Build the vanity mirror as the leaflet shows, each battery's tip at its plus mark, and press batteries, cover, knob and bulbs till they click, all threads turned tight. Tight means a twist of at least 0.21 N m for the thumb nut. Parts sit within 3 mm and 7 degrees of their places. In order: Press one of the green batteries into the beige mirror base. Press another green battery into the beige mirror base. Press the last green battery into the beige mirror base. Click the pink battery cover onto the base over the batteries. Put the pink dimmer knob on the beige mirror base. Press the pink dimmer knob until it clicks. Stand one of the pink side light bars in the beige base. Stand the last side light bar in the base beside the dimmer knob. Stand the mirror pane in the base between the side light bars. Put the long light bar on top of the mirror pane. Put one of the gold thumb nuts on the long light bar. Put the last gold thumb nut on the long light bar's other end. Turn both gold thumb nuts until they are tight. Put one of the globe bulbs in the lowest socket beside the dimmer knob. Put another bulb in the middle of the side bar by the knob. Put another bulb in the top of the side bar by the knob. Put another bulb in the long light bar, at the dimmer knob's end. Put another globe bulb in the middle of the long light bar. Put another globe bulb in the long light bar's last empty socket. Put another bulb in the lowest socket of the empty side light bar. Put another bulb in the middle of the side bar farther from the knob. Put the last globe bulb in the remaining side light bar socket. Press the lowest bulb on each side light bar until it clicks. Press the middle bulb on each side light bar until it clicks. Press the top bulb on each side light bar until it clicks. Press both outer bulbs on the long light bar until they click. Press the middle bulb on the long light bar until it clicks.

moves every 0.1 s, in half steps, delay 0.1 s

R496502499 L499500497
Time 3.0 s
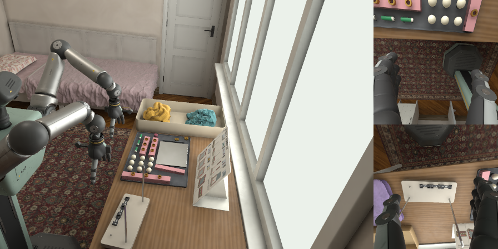C532 R420716477499600499508501600126t500425645i523574647m500574647r477574647e394629407 L417724571499600500493500400126t500576645i523426647m500426647r477426647e348626591

R499498497 L499498497
R499488497e495484502 L496488499e500484496
R497476497e497470501 L496476499e499470497
R496464499e497458501 L496464499e499458497
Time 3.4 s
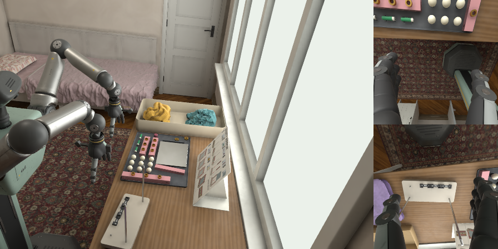C532 R420713477499600499508501600126t500425645i523574647m500574647r477574647e394626407 L417721571499600500493500400126t500576645i523426647m500426647r477426647e348623591

R496456499e495452502 L497456497e498452495
R498448499e490448503 L499446497e495448492
R499452497e493450502 L498450499e496450492
R497460497e497456503 L498460499e500456496
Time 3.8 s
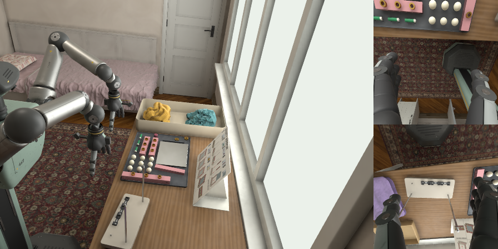C532 R420702477499600499508501600126t500425645i523574647m500574647r477574647e393616408 L417710571499600500493500400126t500576645i523426647m500426647r477426647e347613591

R497466497e497458501 L499466497e501458498
R498464499e497456503 L499462497e501456496
R499460497e497454503 L496460499e500454496
R497458497e497454503 L496458499e500454496
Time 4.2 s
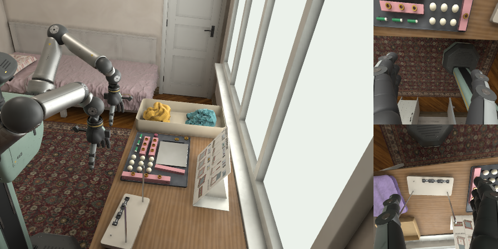C532 R420693477499600499508501600126t500425645i523574647m500574647r477574647e393607408 L417702571499600500493500400126t500576645i523426647m500426647r477426647e347605591

R496460499e497456501 L497460497e500456496
R496460499e497454503 L497460497e500456496
R497464497e497456503 L498462499e501456496
R497462497e497454501 L498460499e501454496
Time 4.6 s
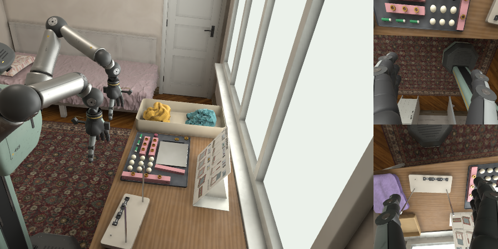C532 R420684477499600499508501600126t500425645i523574647m500574647r477574647e393599408 L417693571499600500493500400126t500576645i523426647m500426647r477426647e347596591

R499462497e497454501 L497460497e501454496
R499458497e495452502 L497458497e500454496
R496462499e497456503 L497462497e501456496
R496472499e501460503 L496472499e504460500
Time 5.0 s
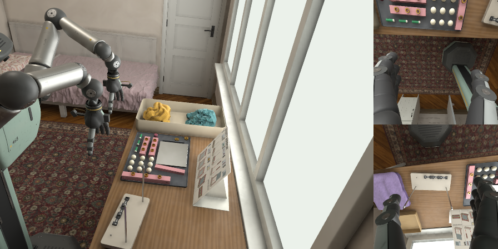C532 R420675477499600499508501600126t500425645i523574647m500574647r477574647e393590407 L417684571499600500493500400126t500576645i523426647m500426647r477426647e348587591

R497484497e501472503 L498484499e504470500
R499496497
hold
hold
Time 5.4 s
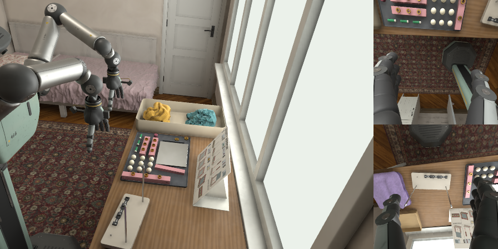C532 R420674477499600499508501600126t500425645i523574647m500574647r477574647e394587408 L417682571499600500493500400126t500576645i523426647m500426647r477426647e348584591

hold
hold
B500501500
B501504500
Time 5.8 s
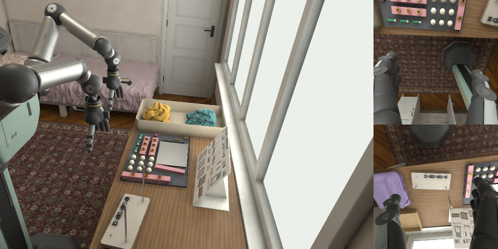C532 R420673477499600499508501600126t500425645i523574647m500574647r477574647e394587408 L417682571499600500493500400126t500576645i523426647m500426647r477426647e348584591

B501510500
B502516500
B503523500
B504528500
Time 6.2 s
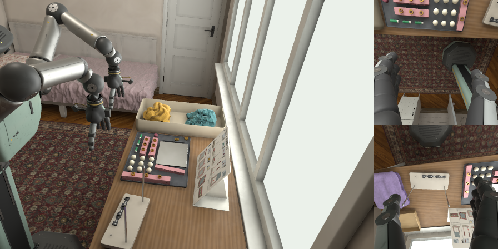C532 R421673483499600500508500600126t500425645i523574647m500574647r477574647e395587414 L418681577499600500493500400126t500576645i523426647m500426647r477426647e350584598

B504533500
B505538499
B505543499
B506548500
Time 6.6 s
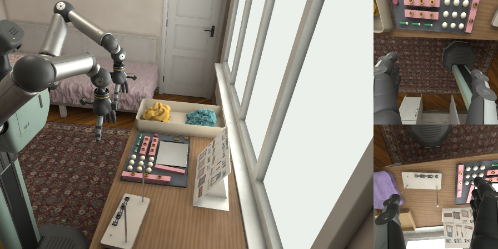C532 R425673499499600499508501600126t500425645i523574647m500574647r477574647e398587430 L422682593499600500493500400126t500576645i523426647m500426647r477426647e353584614

B506551500
B507554499
B507558499
B508561500
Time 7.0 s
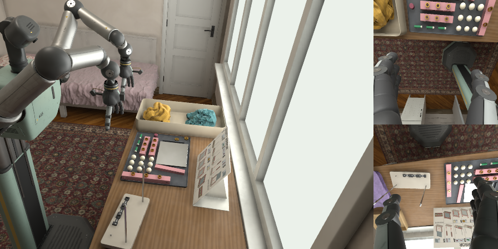C532 R429673522499600499508501600126t500425645i523574647m500574647r477574647e403587453 L427682616499600500493500400126t500576645i523426647m500426647r477426647e358584637

B508561500
B508563500
B508565499
B508566499
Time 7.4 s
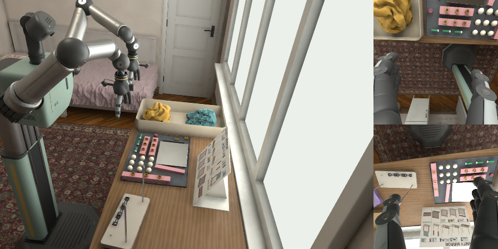C532 R435673549499600499508501600126t500425645i523574647m500574647r477574647e408587480 L432682643499600500493500400126t500576645i523426647m500426647r477426647e363584664

B508564499
B508565500
B508563500
B508560500
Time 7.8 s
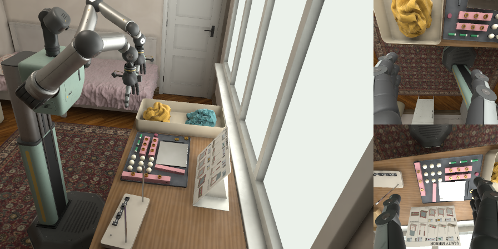C532 R441673577499600499508501600126t500425645i523574647m500574647r477574647e414587507 L438682671499600500493500400126t500576645i523426647m500426647r477426647e369584691

B508558499
B507555499
B506552500
B506548500
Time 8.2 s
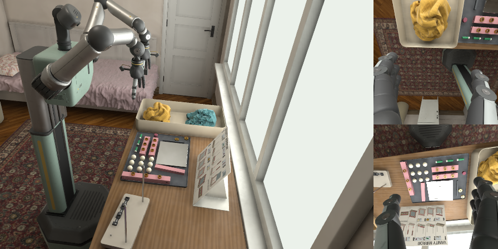C532 R445673599499600499508501600126t500425645i523574647m500574647r477574647e419587531 L443681693499600500492500400126t500576645i523426647m500426647r477426647e374584715

B506544500
B505539500
B504532500
B503528499
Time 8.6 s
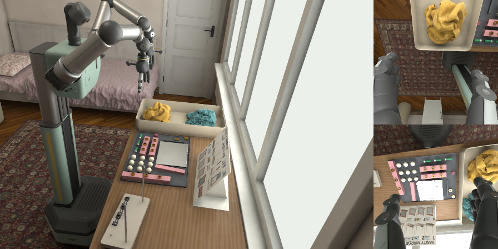C532 R449674618499600499508501600126t500425645i523574647m500574647r477574647e422587547 L447682712499600499493499400126t500576645i523426647m500426647r477426647e378583732

B503522499
B502516500
B501511500
hold
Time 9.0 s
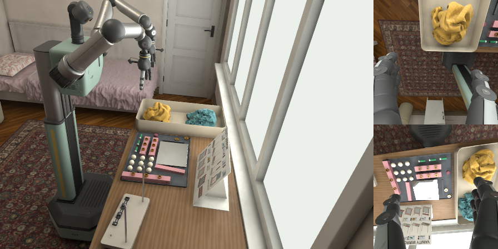C532 R451673625499600499508501600126t500425645i523574647m500574647r477574647e424587555 L449682719499600500492500400126t500576645i523426647m500426647r477426647e380583739

hold
hold
hold
hold
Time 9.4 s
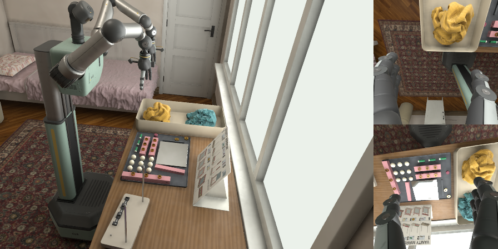C532 R450673624499600500509501600126t500425645i523574647m500574647r477574647e424587555 L448681718499600500492500400126t500576645i523426647m500426647r477426647e380583739

hold
hold
hold
hold
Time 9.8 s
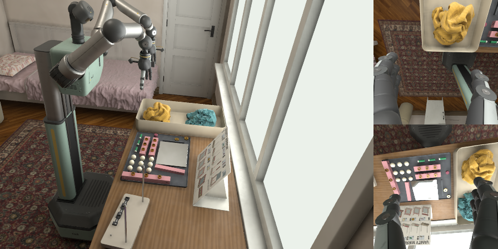C532 R451673625499600499508501600126t500425645i523574647m500574647r477574647e424587556 L449682719499600500492499400126t500576645i523426647m500426647r477426647e380584740

R493496485t500501500i500499500m500499500r500499500 L506480496499500491500e484508509
R491496478t500504500i500496500m500496500r500496500 L522462498499500480500e474520524
R488514470500492500500t500507500i500492500m500492500r500492500 L556464499499500470500e484524526
R486538463499484502500t500510500i500491500m500491500r500491500 L589480501498500461500
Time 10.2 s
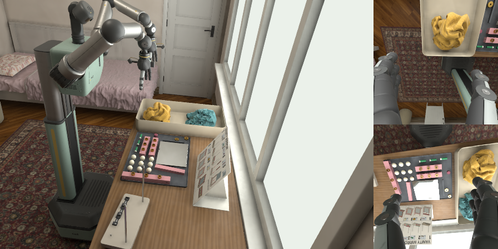C532 R449674621499600499506501600122t500429645i523569647m500569647r477569647e423586552 L455676719513599499492500400126t500576645i523426647m500426647r477426647e376587744

R488564451500468504500t500510500i500490500m500490500r500490500 L614498504497500456500
R489584443502454507500t500509499i500496499m500496499r500496499 L627510509497500456500
R485602437504444508500i500496499m500496499r500496499 L627522515497500456500
R481612435504440508500t500499500e518540458 L619528525497500456500e531542525
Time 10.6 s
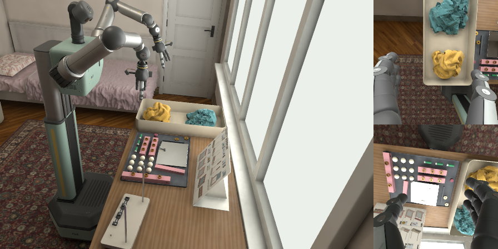C532 R447691610495600500475499597103t500439645i523560646m500560646r477560646e427594542 L482677721542590496492499400126t500576645i523426647m500426647r477426647e382596750

R479616437504438506500t500499500i500498500m500498500r500498500e518542464 L595526538498500459500e517546528
R478620438506436507500t500498500i500498500m500498500r500498500e522548470 L571522546499500463500
R480620444506438507500t500505501i500496501m500496501r500496501e524554475 L542514543499500474500
R484622445506440507500t500501499i500500501m500500501r500500501e525558479 L519508535500500483500
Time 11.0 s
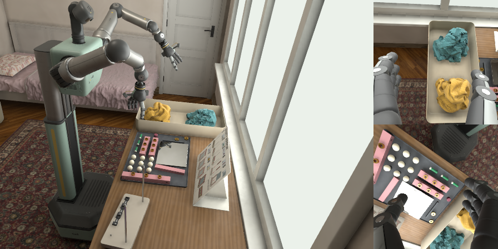C532 R443716597489599500434493575101t500438645i523557646m500557646r477557646e433606535 L499681729563577494492499400126t500576645i523426647m500426647r477426647e384606756

R486626446508440507500t500502499i500501500m500501500r500501500e526566482 L506504519499500491500
R487624448511442506500e524586475
R488624453511442506500e521608461
R489620460509444503500e514618463
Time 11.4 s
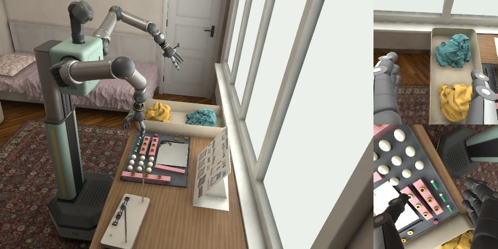C532 R440743586483598501409484539100t500440645i523558647m500558647r477558647e438626529 L500682732566575494492499400126t500576645i523426647m500426647r477426647e382609758

R492610469507452503500e508604478
R494592481507460503500e503582486
R496566492506472502500e502556494
R497544497504484501500e504528501
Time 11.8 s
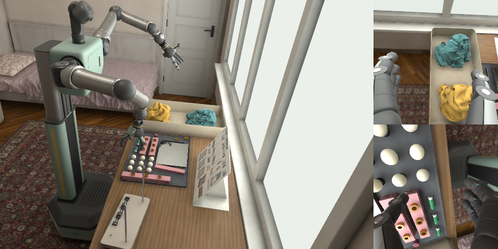C532 R439763582479598501403479510100t500440645i523558647m500558647r477558647e440646526 L500682732566575494492499400126t500576645i523426647m500426647r477426647e382609758

R499522497503492499500e502506501
hold
hold
hold
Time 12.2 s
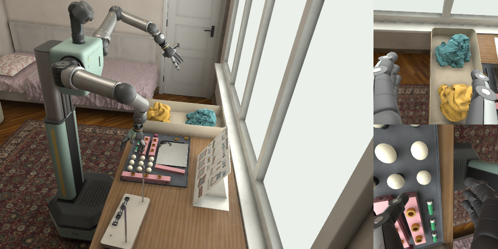C532 R439766582480598501402480506100t500440644i523558647m500558647r477558647e440647526 L500682732566575494492499400126t500576645i523426647m500426647r477426647e382609758

hold
hold
R496502499 L494500498
hold
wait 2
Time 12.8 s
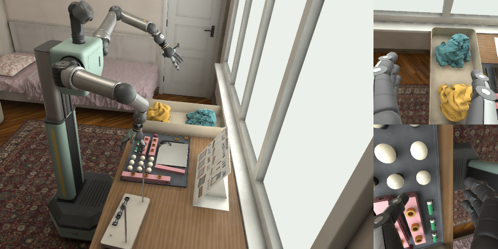C532 R439766582480598501402480506100t500440644i523558647m500558647r477558647e440647526 L500682732566575494492499400126t500576645i523426647m500426647r477426647e382609758

R498514499
R500524500
R500528500501500503500
R500522500e501518503
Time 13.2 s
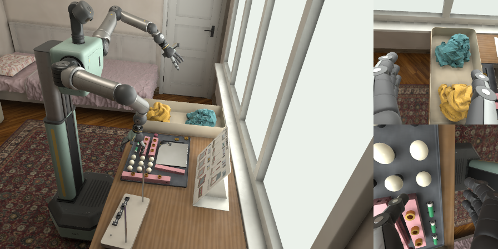C532 R439769582479598501402479506100t500440644i523558647m500558647r477558647e440650527 L500682732566575494492499400126t500576645i523426647m500426647r477426647e382609758

R500514500e500512500
R497506501e499504497
R499502508e502502505
R497502518e505506510
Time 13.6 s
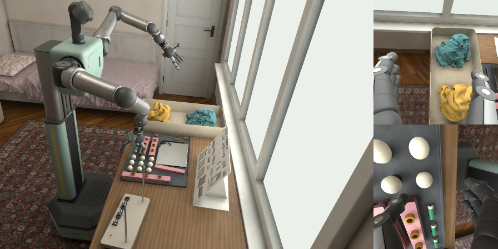C532 R439771583478598501403478506100t500440644i523558647m500558647r477558647e440653527 L500681732566575494492499400126t500576645i523426647m500426647r477426647e382609758

R500502523e505508515
R499502525
R502502524t500500501
R500504523
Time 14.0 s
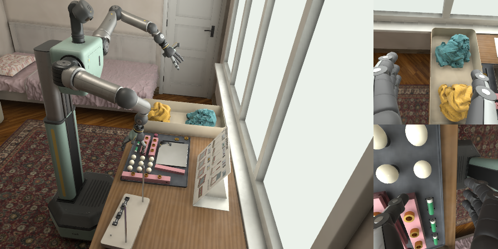C532 R439771588479598501403479506100t500440645i523558647m500558647r477558647e441655531 L500682732566575494492499400126t500576645i523426647m500426647r477426647e382609758

R499502525
R499502525
R499502525
R499502525
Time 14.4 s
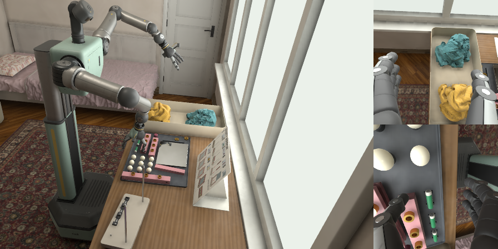C532 R440771594479598501402479506100t500440645i523558647m500558647r477558647e443656535 L500682732566575494492499400126t500576645i523426647m500426647r477426647e382609758

R500502523
R501504520
R500504513
R497500503
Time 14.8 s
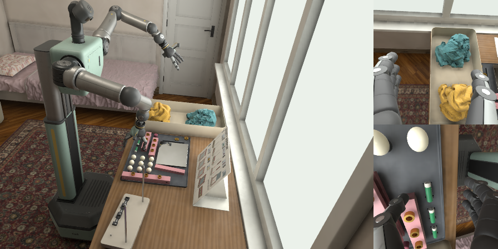C532 R440771598479598501402479506100t500441645i523558647m500558647r477558647e444657539 L500682732566575494492499400126t500576645i523426647m500426647r477426647e382609758

R497490497t500499499
R498482493
R499478491
R498482493
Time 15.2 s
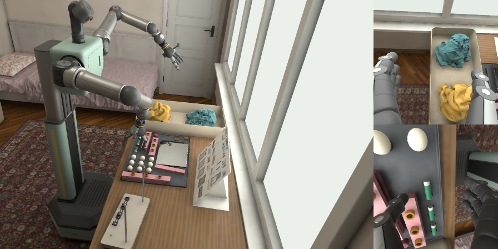C532 R440767597479598501402479506101t500440645i523558647m500558647r477558647e443655537 L500682732566575494492499400126t500576645i523426647m500426647r477426647e382609758

R497490497
Rt500501500
hold
hold
hold
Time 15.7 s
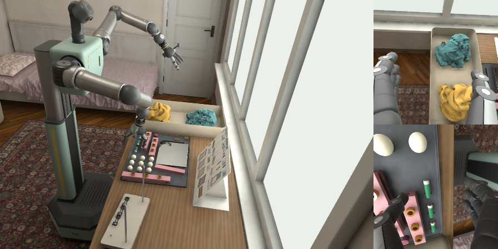C532 R440766597479598501402479506100t500440644i523558647m500558647r477558647e443654537 L500682732566575494492499400126t500576645i523426647m500426647r477426647e382609758

hold
R499502497
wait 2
R497514497
R497524497
R499526497
R499522497
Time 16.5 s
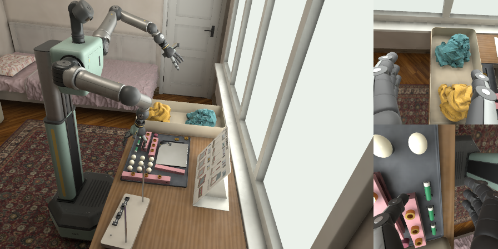C532 R440769597478598501403478506100t500440644i523558647m500558647r477558647e443656537 L500682732566575494492499400126t500576645i523426647m500426647r477426647e382609758

hold
R498504499
R497502507
R499502515
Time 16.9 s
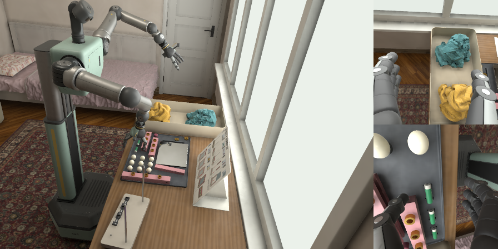C532 R440771597479598501403479506100t500440644i523558647m500558647r477558647e443657538 L500682732566575494492499400126t500576645i523426647m500426647r477426647e382609758

R499502519e509490522
R500502517e508490520
hold
R499498502500500500500t500500501
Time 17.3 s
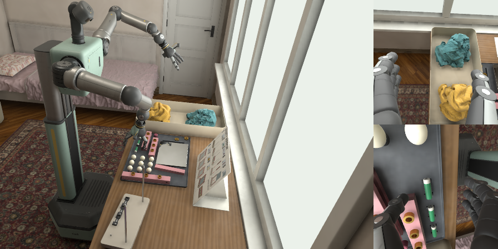C532 R440771601479598501402479506100t500440644i523558647m500558647r477558647e444657541 L500682732566575494492499400126t500576645i523426647m500426647r477426647e382609758

R498490495
R498480493
R498478493
R498484495
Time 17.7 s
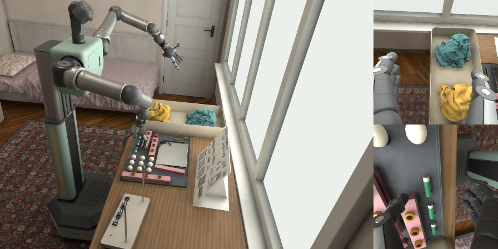C532 R440768600479598501403479506100t500440645i523558647m500558647r477558647e444655540 L500682732566575494492499400126t500576645i523426647m500426647r477426647e382609758

R499492497
R498498499
hold
hold
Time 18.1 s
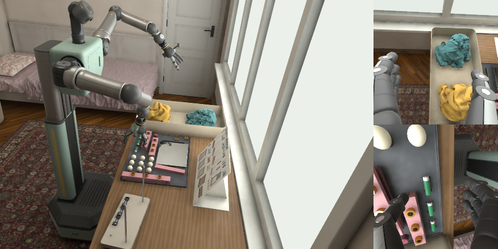C532 R440766600479598501403478506100t500440645i523558647m500558647r477558647e444654540 L500682732566575494492499400126t500576645i523426647m500426647r477426647e382609758

hold
Rt500497500i500507500m500502500r500507500
Rt500492501i500522496m500507501r500522496
Rt500487500i500534489m500513500r500534489
Ri500533485m500513500r500533485
Rt500491499
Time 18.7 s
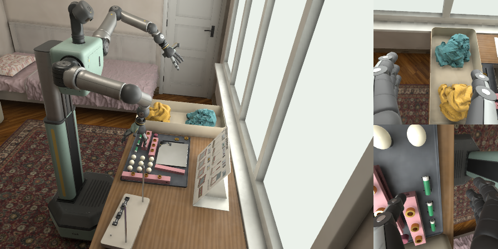C532 R440766600479598501403478506120t500431646i523585641m500568647r477585641e444654540 L500682732566575494492499400126t500576645i523426647m500426647r477426647e382609758

Rt500495499
Ri500505496r500505496
Ri500504497r500504497
Rt500502500m500498500
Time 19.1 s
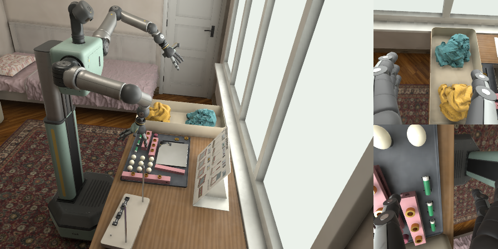C532 R440766600478598501403478506126t500424645i523601630m500574647r477601630e444654540 L500682732566575494492499400126t500576645i523426647m500426647r477426647e382609758

R499500497501500498500t500506500m500495500
R500498496501500496500t500509500m500492500
R500496496504500495500t500510500m500490500
R500498496504500495500t500510500m500490500
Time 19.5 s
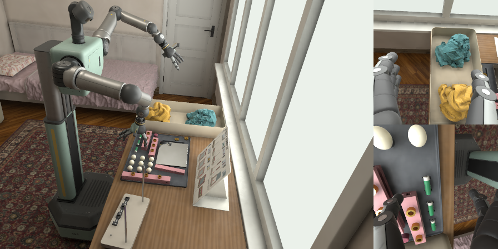C532 R440765599481598502402481506114t500433645i523603629m500565647r477603629e444653538 L500682732566575494492499400126t500576645i523426647m500426647r477426647e382609758

R499498497503500497500t500509500m500490500
R499498497503500497500t500507500m500490500
R500498496504500495500t500506500m500490500
R500498496504500495500t500506500m500489500
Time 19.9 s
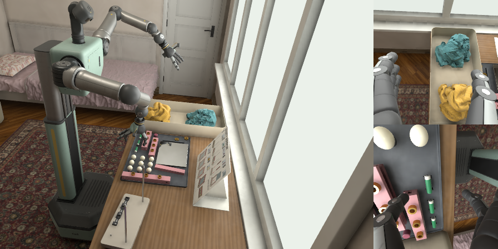C532 R441765599483599505402483505093t500442645i523603629m500553647r477603629e443653535 L500682732566575494492499400126t500576645i523426647m500426647r477426647e382609758

R499498497t500507499m500489497
R499498497503500497500t500508500m500489493
R499498497504500495500t500508500m500490489
R500498496504500495500t500508497m500490486
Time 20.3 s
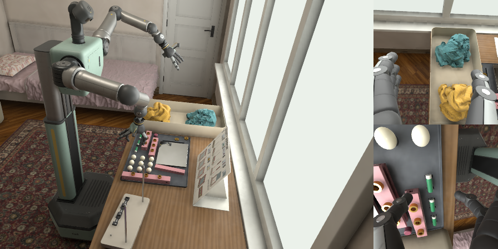C532 R441764599486599507401486505070t500450645i523603629m500538640r477603629e442652533 L500682732566575494492499400126t500576645i523426647m500426647r477426647e382609758

R500504496502500494500t500509494m500491490
R500510496504500495500t500509491m500490495
R499512497504500495500t500509489m500490499
R499510497504500495500t500509489m500495500
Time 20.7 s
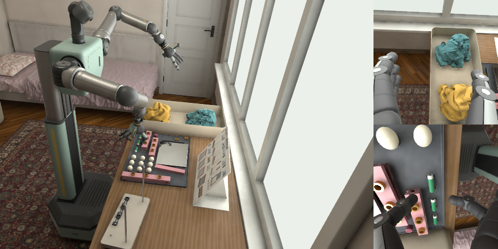C532 R441765598490599510401489505046t500462637i523603629m500526631r477603629e441653530 L500682732566575494492499400126t500576645i523426647m500426647r477426647e382609758

R499512497504500495500t500509492m500495500
R500512496504500495500t500508496m500496500
R500512496504500495500t500507499
R501512496504502495500t500506500
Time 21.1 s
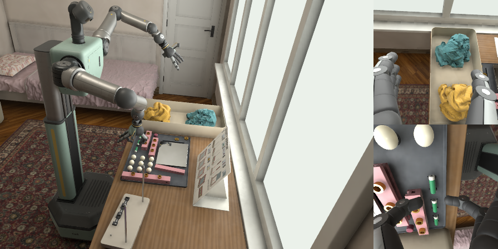C532 R441767598493599512400493504031t500472628i523603629m500520631r477603629e440655528 L500682732566575494492499400126t500576645i523426647m500426647r477426647e382609758

R501512498504502495500t500507501
R499510497504500495500t500503499m500496498
R499510497504500495500t500507497i500496504m500488494r500496504
R500512496504500495500t500501500i500500499m500501500r500500499
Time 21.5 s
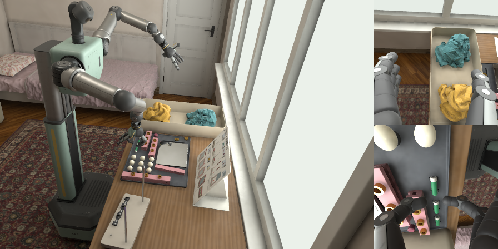C532 R442769598497599515400496505020t500478628i523602630m500516629r477602630e439657526 L500682732566575494492499400126t500576645i523426647m500426647r477426647e382609758

R499510497t500501500i500500499m500499500r500500499
R498508499501500498500t500500501i500502498m500506503r500502498
R500506500501500498500
R498506499
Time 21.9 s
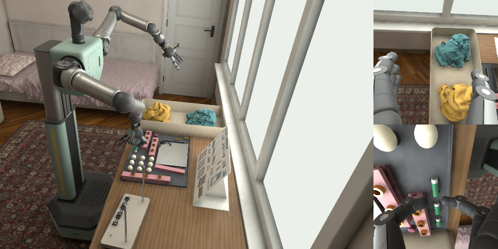C532 R442771598498599516400498505021t500479629i523603629m500518630r477603629e438658525 L500682732566575494492499400126t500576645i523426647m500426647r477426647e382609758

R498506499501500498500
R498508499
R498508499
R498506499503500499500
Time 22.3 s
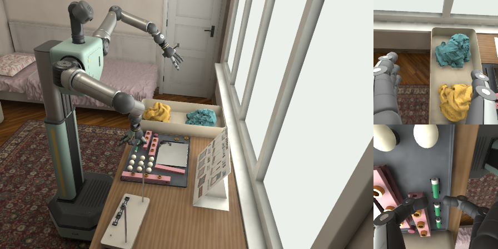C532 R442772598499599516400498505022t500479629i523603629m500519630r477603629e438659525 L500682732566575494492499400126t500576645i523426647m500426647r477426647e382609758

R498506499
R499506497501500498500
R500506500
R500506500
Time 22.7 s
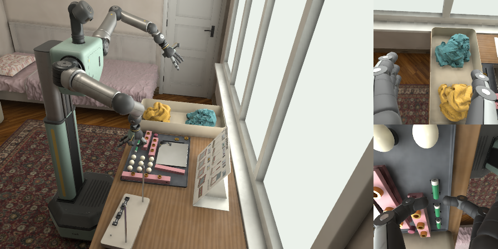C532 R442773598500599517400499504022t500479629i523603629m500519630r477603629e438659525 L500682732566575494492499400126t500576645i523426647m500426647r477426647e382609758

hold
hold
hold
R497516501
R497530503501502498500
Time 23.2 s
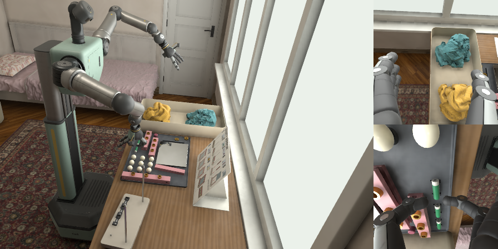C532 R442773598500599517400499505022t500479629i523603629m500519630r477603629e438661525 L500682732566575494492499400126t500576645i523426647m500426647r477426647e382609758

R496534505
R497532503e503510510
R497528501e503506510
R499522502t500503500m500498500
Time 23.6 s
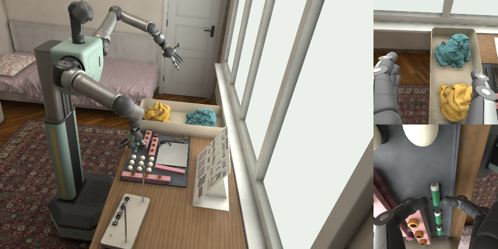C532 R442780599501599517400500505022t500479629i523603629m500519630r477603629e438665528 L500682732566575494492499400126t500576645i523426647m500426647r477426647e382609758

R499512502502502501500t500506500m500495500
hold
Rm500495500
Rt500503500m500495500
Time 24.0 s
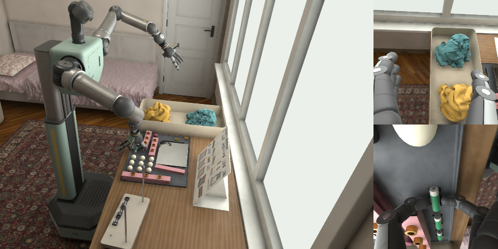C532 R442782600500598518400499506013t500484629i523603629m500514630r477603629e438666528 L500682732566575494492499400126t500576645i523426647m500426647r477426647e382609758

Rt500503500m500496500
Rt500503500
Rt500500499i500499501m500498499r500499501
Rt500501498i500496503m500495497r500496503
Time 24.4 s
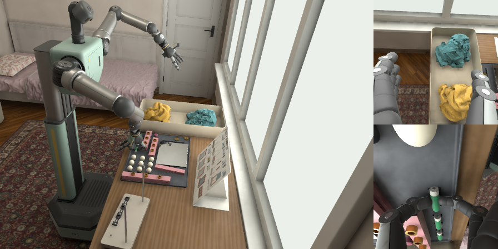C532 R442782600500598518400499506009t500486629i523603629m500512631r477603629e438666528 L500682732566575494492499400126t500576645i523426647m500426647r477426647e382609758

Rt500503497i500494505m500492495r500494505
R499500497i500494505r500494505
R499482497t500505498i500494505m500492496r500494505
R497460490i500494505r500494505
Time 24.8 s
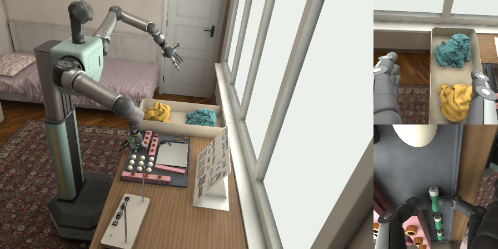C532 R442782599500598518400499506008t500485628i523597634m500511630r477597634e438665527 L500682732566575494492499400126t500576645i523426647m500426647r477426647e382609758

R498446461i500493505r500493505
R498442425500502500500i500493504r500493504
R497448392500504500500i500493504r500493504
R496458375500504500500i500493504r500493504e420462387
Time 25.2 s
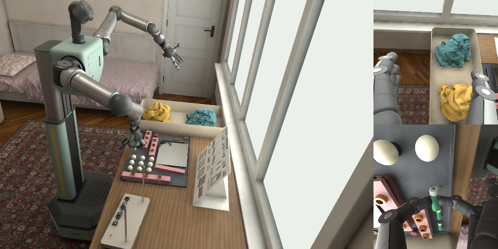C532 R442770589501598518400499507008t500485629i523588640m500511631r477588640e431655512 L500682732566575494492499400126t500576645i523426647m500426647r477426647e382609758

R497468364i500493504r500493504
R496476366500502500500i500493504r500493504e393482398
R497480364500504500500e388482411
R496484362
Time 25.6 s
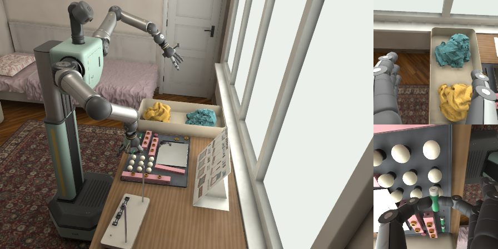C532 R441763560501598518400499510008t500485629i523581644m500511631r477581644e409651490 L500681732566575494492499400126t500576645i523426647m500426647r477426647e382609758

R496488362498502499500
R497492360498504499500e403492455
R497494360e408502466
R497498360500502500500e426498475
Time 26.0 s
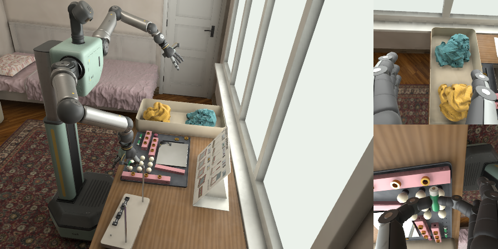C532 R441760530502598518401500512008t500485629i523579645m500511631r477579645e387650479 L500682732566575494492499400126t500576645i523426647m500426647r477426647e382609758

R496502362500502500500
R499504365500504500500
R498508367
R498512367498504499500
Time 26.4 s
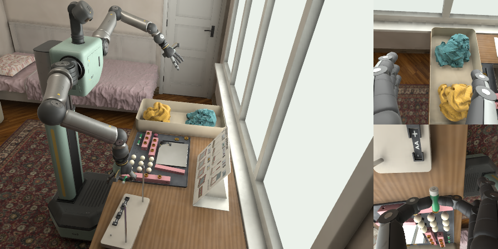C532 R441760500502598519401499514008t500485629i523579645m500511631r477579645e377650477 L500681732566575494492499400126t500576645i523426647m500426647r477426647e382609758

R495518364
R496524366497504501500
R497534382
R498540401498504499500
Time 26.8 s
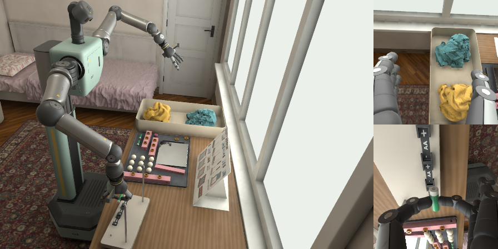C532 R441764472502598518401499517008t500485629i523579645m500511631r477579645e381652478 L500681732566575494492499400126t500576645i523426647m500426647r477426647e382609758

R498542435
R500538466
R498524489
hold
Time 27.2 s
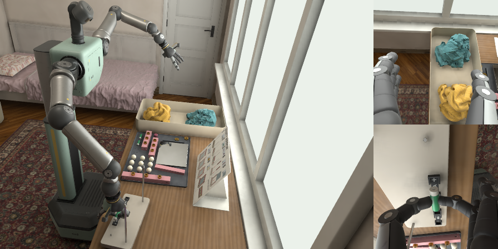C532 R441772460503598518402499518008t500485629i523579645m500511631r477579645e388656480 L500681731566575494492499400126t500576645i523426647m500426647r477426647e382609758

hold
R500500500
hold
Rt500506497m500490495
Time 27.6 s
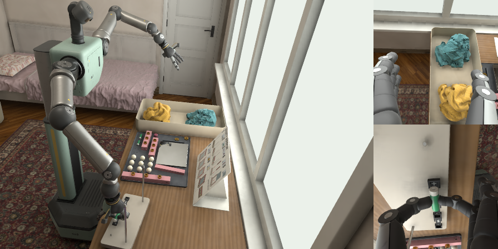C532 R441772459503598518402500518008t500485629i523579645m500511631r477579645e387656480 L500681732566575494492499400126t500576645i523426647m500426647r477426647e382609758

R499510502500502500500t500509495i500500499m500486492r500500499
R499520502m500485491
R498524499t500510495i500499500m500484491r500499500
R500522500
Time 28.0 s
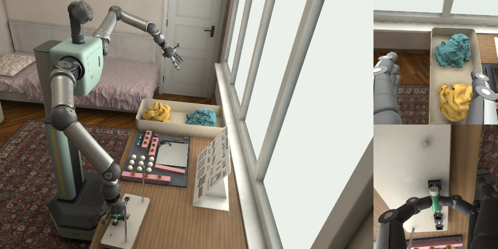C532 R440775459503598518402499519008t500485629i523578645m500511631r477578645e389658481 L500681732566575494492499400126t500576645i523426647m500426647r477426647e382609758

R500522500
R500526500
hold
R500518500
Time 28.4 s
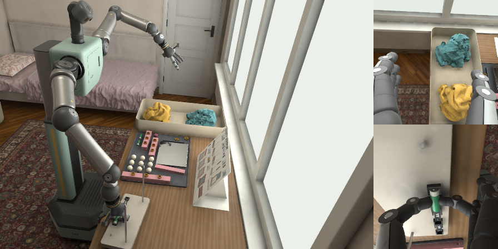C532 R440777460503598518402500519008t500486628i523578645m500512630r477578645e390659481 L500682732566575494492499400126t500576645i523426647m500426647r477426647e383609758

hold
hold
R498510499t500505498m500491496
R498504499t500500501m500499500
Rt500499500m500501500
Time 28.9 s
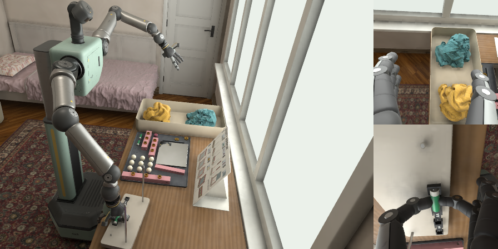C532 R441777459503598518402500519008t500486628i523578645m500512630r477578645e389659481 L500682732566575494492499400126t500576645i523426647m500426647r477426647e383609758

R498504499
Rt500498500m500501500
R498498499t500498500m500501500
R499486497t500494500m500504500
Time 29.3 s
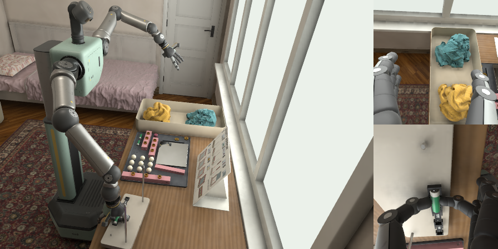C532 R440777459503598518402500519012t500484628i523578645m500514630r477578645e389659481 L500681732566575494492499400126t500576645i523426647m500426647r477426647e382609758

R499474497t500495500m500504500
R499470497t500497500i500512494m500504500r500512494
R498474499i500514492r500514492
R497476501t500500501i500514492r500514492
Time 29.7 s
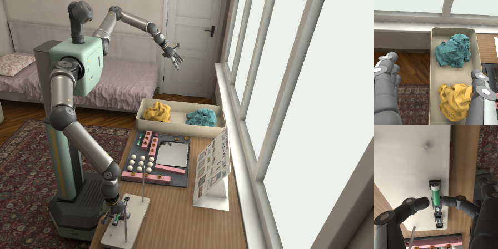C532 R440771459503598518402500519020t500480628i523586641m500518630r477586641e387656480 L500681732566575494492499400126t500576645i523426647m500426647r477426647e382609758

R499478502i500513491r500513491
R499488502i500510493r500510493
Ri500508494r500508494
Ri500505496r500505496
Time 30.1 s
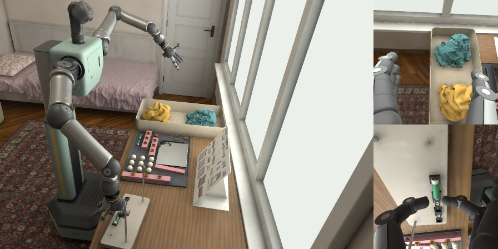C532 R441768459503598518402500519020t500480629i523600631m500518630r477600631e385654479 L500681732566575494492499400126t500576645i523426647m500426647r477426647e382609758

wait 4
R499500502
hold
hold
R497502501
hold
Rt500498502i500499501m500502503r500499501
Rt500486511i500492506m500514511r500492506
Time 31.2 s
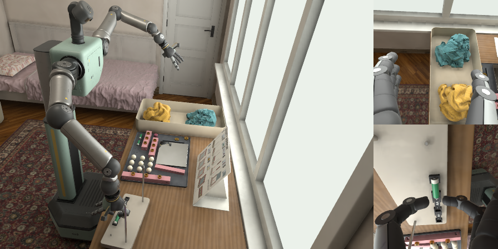C532 R440768459503598518402500519021t500480629i523602629m500519631r477602629e385654479 L500681732566575494492499400126t500576645i523426647m500426647r477426647e382609758

Rt500469518i500483512m500534518r500483512
Rt500456515i500478514m500542514r500478514
Rt500460506i500479511m500537505r500479511
Rt500471498
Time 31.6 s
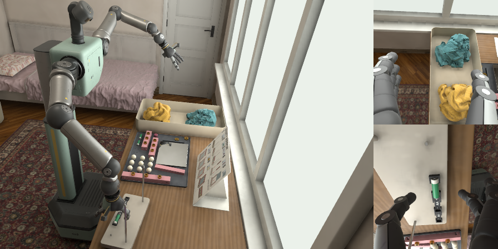C532 R440768459503598518402500519103t500440648i523581644m500561649r477581644e385654479 L500681732566575494492499400126t500576645i523426647m500426647r477426647e382609758

Rt500484497i500493503m500513498r500493503
hold
hold
R487484512499500497500t500503500i500496500m500496500r500496500
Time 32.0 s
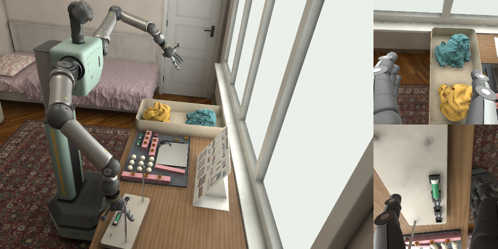C532 R440768459503598518402500519126t500425645i523574647m500574647r477574647e385654479 L500681732566575494492499400126t500576645i523426647m500426647r477426647e382609758

R475466531497498497500t500507500i500493500m500492500r500493500
R474458565497498497500t500510500i500491500m500490500r500491500
R480460595497498497500t500510499i500490499m500490499r500490499
R487466615495498496500t500509499i500495499m500497499r500495499
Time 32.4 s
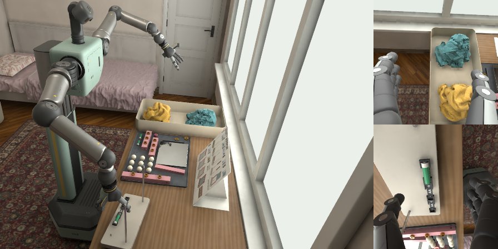C532 R436760472505599515402502518110t500435646i523563647m500562647r477563647e370650476 L500681731566575494492499400126t500576645i523426647m500426647r477426647e382609758

R496474625495496496500i500496500m500497500r500496500
R502480631497496497500t500499500i500497500m500497500r500497500
R504484632497498497500t500499500m500497500
R509488631498498495500t500501500i500499500m500501500r500499500
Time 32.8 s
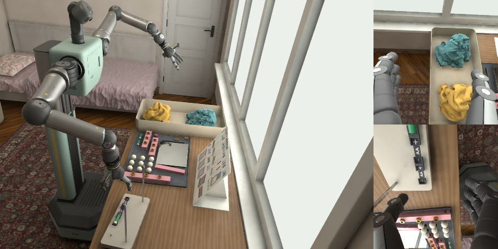C532 R436754502508599511401506515103t500438645i523559646m500558647r477559646e367650476 L500682732566575494492499400126t500576645i523426647m500426647r477426647e382609758

R509492631498498495500t500504500i500497500m500498500r500497500e545496504
R511494632497498497500t500501500i500499500m500499500r500499500e568492506
R512494628499496497500t500501500i500498500m500499500r500498500e584494516
R514496629499496497500i500501500r500501500e598496524
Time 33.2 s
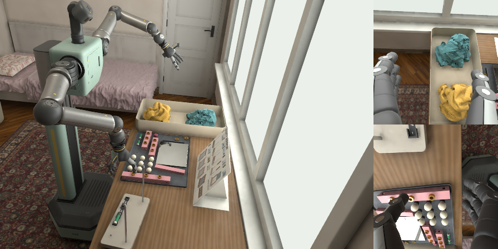C532 R439753527511599509401509513100t500440645i523557646m500558647r477557646e381649478 L500682732566575494492499400126t500576645i523426647m500426647r477426647e382609758

R514498629497498497500
R517502626497498497500
R518502628497498497500
R518504628497498497500e630504587
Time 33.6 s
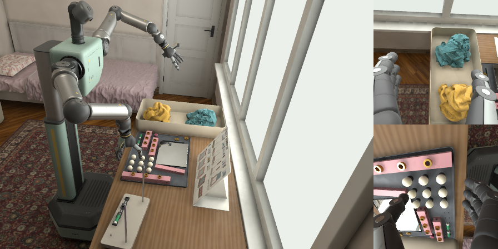C532 R442752555513599506401512511100t500440645i523558646m500558647r477558646e407651489 L500682732566575494492499400126t500576645i523426647m500426647r477426647e382609758

R519506627497498497500e624502597
R522508625497498497500e613504608
R523510626498498495500e599510618
R527514628498498495500e587512628
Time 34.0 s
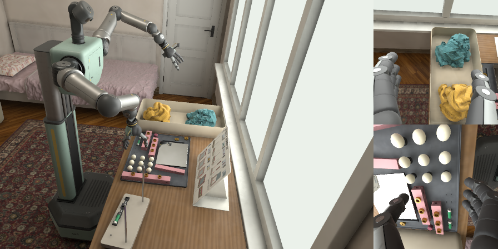C532 R448754582515599504402515510100t500441645i523558646m500558647r477558646e432653513 L500682732566575494492499400126t500576645i523426647m500426647r477426647e382609758

R528518626497498497500e572514634
R532520621497498497500e555514634
R535526618495498496500e543514631
R536532599495498496500
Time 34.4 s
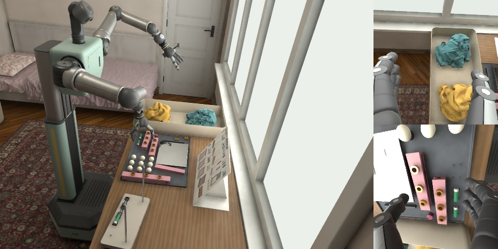C532 R455758609518598500402518508100t500441645i523558646m500558647r477558646e444658542 L500682732566575494492499400126t500576645i523426647m500426647r477426647e382609758

R536534575498498495500
R532534546500498496500
R524530522499498497500
R514518507
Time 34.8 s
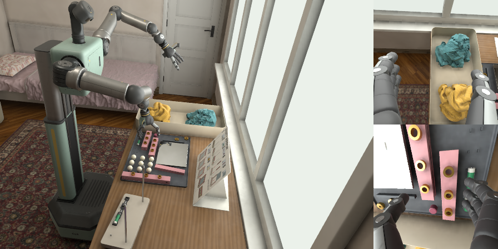C532 R462765621520598499402520506100t500441645i523558646m500558647r477558646e446663556 L500682732566575494492499400126t500576645i523426647m500426647r477426647e382609758

R503506499
hold
hold
hold
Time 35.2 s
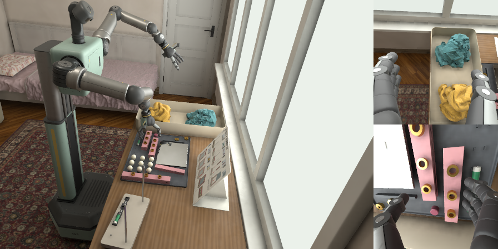C532 R463766621520598499402520506100t500441645i523558646m500558647r477558646e446663556 L500682732566575494492499400126t500576645i523426647m500426647r477426647e382609758

hold
R499502497
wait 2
R497512497
R497522497
R497526497
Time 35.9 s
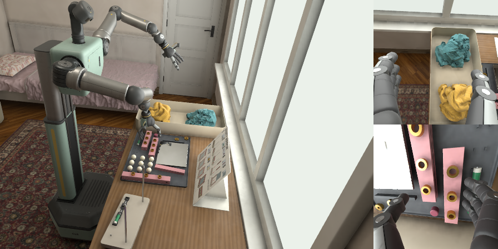C532 R463768621520598498402520506100t500441645i523558646m500558647r477558646e446664556 L500682732566575494492499400126t500576645i523426647m500426647r477426647e382609758

R498522499501500498500
R496514499
R499506497
R510502497
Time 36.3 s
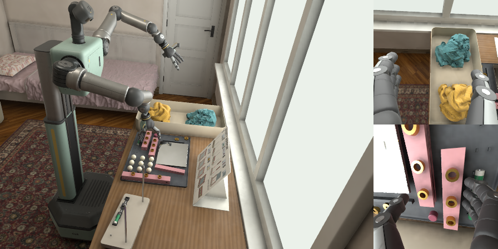C532 R463771621521598499402521506100t500441645i523558646m500558647r477558646e445666557 L500682732566575494492499400126t500576645i523426647m500426647r477426647e382609758

R518502496
R524500498
R524500498
R522502498
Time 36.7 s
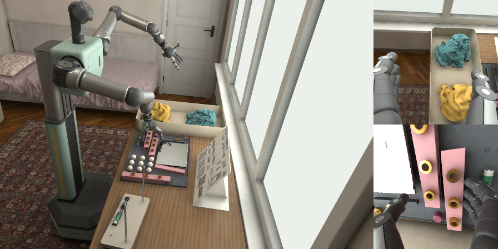C532 R467771620520598499402521506100t500441645i523558646m500558647r477559646e445666557 L500682732566575494492499400126t500576645i523426647m500426647r477426647e382609758

R520502497
R511502498r500498501
R503500497
R496490499m500498500
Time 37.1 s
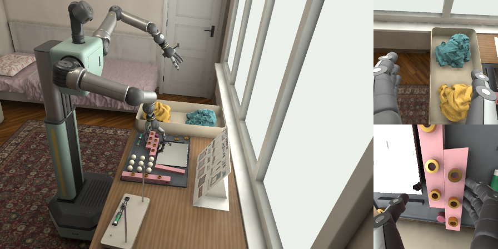C532 R470771620520598499402520506101t500441645i523559646m500559647r477559647e445666557 L500682732566575494492499400126t500576645i523426647m500426647r477426647e382609758

R494480500m500499500r500498500
R492478499r500499500
R494482498r500501500
R496490499
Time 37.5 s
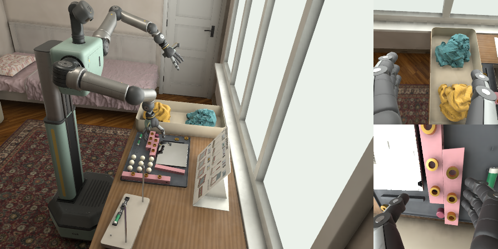C532 R469766620521598499402521506100t500441645i523559646m500558647r477557647e446663556 L500682732566575494492499400126t500576645i523426647m500426647r477426647e382609758

hold
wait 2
Rt500499500i500502500m500501500r500502499
Rt500495501i500509499m500505501r500511498
Rt500489501i500525494m500510501r500525494
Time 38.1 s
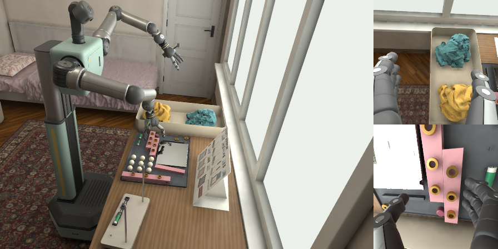C532 R469766620521598499402521506101t500440645i523560646m500559647r477559647e446663556 L500682732566575494492499400126t500576645i523426647m500426647r477426647e382609758

Rt500486500i500535487m500512500r500535488
Rt500491500i500533485m500510499r500532485
Ri500521488r500520487
Rt500497499
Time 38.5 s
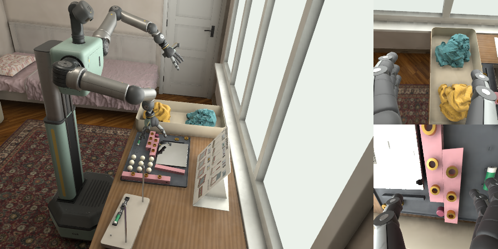C532 R469766620521598499402521506126t500427646i523597633m500572647r477597634e446663556 L500682732566575494492499400126t500576645i523426647m500426647r477426647e382609758

Rm500501500
Rr500504496
R497500497t500502499m500496500r500504496
R493496497499500502500t500506500m500492500
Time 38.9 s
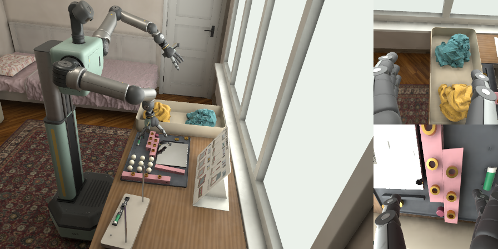C532 R469766620521598499402521506126t500426645i523601631m500573647r477599633e446663556 L500682732566575494492499400126t500576645i523426647m500426647r477426647e382609758

R490494498t500509500m500490500
R490494498501500503500t500510500m500490500
R490494498t500510500m500490500r500504496
R490494498501500503500t500508500m500489500
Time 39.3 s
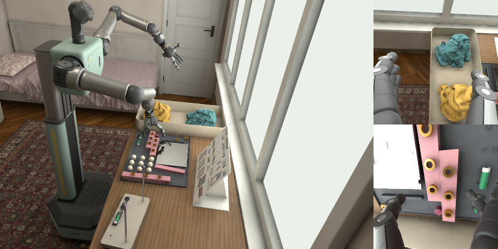C532 R467764620519598499402519506105t500437646i523601631m500560647r477598633e446662555 L500682732566575494492499400126t500576645i523426647m500426647r477426647e382609758

R490494498t500506500m500489500
R490494498499498504500t500506499m500489500
R488496498t500507499m500489496
R485498499501500503500t500508499m500488492
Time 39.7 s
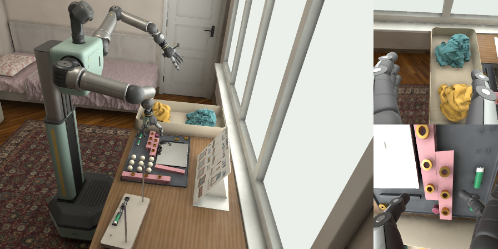C532 R465763620517599498402517505084t500444645i523601631m500546646r477598633e446661555 L500682732566575494492499400126t500576645i523426647m500426647r477426647e382609758

R482500497500500504500t500508500m500489488
R476504495500500504500t500509499m500490488
R474506497500500504500t500509496m500490492
R474506497500500504500t500510492m500490496
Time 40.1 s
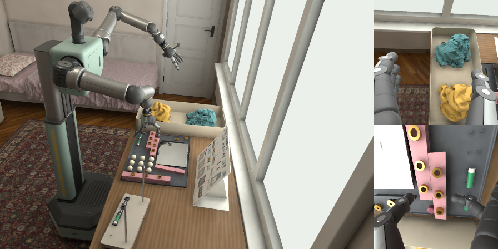C532 R461763620514599499401514505059t500454644i523601631m500531632r477598633e446662554 L500682732566575494492499400126t500576645i523426647m500426647r477426647e382609758

R474506497500500504500t500509489m500490498
R474506497500498504500t500509487m500494499e502492501
R474506497500498504500t500509491m500495500
R474506497500500506500t500509495m500496500
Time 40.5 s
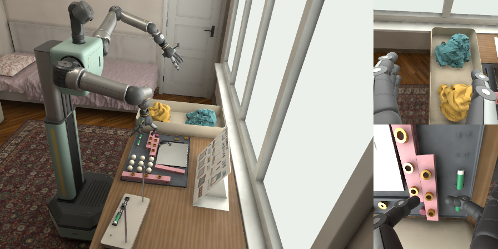C532 R455764619510599499401510504038t500467630i523601631m500522631r477598633e446662554 L500682732566575494492499400126t500576645i523426647m500426647r477426647e382609758

R475506497t500507499
R480510497500500504500t500506500
R482512497t500507501
R482512497500500504500t500502500m500498499r500504496
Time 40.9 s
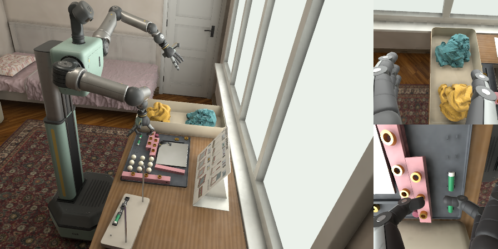C532 R451766619507600499400507504027t500475629i523601631m500519631r477598633e445664553 L500682732566575494492499400126t500576645i523426647m500426647r477426647e382609758

R482512497t500504498i500499500m500493497r500502498
R484512498501498503500t500502500i500502498m500501500r500505496
R482512497500498504500t500501500i500502498m500499500r500505496
R482512497t500502501i500503498m500504502r500504496
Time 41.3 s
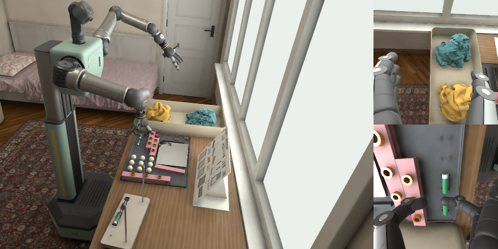C532 R447768619504600500400504504022t500477629i523599632m500517630r477600632e445666553 L500682732566575494492499400126t500576645i523426647m500426647r477426647e382609758

R484512498501500503500i500504496r500503497
R486512497501500503500i500503497
R489510496m500501500
R492510499499500502500
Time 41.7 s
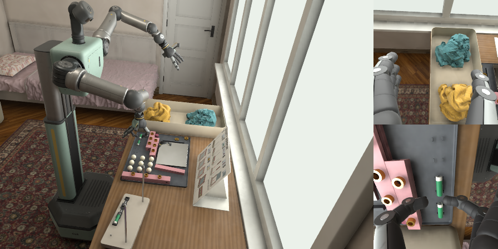C532 R445770618502600500400502504023t500479629i523602629m500519631r477602629e444668552 L500682732566575494492499400126t500576645i523426647m500426647r477426647e382609758

R494510500
R496508499
R496508499501500503500
R494510498
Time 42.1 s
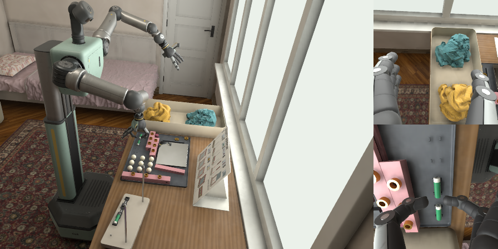C532 R444772619501600500400501504023t500479629i523603629m500519631r477602629e444669553 L500682732566575494492499400126t500576645i523426647m500426647r477426647e382609758

R494510498
R497508497
R496506499
hold
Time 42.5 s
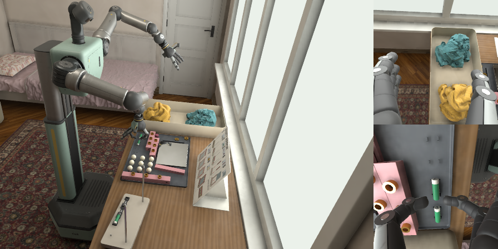C532 R443773618500600500400500504023t500479629i523603629m500519631r477602629e444670553 L500682732566575494492499400126t500576645i523426647m500426647r477426647e382609758

hold
hold
R501516498
R501530498499502502500
R499534497499504502500
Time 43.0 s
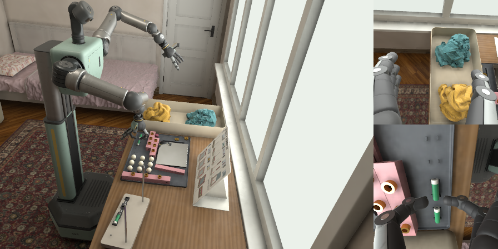C532 R443775618500600500400500504023t500479629i523603629m500519631r477602629e443672554 L500682732566575494492499400126t500576645i523426647m500426647r477426647e382609758

R498530499
R498528499
R498522499t500502500m500498500
R498514499503502499500t500505500m500495500
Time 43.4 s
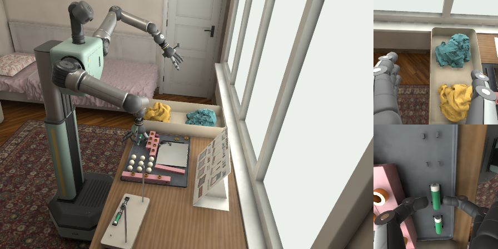C532 R443782618499600499400499505023t500479629i523603629m500519631r477602629e442675555 L500682732566575494492499400126t500576645i523426647m500426647r477426647e382609758

hold
R499502497500500500500t500504500m500495500
Rt500503500m500495500
Rt500503500m500495500
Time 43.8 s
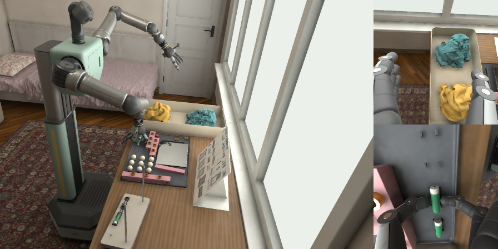C532 R443783618499600500400499506013t500484629i523603629m500514631r477602629e442676554 L500682732566575494492499400126t500576645i523426647m500426647r477426647e382609758

Rt500504499m500499500
Rt500500499m500499499
Rt500501498i500497502m500495497r500497502
Rt500503497i500494505m500492495r500494505
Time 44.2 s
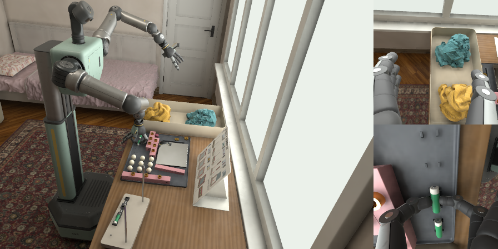C532 R443782618499600500400499506010t500485629i523602629m500513631r477602629e442676554 L500682732566575494492499400126t500576645i523426647m500426647r477426647e382609758

R498498499i500494505m500492495r500494505
R499482497t500504498i500494505m500492497r500494505
R499464491i500494505r500494505
R498448465i500493505r500493505
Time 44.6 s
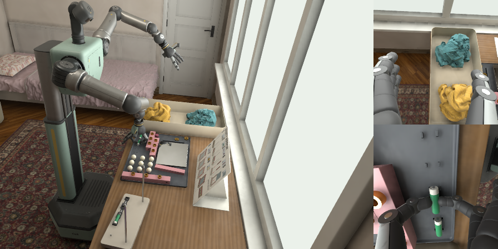C532 R443780618499600500400500506008t500485628i523595635m500511630r477595635e443673553 L500682732566575494492499400126t500576645i523426647m500426647r477426647e382609758

R497442433500502500500t500505498i500493504m500492496r500493504
R500446404500504500500i500493504r500493504e493442404
R499456382500504500500i500493504r500493504
R498466373i500493504r500493504
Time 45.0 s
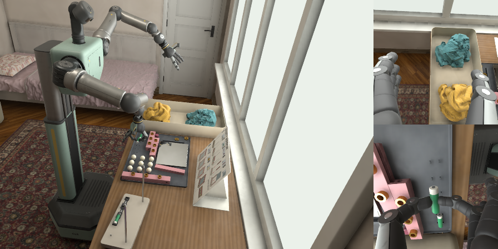C532 R443768602500600500400500508008t500485629i523587640m500511630r477587640e441663533 L500681732566575494492499400126t500576645i523426647m500426647r477426647e382609758

R498474373500502500500i500493504r500493504
R499480371i500494503r500494503
R498484369500504500500
R497488371e425460404
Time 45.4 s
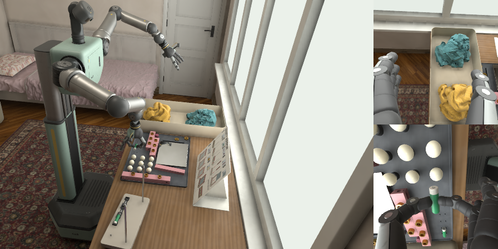C532 R443762575500600500400500509008t500485629i523579644m500511630r477579645e428657508 L500682732566575494492499400126t500576645i523426647m500426647r477426647e382609758

R498488369e418462412
R500490370497502501500
R498496367497504501500
R500498368500504500500
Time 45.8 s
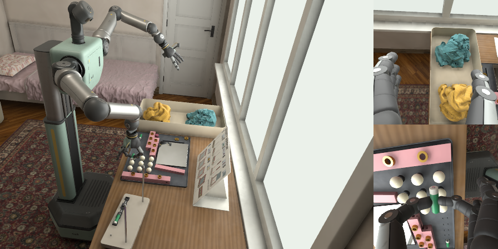C532 R443759547499600500401499511008t500485629i523578645m500511630r477578645e409652490 L500681732566575494492499400126t500576645i523426647m500426647r477426647e382609758

R498500369
R498502369498502499500
R500506370498504499500e432486470
R500510370e442488478
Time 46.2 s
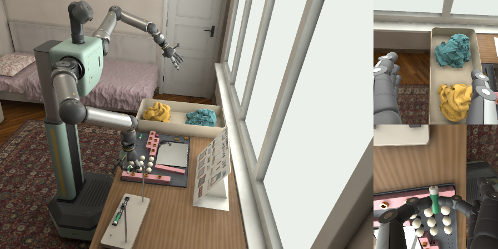C532 R443759518499600500401499514008t500485629i523578645m500511630r477578645e391650481 L500681732566575494492499400126t500576645i523426647m500426647r477426647e382609758

R499514371500502500500e452494484
R498520373500502500500
R499526376498504499500
R499534393498504499500
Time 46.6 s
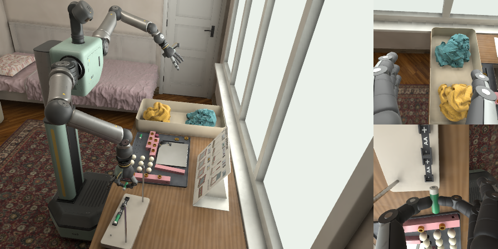C532 R443762490499600501401499516008t500485629i523578645m500511630r477578645e384650478 L500681732566575494492499400126t500576645i523426647m500426647r477426647e382609758

R498540414
R498542444498502499500
R500536472
R499522491
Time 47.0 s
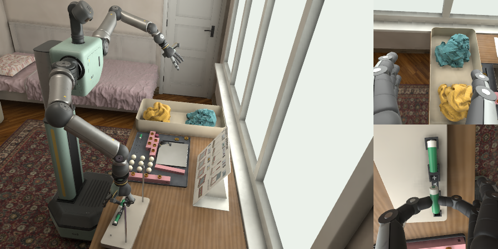C532 R443771474499600500402499518008t500485629i523578645m500511630r477578645e386653479 L500681731566575494492499400126t500576645i523426647m500426647r477426647e382609758

hold
hold
hold
hold
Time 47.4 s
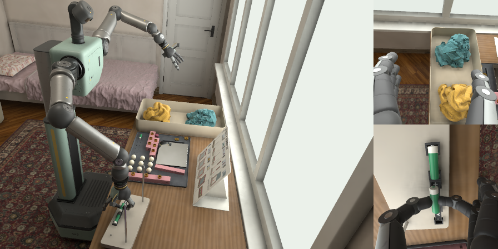C532 R443772474499600500402500518008t500485629i523578645m500511630r477578645e386654480 L500681732566575494492499400126t500576645i523426647m500426647r477426647e382609758

hold
hold
R500500504
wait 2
R498502499
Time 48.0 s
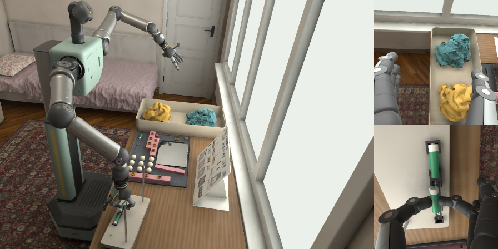C532 R444772474500600500402500518008t500485629i523578645m500511630r477578645e387654480 L500681732566575494492499400126t500576645i523426647m500426647r477426647e382609758

hold
R496506500503502499500
R494510500i500499500m500491495
R493512497503500499500
hold
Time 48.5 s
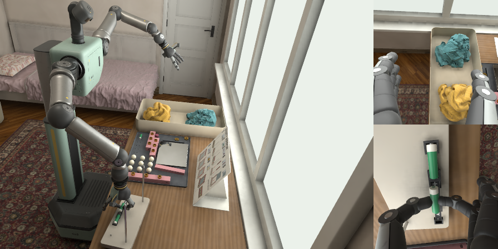C532 R443773474500600501402500519008t500485629i523578645m500511630r477578645e386654480 L500681732566575494492499400126t500576645i523426647m500426647r477426647e382609758

hold
hold
R499508502t500507497i500502500m500487492r500501500
R499516502t500509496i500501500m500485491
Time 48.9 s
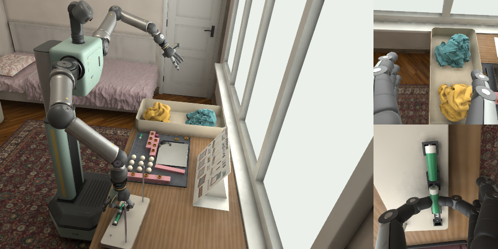C532 R443775474500600502402500518007t500485629i523579645m500511630r477579645e386655480 L500681732566575494492499400126t500576645i523426647m500426647r477426647e382609758

R499520502m500485490r500499500
R499520502m500484490r500499500
R497522501i500499500
R497524501
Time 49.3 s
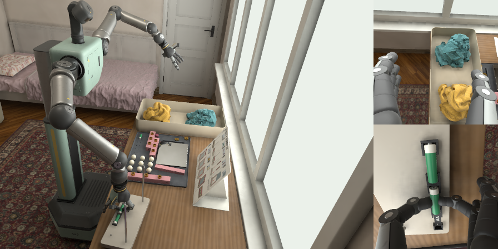C532 R443777474501600501402500518007t500486628i523578645m500511629r477578645e388656480 L500681732566575494492499400126t500576645i523426647m500426647r477426647e382609758

R497522501499500502500
hold
R497516501 L499500497
hold
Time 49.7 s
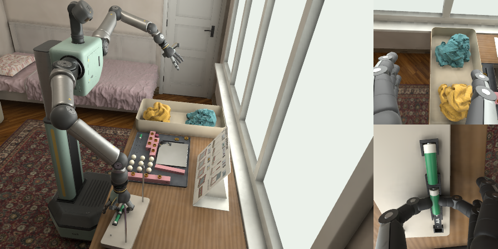C532 R443778474500600501402500519007t500486627i523577645m500511629r477578645e389656481 L500682732566575494492499400126t500576645i523426647m500426647r477426647e383609758

hold
R497506501t500504499m500491496
R497500501t500500501m500499500
R497500501t500500499m500500499
Rt500499499m500500499
Rm500500499
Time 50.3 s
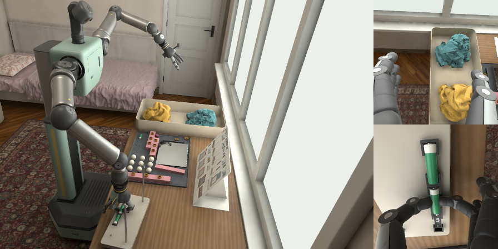C532 R443777474500600501402500518009t500485628i523577645m500512630r477578645e388656480 L500681732566575494492499400126t500576645i523426647m500426647r477426647e382609758

R497498501m500499500
R497482501t500497500m500503500
R499462508t500494501i500509495m500507501r500509495e486472493
R499448538500498500500i500517491r500514492
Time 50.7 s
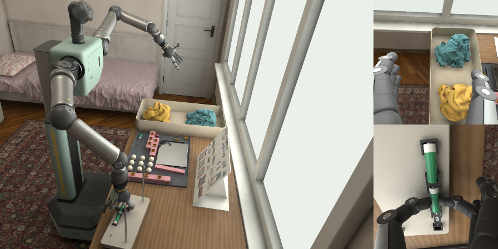C532 R443775474500600501402500518012t500483627i523578645m500514629r477578645e386654480 L500681732566575494492499400126t500576645i523426647m500426647r477426647e382609758

R499440570t500497501r500514492
R499446600500496500500i500512492r500512492
R500458620i500510492r500510493
R501470629500498500500r500509493
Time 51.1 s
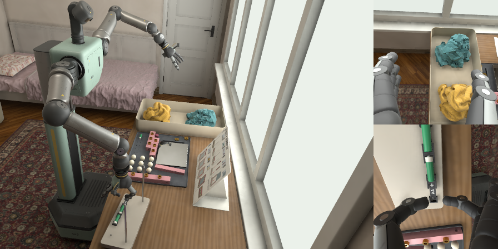C532 R443763491500600501401500516022t500479628i523595635m500519630r477595635e383650478 L500681732566575494492499400126t500576645i523426647m500426647r477426647e382609758

R502476633500496500500
R499482634i500503498e559492520
R499488634502496501500e569490526
R501490635r500501499
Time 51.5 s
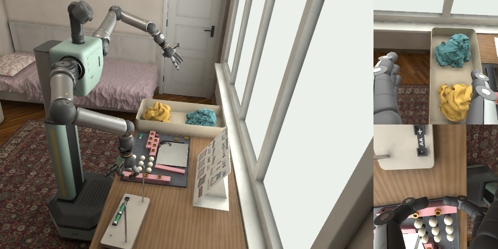C532 R443757519500600500401500514022t500479628i523602629m500519630r477602630e394649482 L500681732566575494492499400126t500576645i523426647m500426647r477426647e382609758

R499494634502498501500
R499496634500498500500
R500498632500496500500e598504569
R500500632e598502579
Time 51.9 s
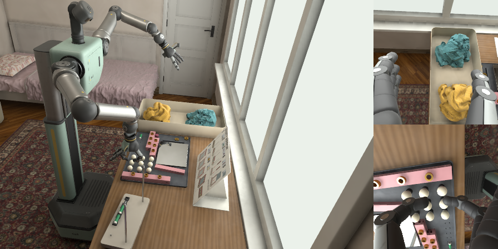C532 R443756549500600500401500512022t500479628i523603629m500519630r477602629e414651494 L500681732566575494492499400126t500576645i523426647m500426647r477426647e382609758

R500502632502498501500e593506588
R497506633502498501500e589510604
R498508632500498500500
R500510632500496500500
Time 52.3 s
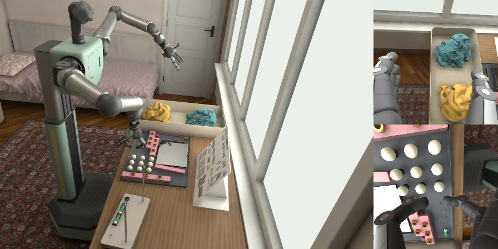C532 R444756577500600500401500510022t500479628i523603629m500519630r477602629e434654516 L500682732566575494492499400126t500576645i523426647m500426647r477426647e382609758

R500514632
R500518632502498501500
R499522630502498501500
R499528630501496498500e525520627
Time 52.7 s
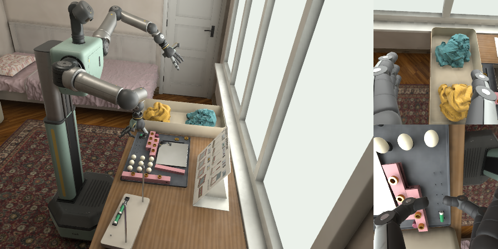C532 R444759606499600500400499508022t500479628i523603629m500519630r477602629e444660543 L500682732566575494492499400126t500576645i523426647m500426647r477426647e382609758

R499534623501496498500e515516627
R499542606500496500500e502524610
R498548587e493530587
R499546553503498499500e492524557
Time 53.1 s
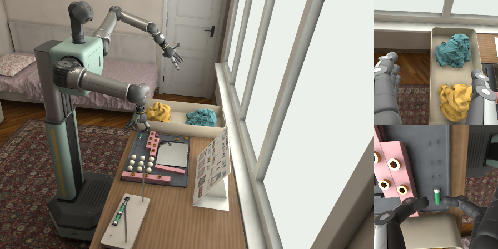C532 R444767632499600499400499505022t500479628i523603629m500519630r477602629e445667568 L500682732566575494492499400126t500576645i523426647m500426647r477426647e382609758

R499540525503498499500
R500524506
hold
hold
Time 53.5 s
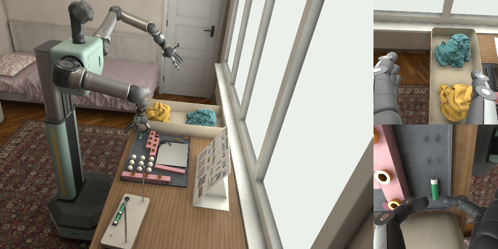C532 R444774638499600500400499505022t500479628i523603629m500519630r477602629e444670572 L500681732566575494492499400126t500576645i523426647m500426647r477426647e382609758

hold
hold
hold
R498502495
hold
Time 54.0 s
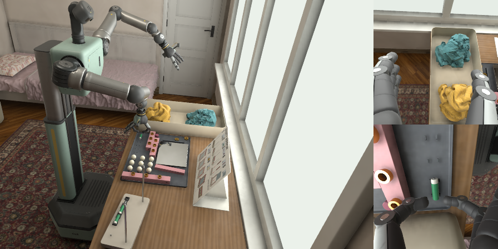C532 R444774637499600500400499505022t500479628i523603629m500519630r477602629e444670571 L500682732566575494492499400126t500576645i523426647m500426647r477426647e382609758

hold
R496500499
hold
R498504499
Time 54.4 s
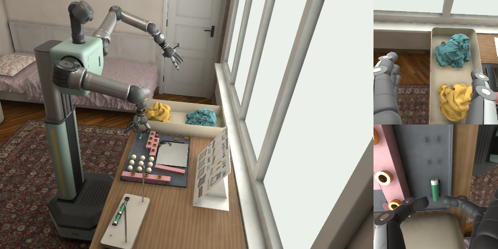C532 R444774637499600500400499504022t500479628i523603629m500519630r477602629e444670571 L500682732566575494492499400126t500576645i523426647m500426647r477426647e382609758

R498516499
R498528499
R500530500500502500500
R500528500
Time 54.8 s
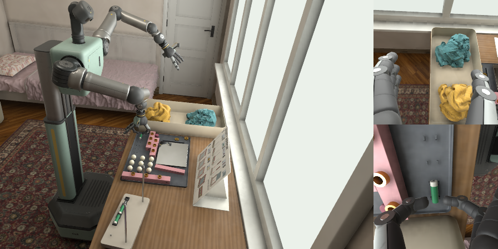C532 R444777637499600500400499505022t500479628i523603629m500519630r477602629e443672572 L500682732566575494492499400126t500576645i523426647m500426647r477426647e382609758

R499526497
R499522497t500501500m500499500
R498512499t500505500m500496500
R498506499501502498500
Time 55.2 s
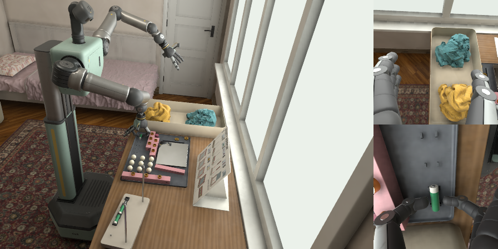C532 R444782637499600500400499505021t500480628i523603629m500519630r477602629e442675573 L500682732566575494492499400126t500576645i523426647m500426647r477426647e382609758

Rm500496500
R499502497500500500500t500503500m500495500
R499500497500498500500
Rt500503500m500496500
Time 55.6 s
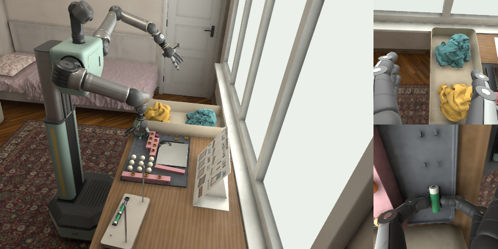C532 R444782637499600500400499506012t500484629i523603629m500514630r477602629e442675573 L500682732566575494492499400126t500576645i523426647m500426647r477426647e382609758

Rt500503500
Rt500499500m500499500
R498502499t500501499i500498501m500496498r500498502
R498498499t500502498i500495504m500493496r500494505
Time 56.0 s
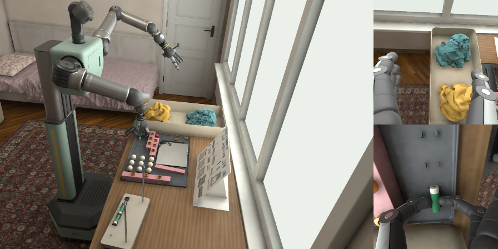C532 R444782637500600500400500505009t500485629i523602629m500512631r477602629e442675573 L500682732566575494492499400126t500576645i523426647m500426647r477426647e382609758

R499482497t500504497i500494505m500493496r500494505
R499462491t500505497i500494505m500492496r500494505
R499446463500502500500i500494505r500494505
R499440429500504500500i500493505r500493505
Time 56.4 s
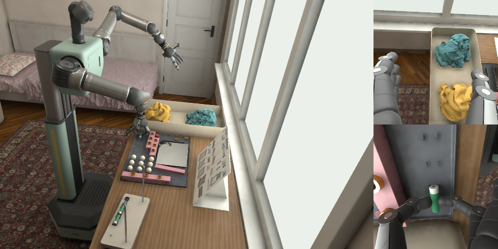C532 R444776636500600500400500505008t500485628i523596635m500511630r477596635e444671568 L500682732566575494492499400126t500576645i523426647m500426647r477426647e382609758

R501446400i500493504r500493505
R500456379500502500500i500493504r500493504
R500466368500504500500i500493504r500494504e490454377
R500474370i500493504r500495503
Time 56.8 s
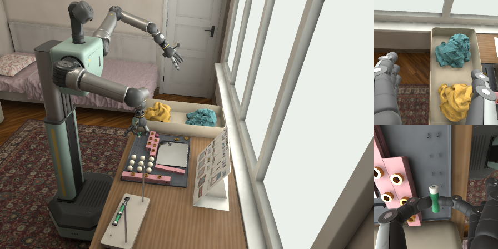C532 R444765613500600500400500508008t500485629i523587640m500511630r477587641e444662543 L500682732566575494492499400126t500576645i523426647m500426647r477426647e382609758

R500478370499502502500i500493504r500495503
R499482365499502502500i500494503r500498501
R498488367499504502500
R500490363i500497501r500499500e433464388
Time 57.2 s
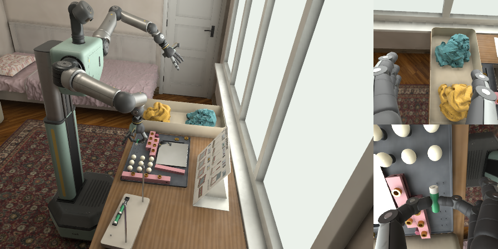C532 R445760585499600500401499510008t500485629i523580644m500511630r477583643e434656516 L500682732566575494492499400126t500576645i523426647m500426647r477426647e382609758

R499492365500502500500e425464397
R500494368r500498501
R499498365498502499500r500497501
R501500366498504499500
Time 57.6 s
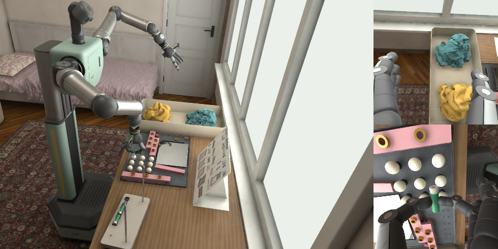C532 R445758556499600501401499512008t500485629i523577645m500511630r477582644e416651495 L500682732566575494492499400126t500576645i523426647m500426647r477426647e382609758

R499504365
R499506365500504500500r500498501e416486450
R500510368e429488463
R501514366498502499500e433490469
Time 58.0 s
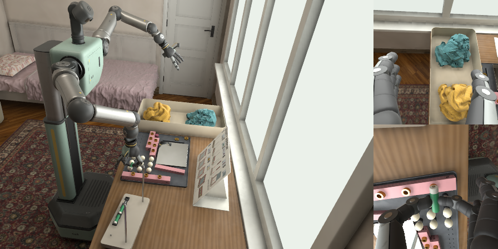C532 R445759527499600501401499515008t500485629i523577645m500511630r477578645e397649483 L500681732566575494492499400126t500576645i523426647m500426647r477426647e382609758

R500520368498504499500e446498478
R501528372e461502485
R500536387500504500500
R498542408
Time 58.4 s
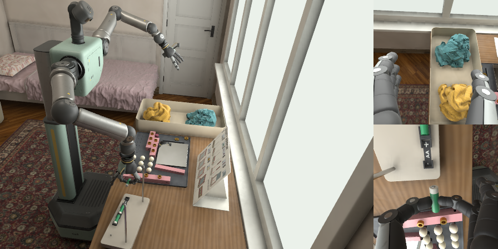C532 R446764499499600501401499517008t500485629i523577645m500511630r477578645e389650480 L500681732566575494492499400126t500576645i523426647m500426647r477426647e382609758

R499544440498502499500
R499538470498502499500e507518503
R499522491e504514501
hold
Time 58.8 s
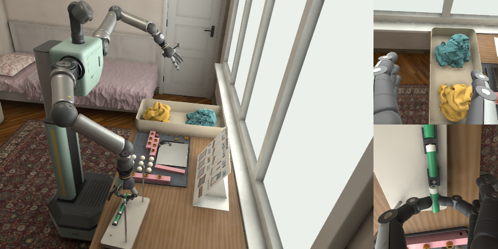C532 R446772488499600501402499518008t500485629i523577645m500511630r477578645e389654481 L500682732566575494492499400126t500576645i523426647m500426647r477426647e382609758

R499502502
hold
Rt500506497i500501500m500490495r500501499
R497510501500498500500t500509496m500486492
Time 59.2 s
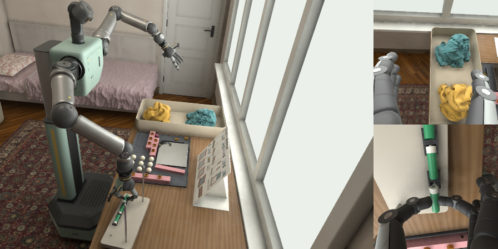C532 R446772488499600500402499518008t500485629i523578645m500511630r477578645e389654481 L500681732566575494492499400126t500576645i523426647m500426647r477426647e382609758

R497520503t500509495m500486491
R497524501t500510495m500485491
R498522499
R498522499i500499500r500499501
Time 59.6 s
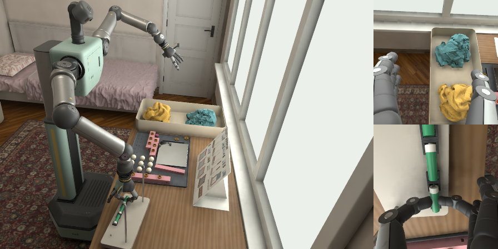C532 R446776488499600500402499518008t500486629i523578645m500511631r477578644e391655481 L500681732566575494492499400126t500576645i523426647m500426647r477426647e382609758

R497524501
R497522501
R497516501502498501500
hold
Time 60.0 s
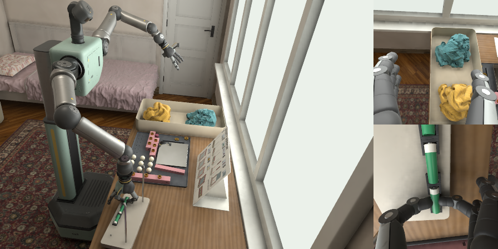C532 R446777488499600500402499518008t500486628i523577645m500512629r477578645e392656482 L500681732566575494492499400126t500576645i523426647m500426647r477426647e383609758

hold
hold
R496506500t500506497m500488494
R496500500t500502499m500495498
R496498499t500500499m500500499
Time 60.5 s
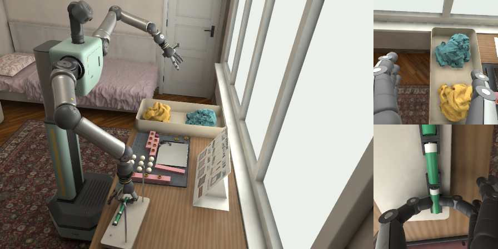C532 R446777488499600501401499517007t500486628i523577645m500511630r477577645e391656481 L500682732566575494492499400126t500576645i523426647m500426647r477426647e382609758

Rt500499500m500501500
hold
R497500501t500499500m500501500
R497488501t500497500m500503500
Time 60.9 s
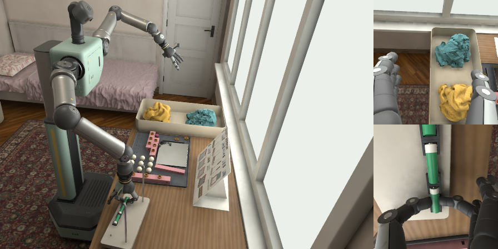C532 R445777488499600501401499517010t500485628i523577645m500513630r477577645e391656481 L500681732566575494492499400126t500576645i523426647m500426647r477426647e382609758

R498474499t500495500m500504500
R500468500t500496500i500506497m500504500r500506497
R500472500i500515492m500503500r500514492
R499476502t500499501i500517491r500517490
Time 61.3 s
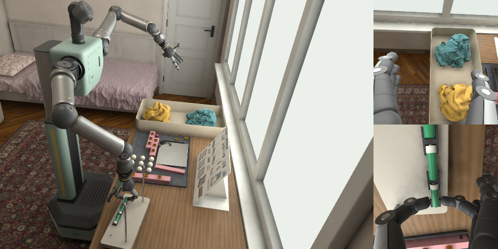C532 R445771488499600501401499517018t500481628i523580644m500517630r477580644e388654480 L500681732566575494492499400126t500576645i523426647m500426647r477426647e382609758

R498480499i500516490m500501501r500513491
R498488499i500511492m500501501r500511492
Ri500507494r500508494
hold
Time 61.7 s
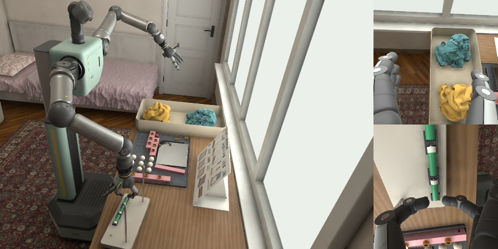C532 R445768488499600501401499517020t500480629i523599632m500518631r477597633e387653480 L500681732566575494492499400126t500576645i523426647m500426647r477426647e382609758

Rr500504497
Ri500503497
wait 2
R499502502i500504497
hold
Ri500502498
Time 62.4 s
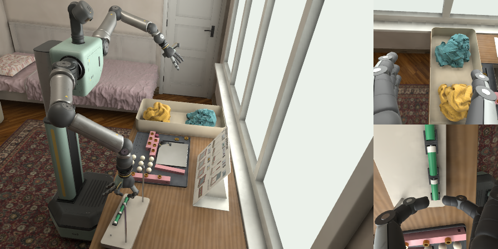C532 R445768488499600501401499517020t500480629i523602630m500518631r477603629e387653480 L500681732566575494492499400126t500576645i523426647m500426647r477426647e382609758

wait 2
Rt500498502i500499501m500502502r500498501
Rt500486512i500492507m500514511r500492507
Rt500466518i500482512m500534517r500483512
Rt500453514i500477514m500543513r500476514
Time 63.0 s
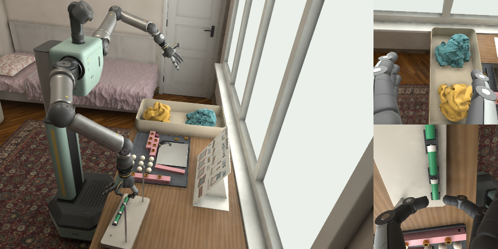C532 R445768488499600501401499517035t500474636i523599633m500526638r477598633e387653480 L500681732566575494492499400126t500576645i523426647m500426647r477426647e382609758

Rt500458505i500479511m500537505r500479511
Rt500473499r500487506
Rt500486497m500513498
hold
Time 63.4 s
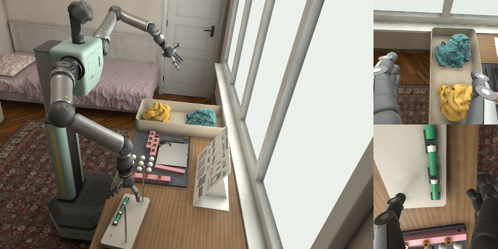C532 R445768488499600501401499517123t500428646i523576646m500569648r477575646e387653480 L500681732566575494492499400126t500576645i523426647m500426647r477426647e382609758

hold
R497490509t500502499i500496500m500496499r500496500
R493478519t500506500i500492500m500492500r500493500
R495474526t500509500i500490500m500490500r500491500
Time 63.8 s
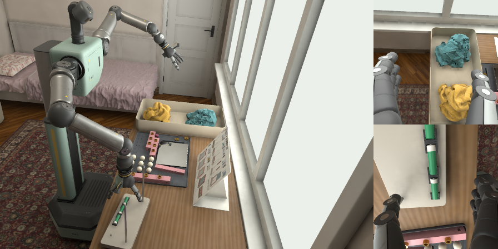C532 R445766490499600501401499517126t500427645i523572647m500570647r477571647e386652479 L500681732566575494492499400126t500576645i523426647m500426647r477426647e382609758

R496476528500498500500t500511500i500490500m500490500r500490500
R503478531500496500500t500509500i500490500m500490500r500490500
R508480535500494500500t500508500i500489500m500489500r500489500
R514482542500484500500t500506500i500489500m500489500r500489500
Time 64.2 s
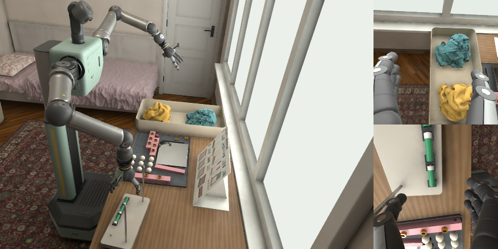C532 R445761496499600501401499515102t500438645i523559647m500558647r477559647e386651479 L500681732566575494492499400126t500576645i523426647m500426647r477426647e382609758

R518482549500476500500t500506500i500489500m500489500r500489500
R523480558500470500500t500507499i500489500m500489500r500489500e538484512
R526480563500466500500t500508499i500489500m500488500r500489500
R531480567500460500500t500509499i500488500m500488500r500489500
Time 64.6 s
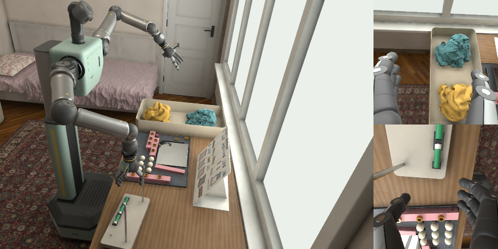C532 R450756507499600500400499496081t500446645i523545647m500544647r477545647e393648482 L500681732566575494492499400126t500576645i523426647m500426647r477426647e382609758

R535482571500458500500t500509500i500488500m500488500r500488500
R539486572500458500500t500510500i500488500m500490500r500488500
R541490573500456500500t500510500i500495500m500495500r500495500
R546494572500454500500t500510500i500495500m500496500r500495500
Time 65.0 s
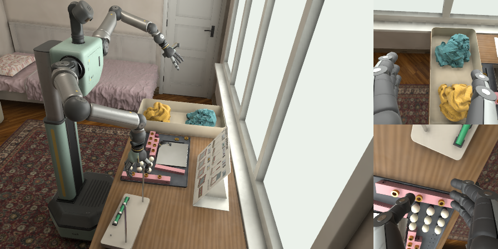C532 R458752522499600500406499465058t500455645i523532647m500531647r477532647e406647488 L500681732566575494492499400126t500576645i523426647m500426647r477426647e382609758

R546498571500456500500t500510500m500498500e569486545
R549500569500454500500t500503500i500499500r500499500e569486549
R550502568501454498500t500504499i500497499m500497499r500496499e562490551
R552510562503456499500t500501500i500499500m500499500r500499500
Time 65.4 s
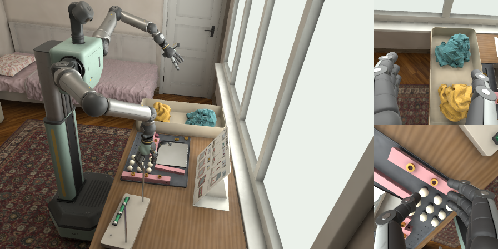C532 R469752538499600499424499435047t500464645i523529647m500529647r477529647e420646499 L500681732566575494492499400126t500576645i523426647m500426647r477426647e382609758

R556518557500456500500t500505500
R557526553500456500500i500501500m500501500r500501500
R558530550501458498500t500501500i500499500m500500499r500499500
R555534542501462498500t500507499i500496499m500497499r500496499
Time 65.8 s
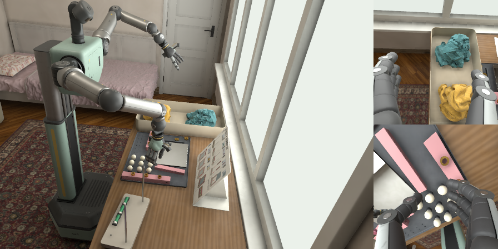C532 R481756550498600500449499414043t500468645i523528646m500528647r477528647e432648513 L500682732566575494492499400126t500576645i523426647m500426647r477426647e382609758

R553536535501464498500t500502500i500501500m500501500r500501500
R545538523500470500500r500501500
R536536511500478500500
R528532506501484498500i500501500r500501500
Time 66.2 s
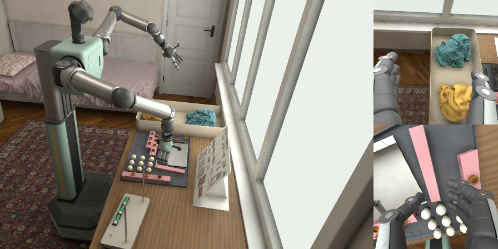C532 R493763557498600500472499404040t500470645i523528646m500528646r477528647e440653527 L500682732566575494492499400126t500576645i523426647m500426647r477426647e382609758

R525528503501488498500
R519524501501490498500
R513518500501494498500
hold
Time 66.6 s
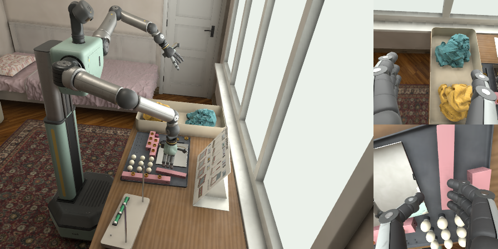C532 R498769558499600500481500402041t500470645i523529646m500528646r477528647e442657532 L500682732566575494492499400126t500576645i523426647m500426647r477426647e382609758

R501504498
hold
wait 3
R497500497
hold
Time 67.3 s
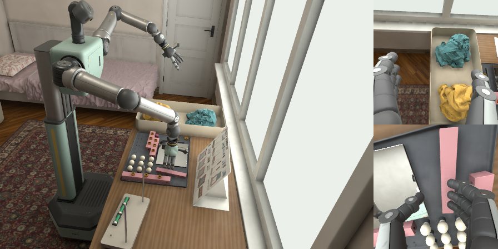C532 R498770558499600500481500402041t500470645i523529646m500528646r477528647e442657532 L500682732566575494492499400126t500576645i523426647m500426647r477426647e382609758

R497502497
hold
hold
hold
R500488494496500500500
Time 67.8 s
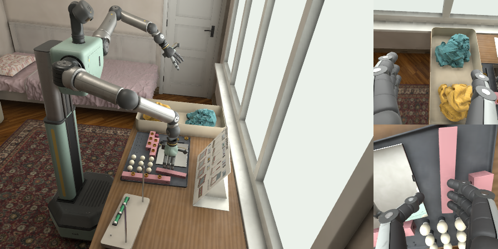C532 R498770558499600500481500402041t500470645i523529646m500528646r477528647e441657532 L500682732566575494492499400126t500576645i523426647m500426647r477426647e382609758

R505476487490500503500
R510484478488502504500
R513500471484502503500
R508512478487502501500
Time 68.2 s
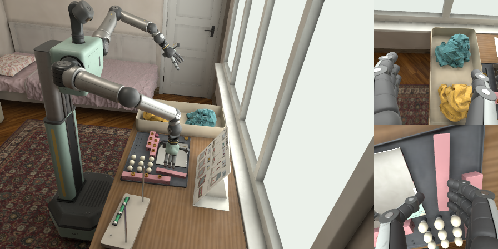C532 R500767553497600491480491402041t500470645i523529646m500529646r477528647e443656537 L500682732566575494492499400126t500576645i523426647m500426647r477426647e382609758

R503516486493500502500
R498512493497500501500
hold
hold
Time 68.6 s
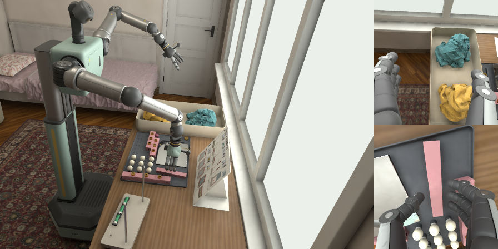C532 R501769552496599488480487403041t500470645i523529646m500529646r477528647e444658540 L500682732566575494492499400126t500576645i523426647m500426647r477426647e382609758

hold
R499516497
R499530497
R497536497
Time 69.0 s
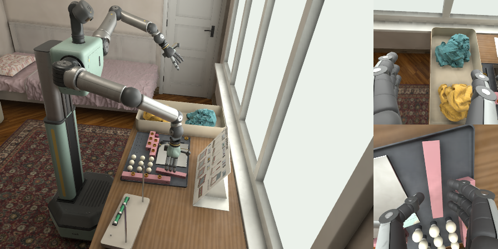C532 R501772552496599488480487403041t500470645i523529646m500529646r477528647e444660542 L500682732566575494492499400126t500576645i523426647m500426647r477426647e382609758

R498530495
R495528496
R497522497t500501500i500499500m500499500r500498500e498520506
R499514497t500505500i500495500m500495500r500495500
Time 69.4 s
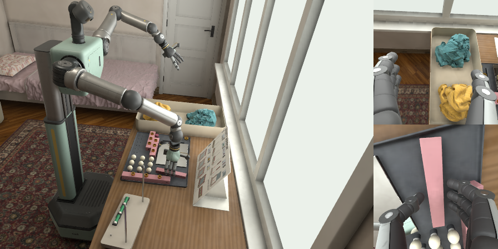C532 R501777551496599488480487403041t500470645i523528646m500528646r477528647e443665544 L500682732566575494492499400126t500576645i523426647m500426647r477426647e382609758

R499506497500502500500t500508500i500492500m500492500r500492500
Rt500507500i500494500m500494500r500495500
R496502499500498500500i500496500m500496500r500495500
Rt500505500i500496500m500496500r500496500
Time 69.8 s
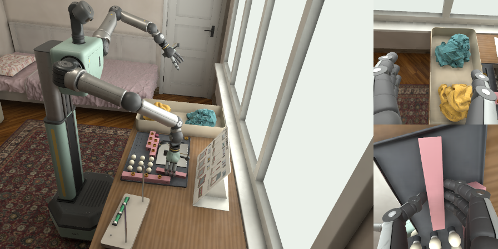C532 R501778551496599488480487403028t500476645i523522646m500522646r477522647e443666544 L500682732566575494492499400126t500576645i523426647m500426647r477426647e382609758

Rt500510497i500495499m500495499r500495499
R499500497t500521491i500490497m500490497r500490496
Rt500529485i500485494m500485494r500485494
Rt500527487
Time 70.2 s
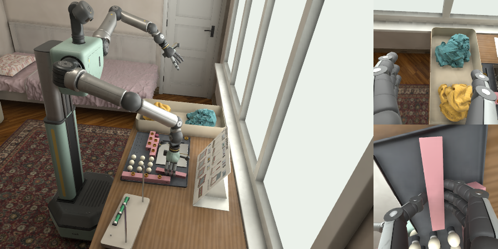C532 R501778551496599488480487403023t500479644i523520646m500520646r477520646e443666544 L500682732566575494492499400126t500576645i523426647m500426647r477426647e382609758

Rt500528486i500484494m500484494r500484494
Rr500483494
R498498499
R494484500500502500500
R488468498500508500500
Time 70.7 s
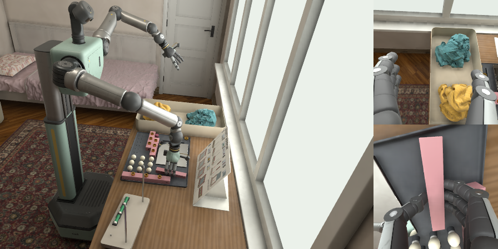C532 R501777551496599488480487403023t500479644i523520646m500520646r477520646e443665543 L500682732566575494492499400126t500576645i523426647m500426647r477426647e382609758

R470454493501520498500
R450444486503536499500
R428432471503560497500
R412428456503580497500
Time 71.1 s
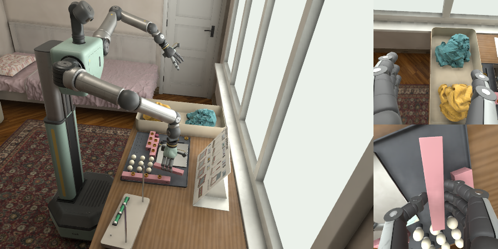C532 R493766549495599489461488409023t500479644i523520646m500520646r477520646e439656525 L500682732566575494492499400126t500576645i523426647m500426647r477426647e382609758

R404432437505596498500e432454379
R400442420504604500500e419454385
R403456411503602503500e414462398
R404470402500598504500e406470409
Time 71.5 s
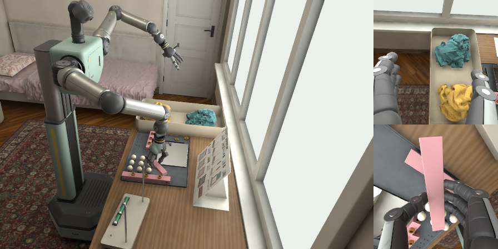C532 R470751532491600497407491465023t500479644i523520646m500520646r477520646e421647500 L500682732566575494492499400126t500576645i523426647m500426647r477426647e382609758

R416480405500582506500e412480427
R427488409500566506500
R442496416500544504500
R446502420499524502500
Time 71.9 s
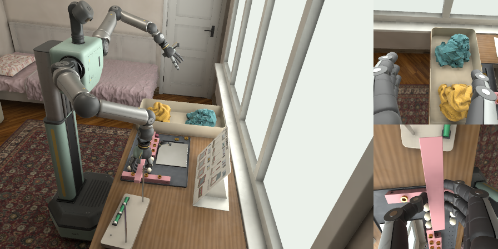C532 R456748515488599502401488512023t500479644i523520646m500520646r477520646e402646486 L500681732566575494492499400126t500576645i523426647m500426647r477426647e382609758

R444508409
R440518392
R444532381
R457544381
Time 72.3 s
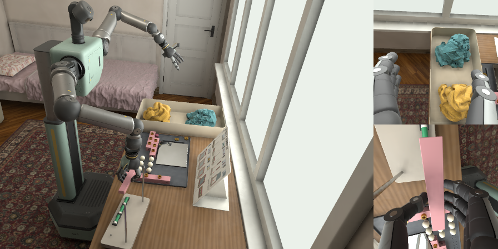C532 R443751491488599503402488518023t500479644i523520646m500520646r477520646e387647480 L500681732566575494492499400126t500576645i523426647m500426647r477426647e382609758

R478558398
R501566423
R517556459
R521542484
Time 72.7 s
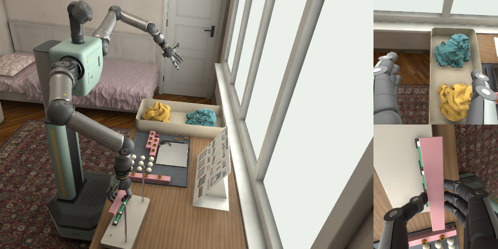C532 R441763475488599503403487518023t500479644i523520646m500520646r477520646e390652481 L500681731566575494492499400126t500576645i523426647m500426647r477426647e382609758

R514522497
hold
hold
hold
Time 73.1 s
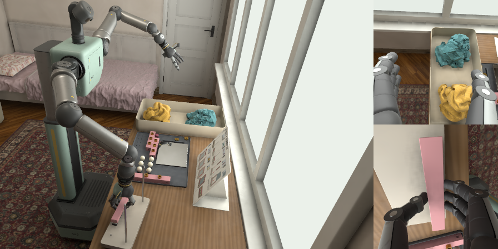C532 R444766474488599503402487518023t500479644i523520646m500520646r477520646e393653482 L500681732566575494492499400126t500576645i523426647m500426647r477426647e382609758

hold
hold
R499500502
R499500502
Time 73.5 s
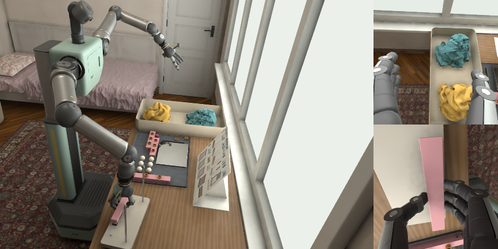C532 R444766474488599502402488518023t500479644i523520646m500520646r477520646e393653482 L500681732566575494492499400126t500576645i523426647m500426647r477426647e382609758

R499500502
hold
hold
hold
R496512499t500530485i500482494m500482494r500482494
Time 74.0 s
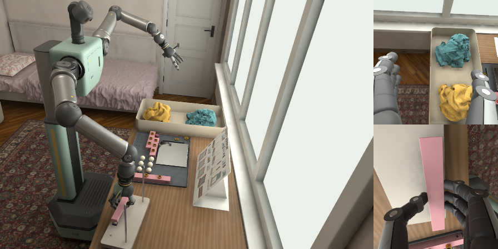C532 R444766474488599502402488518023t500479644i523520646m500520646r477520646e393653482 L500681732566575494492499400126t500576645i523426647m500426647r477426647e382609758

R494522498t500531484
R496526499501498503500
R498522499
R497522501500500500500t500530485
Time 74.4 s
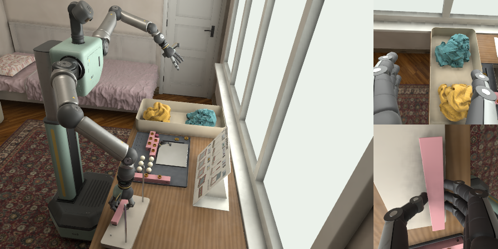C532 R444771474487599503402486517023t500479644i523520646m500520646r477520646e395655483 L500681732566575494492499400126t500576645i523426647m500426647r477426647e382609758

R497522501
R500522500
R498524499t500529486i500483494m500483494r500483494
R498524499
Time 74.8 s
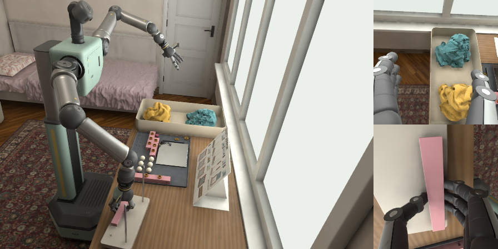C532 R443773474487599503402487518022t500480644i523520646m500520646r477520646e396657484 L500681732566575494492499400126t500576645i523426647m500426647r477426647e382609758

hold
Rt500530485
hold
hold
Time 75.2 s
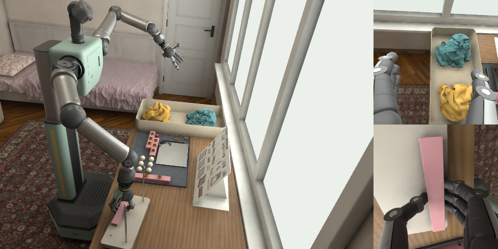C532 R444773474487599503402487518022t500480644i523520646m500520646r477520646e396657484 L500682732566575494492499400126t500576645i523426647m500426647r477426647e383609758

Rt500531484r500482494
hold
Rt500525489i500486496m500486496r500486496
R496514500t500509497i500495499m500495499r500495499
R496506500t500499500i500500501m500500501r500500501
R496504499i500501500m500501500r500501500
Rt500499500
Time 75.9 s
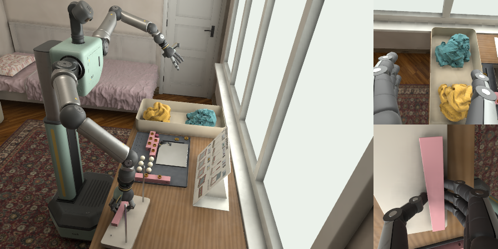C532 R444773474487599503402487518026t500478644i523522647m500522647r477522647e396657483 L500682732566575494492499400126t500576645i523426647m500426647r477426647e382609758

R496504500i500501499m500501499r500501499
R496502500t500499500
R496490500t500495500i500505500m500505500r500505500
R495474502t500489500i500508500m500508500r500509500
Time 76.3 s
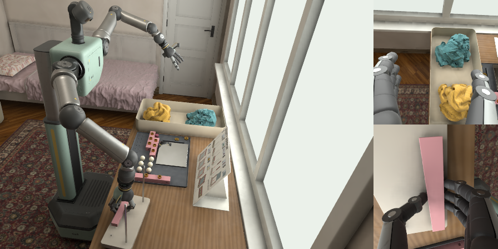C532 R444772474487599503402487518030t500476644i523523646m500523646r477523646e395656483 L500681732566575494492499400126t500576645i523426647m500426647r477426647e382609758

R489462519499500497500t500484501i500511501m500511501r500511501
R484458543500498496500t500486501i500512501m500512501r500512501
R487458576500496496500t500487500i500512500m500512500r500512500e467472486
R495462605500496496500t500489500i500512500m500512500r500512500
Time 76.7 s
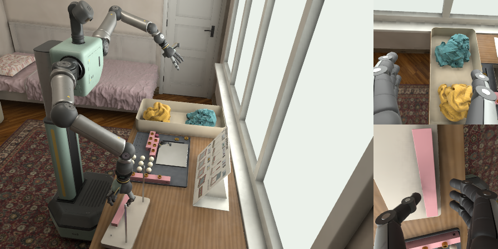C532 R441763483490599502402489516058t500461645i523537647m500537647r477537647e388651480 L500681731566575494492499400126t500576645i523426647m500426647r477426647e382609758

R507470620500498496500t500488501i500512500m500512500r500512500
R513476626501498496500t500488501i500512500m500512500r500512500
R517482626501498496500t500492500
R519486627500498496500e554490520
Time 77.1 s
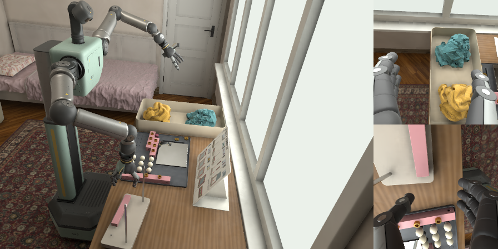C532 R444757509493600501401493515084t500448645i523550647m500550647r477550647e391650481 L500681732566575494492499400126t500576645i523426647m500426647r477426647e382609758

R519490627500496496500
R523492628501496496500
R523494626501498496500
R525496627501498496500
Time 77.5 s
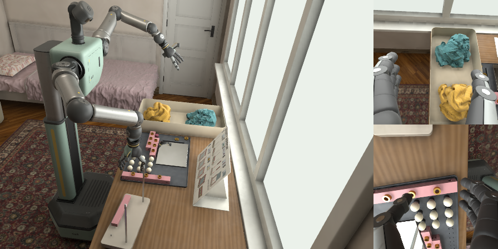C532 R449755537496600501401496513087t500447645i523552647m500552647r477552647e407651489 L500681732566575494492499400126t500576645i523426647m500426647r477426647e382609758

R528498626501498496500
R528500626500498496500e589498576
R530502624500498496500
R531504623500498494500
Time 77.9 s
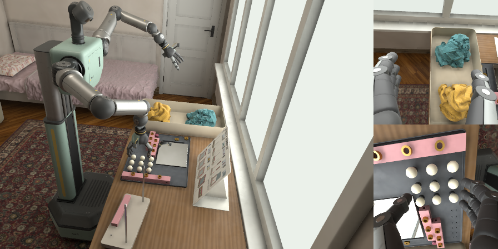C532 R455755564499600500401499511087t500447645i523552647m500552647r477552647e426652505 L500681732566575494492499400126t500576645i523426647m500426647r477426647e382609758

R531506623502496494500
R534508621501496496500
R538510621500498496500
R540514622500498494500
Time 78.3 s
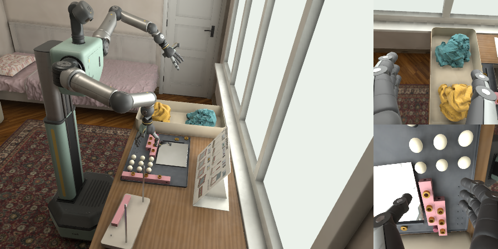C532 R465756594503600500400503509087t500447645i523552647m500552647r477552647e440656528 L500682732566575494492499400126t500576645i523426647m500426647r477426647e382609758

R541520618500498494500e539510619
R544524610500496496500e528508615
R544528593500496494500e519512610
R541534573
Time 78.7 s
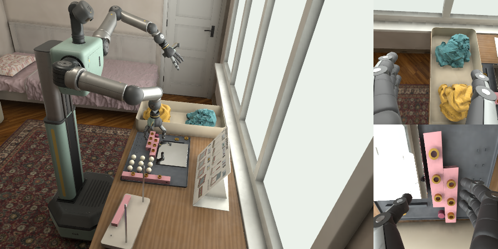C532 R473761615506600499400506507087t500447645i523552647m500552647r477552647e446660552 L500682732566575494492499400126t500576645i523426647m500426647r477426647e382609758

R534534545500498496500
R525528520
R513516505501500496500
hold
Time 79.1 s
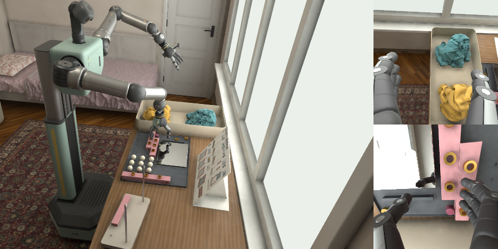C532 R479767622507600499400508506087t500447645i523552647m500552647r477552647e446663562 L500682732566575494492499400126t500576645i523426647m500426647r477426647e382609758

hold
hold
hold
hold
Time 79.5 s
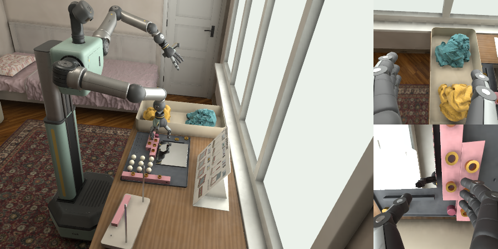C532 R479766622508600499401508506087t500447645i523552647m500552647r477552647e446663562 L500681732566575494492499400126t500576645i523426647m500426647r477426647e382609758

hold
R497502497
hold
hold
hold
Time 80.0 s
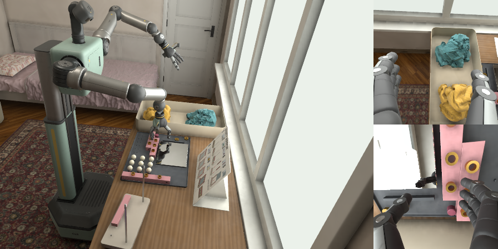C532 R479767622508600499401508506087t500447645i523552647m500552647r477552647e446663562 L500682732566575494492499400126t500576645i523426647m500426647r477426647e382609758

R498510499
R500520500
R501524498
R501520498
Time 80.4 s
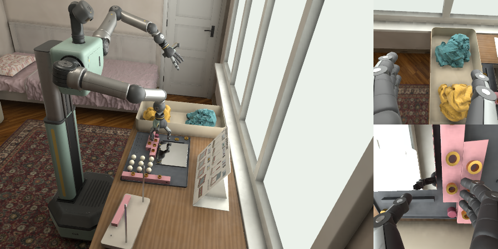C532 R480770621508600499401508506087t500447645i523552647m500552647r477552647e446665563 L500682732566575494492499400126t500576645i523426647m500426647r477426647e382609758

R498512499
R496506499
R487502500
R477502500
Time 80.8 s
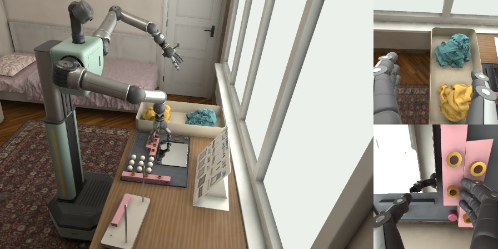C532 R478771622508600499401508506087t500447645i523552647m500551647r477551647e445666563 L500682732566575494492499400126t500576645i523426647m500426647r477426647e382609758

R470502501
R468502499
R470502500
R470502500m500502500
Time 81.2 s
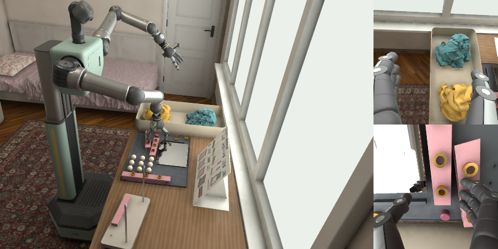C532 R472771622508600500401508506086t500447645i523552647m500551647r477551647e445667560 L500682732566575494492499400126t500576645i523426647m500426647r477426647e382609758

R472502500
R475502499
R481504499m500504499r500503499
R489502500m500505499r500505499
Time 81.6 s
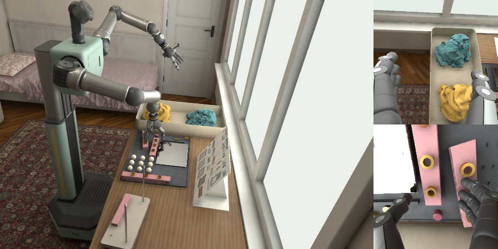C532 R469771622508600500401508506084t500447645i523552647m500549647r477548647e445667559 L500682732566575494492499400126t500576645i523426647m500426647r477426647e382609758

R494494500m500506499
R497484501m500507500r500507500
R500478500
R503480499r500501500
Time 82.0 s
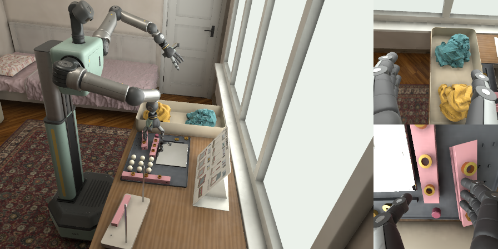C532 R468768622508600499400508506090t500447645i523552647m500555647r477554646e445665558 L500682732566575494492499400126t500576645i523426647m500426647r477426647e382609758

R501488498m500499500r500498500
Rm500497500
hold
hold
R500494506500496500500t500502500i500497500m500497500r500496500
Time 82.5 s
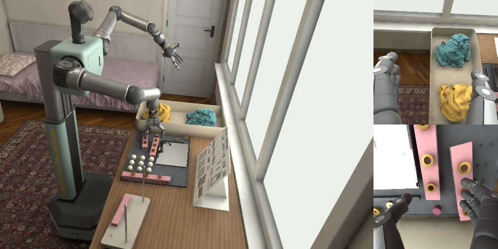C532 R469766622508600499401508506088t500447645i523552647m500553647r477553646e446664558 L500682732566575494492499400126t500576645i523426647m500426647r477426647e382609758

R500488513499492502500t500506500i500493500m500494500r500492500
R501484515499490502500t500509500i500490500m500491500r500490500
R501484515499488502500t500510500i500489500m500489500r500489500
R502490529500486504500t500508500i500489500m500489500r500489500
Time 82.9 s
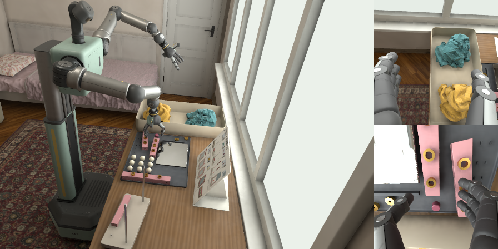C532 R469763625507600499400507500075t500453645i523544647m500546646r477544646e446662561 L500682732566575494492499400126t500576645i523426647m500426647r477426647e382609758

R504496540500484504500t500506500i500489500m500489500r500488500
R505500549499482504500t500506500i500488500m500488500r500488500
R506500547499482504500t500507500i500490500m500488500r500490500
R502508539500484504500t500509500i500495500m500495500r500495500
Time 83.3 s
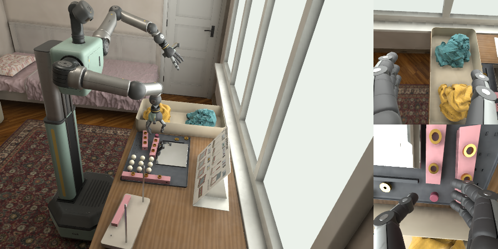C532 R470762634504600500401503488055t500460645i523531647m500532647r477531646e446662572 L500682732566575494492499400126t500576645i523426647m500426647r477426647e382609758

R503518531500486504500t500511500i500496500m500496500r500497500
R503522527501488503500t500505499i500496499m500497499r500497499
R503522527501488503500t500517496i500489498m500489498r500490498
R500520517499492502500t500502500i500499500m500499500r500499500
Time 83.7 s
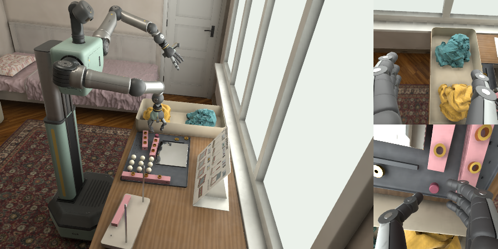C532 R471765641500600500403500477039t500469645i523525646m500526646r477526646e444664581 L500682732566575494492499400126t500576645i523426647m500426647r477426647e382609758

R499518508500494500500t500503500i500501500m500499500r500500501
R499516502t500497501i500505501m500504501r500504501
R498514499500498500500
R498508499500498500500t500499501
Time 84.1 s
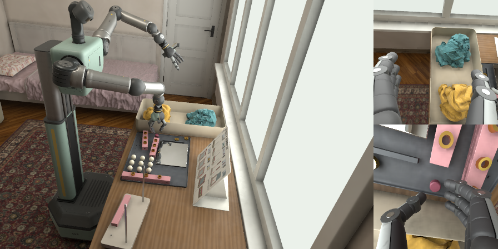C532 R472769644500600500404500474033t500473644i523525646m500525646r477525646e443666584 L500682732566575494492499400126t500576645i523426647m500426647r477426647e382609758

R498504499
hold
hold
R499514497
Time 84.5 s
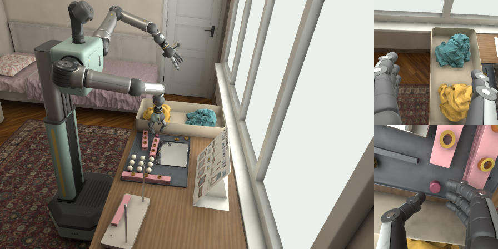C532 R472770644500600500404500473035t500473645i523526647m500526646r477526646e442666585 L500682732566575494492499400126t500576645i523426647m500426647r477426647e382609758

R499528497
R498532499
R498530499
R499526497
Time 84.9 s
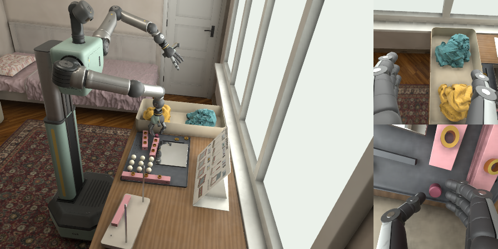C532 R472776644499600500404499473035t500473645i523526647m500526646r477526646e441670587 L500682732566575494492499400126t500576645i523426647m500426647r477426647e382609758

R498522499t500502500i500498500m500499500r500499500
R498512499t500505500i500495500m500495500r500495500
R499504497500502500500t500505500i500495500r500492500
R499500497500500500500t500505500i500495500m500495500r500496500
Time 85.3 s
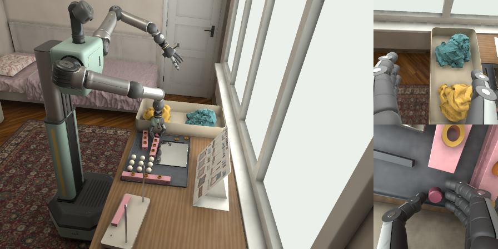C532 R472778644499600500404499473029t500476645i523522647m500522646r477522646e440671588 L500682732566575494492499400126t500576645i523426647m500426647r477426647e382609758

Rt500505500i500495500m500495500r500496500
Rt500505500i500495500m500495500r500496500
Rt500503499i500499500m500499500r500499500
Rt500509497i500497499m500496499r500497499
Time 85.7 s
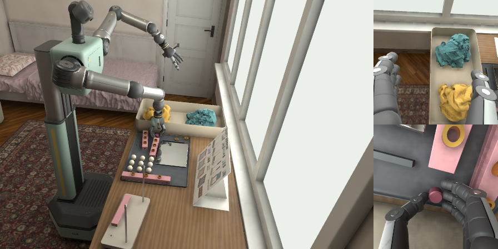C532 R472778644499600500404499473023t500479645i523517647m500520647r477517646e440671588 L500682732566575494492499400126t500576645i523426647m500426647r477426647e382609758

Rt500515494i500494498m500492497r500494498
Rt500515493i500494497m500490496
R499498497t500514495i500493498m500486496r500493498
R497482497t500511496i500496499m500484495
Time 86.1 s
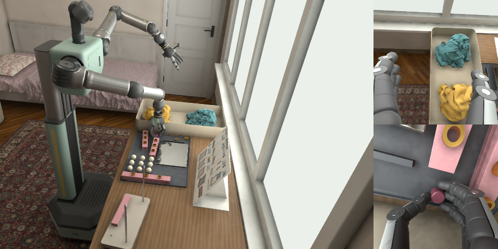C532 R472778644499600500404499473020t500485643i523511644m500523647r477512644e440671588 L500682732566575494492499400126t500576645i523426647m500426647r477426647e382609758

R496460492m500483495
R494442466m500481494
R488432434t500509497e531440411
R484436405t500508498m500483495r500500501
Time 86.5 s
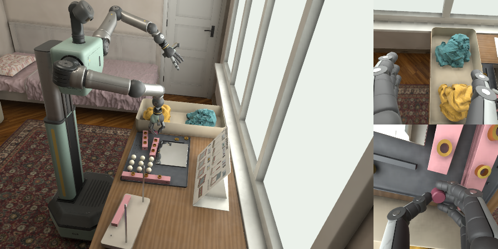C532 R471767637500600500404500473020t500485643i523509644m500523648r477509644e445663576 L500682732566575494492499400126t500576645i523426647m500426647r477426647e382609758

R480444382t500507498i500501501m500486496r500501501
R478456370t500507498m500487496r500502501
R479464368t500505499i500502501m500489497r500502501
R476472369t500503499i500503501m500490497r500503501
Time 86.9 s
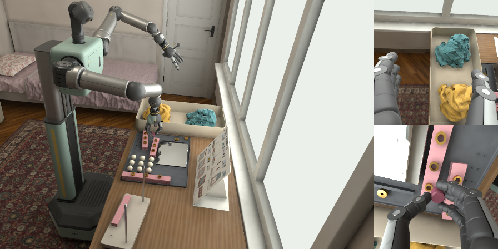C532 R467756610500600500404500473021t500484644i523510645m500523648r477510645e446655547 L500681732566575494492499400126t500576645i523426647m500426647r477426647e382609758

R477476368t500501500i500503501r500503501
R478480366t500501500i500503501m500492498r500503501e459466382
R478482366t500501500i500503501r500503501e450464388
R475486367
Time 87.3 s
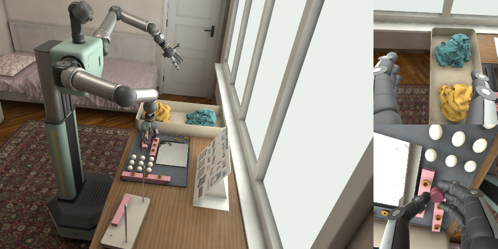C532 R462751582500600500404500473022t500481645i523513646m500521647r477513646e437649520 L500682732566575494492499400126t500576645i523426647m500426647r477426647e382609758

R476488365t500502499
R478488366m500494499r500501500
R477494368e419482414
R478494364t500504499m500493498e412482420
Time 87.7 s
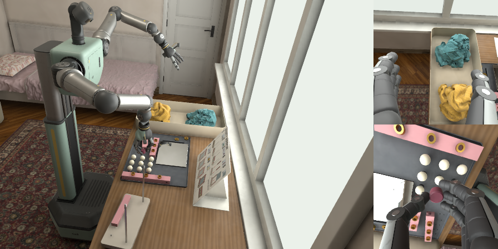C532 R457749552499600500404499473022t500481645i523515646m500520647r477515646e420646498 L500681732566575494492499400126t500576645i523426647m500426647r477426647e382609758

R478496366t500506498i500499499m500492497r500499499e411484430
R478500366e410492439
R478500366t500507498i500498500r500498500e414494451
R476502365t500509497i500498500m500491497r500498500e417496458
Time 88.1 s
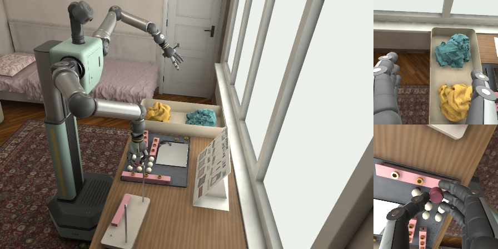C532 R452748520499600501404499473021t500481645i523513646m500520647r477514646e400644485 L500681732566575494492499400126t500576645i523426647m500426647r477426647e382609758

R477504368t500510496m500490497r500497499
R478508366t500508497m500491497r500499499
R478510366t500506498m500492498
R479512368t500504499i500501500r500501501
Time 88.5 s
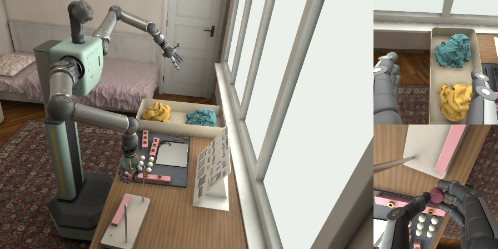C532 R448749495499600501404499473021t500482645i523512646m500521647r477512645e385646479 L500681732566575494492499400126t500576645i523426647m500426647r477426647e382609758

R477514368m500491498
R476518369m500490497
R477524368m500492498r500501500
R479532368t500504499
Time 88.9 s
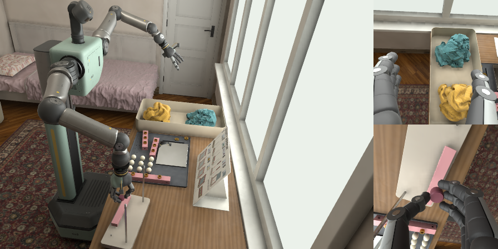C532 R443753465499600501404499473021t500482645i523513646m500521647r477513646e380648477 L500681732566575494492499400126t500576645i523426647m500426647r477426647e382609758

R480538377t500503499i500501500
R483548391m500493498r500501500
R487552414
R490550447m500491497
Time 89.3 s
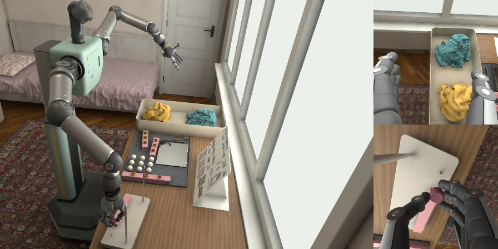C532 R440762442499600501404499473022t500481645i523514646m500521647r477514646e389653480 L500681731566575494492499400126t500576645i523426647m500426647r477426647e382609758

R494542476t500506498i500499500r500499500
R496524492m500490497
Rt500507498
hold
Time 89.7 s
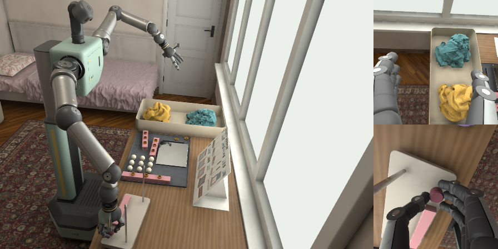C532 R439768439499600501404499473021t500481645i523513646m500520647r477513646e392657482 L500681731566575494492499400126t500576645i523426647m500426647r477426647e382609758

Rm500491498
Rt500505498m500492498
hold
R499502502t500503499i500501500m500492498r500501500
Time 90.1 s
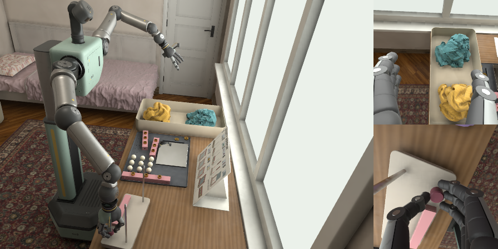C532 R439768439499600500404499473021t500482645i523513646m500521647r477513646e392657482 L500681731566575494492499400126t500576645i523426647m500426647r477426647e382609758

Rm500493498
R499500502m500492497
Rt500505499m500491497
Rt500506498i500499500r500499500
Rt500507498
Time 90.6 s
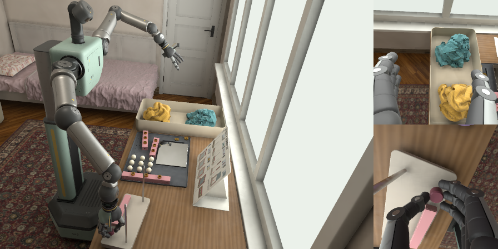C532 R439768439499600500404499473021t500481645i523514646m500520647r477514646e392657482 L500681731566575494492499400126t500576645i523426647m500426647r477426647e382609758

R498508499
R497518501
R497524503499500502500t500505498m500492498
R499522502t500504499i500501500m500493498r500501500
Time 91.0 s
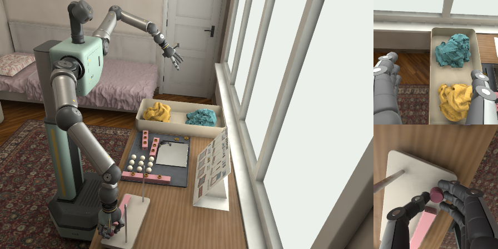C532 R439771439499600500404499473021t500481645i523513646m500520647r477513646e393659483 L500681731566575494492499400126t500576645i523426647m500426647r477426647e382609758

R500518500t500503499
Rm500493498
hold
Rt500505498m500492498
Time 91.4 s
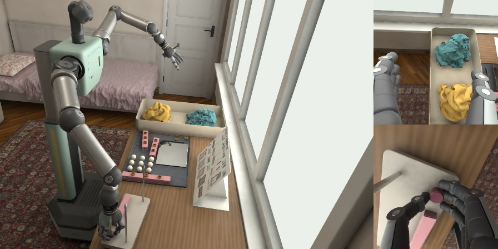C532 R439773439498600500404498473022t500481645i523514646m500520647r477514646e394660483 L500681732566575494492499400126t500576645i523426647m500426647r477426647e382609758

Rt500506498i500499500m500491498r500499500
Rt500503499m500496499
R497502501500502500500t500499500i500501500m500500501r500501500
Rm500501500
Rt500499500i500502500r500502500
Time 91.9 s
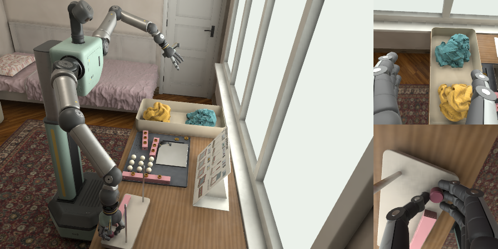C532 R439773439498600500404498474024t500480645i523514646m500522648r477514646e394660483 L500681732566575494492499400126t500576645i523426647m500426647r477426647e382609758

R500502500500498500500t500499500i500502500m500501499r500502500
Rt500498500i500502500r500502500
Rt500494500i500506500m500505500r500506500
Rt500493500i500509501m500506500r500509501
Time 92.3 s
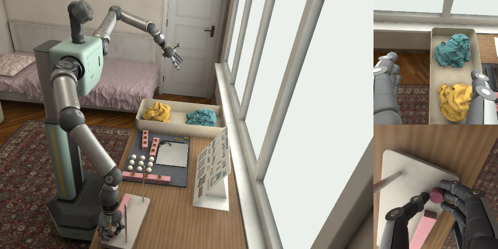C532 R439773439498600500404498473028t500478645i523517646m500523647r477517646e395660484 L500681731566575494492499400126t500576645i523426647m500426647r477426647e382609758

R497490501500498500500i500508501
R496470500499496502500m500501500r500505501
R488460493498486506500i500503500m500499499r500503500
R471462485493468512500m500498500
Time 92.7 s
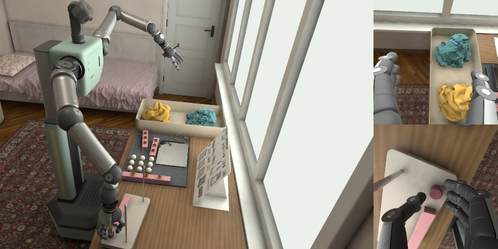C532 R438767438496600499405496468037t500473645i523524647m500527647r477524647e393657482 L500681731566575494492499400126t500576645i523426647m500426647r477426647e382609758

R468480484492464516500
R476504489494472515500m500499500e511510506
R489520496497484509500
R494522498499494504500
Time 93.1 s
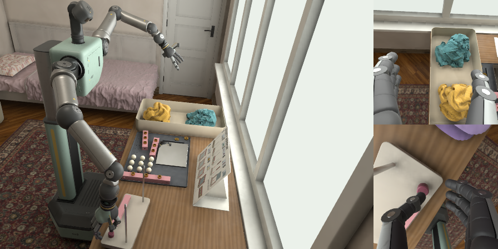C532 R433767436487599493415486450035t500472645i523525646m500526647r477525646e394658483 L500682732566575494492499400126t500576645i523426647m500426647r477426647e382609758

R498516499
R496514500
R496518500
R496524500
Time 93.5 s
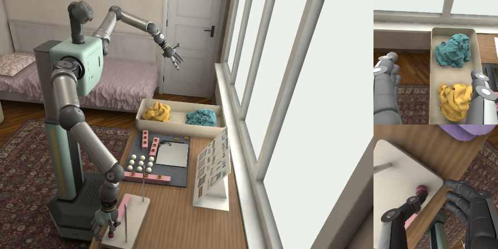C532 R434768436489599493415487449033t500475644i523525646m500526647r477525646e395659483 L500682732566575494492499400126t500576645i523426647m500426647r477426647e382609758

R494524498
R493524497
Rt500496502
Rt500495502
Rt500494503
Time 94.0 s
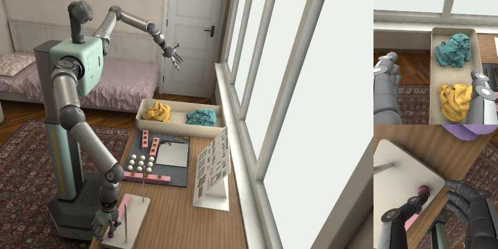C532 R434768436489599494415488449031t500476643i523525646m500526647r477525646e395659483 L500682732566575494492499400126t500576645i523426647m500426647r477426647e382609758

Rt500493503
Rt500492504
Rt500491504
R491526497t500491504
R491528497t500490504
Rt500490504
Rt500490504
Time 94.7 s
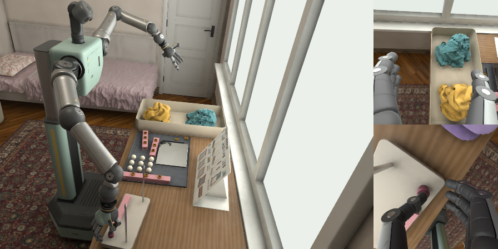C532 R434768436490599494415488449033t500475644i523525646m500526647r477525646e395660483 L500682732566575494492499400126t500576645i523426647m500426647r477426647e383609758

R493528497t500489504
hold
R493524497500500504500
R493516497501500503500t500488503
R494504500t500485503i500503500m500503500r500503500
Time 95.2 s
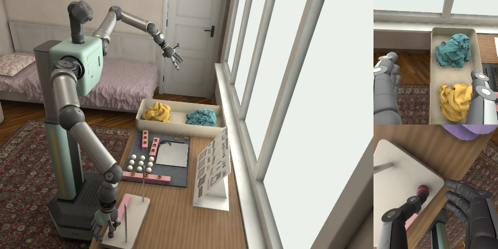C532 R433768436490599495415489449035t500473645i523525646m500526647r477526646e394659483 L500682732566575494492499400126t500576645i523426647m500426647r477426647e383609758

R494490500t500482502i500506500m500505500r500506500
R491474514499504504500t500483501i500505500m500505500r500505500
R482460532499508504500t500496499
R481456563500512506500t500506498
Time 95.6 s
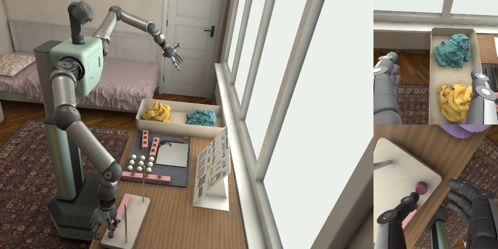C532 R431763438488599495413487452055t500458647i523530646m500530647r477531647e388654480 L500681731566575494492499400126t500576645i523426647m500426647r477426647e382609758

R486460600501516509500t500509498
R499468623501516509500
R508476633501516509500
R514484635501514509500
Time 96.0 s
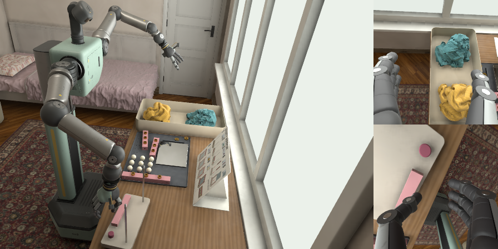C532 R430755463482598497409482462047t500466645i523531646m500531647r477531647e381650478 L500681732566575494492499400126t500576645i523426647m500426647r477426647e382609758

R515490636499514508500e530490507
R517492637499514508500t500501500e546486513
R521494638502514507500e562488517
R522498636502514507500e573482527 Le501498498
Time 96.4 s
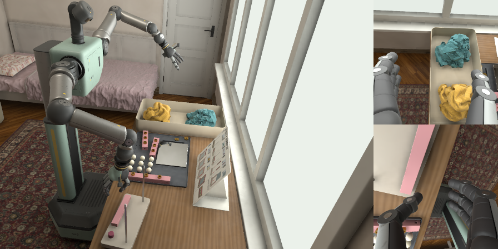C532 R434753492476597498407476471046t500467645i523531646m500531647r477531647e390649480 L500681732566575494492499400126t500576645i523426647m500426647r477426647e382609758

R524500635499514508500e585482536
R527502634499512508500e590488544
R527504634500512506500e591488553 Le501496498
R528506632500514506500e589492559
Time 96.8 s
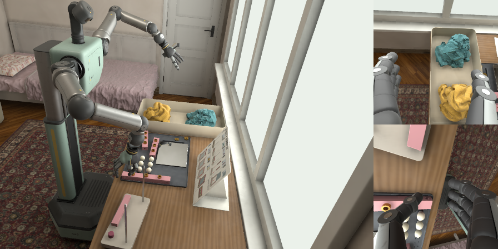C532 R440753521470595498406471480046t500467645i523531646m500531647r477531647e409646490 L500682732566575494492499400126t500576645i523426647m500426647r477426647e382609758

R531508633500514506500
R532512631499514508500e589504582
R533516628499512508500e590502591
R539518625499512508500e578510600
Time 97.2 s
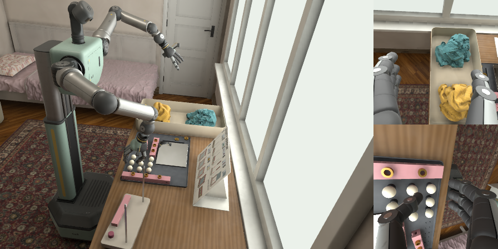C532 R447755550465594500407465490046t500467645i523531646m500531647r477531647e428648508 L500681732566575494492499400126t500576645i523426647m500426647r477426647e382609758

R541524626499514508500
R545530615497514507500
R545536598497514507500
R541536569498512506500
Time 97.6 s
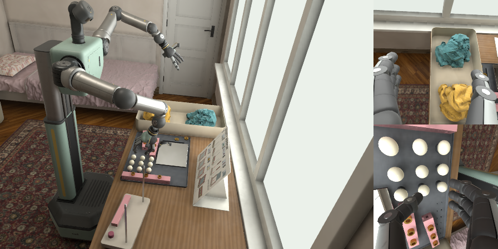C532 R457761575459591502409459501046t500467645i523531646m500531647r477531647e441655531 L500682732566575494492499400126t500576645i523426647m500426647r477426647e382609758

R531534537499510504500
R520526516
R507512503
hold
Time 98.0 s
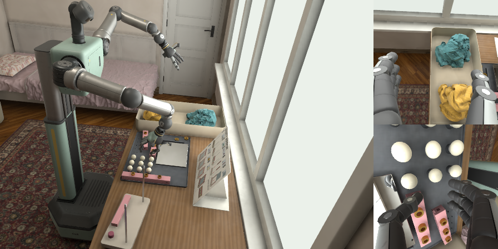C532 R462766581457590503410457505046t500467645i523531646m500531647r477531647e444660541 L500682732566575494492499400126t500576645i523426647m500426647r477426647e382609758

hold
hold
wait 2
R497502497
hold
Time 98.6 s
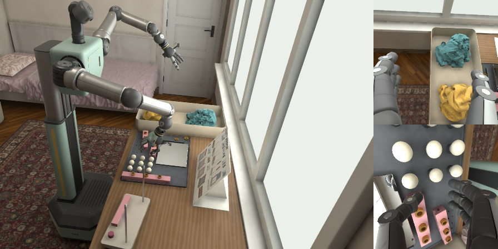C532 R462766580457590503410457505046t500467645i523531646m500531647r477531647e444660541 L500682732566575494492499400126t500576645i523426647m500426647r477426647e382609758

R497502497
hold
hold
R500514500
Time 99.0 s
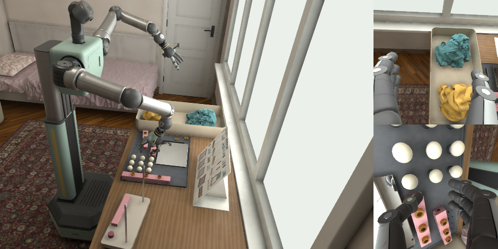C532 R462766580457590503410457505046t500467645i523531646m500531647r477531647e444660541 L500682732566575494492499400126t500576645i523426647m500426647r477426647e382609758

R503524499
R501526498
R501520498
R500512500500502500500
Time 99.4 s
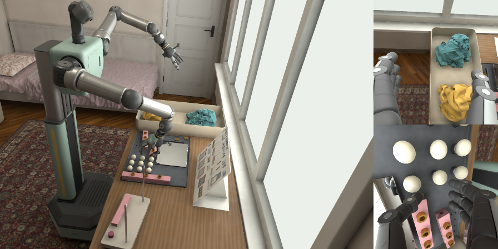C532 R463771580457590503410457505046t500467645i523531646m500531647r477531647e444663543 L500682732566575494492499400126t500576645i523426647m500426647r477426647e382609758

R499506502
R498502510500500500500
R499502519
R500502523
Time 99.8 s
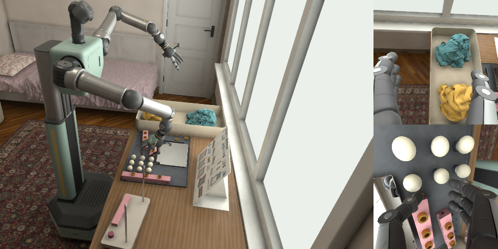C532 R463771583457590503410457505046t500467645i523531646m500531647r477531647e444664545 L500681732566575494492499400126t500576645i523426647m500426647r477426647e382609758

R499502525
R499500525
R500500523
R500502523
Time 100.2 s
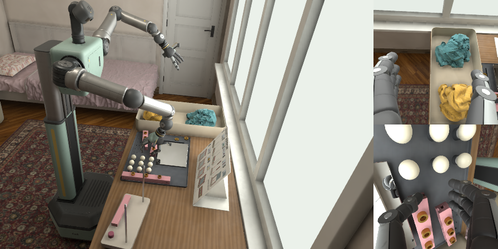C532 R463771588457590503410457505046t500467645i523531646m500531647r477531647e445664550 L500682732566575494492499400126t500576645i523426647m500426647r477426647e382609758

R500502523
R500502523
R499502525
R500502523
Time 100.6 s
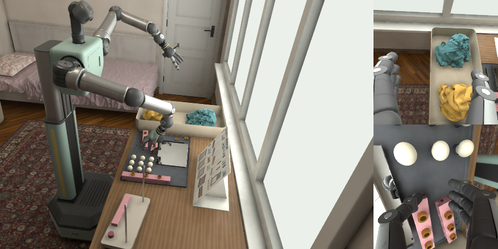C532 R463771594457590503410457506046t500467645i523531646m500531647r477531647e445665554 L500682732566575494492499400126t500576645i523426647m500426647r477426647e382609758

R499500521
R498500512
hold
R500490496e505480498
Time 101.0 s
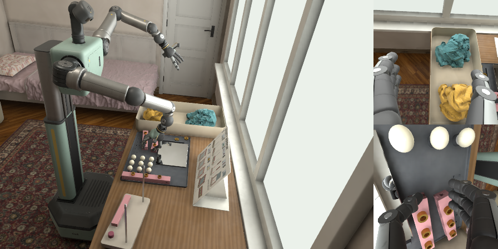C532 R464771597457590503410457505046t500467645i523531646m500531647r477531647e445665557 L500682732566575494492499400126t500576645i523426647m500426647r477426647e382609758

R498480493e505468491
R498478493e505468491
R496482494e507474494
R498490495
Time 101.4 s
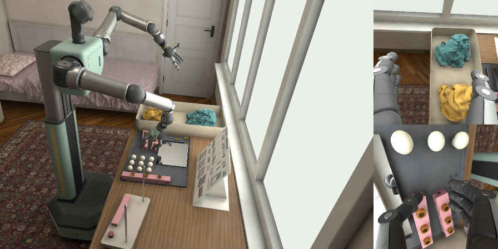C532 R463766596457590503410457505046t500467645i523531646m500531647r477531647e446660554 L500682732566575494492499400126t500576645i523426647m500426647r477426647e382609758

hold
hold
R501484509500500494500
R504468525499500485500
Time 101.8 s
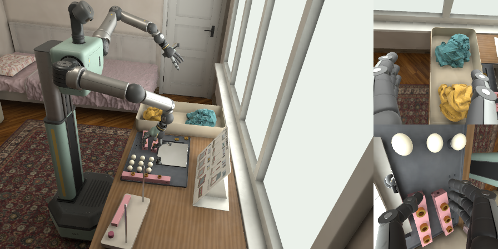C532 R464765596458591503409458505046t500467645i523531646m500531647r477531647e446659553 L500682732566575494492499400126t500576645i523426647m500426647r477426647e382609758

R510466553498500476500
R516478583498500471500
R523496605497500467500
R523514605497500467500
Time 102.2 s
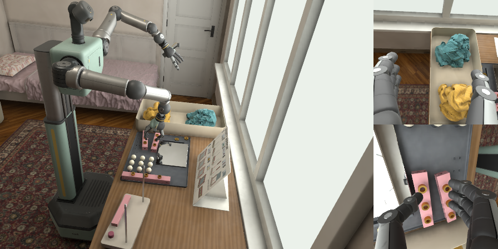C532 R468760612478597501403478506046t500467645i523531646m500531647r477531647e447655558 L500681732566575494492499400126t500576645i523426647m500426647r477426647e382609758

R519528592499500470500
R515534568499502474500
R508536537501502481500
R500532517500500487500
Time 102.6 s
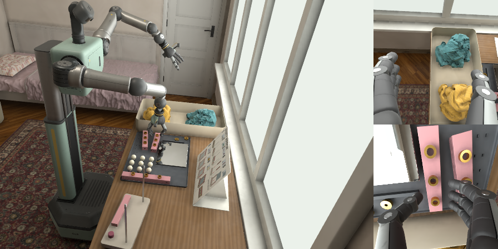C532 R472767628496600500400496507046t500467645i523531646m500531647r477531647e446659570 L500682732566575494492499400126t500576645i523426647m500426647r477426647e382609758

R500518504
hold
R498502499501500498500
hold
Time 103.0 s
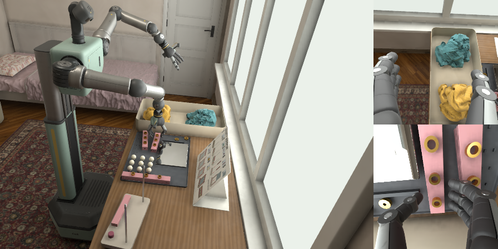C532 R472769629499600500400499506046t500467645i523531646m500531647r477531647e446660571 L500682732566575494492499400126t500576645i523426647m500426647r477426647e382609758

hold
R499514497
R499528497
R496534499
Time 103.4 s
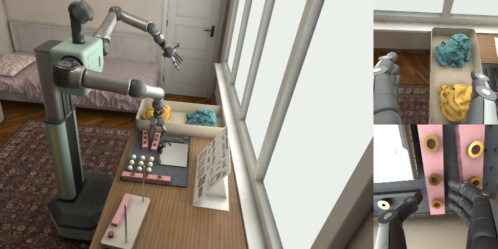C532 R472772629499600500400499506046t500467645i523531646m500531647r477531647e446662571 L500682732566575494492499400126t500576645i523426647m500426647r477426647e382609758

R498532499
R498528499
R499520497t500502500i500498500m500498500r500498500
R497512497500502500500t500505500i500495500m500495500r500495500
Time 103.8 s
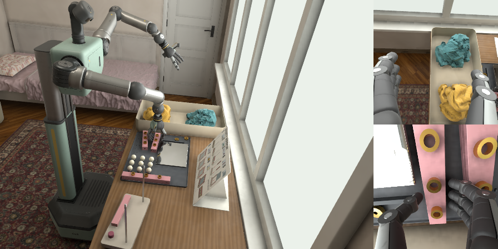C532 R472777629499600500400499506045t500468645i523531646m500531647r477531647e445666573 L500682732566575494492499400126t500576645i523426647m500426647r477426647e382609758

Rt500505500m500495500
Rt500505500i500495500m500495500r500495500
R498500499500498500500t500505500i500495500m500495500r500495500
Rt500505500i500495500m500495500r500495500
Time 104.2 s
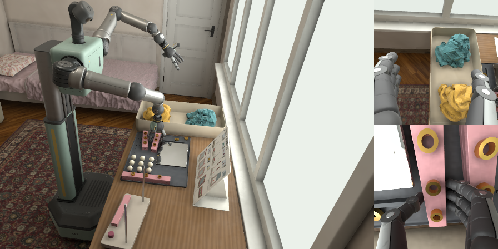C532 R472778629499600500400499507033t500473645i523524646m500524647r477524647e445666573 L500682732566575494492499400126t500576645i523426647m500426647r477426647e382609758

Rt500502499i500500499m500499500r500499500
Rt500508497i500498499m500497499r500498499
R499502497t500514495i500495498m500494498r500494498
Rt500516494i500492498m500492497r500492497
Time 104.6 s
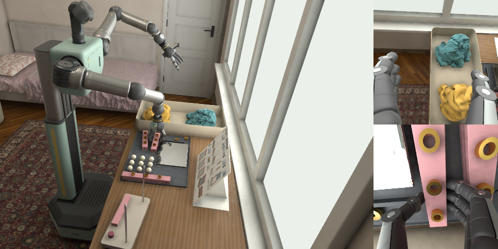C532 R472778629499600500400499506030t500475644i523524646m500523647r477524646e445666573 L500682732566575494492499400126t500576645i523426647m500426647r477426647e382609758

Rt500516495i500491498m500491497r500491498
hold
R498496499
R498478499
R499460497e509462493
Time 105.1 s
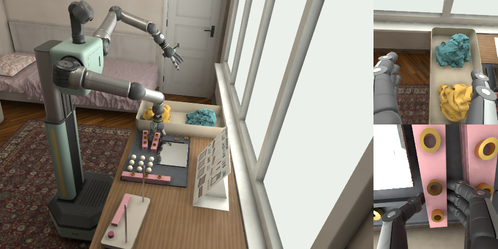C532 R472776629499600500400499507029t500476644i523523646m500523646r477523646e445665573 L500682732566575494492499400126t500576645i523426647m500426647r477426647e382609758

R499452497
R498448499
R498442499
R499436497
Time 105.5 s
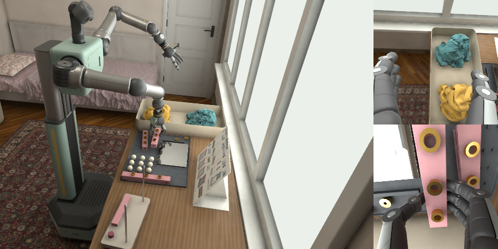C532 R472765629499600500400499507029t500476644i523523646m500523646r477523646e447657570 L500682732566575494492499400126t500576645i523426647m500426647r477426647e382609758

R498446499
R498464499
R498482499
R499494497
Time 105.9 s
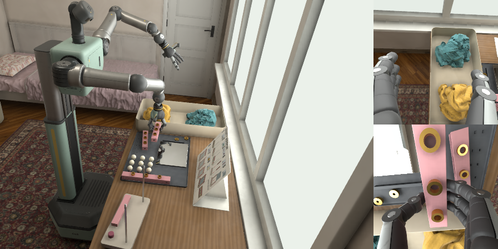C532 R472756629499600500400499507029t500476644i523523646m500523646r477523646e447652568 L500682732566575494492499400126t500576645i523426647m500426647r477426647e382609758

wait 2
B500500499
B500503491
B499507476
B498512459
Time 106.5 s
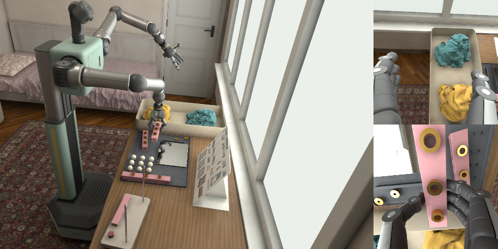C532 R472756627499600500400499508029t500476644i523523646m500523646r477523646e446652566 L502681730566575493490499401126t500576645i523426647m500426647r477426647e386609758

B498516446
B498519437
B498520432
B497520433
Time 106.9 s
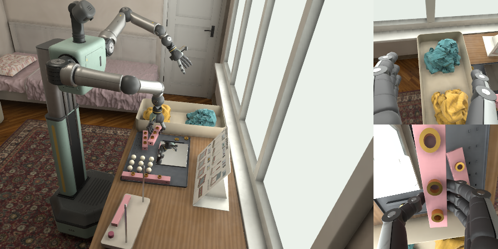C532 R471756614499600500403499525029t500476644i523523646m500523646r477523646e434652557 L518682710564575482473499404126t500576645i523426647m500426647r477426647e410609757

B498518440
B498514452
B499510464
B499505481
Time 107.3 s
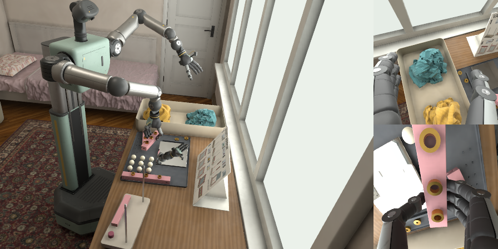C532 R468756601499600500409499541029t500476644i523523646m500523646r477523646e423652551 L530682688560575472458499409126t500576645i523426647m500426647r477426647e429609752

hold
hold
hold
hold
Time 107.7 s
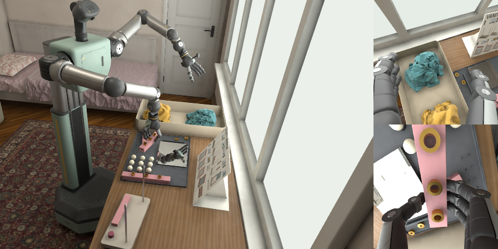C532 R467756599499600500409499542029t500476644i523523646m500523646r477523646e422652551 L531681684559575470456499410126t500576645i523426647m500426647r477426647e430609752

hold
R497480497500514496500
R496458492498532489500
R496436477499554478500
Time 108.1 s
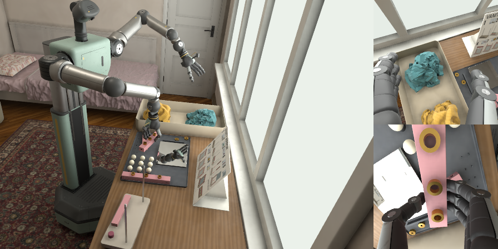C532 R468753599501600500413501549029t500476644i523523646m500523646r477523646e421650548 L531682685559575470456499410126t500576645i523426647m500426647r477426647e430609752

R493420461502574473500
R493410440508590467500
R493412427514596463500e450452415
R494418414521598461500e440438416
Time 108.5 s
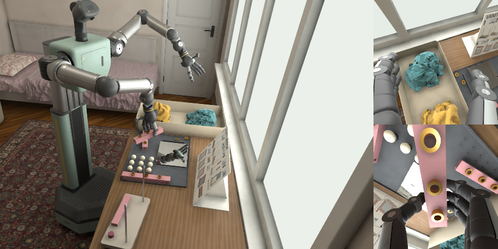C532 R467736589522597496455514588029t500476644i523523646m500523646r477523646e412643530 L531681685559575470456499410126t500576645i523426647m500426647r477426647e430609752

R494422408528598459500e430454414
R492428401537598458500e415478408
R492434397542594456500e407496412
R492440390549590454500e394508413
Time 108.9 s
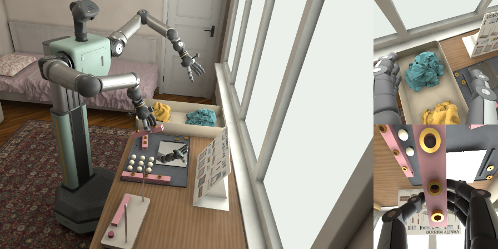C532 R467719569547588492528494596029t500476644i523523646m500523646r477523646e394638511 L531682685559575470456499410126t500576645i523426647m500426647r477426647e430609752

R493444388554588454500
R493450388561582452500
R494454391565576452500
R494458391569572451500r500491497
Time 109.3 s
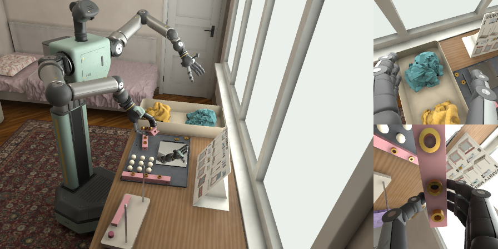C532 R466705542571569487567439542029t500476644i523523646m500523646r477523646e366645495 L531682685559575470456499410126t500576645i523426647m500426647r477426647e431609752

R494460389575568449500
R494466391580560446500
R494472391582554445500
R493478397585546444500
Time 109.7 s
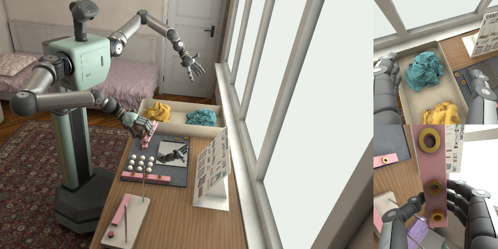C532 R466698522585550484546414477029t500476644i523523646m500523646r477523646e336653491 L531681684559575470456499410126t500576645i523426647m500426647r477426647e431610752

R497482401589540444500
R498492408592532442500e455510507
R499500416594526443500
R497512433588518447500
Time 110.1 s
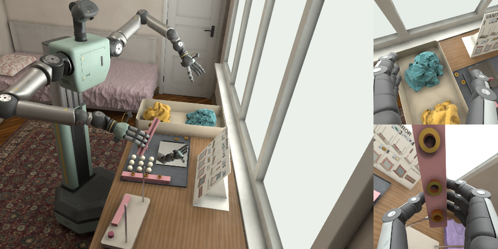C532 R466694501595525483500442418029t500476644i523523646m500523646r477523646e325656492 L531681684559575470456499410126t500576645i523426647m500426647r477426647e431609752

R497520452578512452500
R497522473559506462500
R498520489541504475500
R499512497522502487500
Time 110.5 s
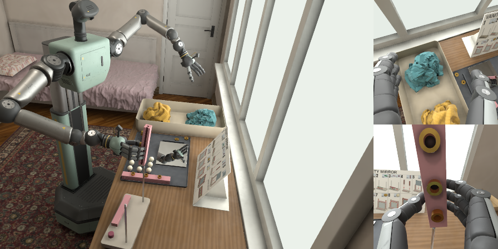C532 R466698491598504483483494402029t500476644i523523646m500523646r477523646e327664493 L531681684559575470456499410126t500576645i523426647m500426647r477426647e431609752

hold
hold
hold
R497502501
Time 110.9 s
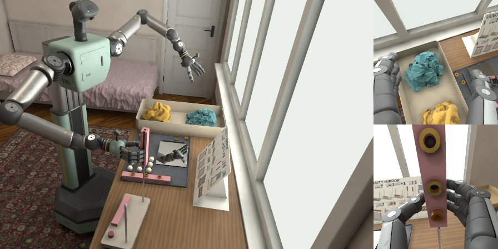C532 R466699491598502482482501402029t500476644i523523646m500523646r477523646e328664493 L531681684559575470456499410126t500576645i523426647m500426647r477426647e431609752

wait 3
R499500502
hold
R497500501
hold
R497504501
R497514501501502498500
R497518501
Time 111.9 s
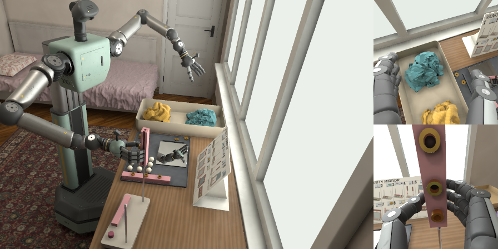C532 R466700491598501482482501402029t500476644i523523646m500523646r477523646e329665493 L531681684559575470456499410126t500576645i523426647m500426647r477426647e431609752

R497518501499500497500
R497512501499500497500
R497508501
hold
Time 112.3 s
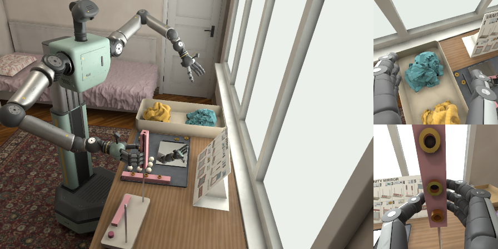C532 R466703491598500481481501402029t500476644i523523646m500523646r477523646e330667494 L531681684559575470456499410126t500576645i523426647m500426647r477426647e431609752

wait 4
R498498499
hold
hold
hold
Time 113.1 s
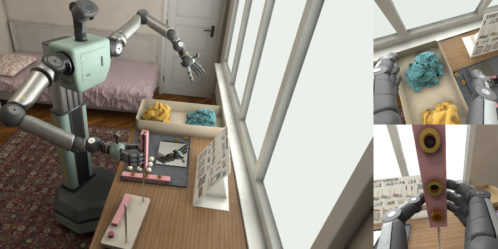C532 R466702491598500481481501402029t500476644i523523646m500523646r477523646e329667494 L531681684559575470456499410126t500576645i523426647m500426647r477426647e431609752

R497508501
R497516501
R497520501e507498498
R497518501
R499512502
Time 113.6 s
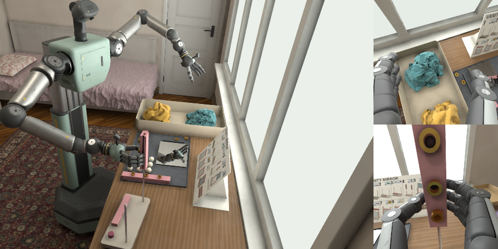C532 R466705491598500481481501402029t500476644i523523646m500523646r477523646e331668494 L531682684559575470456499410126t500576645i523426647m500426647r477426647e431609752

hold
hold
hold
R498524499
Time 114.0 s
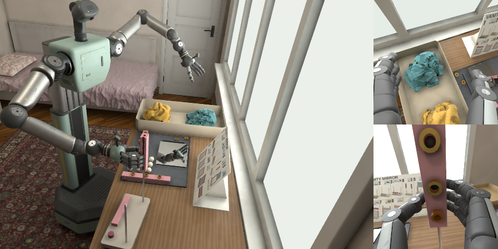C532 R466706491598500481481501402029t500476644i523523646m500523646r477523646e331668494 L531681684559575470456499410126t500576645i523426647m500426647r477426647e431609752

R498552499
R497580501
R499594502
R500604500e541550517
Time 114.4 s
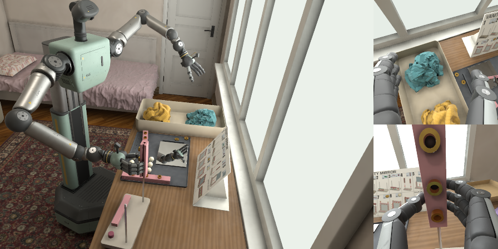C532 R466721491598500482482501402029t500476644i523523646m500523646r477523646e336676496 L531681684559575470456499410126t500576645i523426647m500426647r477426647e431609752

R498604499
R497600501
R497604501
R499598502
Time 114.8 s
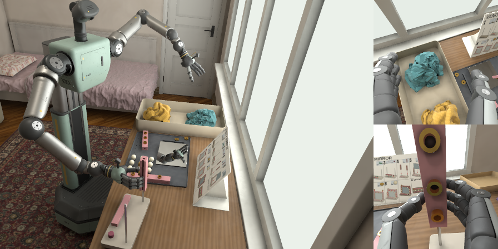C532 R466744492598500482482501402029t500476644i523523646m500523646r477523646e344690503 L531681684559575470456499410126t500576645i523426647m500426647r477426647e431609752

R499588502
R500566500e510546536
R500546500t500514496i500491497m500492498e498534527
R497534501e497522518
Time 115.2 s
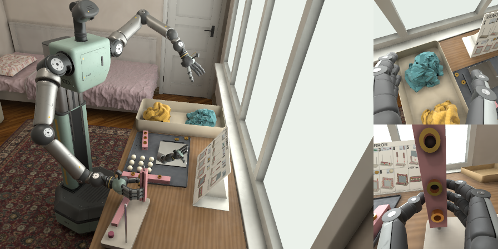C532 R466758492598500482482501402029t500476644i523522646m500523646r477523646e348702511 L531682684559575470456499410126t500576645i523426647m500426647r477426647e431610752

R498524499e500512513
R498516499502500501500
hold
hold
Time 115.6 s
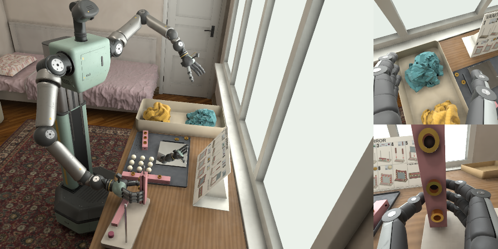C532 R466761492598500482482501402029t500475645i523522646m500522646r477523646e348705514 L531681685559575470456499410126t500576645i523426647m500426647r477426647e431609752

Rt500511497i500494499m500494499r500493499
Rt500504499i500498499m500498499r500498499
Rt500499500i500501500m500501500r500501500e490500498
hold
Rt500499500i500501500m500501500r500501500
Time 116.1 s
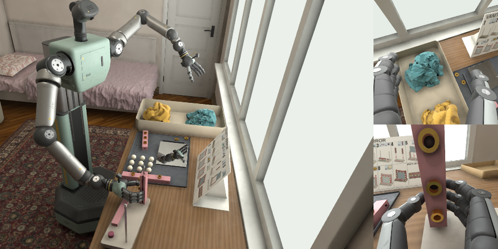C532 R466762492598500482482501402032t500474645i523524646m500524646r477524646e347706514 L531681685559575470456499410126t500576645i523426647m500426647r477426647e431609752

Rt500499500i500501500m500501500r500501500
Rt500497500i500503500m500503500r500503500
R496502500t500493500i500507500m500507500r500507500
R480500503t500494500e475496493
R462502509t500499500i500502500m500502500r500501500e457494490
R449506528494496504500t500499500i500501500m500501500r500501500e451486484
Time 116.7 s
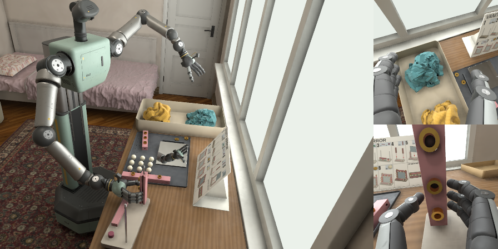C532 R463762492598500482482501402044t500468645i523530646m500530646r477530646e343706514 L531682684559575470456499410126t500576645i523426647m500426647r477426647e431610752

R445508550488492508500e450476479
R444508582481486512500e454468474
R449508609475480514500e461464473
R461506626470474517500
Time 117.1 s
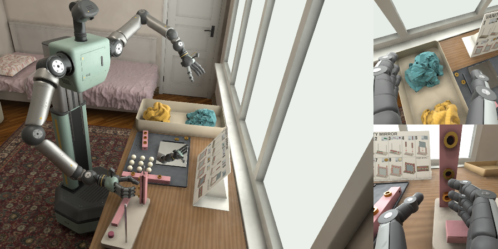C532 R452763506599506489489490401044t500468645i523530646m500530646r477530646e333700510 L531681684559575470456499410126t500576645i523426647m500426647r477426647e431610752

R476498634466470517500
R489490633463468514500
R497486633464466512500e508472479
R504482634462464509500e520476482
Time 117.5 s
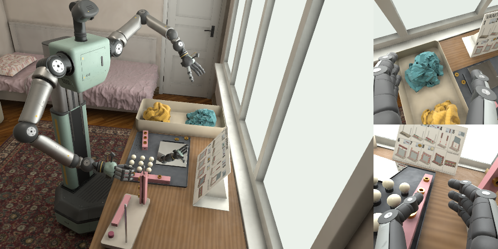C532 R447761539598518510516462409045t500468645i523530646m500530646r477531646e332695506 L531681685559575470456499410126t500576645i523426647m500426647r477426647e431609752

R507478631461464507500e525480486
R507476631460462504500e528484487
R509472631458458504500e536486490
R508470633457456501500e544486491
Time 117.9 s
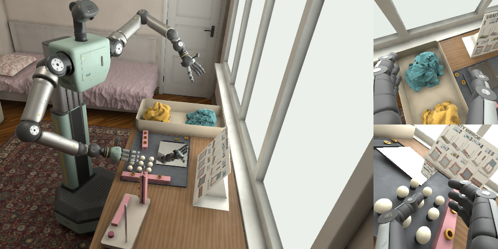C532 R449757564593527527538441428045t500468645i523530646m500530646r477531646e338693504 L531682685559575470456499410126t500576645i523426647m500426647r477426647e431610752

R506468628456454498500e553486494
R503468629455452496500e563488496
R500466630452448493500e577486501
R497466629450442490500e590480506
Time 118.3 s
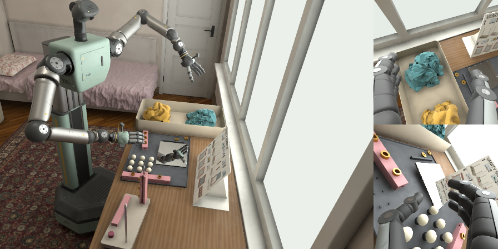C532 R450750593580537546554422468045t500468645i523530646m500530646r477531646e352692505 L531682685559575470456499410126t500576645i523426647m500426647r477426647e431610752

R494464630448438485500e607472512
R489466628443430481500
R485468625440424478500
R481474613437418474500e651424548
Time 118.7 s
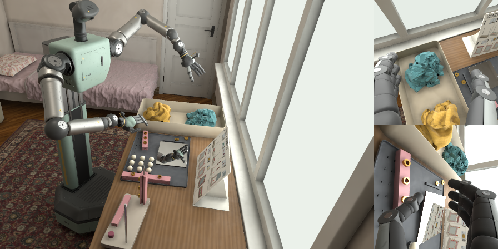C532 R448742622559551563544415529045t500468645i523530646m500530646r477531646e378685510 L531682685559575470456499410126t500576645i523426647m500426647r477426647e431609752

R478482594438414472500e652404563
R479490573438410471500e640392576
R480502552440410471500e618394585
R486508533443406470500e600392593
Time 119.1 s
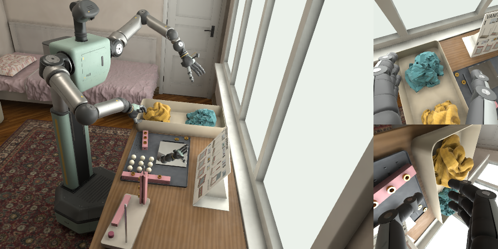C532 R443740640530571563490436577045t500468645i523530646m500530646r477531646e406666526 L531682685559575470456499410126t500576645i523426647m500426647r477426647e431609752

R491518514446406473500e581396598
R500530494447406476500
R510542478446404478500
R522556463448404480500 L496500499
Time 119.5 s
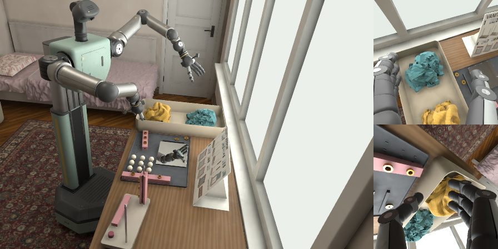C532 R442745641508590543427476564045t500468645i523530646m500530646r477531646e421647547 L531682685559575470456499410126t500576645i523426647m500426647r477426647e431609752

R530568454451408484500
R535574451457420488500e521494598
R536572456464436493500e511532573 Le501496498
R528560466474456495500e506548547
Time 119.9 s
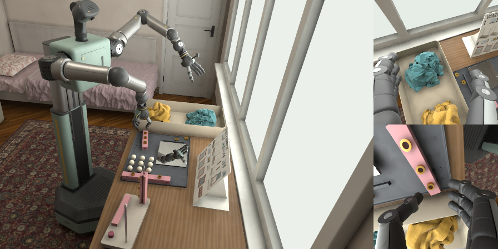C532 R450759631499599512401498511045t500468645i523530646m500530646r477531646e426647568 L531682685559575470456499410126t500576645i523426647m500426647r477426647e431609752

R517546477484472496500e503540531
R510534485490484498500e499528519
R505522491494490500500e498514512
R501510498e500506506
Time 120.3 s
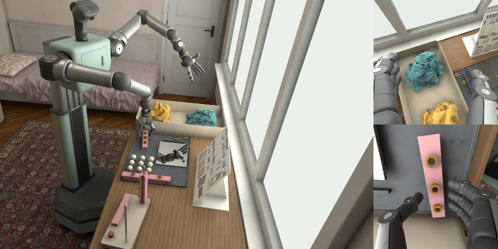C532 R454768626499600501400499491045t500468645i523530646m500530646r477531646e426655572 L531681684559575470456499410126t500576645i523426647m500426647r477426647e431609752

hold
hold
hold
R496516499e498510499
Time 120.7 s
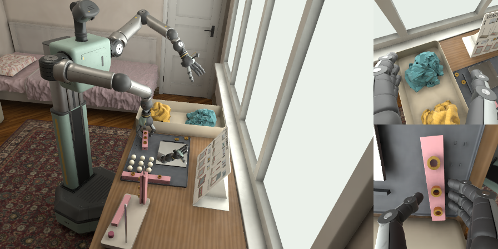C532 R454769626499600500400499490045t500468645i523530646m500530646r477531646e426655572 L531681685559575470456499410126t500576645i523426647m500426647r477426647e431609752

R496530499e495532496
R496534499e493542495
R497530497499500497500e493542495
R499526497e493530495
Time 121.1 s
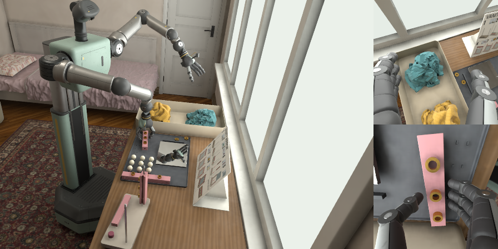C532 R454774626499600500400499490045t500468645i523530646m500530646r477531646e424664571 L531681685559575470456499410126t500576645i523426647m500426647r477426647e431609752

R496522499t500502500i500499500m500499500r500499500e496524500
R497512501t500505500i500496500m500496500r500495500e496514499
R498506499500502500500i500492500r500492500e497508497
Rt500505500i500496500m500496500r500496500e498504495
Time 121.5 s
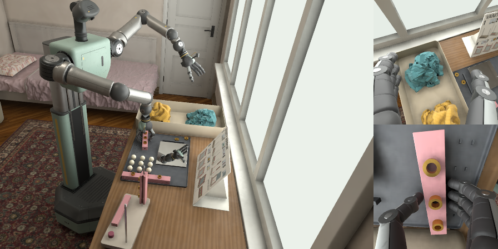C532 R454778626500600500400500490040t500470645i523528646m500528646r477528646e423669571 L531682685559575470456499410126t500576645i523426647m500426647r477426647e431609752

R498500499500500500500t500505500i500496500m500496500r500501500
Rt500505500i500496500m500496500
Rt500499500m500496500
R498502499t500503499i500499500m500499500r500498500
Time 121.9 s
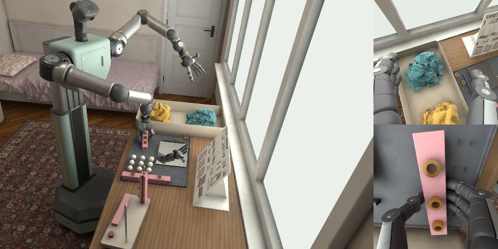C532 R454778626500600500400500491033t500474645i523524646m500525646r477529647e423670571 L531682685559575470456499410126t500576645i523426647m500426647r477426647e431609752

Rt500510497i500497499m500497499r500494499
Rt500517494i500494498m500494498r500491498
Rt500517494i500493498m500492498r500490498
Ri500491498m500491498r500489498
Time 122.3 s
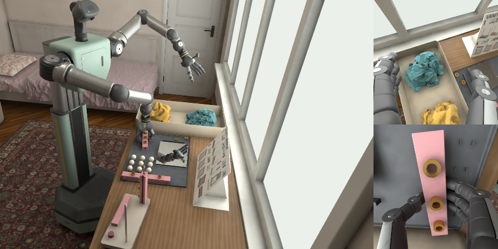C532 R454778626500600500400500491030t500477644i523524646m500524646r477526646e423670571 L531681685559575470456499410126t500576645i523426647m500426647r477426647e431609752

R498498499i500490497m500490497r500493498
R498480499
R498460499
R498450499
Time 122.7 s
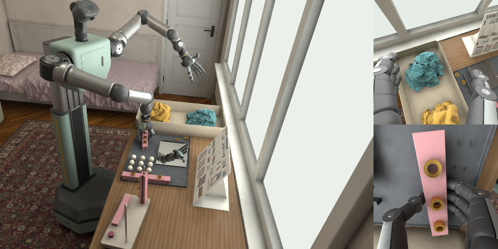C532 R454775626500600500400500491030t500477644i523524646m500524646r477525646e423667569 L531682685559575470456499410126t500576645i523426647m500426647r477426647e431609752

R496448499
R498442499
R498438499
R498446499
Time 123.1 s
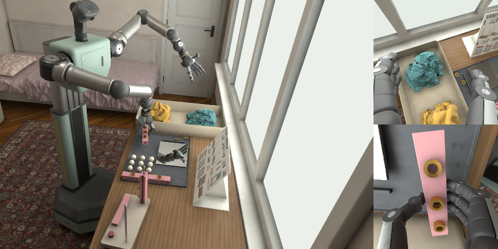C532 R454763626500600500400500491030t500477644i523524646m500524646r477525646e425660566 L531681685559575470456499410126t500576645i523426647m500426647r477426647e431609752

R498462499
R496480500
hold
hold
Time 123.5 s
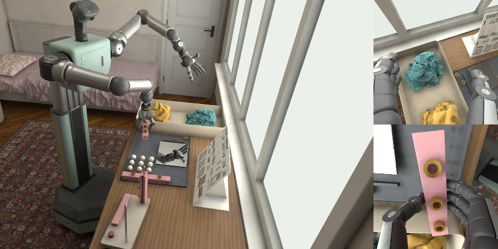C532 R453756626500600500400500491030t500477644i523524646m500524646r477525646e425657565 L531681685559575470456499410126t500576645i523426647m500426647r477426647e431609752

R498502499
hold
hold
R498502499
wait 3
B501497500
B505489500
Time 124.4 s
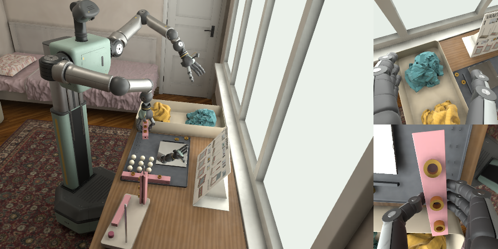C532 R454756626500600500400500491030t500477644i523524646m500524646r477525646e425657565 L531682685559575470456499410126t500576645i523426647m500426647r477426647e430609751

B510478500
B515467501
B519457501
B523449500
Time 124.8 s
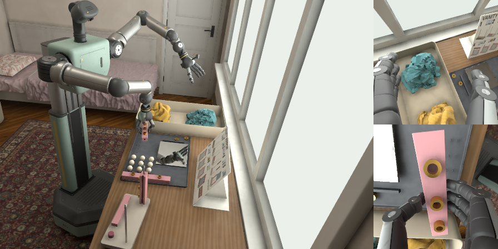C532 R453756615500600499400500490030t500477644i523524646m500524646r477525646e424657550 L530682674559575470456499410126t500576645i523426647m500426647r477426647e430609737

B525445500
B527442501
B526442501
B525443500
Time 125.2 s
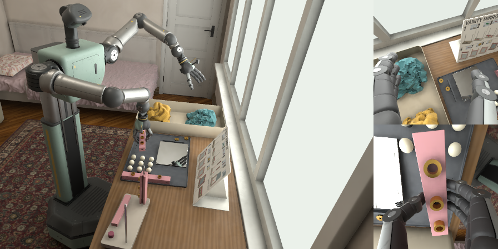C532 R452756588500600500400500490030t500477644i523524646m500524646r477525646e424657524 L529681646560575471456500410126t500576645i523426647m500426647r477426647e429609710

B524447500
R496500499 B521454501
B516463501
B512473500
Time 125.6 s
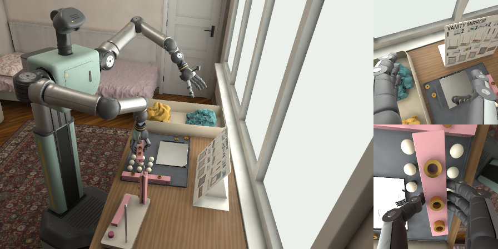C532 R452756564499600500400499490030t500477644i523524646m500524646r477525646e423657502 L529682623559575471456499410126t500576645i523426647m500426647r477426647e428610688

B507485500
hold
hold
hold
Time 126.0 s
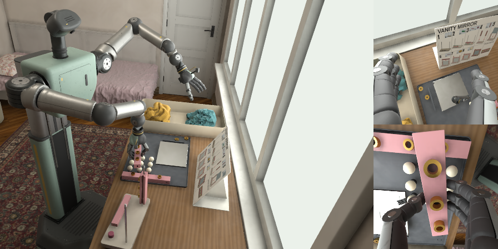C532 R451756559500600500400500490030t500477644i523524646m500524646r477525646e423657498 L528681618559575471457499410126t500576645i523426647m500426647r477426647e427610684

hold
Rt500514496i500489497m500490497r500494499
hold
hold
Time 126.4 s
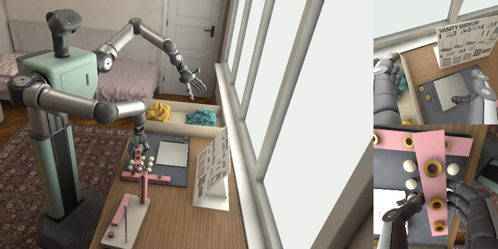C532 R451756558500600500400500490030t500476644i523523646m500524646r477525646e423657497 L529682617559575471456499410126t500576645i523426647m500426647r477426647e428609684

hold
hold
hold
R496486494500520494500
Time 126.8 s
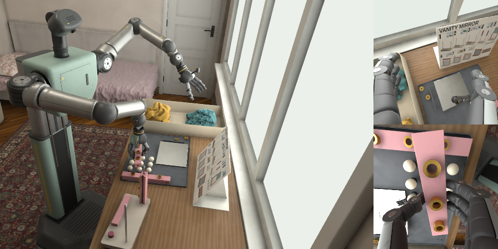C532 R452756558500600500400500490030t500476644i523523646m500524646r477525646e423657498 L529682617559575471456499410126t500576645i523426647m500426647r477426647e428610684

R496468488499542485500e499472478
R496450471502566477500e498452461
R497436452504586472500e494432447
R495428432510598467500e483436430 Le504498495
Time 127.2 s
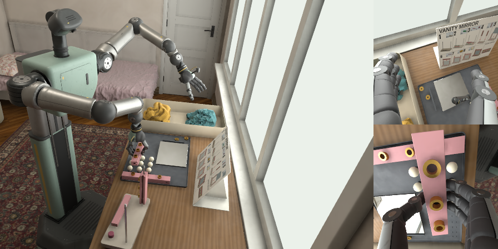C532 R451746552515599497407515535030t500476644i523523646m500524646r477525646e422649490 L529682617559575471456499410126t500576645i523426647m500426647r477426647e428610684

R497424418518604464500e477440425
R497426405525606462500e465410421
R497430399529602462500e459390433
R497430394536600460500e447408425
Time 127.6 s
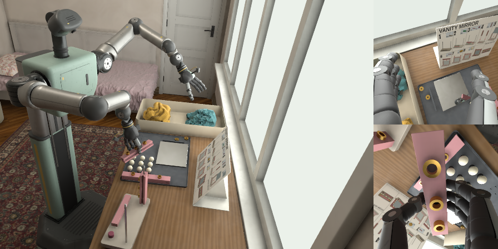C532 R452732536536593494454523586030t500476644i523523646m500524646r477525646e416632474 L529682617559575471456499410126t500576645i523426647m500426647r477426647e428610684

R496432390543598458500e437442412
R497434388550594459500e424468399
R498436386552588458500e412480397
R498438384559586456500e394496390
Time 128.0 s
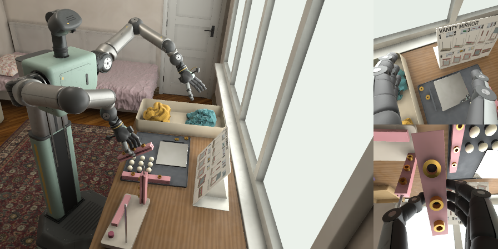C532 R452717512557582489526494596030t500476644i523523646m500524646r477525646e400624453 L529681617559575471456499410126t500576645i523426647m500426647r477426647e428610684

R498440384564582454500e373524382
R498444386568576455500
R498450386568568455500
R497456394567560457500
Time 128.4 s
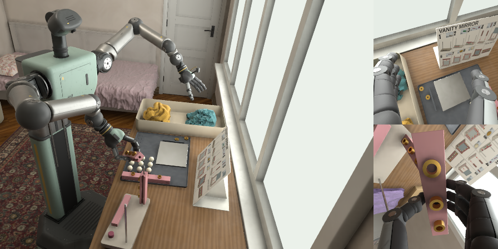C532 R453704488574565486562440551030t500476644i523523646m500524646r477525646e369633429 L529681617559575471456499410126t500576645i523426647m500426647r477426647e428610684

R497462405567550459500
R500464408567546459500e333554474
R501466404572544456500e349542493
R501468406577540454500
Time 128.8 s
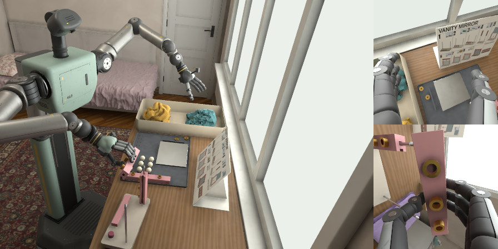C532 R453695467586548483547413490030t500476644i523523646m500524646r477525646e334646422 L528681617559575471456499410126t500576645i523426647m500426647r477426647e428610684

R500472402585538450500
R501476406590532448500
R499484410594528448500
R500494419594522448500
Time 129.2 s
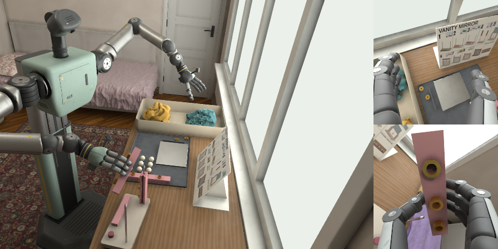C532 R454688446595527483506431428030t500476644i523523646m500524646r477525646e316651425 L528681617559575471456499410126t500576645i523426647m500426647r477426647e428610684

R502506439587516451500
R501516458576510456500
R499520478555504467500e526512495
R499520491536502479500
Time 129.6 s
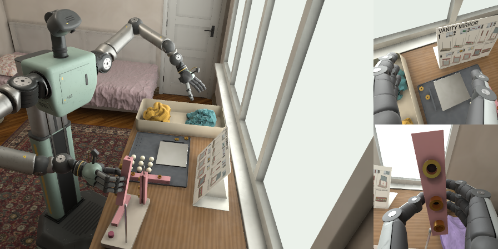C532 R454690433598505482483488402030t500476644i523523646m500524646r477525646e319655425 L529681617559575471456499410126t500576645i523426647m500426647r477426647e428610684

R500508500517502489500
hold
R499500504
hold
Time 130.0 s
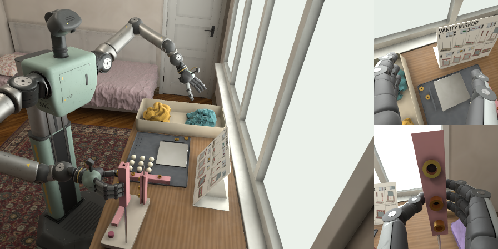C532 R455692433598501482482501402030t500476644i523523646m500524646r477525646e321656424 L529681617559575471456499410126t500576645i523426647m500426647r477426647e428610684

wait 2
R499500504
R500500504
R500500504
hold
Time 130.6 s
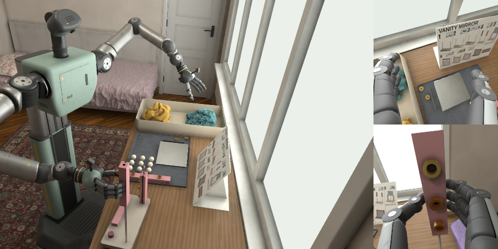C532 R455692433598501482482500402030t500476644i523523646m500524646r477525646e321656424 L528681617559575471456499410126t500576645i523426647m500426647r477426647e428610684

hold
R499504504503502499500
R499508504504506500500
hold
R499502502502502501500
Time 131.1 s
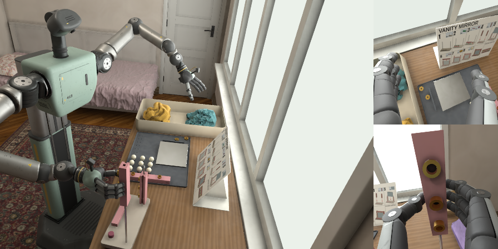C532 R455693433598501479479502402030t500476644i523523646m500524646r477525646e322657424 L528681617559575471456499410126t500576645i523426647m500426647r477426647e428610684

hold
R497500503
hold
R499506502
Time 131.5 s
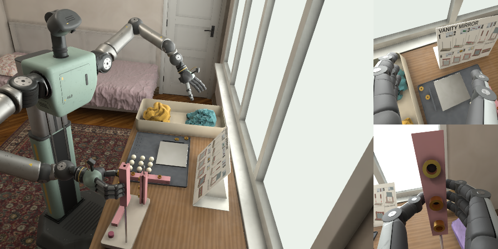C532 R455693433598502479479503402030t500476644i523523646m500524646r477525646e322657424 L528681617559575471456499410126t500576645i523426647m500426647r477426647e428610684

R499512502
R499514502
R499512504
hold
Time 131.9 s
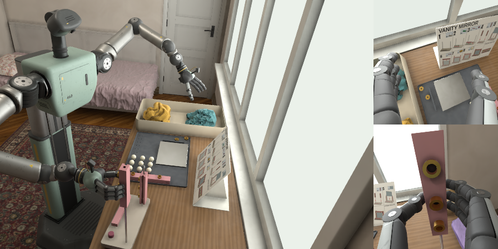C532 R455695433598502479479503402030t500476644i523523646m500524646r477525646e324658424 L529681617559575471456499410126t500576645i523426647m500426647r477426647e428610684

hold
R497500501
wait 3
R499508502
R497514501498500499500
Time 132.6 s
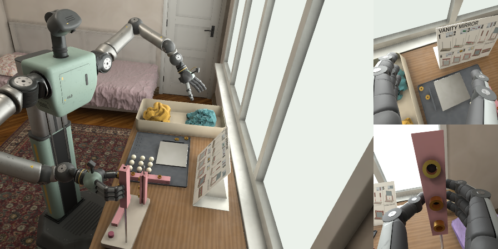C532 R455695433598502479479503402030t500476644i523523646m500524646r477525646e324658424 L529681617559575471456499410126t500576645i523426647m500426647r477426647e428610684

R497518501
R499518502
hold
hold
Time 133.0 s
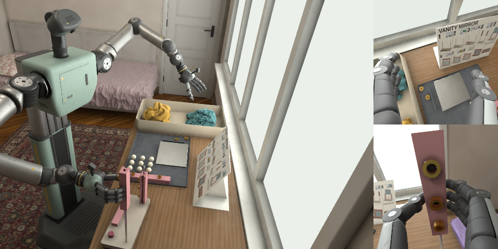C532 R455699433598501479479502402030t500476644i523523646m500524646r477525646e325659424 L528681617559575471456499410126t500576645i523426647m500426647r477426647e428610684

hold
hold
R497500501
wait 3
R497524501
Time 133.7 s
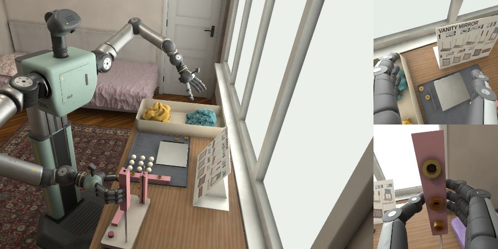C532 R455699433598501479479502402030t500476644i523523646m500524646r477525646e325659424 L529681617559575471456499410126t500576645i523426647m500426647r477426647e428610684

R497552501
R499580502
R499596502
R499604502500498500500e548544507
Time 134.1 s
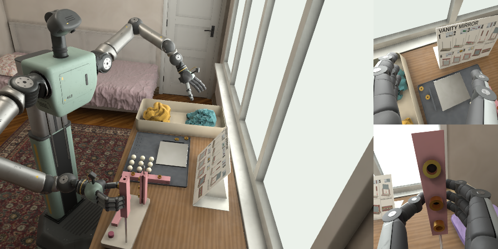C532 R455714433598501479479502402030t500476644i523523646m500524646r477525646e332667425 L529681617559575471456499410126t500576645i523426647m500426647r477426647e428610684

R499604502e549548512
R500602500e545554517
R497604501e541558522
R497598501500500500500
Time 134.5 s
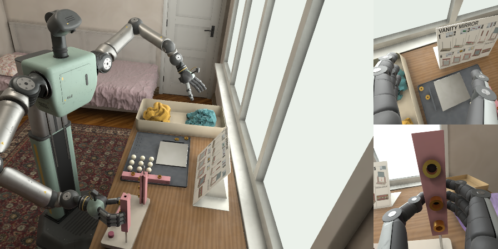C532 R455736433598501480480502402030t500476644i523523646m500524646r477525646e342679429 L529681617559575471456499410126t500576645i523426647m500426647r477426647e428610684

R500588500e519558529
R500568500e510546525
R497546501
R499532502
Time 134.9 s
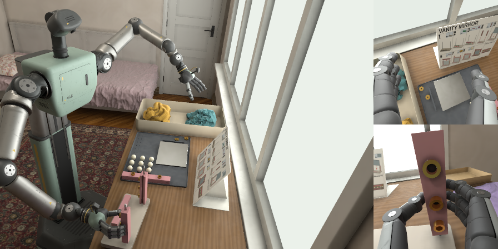C532 R455751433598501481481502402030t500476644i523523646m500524646r477525646e346691435 L529681617559575471456499410126t500576645i523426647m500426647r477426647e428610684

R499524502
R500512500
hold
R497502501
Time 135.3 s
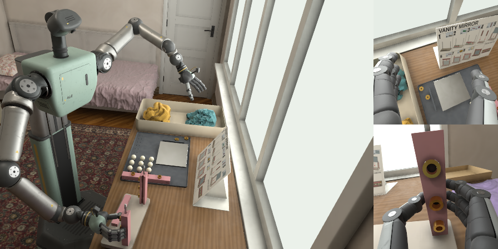C532 R455754433598501480480502402030t500476644i523523646m500524646r477525646e347693436 L528681617559575471456499410126t500576645i523426647m500426647r477426647e428610684

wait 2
Rt500514496i500489496
Rt500507498i500494498m500495499r500497499
R499502502503500499500t500501500i500500501m500500501r500500501
Rt500499500i500501500m500501500r500501500
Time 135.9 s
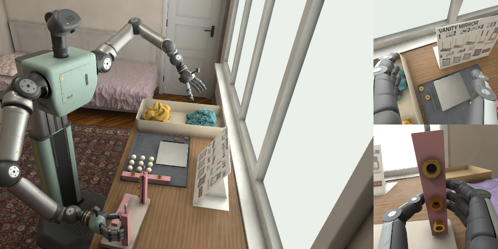C532 R455754433598501480480503402031t500475645i523523646m500524646r477525646e347693436 L529681617559575471456499410126t500576645i523426647m500426647r477426647e428610684

R498502499500500500500i500501500
R500502500497500501500m500501499r500501499
Rt500499500i500501500
Rt500495500i500505500m500505500r500505500
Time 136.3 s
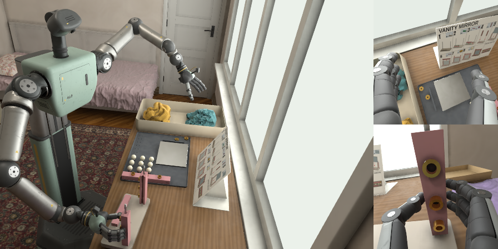C532 R455754433598501480480502402034t500474645i523525646m500526646r477526646e347693436 L529681617559575471456499410126t500576645i523426647m500426647r477426647e428610684

Rt500492500i500507500m500506501r500506501
R489500502r500504501
R472500507t500496500i500503500
R453500510496500500500m500501500
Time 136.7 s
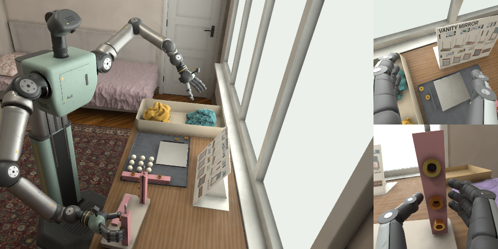C532 R453754434598501480480503402046t500467645i523531647m500531647r477531647e345693436 L529681617559575471456499410126t500576645i523426647m500426647r477426647e428610684

R440498512489500502500e457488490
R428498510468500505500e448486491
R416500507438500511500e441484491
R405502503422498516500e436484493
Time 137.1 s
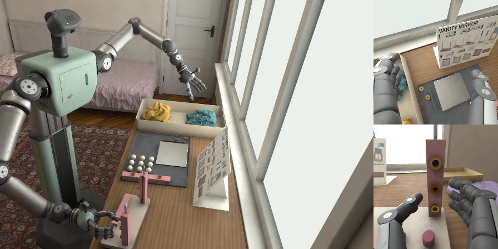C532 R438754436598501480481477405047t500467645i523531647m500531647r477531647e335691435 L528681617559575471456499410126t500576645i523426647m500426647r477426647e428610684

R396504498422498516500e429482497
R397506496436500512500e429484501
R407504497459500508500e432486505
R427502501478500502500e447486506
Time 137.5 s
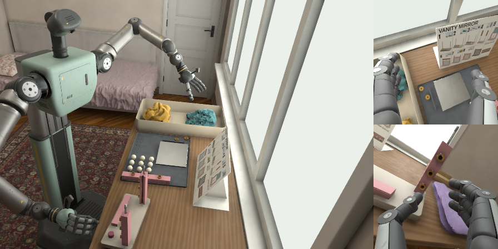C532 R416754435598502480486435425047t500467645i523531647m500531647r477531647e320689435 L528681617559575471456499410126t500576645i523426647m500426647r477426647e428610684

R449502500489500500500e462488505
R471504502494500500500e476490502
R489502502
R497502501500500500500
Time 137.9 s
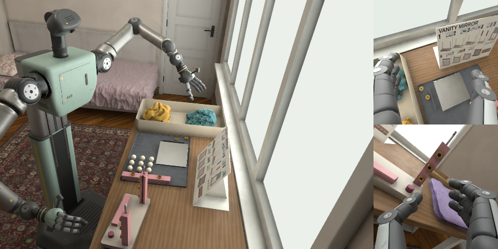C532 R409754435598501480486431429047t500467645i523531647m500531647r477531647e314688437 L528681617559575471456499410126t500576645i523426647m500426647r477426647e428610684

hold
hold
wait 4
B500503500
B501512500
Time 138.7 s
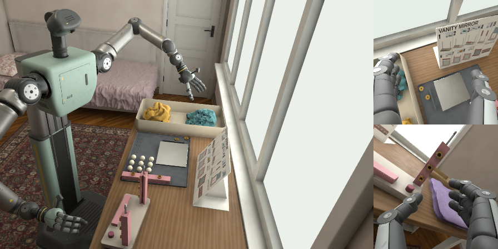C532 R409755435598501480486431429047t500467645i523531647m500531647r477531647e315688437 L529681617559575471456499410126t500576645i523426647m500426647r477426647e428610685

R499502502 B503524500
B505537500
B507548500
B507556500
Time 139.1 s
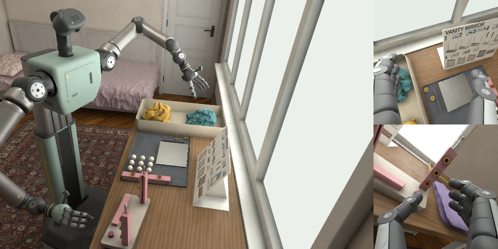C532 R417755447598501480486431429047t500467645i523531647m500531647r477531647e323688449 L536681629560575471457499410126t500576645i523426647m500426647r477426647e436610697

B508561500
B508562500
R497504497 B508562501
B508558500
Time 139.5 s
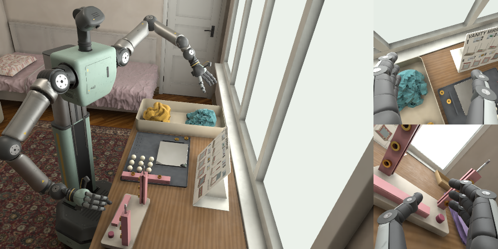C532 R432755470598501480486431429047t500467645i523531647m500531647r477531647e337688472 L551681652559575471456499410126t500576645i523426647m500426647r477426647e451610719

B506553501
B506545500
B504533500
B503520500
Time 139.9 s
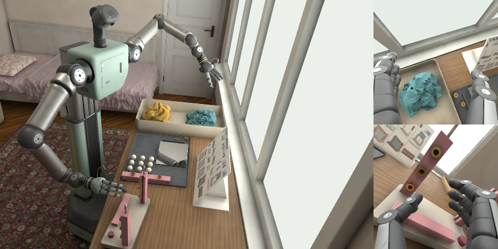C532 R444754488598501480486431429047t500467645i523531647m500531647r477531647e349688488 L564683671559575470457498410126t500576645i523426647m500426647r477426647e462610736

B501508500
hold
hold
hold
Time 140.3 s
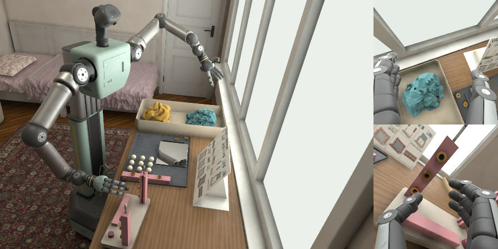C532 R443755488598501480486431429047t500467645i523531647m500531647r477531647e349688490 L563681670560575471456500410126t500576645i523426647m500426647r477426647e463610738

hold
hold
hold
hold
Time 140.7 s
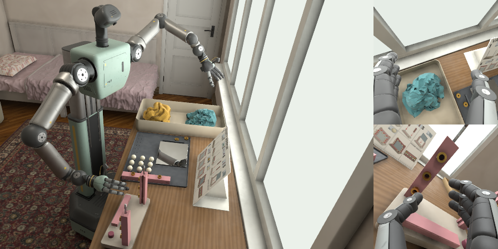C532 R444754489598501480486431429047t500467645i523531647m500531647r477531647e350688490 L564682671559575471457499410126t500576645i523426647m500426647r477426647e463610738

hold
hold
hold
L499502504
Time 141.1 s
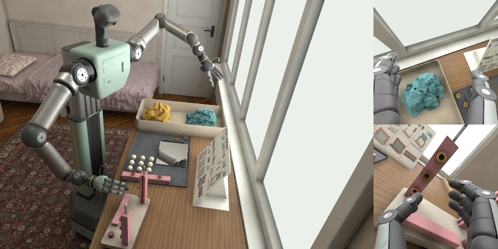C532 R444755489598501480486431429047t500467645i523531647m500531647r477531647e350688490 L563681671559575471457499410126t500576645i523426647m500426647r477426647e463610738

L498502506498498499500
L497500509496494500500
L495498513495492502500
L494500517495488502500
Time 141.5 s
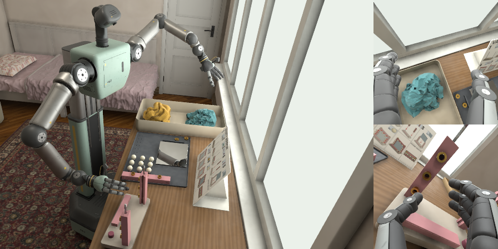C532 R444755489598501480486431429047t500467645i523531647m500531647r477531647e350688490 L563681673560575471460497408126t500576645i523426647m500426647r477426647e462611739

L495500519493486502500
L493500523489484502500
L493500525487480501500
L490502526486478503500
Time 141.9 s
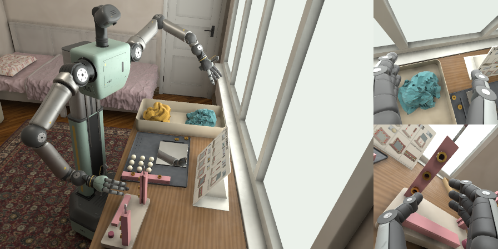C532 R444755489598501480486431429047t500467645i523531647m500531647r477531647e350688490 L562681677562573473471489405126t500576645i523426647m500426647r477426647e459613741

L490504526485478505500e481514516
L489506524483478504500e483520517
L489508524481474506500e481520516
L489508524479474505500e482520515
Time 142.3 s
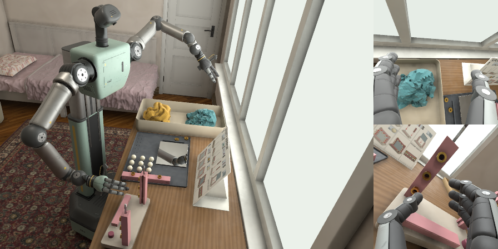C532 R444755489598501480486431429047t500467645i523531647m500531647r477531647e350688490 L561682682564573475489476404126t500576645i523426647m500426647r477426647e455617745

L486510520477472504500e481526516
L486512516476472506500e486530516
L485514511476472508500e488532515
L487514506476474508500e493534512
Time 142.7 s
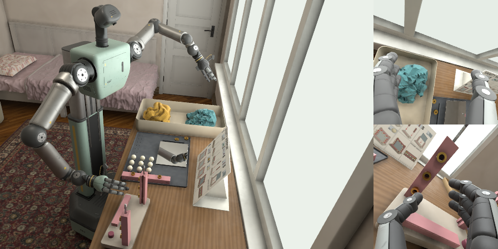C532 R444754489598501480486431429047t500467645i523531647m500531647r477531647e350688490 L558684685566571475510459409126t500576645i523426647m500426647r477426647e451623748

L487516500474474507500e493536512
L487516495474474507500e497536509
L487516489474476507500e499538508
L489514485474476507500e502540507
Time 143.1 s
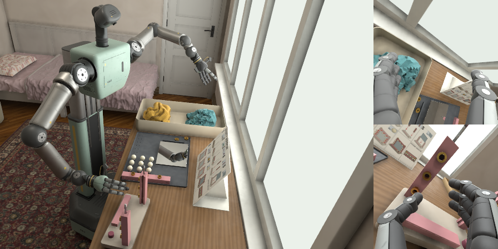C532 R444755489598501480486431429047t500467645i523531647m500531647r477531647e350688490 L556687684567570474529444423126t500576645i523426647m500426647r477426647e450631751

L489512479473478509500e507534503
L490510475473478509500e507532503
L491510473476480508500e513530499
L492508471476480508500e516530497
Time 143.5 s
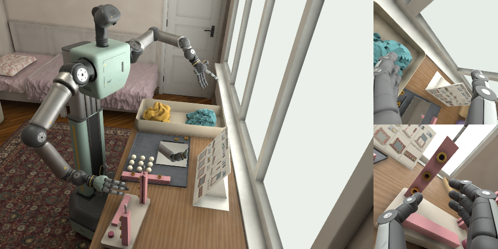C532 R444755489598501480486431429047t500467645i523531647m500531647r477531647e350688490 L555689679566569471544433441126t500576645i523426647m500426647r477426647e452638751

L490506469478482507500e516528497
L491502467478484507500e518526496
L493500467480484508500e519522494
L493498467481486506500e521518495
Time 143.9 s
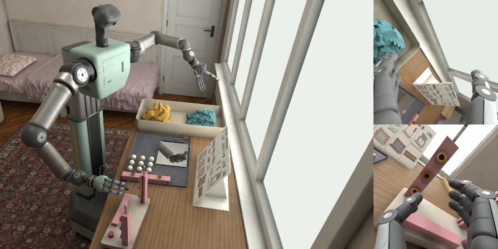C532 R444755489598501480486431429047t500467645i523531647m500531647r477531647e350688490 L553689672567568469555427459126t500576645i523426647m500426647r477426647e455643750

L494498470483486504500e519512494
L493496472485488505500e520508492
L495496474485488505500e519506494
L495494474486490503500e517506494
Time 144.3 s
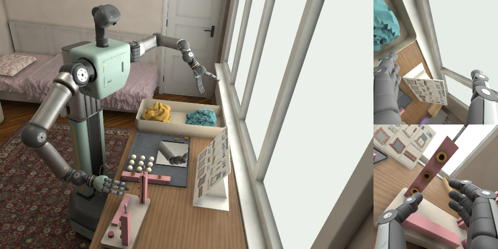C532 R444755489598501480486431429047t500467645i523531647m500531647r477531647e350688490 L552688666567567467561425474126t500576645i523426647m500426647r477426647e459646749

Re497492497 L495492479489490502500e518506492
L494492481490492503500e517502494
L496492483491492501500e515498493
L495496485493494502500e515498495
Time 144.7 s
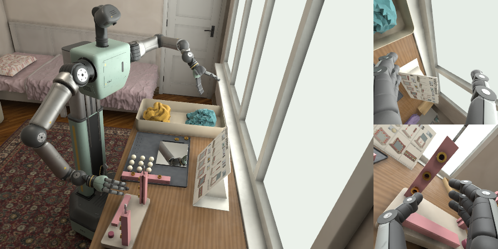C532 R444755489598501480486431429047t500467645i523531647m500531647r477531647e349688490 L552686661568565467564425484126t500576645i523426647m500426647r477426647e461646748

L496496488493494502500e513500494
L497494490495494502500e512498496
L498496495496496500500e510498497
L498498495e507498498
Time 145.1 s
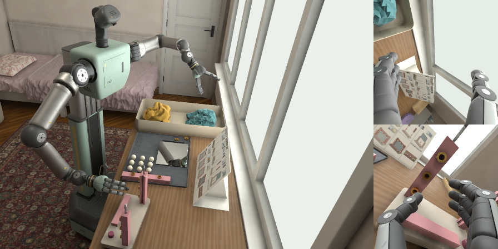C532 R444754489598501480486431429047t500467645i523531647m500531647r477531647e349688490 L551684659569565467565425490126t500576645i523426647m500426647r477426647e463646747

Le505498498
L498500499
L498500499500498500500
hold
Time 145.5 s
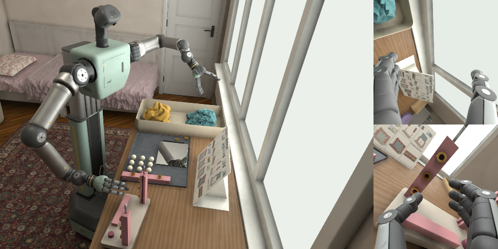C532 R444755489598501480486431429047t500467645i523531647m500531647r477531647e349688490 L551684659569564467565425490126t500576645i523426647m500426647r477426647e464646746

hold
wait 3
L499502504
hold
hold
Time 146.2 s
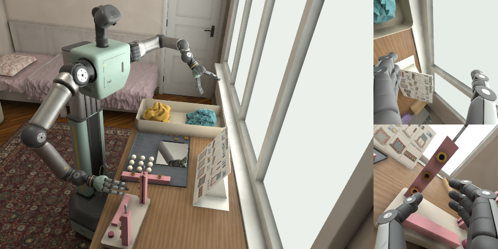C532 R444755489598501480486431429047t500467645i523531647m500531647r477531647e349688490 L551684659569564467565425490126t500576645i523426647m500426647r477426647e464646747

hold
B498495500
B491484500
B484471500
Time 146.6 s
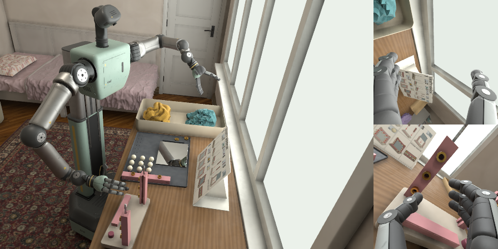C532 R443754488598501480486431429047t500467645i523531647m500531647r477531647e347688488 L550685658569565467566425491126t500576645i523426647m500426647r477426647e461646745

B480462501
B481463501
L497500497500500500500 B485472500
B493487500
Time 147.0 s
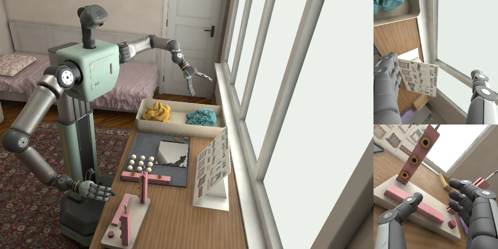C532 R427755476598500480486432428047t500467645i523531647m500531647r477531647e333688478 L533683646570564468565425490126t500576645i523426647m500426647r477426647e447646735

hold
hold
hold
hold
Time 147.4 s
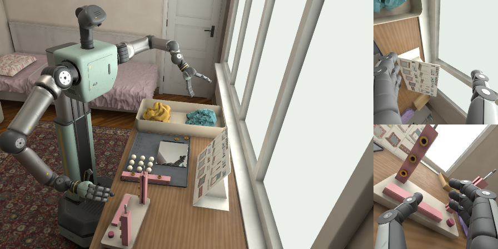C532 R429754478598501480487431429047t500467645i523531647m500531647r477531647e334688478 L536685648569565467566425491126t500576645i523426647m500426647r477426647e447646735

hold
hold
hold
hold
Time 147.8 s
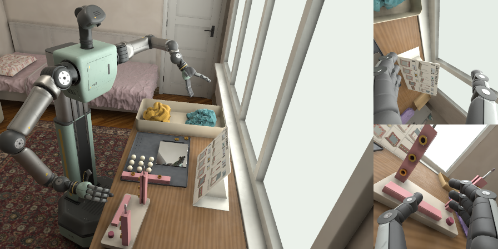C532 R427755476598501480486431429047t500467645i523531647m500531647r477531647e333688478 L535684647569564467565425491126t500576645i523426647m500426647r477426647e447646735

hold
Rt500499500i500501500m500501500r500501500 L497492486t500498500i500502500m500502500r500502500
R496502500503500499500t500495500i500505500m500505500r500505500 L495484468t500495500i500505500m500505500r500505500
Rt500492500i500508500m500508500r500508500e487492500 L495496457502502501500t500495500i500505500m500505500r500505500
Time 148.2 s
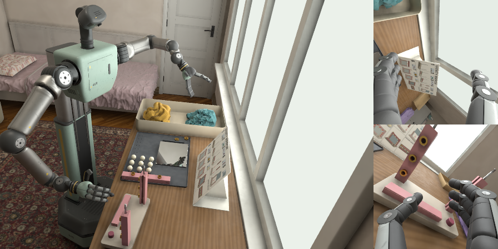C532 R428754477598501480486432428049t500466645i523532647m500533647r477533647e333688478 L535682644569564467565425491126t500573645i523429647m500429647r477429647e450645733

R499502502497500501500t500489500i500511500m500511500r500511500 L495516449507504503500t500496502i500502501m500502501r500502501
R503492514494496504500t500488500i500512500m500511500r500512500e483480494 L496536441518512504500t500483504i500508502m500508502r500508502
R510480531493492506500t500488500i500512500m500512500r500512500e478466490 L498550427525520507500t500499500i500501500m500501500r500501500
R521472557487486512500t500487500i500512500m500512500r500512500 L496566413533528510500t500491502i500505501m500505501r500505501
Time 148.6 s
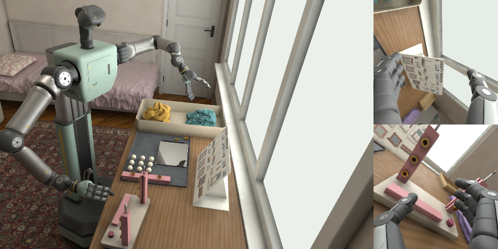C532 R429752480598503483490429430074t500454645i523546647m500546647r477546647e330686478 L534689631564570469567429476111t500563648i523435648m500435648r477435648e464642723

R535470579482480515500t500487500i500511500m500512500r500511500 L496578407536534513500t500507497i500497498m500497498r500497498
R546476600477472517500t500487500i500511500m500511500r500511500 L496590402537538516500t500497500i500502500m500502500r500502500
R554484612474468518500t500488500i500511500m500511500r500511500 L495592404535540515500t500506498i500497499m500497499r500497499e578490382
R555490615473466516500t500487500i500512500m500511500r500512500 L496594409531540514500t500504498
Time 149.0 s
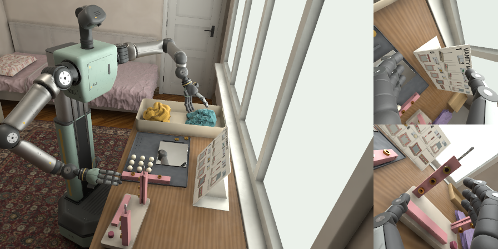C532 R439747500599514499511419443103t500439645i523560647m500560647r477560647e330680474 L533708610548584475562448441113t500565647i523434647m500434647r477434647e483641700

R556494619472464513500m500508499r500508499 L495596411529542515500
R556498619471464510500 L495602415528544517500
R555500616469462508500e545512493 L498600420526544516500
R551500620468460505500t500499500m500501500e553514494 L496604424523544517500
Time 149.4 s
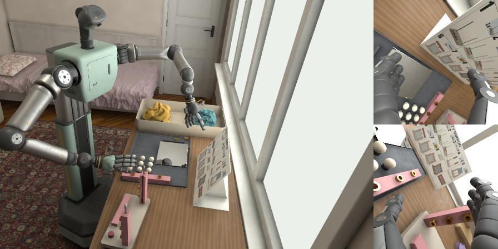C532 R451746526595523521529410467119t500430645i523568647m500567646r477567647e338683474 L532730591529594482543470415119t500569645i523432647m500432647r477432647e493646674

R549500621466458505500e559518496 L498608427521544518500
R546502624464456504500e568520500 L499612434518546520500
R543504620461454501500 L499610444515544518500
R539502625458450497500 L501600458511538517500
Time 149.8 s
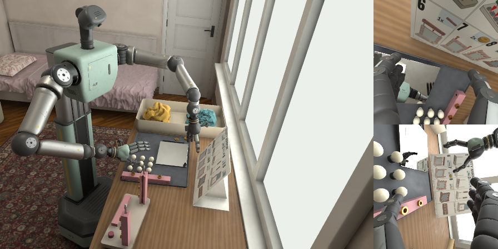C532 R461747553584533543535407504121t500430645i523568647m500568647r477568646e352689475 L531754576509599489515488402120t500569645i523432647m500432647r477432647e493655645

R534504626457446495500 L501586475508530514500
R532506627452440493500e622504516 L502562488505520508500
R529510628447434489500e643490523 L501542496502514505500
R526514625440426484500e658476535 L502520501
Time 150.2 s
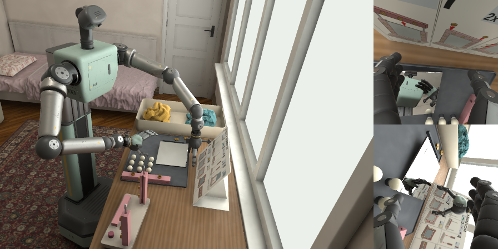C532 R468748581563547561517414549121t500430645i523568647m500568647r477568646e377691479 L531769572499600493498493400120t500569645i523432647m500432647r477432647e487664628

R521520617436420483500e667460551 L500508504
R516524595435420480500e664444565
R515526574435418480500e655428577
R516530549435418480500e641418591
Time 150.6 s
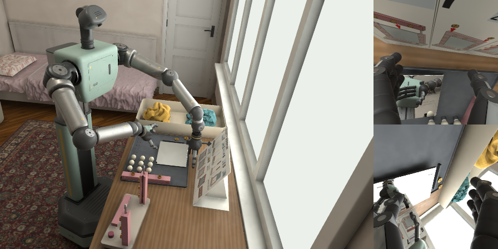C532 R471754601534571562465448578121t500430645i523568647m500568647r477568646e411682493 L531770572499600493498493400120t500569645i523432647m500432647r477432647e487665627

R520532531435416480500e628408603
R526534510434416482500
R536532494433418484500
R548530480437424487500
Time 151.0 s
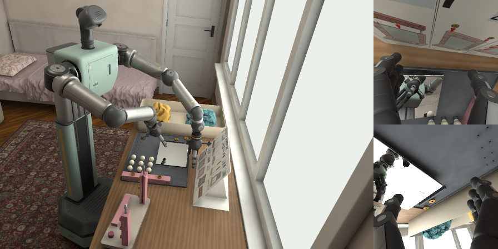C532 R477761603514592536416492554121t500430645i523568647m500568647r477568646e435664518 L531770572499600493498493400120t500569645i523432647m500432647r477432647e487665628

R555528472440430490500
R554524471451446494500
R546518474463460497500
R532514482475474497500e505500562
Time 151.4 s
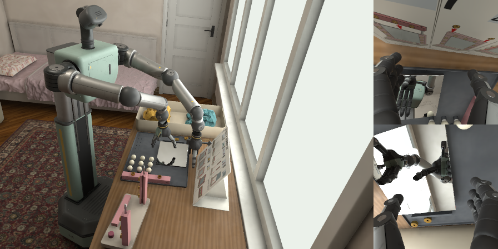C532 R489766597509599505401509513121t500430645i523568647m500568647r477568646e443656543 L531770573499600493498493400120t500569645i523432647m500432647r477432647e487665628

R519508490486486497500e501508532
R506506496494494498500
hold
hold
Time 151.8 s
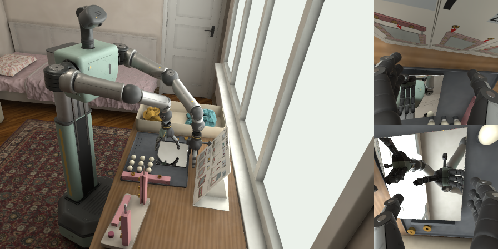C532 R492767595511599500401511506121t500430645i523568647m500568647r477568646e443658548 L531770572499600493498493400120t500569645i523432647m500432647r477432647e487665627

hold
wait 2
R497500497 L497498497
hold
L496500499
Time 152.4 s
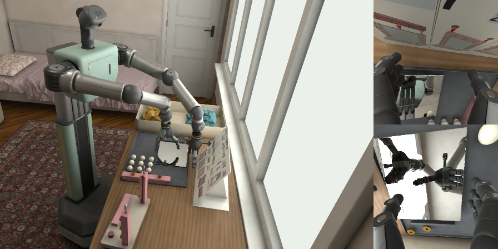C532 R492767595511599500401511506121t500430645i523568647m500568647r477568646e443658547 L531769572499600493498493400120t500569645i523432647m500432647r477432647e487665627

hold
hold
hold
Re497514490
Re495534485
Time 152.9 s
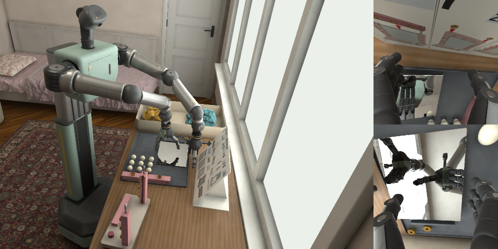C532 R492767595511599500401511506121t500430645i523568647m500568647r477568646e442659547 L531769572499600493498493400120t500569645i523432647m500432647r477432647e487665627

Re493542485
Re490540486
Re491540490
Re489540494
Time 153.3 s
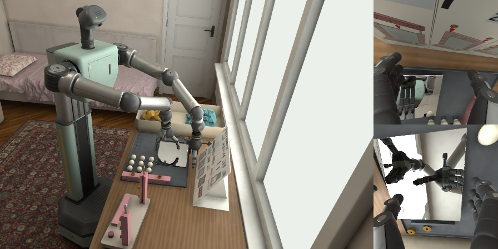C532 R492767595510599500401510506121t500430645i523568647m500568647r477568646e440669544 L531769572499600493498493400120t500569645i523432647m500432647r477432647e487665627

R497504497e491538497 L496502500
R497514497e492526499 L497512497
R498526499 L495524496
R498532499 L495528496
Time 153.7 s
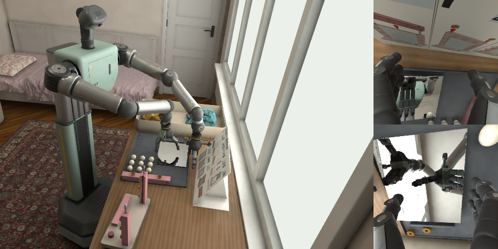C532 R492770595510599500401510506121t500430645i523568647m500568647r477568646e438676543 L531772572499600493498493400120t500569645i523432647m500432647r477432647e486667625

R498534499 L497526501
R498532499 L497526501500500500500
R497526501 L496522499
R498516499
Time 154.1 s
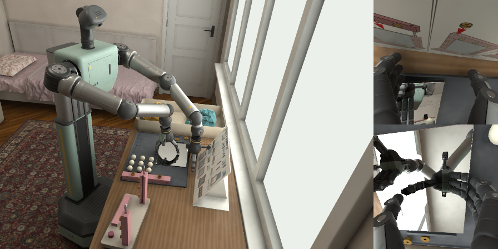C532 R492776595510599500401510506121t500430645i523568647m500568647r477568646e437679546 L531777571498600493498493400120t500569645i523432647m500432647r477431646e483671621

R501506498
R511502498 L497508503
R520502499 Lr500502501
R523500500
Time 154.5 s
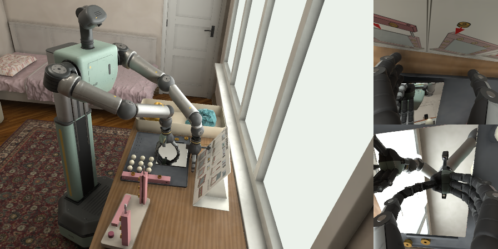C532 R494777595510599500401510506121t500430645i523569647m500569646r477568646e437679548 L531777571498600494498494400120t500569645i523432647m500432647r477431646e482671620

R522500499t500501500i500499500
R514500497500500500500m500497501r500498501 Lr500502500
Ri500495501r500496502
Ri500493502m500493502r500494503 Lr500501500
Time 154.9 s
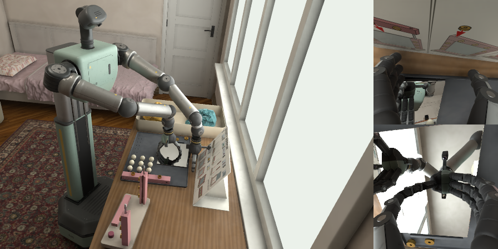C532 R496777595510599500401510506124t500431645i523573645m500573645r477573645e437678551 L532777572499600494497494400120t500570645i523432647m500432647r477432646e482671620

Rt500500499i500492502m500492502r500493502
R505500498i500491502r500492502 Lr500501501
R508500496t500504501i500493502m500494502r500494502
R508498496499500497500t500509503i500492503m500492503r500493503
R501490496497500484500t500511504i500491503
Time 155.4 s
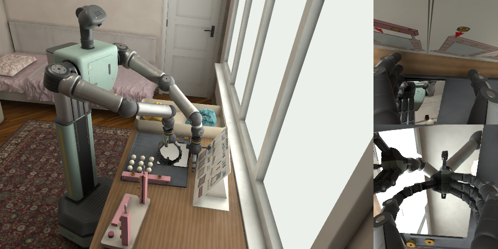C532 R496777595510599500401510506124t500431644i523572645m500572645r477572646e437678551 L532777572499600494497494400120t500570645i523432647m500432647r477432646e482671620

R495482496498500471500t500508503i500491503
R495474496498500465500t500495498i500495501m500496501r500496500e491504422
R494470498497502463500t500492498m500496501r500496500
R492468499498502461500i500495501m500495501
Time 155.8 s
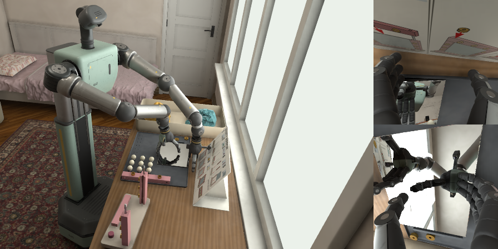C532 R495773595529596499404529505118t500436646i523572645m500572646r477571646e436680536 L532777572499600494496494400120t500570645i523432647m500432647r477432647e482671621

R489470500499500463500i500493502m500493501r500494501
R494482500498500476500i500492503m500493502r500494502
Ri500491503m500493502r500494502
Rm500493503
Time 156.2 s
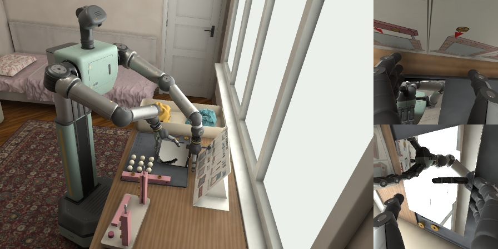C532 R493768595547588497412548505122t500431645i523571645m500571645r477570646e434680530 L532777572499600494496494400120t500570645i523432647m500432647r477432647e482671621

Ri500491503m500492503
R503494499500500494500i500490503r500494502
R496482499501500481500m500492502
R490472498499500468500i500490503m500492502
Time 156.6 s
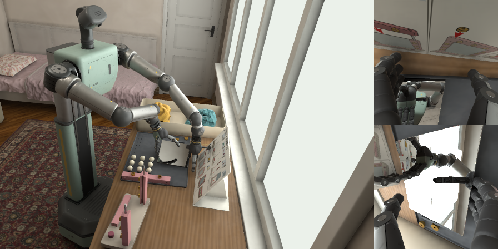C532 R493768595550587497413550504121t500430645i523570646m500569646r477568646e434679529 L532777572499600494496494400120t500570645i523432647m500432647r477432647e482671621

R490466498499500461500i500490503m500492502
R492462499499502463500i500490503
R496462499499502470500i500492502r500498501 Lr500502501
R497462501497500473500i500495501r500502500
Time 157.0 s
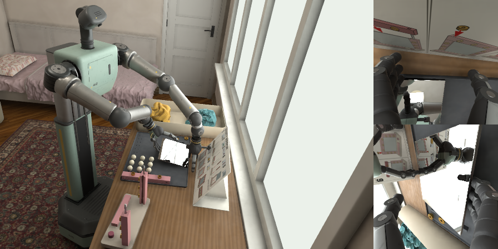C532 R491760595569572496428569504116t500430645i523564648m500564648r477564648e434677525 L532777572499600494497494400120t500570645i523432647m500432647r477431646e482671621

R503460499498500478500m500499500r500504499
R506458500500500483500i500498500m500501500
R511460500500500487500i500500499
R513464499499498491500i500501499m500503499 Lr500503501
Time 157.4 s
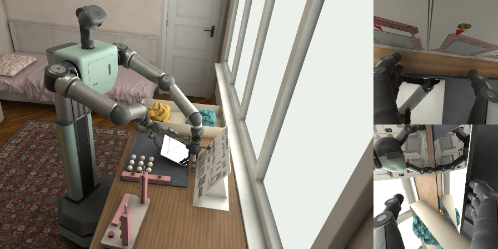C532 R493751595579561496439579504116t500430645i523563648m500564648r477567647e435673524 L531777572499600494497494400120t500570645i523432647m500432647r477431646e482671621

R516466497i500502500m500503499
R520468499499500497500m500503499
R522470499i500501500 Lr500504501
R524472498m500501500
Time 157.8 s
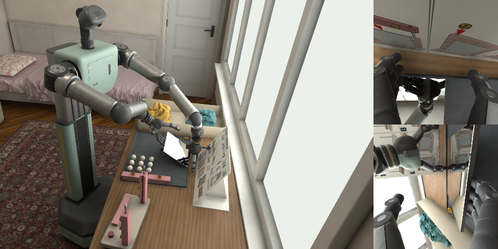C532 R497743595581559496441581503119t500430645i523567647m500568647r477568647e435671523 L531777572499600494497494400120t500570645i523432647m500432647r477431646e482671621

R529474498
R531474497
R531474497501500503500
R529474498
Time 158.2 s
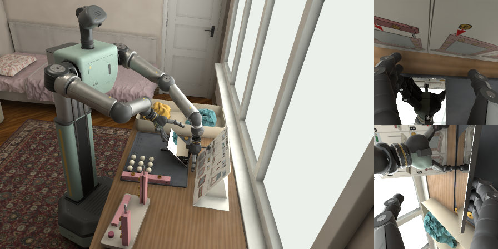C532 R503737594581559496441581503121t500430645i523568647m500569647r477568647e436668522 L531777572499600494497494400120t500570645i523432647m500432647r477431646e482671621

R516486497499500502500 Lr500504502
R504496500
Lr500505502
hold
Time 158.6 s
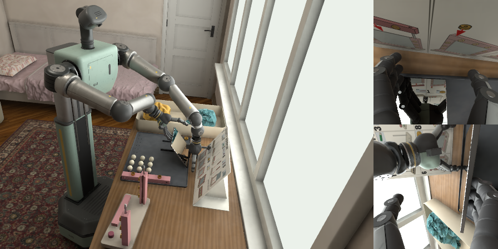C532 R506735594580560496440580503121t500430645i523568647m500569647r477568647e436668523 L531777572499600494497494400120t500570645i523432647m500432647r477431647e482671621

Rt500502500i500499500m500498500r500498500
R502506501500502504500t500504501i500498501 Lr500505501
R504510500501504509500t500513503i500493502m500493502r500493502
R505512498500502511500t500526503i500486503m500487503r500487503
R507512498502500511500t500527502i500485502m500486503r500486503 L494508498
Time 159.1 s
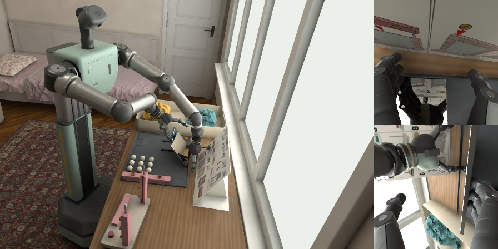C532 R507736594576565495436576504103t500442648i523562648m500563648r477563648e436670524 L531777572499600494497494400120t500570645i523432647m500432647r477432646e482671621

R507512498502500511500t500530500i500484502m500485502r500484502
R508512501500500511500t500519499i500490501r500490501
R509514499500500511500t500513499i500493501r500493501 Lr500506502
R509512499501500509500t500505500i500497501r500497501
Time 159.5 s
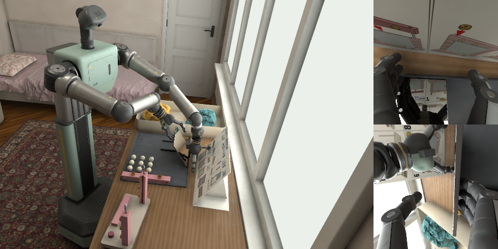C532 R509739594570571495429570505064t500467648i523549650m500549650r477549650e436670526 L531777572499600494497494400120t500570645i523432647m500432647r477431646e482671620

R507512498501500509500t500503500m500498501
R505514498500500511500
R504516500501500509500t500494500i500500499m500500499r500500499
R504514501502500507500t500491498i500495497m500495497r500495497
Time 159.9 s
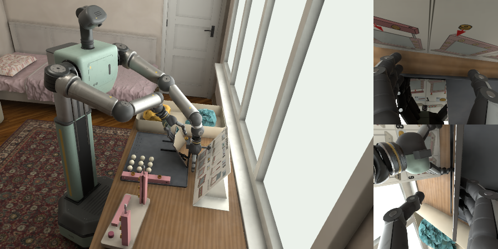C532 R511742594564576496424564505063t500467648i523548650m500548650r477548650e437671528 L531777572499600494497494400120t500570645i523432647m500432647r477431646e482671620

R504514500501500509500t500484496i500498496m500498496r500497496
R503514499501500509500t500490497i500495497m500495497r500495497 Lr500507502
R503516499502500507500t500491498i500500498m500500498r500500498
R503516499500500506500t500497499i500499499m500499499r500498499
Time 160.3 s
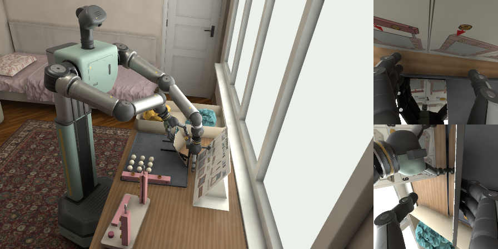C532 R511745594560580496420560506070t500456645i523544646m500544646r477544646e437671529 L531777572499600494497494400120t500570645i523432647m500432647r477432646e482671620

R503516499499500508500
R503516499501500509500t500502500i500499500m500497500r500499500
R500516500502500507500t500504500i500498501r500498501
R501514498502500507500t500512499i500493500m500493500r500493500
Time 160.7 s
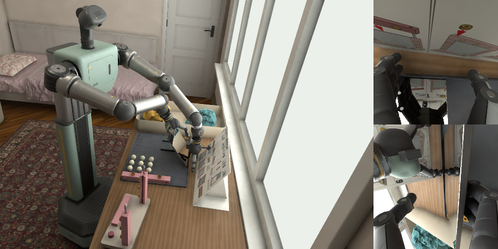C532 R512748594554584497416554506069t500457645i523543646m500543646r477544646e437672531 L531777572499600494497494400120t500570645i523432647m500432647r477432646e482671620

R503514499501500509500t500524496i500487500m500487500r500487500
R503514499499500508500t500524495i500487499m500487499r500487499 Lr500507503
R502514501500500506500t500521495i500489499m500489499r500488499
R501514498502500507500t500496502i500500501m500501500r500500501
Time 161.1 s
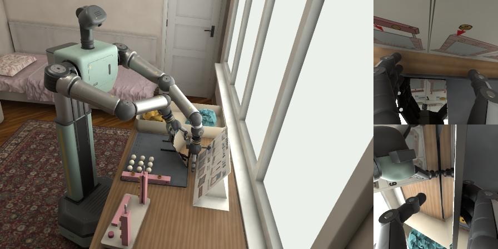C532 R512751594550587497413550506034t500479641i523531646m500531645r477532646e438672534 L531777572499600494497494400120t500570645i523432647m500432647r477432647e482671620

R501514498501500509500t500486504i500502501m500502501r500502501
R501514498500500506500i500503501 Lr500507502
R500508500500500504500m500500501e499506508
R500504500e495516502
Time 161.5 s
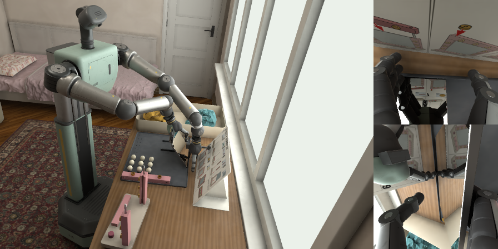C532 R513753594545589497411545506049t500467645i523534647m500534647r477534647e438674536 L531777572499600494497494400120t500570645i523432647m500432647r477432647e482671620

Rt500501500m500500501e494518500
R499506497499500502500t500507498i500496499m500497499r500496499e494518504 Lr500507501
R499510497500500504500t500516496i500492498m500492498r500492498e497514509
R500514500500500506500t500524492i500487497m500487497r500487497
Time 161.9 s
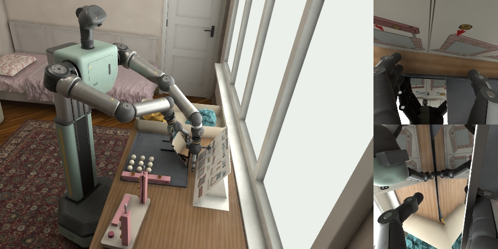C532 R513754594543590497410543506042t500472644i523532646m500532646r477532646e436678537 L531777572499600494497494400120t500570645i523432647m500432647r477432647e482671620

R500512500500500504500t500526490i500485497m500486497r500485497
R498512499501500503500t500520492m500489498r500488498
R498512499t500507497i500495499m500495499r500495499
R498510499t500482509i500503503m500502503r500502503 Lr500507502
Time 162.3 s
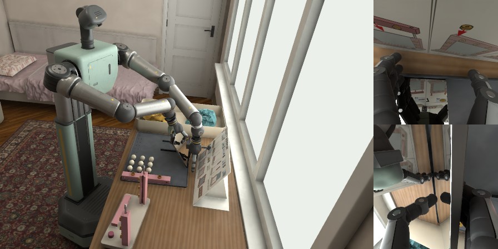C532 R513757594540591498409540506006t500496635i523519644m500519644r477519644e436679539 L531777572499600494497494400120t500570645i523432647m500432647r477432646e482671620

R496510499t500484509i500506503m500506503r500506503
R496510499t500495505i500500501m500500501r500500501
R496510499t500512496i500493498m500493498r500493498
R496510499t500523489i500487496m500487496r500487496
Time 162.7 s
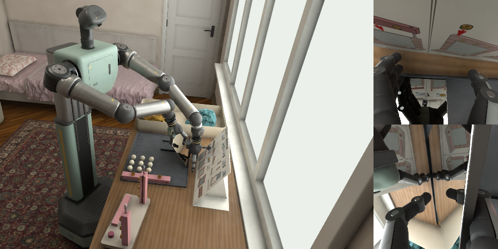C532 R512758594541591498409541506017t500486642i523521645m500521646r477521646e436680539 L531777572499600494497494400120t500570645i523432647m500432647r477432646e482671620

R496510499t500523487i500487496m500487496r500486496
R498504499t500514492r500491497
R498500499t500514491i500489496m500489496r500489496
R500498500
Rt500518490i500486495m500486495r500485495
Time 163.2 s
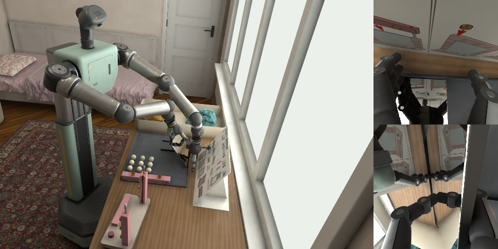C532 R512759594540591498409540506002t500496638i523515644m500516644r477516644e436680539 L531777572499600494497494400120t500570645i523432647m500432647r477432646e482671620

Lr500507503
hold
Rt500519489i500485495m500485495r500485495
Lr500508502
Rt500519488r500484494
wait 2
R490488498 L494506498498500499500
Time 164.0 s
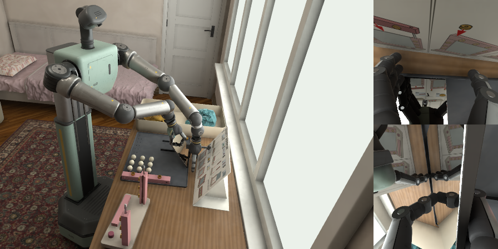C532 R512759594540591498409540506001t500496639i523515645m500515645r477516645e436680539 L531777572499600494497494400120t500570645i523432647m500432647r477432647e482671620

R481474499 L497502497500500500500
R478468501 L503484497
R480472501 L511462498
R487482501 L518438504497498497500r500498499
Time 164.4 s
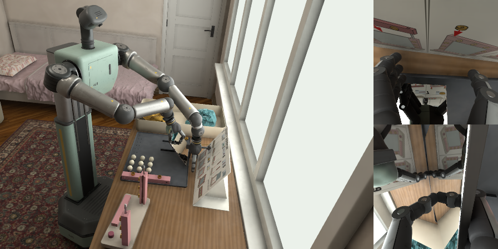C532 R508754594540591498409541507001t500496639i523515645m500515645r477515645e436679536 L533773571498600495497495400120t500570645i523432647m500432647r477439649e482669620

L515420510496500492500r500494498
L515400523494500487500r500494498
L511386534493498485500r500496499
L506384547493498485500
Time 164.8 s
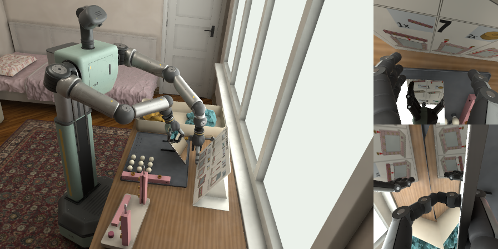C532 R508753594540591498409540506001t500496639i523515645m500515645r477515645e436679536 L537756575506599492497492400120t500570645i523432647m500432647r477434647e492654639

L499386555493500485500
L497390565494500483500
L495396571494500483500
L495398577492500482500
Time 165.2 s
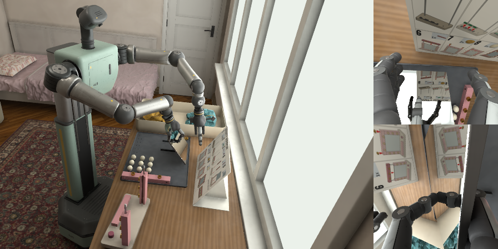C532 R508753594540591498409540506001t500496639i523515645m500515645r477515645e436679536 L539731588519597487497487401120t500569645i523432647m500432647r477433647e494640665

L493404581492500482500
L495406588492500480500
L496412590492500480500
L497418595494498483500
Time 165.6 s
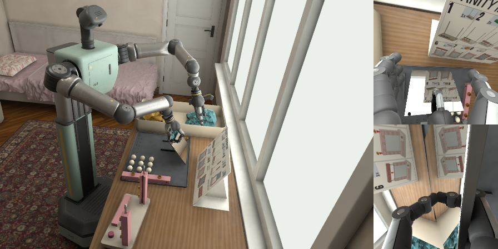C532 R508753594540591498409540506001t500496639i523515645m500515645r477515645e436679535 L539709606534592480494481402120t500569645i523432647m500432647r477433647e486633691

L500422598494498483500
L503428601492500482500
L508434605492500480500
L514442612494498481500
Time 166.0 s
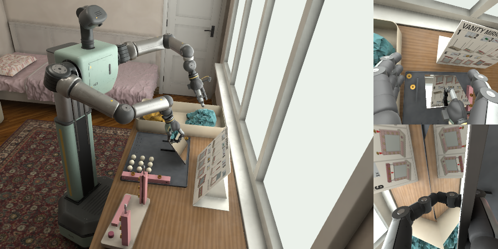C532 R508753594540591498409540506001t500496639i523515645m500515645r477515645e436679535 L540692628546585475492476403120t500569645i523432647m500432647r477433647e472635714

L517452609494500483500
L521466599492500486500
L521480582495500490500
L520490561497498490500
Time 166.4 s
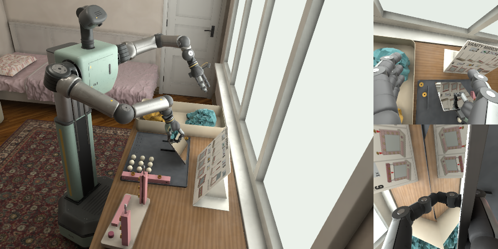C532 R508753594540591498409540506001t500496639i523515645m500515645r477515645e436679535 L545683650556578471490472405120t500569645i523432647m500432647r477433647e458641728

Rt500519488i500484493m500484493 L515496540
L506500519
L498500506501500498500
L496502499
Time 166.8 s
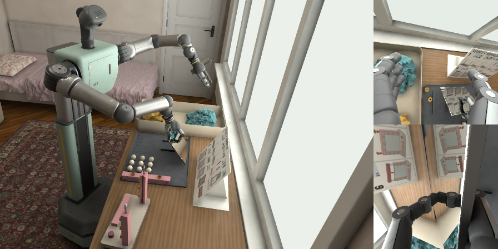C532 R508753594540591498409540506001t500496639i523515645m500515645r477515645e436679535 L548682658559576471489472405120t500569645i523432647m500432647r477433647e454643730

hold
R496496499501502498500
R497476497504510500500 L496500499
R495452492508520501500
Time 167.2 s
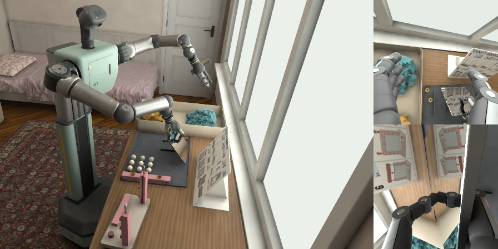C532 R508752594541591498409541508001t500496639i523515645m500515645r477515645e436679535 L548682658559575471489472405120t500569645i523432647m500432647r477433647e454643730

R489424477515534501500e515448482
R482404457521546501500e519410460
R475394435523556502500e512392440
R468398420525560503500e499386429
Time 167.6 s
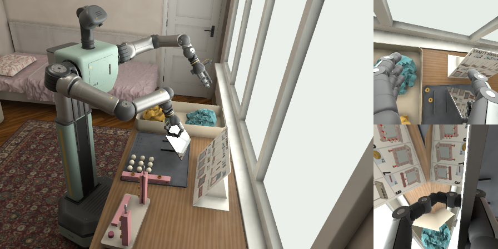C532 R506735588539592498415537538001t500496640i523515645m500515645r477515645e438664526 L548682658559575471489472405120t500569645i523432647m500432647r477433647e454643730

R463404409525562503500e486384424
R460410400524562505500e472382421 Le503494497
R460416395524562505500e457380420
R457424392522562504500e443384423
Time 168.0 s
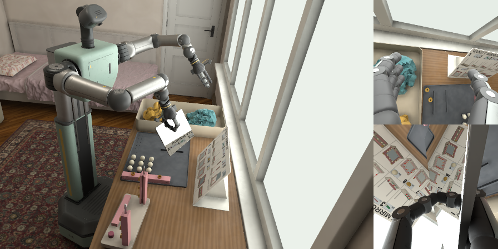C532 R498713565535593496446523581001t500496640i523515645m500515645r477515645e432640508 L548682658559575471489472405120t500569645i523432647m500432647r477433647e454643730

R456428390522562504500e430388429
R455430385522564504500e419390436
R455436385520564503500e413398446
R454442383521564501500e409412453
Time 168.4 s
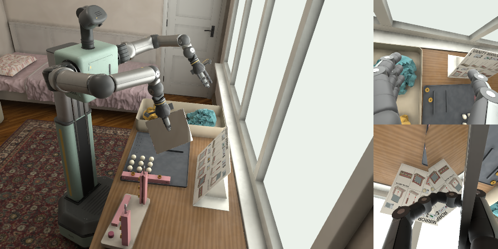C532 R489698541532595495489509599001t500496640i523515645m500515645r477515645e415619493 L548682658559575471489472405120t500569645i523432647m500432647r477433647e454643730

R453446380521566501500e405426456
R453452380520564503500e413454459
R452456376520568503500e417474460
R454464376518568503500e422480469
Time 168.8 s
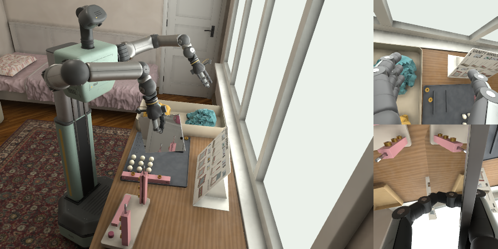C532 R480689518528596495532495595001t500496640i523515645m500515645r477515645e395609483 L548682658559575471489472405120t500569645i523432647m500432647r477433647e454643730

R453468374518570503500e426482475
R451476375518572503500e433486479
R451488375517576500500e444500479
R451500373517582500500e455514477
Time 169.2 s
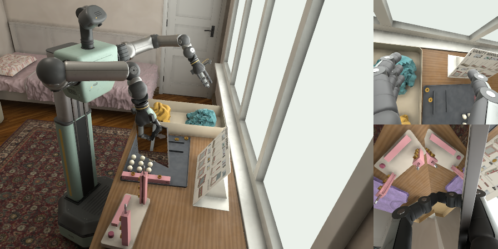C532 R471683491524597495576485564001t500496640i523515645m500515645r477515645e380608477 L548682658559575471489472405120t500569645i523432647m500432647r477433647e454643730

R453520380518584503500e470526478
R460540395516580502500e481530482
R469558422512570502500e493532485
R481560453508554501500e502528488
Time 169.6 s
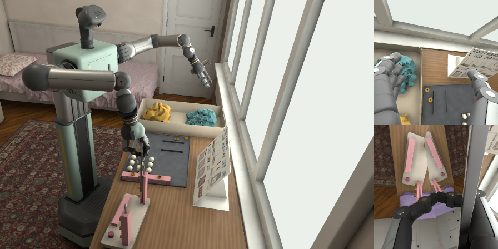C532 R462689466519598494598481506001t500496640i523515645m500515645r477515645e374615472 L548682658559575471489472405120t500569645i523432647m500432647r477433647e454643730

R489554479506536500500e505520493
R494540493503522499500
R497520501
hold
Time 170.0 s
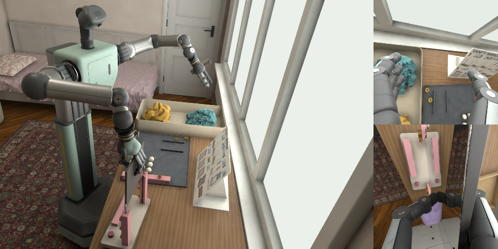C532 R460699462517598494597482481001t500496640i523515645m500515645r477515645e374619470 L548682658559575471489472405120t500569645i523432647m500432647r477433647e454643730

R497498501500500500500
R497498501
R499500502
R499506502501498498500
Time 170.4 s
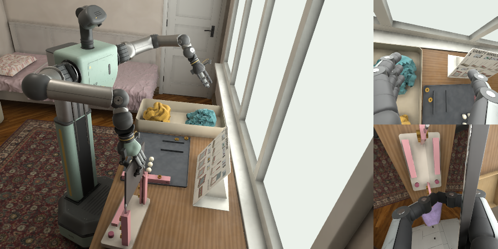C532 R460699462517598494596482481001t500496640i523515645m500515645r477515645e374619470 L548682658559575471489472405120t500569645i523432647m500432647r477433647e454643730

R502510501503498497500
R500506500503500497500
hold
hold
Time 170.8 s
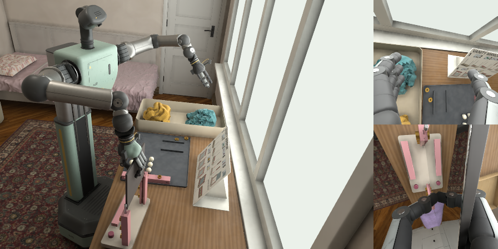C532 R461701462519598496596481481001t500496640i523515645m500515645r477515645e374620470 L548682658559575471489472405120t500569645i523432647m500432647r477433647e454643730

hold
Rt500519489r500484493
R497500501
R497506501
R497512501
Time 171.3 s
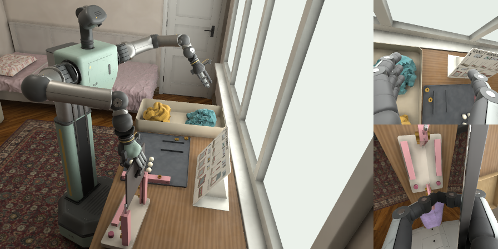C532 R461702462519598496596481481001t500496640i523515645m500515645r477515645e374620470 L548682658559575471489472405120t500569645i523432647m500432647r477433647e454643730

R496514499
R496514499
R497508501
hold
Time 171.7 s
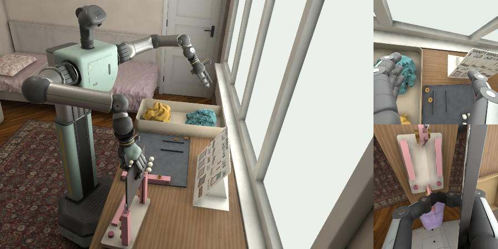C532 R461704462518598496596481481001t500496640i523515645m500515645r477515645e374622469 L548682658559575471489472405120t500569645i523432647m500432647r477433647e454643730

hold
hold
hold
R497522501
R497546501
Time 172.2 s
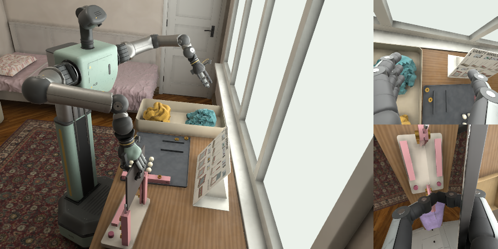C532 R461706462519598496596481481001t500496640i523515645m500515645r477515645e374622469 L548682658559575471489472405120t500569645i523432647m500432647r477433647e454643730

R496566500
R496576499
R496584500e514528497
R497582501501500498500e513522499
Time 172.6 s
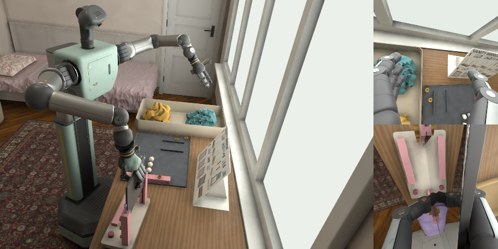C532 R461722462518598496596481481001t500496640i523515645m500515645r477515645e376629468 L548682658559575471489472405120t500569645i523432647m500432647r477433647e454643730

R497580501
R497580501
R498576499e513542499
R497572501e511544498
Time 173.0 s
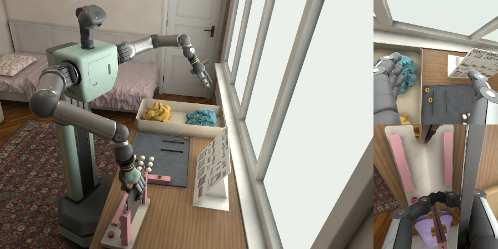C532 R461740462519598496596481481001t500496640i523515645m500515645r477515645e380637467 L548682658559575471489472405120t500569645i523432647m500432647r477433647e454643730

R497552501
R496536500
R498526499
R497518501
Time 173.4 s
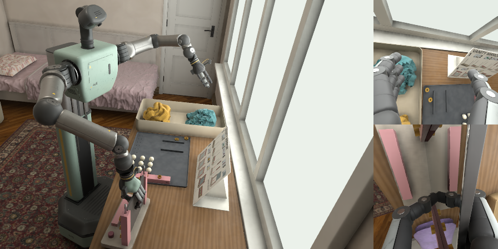C532 R461749462519598496596481481001t500496640i523515645m500515645r477515645e381643467 L548682658559575471489472405120t500569645i523432647m500432647r477433647e454643730

hold
R497504501
hold
hold
R498500499
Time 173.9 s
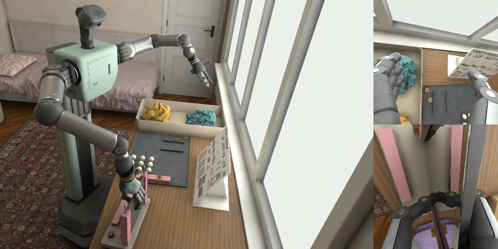C532 R461750462519598496596480481001t500496640i523515645m500515645r477515645e381644467 L548682658559575471489472405120t500569645i523432647m500432647r477433647e454643730

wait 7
Rt500518489i500485494m500486494r500485493
R497504501t500509495i500493497m500493497r500493497
R496506500t500499500i500499500m500500501r500500501
Ri500501500m500501500r500501500
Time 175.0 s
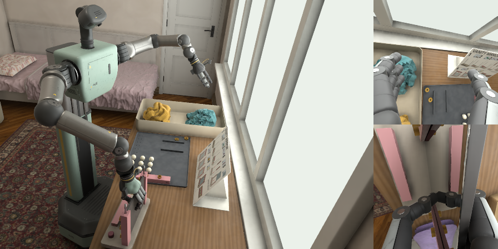C532 R461750462519598496596480481003t500495640i523516645m500516646r477516646e381644467 L548682658559575471489472405120t500569645i523432647m500432647r477433647e454643730

Rt500499500
Rt500499500i500501499m500500499r500500499
Rt500498500m500501499r500501499
Rt500493501i500505500m500505500r500505500
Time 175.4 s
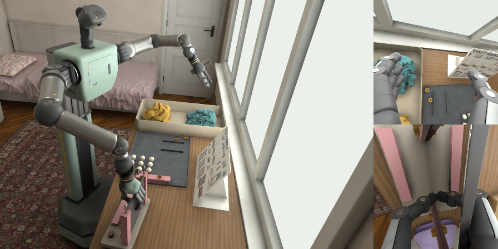C532 R461750462519598496596480481006t500493640i523517645m500517645r477517645e381644467 L548682658559575471489472405120t500569645i523432647m500432647r477433647e454643730

R498500499t500484503i500508501m500509501r500509501
R498478499t500484504r500507501
R498450499m500504501
R497420501i500501501r500501501
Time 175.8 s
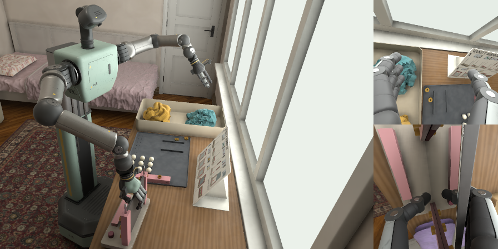C532 R461745462519598496596480481028t500479644i523524646m500525646r477525646e380642467 L548682658559575471489472405120t500569645i523432647m500432647r477433647e454643730

R497404501t500494501i500503500m500502500r500502500
R498412499t500492500i500506500m500505500r500505500e489454502
R498430499500496500500t500490500i500508500m500508500r500508500e494458504
R499448504497478503500i500505500m500505500r500506500
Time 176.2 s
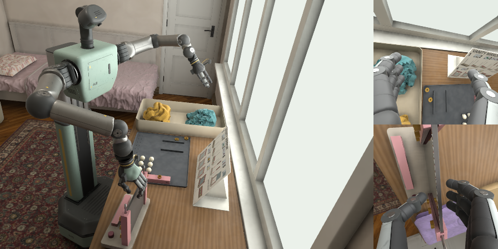C532 R461726462520598496596480482040t500471644i523530646m500529646r477529646e376633467 L548682658559575471489472405120t500569645i523432647m500432647r477433647e454643730

R497458507492458505500r500503500
R497456518487430506500
R498452533483408506500
R497456548482394508500e510452514
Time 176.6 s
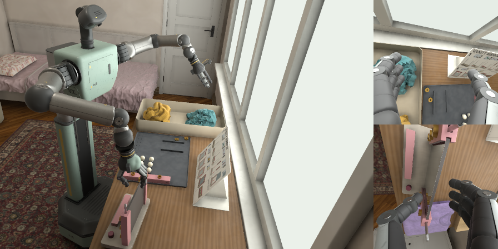C532 R460716466518598496594484531047t500467644i523532646m500532646r477532646e376627468 L548682658559575471489472405120t500569645i523432647m500432647r477433647e454643730

R498464557482390508500
R498472561482390508500
R497482565484390509500
R496490567486388508500e523464519
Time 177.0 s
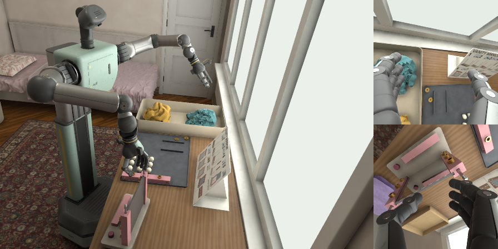C532 R460710481514599497532498595047t500466644i523532646m500532646r477532646e379620471 L548682658559575471489472405120t500569645i523432647m500432647r477433647e454643730

R498496570486388508500e526462522
R497502571487388506500e530468522
R496508573489390507500e531490514
R496516573489390507500e535496515
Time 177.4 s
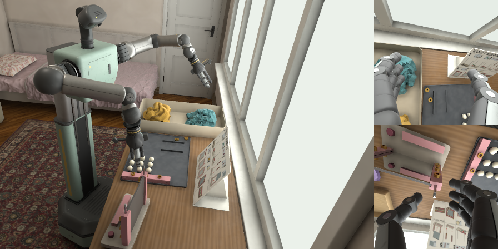C532 R460709494511599498461506592047t500466644i523532646m500532646r477532646e385615475 L548682658559575471489472405120t500569645i523432647m500432647r477433647e454643730

R496524573489388507500
R497528571492390505500
R497536571493390506500
R497546571493388506500e554492533
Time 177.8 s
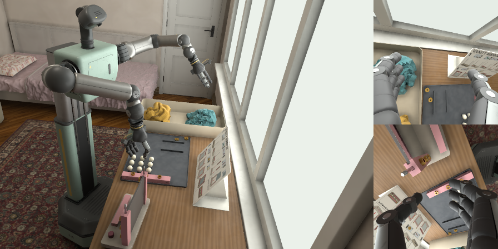C532 R460717512506600499403506522047t500466644i523532646m500532646r477532646e394614479 L548682658559575471489472405120t500569645i523432647m500432647r477433647e454643730

R498552570494388504500e557494536
R496564567494388504500e557516530
R495576564496388505500e559538526
R497592559498388506500
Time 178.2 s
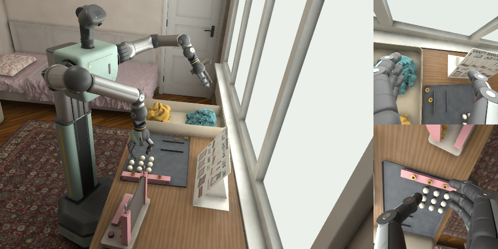C532 R459729525503600499413502451047t500466644i523532646m500532646r477532646e407618486 L548682658559575471489472405120t500569645i523432647m500432647r477433647e454643730

R499604555499390504500e562562529
R497612542499404502500e554572527
R497616531499416502500e541586517
R497600518500436500500e521588506
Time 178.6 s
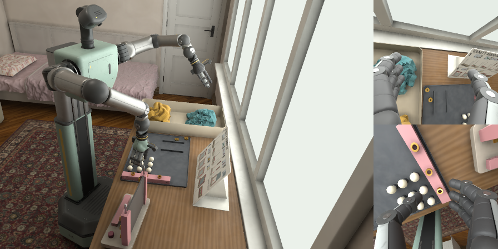C532 R459752535499600500469500405047t500466644i523532646m500532646r477532646e420635492 L548682658559575471489472405120t500569645i523432647m500432647r477433647e454643730

R497582509502454501500e511572504
R497558501500470500500e504552500
R497538501500482500500e498538499
R498518499e497520497
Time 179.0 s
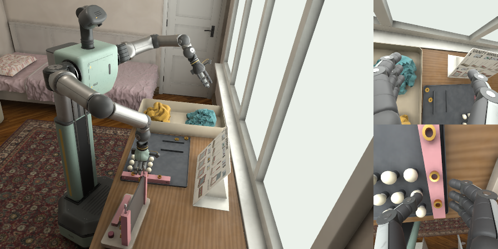C532 R459766536498600500493500400047t500466644i523532646m500532646r477532646e421649493 L548682658559575471489472405120t500569645i523432647m500432647r477433647e454643730

R498506499e497504497
Re497496497
hold
R498504499
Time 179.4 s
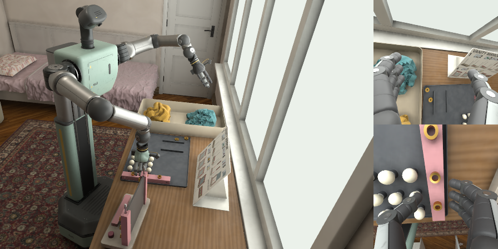C532 R459766536499600500494500400047t500466644i523532646m500532646r477532646e421650492 L548682658559575471489472405120t500569645i523432647m500432647r477433647e454643730

R499516497
R499528497501500498500
R499532497
R501530498
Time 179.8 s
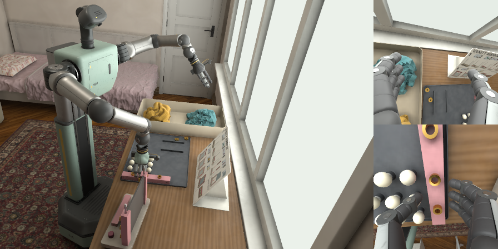C532 R460771536499600500494500400047t500466644i523532646m500532646r477532646e421653493 L548682658559575471489472405120t500569645i523432647m500432647r477433647e454643730

R498526499
R497520501t500501500i500499500m500499500r500499500
R497512501t500504500i500495500m500495500r500495500
R498506499500502500500t500508500i500492500m500492500r500492500
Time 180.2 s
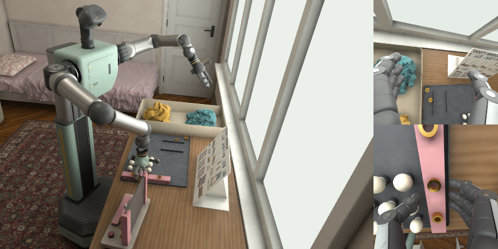C532 R460775536499600501494500400045t500467644i523531646m500530646r477531646e421656494 L548682658559575471489472405120t500569645i523432647m500432647r477433647e454643730

Rt500510500i500495500m500495500r500495500
R498500499500498500500t500504500i500496500m500496500r500495500
Rt500504500i500496500m500496500r500496500
Rt500504499i500498500m500497500r500497500
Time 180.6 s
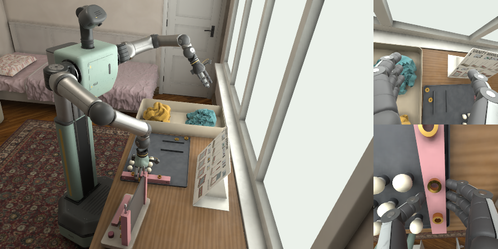C532 R460775536499600500494500400034t500473645i523525646m500525647r477525647e422656494 L548682658559575471489472405120t500569645i523432647m500432647r477433647e454643730

Rt500516495i500493498m500492498r500493498
Rt500526489i500488496m500487496r500488496
R498502499t500528488i500486496m500486495r500486495
Rt500528488i500484496m500484495r500484495
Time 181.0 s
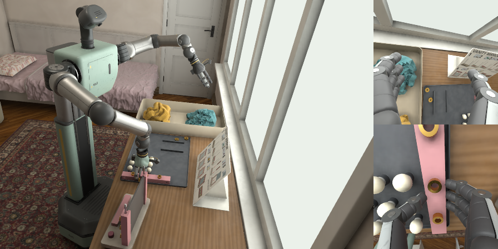C532 R460775536499600500494500400030t500476644i523524646m500524646r477524646e422656494 L548682658559575471489472405120t500569645i523432647m500432647r477433647e454643730

hold
R498498499
R498480499499502497500i500485495
R497454497500504496500
R498422495499510491500
R495396490499516485500e468424465 Le504496495
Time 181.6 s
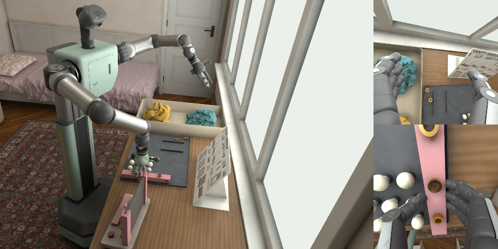C532 R460768536501600500492500400030t500476644i523524646m500524646r477524646e419650491 L548682658559575471489472405120t500569645i523432647m500432647r477433647e454643730

R494378483498524478500
R492370469498530471500
R493374457502534467500
R493378444503540463500
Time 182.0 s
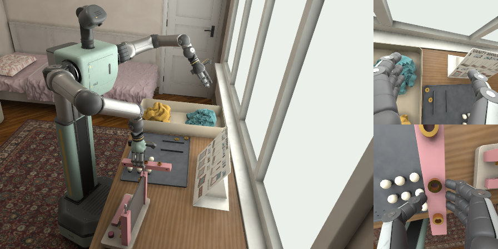C532 R459741531519598497473502404030t500476644i523524646m500524646r477524646e404634479 L548682658559575471489472405120t500569645i523432647m500432647r477433647e454643730

R492388429508544456500e374456442
R492396418513548449500e349474442
R490414411518548445500e329504449
R493430405522546442500e316538461
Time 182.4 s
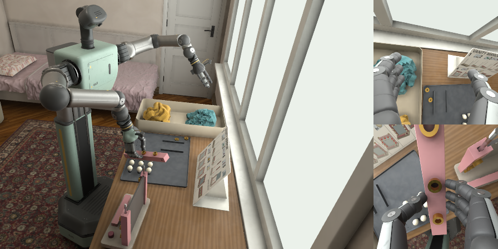C532 R459717515550586492446523419030t500476644i523524646m500524646r477524646e373630467 L548682658559575471489472405120t500569645i523432647m500432647r477433647e454643730

R494450408527540446500
R494464408528536447500
R494476412530534447500
R495486417530528447500
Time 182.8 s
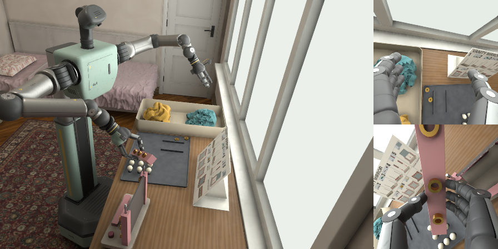C532 R459706496577562488442560445030t500476644i523524646m500524646r477524646e335645466 L548682658559575471489472405120t500569645i523432647m500432647r477433647e454643730

R495496421532522448500
R495504421533520446500
R498512425535518445500
R498526431541514443500
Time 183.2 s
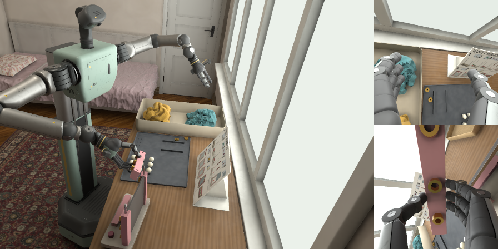C532 R459704479593533484464589473030t500476644i523524646m500524646r477524646e324651470 L548682658559575471489472405120t500569645i523432647m500432647r477433647e454643730

R497532445537510446500
R498534465529506457500e568530483
R499526487519502471500e550534491
R496514499t500526489i500484495e522520498
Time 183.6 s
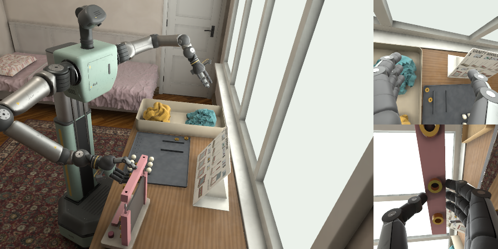C532 R459710468598504483496600498030t500476644i523524646m500524646r477524646e338657466 L548682657559575471489472405120t500569645i523432647m500432647r477433647e454643730

R497502501502502494500
hold
R499500502498500499500
hold
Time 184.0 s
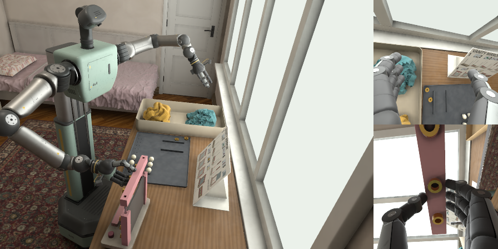C532 R458711468598500483500600501030t500476644i523524646m500524646r477524646e339658466 L548682658559575471489472405120t500569645i523432647m500432647r477433647e454643730

hold
hold
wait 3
R499506502501502503500
R501512503500502504500
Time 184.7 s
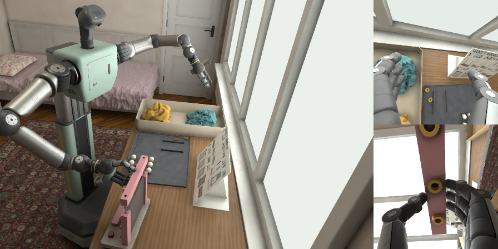C532 R459711468598500483500600501030t500476644i523524646m500524646r477524646e339658466 L548682658559575471489472405120t500569645i523432647m500432647r477433647e454643730

R501508503499502504500
R497504501
R497500501500500500500
hold
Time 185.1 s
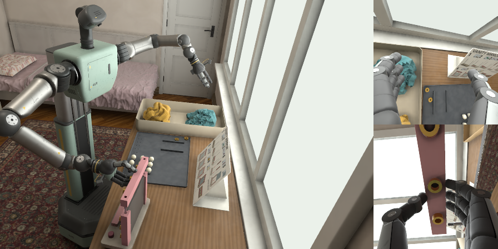C532 R459712469598503481497600501030t500476644i523524646m500524646r477524646e339658466 L548682658559575471489472405120t500569645i523432647m500432647r477433647e454643730

R497502501
R497506501
R497512501e493504502
R498514499e490508503
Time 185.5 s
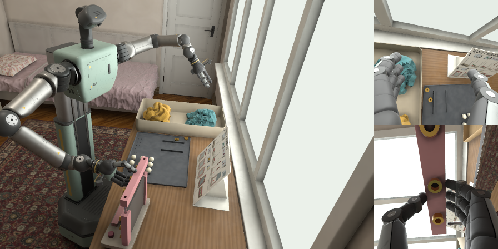C532 R459713469598503482497600501030t500476644i523524646m500524646r477524646e339659466 L548682658559575471489472405120t500569645i523432647m500432647r477433647e454643730

R498514499
hold
hold
hold
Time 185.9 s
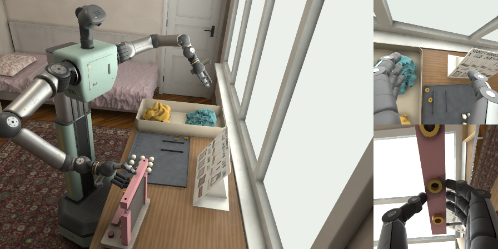C532 R459715469598503482497600501030t500476644i523524646m500524646r477524646e340660466 L548682658559575471489472405120t500569645i523432647m500432647r477433647e454643730

R497508501
R497514501
R497518501
R498516499
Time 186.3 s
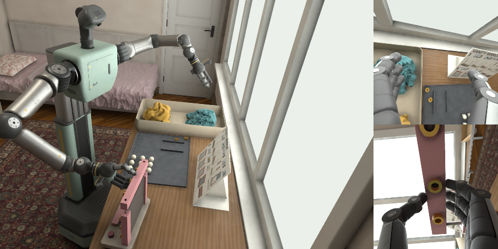C532 R459717469598503482497600501030t500476644i523524646m500524646r477524646e341662466 L548682658559575471489472405120t500569645i523432647m500432647r477433647e454643730

R497512501
R497506501
hold
hold
R498516499501500503500
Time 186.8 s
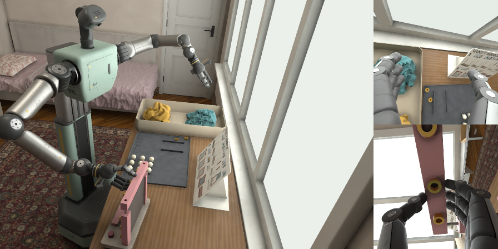C532 R459718469598503482497600500030t500476644i523523646m500524646r477524646e342662466 L548682658559575471489472405120t500569645i523432647m500432647r477433647e454643730

R498528499502500507500
R498532499
R496538499504500506500
R496544499504500506500t500530488i500489496
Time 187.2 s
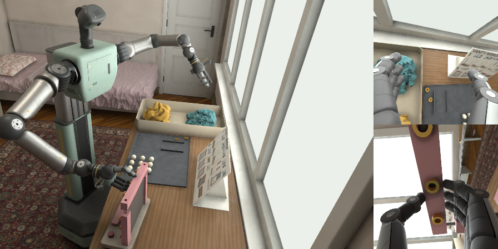C532 R459721469598504482496600500030t500472644i523518645m500519646r477520646e343663466 L548681658559575471489472405120t500569645i523432647m500432647r477433647e454643730

R496546499
R496544499t500534487
Rm500492497r500491497
Rr500492497
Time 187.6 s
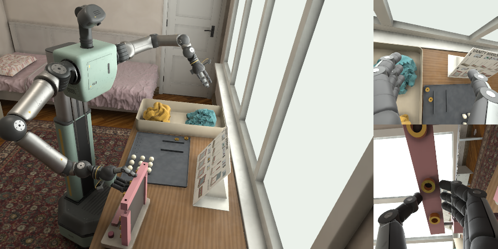C532 R459722469598502481498600500030t500467645i523514644m500515644r477516645e344665467 L548682658559575471489472405120t500569645i523432647m500432647r477433647e455643730

Rt500537486
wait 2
R494538498
hold
R494538498e487498501
Re487498501
hold
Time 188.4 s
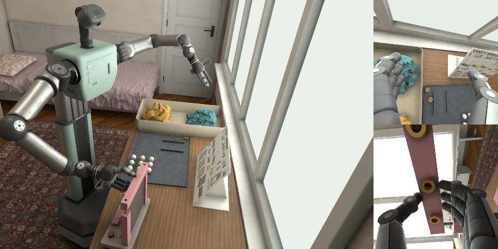C532 R459722469598502482498600500030t500467645i523514644m500515644r477516645e343665467 L548682659559575471489472405120t500569645i523432647m500432647r477433647e455643730

hold
R497538497
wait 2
R497524497502500507500
R494510498502498505500
R495502496503498503500
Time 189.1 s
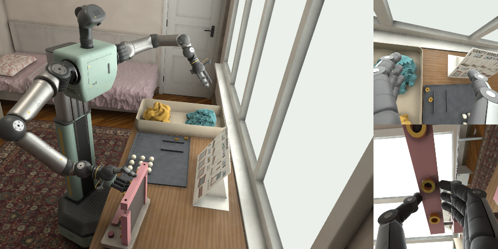C532 R459722469598503482497600500030t500468645i523515644m500516645r477517645e342665467 L548682658559575471489472405120t500569645i523432647m500432647r477433647e455643730

R495498496t500535487
R494498498t500533487i500491497m500489496r500488496
Rt500531488r500486495
hold
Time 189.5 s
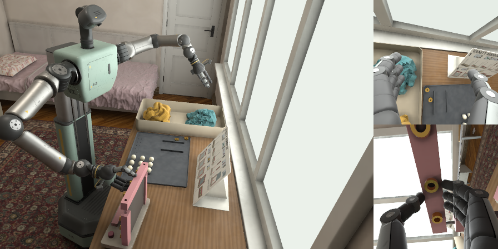C532 R458720469598504483496600501030t500472645i523519645m500520646r477521646e341663467 L548682658559575471489472405120t500569645i523432647m500432647r477433647e454643730

hold
R497492497
R497484497
R497484497
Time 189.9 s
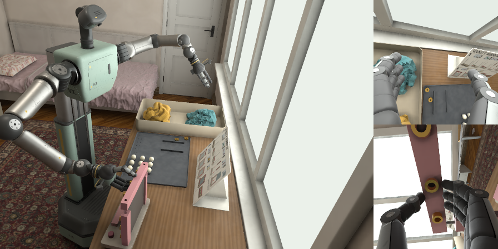C532 R458720469598506483495600501030t500474645i523520645m500522646r477523646e339662467 L548682658559575471489472405120t500569645i523432647m500432647r477433647e454643730

hold
Rt500526489
Rt500525490
Rt500524491
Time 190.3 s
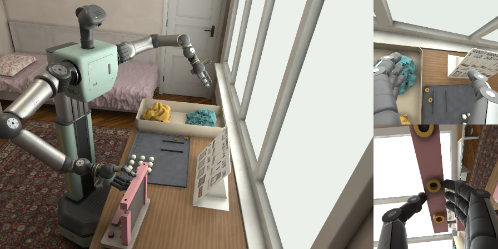C532 R458719469598506483494600501030t500475645i523522646m500523646r477524647e339662467 L548682658559575471489472405120t500569645i523432647m500432647r477433647e454643730

R501490498t500523491r500483495
R503492499
R502492501i500487496m500485495
R501492503
R499494502
R497494503
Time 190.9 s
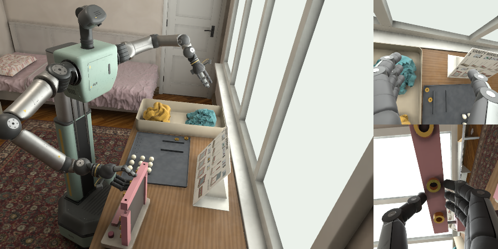C532 R458719469598505482495600501030t500475645i523522646m500523646r477524647e339662467 L548682657559575471489472405120t500569645i523432647m500432647r477433647e454643730

hold
R495496502
R493496502
R494498500t500522492r500483494
R496498499
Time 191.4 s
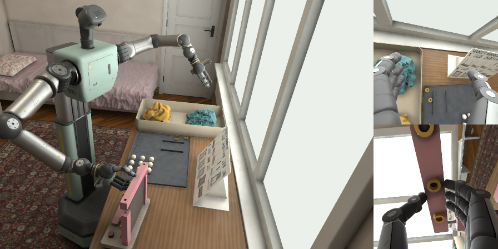C532 R458719469598505482495600501030t500475645i523522646m500523646r477525647e339662467 L548682658559575471489472405120t500569645i523432647m500432647r477433647e454643730

R497498497
R497498497
R500500496
Rt500521492
R501500498
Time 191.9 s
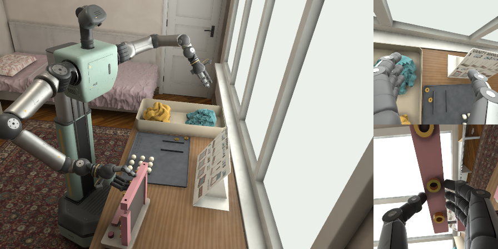C532 R458719469598505483495600501030t500475645i523522646m500523646r477524646e339662467 L548682658559575471489472405120t500569645i523432647m500432647r477433647e454643730

R502500501
hold
R501502503
R500502504
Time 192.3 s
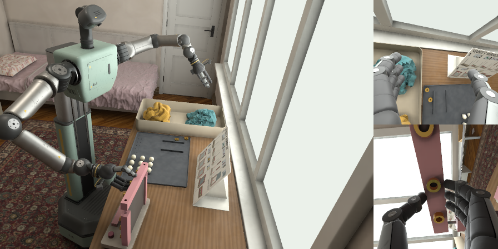C532 R459719469598505482495600501030t500475645i523522645m500523646r477524646e340663467 L548682658559575471489472405120t500569645i523432647m500432647r477433647e454643730

R498502506
R496502505
R493504506
R492506504i500486495m500484495
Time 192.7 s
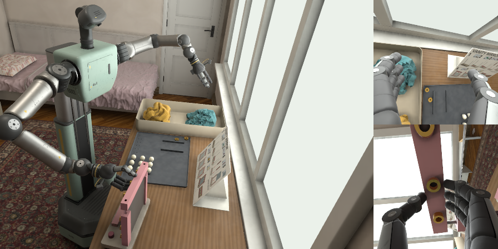C532 R459719469598504482496600501030t500475645i523522645m500523646r477524646e340663467 L548682658559575471489472405120t500569645i523432647m500432647r477433647e454643730

R493506502
R494506500
R494506498
hold
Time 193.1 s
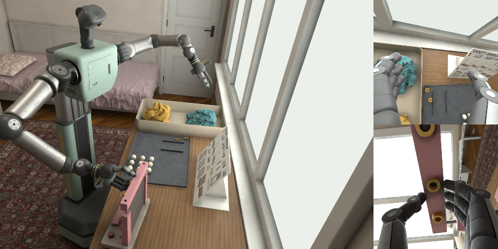C532 R458720469598504482496600501030t500474645i523521645m500522646r477523646e340663467 L548682658559575471489472405120t500569645i523432647m500432647r477433647e454643730

R499504497
hold
R501504498
R503502499
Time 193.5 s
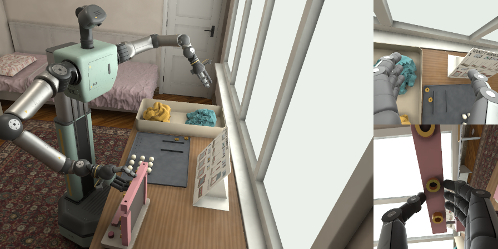C532 R458720469598504482496600501030t500474645i523521645m500522646r477523646e340663467 L548682658559575471489472405120t500569645i523432647m500432647r477433647e454643730

R500502500
R497500503
hold
hold
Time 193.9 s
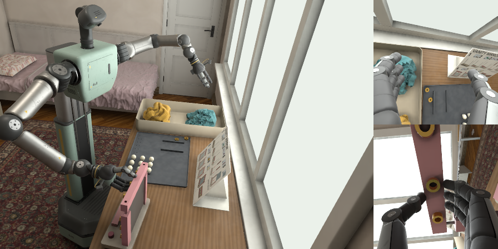C532 R458720469598504482496600501030t500474645i523521645m500522646r477523646e340663467 L548682658559575471489472405120t500569645i523432647m500432647r477433647e454643730

hold
R498510499504500501500
R498520499507500505500t500524491i500485495m500484494r500484494
R498522499507500505500
R498520499
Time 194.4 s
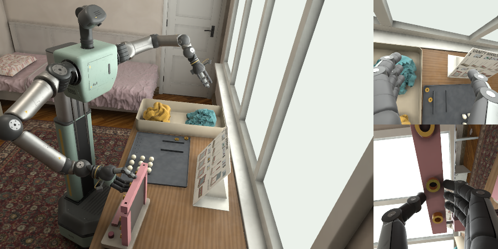C532 R458723469598507482494600504030t500474645i523521645m500522646r477522646e341664467 L548682658559575471489472405120t500569645i523432647m500432647r477433647e454643730

R499520502
R499520502
hold
R498504499
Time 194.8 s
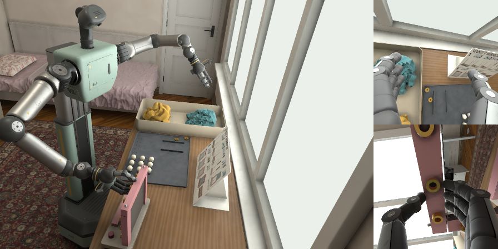C532 R458727469598508482493600505030t500474645i523520645m500521645r477522646e342666467 L548682658559575471489472405120t500569645i523432647m500432647r477433647e454643730

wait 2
Rt500520494i500489496m500488496r500487496
R497504501502500501500t500507499i500496499m500496499r500496499
Rt500499500i500501500m500501500r500501500
R500502500498500499500
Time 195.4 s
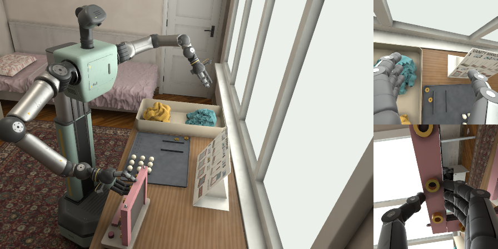C532 R458727469598508482493600506032t500472646i523521645m500522646r477523646e342666467 L548682658559575471489472405120t500569645i523432647m500432647r477433647e454643730

R500502500t500500499i500501500m500501500r500501500
Ri500501500m500501500r500501500
Rt500498500i500503500m500503500r500503500
R496502500t500497500i500503500
R482500504
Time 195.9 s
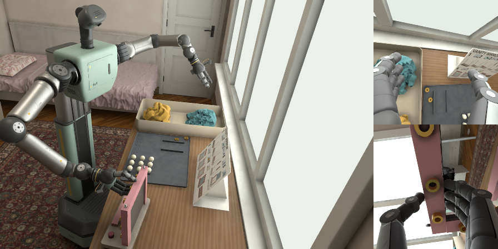C532 R458727469598507482494600505037t500470645i523524645m500525646r477526646e343666467 L548682658559575471489472405120t500569645i523432647m500432647r477433647e454643730

R466498506t500499500i500502500m500502500
R459488508i500503501m500502500r500502500
R463476508t500501500i500503501m500503501
R486460503i500503501
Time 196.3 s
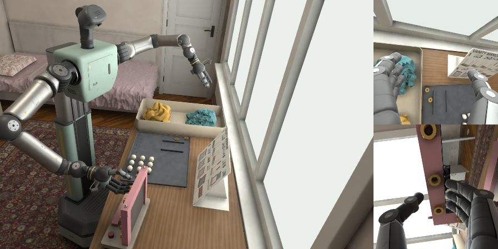C532 R451724470598507482493600505041t500469645i523527646m500527646r477528646e336663468 L548682658559575471489472405120t500569645i523432647m500432647r477433647e454643730

R510450497
R514456497
R507466498r500501501
R500484500
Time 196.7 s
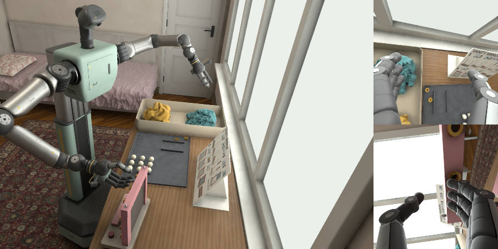C532 R453715470598507482493600505041t500469645i523528646m500529647r477528646e331658468 L548682658559575471489472405120t500569645i523432647m500432647r477433647e454643730

hold
hold
hold
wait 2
R497498501 L497498501
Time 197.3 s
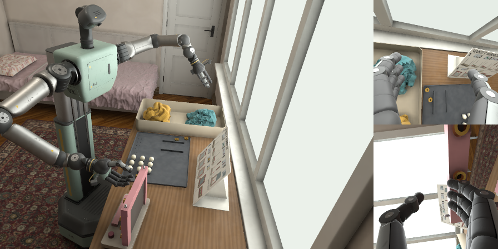C532 R453714470598507482493600505041t500469645i523528646m500529647r477529647e331658468 L548682658559575471489472405120t500569645i523432647m500432647r477433647e454643730

R497486501e496478500 L497486501e503484497
R498470499e498462499 L497470501e503466497
R498458499e496452500 L497458501e505454498
R497452501e489448502 L497450501e506452496
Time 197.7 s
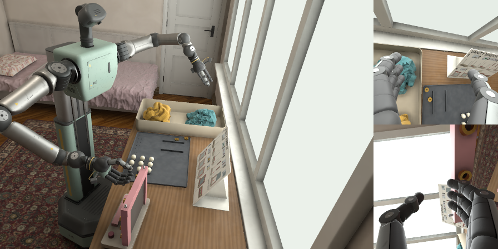C532 R453709470598507482494600505041t500469645i523528646m500529647r477529647e331652468 L548677658559575471489472405120t500569645i523432647m500432647r477433647e454637730

R497450501e489448502 L497450501e506452496
R497456501e493452502 L497458501e506454496
R499460502e495454502 L498460499e505454498
R499462502e496454500 L498458499e505454498
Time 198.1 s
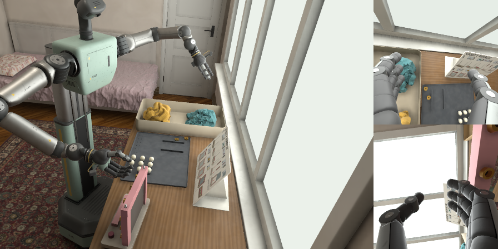C532 R453698470598507482493600505041t500469645i523528646m500529647r477529647e330642468 L548666658559575471489472405120t500569645i523432647m500432647r477433647e455628730

R498460499e496452500 L497456501e503454497
R498460499e496452500 L497460501e503454497
R497464501e496454500 L497464501e503456497
R497470501e503458499 L497470501e503458499
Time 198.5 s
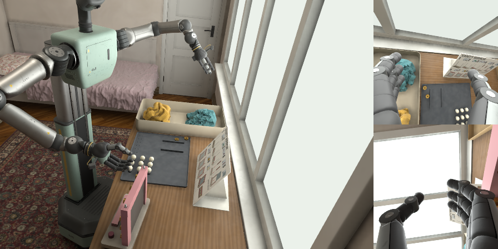C532 R453690470598507482493600505041t500469645i523528646m500529647r477529647e330633468 L548657658559575471489472405120t500569645i523432647m500432647r477433647e455618730

R497484501e503470499 L497484501e503470499
hold
hold
hold
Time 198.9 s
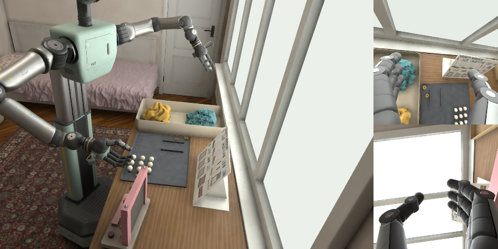C532 R453686470598507482493600505041t500469645i523528646m500529647r477529647e332630468 L548654658559575471489472405120t500569645i523432647m500432647r477433647e454615730

hold
hold
B500500503
B500502511
B500504521
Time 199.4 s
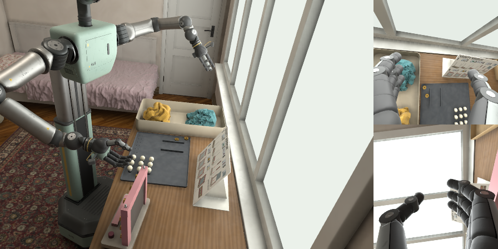C532 R454686470598507483493600505041t500469645i523528646m500529647r477529647e333630468 L548654659559575472490472405120t500569645i523432647m500432647r477433647e453615732

B500506532
B500507542
B500508551
B500510559
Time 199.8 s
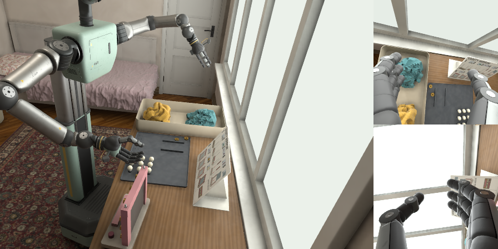C532 R469686483600507493493600504041t500469645i523528646m500529647r477529647e352630468 L543654680562575478500472404120t500569645i523432647m500432647r477433647e439615744

L497500501 B500511565
B500512572
B499513576
B499513577
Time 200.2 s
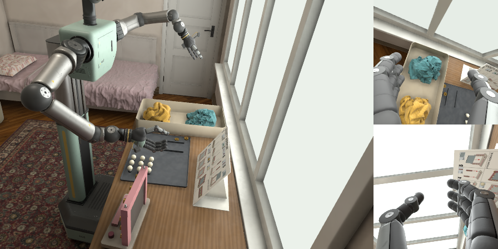C532 R495686511599507514492600503041t500469645i523528646m500529647r477529647e385630473 L527654719565575491519472406120t500569645i523432647m500432647r477433647e411615761

B500513579
B500513581
B499513578
B499513574
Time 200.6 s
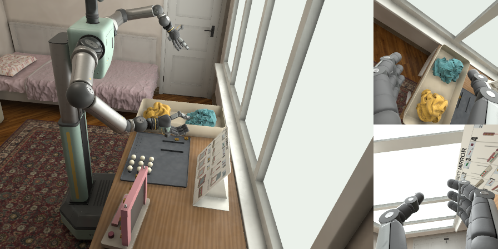C532 R517686550593507537492600501041t500469645i523528646m500529647r477529647e419630486 L499654760566575507541472413120t500569645i523432647m500432647r477433647e377615773

B500512570
B500511565
B500510558
B500508549
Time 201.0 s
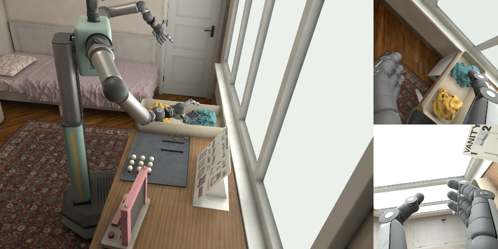C532 R528686587583507555492600499041t500469645i523528646m500529647r477529647e444630504 L468654789563575520558472423120t500569645i523432647m500432647r477433647e346615777

B500506538
R500502496 B500505529
B500503519
B500501509
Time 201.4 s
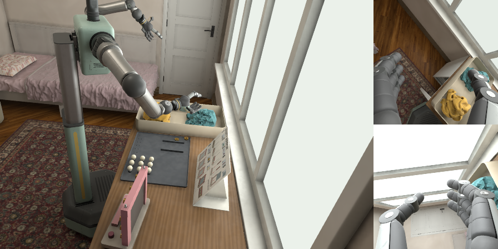C532 R531686608577507564492600498041t500469645i523528646m500529647r477529647e455630514 L449654801560575526566472430120t500569645i523432647m500432647r477433647e332615776

hold
hold
hold
hold
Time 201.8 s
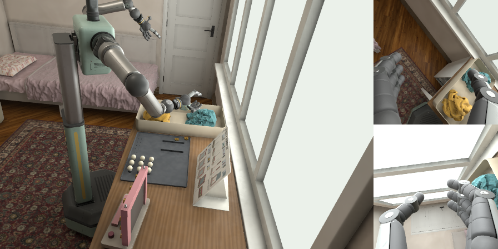C532 R532686609576507564492600498041t500469645i523528646m500529647r477529647e455630514 L448654802560575527566472431120t500569645i523432647m500432647r477433647e332615776

hold
Rt500498500i500504501m500502500r500503500
Rt500488503i500516502m500512502r500520503
Rt500472504i500542500m500528503r500546498
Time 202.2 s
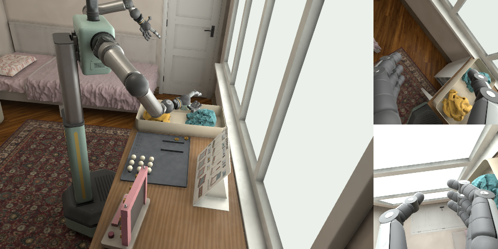C532 R531686609576507564492600498043t500469645i523531647m500530647r477531647e455630514 L447654802560575527566472431120t500569645i523432647m500432647r477433647e332615776

Rt500462501i500557491m500538501r500559488
Rt500466497i500550485m500533497r500550481
Ri500534482r500530484
Rr500515490
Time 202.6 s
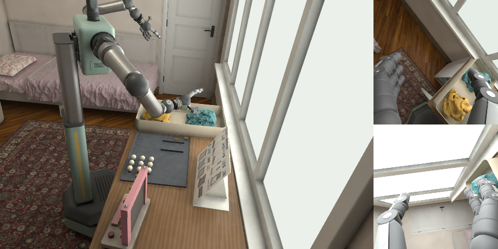C532 R532686609576507564492600498119t500432648i523589639m500569648r477593637e455630514 L448654802560575527566472431120t500569645i523432647m500432647r477433647e332615776

Ri500509493
Rt500497499
R496500500t500501499i500502498m500497500
R492498505t500506499m500493500r500501499
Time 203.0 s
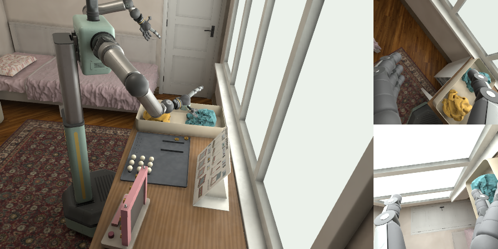C532 R532686609576507564492600498126t500426645i523602630m500573646r477602630e455630514 L448654802560575527566472431120t500569645i523432647m500432647r477433647e332615776

R488500508t500509500m500490500
R487506512499500504500t500510500m500490500
R486514514497500507500t500510500m500490500
R484522515497500509500t500508500m500490500
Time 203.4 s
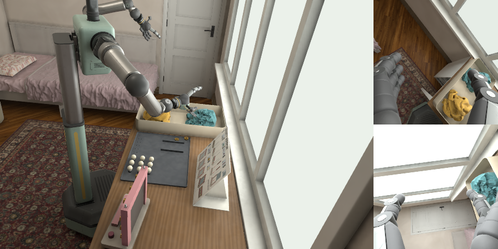C532 R529687611576509564490599497108t500436645i523602629m500561647r477603629e456630514 L448654802560575527566472431120t500569645i523432647m500432647r477433647e332615776

R481532516494500515500t500506500m500489500
R478544519489502524500t500506500m500489500
R478552524487502529500t500507500m500488500
R474560529484502537500t500507499m500488500
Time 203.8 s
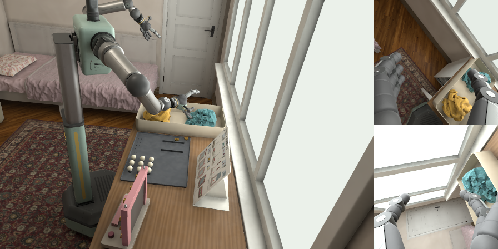C532 R525695615575524562476597491087t500443646i523602629m500548647r477603629e457630515 L448654802560575527566472431120t500569645i523432647m500432647r477433647e332615776

R472568528483504541500t500508499m500488500
R472574528483506541500t500509500m500488500
R472578530480506542500t500509500m500489500
R474578529480506542500t500509500m500495500
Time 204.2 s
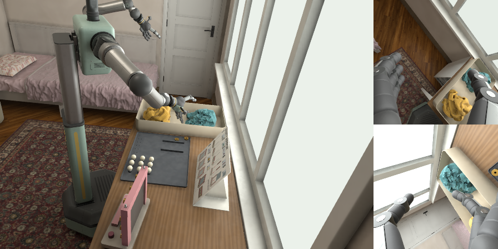C532 R520710622565552555449584481064t500452645i523602629m500534647r477603629e462631519 L447654802560575527566472431120t500569645i523432647m500432647r477433647e332615776

R476580530478508541500t500509500m500496500e558500551
R477580528478510541500t500509500
R478580526479510539500t500510500
R476582523477510538500t500502500m500495499
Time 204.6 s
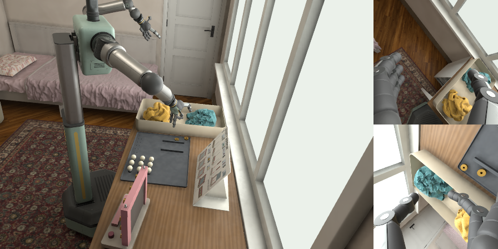C532 R515728628549576542426562474049t500462645i523602629m500529647r477603629e475634532 L448654802560575527566472431120t500569645i523432647m500432647r477433647e332615776

R479584522477510538500t500510498i500497502m500482495r500496503
R481582523478512537500t500502500i500500501m500501500r500500501
R482586521476512536500t500502500m500502501e546526607
R485584518477512534500t500501500m500509502r500502498e537526608
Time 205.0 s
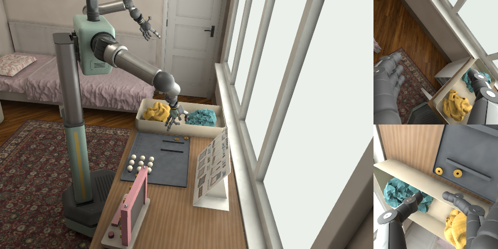C532 R510745633529593525410535473036t500468645i523602630m500522645r477601630e485640553 L448654802560575527566472431120t500569645i523432647m500432647r477433647e332615776

R484578515478510530500t500502500
R487570512481510527500
R493558508483508522500
R494550504487506517500
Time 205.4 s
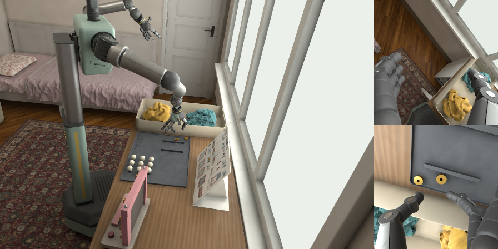C532 R507761636509599508403511477041t500469645i523602629m500528646r477602629e489647572 L448654802560575527566472431120t500569645i523432647m500432647r477433647e332615776

R497542503491504514500
R498532499492504510500
R500522500493502506500
hold
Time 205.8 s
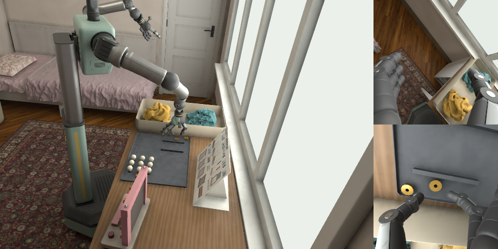C532 R506769636500600501402500480041t500470645i523602629m500528646r477602629e488652582 L447654802560575527566472431120t500569645i523432647m500432647r477433647e332615776

R499504497500500500500
hold
hold
hold
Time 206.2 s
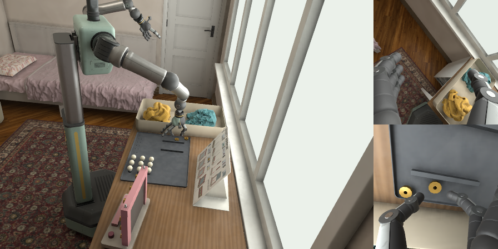C532 R506770636499600500402499480041t500470645i523602629m500528646r477602629e488652582 L447654802560575527566472431120t500569645i523432647m500432647r477433647e332615776

hold
R501502498
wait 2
R499516497
R499528497
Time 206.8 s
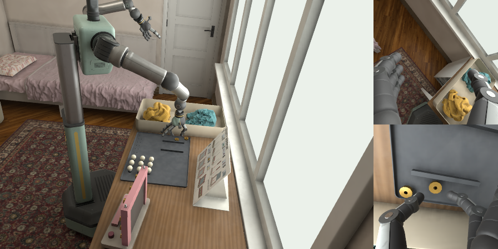C532 R507770636499600500402499480041t500470645i523602629m500528646r477602629e488652582 L447654802560575527566472431120t500569645i523432647m500432647r477433647e332615776

R499534497
R501530496
R499526497
R499522497t500501500m500499500
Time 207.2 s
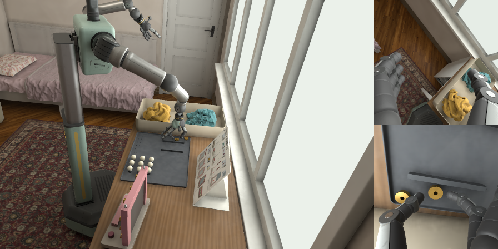C532 R507777636499600500402499480041t500470645i523602629m500528646r477602629e486656585 L447654802560575527566472431120t500569645i523432647m500432647r477433647e332615776

R501512498500502500500t500505500m500495500
Rt500508500
Rt500505500m500495500
R499502497t500505500m500495500
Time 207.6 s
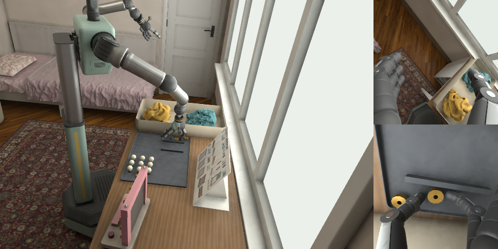C532 R507779636499600500402499480032t500474645i523602629m500524646r477602629e486657586 L447654802560575527566472431120t500569645i523432647m500432647r477433647e332615776

Rt500505500m500495500
Rt500502499m500497499r500500501
R499502497500498500500t500508498i500497503m500489496r500498502
Rt500513495i500494505m500480492r500495505
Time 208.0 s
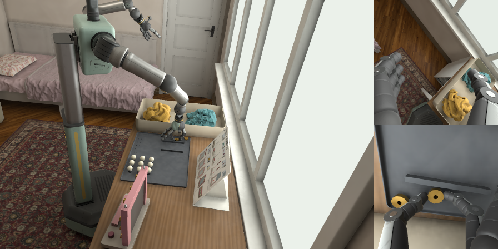C532 R507779636499600500402499480025t500477645i523602630m500521646r477603629e486657586 L447654802560575527566472431120t500569645i523432647m500432647r477433647e332615776

Rt500515495i500494505m500477491r500494505
Rt500515494i500494505r500494505
Ri500494505r500494505
R501498498i500493505r500494505
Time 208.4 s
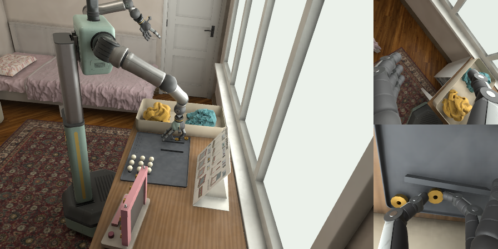C532 R507779636499600500402499480022t500479644i523596635m500519646r477596635e486657586 L447654802560575527566472431120t500569645i523432647m500432647r477433647e332615776

R499482497t500515495r500493505
R498460493
R493438472i500496502
R486422446i500496502r500497502e517438421
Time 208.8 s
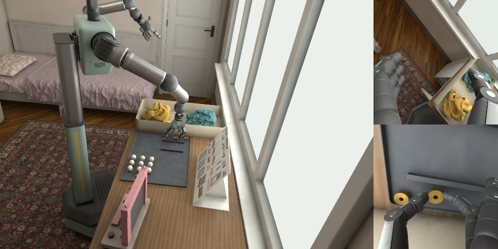C532 R506773635499600500402499480022t500479644i523589640m500519646r477589640e488652580 L448654802560575527566472431120t500569645i523432647m500432647r477433647e332615776

R479416420i500496503r500497502e508432398
R472418402i500495503e494434385
R471424393i500497502r500499500e480440382
R470428391i500501499e469442384
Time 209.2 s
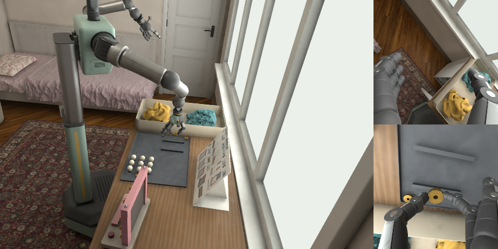C532 R502754617500600500402500480022t500479644i523584643m500519646r477586642e486639555 L447654802560575527566472431120t500569645i523432647m500432647r477433647e332615776

R468434390i500501499r500499500e455446385
R468436386r500496502e442450387
R469440384500500500500i500498501r500495502e430450391
R467442381
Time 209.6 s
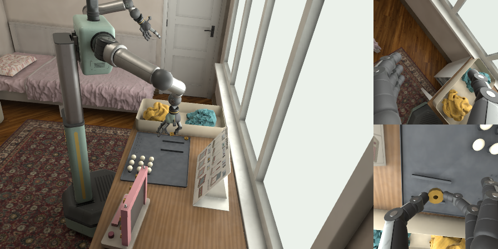C532 R495739593499600500402500480022t500479644i523584643m500519646r477584643e474628530 L448654802560575527566472431120t500569645i523432647m500432647r477433647e332615776

R467444381i500497501r500496502
R466446379
R467448381
R466450380i500497501r500498501
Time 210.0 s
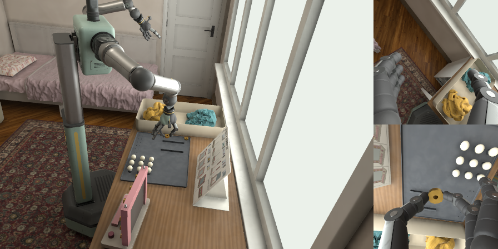C532 R488727568500600501402500480022t500479644i523581644m500519646r477579645e450622510 L447654802560575527566472431120t500569645i523432647m500432647r477433647e332615776

R466452379
R465456376
R465458376e393466471 Le506498502
R466460379e411442486
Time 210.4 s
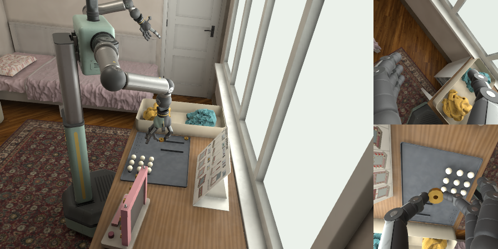C532 R481716542499600501402500480022t500479644i523578645m500519646r477578645e425617500 L448654802560575527566472431120t500569645i523432647m500432647r477433647e332615776

R466460374e417428493
R467464377e427442501
R465472376e433462503
R465482376e445478503
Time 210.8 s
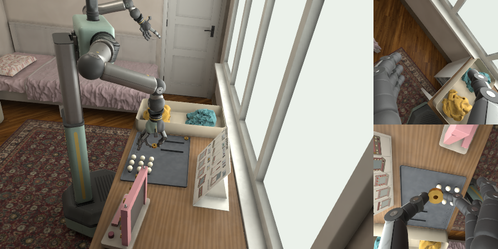C532 R474708515499600501402499480022t500479644i523578645m500519646r477578645e408606500 L448654802560575527566472431120t500569645i523432647m500432647r477433647e332616776

R467496387e463484503
R472512404e484490503
R483526438497500501500e494498500
R490532469
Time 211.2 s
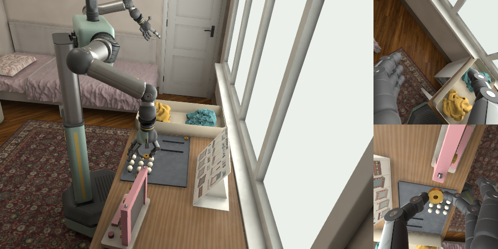C532 R468707492499600501402499480022t500479644i523578645m500519646r477578645e404604500 L447654802560575527566472431120t500569645i523432647m500432647r477433647e332615776

R495522490
R497508497
hold
hold
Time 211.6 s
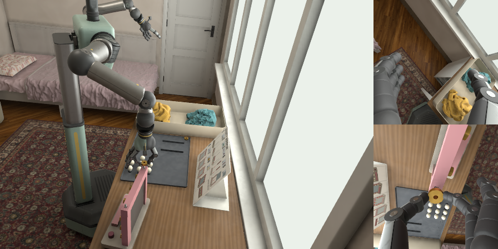C532 R468711490499600500402499480022t500479644i523578645m500519646r477578645e405605500 L448654802560575527566472431120t500569645i523432647m500432647r477433647e332615776

hold
hold
R497502501
hold
R497502501
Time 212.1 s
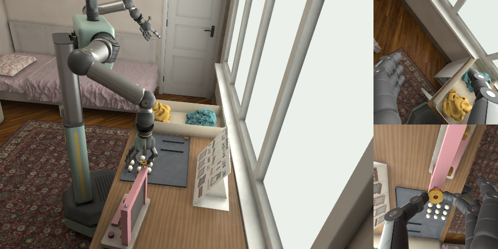C532 R467711490499600500402499480022t500479644i523578645m500519646r477578645e404605500 L448654802560575527566472431120t500569645i523432647m500432647r477433647e332615776

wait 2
R497508501
R499516504
R499520502
R498518499
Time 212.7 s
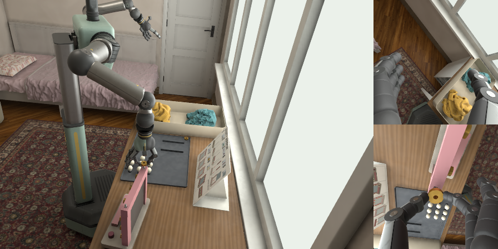C532 R467713490499600500402499480022t500479644i523578645m500519646r477578645e405605500 L448654802560575527566472431120t500569645i523432647m500432647r477433647e332615776

R498510499
hold
hold
R498506499500508500500
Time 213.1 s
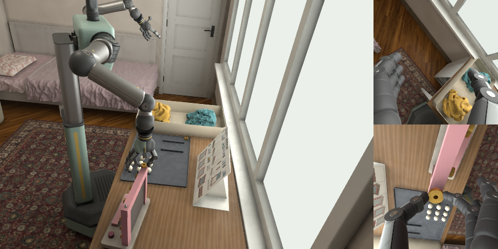C532 R467715490499600500402499480022t500479644i523578645m500519646r477578645e406606500 L448654802560575527566472431120t500569645i523432647m500432647r477433647e332615776

R498510499500522500500
R498508499500548500500
R500504500498574499500e484514498
R498504499498596499500
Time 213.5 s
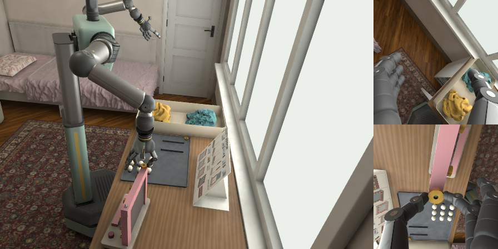C532 R467716490499600500400499506022t500480644i523578645m500519646r477578645e405608499 L448654802560575527566472431120t500569645i523432647m500432647r477433647e332615776

R498504499501608498500e484522498
R498504499500614500500
R500504500500614500500e490522498
R500504500500614500500e492506499
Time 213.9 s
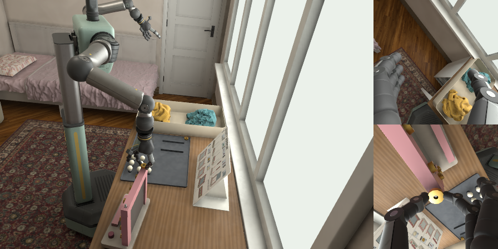C532 R467716490499600500435499576022t500480644i523578645m500519646r477578645e403613499 L448654802560575527566472431120t500569645i523432647m500432647r477433647e332615776

R500504500501614498500
R500504500500614500500e494500500
R500502500500614500500e496496500
R500504500500614500500
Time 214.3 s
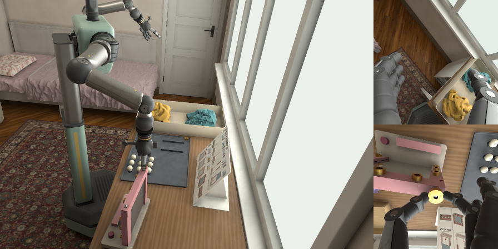C532 R467716490499600500513500599022t500479644i523578645m500519646r477578645e403613499 L447654802560575527566472431120t500569645i523432647m500432647r477433647e332616776

R501504498501614498500e496494500
R501502498501614498500
R501504498500612500500e500496500
R501504498500614500500
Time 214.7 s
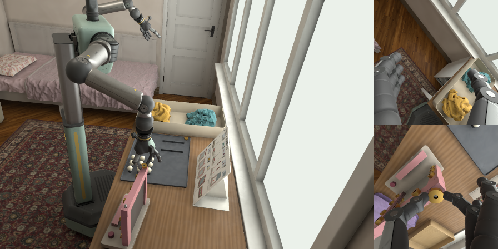C532 R467716490500600501583500555022t500479644i523578645m500519646r477578645e402613499 L447654802560575527566472431120t500569645i523432647m500432647r477433647e332615776

R501504498500614500500
R501504498501614498500e497492501
R499504497501614498500
R499504497500614500500e496494500
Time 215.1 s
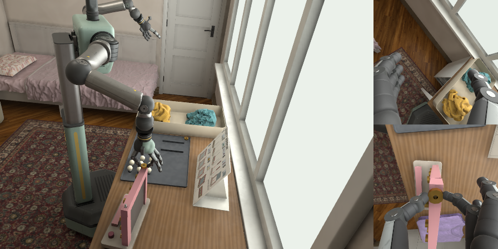C532 R467716490500600500597500475022t500479644i523578645m500519646r477578645e402614499 L447654802560575527566472431120t500569645i523432647m500432647r477433647e332615776

R499504497500612500500
R499502497500602500500
R499504497500590500500
R498504499500566500500
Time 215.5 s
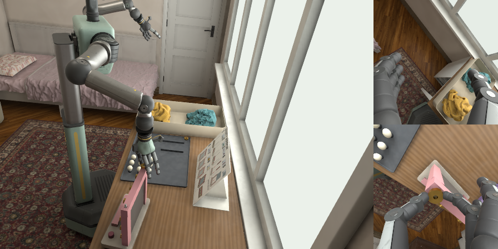C532 R468716490500600500550500414022t500479644i523578645m500519646r477578645e401616499 L448654802560575527566472431120t500569645i523432647m500432647r477433647e332616776

R498504499500542500500
R498504499500520500500
R498504499500506500500
hold
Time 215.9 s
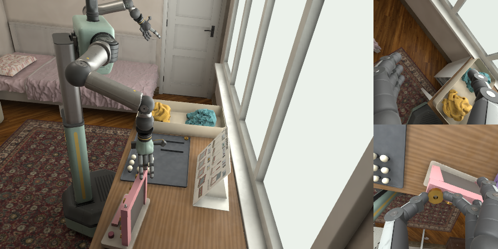C532 R468716490500600500525500403022t500479644i523578645m500519646r477578645e401616499 L448654802560575527566472431120t500569645i523432647m500432647r477433647e332616776

hold
R498504499500500500500t500508497m500489496
R498504499500502500500t500501500m500499500
R498504499500500500500t500499500m500501500
hold
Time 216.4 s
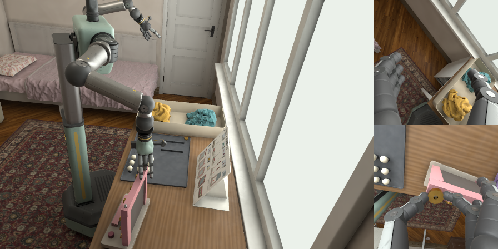C532 R467716490500600499524500403024t500478645i523578645m500520646r477578645e401616499 L448654802560575527566472431120t500569645i523432647m500432647r477433647e332616776

Rt500499500
R499502497500498500500t500499500m500501500
Rt500496500m500504500
R498500499t500495500
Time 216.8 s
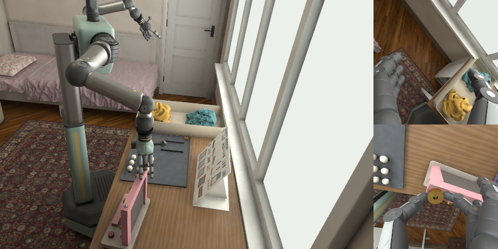C532 R468716490500600499525500403028t500476645i523578645m500522646r477578645e401616499 L448654802560575527566472431120t500569645i523432647m500432647r477433647e332616776

R498486499e496482500
R498470499500496500500t500498500i500510495r500510495e493462502
R497462501500478500500i500514492m500501500r500514492
R497466501500458500500i500514492r500514492e500456504
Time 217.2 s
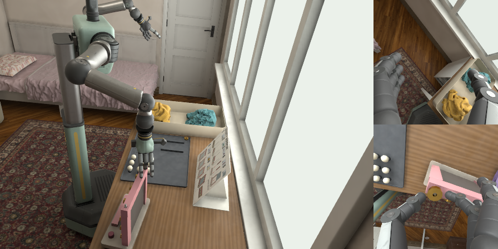C532 R467712490500600499528500404035t500472645i523583643m500525646r477583643e401611499 L448654802560575527566472431120t500569645i523432647m500432647r477433647e332616776

R498488499500436500500i500513491m500501500r500513491e507456505
R498512499500420500500i500510493r500512491
R500510500500424500500i500508494
R498492499500440500500i500505496r500505496
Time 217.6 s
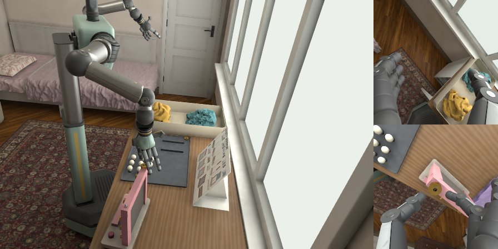C532 R468710490500600500570500429035t500472645i523599633m500526646r477599632e403605500 L448654802560575527566472431120t500569645i523432647m500432647r477433647e332615776

R498482499500460500500r500502498
R496480500500480500500
R496488500500492500500i500501499
Rr500503498
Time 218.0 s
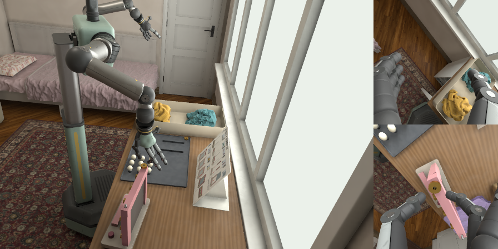C532 R467706490500600500586500449035t500472645i523602630m500526646r477600631e402602500 L448654802560575527566472431120t500569645i523432647m500432647r477433647e332615776

hold
Rr500502498
hold
hold
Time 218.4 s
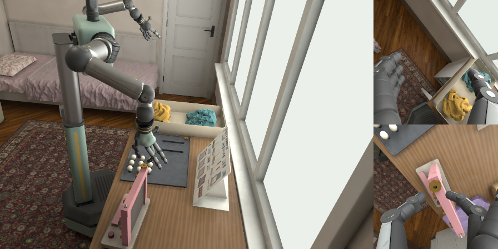C532 R468706490500600500586500449035t500472645i523603629m500526646r477603629e402602500 L448654802560575527566472431120t500569645i523432647m500432647r477433647e332615776

Rt500497501i500499501m500503501r500498501
Rt500486504i500492506m500514503r500492506
Rt500473505i500482513m500526504r500482513
Rt500462501i500476515m500539501r500477515
Rt500466497i500479511m500535497r500479512
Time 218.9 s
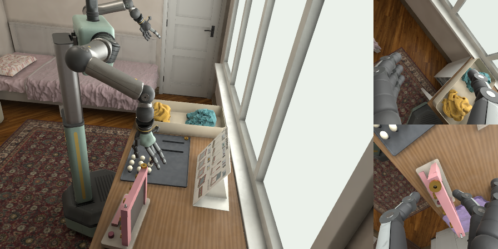C532 R467706490500600500586500449084t500450650i523587640m500551651r477587640e402602500 L448654802560575527566472431120t500569645i523432647m500432647r477433647e332615776

Rt500477496i500487506
Rt500486496
hold
hold
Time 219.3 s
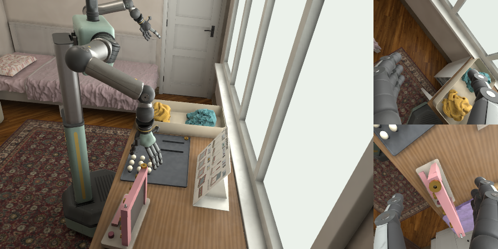C532 R467706490500600500586500449126t500427646i523575646m500573647r477575647e402602500 L448654802560575527566472431120t500569645i523432647m500432647r477433647e332615776

R504482512t500501499i500495501m500497500r500496500
R510466529t500506500i500492501m500493500r500493500
R522468555t500509500i500490500m500491500r500490500e511478504
R532482576t500510499i500490499m500490499r500490499e525480503
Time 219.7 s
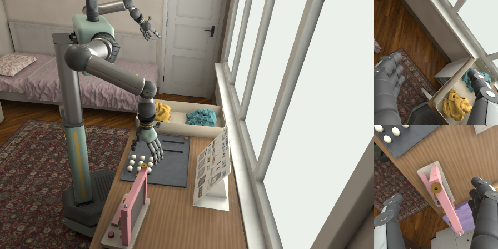C532 R470700497500600499586500449117t500432646i523566647m500566647r477567647e403600501 L448654802560575527566472431120t500569645i523432647m500432647r477433647e332615776

R532496574500492500500t500509499i500490499m500490499r500490499e528494500
R526504561501482498500t500507500i500490500m500490500r500490500
R528510564501464498500t500506500i500490500m500490500r500490500
R530516575499444497500t500506500i500489500m500489500r500489500
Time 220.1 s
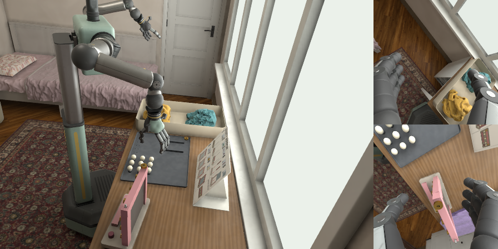C532 R478700514501600499595499468093t500442645i523552647m500552647r477552647e410600501 L448654802560575527566472431120t500569645i523432647m500432647r477433647e332615776

R539524596498422495500t500507500i500488500m500488500r500488500
R545528609498408495500t500508499i500488500m500488500r500488500
R549532614496402494500t500509499i500488500m500488500r500488500
R550538617494398493500t500509500i500489500m500489500r500489500
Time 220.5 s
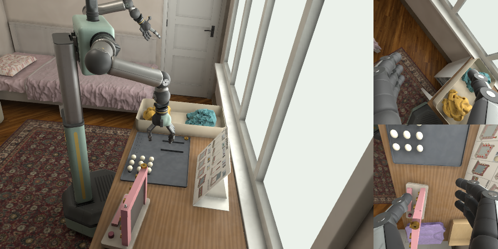C532 R487705534505600499597496526073t500449645i523540647m500540647r477540647e425605502 L448654802560575527566472431120t500569645i523432647m500432647r477433647e332615776

R548542616493396495500t500510500i500489500m500489500r500489500
R547542614493396495500t500510500i500495500m500495500r500495500
R547544614491396495500t500510500i500495500m500495500r500495500
R547546609489398494500t500510500
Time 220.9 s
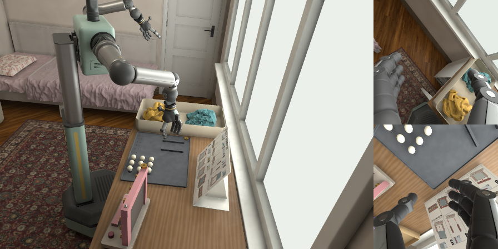C532 R498715559509600499550496587053t500459645i523531647m500531647r477531647e447618508 L448654802560575527566472431120t500569645i523432647m500432647r477433647e332615776

R546548611489398494500i500499500m500499500r500499500e592566558
R546548611489398494500i500497500m500497500r500497500e587558569
R550550612488396493500t500501500i500499500m500499500r500499500e586554579
R546554611485398494500t500503500
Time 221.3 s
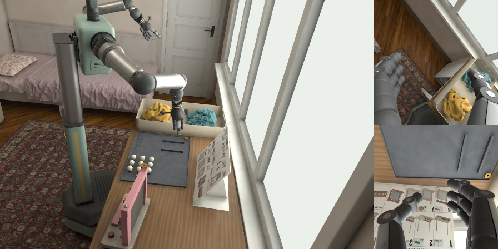C532 R508725584513599500475503597044t500466645i523528647m500528647r477528647e466632523 L448654802560575527566472431120t500569645i523432647m500432647r477433647e332615776

R546554607486404493500t500504500i500499500m500499500r500498500
R546556607486404493500t500510498i500496499m500496499r500495499
R544560606485406494500t500502500i500501500m500501500r500501500
R543560603485410494500r500502500
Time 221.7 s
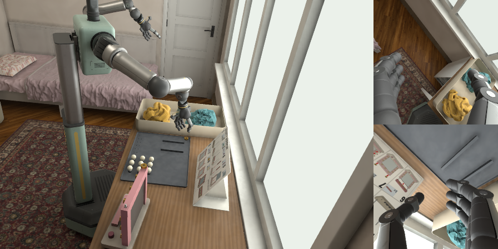C532 R519737608517599500418514555037t500472644i523526646m500526646r477526646e479643543 L448654802560575527566472431120t500569645i523432647m500432647r477433647e332615776

R540560594485420494500
R536554582487434495500t500499500i500501500
R528546568491450497500
R523540553495466496500
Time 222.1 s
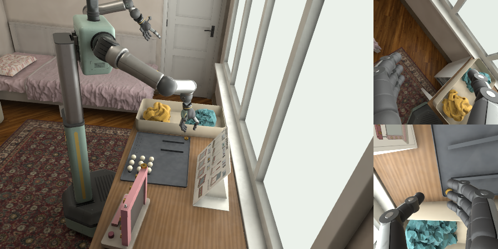C532 R527749626519598500402519507041t500470645i523528647m500528647r477528646e486650563 L448654802560575527566472431120t500569645i523432647m500432647r477433647e332615776

R525548554497482497500
R526556561
R526568563
R524570556
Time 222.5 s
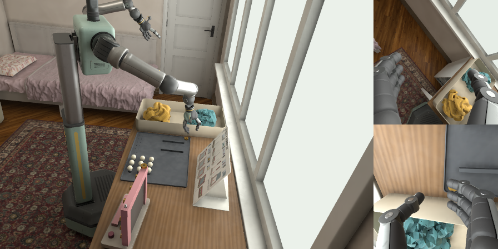C532 R533760639520598500402520499041t500470645i523528646m500528647r477528646e486656582 L447654802560575527566472431120t500569645i523432647m500432647r477433647e332615776

R515560535
R505544515
R502524501
R501508498
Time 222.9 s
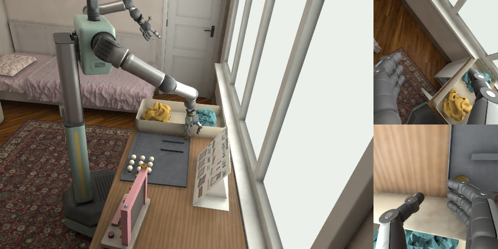C532 R535770645521598500402521499041t500470645i523528646m500528647r477528646e483661592 L447654802560575527566472431120t500569645i523432647m500432647r477433647e332615776

hold
hold
hold
hold
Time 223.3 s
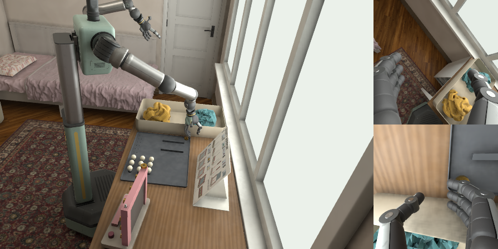C532 R535770645521598500402521499041t500470645i523528646m500528647r477528646e483661592 L447654802560575527566472431120t500569645i523432647m500432647r477433647e332615776

R499514497
R500524496
R497528497
R498524499
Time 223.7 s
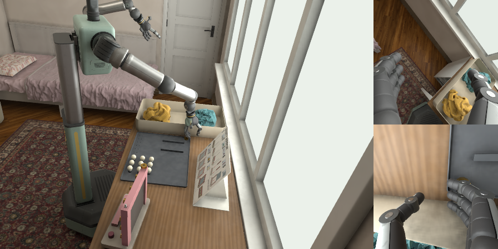C532 R535775645521598500402521499041t500470645i523528646m500528647r477528646e482663594 L447654802560575527566472431120t500569645i523432647m500432647r477433647e332615776

hold
R499504497
R490502492
R483502487
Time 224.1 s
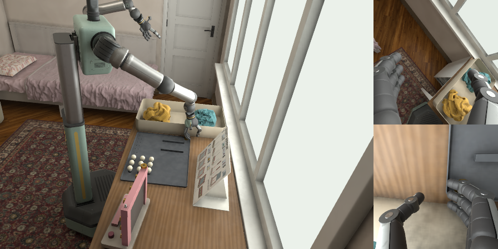C532 R534775645521598500402521499041t500470645i523528646m500528647r477528646e482663594 L447654802560575527566472431120t500569645i523432647m500432647r477433647e332615776

R480502484
R481502487
R488502491
R496500499
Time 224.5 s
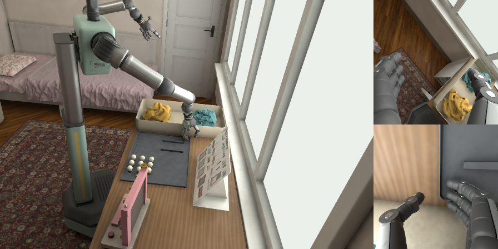C532 R531775642521598500402521499040t500470645i523528646m500528646r477528646e482664589 L447654802560575527566472431120t500569645i523432647m500432647r477433647e332615776

R502490501
R506480502
R504478500
R503482499
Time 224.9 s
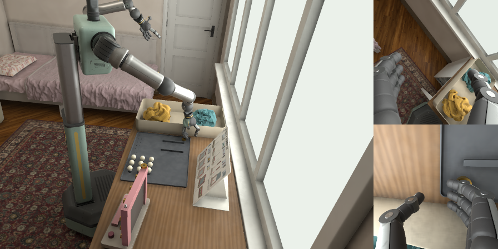C532 R531772643521598500402521499041t500470645i523528646m500528647r477528646e483662588 L447654802560575527566472431120t500569645i523432647m500432647r477433647e332615776

R503490499
hold
hold
hold
R498490499
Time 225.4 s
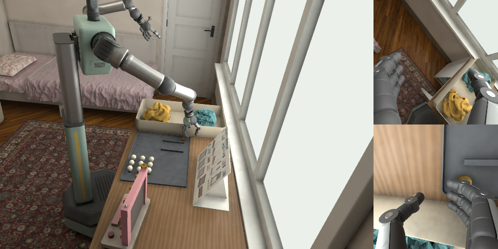C532 R532770643521598500402521499041t500470645i523528646m500528647r477528646e483661588 L447654802560575527566472431120t500569645i523432647m500432647r477433647e332615776

R499476497
R499472497
R500474496
R499486497
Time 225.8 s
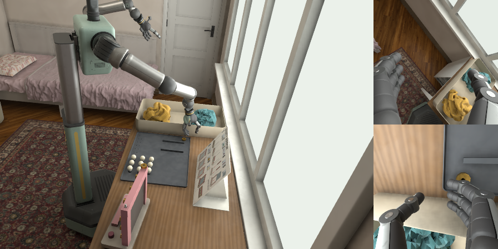C532 R532766643521598500402521499041t500470645i523528646m500528647r477528646e485659585 L447654802560575527566472431120t500569645i523432647m500432647r477433647e332615776

hold
hold
hold
R499500497
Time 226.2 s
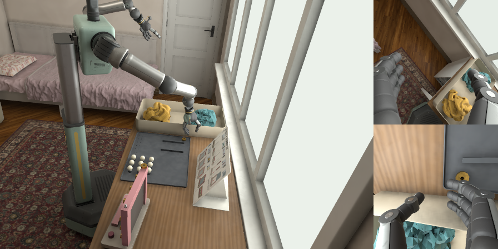C532 R532764643521598500402521499041t500470645i523528646m500528647r477528646e485658585 L447654802560575527566472431120t500569645i523432647m500432647r477433647e332615776

hold
Rt500498501i500504501m500502501r500504501
Rt500487504i500517502m500513503r500519503
Rt500474504i500543500m500529503r500550497
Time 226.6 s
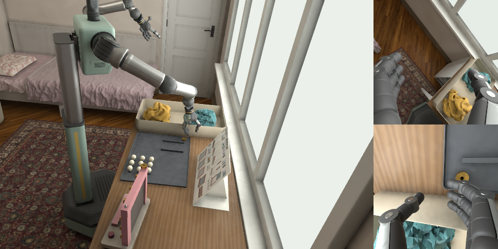C532 R532764643521598500402521499048t500467646i523534648m500532648r477534648e485658585 L447654802560575527566472431120t500569645i523432647m500432647r477433647e332615776

Rt500461500i500562487m500534500r500560488
Rt500467498i500554481m500532497r500548484
Rt500477496i500527487r500528484
Ri500513491r500514490
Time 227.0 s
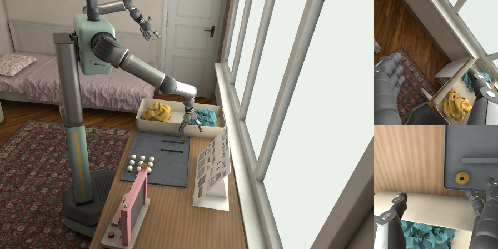C532 R532764643521598500402521499123t500430647i523596635m500570648r477595635e485658585 L447654802560575527566472431120t500569645i523432647m500432647r477433647e332615776

Rt500494498i500507494r500508494
hold
R499500497499498502500t500502499m500497499
R497496497499496502500t500506500i500502498m500494500
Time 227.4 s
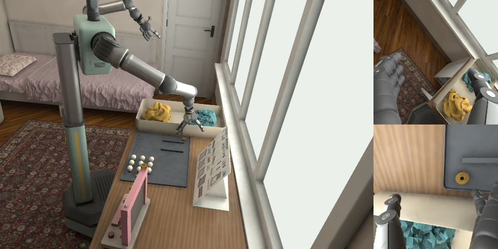C532 R531764643520598500402520499126t500426646i523600632m500572647r477601630e485658585 L447654802560575527566472431120t500569645i523432647m500432647r477433647e332615776

R497494497499494502500t500509500m500491500
R495494496499494504500t500510500m500490500
R495492496499494504500t500509499m500490499
R495492496499492504500t500508499m500490499
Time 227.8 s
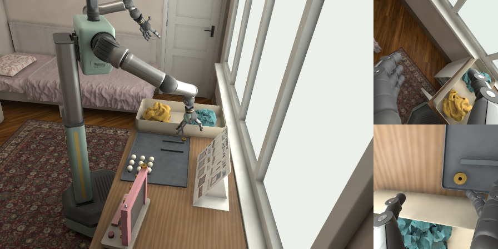C532 R531762643518598500402518494105t500437646i523600632m500560647r477601631e486657585 L447654802560575527566472431120t500569645i523432647m500432647r477433647e332615776

R493494495499492504500t500506499m500490500
R493494497500492504500t500506499m500489500
R489496496500490504500t500507500m500489500
R486500493498488506500t500508500m500488500
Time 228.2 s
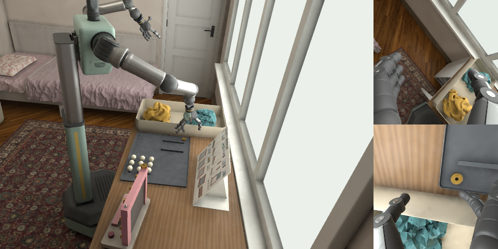C532 R529761642515599501402515487085t500444645i523600632m500547646r477601631e486656584 L447654802560575527566472431120t500569645i523432647m500432647r477433647e332615776

R484504492497486507500t500509500m500489500
R483504494499484508500t500509500m500488500
R483504494500484506500t500509500m500488500
R484504492500484506500t500509500m500495500
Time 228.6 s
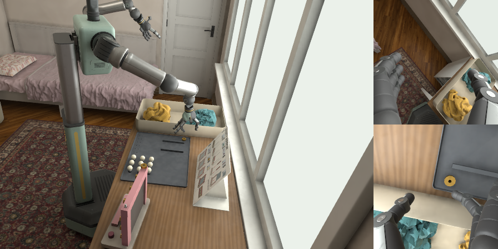C532 R525761641510600501403510476062t500453645i523599632m500533647r477601631e486655583 L447654802560575527566472431120t500569645i523432647m500432647r477433647e332615776

R484506492500486506500t500509500m500495500
R485508494498488506500t500509500
R487510495498488506500t500510500m500498500
R491512497500490506500t500501500m500497500
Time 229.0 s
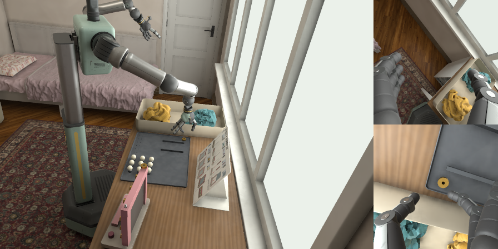C532 R522762640505600500406505467048t500463645i523599632m500529647r477601631e486655584 L447654802560575527566472431120t500569645i523432647m500432647r477433647e332615776

R491516495500492504500t500506499i500501499m500489498r500499500
R491516495500492504500t500502500i500503497m500501500r500502498
R491514495500492504500m500502500r500502498
R493514495499492502500t500504500m500505501r500503498
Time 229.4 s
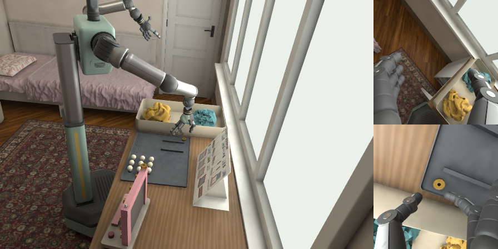C532 R521765640501600501408502461042t500467645i523599633m500526646r477599632e486656585 L447654802560575527566472431120t500569645i523432647m500432647r477433647e332615776

R493514495499492502500t500503500i500503498r500504496
R494512498r500503497
R497510497501496503500i500504497
R499508497
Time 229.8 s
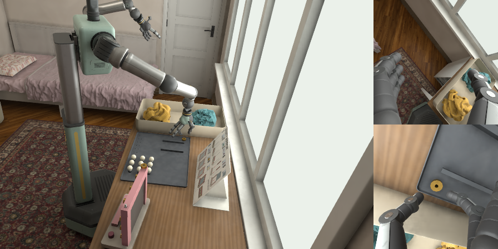C532 R520768639500600500410500457041t500469645i523601630m500528647r477602629e485657586 L447654802560575527566472431120t500569645i523432647m500432647r477433647e332615776

R499508497
R498508499500498500500
R499508497
R499508497499498502500
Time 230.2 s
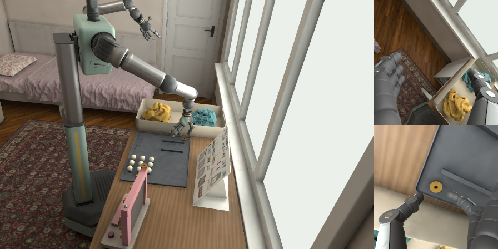C532 R520769639500600500410500456041t500469645i523601630m500528647r477603629e485658587 L447654802560575527566472431120t500569645i523432647m500432647r477433647e332615776

R499508497
hold
R499502497
hold
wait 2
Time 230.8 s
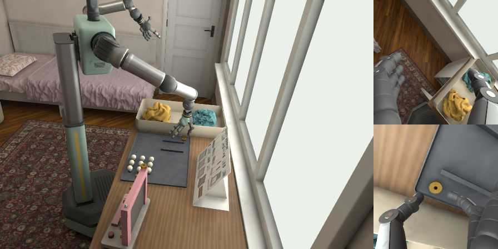C532 R519770639499600500411499455041t500469645i523601630m500528647r477603629e485658588 L447654802560575527566472431120t500569645i523432647m500432647r477433647e332615776

hold
R500502496
hold
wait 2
R499514497
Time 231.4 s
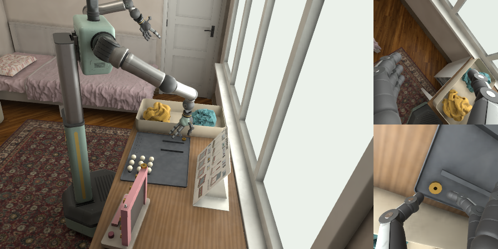C532 R519770639499600500411499455041t500469645i523601630m500528647r477603629e485658588 L447654802560575527566472431120t500569645i523432647m500432647r477433647e332615776

R498528499
R498534499
R500532500
R499528497501500498500
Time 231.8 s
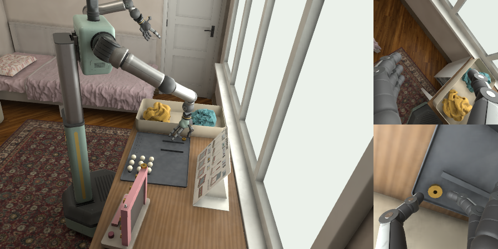C532 R520776639499600500411499455041t500469645i523601630m500528647r477603629e483661592 L447654802560575527566472431120t500569645i523432647m500432647r477433647e332615776

R498522499t500502500m500498500
R501512498t500505500m500495500
Rt500509500m500495500
R499502497t500505500m500495500
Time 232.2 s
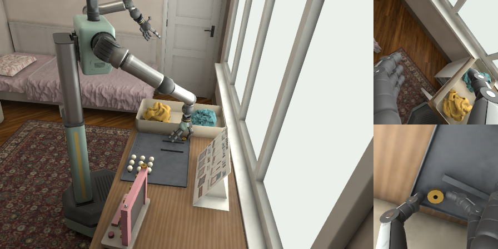C532 R519779639499600500411499455033t500473645i523601630m500524647r477603629e482663593 L447654802560575527566472431120t500569645i523432647m500432647r477433647e332615776

Rt500505500m500495500
Rt500502499m500497499
Rt500507498i500499500m500490497r500497502
Rt500511496i500496503m500484494r500494505
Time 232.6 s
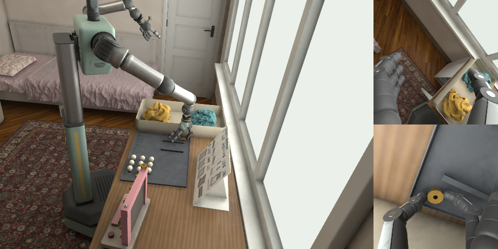C532 R519779639499600500411499455026t500477645i523601631m500521646r477602630e482663593 L447654802560575527566472431120t500569645i523432647m500432647r477433647e332615776

Rt500509498i500493505m500487496r500494505
Rt500509498i500494504m500487496r500494505
Ri500497502r500494505
Rt500509497i500499500r500493505
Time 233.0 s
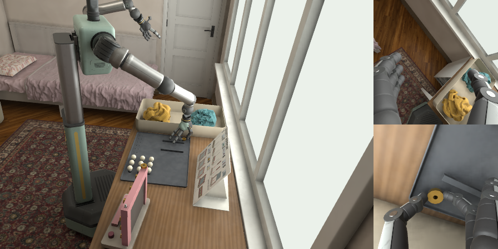C532 R519779639499600500411499455024t500478645i523588640m500520646r477595636e482663593 L447654802560575527566472431120t500569645i523432647m500432647r477433647e332615776

R498498499i500501499r500493504
R501482498r500493504
R501462498i500503498r500493504
R501436496r500493504
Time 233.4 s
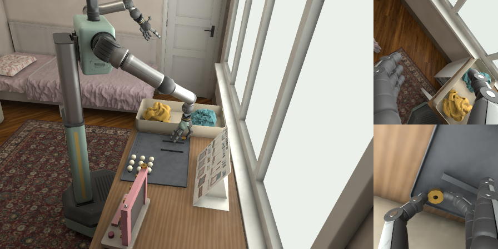C532 R520774639499600500411500455024t500478645i523585643m500520646r477586641e484661590 L448654802560575527566472431120t500569645i523432647m500432647r477433647e332615776

R499420497r500493504
R501410498t500510497m500484494r500494503
R497418497t500511496m500482493
R499436497t500513496m500479492
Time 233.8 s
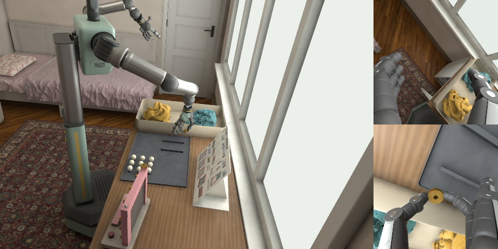C532 R519756639500600500411500455023t500478644i523585642m500520646r477579645e488652581 L447654802560575527566472431120t500569645i523432647m500432647r477433647e332615776

R499454497t500515495m500477491
R501450498
R501436498t500516494m500477490
R499412497e518434485
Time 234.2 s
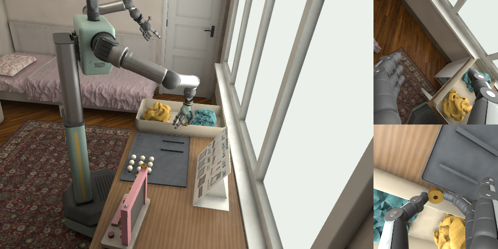C532 R520742639499600500411500455023t500479644i523585642m500519646r477578645e490646578 L448654802560575527566472431120t500569645i523432647m500432647r477433647e332615776

R499392497e524398488
R499384497500498500500e522384493
R497388497e514386497
R499402497e506396500
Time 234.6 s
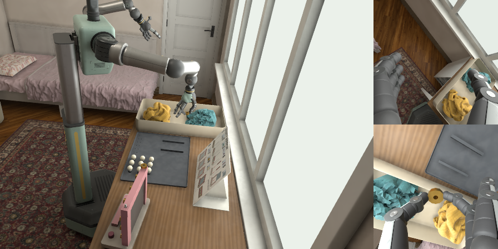C532 R520720639500600500411500454023t500479644i523585642m500519646r477578645e494624575 L447654802560575527566472431120t500569645i523432647m500432647r477433647e332615776

R499424497e501416503
R501446498e499438504
R499468497e498460506
R499486497
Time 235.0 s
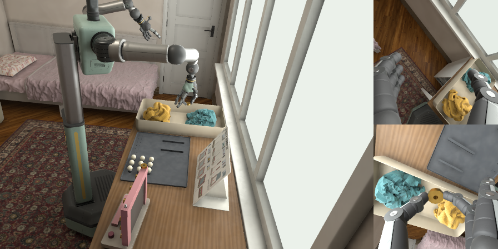C532 R520707639500600500411500455023t500479644i523585642m500519646r477578645e493611575 L447654802560575527566472431120t500569645i523432647m500432647r477433647e332615776

R499496497
hold
hold
B500498498
B501493491
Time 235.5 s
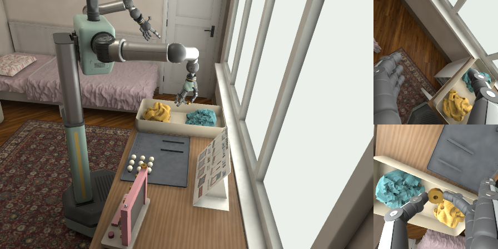C532 R520706638500600500411500455023t500479644i523586642m500519646r477578645e493611574 L448654802560575527566472431120t500569645i523432647m500432647r477433647e332615776

B502485480
B503477469
B503469460
B504462451
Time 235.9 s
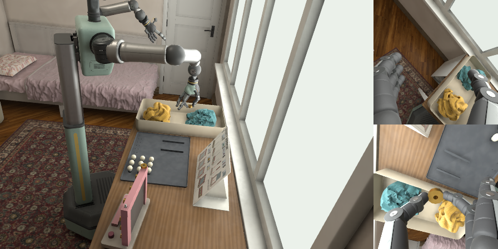C532 R524706618500600500407499463023t500479644i523586642m500519646r477578645e493611555 L466654787562575521560472425120t500569645i523432647m500432647r477433647e349615770

B504456442
B505451434
B504447430
B504443425
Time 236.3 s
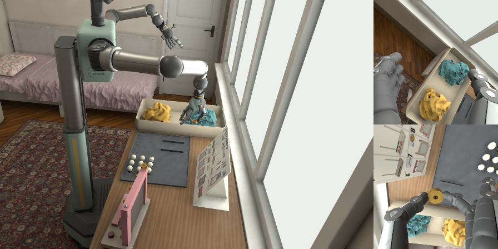C532 R528707562499600500401499484023t500479644i523586642m500519646r477578645e485611514 L509654740565575507542472414120t500569645i523432647m500432647r477433647e386615753

B504441423
B505439419
B504440420
B504439420
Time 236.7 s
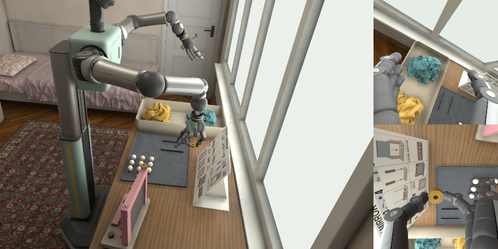C532 R521707509499600501400499505023t500479644i523586642m500519646r477578645e466611467 L539654686565575494523472407120t500569645i523432647m500432647r477433647e425615722

B504442424
B504445427
B504449432
B504455440
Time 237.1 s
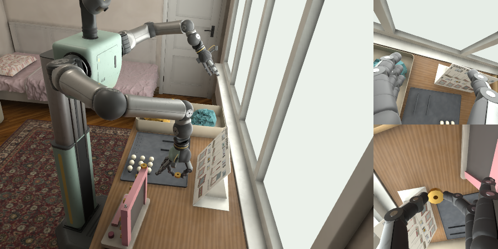C532 R498707452500600501404499528023t500479644i523586642m500519646r477578645e438611427 L558654620562575478500472404120t500569645i523432647m500432647r477433647e454615685

B504460446
R499500504 B503466454
B503473464
B502480474
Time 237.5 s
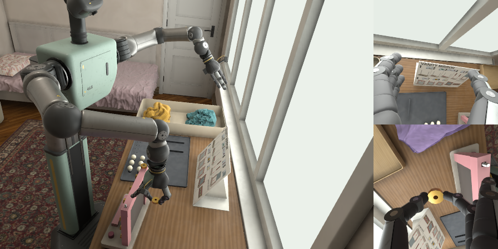C532 R482707426500600501408500540023t500479644i523586642m500519646r477578645e416611406 L562654586559575471489472405120t500569645i523432647m500432647r477433647e468615659

B502489485
hold
hold
hold
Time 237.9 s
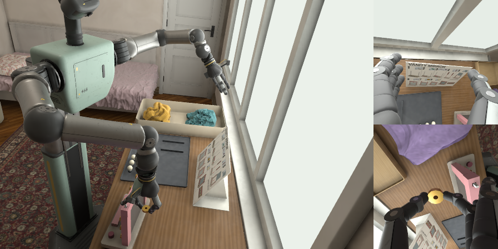C532 R478707421500600501409500542023t500479644i523586642m500519646r477578645e412611402 L562654579558575470487472405120t500569645i523432647m500432647r477433647e470615654

hold
hold
hold
R494490498500486500500e499476502
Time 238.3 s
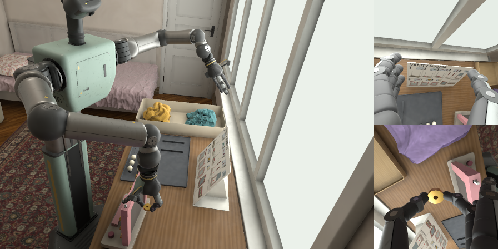C532 R478707421500600500409500542023t500479644i523586642m500519646r477578645e412611403 L562654579558575469486472405120t500569645i523432647m500432647r477433647e470615654

R492476504500468500500e502458507
R481468512500444500500e492452504
R467472515500424500500
R455480517500410500500
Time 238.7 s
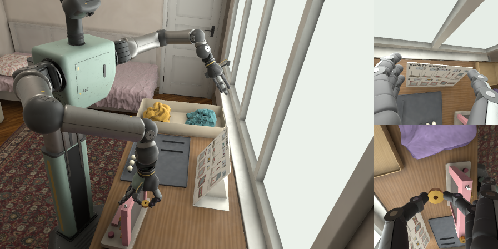C532 R475701423500600500400500504023t500479644i523586642m500519646r477578645e409603402 L563654579558575469487472405120t500569645i523432647m500432647r477433647e470615654

R451494518500406500500
R448506519500402500500
R447516521500400500500
R449526522502402501500
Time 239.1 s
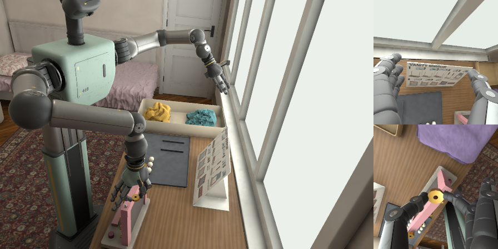C532 R463702428499600500428499430023t500479644i523586642m500519646r477578645e403601400 L562654579558575469487472405120t500569645i523432647m500432647r477433647e470615654

R454534519502408501500
R465538515500422500500
R475538510500440500500
R485532505500458500500
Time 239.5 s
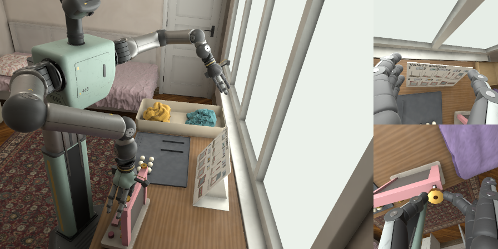C532 R457709431499600500474500403023t500479644i523586642m500519646r477578645e401603398 L562654579558575469487472405120t500569645i523432647m500432647r477433647e470615654

R493524502500474500500
R497514501500488500500
hold
hold
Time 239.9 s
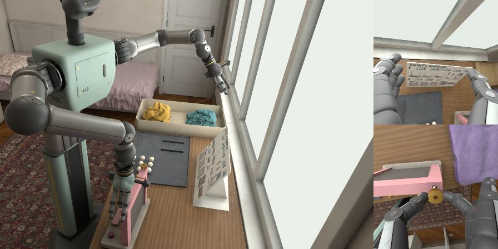C532 R457712432498600500482500402023t500479644i523586642m500519646r477578645e402604399 L562654579558575469487472405120t500569645i523432647m500432647r477433647e470615654

R496500499
R496502499
R498508499
R500516500501500498500
R500518500
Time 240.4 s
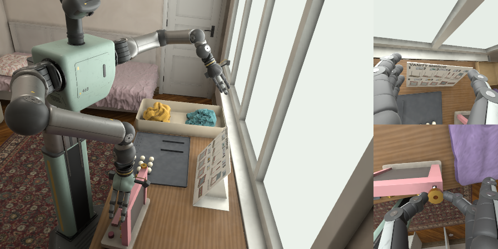C532 R457713432499600500482500402023t500479644i523586642m500519646r477578645e402605399 L562654579558575469487472405120t500569645i523432647m500432647r477433647e470615654

R498516499
hold
hold
hold
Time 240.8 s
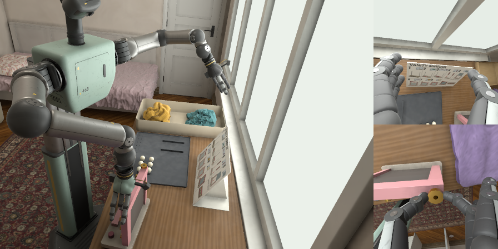C532 R457715432499600500482500402023t500479644i523586642m500519646r477578645e403606399 L562654579558575469487472405120t500569645i523432647m500432647r477433647e470615654

R496506499500508500500
R496510500500522500500
R497508501500550500500
R496504499500578500500
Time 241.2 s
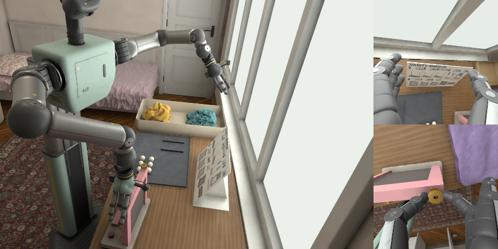C532 R457716432499600500470500405022t500479644i523587642m500519646r477578645e403608398 L562654579558575469487472405120t500569645i523432647m500432647r477433647e470615654

R496504499500598500500e498506499
R496504499500610500500
R496504499500614500500
R496504499500618500500
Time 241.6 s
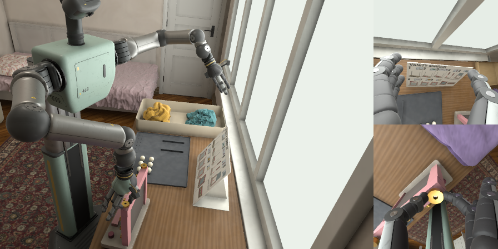C532 R457716432499600500414499449022t500479644i523587642m500519646r477578645e401611397 L562654579558575469487472405120t500569645i523432647m500432647r477433647e470616654

R496504499500620500500e495508496
R496504499500618500500
R496504499500616500500
R496504499501618498500
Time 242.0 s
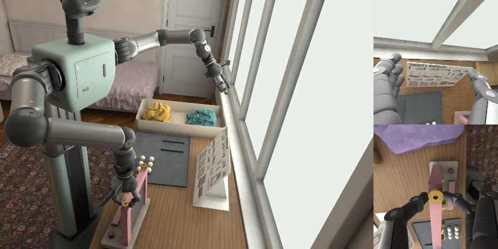C532 R457716432499600500406499534022t500479644i523587642m500519646r477578645e400614397 L562654579558575469487472405120t500569645i523432647m500432647r477433647e470615654

R497504497501618498500e493508497
R496504499503620499500
R498504499502618501500
R496504499500616500500
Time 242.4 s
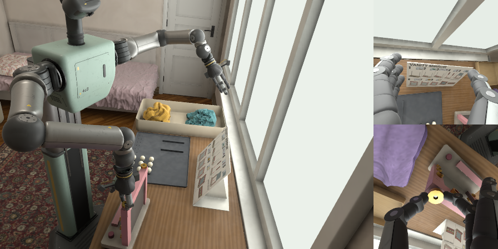C532 R456716432501600501466500594022t500479644i523587642m500519646r477578645e399618396 L562654579558575469487472405120t500569645i523432647m500432647r477433647e470616654

R496504499500618500500e504496501 Le505496498
R498504499500616500500e507482503
R498504499500616500500
R496504499501616498500e500504500 Le505498498
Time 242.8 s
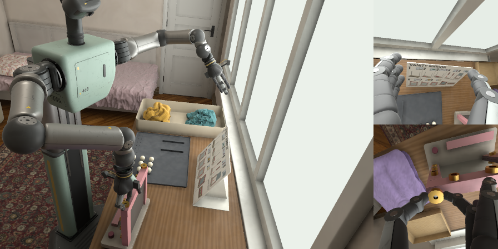C532 R457716432500600500550500587022t500479644i523587642m500519646r477578645e399618396 L562654579558575469487472405120t500569645i523432647m500432647r477433647e470616654

R496504499501618498500e502490501 Le504496495
R498504499502616501500e507486503
R498504499502618501500
R499504497500614500500
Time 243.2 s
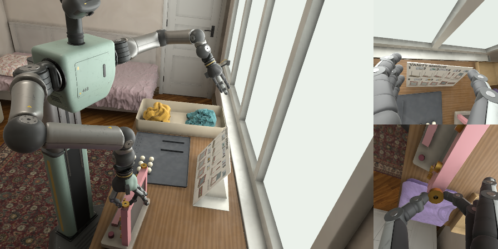C532 R457716432500600499600500508022t500479644i523587642m500519646r477578645e400618396 L562654579558575469487472405120t500569645i523432647m500432647r477433647e470615654

R497504497501606498500e498506499 Le506500496
R497504497501590498500
R497504497500568500500
R497504497500542500500
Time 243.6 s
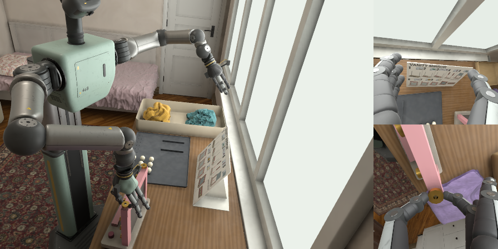C532 R457716432500600499585500448022t500479644i523587642m500519646r477578645e399620396 L562654579558575469487472405120t500569645i523432647m500432647r477433647e470615654

R496504499500520500500
hold
hold
Lr500499500
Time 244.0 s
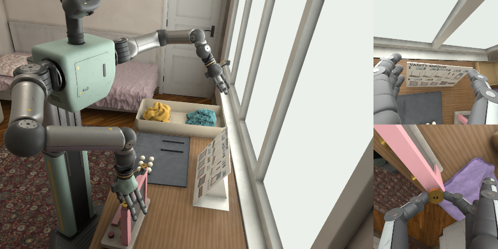C532 R457716432500600499577500436022t500479644i523587642m500519646r477578645e399620396 L562654579558575469487472405120t500569645i523432647m500432647r477432647e470615654

Lt500501500i500494498m500499500r500494498
Lt500503501i500484494m500497500r500482494
Lt500505501i500474489m500495500r500477491
Lt500505500i500474486m500495500r500477489
Li500481488r500485490
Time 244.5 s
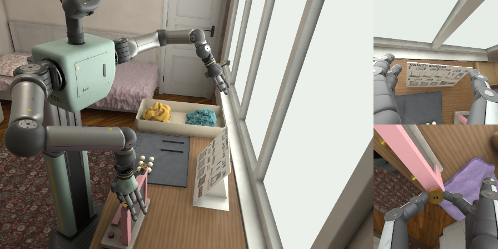C532 R457716432500600499577500436022t500479644i523587642m500519646r477578645e399620396 L562654579558575469487472405126t500574645i523412639m500428647r477413640e470615654

Lr500488491
Li500495496r500495496
hold
L496498499499498502500t500498500m500502500r500497497
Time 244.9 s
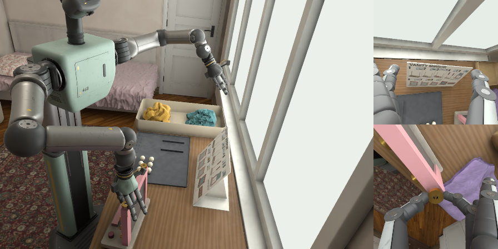C532 R457716432500600499577500436022t500479644i523587642m500519646r477578645e399620396 L562654579558575469487472405126t500576645i523397629m500426647r477399631e470615654

L491488495493488508500t500495500m500506500
L485478488484474515500t500492500m500508500
R497504497 L473474475476460523500t500490500m500510500
L462476460472450528500t500490500m500510500
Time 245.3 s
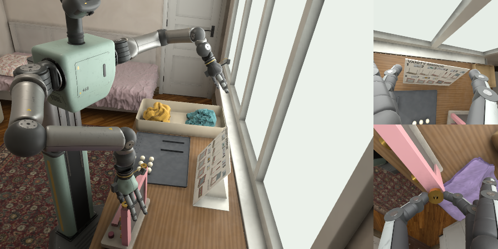C532 R457716432500600499577500436022t500479644i523587642m500519646r477578645e399620396 L561651578556577471502463407118t500569645i523397629m500433647r477398629e473613652

L447486448469442531500t500491500m500510500
L436492438466436534500t500493499m500510499e537466463
L431500434468436533500t500494499m500510499e534452459
L432504436474440531500t500494500m500511500e527440461
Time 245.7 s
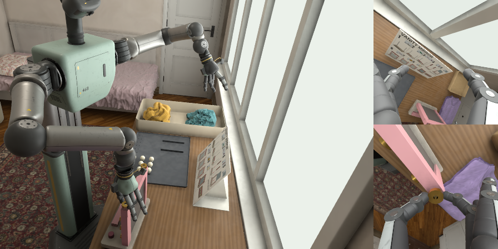C532 R457716432499600499577500436022t500479644i523587642m500519646r477578645e399621396 L549648567549583475549449429095t500559645i523397629m500446647r477398629e480607645

L429510433474438531500t500493500m500511500e527438457
L424516429474434531500t500492500m500511500e525430450
L421522426476434530500t500491500m500512500e524426443
L420524423477434528500t500491500m500512500e520420435
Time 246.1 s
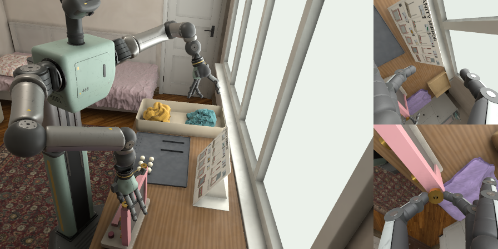C532 R457716432499600499577500436022t500479644i523587642m500519646r477578645e399621396 L533651553541589479584454471075t500552645i523397629m500459646r477398629e485593635

L422530424479434526500t500491500m500512500e517416425
L421534426482434525500t500491500m500505500e514418418
L420536428483436523500t500491500m500505500e516438410
L424536429485436524500t500491500m500504500e523462410
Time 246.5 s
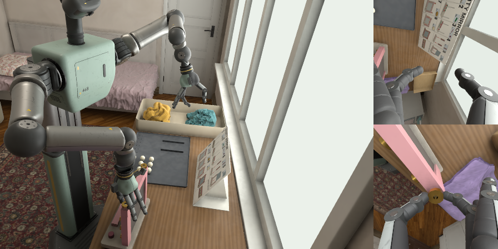C532 R457716432500600499577500436022t500479644i523587642m500519646r477578645e399621396 L517658537533593484593471521055t500542645i523397629m500470647r477398629e489577618

L424540429485436522500t500490500e527478405
Rm500478491 L425544427486434520500t500489500e526486401
L426548430488434521500t500489497i500501501m500517495r500502502e523494400
L427550432490434520500t500499499i500500499m500501500r500499500e519502398
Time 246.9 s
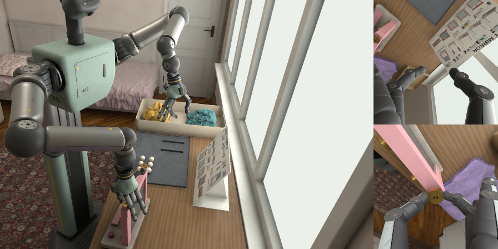C532 R457716432500600499577500436022t500479644i523587642m500519646r477578645e399620396 L500667522525596489575489565039t500531645i523397629m500474646r477398629e495574595

L429552433491434518500t500498500m500497501e516512399
L429556433491434518500e514520400
L432562436494434517500i500498498e511530402
L434568437496432518500i500498498e508540403
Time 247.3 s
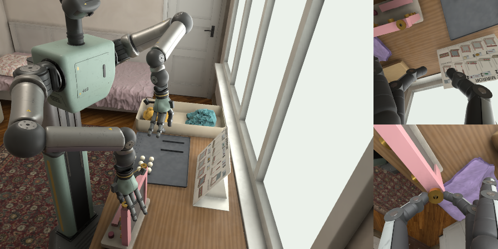C532 R457716432500600499577500436022t500479644i523587642m500519646r477578645e399621396 L485678508516598493536501593036t500528645i523401632m500475647r477398630e498579572

L438572443496432516500e504548410
L446576450499432515500e502556420
L453576459500436513500i500498498e502560432
L462576464500442511500e501560445
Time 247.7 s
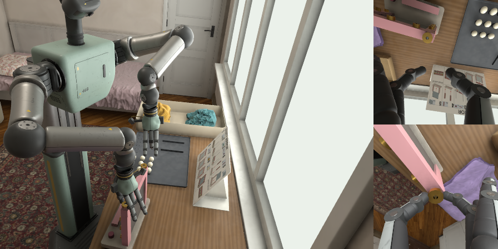C532 R457716432500600499577500436022t500479644i523587642m500519646r477578645e399621396 L471696495506600498481503598036t500528645i523402634m500475647r477398630e499592553

L471570474501452509500e500556460
L480562484502460507500i500498498e506556479
L488550491500470504500e506548489
L494538498501478503500i500497497
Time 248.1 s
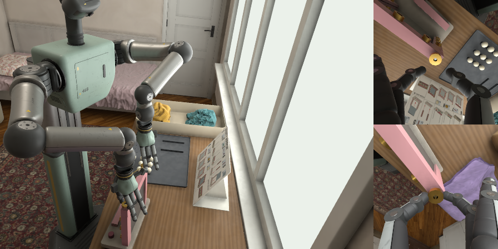C532 R457716432500600500577500436022t500479644i523587642m500519646r477578645e399620396 L466708490501600501453500589036t500528645i523404635m500475647r477398630e499605546

L497524501499488502500
Li500495496
hold
hold
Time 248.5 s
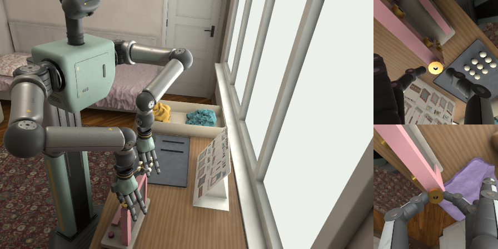C532 R457716432500600499577500436022t500479644i523587642m500519646r477578645e399620396 L466712490499600501447499585036t500528645i523404635m500475647r477398630e500608546

Li500496496
Li500496496
L501502503
Li500497498
hold
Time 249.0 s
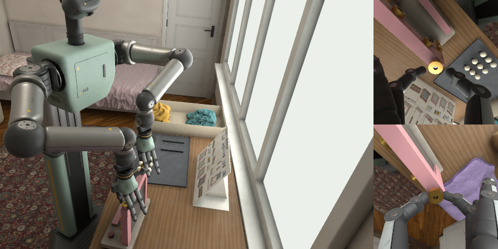C532 R457716432500600500577500436022t500479644i523587642m500519646r477578645e399620396 L466711490499600500447499585036t500528645i523401632m500475647r477398630e500608547

Li500496496
Li500498498
R499502502500500500500
hold
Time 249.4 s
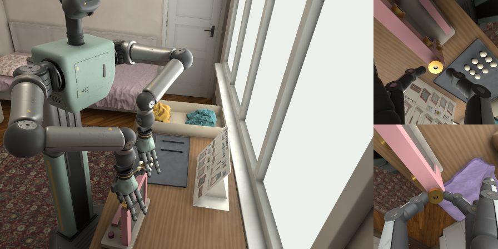C532 R457716432500600500577500436022t500479644i523587642m500519646r477578645e399621396 L466712490499600500447499585036t500528645i523398629m500475647r477398630e500608547

hold
L499502502
hold
R499500502500500500500
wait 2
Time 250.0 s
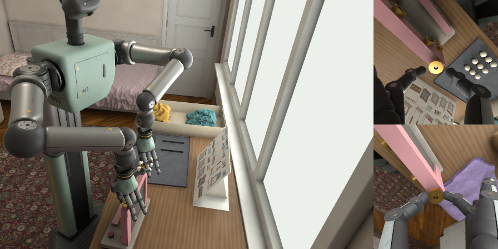C532 R457716432500600500577500436022t500479644i523587642m500519646r477578645e399620396 L466712490499600501447499585036t500528645i523398629m500475647r477398630e500608547

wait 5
R497502501t500512496m500483495 L499510504
R498504499t500504499i500501500m500494499e504486500 L499520504
Rt500499500m500500499e506478502 L499522502501500498500
R498504499498496499500m500500499 L500518500t500498500m500502500r500499499
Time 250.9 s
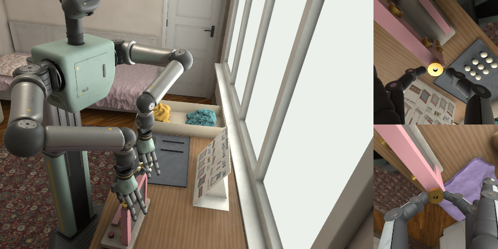C532 R457716432500600500577500436024t500478645i523586642m500520646r477578645e400619396 L466714490500600501447499585036t500528645i523398629m500475647r477398630e500609546

R497504501498478499500i500500501m500501500 L499512502t500495500m500505500
R499502502500454500500t500499500i500498501m500501500 L499506502500502500500m500505500
R499502502500424500500t500497500i500501500m500503500r500502499e504480501 Lt500495500m500505500
R499500502498400499500t500497500m500504500 L499502504498502499500t500499499m500503499
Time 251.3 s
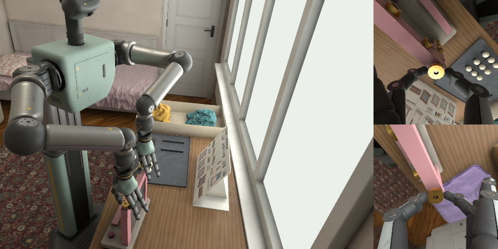C532 R456717432500600500594500465029t500476645i523584643m500522646r477578645e400617396 L466716490500600501448499585028t500524645i523398629m500479647r477399631e500610545

R499500504497388501500 L499502504498518499500t500495498i500503503m500508497r500501500
R499502504497384501500t500498500i500507496r500511494 L499502504500542500500t500491497i500506505m500514495r500504503
R499500504500382500500i500511492r500516491e505476504 L499500502500574500500t500490497i500506505m500516494r500506505
R497500503500384500500i500508494r500516490 L499500502500598500500i500506505r500505504
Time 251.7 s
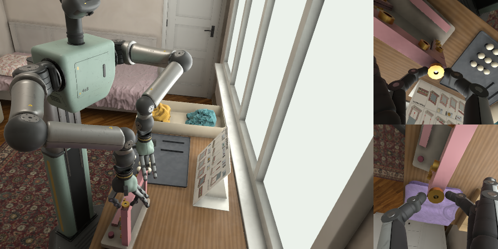C532 R457717432500600499588500547034t500473645i523590639m500525646r477589640e401614397 L466716490500600500476500597024t500522644i523402633m500481646r477406636e499609545

R497500503497382501500t500499500i500511491r500511492 L499500504500610500500t500490497i500506505m500515495r500504503e491462495
R499502504497382501500i500509493 L499500504499614502500i500507505r500504502
R501500503500384500500r500504497e507478505 L499500504499614502500r500503502e488462493
R499500502500384500500 L500500504500616500500r500502501
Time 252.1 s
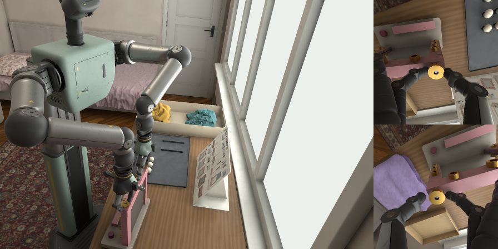C532 R456717432500600500521500598035t500473645i523601630m500525646r477598633e402611397 L466716490500600500556500583024t500522644i523410639m500481646r477411640e497602543

R499500502498382499500i500501499r500504496 L500502504500618500500i500504503r500505503
R497502503497382501500r500503497e508478507 L499502502500616500500t500492497i500505503m500516494r500504503e485466488
R499500504497380501500 L501500503500616500500i500503502r500504502
R500500504500382500500 L501500503498616499500e481460489
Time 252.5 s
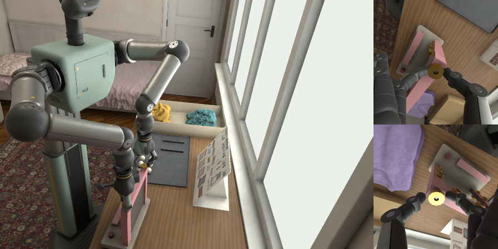C532 R456716432500600500437500578035t500472645i523602629m500525646r477602630e403607398 L466716490499600500599501510024t500521644i523414642m500480646r477414642e494596540

R499502502500384500500r500501499e501496503 L501500503498616499500i500501500r500500499
R499500502498382499500 L501500503500616500500t500492498i500501500r500502501
R499502502498382499500 L501500503500616500500i500501500r500504502
R501500503497384501500e502498501 L501500503500614500500i500503501r500505502e491482497
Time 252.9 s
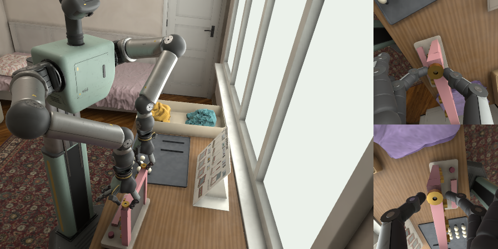C532 R456716431500600500400500502035t500472645i523602629m500525646r477602629e403606399 L466716491499600500573501432024t500521644i523415642m500480646r477417643e490590537

R500500504499382502500 L501500503498618499500i500504502
R500502504499382502500 L502502501498616499500i500505502r500503501e499492502
R499500502498382499500e500496500 L502502501500616500500e504498506
R499502502498382499500 L501502503500616500500i500503501e502496505
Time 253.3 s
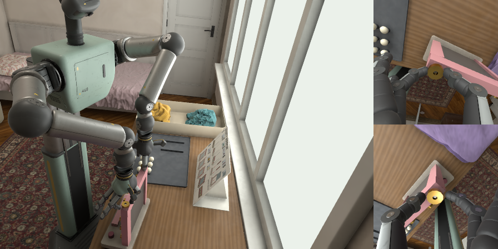C532 R457716432499600500434499425035t500472645i523602629m500525646r477603629e404606399 L466716491499600501496501400023t500521644i523421644m500481646r477422645e489590536

R499502502500382500500 L499502502500618500500e497492501
R499500502500384500500e498498499 L499500502500618500500e496490500
R499500504500396500500 L501500503498616499500e497488503
R499500504498414499500 L499502502498614499500e496490500
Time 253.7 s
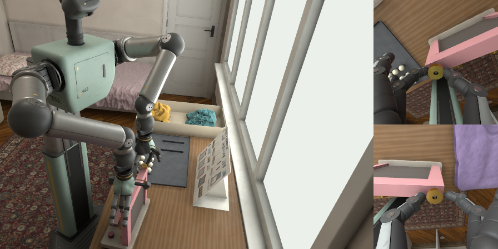C532 R456716432500600500511500401035t500472645i523602629m500525646r477603629e404606399 L466716491499600501421500438023t500522645i523422645m500481646r477422645e489589536

R500500504498436499500 L499502502500618500500e501498503
R500502504500462500500t500502500m500499500 L499502502500616500500
R499502502500484500500t500505500m500496500 L499502502500602500500e489482496
L499500502500586500500
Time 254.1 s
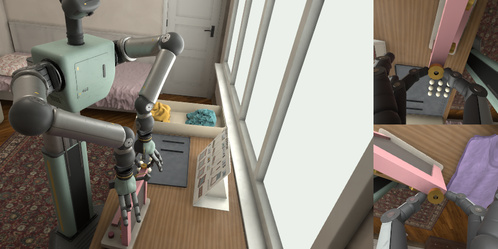C532 R457716432500600500543500410032t500474645i523602629m500524646r477603629e404604400 L466716491500600501401500516023t500522645i523422645m500482646r477422645e487588535

Rt500505500m500496500 L499500502500560500500
R499500502500502500500t500501500m500501500 L499500502500538500500
R499500502500520500500t500503499i500499501m500496499r500498502 L499502502500518500500t500490496m500513495
R499500502500546500500t500505498i500494505m500493498r500495504
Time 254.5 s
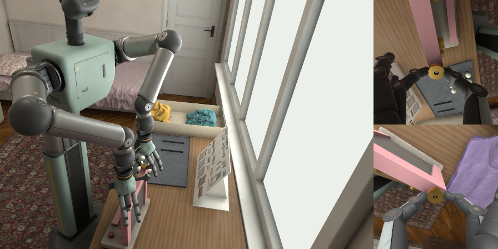C532 R456716432500600500538500407028t500476645i523602629m500522646r477602629e404605399 L466716491500600501412499547023t500522645i523422645m500482646r477422645e486586533

R499502502500576500500t500504499m500494499r500494505
R501502503500600500500t500506499i500494505m500494499r500494505 L499500502
R501500503500612500500t500507498i500494505m500493498r500494505
R502500501500616500500t500508498i500493505m500492498r500493505
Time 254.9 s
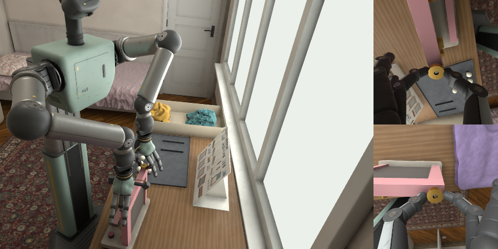C532 R456716432499600500471500404025t500477645i523596635m500520646r477595635e403608398 L466716491500600501412499547023t500522644i523422645m500482646r477422645e486586533

R502502501500618500500t500509497i500493505m500490497r500493505
R500502500501620498500t500510496m500489496r500493504e494508498
R501500498501620498500t500511496i500495503m500487495r500493504
R501500498500620500500r500493504
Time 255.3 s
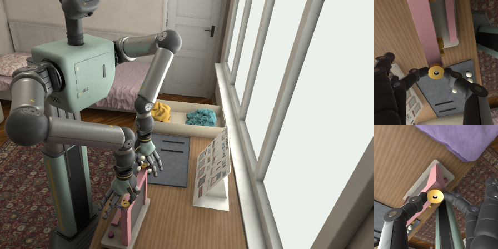C532 R456716432500600501408500461024t500477645i523588640m500519646r477587641e401612397 L466716491500600501412499547023t500522644i523422645m500482646r477422645e485586533

R499502497500620500500i500497502r500493504
R499502497500618500500i500497502r500494503
R497502501500620500500e498508499
R497500501500620500500t500510497i500499500m500486495r500497501
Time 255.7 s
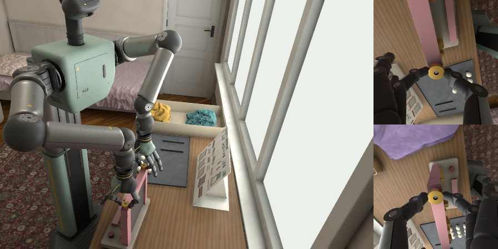C532 R456716432500600500412500547023t500478644i523585643m500519645r477580644e400616396 L466716491500600501412499547023t500522644i523422645m500482646r477422645e486586533

R499500502500618500500
R499500502500618500500i500499500e497508497
R497502501500616500500i500497501e499500497
R499502502500618500500e504488501
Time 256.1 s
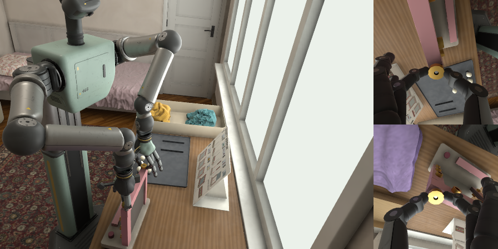C532 R456717432500600500491500600023t500479644i523582643m500520646r477578645e399618396 L466716491500600501412499547023t500522644i523422645m500482646r477422645e486586533

R499500502500620500500i500496502
R499500502498618499500e501500503
R499502502501618498500e502492501 Le499492504
R499500502501620498500e504484501 Le499494504
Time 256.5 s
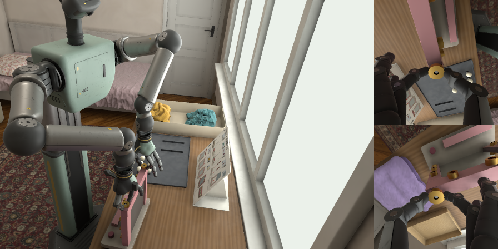C532 R456717432500600499563500578023t500479644i523579645m500520646r477578645e399618396 L466716491500600501412499547023t500522644i523422645m500482646r477422645e485586533

R499500502500620500500
R500502500500618500500e502502501
R500500500501618498500e502486501
R500500500501618498500
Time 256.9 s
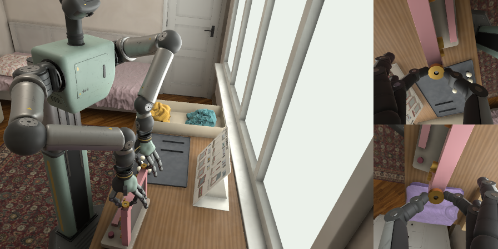C532 R457716432500600499600500500023t500479644i523579645m500520646r477578645e400617396 L466716491500600501412499547023t500522644i523422645m500482646r477422645e485586533

R500502500502604501500e502494501
R499500502502590501500
R499500502500564500500
R499502502500540500500
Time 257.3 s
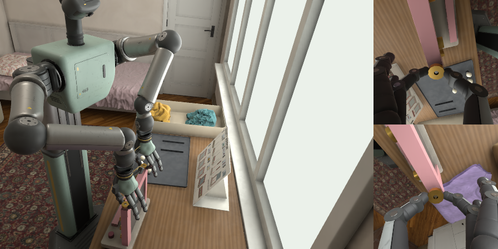C532 R457717432500600500580500439023t500479644i523579645m500519645r477578645e400618396 L466716491500600501412499547023t500522644i523422645m500482646r477422645e485586533

R497500501500520500500t500508498i500499500m500488496
Rt500506498m500490497
R499502502t500508498m500488496
Rt500509497m500486495
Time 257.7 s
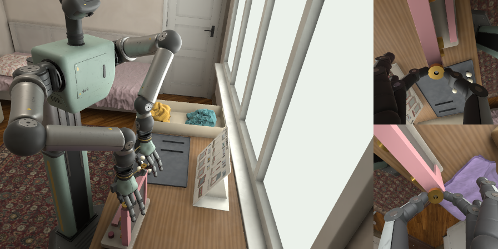C532 R457717432500600500574500433023t500478645i523578645m500519645r477578645e400619396 L466716491500600501412499547023t500522644i523422645m500482646r477422645e485586533

Rt500507498m500489497 Lt500492498m500510497
Rt500502499m500496499 L499500502500502500500t500497499m500503499
R497502501498502499500t500499500m500501500 Lt500501500m500499500
hold
R499502502500496500500t500499500m500501500 L499502502500494500500t500501500
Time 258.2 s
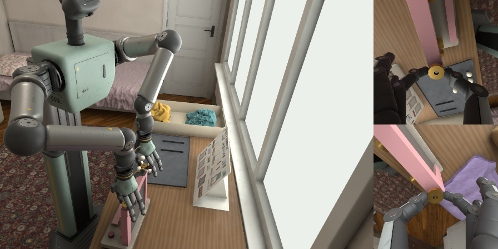C532 R457717432500600499573499432026t500477645i523578645m500520646r477578645e400619396 L466716490500600501412499548026t500524645i523422645m500480646r477422645e485586533

R499500504500478500500t500499500m500501500 L499502502500476500500t500501500m500499500
R499500504500456500500t500497500m500503500 L499502504500456500500t500503500m500497500
R500500504500430500500t500497500m500503500e504484501 L499502504498428499500t500503500m500496500
R500500504499406502500 L499502504498402499500m500498500
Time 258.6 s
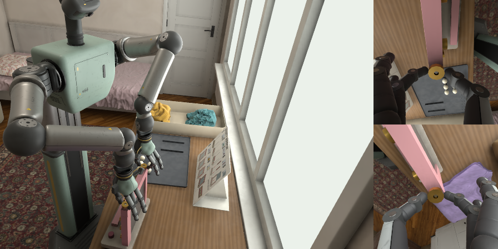C532 R456717432500600500591500458030t500475645i523578645m500523646r477578645e400618396 L466716490500600501401500516031t500526645i523422645m500478646r477422645e488589535

R499500504497394501500i500507497r500507497 L500502504500390500500t500501500i500496498m500498500r500496498
R499502504498388499500t500499500i500516491m500502500r500514492e504480501 L499502504500384500500i500486492m500498500r500487493e522522521
R499502502500388500500t500499500i500516490r500514492 L499500502500384500500i500483491r500486492
R499500502500386500500i500513491m500502501r500513491 L497500501500384500500i500486491m500498500r500487492
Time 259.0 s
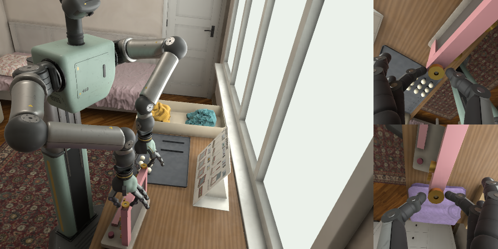C532 R457717432500600499593500538034t500473645i523590638m500525646r477589639e401615397 L466716490499600501422500437034t500527645i523410639m500475646r477412640e493595539

R497500503499388502500i500510493r500511492e505478504 L499502504500384500500i500489492r500489492e518522520
R499500504497388501500i500507495r500509493 L498502506500382500500i500495496r500491493
R500500504498386499500i500505496 L499502504501382498500i500497497r500493495
R499500502500388500500r500504497e503480503 L499502504501384498500i500496497r500495497
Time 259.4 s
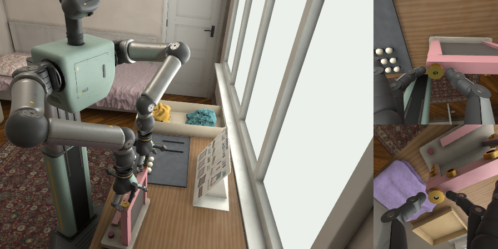C532 R457716432500600499534501594036t500473645i523601631m500526647r477600631e402612397 L466716490499600501497500400036t500527645i523402633m500474646r477400631e497601543

R499500502500388500500 L499502504500384500500i500496496
R499500502498388499500i500501499e508476507 L499502504500384500500e511518515
R499502504497388501500 L499502504500386500500r500499499
R499500502499386502500 L497500501501390498500
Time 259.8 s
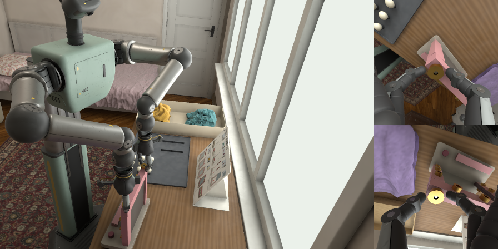C532 R456716432500600499453501588036t500473645i523602629m500526647r477603629e403608398 L466716490499600500575501433036t500527645i523398630m500474646r477399631e499608545

R499500502500390500500e504476506 L501502503501406498500
R499502502500396500500e503486503 L499506502500426500500
R499502504498416499500e500502500 L499522504500458500500
R499506504500438500500 L499540504
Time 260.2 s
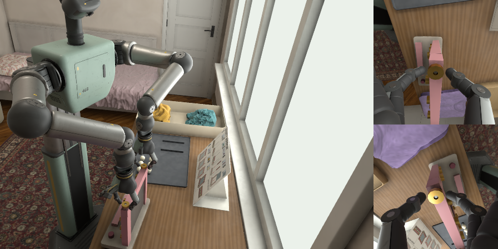C532 R457716432500600500405500533036t500473645i523602629m500526647r477603629e403607399 L466718490499600500598501482036t500527645i523398629m500474646r477399631e500613546

R499522502500466500500 L499552504
R499540502e508528501 L499554502
R499552502500498500500e505542498 L499552504
R499554502e506544500 L499542502
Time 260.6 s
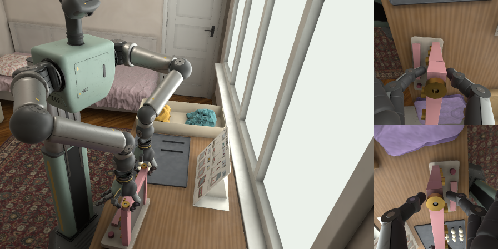C532 R457724432500600500402499517036t500473645i523602629m500526647r477603629e404613398 L466729490499600500598501482036t500527645i523398629m500474646r477399631e500621544

R499548502e509530503 L499522502
R499538504 L499508504
R499520504
R499508504
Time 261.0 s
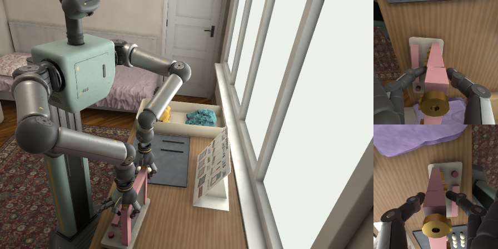C532 R457732432500600501402500517036t500473645i523602629m500526647r477603629e406618399 L466731490499600500598501482036t500527645i523398629m500474646r477399631e500622544

hold
hold
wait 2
R500500504
R500498506
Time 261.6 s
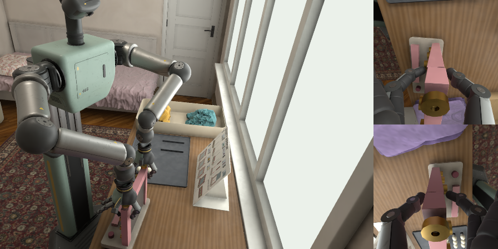C532 R457732432500600501402500517036t500473645i523602629m500526647r477603629e406618399 L466731490499600500598501482036t500527645i523398629m500474646r477399631e500622544

hold
hold
hold
L497502501498500499500
R500502500499502502500t500502500m500498500 L497500501t500499500m500501500
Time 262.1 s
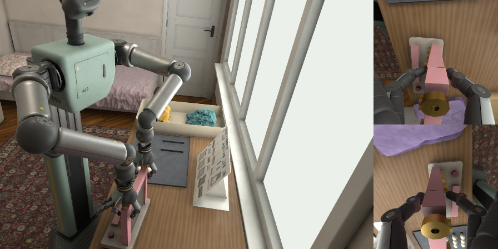C532 R457732432500600500402500517036t500473645i523602629m500526647r477603629e406618399 L466731490499600500598500482036t500527645i523398629m500474646r477399631e500622544

Rt500505500m500494500 L497500501t500495500m500504500
R499500504500502500500 L499500502500502500500
Rt500505500m500494500 Lt500495500m500504500
R499500502498498499500t500502500m500496499 L499502502500498500500t500496500m500504500
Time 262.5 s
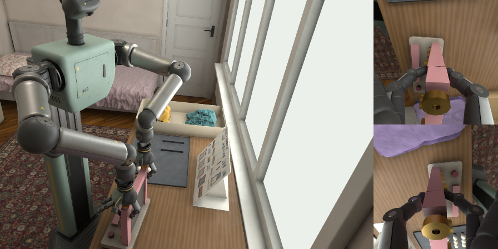C532 R457732432499600500402499519026t500477645i523602629m500521647r477603629e406618399 L466731490499600499598500481028t500523645i523398629m500478646r477399631e499622544

Rt500506498i500497503m500491497r500498502 Lt500498500r500499499
Rt500509497i500494505m500485495r500494505 Lt500495498i500503503m500508497r500501500
Rt500511496i500494505m500484494r500492506 Lt500491497i500505505m500514495r500504503
Ri500494505m500484494r500493505 L499502504498502499500t500490497i500506505m500515495r500506505
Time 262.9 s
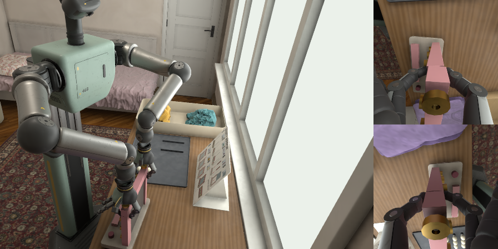C532 R457732432499600500402499518023t500478644i523598633m500519646r477597634e406618399 L466731490499600499598500483024t500522645i523400631m500480646r477403634e499622544

R499500502500498500500t500511497i500494505r500494505 L499502504498506499500t500489497i500506505m500515495r500505504
R499500502500494500500i500493505r500493504 L499500504500510500500i500506505r500504503
Ri500494504r500493504 L499500502500512500500i500507505
Rt500508498i500498502m500488496r500497502 L499502502500512500500i500507505r500503502
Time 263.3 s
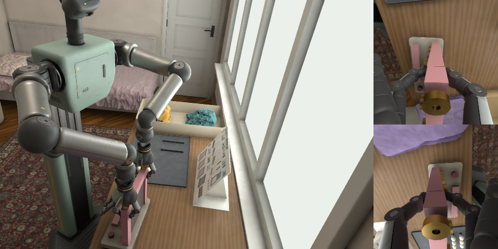C532 R457732432499600500401499515023t500479645i523590639m500519646r477588639e406618399 L466731490500600499597500476023t500521645i523407637m500480646r477409638e500622544

Rt500502499i500502498m500496499r500502499 L499502504500508500500
R499500502500502500500t500499500i500504498m500501500r500505497 Lt500492497m500511496
L499502502500502500500t500497499i500499499m500504499r500499499
R497502503500500500500t500499500 Lt500501500i500497498m500499500r500498499
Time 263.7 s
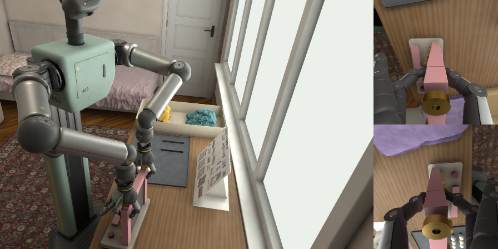C532 R457732432499600500401499516026t500477645i523592638m500521647r477592638e406618399 L466731490499600499596500472024t500521645i523411640m500480646r477411640e499622544

R497502503500498500500t500499500m500500499
Rt500497500m500503500 L499502504500498500500t500501500
Rt500495500m500505500 Lt500501500m500499500
Ri500500501m500504500 Lt500503500m500497500
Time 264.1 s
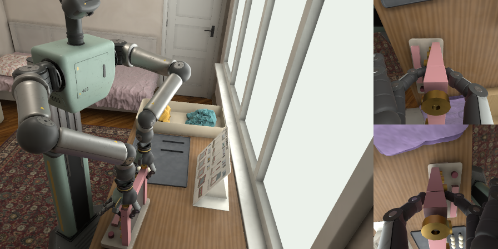C532 R456732432499600500401499515031t500475645i523594636m500523646r477593637e406618399 L466731490499600499596500473027t500523645i523408638m500478646r477409638e499622544

Rt500498500i500504497r500505497 Lt500504500m500496500
Ri500506495r500507495 Lm500498500
Ri500504496r500507494 Li500499499r500499499
Rr500505496 Li500494496m500499500r500494495
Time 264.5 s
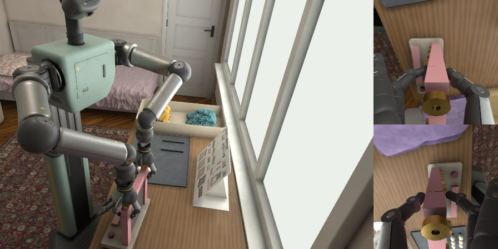C532 R456732432499600500401499515035t500473645i523596635m500526646r477599632e406618399 L466731490499600499596500473034t500527645i523408638m500475646r477409639e499622544

R499496502i500504497r500503497 L499496502t500501500i500492494r500492494
R499478502 L499478502i500492493r500491493e504470501
R500456504r500503497 L499458502i500494495r500494495
R500442504i500504496r500504496 L499442504
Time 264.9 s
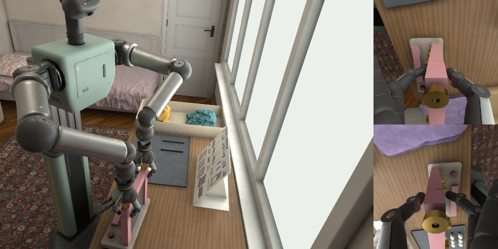C532 R457727432499600500401499515035t500473645i523598633m500526646r477599632e405615399 L466727490499600499596500473035t500527645i523400631m500475646r477400631e500618544

R499440504500498500500i500504496r500504496 L498438506500498500500r500498498
R499452502500490500500 L499452504500490500500i500499499r500497497
R499470502500476500500i500502498 L499472502500474500500
R499486502500446500500 L499488502500444500500
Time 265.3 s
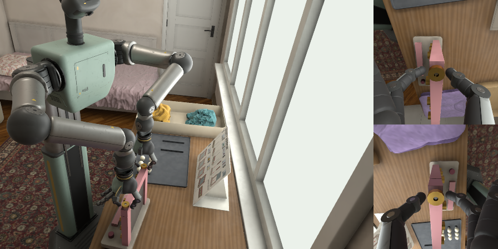C532 R457716432499600500400499507035t500473645i523598633m500526646r477600632e402610398 L466716490500600499598500482035t500527645i523398630m500475646r477400631e500612547

R501496503500416500500e508474507 L499498502500416500500e504508508
R500502504498398499500i500503498 L499502502500398500500
R499502504498388499500 L501502503500388500500e504506506
R497502503499386502500i500504497e505490504 L500502504500384500500e500492500
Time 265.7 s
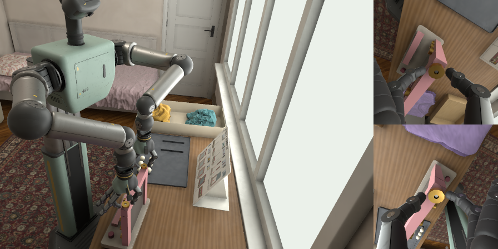C532 R457716432499600500421500439035t500473645i523599633m500526646r477600632e404606399 L466716490500600499586500551035t500527645i523399630m500475646r477400631e501615548

R499500502499386502500i500504496 L499502504500384500500
R497502501500384500500 L497502501500382500500e500494500
R499500502500386500500i500503497 L500502500500384500500e499486497
R500500504500398500500i500503498 L499502502500384500500
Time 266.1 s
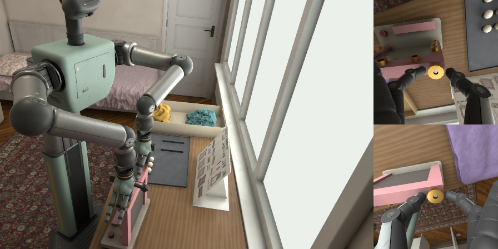C532 R457716432499600500494500400035t500473645i523599632m500526646r477600632e405603400 L466716490500600500516500599035t500527645i523399631m500475646r477400631e501615547

R500502504500416500500 L499502504498386499500e502502505
R499502504500440500500i500503497 L500502504498396499500e498486499
R499500504498462499500t500502500m500499500r500503497 L499500502500412500500
R499500502500482500500t500505500i500501499m500495500 L499500504500438500500
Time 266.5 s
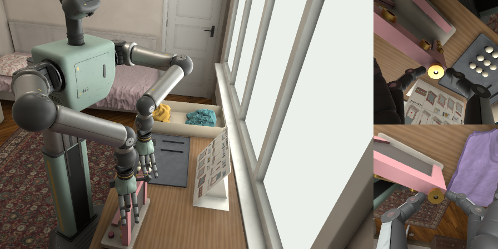C532 R457716432499600499542500409034t500473645i523603629m500525646r477599632e406601401 L466716490500600500439500579035t500527645i523399631m500475646r477400631e501615547

R497502501500496500500t500505500 L499502504500462500500t500498500m500501500r500498498
Rt500505500m500495500 L499502502500482500500t500495500m500504500
R499500504500504500500t500502499m500498499 L499502502500496500500
R499500504500520500500t500505498i500497503m500492497r500502498 Lt500495500m500504500r500497497
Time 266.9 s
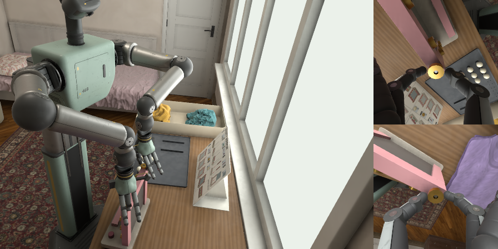C532 R457716432499600499541500409027t500477645i523603629m500522647r477599632e406601401 L466716490500600500430500572029t500524645i523399631m500477646r477401632e501617547

R499502502500544500500t500509497i500494505m500486495r500498501 L499500504500504500500t500499500m500501500
R499502502500576500500t500510497i500494505m500484495r500495504 L499500504500520500500t500496499i500500499m500505499r500498498
R499500502500600500500t500510497i500494505r500495504 L499502502498544499500t500493497i500503502m500511496r500501500e498482499
R499500504500612500500i500494505r500496503 L499502502498576499500t500490497i500506505m500515495r500504503
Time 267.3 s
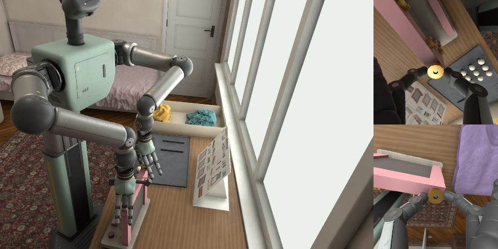C532 R457716432499600500490500400025t500478644i523597634m500520646r477592638e405605400 L466716490500600500443500582025t500522645i523402633m500480646r477402633e501616547

R499500504500616500500i500494505 L499500502500600500500i500506504r500505504e496468494
R499500502498618499500i500493505r500498501 L497500501500612500500t500489497i500504503m500514496r500504503
R499500502498618499500 L497502501500618500500i500503502r500503502
R499500504500620500500 L499500504500620500500e492464493
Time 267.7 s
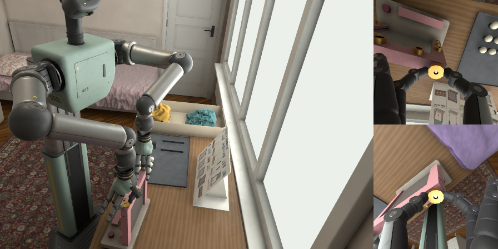C532 R457716432499600500418499443025t500478645i523590640m500521646r477589640e403609398 L466716490500600500519500598024t500522645i523411640m500481646r477410639e500611546

R499500504501618498500r500496502 L499500504500618500500m500514495
R499500504501618498500i500498501r500495503e493508497 L497500501500618500500i500499499r500499499e490462492
R499500504500618500500r500494503 L497500501500618500500
R499500504500618500500 L497500501498618499500e485462488
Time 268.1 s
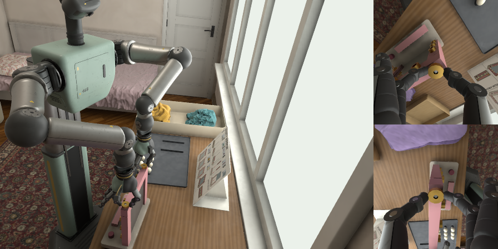C532 R457716432500600500404499527025t500478645i523587641m500521646r477585642e401612397 L466716490500600500588500548024t500522645i523415642m500481646r477414642e498604544

R499502504500620500500i500497501r500496502 L499500502498620499500
R499500504500618500500i500497502r500496502 L499500502500616500500
R499500504500618500500i500496502r500496502e498508499 L497500501501618498500e483464487
R499502504498618499500 L499500502501620498500
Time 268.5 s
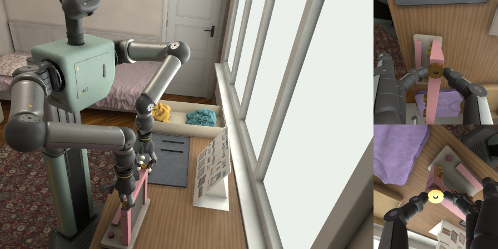C532 R457716432500600500461500592025t500478645i523584643m500520646r477580644e400616396 L466716490500600499592500462024t500522645i523416643m500480646r477415643e495597541

R499500504498616499500 L499500502500618500500e481462489
R499500504501618498500i500498501r500498500e502498501 L499500502500618500500e489474496
R499500502501618498500e504486501 L499500502498618499500e477462487
R501500503500620500500 L499502502498620499500
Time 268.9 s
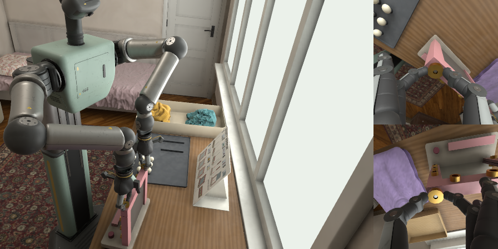C532 R457716432500600499545501589025t500478645i523581644m500520646r477577645e400617396 L466716490499600500530500404024t500521645i523416643m500480646r477415643e491591538

R499500502500620500500e502502501 L499500502500618500500
R499502502500620500500e506488502 L499500502500618500500
R499500502500620500500e506486502 L499502502500620500500e486480493
R499500504500620500500 L499500502498620499500e493488497
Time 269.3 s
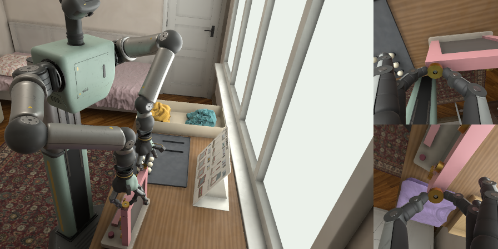C532 R457716432499600499598501521025t500478645i523581644m500520646r477577645e401616397 L466716491499600500445500416024t500521645i523416643m500479646r477415643e486586534

R499502502498616499500 L499500502498618499500e499494504
R499500502498606499500 L499502502501620498500e507500509
R499500502501588498500 L499500502501616498500e504500506
R499502502501564498500 L501502503500606500500e505500508
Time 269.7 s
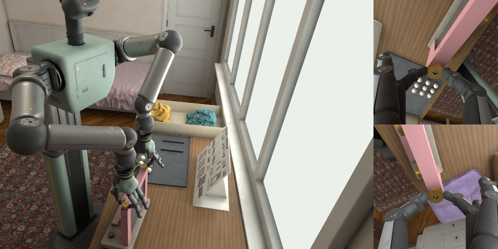C532 R457716432499600499585500447024t500478645i523581644m500520646r477577645e400619396 L466716491500600501401500489024t500521645i523416643m500480646r477415643e486587534

R499500502500540500500 L499502502500588500500
R499500502500518500500 L499500502500562500500
R499500504500506500500 L499500502500540500500
R499500504t500511497i500499500m500485495
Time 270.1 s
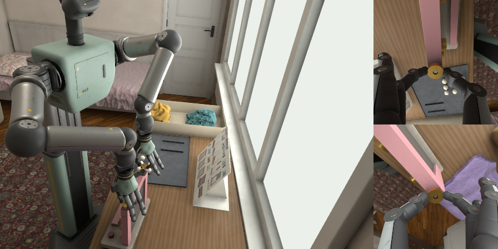C532 R457716432499600499573500432024t500478645i523581644m500520646r477577645e400620396 L466716491500600501407499538024t500521645i523416643m500480646r477415643e485586533

L500500500498506499500
hold
Ri500498501
Rt500508498m500488496 L500500500500498500500t500493497i500497498m500512496r500497498
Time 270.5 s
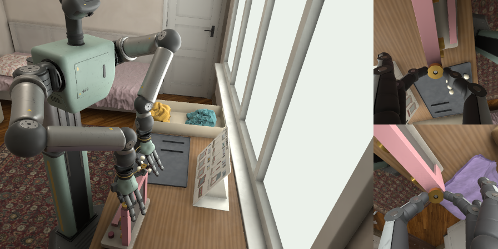C532 R457716432499600499573500432024t500479645i523579645m500520646r477577645e400620396 L466716491500600500409500541024t500521645i523416643m500480646r477415643e485585533

Rt500502499i500499500m500496499 Lt500498499i500499499m500504499r500499499
R499500502500502500500t500499500i500501499m500501500 L499500502500500500500t500501500i500499500m500499500r500499500
hold
R499502502498496499500t500499500 L499502502498496499500i500498499m500499500r500498499
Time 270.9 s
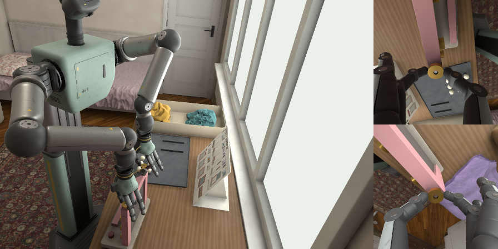C532 R457716432499600500573500431027t500477645i523579644m500522647r477577645e400620396 L466716491500600501409500541027t500523645i523416643m500478646r477416643e485585533

R499502502498476499500i500501500m500501500 L499502502498478499500t500501500m500499500
R499502504500452500500t500497500i500503499m500503500r500503499 L500502504500456500500t500504500i500496498m500497500r500497498
R499500504499424502500t500496500i500503499m500504500e504482500 L500502504499428502500t500505500m500496500r500497498
R499500502499400502500 L499502504499404502500i500494496m500497500r500494496
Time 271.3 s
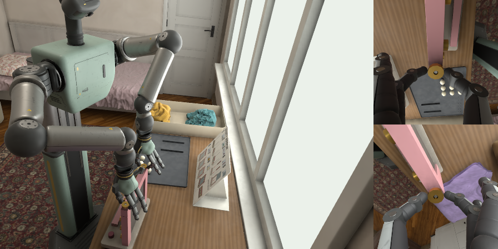C532 R457716432499600499592500460032t500475645i523582643m500524647r477579644e400619396 L466716490500600500401500510032t500526645i523414642m500476646r477415642e488588535

R500502504499388502500i500510494r500511494e507482503 L499502504500394500500t500502500i500494496r500491493
R499502504500382500500i500514492r500514492 L499502504500388500500i500489492r500487491
R497502501500380500500i500513491r500514492e505478504 L499502502500386500500i500493494
R497500501500382500500i500511492r500511492 L499502502500386500500r500492494
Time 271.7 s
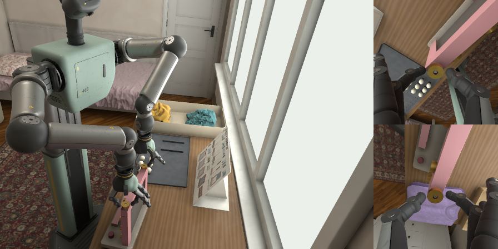C532 R457717432500600499590501543036t500473645i523594636m500526647r477592637e401616397 L466716490499600500424500434036t500527645i523406636m500474646r477406636e493594539

R499500504500382500500i500508494r500509493 L499500504499386502500i500496497
R499502504499382502500r500507494e507480505 L499502504499386502500r500496497e516522519
R499500504499380502500i500502498 L499502502500384500500r500496496
R499500502500382500500 L499502502500386500500i500496496r500496496
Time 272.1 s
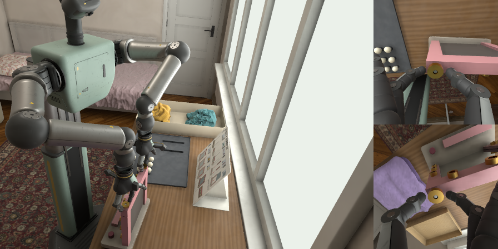C532 R457716432500600499524501597036t500472645i523601631m500526647r477601630e402612397 L466716490499600499500499400036t500527645i523403634m500474646r477401633e497600542

R497502501500382500500i500502498e503476503 L497500503500388500500i500496496
R499500502500382500500i500503497 L499500504500388500500
R499500502500380500500 L499502504500384500500i500494495e507518509
R499502504500382500500 L499502504500386500500
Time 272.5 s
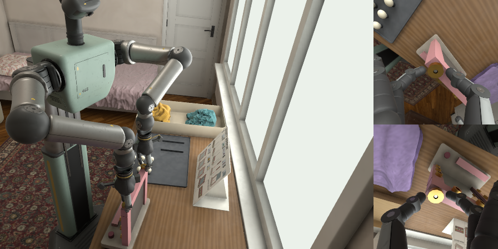C532 R457716432500600500441500580036t500472645i523600632m500526647r477602629e403609398 L466716490499600499575500433036t500527645i523403634m500474646r477402633e499607545

R501500503498380499500i500504496e510476508 L499502502500386500500
R501500503498382499500i500503497 L499502502500388500500
R499500502499380502500e505490504 L499502502500384500500
R499502504499380502500 L499502504500384500500e505518508
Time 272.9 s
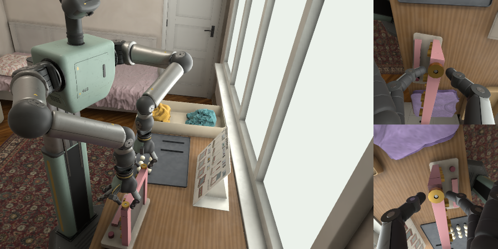C532 R457716432499600500400499505036t500472645i523600632m500526647r477602629e404606399 L466716490500600499599500512036t500527645i523398629m500474646r477402633e501613547

R499502504500380500500i500503498 L499502504498386499500
R499500502500382500500e498500499 L499502502498386499500e505500504
R499500502500380500500 L499502502499384502500e500488500
R497502503500380500500e503492503 L499502502499386502500
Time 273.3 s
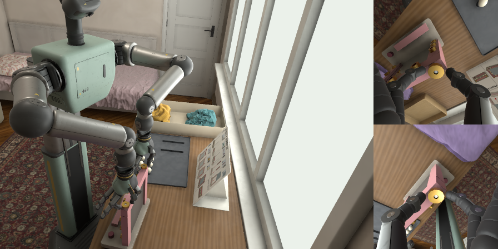C532 R457716432499600500433499426036t500472645i523602630m500526647r477602629e404606399 L466716490501600499557500583036t500527645i523398629m500474646r477402633e501615547

R499502504498380499500e502500501 L499502502500386500500e499492502
R499502504500382500500 L499502504500388500500e502488501
R499500502500394500500 L499500502500400500500
R499500502500410500500 L499502504499416502500
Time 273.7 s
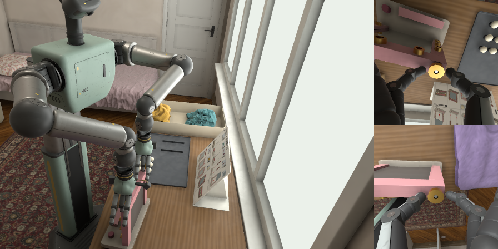C532 R457716432499600500512500401036t500472645i523602629m500526647r477602629e405605400 L466716490501600500479500598036t500527645i523397629m500474646r477402633e501616547

R499500504499436502500 L500502504500442500500
R500500504499460502500t500502500m500498500 L499500504500464500500t500498500m500501500
R500502504498482499500t500505500m500495500 L497502503500484500500t500495500m500505500
R499502502t500505500 Lt500495500
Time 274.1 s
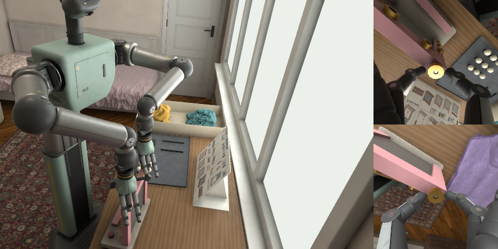C532 R457716432499600499544500410032t500474645i523602629m500524647r477602629e406603401 L466716490500600500451500587033t500526645i523398629m500476646r477402633e501619548

Rt500505500m500495500 Lt500495500m500505500
R499500502500504500500t500503499m500495499 L499500502498504499500t500497499m500503499
R499500504500522500500t500507498i500496504m500490497r500497503 L499500502498520499500t500494498i500502501m500508497r500497497
R499500504500546500500t500511496i500494505m500485494r500494505 L501502503500544500500t500490497i500505504m500514496r500501500e499476497
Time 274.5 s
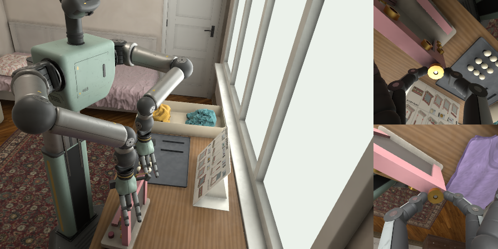C532 R457716432499600499538499408025t500478645i523602630m500520646r477602630e406604400 L466716490500600499456501590025t500522645i523398630m500480646r477402633e501618548

R499500502501576498500i500494505m500484494r500494505 L499502502501576498500t500489496i500506505m500515495r500504503
R497500501501600498500i500494505m500484494r500494505 L499500504501600498500i500506505r500504503
R499500502500614500500t500510497i500494505r500494505 L499500504500614500500t500489496i500506505r500503502
R499500502500618500500i500493505r500493505e495510496 L499500502500618500500i500507505r500502501e495464496
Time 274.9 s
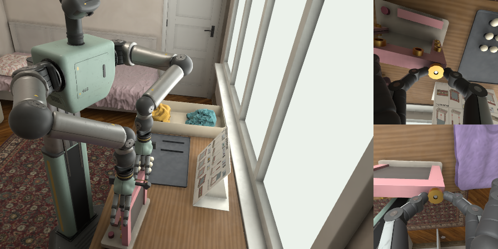C532 R457717432499600500471499404023t500479645i523595636m500519646r477595636e404608399 L466716490501600499523500597023t500522645i523405636m500481646r477410639e501614547

R499500504500618500500m500485495r500493504 L501500503500618500500i500507505
R499500504500618500500r500494504 L499500502501618498500i500506504
R499500502500618500500i500496502r500493504 L499500502501618498500i500506503r500497498e492460493
R499500502498618499500 L499500502500618500500
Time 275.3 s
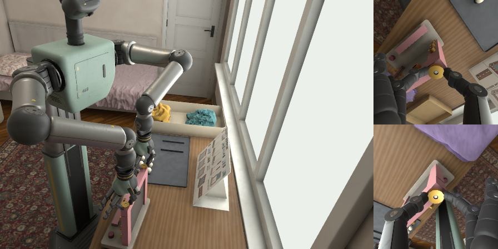C532 R457717432499600500408499462023t500479645i523588640m500519646r477587641e402612398 L466716490501600499590500544023t500522644i523413641m500481646r477415643e499607545

R499500504498618499500i500495503e495504496 L499500502500618500500i500504502
R499500504501620498500i500495503r500497502 L500500500500620500500i500505503
R499500504501620498500 L500500500498618499500e485458490
R499500504500620500500 L499500502498618499500
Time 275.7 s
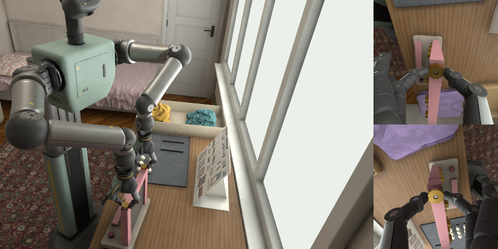C532 R457717432500600500412500548023t500479645i523583643m500519646r477582644e400615397 L466716490500600499591500459023t500521644i523419644m500481646r477414642e497600542

R499500504500616500500i500499500r500500499 L497500501499618497500
R499500504498618499500e499504497 L500500500501620498500
R499500504498618499500 L498500499500618500500
R499500504500618500500i500497501r500497501e504494501 L497500501500618500500e491478497
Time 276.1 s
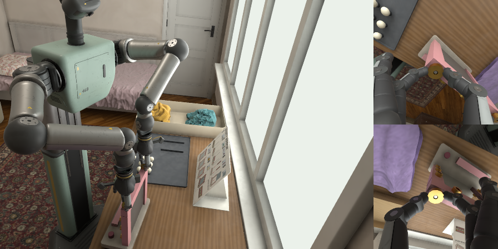C532 R457717432500600499480501598023t500479645i523581644m500519646r477581643e400618396 L466717490499600500526500403023t500521644i523420645m500480646r477414642e493594539

R499500502501620498500e504486501 L497500501498618499500e475462486
R501500503500618500500 L497500501498616499500
R499500502500620500500e502504501 L497500501499620497500
R499500502499620497500e506488502 L499500502501620498500e484474492
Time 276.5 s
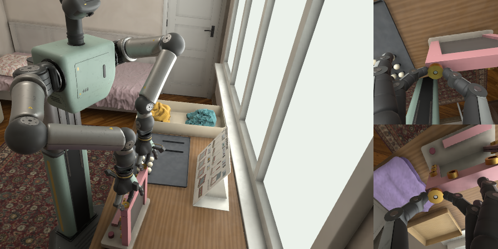C532 R457717432499600500563501578023t500479645i523579645m500519646r477578645e400618396 L466717491500600500443500418023t500521644i523420645m500480646r477414642e488588535

R499500502498620499500 L499500502500620500500
R499500502500618500500e502500501 L499500502500616500500e497490503
R499500502501620498500e504490501 L499500502500618500500e499492504
R499500502501616498500e505482504 L499500502500616500500
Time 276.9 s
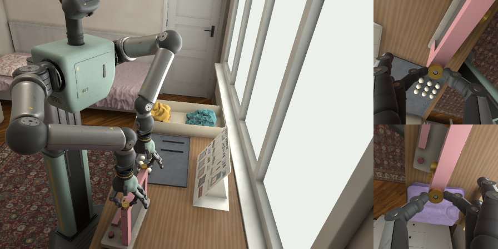C532 R457717432499600499600501499023t500479645i523579645m500519646r477578645e401617397 L466717491500600500400500493023t500521644i523420645m500480646r477414642e486587534

R499500502500604500500 L499500502501606498500
R499502502500590500500 L500500500501590498500
R499500502500566500500 L499500502500564500500
R499500502500540500500 L499500502499538502500
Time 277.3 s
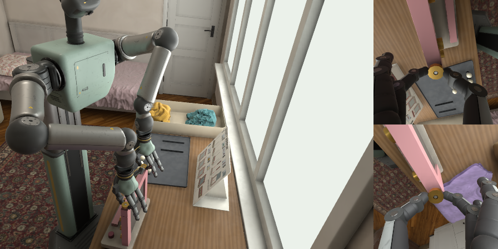C532 R457717432499600499579500438023t500479645i523579645m500519646r477578645e401618397 L466717491500600501416500555023t500521644i523420645m500481646r477414642e481583530

R499500504498518499500 L499500502500518500500
R499500504498506499500 L499500502498506499500
hold
Rt500509497i500499500m500486495
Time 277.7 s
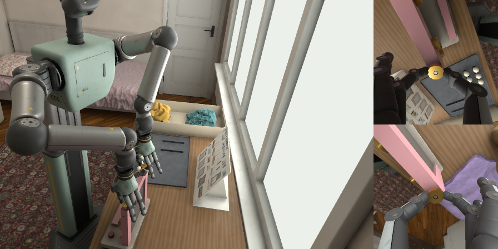C532 R457717432499600499573500432023t500479645i523579645m500519646r477578645e401618397 L466717491500600500421500562023t500521644i523420645m500481646r477414642e481582530

Rt500507498m500490497 Lt500492498m500511496r500498499
Rt500502499m500496499 L499500502500500500500t500497499m500504499r500499500
R499500502500502500500t500499500i500501500m500501500 L499500502500502500500t500501500m500499500
hold
R499502502500496500500t500499500 L499500502500494500500m500499500
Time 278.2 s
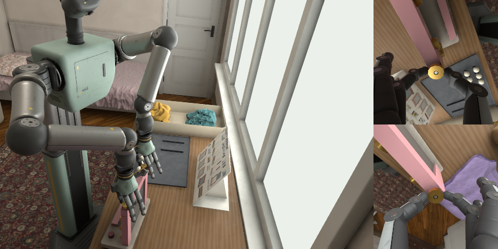C532 R457717432499600499573500431026t500477645i523579645m500521647r477578645e401618397 L466717491500600500422500562026t500523645i523420645m500479646r477415642e481582530

R499502504500478500500t500499500m500501500 L499500502500476500500t500501500m500499500r500499500
R499500504500458500500t500497500m500503500 L499502504500456500500t500503500i500499499m500497500r500498499
R499500504500432500500t500496500i500508496m500505500r500508496e505480504 L500502504499428502500t500504500m500496500
R499500502499410502500i500514492r500514493 L500502504499404502500i500497499r500498498e544536538
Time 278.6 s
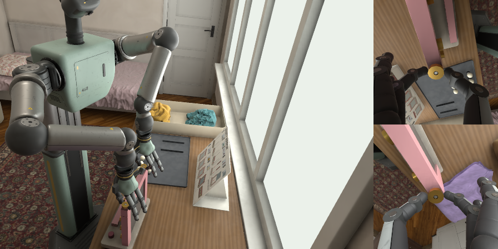C532 R457717432499600499590500456031t500475645i523580644m500524647r477580644e401617397 L466717490500600500406500534031t500525645i523420644m500477646r477413642e484584532

R499500504497396501500i500518489r500514492 L499502504499390502500i500488493r500492494
R499500504500392500500i500513491r500513491 L500502504500386500500i500486492m500498500r500488491
R499500502500388500500i500510492r500511492e503480503 L499502504500384500500i500486490r500488491
R497502501499390502500i500506495r500509493 L497502503500386500500i500490492r500491493
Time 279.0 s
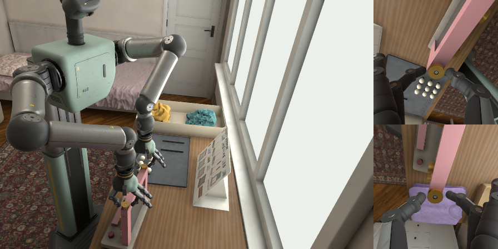C532 R457717432500600499594501533036t500473645i523598633m500526647r477597634e401614397 L466717490499600500411499454036t500527645i523406636m500474646r477403634e492593538

R497500503499388502500 L497500503499384502500i500492493
R499500504500390500500i500502498e505478504 L499502504499384502500r500497497e518520520
R499502502500388500500i500501499r500501499 L500502504500384500500
R499502502499390502500 L499502502500386500500i500498499r500499499
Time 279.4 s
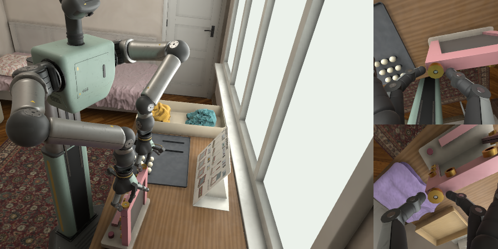C532 R457717432500600499539501592036t500473645i523602630m500526647r477602630e402611398 L466716490499600499478499403036t500527645i523399630m500474646r477399630e496599542

R499502502499390502500e507480505 L499502502500384500500
R499500502500390500500 L499502502500386500500
R499500504500388500500 L499502504499382502500e513520518
R499500504500390500500e506474507 L497502503497384501500
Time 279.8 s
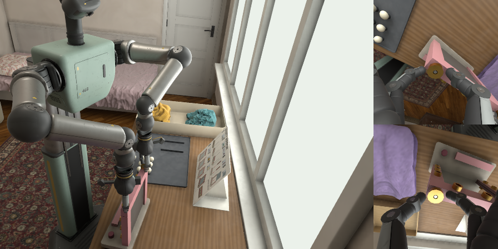C532 R456717432500600500459500591036t500473645i523603629m500526647r477602629e403608398 L466716490499600499560500420036t500527645i523397629m500474646r477397629e499606545

R501500503500390500500 L497500503500386500500
R499500502497388501500e500494500 L499500504500384500500
R499502502497390501500 L499502502500386500500e504512506
R499502502499388502500 L499502502499384502500e502506505
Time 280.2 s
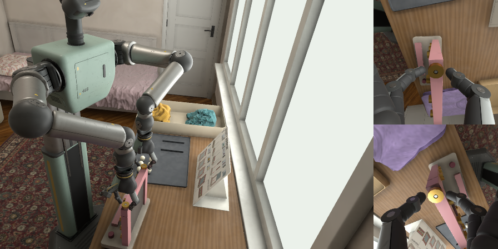C532 R457717432499600499402500522036t500473645i523603629m500526647r477602629e404606399 L466716490500600499600500503036t500527645i523397629m500474646r477398629e500611547

R499500502500390500500e498500499 L499502502499384502500
R499500504500390500500 L499502504499384502500
R497502503499392502500 L499502504500386500500
R499500502499392502500e502498501 L499502502500384500500e501508503
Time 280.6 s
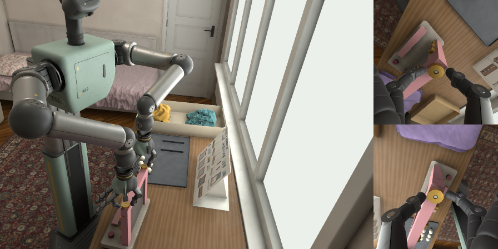C532 R456717432499600499412499452036t500473645i523603629m500526647r477602629e405606399 L466716490500600499570501571036t500527645i523397629m500474646r477398629e501616548

R500500504500404500500 L499502502499384502500e500488500
R499502504500420500500 L499500502499386502500e497478497
R499500502500444500500 L499500504500398500500
R499500504500466500500t500502500m500498500 L499502504500416500500
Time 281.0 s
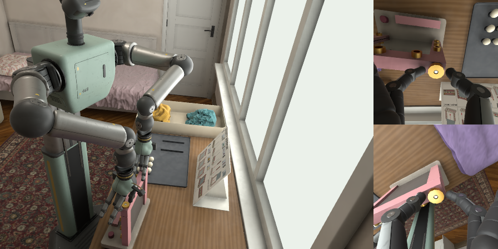C532 R457717432499600499454499411036t500473645i523603629m500526647r477602629e405605400 L466716490501600499496501600036t500527645i523397629m500474646r477398629e501615547

R499500504t500505500m500495500 L499502504500440500500
Rt500505500m500495500 L500502504500462500500t500498500m500501500
R499502502500500500500t500505500m500495500 Lt500495500m500504500
R499502502500502500500t500503499i500499501m500496499
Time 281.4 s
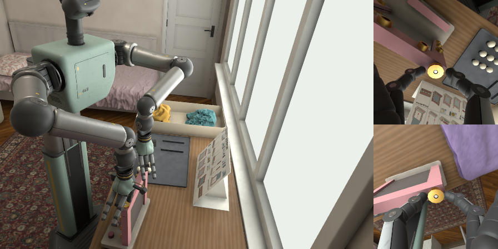C532 R457717432499600500460499409027t500477645i523603629m500522647r477602629e405605400 L466716490500600500465501594033t500526645i523397629m500475646r477398629e501618548

R499500502500516500500t500506498i500496503m500491497r500497503 L497500501498500499500t500495500m500504500
R499500502500538500500t500510497i500494505m500485495r500494505 L499502502498502499500t500499500m500501500
R499500502498564499500t500510496i500494505m500485494r500494505 L499502502500520500500t500497499i500501501m500505499r500501501
R499502502498586499500t500511497i500494505m500485495r500494505 L499502502500544500500t500493498i500503503m500510497r500505505e499476497
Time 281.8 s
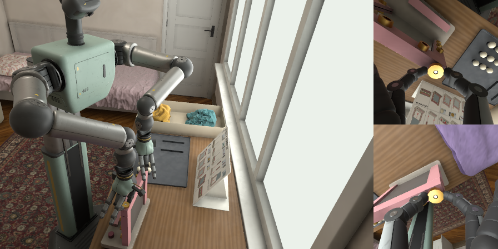C532 R457717432499600499430499428023t500479644i523597634m500519646r477597634e404607399 L466716490500600499475501597026t500523645i523398630m500479646r477398630e501618548

R499500502500598500500i500494505m500485495r500494505 L499502502500572500500t500489497i500507506m500515495r500506505
R499500502501602498500i500493505r500493505 L499500504501596498500t500490497i500507506r500506505
R499500502501606498500i500493504 L499500504501610498500t500489496i500507506m500515495r500506505
R499500504500606500500i500494504e494508498 L499500502500614500500t500490497i500507505r500506505e496464494
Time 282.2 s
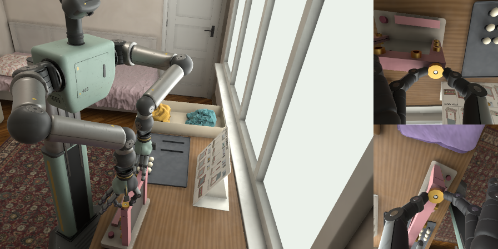C532 R457717432499600500401499487023t500479645i523589639m500520646r477590639e402611398 L466716490501600499535501594023t500521645i523405635m500480646r477404635e501613547

R499500504500606500500i500493504r500496502 L499500502500616500500i500506504r500507505
R499502504498606499500i500493504r500495503 L499500504501616498500i500505503
R497502503498606499500i500496502r500495503e496506499 L497500503499616497500i500505503e492462493
R497500503501602498500i500497501r500495503 L499500502500614500500i500505503r500503502
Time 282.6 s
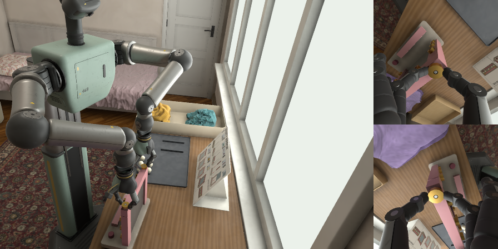C532 R457717432499600499421500561023t500479645i523582643m500520646r477585642e402614397 L466716490501600499594500534023t500521645i523412640m500481646r477411640e499607545

R499500504501588498500 L499500502500616500500t500489496i500505503r500503502
R499502504500572500500i500497501r500498501 L499500502501616498500e488464491
R499500504500552500500 L499500502499618497500
R499500504500532500500t500509497i500497501m500486496 L499500504501614498500
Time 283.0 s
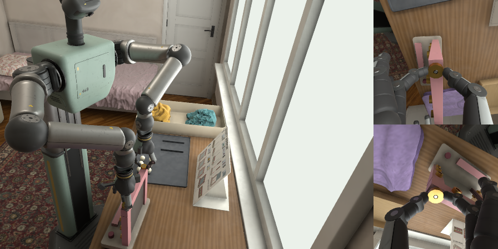C532 R457717432500600499464500593023t500479645i523579644m500519646r477582644e401616397 L466716490500600499587499451023t500521645i523416643m500481646r477414642e497601543

R499502504500514500500i500498501m500487496r500499500 L499500504500602500500e485464490
R499500504500504500500 L499500502500586500500
Rt500508497m500488496r500499500 L499500502498560499500
Rm500489496r500498501 L499500502498536499500
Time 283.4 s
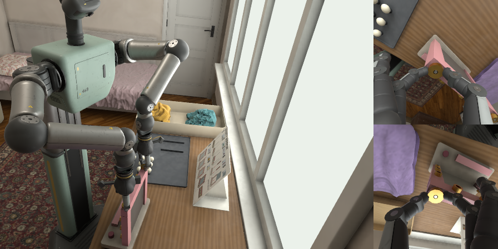C532 R457717432500600500471500596023t500479645i523578645m500519646r477581644e401616397 L466717490499600499541499409023t500521645i523417643m500480646r477414642e494596540

Rr500497501 L499500502500518500500
hold
Rt500510497m500487496
Rt500511496m500486495
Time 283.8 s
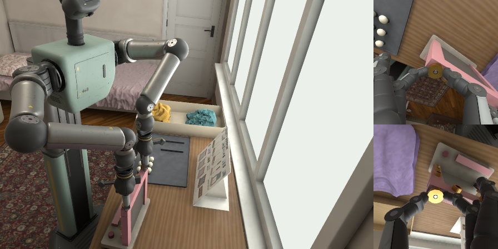C532 R457717432500600500470500596023t500479645i523578645m500519646r477578645e401616397 L466717490499600499534500406023t500521645i523417643m500480646r477414642e494595540

R499500502498504499500 L499500504498504499500t500489496i500501501m500517494r500499499
R499502502498522499500 L499500504498522499500t500487496m500519493
R499500504500540500500 L499500502499540497500i500501500r500501500
R497500503500550500500m500485495e500498500 L499500502501550498500i500498499r500503501
R497502501500550500500 L499500502500550500500t500488495i500498499m500518493r500504502
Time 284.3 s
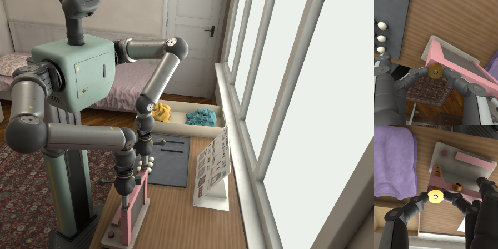C532 R457717432500600499490501600023t500479645i523578645m500519646r477578645e400617397 L466717490500600499514499401022t500520645i523418644m500480646r477415642e492594539

R499500504500546500500 L499500502498546499500t500490496i500500499m500516494r500504502
R499500504500540500500 L499500502498540499500t500491497i500498499m500515495r500505502e491478497
R499500502501532498500 L499500502500532500500i500499499m500514495
R497500501501524498500 L499500502500522500500i500501501r500503501
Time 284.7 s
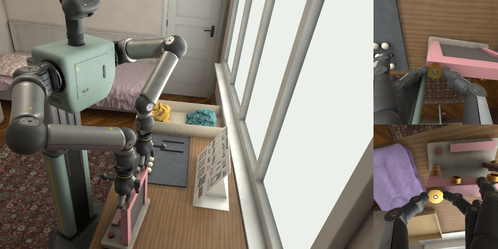C532 R457717432499600499523501597023t500479645i523578645m500519646r477578645e400618396 L466717490499600499481499402023t500520645i523415642m500480646r477420644e491591537

L499500502498512499500t500492497i500501500
R499500504497504501500
hold
R499500504500500500500 Lt500491497i500502501
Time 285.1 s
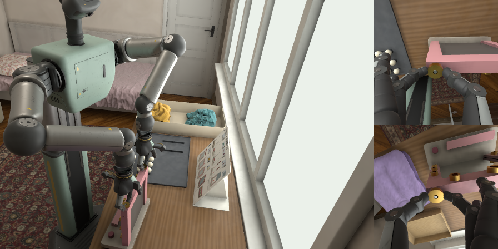C532 R457717432500600499531501595023t500479645i523578645m500519646r477578645e400618396 L466717491499600499474499404023t500520645i523416643m500480646r477422645e491591537

R499500504500502500500t500509497m500486495 L499500502500504500500i500504502m500515495
R499500504500520500500 L499500502500522500500
R499500502500540500500 L499500502500540500500
R499500502500550500500e502490501 L499500502499550497500e494488498
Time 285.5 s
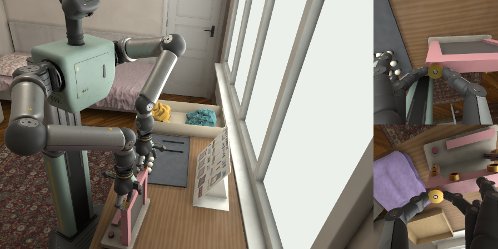C532 R457717432500600499545501589023t500479645i523578645m500519646r477578645e400619396 L466717491499600499459499409023t500520645i523419644m500480646r477422645e490590537

R499500504500552500500e507474503 L499500502499550497500i500502501m500514495
R499500504500548500500 L499500502500546500500e504496508
R499500504500540500500 L499500502500542500500
R499500504500532500500 L499500502498534499500
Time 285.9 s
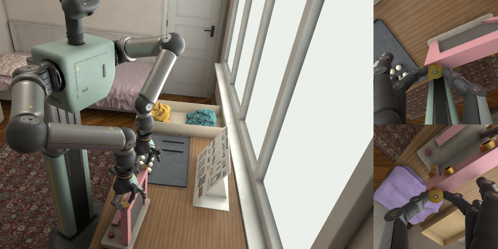C532 R457717432500600500570501571023t500479645i523578645m500519646r477578645e400617397 L466717491499600499433499425023t500520645i523421645m500480646r477422645e490590537

R497500501498524499500 L499500502498524499500
L499500502500512500500
R499500504500504500500
hold
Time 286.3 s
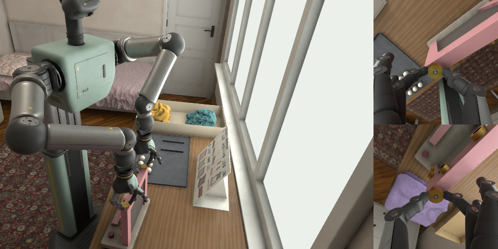C532 R457717432500600499580501561023t500479645i523578645m500519646r477578645e400618396 L466717491500600499423499436023t500520645i523421645m500480646r477422645e489589536

hold
R499500504500522500500 L499500502498522499500
R499500504500542500500 L499500502498542499500e502494507
R499500502500552500500e500496500 L499500502500546500500e507502509
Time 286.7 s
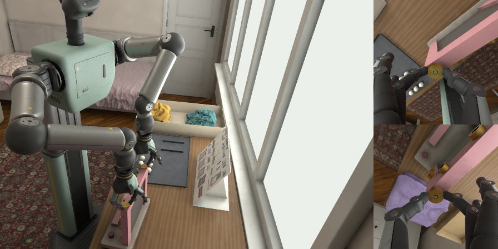C532 R457717432499600500588501548023t500479645i523578645m500519646r477578645e400618396 L466717491500600499414499448023t500521645i523421645m500480646r477422645e489589536

R499500502498552499500 L499500502500542500500
R499500502498546499500 L499500502498534499500
R497500503501540498500e502488501 L499500502498524499500e497488503
R497500503501532498500e505474504 L499500502500512500500
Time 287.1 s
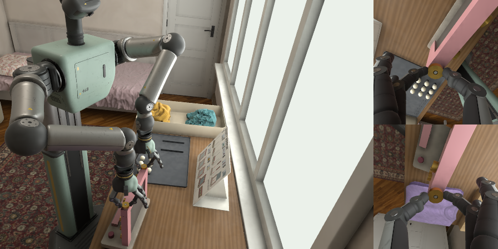C532 R457717432500600499598500518023t500479645i523578645m500519646r477578645e400618396 L466717490500600499405499469023t500521645i523421645m500480646r477422645e489589536

R499500502500524500500
R499500502500512500500 L499500504500502500500
hold
R499500502500502500500
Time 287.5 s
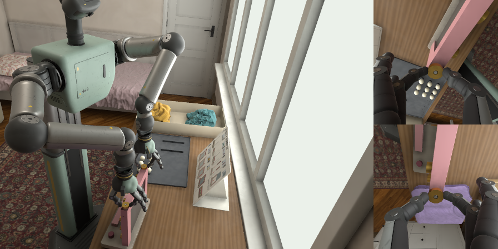C532 R457717432500600500600500504023t500479645i523578645m500520646r477578645e400616396 L466717490500600499404499473023t500521645i523421645m500480646r477422645e489589536

hold
hold
hold
R499500504500522500500 L499500502500522500500e502494505
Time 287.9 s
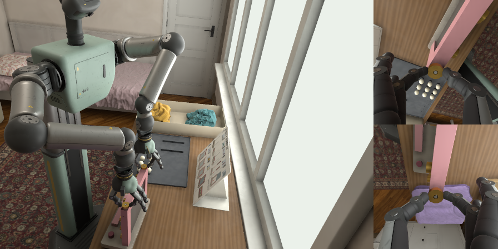C532 R457717432500600500600500504023t500479645i523578645m500519646r477578645e400616397 L466717490500600499404499473023t500521645i523421645m500480646r477422645e489589536

R499500504500542500500 L499500504500542500500e507502509
R499500502500546500500 L499500504498546499500
R499500502498542499500 L499500504498542499500
R499500504498532499500 L499500502501534498500
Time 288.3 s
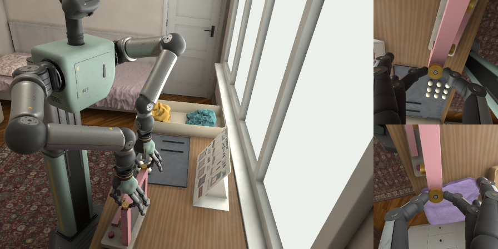C532 R457717432500600499596500474023t500479645i523578645m500520646r477578645e400617396 L466717491499600499400499503024t500521645i523421645m500480646r477422645e489589537

R499500504500524500500 L499500502501524498500t500489496m500516494
R499502504500514500500 L499500504500514500500m500518494
Rt500511496m500484494 Lt500488495m500518493
R499500504
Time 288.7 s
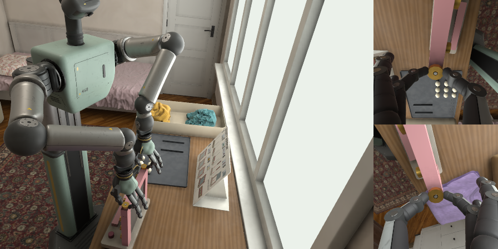C532 R457717432500600499593500463023t500479645i523578645m500520646r477578645e400618396 L466716490500600499401500515023t500521645i523421645m500480646r477422645e489588536

Rm500483493 Lm500517494
R499500504500502500500 L500500506500504500500
R499500504500506500500 L500500506500528500500t500487496m500519493
R499500504500512500500t500512496m500481493 L500500506501552498500t500487495
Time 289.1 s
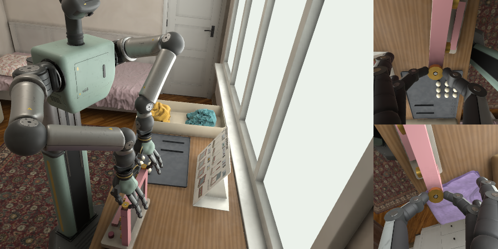C532 R457717432500600499593500462023t500479645i523578645m500520646r477578645e400618396 L466717490499600498403500523022t500521645i523421645m500481646r477422645e488588536

R499500504500526500500t500513495m500480492 L501500509501556498500
R499500504500534500500 L501500509501546498500t500488496m500516494
R499500504500532500500 L503500510500532500500t500489496m500514495
R499500504500526500500m500479492 L502502507500524500500t500490496
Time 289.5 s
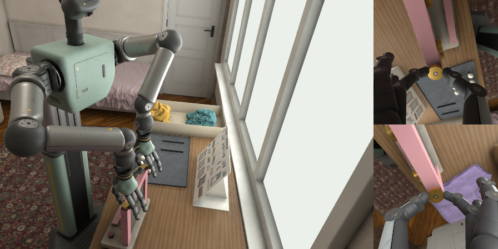C532 R457717432500600499582500443023t500479644i523578645m500520646r477578645e400619396 L466716490499600498417500556023t500521645i523421645m500481646r477422645e486586534

Lt500490497m500513495
R499500502500506500500
L500500504500502500500m500514495
Lm500515495
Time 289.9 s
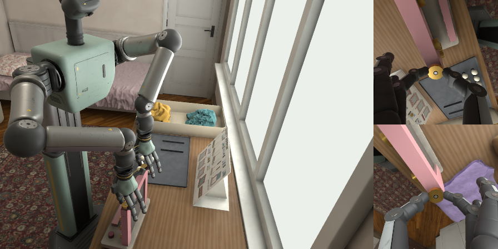C532 R457717432500600500580500440023t500479644i523578645m500520646r477578645e400619396 L466716490500600499419500559023t500521645i523421645m500481646r477422645e486585534

L500502504500500500500
Rt500510496m500484494 Lt500492497m500511496
Rt500504499m500494498 L500502504500502500500t500497499m500504499
R499500504500504500500t500499500m500501500 Lt500501500m500499500
hold
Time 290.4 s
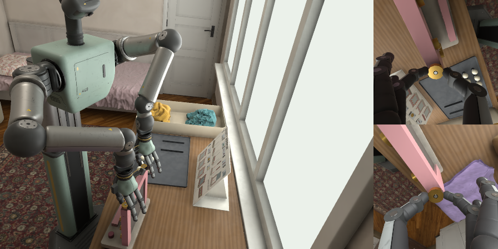C532 R456717432500600500579500439026t500478645i523578645m500521647r477578645e400619396 L466716490499600499420500560025t500522645i523421645m500480646r477422645e486585534

R500502504500500500500t500499500 L499502502500498500500t500501500m500499500
Rt500499500m500500499 Lt500501500
Rt500497500m500502500 Lt500503500m500497500
Rt500496500m500504500 Lt500505500i500492496m500496500r500492496
Rt500496500 Lt500505500i500486492m500496500r500484491
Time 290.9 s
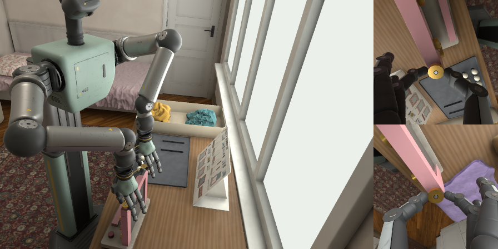C532 R457717432500600500580500439030t500476645i523578645m500523646r477578645e400620396 L466717490499600499419500559029t500524645i523421645m500477646r477422645e486586534

Rt500498500i500510495m500502500r500510495 L499500504t500503500i500486492r500484490
Rt500499500i500514492r500517491 Lt500501500i500489492r500485490
Ri500514492r500516490 Li500491493
Ri500513491r500513491 Li500492493r500493495
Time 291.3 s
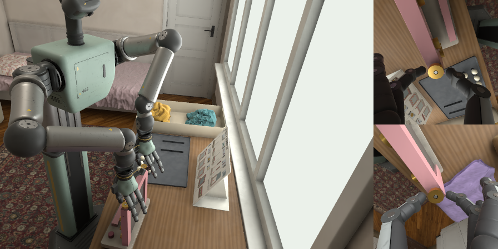C532 R457717432500600500579500439035t500473645i523587640m500526646r477590639e400620396 L466716491499600499419500559036t500528645i523405636m500474646r477403633e486585534

Ri500511492r500510492 L499502502500498500500i500494495
Ri500509493 L499502502500480500500r500498498
L499502502500458500500i500498498
Rr500502498 L499502504499432502500
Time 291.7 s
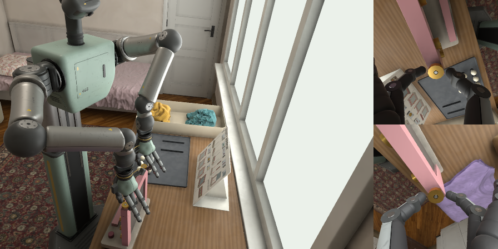C532 R457717432500600500579500439035t500473645i523600631m500526646r477601631e400620396 L466716490499600499414500551036t500528645i523398630m500474646r477399630e487586535

Ri500502499 L499502504499408502500r500497497
L500502504501396503500
L500502504501390503500
L499502504499388502500e520520520
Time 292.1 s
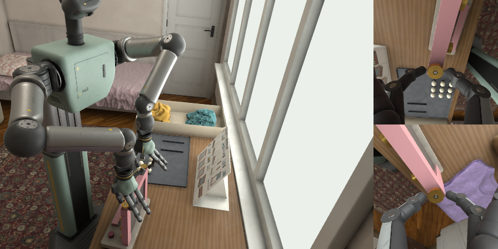C532 R457717432500600500579500439035t500473645i523602630m500526646r477602629e400620396 L466716490499600499401499485036t500528645i523398629m500474646r477400631e492592539

L499502504499390502500
Ri500502498 L497504503499390502500
L499504502501388503500
L499502504501388503500e516522519
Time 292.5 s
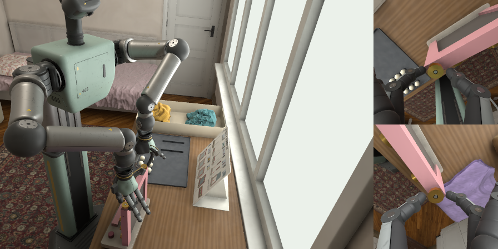C532 R457717432500600500579500439035t500473645i523601631m500526646r477602629e400619396 L466717490499600498444498417036t500528645i523398629m500474646r477400631e496599542

L499502504499394502500
L499502502499404502500
L499502504501420503500e508512512
L499502504500444500500
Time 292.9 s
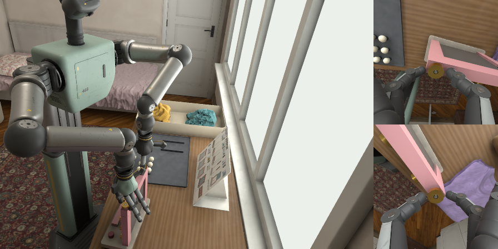C532 R457717432500600500579500439035t500473645i523601631m500526646r477602629e400620396 L466717490498600498516498401036t500528645i523398629m500474646r477400631e499604545

L499502502500466500500t500498500m500501500r500498498
Lt500495500m500505500
Lt500495500
L499502504500500500500t500495500m500505500
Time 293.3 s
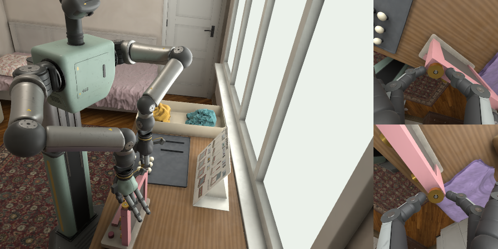C532 R457717432500600500579500439035t500473645i523601631m500526646r477602629e400620396 L466717490499600498537498407031t500525645i523398629m500477646r477400632e499605546

Lt500498499m500503499
Lt500494498i500502502m500508497r500499499
Lt500490497i500505504m500514495r500502502
L499500502t500489497i500506505m500515495r500505504
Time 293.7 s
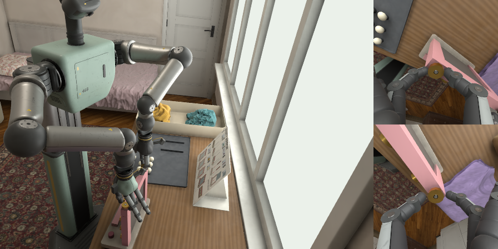C532 R457717432500600500579500439035t500473645i523601631m500526646r477602629e400620396 L466717490499600498537498407024t500522645i523399631m500480646r477402633e499605545

Li500506505r500507505
Lt500487496i500506505m500518494
L499500504498508499500t500481493i500507505m500527488r500506504
L499500504498518499500t500482493i500507504r500507504
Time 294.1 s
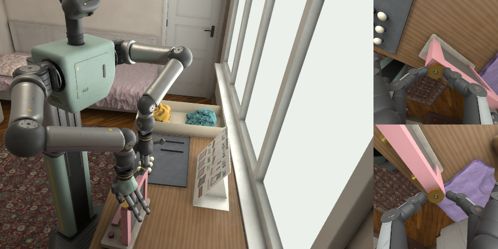C532 R457717432500600500579500439035t500473645i523601631m500526646r477602629e400620396 L466717490499600497535498406023t500521645i523407637m500481646r477409638e499605546

L499500504500522500500i500507504m500526489r500507504
L499500502500518500500t500484494i500507504m500524490r500506504
L499500502498510499500t500485494i500507504m500522491r500506503
Lt500486495i500507504m500520492
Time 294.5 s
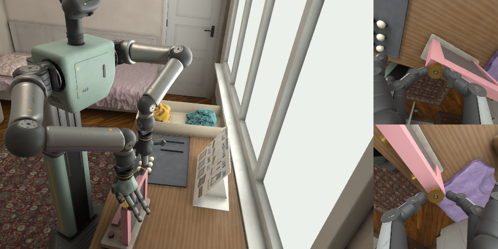C532 R457717432500600500579500439035t500473645i523601631m500526646r477602629e400619396 L466717490498600497523498403022t500521645i523415642m500481646r477417643e499604545

Lt500487495i500506503m500519493r500502501
Li500505502r500503501
L499500502500504500500t500488496m500518494
L499500502501522498500
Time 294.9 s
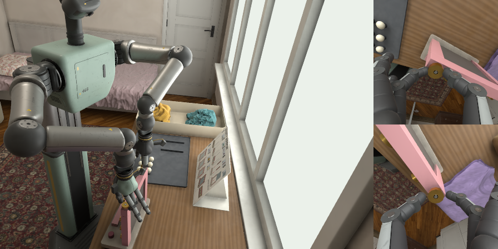C532 R457717432500600500579500439035t500473645i523601631m500526646r477602629e400619396 L466717490498600497522498403022t500521645i523422645m500481646r477421645e499604545

L499500502499542497500t500489496m500517494
L499500504498546499500e491478495
L499502504498542499500t500490497m500516494
L499502502500534500500t500490497
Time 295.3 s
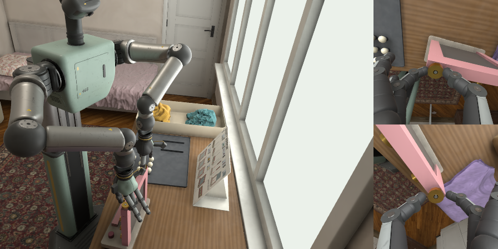C532 R457717432500600500579500439035t500473645i523601631m500526646r477602629e400620396 L466717490499600497493497400024t500521645i523423645m500480646r477422645e498601544

L499500504500526500500
Lt500489496m500517494
L504502501499504497500
L504502501
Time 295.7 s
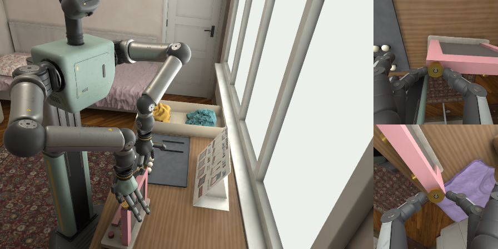C532 R456717432500600500579500439035t500473645i523601631m500526646r477602629e400620396 L465717490498600498481497402023t500521645i523423645m500480646r477422645e497601544

hold
L499502502500500500500
hold
hold
hold
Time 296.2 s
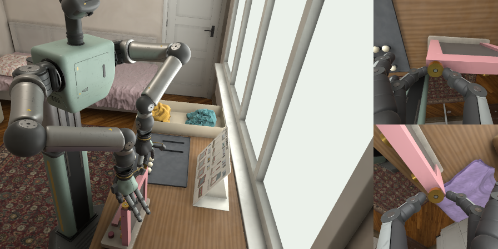C532 R457717432500600500579500439035t500473645i523601631m500526646r477602629e400620396 L465717490498600498480498402023t500521644i523423645m500480646r477422645e497601543

L504502501t500492497m500515495
L506502502498500499500t500496499m500506498
Lt500501500m500500501
L504502501500498500500m500499500
Lt500501500
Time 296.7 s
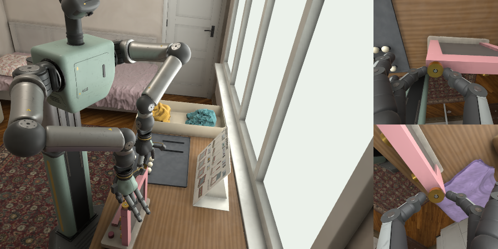C532 R456717432500600500579500439035t500473645i523601631m500526646r477602629e400620396 L466717490498600498480497402027t500522645i523423645m500478647r477422645e497601543

L503502503m500500499
Lt500502500i500498499m500499500r500498499
Lt500505500m500497500
Lm500496499
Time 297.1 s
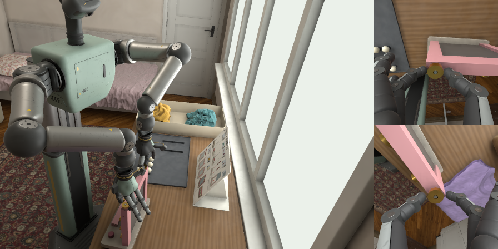C532 R457717432500600500579500439035t500473645i523601631m500526646r477602629e400620396 L466717490498600498480497402031t500524645i523422644m500476647r477421644e497601544

Li500495498m500498500r500495498
Li500486493m500499500r500488493
Li500484490r500486492
L499502502500498500500i500485490r500487491
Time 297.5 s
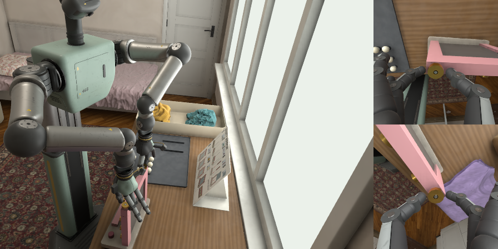C532 R457717432500600500579500439035t500473645i523601631m500526646r477602629e400620396 L466717490498600498481497402036t500528645i523410638m500474647r477411639e497601544

L499502502500484500500i500489492r500489492
L499502504500468500500r500491493
L499502504500446500500i500496497
L499500504499432502500
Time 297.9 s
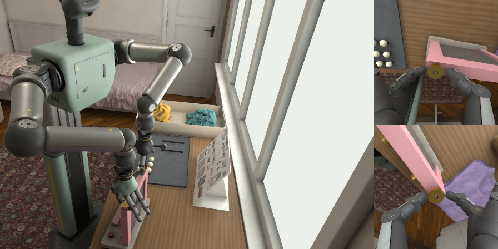C532 R457717432500600500579500439035t500473645i523601631m500526646r477602629e400620396 L466717490499600498504498400036t500528645i523398630m500474647r477399630e498603544

L499500502499434502500r500499499
L499502504499444502500
L499502502500458500500e501500503
L499502504500474500500t500498500m500502500
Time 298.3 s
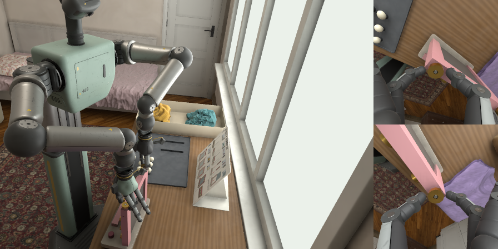C532 R457717432500600500579500439035t500473645i523601631m500526646r477602629e400619396 L466717490499600497545498411036t500528645i523398630m500474647r477398629e499606546

Lt500495500i500499499m500505500
Lm500505500
L499502502t500495500m500505500
L499502502500500500500t500498499i500499499m500503499
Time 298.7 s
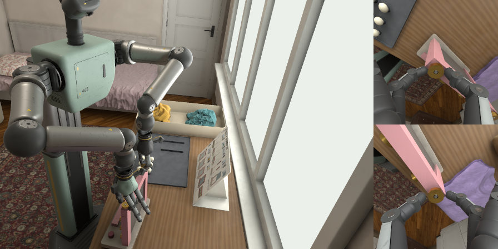C532 R457717432500600500579500439035t500473645i523601631m500526646r477602629e400619396 L466717490499600497549498413028t500523645i523399630m500478647r477398629e500606546

L499502502500498500500t500495498i500501500m500509497r500503502
Lt500491497i500504503m500515495r500506505
Lt500490497i500506505m500516494r500506505
Lt500490497i500506504r500506505
L499500502500502500500t500488496m500520493r500506505
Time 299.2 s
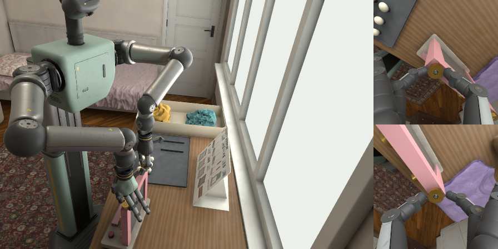C532 R457717432500600500579500439035t500473645i523601631m500526646r477602629e400619396 L466717490499600497550498413025t500522644i523406637m500480646r477403634e499606546

L499500502500510500500t500480492i500502501m500530486r500507505
L499500502500520500500t500477491i500499500m500534483r500507504
L499500502498522499500t500477490i500498499r500506504
L499500504498518499500t500478491r500507504
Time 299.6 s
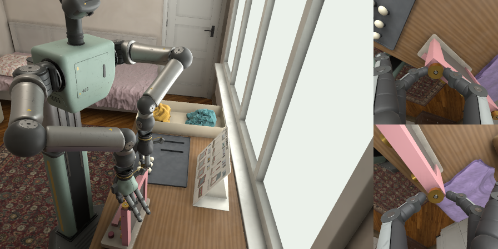C532 R457717432500600500579500439035t500473645i523601631m500526646r477602629e400619396 L466717490499600497541498409023t500521644i523412641m500480646r477412640e499606546

L499500504t500480492m500532485r500507504
Lt500482492i500501500m500530486r500504502
Lt500483493m500528487r500503502
Li500501500m500527488r500503501
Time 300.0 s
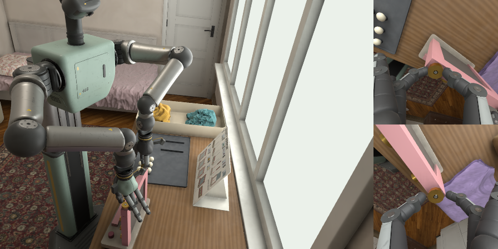C532 R457717432500600500579500439035t500473645i523601631m500526646r477602629e400619396 L466717490499600497536498407022t500521644i523412640m500481646r477418643e499605546

Lt500484494i500504502m500526489
Li500506503r500501500
Li500506503r500502501
L499500504t500485494i500505503m500525489
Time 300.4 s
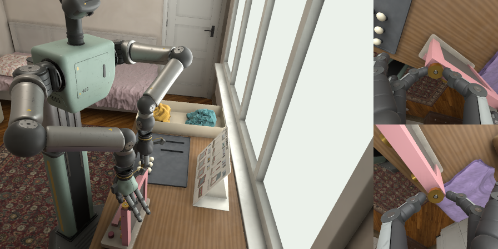C532 R457717432500600500579500439035t500473645i523601631m500526646r477602629e400619396 L466717490499600497536498407023t500521644i523417643m500481646r477421644e499605546

Li500505502
Lm500524490
hold
hold
L499500504500522500500
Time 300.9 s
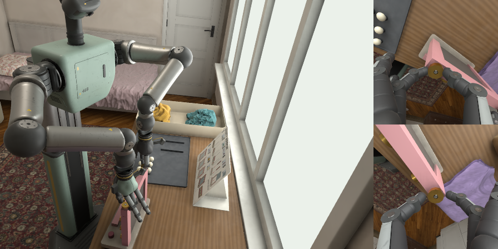C532 R457717432500600500579500439035t500473645i523601631m500526646r477602629e400619396 L466717490499600497536498407023t500521644i523422645m500481646r477422645e499605546

L499500504499542497500
L499500504499546497500
L497500503499542497500
L499500504500534500500
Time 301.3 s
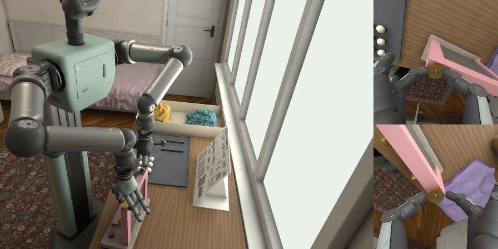C532 R457717432500600500579500439035t500473645i523601631m500526646r477602629e400619396 L466717490499600497509497400022t500521644i523422645m500481646r477422645e498603545

L499500502500524500500t500486495m500522491
L499502502498514499500
hold
hold
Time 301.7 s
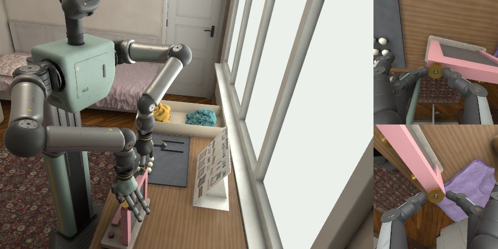C532 R457717432500600500579500439035t500473645i523601631m500526646r477602629e400619396 L466717490499600497495497400023t500521644i523422645m500481646r477422645e498603545

hold
hold
L499502502500502500500
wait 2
Lt500492497m500512496
L497502501500504500500t500501500m500501500
Lm500499500
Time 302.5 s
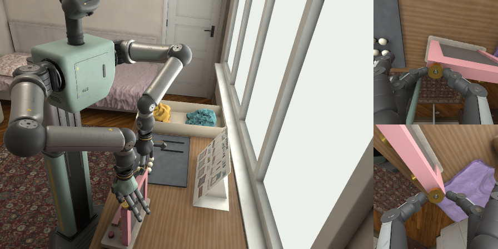C532 R457717432500600500579500439035t500473645i523601631m500526646r477602629e400619396 L466717490499600497495497400024t500521644i523422645m500480646r477422645e498603545

L499502502500500500500t500501500
hold
Lt500501500m500500499
Lt500504500m500497500
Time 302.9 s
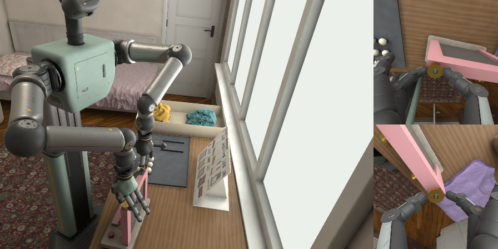C532 R457717432500600500579500439035t500473645i523601631m500526646r477602629e400619396 L466717490498600497494497400028t500523645i523422645m500478646r477422645e498603544

Lt500505500m500497500
Lt500503500
Li500490495m500498500r500490495
Li500486492r500486492
Li500486492r500483489
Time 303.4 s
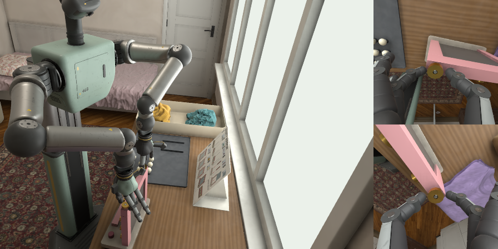C532 R457717432500600500579500439035t500473645i523601631m500526646r477602629e400619396 L466717490498600497494497400034t500527645i523417643m500475646r477417643e498603544

R499498502 L499498504t500501500i500488492r500487491e497484501
R499484502 L499484504i500490493r500489492
R499468504500498500500e498470499 L500466504499500497500i500492494r500493494
R499460504500482500500e501452503 L509448510496500494500i500494495r500495496
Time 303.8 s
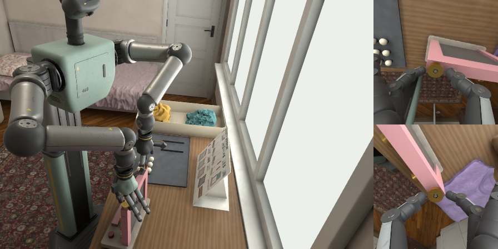C532 R457714432500600500580500439035t500473645i523601631m500526646r477602629e399617396 L466714490499600497494497400036t500527645i523402633m500474646r477401632e498599545

R499460504500462500500e502440505 L520434520493500489500
R500484504498438499500e508454507 L542424537493500485500
R499508504498420499500e507478505 L564420552492500480500i500499499
R499508504500422500500e503484503 L578422561492500480500
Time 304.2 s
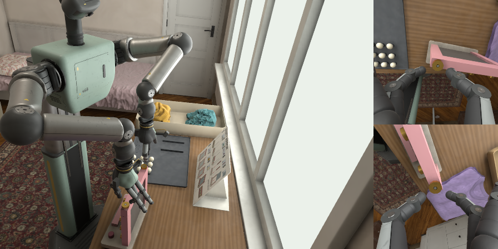C532 R457709432500600499595500470035t500473645i523601631m500526646r477602629e400609397 L473699495508599492494493400036t500528645i523398629m500474646r477397629e498586557

R499494502500434500500 L584426566492498482500
R499482504498458499500 L587434571492498482500
R497480503498478499500 L590438574492500482500
R497488501 L587444575492500482500e484476624
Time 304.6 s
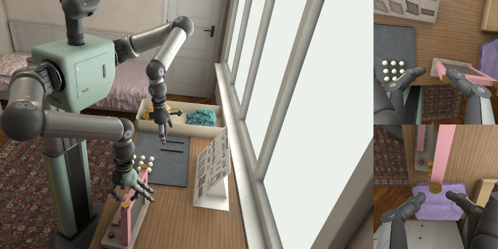C532 R457707432501600500599499511035t500473645i523601631m500526646r477602629e399606397 L492683509522597486493487401036t500528645i523398629m500474646r477397629e498577583

R497496501 L590446578492500482500e477486626
L590448578493500485500
R499502502 L588452578493498485500e479532625
L591454583494498483500e476546621
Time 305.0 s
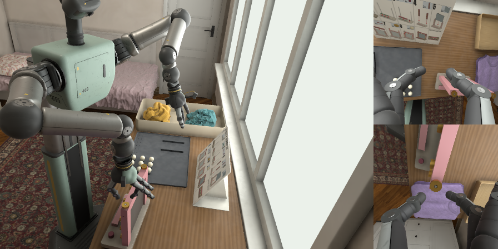C532 R456706432501600499599499513035t500473645i523601631m500526646r477602629e399606397 L515670527535591479491481402036t500528645i523398629m500474646r477397629e493579611

L588458584494498483500e466542607
L587460586493498485500e459542600
L587462588493500485500e455546592
L586464590494500483500e457554582
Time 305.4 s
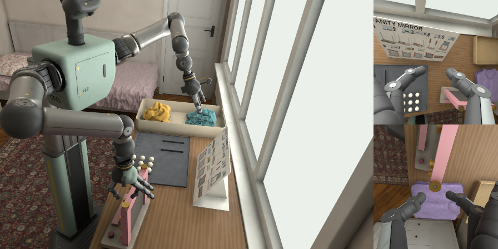C532 R457706432501600499599500513035t500473645i523601631m500526646r477602629e399606397 L533662543544586475490478403036t500528645i523398629m500474646r477397629e484590635

L584470591494498483500e464570568
L580474596495498485500e463568559
L576480599494500487500e460556549
L561484587494500487500
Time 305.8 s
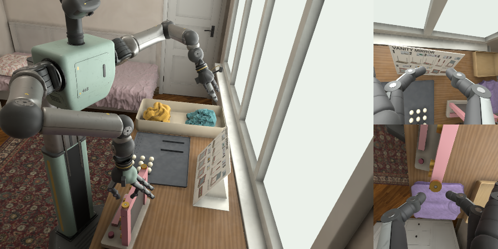C532 R457706432501600499599500513035t500473645i523601631m500526646r477602629e399606397 L551655563553580472487474404036t500528645i523398629m500474646r477397629e475606649

L549490576496498488500
L533494555
L518498537500500496500
L506500517
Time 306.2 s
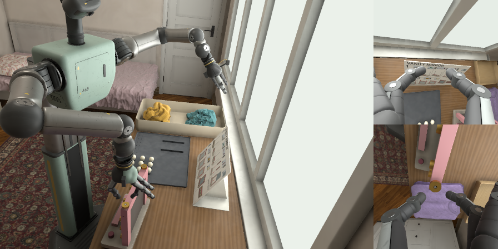C532 R457706433501600499599500513035t500473645i523601631m500526646r477602629e399606397 L562652578558576470486472405036t500528645i523398629m500474646r477397629e470613654

L500500504
hold
hold
hold
hold
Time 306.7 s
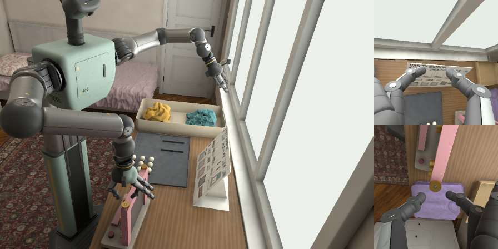C532 R457706433500600499599500513035t500473645i523601631m500526646r477602629e399606397 L563652580559575469486472405036t500528645i523398629m500474646r477397629e470613654

R496502499 L494498498
L495498496
R495502496
hold
L496500499
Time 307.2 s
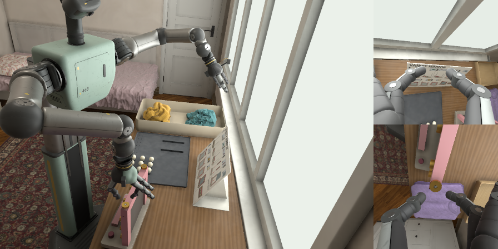C532 R456706432500600499599500513035t500473645i523601631m500526646r477602629e399606397 L562652579559575470486472405036t500528645i523398629m500474646r477397629e470613654

hold
B498501502
B493505507
B484512515
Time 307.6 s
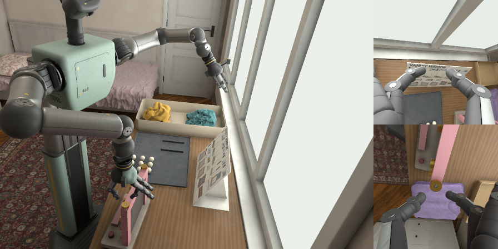C532 R457706433500600499599500513035t500473645i523601631m500526646r477602629e399606398 L562652580559575470486473405036t500528645i523398629m500474646r477397629e468613656

B474519524
B466524533
B459528540
B453532545
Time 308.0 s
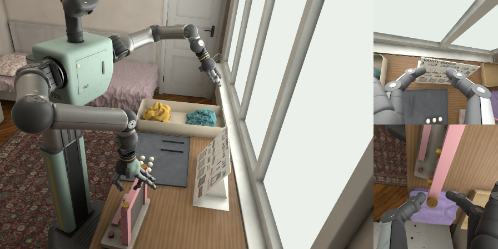C532 R458706452501600500598499521035t500473645i523601631m500526646r477602629e404606415 L551652607561575475494473404036t500528645i523398629m500474646r477397629e448614679

B448536549
B446537551
R498502499 B445537553
B446536552
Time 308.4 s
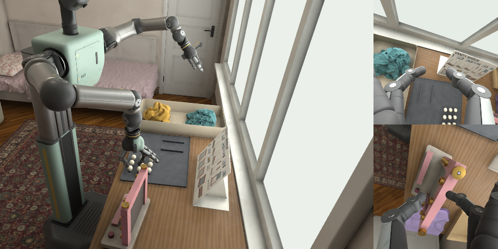C532 R456706489501600499593500535035t500473645i523601631m500526646r477602629e408606445 L525652657564575484508472404036t500528645i523398629m500474646r477397629e412613712

L496500494501500498500 B448535551
B451533547
B455531543
B463527536
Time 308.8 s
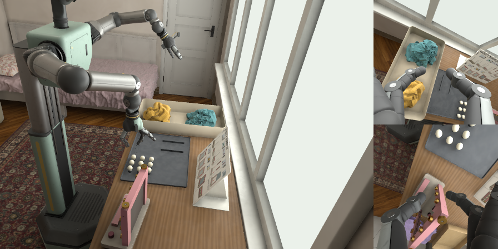C532 R448706524501600500587499549035t500473645i523601631m500526646r477602629e408606473 L490651699567574494522472406036t500528645i523398629m500474646r477397629e374613737

B471521529
B480515521
B489508512
R499504487502500501500
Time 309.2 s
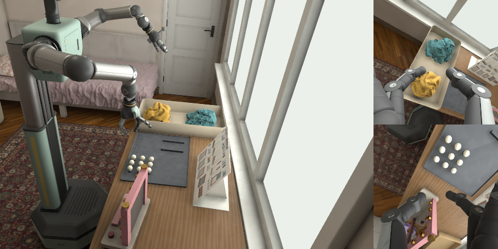C532 R443706544501600499583500556035t500473645i523601631m500526646r477602629e407606486 L471653723567575499530472409036t500528645i523398629m500474646r477397629e355613747

hold
L499500497
hold
hold
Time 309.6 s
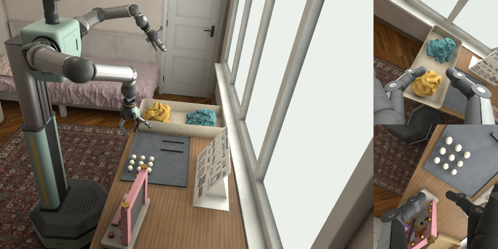C532 R443706542500600500583500556035t500473645i523601631m500526646r477602629e407606485 L472652720566575499530473408036t500528645i523398629m500474646r477397629e355613747

hold
hold
hold
hold
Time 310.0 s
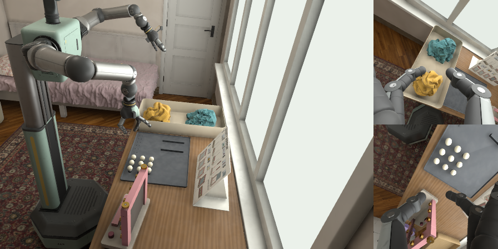C532 R443706543501600500583500556035t500473645i523601631m500526646r477602629e407606486 L471652722567575499530472409036t500528645i523398629m500474646r477397629e355613747

hold
R490502498t500498500m500502500
R481504499501498498500
R479514499502486494500
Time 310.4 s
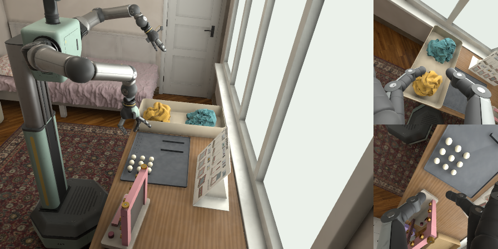C532 R442706543500600500583500556037t500472645i523601631m500527647r477602629e406606485 L471652722566575499530473409036t500528645i523398629m500474646r477397629e355613747

R478532496503472491500
R472556494504454484500
R470578495505436476500
R467594498502426471500e465550463
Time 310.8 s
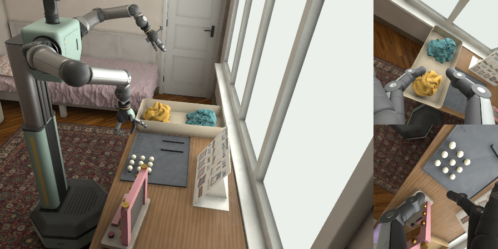C532 R437715543509600503565492576039t500471645i523601631m500528647r477602629e402613479 L471652722567575499530472409036t500528645i523398629m500474646r477397629e355613747

R468604501501424468500e464552465
R475606504497426467500e466558472 L496500499
R483606504494430466500e473558481
R492608505491434467500e474568488
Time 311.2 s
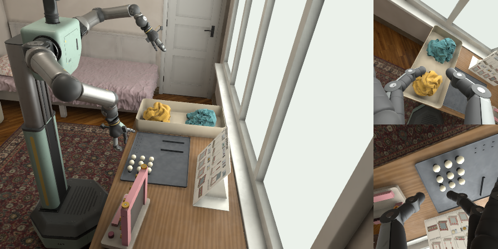C532 R432736544526596513512483598039t500471645i523601631m500528647r477602629e396626474 L471652722566575499530472409036t500528645i523398629m500474646r477397629e355613747

R501610509491438467500e472584496
R507606509490446469500e472586500
R514588509490458475500e478578509
R517568511492468480500e483562511
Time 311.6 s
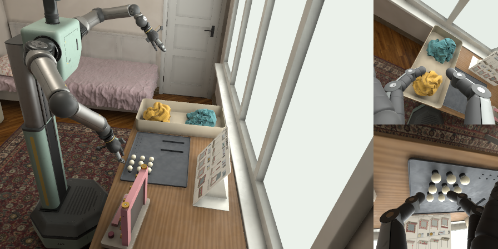C532 R432759546540590520467493594039t500471645i523601631m500528647r477602629e391644475 L471652722566575499530472409036t500528645i523398629m500474646r477397629e355613747

R516548508495480485500e490540509
R511530506496490492500e497520507
R505514504500496496500
R502504501501498498500
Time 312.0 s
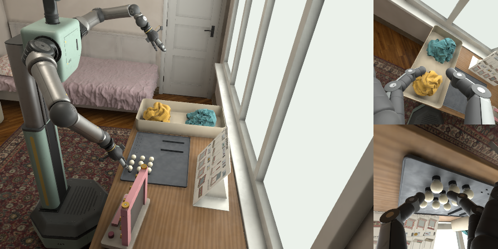C532 R435767548544587522455500589039t500471645i523601631m500528647r477602629e390651477 L471652722567575499530472409036t500528645i523398629m500474646r477397629e355613747

hold
hold
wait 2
R500502500
hold
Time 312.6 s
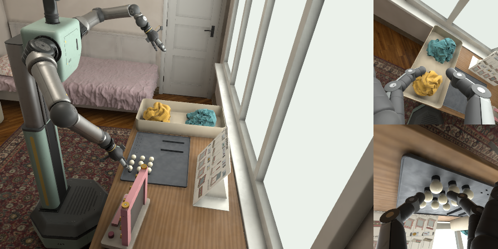C532 R436767548544587523455500589039t500471645i523601631m500528647r477602629e390651477 L471652722566575499530472409036t500528645i523398629m500474646r477397629e355613747

hold
hold
R503514503
R508526507
R510530508
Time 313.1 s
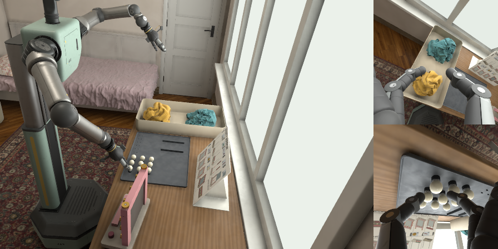C532 R436769548544587523455500589039t500471645i523601631m500528647r477602629e391653479 L471652722567575499530472409036t500528645i523398629m500474646r477397629e355613747

R511526506
R509522503
R507518503t500502500i500502498m500498500
R504512501502502501500t500505500m500495500
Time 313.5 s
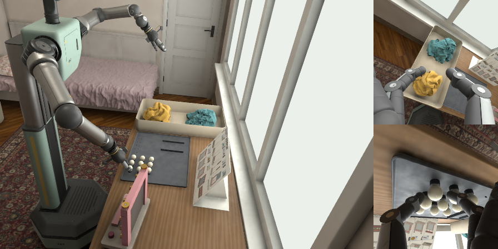C532 R439774550544587523455500589039t500471645i523601631m500528647r477602629e393656482 L471652722566575499530472409036t500528645i523398629m500474646r477397629e355613747

hold
R498502499t500505500m500495500
Rt500505500m500495500
R498502499498498499500t500503499i500502498m500496499r500500501
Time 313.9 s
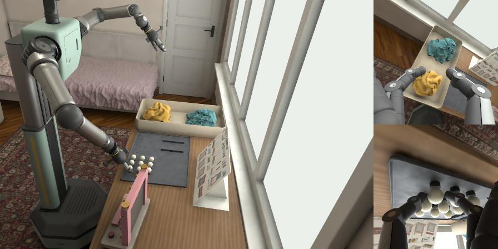C532 R439775550544587523455499590029t500476645i523600631m500522647r477602629e393656483 L471652722566575499530472409036t500528645i523398629m500474646r477397629e355613747

Rt500505498i500499500m500492497r500497503
Rt500508497i500496503m500487495r500494505
Ri500494505m500488496r500492507
Rt500508498i500495504r500493506
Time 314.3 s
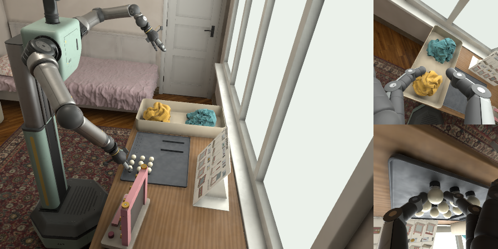C532 R439775550544587523455500589025t500478644i523595636m500520646r477597634e393656483 L471652722566575499530472409036t500528645i523398629m500474646r477397629e355613747

R498498499i500497502r500495504
R498484499501498498500i500497502
R499466497495494496500r500497502
R496452488483478487500i500497502
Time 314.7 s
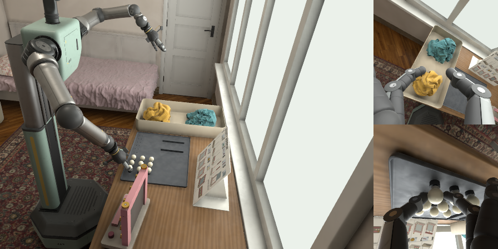C532 R439772550545587523454500589025t500478645i523590639m500520646r477590639e393654481 L471652722566575499530472409036t500528645i523398629m500474646r477397629e355613747

R493444474472462479500e479462464
R489446449457446471500e467458456
R489452426444434466500
R486464407436430465500
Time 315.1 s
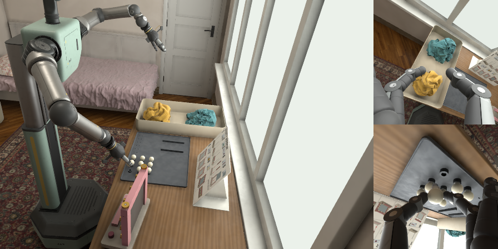C532 R438759540554582516428536559025t500478645i523588641m500520646r477587641e387646473 L471652722566575499530472409036t500528645i523398629m500474646r477397629e355613747

R483478398433430467500
R483490391430434470500e462472471
R485498386428436471500
R486506377424438474500e445496475
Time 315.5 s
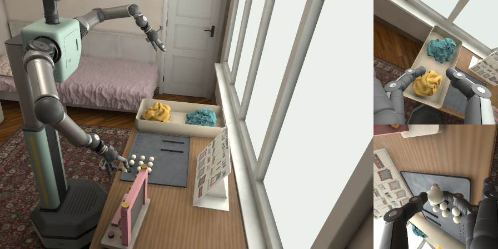C532 R436755520565575507424565502025t500478645i523587641m500520646r477587641e379641467 L471652722567575499530472409036t500528645i523398629m500474646r477397629e355613747

R484510370421440477500e425506472
R486514367420446481500e426510477
R486518365421450483500e439514486
R490522366422454486500e452518493
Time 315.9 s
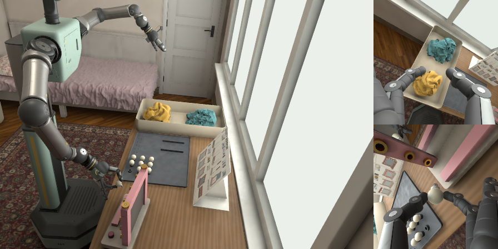C532 R433758488577564496453553430025t500478645i523587641m500520646r477587641e365644463 L471652721567575499530472409036t500528645i523398629m500474646r477397629e355613747

R493524369426458487500e472524500
R495526376431464491500
R498524386441472493500
R501522404457482495500
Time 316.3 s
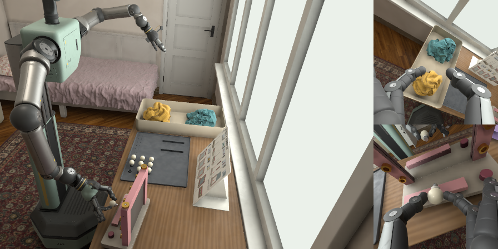C532 R432762464583555489477516404025t500478645i523587641m500520646r477587641e362651464 L471652721566575499530473409036t500528645i523398629m500474646r477397629e355613747

R502522413474490497500
R508520415487496500500
R518522413
R525520422
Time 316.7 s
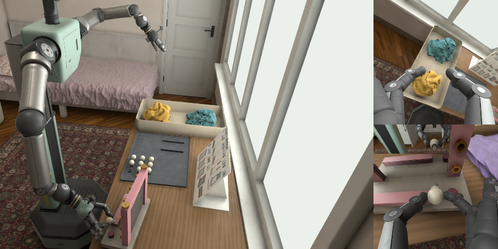C532 R434766445585551487485500401025t500478645i523587641m500520646r477587641e363659468 L471652721566575499530473409036t500528645i523398629m500474646r477397629e355613747

R531514445
R525506469
hold
R501502496
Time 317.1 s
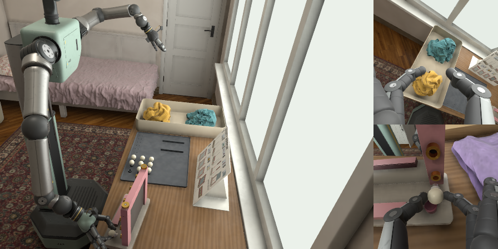C532 R440768435585551487484501401025t500478645i523587641m500520646r477587641e364665472 L471652721566575499530473409036t500528645i523398629m500474646r477397629e355613747

hold
hold
R507502498
R516500497
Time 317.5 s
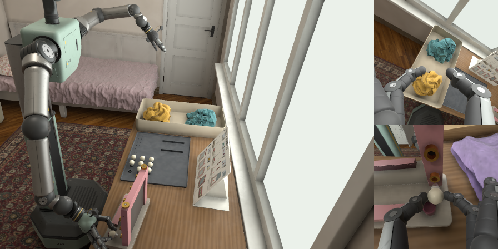C532 R440768435585551486484500401025t500478645i523587641m500520646r477587641e364665472 L471652721567575499530473409036t500528645i523398629m500474646r477397629e355613747

R518500498
R514502497
hold
R501502498
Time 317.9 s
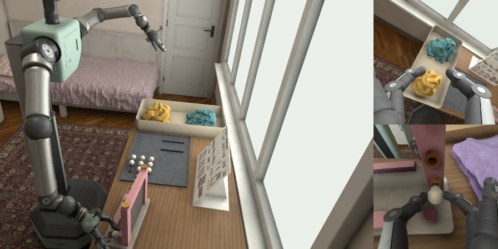C532 R444768435585551487484500401025t500478645i523587641m500520646r477587641e366665473 L471652721566575499530473409036t500528645i523398629m500474646r477397629e355613747

hold
hold
hold
R503502497
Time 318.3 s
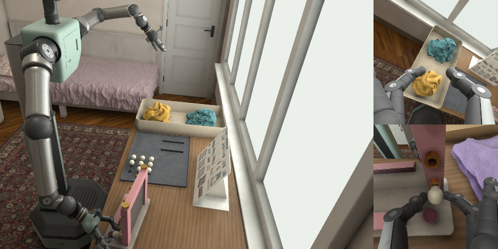C532 R444768435585551486484500401025t500478645i523587641m500520646r477587641e366665473 L471652721566575499530473409036t500528645i523398629m500474646r477397629e355613747

R507504498
hold
hold
hold
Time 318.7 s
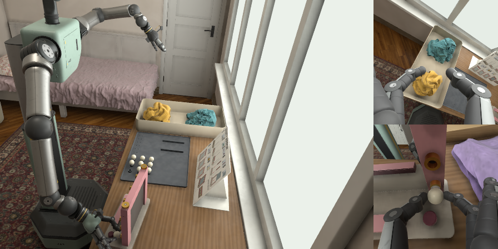C532 R445768435585551486484500401025t500478645i523587641m500520646r477587641e366666473 L471652721566575499530473409036t500528645i523398629m500474646r477397629e355613747

R499502497502500501500t500504499m500495499r500501499
Rt500501500m500499500r500501500
Rt500499500m500501500
R500504500498500499500r500501499
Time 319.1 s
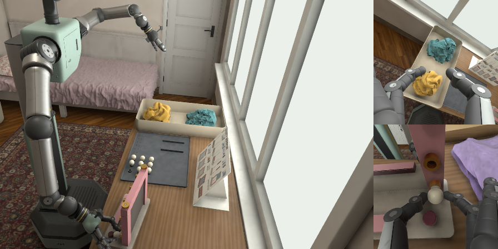C532 R445768434584552487484501401026t500477645i523587641m500521646r477586642e366665473 L471652721566575499530473409036t500528645i523398629m500474646r477397629e355613747

Rt500499500m500501500
Rt500499500r500499501
Rt500494500i500501499m500505500
Rt500493500i500508494m500505500r500508494
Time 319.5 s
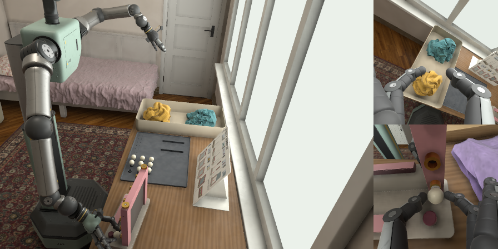C532 R445768435585552486484500401029t500476645i523587641m500522646r477587641e366666473 L471652721566575499530473409036t500528645i523398629m500474646r477397629e355613747

Rt500495500i500509494r500511492
R496502500t500498500i500511492r500509494
R478502502i500509493m500501500
R460500504t500501500r500505496
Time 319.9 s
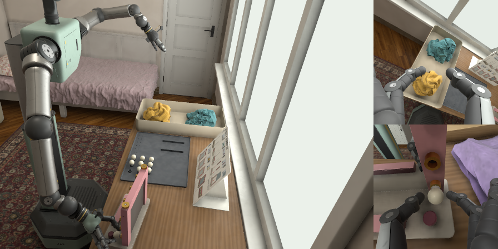C532 R444768435585552486484500401039t500470645i523598634m500527646r477595636e365665473 L471652721566575499530473409036t500528645i523398629m500474646r477397629e355613747

R455500507506502502500r500507494
R462498511514502503500i500502498
R462490527528506506500
R462484550543512512500r500503497e488418457
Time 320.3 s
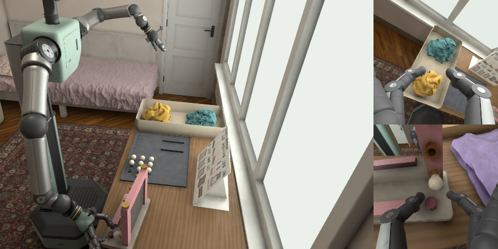C532 R435767437583554489482507402039t500471645i523601630m500527646r477600631e362658468 L471652721567575499530473409036t500528645i523398629m500474646r477397629e355613747

R471474579553518518500i500502498
R479470603561522520500i500503497
R487466621562524523500r500503497
R494468626557522525500
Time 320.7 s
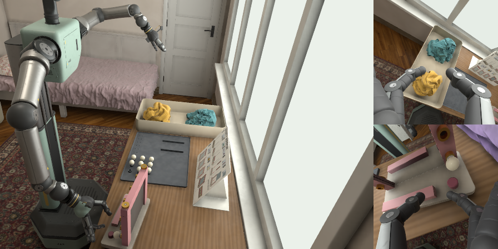C532 R429761455575567501465541416039t500471645i523601631m500527646r477600631e357640460 L471652721566575499530473409036t500528645i523398629m500474646r477397629e355613747

R499472628554524527500
R505476624550524527500
R509480625547526528500
R510482623545526529500
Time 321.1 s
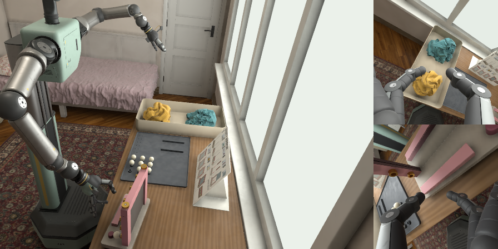C532 R429755483562577516441559444039t500471645i523601631m500527646r477600631e354633458 L471652721567575499530473409036t500528645i523398629m500474646r477397629e355613747

R512486628541528532500
R513490625539528534500e540506508
R515496625538528536500e555508512
R517502626535530537500
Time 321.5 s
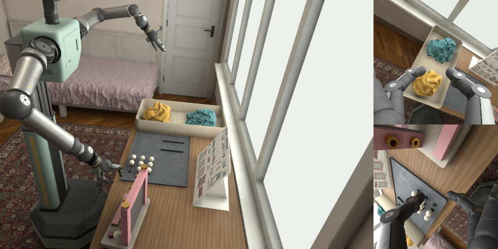C532 R431752510547583528419554477039t500471645i523601631m500527646r477600631e363634460 L471652721567575499530473409036t500528645i523398629m500474646r477397629e355613747

R519508627533532538500
R520516623532532540500
R520528618530532541500
R519538610525532541500
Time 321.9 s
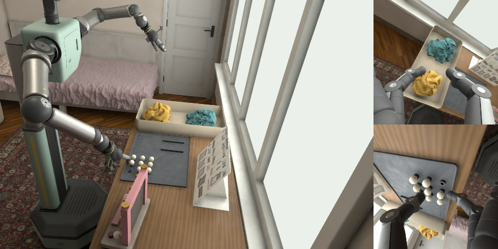C532 R435755538530586540405529509039t500471645i523601631m500527646r477600631e379643468 L471652722566575499530473409036t500528645i523398629m500474646r477397629e355613747

R518546588519526535500
R515548568515520529500
R511540540510514519500e537524537
R504532523507510511500
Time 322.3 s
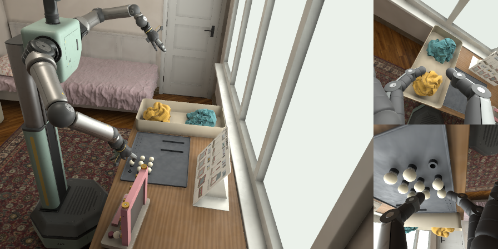C532 R439764556517587547404503528039t500471645i523601631m500527646r477600631e391652479 L471652722566575499530473409036t500528645i523398629m500474646r477397629e355613747

R502518507502504505500
hold
R501500498500500500500
hold
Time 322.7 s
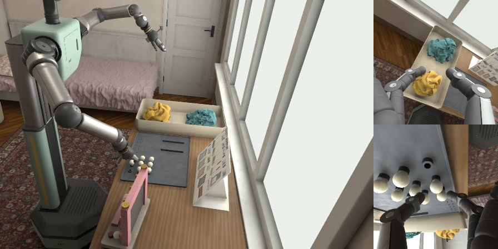C532 R440767557515586548405499531039t500471645i523601631m500527646r477600631e393654481 L471652722567575499530472409036t500528645i523398629m500474646r477397629e355613747

R497504501
R498514506
R500524513
R501528515
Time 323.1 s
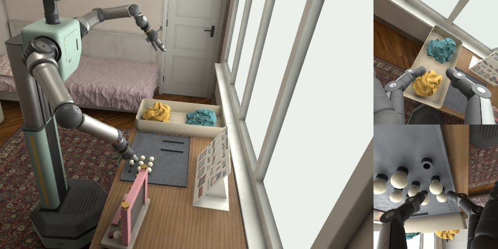C532 R440769559515586548405499531039t500471645i523601631m500527646r477600631e394656482 L471652722566575499530472409036t500528645i523398629m500474646r477397629e355613747

R501528513
R502524511
R504518508t500502500i500502498m500499500r500502498
R500512504500502500500t500505500m500496500
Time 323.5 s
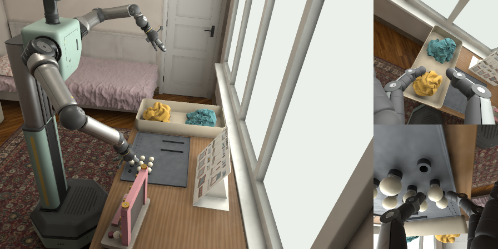C532 R441774562515586548405499531038t500471645i523600631m500527646r477600631e395659486 L471652722566575499530472409036t500528645i523398629m500474646r477397629e355613747

Rt500505500
Rt500505500m500496500
R499502497t500505500m500496500
R499502497500498500500m500496500
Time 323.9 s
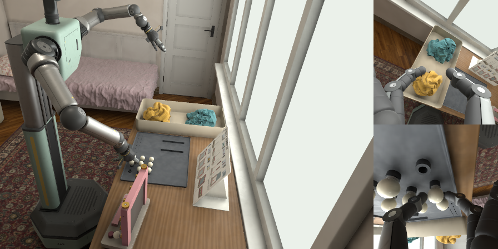C532 R441775562515587548405499532028t500477645i523600632m500523646r477600632e395660486 L471652722566575499530472409036t500528645i523398629m500474646r477397629e355613747

Rt500501500m500499500
Rt500504498i500502499m500494498r500502498
Rt500507498i500498501m500489497r500498501
Rt500508497i500494505m500488496r500495504
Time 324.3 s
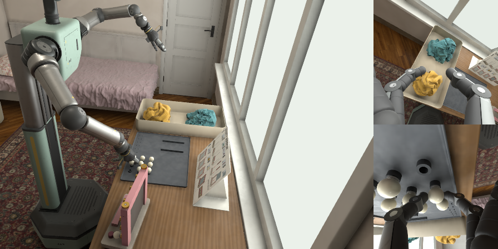C532 R441775562515587548405499531025t500478645i523599632m500521646r477596635e395659486 L471652722566575499530472409036t500528645i523398629m500474646r477397629e355613747

R498500499t500508497i500494505m500488496r500494504
R498486499501500498500t500509497i500494505m500488496r500496503
R498470495498496493500t500508498i500493505r500498502
R494460481494488483500
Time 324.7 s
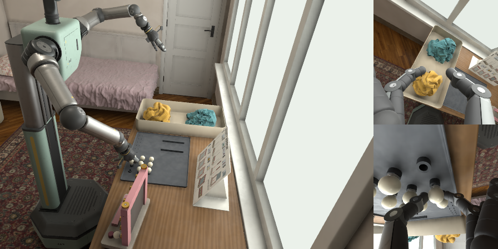C532 R441771562516586548405501530024t500479644i523592638m500521646r477589640e394658484 L471652722566575499530472409036t500528645i523398629m500474646r477397629e355613747

R491456460489482472500
R485456426482474461500i500497502r500499500
R481460397478470456500i500497502r500498501
R479468379476470455500r500496502e424442433
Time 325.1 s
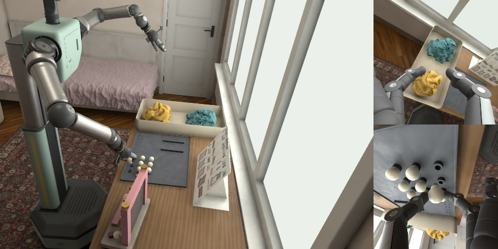C532 R438762547531586541405529511024t500479645i523588641m500521646r477588640e384648472 L471652722566575499530472409036t500528645i523398629m500474646r477397629e355613747

R479476373475470459500r500495503
R481482373473472462500
R481486367472472462500r500496502
R482490370471474464500
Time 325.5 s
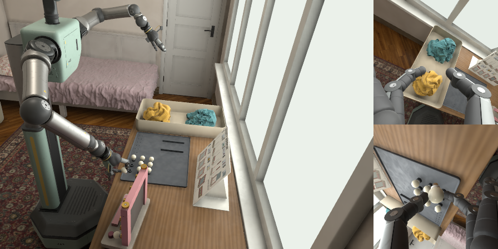C532 R435757519548581533418555483024t500479645i523587641m500521646r477583643e368639462 L471652721567575499530472409036t500528645i523398629m500474646r477397629e355613747

R483492368468476465500
R485494368468476467500r500498501
R486496367465478468500
R489496368464480470500
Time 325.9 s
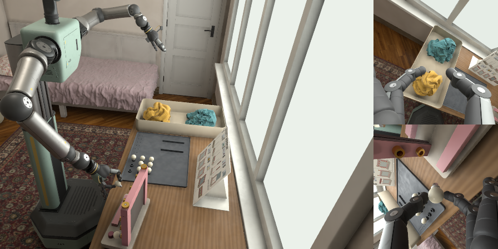C532 R432755491562575524439565455024t500479645i523587641m500521646r477581644e356634458 L471652721567575499530472409036t500528645i523398629m500474646r477397629e355613747

R492496367462480471500
R494498368459480472500
R496500366457480471500
R504502369454482470500
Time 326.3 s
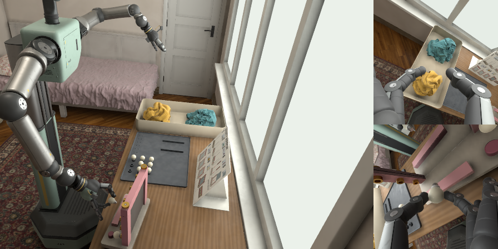C532 R432754462574566514461559429024t500479645i523587641m500521646r477580644e354636458 L471652721566575499530473409036t500528645i523398629m500474646r477397629e355613747

R510504376451484471500
R518504396453486476500
R526502420458490480500
R530502449466494483500
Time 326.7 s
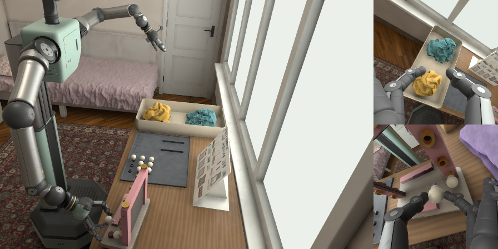C532 R436754439584554503480536409024t500479645i523587641m500521646r477580644e358648462 L471652721566575499530473409036t500528645i523398629m500474646r477397629e355613747

R525504473474496488500
R515504489488498493500
hold
hold
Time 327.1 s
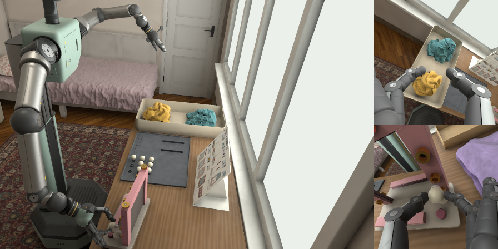C532 R440754435587549500484527405024t500479645i523587641m500521646r477580644e360654465 L471652721566575499530473409036t500528645i523398629m500474646r477397629e355613747

hold
R502502501499504497500
R504502501500508496500
R503502503500510496500
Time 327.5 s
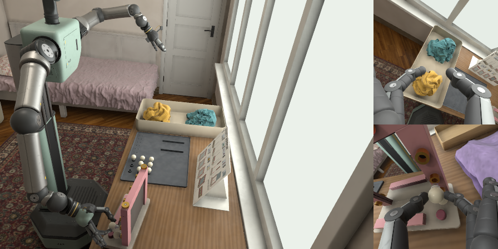C532 R440754435588548497482527405024t500479645i523587641m500521646r477580644e360654465 L471652721567575499530473409036t500528645i523398629m500474646r477397629e355613747

R502502501500510496500
R502502501
hold
hold
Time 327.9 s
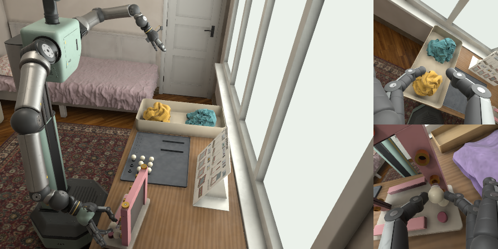C532 R441754435588546493478527406024t500479645i523587641m500521646r477580644e360654465 L471652721566575499530473409036t500528645i523398629m500474646r477397629e355613747

hold
R507502498
R514502497498500499500
R510502495
hold
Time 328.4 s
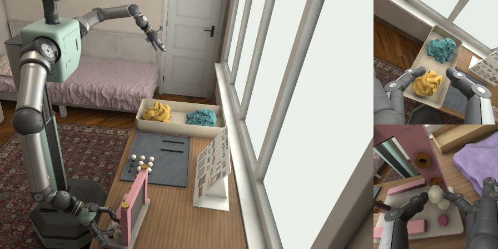C532 R443754435588546493478526406024t500479645i523587641m500521646r477580644e361655466 L471652721566575499530473409036t500528645i523398629m500474646r477397629e355613747

R498502499
hold
hold
hold
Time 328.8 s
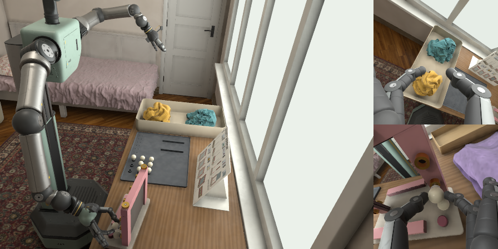C532 R443754435588546493478526406024t500479645i523587641m500521646r477580644e361655466 L471652721566575499530473409036t500528645i523398629m500474646r477397629e355613747

R500502500
R504502501
R506502500
hold
hold
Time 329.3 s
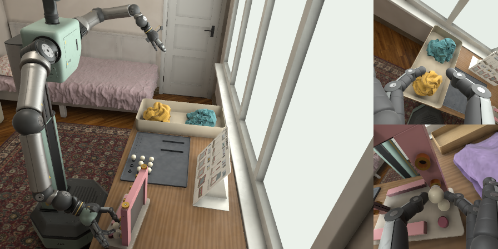C532 R444754435588546493478526406023t500479645i523587641m500521646r477580644e361655466 L471652721566575499530473409036t500528645i523398629m500474646r477397629e355613747

hold
Rt500504499m500494498
R500502500502500501500t500499500m500499500
Rm500501500
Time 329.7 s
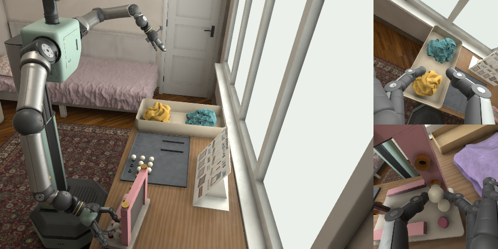C532 R444754435588546493478526406024t500479645i523587641m500521646r477580644e361655466 L471652721566575499530473409036t500528645i523398629m500474646r477397629e355613747

R499502497498500499500t500499500
Rt500499500m500501500
R500502500t500498500
Rt500494500i500501499m500505500r500501499
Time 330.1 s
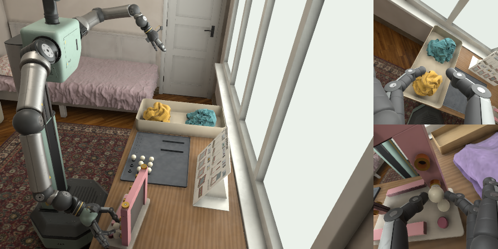C532 R444754435588546492478526406027t500478645i523587641m500523646r477580644e361655466 L471652721566575499530473409036t500528645i523398629m500474646r477397629e355613747

Rt500493500i500508494m500507500r500512493
Ri500512491r500514492
R494502500i500511492m500502500r500513491
R475502504i500509493r500510492
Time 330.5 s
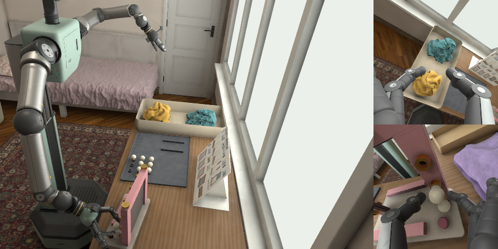C532 R444754435588546492478526406040t500472645i523595635m500529646r477592638e361655466 L471652721566575499530473409036t500528645i523398629m500474646r477397629e355613747

R457502507502500501500i500506495r500510492
R452500510507500503500t500503500i500503497m500497500r500507495
R455496517515502506500t500506499i500498501m500492499r500499501
R460490538528506510500t500501500i500501499m500499500r500501499
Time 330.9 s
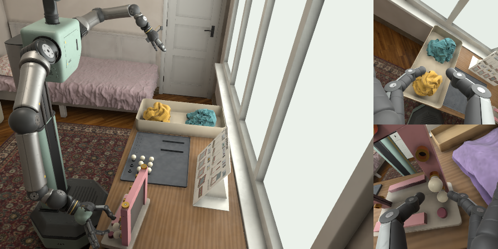C532 R436753437588548494477529407038t500472645i523601630m500527646r477602630e357650463 L471652721567575499530473409036t500528645i523398629m500474646r477397629e355613747

R462484567542510518500t500498500
R470480598551512523500
R478478622557514525500
R488480634553516528500
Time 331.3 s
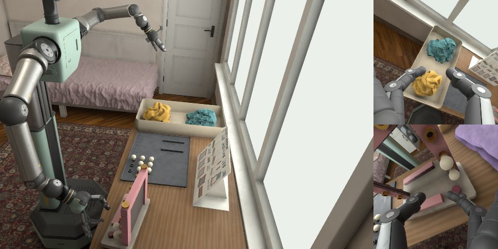C532 R429750453580560504464553423037t500472645i523602629m500527646r477602629e350634458 L471652721566575499530473409036t500528645i523398629m500474646r477397629e355613747

R496482637549516529500
R504486638546518530500
R505492634544520531500
R509494636541520532500
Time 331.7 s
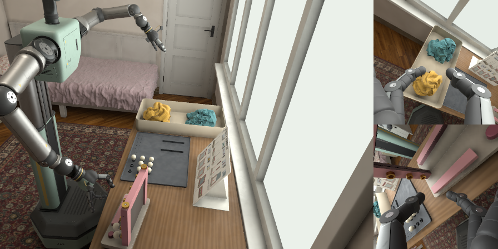C532 R428746483567572517442565452038t500471645i523602629m500527646r477603629e348628456 L471652721567575499530473409036t500528645i523398629m500474646r477397629e355613747

R511498636539520532500
R515502636535522532500e547518507
R515506632532522533500
R521510634532522535500
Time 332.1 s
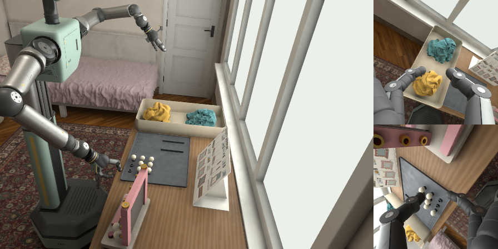C532 R430746513552580529421558481038t500471645i523602629m500527646r477603629e358633458 L471652721567575499530473409036t500528645i523398629m500474646r477397629e355613747

R515518632529524536500
R521522632527524536500
R522530630527524538500e599546550
R523542626524526539500
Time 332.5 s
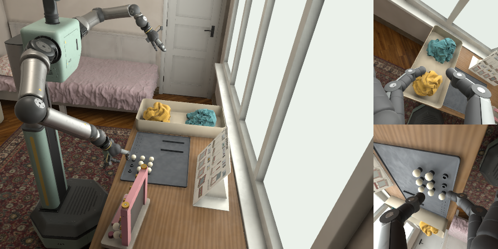C532 R435751545533585540406533509038t500471645i523602629m500527646r477603629e377644467 L471652721566575499530473409036t500528645i523398629m500474646r477397629e355613747

R521552615521526540500
R518558594517522534500
R516556572514518526500
R510548547508512518500
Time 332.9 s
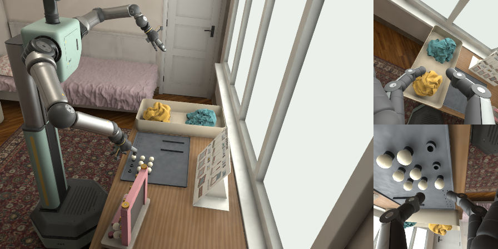C532 R439761565520587546404508526038t500471645i523602629m500527646r477603629e392656481 L471652722566575499530473409036t500528645i523398629m500474646r477397629e355613747

R507536526504508512500
R503520510
R499508502
R499502497502500501500
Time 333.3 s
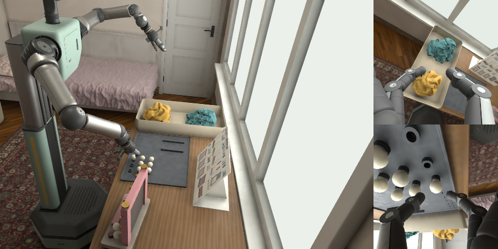C532 R440767570515587547405500531038t500471645i523602629m500527646r477603629e395660486 L471652722566575499530472409036t500528645i523398629m500474646r477397629e355613747

hold
hold
R499514504
R500526511
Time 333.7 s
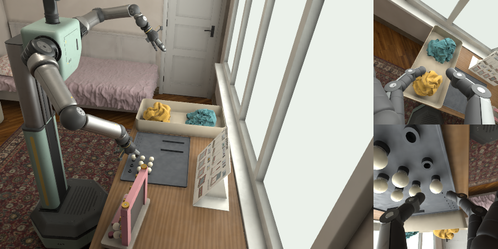C532 R440767570515586548405499531038t500471645i523602629m500527646r477603629e395660487 L471652722566575499530472409036t500528645i523398629m500474646r477397629e355613747

R501528513
R501526513
R502524511
R502518507t500501500m500499500
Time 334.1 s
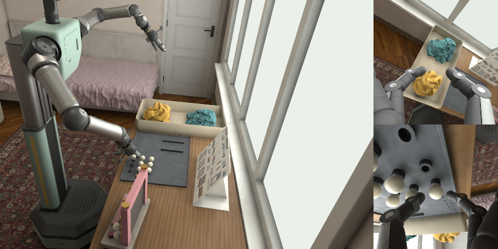C532 R441773574515586548405499531038t500471645i523602629m500527646r477603629e396664491 L471652722566575499530472409036t500528645i523398629m500474646r477397629e355613747

R500510504t500504500m500496500
R498506499
Rt500504500m500496500
Rt500504500m500496500
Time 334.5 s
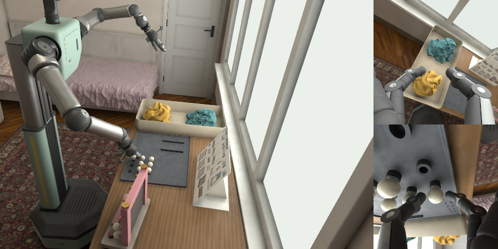C532 R441775574515586548405499531032t500474645i523602629m500524646r477603629e396665492 L471652722566575499530472409036t500528645i523398629m500474646r477397629e355613747

Rt500504500m500496500
Rt500501500m500499500
Rt500503499i500498502m500494498r500498502
Rt500506498i500494505m500489496r500494505
Rt500508498m500488496
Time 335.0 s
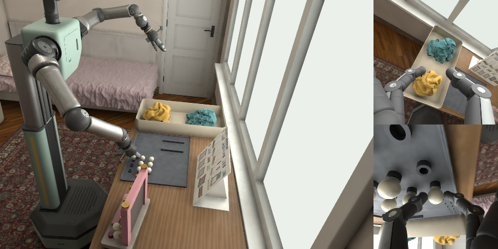C532 R441775574515586548405499531026t500477645i523602630m500521646r477602630e396665492 L471652722566575499530472409036t500528645i523398629m500474646r477397629e355613747

R498498499t500508498i500494505r500494505
R498486499499498497500i500494505r500494505
R498470495498496495500t500508498i500493505m500489497r500494505e505472481
R494456481495490485500i500493505r500493505
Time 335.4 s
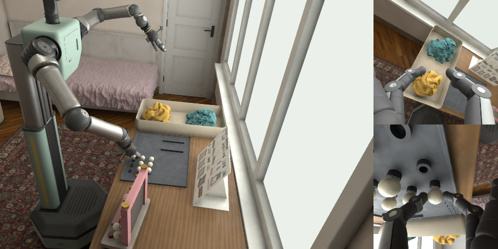C532 R441773574515587548405500530024t500477645i523594636m500520645r477595636e397663490 L471652722566575499530472409036t500528645i523398629m500474646r477397629e355613747

R493450461489482472500i500494504
R486448429484476464500i500494504
R480448399481472459500
R479454383480472461500r500498501
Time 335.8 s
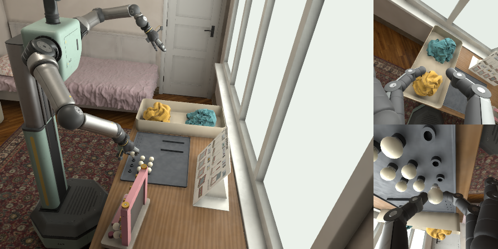C532 R440761563528586542404523515024t500478645i523587641m500520646r477589640e388652476 L471652722566575499530472409036t500528645i523398629m500474646r477397629e355613747

R480462377478472462500
R479468373475474463500i500500499r500498501
R479474373475476465500r500497502
R482476372476476468500i500499500r500497502
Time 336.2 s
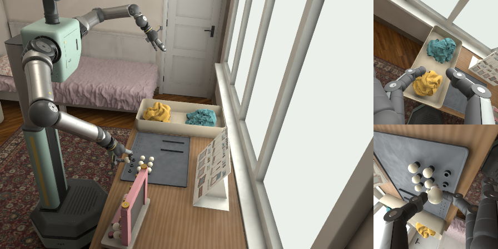C532 R436753536543583535414549490024t500478645i523584642m500520646r477587641e370641463 L471652721567575499530472409036t500528645i523398629m500474646r477397629e355613747

R483478368473476469500i500495502
R483480368471478468500i500494503r500499500
R484482370471478470500
R485484368470480472500
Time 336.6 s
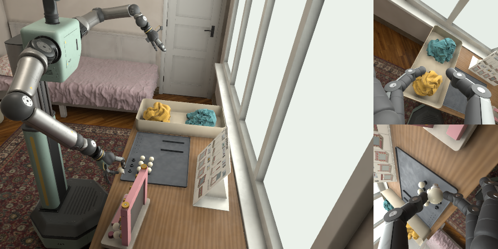C532 R433748508557577528431563465024t500478645i523580644m500520646r477584643e354632457 L471652721566575499530472409036t500528645i523398629m500474646r477397629e355613747

R490484372470480472500i500498501r500497501
R489486368466480472500
R493486369463482473500r500496502
R496486368463484473500r500496502
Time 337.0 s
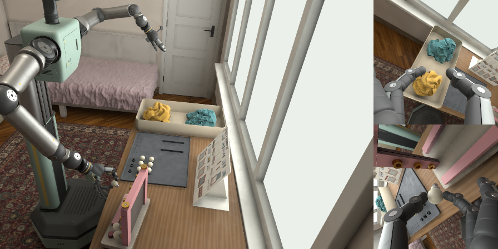C532 R431744479568570519451564440024t500478645i523578645m500520646r477581644e347627456 L471652721566575499530473409036t500528645i523398629m500474646r477397629e355613747

R498488367461484473500
R505490372459484474500
R512492376456484475500
R522494395455486477500e530528505
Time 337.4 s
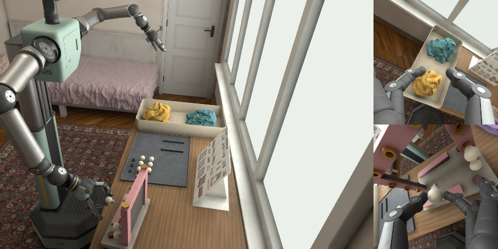C532 R432740451579560510472550418024t500478645i523578645m500520646r477578645e348630457 L471652721566575499530473409036t500528645i523398629m500474646r477397629e355613747

R529496417458490480500e531530507
R535496447468494484500
R522504474478496490500
R514500490488500493500
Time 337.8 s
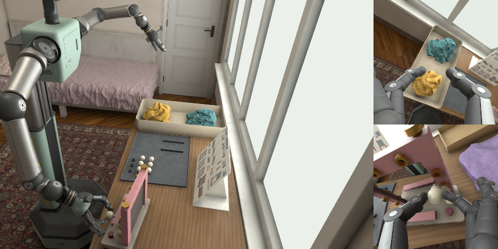C532 R439739435586551502485529406024t500478645i523578645m500520646r477578645e355637459 L471652721566575499530473409036t500528645i523398629m500474646r477397629e355613747

hold
hold
hold
hold
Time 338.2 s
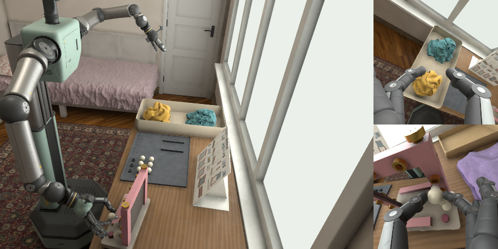C532 R440739435587549499485526405024t500478645i523578645m500520646r477578645e355638459 L471652721567575499530473409036t500528645i523398629m500474646r477397629e355613747

hold
R503502499500498504500
R504502500501498509500
R504502500502498511500
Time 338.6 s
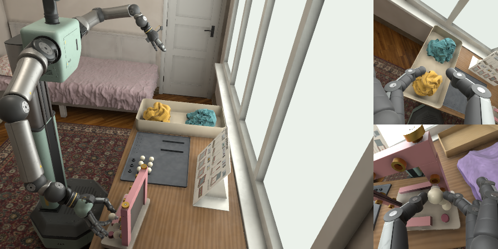C532 R441739435586552500485526405024t500478645i523578645m500520646r477578645e355636458 L471652721566575499530473409036t500528645i523398629m500474646r477397629e355613747

R503502499502498511500
hold
hold
hold
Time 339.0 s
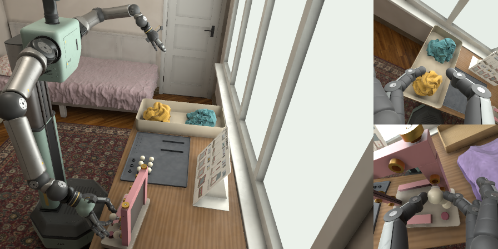C532 R441740435583556502484526405024t500478645i523578645m500520646r477578645e354634458 L471652721566575499530473409036t500528645i523398629m500474646r477397629e355613747

R506500496
R513498494
R511500498
hold
hold
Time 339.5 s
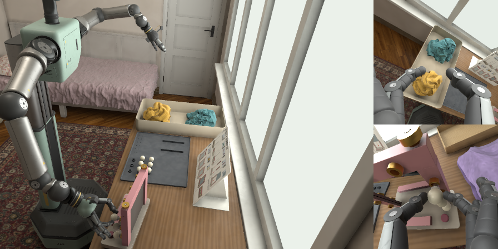C532 R443739434583556502484526405024t500478645i523578645m500520646r477578645e355635458 L471652721567575499530473409036t500528645i523398629m500474646r477397629e355613747

R493500502
R486500503
R487502501
hold
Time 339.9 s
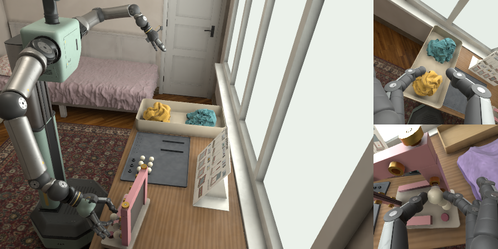C532 R441739434583556502484526405024t500478645i523578645m500520646r477578645e354634458 L471652721566575499530473409036t500528645i523398629m500474646r477397629e355613747

R496502500
hold
hold
hold
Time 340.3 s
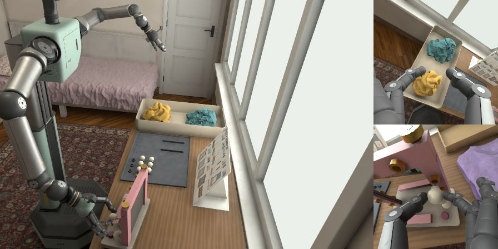C532 R441739434583556502484526405024t500478645i523578645m500520646r477578645e354634458 L471652721566575499530473409036t500528645i523398629m500474646r477397629e355613747

R498502499498500493500
R498504499498500489500
R498506499497500486500
R497504501497502486500
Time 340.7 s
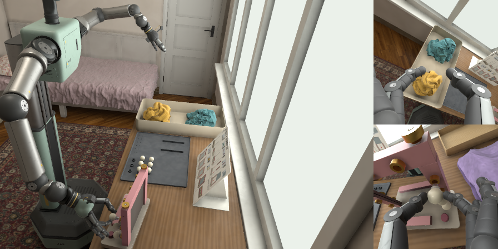C532 R441739434587549501486525404024t500478645i523578645m500520646r477578645e355638459 L471652721566575499530473409036t500528645i523398629m500474646r477397629e355613747

R497504501499502491500
R497502501
hold
hold
R507500498
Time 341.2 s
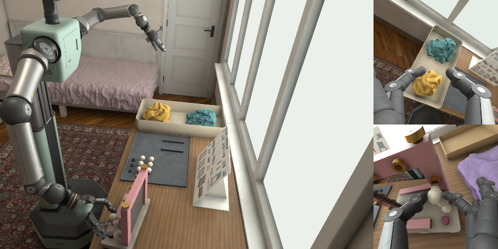C532 R441739434588547500486526404024t500478645i523578645m500520646r477578645e356640459 L471652721566575499530473409036t500528645i523398629m500474646r477397629e355613747

R514500497
R511502498
hold
hold
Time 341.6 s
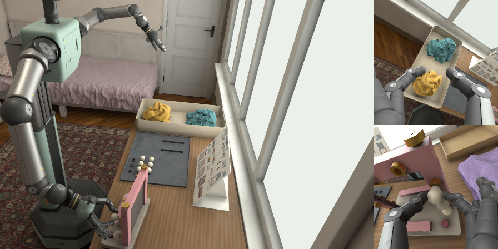C532 R443739434588547500486526404024t500478645i523578645m500520646r477578645e357640460 L471652721566575499530473409036t500528645i523398629m500474646r477397629e355613747

hold
R502500501
R506500500
hold
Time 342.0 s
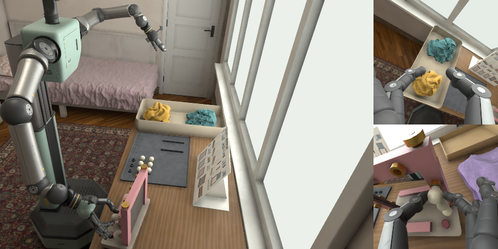C532 R444739434588547500486526404024t500478645i523578645m500519646r477578645e357640460 L471652721567575499530473409036t500528645i523398629m500474646r477397629e355613747

hold
R498502499t500509497m500489497
hold
Rt500507498m500492498
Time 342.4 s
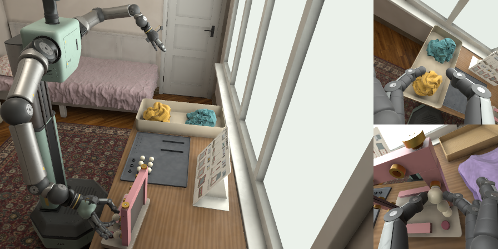C532 R444739434588547500486526404024t500478644i523578645m500520646r477578645e357641460 L471652721566575499530473409036t500528645i523398629m500474646r477397629e355613747

Rt500502499m500497499
R498502499502500501500t500499500m500500499
hold
R500500500498500499500t500499500m500500499
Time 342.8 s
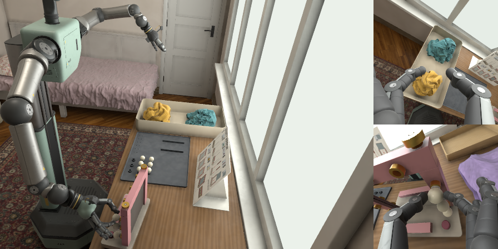C532 R444739434588547500486527405026t500477645i523578645m500521646r477578645e357640460 L471652721566575499530473409036t500528645i523398629m500474646r477397629e355613747

Rt500498500m500501500
R498502499t500496500m500503500
Rt500493500i500508496m500506500r500508496
Rt500495500i500514492r500514492
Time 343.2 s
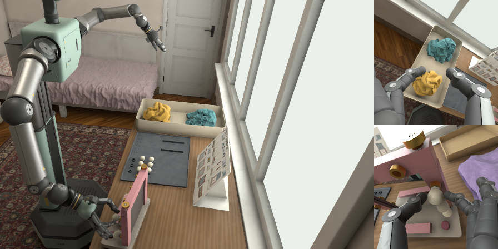C532 R444739434588547500486526404033t500473645i523579645m500524646r477579645e357641460 L471652721566575499530473409036t500528645i523398629m500474646r477397629e355613747

Ri500514492m500504501r500517489
R496502500i500513491r500513491
R475502504i500511492r500511492
R454500509i500510492m500499500r500509493
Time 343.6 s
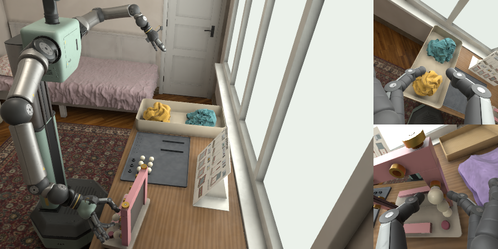C532 R443739434588547500486526404040t500470645i523596634m500528647r477597634e356640460 L471652721566575499530473409036t500528645i523398629m500474646r477397629e355613747

R441496514502500505500m500499500
R440492523508500512500
R443486551514502525500r500501499
R451484584519504535500
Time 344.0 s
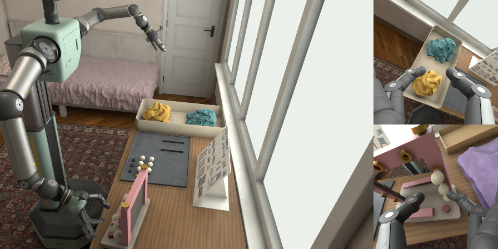C532 R430738440583556502482529406039t500470645i523602629m500527647r477602629e347629457 L471652721567575499530473409036t500528645i523398629m500474646r477397629e355613747

R478484616522506538500
R502490633521506542500
R521496634519504541500
R532502631517506540500
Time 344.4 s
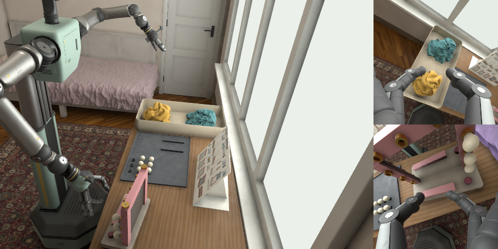C532 R429735467564576508468536412039t500470645i523602629m500527647r477602629e339619456 L471652722567575499530472409036t500528645i523398629m500474646r477397629e355613747

R540508628515508540500
R545512626513508539500
R546516624512510536500
R548518624512510536500e621546524
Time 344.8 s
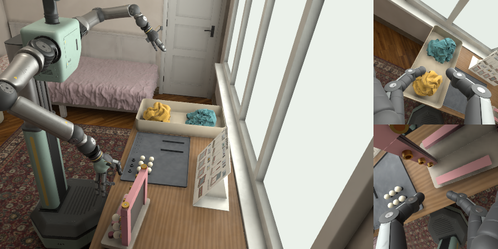C532 R438738494541590513453533419039t500470645i523602629m500527647r477602629e354627457 L471652721566575499530473409036t500528645i523398629m500474646r477397629e355613747

R549524621509510538500e639544539
R553528620508510537500e649542558
R549538621507512539500
R549544614505512538500
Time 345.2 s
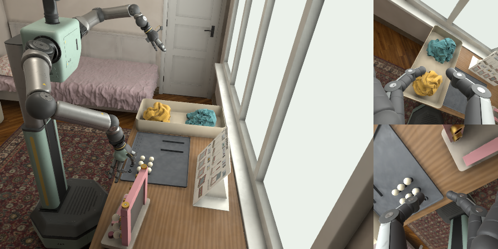C532 R450745523513598517437521426039t500470645i523602629m500527647r477602629e385638469 L471652721566575499530473409036t500528645i523398629m500474646r477397629e355613747

R544556612505512538500
R538564604503512537500
R525568582503510533500
R513570562503508527500
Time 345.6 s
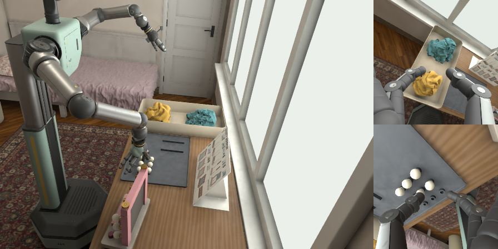C532 R456757542491598519428506431039t500470645i523602629m500527647r477602629e409649495 L471652722566575499530473409036t500528645i523398629m500474646r477397629e354613747

R505558534500506517500
R498542516500502511500
R497524503500502504500
hold
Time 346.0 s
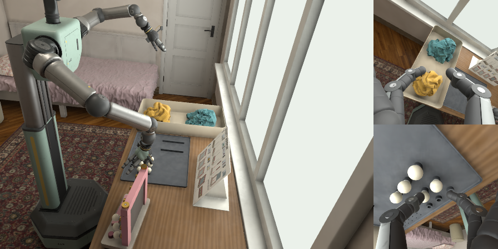C532 R456766548482596520425499433039t500470645i523602629m500527647r477602629e414655508 L471652722566575499530472409036t500528645i523398629m500474646r477397629e354613747

hold
hold
R496514500
R492528504
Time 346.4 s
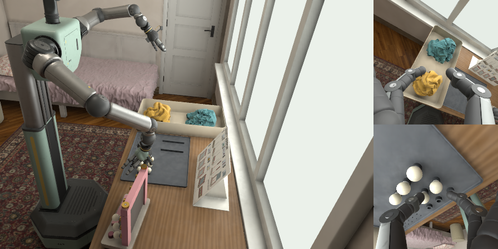C532 R456767548482596520425500434039t500470645i523602629m500527647r477602629e414655508 L471652722567575499530472409036t500528645i523398629m500474646r477397629e354613747

R492534504
R495530502
R494524504
R493522502t500501500m500498500
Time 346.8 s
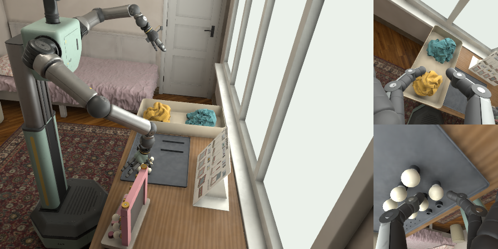C532 R455773549482596520425500434039t500470645i523602629m500527647r477602629e414659512 L471652722566575499530472409036t500528645i523398629m500474646r477397629e354613747

Rt500505500m500495500
Rm500495500
Rm500495500
Rt500504500m500496500
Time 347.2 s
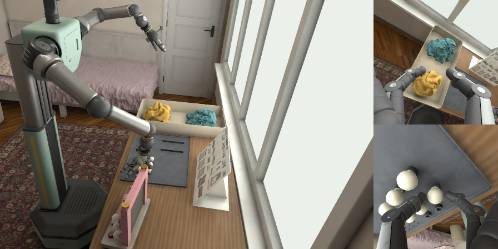C532 R455774549482596520425500434030t500474645i523602629m500522647r477602629e413660513 L471652722566575499530472409036t500528645i523398629m500474646r477397629e354613747

Rt500504500m500497500
Rt500501500
Rt500503499i500498502m500493498r500498502
Rt500506498i500495504m500488496r500495504
Rt500508497i500494505m500487495r500494505
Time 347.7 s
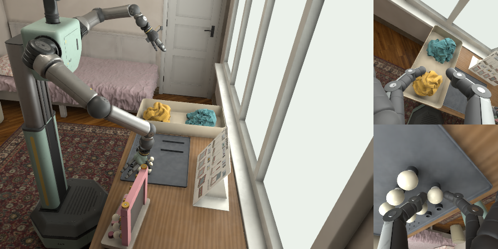C532 R455774549482596520425500434026t500476645i523601630m500520647r477602630e413660513 L471652722566575499530472409036t500528645i523398629m500474646r477397629e354613747

R498500499t500509498i500494505m500487496r500494505
R498484499499498497500i500494505r500494505
R498462495500498496500i500493505m500488496r500493505
R492440482499496485500i500493504r500493504e476466416
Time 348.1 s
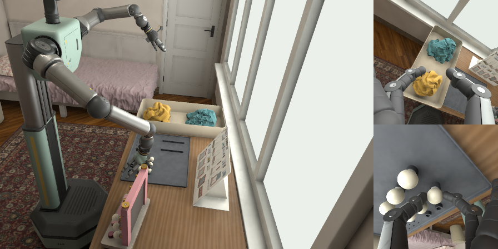C532 R455772549483597519426500433024t500477645i523594636m500519646r477594636e413657508 L471652722566575499530472409036t500528645i523398629m500474646r477397629e354613747

R485424467497494473500t500508497i500493504r500493504e451460386
R478414438494492464500i500493504r500493504
R471414417495490457500i500493504r500493504
R467424400493490455500i500493504r500493504
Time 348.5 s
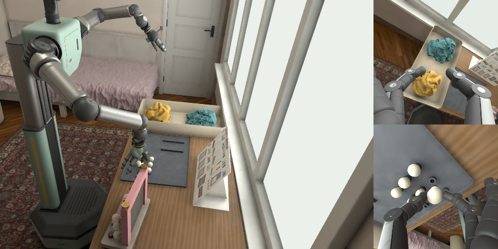C532 R452755539504599515431513429024t500477645i523585641m500519646r477586641e397647481 L471652722566575499530472409036t500528645i523398629m500474646r477397629e354613747

R464438395493490457500i500493503r500493503
R463448388491490456500
R464456384488490457500
R466462380488492457500
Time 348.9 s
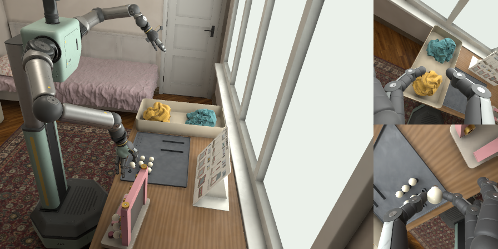C532 R446741516535593510444530423024t500477645i523578645m500519646r477578645e369635462 L471652722566575499530472409036t500528645i523398629m500474646r477397629e355613747

R469466382488492457500
R471470376484492456500
R473474377484494458500
R477476374483496455500
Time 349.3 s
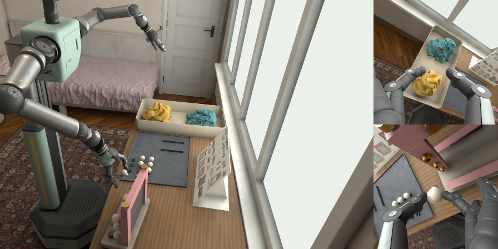C532 R440733490562579504459536416024t500477645i523577645m500519646r477577645e347624456 L471652721567575499530472409036t500528645i523398629m500474646r477397629e355613747

R480478375481496454500
R485480373477496453500
R492484378477498453500
R505490395478498456500
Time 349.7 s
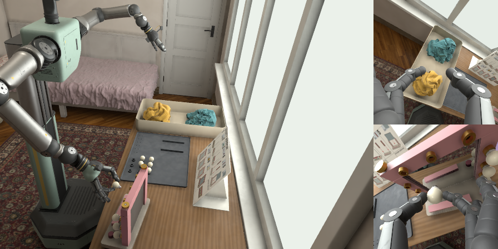C532 R437728462584555496474534410024t500477645i523577645m500519646r477578645e344624456 L471652722566575499530472409036t500528645i523398629m500474646r477397629e355613747

R514494416479500458500
R521498448483502466500
R522502474488502476500
R516502491494502487500
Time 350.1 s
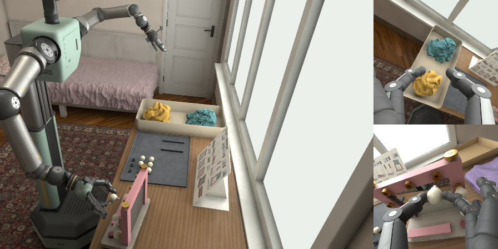C532 R441726446595530491483527405024t500477645i523577645m500519646r477578645e351637458 L471652721566575499530473409036t500528645i523398629m500474646r477397629e355613747

hold
R499500502
hold
hold
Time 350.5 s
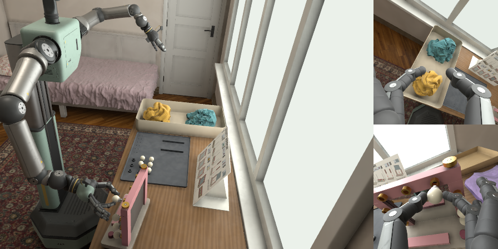C532 R442726446596526490483526405024t500477645i523577645m500519646r477578645e352638459 L471652721566575499530473409036t500528645i523398629m500474646r477397629e355613747

hold
R505502498
R511502498
R513502499e509492499
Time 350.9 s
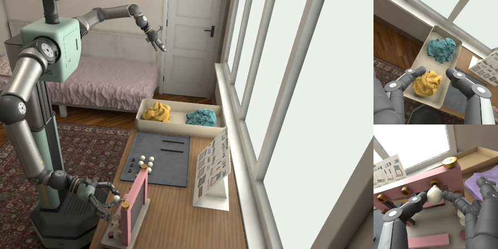C532 R444726446596526490483526405024t500477645i523577645m500519646r477578645e352639459 L471652721566575499530473409036t500528645i523398629m500474646r477397629e355613747

R510502497
hold
hold
R497502501
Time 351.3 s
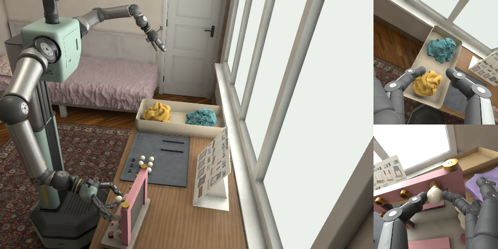C532 R445726445596526490483526405024t500477645i523577645m500519646r477578645e354639459 L471652721566575499530473409036t500528645i523398629m500474646r477397629e355613747

hold
hold
R503502499
R504502500
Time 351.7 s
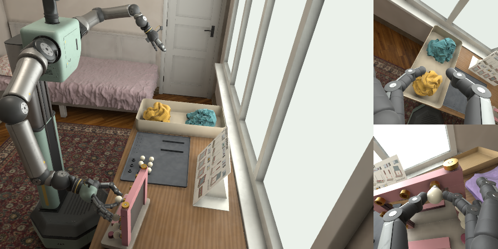C532 R445726445596526490483526405024t500477645i523577645m500519646r477578645e354639459 L471652721566575499530473409036t500528645i523398629m500474646r477397629e355613747

R504502500
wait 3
Rt500504499m500494498
Rt500501500m500499500
Rt500499500m500501500
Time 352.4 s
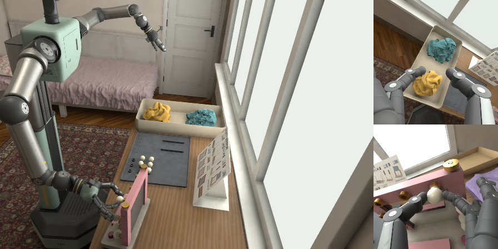C532 R446726445596526490483526405025t500477645i523577645m500519646r477578645e354639459 L471652721566575499530473409036t500528645i523398629m500474646r477397629e355613747

hold
Rt500499500m500501500
Rt500498500i500502499m500501500r500502499
Rt500494500i500505498m500506500r500505498
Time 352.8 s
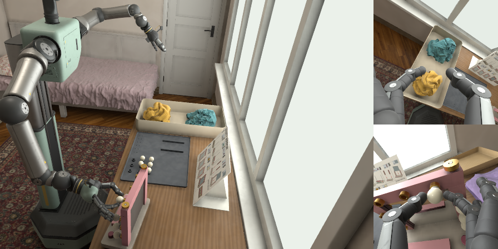C532 R446726445596526490483526405028t500475645i523578645m500521647r477578645e354639459 L471652721566575499530473409036t500528645i523398629m500474646r477397629e355613747

Rt500493500i500512494m500507500r500514493
Rt500496500i500514492r500516491
R493500502t500499500i500513492r500513491
R475500504i500511492m500501500r500511492
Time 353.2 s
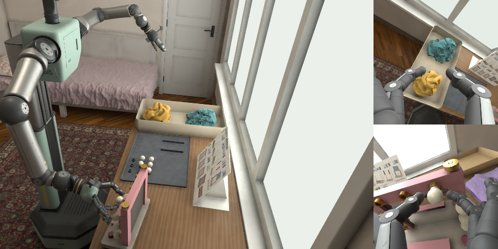C532 R446726445596526490483526405040t500470645i523592637m500528647r477593636e354639459 L471652721566575499530473409036t500528645i523398629m500474646r477397629e355613747

R457502507t500501500i500509494r500508494
R453500510506500502500i500507495
R458498514517498506500i500505496r500503497
R463500535535498515500i500502498
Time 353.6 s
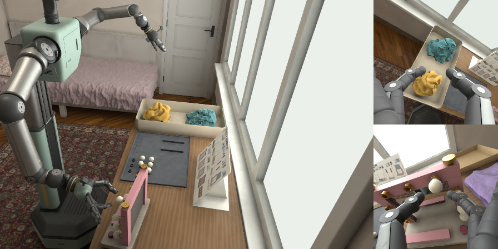C532 R437726447595529492482531407040t500470645i523602630m500528647r477601630e350635458 L471652721567575499530473409036t500528645i523398629m500474646r477397629e355613747

R471502562551500523500
R485506592561504531500
R495512618568508536500i500503497
R506518632566510540500
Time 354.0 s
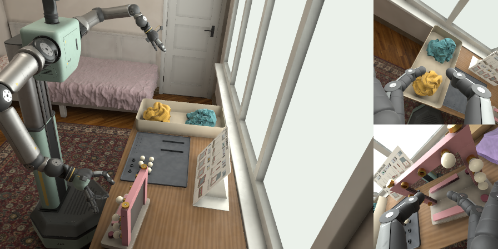C532 R433727466587549506469563429040t500471645i523600631m500528647r477602629e343624456 L471652721567575499530473409036t500528645i523398629m500474646r477397629e355613747

R515524632561512542500
R520528625555514542500
R522532625550516542500
R524536624548518543500
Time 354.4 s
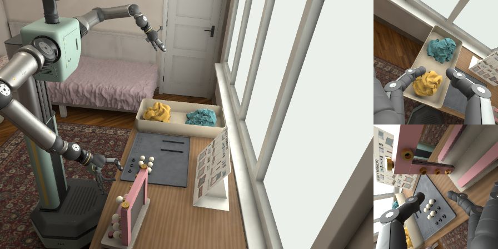C532 R437733495570568522441572463040t500471645i523600631m500528647r477602629e346625456 L471652721566575499530473409036t500528645i523398629m500474646r477397629e355613747

R528538626545522545500
R530542620538522546500e579548517
R532548621536522547500e593548524
R533552619534524547500
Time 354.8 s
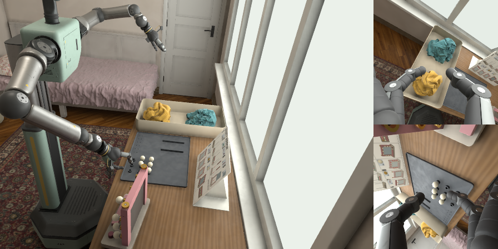C532 R443742522549580535416554495040t500471645i523600631m500528647r477602629e363636460 L471652721566575499530473409036t500528645i523398629m500474646r477397629e355613747

R531558616529526547500
R531564612525526548500
R530570603523524547500
R525570586519522541500
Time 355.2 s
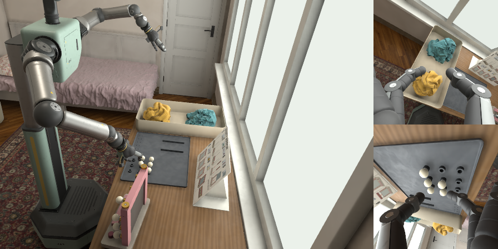C532 R451757549525586545404516522040t500471645i523600631m500528647r477602629e384650473 L471652722566575499530473409036t500528645i523398629m500474646r477397629e355613747

R520564565513518533500
R512550541508512524500
R507534522503508514500
R503518510502504507500
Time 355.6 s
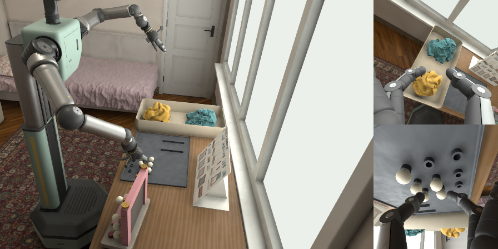C532 R453766557516586548405500531040t500471645i523600631m500528647r477602629e394659485 L471652722566575499530472409036t500528645i523398629m500474646r477397629e355613747

R497508501
hold
hold
R500514504
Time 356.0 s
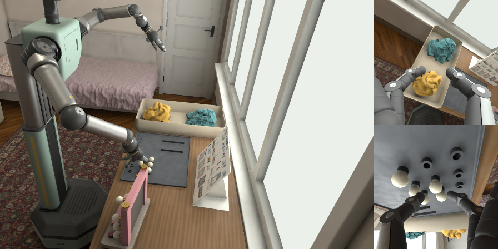C532 R453767557515587548405499531040t500471645i523600631m500528647r477602629e395659486 L471652722567575499530472409036t500528645i523398629m500474646r477397629e355613747

R502526511
R503528514
R503526514
R503522510500502500500
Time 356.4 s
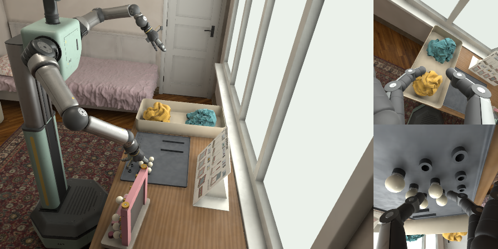C532 R454773560515587548405499531040t500471645i523600631m500528647r477602629e396663490 L471652722566575499530472409036t500528645i523398629m500474646r477397629e355613747

R502518507t500502500i500502498m500498500
R500512504t500505500m500495500
Rm500495500
Rt500505500m500495500
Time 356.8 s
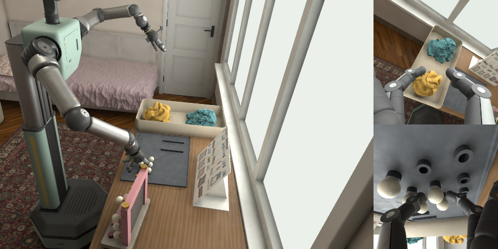C532 R454775561515587548405499531033t500474645i523600632m500524647r477602629e397664492 L471652722566575499530472409036t500528645i523398629m500474646r477397629e355613747

Rt500505500m500495500
Rt500502499m500497499
Rt500505499i500501499m500492498r500499502
Rt500508498i500498502m500487496r500496504
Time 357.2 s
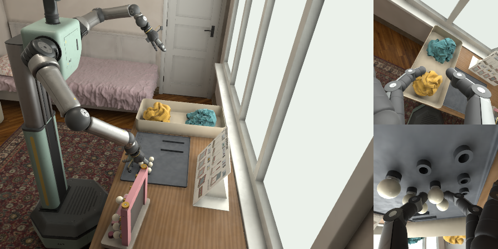C532 R454775561515587548405499532027t500477645i523599632m500521646r477602629e397664492 L471652722566575499530472409036t500528645i523398629m500474646r477397629e355613747

Rt500508498i500495504m500487496r500494505
Rt500509497i500494505m500487496r500494505
R499498497i500494505r500494505
R499482497501498498500i500495504r500494505
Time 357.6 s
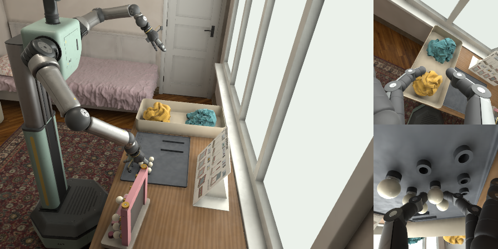C532 R454775561515587548405499532025t500478645i523593637m500520646r477596635e397664492 L471652722566575499530472409036t500528645i523398629m500474646r477397629e355613747

R497464497500496494500r500493505
R492444486497492484500i500497502r500493505e483456453
R485426471495486473500
R473416445491480462500
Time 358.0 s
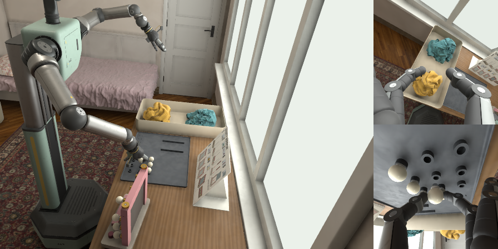C532 R453763558522585547404511525025t500478645i523588641m500520646r477589640e393657482 L471652722566575499530472409036t500528645i523398629m500474646r477397629e355613747

R461420421488478457500
R456424400485476454500r500501499
R454436393483476453500
R458446390481478454500r500501500
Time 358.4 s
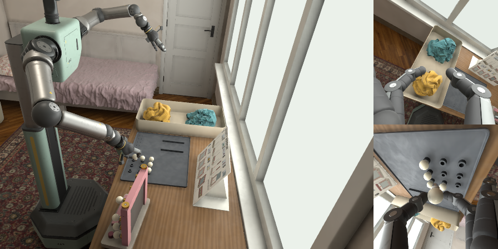C532 R444745536544579543412547504025t500478645i523587642m500520646r477588640e373643465 L471652721567575499530472409036t500528645i523398629m500474646r477397629e355613747

R458454384479480454500r500497501
R460458383476480455500r500498501
R462464379474482456500r500500499
R465468376472482455500
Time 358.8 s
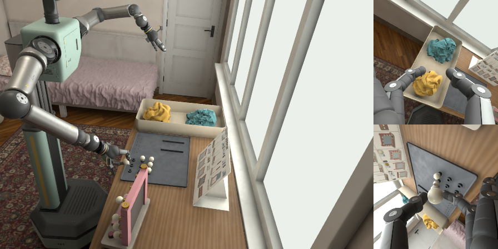C532 R438736514561570538430569484025t500478645i523587642m500520646r477583644e352630457 L471652721567575499530472409036t500528645i523398629m500474646r477397629e355613747

R468470373469484457500
R478474376467486456500
R487476375463486456500
R501480377460488457500
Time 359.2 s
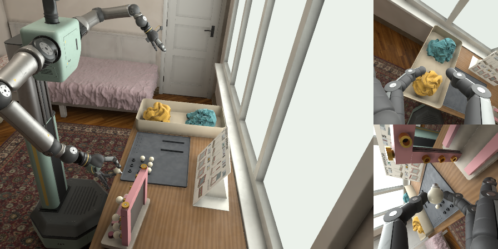C532 R433729486577556530458581458025t500478645i523587642m500520646r477583644e344623456 L471652721567575499530472409036t500528645i523398629m500474646r477397629e355613747

R515482384460492457500
R532490409463494463500
R545494436469496469500
R546498464480500480500
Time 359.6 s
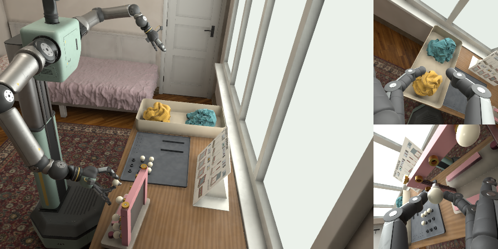C532 R440726466589540522483574435025t500478645i523587642m500520646r477583644e347629457 L471652721566575499530473409036t500528645i523398629m500474646r477397629e355613747

R534500483487502489500
R517500494494502493500
hold
hold
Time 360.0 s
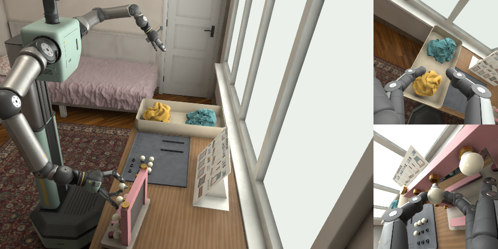C532 R445726463591536520487571431025t500478645i523587642m500520646r477583644e350633457 L471652721566575499530473409036t500528645i523398629m500474646r477397629e355613747

R499502502500500500500
hold
R506504502
R512504502
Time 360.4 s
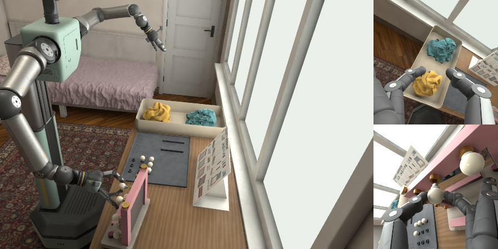C532 R446726464591536520487571431025t500478645i523587642m500520646r477583644e350633457 L471652721567575499530473409036t500528645i523398629m500474646r477397629e355613747

R515502499
R512500496
R505502498
hold
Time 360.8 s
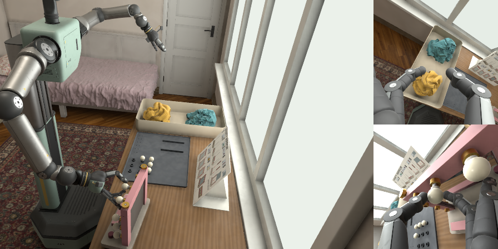C532 R449726463591536520487571431025t500478645i523587642m500520646r477583644e351634458 L471652721566575499530473409036t500528645i523398629m500474646r477397629e355613747

hold
hold
hold
R500502500
R501502498
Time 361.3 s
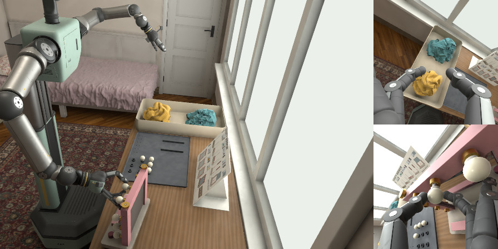C532 R449726463591536520487571431025t500478645i523587642m500520646r477583644e351634458 L471652721566575499530473409036t500528645i523398629m500474646r477397629e355613747

R503502497
R504502500
hold
R500502500
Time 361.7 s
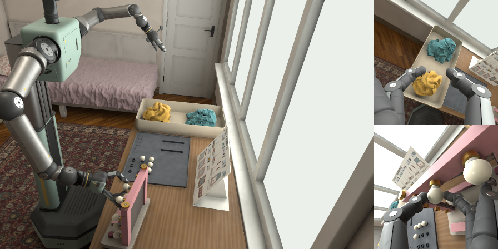C532 R450726463591536520487571431025t500478645i523587642m500520646r477583644e351634458 L471652721566575499530473409036t500528645i523398629m500474646r477397629e355613747

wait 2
Rt500504499i500501499m500494498r500503498
R498502499502500501500t500499500i500501500m500499500r500501500
R498502499500500500500m500501500
Ri500501499
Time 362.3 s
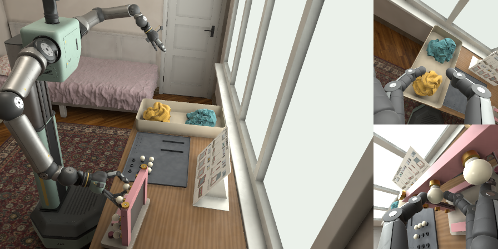C532 R450726463591536520487571431027t500476645i523586642m500521647r477583644e351634458 L471652721566575499530473409036t500528645i523398629m500474646r477397629e355613747

Rt500499500m500501500
Rm500502500
Rt500495500i500504498m500506500r500504497
Rt500493500i500510493r500511493
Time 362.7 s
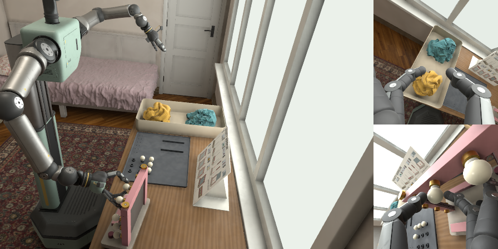C532 R450726463591536520487571431031t500475645i523587641m500524647r477584643e352634458 L471652721566575499530473409036t500528645i523398629m500474646r477397629e355613747

Rt500496500i500511492r500514490
R496500500i500509493
R479500505i500507494r500509493
R459502508i500505495r500506495
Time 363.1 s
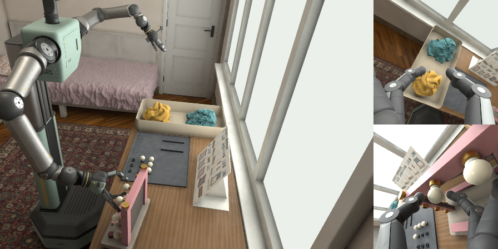C532 R448726464591536520487571431039t500470645i523599633m500528647r477598633e351634458 L471652721566575499530473409036t500528645i523398629m500474646r477397629e355613747

R454500509503500503500i500504497
R458498514510500508500r500502498
R466500534523502519500
R469502559534504530500
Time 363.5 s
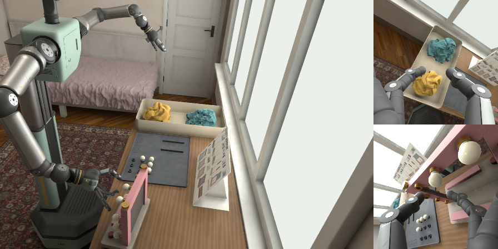C532 R439726468589541522481575437039t500470645i523603629m500528647r477602630e347628456 L471652721567575499530473409036t500528645i523398629m500474646r477397629e355613747

R482508589541506539500
R492516612545508545500
R504520621543512546500
R511526624538512546500
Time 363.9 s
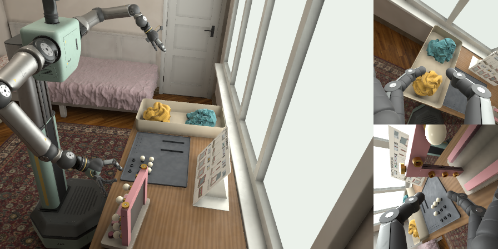C532 R437729490575558532452581465039t500470645i523602629m500528647r477602629e345623456 L471652721567575499530473409036t500528645i523398629m500474646r477397629e355613747

R516530623533514544500
R518534622531516543500
R522536624529516543500e566540512
R524540620526516544500
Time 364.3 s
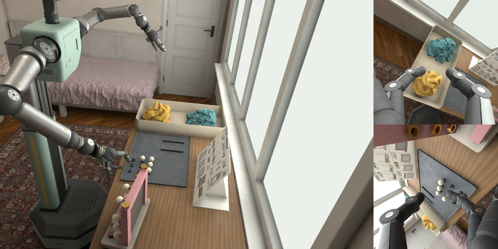C532 R441736517558571540425566490039t500470645i523602629m500528647r477602629e355632458 L471652721566575499530473409036t500528645i523398629m500474646r477397629e355613747

R527542617523518543500
R526550619520520544500
R528552613518520543500
R528556609516520542500
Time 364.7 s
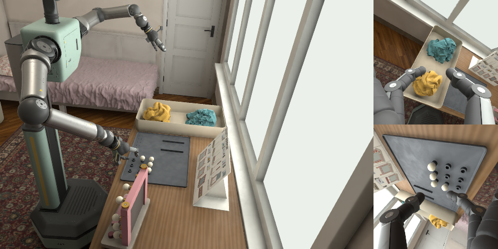C532 R447746542539580545409539510039t500470645i523602629m500528647r477602629e375644466 L471652722566575499530473409036t500528645i523398629m500474646r477397629e355613747

R529562607514520544500e602554574
R528566598511520540500e595550582
R524564579509518533500
R516560561507516528500
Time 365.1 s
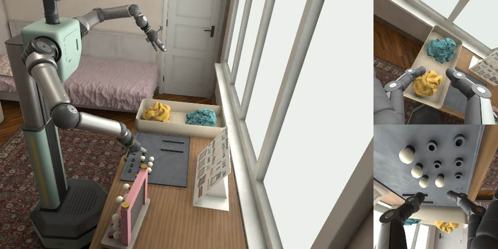C532 R453760563521585548404510526039t500470645i523602629m500528647r477602629e394657483 L471652722566575499530473409036t500528645i523398629m500474646r477397629e355613747

R509548538504510518500
R506534524502506511500
R502518507
R500506500
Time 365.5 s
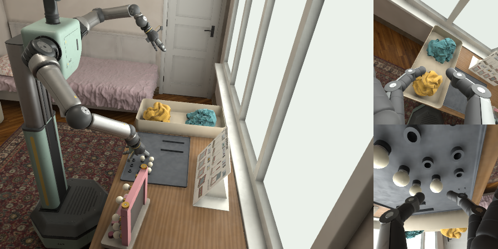C532 R454767570515586548405499531039t500470645i523602629m500528647r477602629e399662492 L471652722567575499530472409036t500528645i523398629m500474646r477397629e355613747

R499502497500500500500
hold
R500502500
R500512506
R500524511
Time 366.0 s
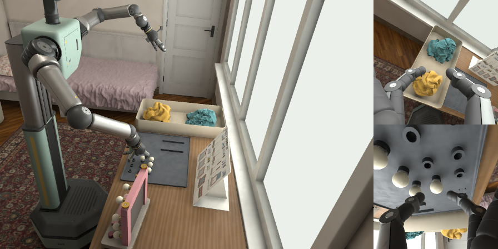C532 R454768570515586548405499531039t500470645i523602629m500528647r477602629e399662493 L471652722566575499530472409036t500528645i523398629m500474646r477397629e355613747

R500528513
R500526513
R501524509
R503518510t500502500m500498500
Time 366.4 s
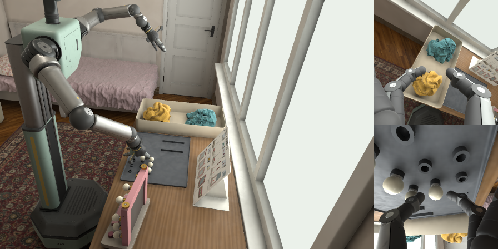C532 R455774573515586548405499531039t500470645i523602629m500528647r477602629e400666497 L471652722566575499530472409036t500528645i523398629m500474646r477397629e355613747

R501510503499502502500t500505500m500495500
R498506499m500495500
Rt500505500m500495500
Rt500505500m500495500
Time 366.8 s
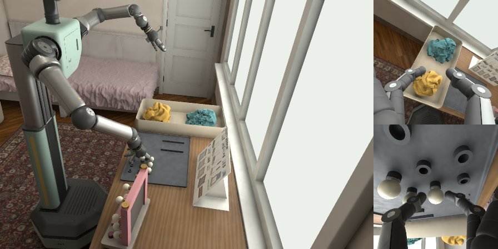C532 R455775574515587548405498532030t500475645i523602629m500523647r477602629e401667498 L471652722566575499530472409036t500528645i523398629m500474646r477397629e355613747

R498500499501498498500t500501500m500498500
Rt500504499i500498501m500493498r500498502
Rt500507498i500495504m500488496r500494505
Rt500508497i500494505m500487495
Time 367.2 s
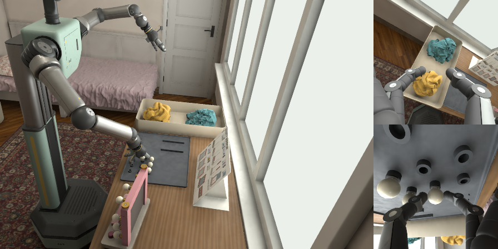C532 R455775574515587548405499531026t500477645i523600631m500520646r477601631e401667498 L471652722566575499530472409036t500528645i523398629m500474646r477397629e355613747

Rt500509497i500494505r500494505
R499498497i500494505m500488496r500494505
R499482497499500497500i500493505r500493505
R498462495498498493500i500493504r500493505
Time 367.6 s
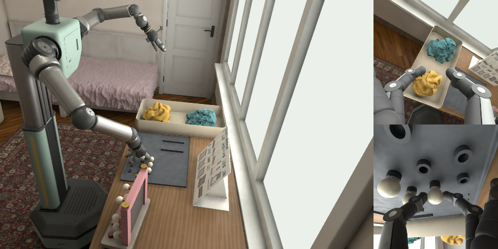C532 R455773574515587547405500531025t500477645i523593637m500519646r477593637e400666497 L471652722566575499530472409036t500528645i523398629m500474646r477397629e355613747

R491438484496490482500i500493504
R484422464494484470500i500493504r500495503
R471416436490478458500i500493504r500497502
R463414411487474450500i500493504r500497501
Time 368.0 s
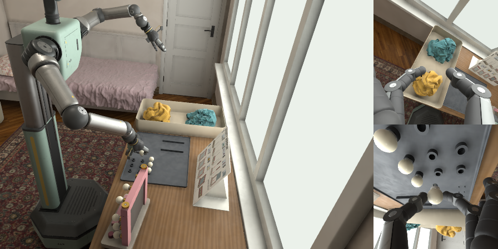C532 R452757566528584545404521520025t500477645i523584642m500519646r477587641e392656482 L471652722566575499530472409036t500528645i523398629m500474646r477397629e355613747

R456424396483474449500e406426403
R455432385479474447500i500496502r500498501
R457444381476476449500r500495502
R460454378476476450500
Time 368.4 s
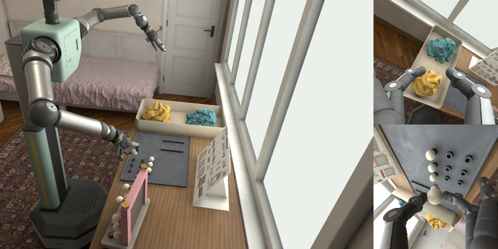C532 R444741542551576541418557497025t500477645i523579645m500519646r477584642e370642464 L471652721567575499530472409036t500528645i523398629m500474646r477397629e355613747

R464458373471478451500
R468460369467480451500i500499500r500497502
R473466366463482450500
R481470367461484449500
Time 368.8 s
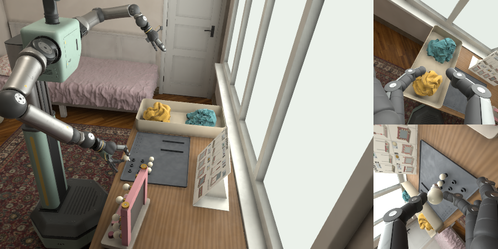C532 R438732515570563534445578470025t500477645i523577645m500519646r477579645e351630457 L471652722567575499530472409036t500528645i523398629m500474646r477397629e355613747

R494474368459486450500
R511478374456488452500
R531486399458492459500
R545492425464496465500
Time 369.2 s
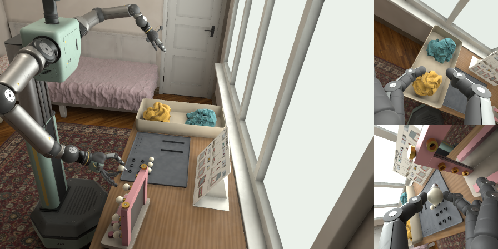C532 R440726489586545524477577441025t500477645i523577645m500519646r477578645e347629456 L471652721567575499530473409036t500528645i523398629m500474646r477397629e355613747

R546498455475498476500
R536500479484500486500
R518500492
R503502499
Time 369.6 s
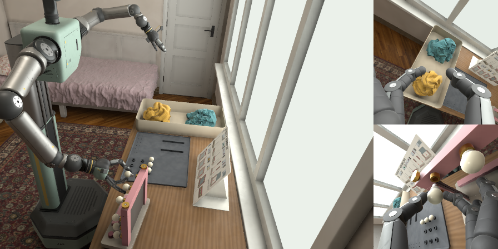C532 R449725482591536520487571431025t500477645i523577645m500519646r477578646e351633457 L471652721566575499530473409036t500528645i523398629m500474646r477397629e355613747

hold
hold
hold
hold
R507502498
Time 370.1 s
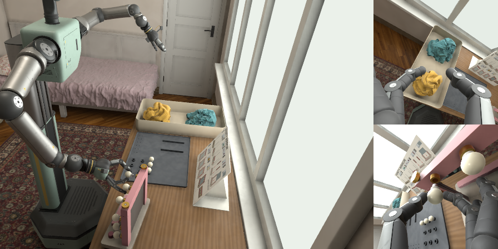C532 R449726482591536520487571431025t500477645i523577645m500519646r477578646e351634458 L471652721567575499530473409036t500528645i523398629m500474646r477397629e355613747

R513504494
R515502495
R511502498
R507500498
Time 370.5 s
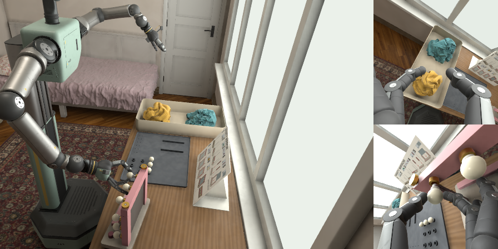C532 R451726482591536520487571431025t500477645i523577645m500519646r477578646e352634458 L471652721566575499530473409036t500528645i523398629m500474646r477397629e355613747

hold
hold
hold
Rt500509497m500489497r500501499
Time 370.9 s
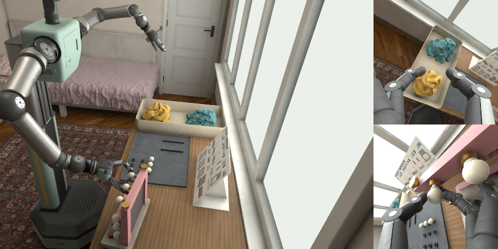C532 R452726481591536520487571431025t500477645i523577645m500519646r477578646e353634458 L471652721566575499530473409036t500528645i523398629m500474646r477397629e355613747

R500502500
R504504500
Rr500499500
hold
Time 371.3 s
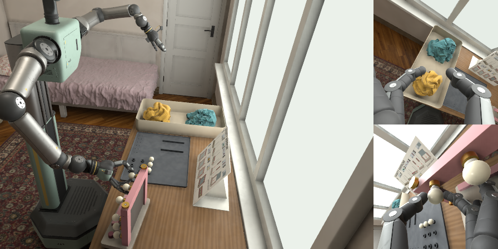C532 R453726481591536520487571431025t500477644i523577645m500520646r477578645e353635458 L471652721566575499530473409036t500528645i523398629m500474646r477397629e355613747

R498502499
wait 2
Rt500504499m500494498
Rt500499500m500499500
Rm500501500
hold
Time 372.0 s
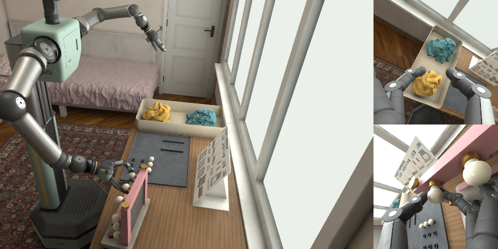C532 R453726481591536520487571431027t500476645i523577645m500521647r477577645e353635458 L471652721566575499530473409036t500528645i523398629m500474646r477397629e355613747

Rt500499500m500501500
Rm500501500
Rt500495500i500502499m500505500r500502499
Rt500493500i500512494m500506500r500512494
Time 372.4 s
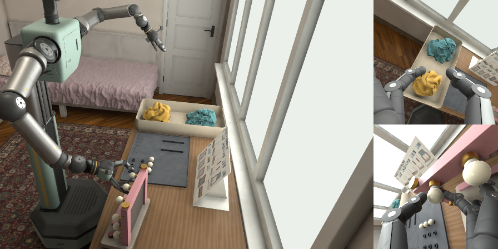C532 R453726481591536520487571431029t500475645i523578645m500522647r477577645e353635458 L471652721566575499530473409036t500528645i523398629m500474646r477397629e355613747

Rt500495500i500514492r500517491
R496502500t500498500i500514492r500516490
R477502504i500513491r500513491
R454500509t500501500i500512491r500510492
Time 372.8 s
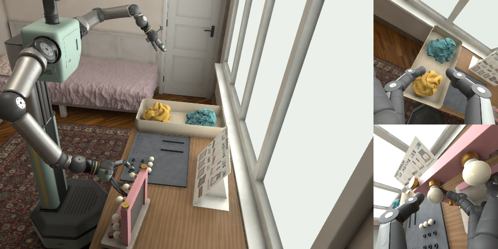C532 R452726481591536520487571431040t500470645i523593637m500527647r477594636e352635458 L471652721566575499530473409036t500528645i523398629m500474646r477397629e355613747

R446498512507502505500
R448498519519504513500
R457506542538508529500r500502498
R469518567556514544500
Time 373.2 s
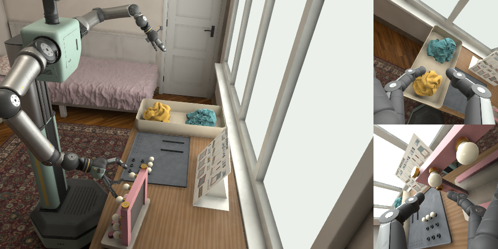C532 R442726485589541521479576438039t500470645i523602630m500528647r477601631e347629457 L471652721567575499530473409036t500528645i523398629m500474646r477397629e355613747

R497534593566522557500
R523550609568530564500
R542558612561534565500e560532510
R549564608555534565500e585542519
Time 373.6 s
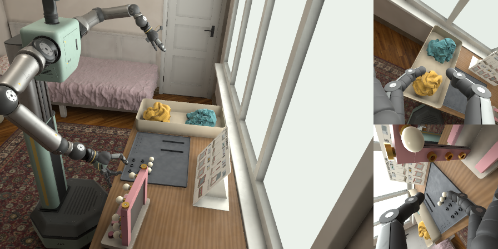C532 R442734506571563531438577485039t500471645i523602629m500528647r477601631e354632458 L471652722567575499530473409036t500528645i523398629m500474646r477397629e355613747

R558568601545536562500
R556574596540538560500
R559574594534540558500
R555576587528540555500
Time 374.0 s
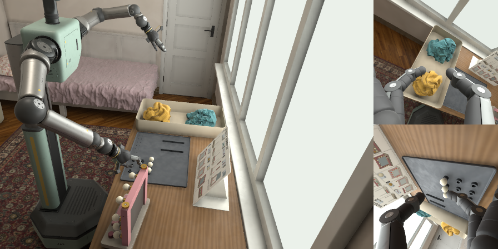C532 R455750528548578539413540527039t500471645i523602629m500528647r477601631e377646467 L471652721566575499530473409036t500528645i523398629m500474646r477397629e355613747

R546572571522534549500
R537564554515528540500
R525550537508520529500
R513536522506514517500
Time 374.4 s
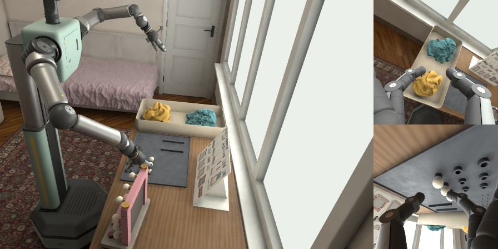C532 R464764543530586542414505551039t500471645i523602629m500528647r477601631e393656482 L471652722566575499530473409036t500528645i523398629m500474646r477397629e355613747

R504518508504508508500
R498506499501502503500
hold
hold
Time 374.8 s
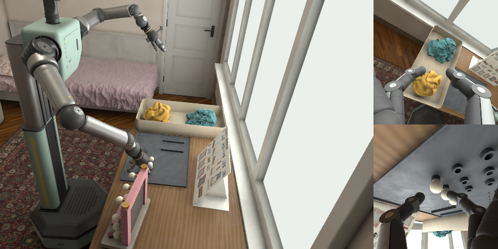C532 R465767544527587542417499555039t500471645i523602629m500528647r477601631e394658484 L471652722567575499530472409036t500528645i523398629m500474646r477397629e355613747

R502514507
R506526513
R505530515
R505526510
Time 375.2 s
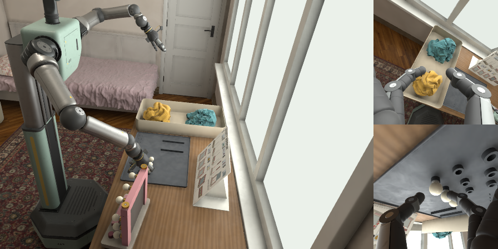C532 R466771546527587542416499555039t500471645i523602629m500528647r477601631e396661488 L471652722566575499530472409036t500528645i523398629m500474646r477397629e355613747

R503524510
R504518508t500501500m500498500r500502498
R501510503t500505500m500495500
R501504498m500495500
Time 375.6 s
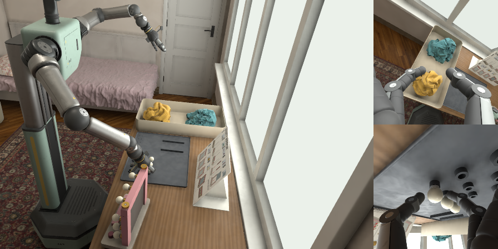C532 R467775548527587542416499555038t500471645i523602629m500527647r477600631e397663491 L471652722566575499530472409036t500528645i523398629m500474646r477397629e355613747

Rm500495500
Rt500504500m500495500
R498502499t500504500
Rt500502500m500496499r500502498
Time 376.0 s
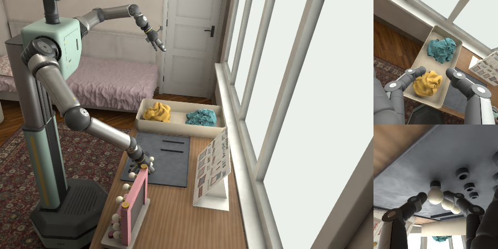C532 R467775548527587542416499555028t500476645i523602629m500521647r477600631e397663491 L471652722566575499530472409036t500528645i523398629m500474646r477397629e355613747

Rt500505499i500497502m500492497r500500499
Rt500508497i500494505m500487495r500496503
Ri500494505r500494504
R498498499t500509497i500494505m500488496r500495504
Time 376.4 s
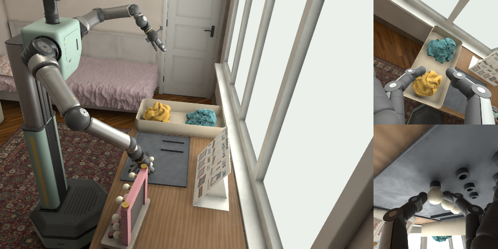C532 R467775548527587542416499555025t500477645i523599633m500520646r477595636e397663491 L471652722566575499530472409036t500528645i523398629m500474646r477397629e355613747

R498486499500502500500i500494505r500497502
R499470497501510503500t500508498i500493505
R494460493504532506500i500493504r500499501e485476467
R488456487507556509500r500497502e471478457
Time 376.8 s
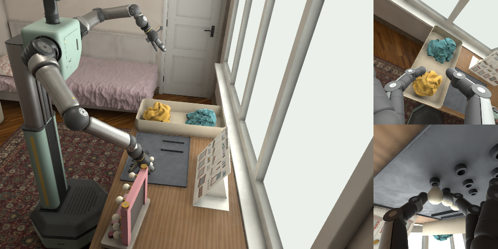C532 R467771548528587541420498560025t500477644i523591639m500520646r477590639e395661487 L471652722566575499530472409036t500528645i523398629m500474646r477397629e355613747

R475454476513578511500i500494503
R465454463519596513500i500493504r500498501
R459460455524604509500
R457466450528606504500i500494503r500499500
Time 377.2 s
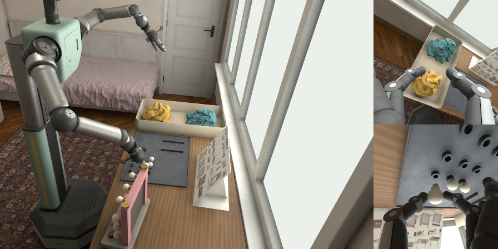C532 R462760542542586527471484594025t500477645i523583643m500520646r477587641e382659476 L471652722566575499530472409036t500528645i523398629m500474646r477397629e355613747

R454476445534604500500r500498501e434488460
R455482443538604495500r500496502e438486466
R458488442542600490500
R457492439544600486500
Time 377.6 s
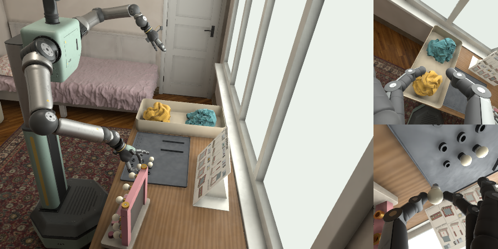C532 R453754530558581509543460581025t500477645i523579645m500520646r477584642e368657469 L471652722567575499530472409036t500528645i523398629m500474646r477397629e355613747

R459498438547598481500i500499500m500488497r500497501
R463502439550596474500
R469508439552592468500r500497501
R472514438556588465500r500497501e469530510
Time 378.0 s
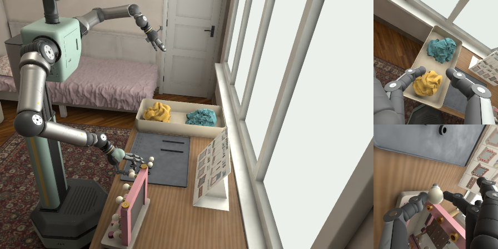C532 R445753517569572490572433515025t500477645i523578645m500520646r477581644e357661468 L471652722567575499530472409036t500528645i523398629m500474646r477397629e355613747

R481520437558584460500e476538519
R491526439559582456500e476550530
R503536446561578452500e480564542
R516544451557570449500e487572553
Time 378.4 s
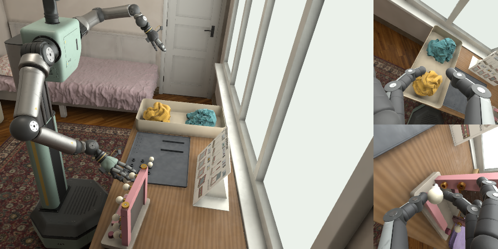C532 R442757503576558473537425445025t500477645i523578645m500519646r477578645e352671474 L471652722566575499530472409036t500528645i523398629m500474646r477397629e355613747

R529544462547556454500
R535542475540542462500
R531534486527526474500
R522524493514516484500
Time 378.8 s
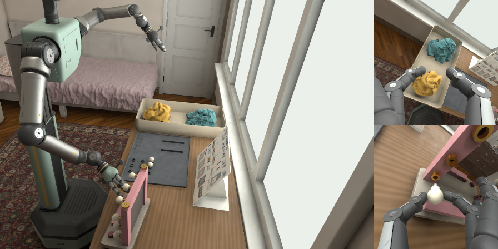C532 R449766495580546460490446417025t500477645i523578645m500519646r477578645e351684486 L471652722566575499530472409036t500528645i523398629m500474646r477397629e355613747

R511512498
R503506499503502499500
hold
hold
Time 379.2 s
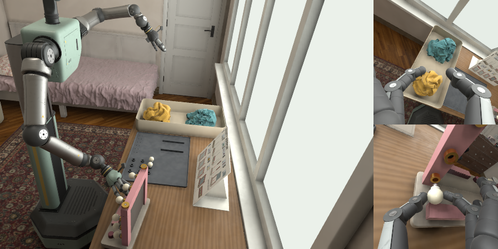C532 R451768495580544458483450415025t500477645i523578645m500519646r477578645e352686488 L471652722566575499530472409036t500528645i523398629m500474646r477397629e355613747

R508502496
R515500495
R517500496
R514502497
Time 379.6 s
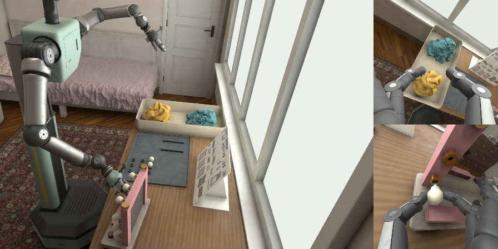C532 R453768494579544458483450415025t500477645i523578645m500519646r477578645e353686489 L471652722566575499530472409036t500528645i523398629m500474646r477397629e355613747

hold
hold
hold
R501502498
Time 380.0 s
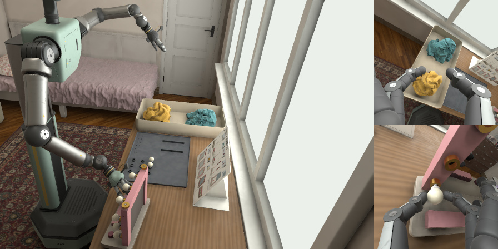C532 R454768494579544458483450415025t500477645i523578645m500519646r477578645e354686489 L471652722566575499530472409036t500528645i523398629m500474646r477397629e355613747

R501500498
R503500497
R505502498
R505502498
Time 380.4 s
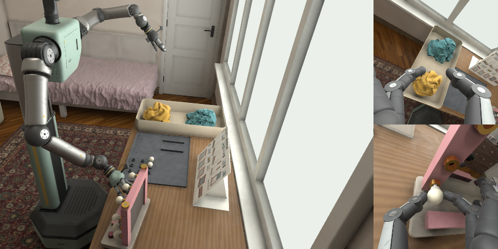C532 R455767494579544458483450415025t500477645i523578645m500519646r477578645e354686489 L471652722566575499530472409036t500528645i523398629m500474646r477397629e355613747

hold
hold
Rt500504499m500494499
Rt500501500m500499500
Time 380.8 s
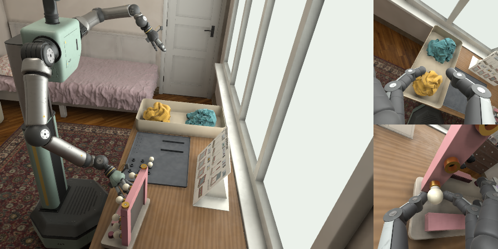C532 R456767494579544458483450415025t500477645i523578645m500520646r477578645e354686489 L471652722566575499530472409036t500528645i523398629m500474646r477397629e355613747

Rt500499500m500501500
Rt500499500
Rt500499500
Rt500498500m500501500
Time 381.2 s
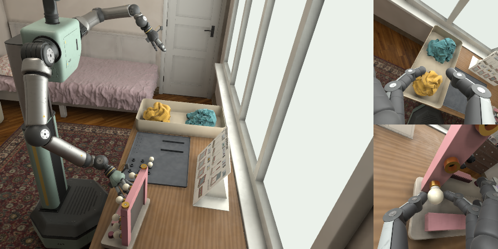C532 R456767494580544458483450415028t500476645i523578645m500522647r477578645e354686489 L471652722566575499530472409036t500528645i523398629m500474646r477397629e355613747

Rt500494500i500502499m500505500r500502499
Rt500493500i500512494m500507500r500512494
Rt500496500i500517491r500517491
R494502500i500514492m500503500r500514492
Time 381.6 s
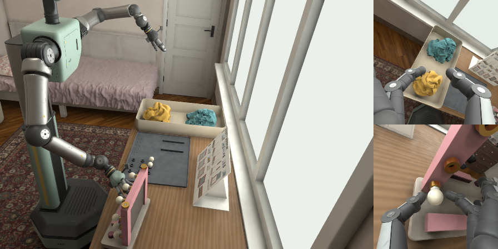C532 R456767494580544458483450415038t500471645i523585642m500527647r477585642e354686489 L471652722566575499530473409036t500528645i523398629m500474646r477397629e355613747

R475502504i500512491r500512491
R455502507497498501500t500501500i500509493m500499500e485488484
R452500508491492507500i500507494r500507494
R459496508483484517500
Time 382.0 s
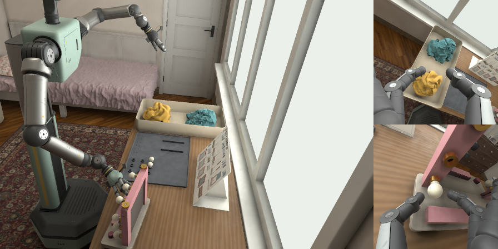C532 R450767495580544459485449416040t500470645i523600631m500528647r477599632e352684487 L471652722566575499530472409036t500528645i523398629m500474646r477397629e355613747

R463492520467464532500
R468486533452446544500i500503497
R479482545441432550500i500503498
R491482552439426550500e527434450
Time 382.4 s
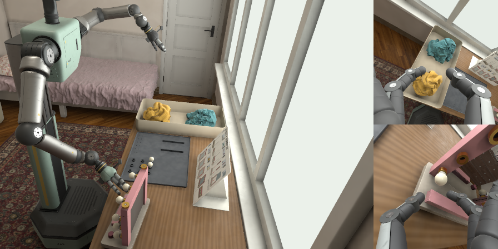C532 R442765501578555469524428435039t500471645i523600632m500527647r477602629e352675477 L471652722566575499530472409036t500528645i523398629m500474646r477397629e355613747

R504480559436418546500i500503497e536434456
R511482562440414542500i500502498
R518486566441408538500i500501499
R524488567445406533500
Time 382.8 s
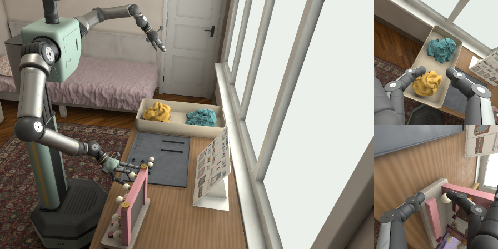C532 R443761514571569486570428502039t500471645i523603629m500527647r477602629e359664470 L471652722566575499530473409036t500528645i523398629m500474646r477397629e355613747

R528488568449404528500
R532490569451400522500
R536494569453396517500e559476507
R539498568457394512500e569480515
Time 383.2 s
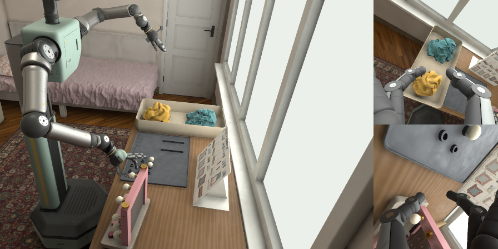C532 R449759530560580506551456574039t500471645i523603629m500527647r477602629e370659471 L471652722566575499530473409036t500528645i523398629m500474646r477397629e355613747

R539502568464394506500
R541506569467392503500
R541514567469392497500
R541520562476394491500
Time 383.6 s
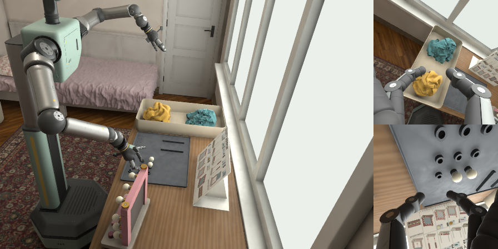C532 R458759545544586526479482596039t500471645i523603629m500527647r477602629e385659478 L471652722566575499530473409036t500528645i523398629m500474646r477397629e355613747

R534528553483406489500e570494547
R528530540487420489500
R518528526491442490500
R511522515496464492500
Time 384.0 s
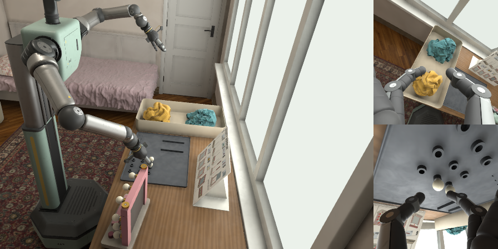C532 R465765556529587540423497564039t500471645i523603629m500527647r477602629e397659488 L471652722566575499530473409036t500528645i523398629m500474646r477397629e355613747

R504514506500482496500
hold
hold
hold
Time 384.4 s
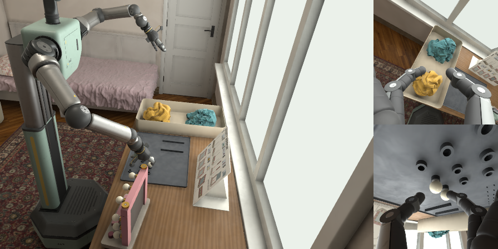C532 R466767557527587542416499554039t500471645i523603629m500527647r477602629e399659490 L471652722567575499530472409036t500528645i523398629m500474646r477397629e355613747

R500514504
R505526510
R506530513
R506526513500502500500
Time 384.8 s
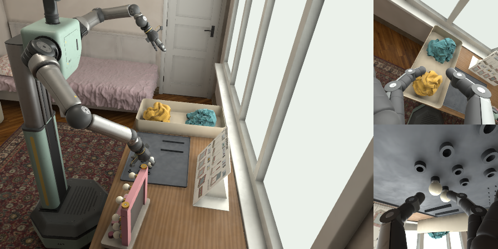C532 R467770559527587542416499554039t500471645i523603629m500527647r477602629e400662493 L471652722566575499530472409036t500528645i523398629m500474646r477397629e355613747

R505524510
R504518508t500502500m500497500
R501512503t500505500m500494500
Rt500505500
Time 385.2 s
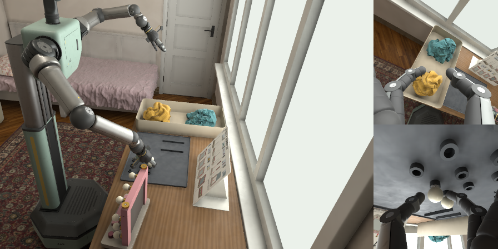C532 R468775561527587542416499555037t500472645i523603629m500526647r477602629e401665496 L471652722566575499530472409036t500528645i523398629m500474646r477397629e355613747

Rt500505500m500494500
Rt500505500
Rt500503499i500499501m500495498
Rt500505498i500495504m500490496r500496504
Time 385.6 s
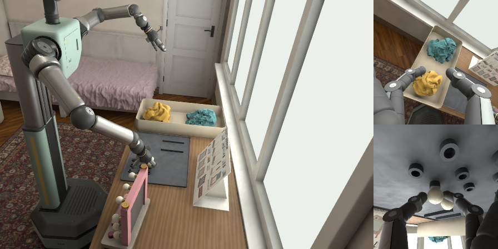C532 R468775561527587542417499555027t500476645i523603629m500521647r477602629e401665497 L471652722566575499530472409036t500528645i523398629m500474646r477397629e355613747

Rt500508497i500494505m500486495r500494505
Ri500494505r500494505
Ri500494505r500494505
R499498497i500494505r500494505
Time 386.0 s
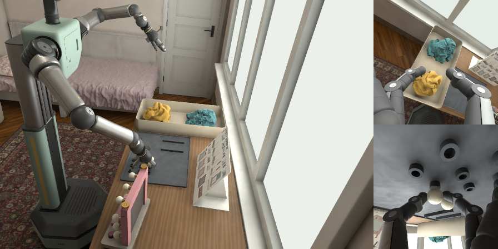C532 R468775561527587542417499555025t500477645i523597634m500519646r477597634e401665496 L471652722566575499530472409036t500528645i523398629m500474646r477397629e355613747

R499486497499498497500i500493505r500493505
R497470497496494492500i500493504
R493458491491484479500
R486454480483472466500i500495503r500496502
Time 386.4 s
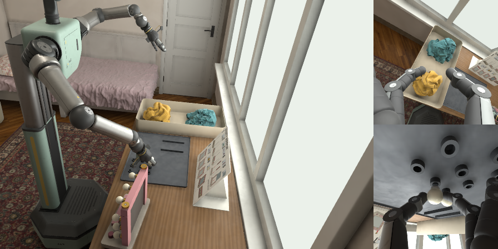C532 R468770560529586541415504552025t500477645i523588640m500519646r477589640e399661492 L471652722566575499530472409036t500528645i523398629m500474646r477397629e355613747

R472452460470458448500t500509497i500493504r500496502
R458454440459448438500r500496502
R451462424450446434500r500495503
R450470415443448434500e439466441
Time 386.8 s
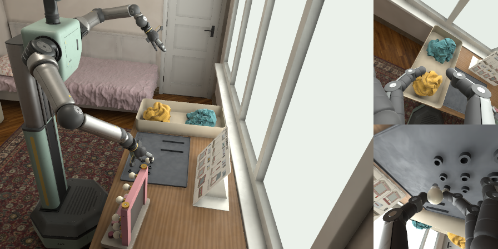C532 R462760551550580533413547516024t500477644i523582644m500519646r477585642e388654477 L471652722566575499530472409036t500528645i523398629m500474646r477397629e355613747

R448480406436450436500e441474452
R448486399431454438500
R450492394427460443500
R453496391425466449500
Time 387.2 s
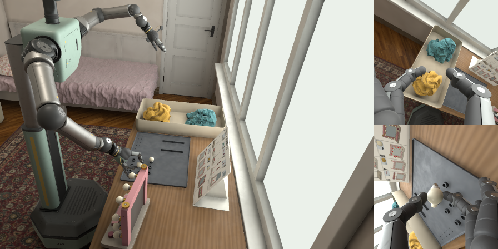C532 R452755530574564521447574459024t500477644i523581644m500519646r477581644e377651469 L471652722567575499530472409036t500528645i523398629m500474646r477397629e355613747

R461498398431472457500
R470502410442480466500
R481504425459486474500
R489504438474492484500
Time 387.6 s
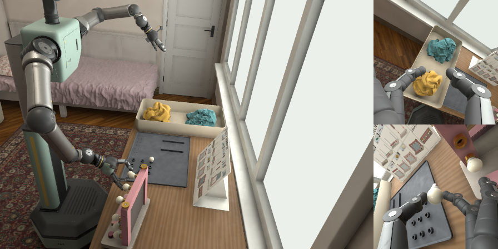C532 R444754509587548510478556420024t500477644i523581644m500519646r477581644e371655469 L471652721567575499530472409036t500528645i523398629m500474646r477397629e355613747

R503502439486498493500
R516504433e497482490
R527504446e505480493
R529504468
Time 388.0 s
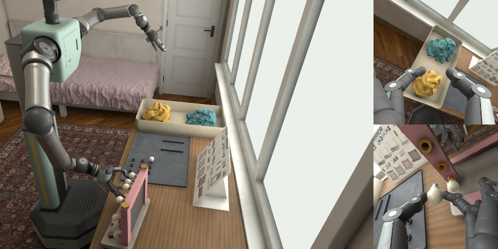C532 R447754496589544508483550415024t500477644i523581644m500519646r477581644e370653468 L471652722567575499530472409036t500528645i523398629m500474646r477397629e355613747

R522502487
hold
hold
hold
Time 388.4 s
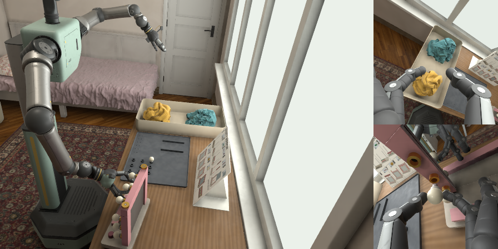C532 R451754493589544508483550415024t500477644i523581644m500519646r477581644e371653468 L471652721566575499530473409036t500528645i523398629m500474646r477397629e355613747

hold
hold
R507502498
R516504497
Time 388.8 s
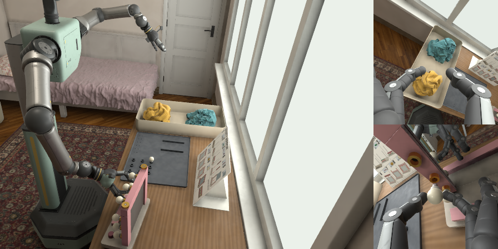C532 R450754493589545508483550415024t500477644i523581644m500519646r477581644e371653468 L471652721567575499530473409036t500528645i523398629m500474646r477397629e355613747

R518504498
R513502499
R507500498
hold
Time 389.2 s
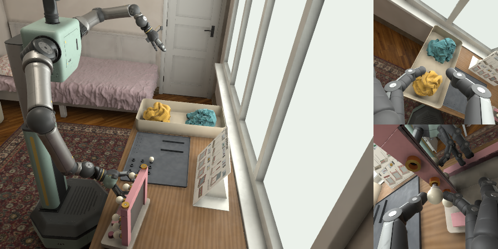C532 R454754493589544508483550415024t500477644i523581644m500519646r477581644e372653469 L471652721566575499530473409036t500528645i523398629m500474646r477397629e355613747

R501502498
hold
hold
R501502498
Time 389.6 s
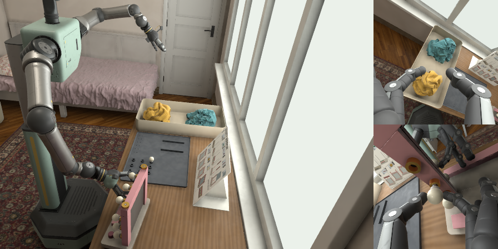C532 R454754493589544508483550415024t500477644i523581644m500519646r477581644e372653469 L471652721566575499530473409036t500528645i523398629m500474646r477397629e355613747

R503502499
R504502500
R505502498
hold
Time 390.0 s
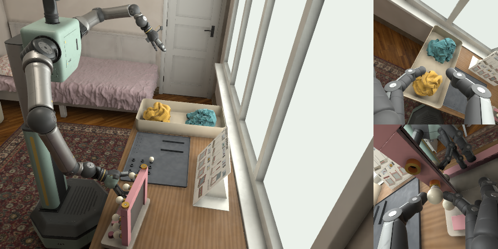C532 R455754492589545508483550415024t500477644i523581644m500519646r477581644e373654469 L471652722566575499530473409036t500528645i523398629m500474646r477397629e355613747

hold
Rt500506498i500499500m500491497
Rt500502499m500497499
Rt500499500i500501500m500501500
Ri500501500
Rt500499500m500501500
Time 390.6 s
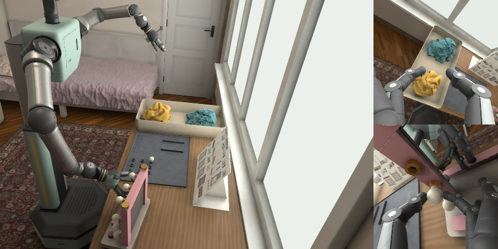C532 R456754492589544508483550415027t500476644i523581644m500521646r477581644e373653469 L471652721566575499530473409036t500528645i523398629m500474646r477397629e355613747

Rt500499500
Rt500497500m500503500
Rt500494500i500507496m500506500r500507496
Ri500512493r500512493
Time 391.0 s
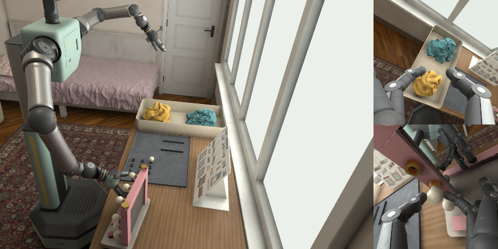C532 R456754492589544508483550415031t500474644i523581644m500523646r477582644e373653469 L471652721566575499530473409036t500528645i523398629m500474646r477397629e355613747

R494502500t500497500i500516489r500515490
R475502504i500514490m500502500r500513491
R454502509502500501500t500501500r500508493
R446498514509500505500i500506495r500506494
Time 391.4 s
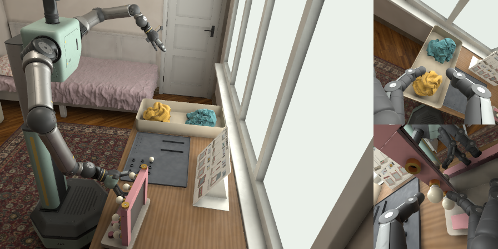C532 R452754493589545508483550415039t500470644i523598633m500527646r477597634e371653468 L471652721566575499530473409036t500528645i523398629m500474646r477397629e355613747

R449494522519502513500e463468473
R461488547536504528500r500503497e463446467
R479486580552508543500i500502498r500502499e477434470
R508486610561514555500e503440482
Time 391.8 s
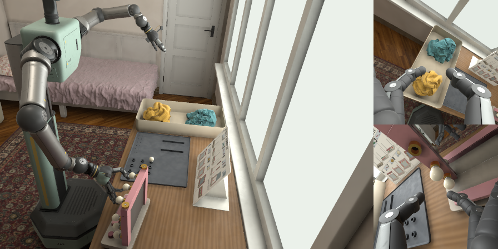C532 R443752501582555515472562427039t500471644i523600631m500528646r477602629e365644463 L471652721567575499530473409036t500528645i523398629m500474646r477397629e355613747

R532494625561518561500i500503497
R550498630555520563500
R558506624548522565500
R565512623539524566500
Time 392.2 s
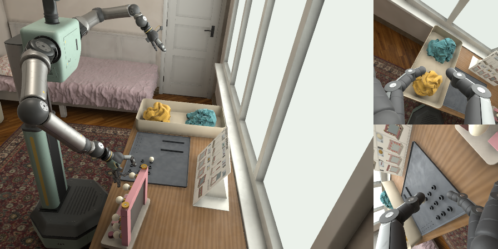C532 R451752531552578536430563466039t500471644i523600631m500528646r477603629e377642466 L471652722566575499530473409036t500528645i523398629m500474646r477397629e355613747

R567520619533526566500e624520578
R564530616529526564500e624526597
R559538610524526562500
R547544592516524555500
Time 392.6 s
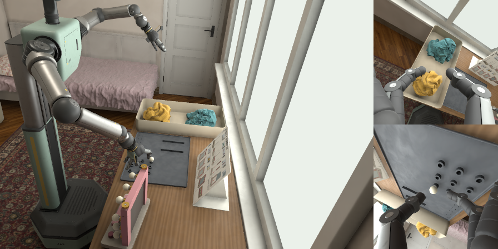C532 R463757553524585546406532490039t500471644i523600631m500528646r477603629e402649487 L471652721566575499530473409036t500528645i523398629m500474646r477397629e355613747

R531546571510520547500
R517542547505514532500
R508532529503508520500
R501520509501504509500
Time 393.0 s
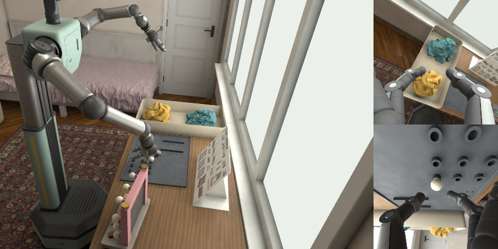C532 R469766568504586550400502504039t500471644i523600631m500528646r477602629e413657507 L471652722566575499530472409036t500528645i523398629m500474646r477397629e354613747

hold
hold
hold
R501500498500500500500
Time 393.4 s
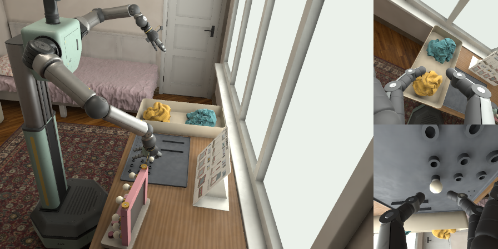C532 R469767568502586550400500505039t500471644i523600631m500528646r477602629e413657508 L471652722567575499530472409036t500528645i523398629m500474646r477397629e355613747

hold
R499508504
R497520509
R497528514
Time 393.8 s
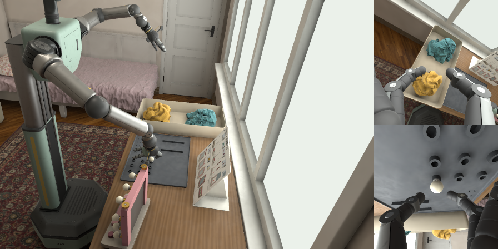C532 R469768569502586550400499505039t500471644i523600631m500528646r477602629e413658510 L471652722566575499530472409036t500528645i523398629m500474646r477397629e355613747

R500528513
R500526513
R498522510
R498516506500502500500t500503500i500502498m500497500
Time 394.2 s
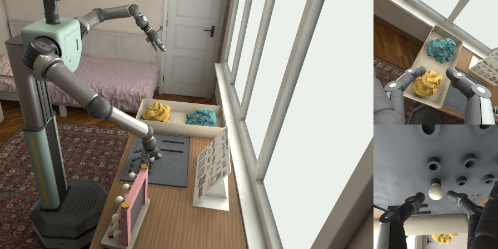C532 R469773572502586550400499505039t500471644i523600631m500528646r477602629e413662515 L471652722566575499530472409036t500528645i523398629m500474646r477397629e355613747

R499508502t500504500m500495500
hold
Rt500504500m500495500
Rt500504500m500495500
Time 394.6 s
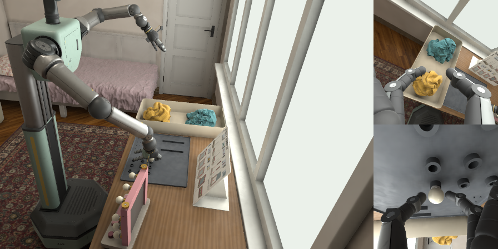C532 R469775573502586550400499506031t500474644i523600632m500524646r477602629e413663516 L471652722566575499530472409036t500528645i523398629m500474646r477397629e355613747

hold
R499502497500498500500t500500501m500498499
Rt500503499i500501499m500493498r500499501
R498502499t500506498i500498502m500489496r500495504
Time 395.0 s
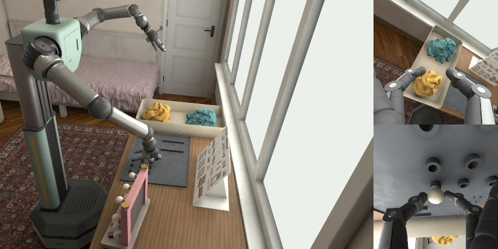C532 R470775573502586550400499505027t500476645i523600632m500521646r477602629e414663517 L471652722567575499530472409036t500528645i523398629m500474646r477397629e355613747

Rt500508497i500495504m500488496r500492506
R498492499t500509497i500494505
R496476499499500497500i500494505m500489497r500494505
R495458492498496489500i500495504r500493504
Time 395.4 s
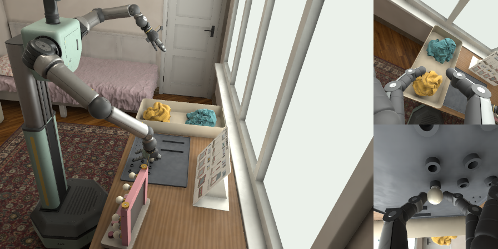C532 R469773573502587550400499505025t500477644i523594636m500519646r477595635e413661514 L471652722566575499530472409036t500528645i523398629m500474646r477397629e355613747

R487444482496490477500r500493504
R476434461494484466500i500498501r500493504
R463432439490480453500i500499501r500493504
R451436420485476448500i500498501r500493504
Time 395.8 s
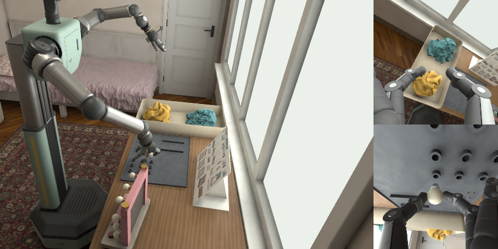C532 R467761567515587547402519496025t500477644i523589640m500519646r477587640e406652492 L471652722566575499530472409036t500528645i523398629m500474646r477397629e355613747

R443444406482476446500i500497502r500493504
R442454399479476447500e404452402
R439464394476476449500e397454415
R445470394474478450500
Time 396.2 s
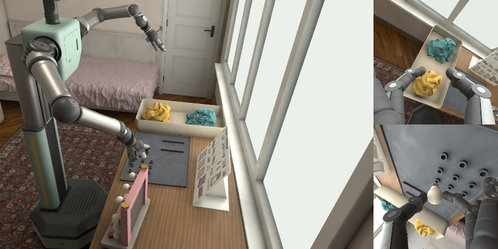C532 R455749546542582539419553474025t500477644i523587641m500519646r477579645e385641470 L471652722567575499530472409036t500528645i523398629m500474646r477397629e355613747

R449476391469480450500
R453480386465482451500
R458484384461482451500
R469488384456484452500
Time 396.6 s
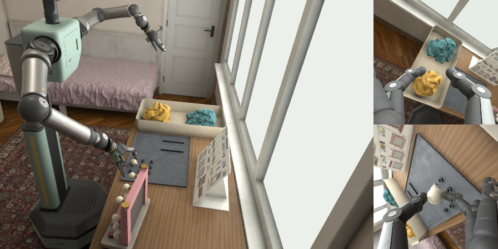C532 R446743522565570528448569449025t500477644i523586642m500519646r477579645e364636460 L471652722567575499530472409036t500528645i523398629m500474646r477397629e355613747

R484492387454486453500
R502496398454488457500
R520498422458492463500
R532500450468496471500
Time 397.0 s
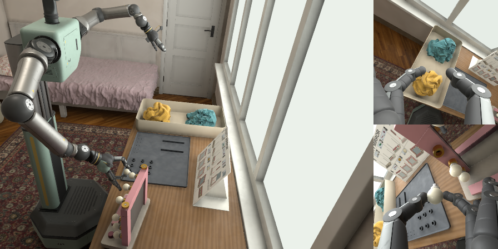C532 R444740499583553515476559423025t500477644i523586642m500519646r477579645e360639460 L471652721567575499530472409036t500528645i523398629m500474646r477397629e355613747

R531502473477498481500e526516510
R523502489486500491500e519510507
R512502496e504502501
Re496498499
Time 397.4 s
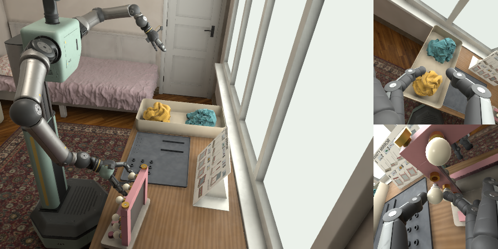C532 R451740493589544509484550415025t500477644i523586642m500519646r477579645e364642462 L471652721566575499530473409036t500528645i523398629m500474646r477397629e355613747

hold
hold
R506502500
R515502499
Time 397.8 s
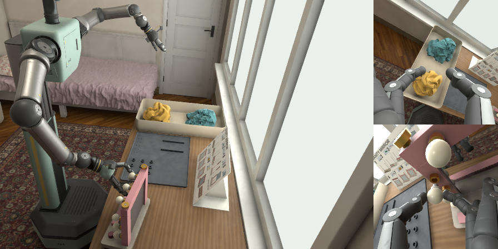C532 R451740493589544509484550415025t500477644i523586642m500519646r477579645e364643462 L471652721567575499530473409036t500528645i523398629m500474646r477397629e355613747

R517502500
R513502499
hold
hold
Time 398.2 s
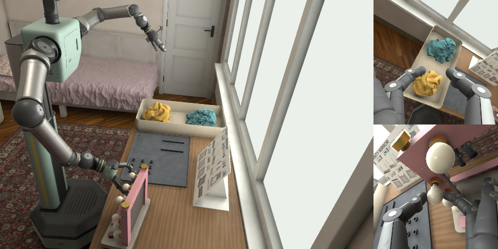C532 R454740493589545509484550415024t500477644i523586642m500519646r477579645e365643462 L471652721566575499530473409036t500528645i523398629m500474646r477397629e355613747

hold
hold
R494502500
R487502501
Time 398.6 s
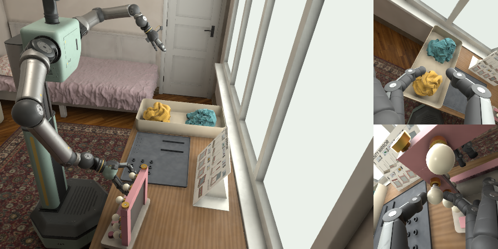C532 R454740493589544509484550415024t500477644i523586642m500520646r477579645e365643462 L471652721566575499530473409036t500528645i523398629m500474646r477397629e355613747

R487502501
hold
hold
hold
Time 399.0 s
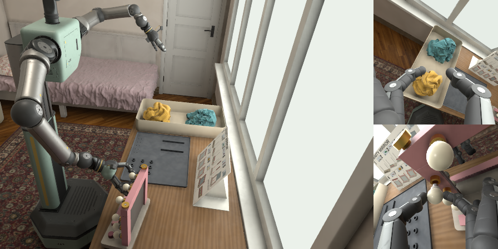C532 R452740493589544509484550415025t500477644i523586642m500520646r477579645e364643462 L471652721566575499530473409036t500528645i523398629m500474646r477397629e355613747

R505502498
R512502496
R510502497
R503502499
hold
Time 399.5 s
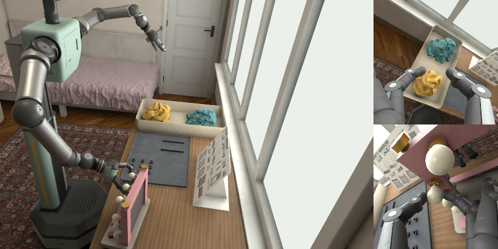C532 R454740493589545509484550415024t500477644i523586642m500519646r477579645e365643462 L471652721566575499530473409036t500528645i523398629m500474646r477397629e355613747

hold
R491502501
R482502502
R484502503
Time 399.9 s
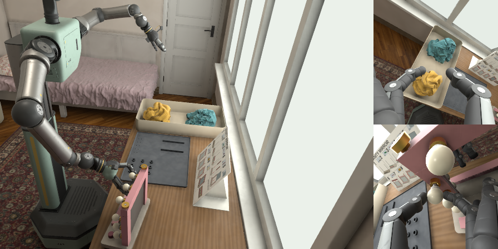C532 R453740493589545509484550415025t500477644i523586642m500520646r477579645e364643462 L471652721566575499530473409036t500528645i523398629m500474646r477397629e355613747

hold
hold
R498502499
R501502498
R508502496
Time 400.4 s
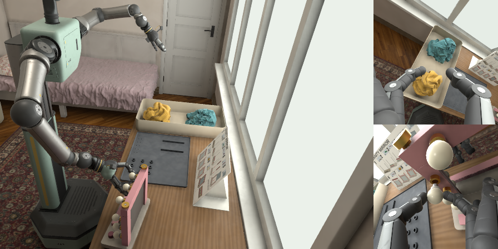C532 R452740493589545509484550415025t500477644i523586642m500520646r477579645e364643462 L471652721566575499530473409036t500528645i523398629m500474646r477397629e355613747

R514502497
R510502497
hold
hold
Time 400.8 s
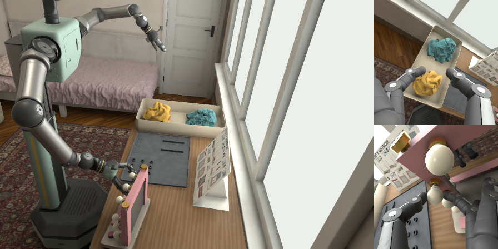C532 R454740493589545509484550415024t500477644i523586642m500519646r477579645e365643462 L471652721566575499530473409036t500528645i523398629m500474646r477397629e355613747

R491502501
R482502502
hold
hold
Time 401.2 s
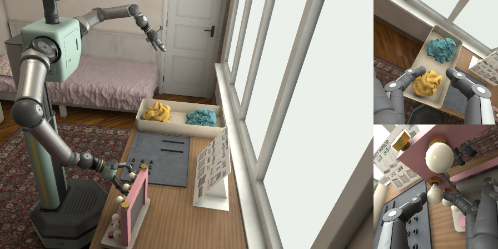C532 R452740493589545509484550415024t500477644i523586642m500520646r477579645e364643462 L471652721566575499530473409036t500528645i523398629m500474646r477397629e355613747

hold
hold
R506502500
R513502499
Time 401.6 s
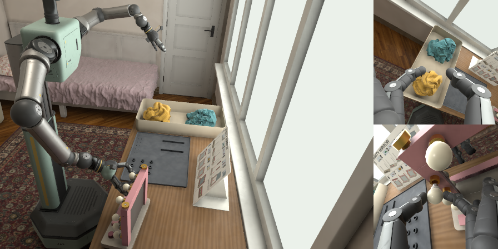C532 R453740493589545509484550415024t500477644i523586642m500520646r477579645e364643462 L471652721566575499530473409036t500528645i523398629m500474646r477397629e355613747

hold
R503502499
hold
hold
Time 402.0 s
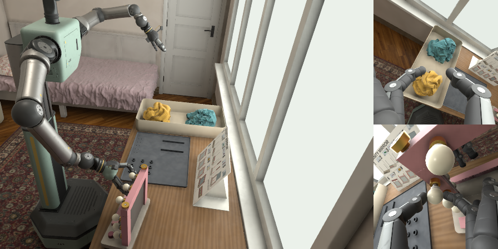C532 R454740493589545509484550415024t500477644i523586642m500519646r477579645e365643462 L471652721566575499530473409036t500528645i523398629m500474646r477397629e355613747

R489502500
R482502504
R484502503
hold
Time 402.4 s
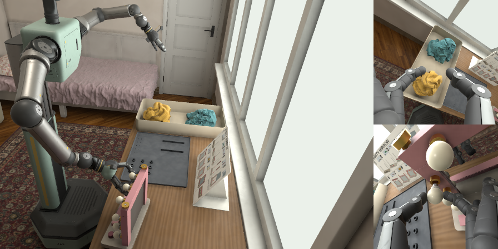C532 R452740493589544509484550415024t500477644i523586642m500520646r477579645e364643462 L471652721566575499530473409036t500528645i523398629m500474646r477397629e355613747

hold
hold
R507504498
R516502497
R514502497
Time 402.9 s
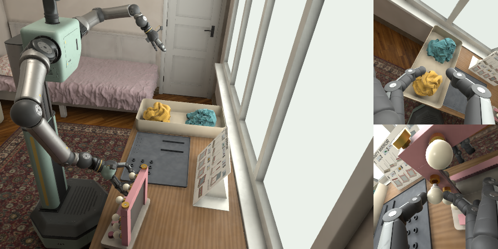C532 R453740493589544509484550415024t500477644i523586642m500520646r477579645e364643462 L471652721566575499530473409036t500528645i523398629m500474646r477397629e355613747

hold
hold
hold
R491502501
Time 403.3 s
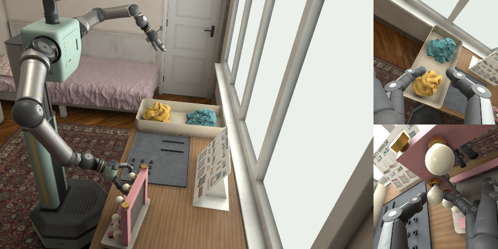C532 R454740493589545509484550415024t500477644i523586642m500519646r477579645e365643462 L471652721566575499530473409036t500528645i523398629m500474646r477397629e355613747

R484502503
R484502503
hold
hold
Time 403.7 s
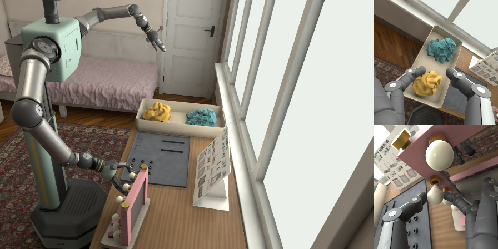C532 R452740493589544509484550415024t500477644i523586642m500519646r477579645e364643462 L471652721566575499530473409036t500528645i523398629m500474646r477397629e355613747

hold
R501502498499492497500
R501502496500486496500e505490498
R500504494498484493500
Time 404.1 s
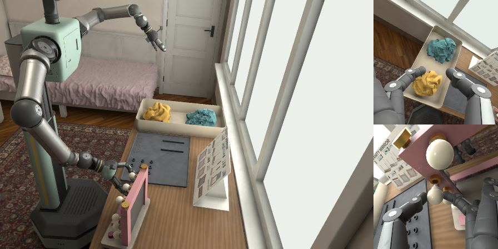C532 R452740493589544512488550414024t500477644i523586642m500519646r477579645e365643462 L471652722566575499530473409036t500528645i523398629m500474646r477397629e355613747

R501502496498484493500
hold
R498502499501496498500
hold
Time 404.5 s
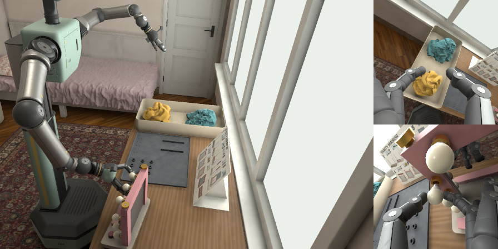C532 R453740492589541520497549413024t500477644i523586642m500519646r477579645e365643462 L471652721566575499530473409036t500528645i523398629m500474646r477397629e355613747

R497500501500500500500
hold
R498502499
R501502498
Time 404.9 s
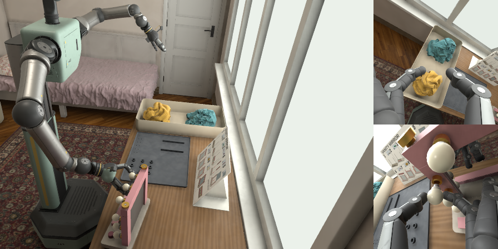C532 R453740493589541520497549413024t500477644i523586642m500519646r477579645e365643462 L471652721566575499530473409036t500528645i523398629m500474646r477397629e355613747

R507502498
R514502497
R510502497
hold
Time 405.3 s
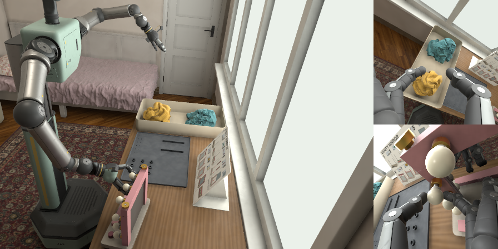C532 R455740492589540520497549413024t500477644i523586642m500519646r477579645e366644463 L471652721566575499530473409036t500528645i523398629m500474646r477397629e355613747

hold
Rt500509497i500501499m500490497r500499500
R498502499
R503502499i500499500
R505502498i500497501
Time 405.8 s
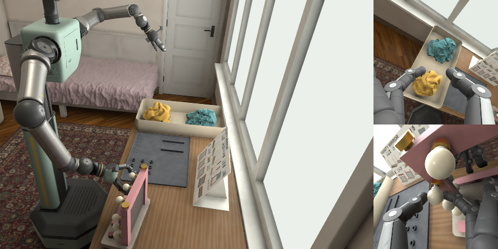C532 R455740492589541520497549413024t500478644i523586641m500520646r477578645e366644463 L471652721566575499530473409036t500528645i523398629m500474646r477397629e355613747

Ri500496502
Ri500495502
hold
R498502499i500496502
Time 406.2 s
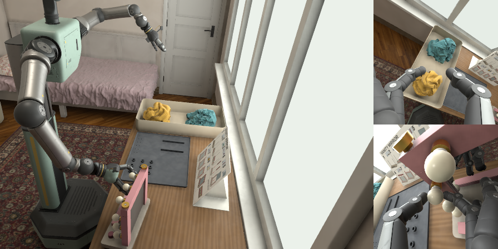C532 R456740492589541520497549413024t500478644i523580644m500520646r477578645e366644463 L471652722566575499530473409036t500528645i523398629m500474646r477397629e355613747

Rt500506498i500498501m500492498
Rt500502499i500501500m500497499
R498504499502500501500t500499500i500502499m500501500
hold
R498502499500500500500t500499500m500501500
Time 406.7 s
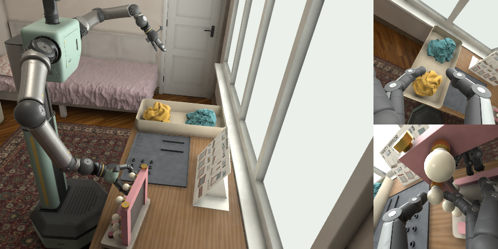C532 R456740492589541520497550413027t500476644i523581644m500521646r477578645e366644463 L471652721566575499530473409036t500528645i523398629m500474646r477397629e355613747

R498502499498500499500t500499500m500501500
Rt500497500m500503500
Rt500494500i500507496m500506500r500508496
Ri500513492r500514492
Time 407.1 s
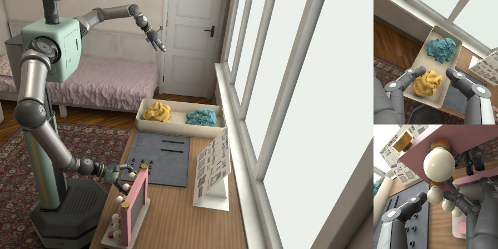C532 R456740492589541520497549413031t500474644i523581644m500523647r477578645e366644463 L471652721566575499530473409036t500528645i523398629m500474646r477397629e355613747

Rt500497501i500516490r500514492
R496500500i500514491m500502500r500513491
R477500504i500509493r500511493
R457500507r500508494
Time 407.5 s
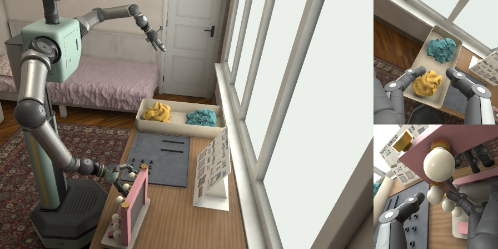C532 R455740492589541520497549413039t500470645i523599632m500527647r477594635e366643462 L471652721566575499530473409036t500528645i523398629m500474646r477397629e355613747

R440492512499502502500i500503497r500506495
R439474516498502506500i500503498
R451438518496504511500
R471402519495504513500i500503497
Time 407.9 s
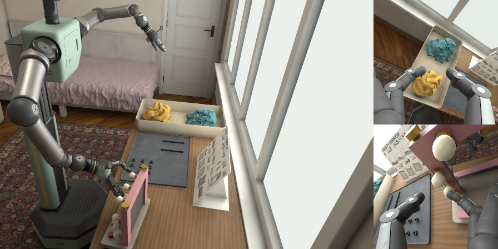C532 R443736495588544518494548412040t500470645i523600632m500528647r477601630e356635458 L471652721566575499530473409036t500528645i523398629m500474646r477397629e355613747

R497380520494504515500
R517374517496504516500r500501500
R532372512496502516500
R538374506494502515500
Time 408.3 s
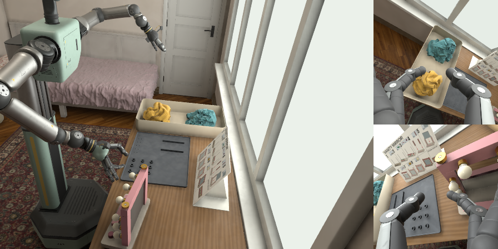C532 R444710499583554513485544411040t500470645i523602629m500528647r477603629e337619456 L471652722567575499530472409036t500528645i523398629m500474646r477397629e355613747

R543380499494504515500
R548382492494504515500
R552382485494504515500
R553386479494504515500
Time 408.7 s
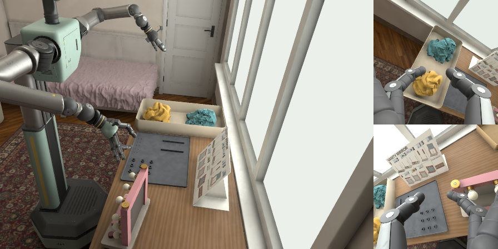C532 R454683498577563508479538410040t500470645i523602629m500528647r477603629e335616456 L471652722566575499530473409036t500528645i523398629m500474646r477397629e355613747

R553388466494506515500
R550398457496506516500
R543418448496504516500
R530440443495504513500
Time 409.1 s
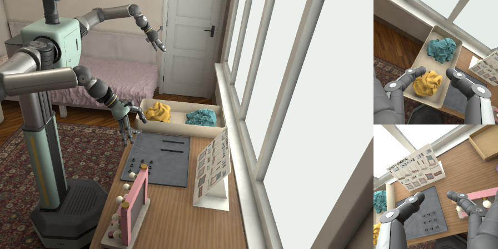C532 R466659490571571503471533410040t500470645i523602629m500528647r477603629e350617456 L471652721566575499530473409036t500528645i523398629m500474646r477397629e355613747

R516468446497502509500
R505488459498502506500
R500498477
hold
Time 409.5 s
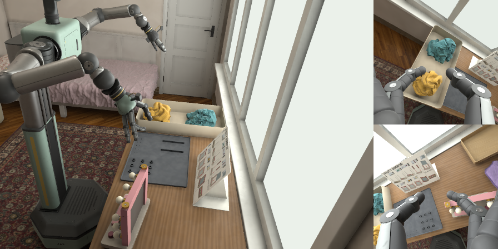C532 R469653480566575501468529410040t500470645i523602629m500528647r477603629e354617457 L471652721566575499530473409036t500528645i523398629m500474646r477397629e355613747

hold
hold
hold
hold
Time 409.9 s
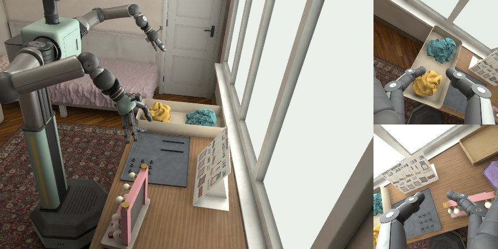C532 R470653480566575500468529410040t500470645i523602629m500528647r477603629e354617457 L471652721566575499530473409036t500528645i523398629m500474646r477397629e355613747

hold
B502494500
B505484500
B508472501
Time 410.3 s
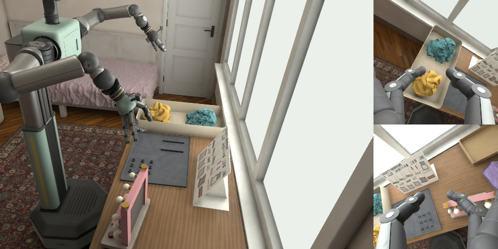C532 R470652479566575500468528410040t500470645i523602629m500528647r477603629e355617454 L471652720567575499530472409036t500528645i523398629m500474646r477397629e356613744

B511462501
B514453500
B517445500
B518438501
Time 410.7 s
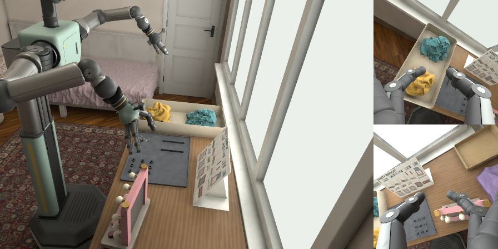C532 R476654457566575500468529410040t500470645i523602629m500528647r477603629e361617434 L477652699567575499530473409036t500528645i523398629m500474646r477397629e361613725

B518438501
B519438501
B519441501
B517443501
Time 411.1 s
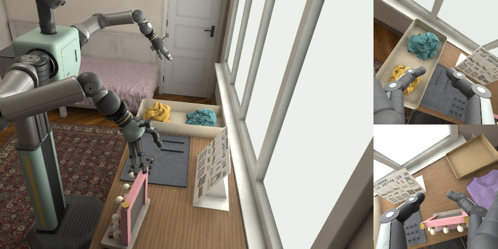C532 R485653431566575501468529410040t500470645i523602629m500528647r477603629e369617407 L485652673566575500530473409036t500528645i523398629m500474646r477397629e369613698

B515449500
B513456500
B510466500
B507476500
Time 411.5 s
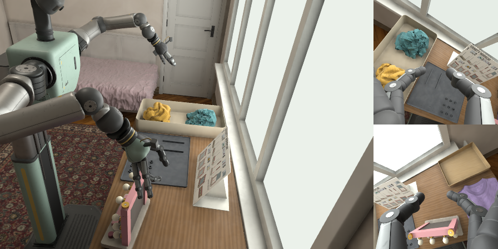C532 R491654409566575501468529410040t500470645i523602629m500528647r477603629e375617388 L491651651566575500530473409036t500528645i523398629m500474646r477397629e374613678

B504488500
hold
hold
hold
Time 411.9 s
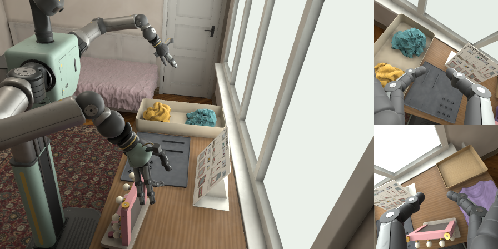C532 R492653409566575501468529410040t500470645i523602629m500528647r477603629e376617385 L492652651566575500531472409036t500528645i523398629m500474646r477397629e375614675

hold
hold
hold
hold
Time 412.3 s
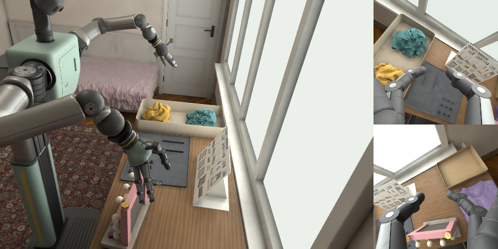C532 R492653409566575501468529410040t500470645i523602629m500528647r477603629e376617385 L492652650566575500530473409036t500528645i523398629m500474646r477397629e375613675

hold
hold
Lm500499500
Lt500507502i500504503m500493502r500504503
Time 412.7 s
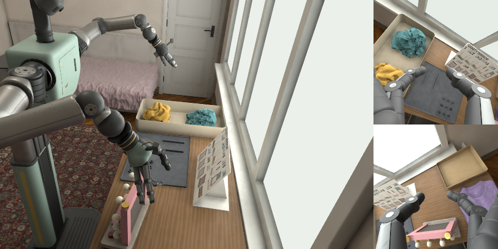C532 R492653409566575501468529410040t500470645i523602629m500528647r477603629e376617385 L492652650566575500530473409036t500528645i523398629m500474646r477397629e375613675

Lt500523505i500512510m500479504r500513510
Lt500538503i500522514m500463502r500522514
Lt500537499i500524514m500462498r500523513
Lt500529496r500517509
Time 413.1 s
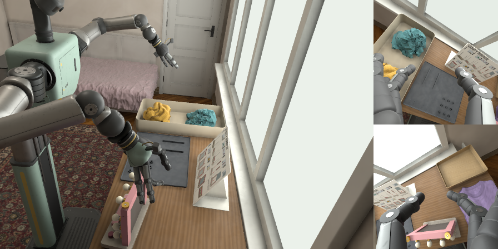C532 R492653409566575501468529410040t500470645i523602629m500528647r477603629e376617385 L492652650566575500530473409100t500558649i523417642m500441650r477417643e375613675

Lt500517496m500485497r500509504
Lt500509497
hold
hold
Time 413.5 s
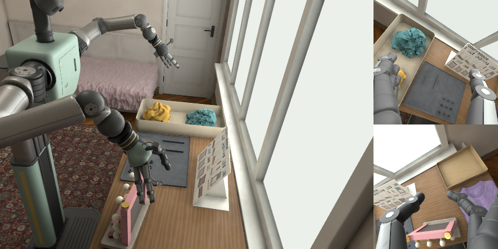C532 R492653409566575501468529410040t500470645i523602629m500528647r477603629e376617385 L492652650566575500530473409126t500574646i523425646m500425647r477426647e375613675

Rt500493502i500496503m500507502r500496503
Rt500478505i500488510m500521504r500487510
Rt500463502i500478514m500536502r500478514
Rt500465499i500476514m500536498r500476514
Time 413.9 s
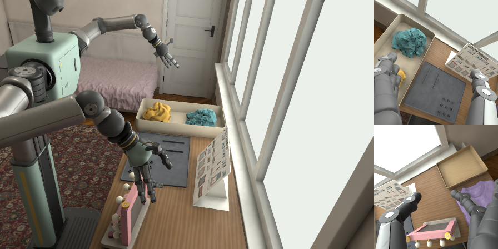C532 R492653409566575501468529410077t500453650i523592638m500548651r477591638e376617385 L492652650566575500530473409126t500575645i523425646m500425647r477426647e375613675

Rt500472495i500482509m500525496
Rm500513497
hold
hold
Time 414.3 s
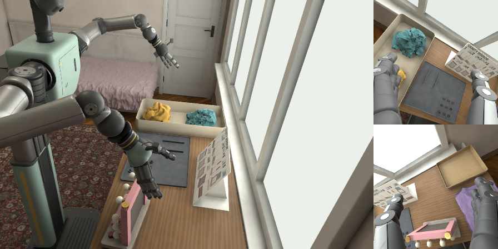C532 R492653409566575501468529410126t500427646i523574647m500573647r477575647e376617385 L492652650566575500530473409126t500575645i523425646m500425647r477426647e375613675

R496494499518514503500t500502500i500498500m500499500r500498500 L495484490t500498500i500503500m500502500r500502500
R493490497539530504500t500508500i500495500m500495500r500494500 L494470476t500495500i500506500m500506500r500505500
R483500494561546508500t500512500i500492500m500492500r500492500 L490482453t500492500i500508500m500509500r500508500
R474518488576558513500t500510500i500490500m500490500r500490500 L486504439t500490500i500509500m500510500r500510500
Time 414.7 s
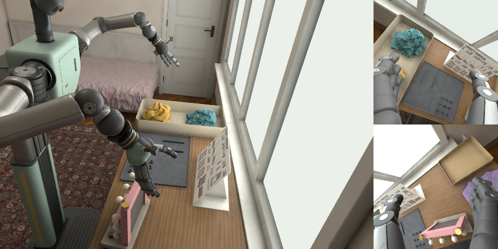C532 R490652408564576507450549429117t500433646i523569647m500568647r477568647e375617385 L491648645567575500530472409121t500570645i523432647m500432647r477432647e377611675

R470534489581564517500t500507499i500490499m500490499r500490499 L487516444490494503500t500490500i500510500m500510500r500510500
R466550489580566521500t500506499i500490499m500490499r500490499 L490522453477484504500t500492500i500511500m500510500r500510500
R461564490580566526500t500505500i500490500m500490500r500490500 L489534449461472507500t500494500i500511500m500510500r500510500
R459570491579566529500t500505500i500490500m500490500r500495500 L486546435448462513500t500494500i500511500m500510500r500511500
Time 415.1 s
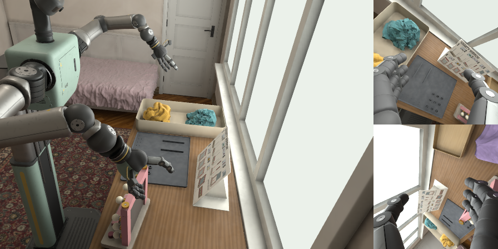C532 R483662406559577523421562497096t500442645i523556646m500555647r477556646e366616384 L489653633565576495542460419098t500560646i523445647m500444647r477444647e379610674

R458580493578568536500t500506500i500494500m500495500r500494500 L483562419433450520500t500494500i500505500m500504500r500504500
R458586493575566539500t500507500i500495500m500496500r500495500 L481572408424440525500t500493499i500504500m500504500r500504500
R456594492573566544500t500501500i500499500m500499500r500499500 L481580401422436531500t500498500i500501500m500500499r500500499e534484489
R456594492572566546500t500501500i500496500m500496500r500498500 L481580401427436535500t500497500i500505500m500504500r500505500e538488491
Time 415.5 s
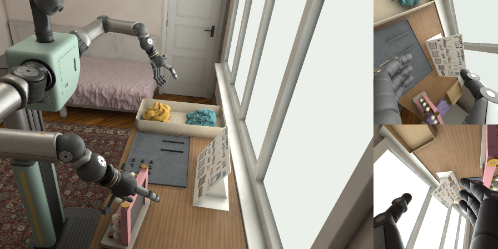C532 R474680405552576539425520563085t500447645i523549646m500549647r477550646e361616384 L485668614555581479575441472086t500554645i523451647m500450647r477451647e385608673

R455598494568566551500t500499500i500499500m500499500 L481580403430434540500t500501500i500501500m500501500r500501500e545490487
R456602498567564555500t500503499m500499500r500498500 L481586403430434544500t500497499m500502500r500501500
R459602502564564558500t500502500i500499500m500499500 L484582406436434546500t500496500i500501500m500502500r500502500
R456608503562564562500t500506500i500498500m500497500r500497500 L482586406438434552500t500486500i500506500m500507500r500507500
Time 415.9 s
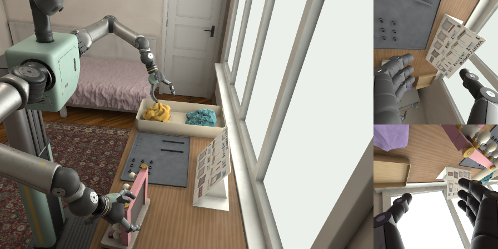C532 R465702404544573553469457585082t500448645i523548646m500548647r477549646e364618384 L480686592543582462588471538083t500552645i523453647m500452647r477453647e397608669

R459606506559562565500t500503500i500501500m500501500r500499500 L484584406444436554500t500497500i500499500m500500499r500499500
R459610508557560570500i500501500m500501500 L482588406446436559500i500498500m500498500
R462608511554558573500 L484586406450438560500r500496500e573532459
R465608515551558575500 L486586407453438564500
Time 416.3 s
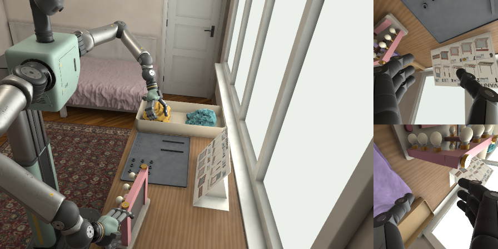C532 R456724406534568565534426558079t500451645i523548646m500548647r477548646e374626385 L476704570530580447559528575078t500548645i523453647m500453647r477453647e412615662

R466610522547558579500 L484588406458440567500
R469608527545554581500 L484588406462442569500
R476602536542550582500 L482588406465442572500
R483592541537546578500 L484586406468444574500e549576437
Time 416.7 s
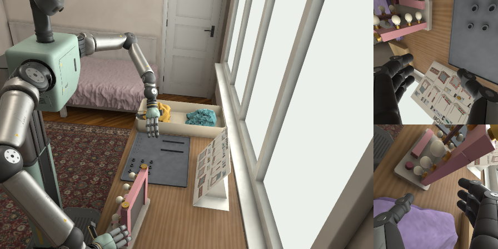C532 R450747411523561576587453511079t500451645i523548646m500548647r477548646e387642390 L472722549515574435499566575080t500549645i523452647m500452647r477452647e425630651

R490576545530538569500 L482586404472446575500e543580431
R495556541520530556500 L482584406477450574500e531586428
R501536532513520539500 L482584406480454578500e524590419
R501524526508512524500 L482584406483456579500e516592410
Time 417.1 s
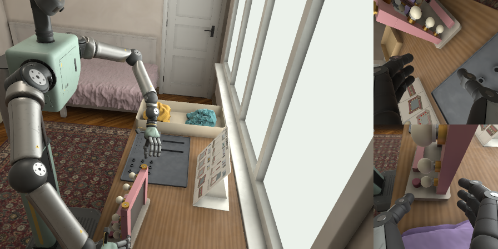C532 R449760420516555582599494484079t500451645i523548646m500548647r477548646e395656398 L469740527500566425436557551080t500549645i523452647m500452647r477452647e433649634

R501512513504506512500 L483578408487460574500e508584409
L482574412491464569500
L486560424495470558500
L486548439497478548500
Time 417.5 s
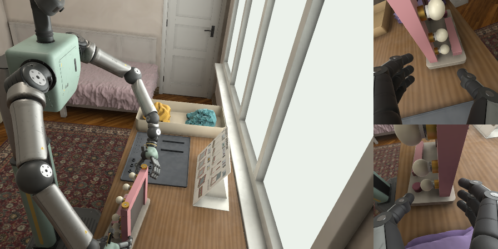C532 R449761421515555582598500482079t500451645i523548646m500548647r477548646e396658400 L465755508488557419405517527080t500549645i523452647m500452647r477452647e433667613

L492534459499484532500
L493524472499490521500
L498512489
hold
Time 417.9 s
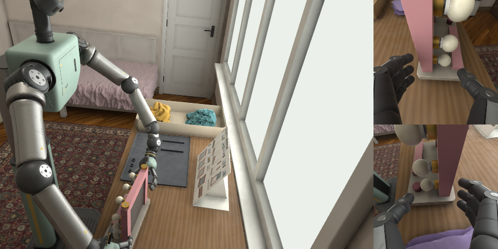C532 R449761421515555582598500482079t500451645i523548646m500548647r477548646e396658400 L464760501484554417402500519080t500549645i523452647m500452647r477452647e432672604

hold
L497500501500500500500
R499502504 L498502499
R501508515 L496510488
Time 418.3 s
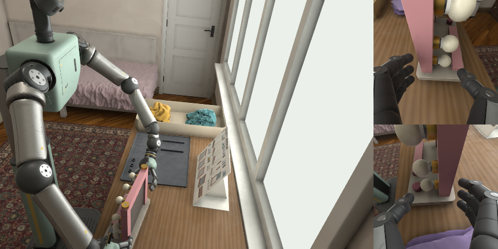C532 R449761422515555582598500482079t500451645i523548646m500548647r477548646e396658400 L464760501484554417402500519080t500549645i523452647m500452647r477452647e432672604

R504516529 L494520476
R507522539 L492524465
R507524539t500501500i500498500m500498500r500498500 L494524466502500501500t500498500i500502500m500501500r500502500
R505520534t500503500 L492522469t500497500i500501500r500501500
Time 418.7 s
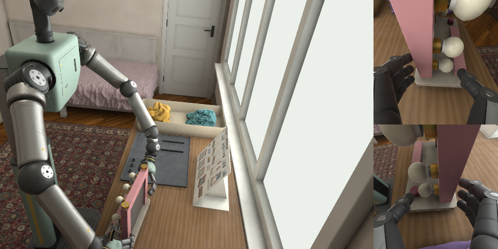C532 R450765429515555582598500482079t500451645i523547646m500547647r477547646e397661402 L462765494484554417402499519079t500549645i523453647m500452647r477452647e431675595

R504514525t500512500i500494500m500494500r500494500 L493516478t500489499i500505500m500505500r500505500
R503508516499500502500t500502500i500497500m500498500r500497500 L497510490t500498500i500503500m500503500r500503500
Rt500502500i500495500m500495500r500495500e504490495 L499504497t500498500i500505500m500505500r500505500
Rt500496500i500495500m500495500r500495500 Lt500504500i500505500m500505500r500505500
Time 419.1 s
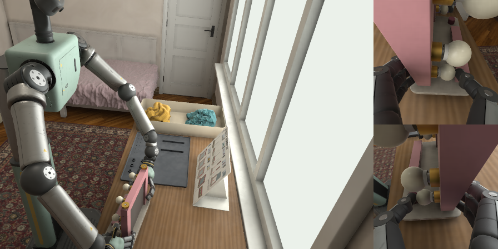C532 R451767432514555582598501482071t500455645i523543646m500543647r477543646e397662403 L462767491483554418402499519071t500545645i523456647m500456647r477456647e430676591

Li500505500m500505500r500505500
R497502501501500498500t500515499i500494500m500494500r500494500 Lt500492500i500503500r500503500
Rt500533493i500486498m500486498r500486498 Lt500474496i500511499m500511499r500511499
Rt500546485i500477496m500478496r500477496 Lt500459489i500520497m500519497r500519497
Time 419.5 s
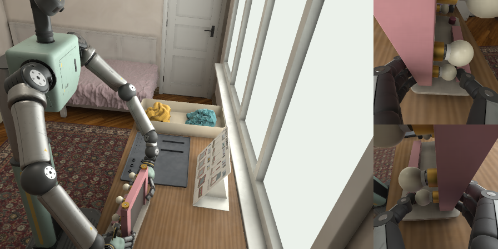C532 R451767432515555583598500482065t500457645i523540647m500540647r477540647e397662402 L462767490483554418402499519066t500543645i523459647m500459647r477459647e430676591

Rt500539488i500478496r500478496 Lt500458486i500523496m500523496r500523496
Rt500535490i500477496r500477496 Lt500463488i500524495m500524495r500524495
Rt500500501i500498500m500498500r500498500 Lt500470492i500519497m500518497r500519497
Rt500501501 Lt500500501i500503500m500502500r500502500
Ri500497500m500497500 Lm500503500r500502500
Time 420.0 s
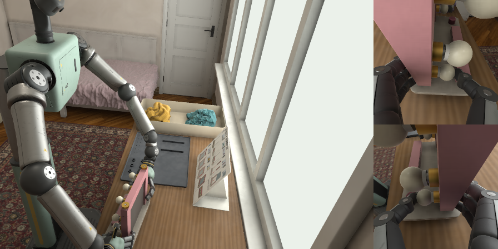C532 R451767432515555582598500482066t500457645i523541647m500541647r477541647e397662402 L462767490483554418402499519064t500541645i523459647m500459647r477460647e430676591

Rr500497500 L500502504r500503500
Rt500505500i500496500r500496500 L500502506i500504500m500504500
Ri500495500m500496500 Lt500495500r500504500
Rt500506500m500495500 Li500505500m500504500
Ri500494500r500495500 Lt500494500m500505500r500504500
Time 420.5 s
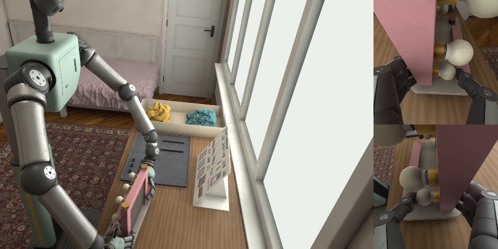C532 R451767432515555582598500482066t500457645i523541647m500540647r477540647e397662402 L462767491483554418402499519066t500544645i523460647m500460647r477460647e430676591

Rt500507499m500494499 Lt500493499r500505499
Rt500502499i500499500m500499499r500499500 Lt500498500i500500499m500500499r500499500
R497502503499500502500t500498500i500503500m500504500r500504500 Lt500502500i500495500m500495500r500495500
Rt500495500i500506500m500506500r500507500 Lt500504500i500493500m500493500r500492500
Rt500494500i500506500m500506500r500507500 Lt500505499i500493500m500493500
R499500502501500498500 Li500496500
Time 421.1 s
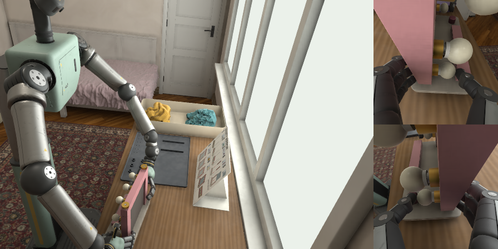C532 R451767432514555582598501482076t500453645i523546647m500546647r477547647e397662403 L462767491483554418402499519077t500547645i523453647m500453647r477453647e430676591

R500500500r500502500 Lt500503500m500498500
R500496500 L499498502t500502500
R499480502 L497482501
R499462502 L499464502
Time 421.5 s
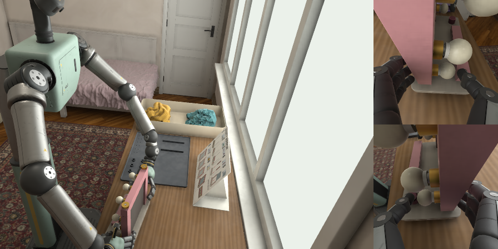C532 R451766432515554583598501482079t500451645i523547647m500548647r477548647e396660401 L462765491484554418402499519080t500549645i523452647m500452647r477452647e431676593

R499450502 L497450501e520472539
R497448501t500502500i500499500m500498500r500499500 L497448501t500498500i500502500m500502500r500502500e518470539
R497456501t500504500 L498456499t500496500i500501500m500501500e512476530
R499470502t500512500i500495500m500494500r500495500 L498470499t500487500i500506500m500506500r500506500e508484520
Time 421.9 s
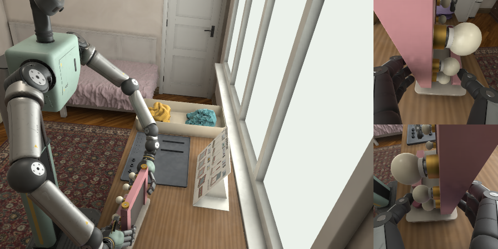C532 R451755432515555582598500482077t500452645i523547647m500547647r477548647e392652395 L462755491484555418402499519078t500548645i523453647m500453647r477453647e433671600

R499486502499500502500t500503500i500498500m500497500r500498500 Lt500498500i500502500m500502500r500503500e505488510
R499496502499502502500t500502500i500496500m500495500r500496500 L499498502t500498500i500505500m500505500r500505500
Rt500498500i500495500m500495500r500495500 Lt500505500i500505500m500505500r500505500
R499502502501500498500t500499500
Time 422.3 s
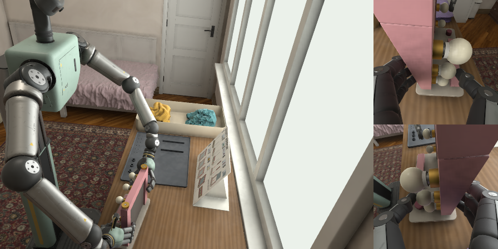C532 R451753432515555582598501481069t500456645i523543647m500542647r477543647e391650394 L462753491484555418402499519070t500545645i523458647m500458647r477458647e434670601

Ri500496500m500501500r500495500 L497500501499498502500t500494500i500502500m500502500r500502500
Rt500514498i500495499m500494499r500494499 Lt500476497i500509499m500509499r500510499
Rt500531493i500487498m500486498r500487498 L495502502500500500500t500461490i500518497m500518497r500518497
Rt500544485i500479496m500477496r500479496 Lt500457486i500523496m500523496r500524496
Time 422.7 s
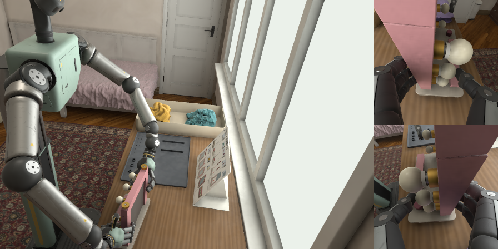C532 R451753432515555582598501481065t500458645i523541647m500541646r477541647e391650394 L462753491484554418402499518065t500542645i523460647m500460647r477460647e434670602

Rt500539488i500480497m500479497r500480497 Lt500464489i500521496m500520496r500522496
Rt500535491 Lt500469492i500519497m500519497r500519497
Rt500500501i500498500m500498500r500498500 L499500502t500500501i500502500m500502500r500502500
hold
Rt500500501i500499500m500499500r500499500 Lt500501500i500501500m500501500r500501500
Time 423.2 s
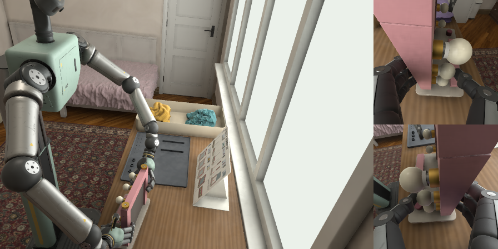C532 R451753432515555582598500481065t500458645i523541647m500541646r477541647e391650394 L462753491484554418402499519065t500542645i523459647m500459647r477460647e434670602

R497500501t500497500i500502500m500502500r500502500 Lt500503500i500498500m500498500r500497500
Rt500494500i500507500m500507500r500507500 L497502501499500497500t500506500i500493500m500493500r500493500
Rt500492500i500508500m500508500r500508500 Lt500508500i500491500m500491500r500491500
Rt500495500i500506500m500506500r500506500 L497502501500500500500t500505500i500494500m500494500r500495500
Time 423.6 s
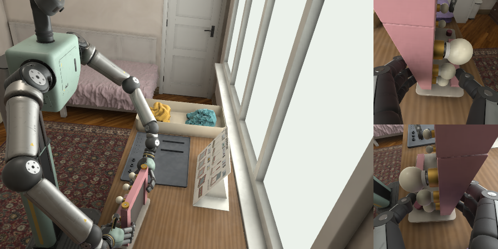C532 R451753432515555582598501482074t500453645i523545647m500545647r477545647e391650394 L462753491484554417402500519074t500547645i523455647m500455647r477455647e434671602

Rt500498500i500502500m500502500r500502500 L499500502i500498500m500498500
Lt500500499
R499490502 L499490502
R497472501 L499472502
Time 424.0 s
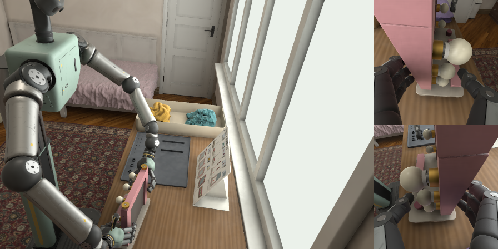C532 R451753432515555582598501481080t500450645i523548647m500548647r477548647e391650394 L462753491484554418402499519081t500550645i523452647m500452647r477452647e434670602

R498454499 L499454502
R497444501t500501500 L498444499
R497448501500498500500 L498448499497500501500t500498501i500503500m500503500r500503500
R499462502t500508500i500496500m500496500r500496500 L498464499t500491500i500504500m500504500r500504500
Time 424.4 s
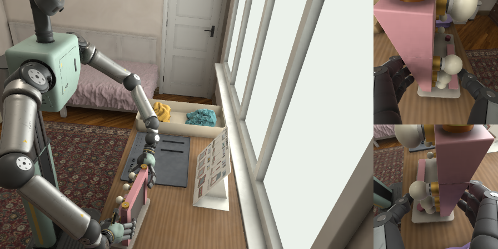C532 R451743432515555582598501481080t500451645i523548647m500548647r477548647e387642390 L462742491484554418402500519081t500550644i523452647m500452647r477452647e435666607

R499478502t500501500i500499500m500498500r500499500 L500480500t500499501i500501500m500501500r500501500
Rt500503500i500496500m500495500r500496500 L500492500499502497500t500497500i500503500m500503500r500503500
Rt500502500i500495500m500495500r500495500 Lt500503500i500505500m500505500r500505500
Rm500495500 L497500501500500500500
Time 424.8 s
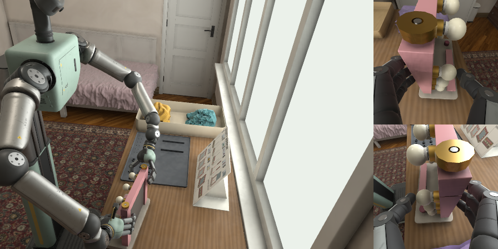C532 R451739432514555582598501482073t500454645i523546647m500545647r477545647e386641390 L462738491484554417402500519074t500547645i523455647m500455647r477455647e436665608

Ri500495500m500495500r500495500 Li500505500m500505500r500505500
Rt500504500i500498500m500497500r500498500 Lt500491500i500504500m500504500r500504500
Rt500521497i500490499m500490499r500490499 Lt500473496i500512498m500512498r500512498
Rt500537490i500482497m500481497r500482497 Lt500458488i500521496m500520496r500520496
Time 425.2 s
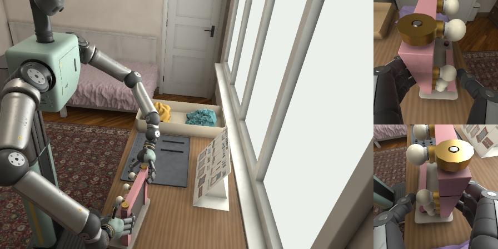C532 R451739432514555582598501482068t500456645i523542647m500541647r477541647e386641390 L462738491484554417402500519068t500545645i523460647m500460647r477460647e436665608

Rt500542486i500478496m500477496r500478496 L499502504500498500500t500458487i500523496m500523496r500522496
Rt500536489i500480497m500479497r500480497 Lt500461489i500523496m500523496r500523496e506492500
Rt500532491i500480497r500480497 L499502504500500500500t500469492i500519497m500519497r500518497
R500500500t500500501i500498500m500498500r500498500 Lt500498501i500501500m500501500r500501500
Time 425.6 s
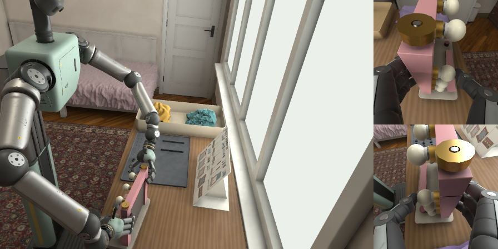C532 R451739432515555582598501482063t500459644i523540646m500540646r477540646e386641390 L462738490484554417402499519063t500542644i523461646m500461646r477461646e436665608

Rt500499500i500499500m500499500r500499500 Lt500499501i500499500m500499500r500499500
R497500501500500500500t500496500i500502500m500503500r500503500 Lt500502501i500496500m500496500r500496500
Rt500494500i500507500m500507500r500507500 Lt500505500i500492500m500492500r500492500
Rt500492500i500509500m500509500r500509500 L499502502t500507500i500491500m500490500r500490500
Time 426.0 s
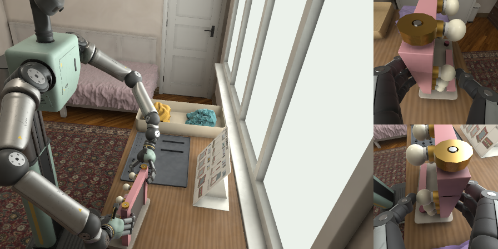C532 R451739432515555583598501482069t500455645i523542647m500542646r477542647e386641390 L462738491484554417402499519069t500545645i523458647m500458647r477458647e436665609

Rt500495500i500506500m500506500r500506500 Li500495500m500495500r500494500
Rt500498500i500502500m500502500r500502500 Lt500503500r500499500
hold
R500490511496500500500 L496488492503500499500
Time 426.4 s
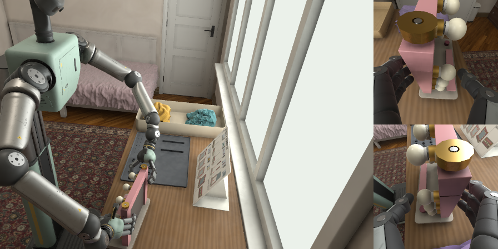C532 R451739432515555583598501482081t500450645i523548647m500549647r477549647e386641390 L462739491484554417402499519081t500550645i523452647m500451647r477451647e436665608

R504470525491500501500 L492470480509500499500
R506454536487500501500 L492452469513500499500
R507444543482500502500t500501500 L491444462518500498500t500499500
R504448540484500503500 L489450466516500497500
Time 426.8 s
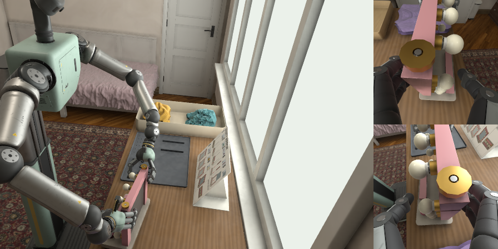C532 R452732437514561578598501482081t500450645i523548647m500549647r477549647e382634387 L461731486484560421402499519081t500550645i523452647m500451647r477452647e440660605

R505460532489500502500t500508500i500496500m500496500r500496500 L493460474512500496500t500491500i500504500m500504500r500504500e524462475
R502478522493500502500t500501500i500498500m500498500r500498500 L495476485507500498500t500499500i500501500m500502500r500502500e517472483
R500492511497502503500t500503500i500495500m500495500r500496500 L498492495503502499500t500497500i500504500m500504500r500504500
Rt500497500i500495500m500495500r500495500 Lt500503500i500505500m500505500r500505500
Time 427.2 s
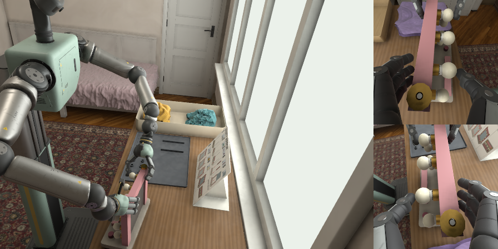C532 R453725443513567573598501481075t500454645i523546647m500546647r477546647e380631386 L460724481485566426402499519075t500546645i523453647m500454647r477454647e443655602

R499500502501498498500i500495500m500495500r500495500 L499500502500500500500m500505500
Ri500495500m500495500r500495500 Li500505500m500505500r500505500
Rt500508500i500496500m500496500r500496500 Lt500496500i500502500m500502500r500502500
Rt500526497i500488499m500488499r500488499 Lt500479497i500510499m500510499r500510499
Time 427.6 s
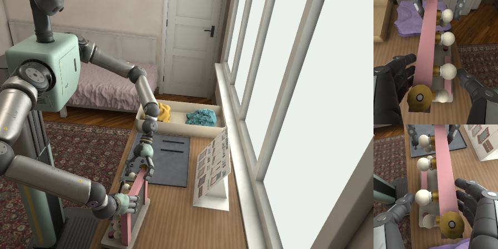C532 R454725443513567573598501482071t500452645i523541647m500541647r477541647e380631386 L460724481485566427402499519072t500548645i523459647m500459647r477459647e443655602

Rt500500499i500499500m500499500r500498500 Lt500462491i500518497m500518497r500518497
Rt500514498i500491499m500491499r500491499 Lt500456486i500523496m500523496r500524496
R497502501t500529494i500482497m500483497r500483497 Lt500462489i500521496m500521496r500521496
Rt500537491i500479496m500479496r500480496 Lt500467491r500522496
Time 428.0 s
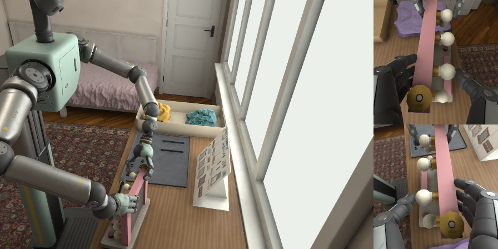C532 R454725443513567573598501482065t500456644i523539646m500539646r477538646e380631386 L460724481485566427402499519063t500542644i523461646m500461646r477461646e443655601

Rt500533493i500482497m500482497r500483497 Lt500498500i500501500m500501500r500501500
Rt500528495m500483498r500483498 Lt500495500i500502500m500502500r500502500
Rt500535491i500478496m500479496r500479496 Lt500482498i500508499m500508499r500508499
Rt500537490m500478496r500478496 Lt500467493i500517498m500517498r500517498
Ri500477496m500477496 Lt500454483i500525495m500525495r500525495
Ri500478496m500478496 Lt500454483
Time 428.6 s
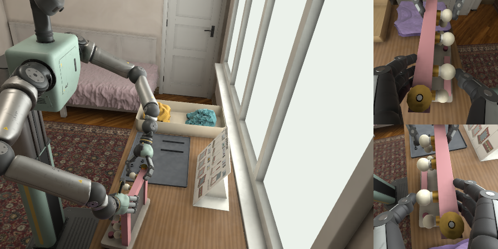C532 R454725443513567573598501482063t500457644i523538646m500538646r477538646e380631386 L460724481485566427402499519063t500542644i523461646m500461646r477461647e443655601

Lt500456484i500524495m500524495r500524495
Rt500536490 Lt500458486i500523496m500523496r500523496
L499500502500500500500t500459487i500522496m500522496r500522496
Rr500479496 Lt500461487i500521496m500521496r500521496
Rt500536491 Lt500461488
Ri500479496m500479496 Lt500462488
Rt500535491 Lt500462489i500520497m500520497
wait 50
R496502500500500500500t500524496i500486498m500486498r500486498 Lt500474495i500513498m500513498r500513498
R496502500499502502500t500506500i500497500m500497500r500497500 Lt500494500i500503500m500503500r500503500
Rt500499500i500501500m500501500r500501500 Lt500501500i500499500m500499500r500499500
R497502501499498497500
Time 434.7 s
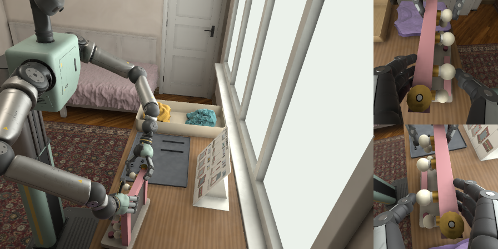C532 R454725443513567573598502481066t500456645i523539647m500540647r477540647e380631386 L460724481485566427402499519066t500544645i523460647m500460646r477460647e443655601

R497502501t500499500 L497502501i500499500m500499500r500499500
R496498499500500500500i500501500m500501500r500501500 L496502499t500499500i500499500m500499500r500499500
R495486485t500497500i500503500m500503500r500503500 L493502478t500502500i500496500m500496500r500496500
R492472471t500493500i500509500m500509500r500509500 L488500453t500507500i500493500m500493500r500493500
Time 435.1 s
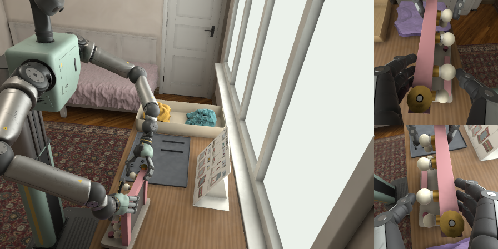C532 R453724441513567573598501482069t500454645i523541647m500541647r477542647e380630386 L460724479485566427402499519069t500545645i523458647m500458646r477458647e443655600

R490460458t500495500i500508500m500508500 L484500434
R488454451t500497500i500505500m500505500r500505500 L483500432t500501500i500499500m500499500r500499500
R491460460i500501500m500501500r500501500 L482502440i500501500m500501500e505494442
R492474476 L488502459t500497500m500502500
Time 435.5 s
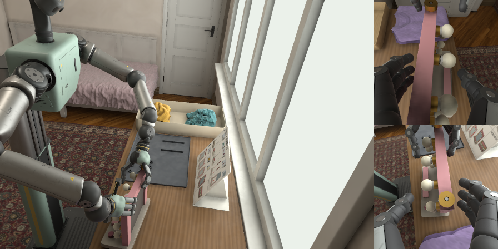C532 R451715431513567573598501481080t500450645i523548647m500548647r477548647e375625385 L457724465485566427402498519077t500549645i523454647m500454647r477454647e444656587

R497486490 L494500481501500498500t500494500i500505500m500505500r500504500
Lt500491500m500505500r500505500
R499500504 Lt500491500i500505500m500505500r500505500
Lt500501500i500505500m500505500r500505500
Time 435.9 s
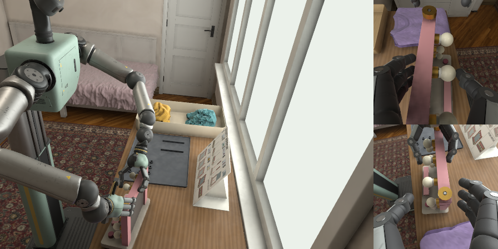C532 R451713430513567573598501482080t500450645i523548647m500548647r477548647e374624385 L456724462485567427402499519068t500544645i523458647m500458647r477458647e444656584

L499502502500498500500t500500501i500501500m500501500r500500499
L499502502t500488499i500505500m500505500r500505500
Lt500471495i500512499m500512499r500512499
Lt500457487i500520497m500521497r500521497
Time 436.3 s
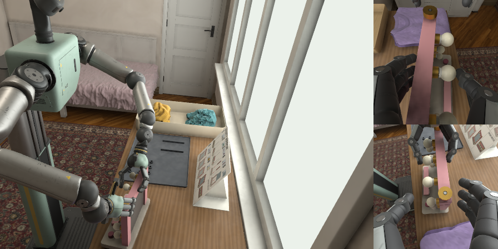C532 R451713430513567573598501482080t500450645i523548647m500548647r477548647e374624385 L456724462485567427402499519066t500543645i523460647m500460647r477459647e444656585

Lt500455484i500523496m500523496r500523496
Lt500455483i500525495m500526495r500525495
Lt500456484
Lt500459485i500524495m500525495
Lt500460487i500523496m500523496r500523496
Lt500462488i500522496
R499500504 Li500521496m500522496r500522496
Lt500463488
Lt500463489m500521496r500521496
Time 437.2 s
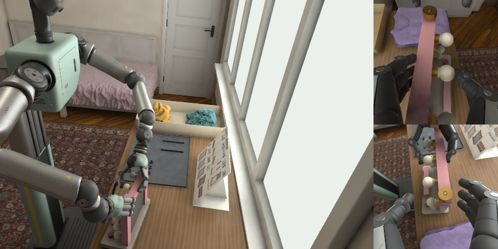C532 R451713430513567573598501482080t500450645i523548647m500548647r477548647e374625385 L456724462485567427402499518063t500541644i523460647m500460647r477460646e444656585

Lt500464489
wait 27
R488484493 Lt500470493i500516498m500517498r500517498
R477462483 L500502504499502497500t500488499i500506500m500506500r500506500
R466438472 Lt500501500i500499500m500499500r500499500
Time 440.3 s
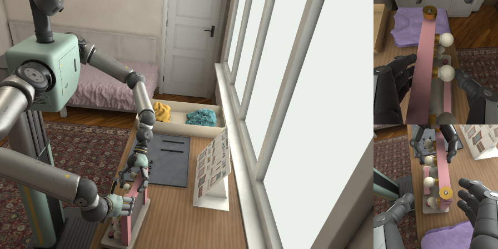C532 R449709428513567573598501481081t500450645i523548647m500548647r477548647e371622384 L456724462485567427402499519064t500542645i523460647m500460647r477460646e444656585

R458424463 L499502504500500500500
R459422461 L499502502i500499500m500499500r500499500
R463430467e461478501 Lt500499500m500499500r500499500
R472450479 L499502502500500500500t500501500i500497500m500497500r500497500
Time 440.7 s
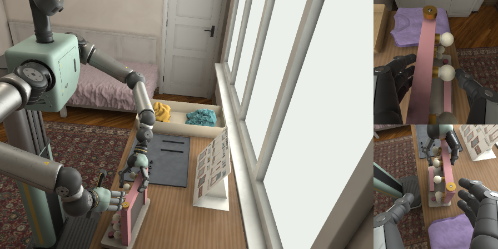C532 R441693420513567573598501481081t500450645i523548647m500548647r477548647e361614384 L456724462485567427402499519068t500544645i523458647m500458647r477458647e443656585

R481468487 L500498506t500506500i500494500m500494500r500494500
R489486494 L503484520t500508500
L506468536t500506500
L504458546t500502500
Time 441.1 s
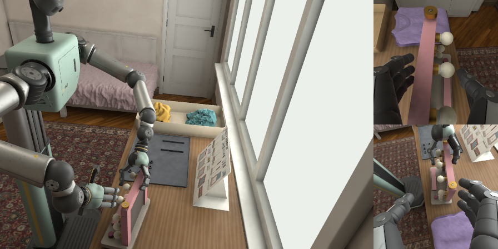C532 R439689417513567573598501481081t500450645i523548647m500548647r477548647e359613384 L457720466486567427402499518079t500550645i523453647m500453647r477453647e444655589

L501452549
L490442550
L480428552e510456559
L474412559
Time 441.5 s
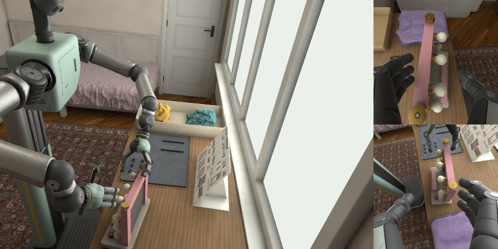C532 R439689417513567573598501481081t500450645i523548647m500548647r477548647e359613384 L456708477486567427402499518080t500550645i523453647m500453647r477453647e446649602

L470402568
L472408564
L475420555e498450552
L481444540
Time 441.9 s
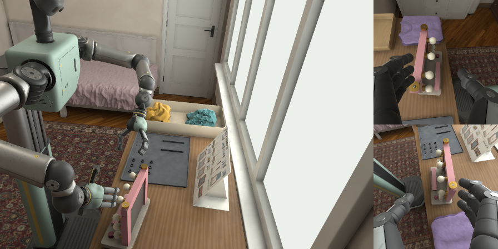C532 R439688417513567573598501481081t500450645i523548647m500548647r477548647e359613384 L450688490486567427402500518080t500550645i523453647m500453647r477453647e445639617

L488466526
L493484512
hold
hold
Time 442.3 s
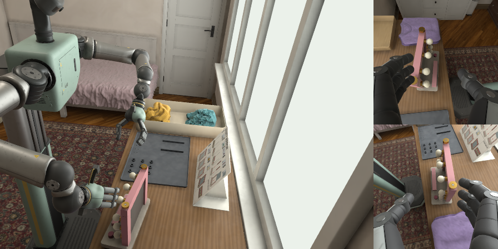C532 R439689417513567573598501481081t500450645i523548647m500548647r477548647e359613384 L449683493486567427402499519080t500550645i523453647m500453647r477453647e444637620

hold
hold
hold
R497500503
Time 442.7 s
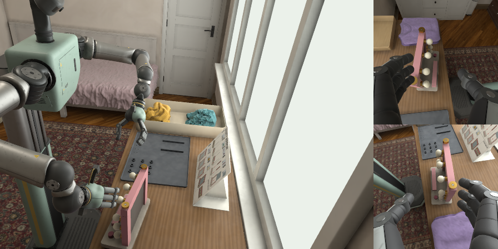C532 R439689417513567573598501481081t500450645i523548647m500548647r477548647e359613384 L449683493486567427402499519080t500550645i523453647m500453647r477453647e444637620

hold
hold
hold
hold
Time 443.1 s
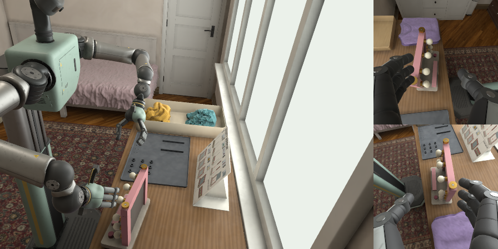C532 R439689417513567573598501481081t500450645i523548647m500548647r477548647e359613384 L449683493486567427402499519080t500550645i523453647m500453647r477453647e444637620

done
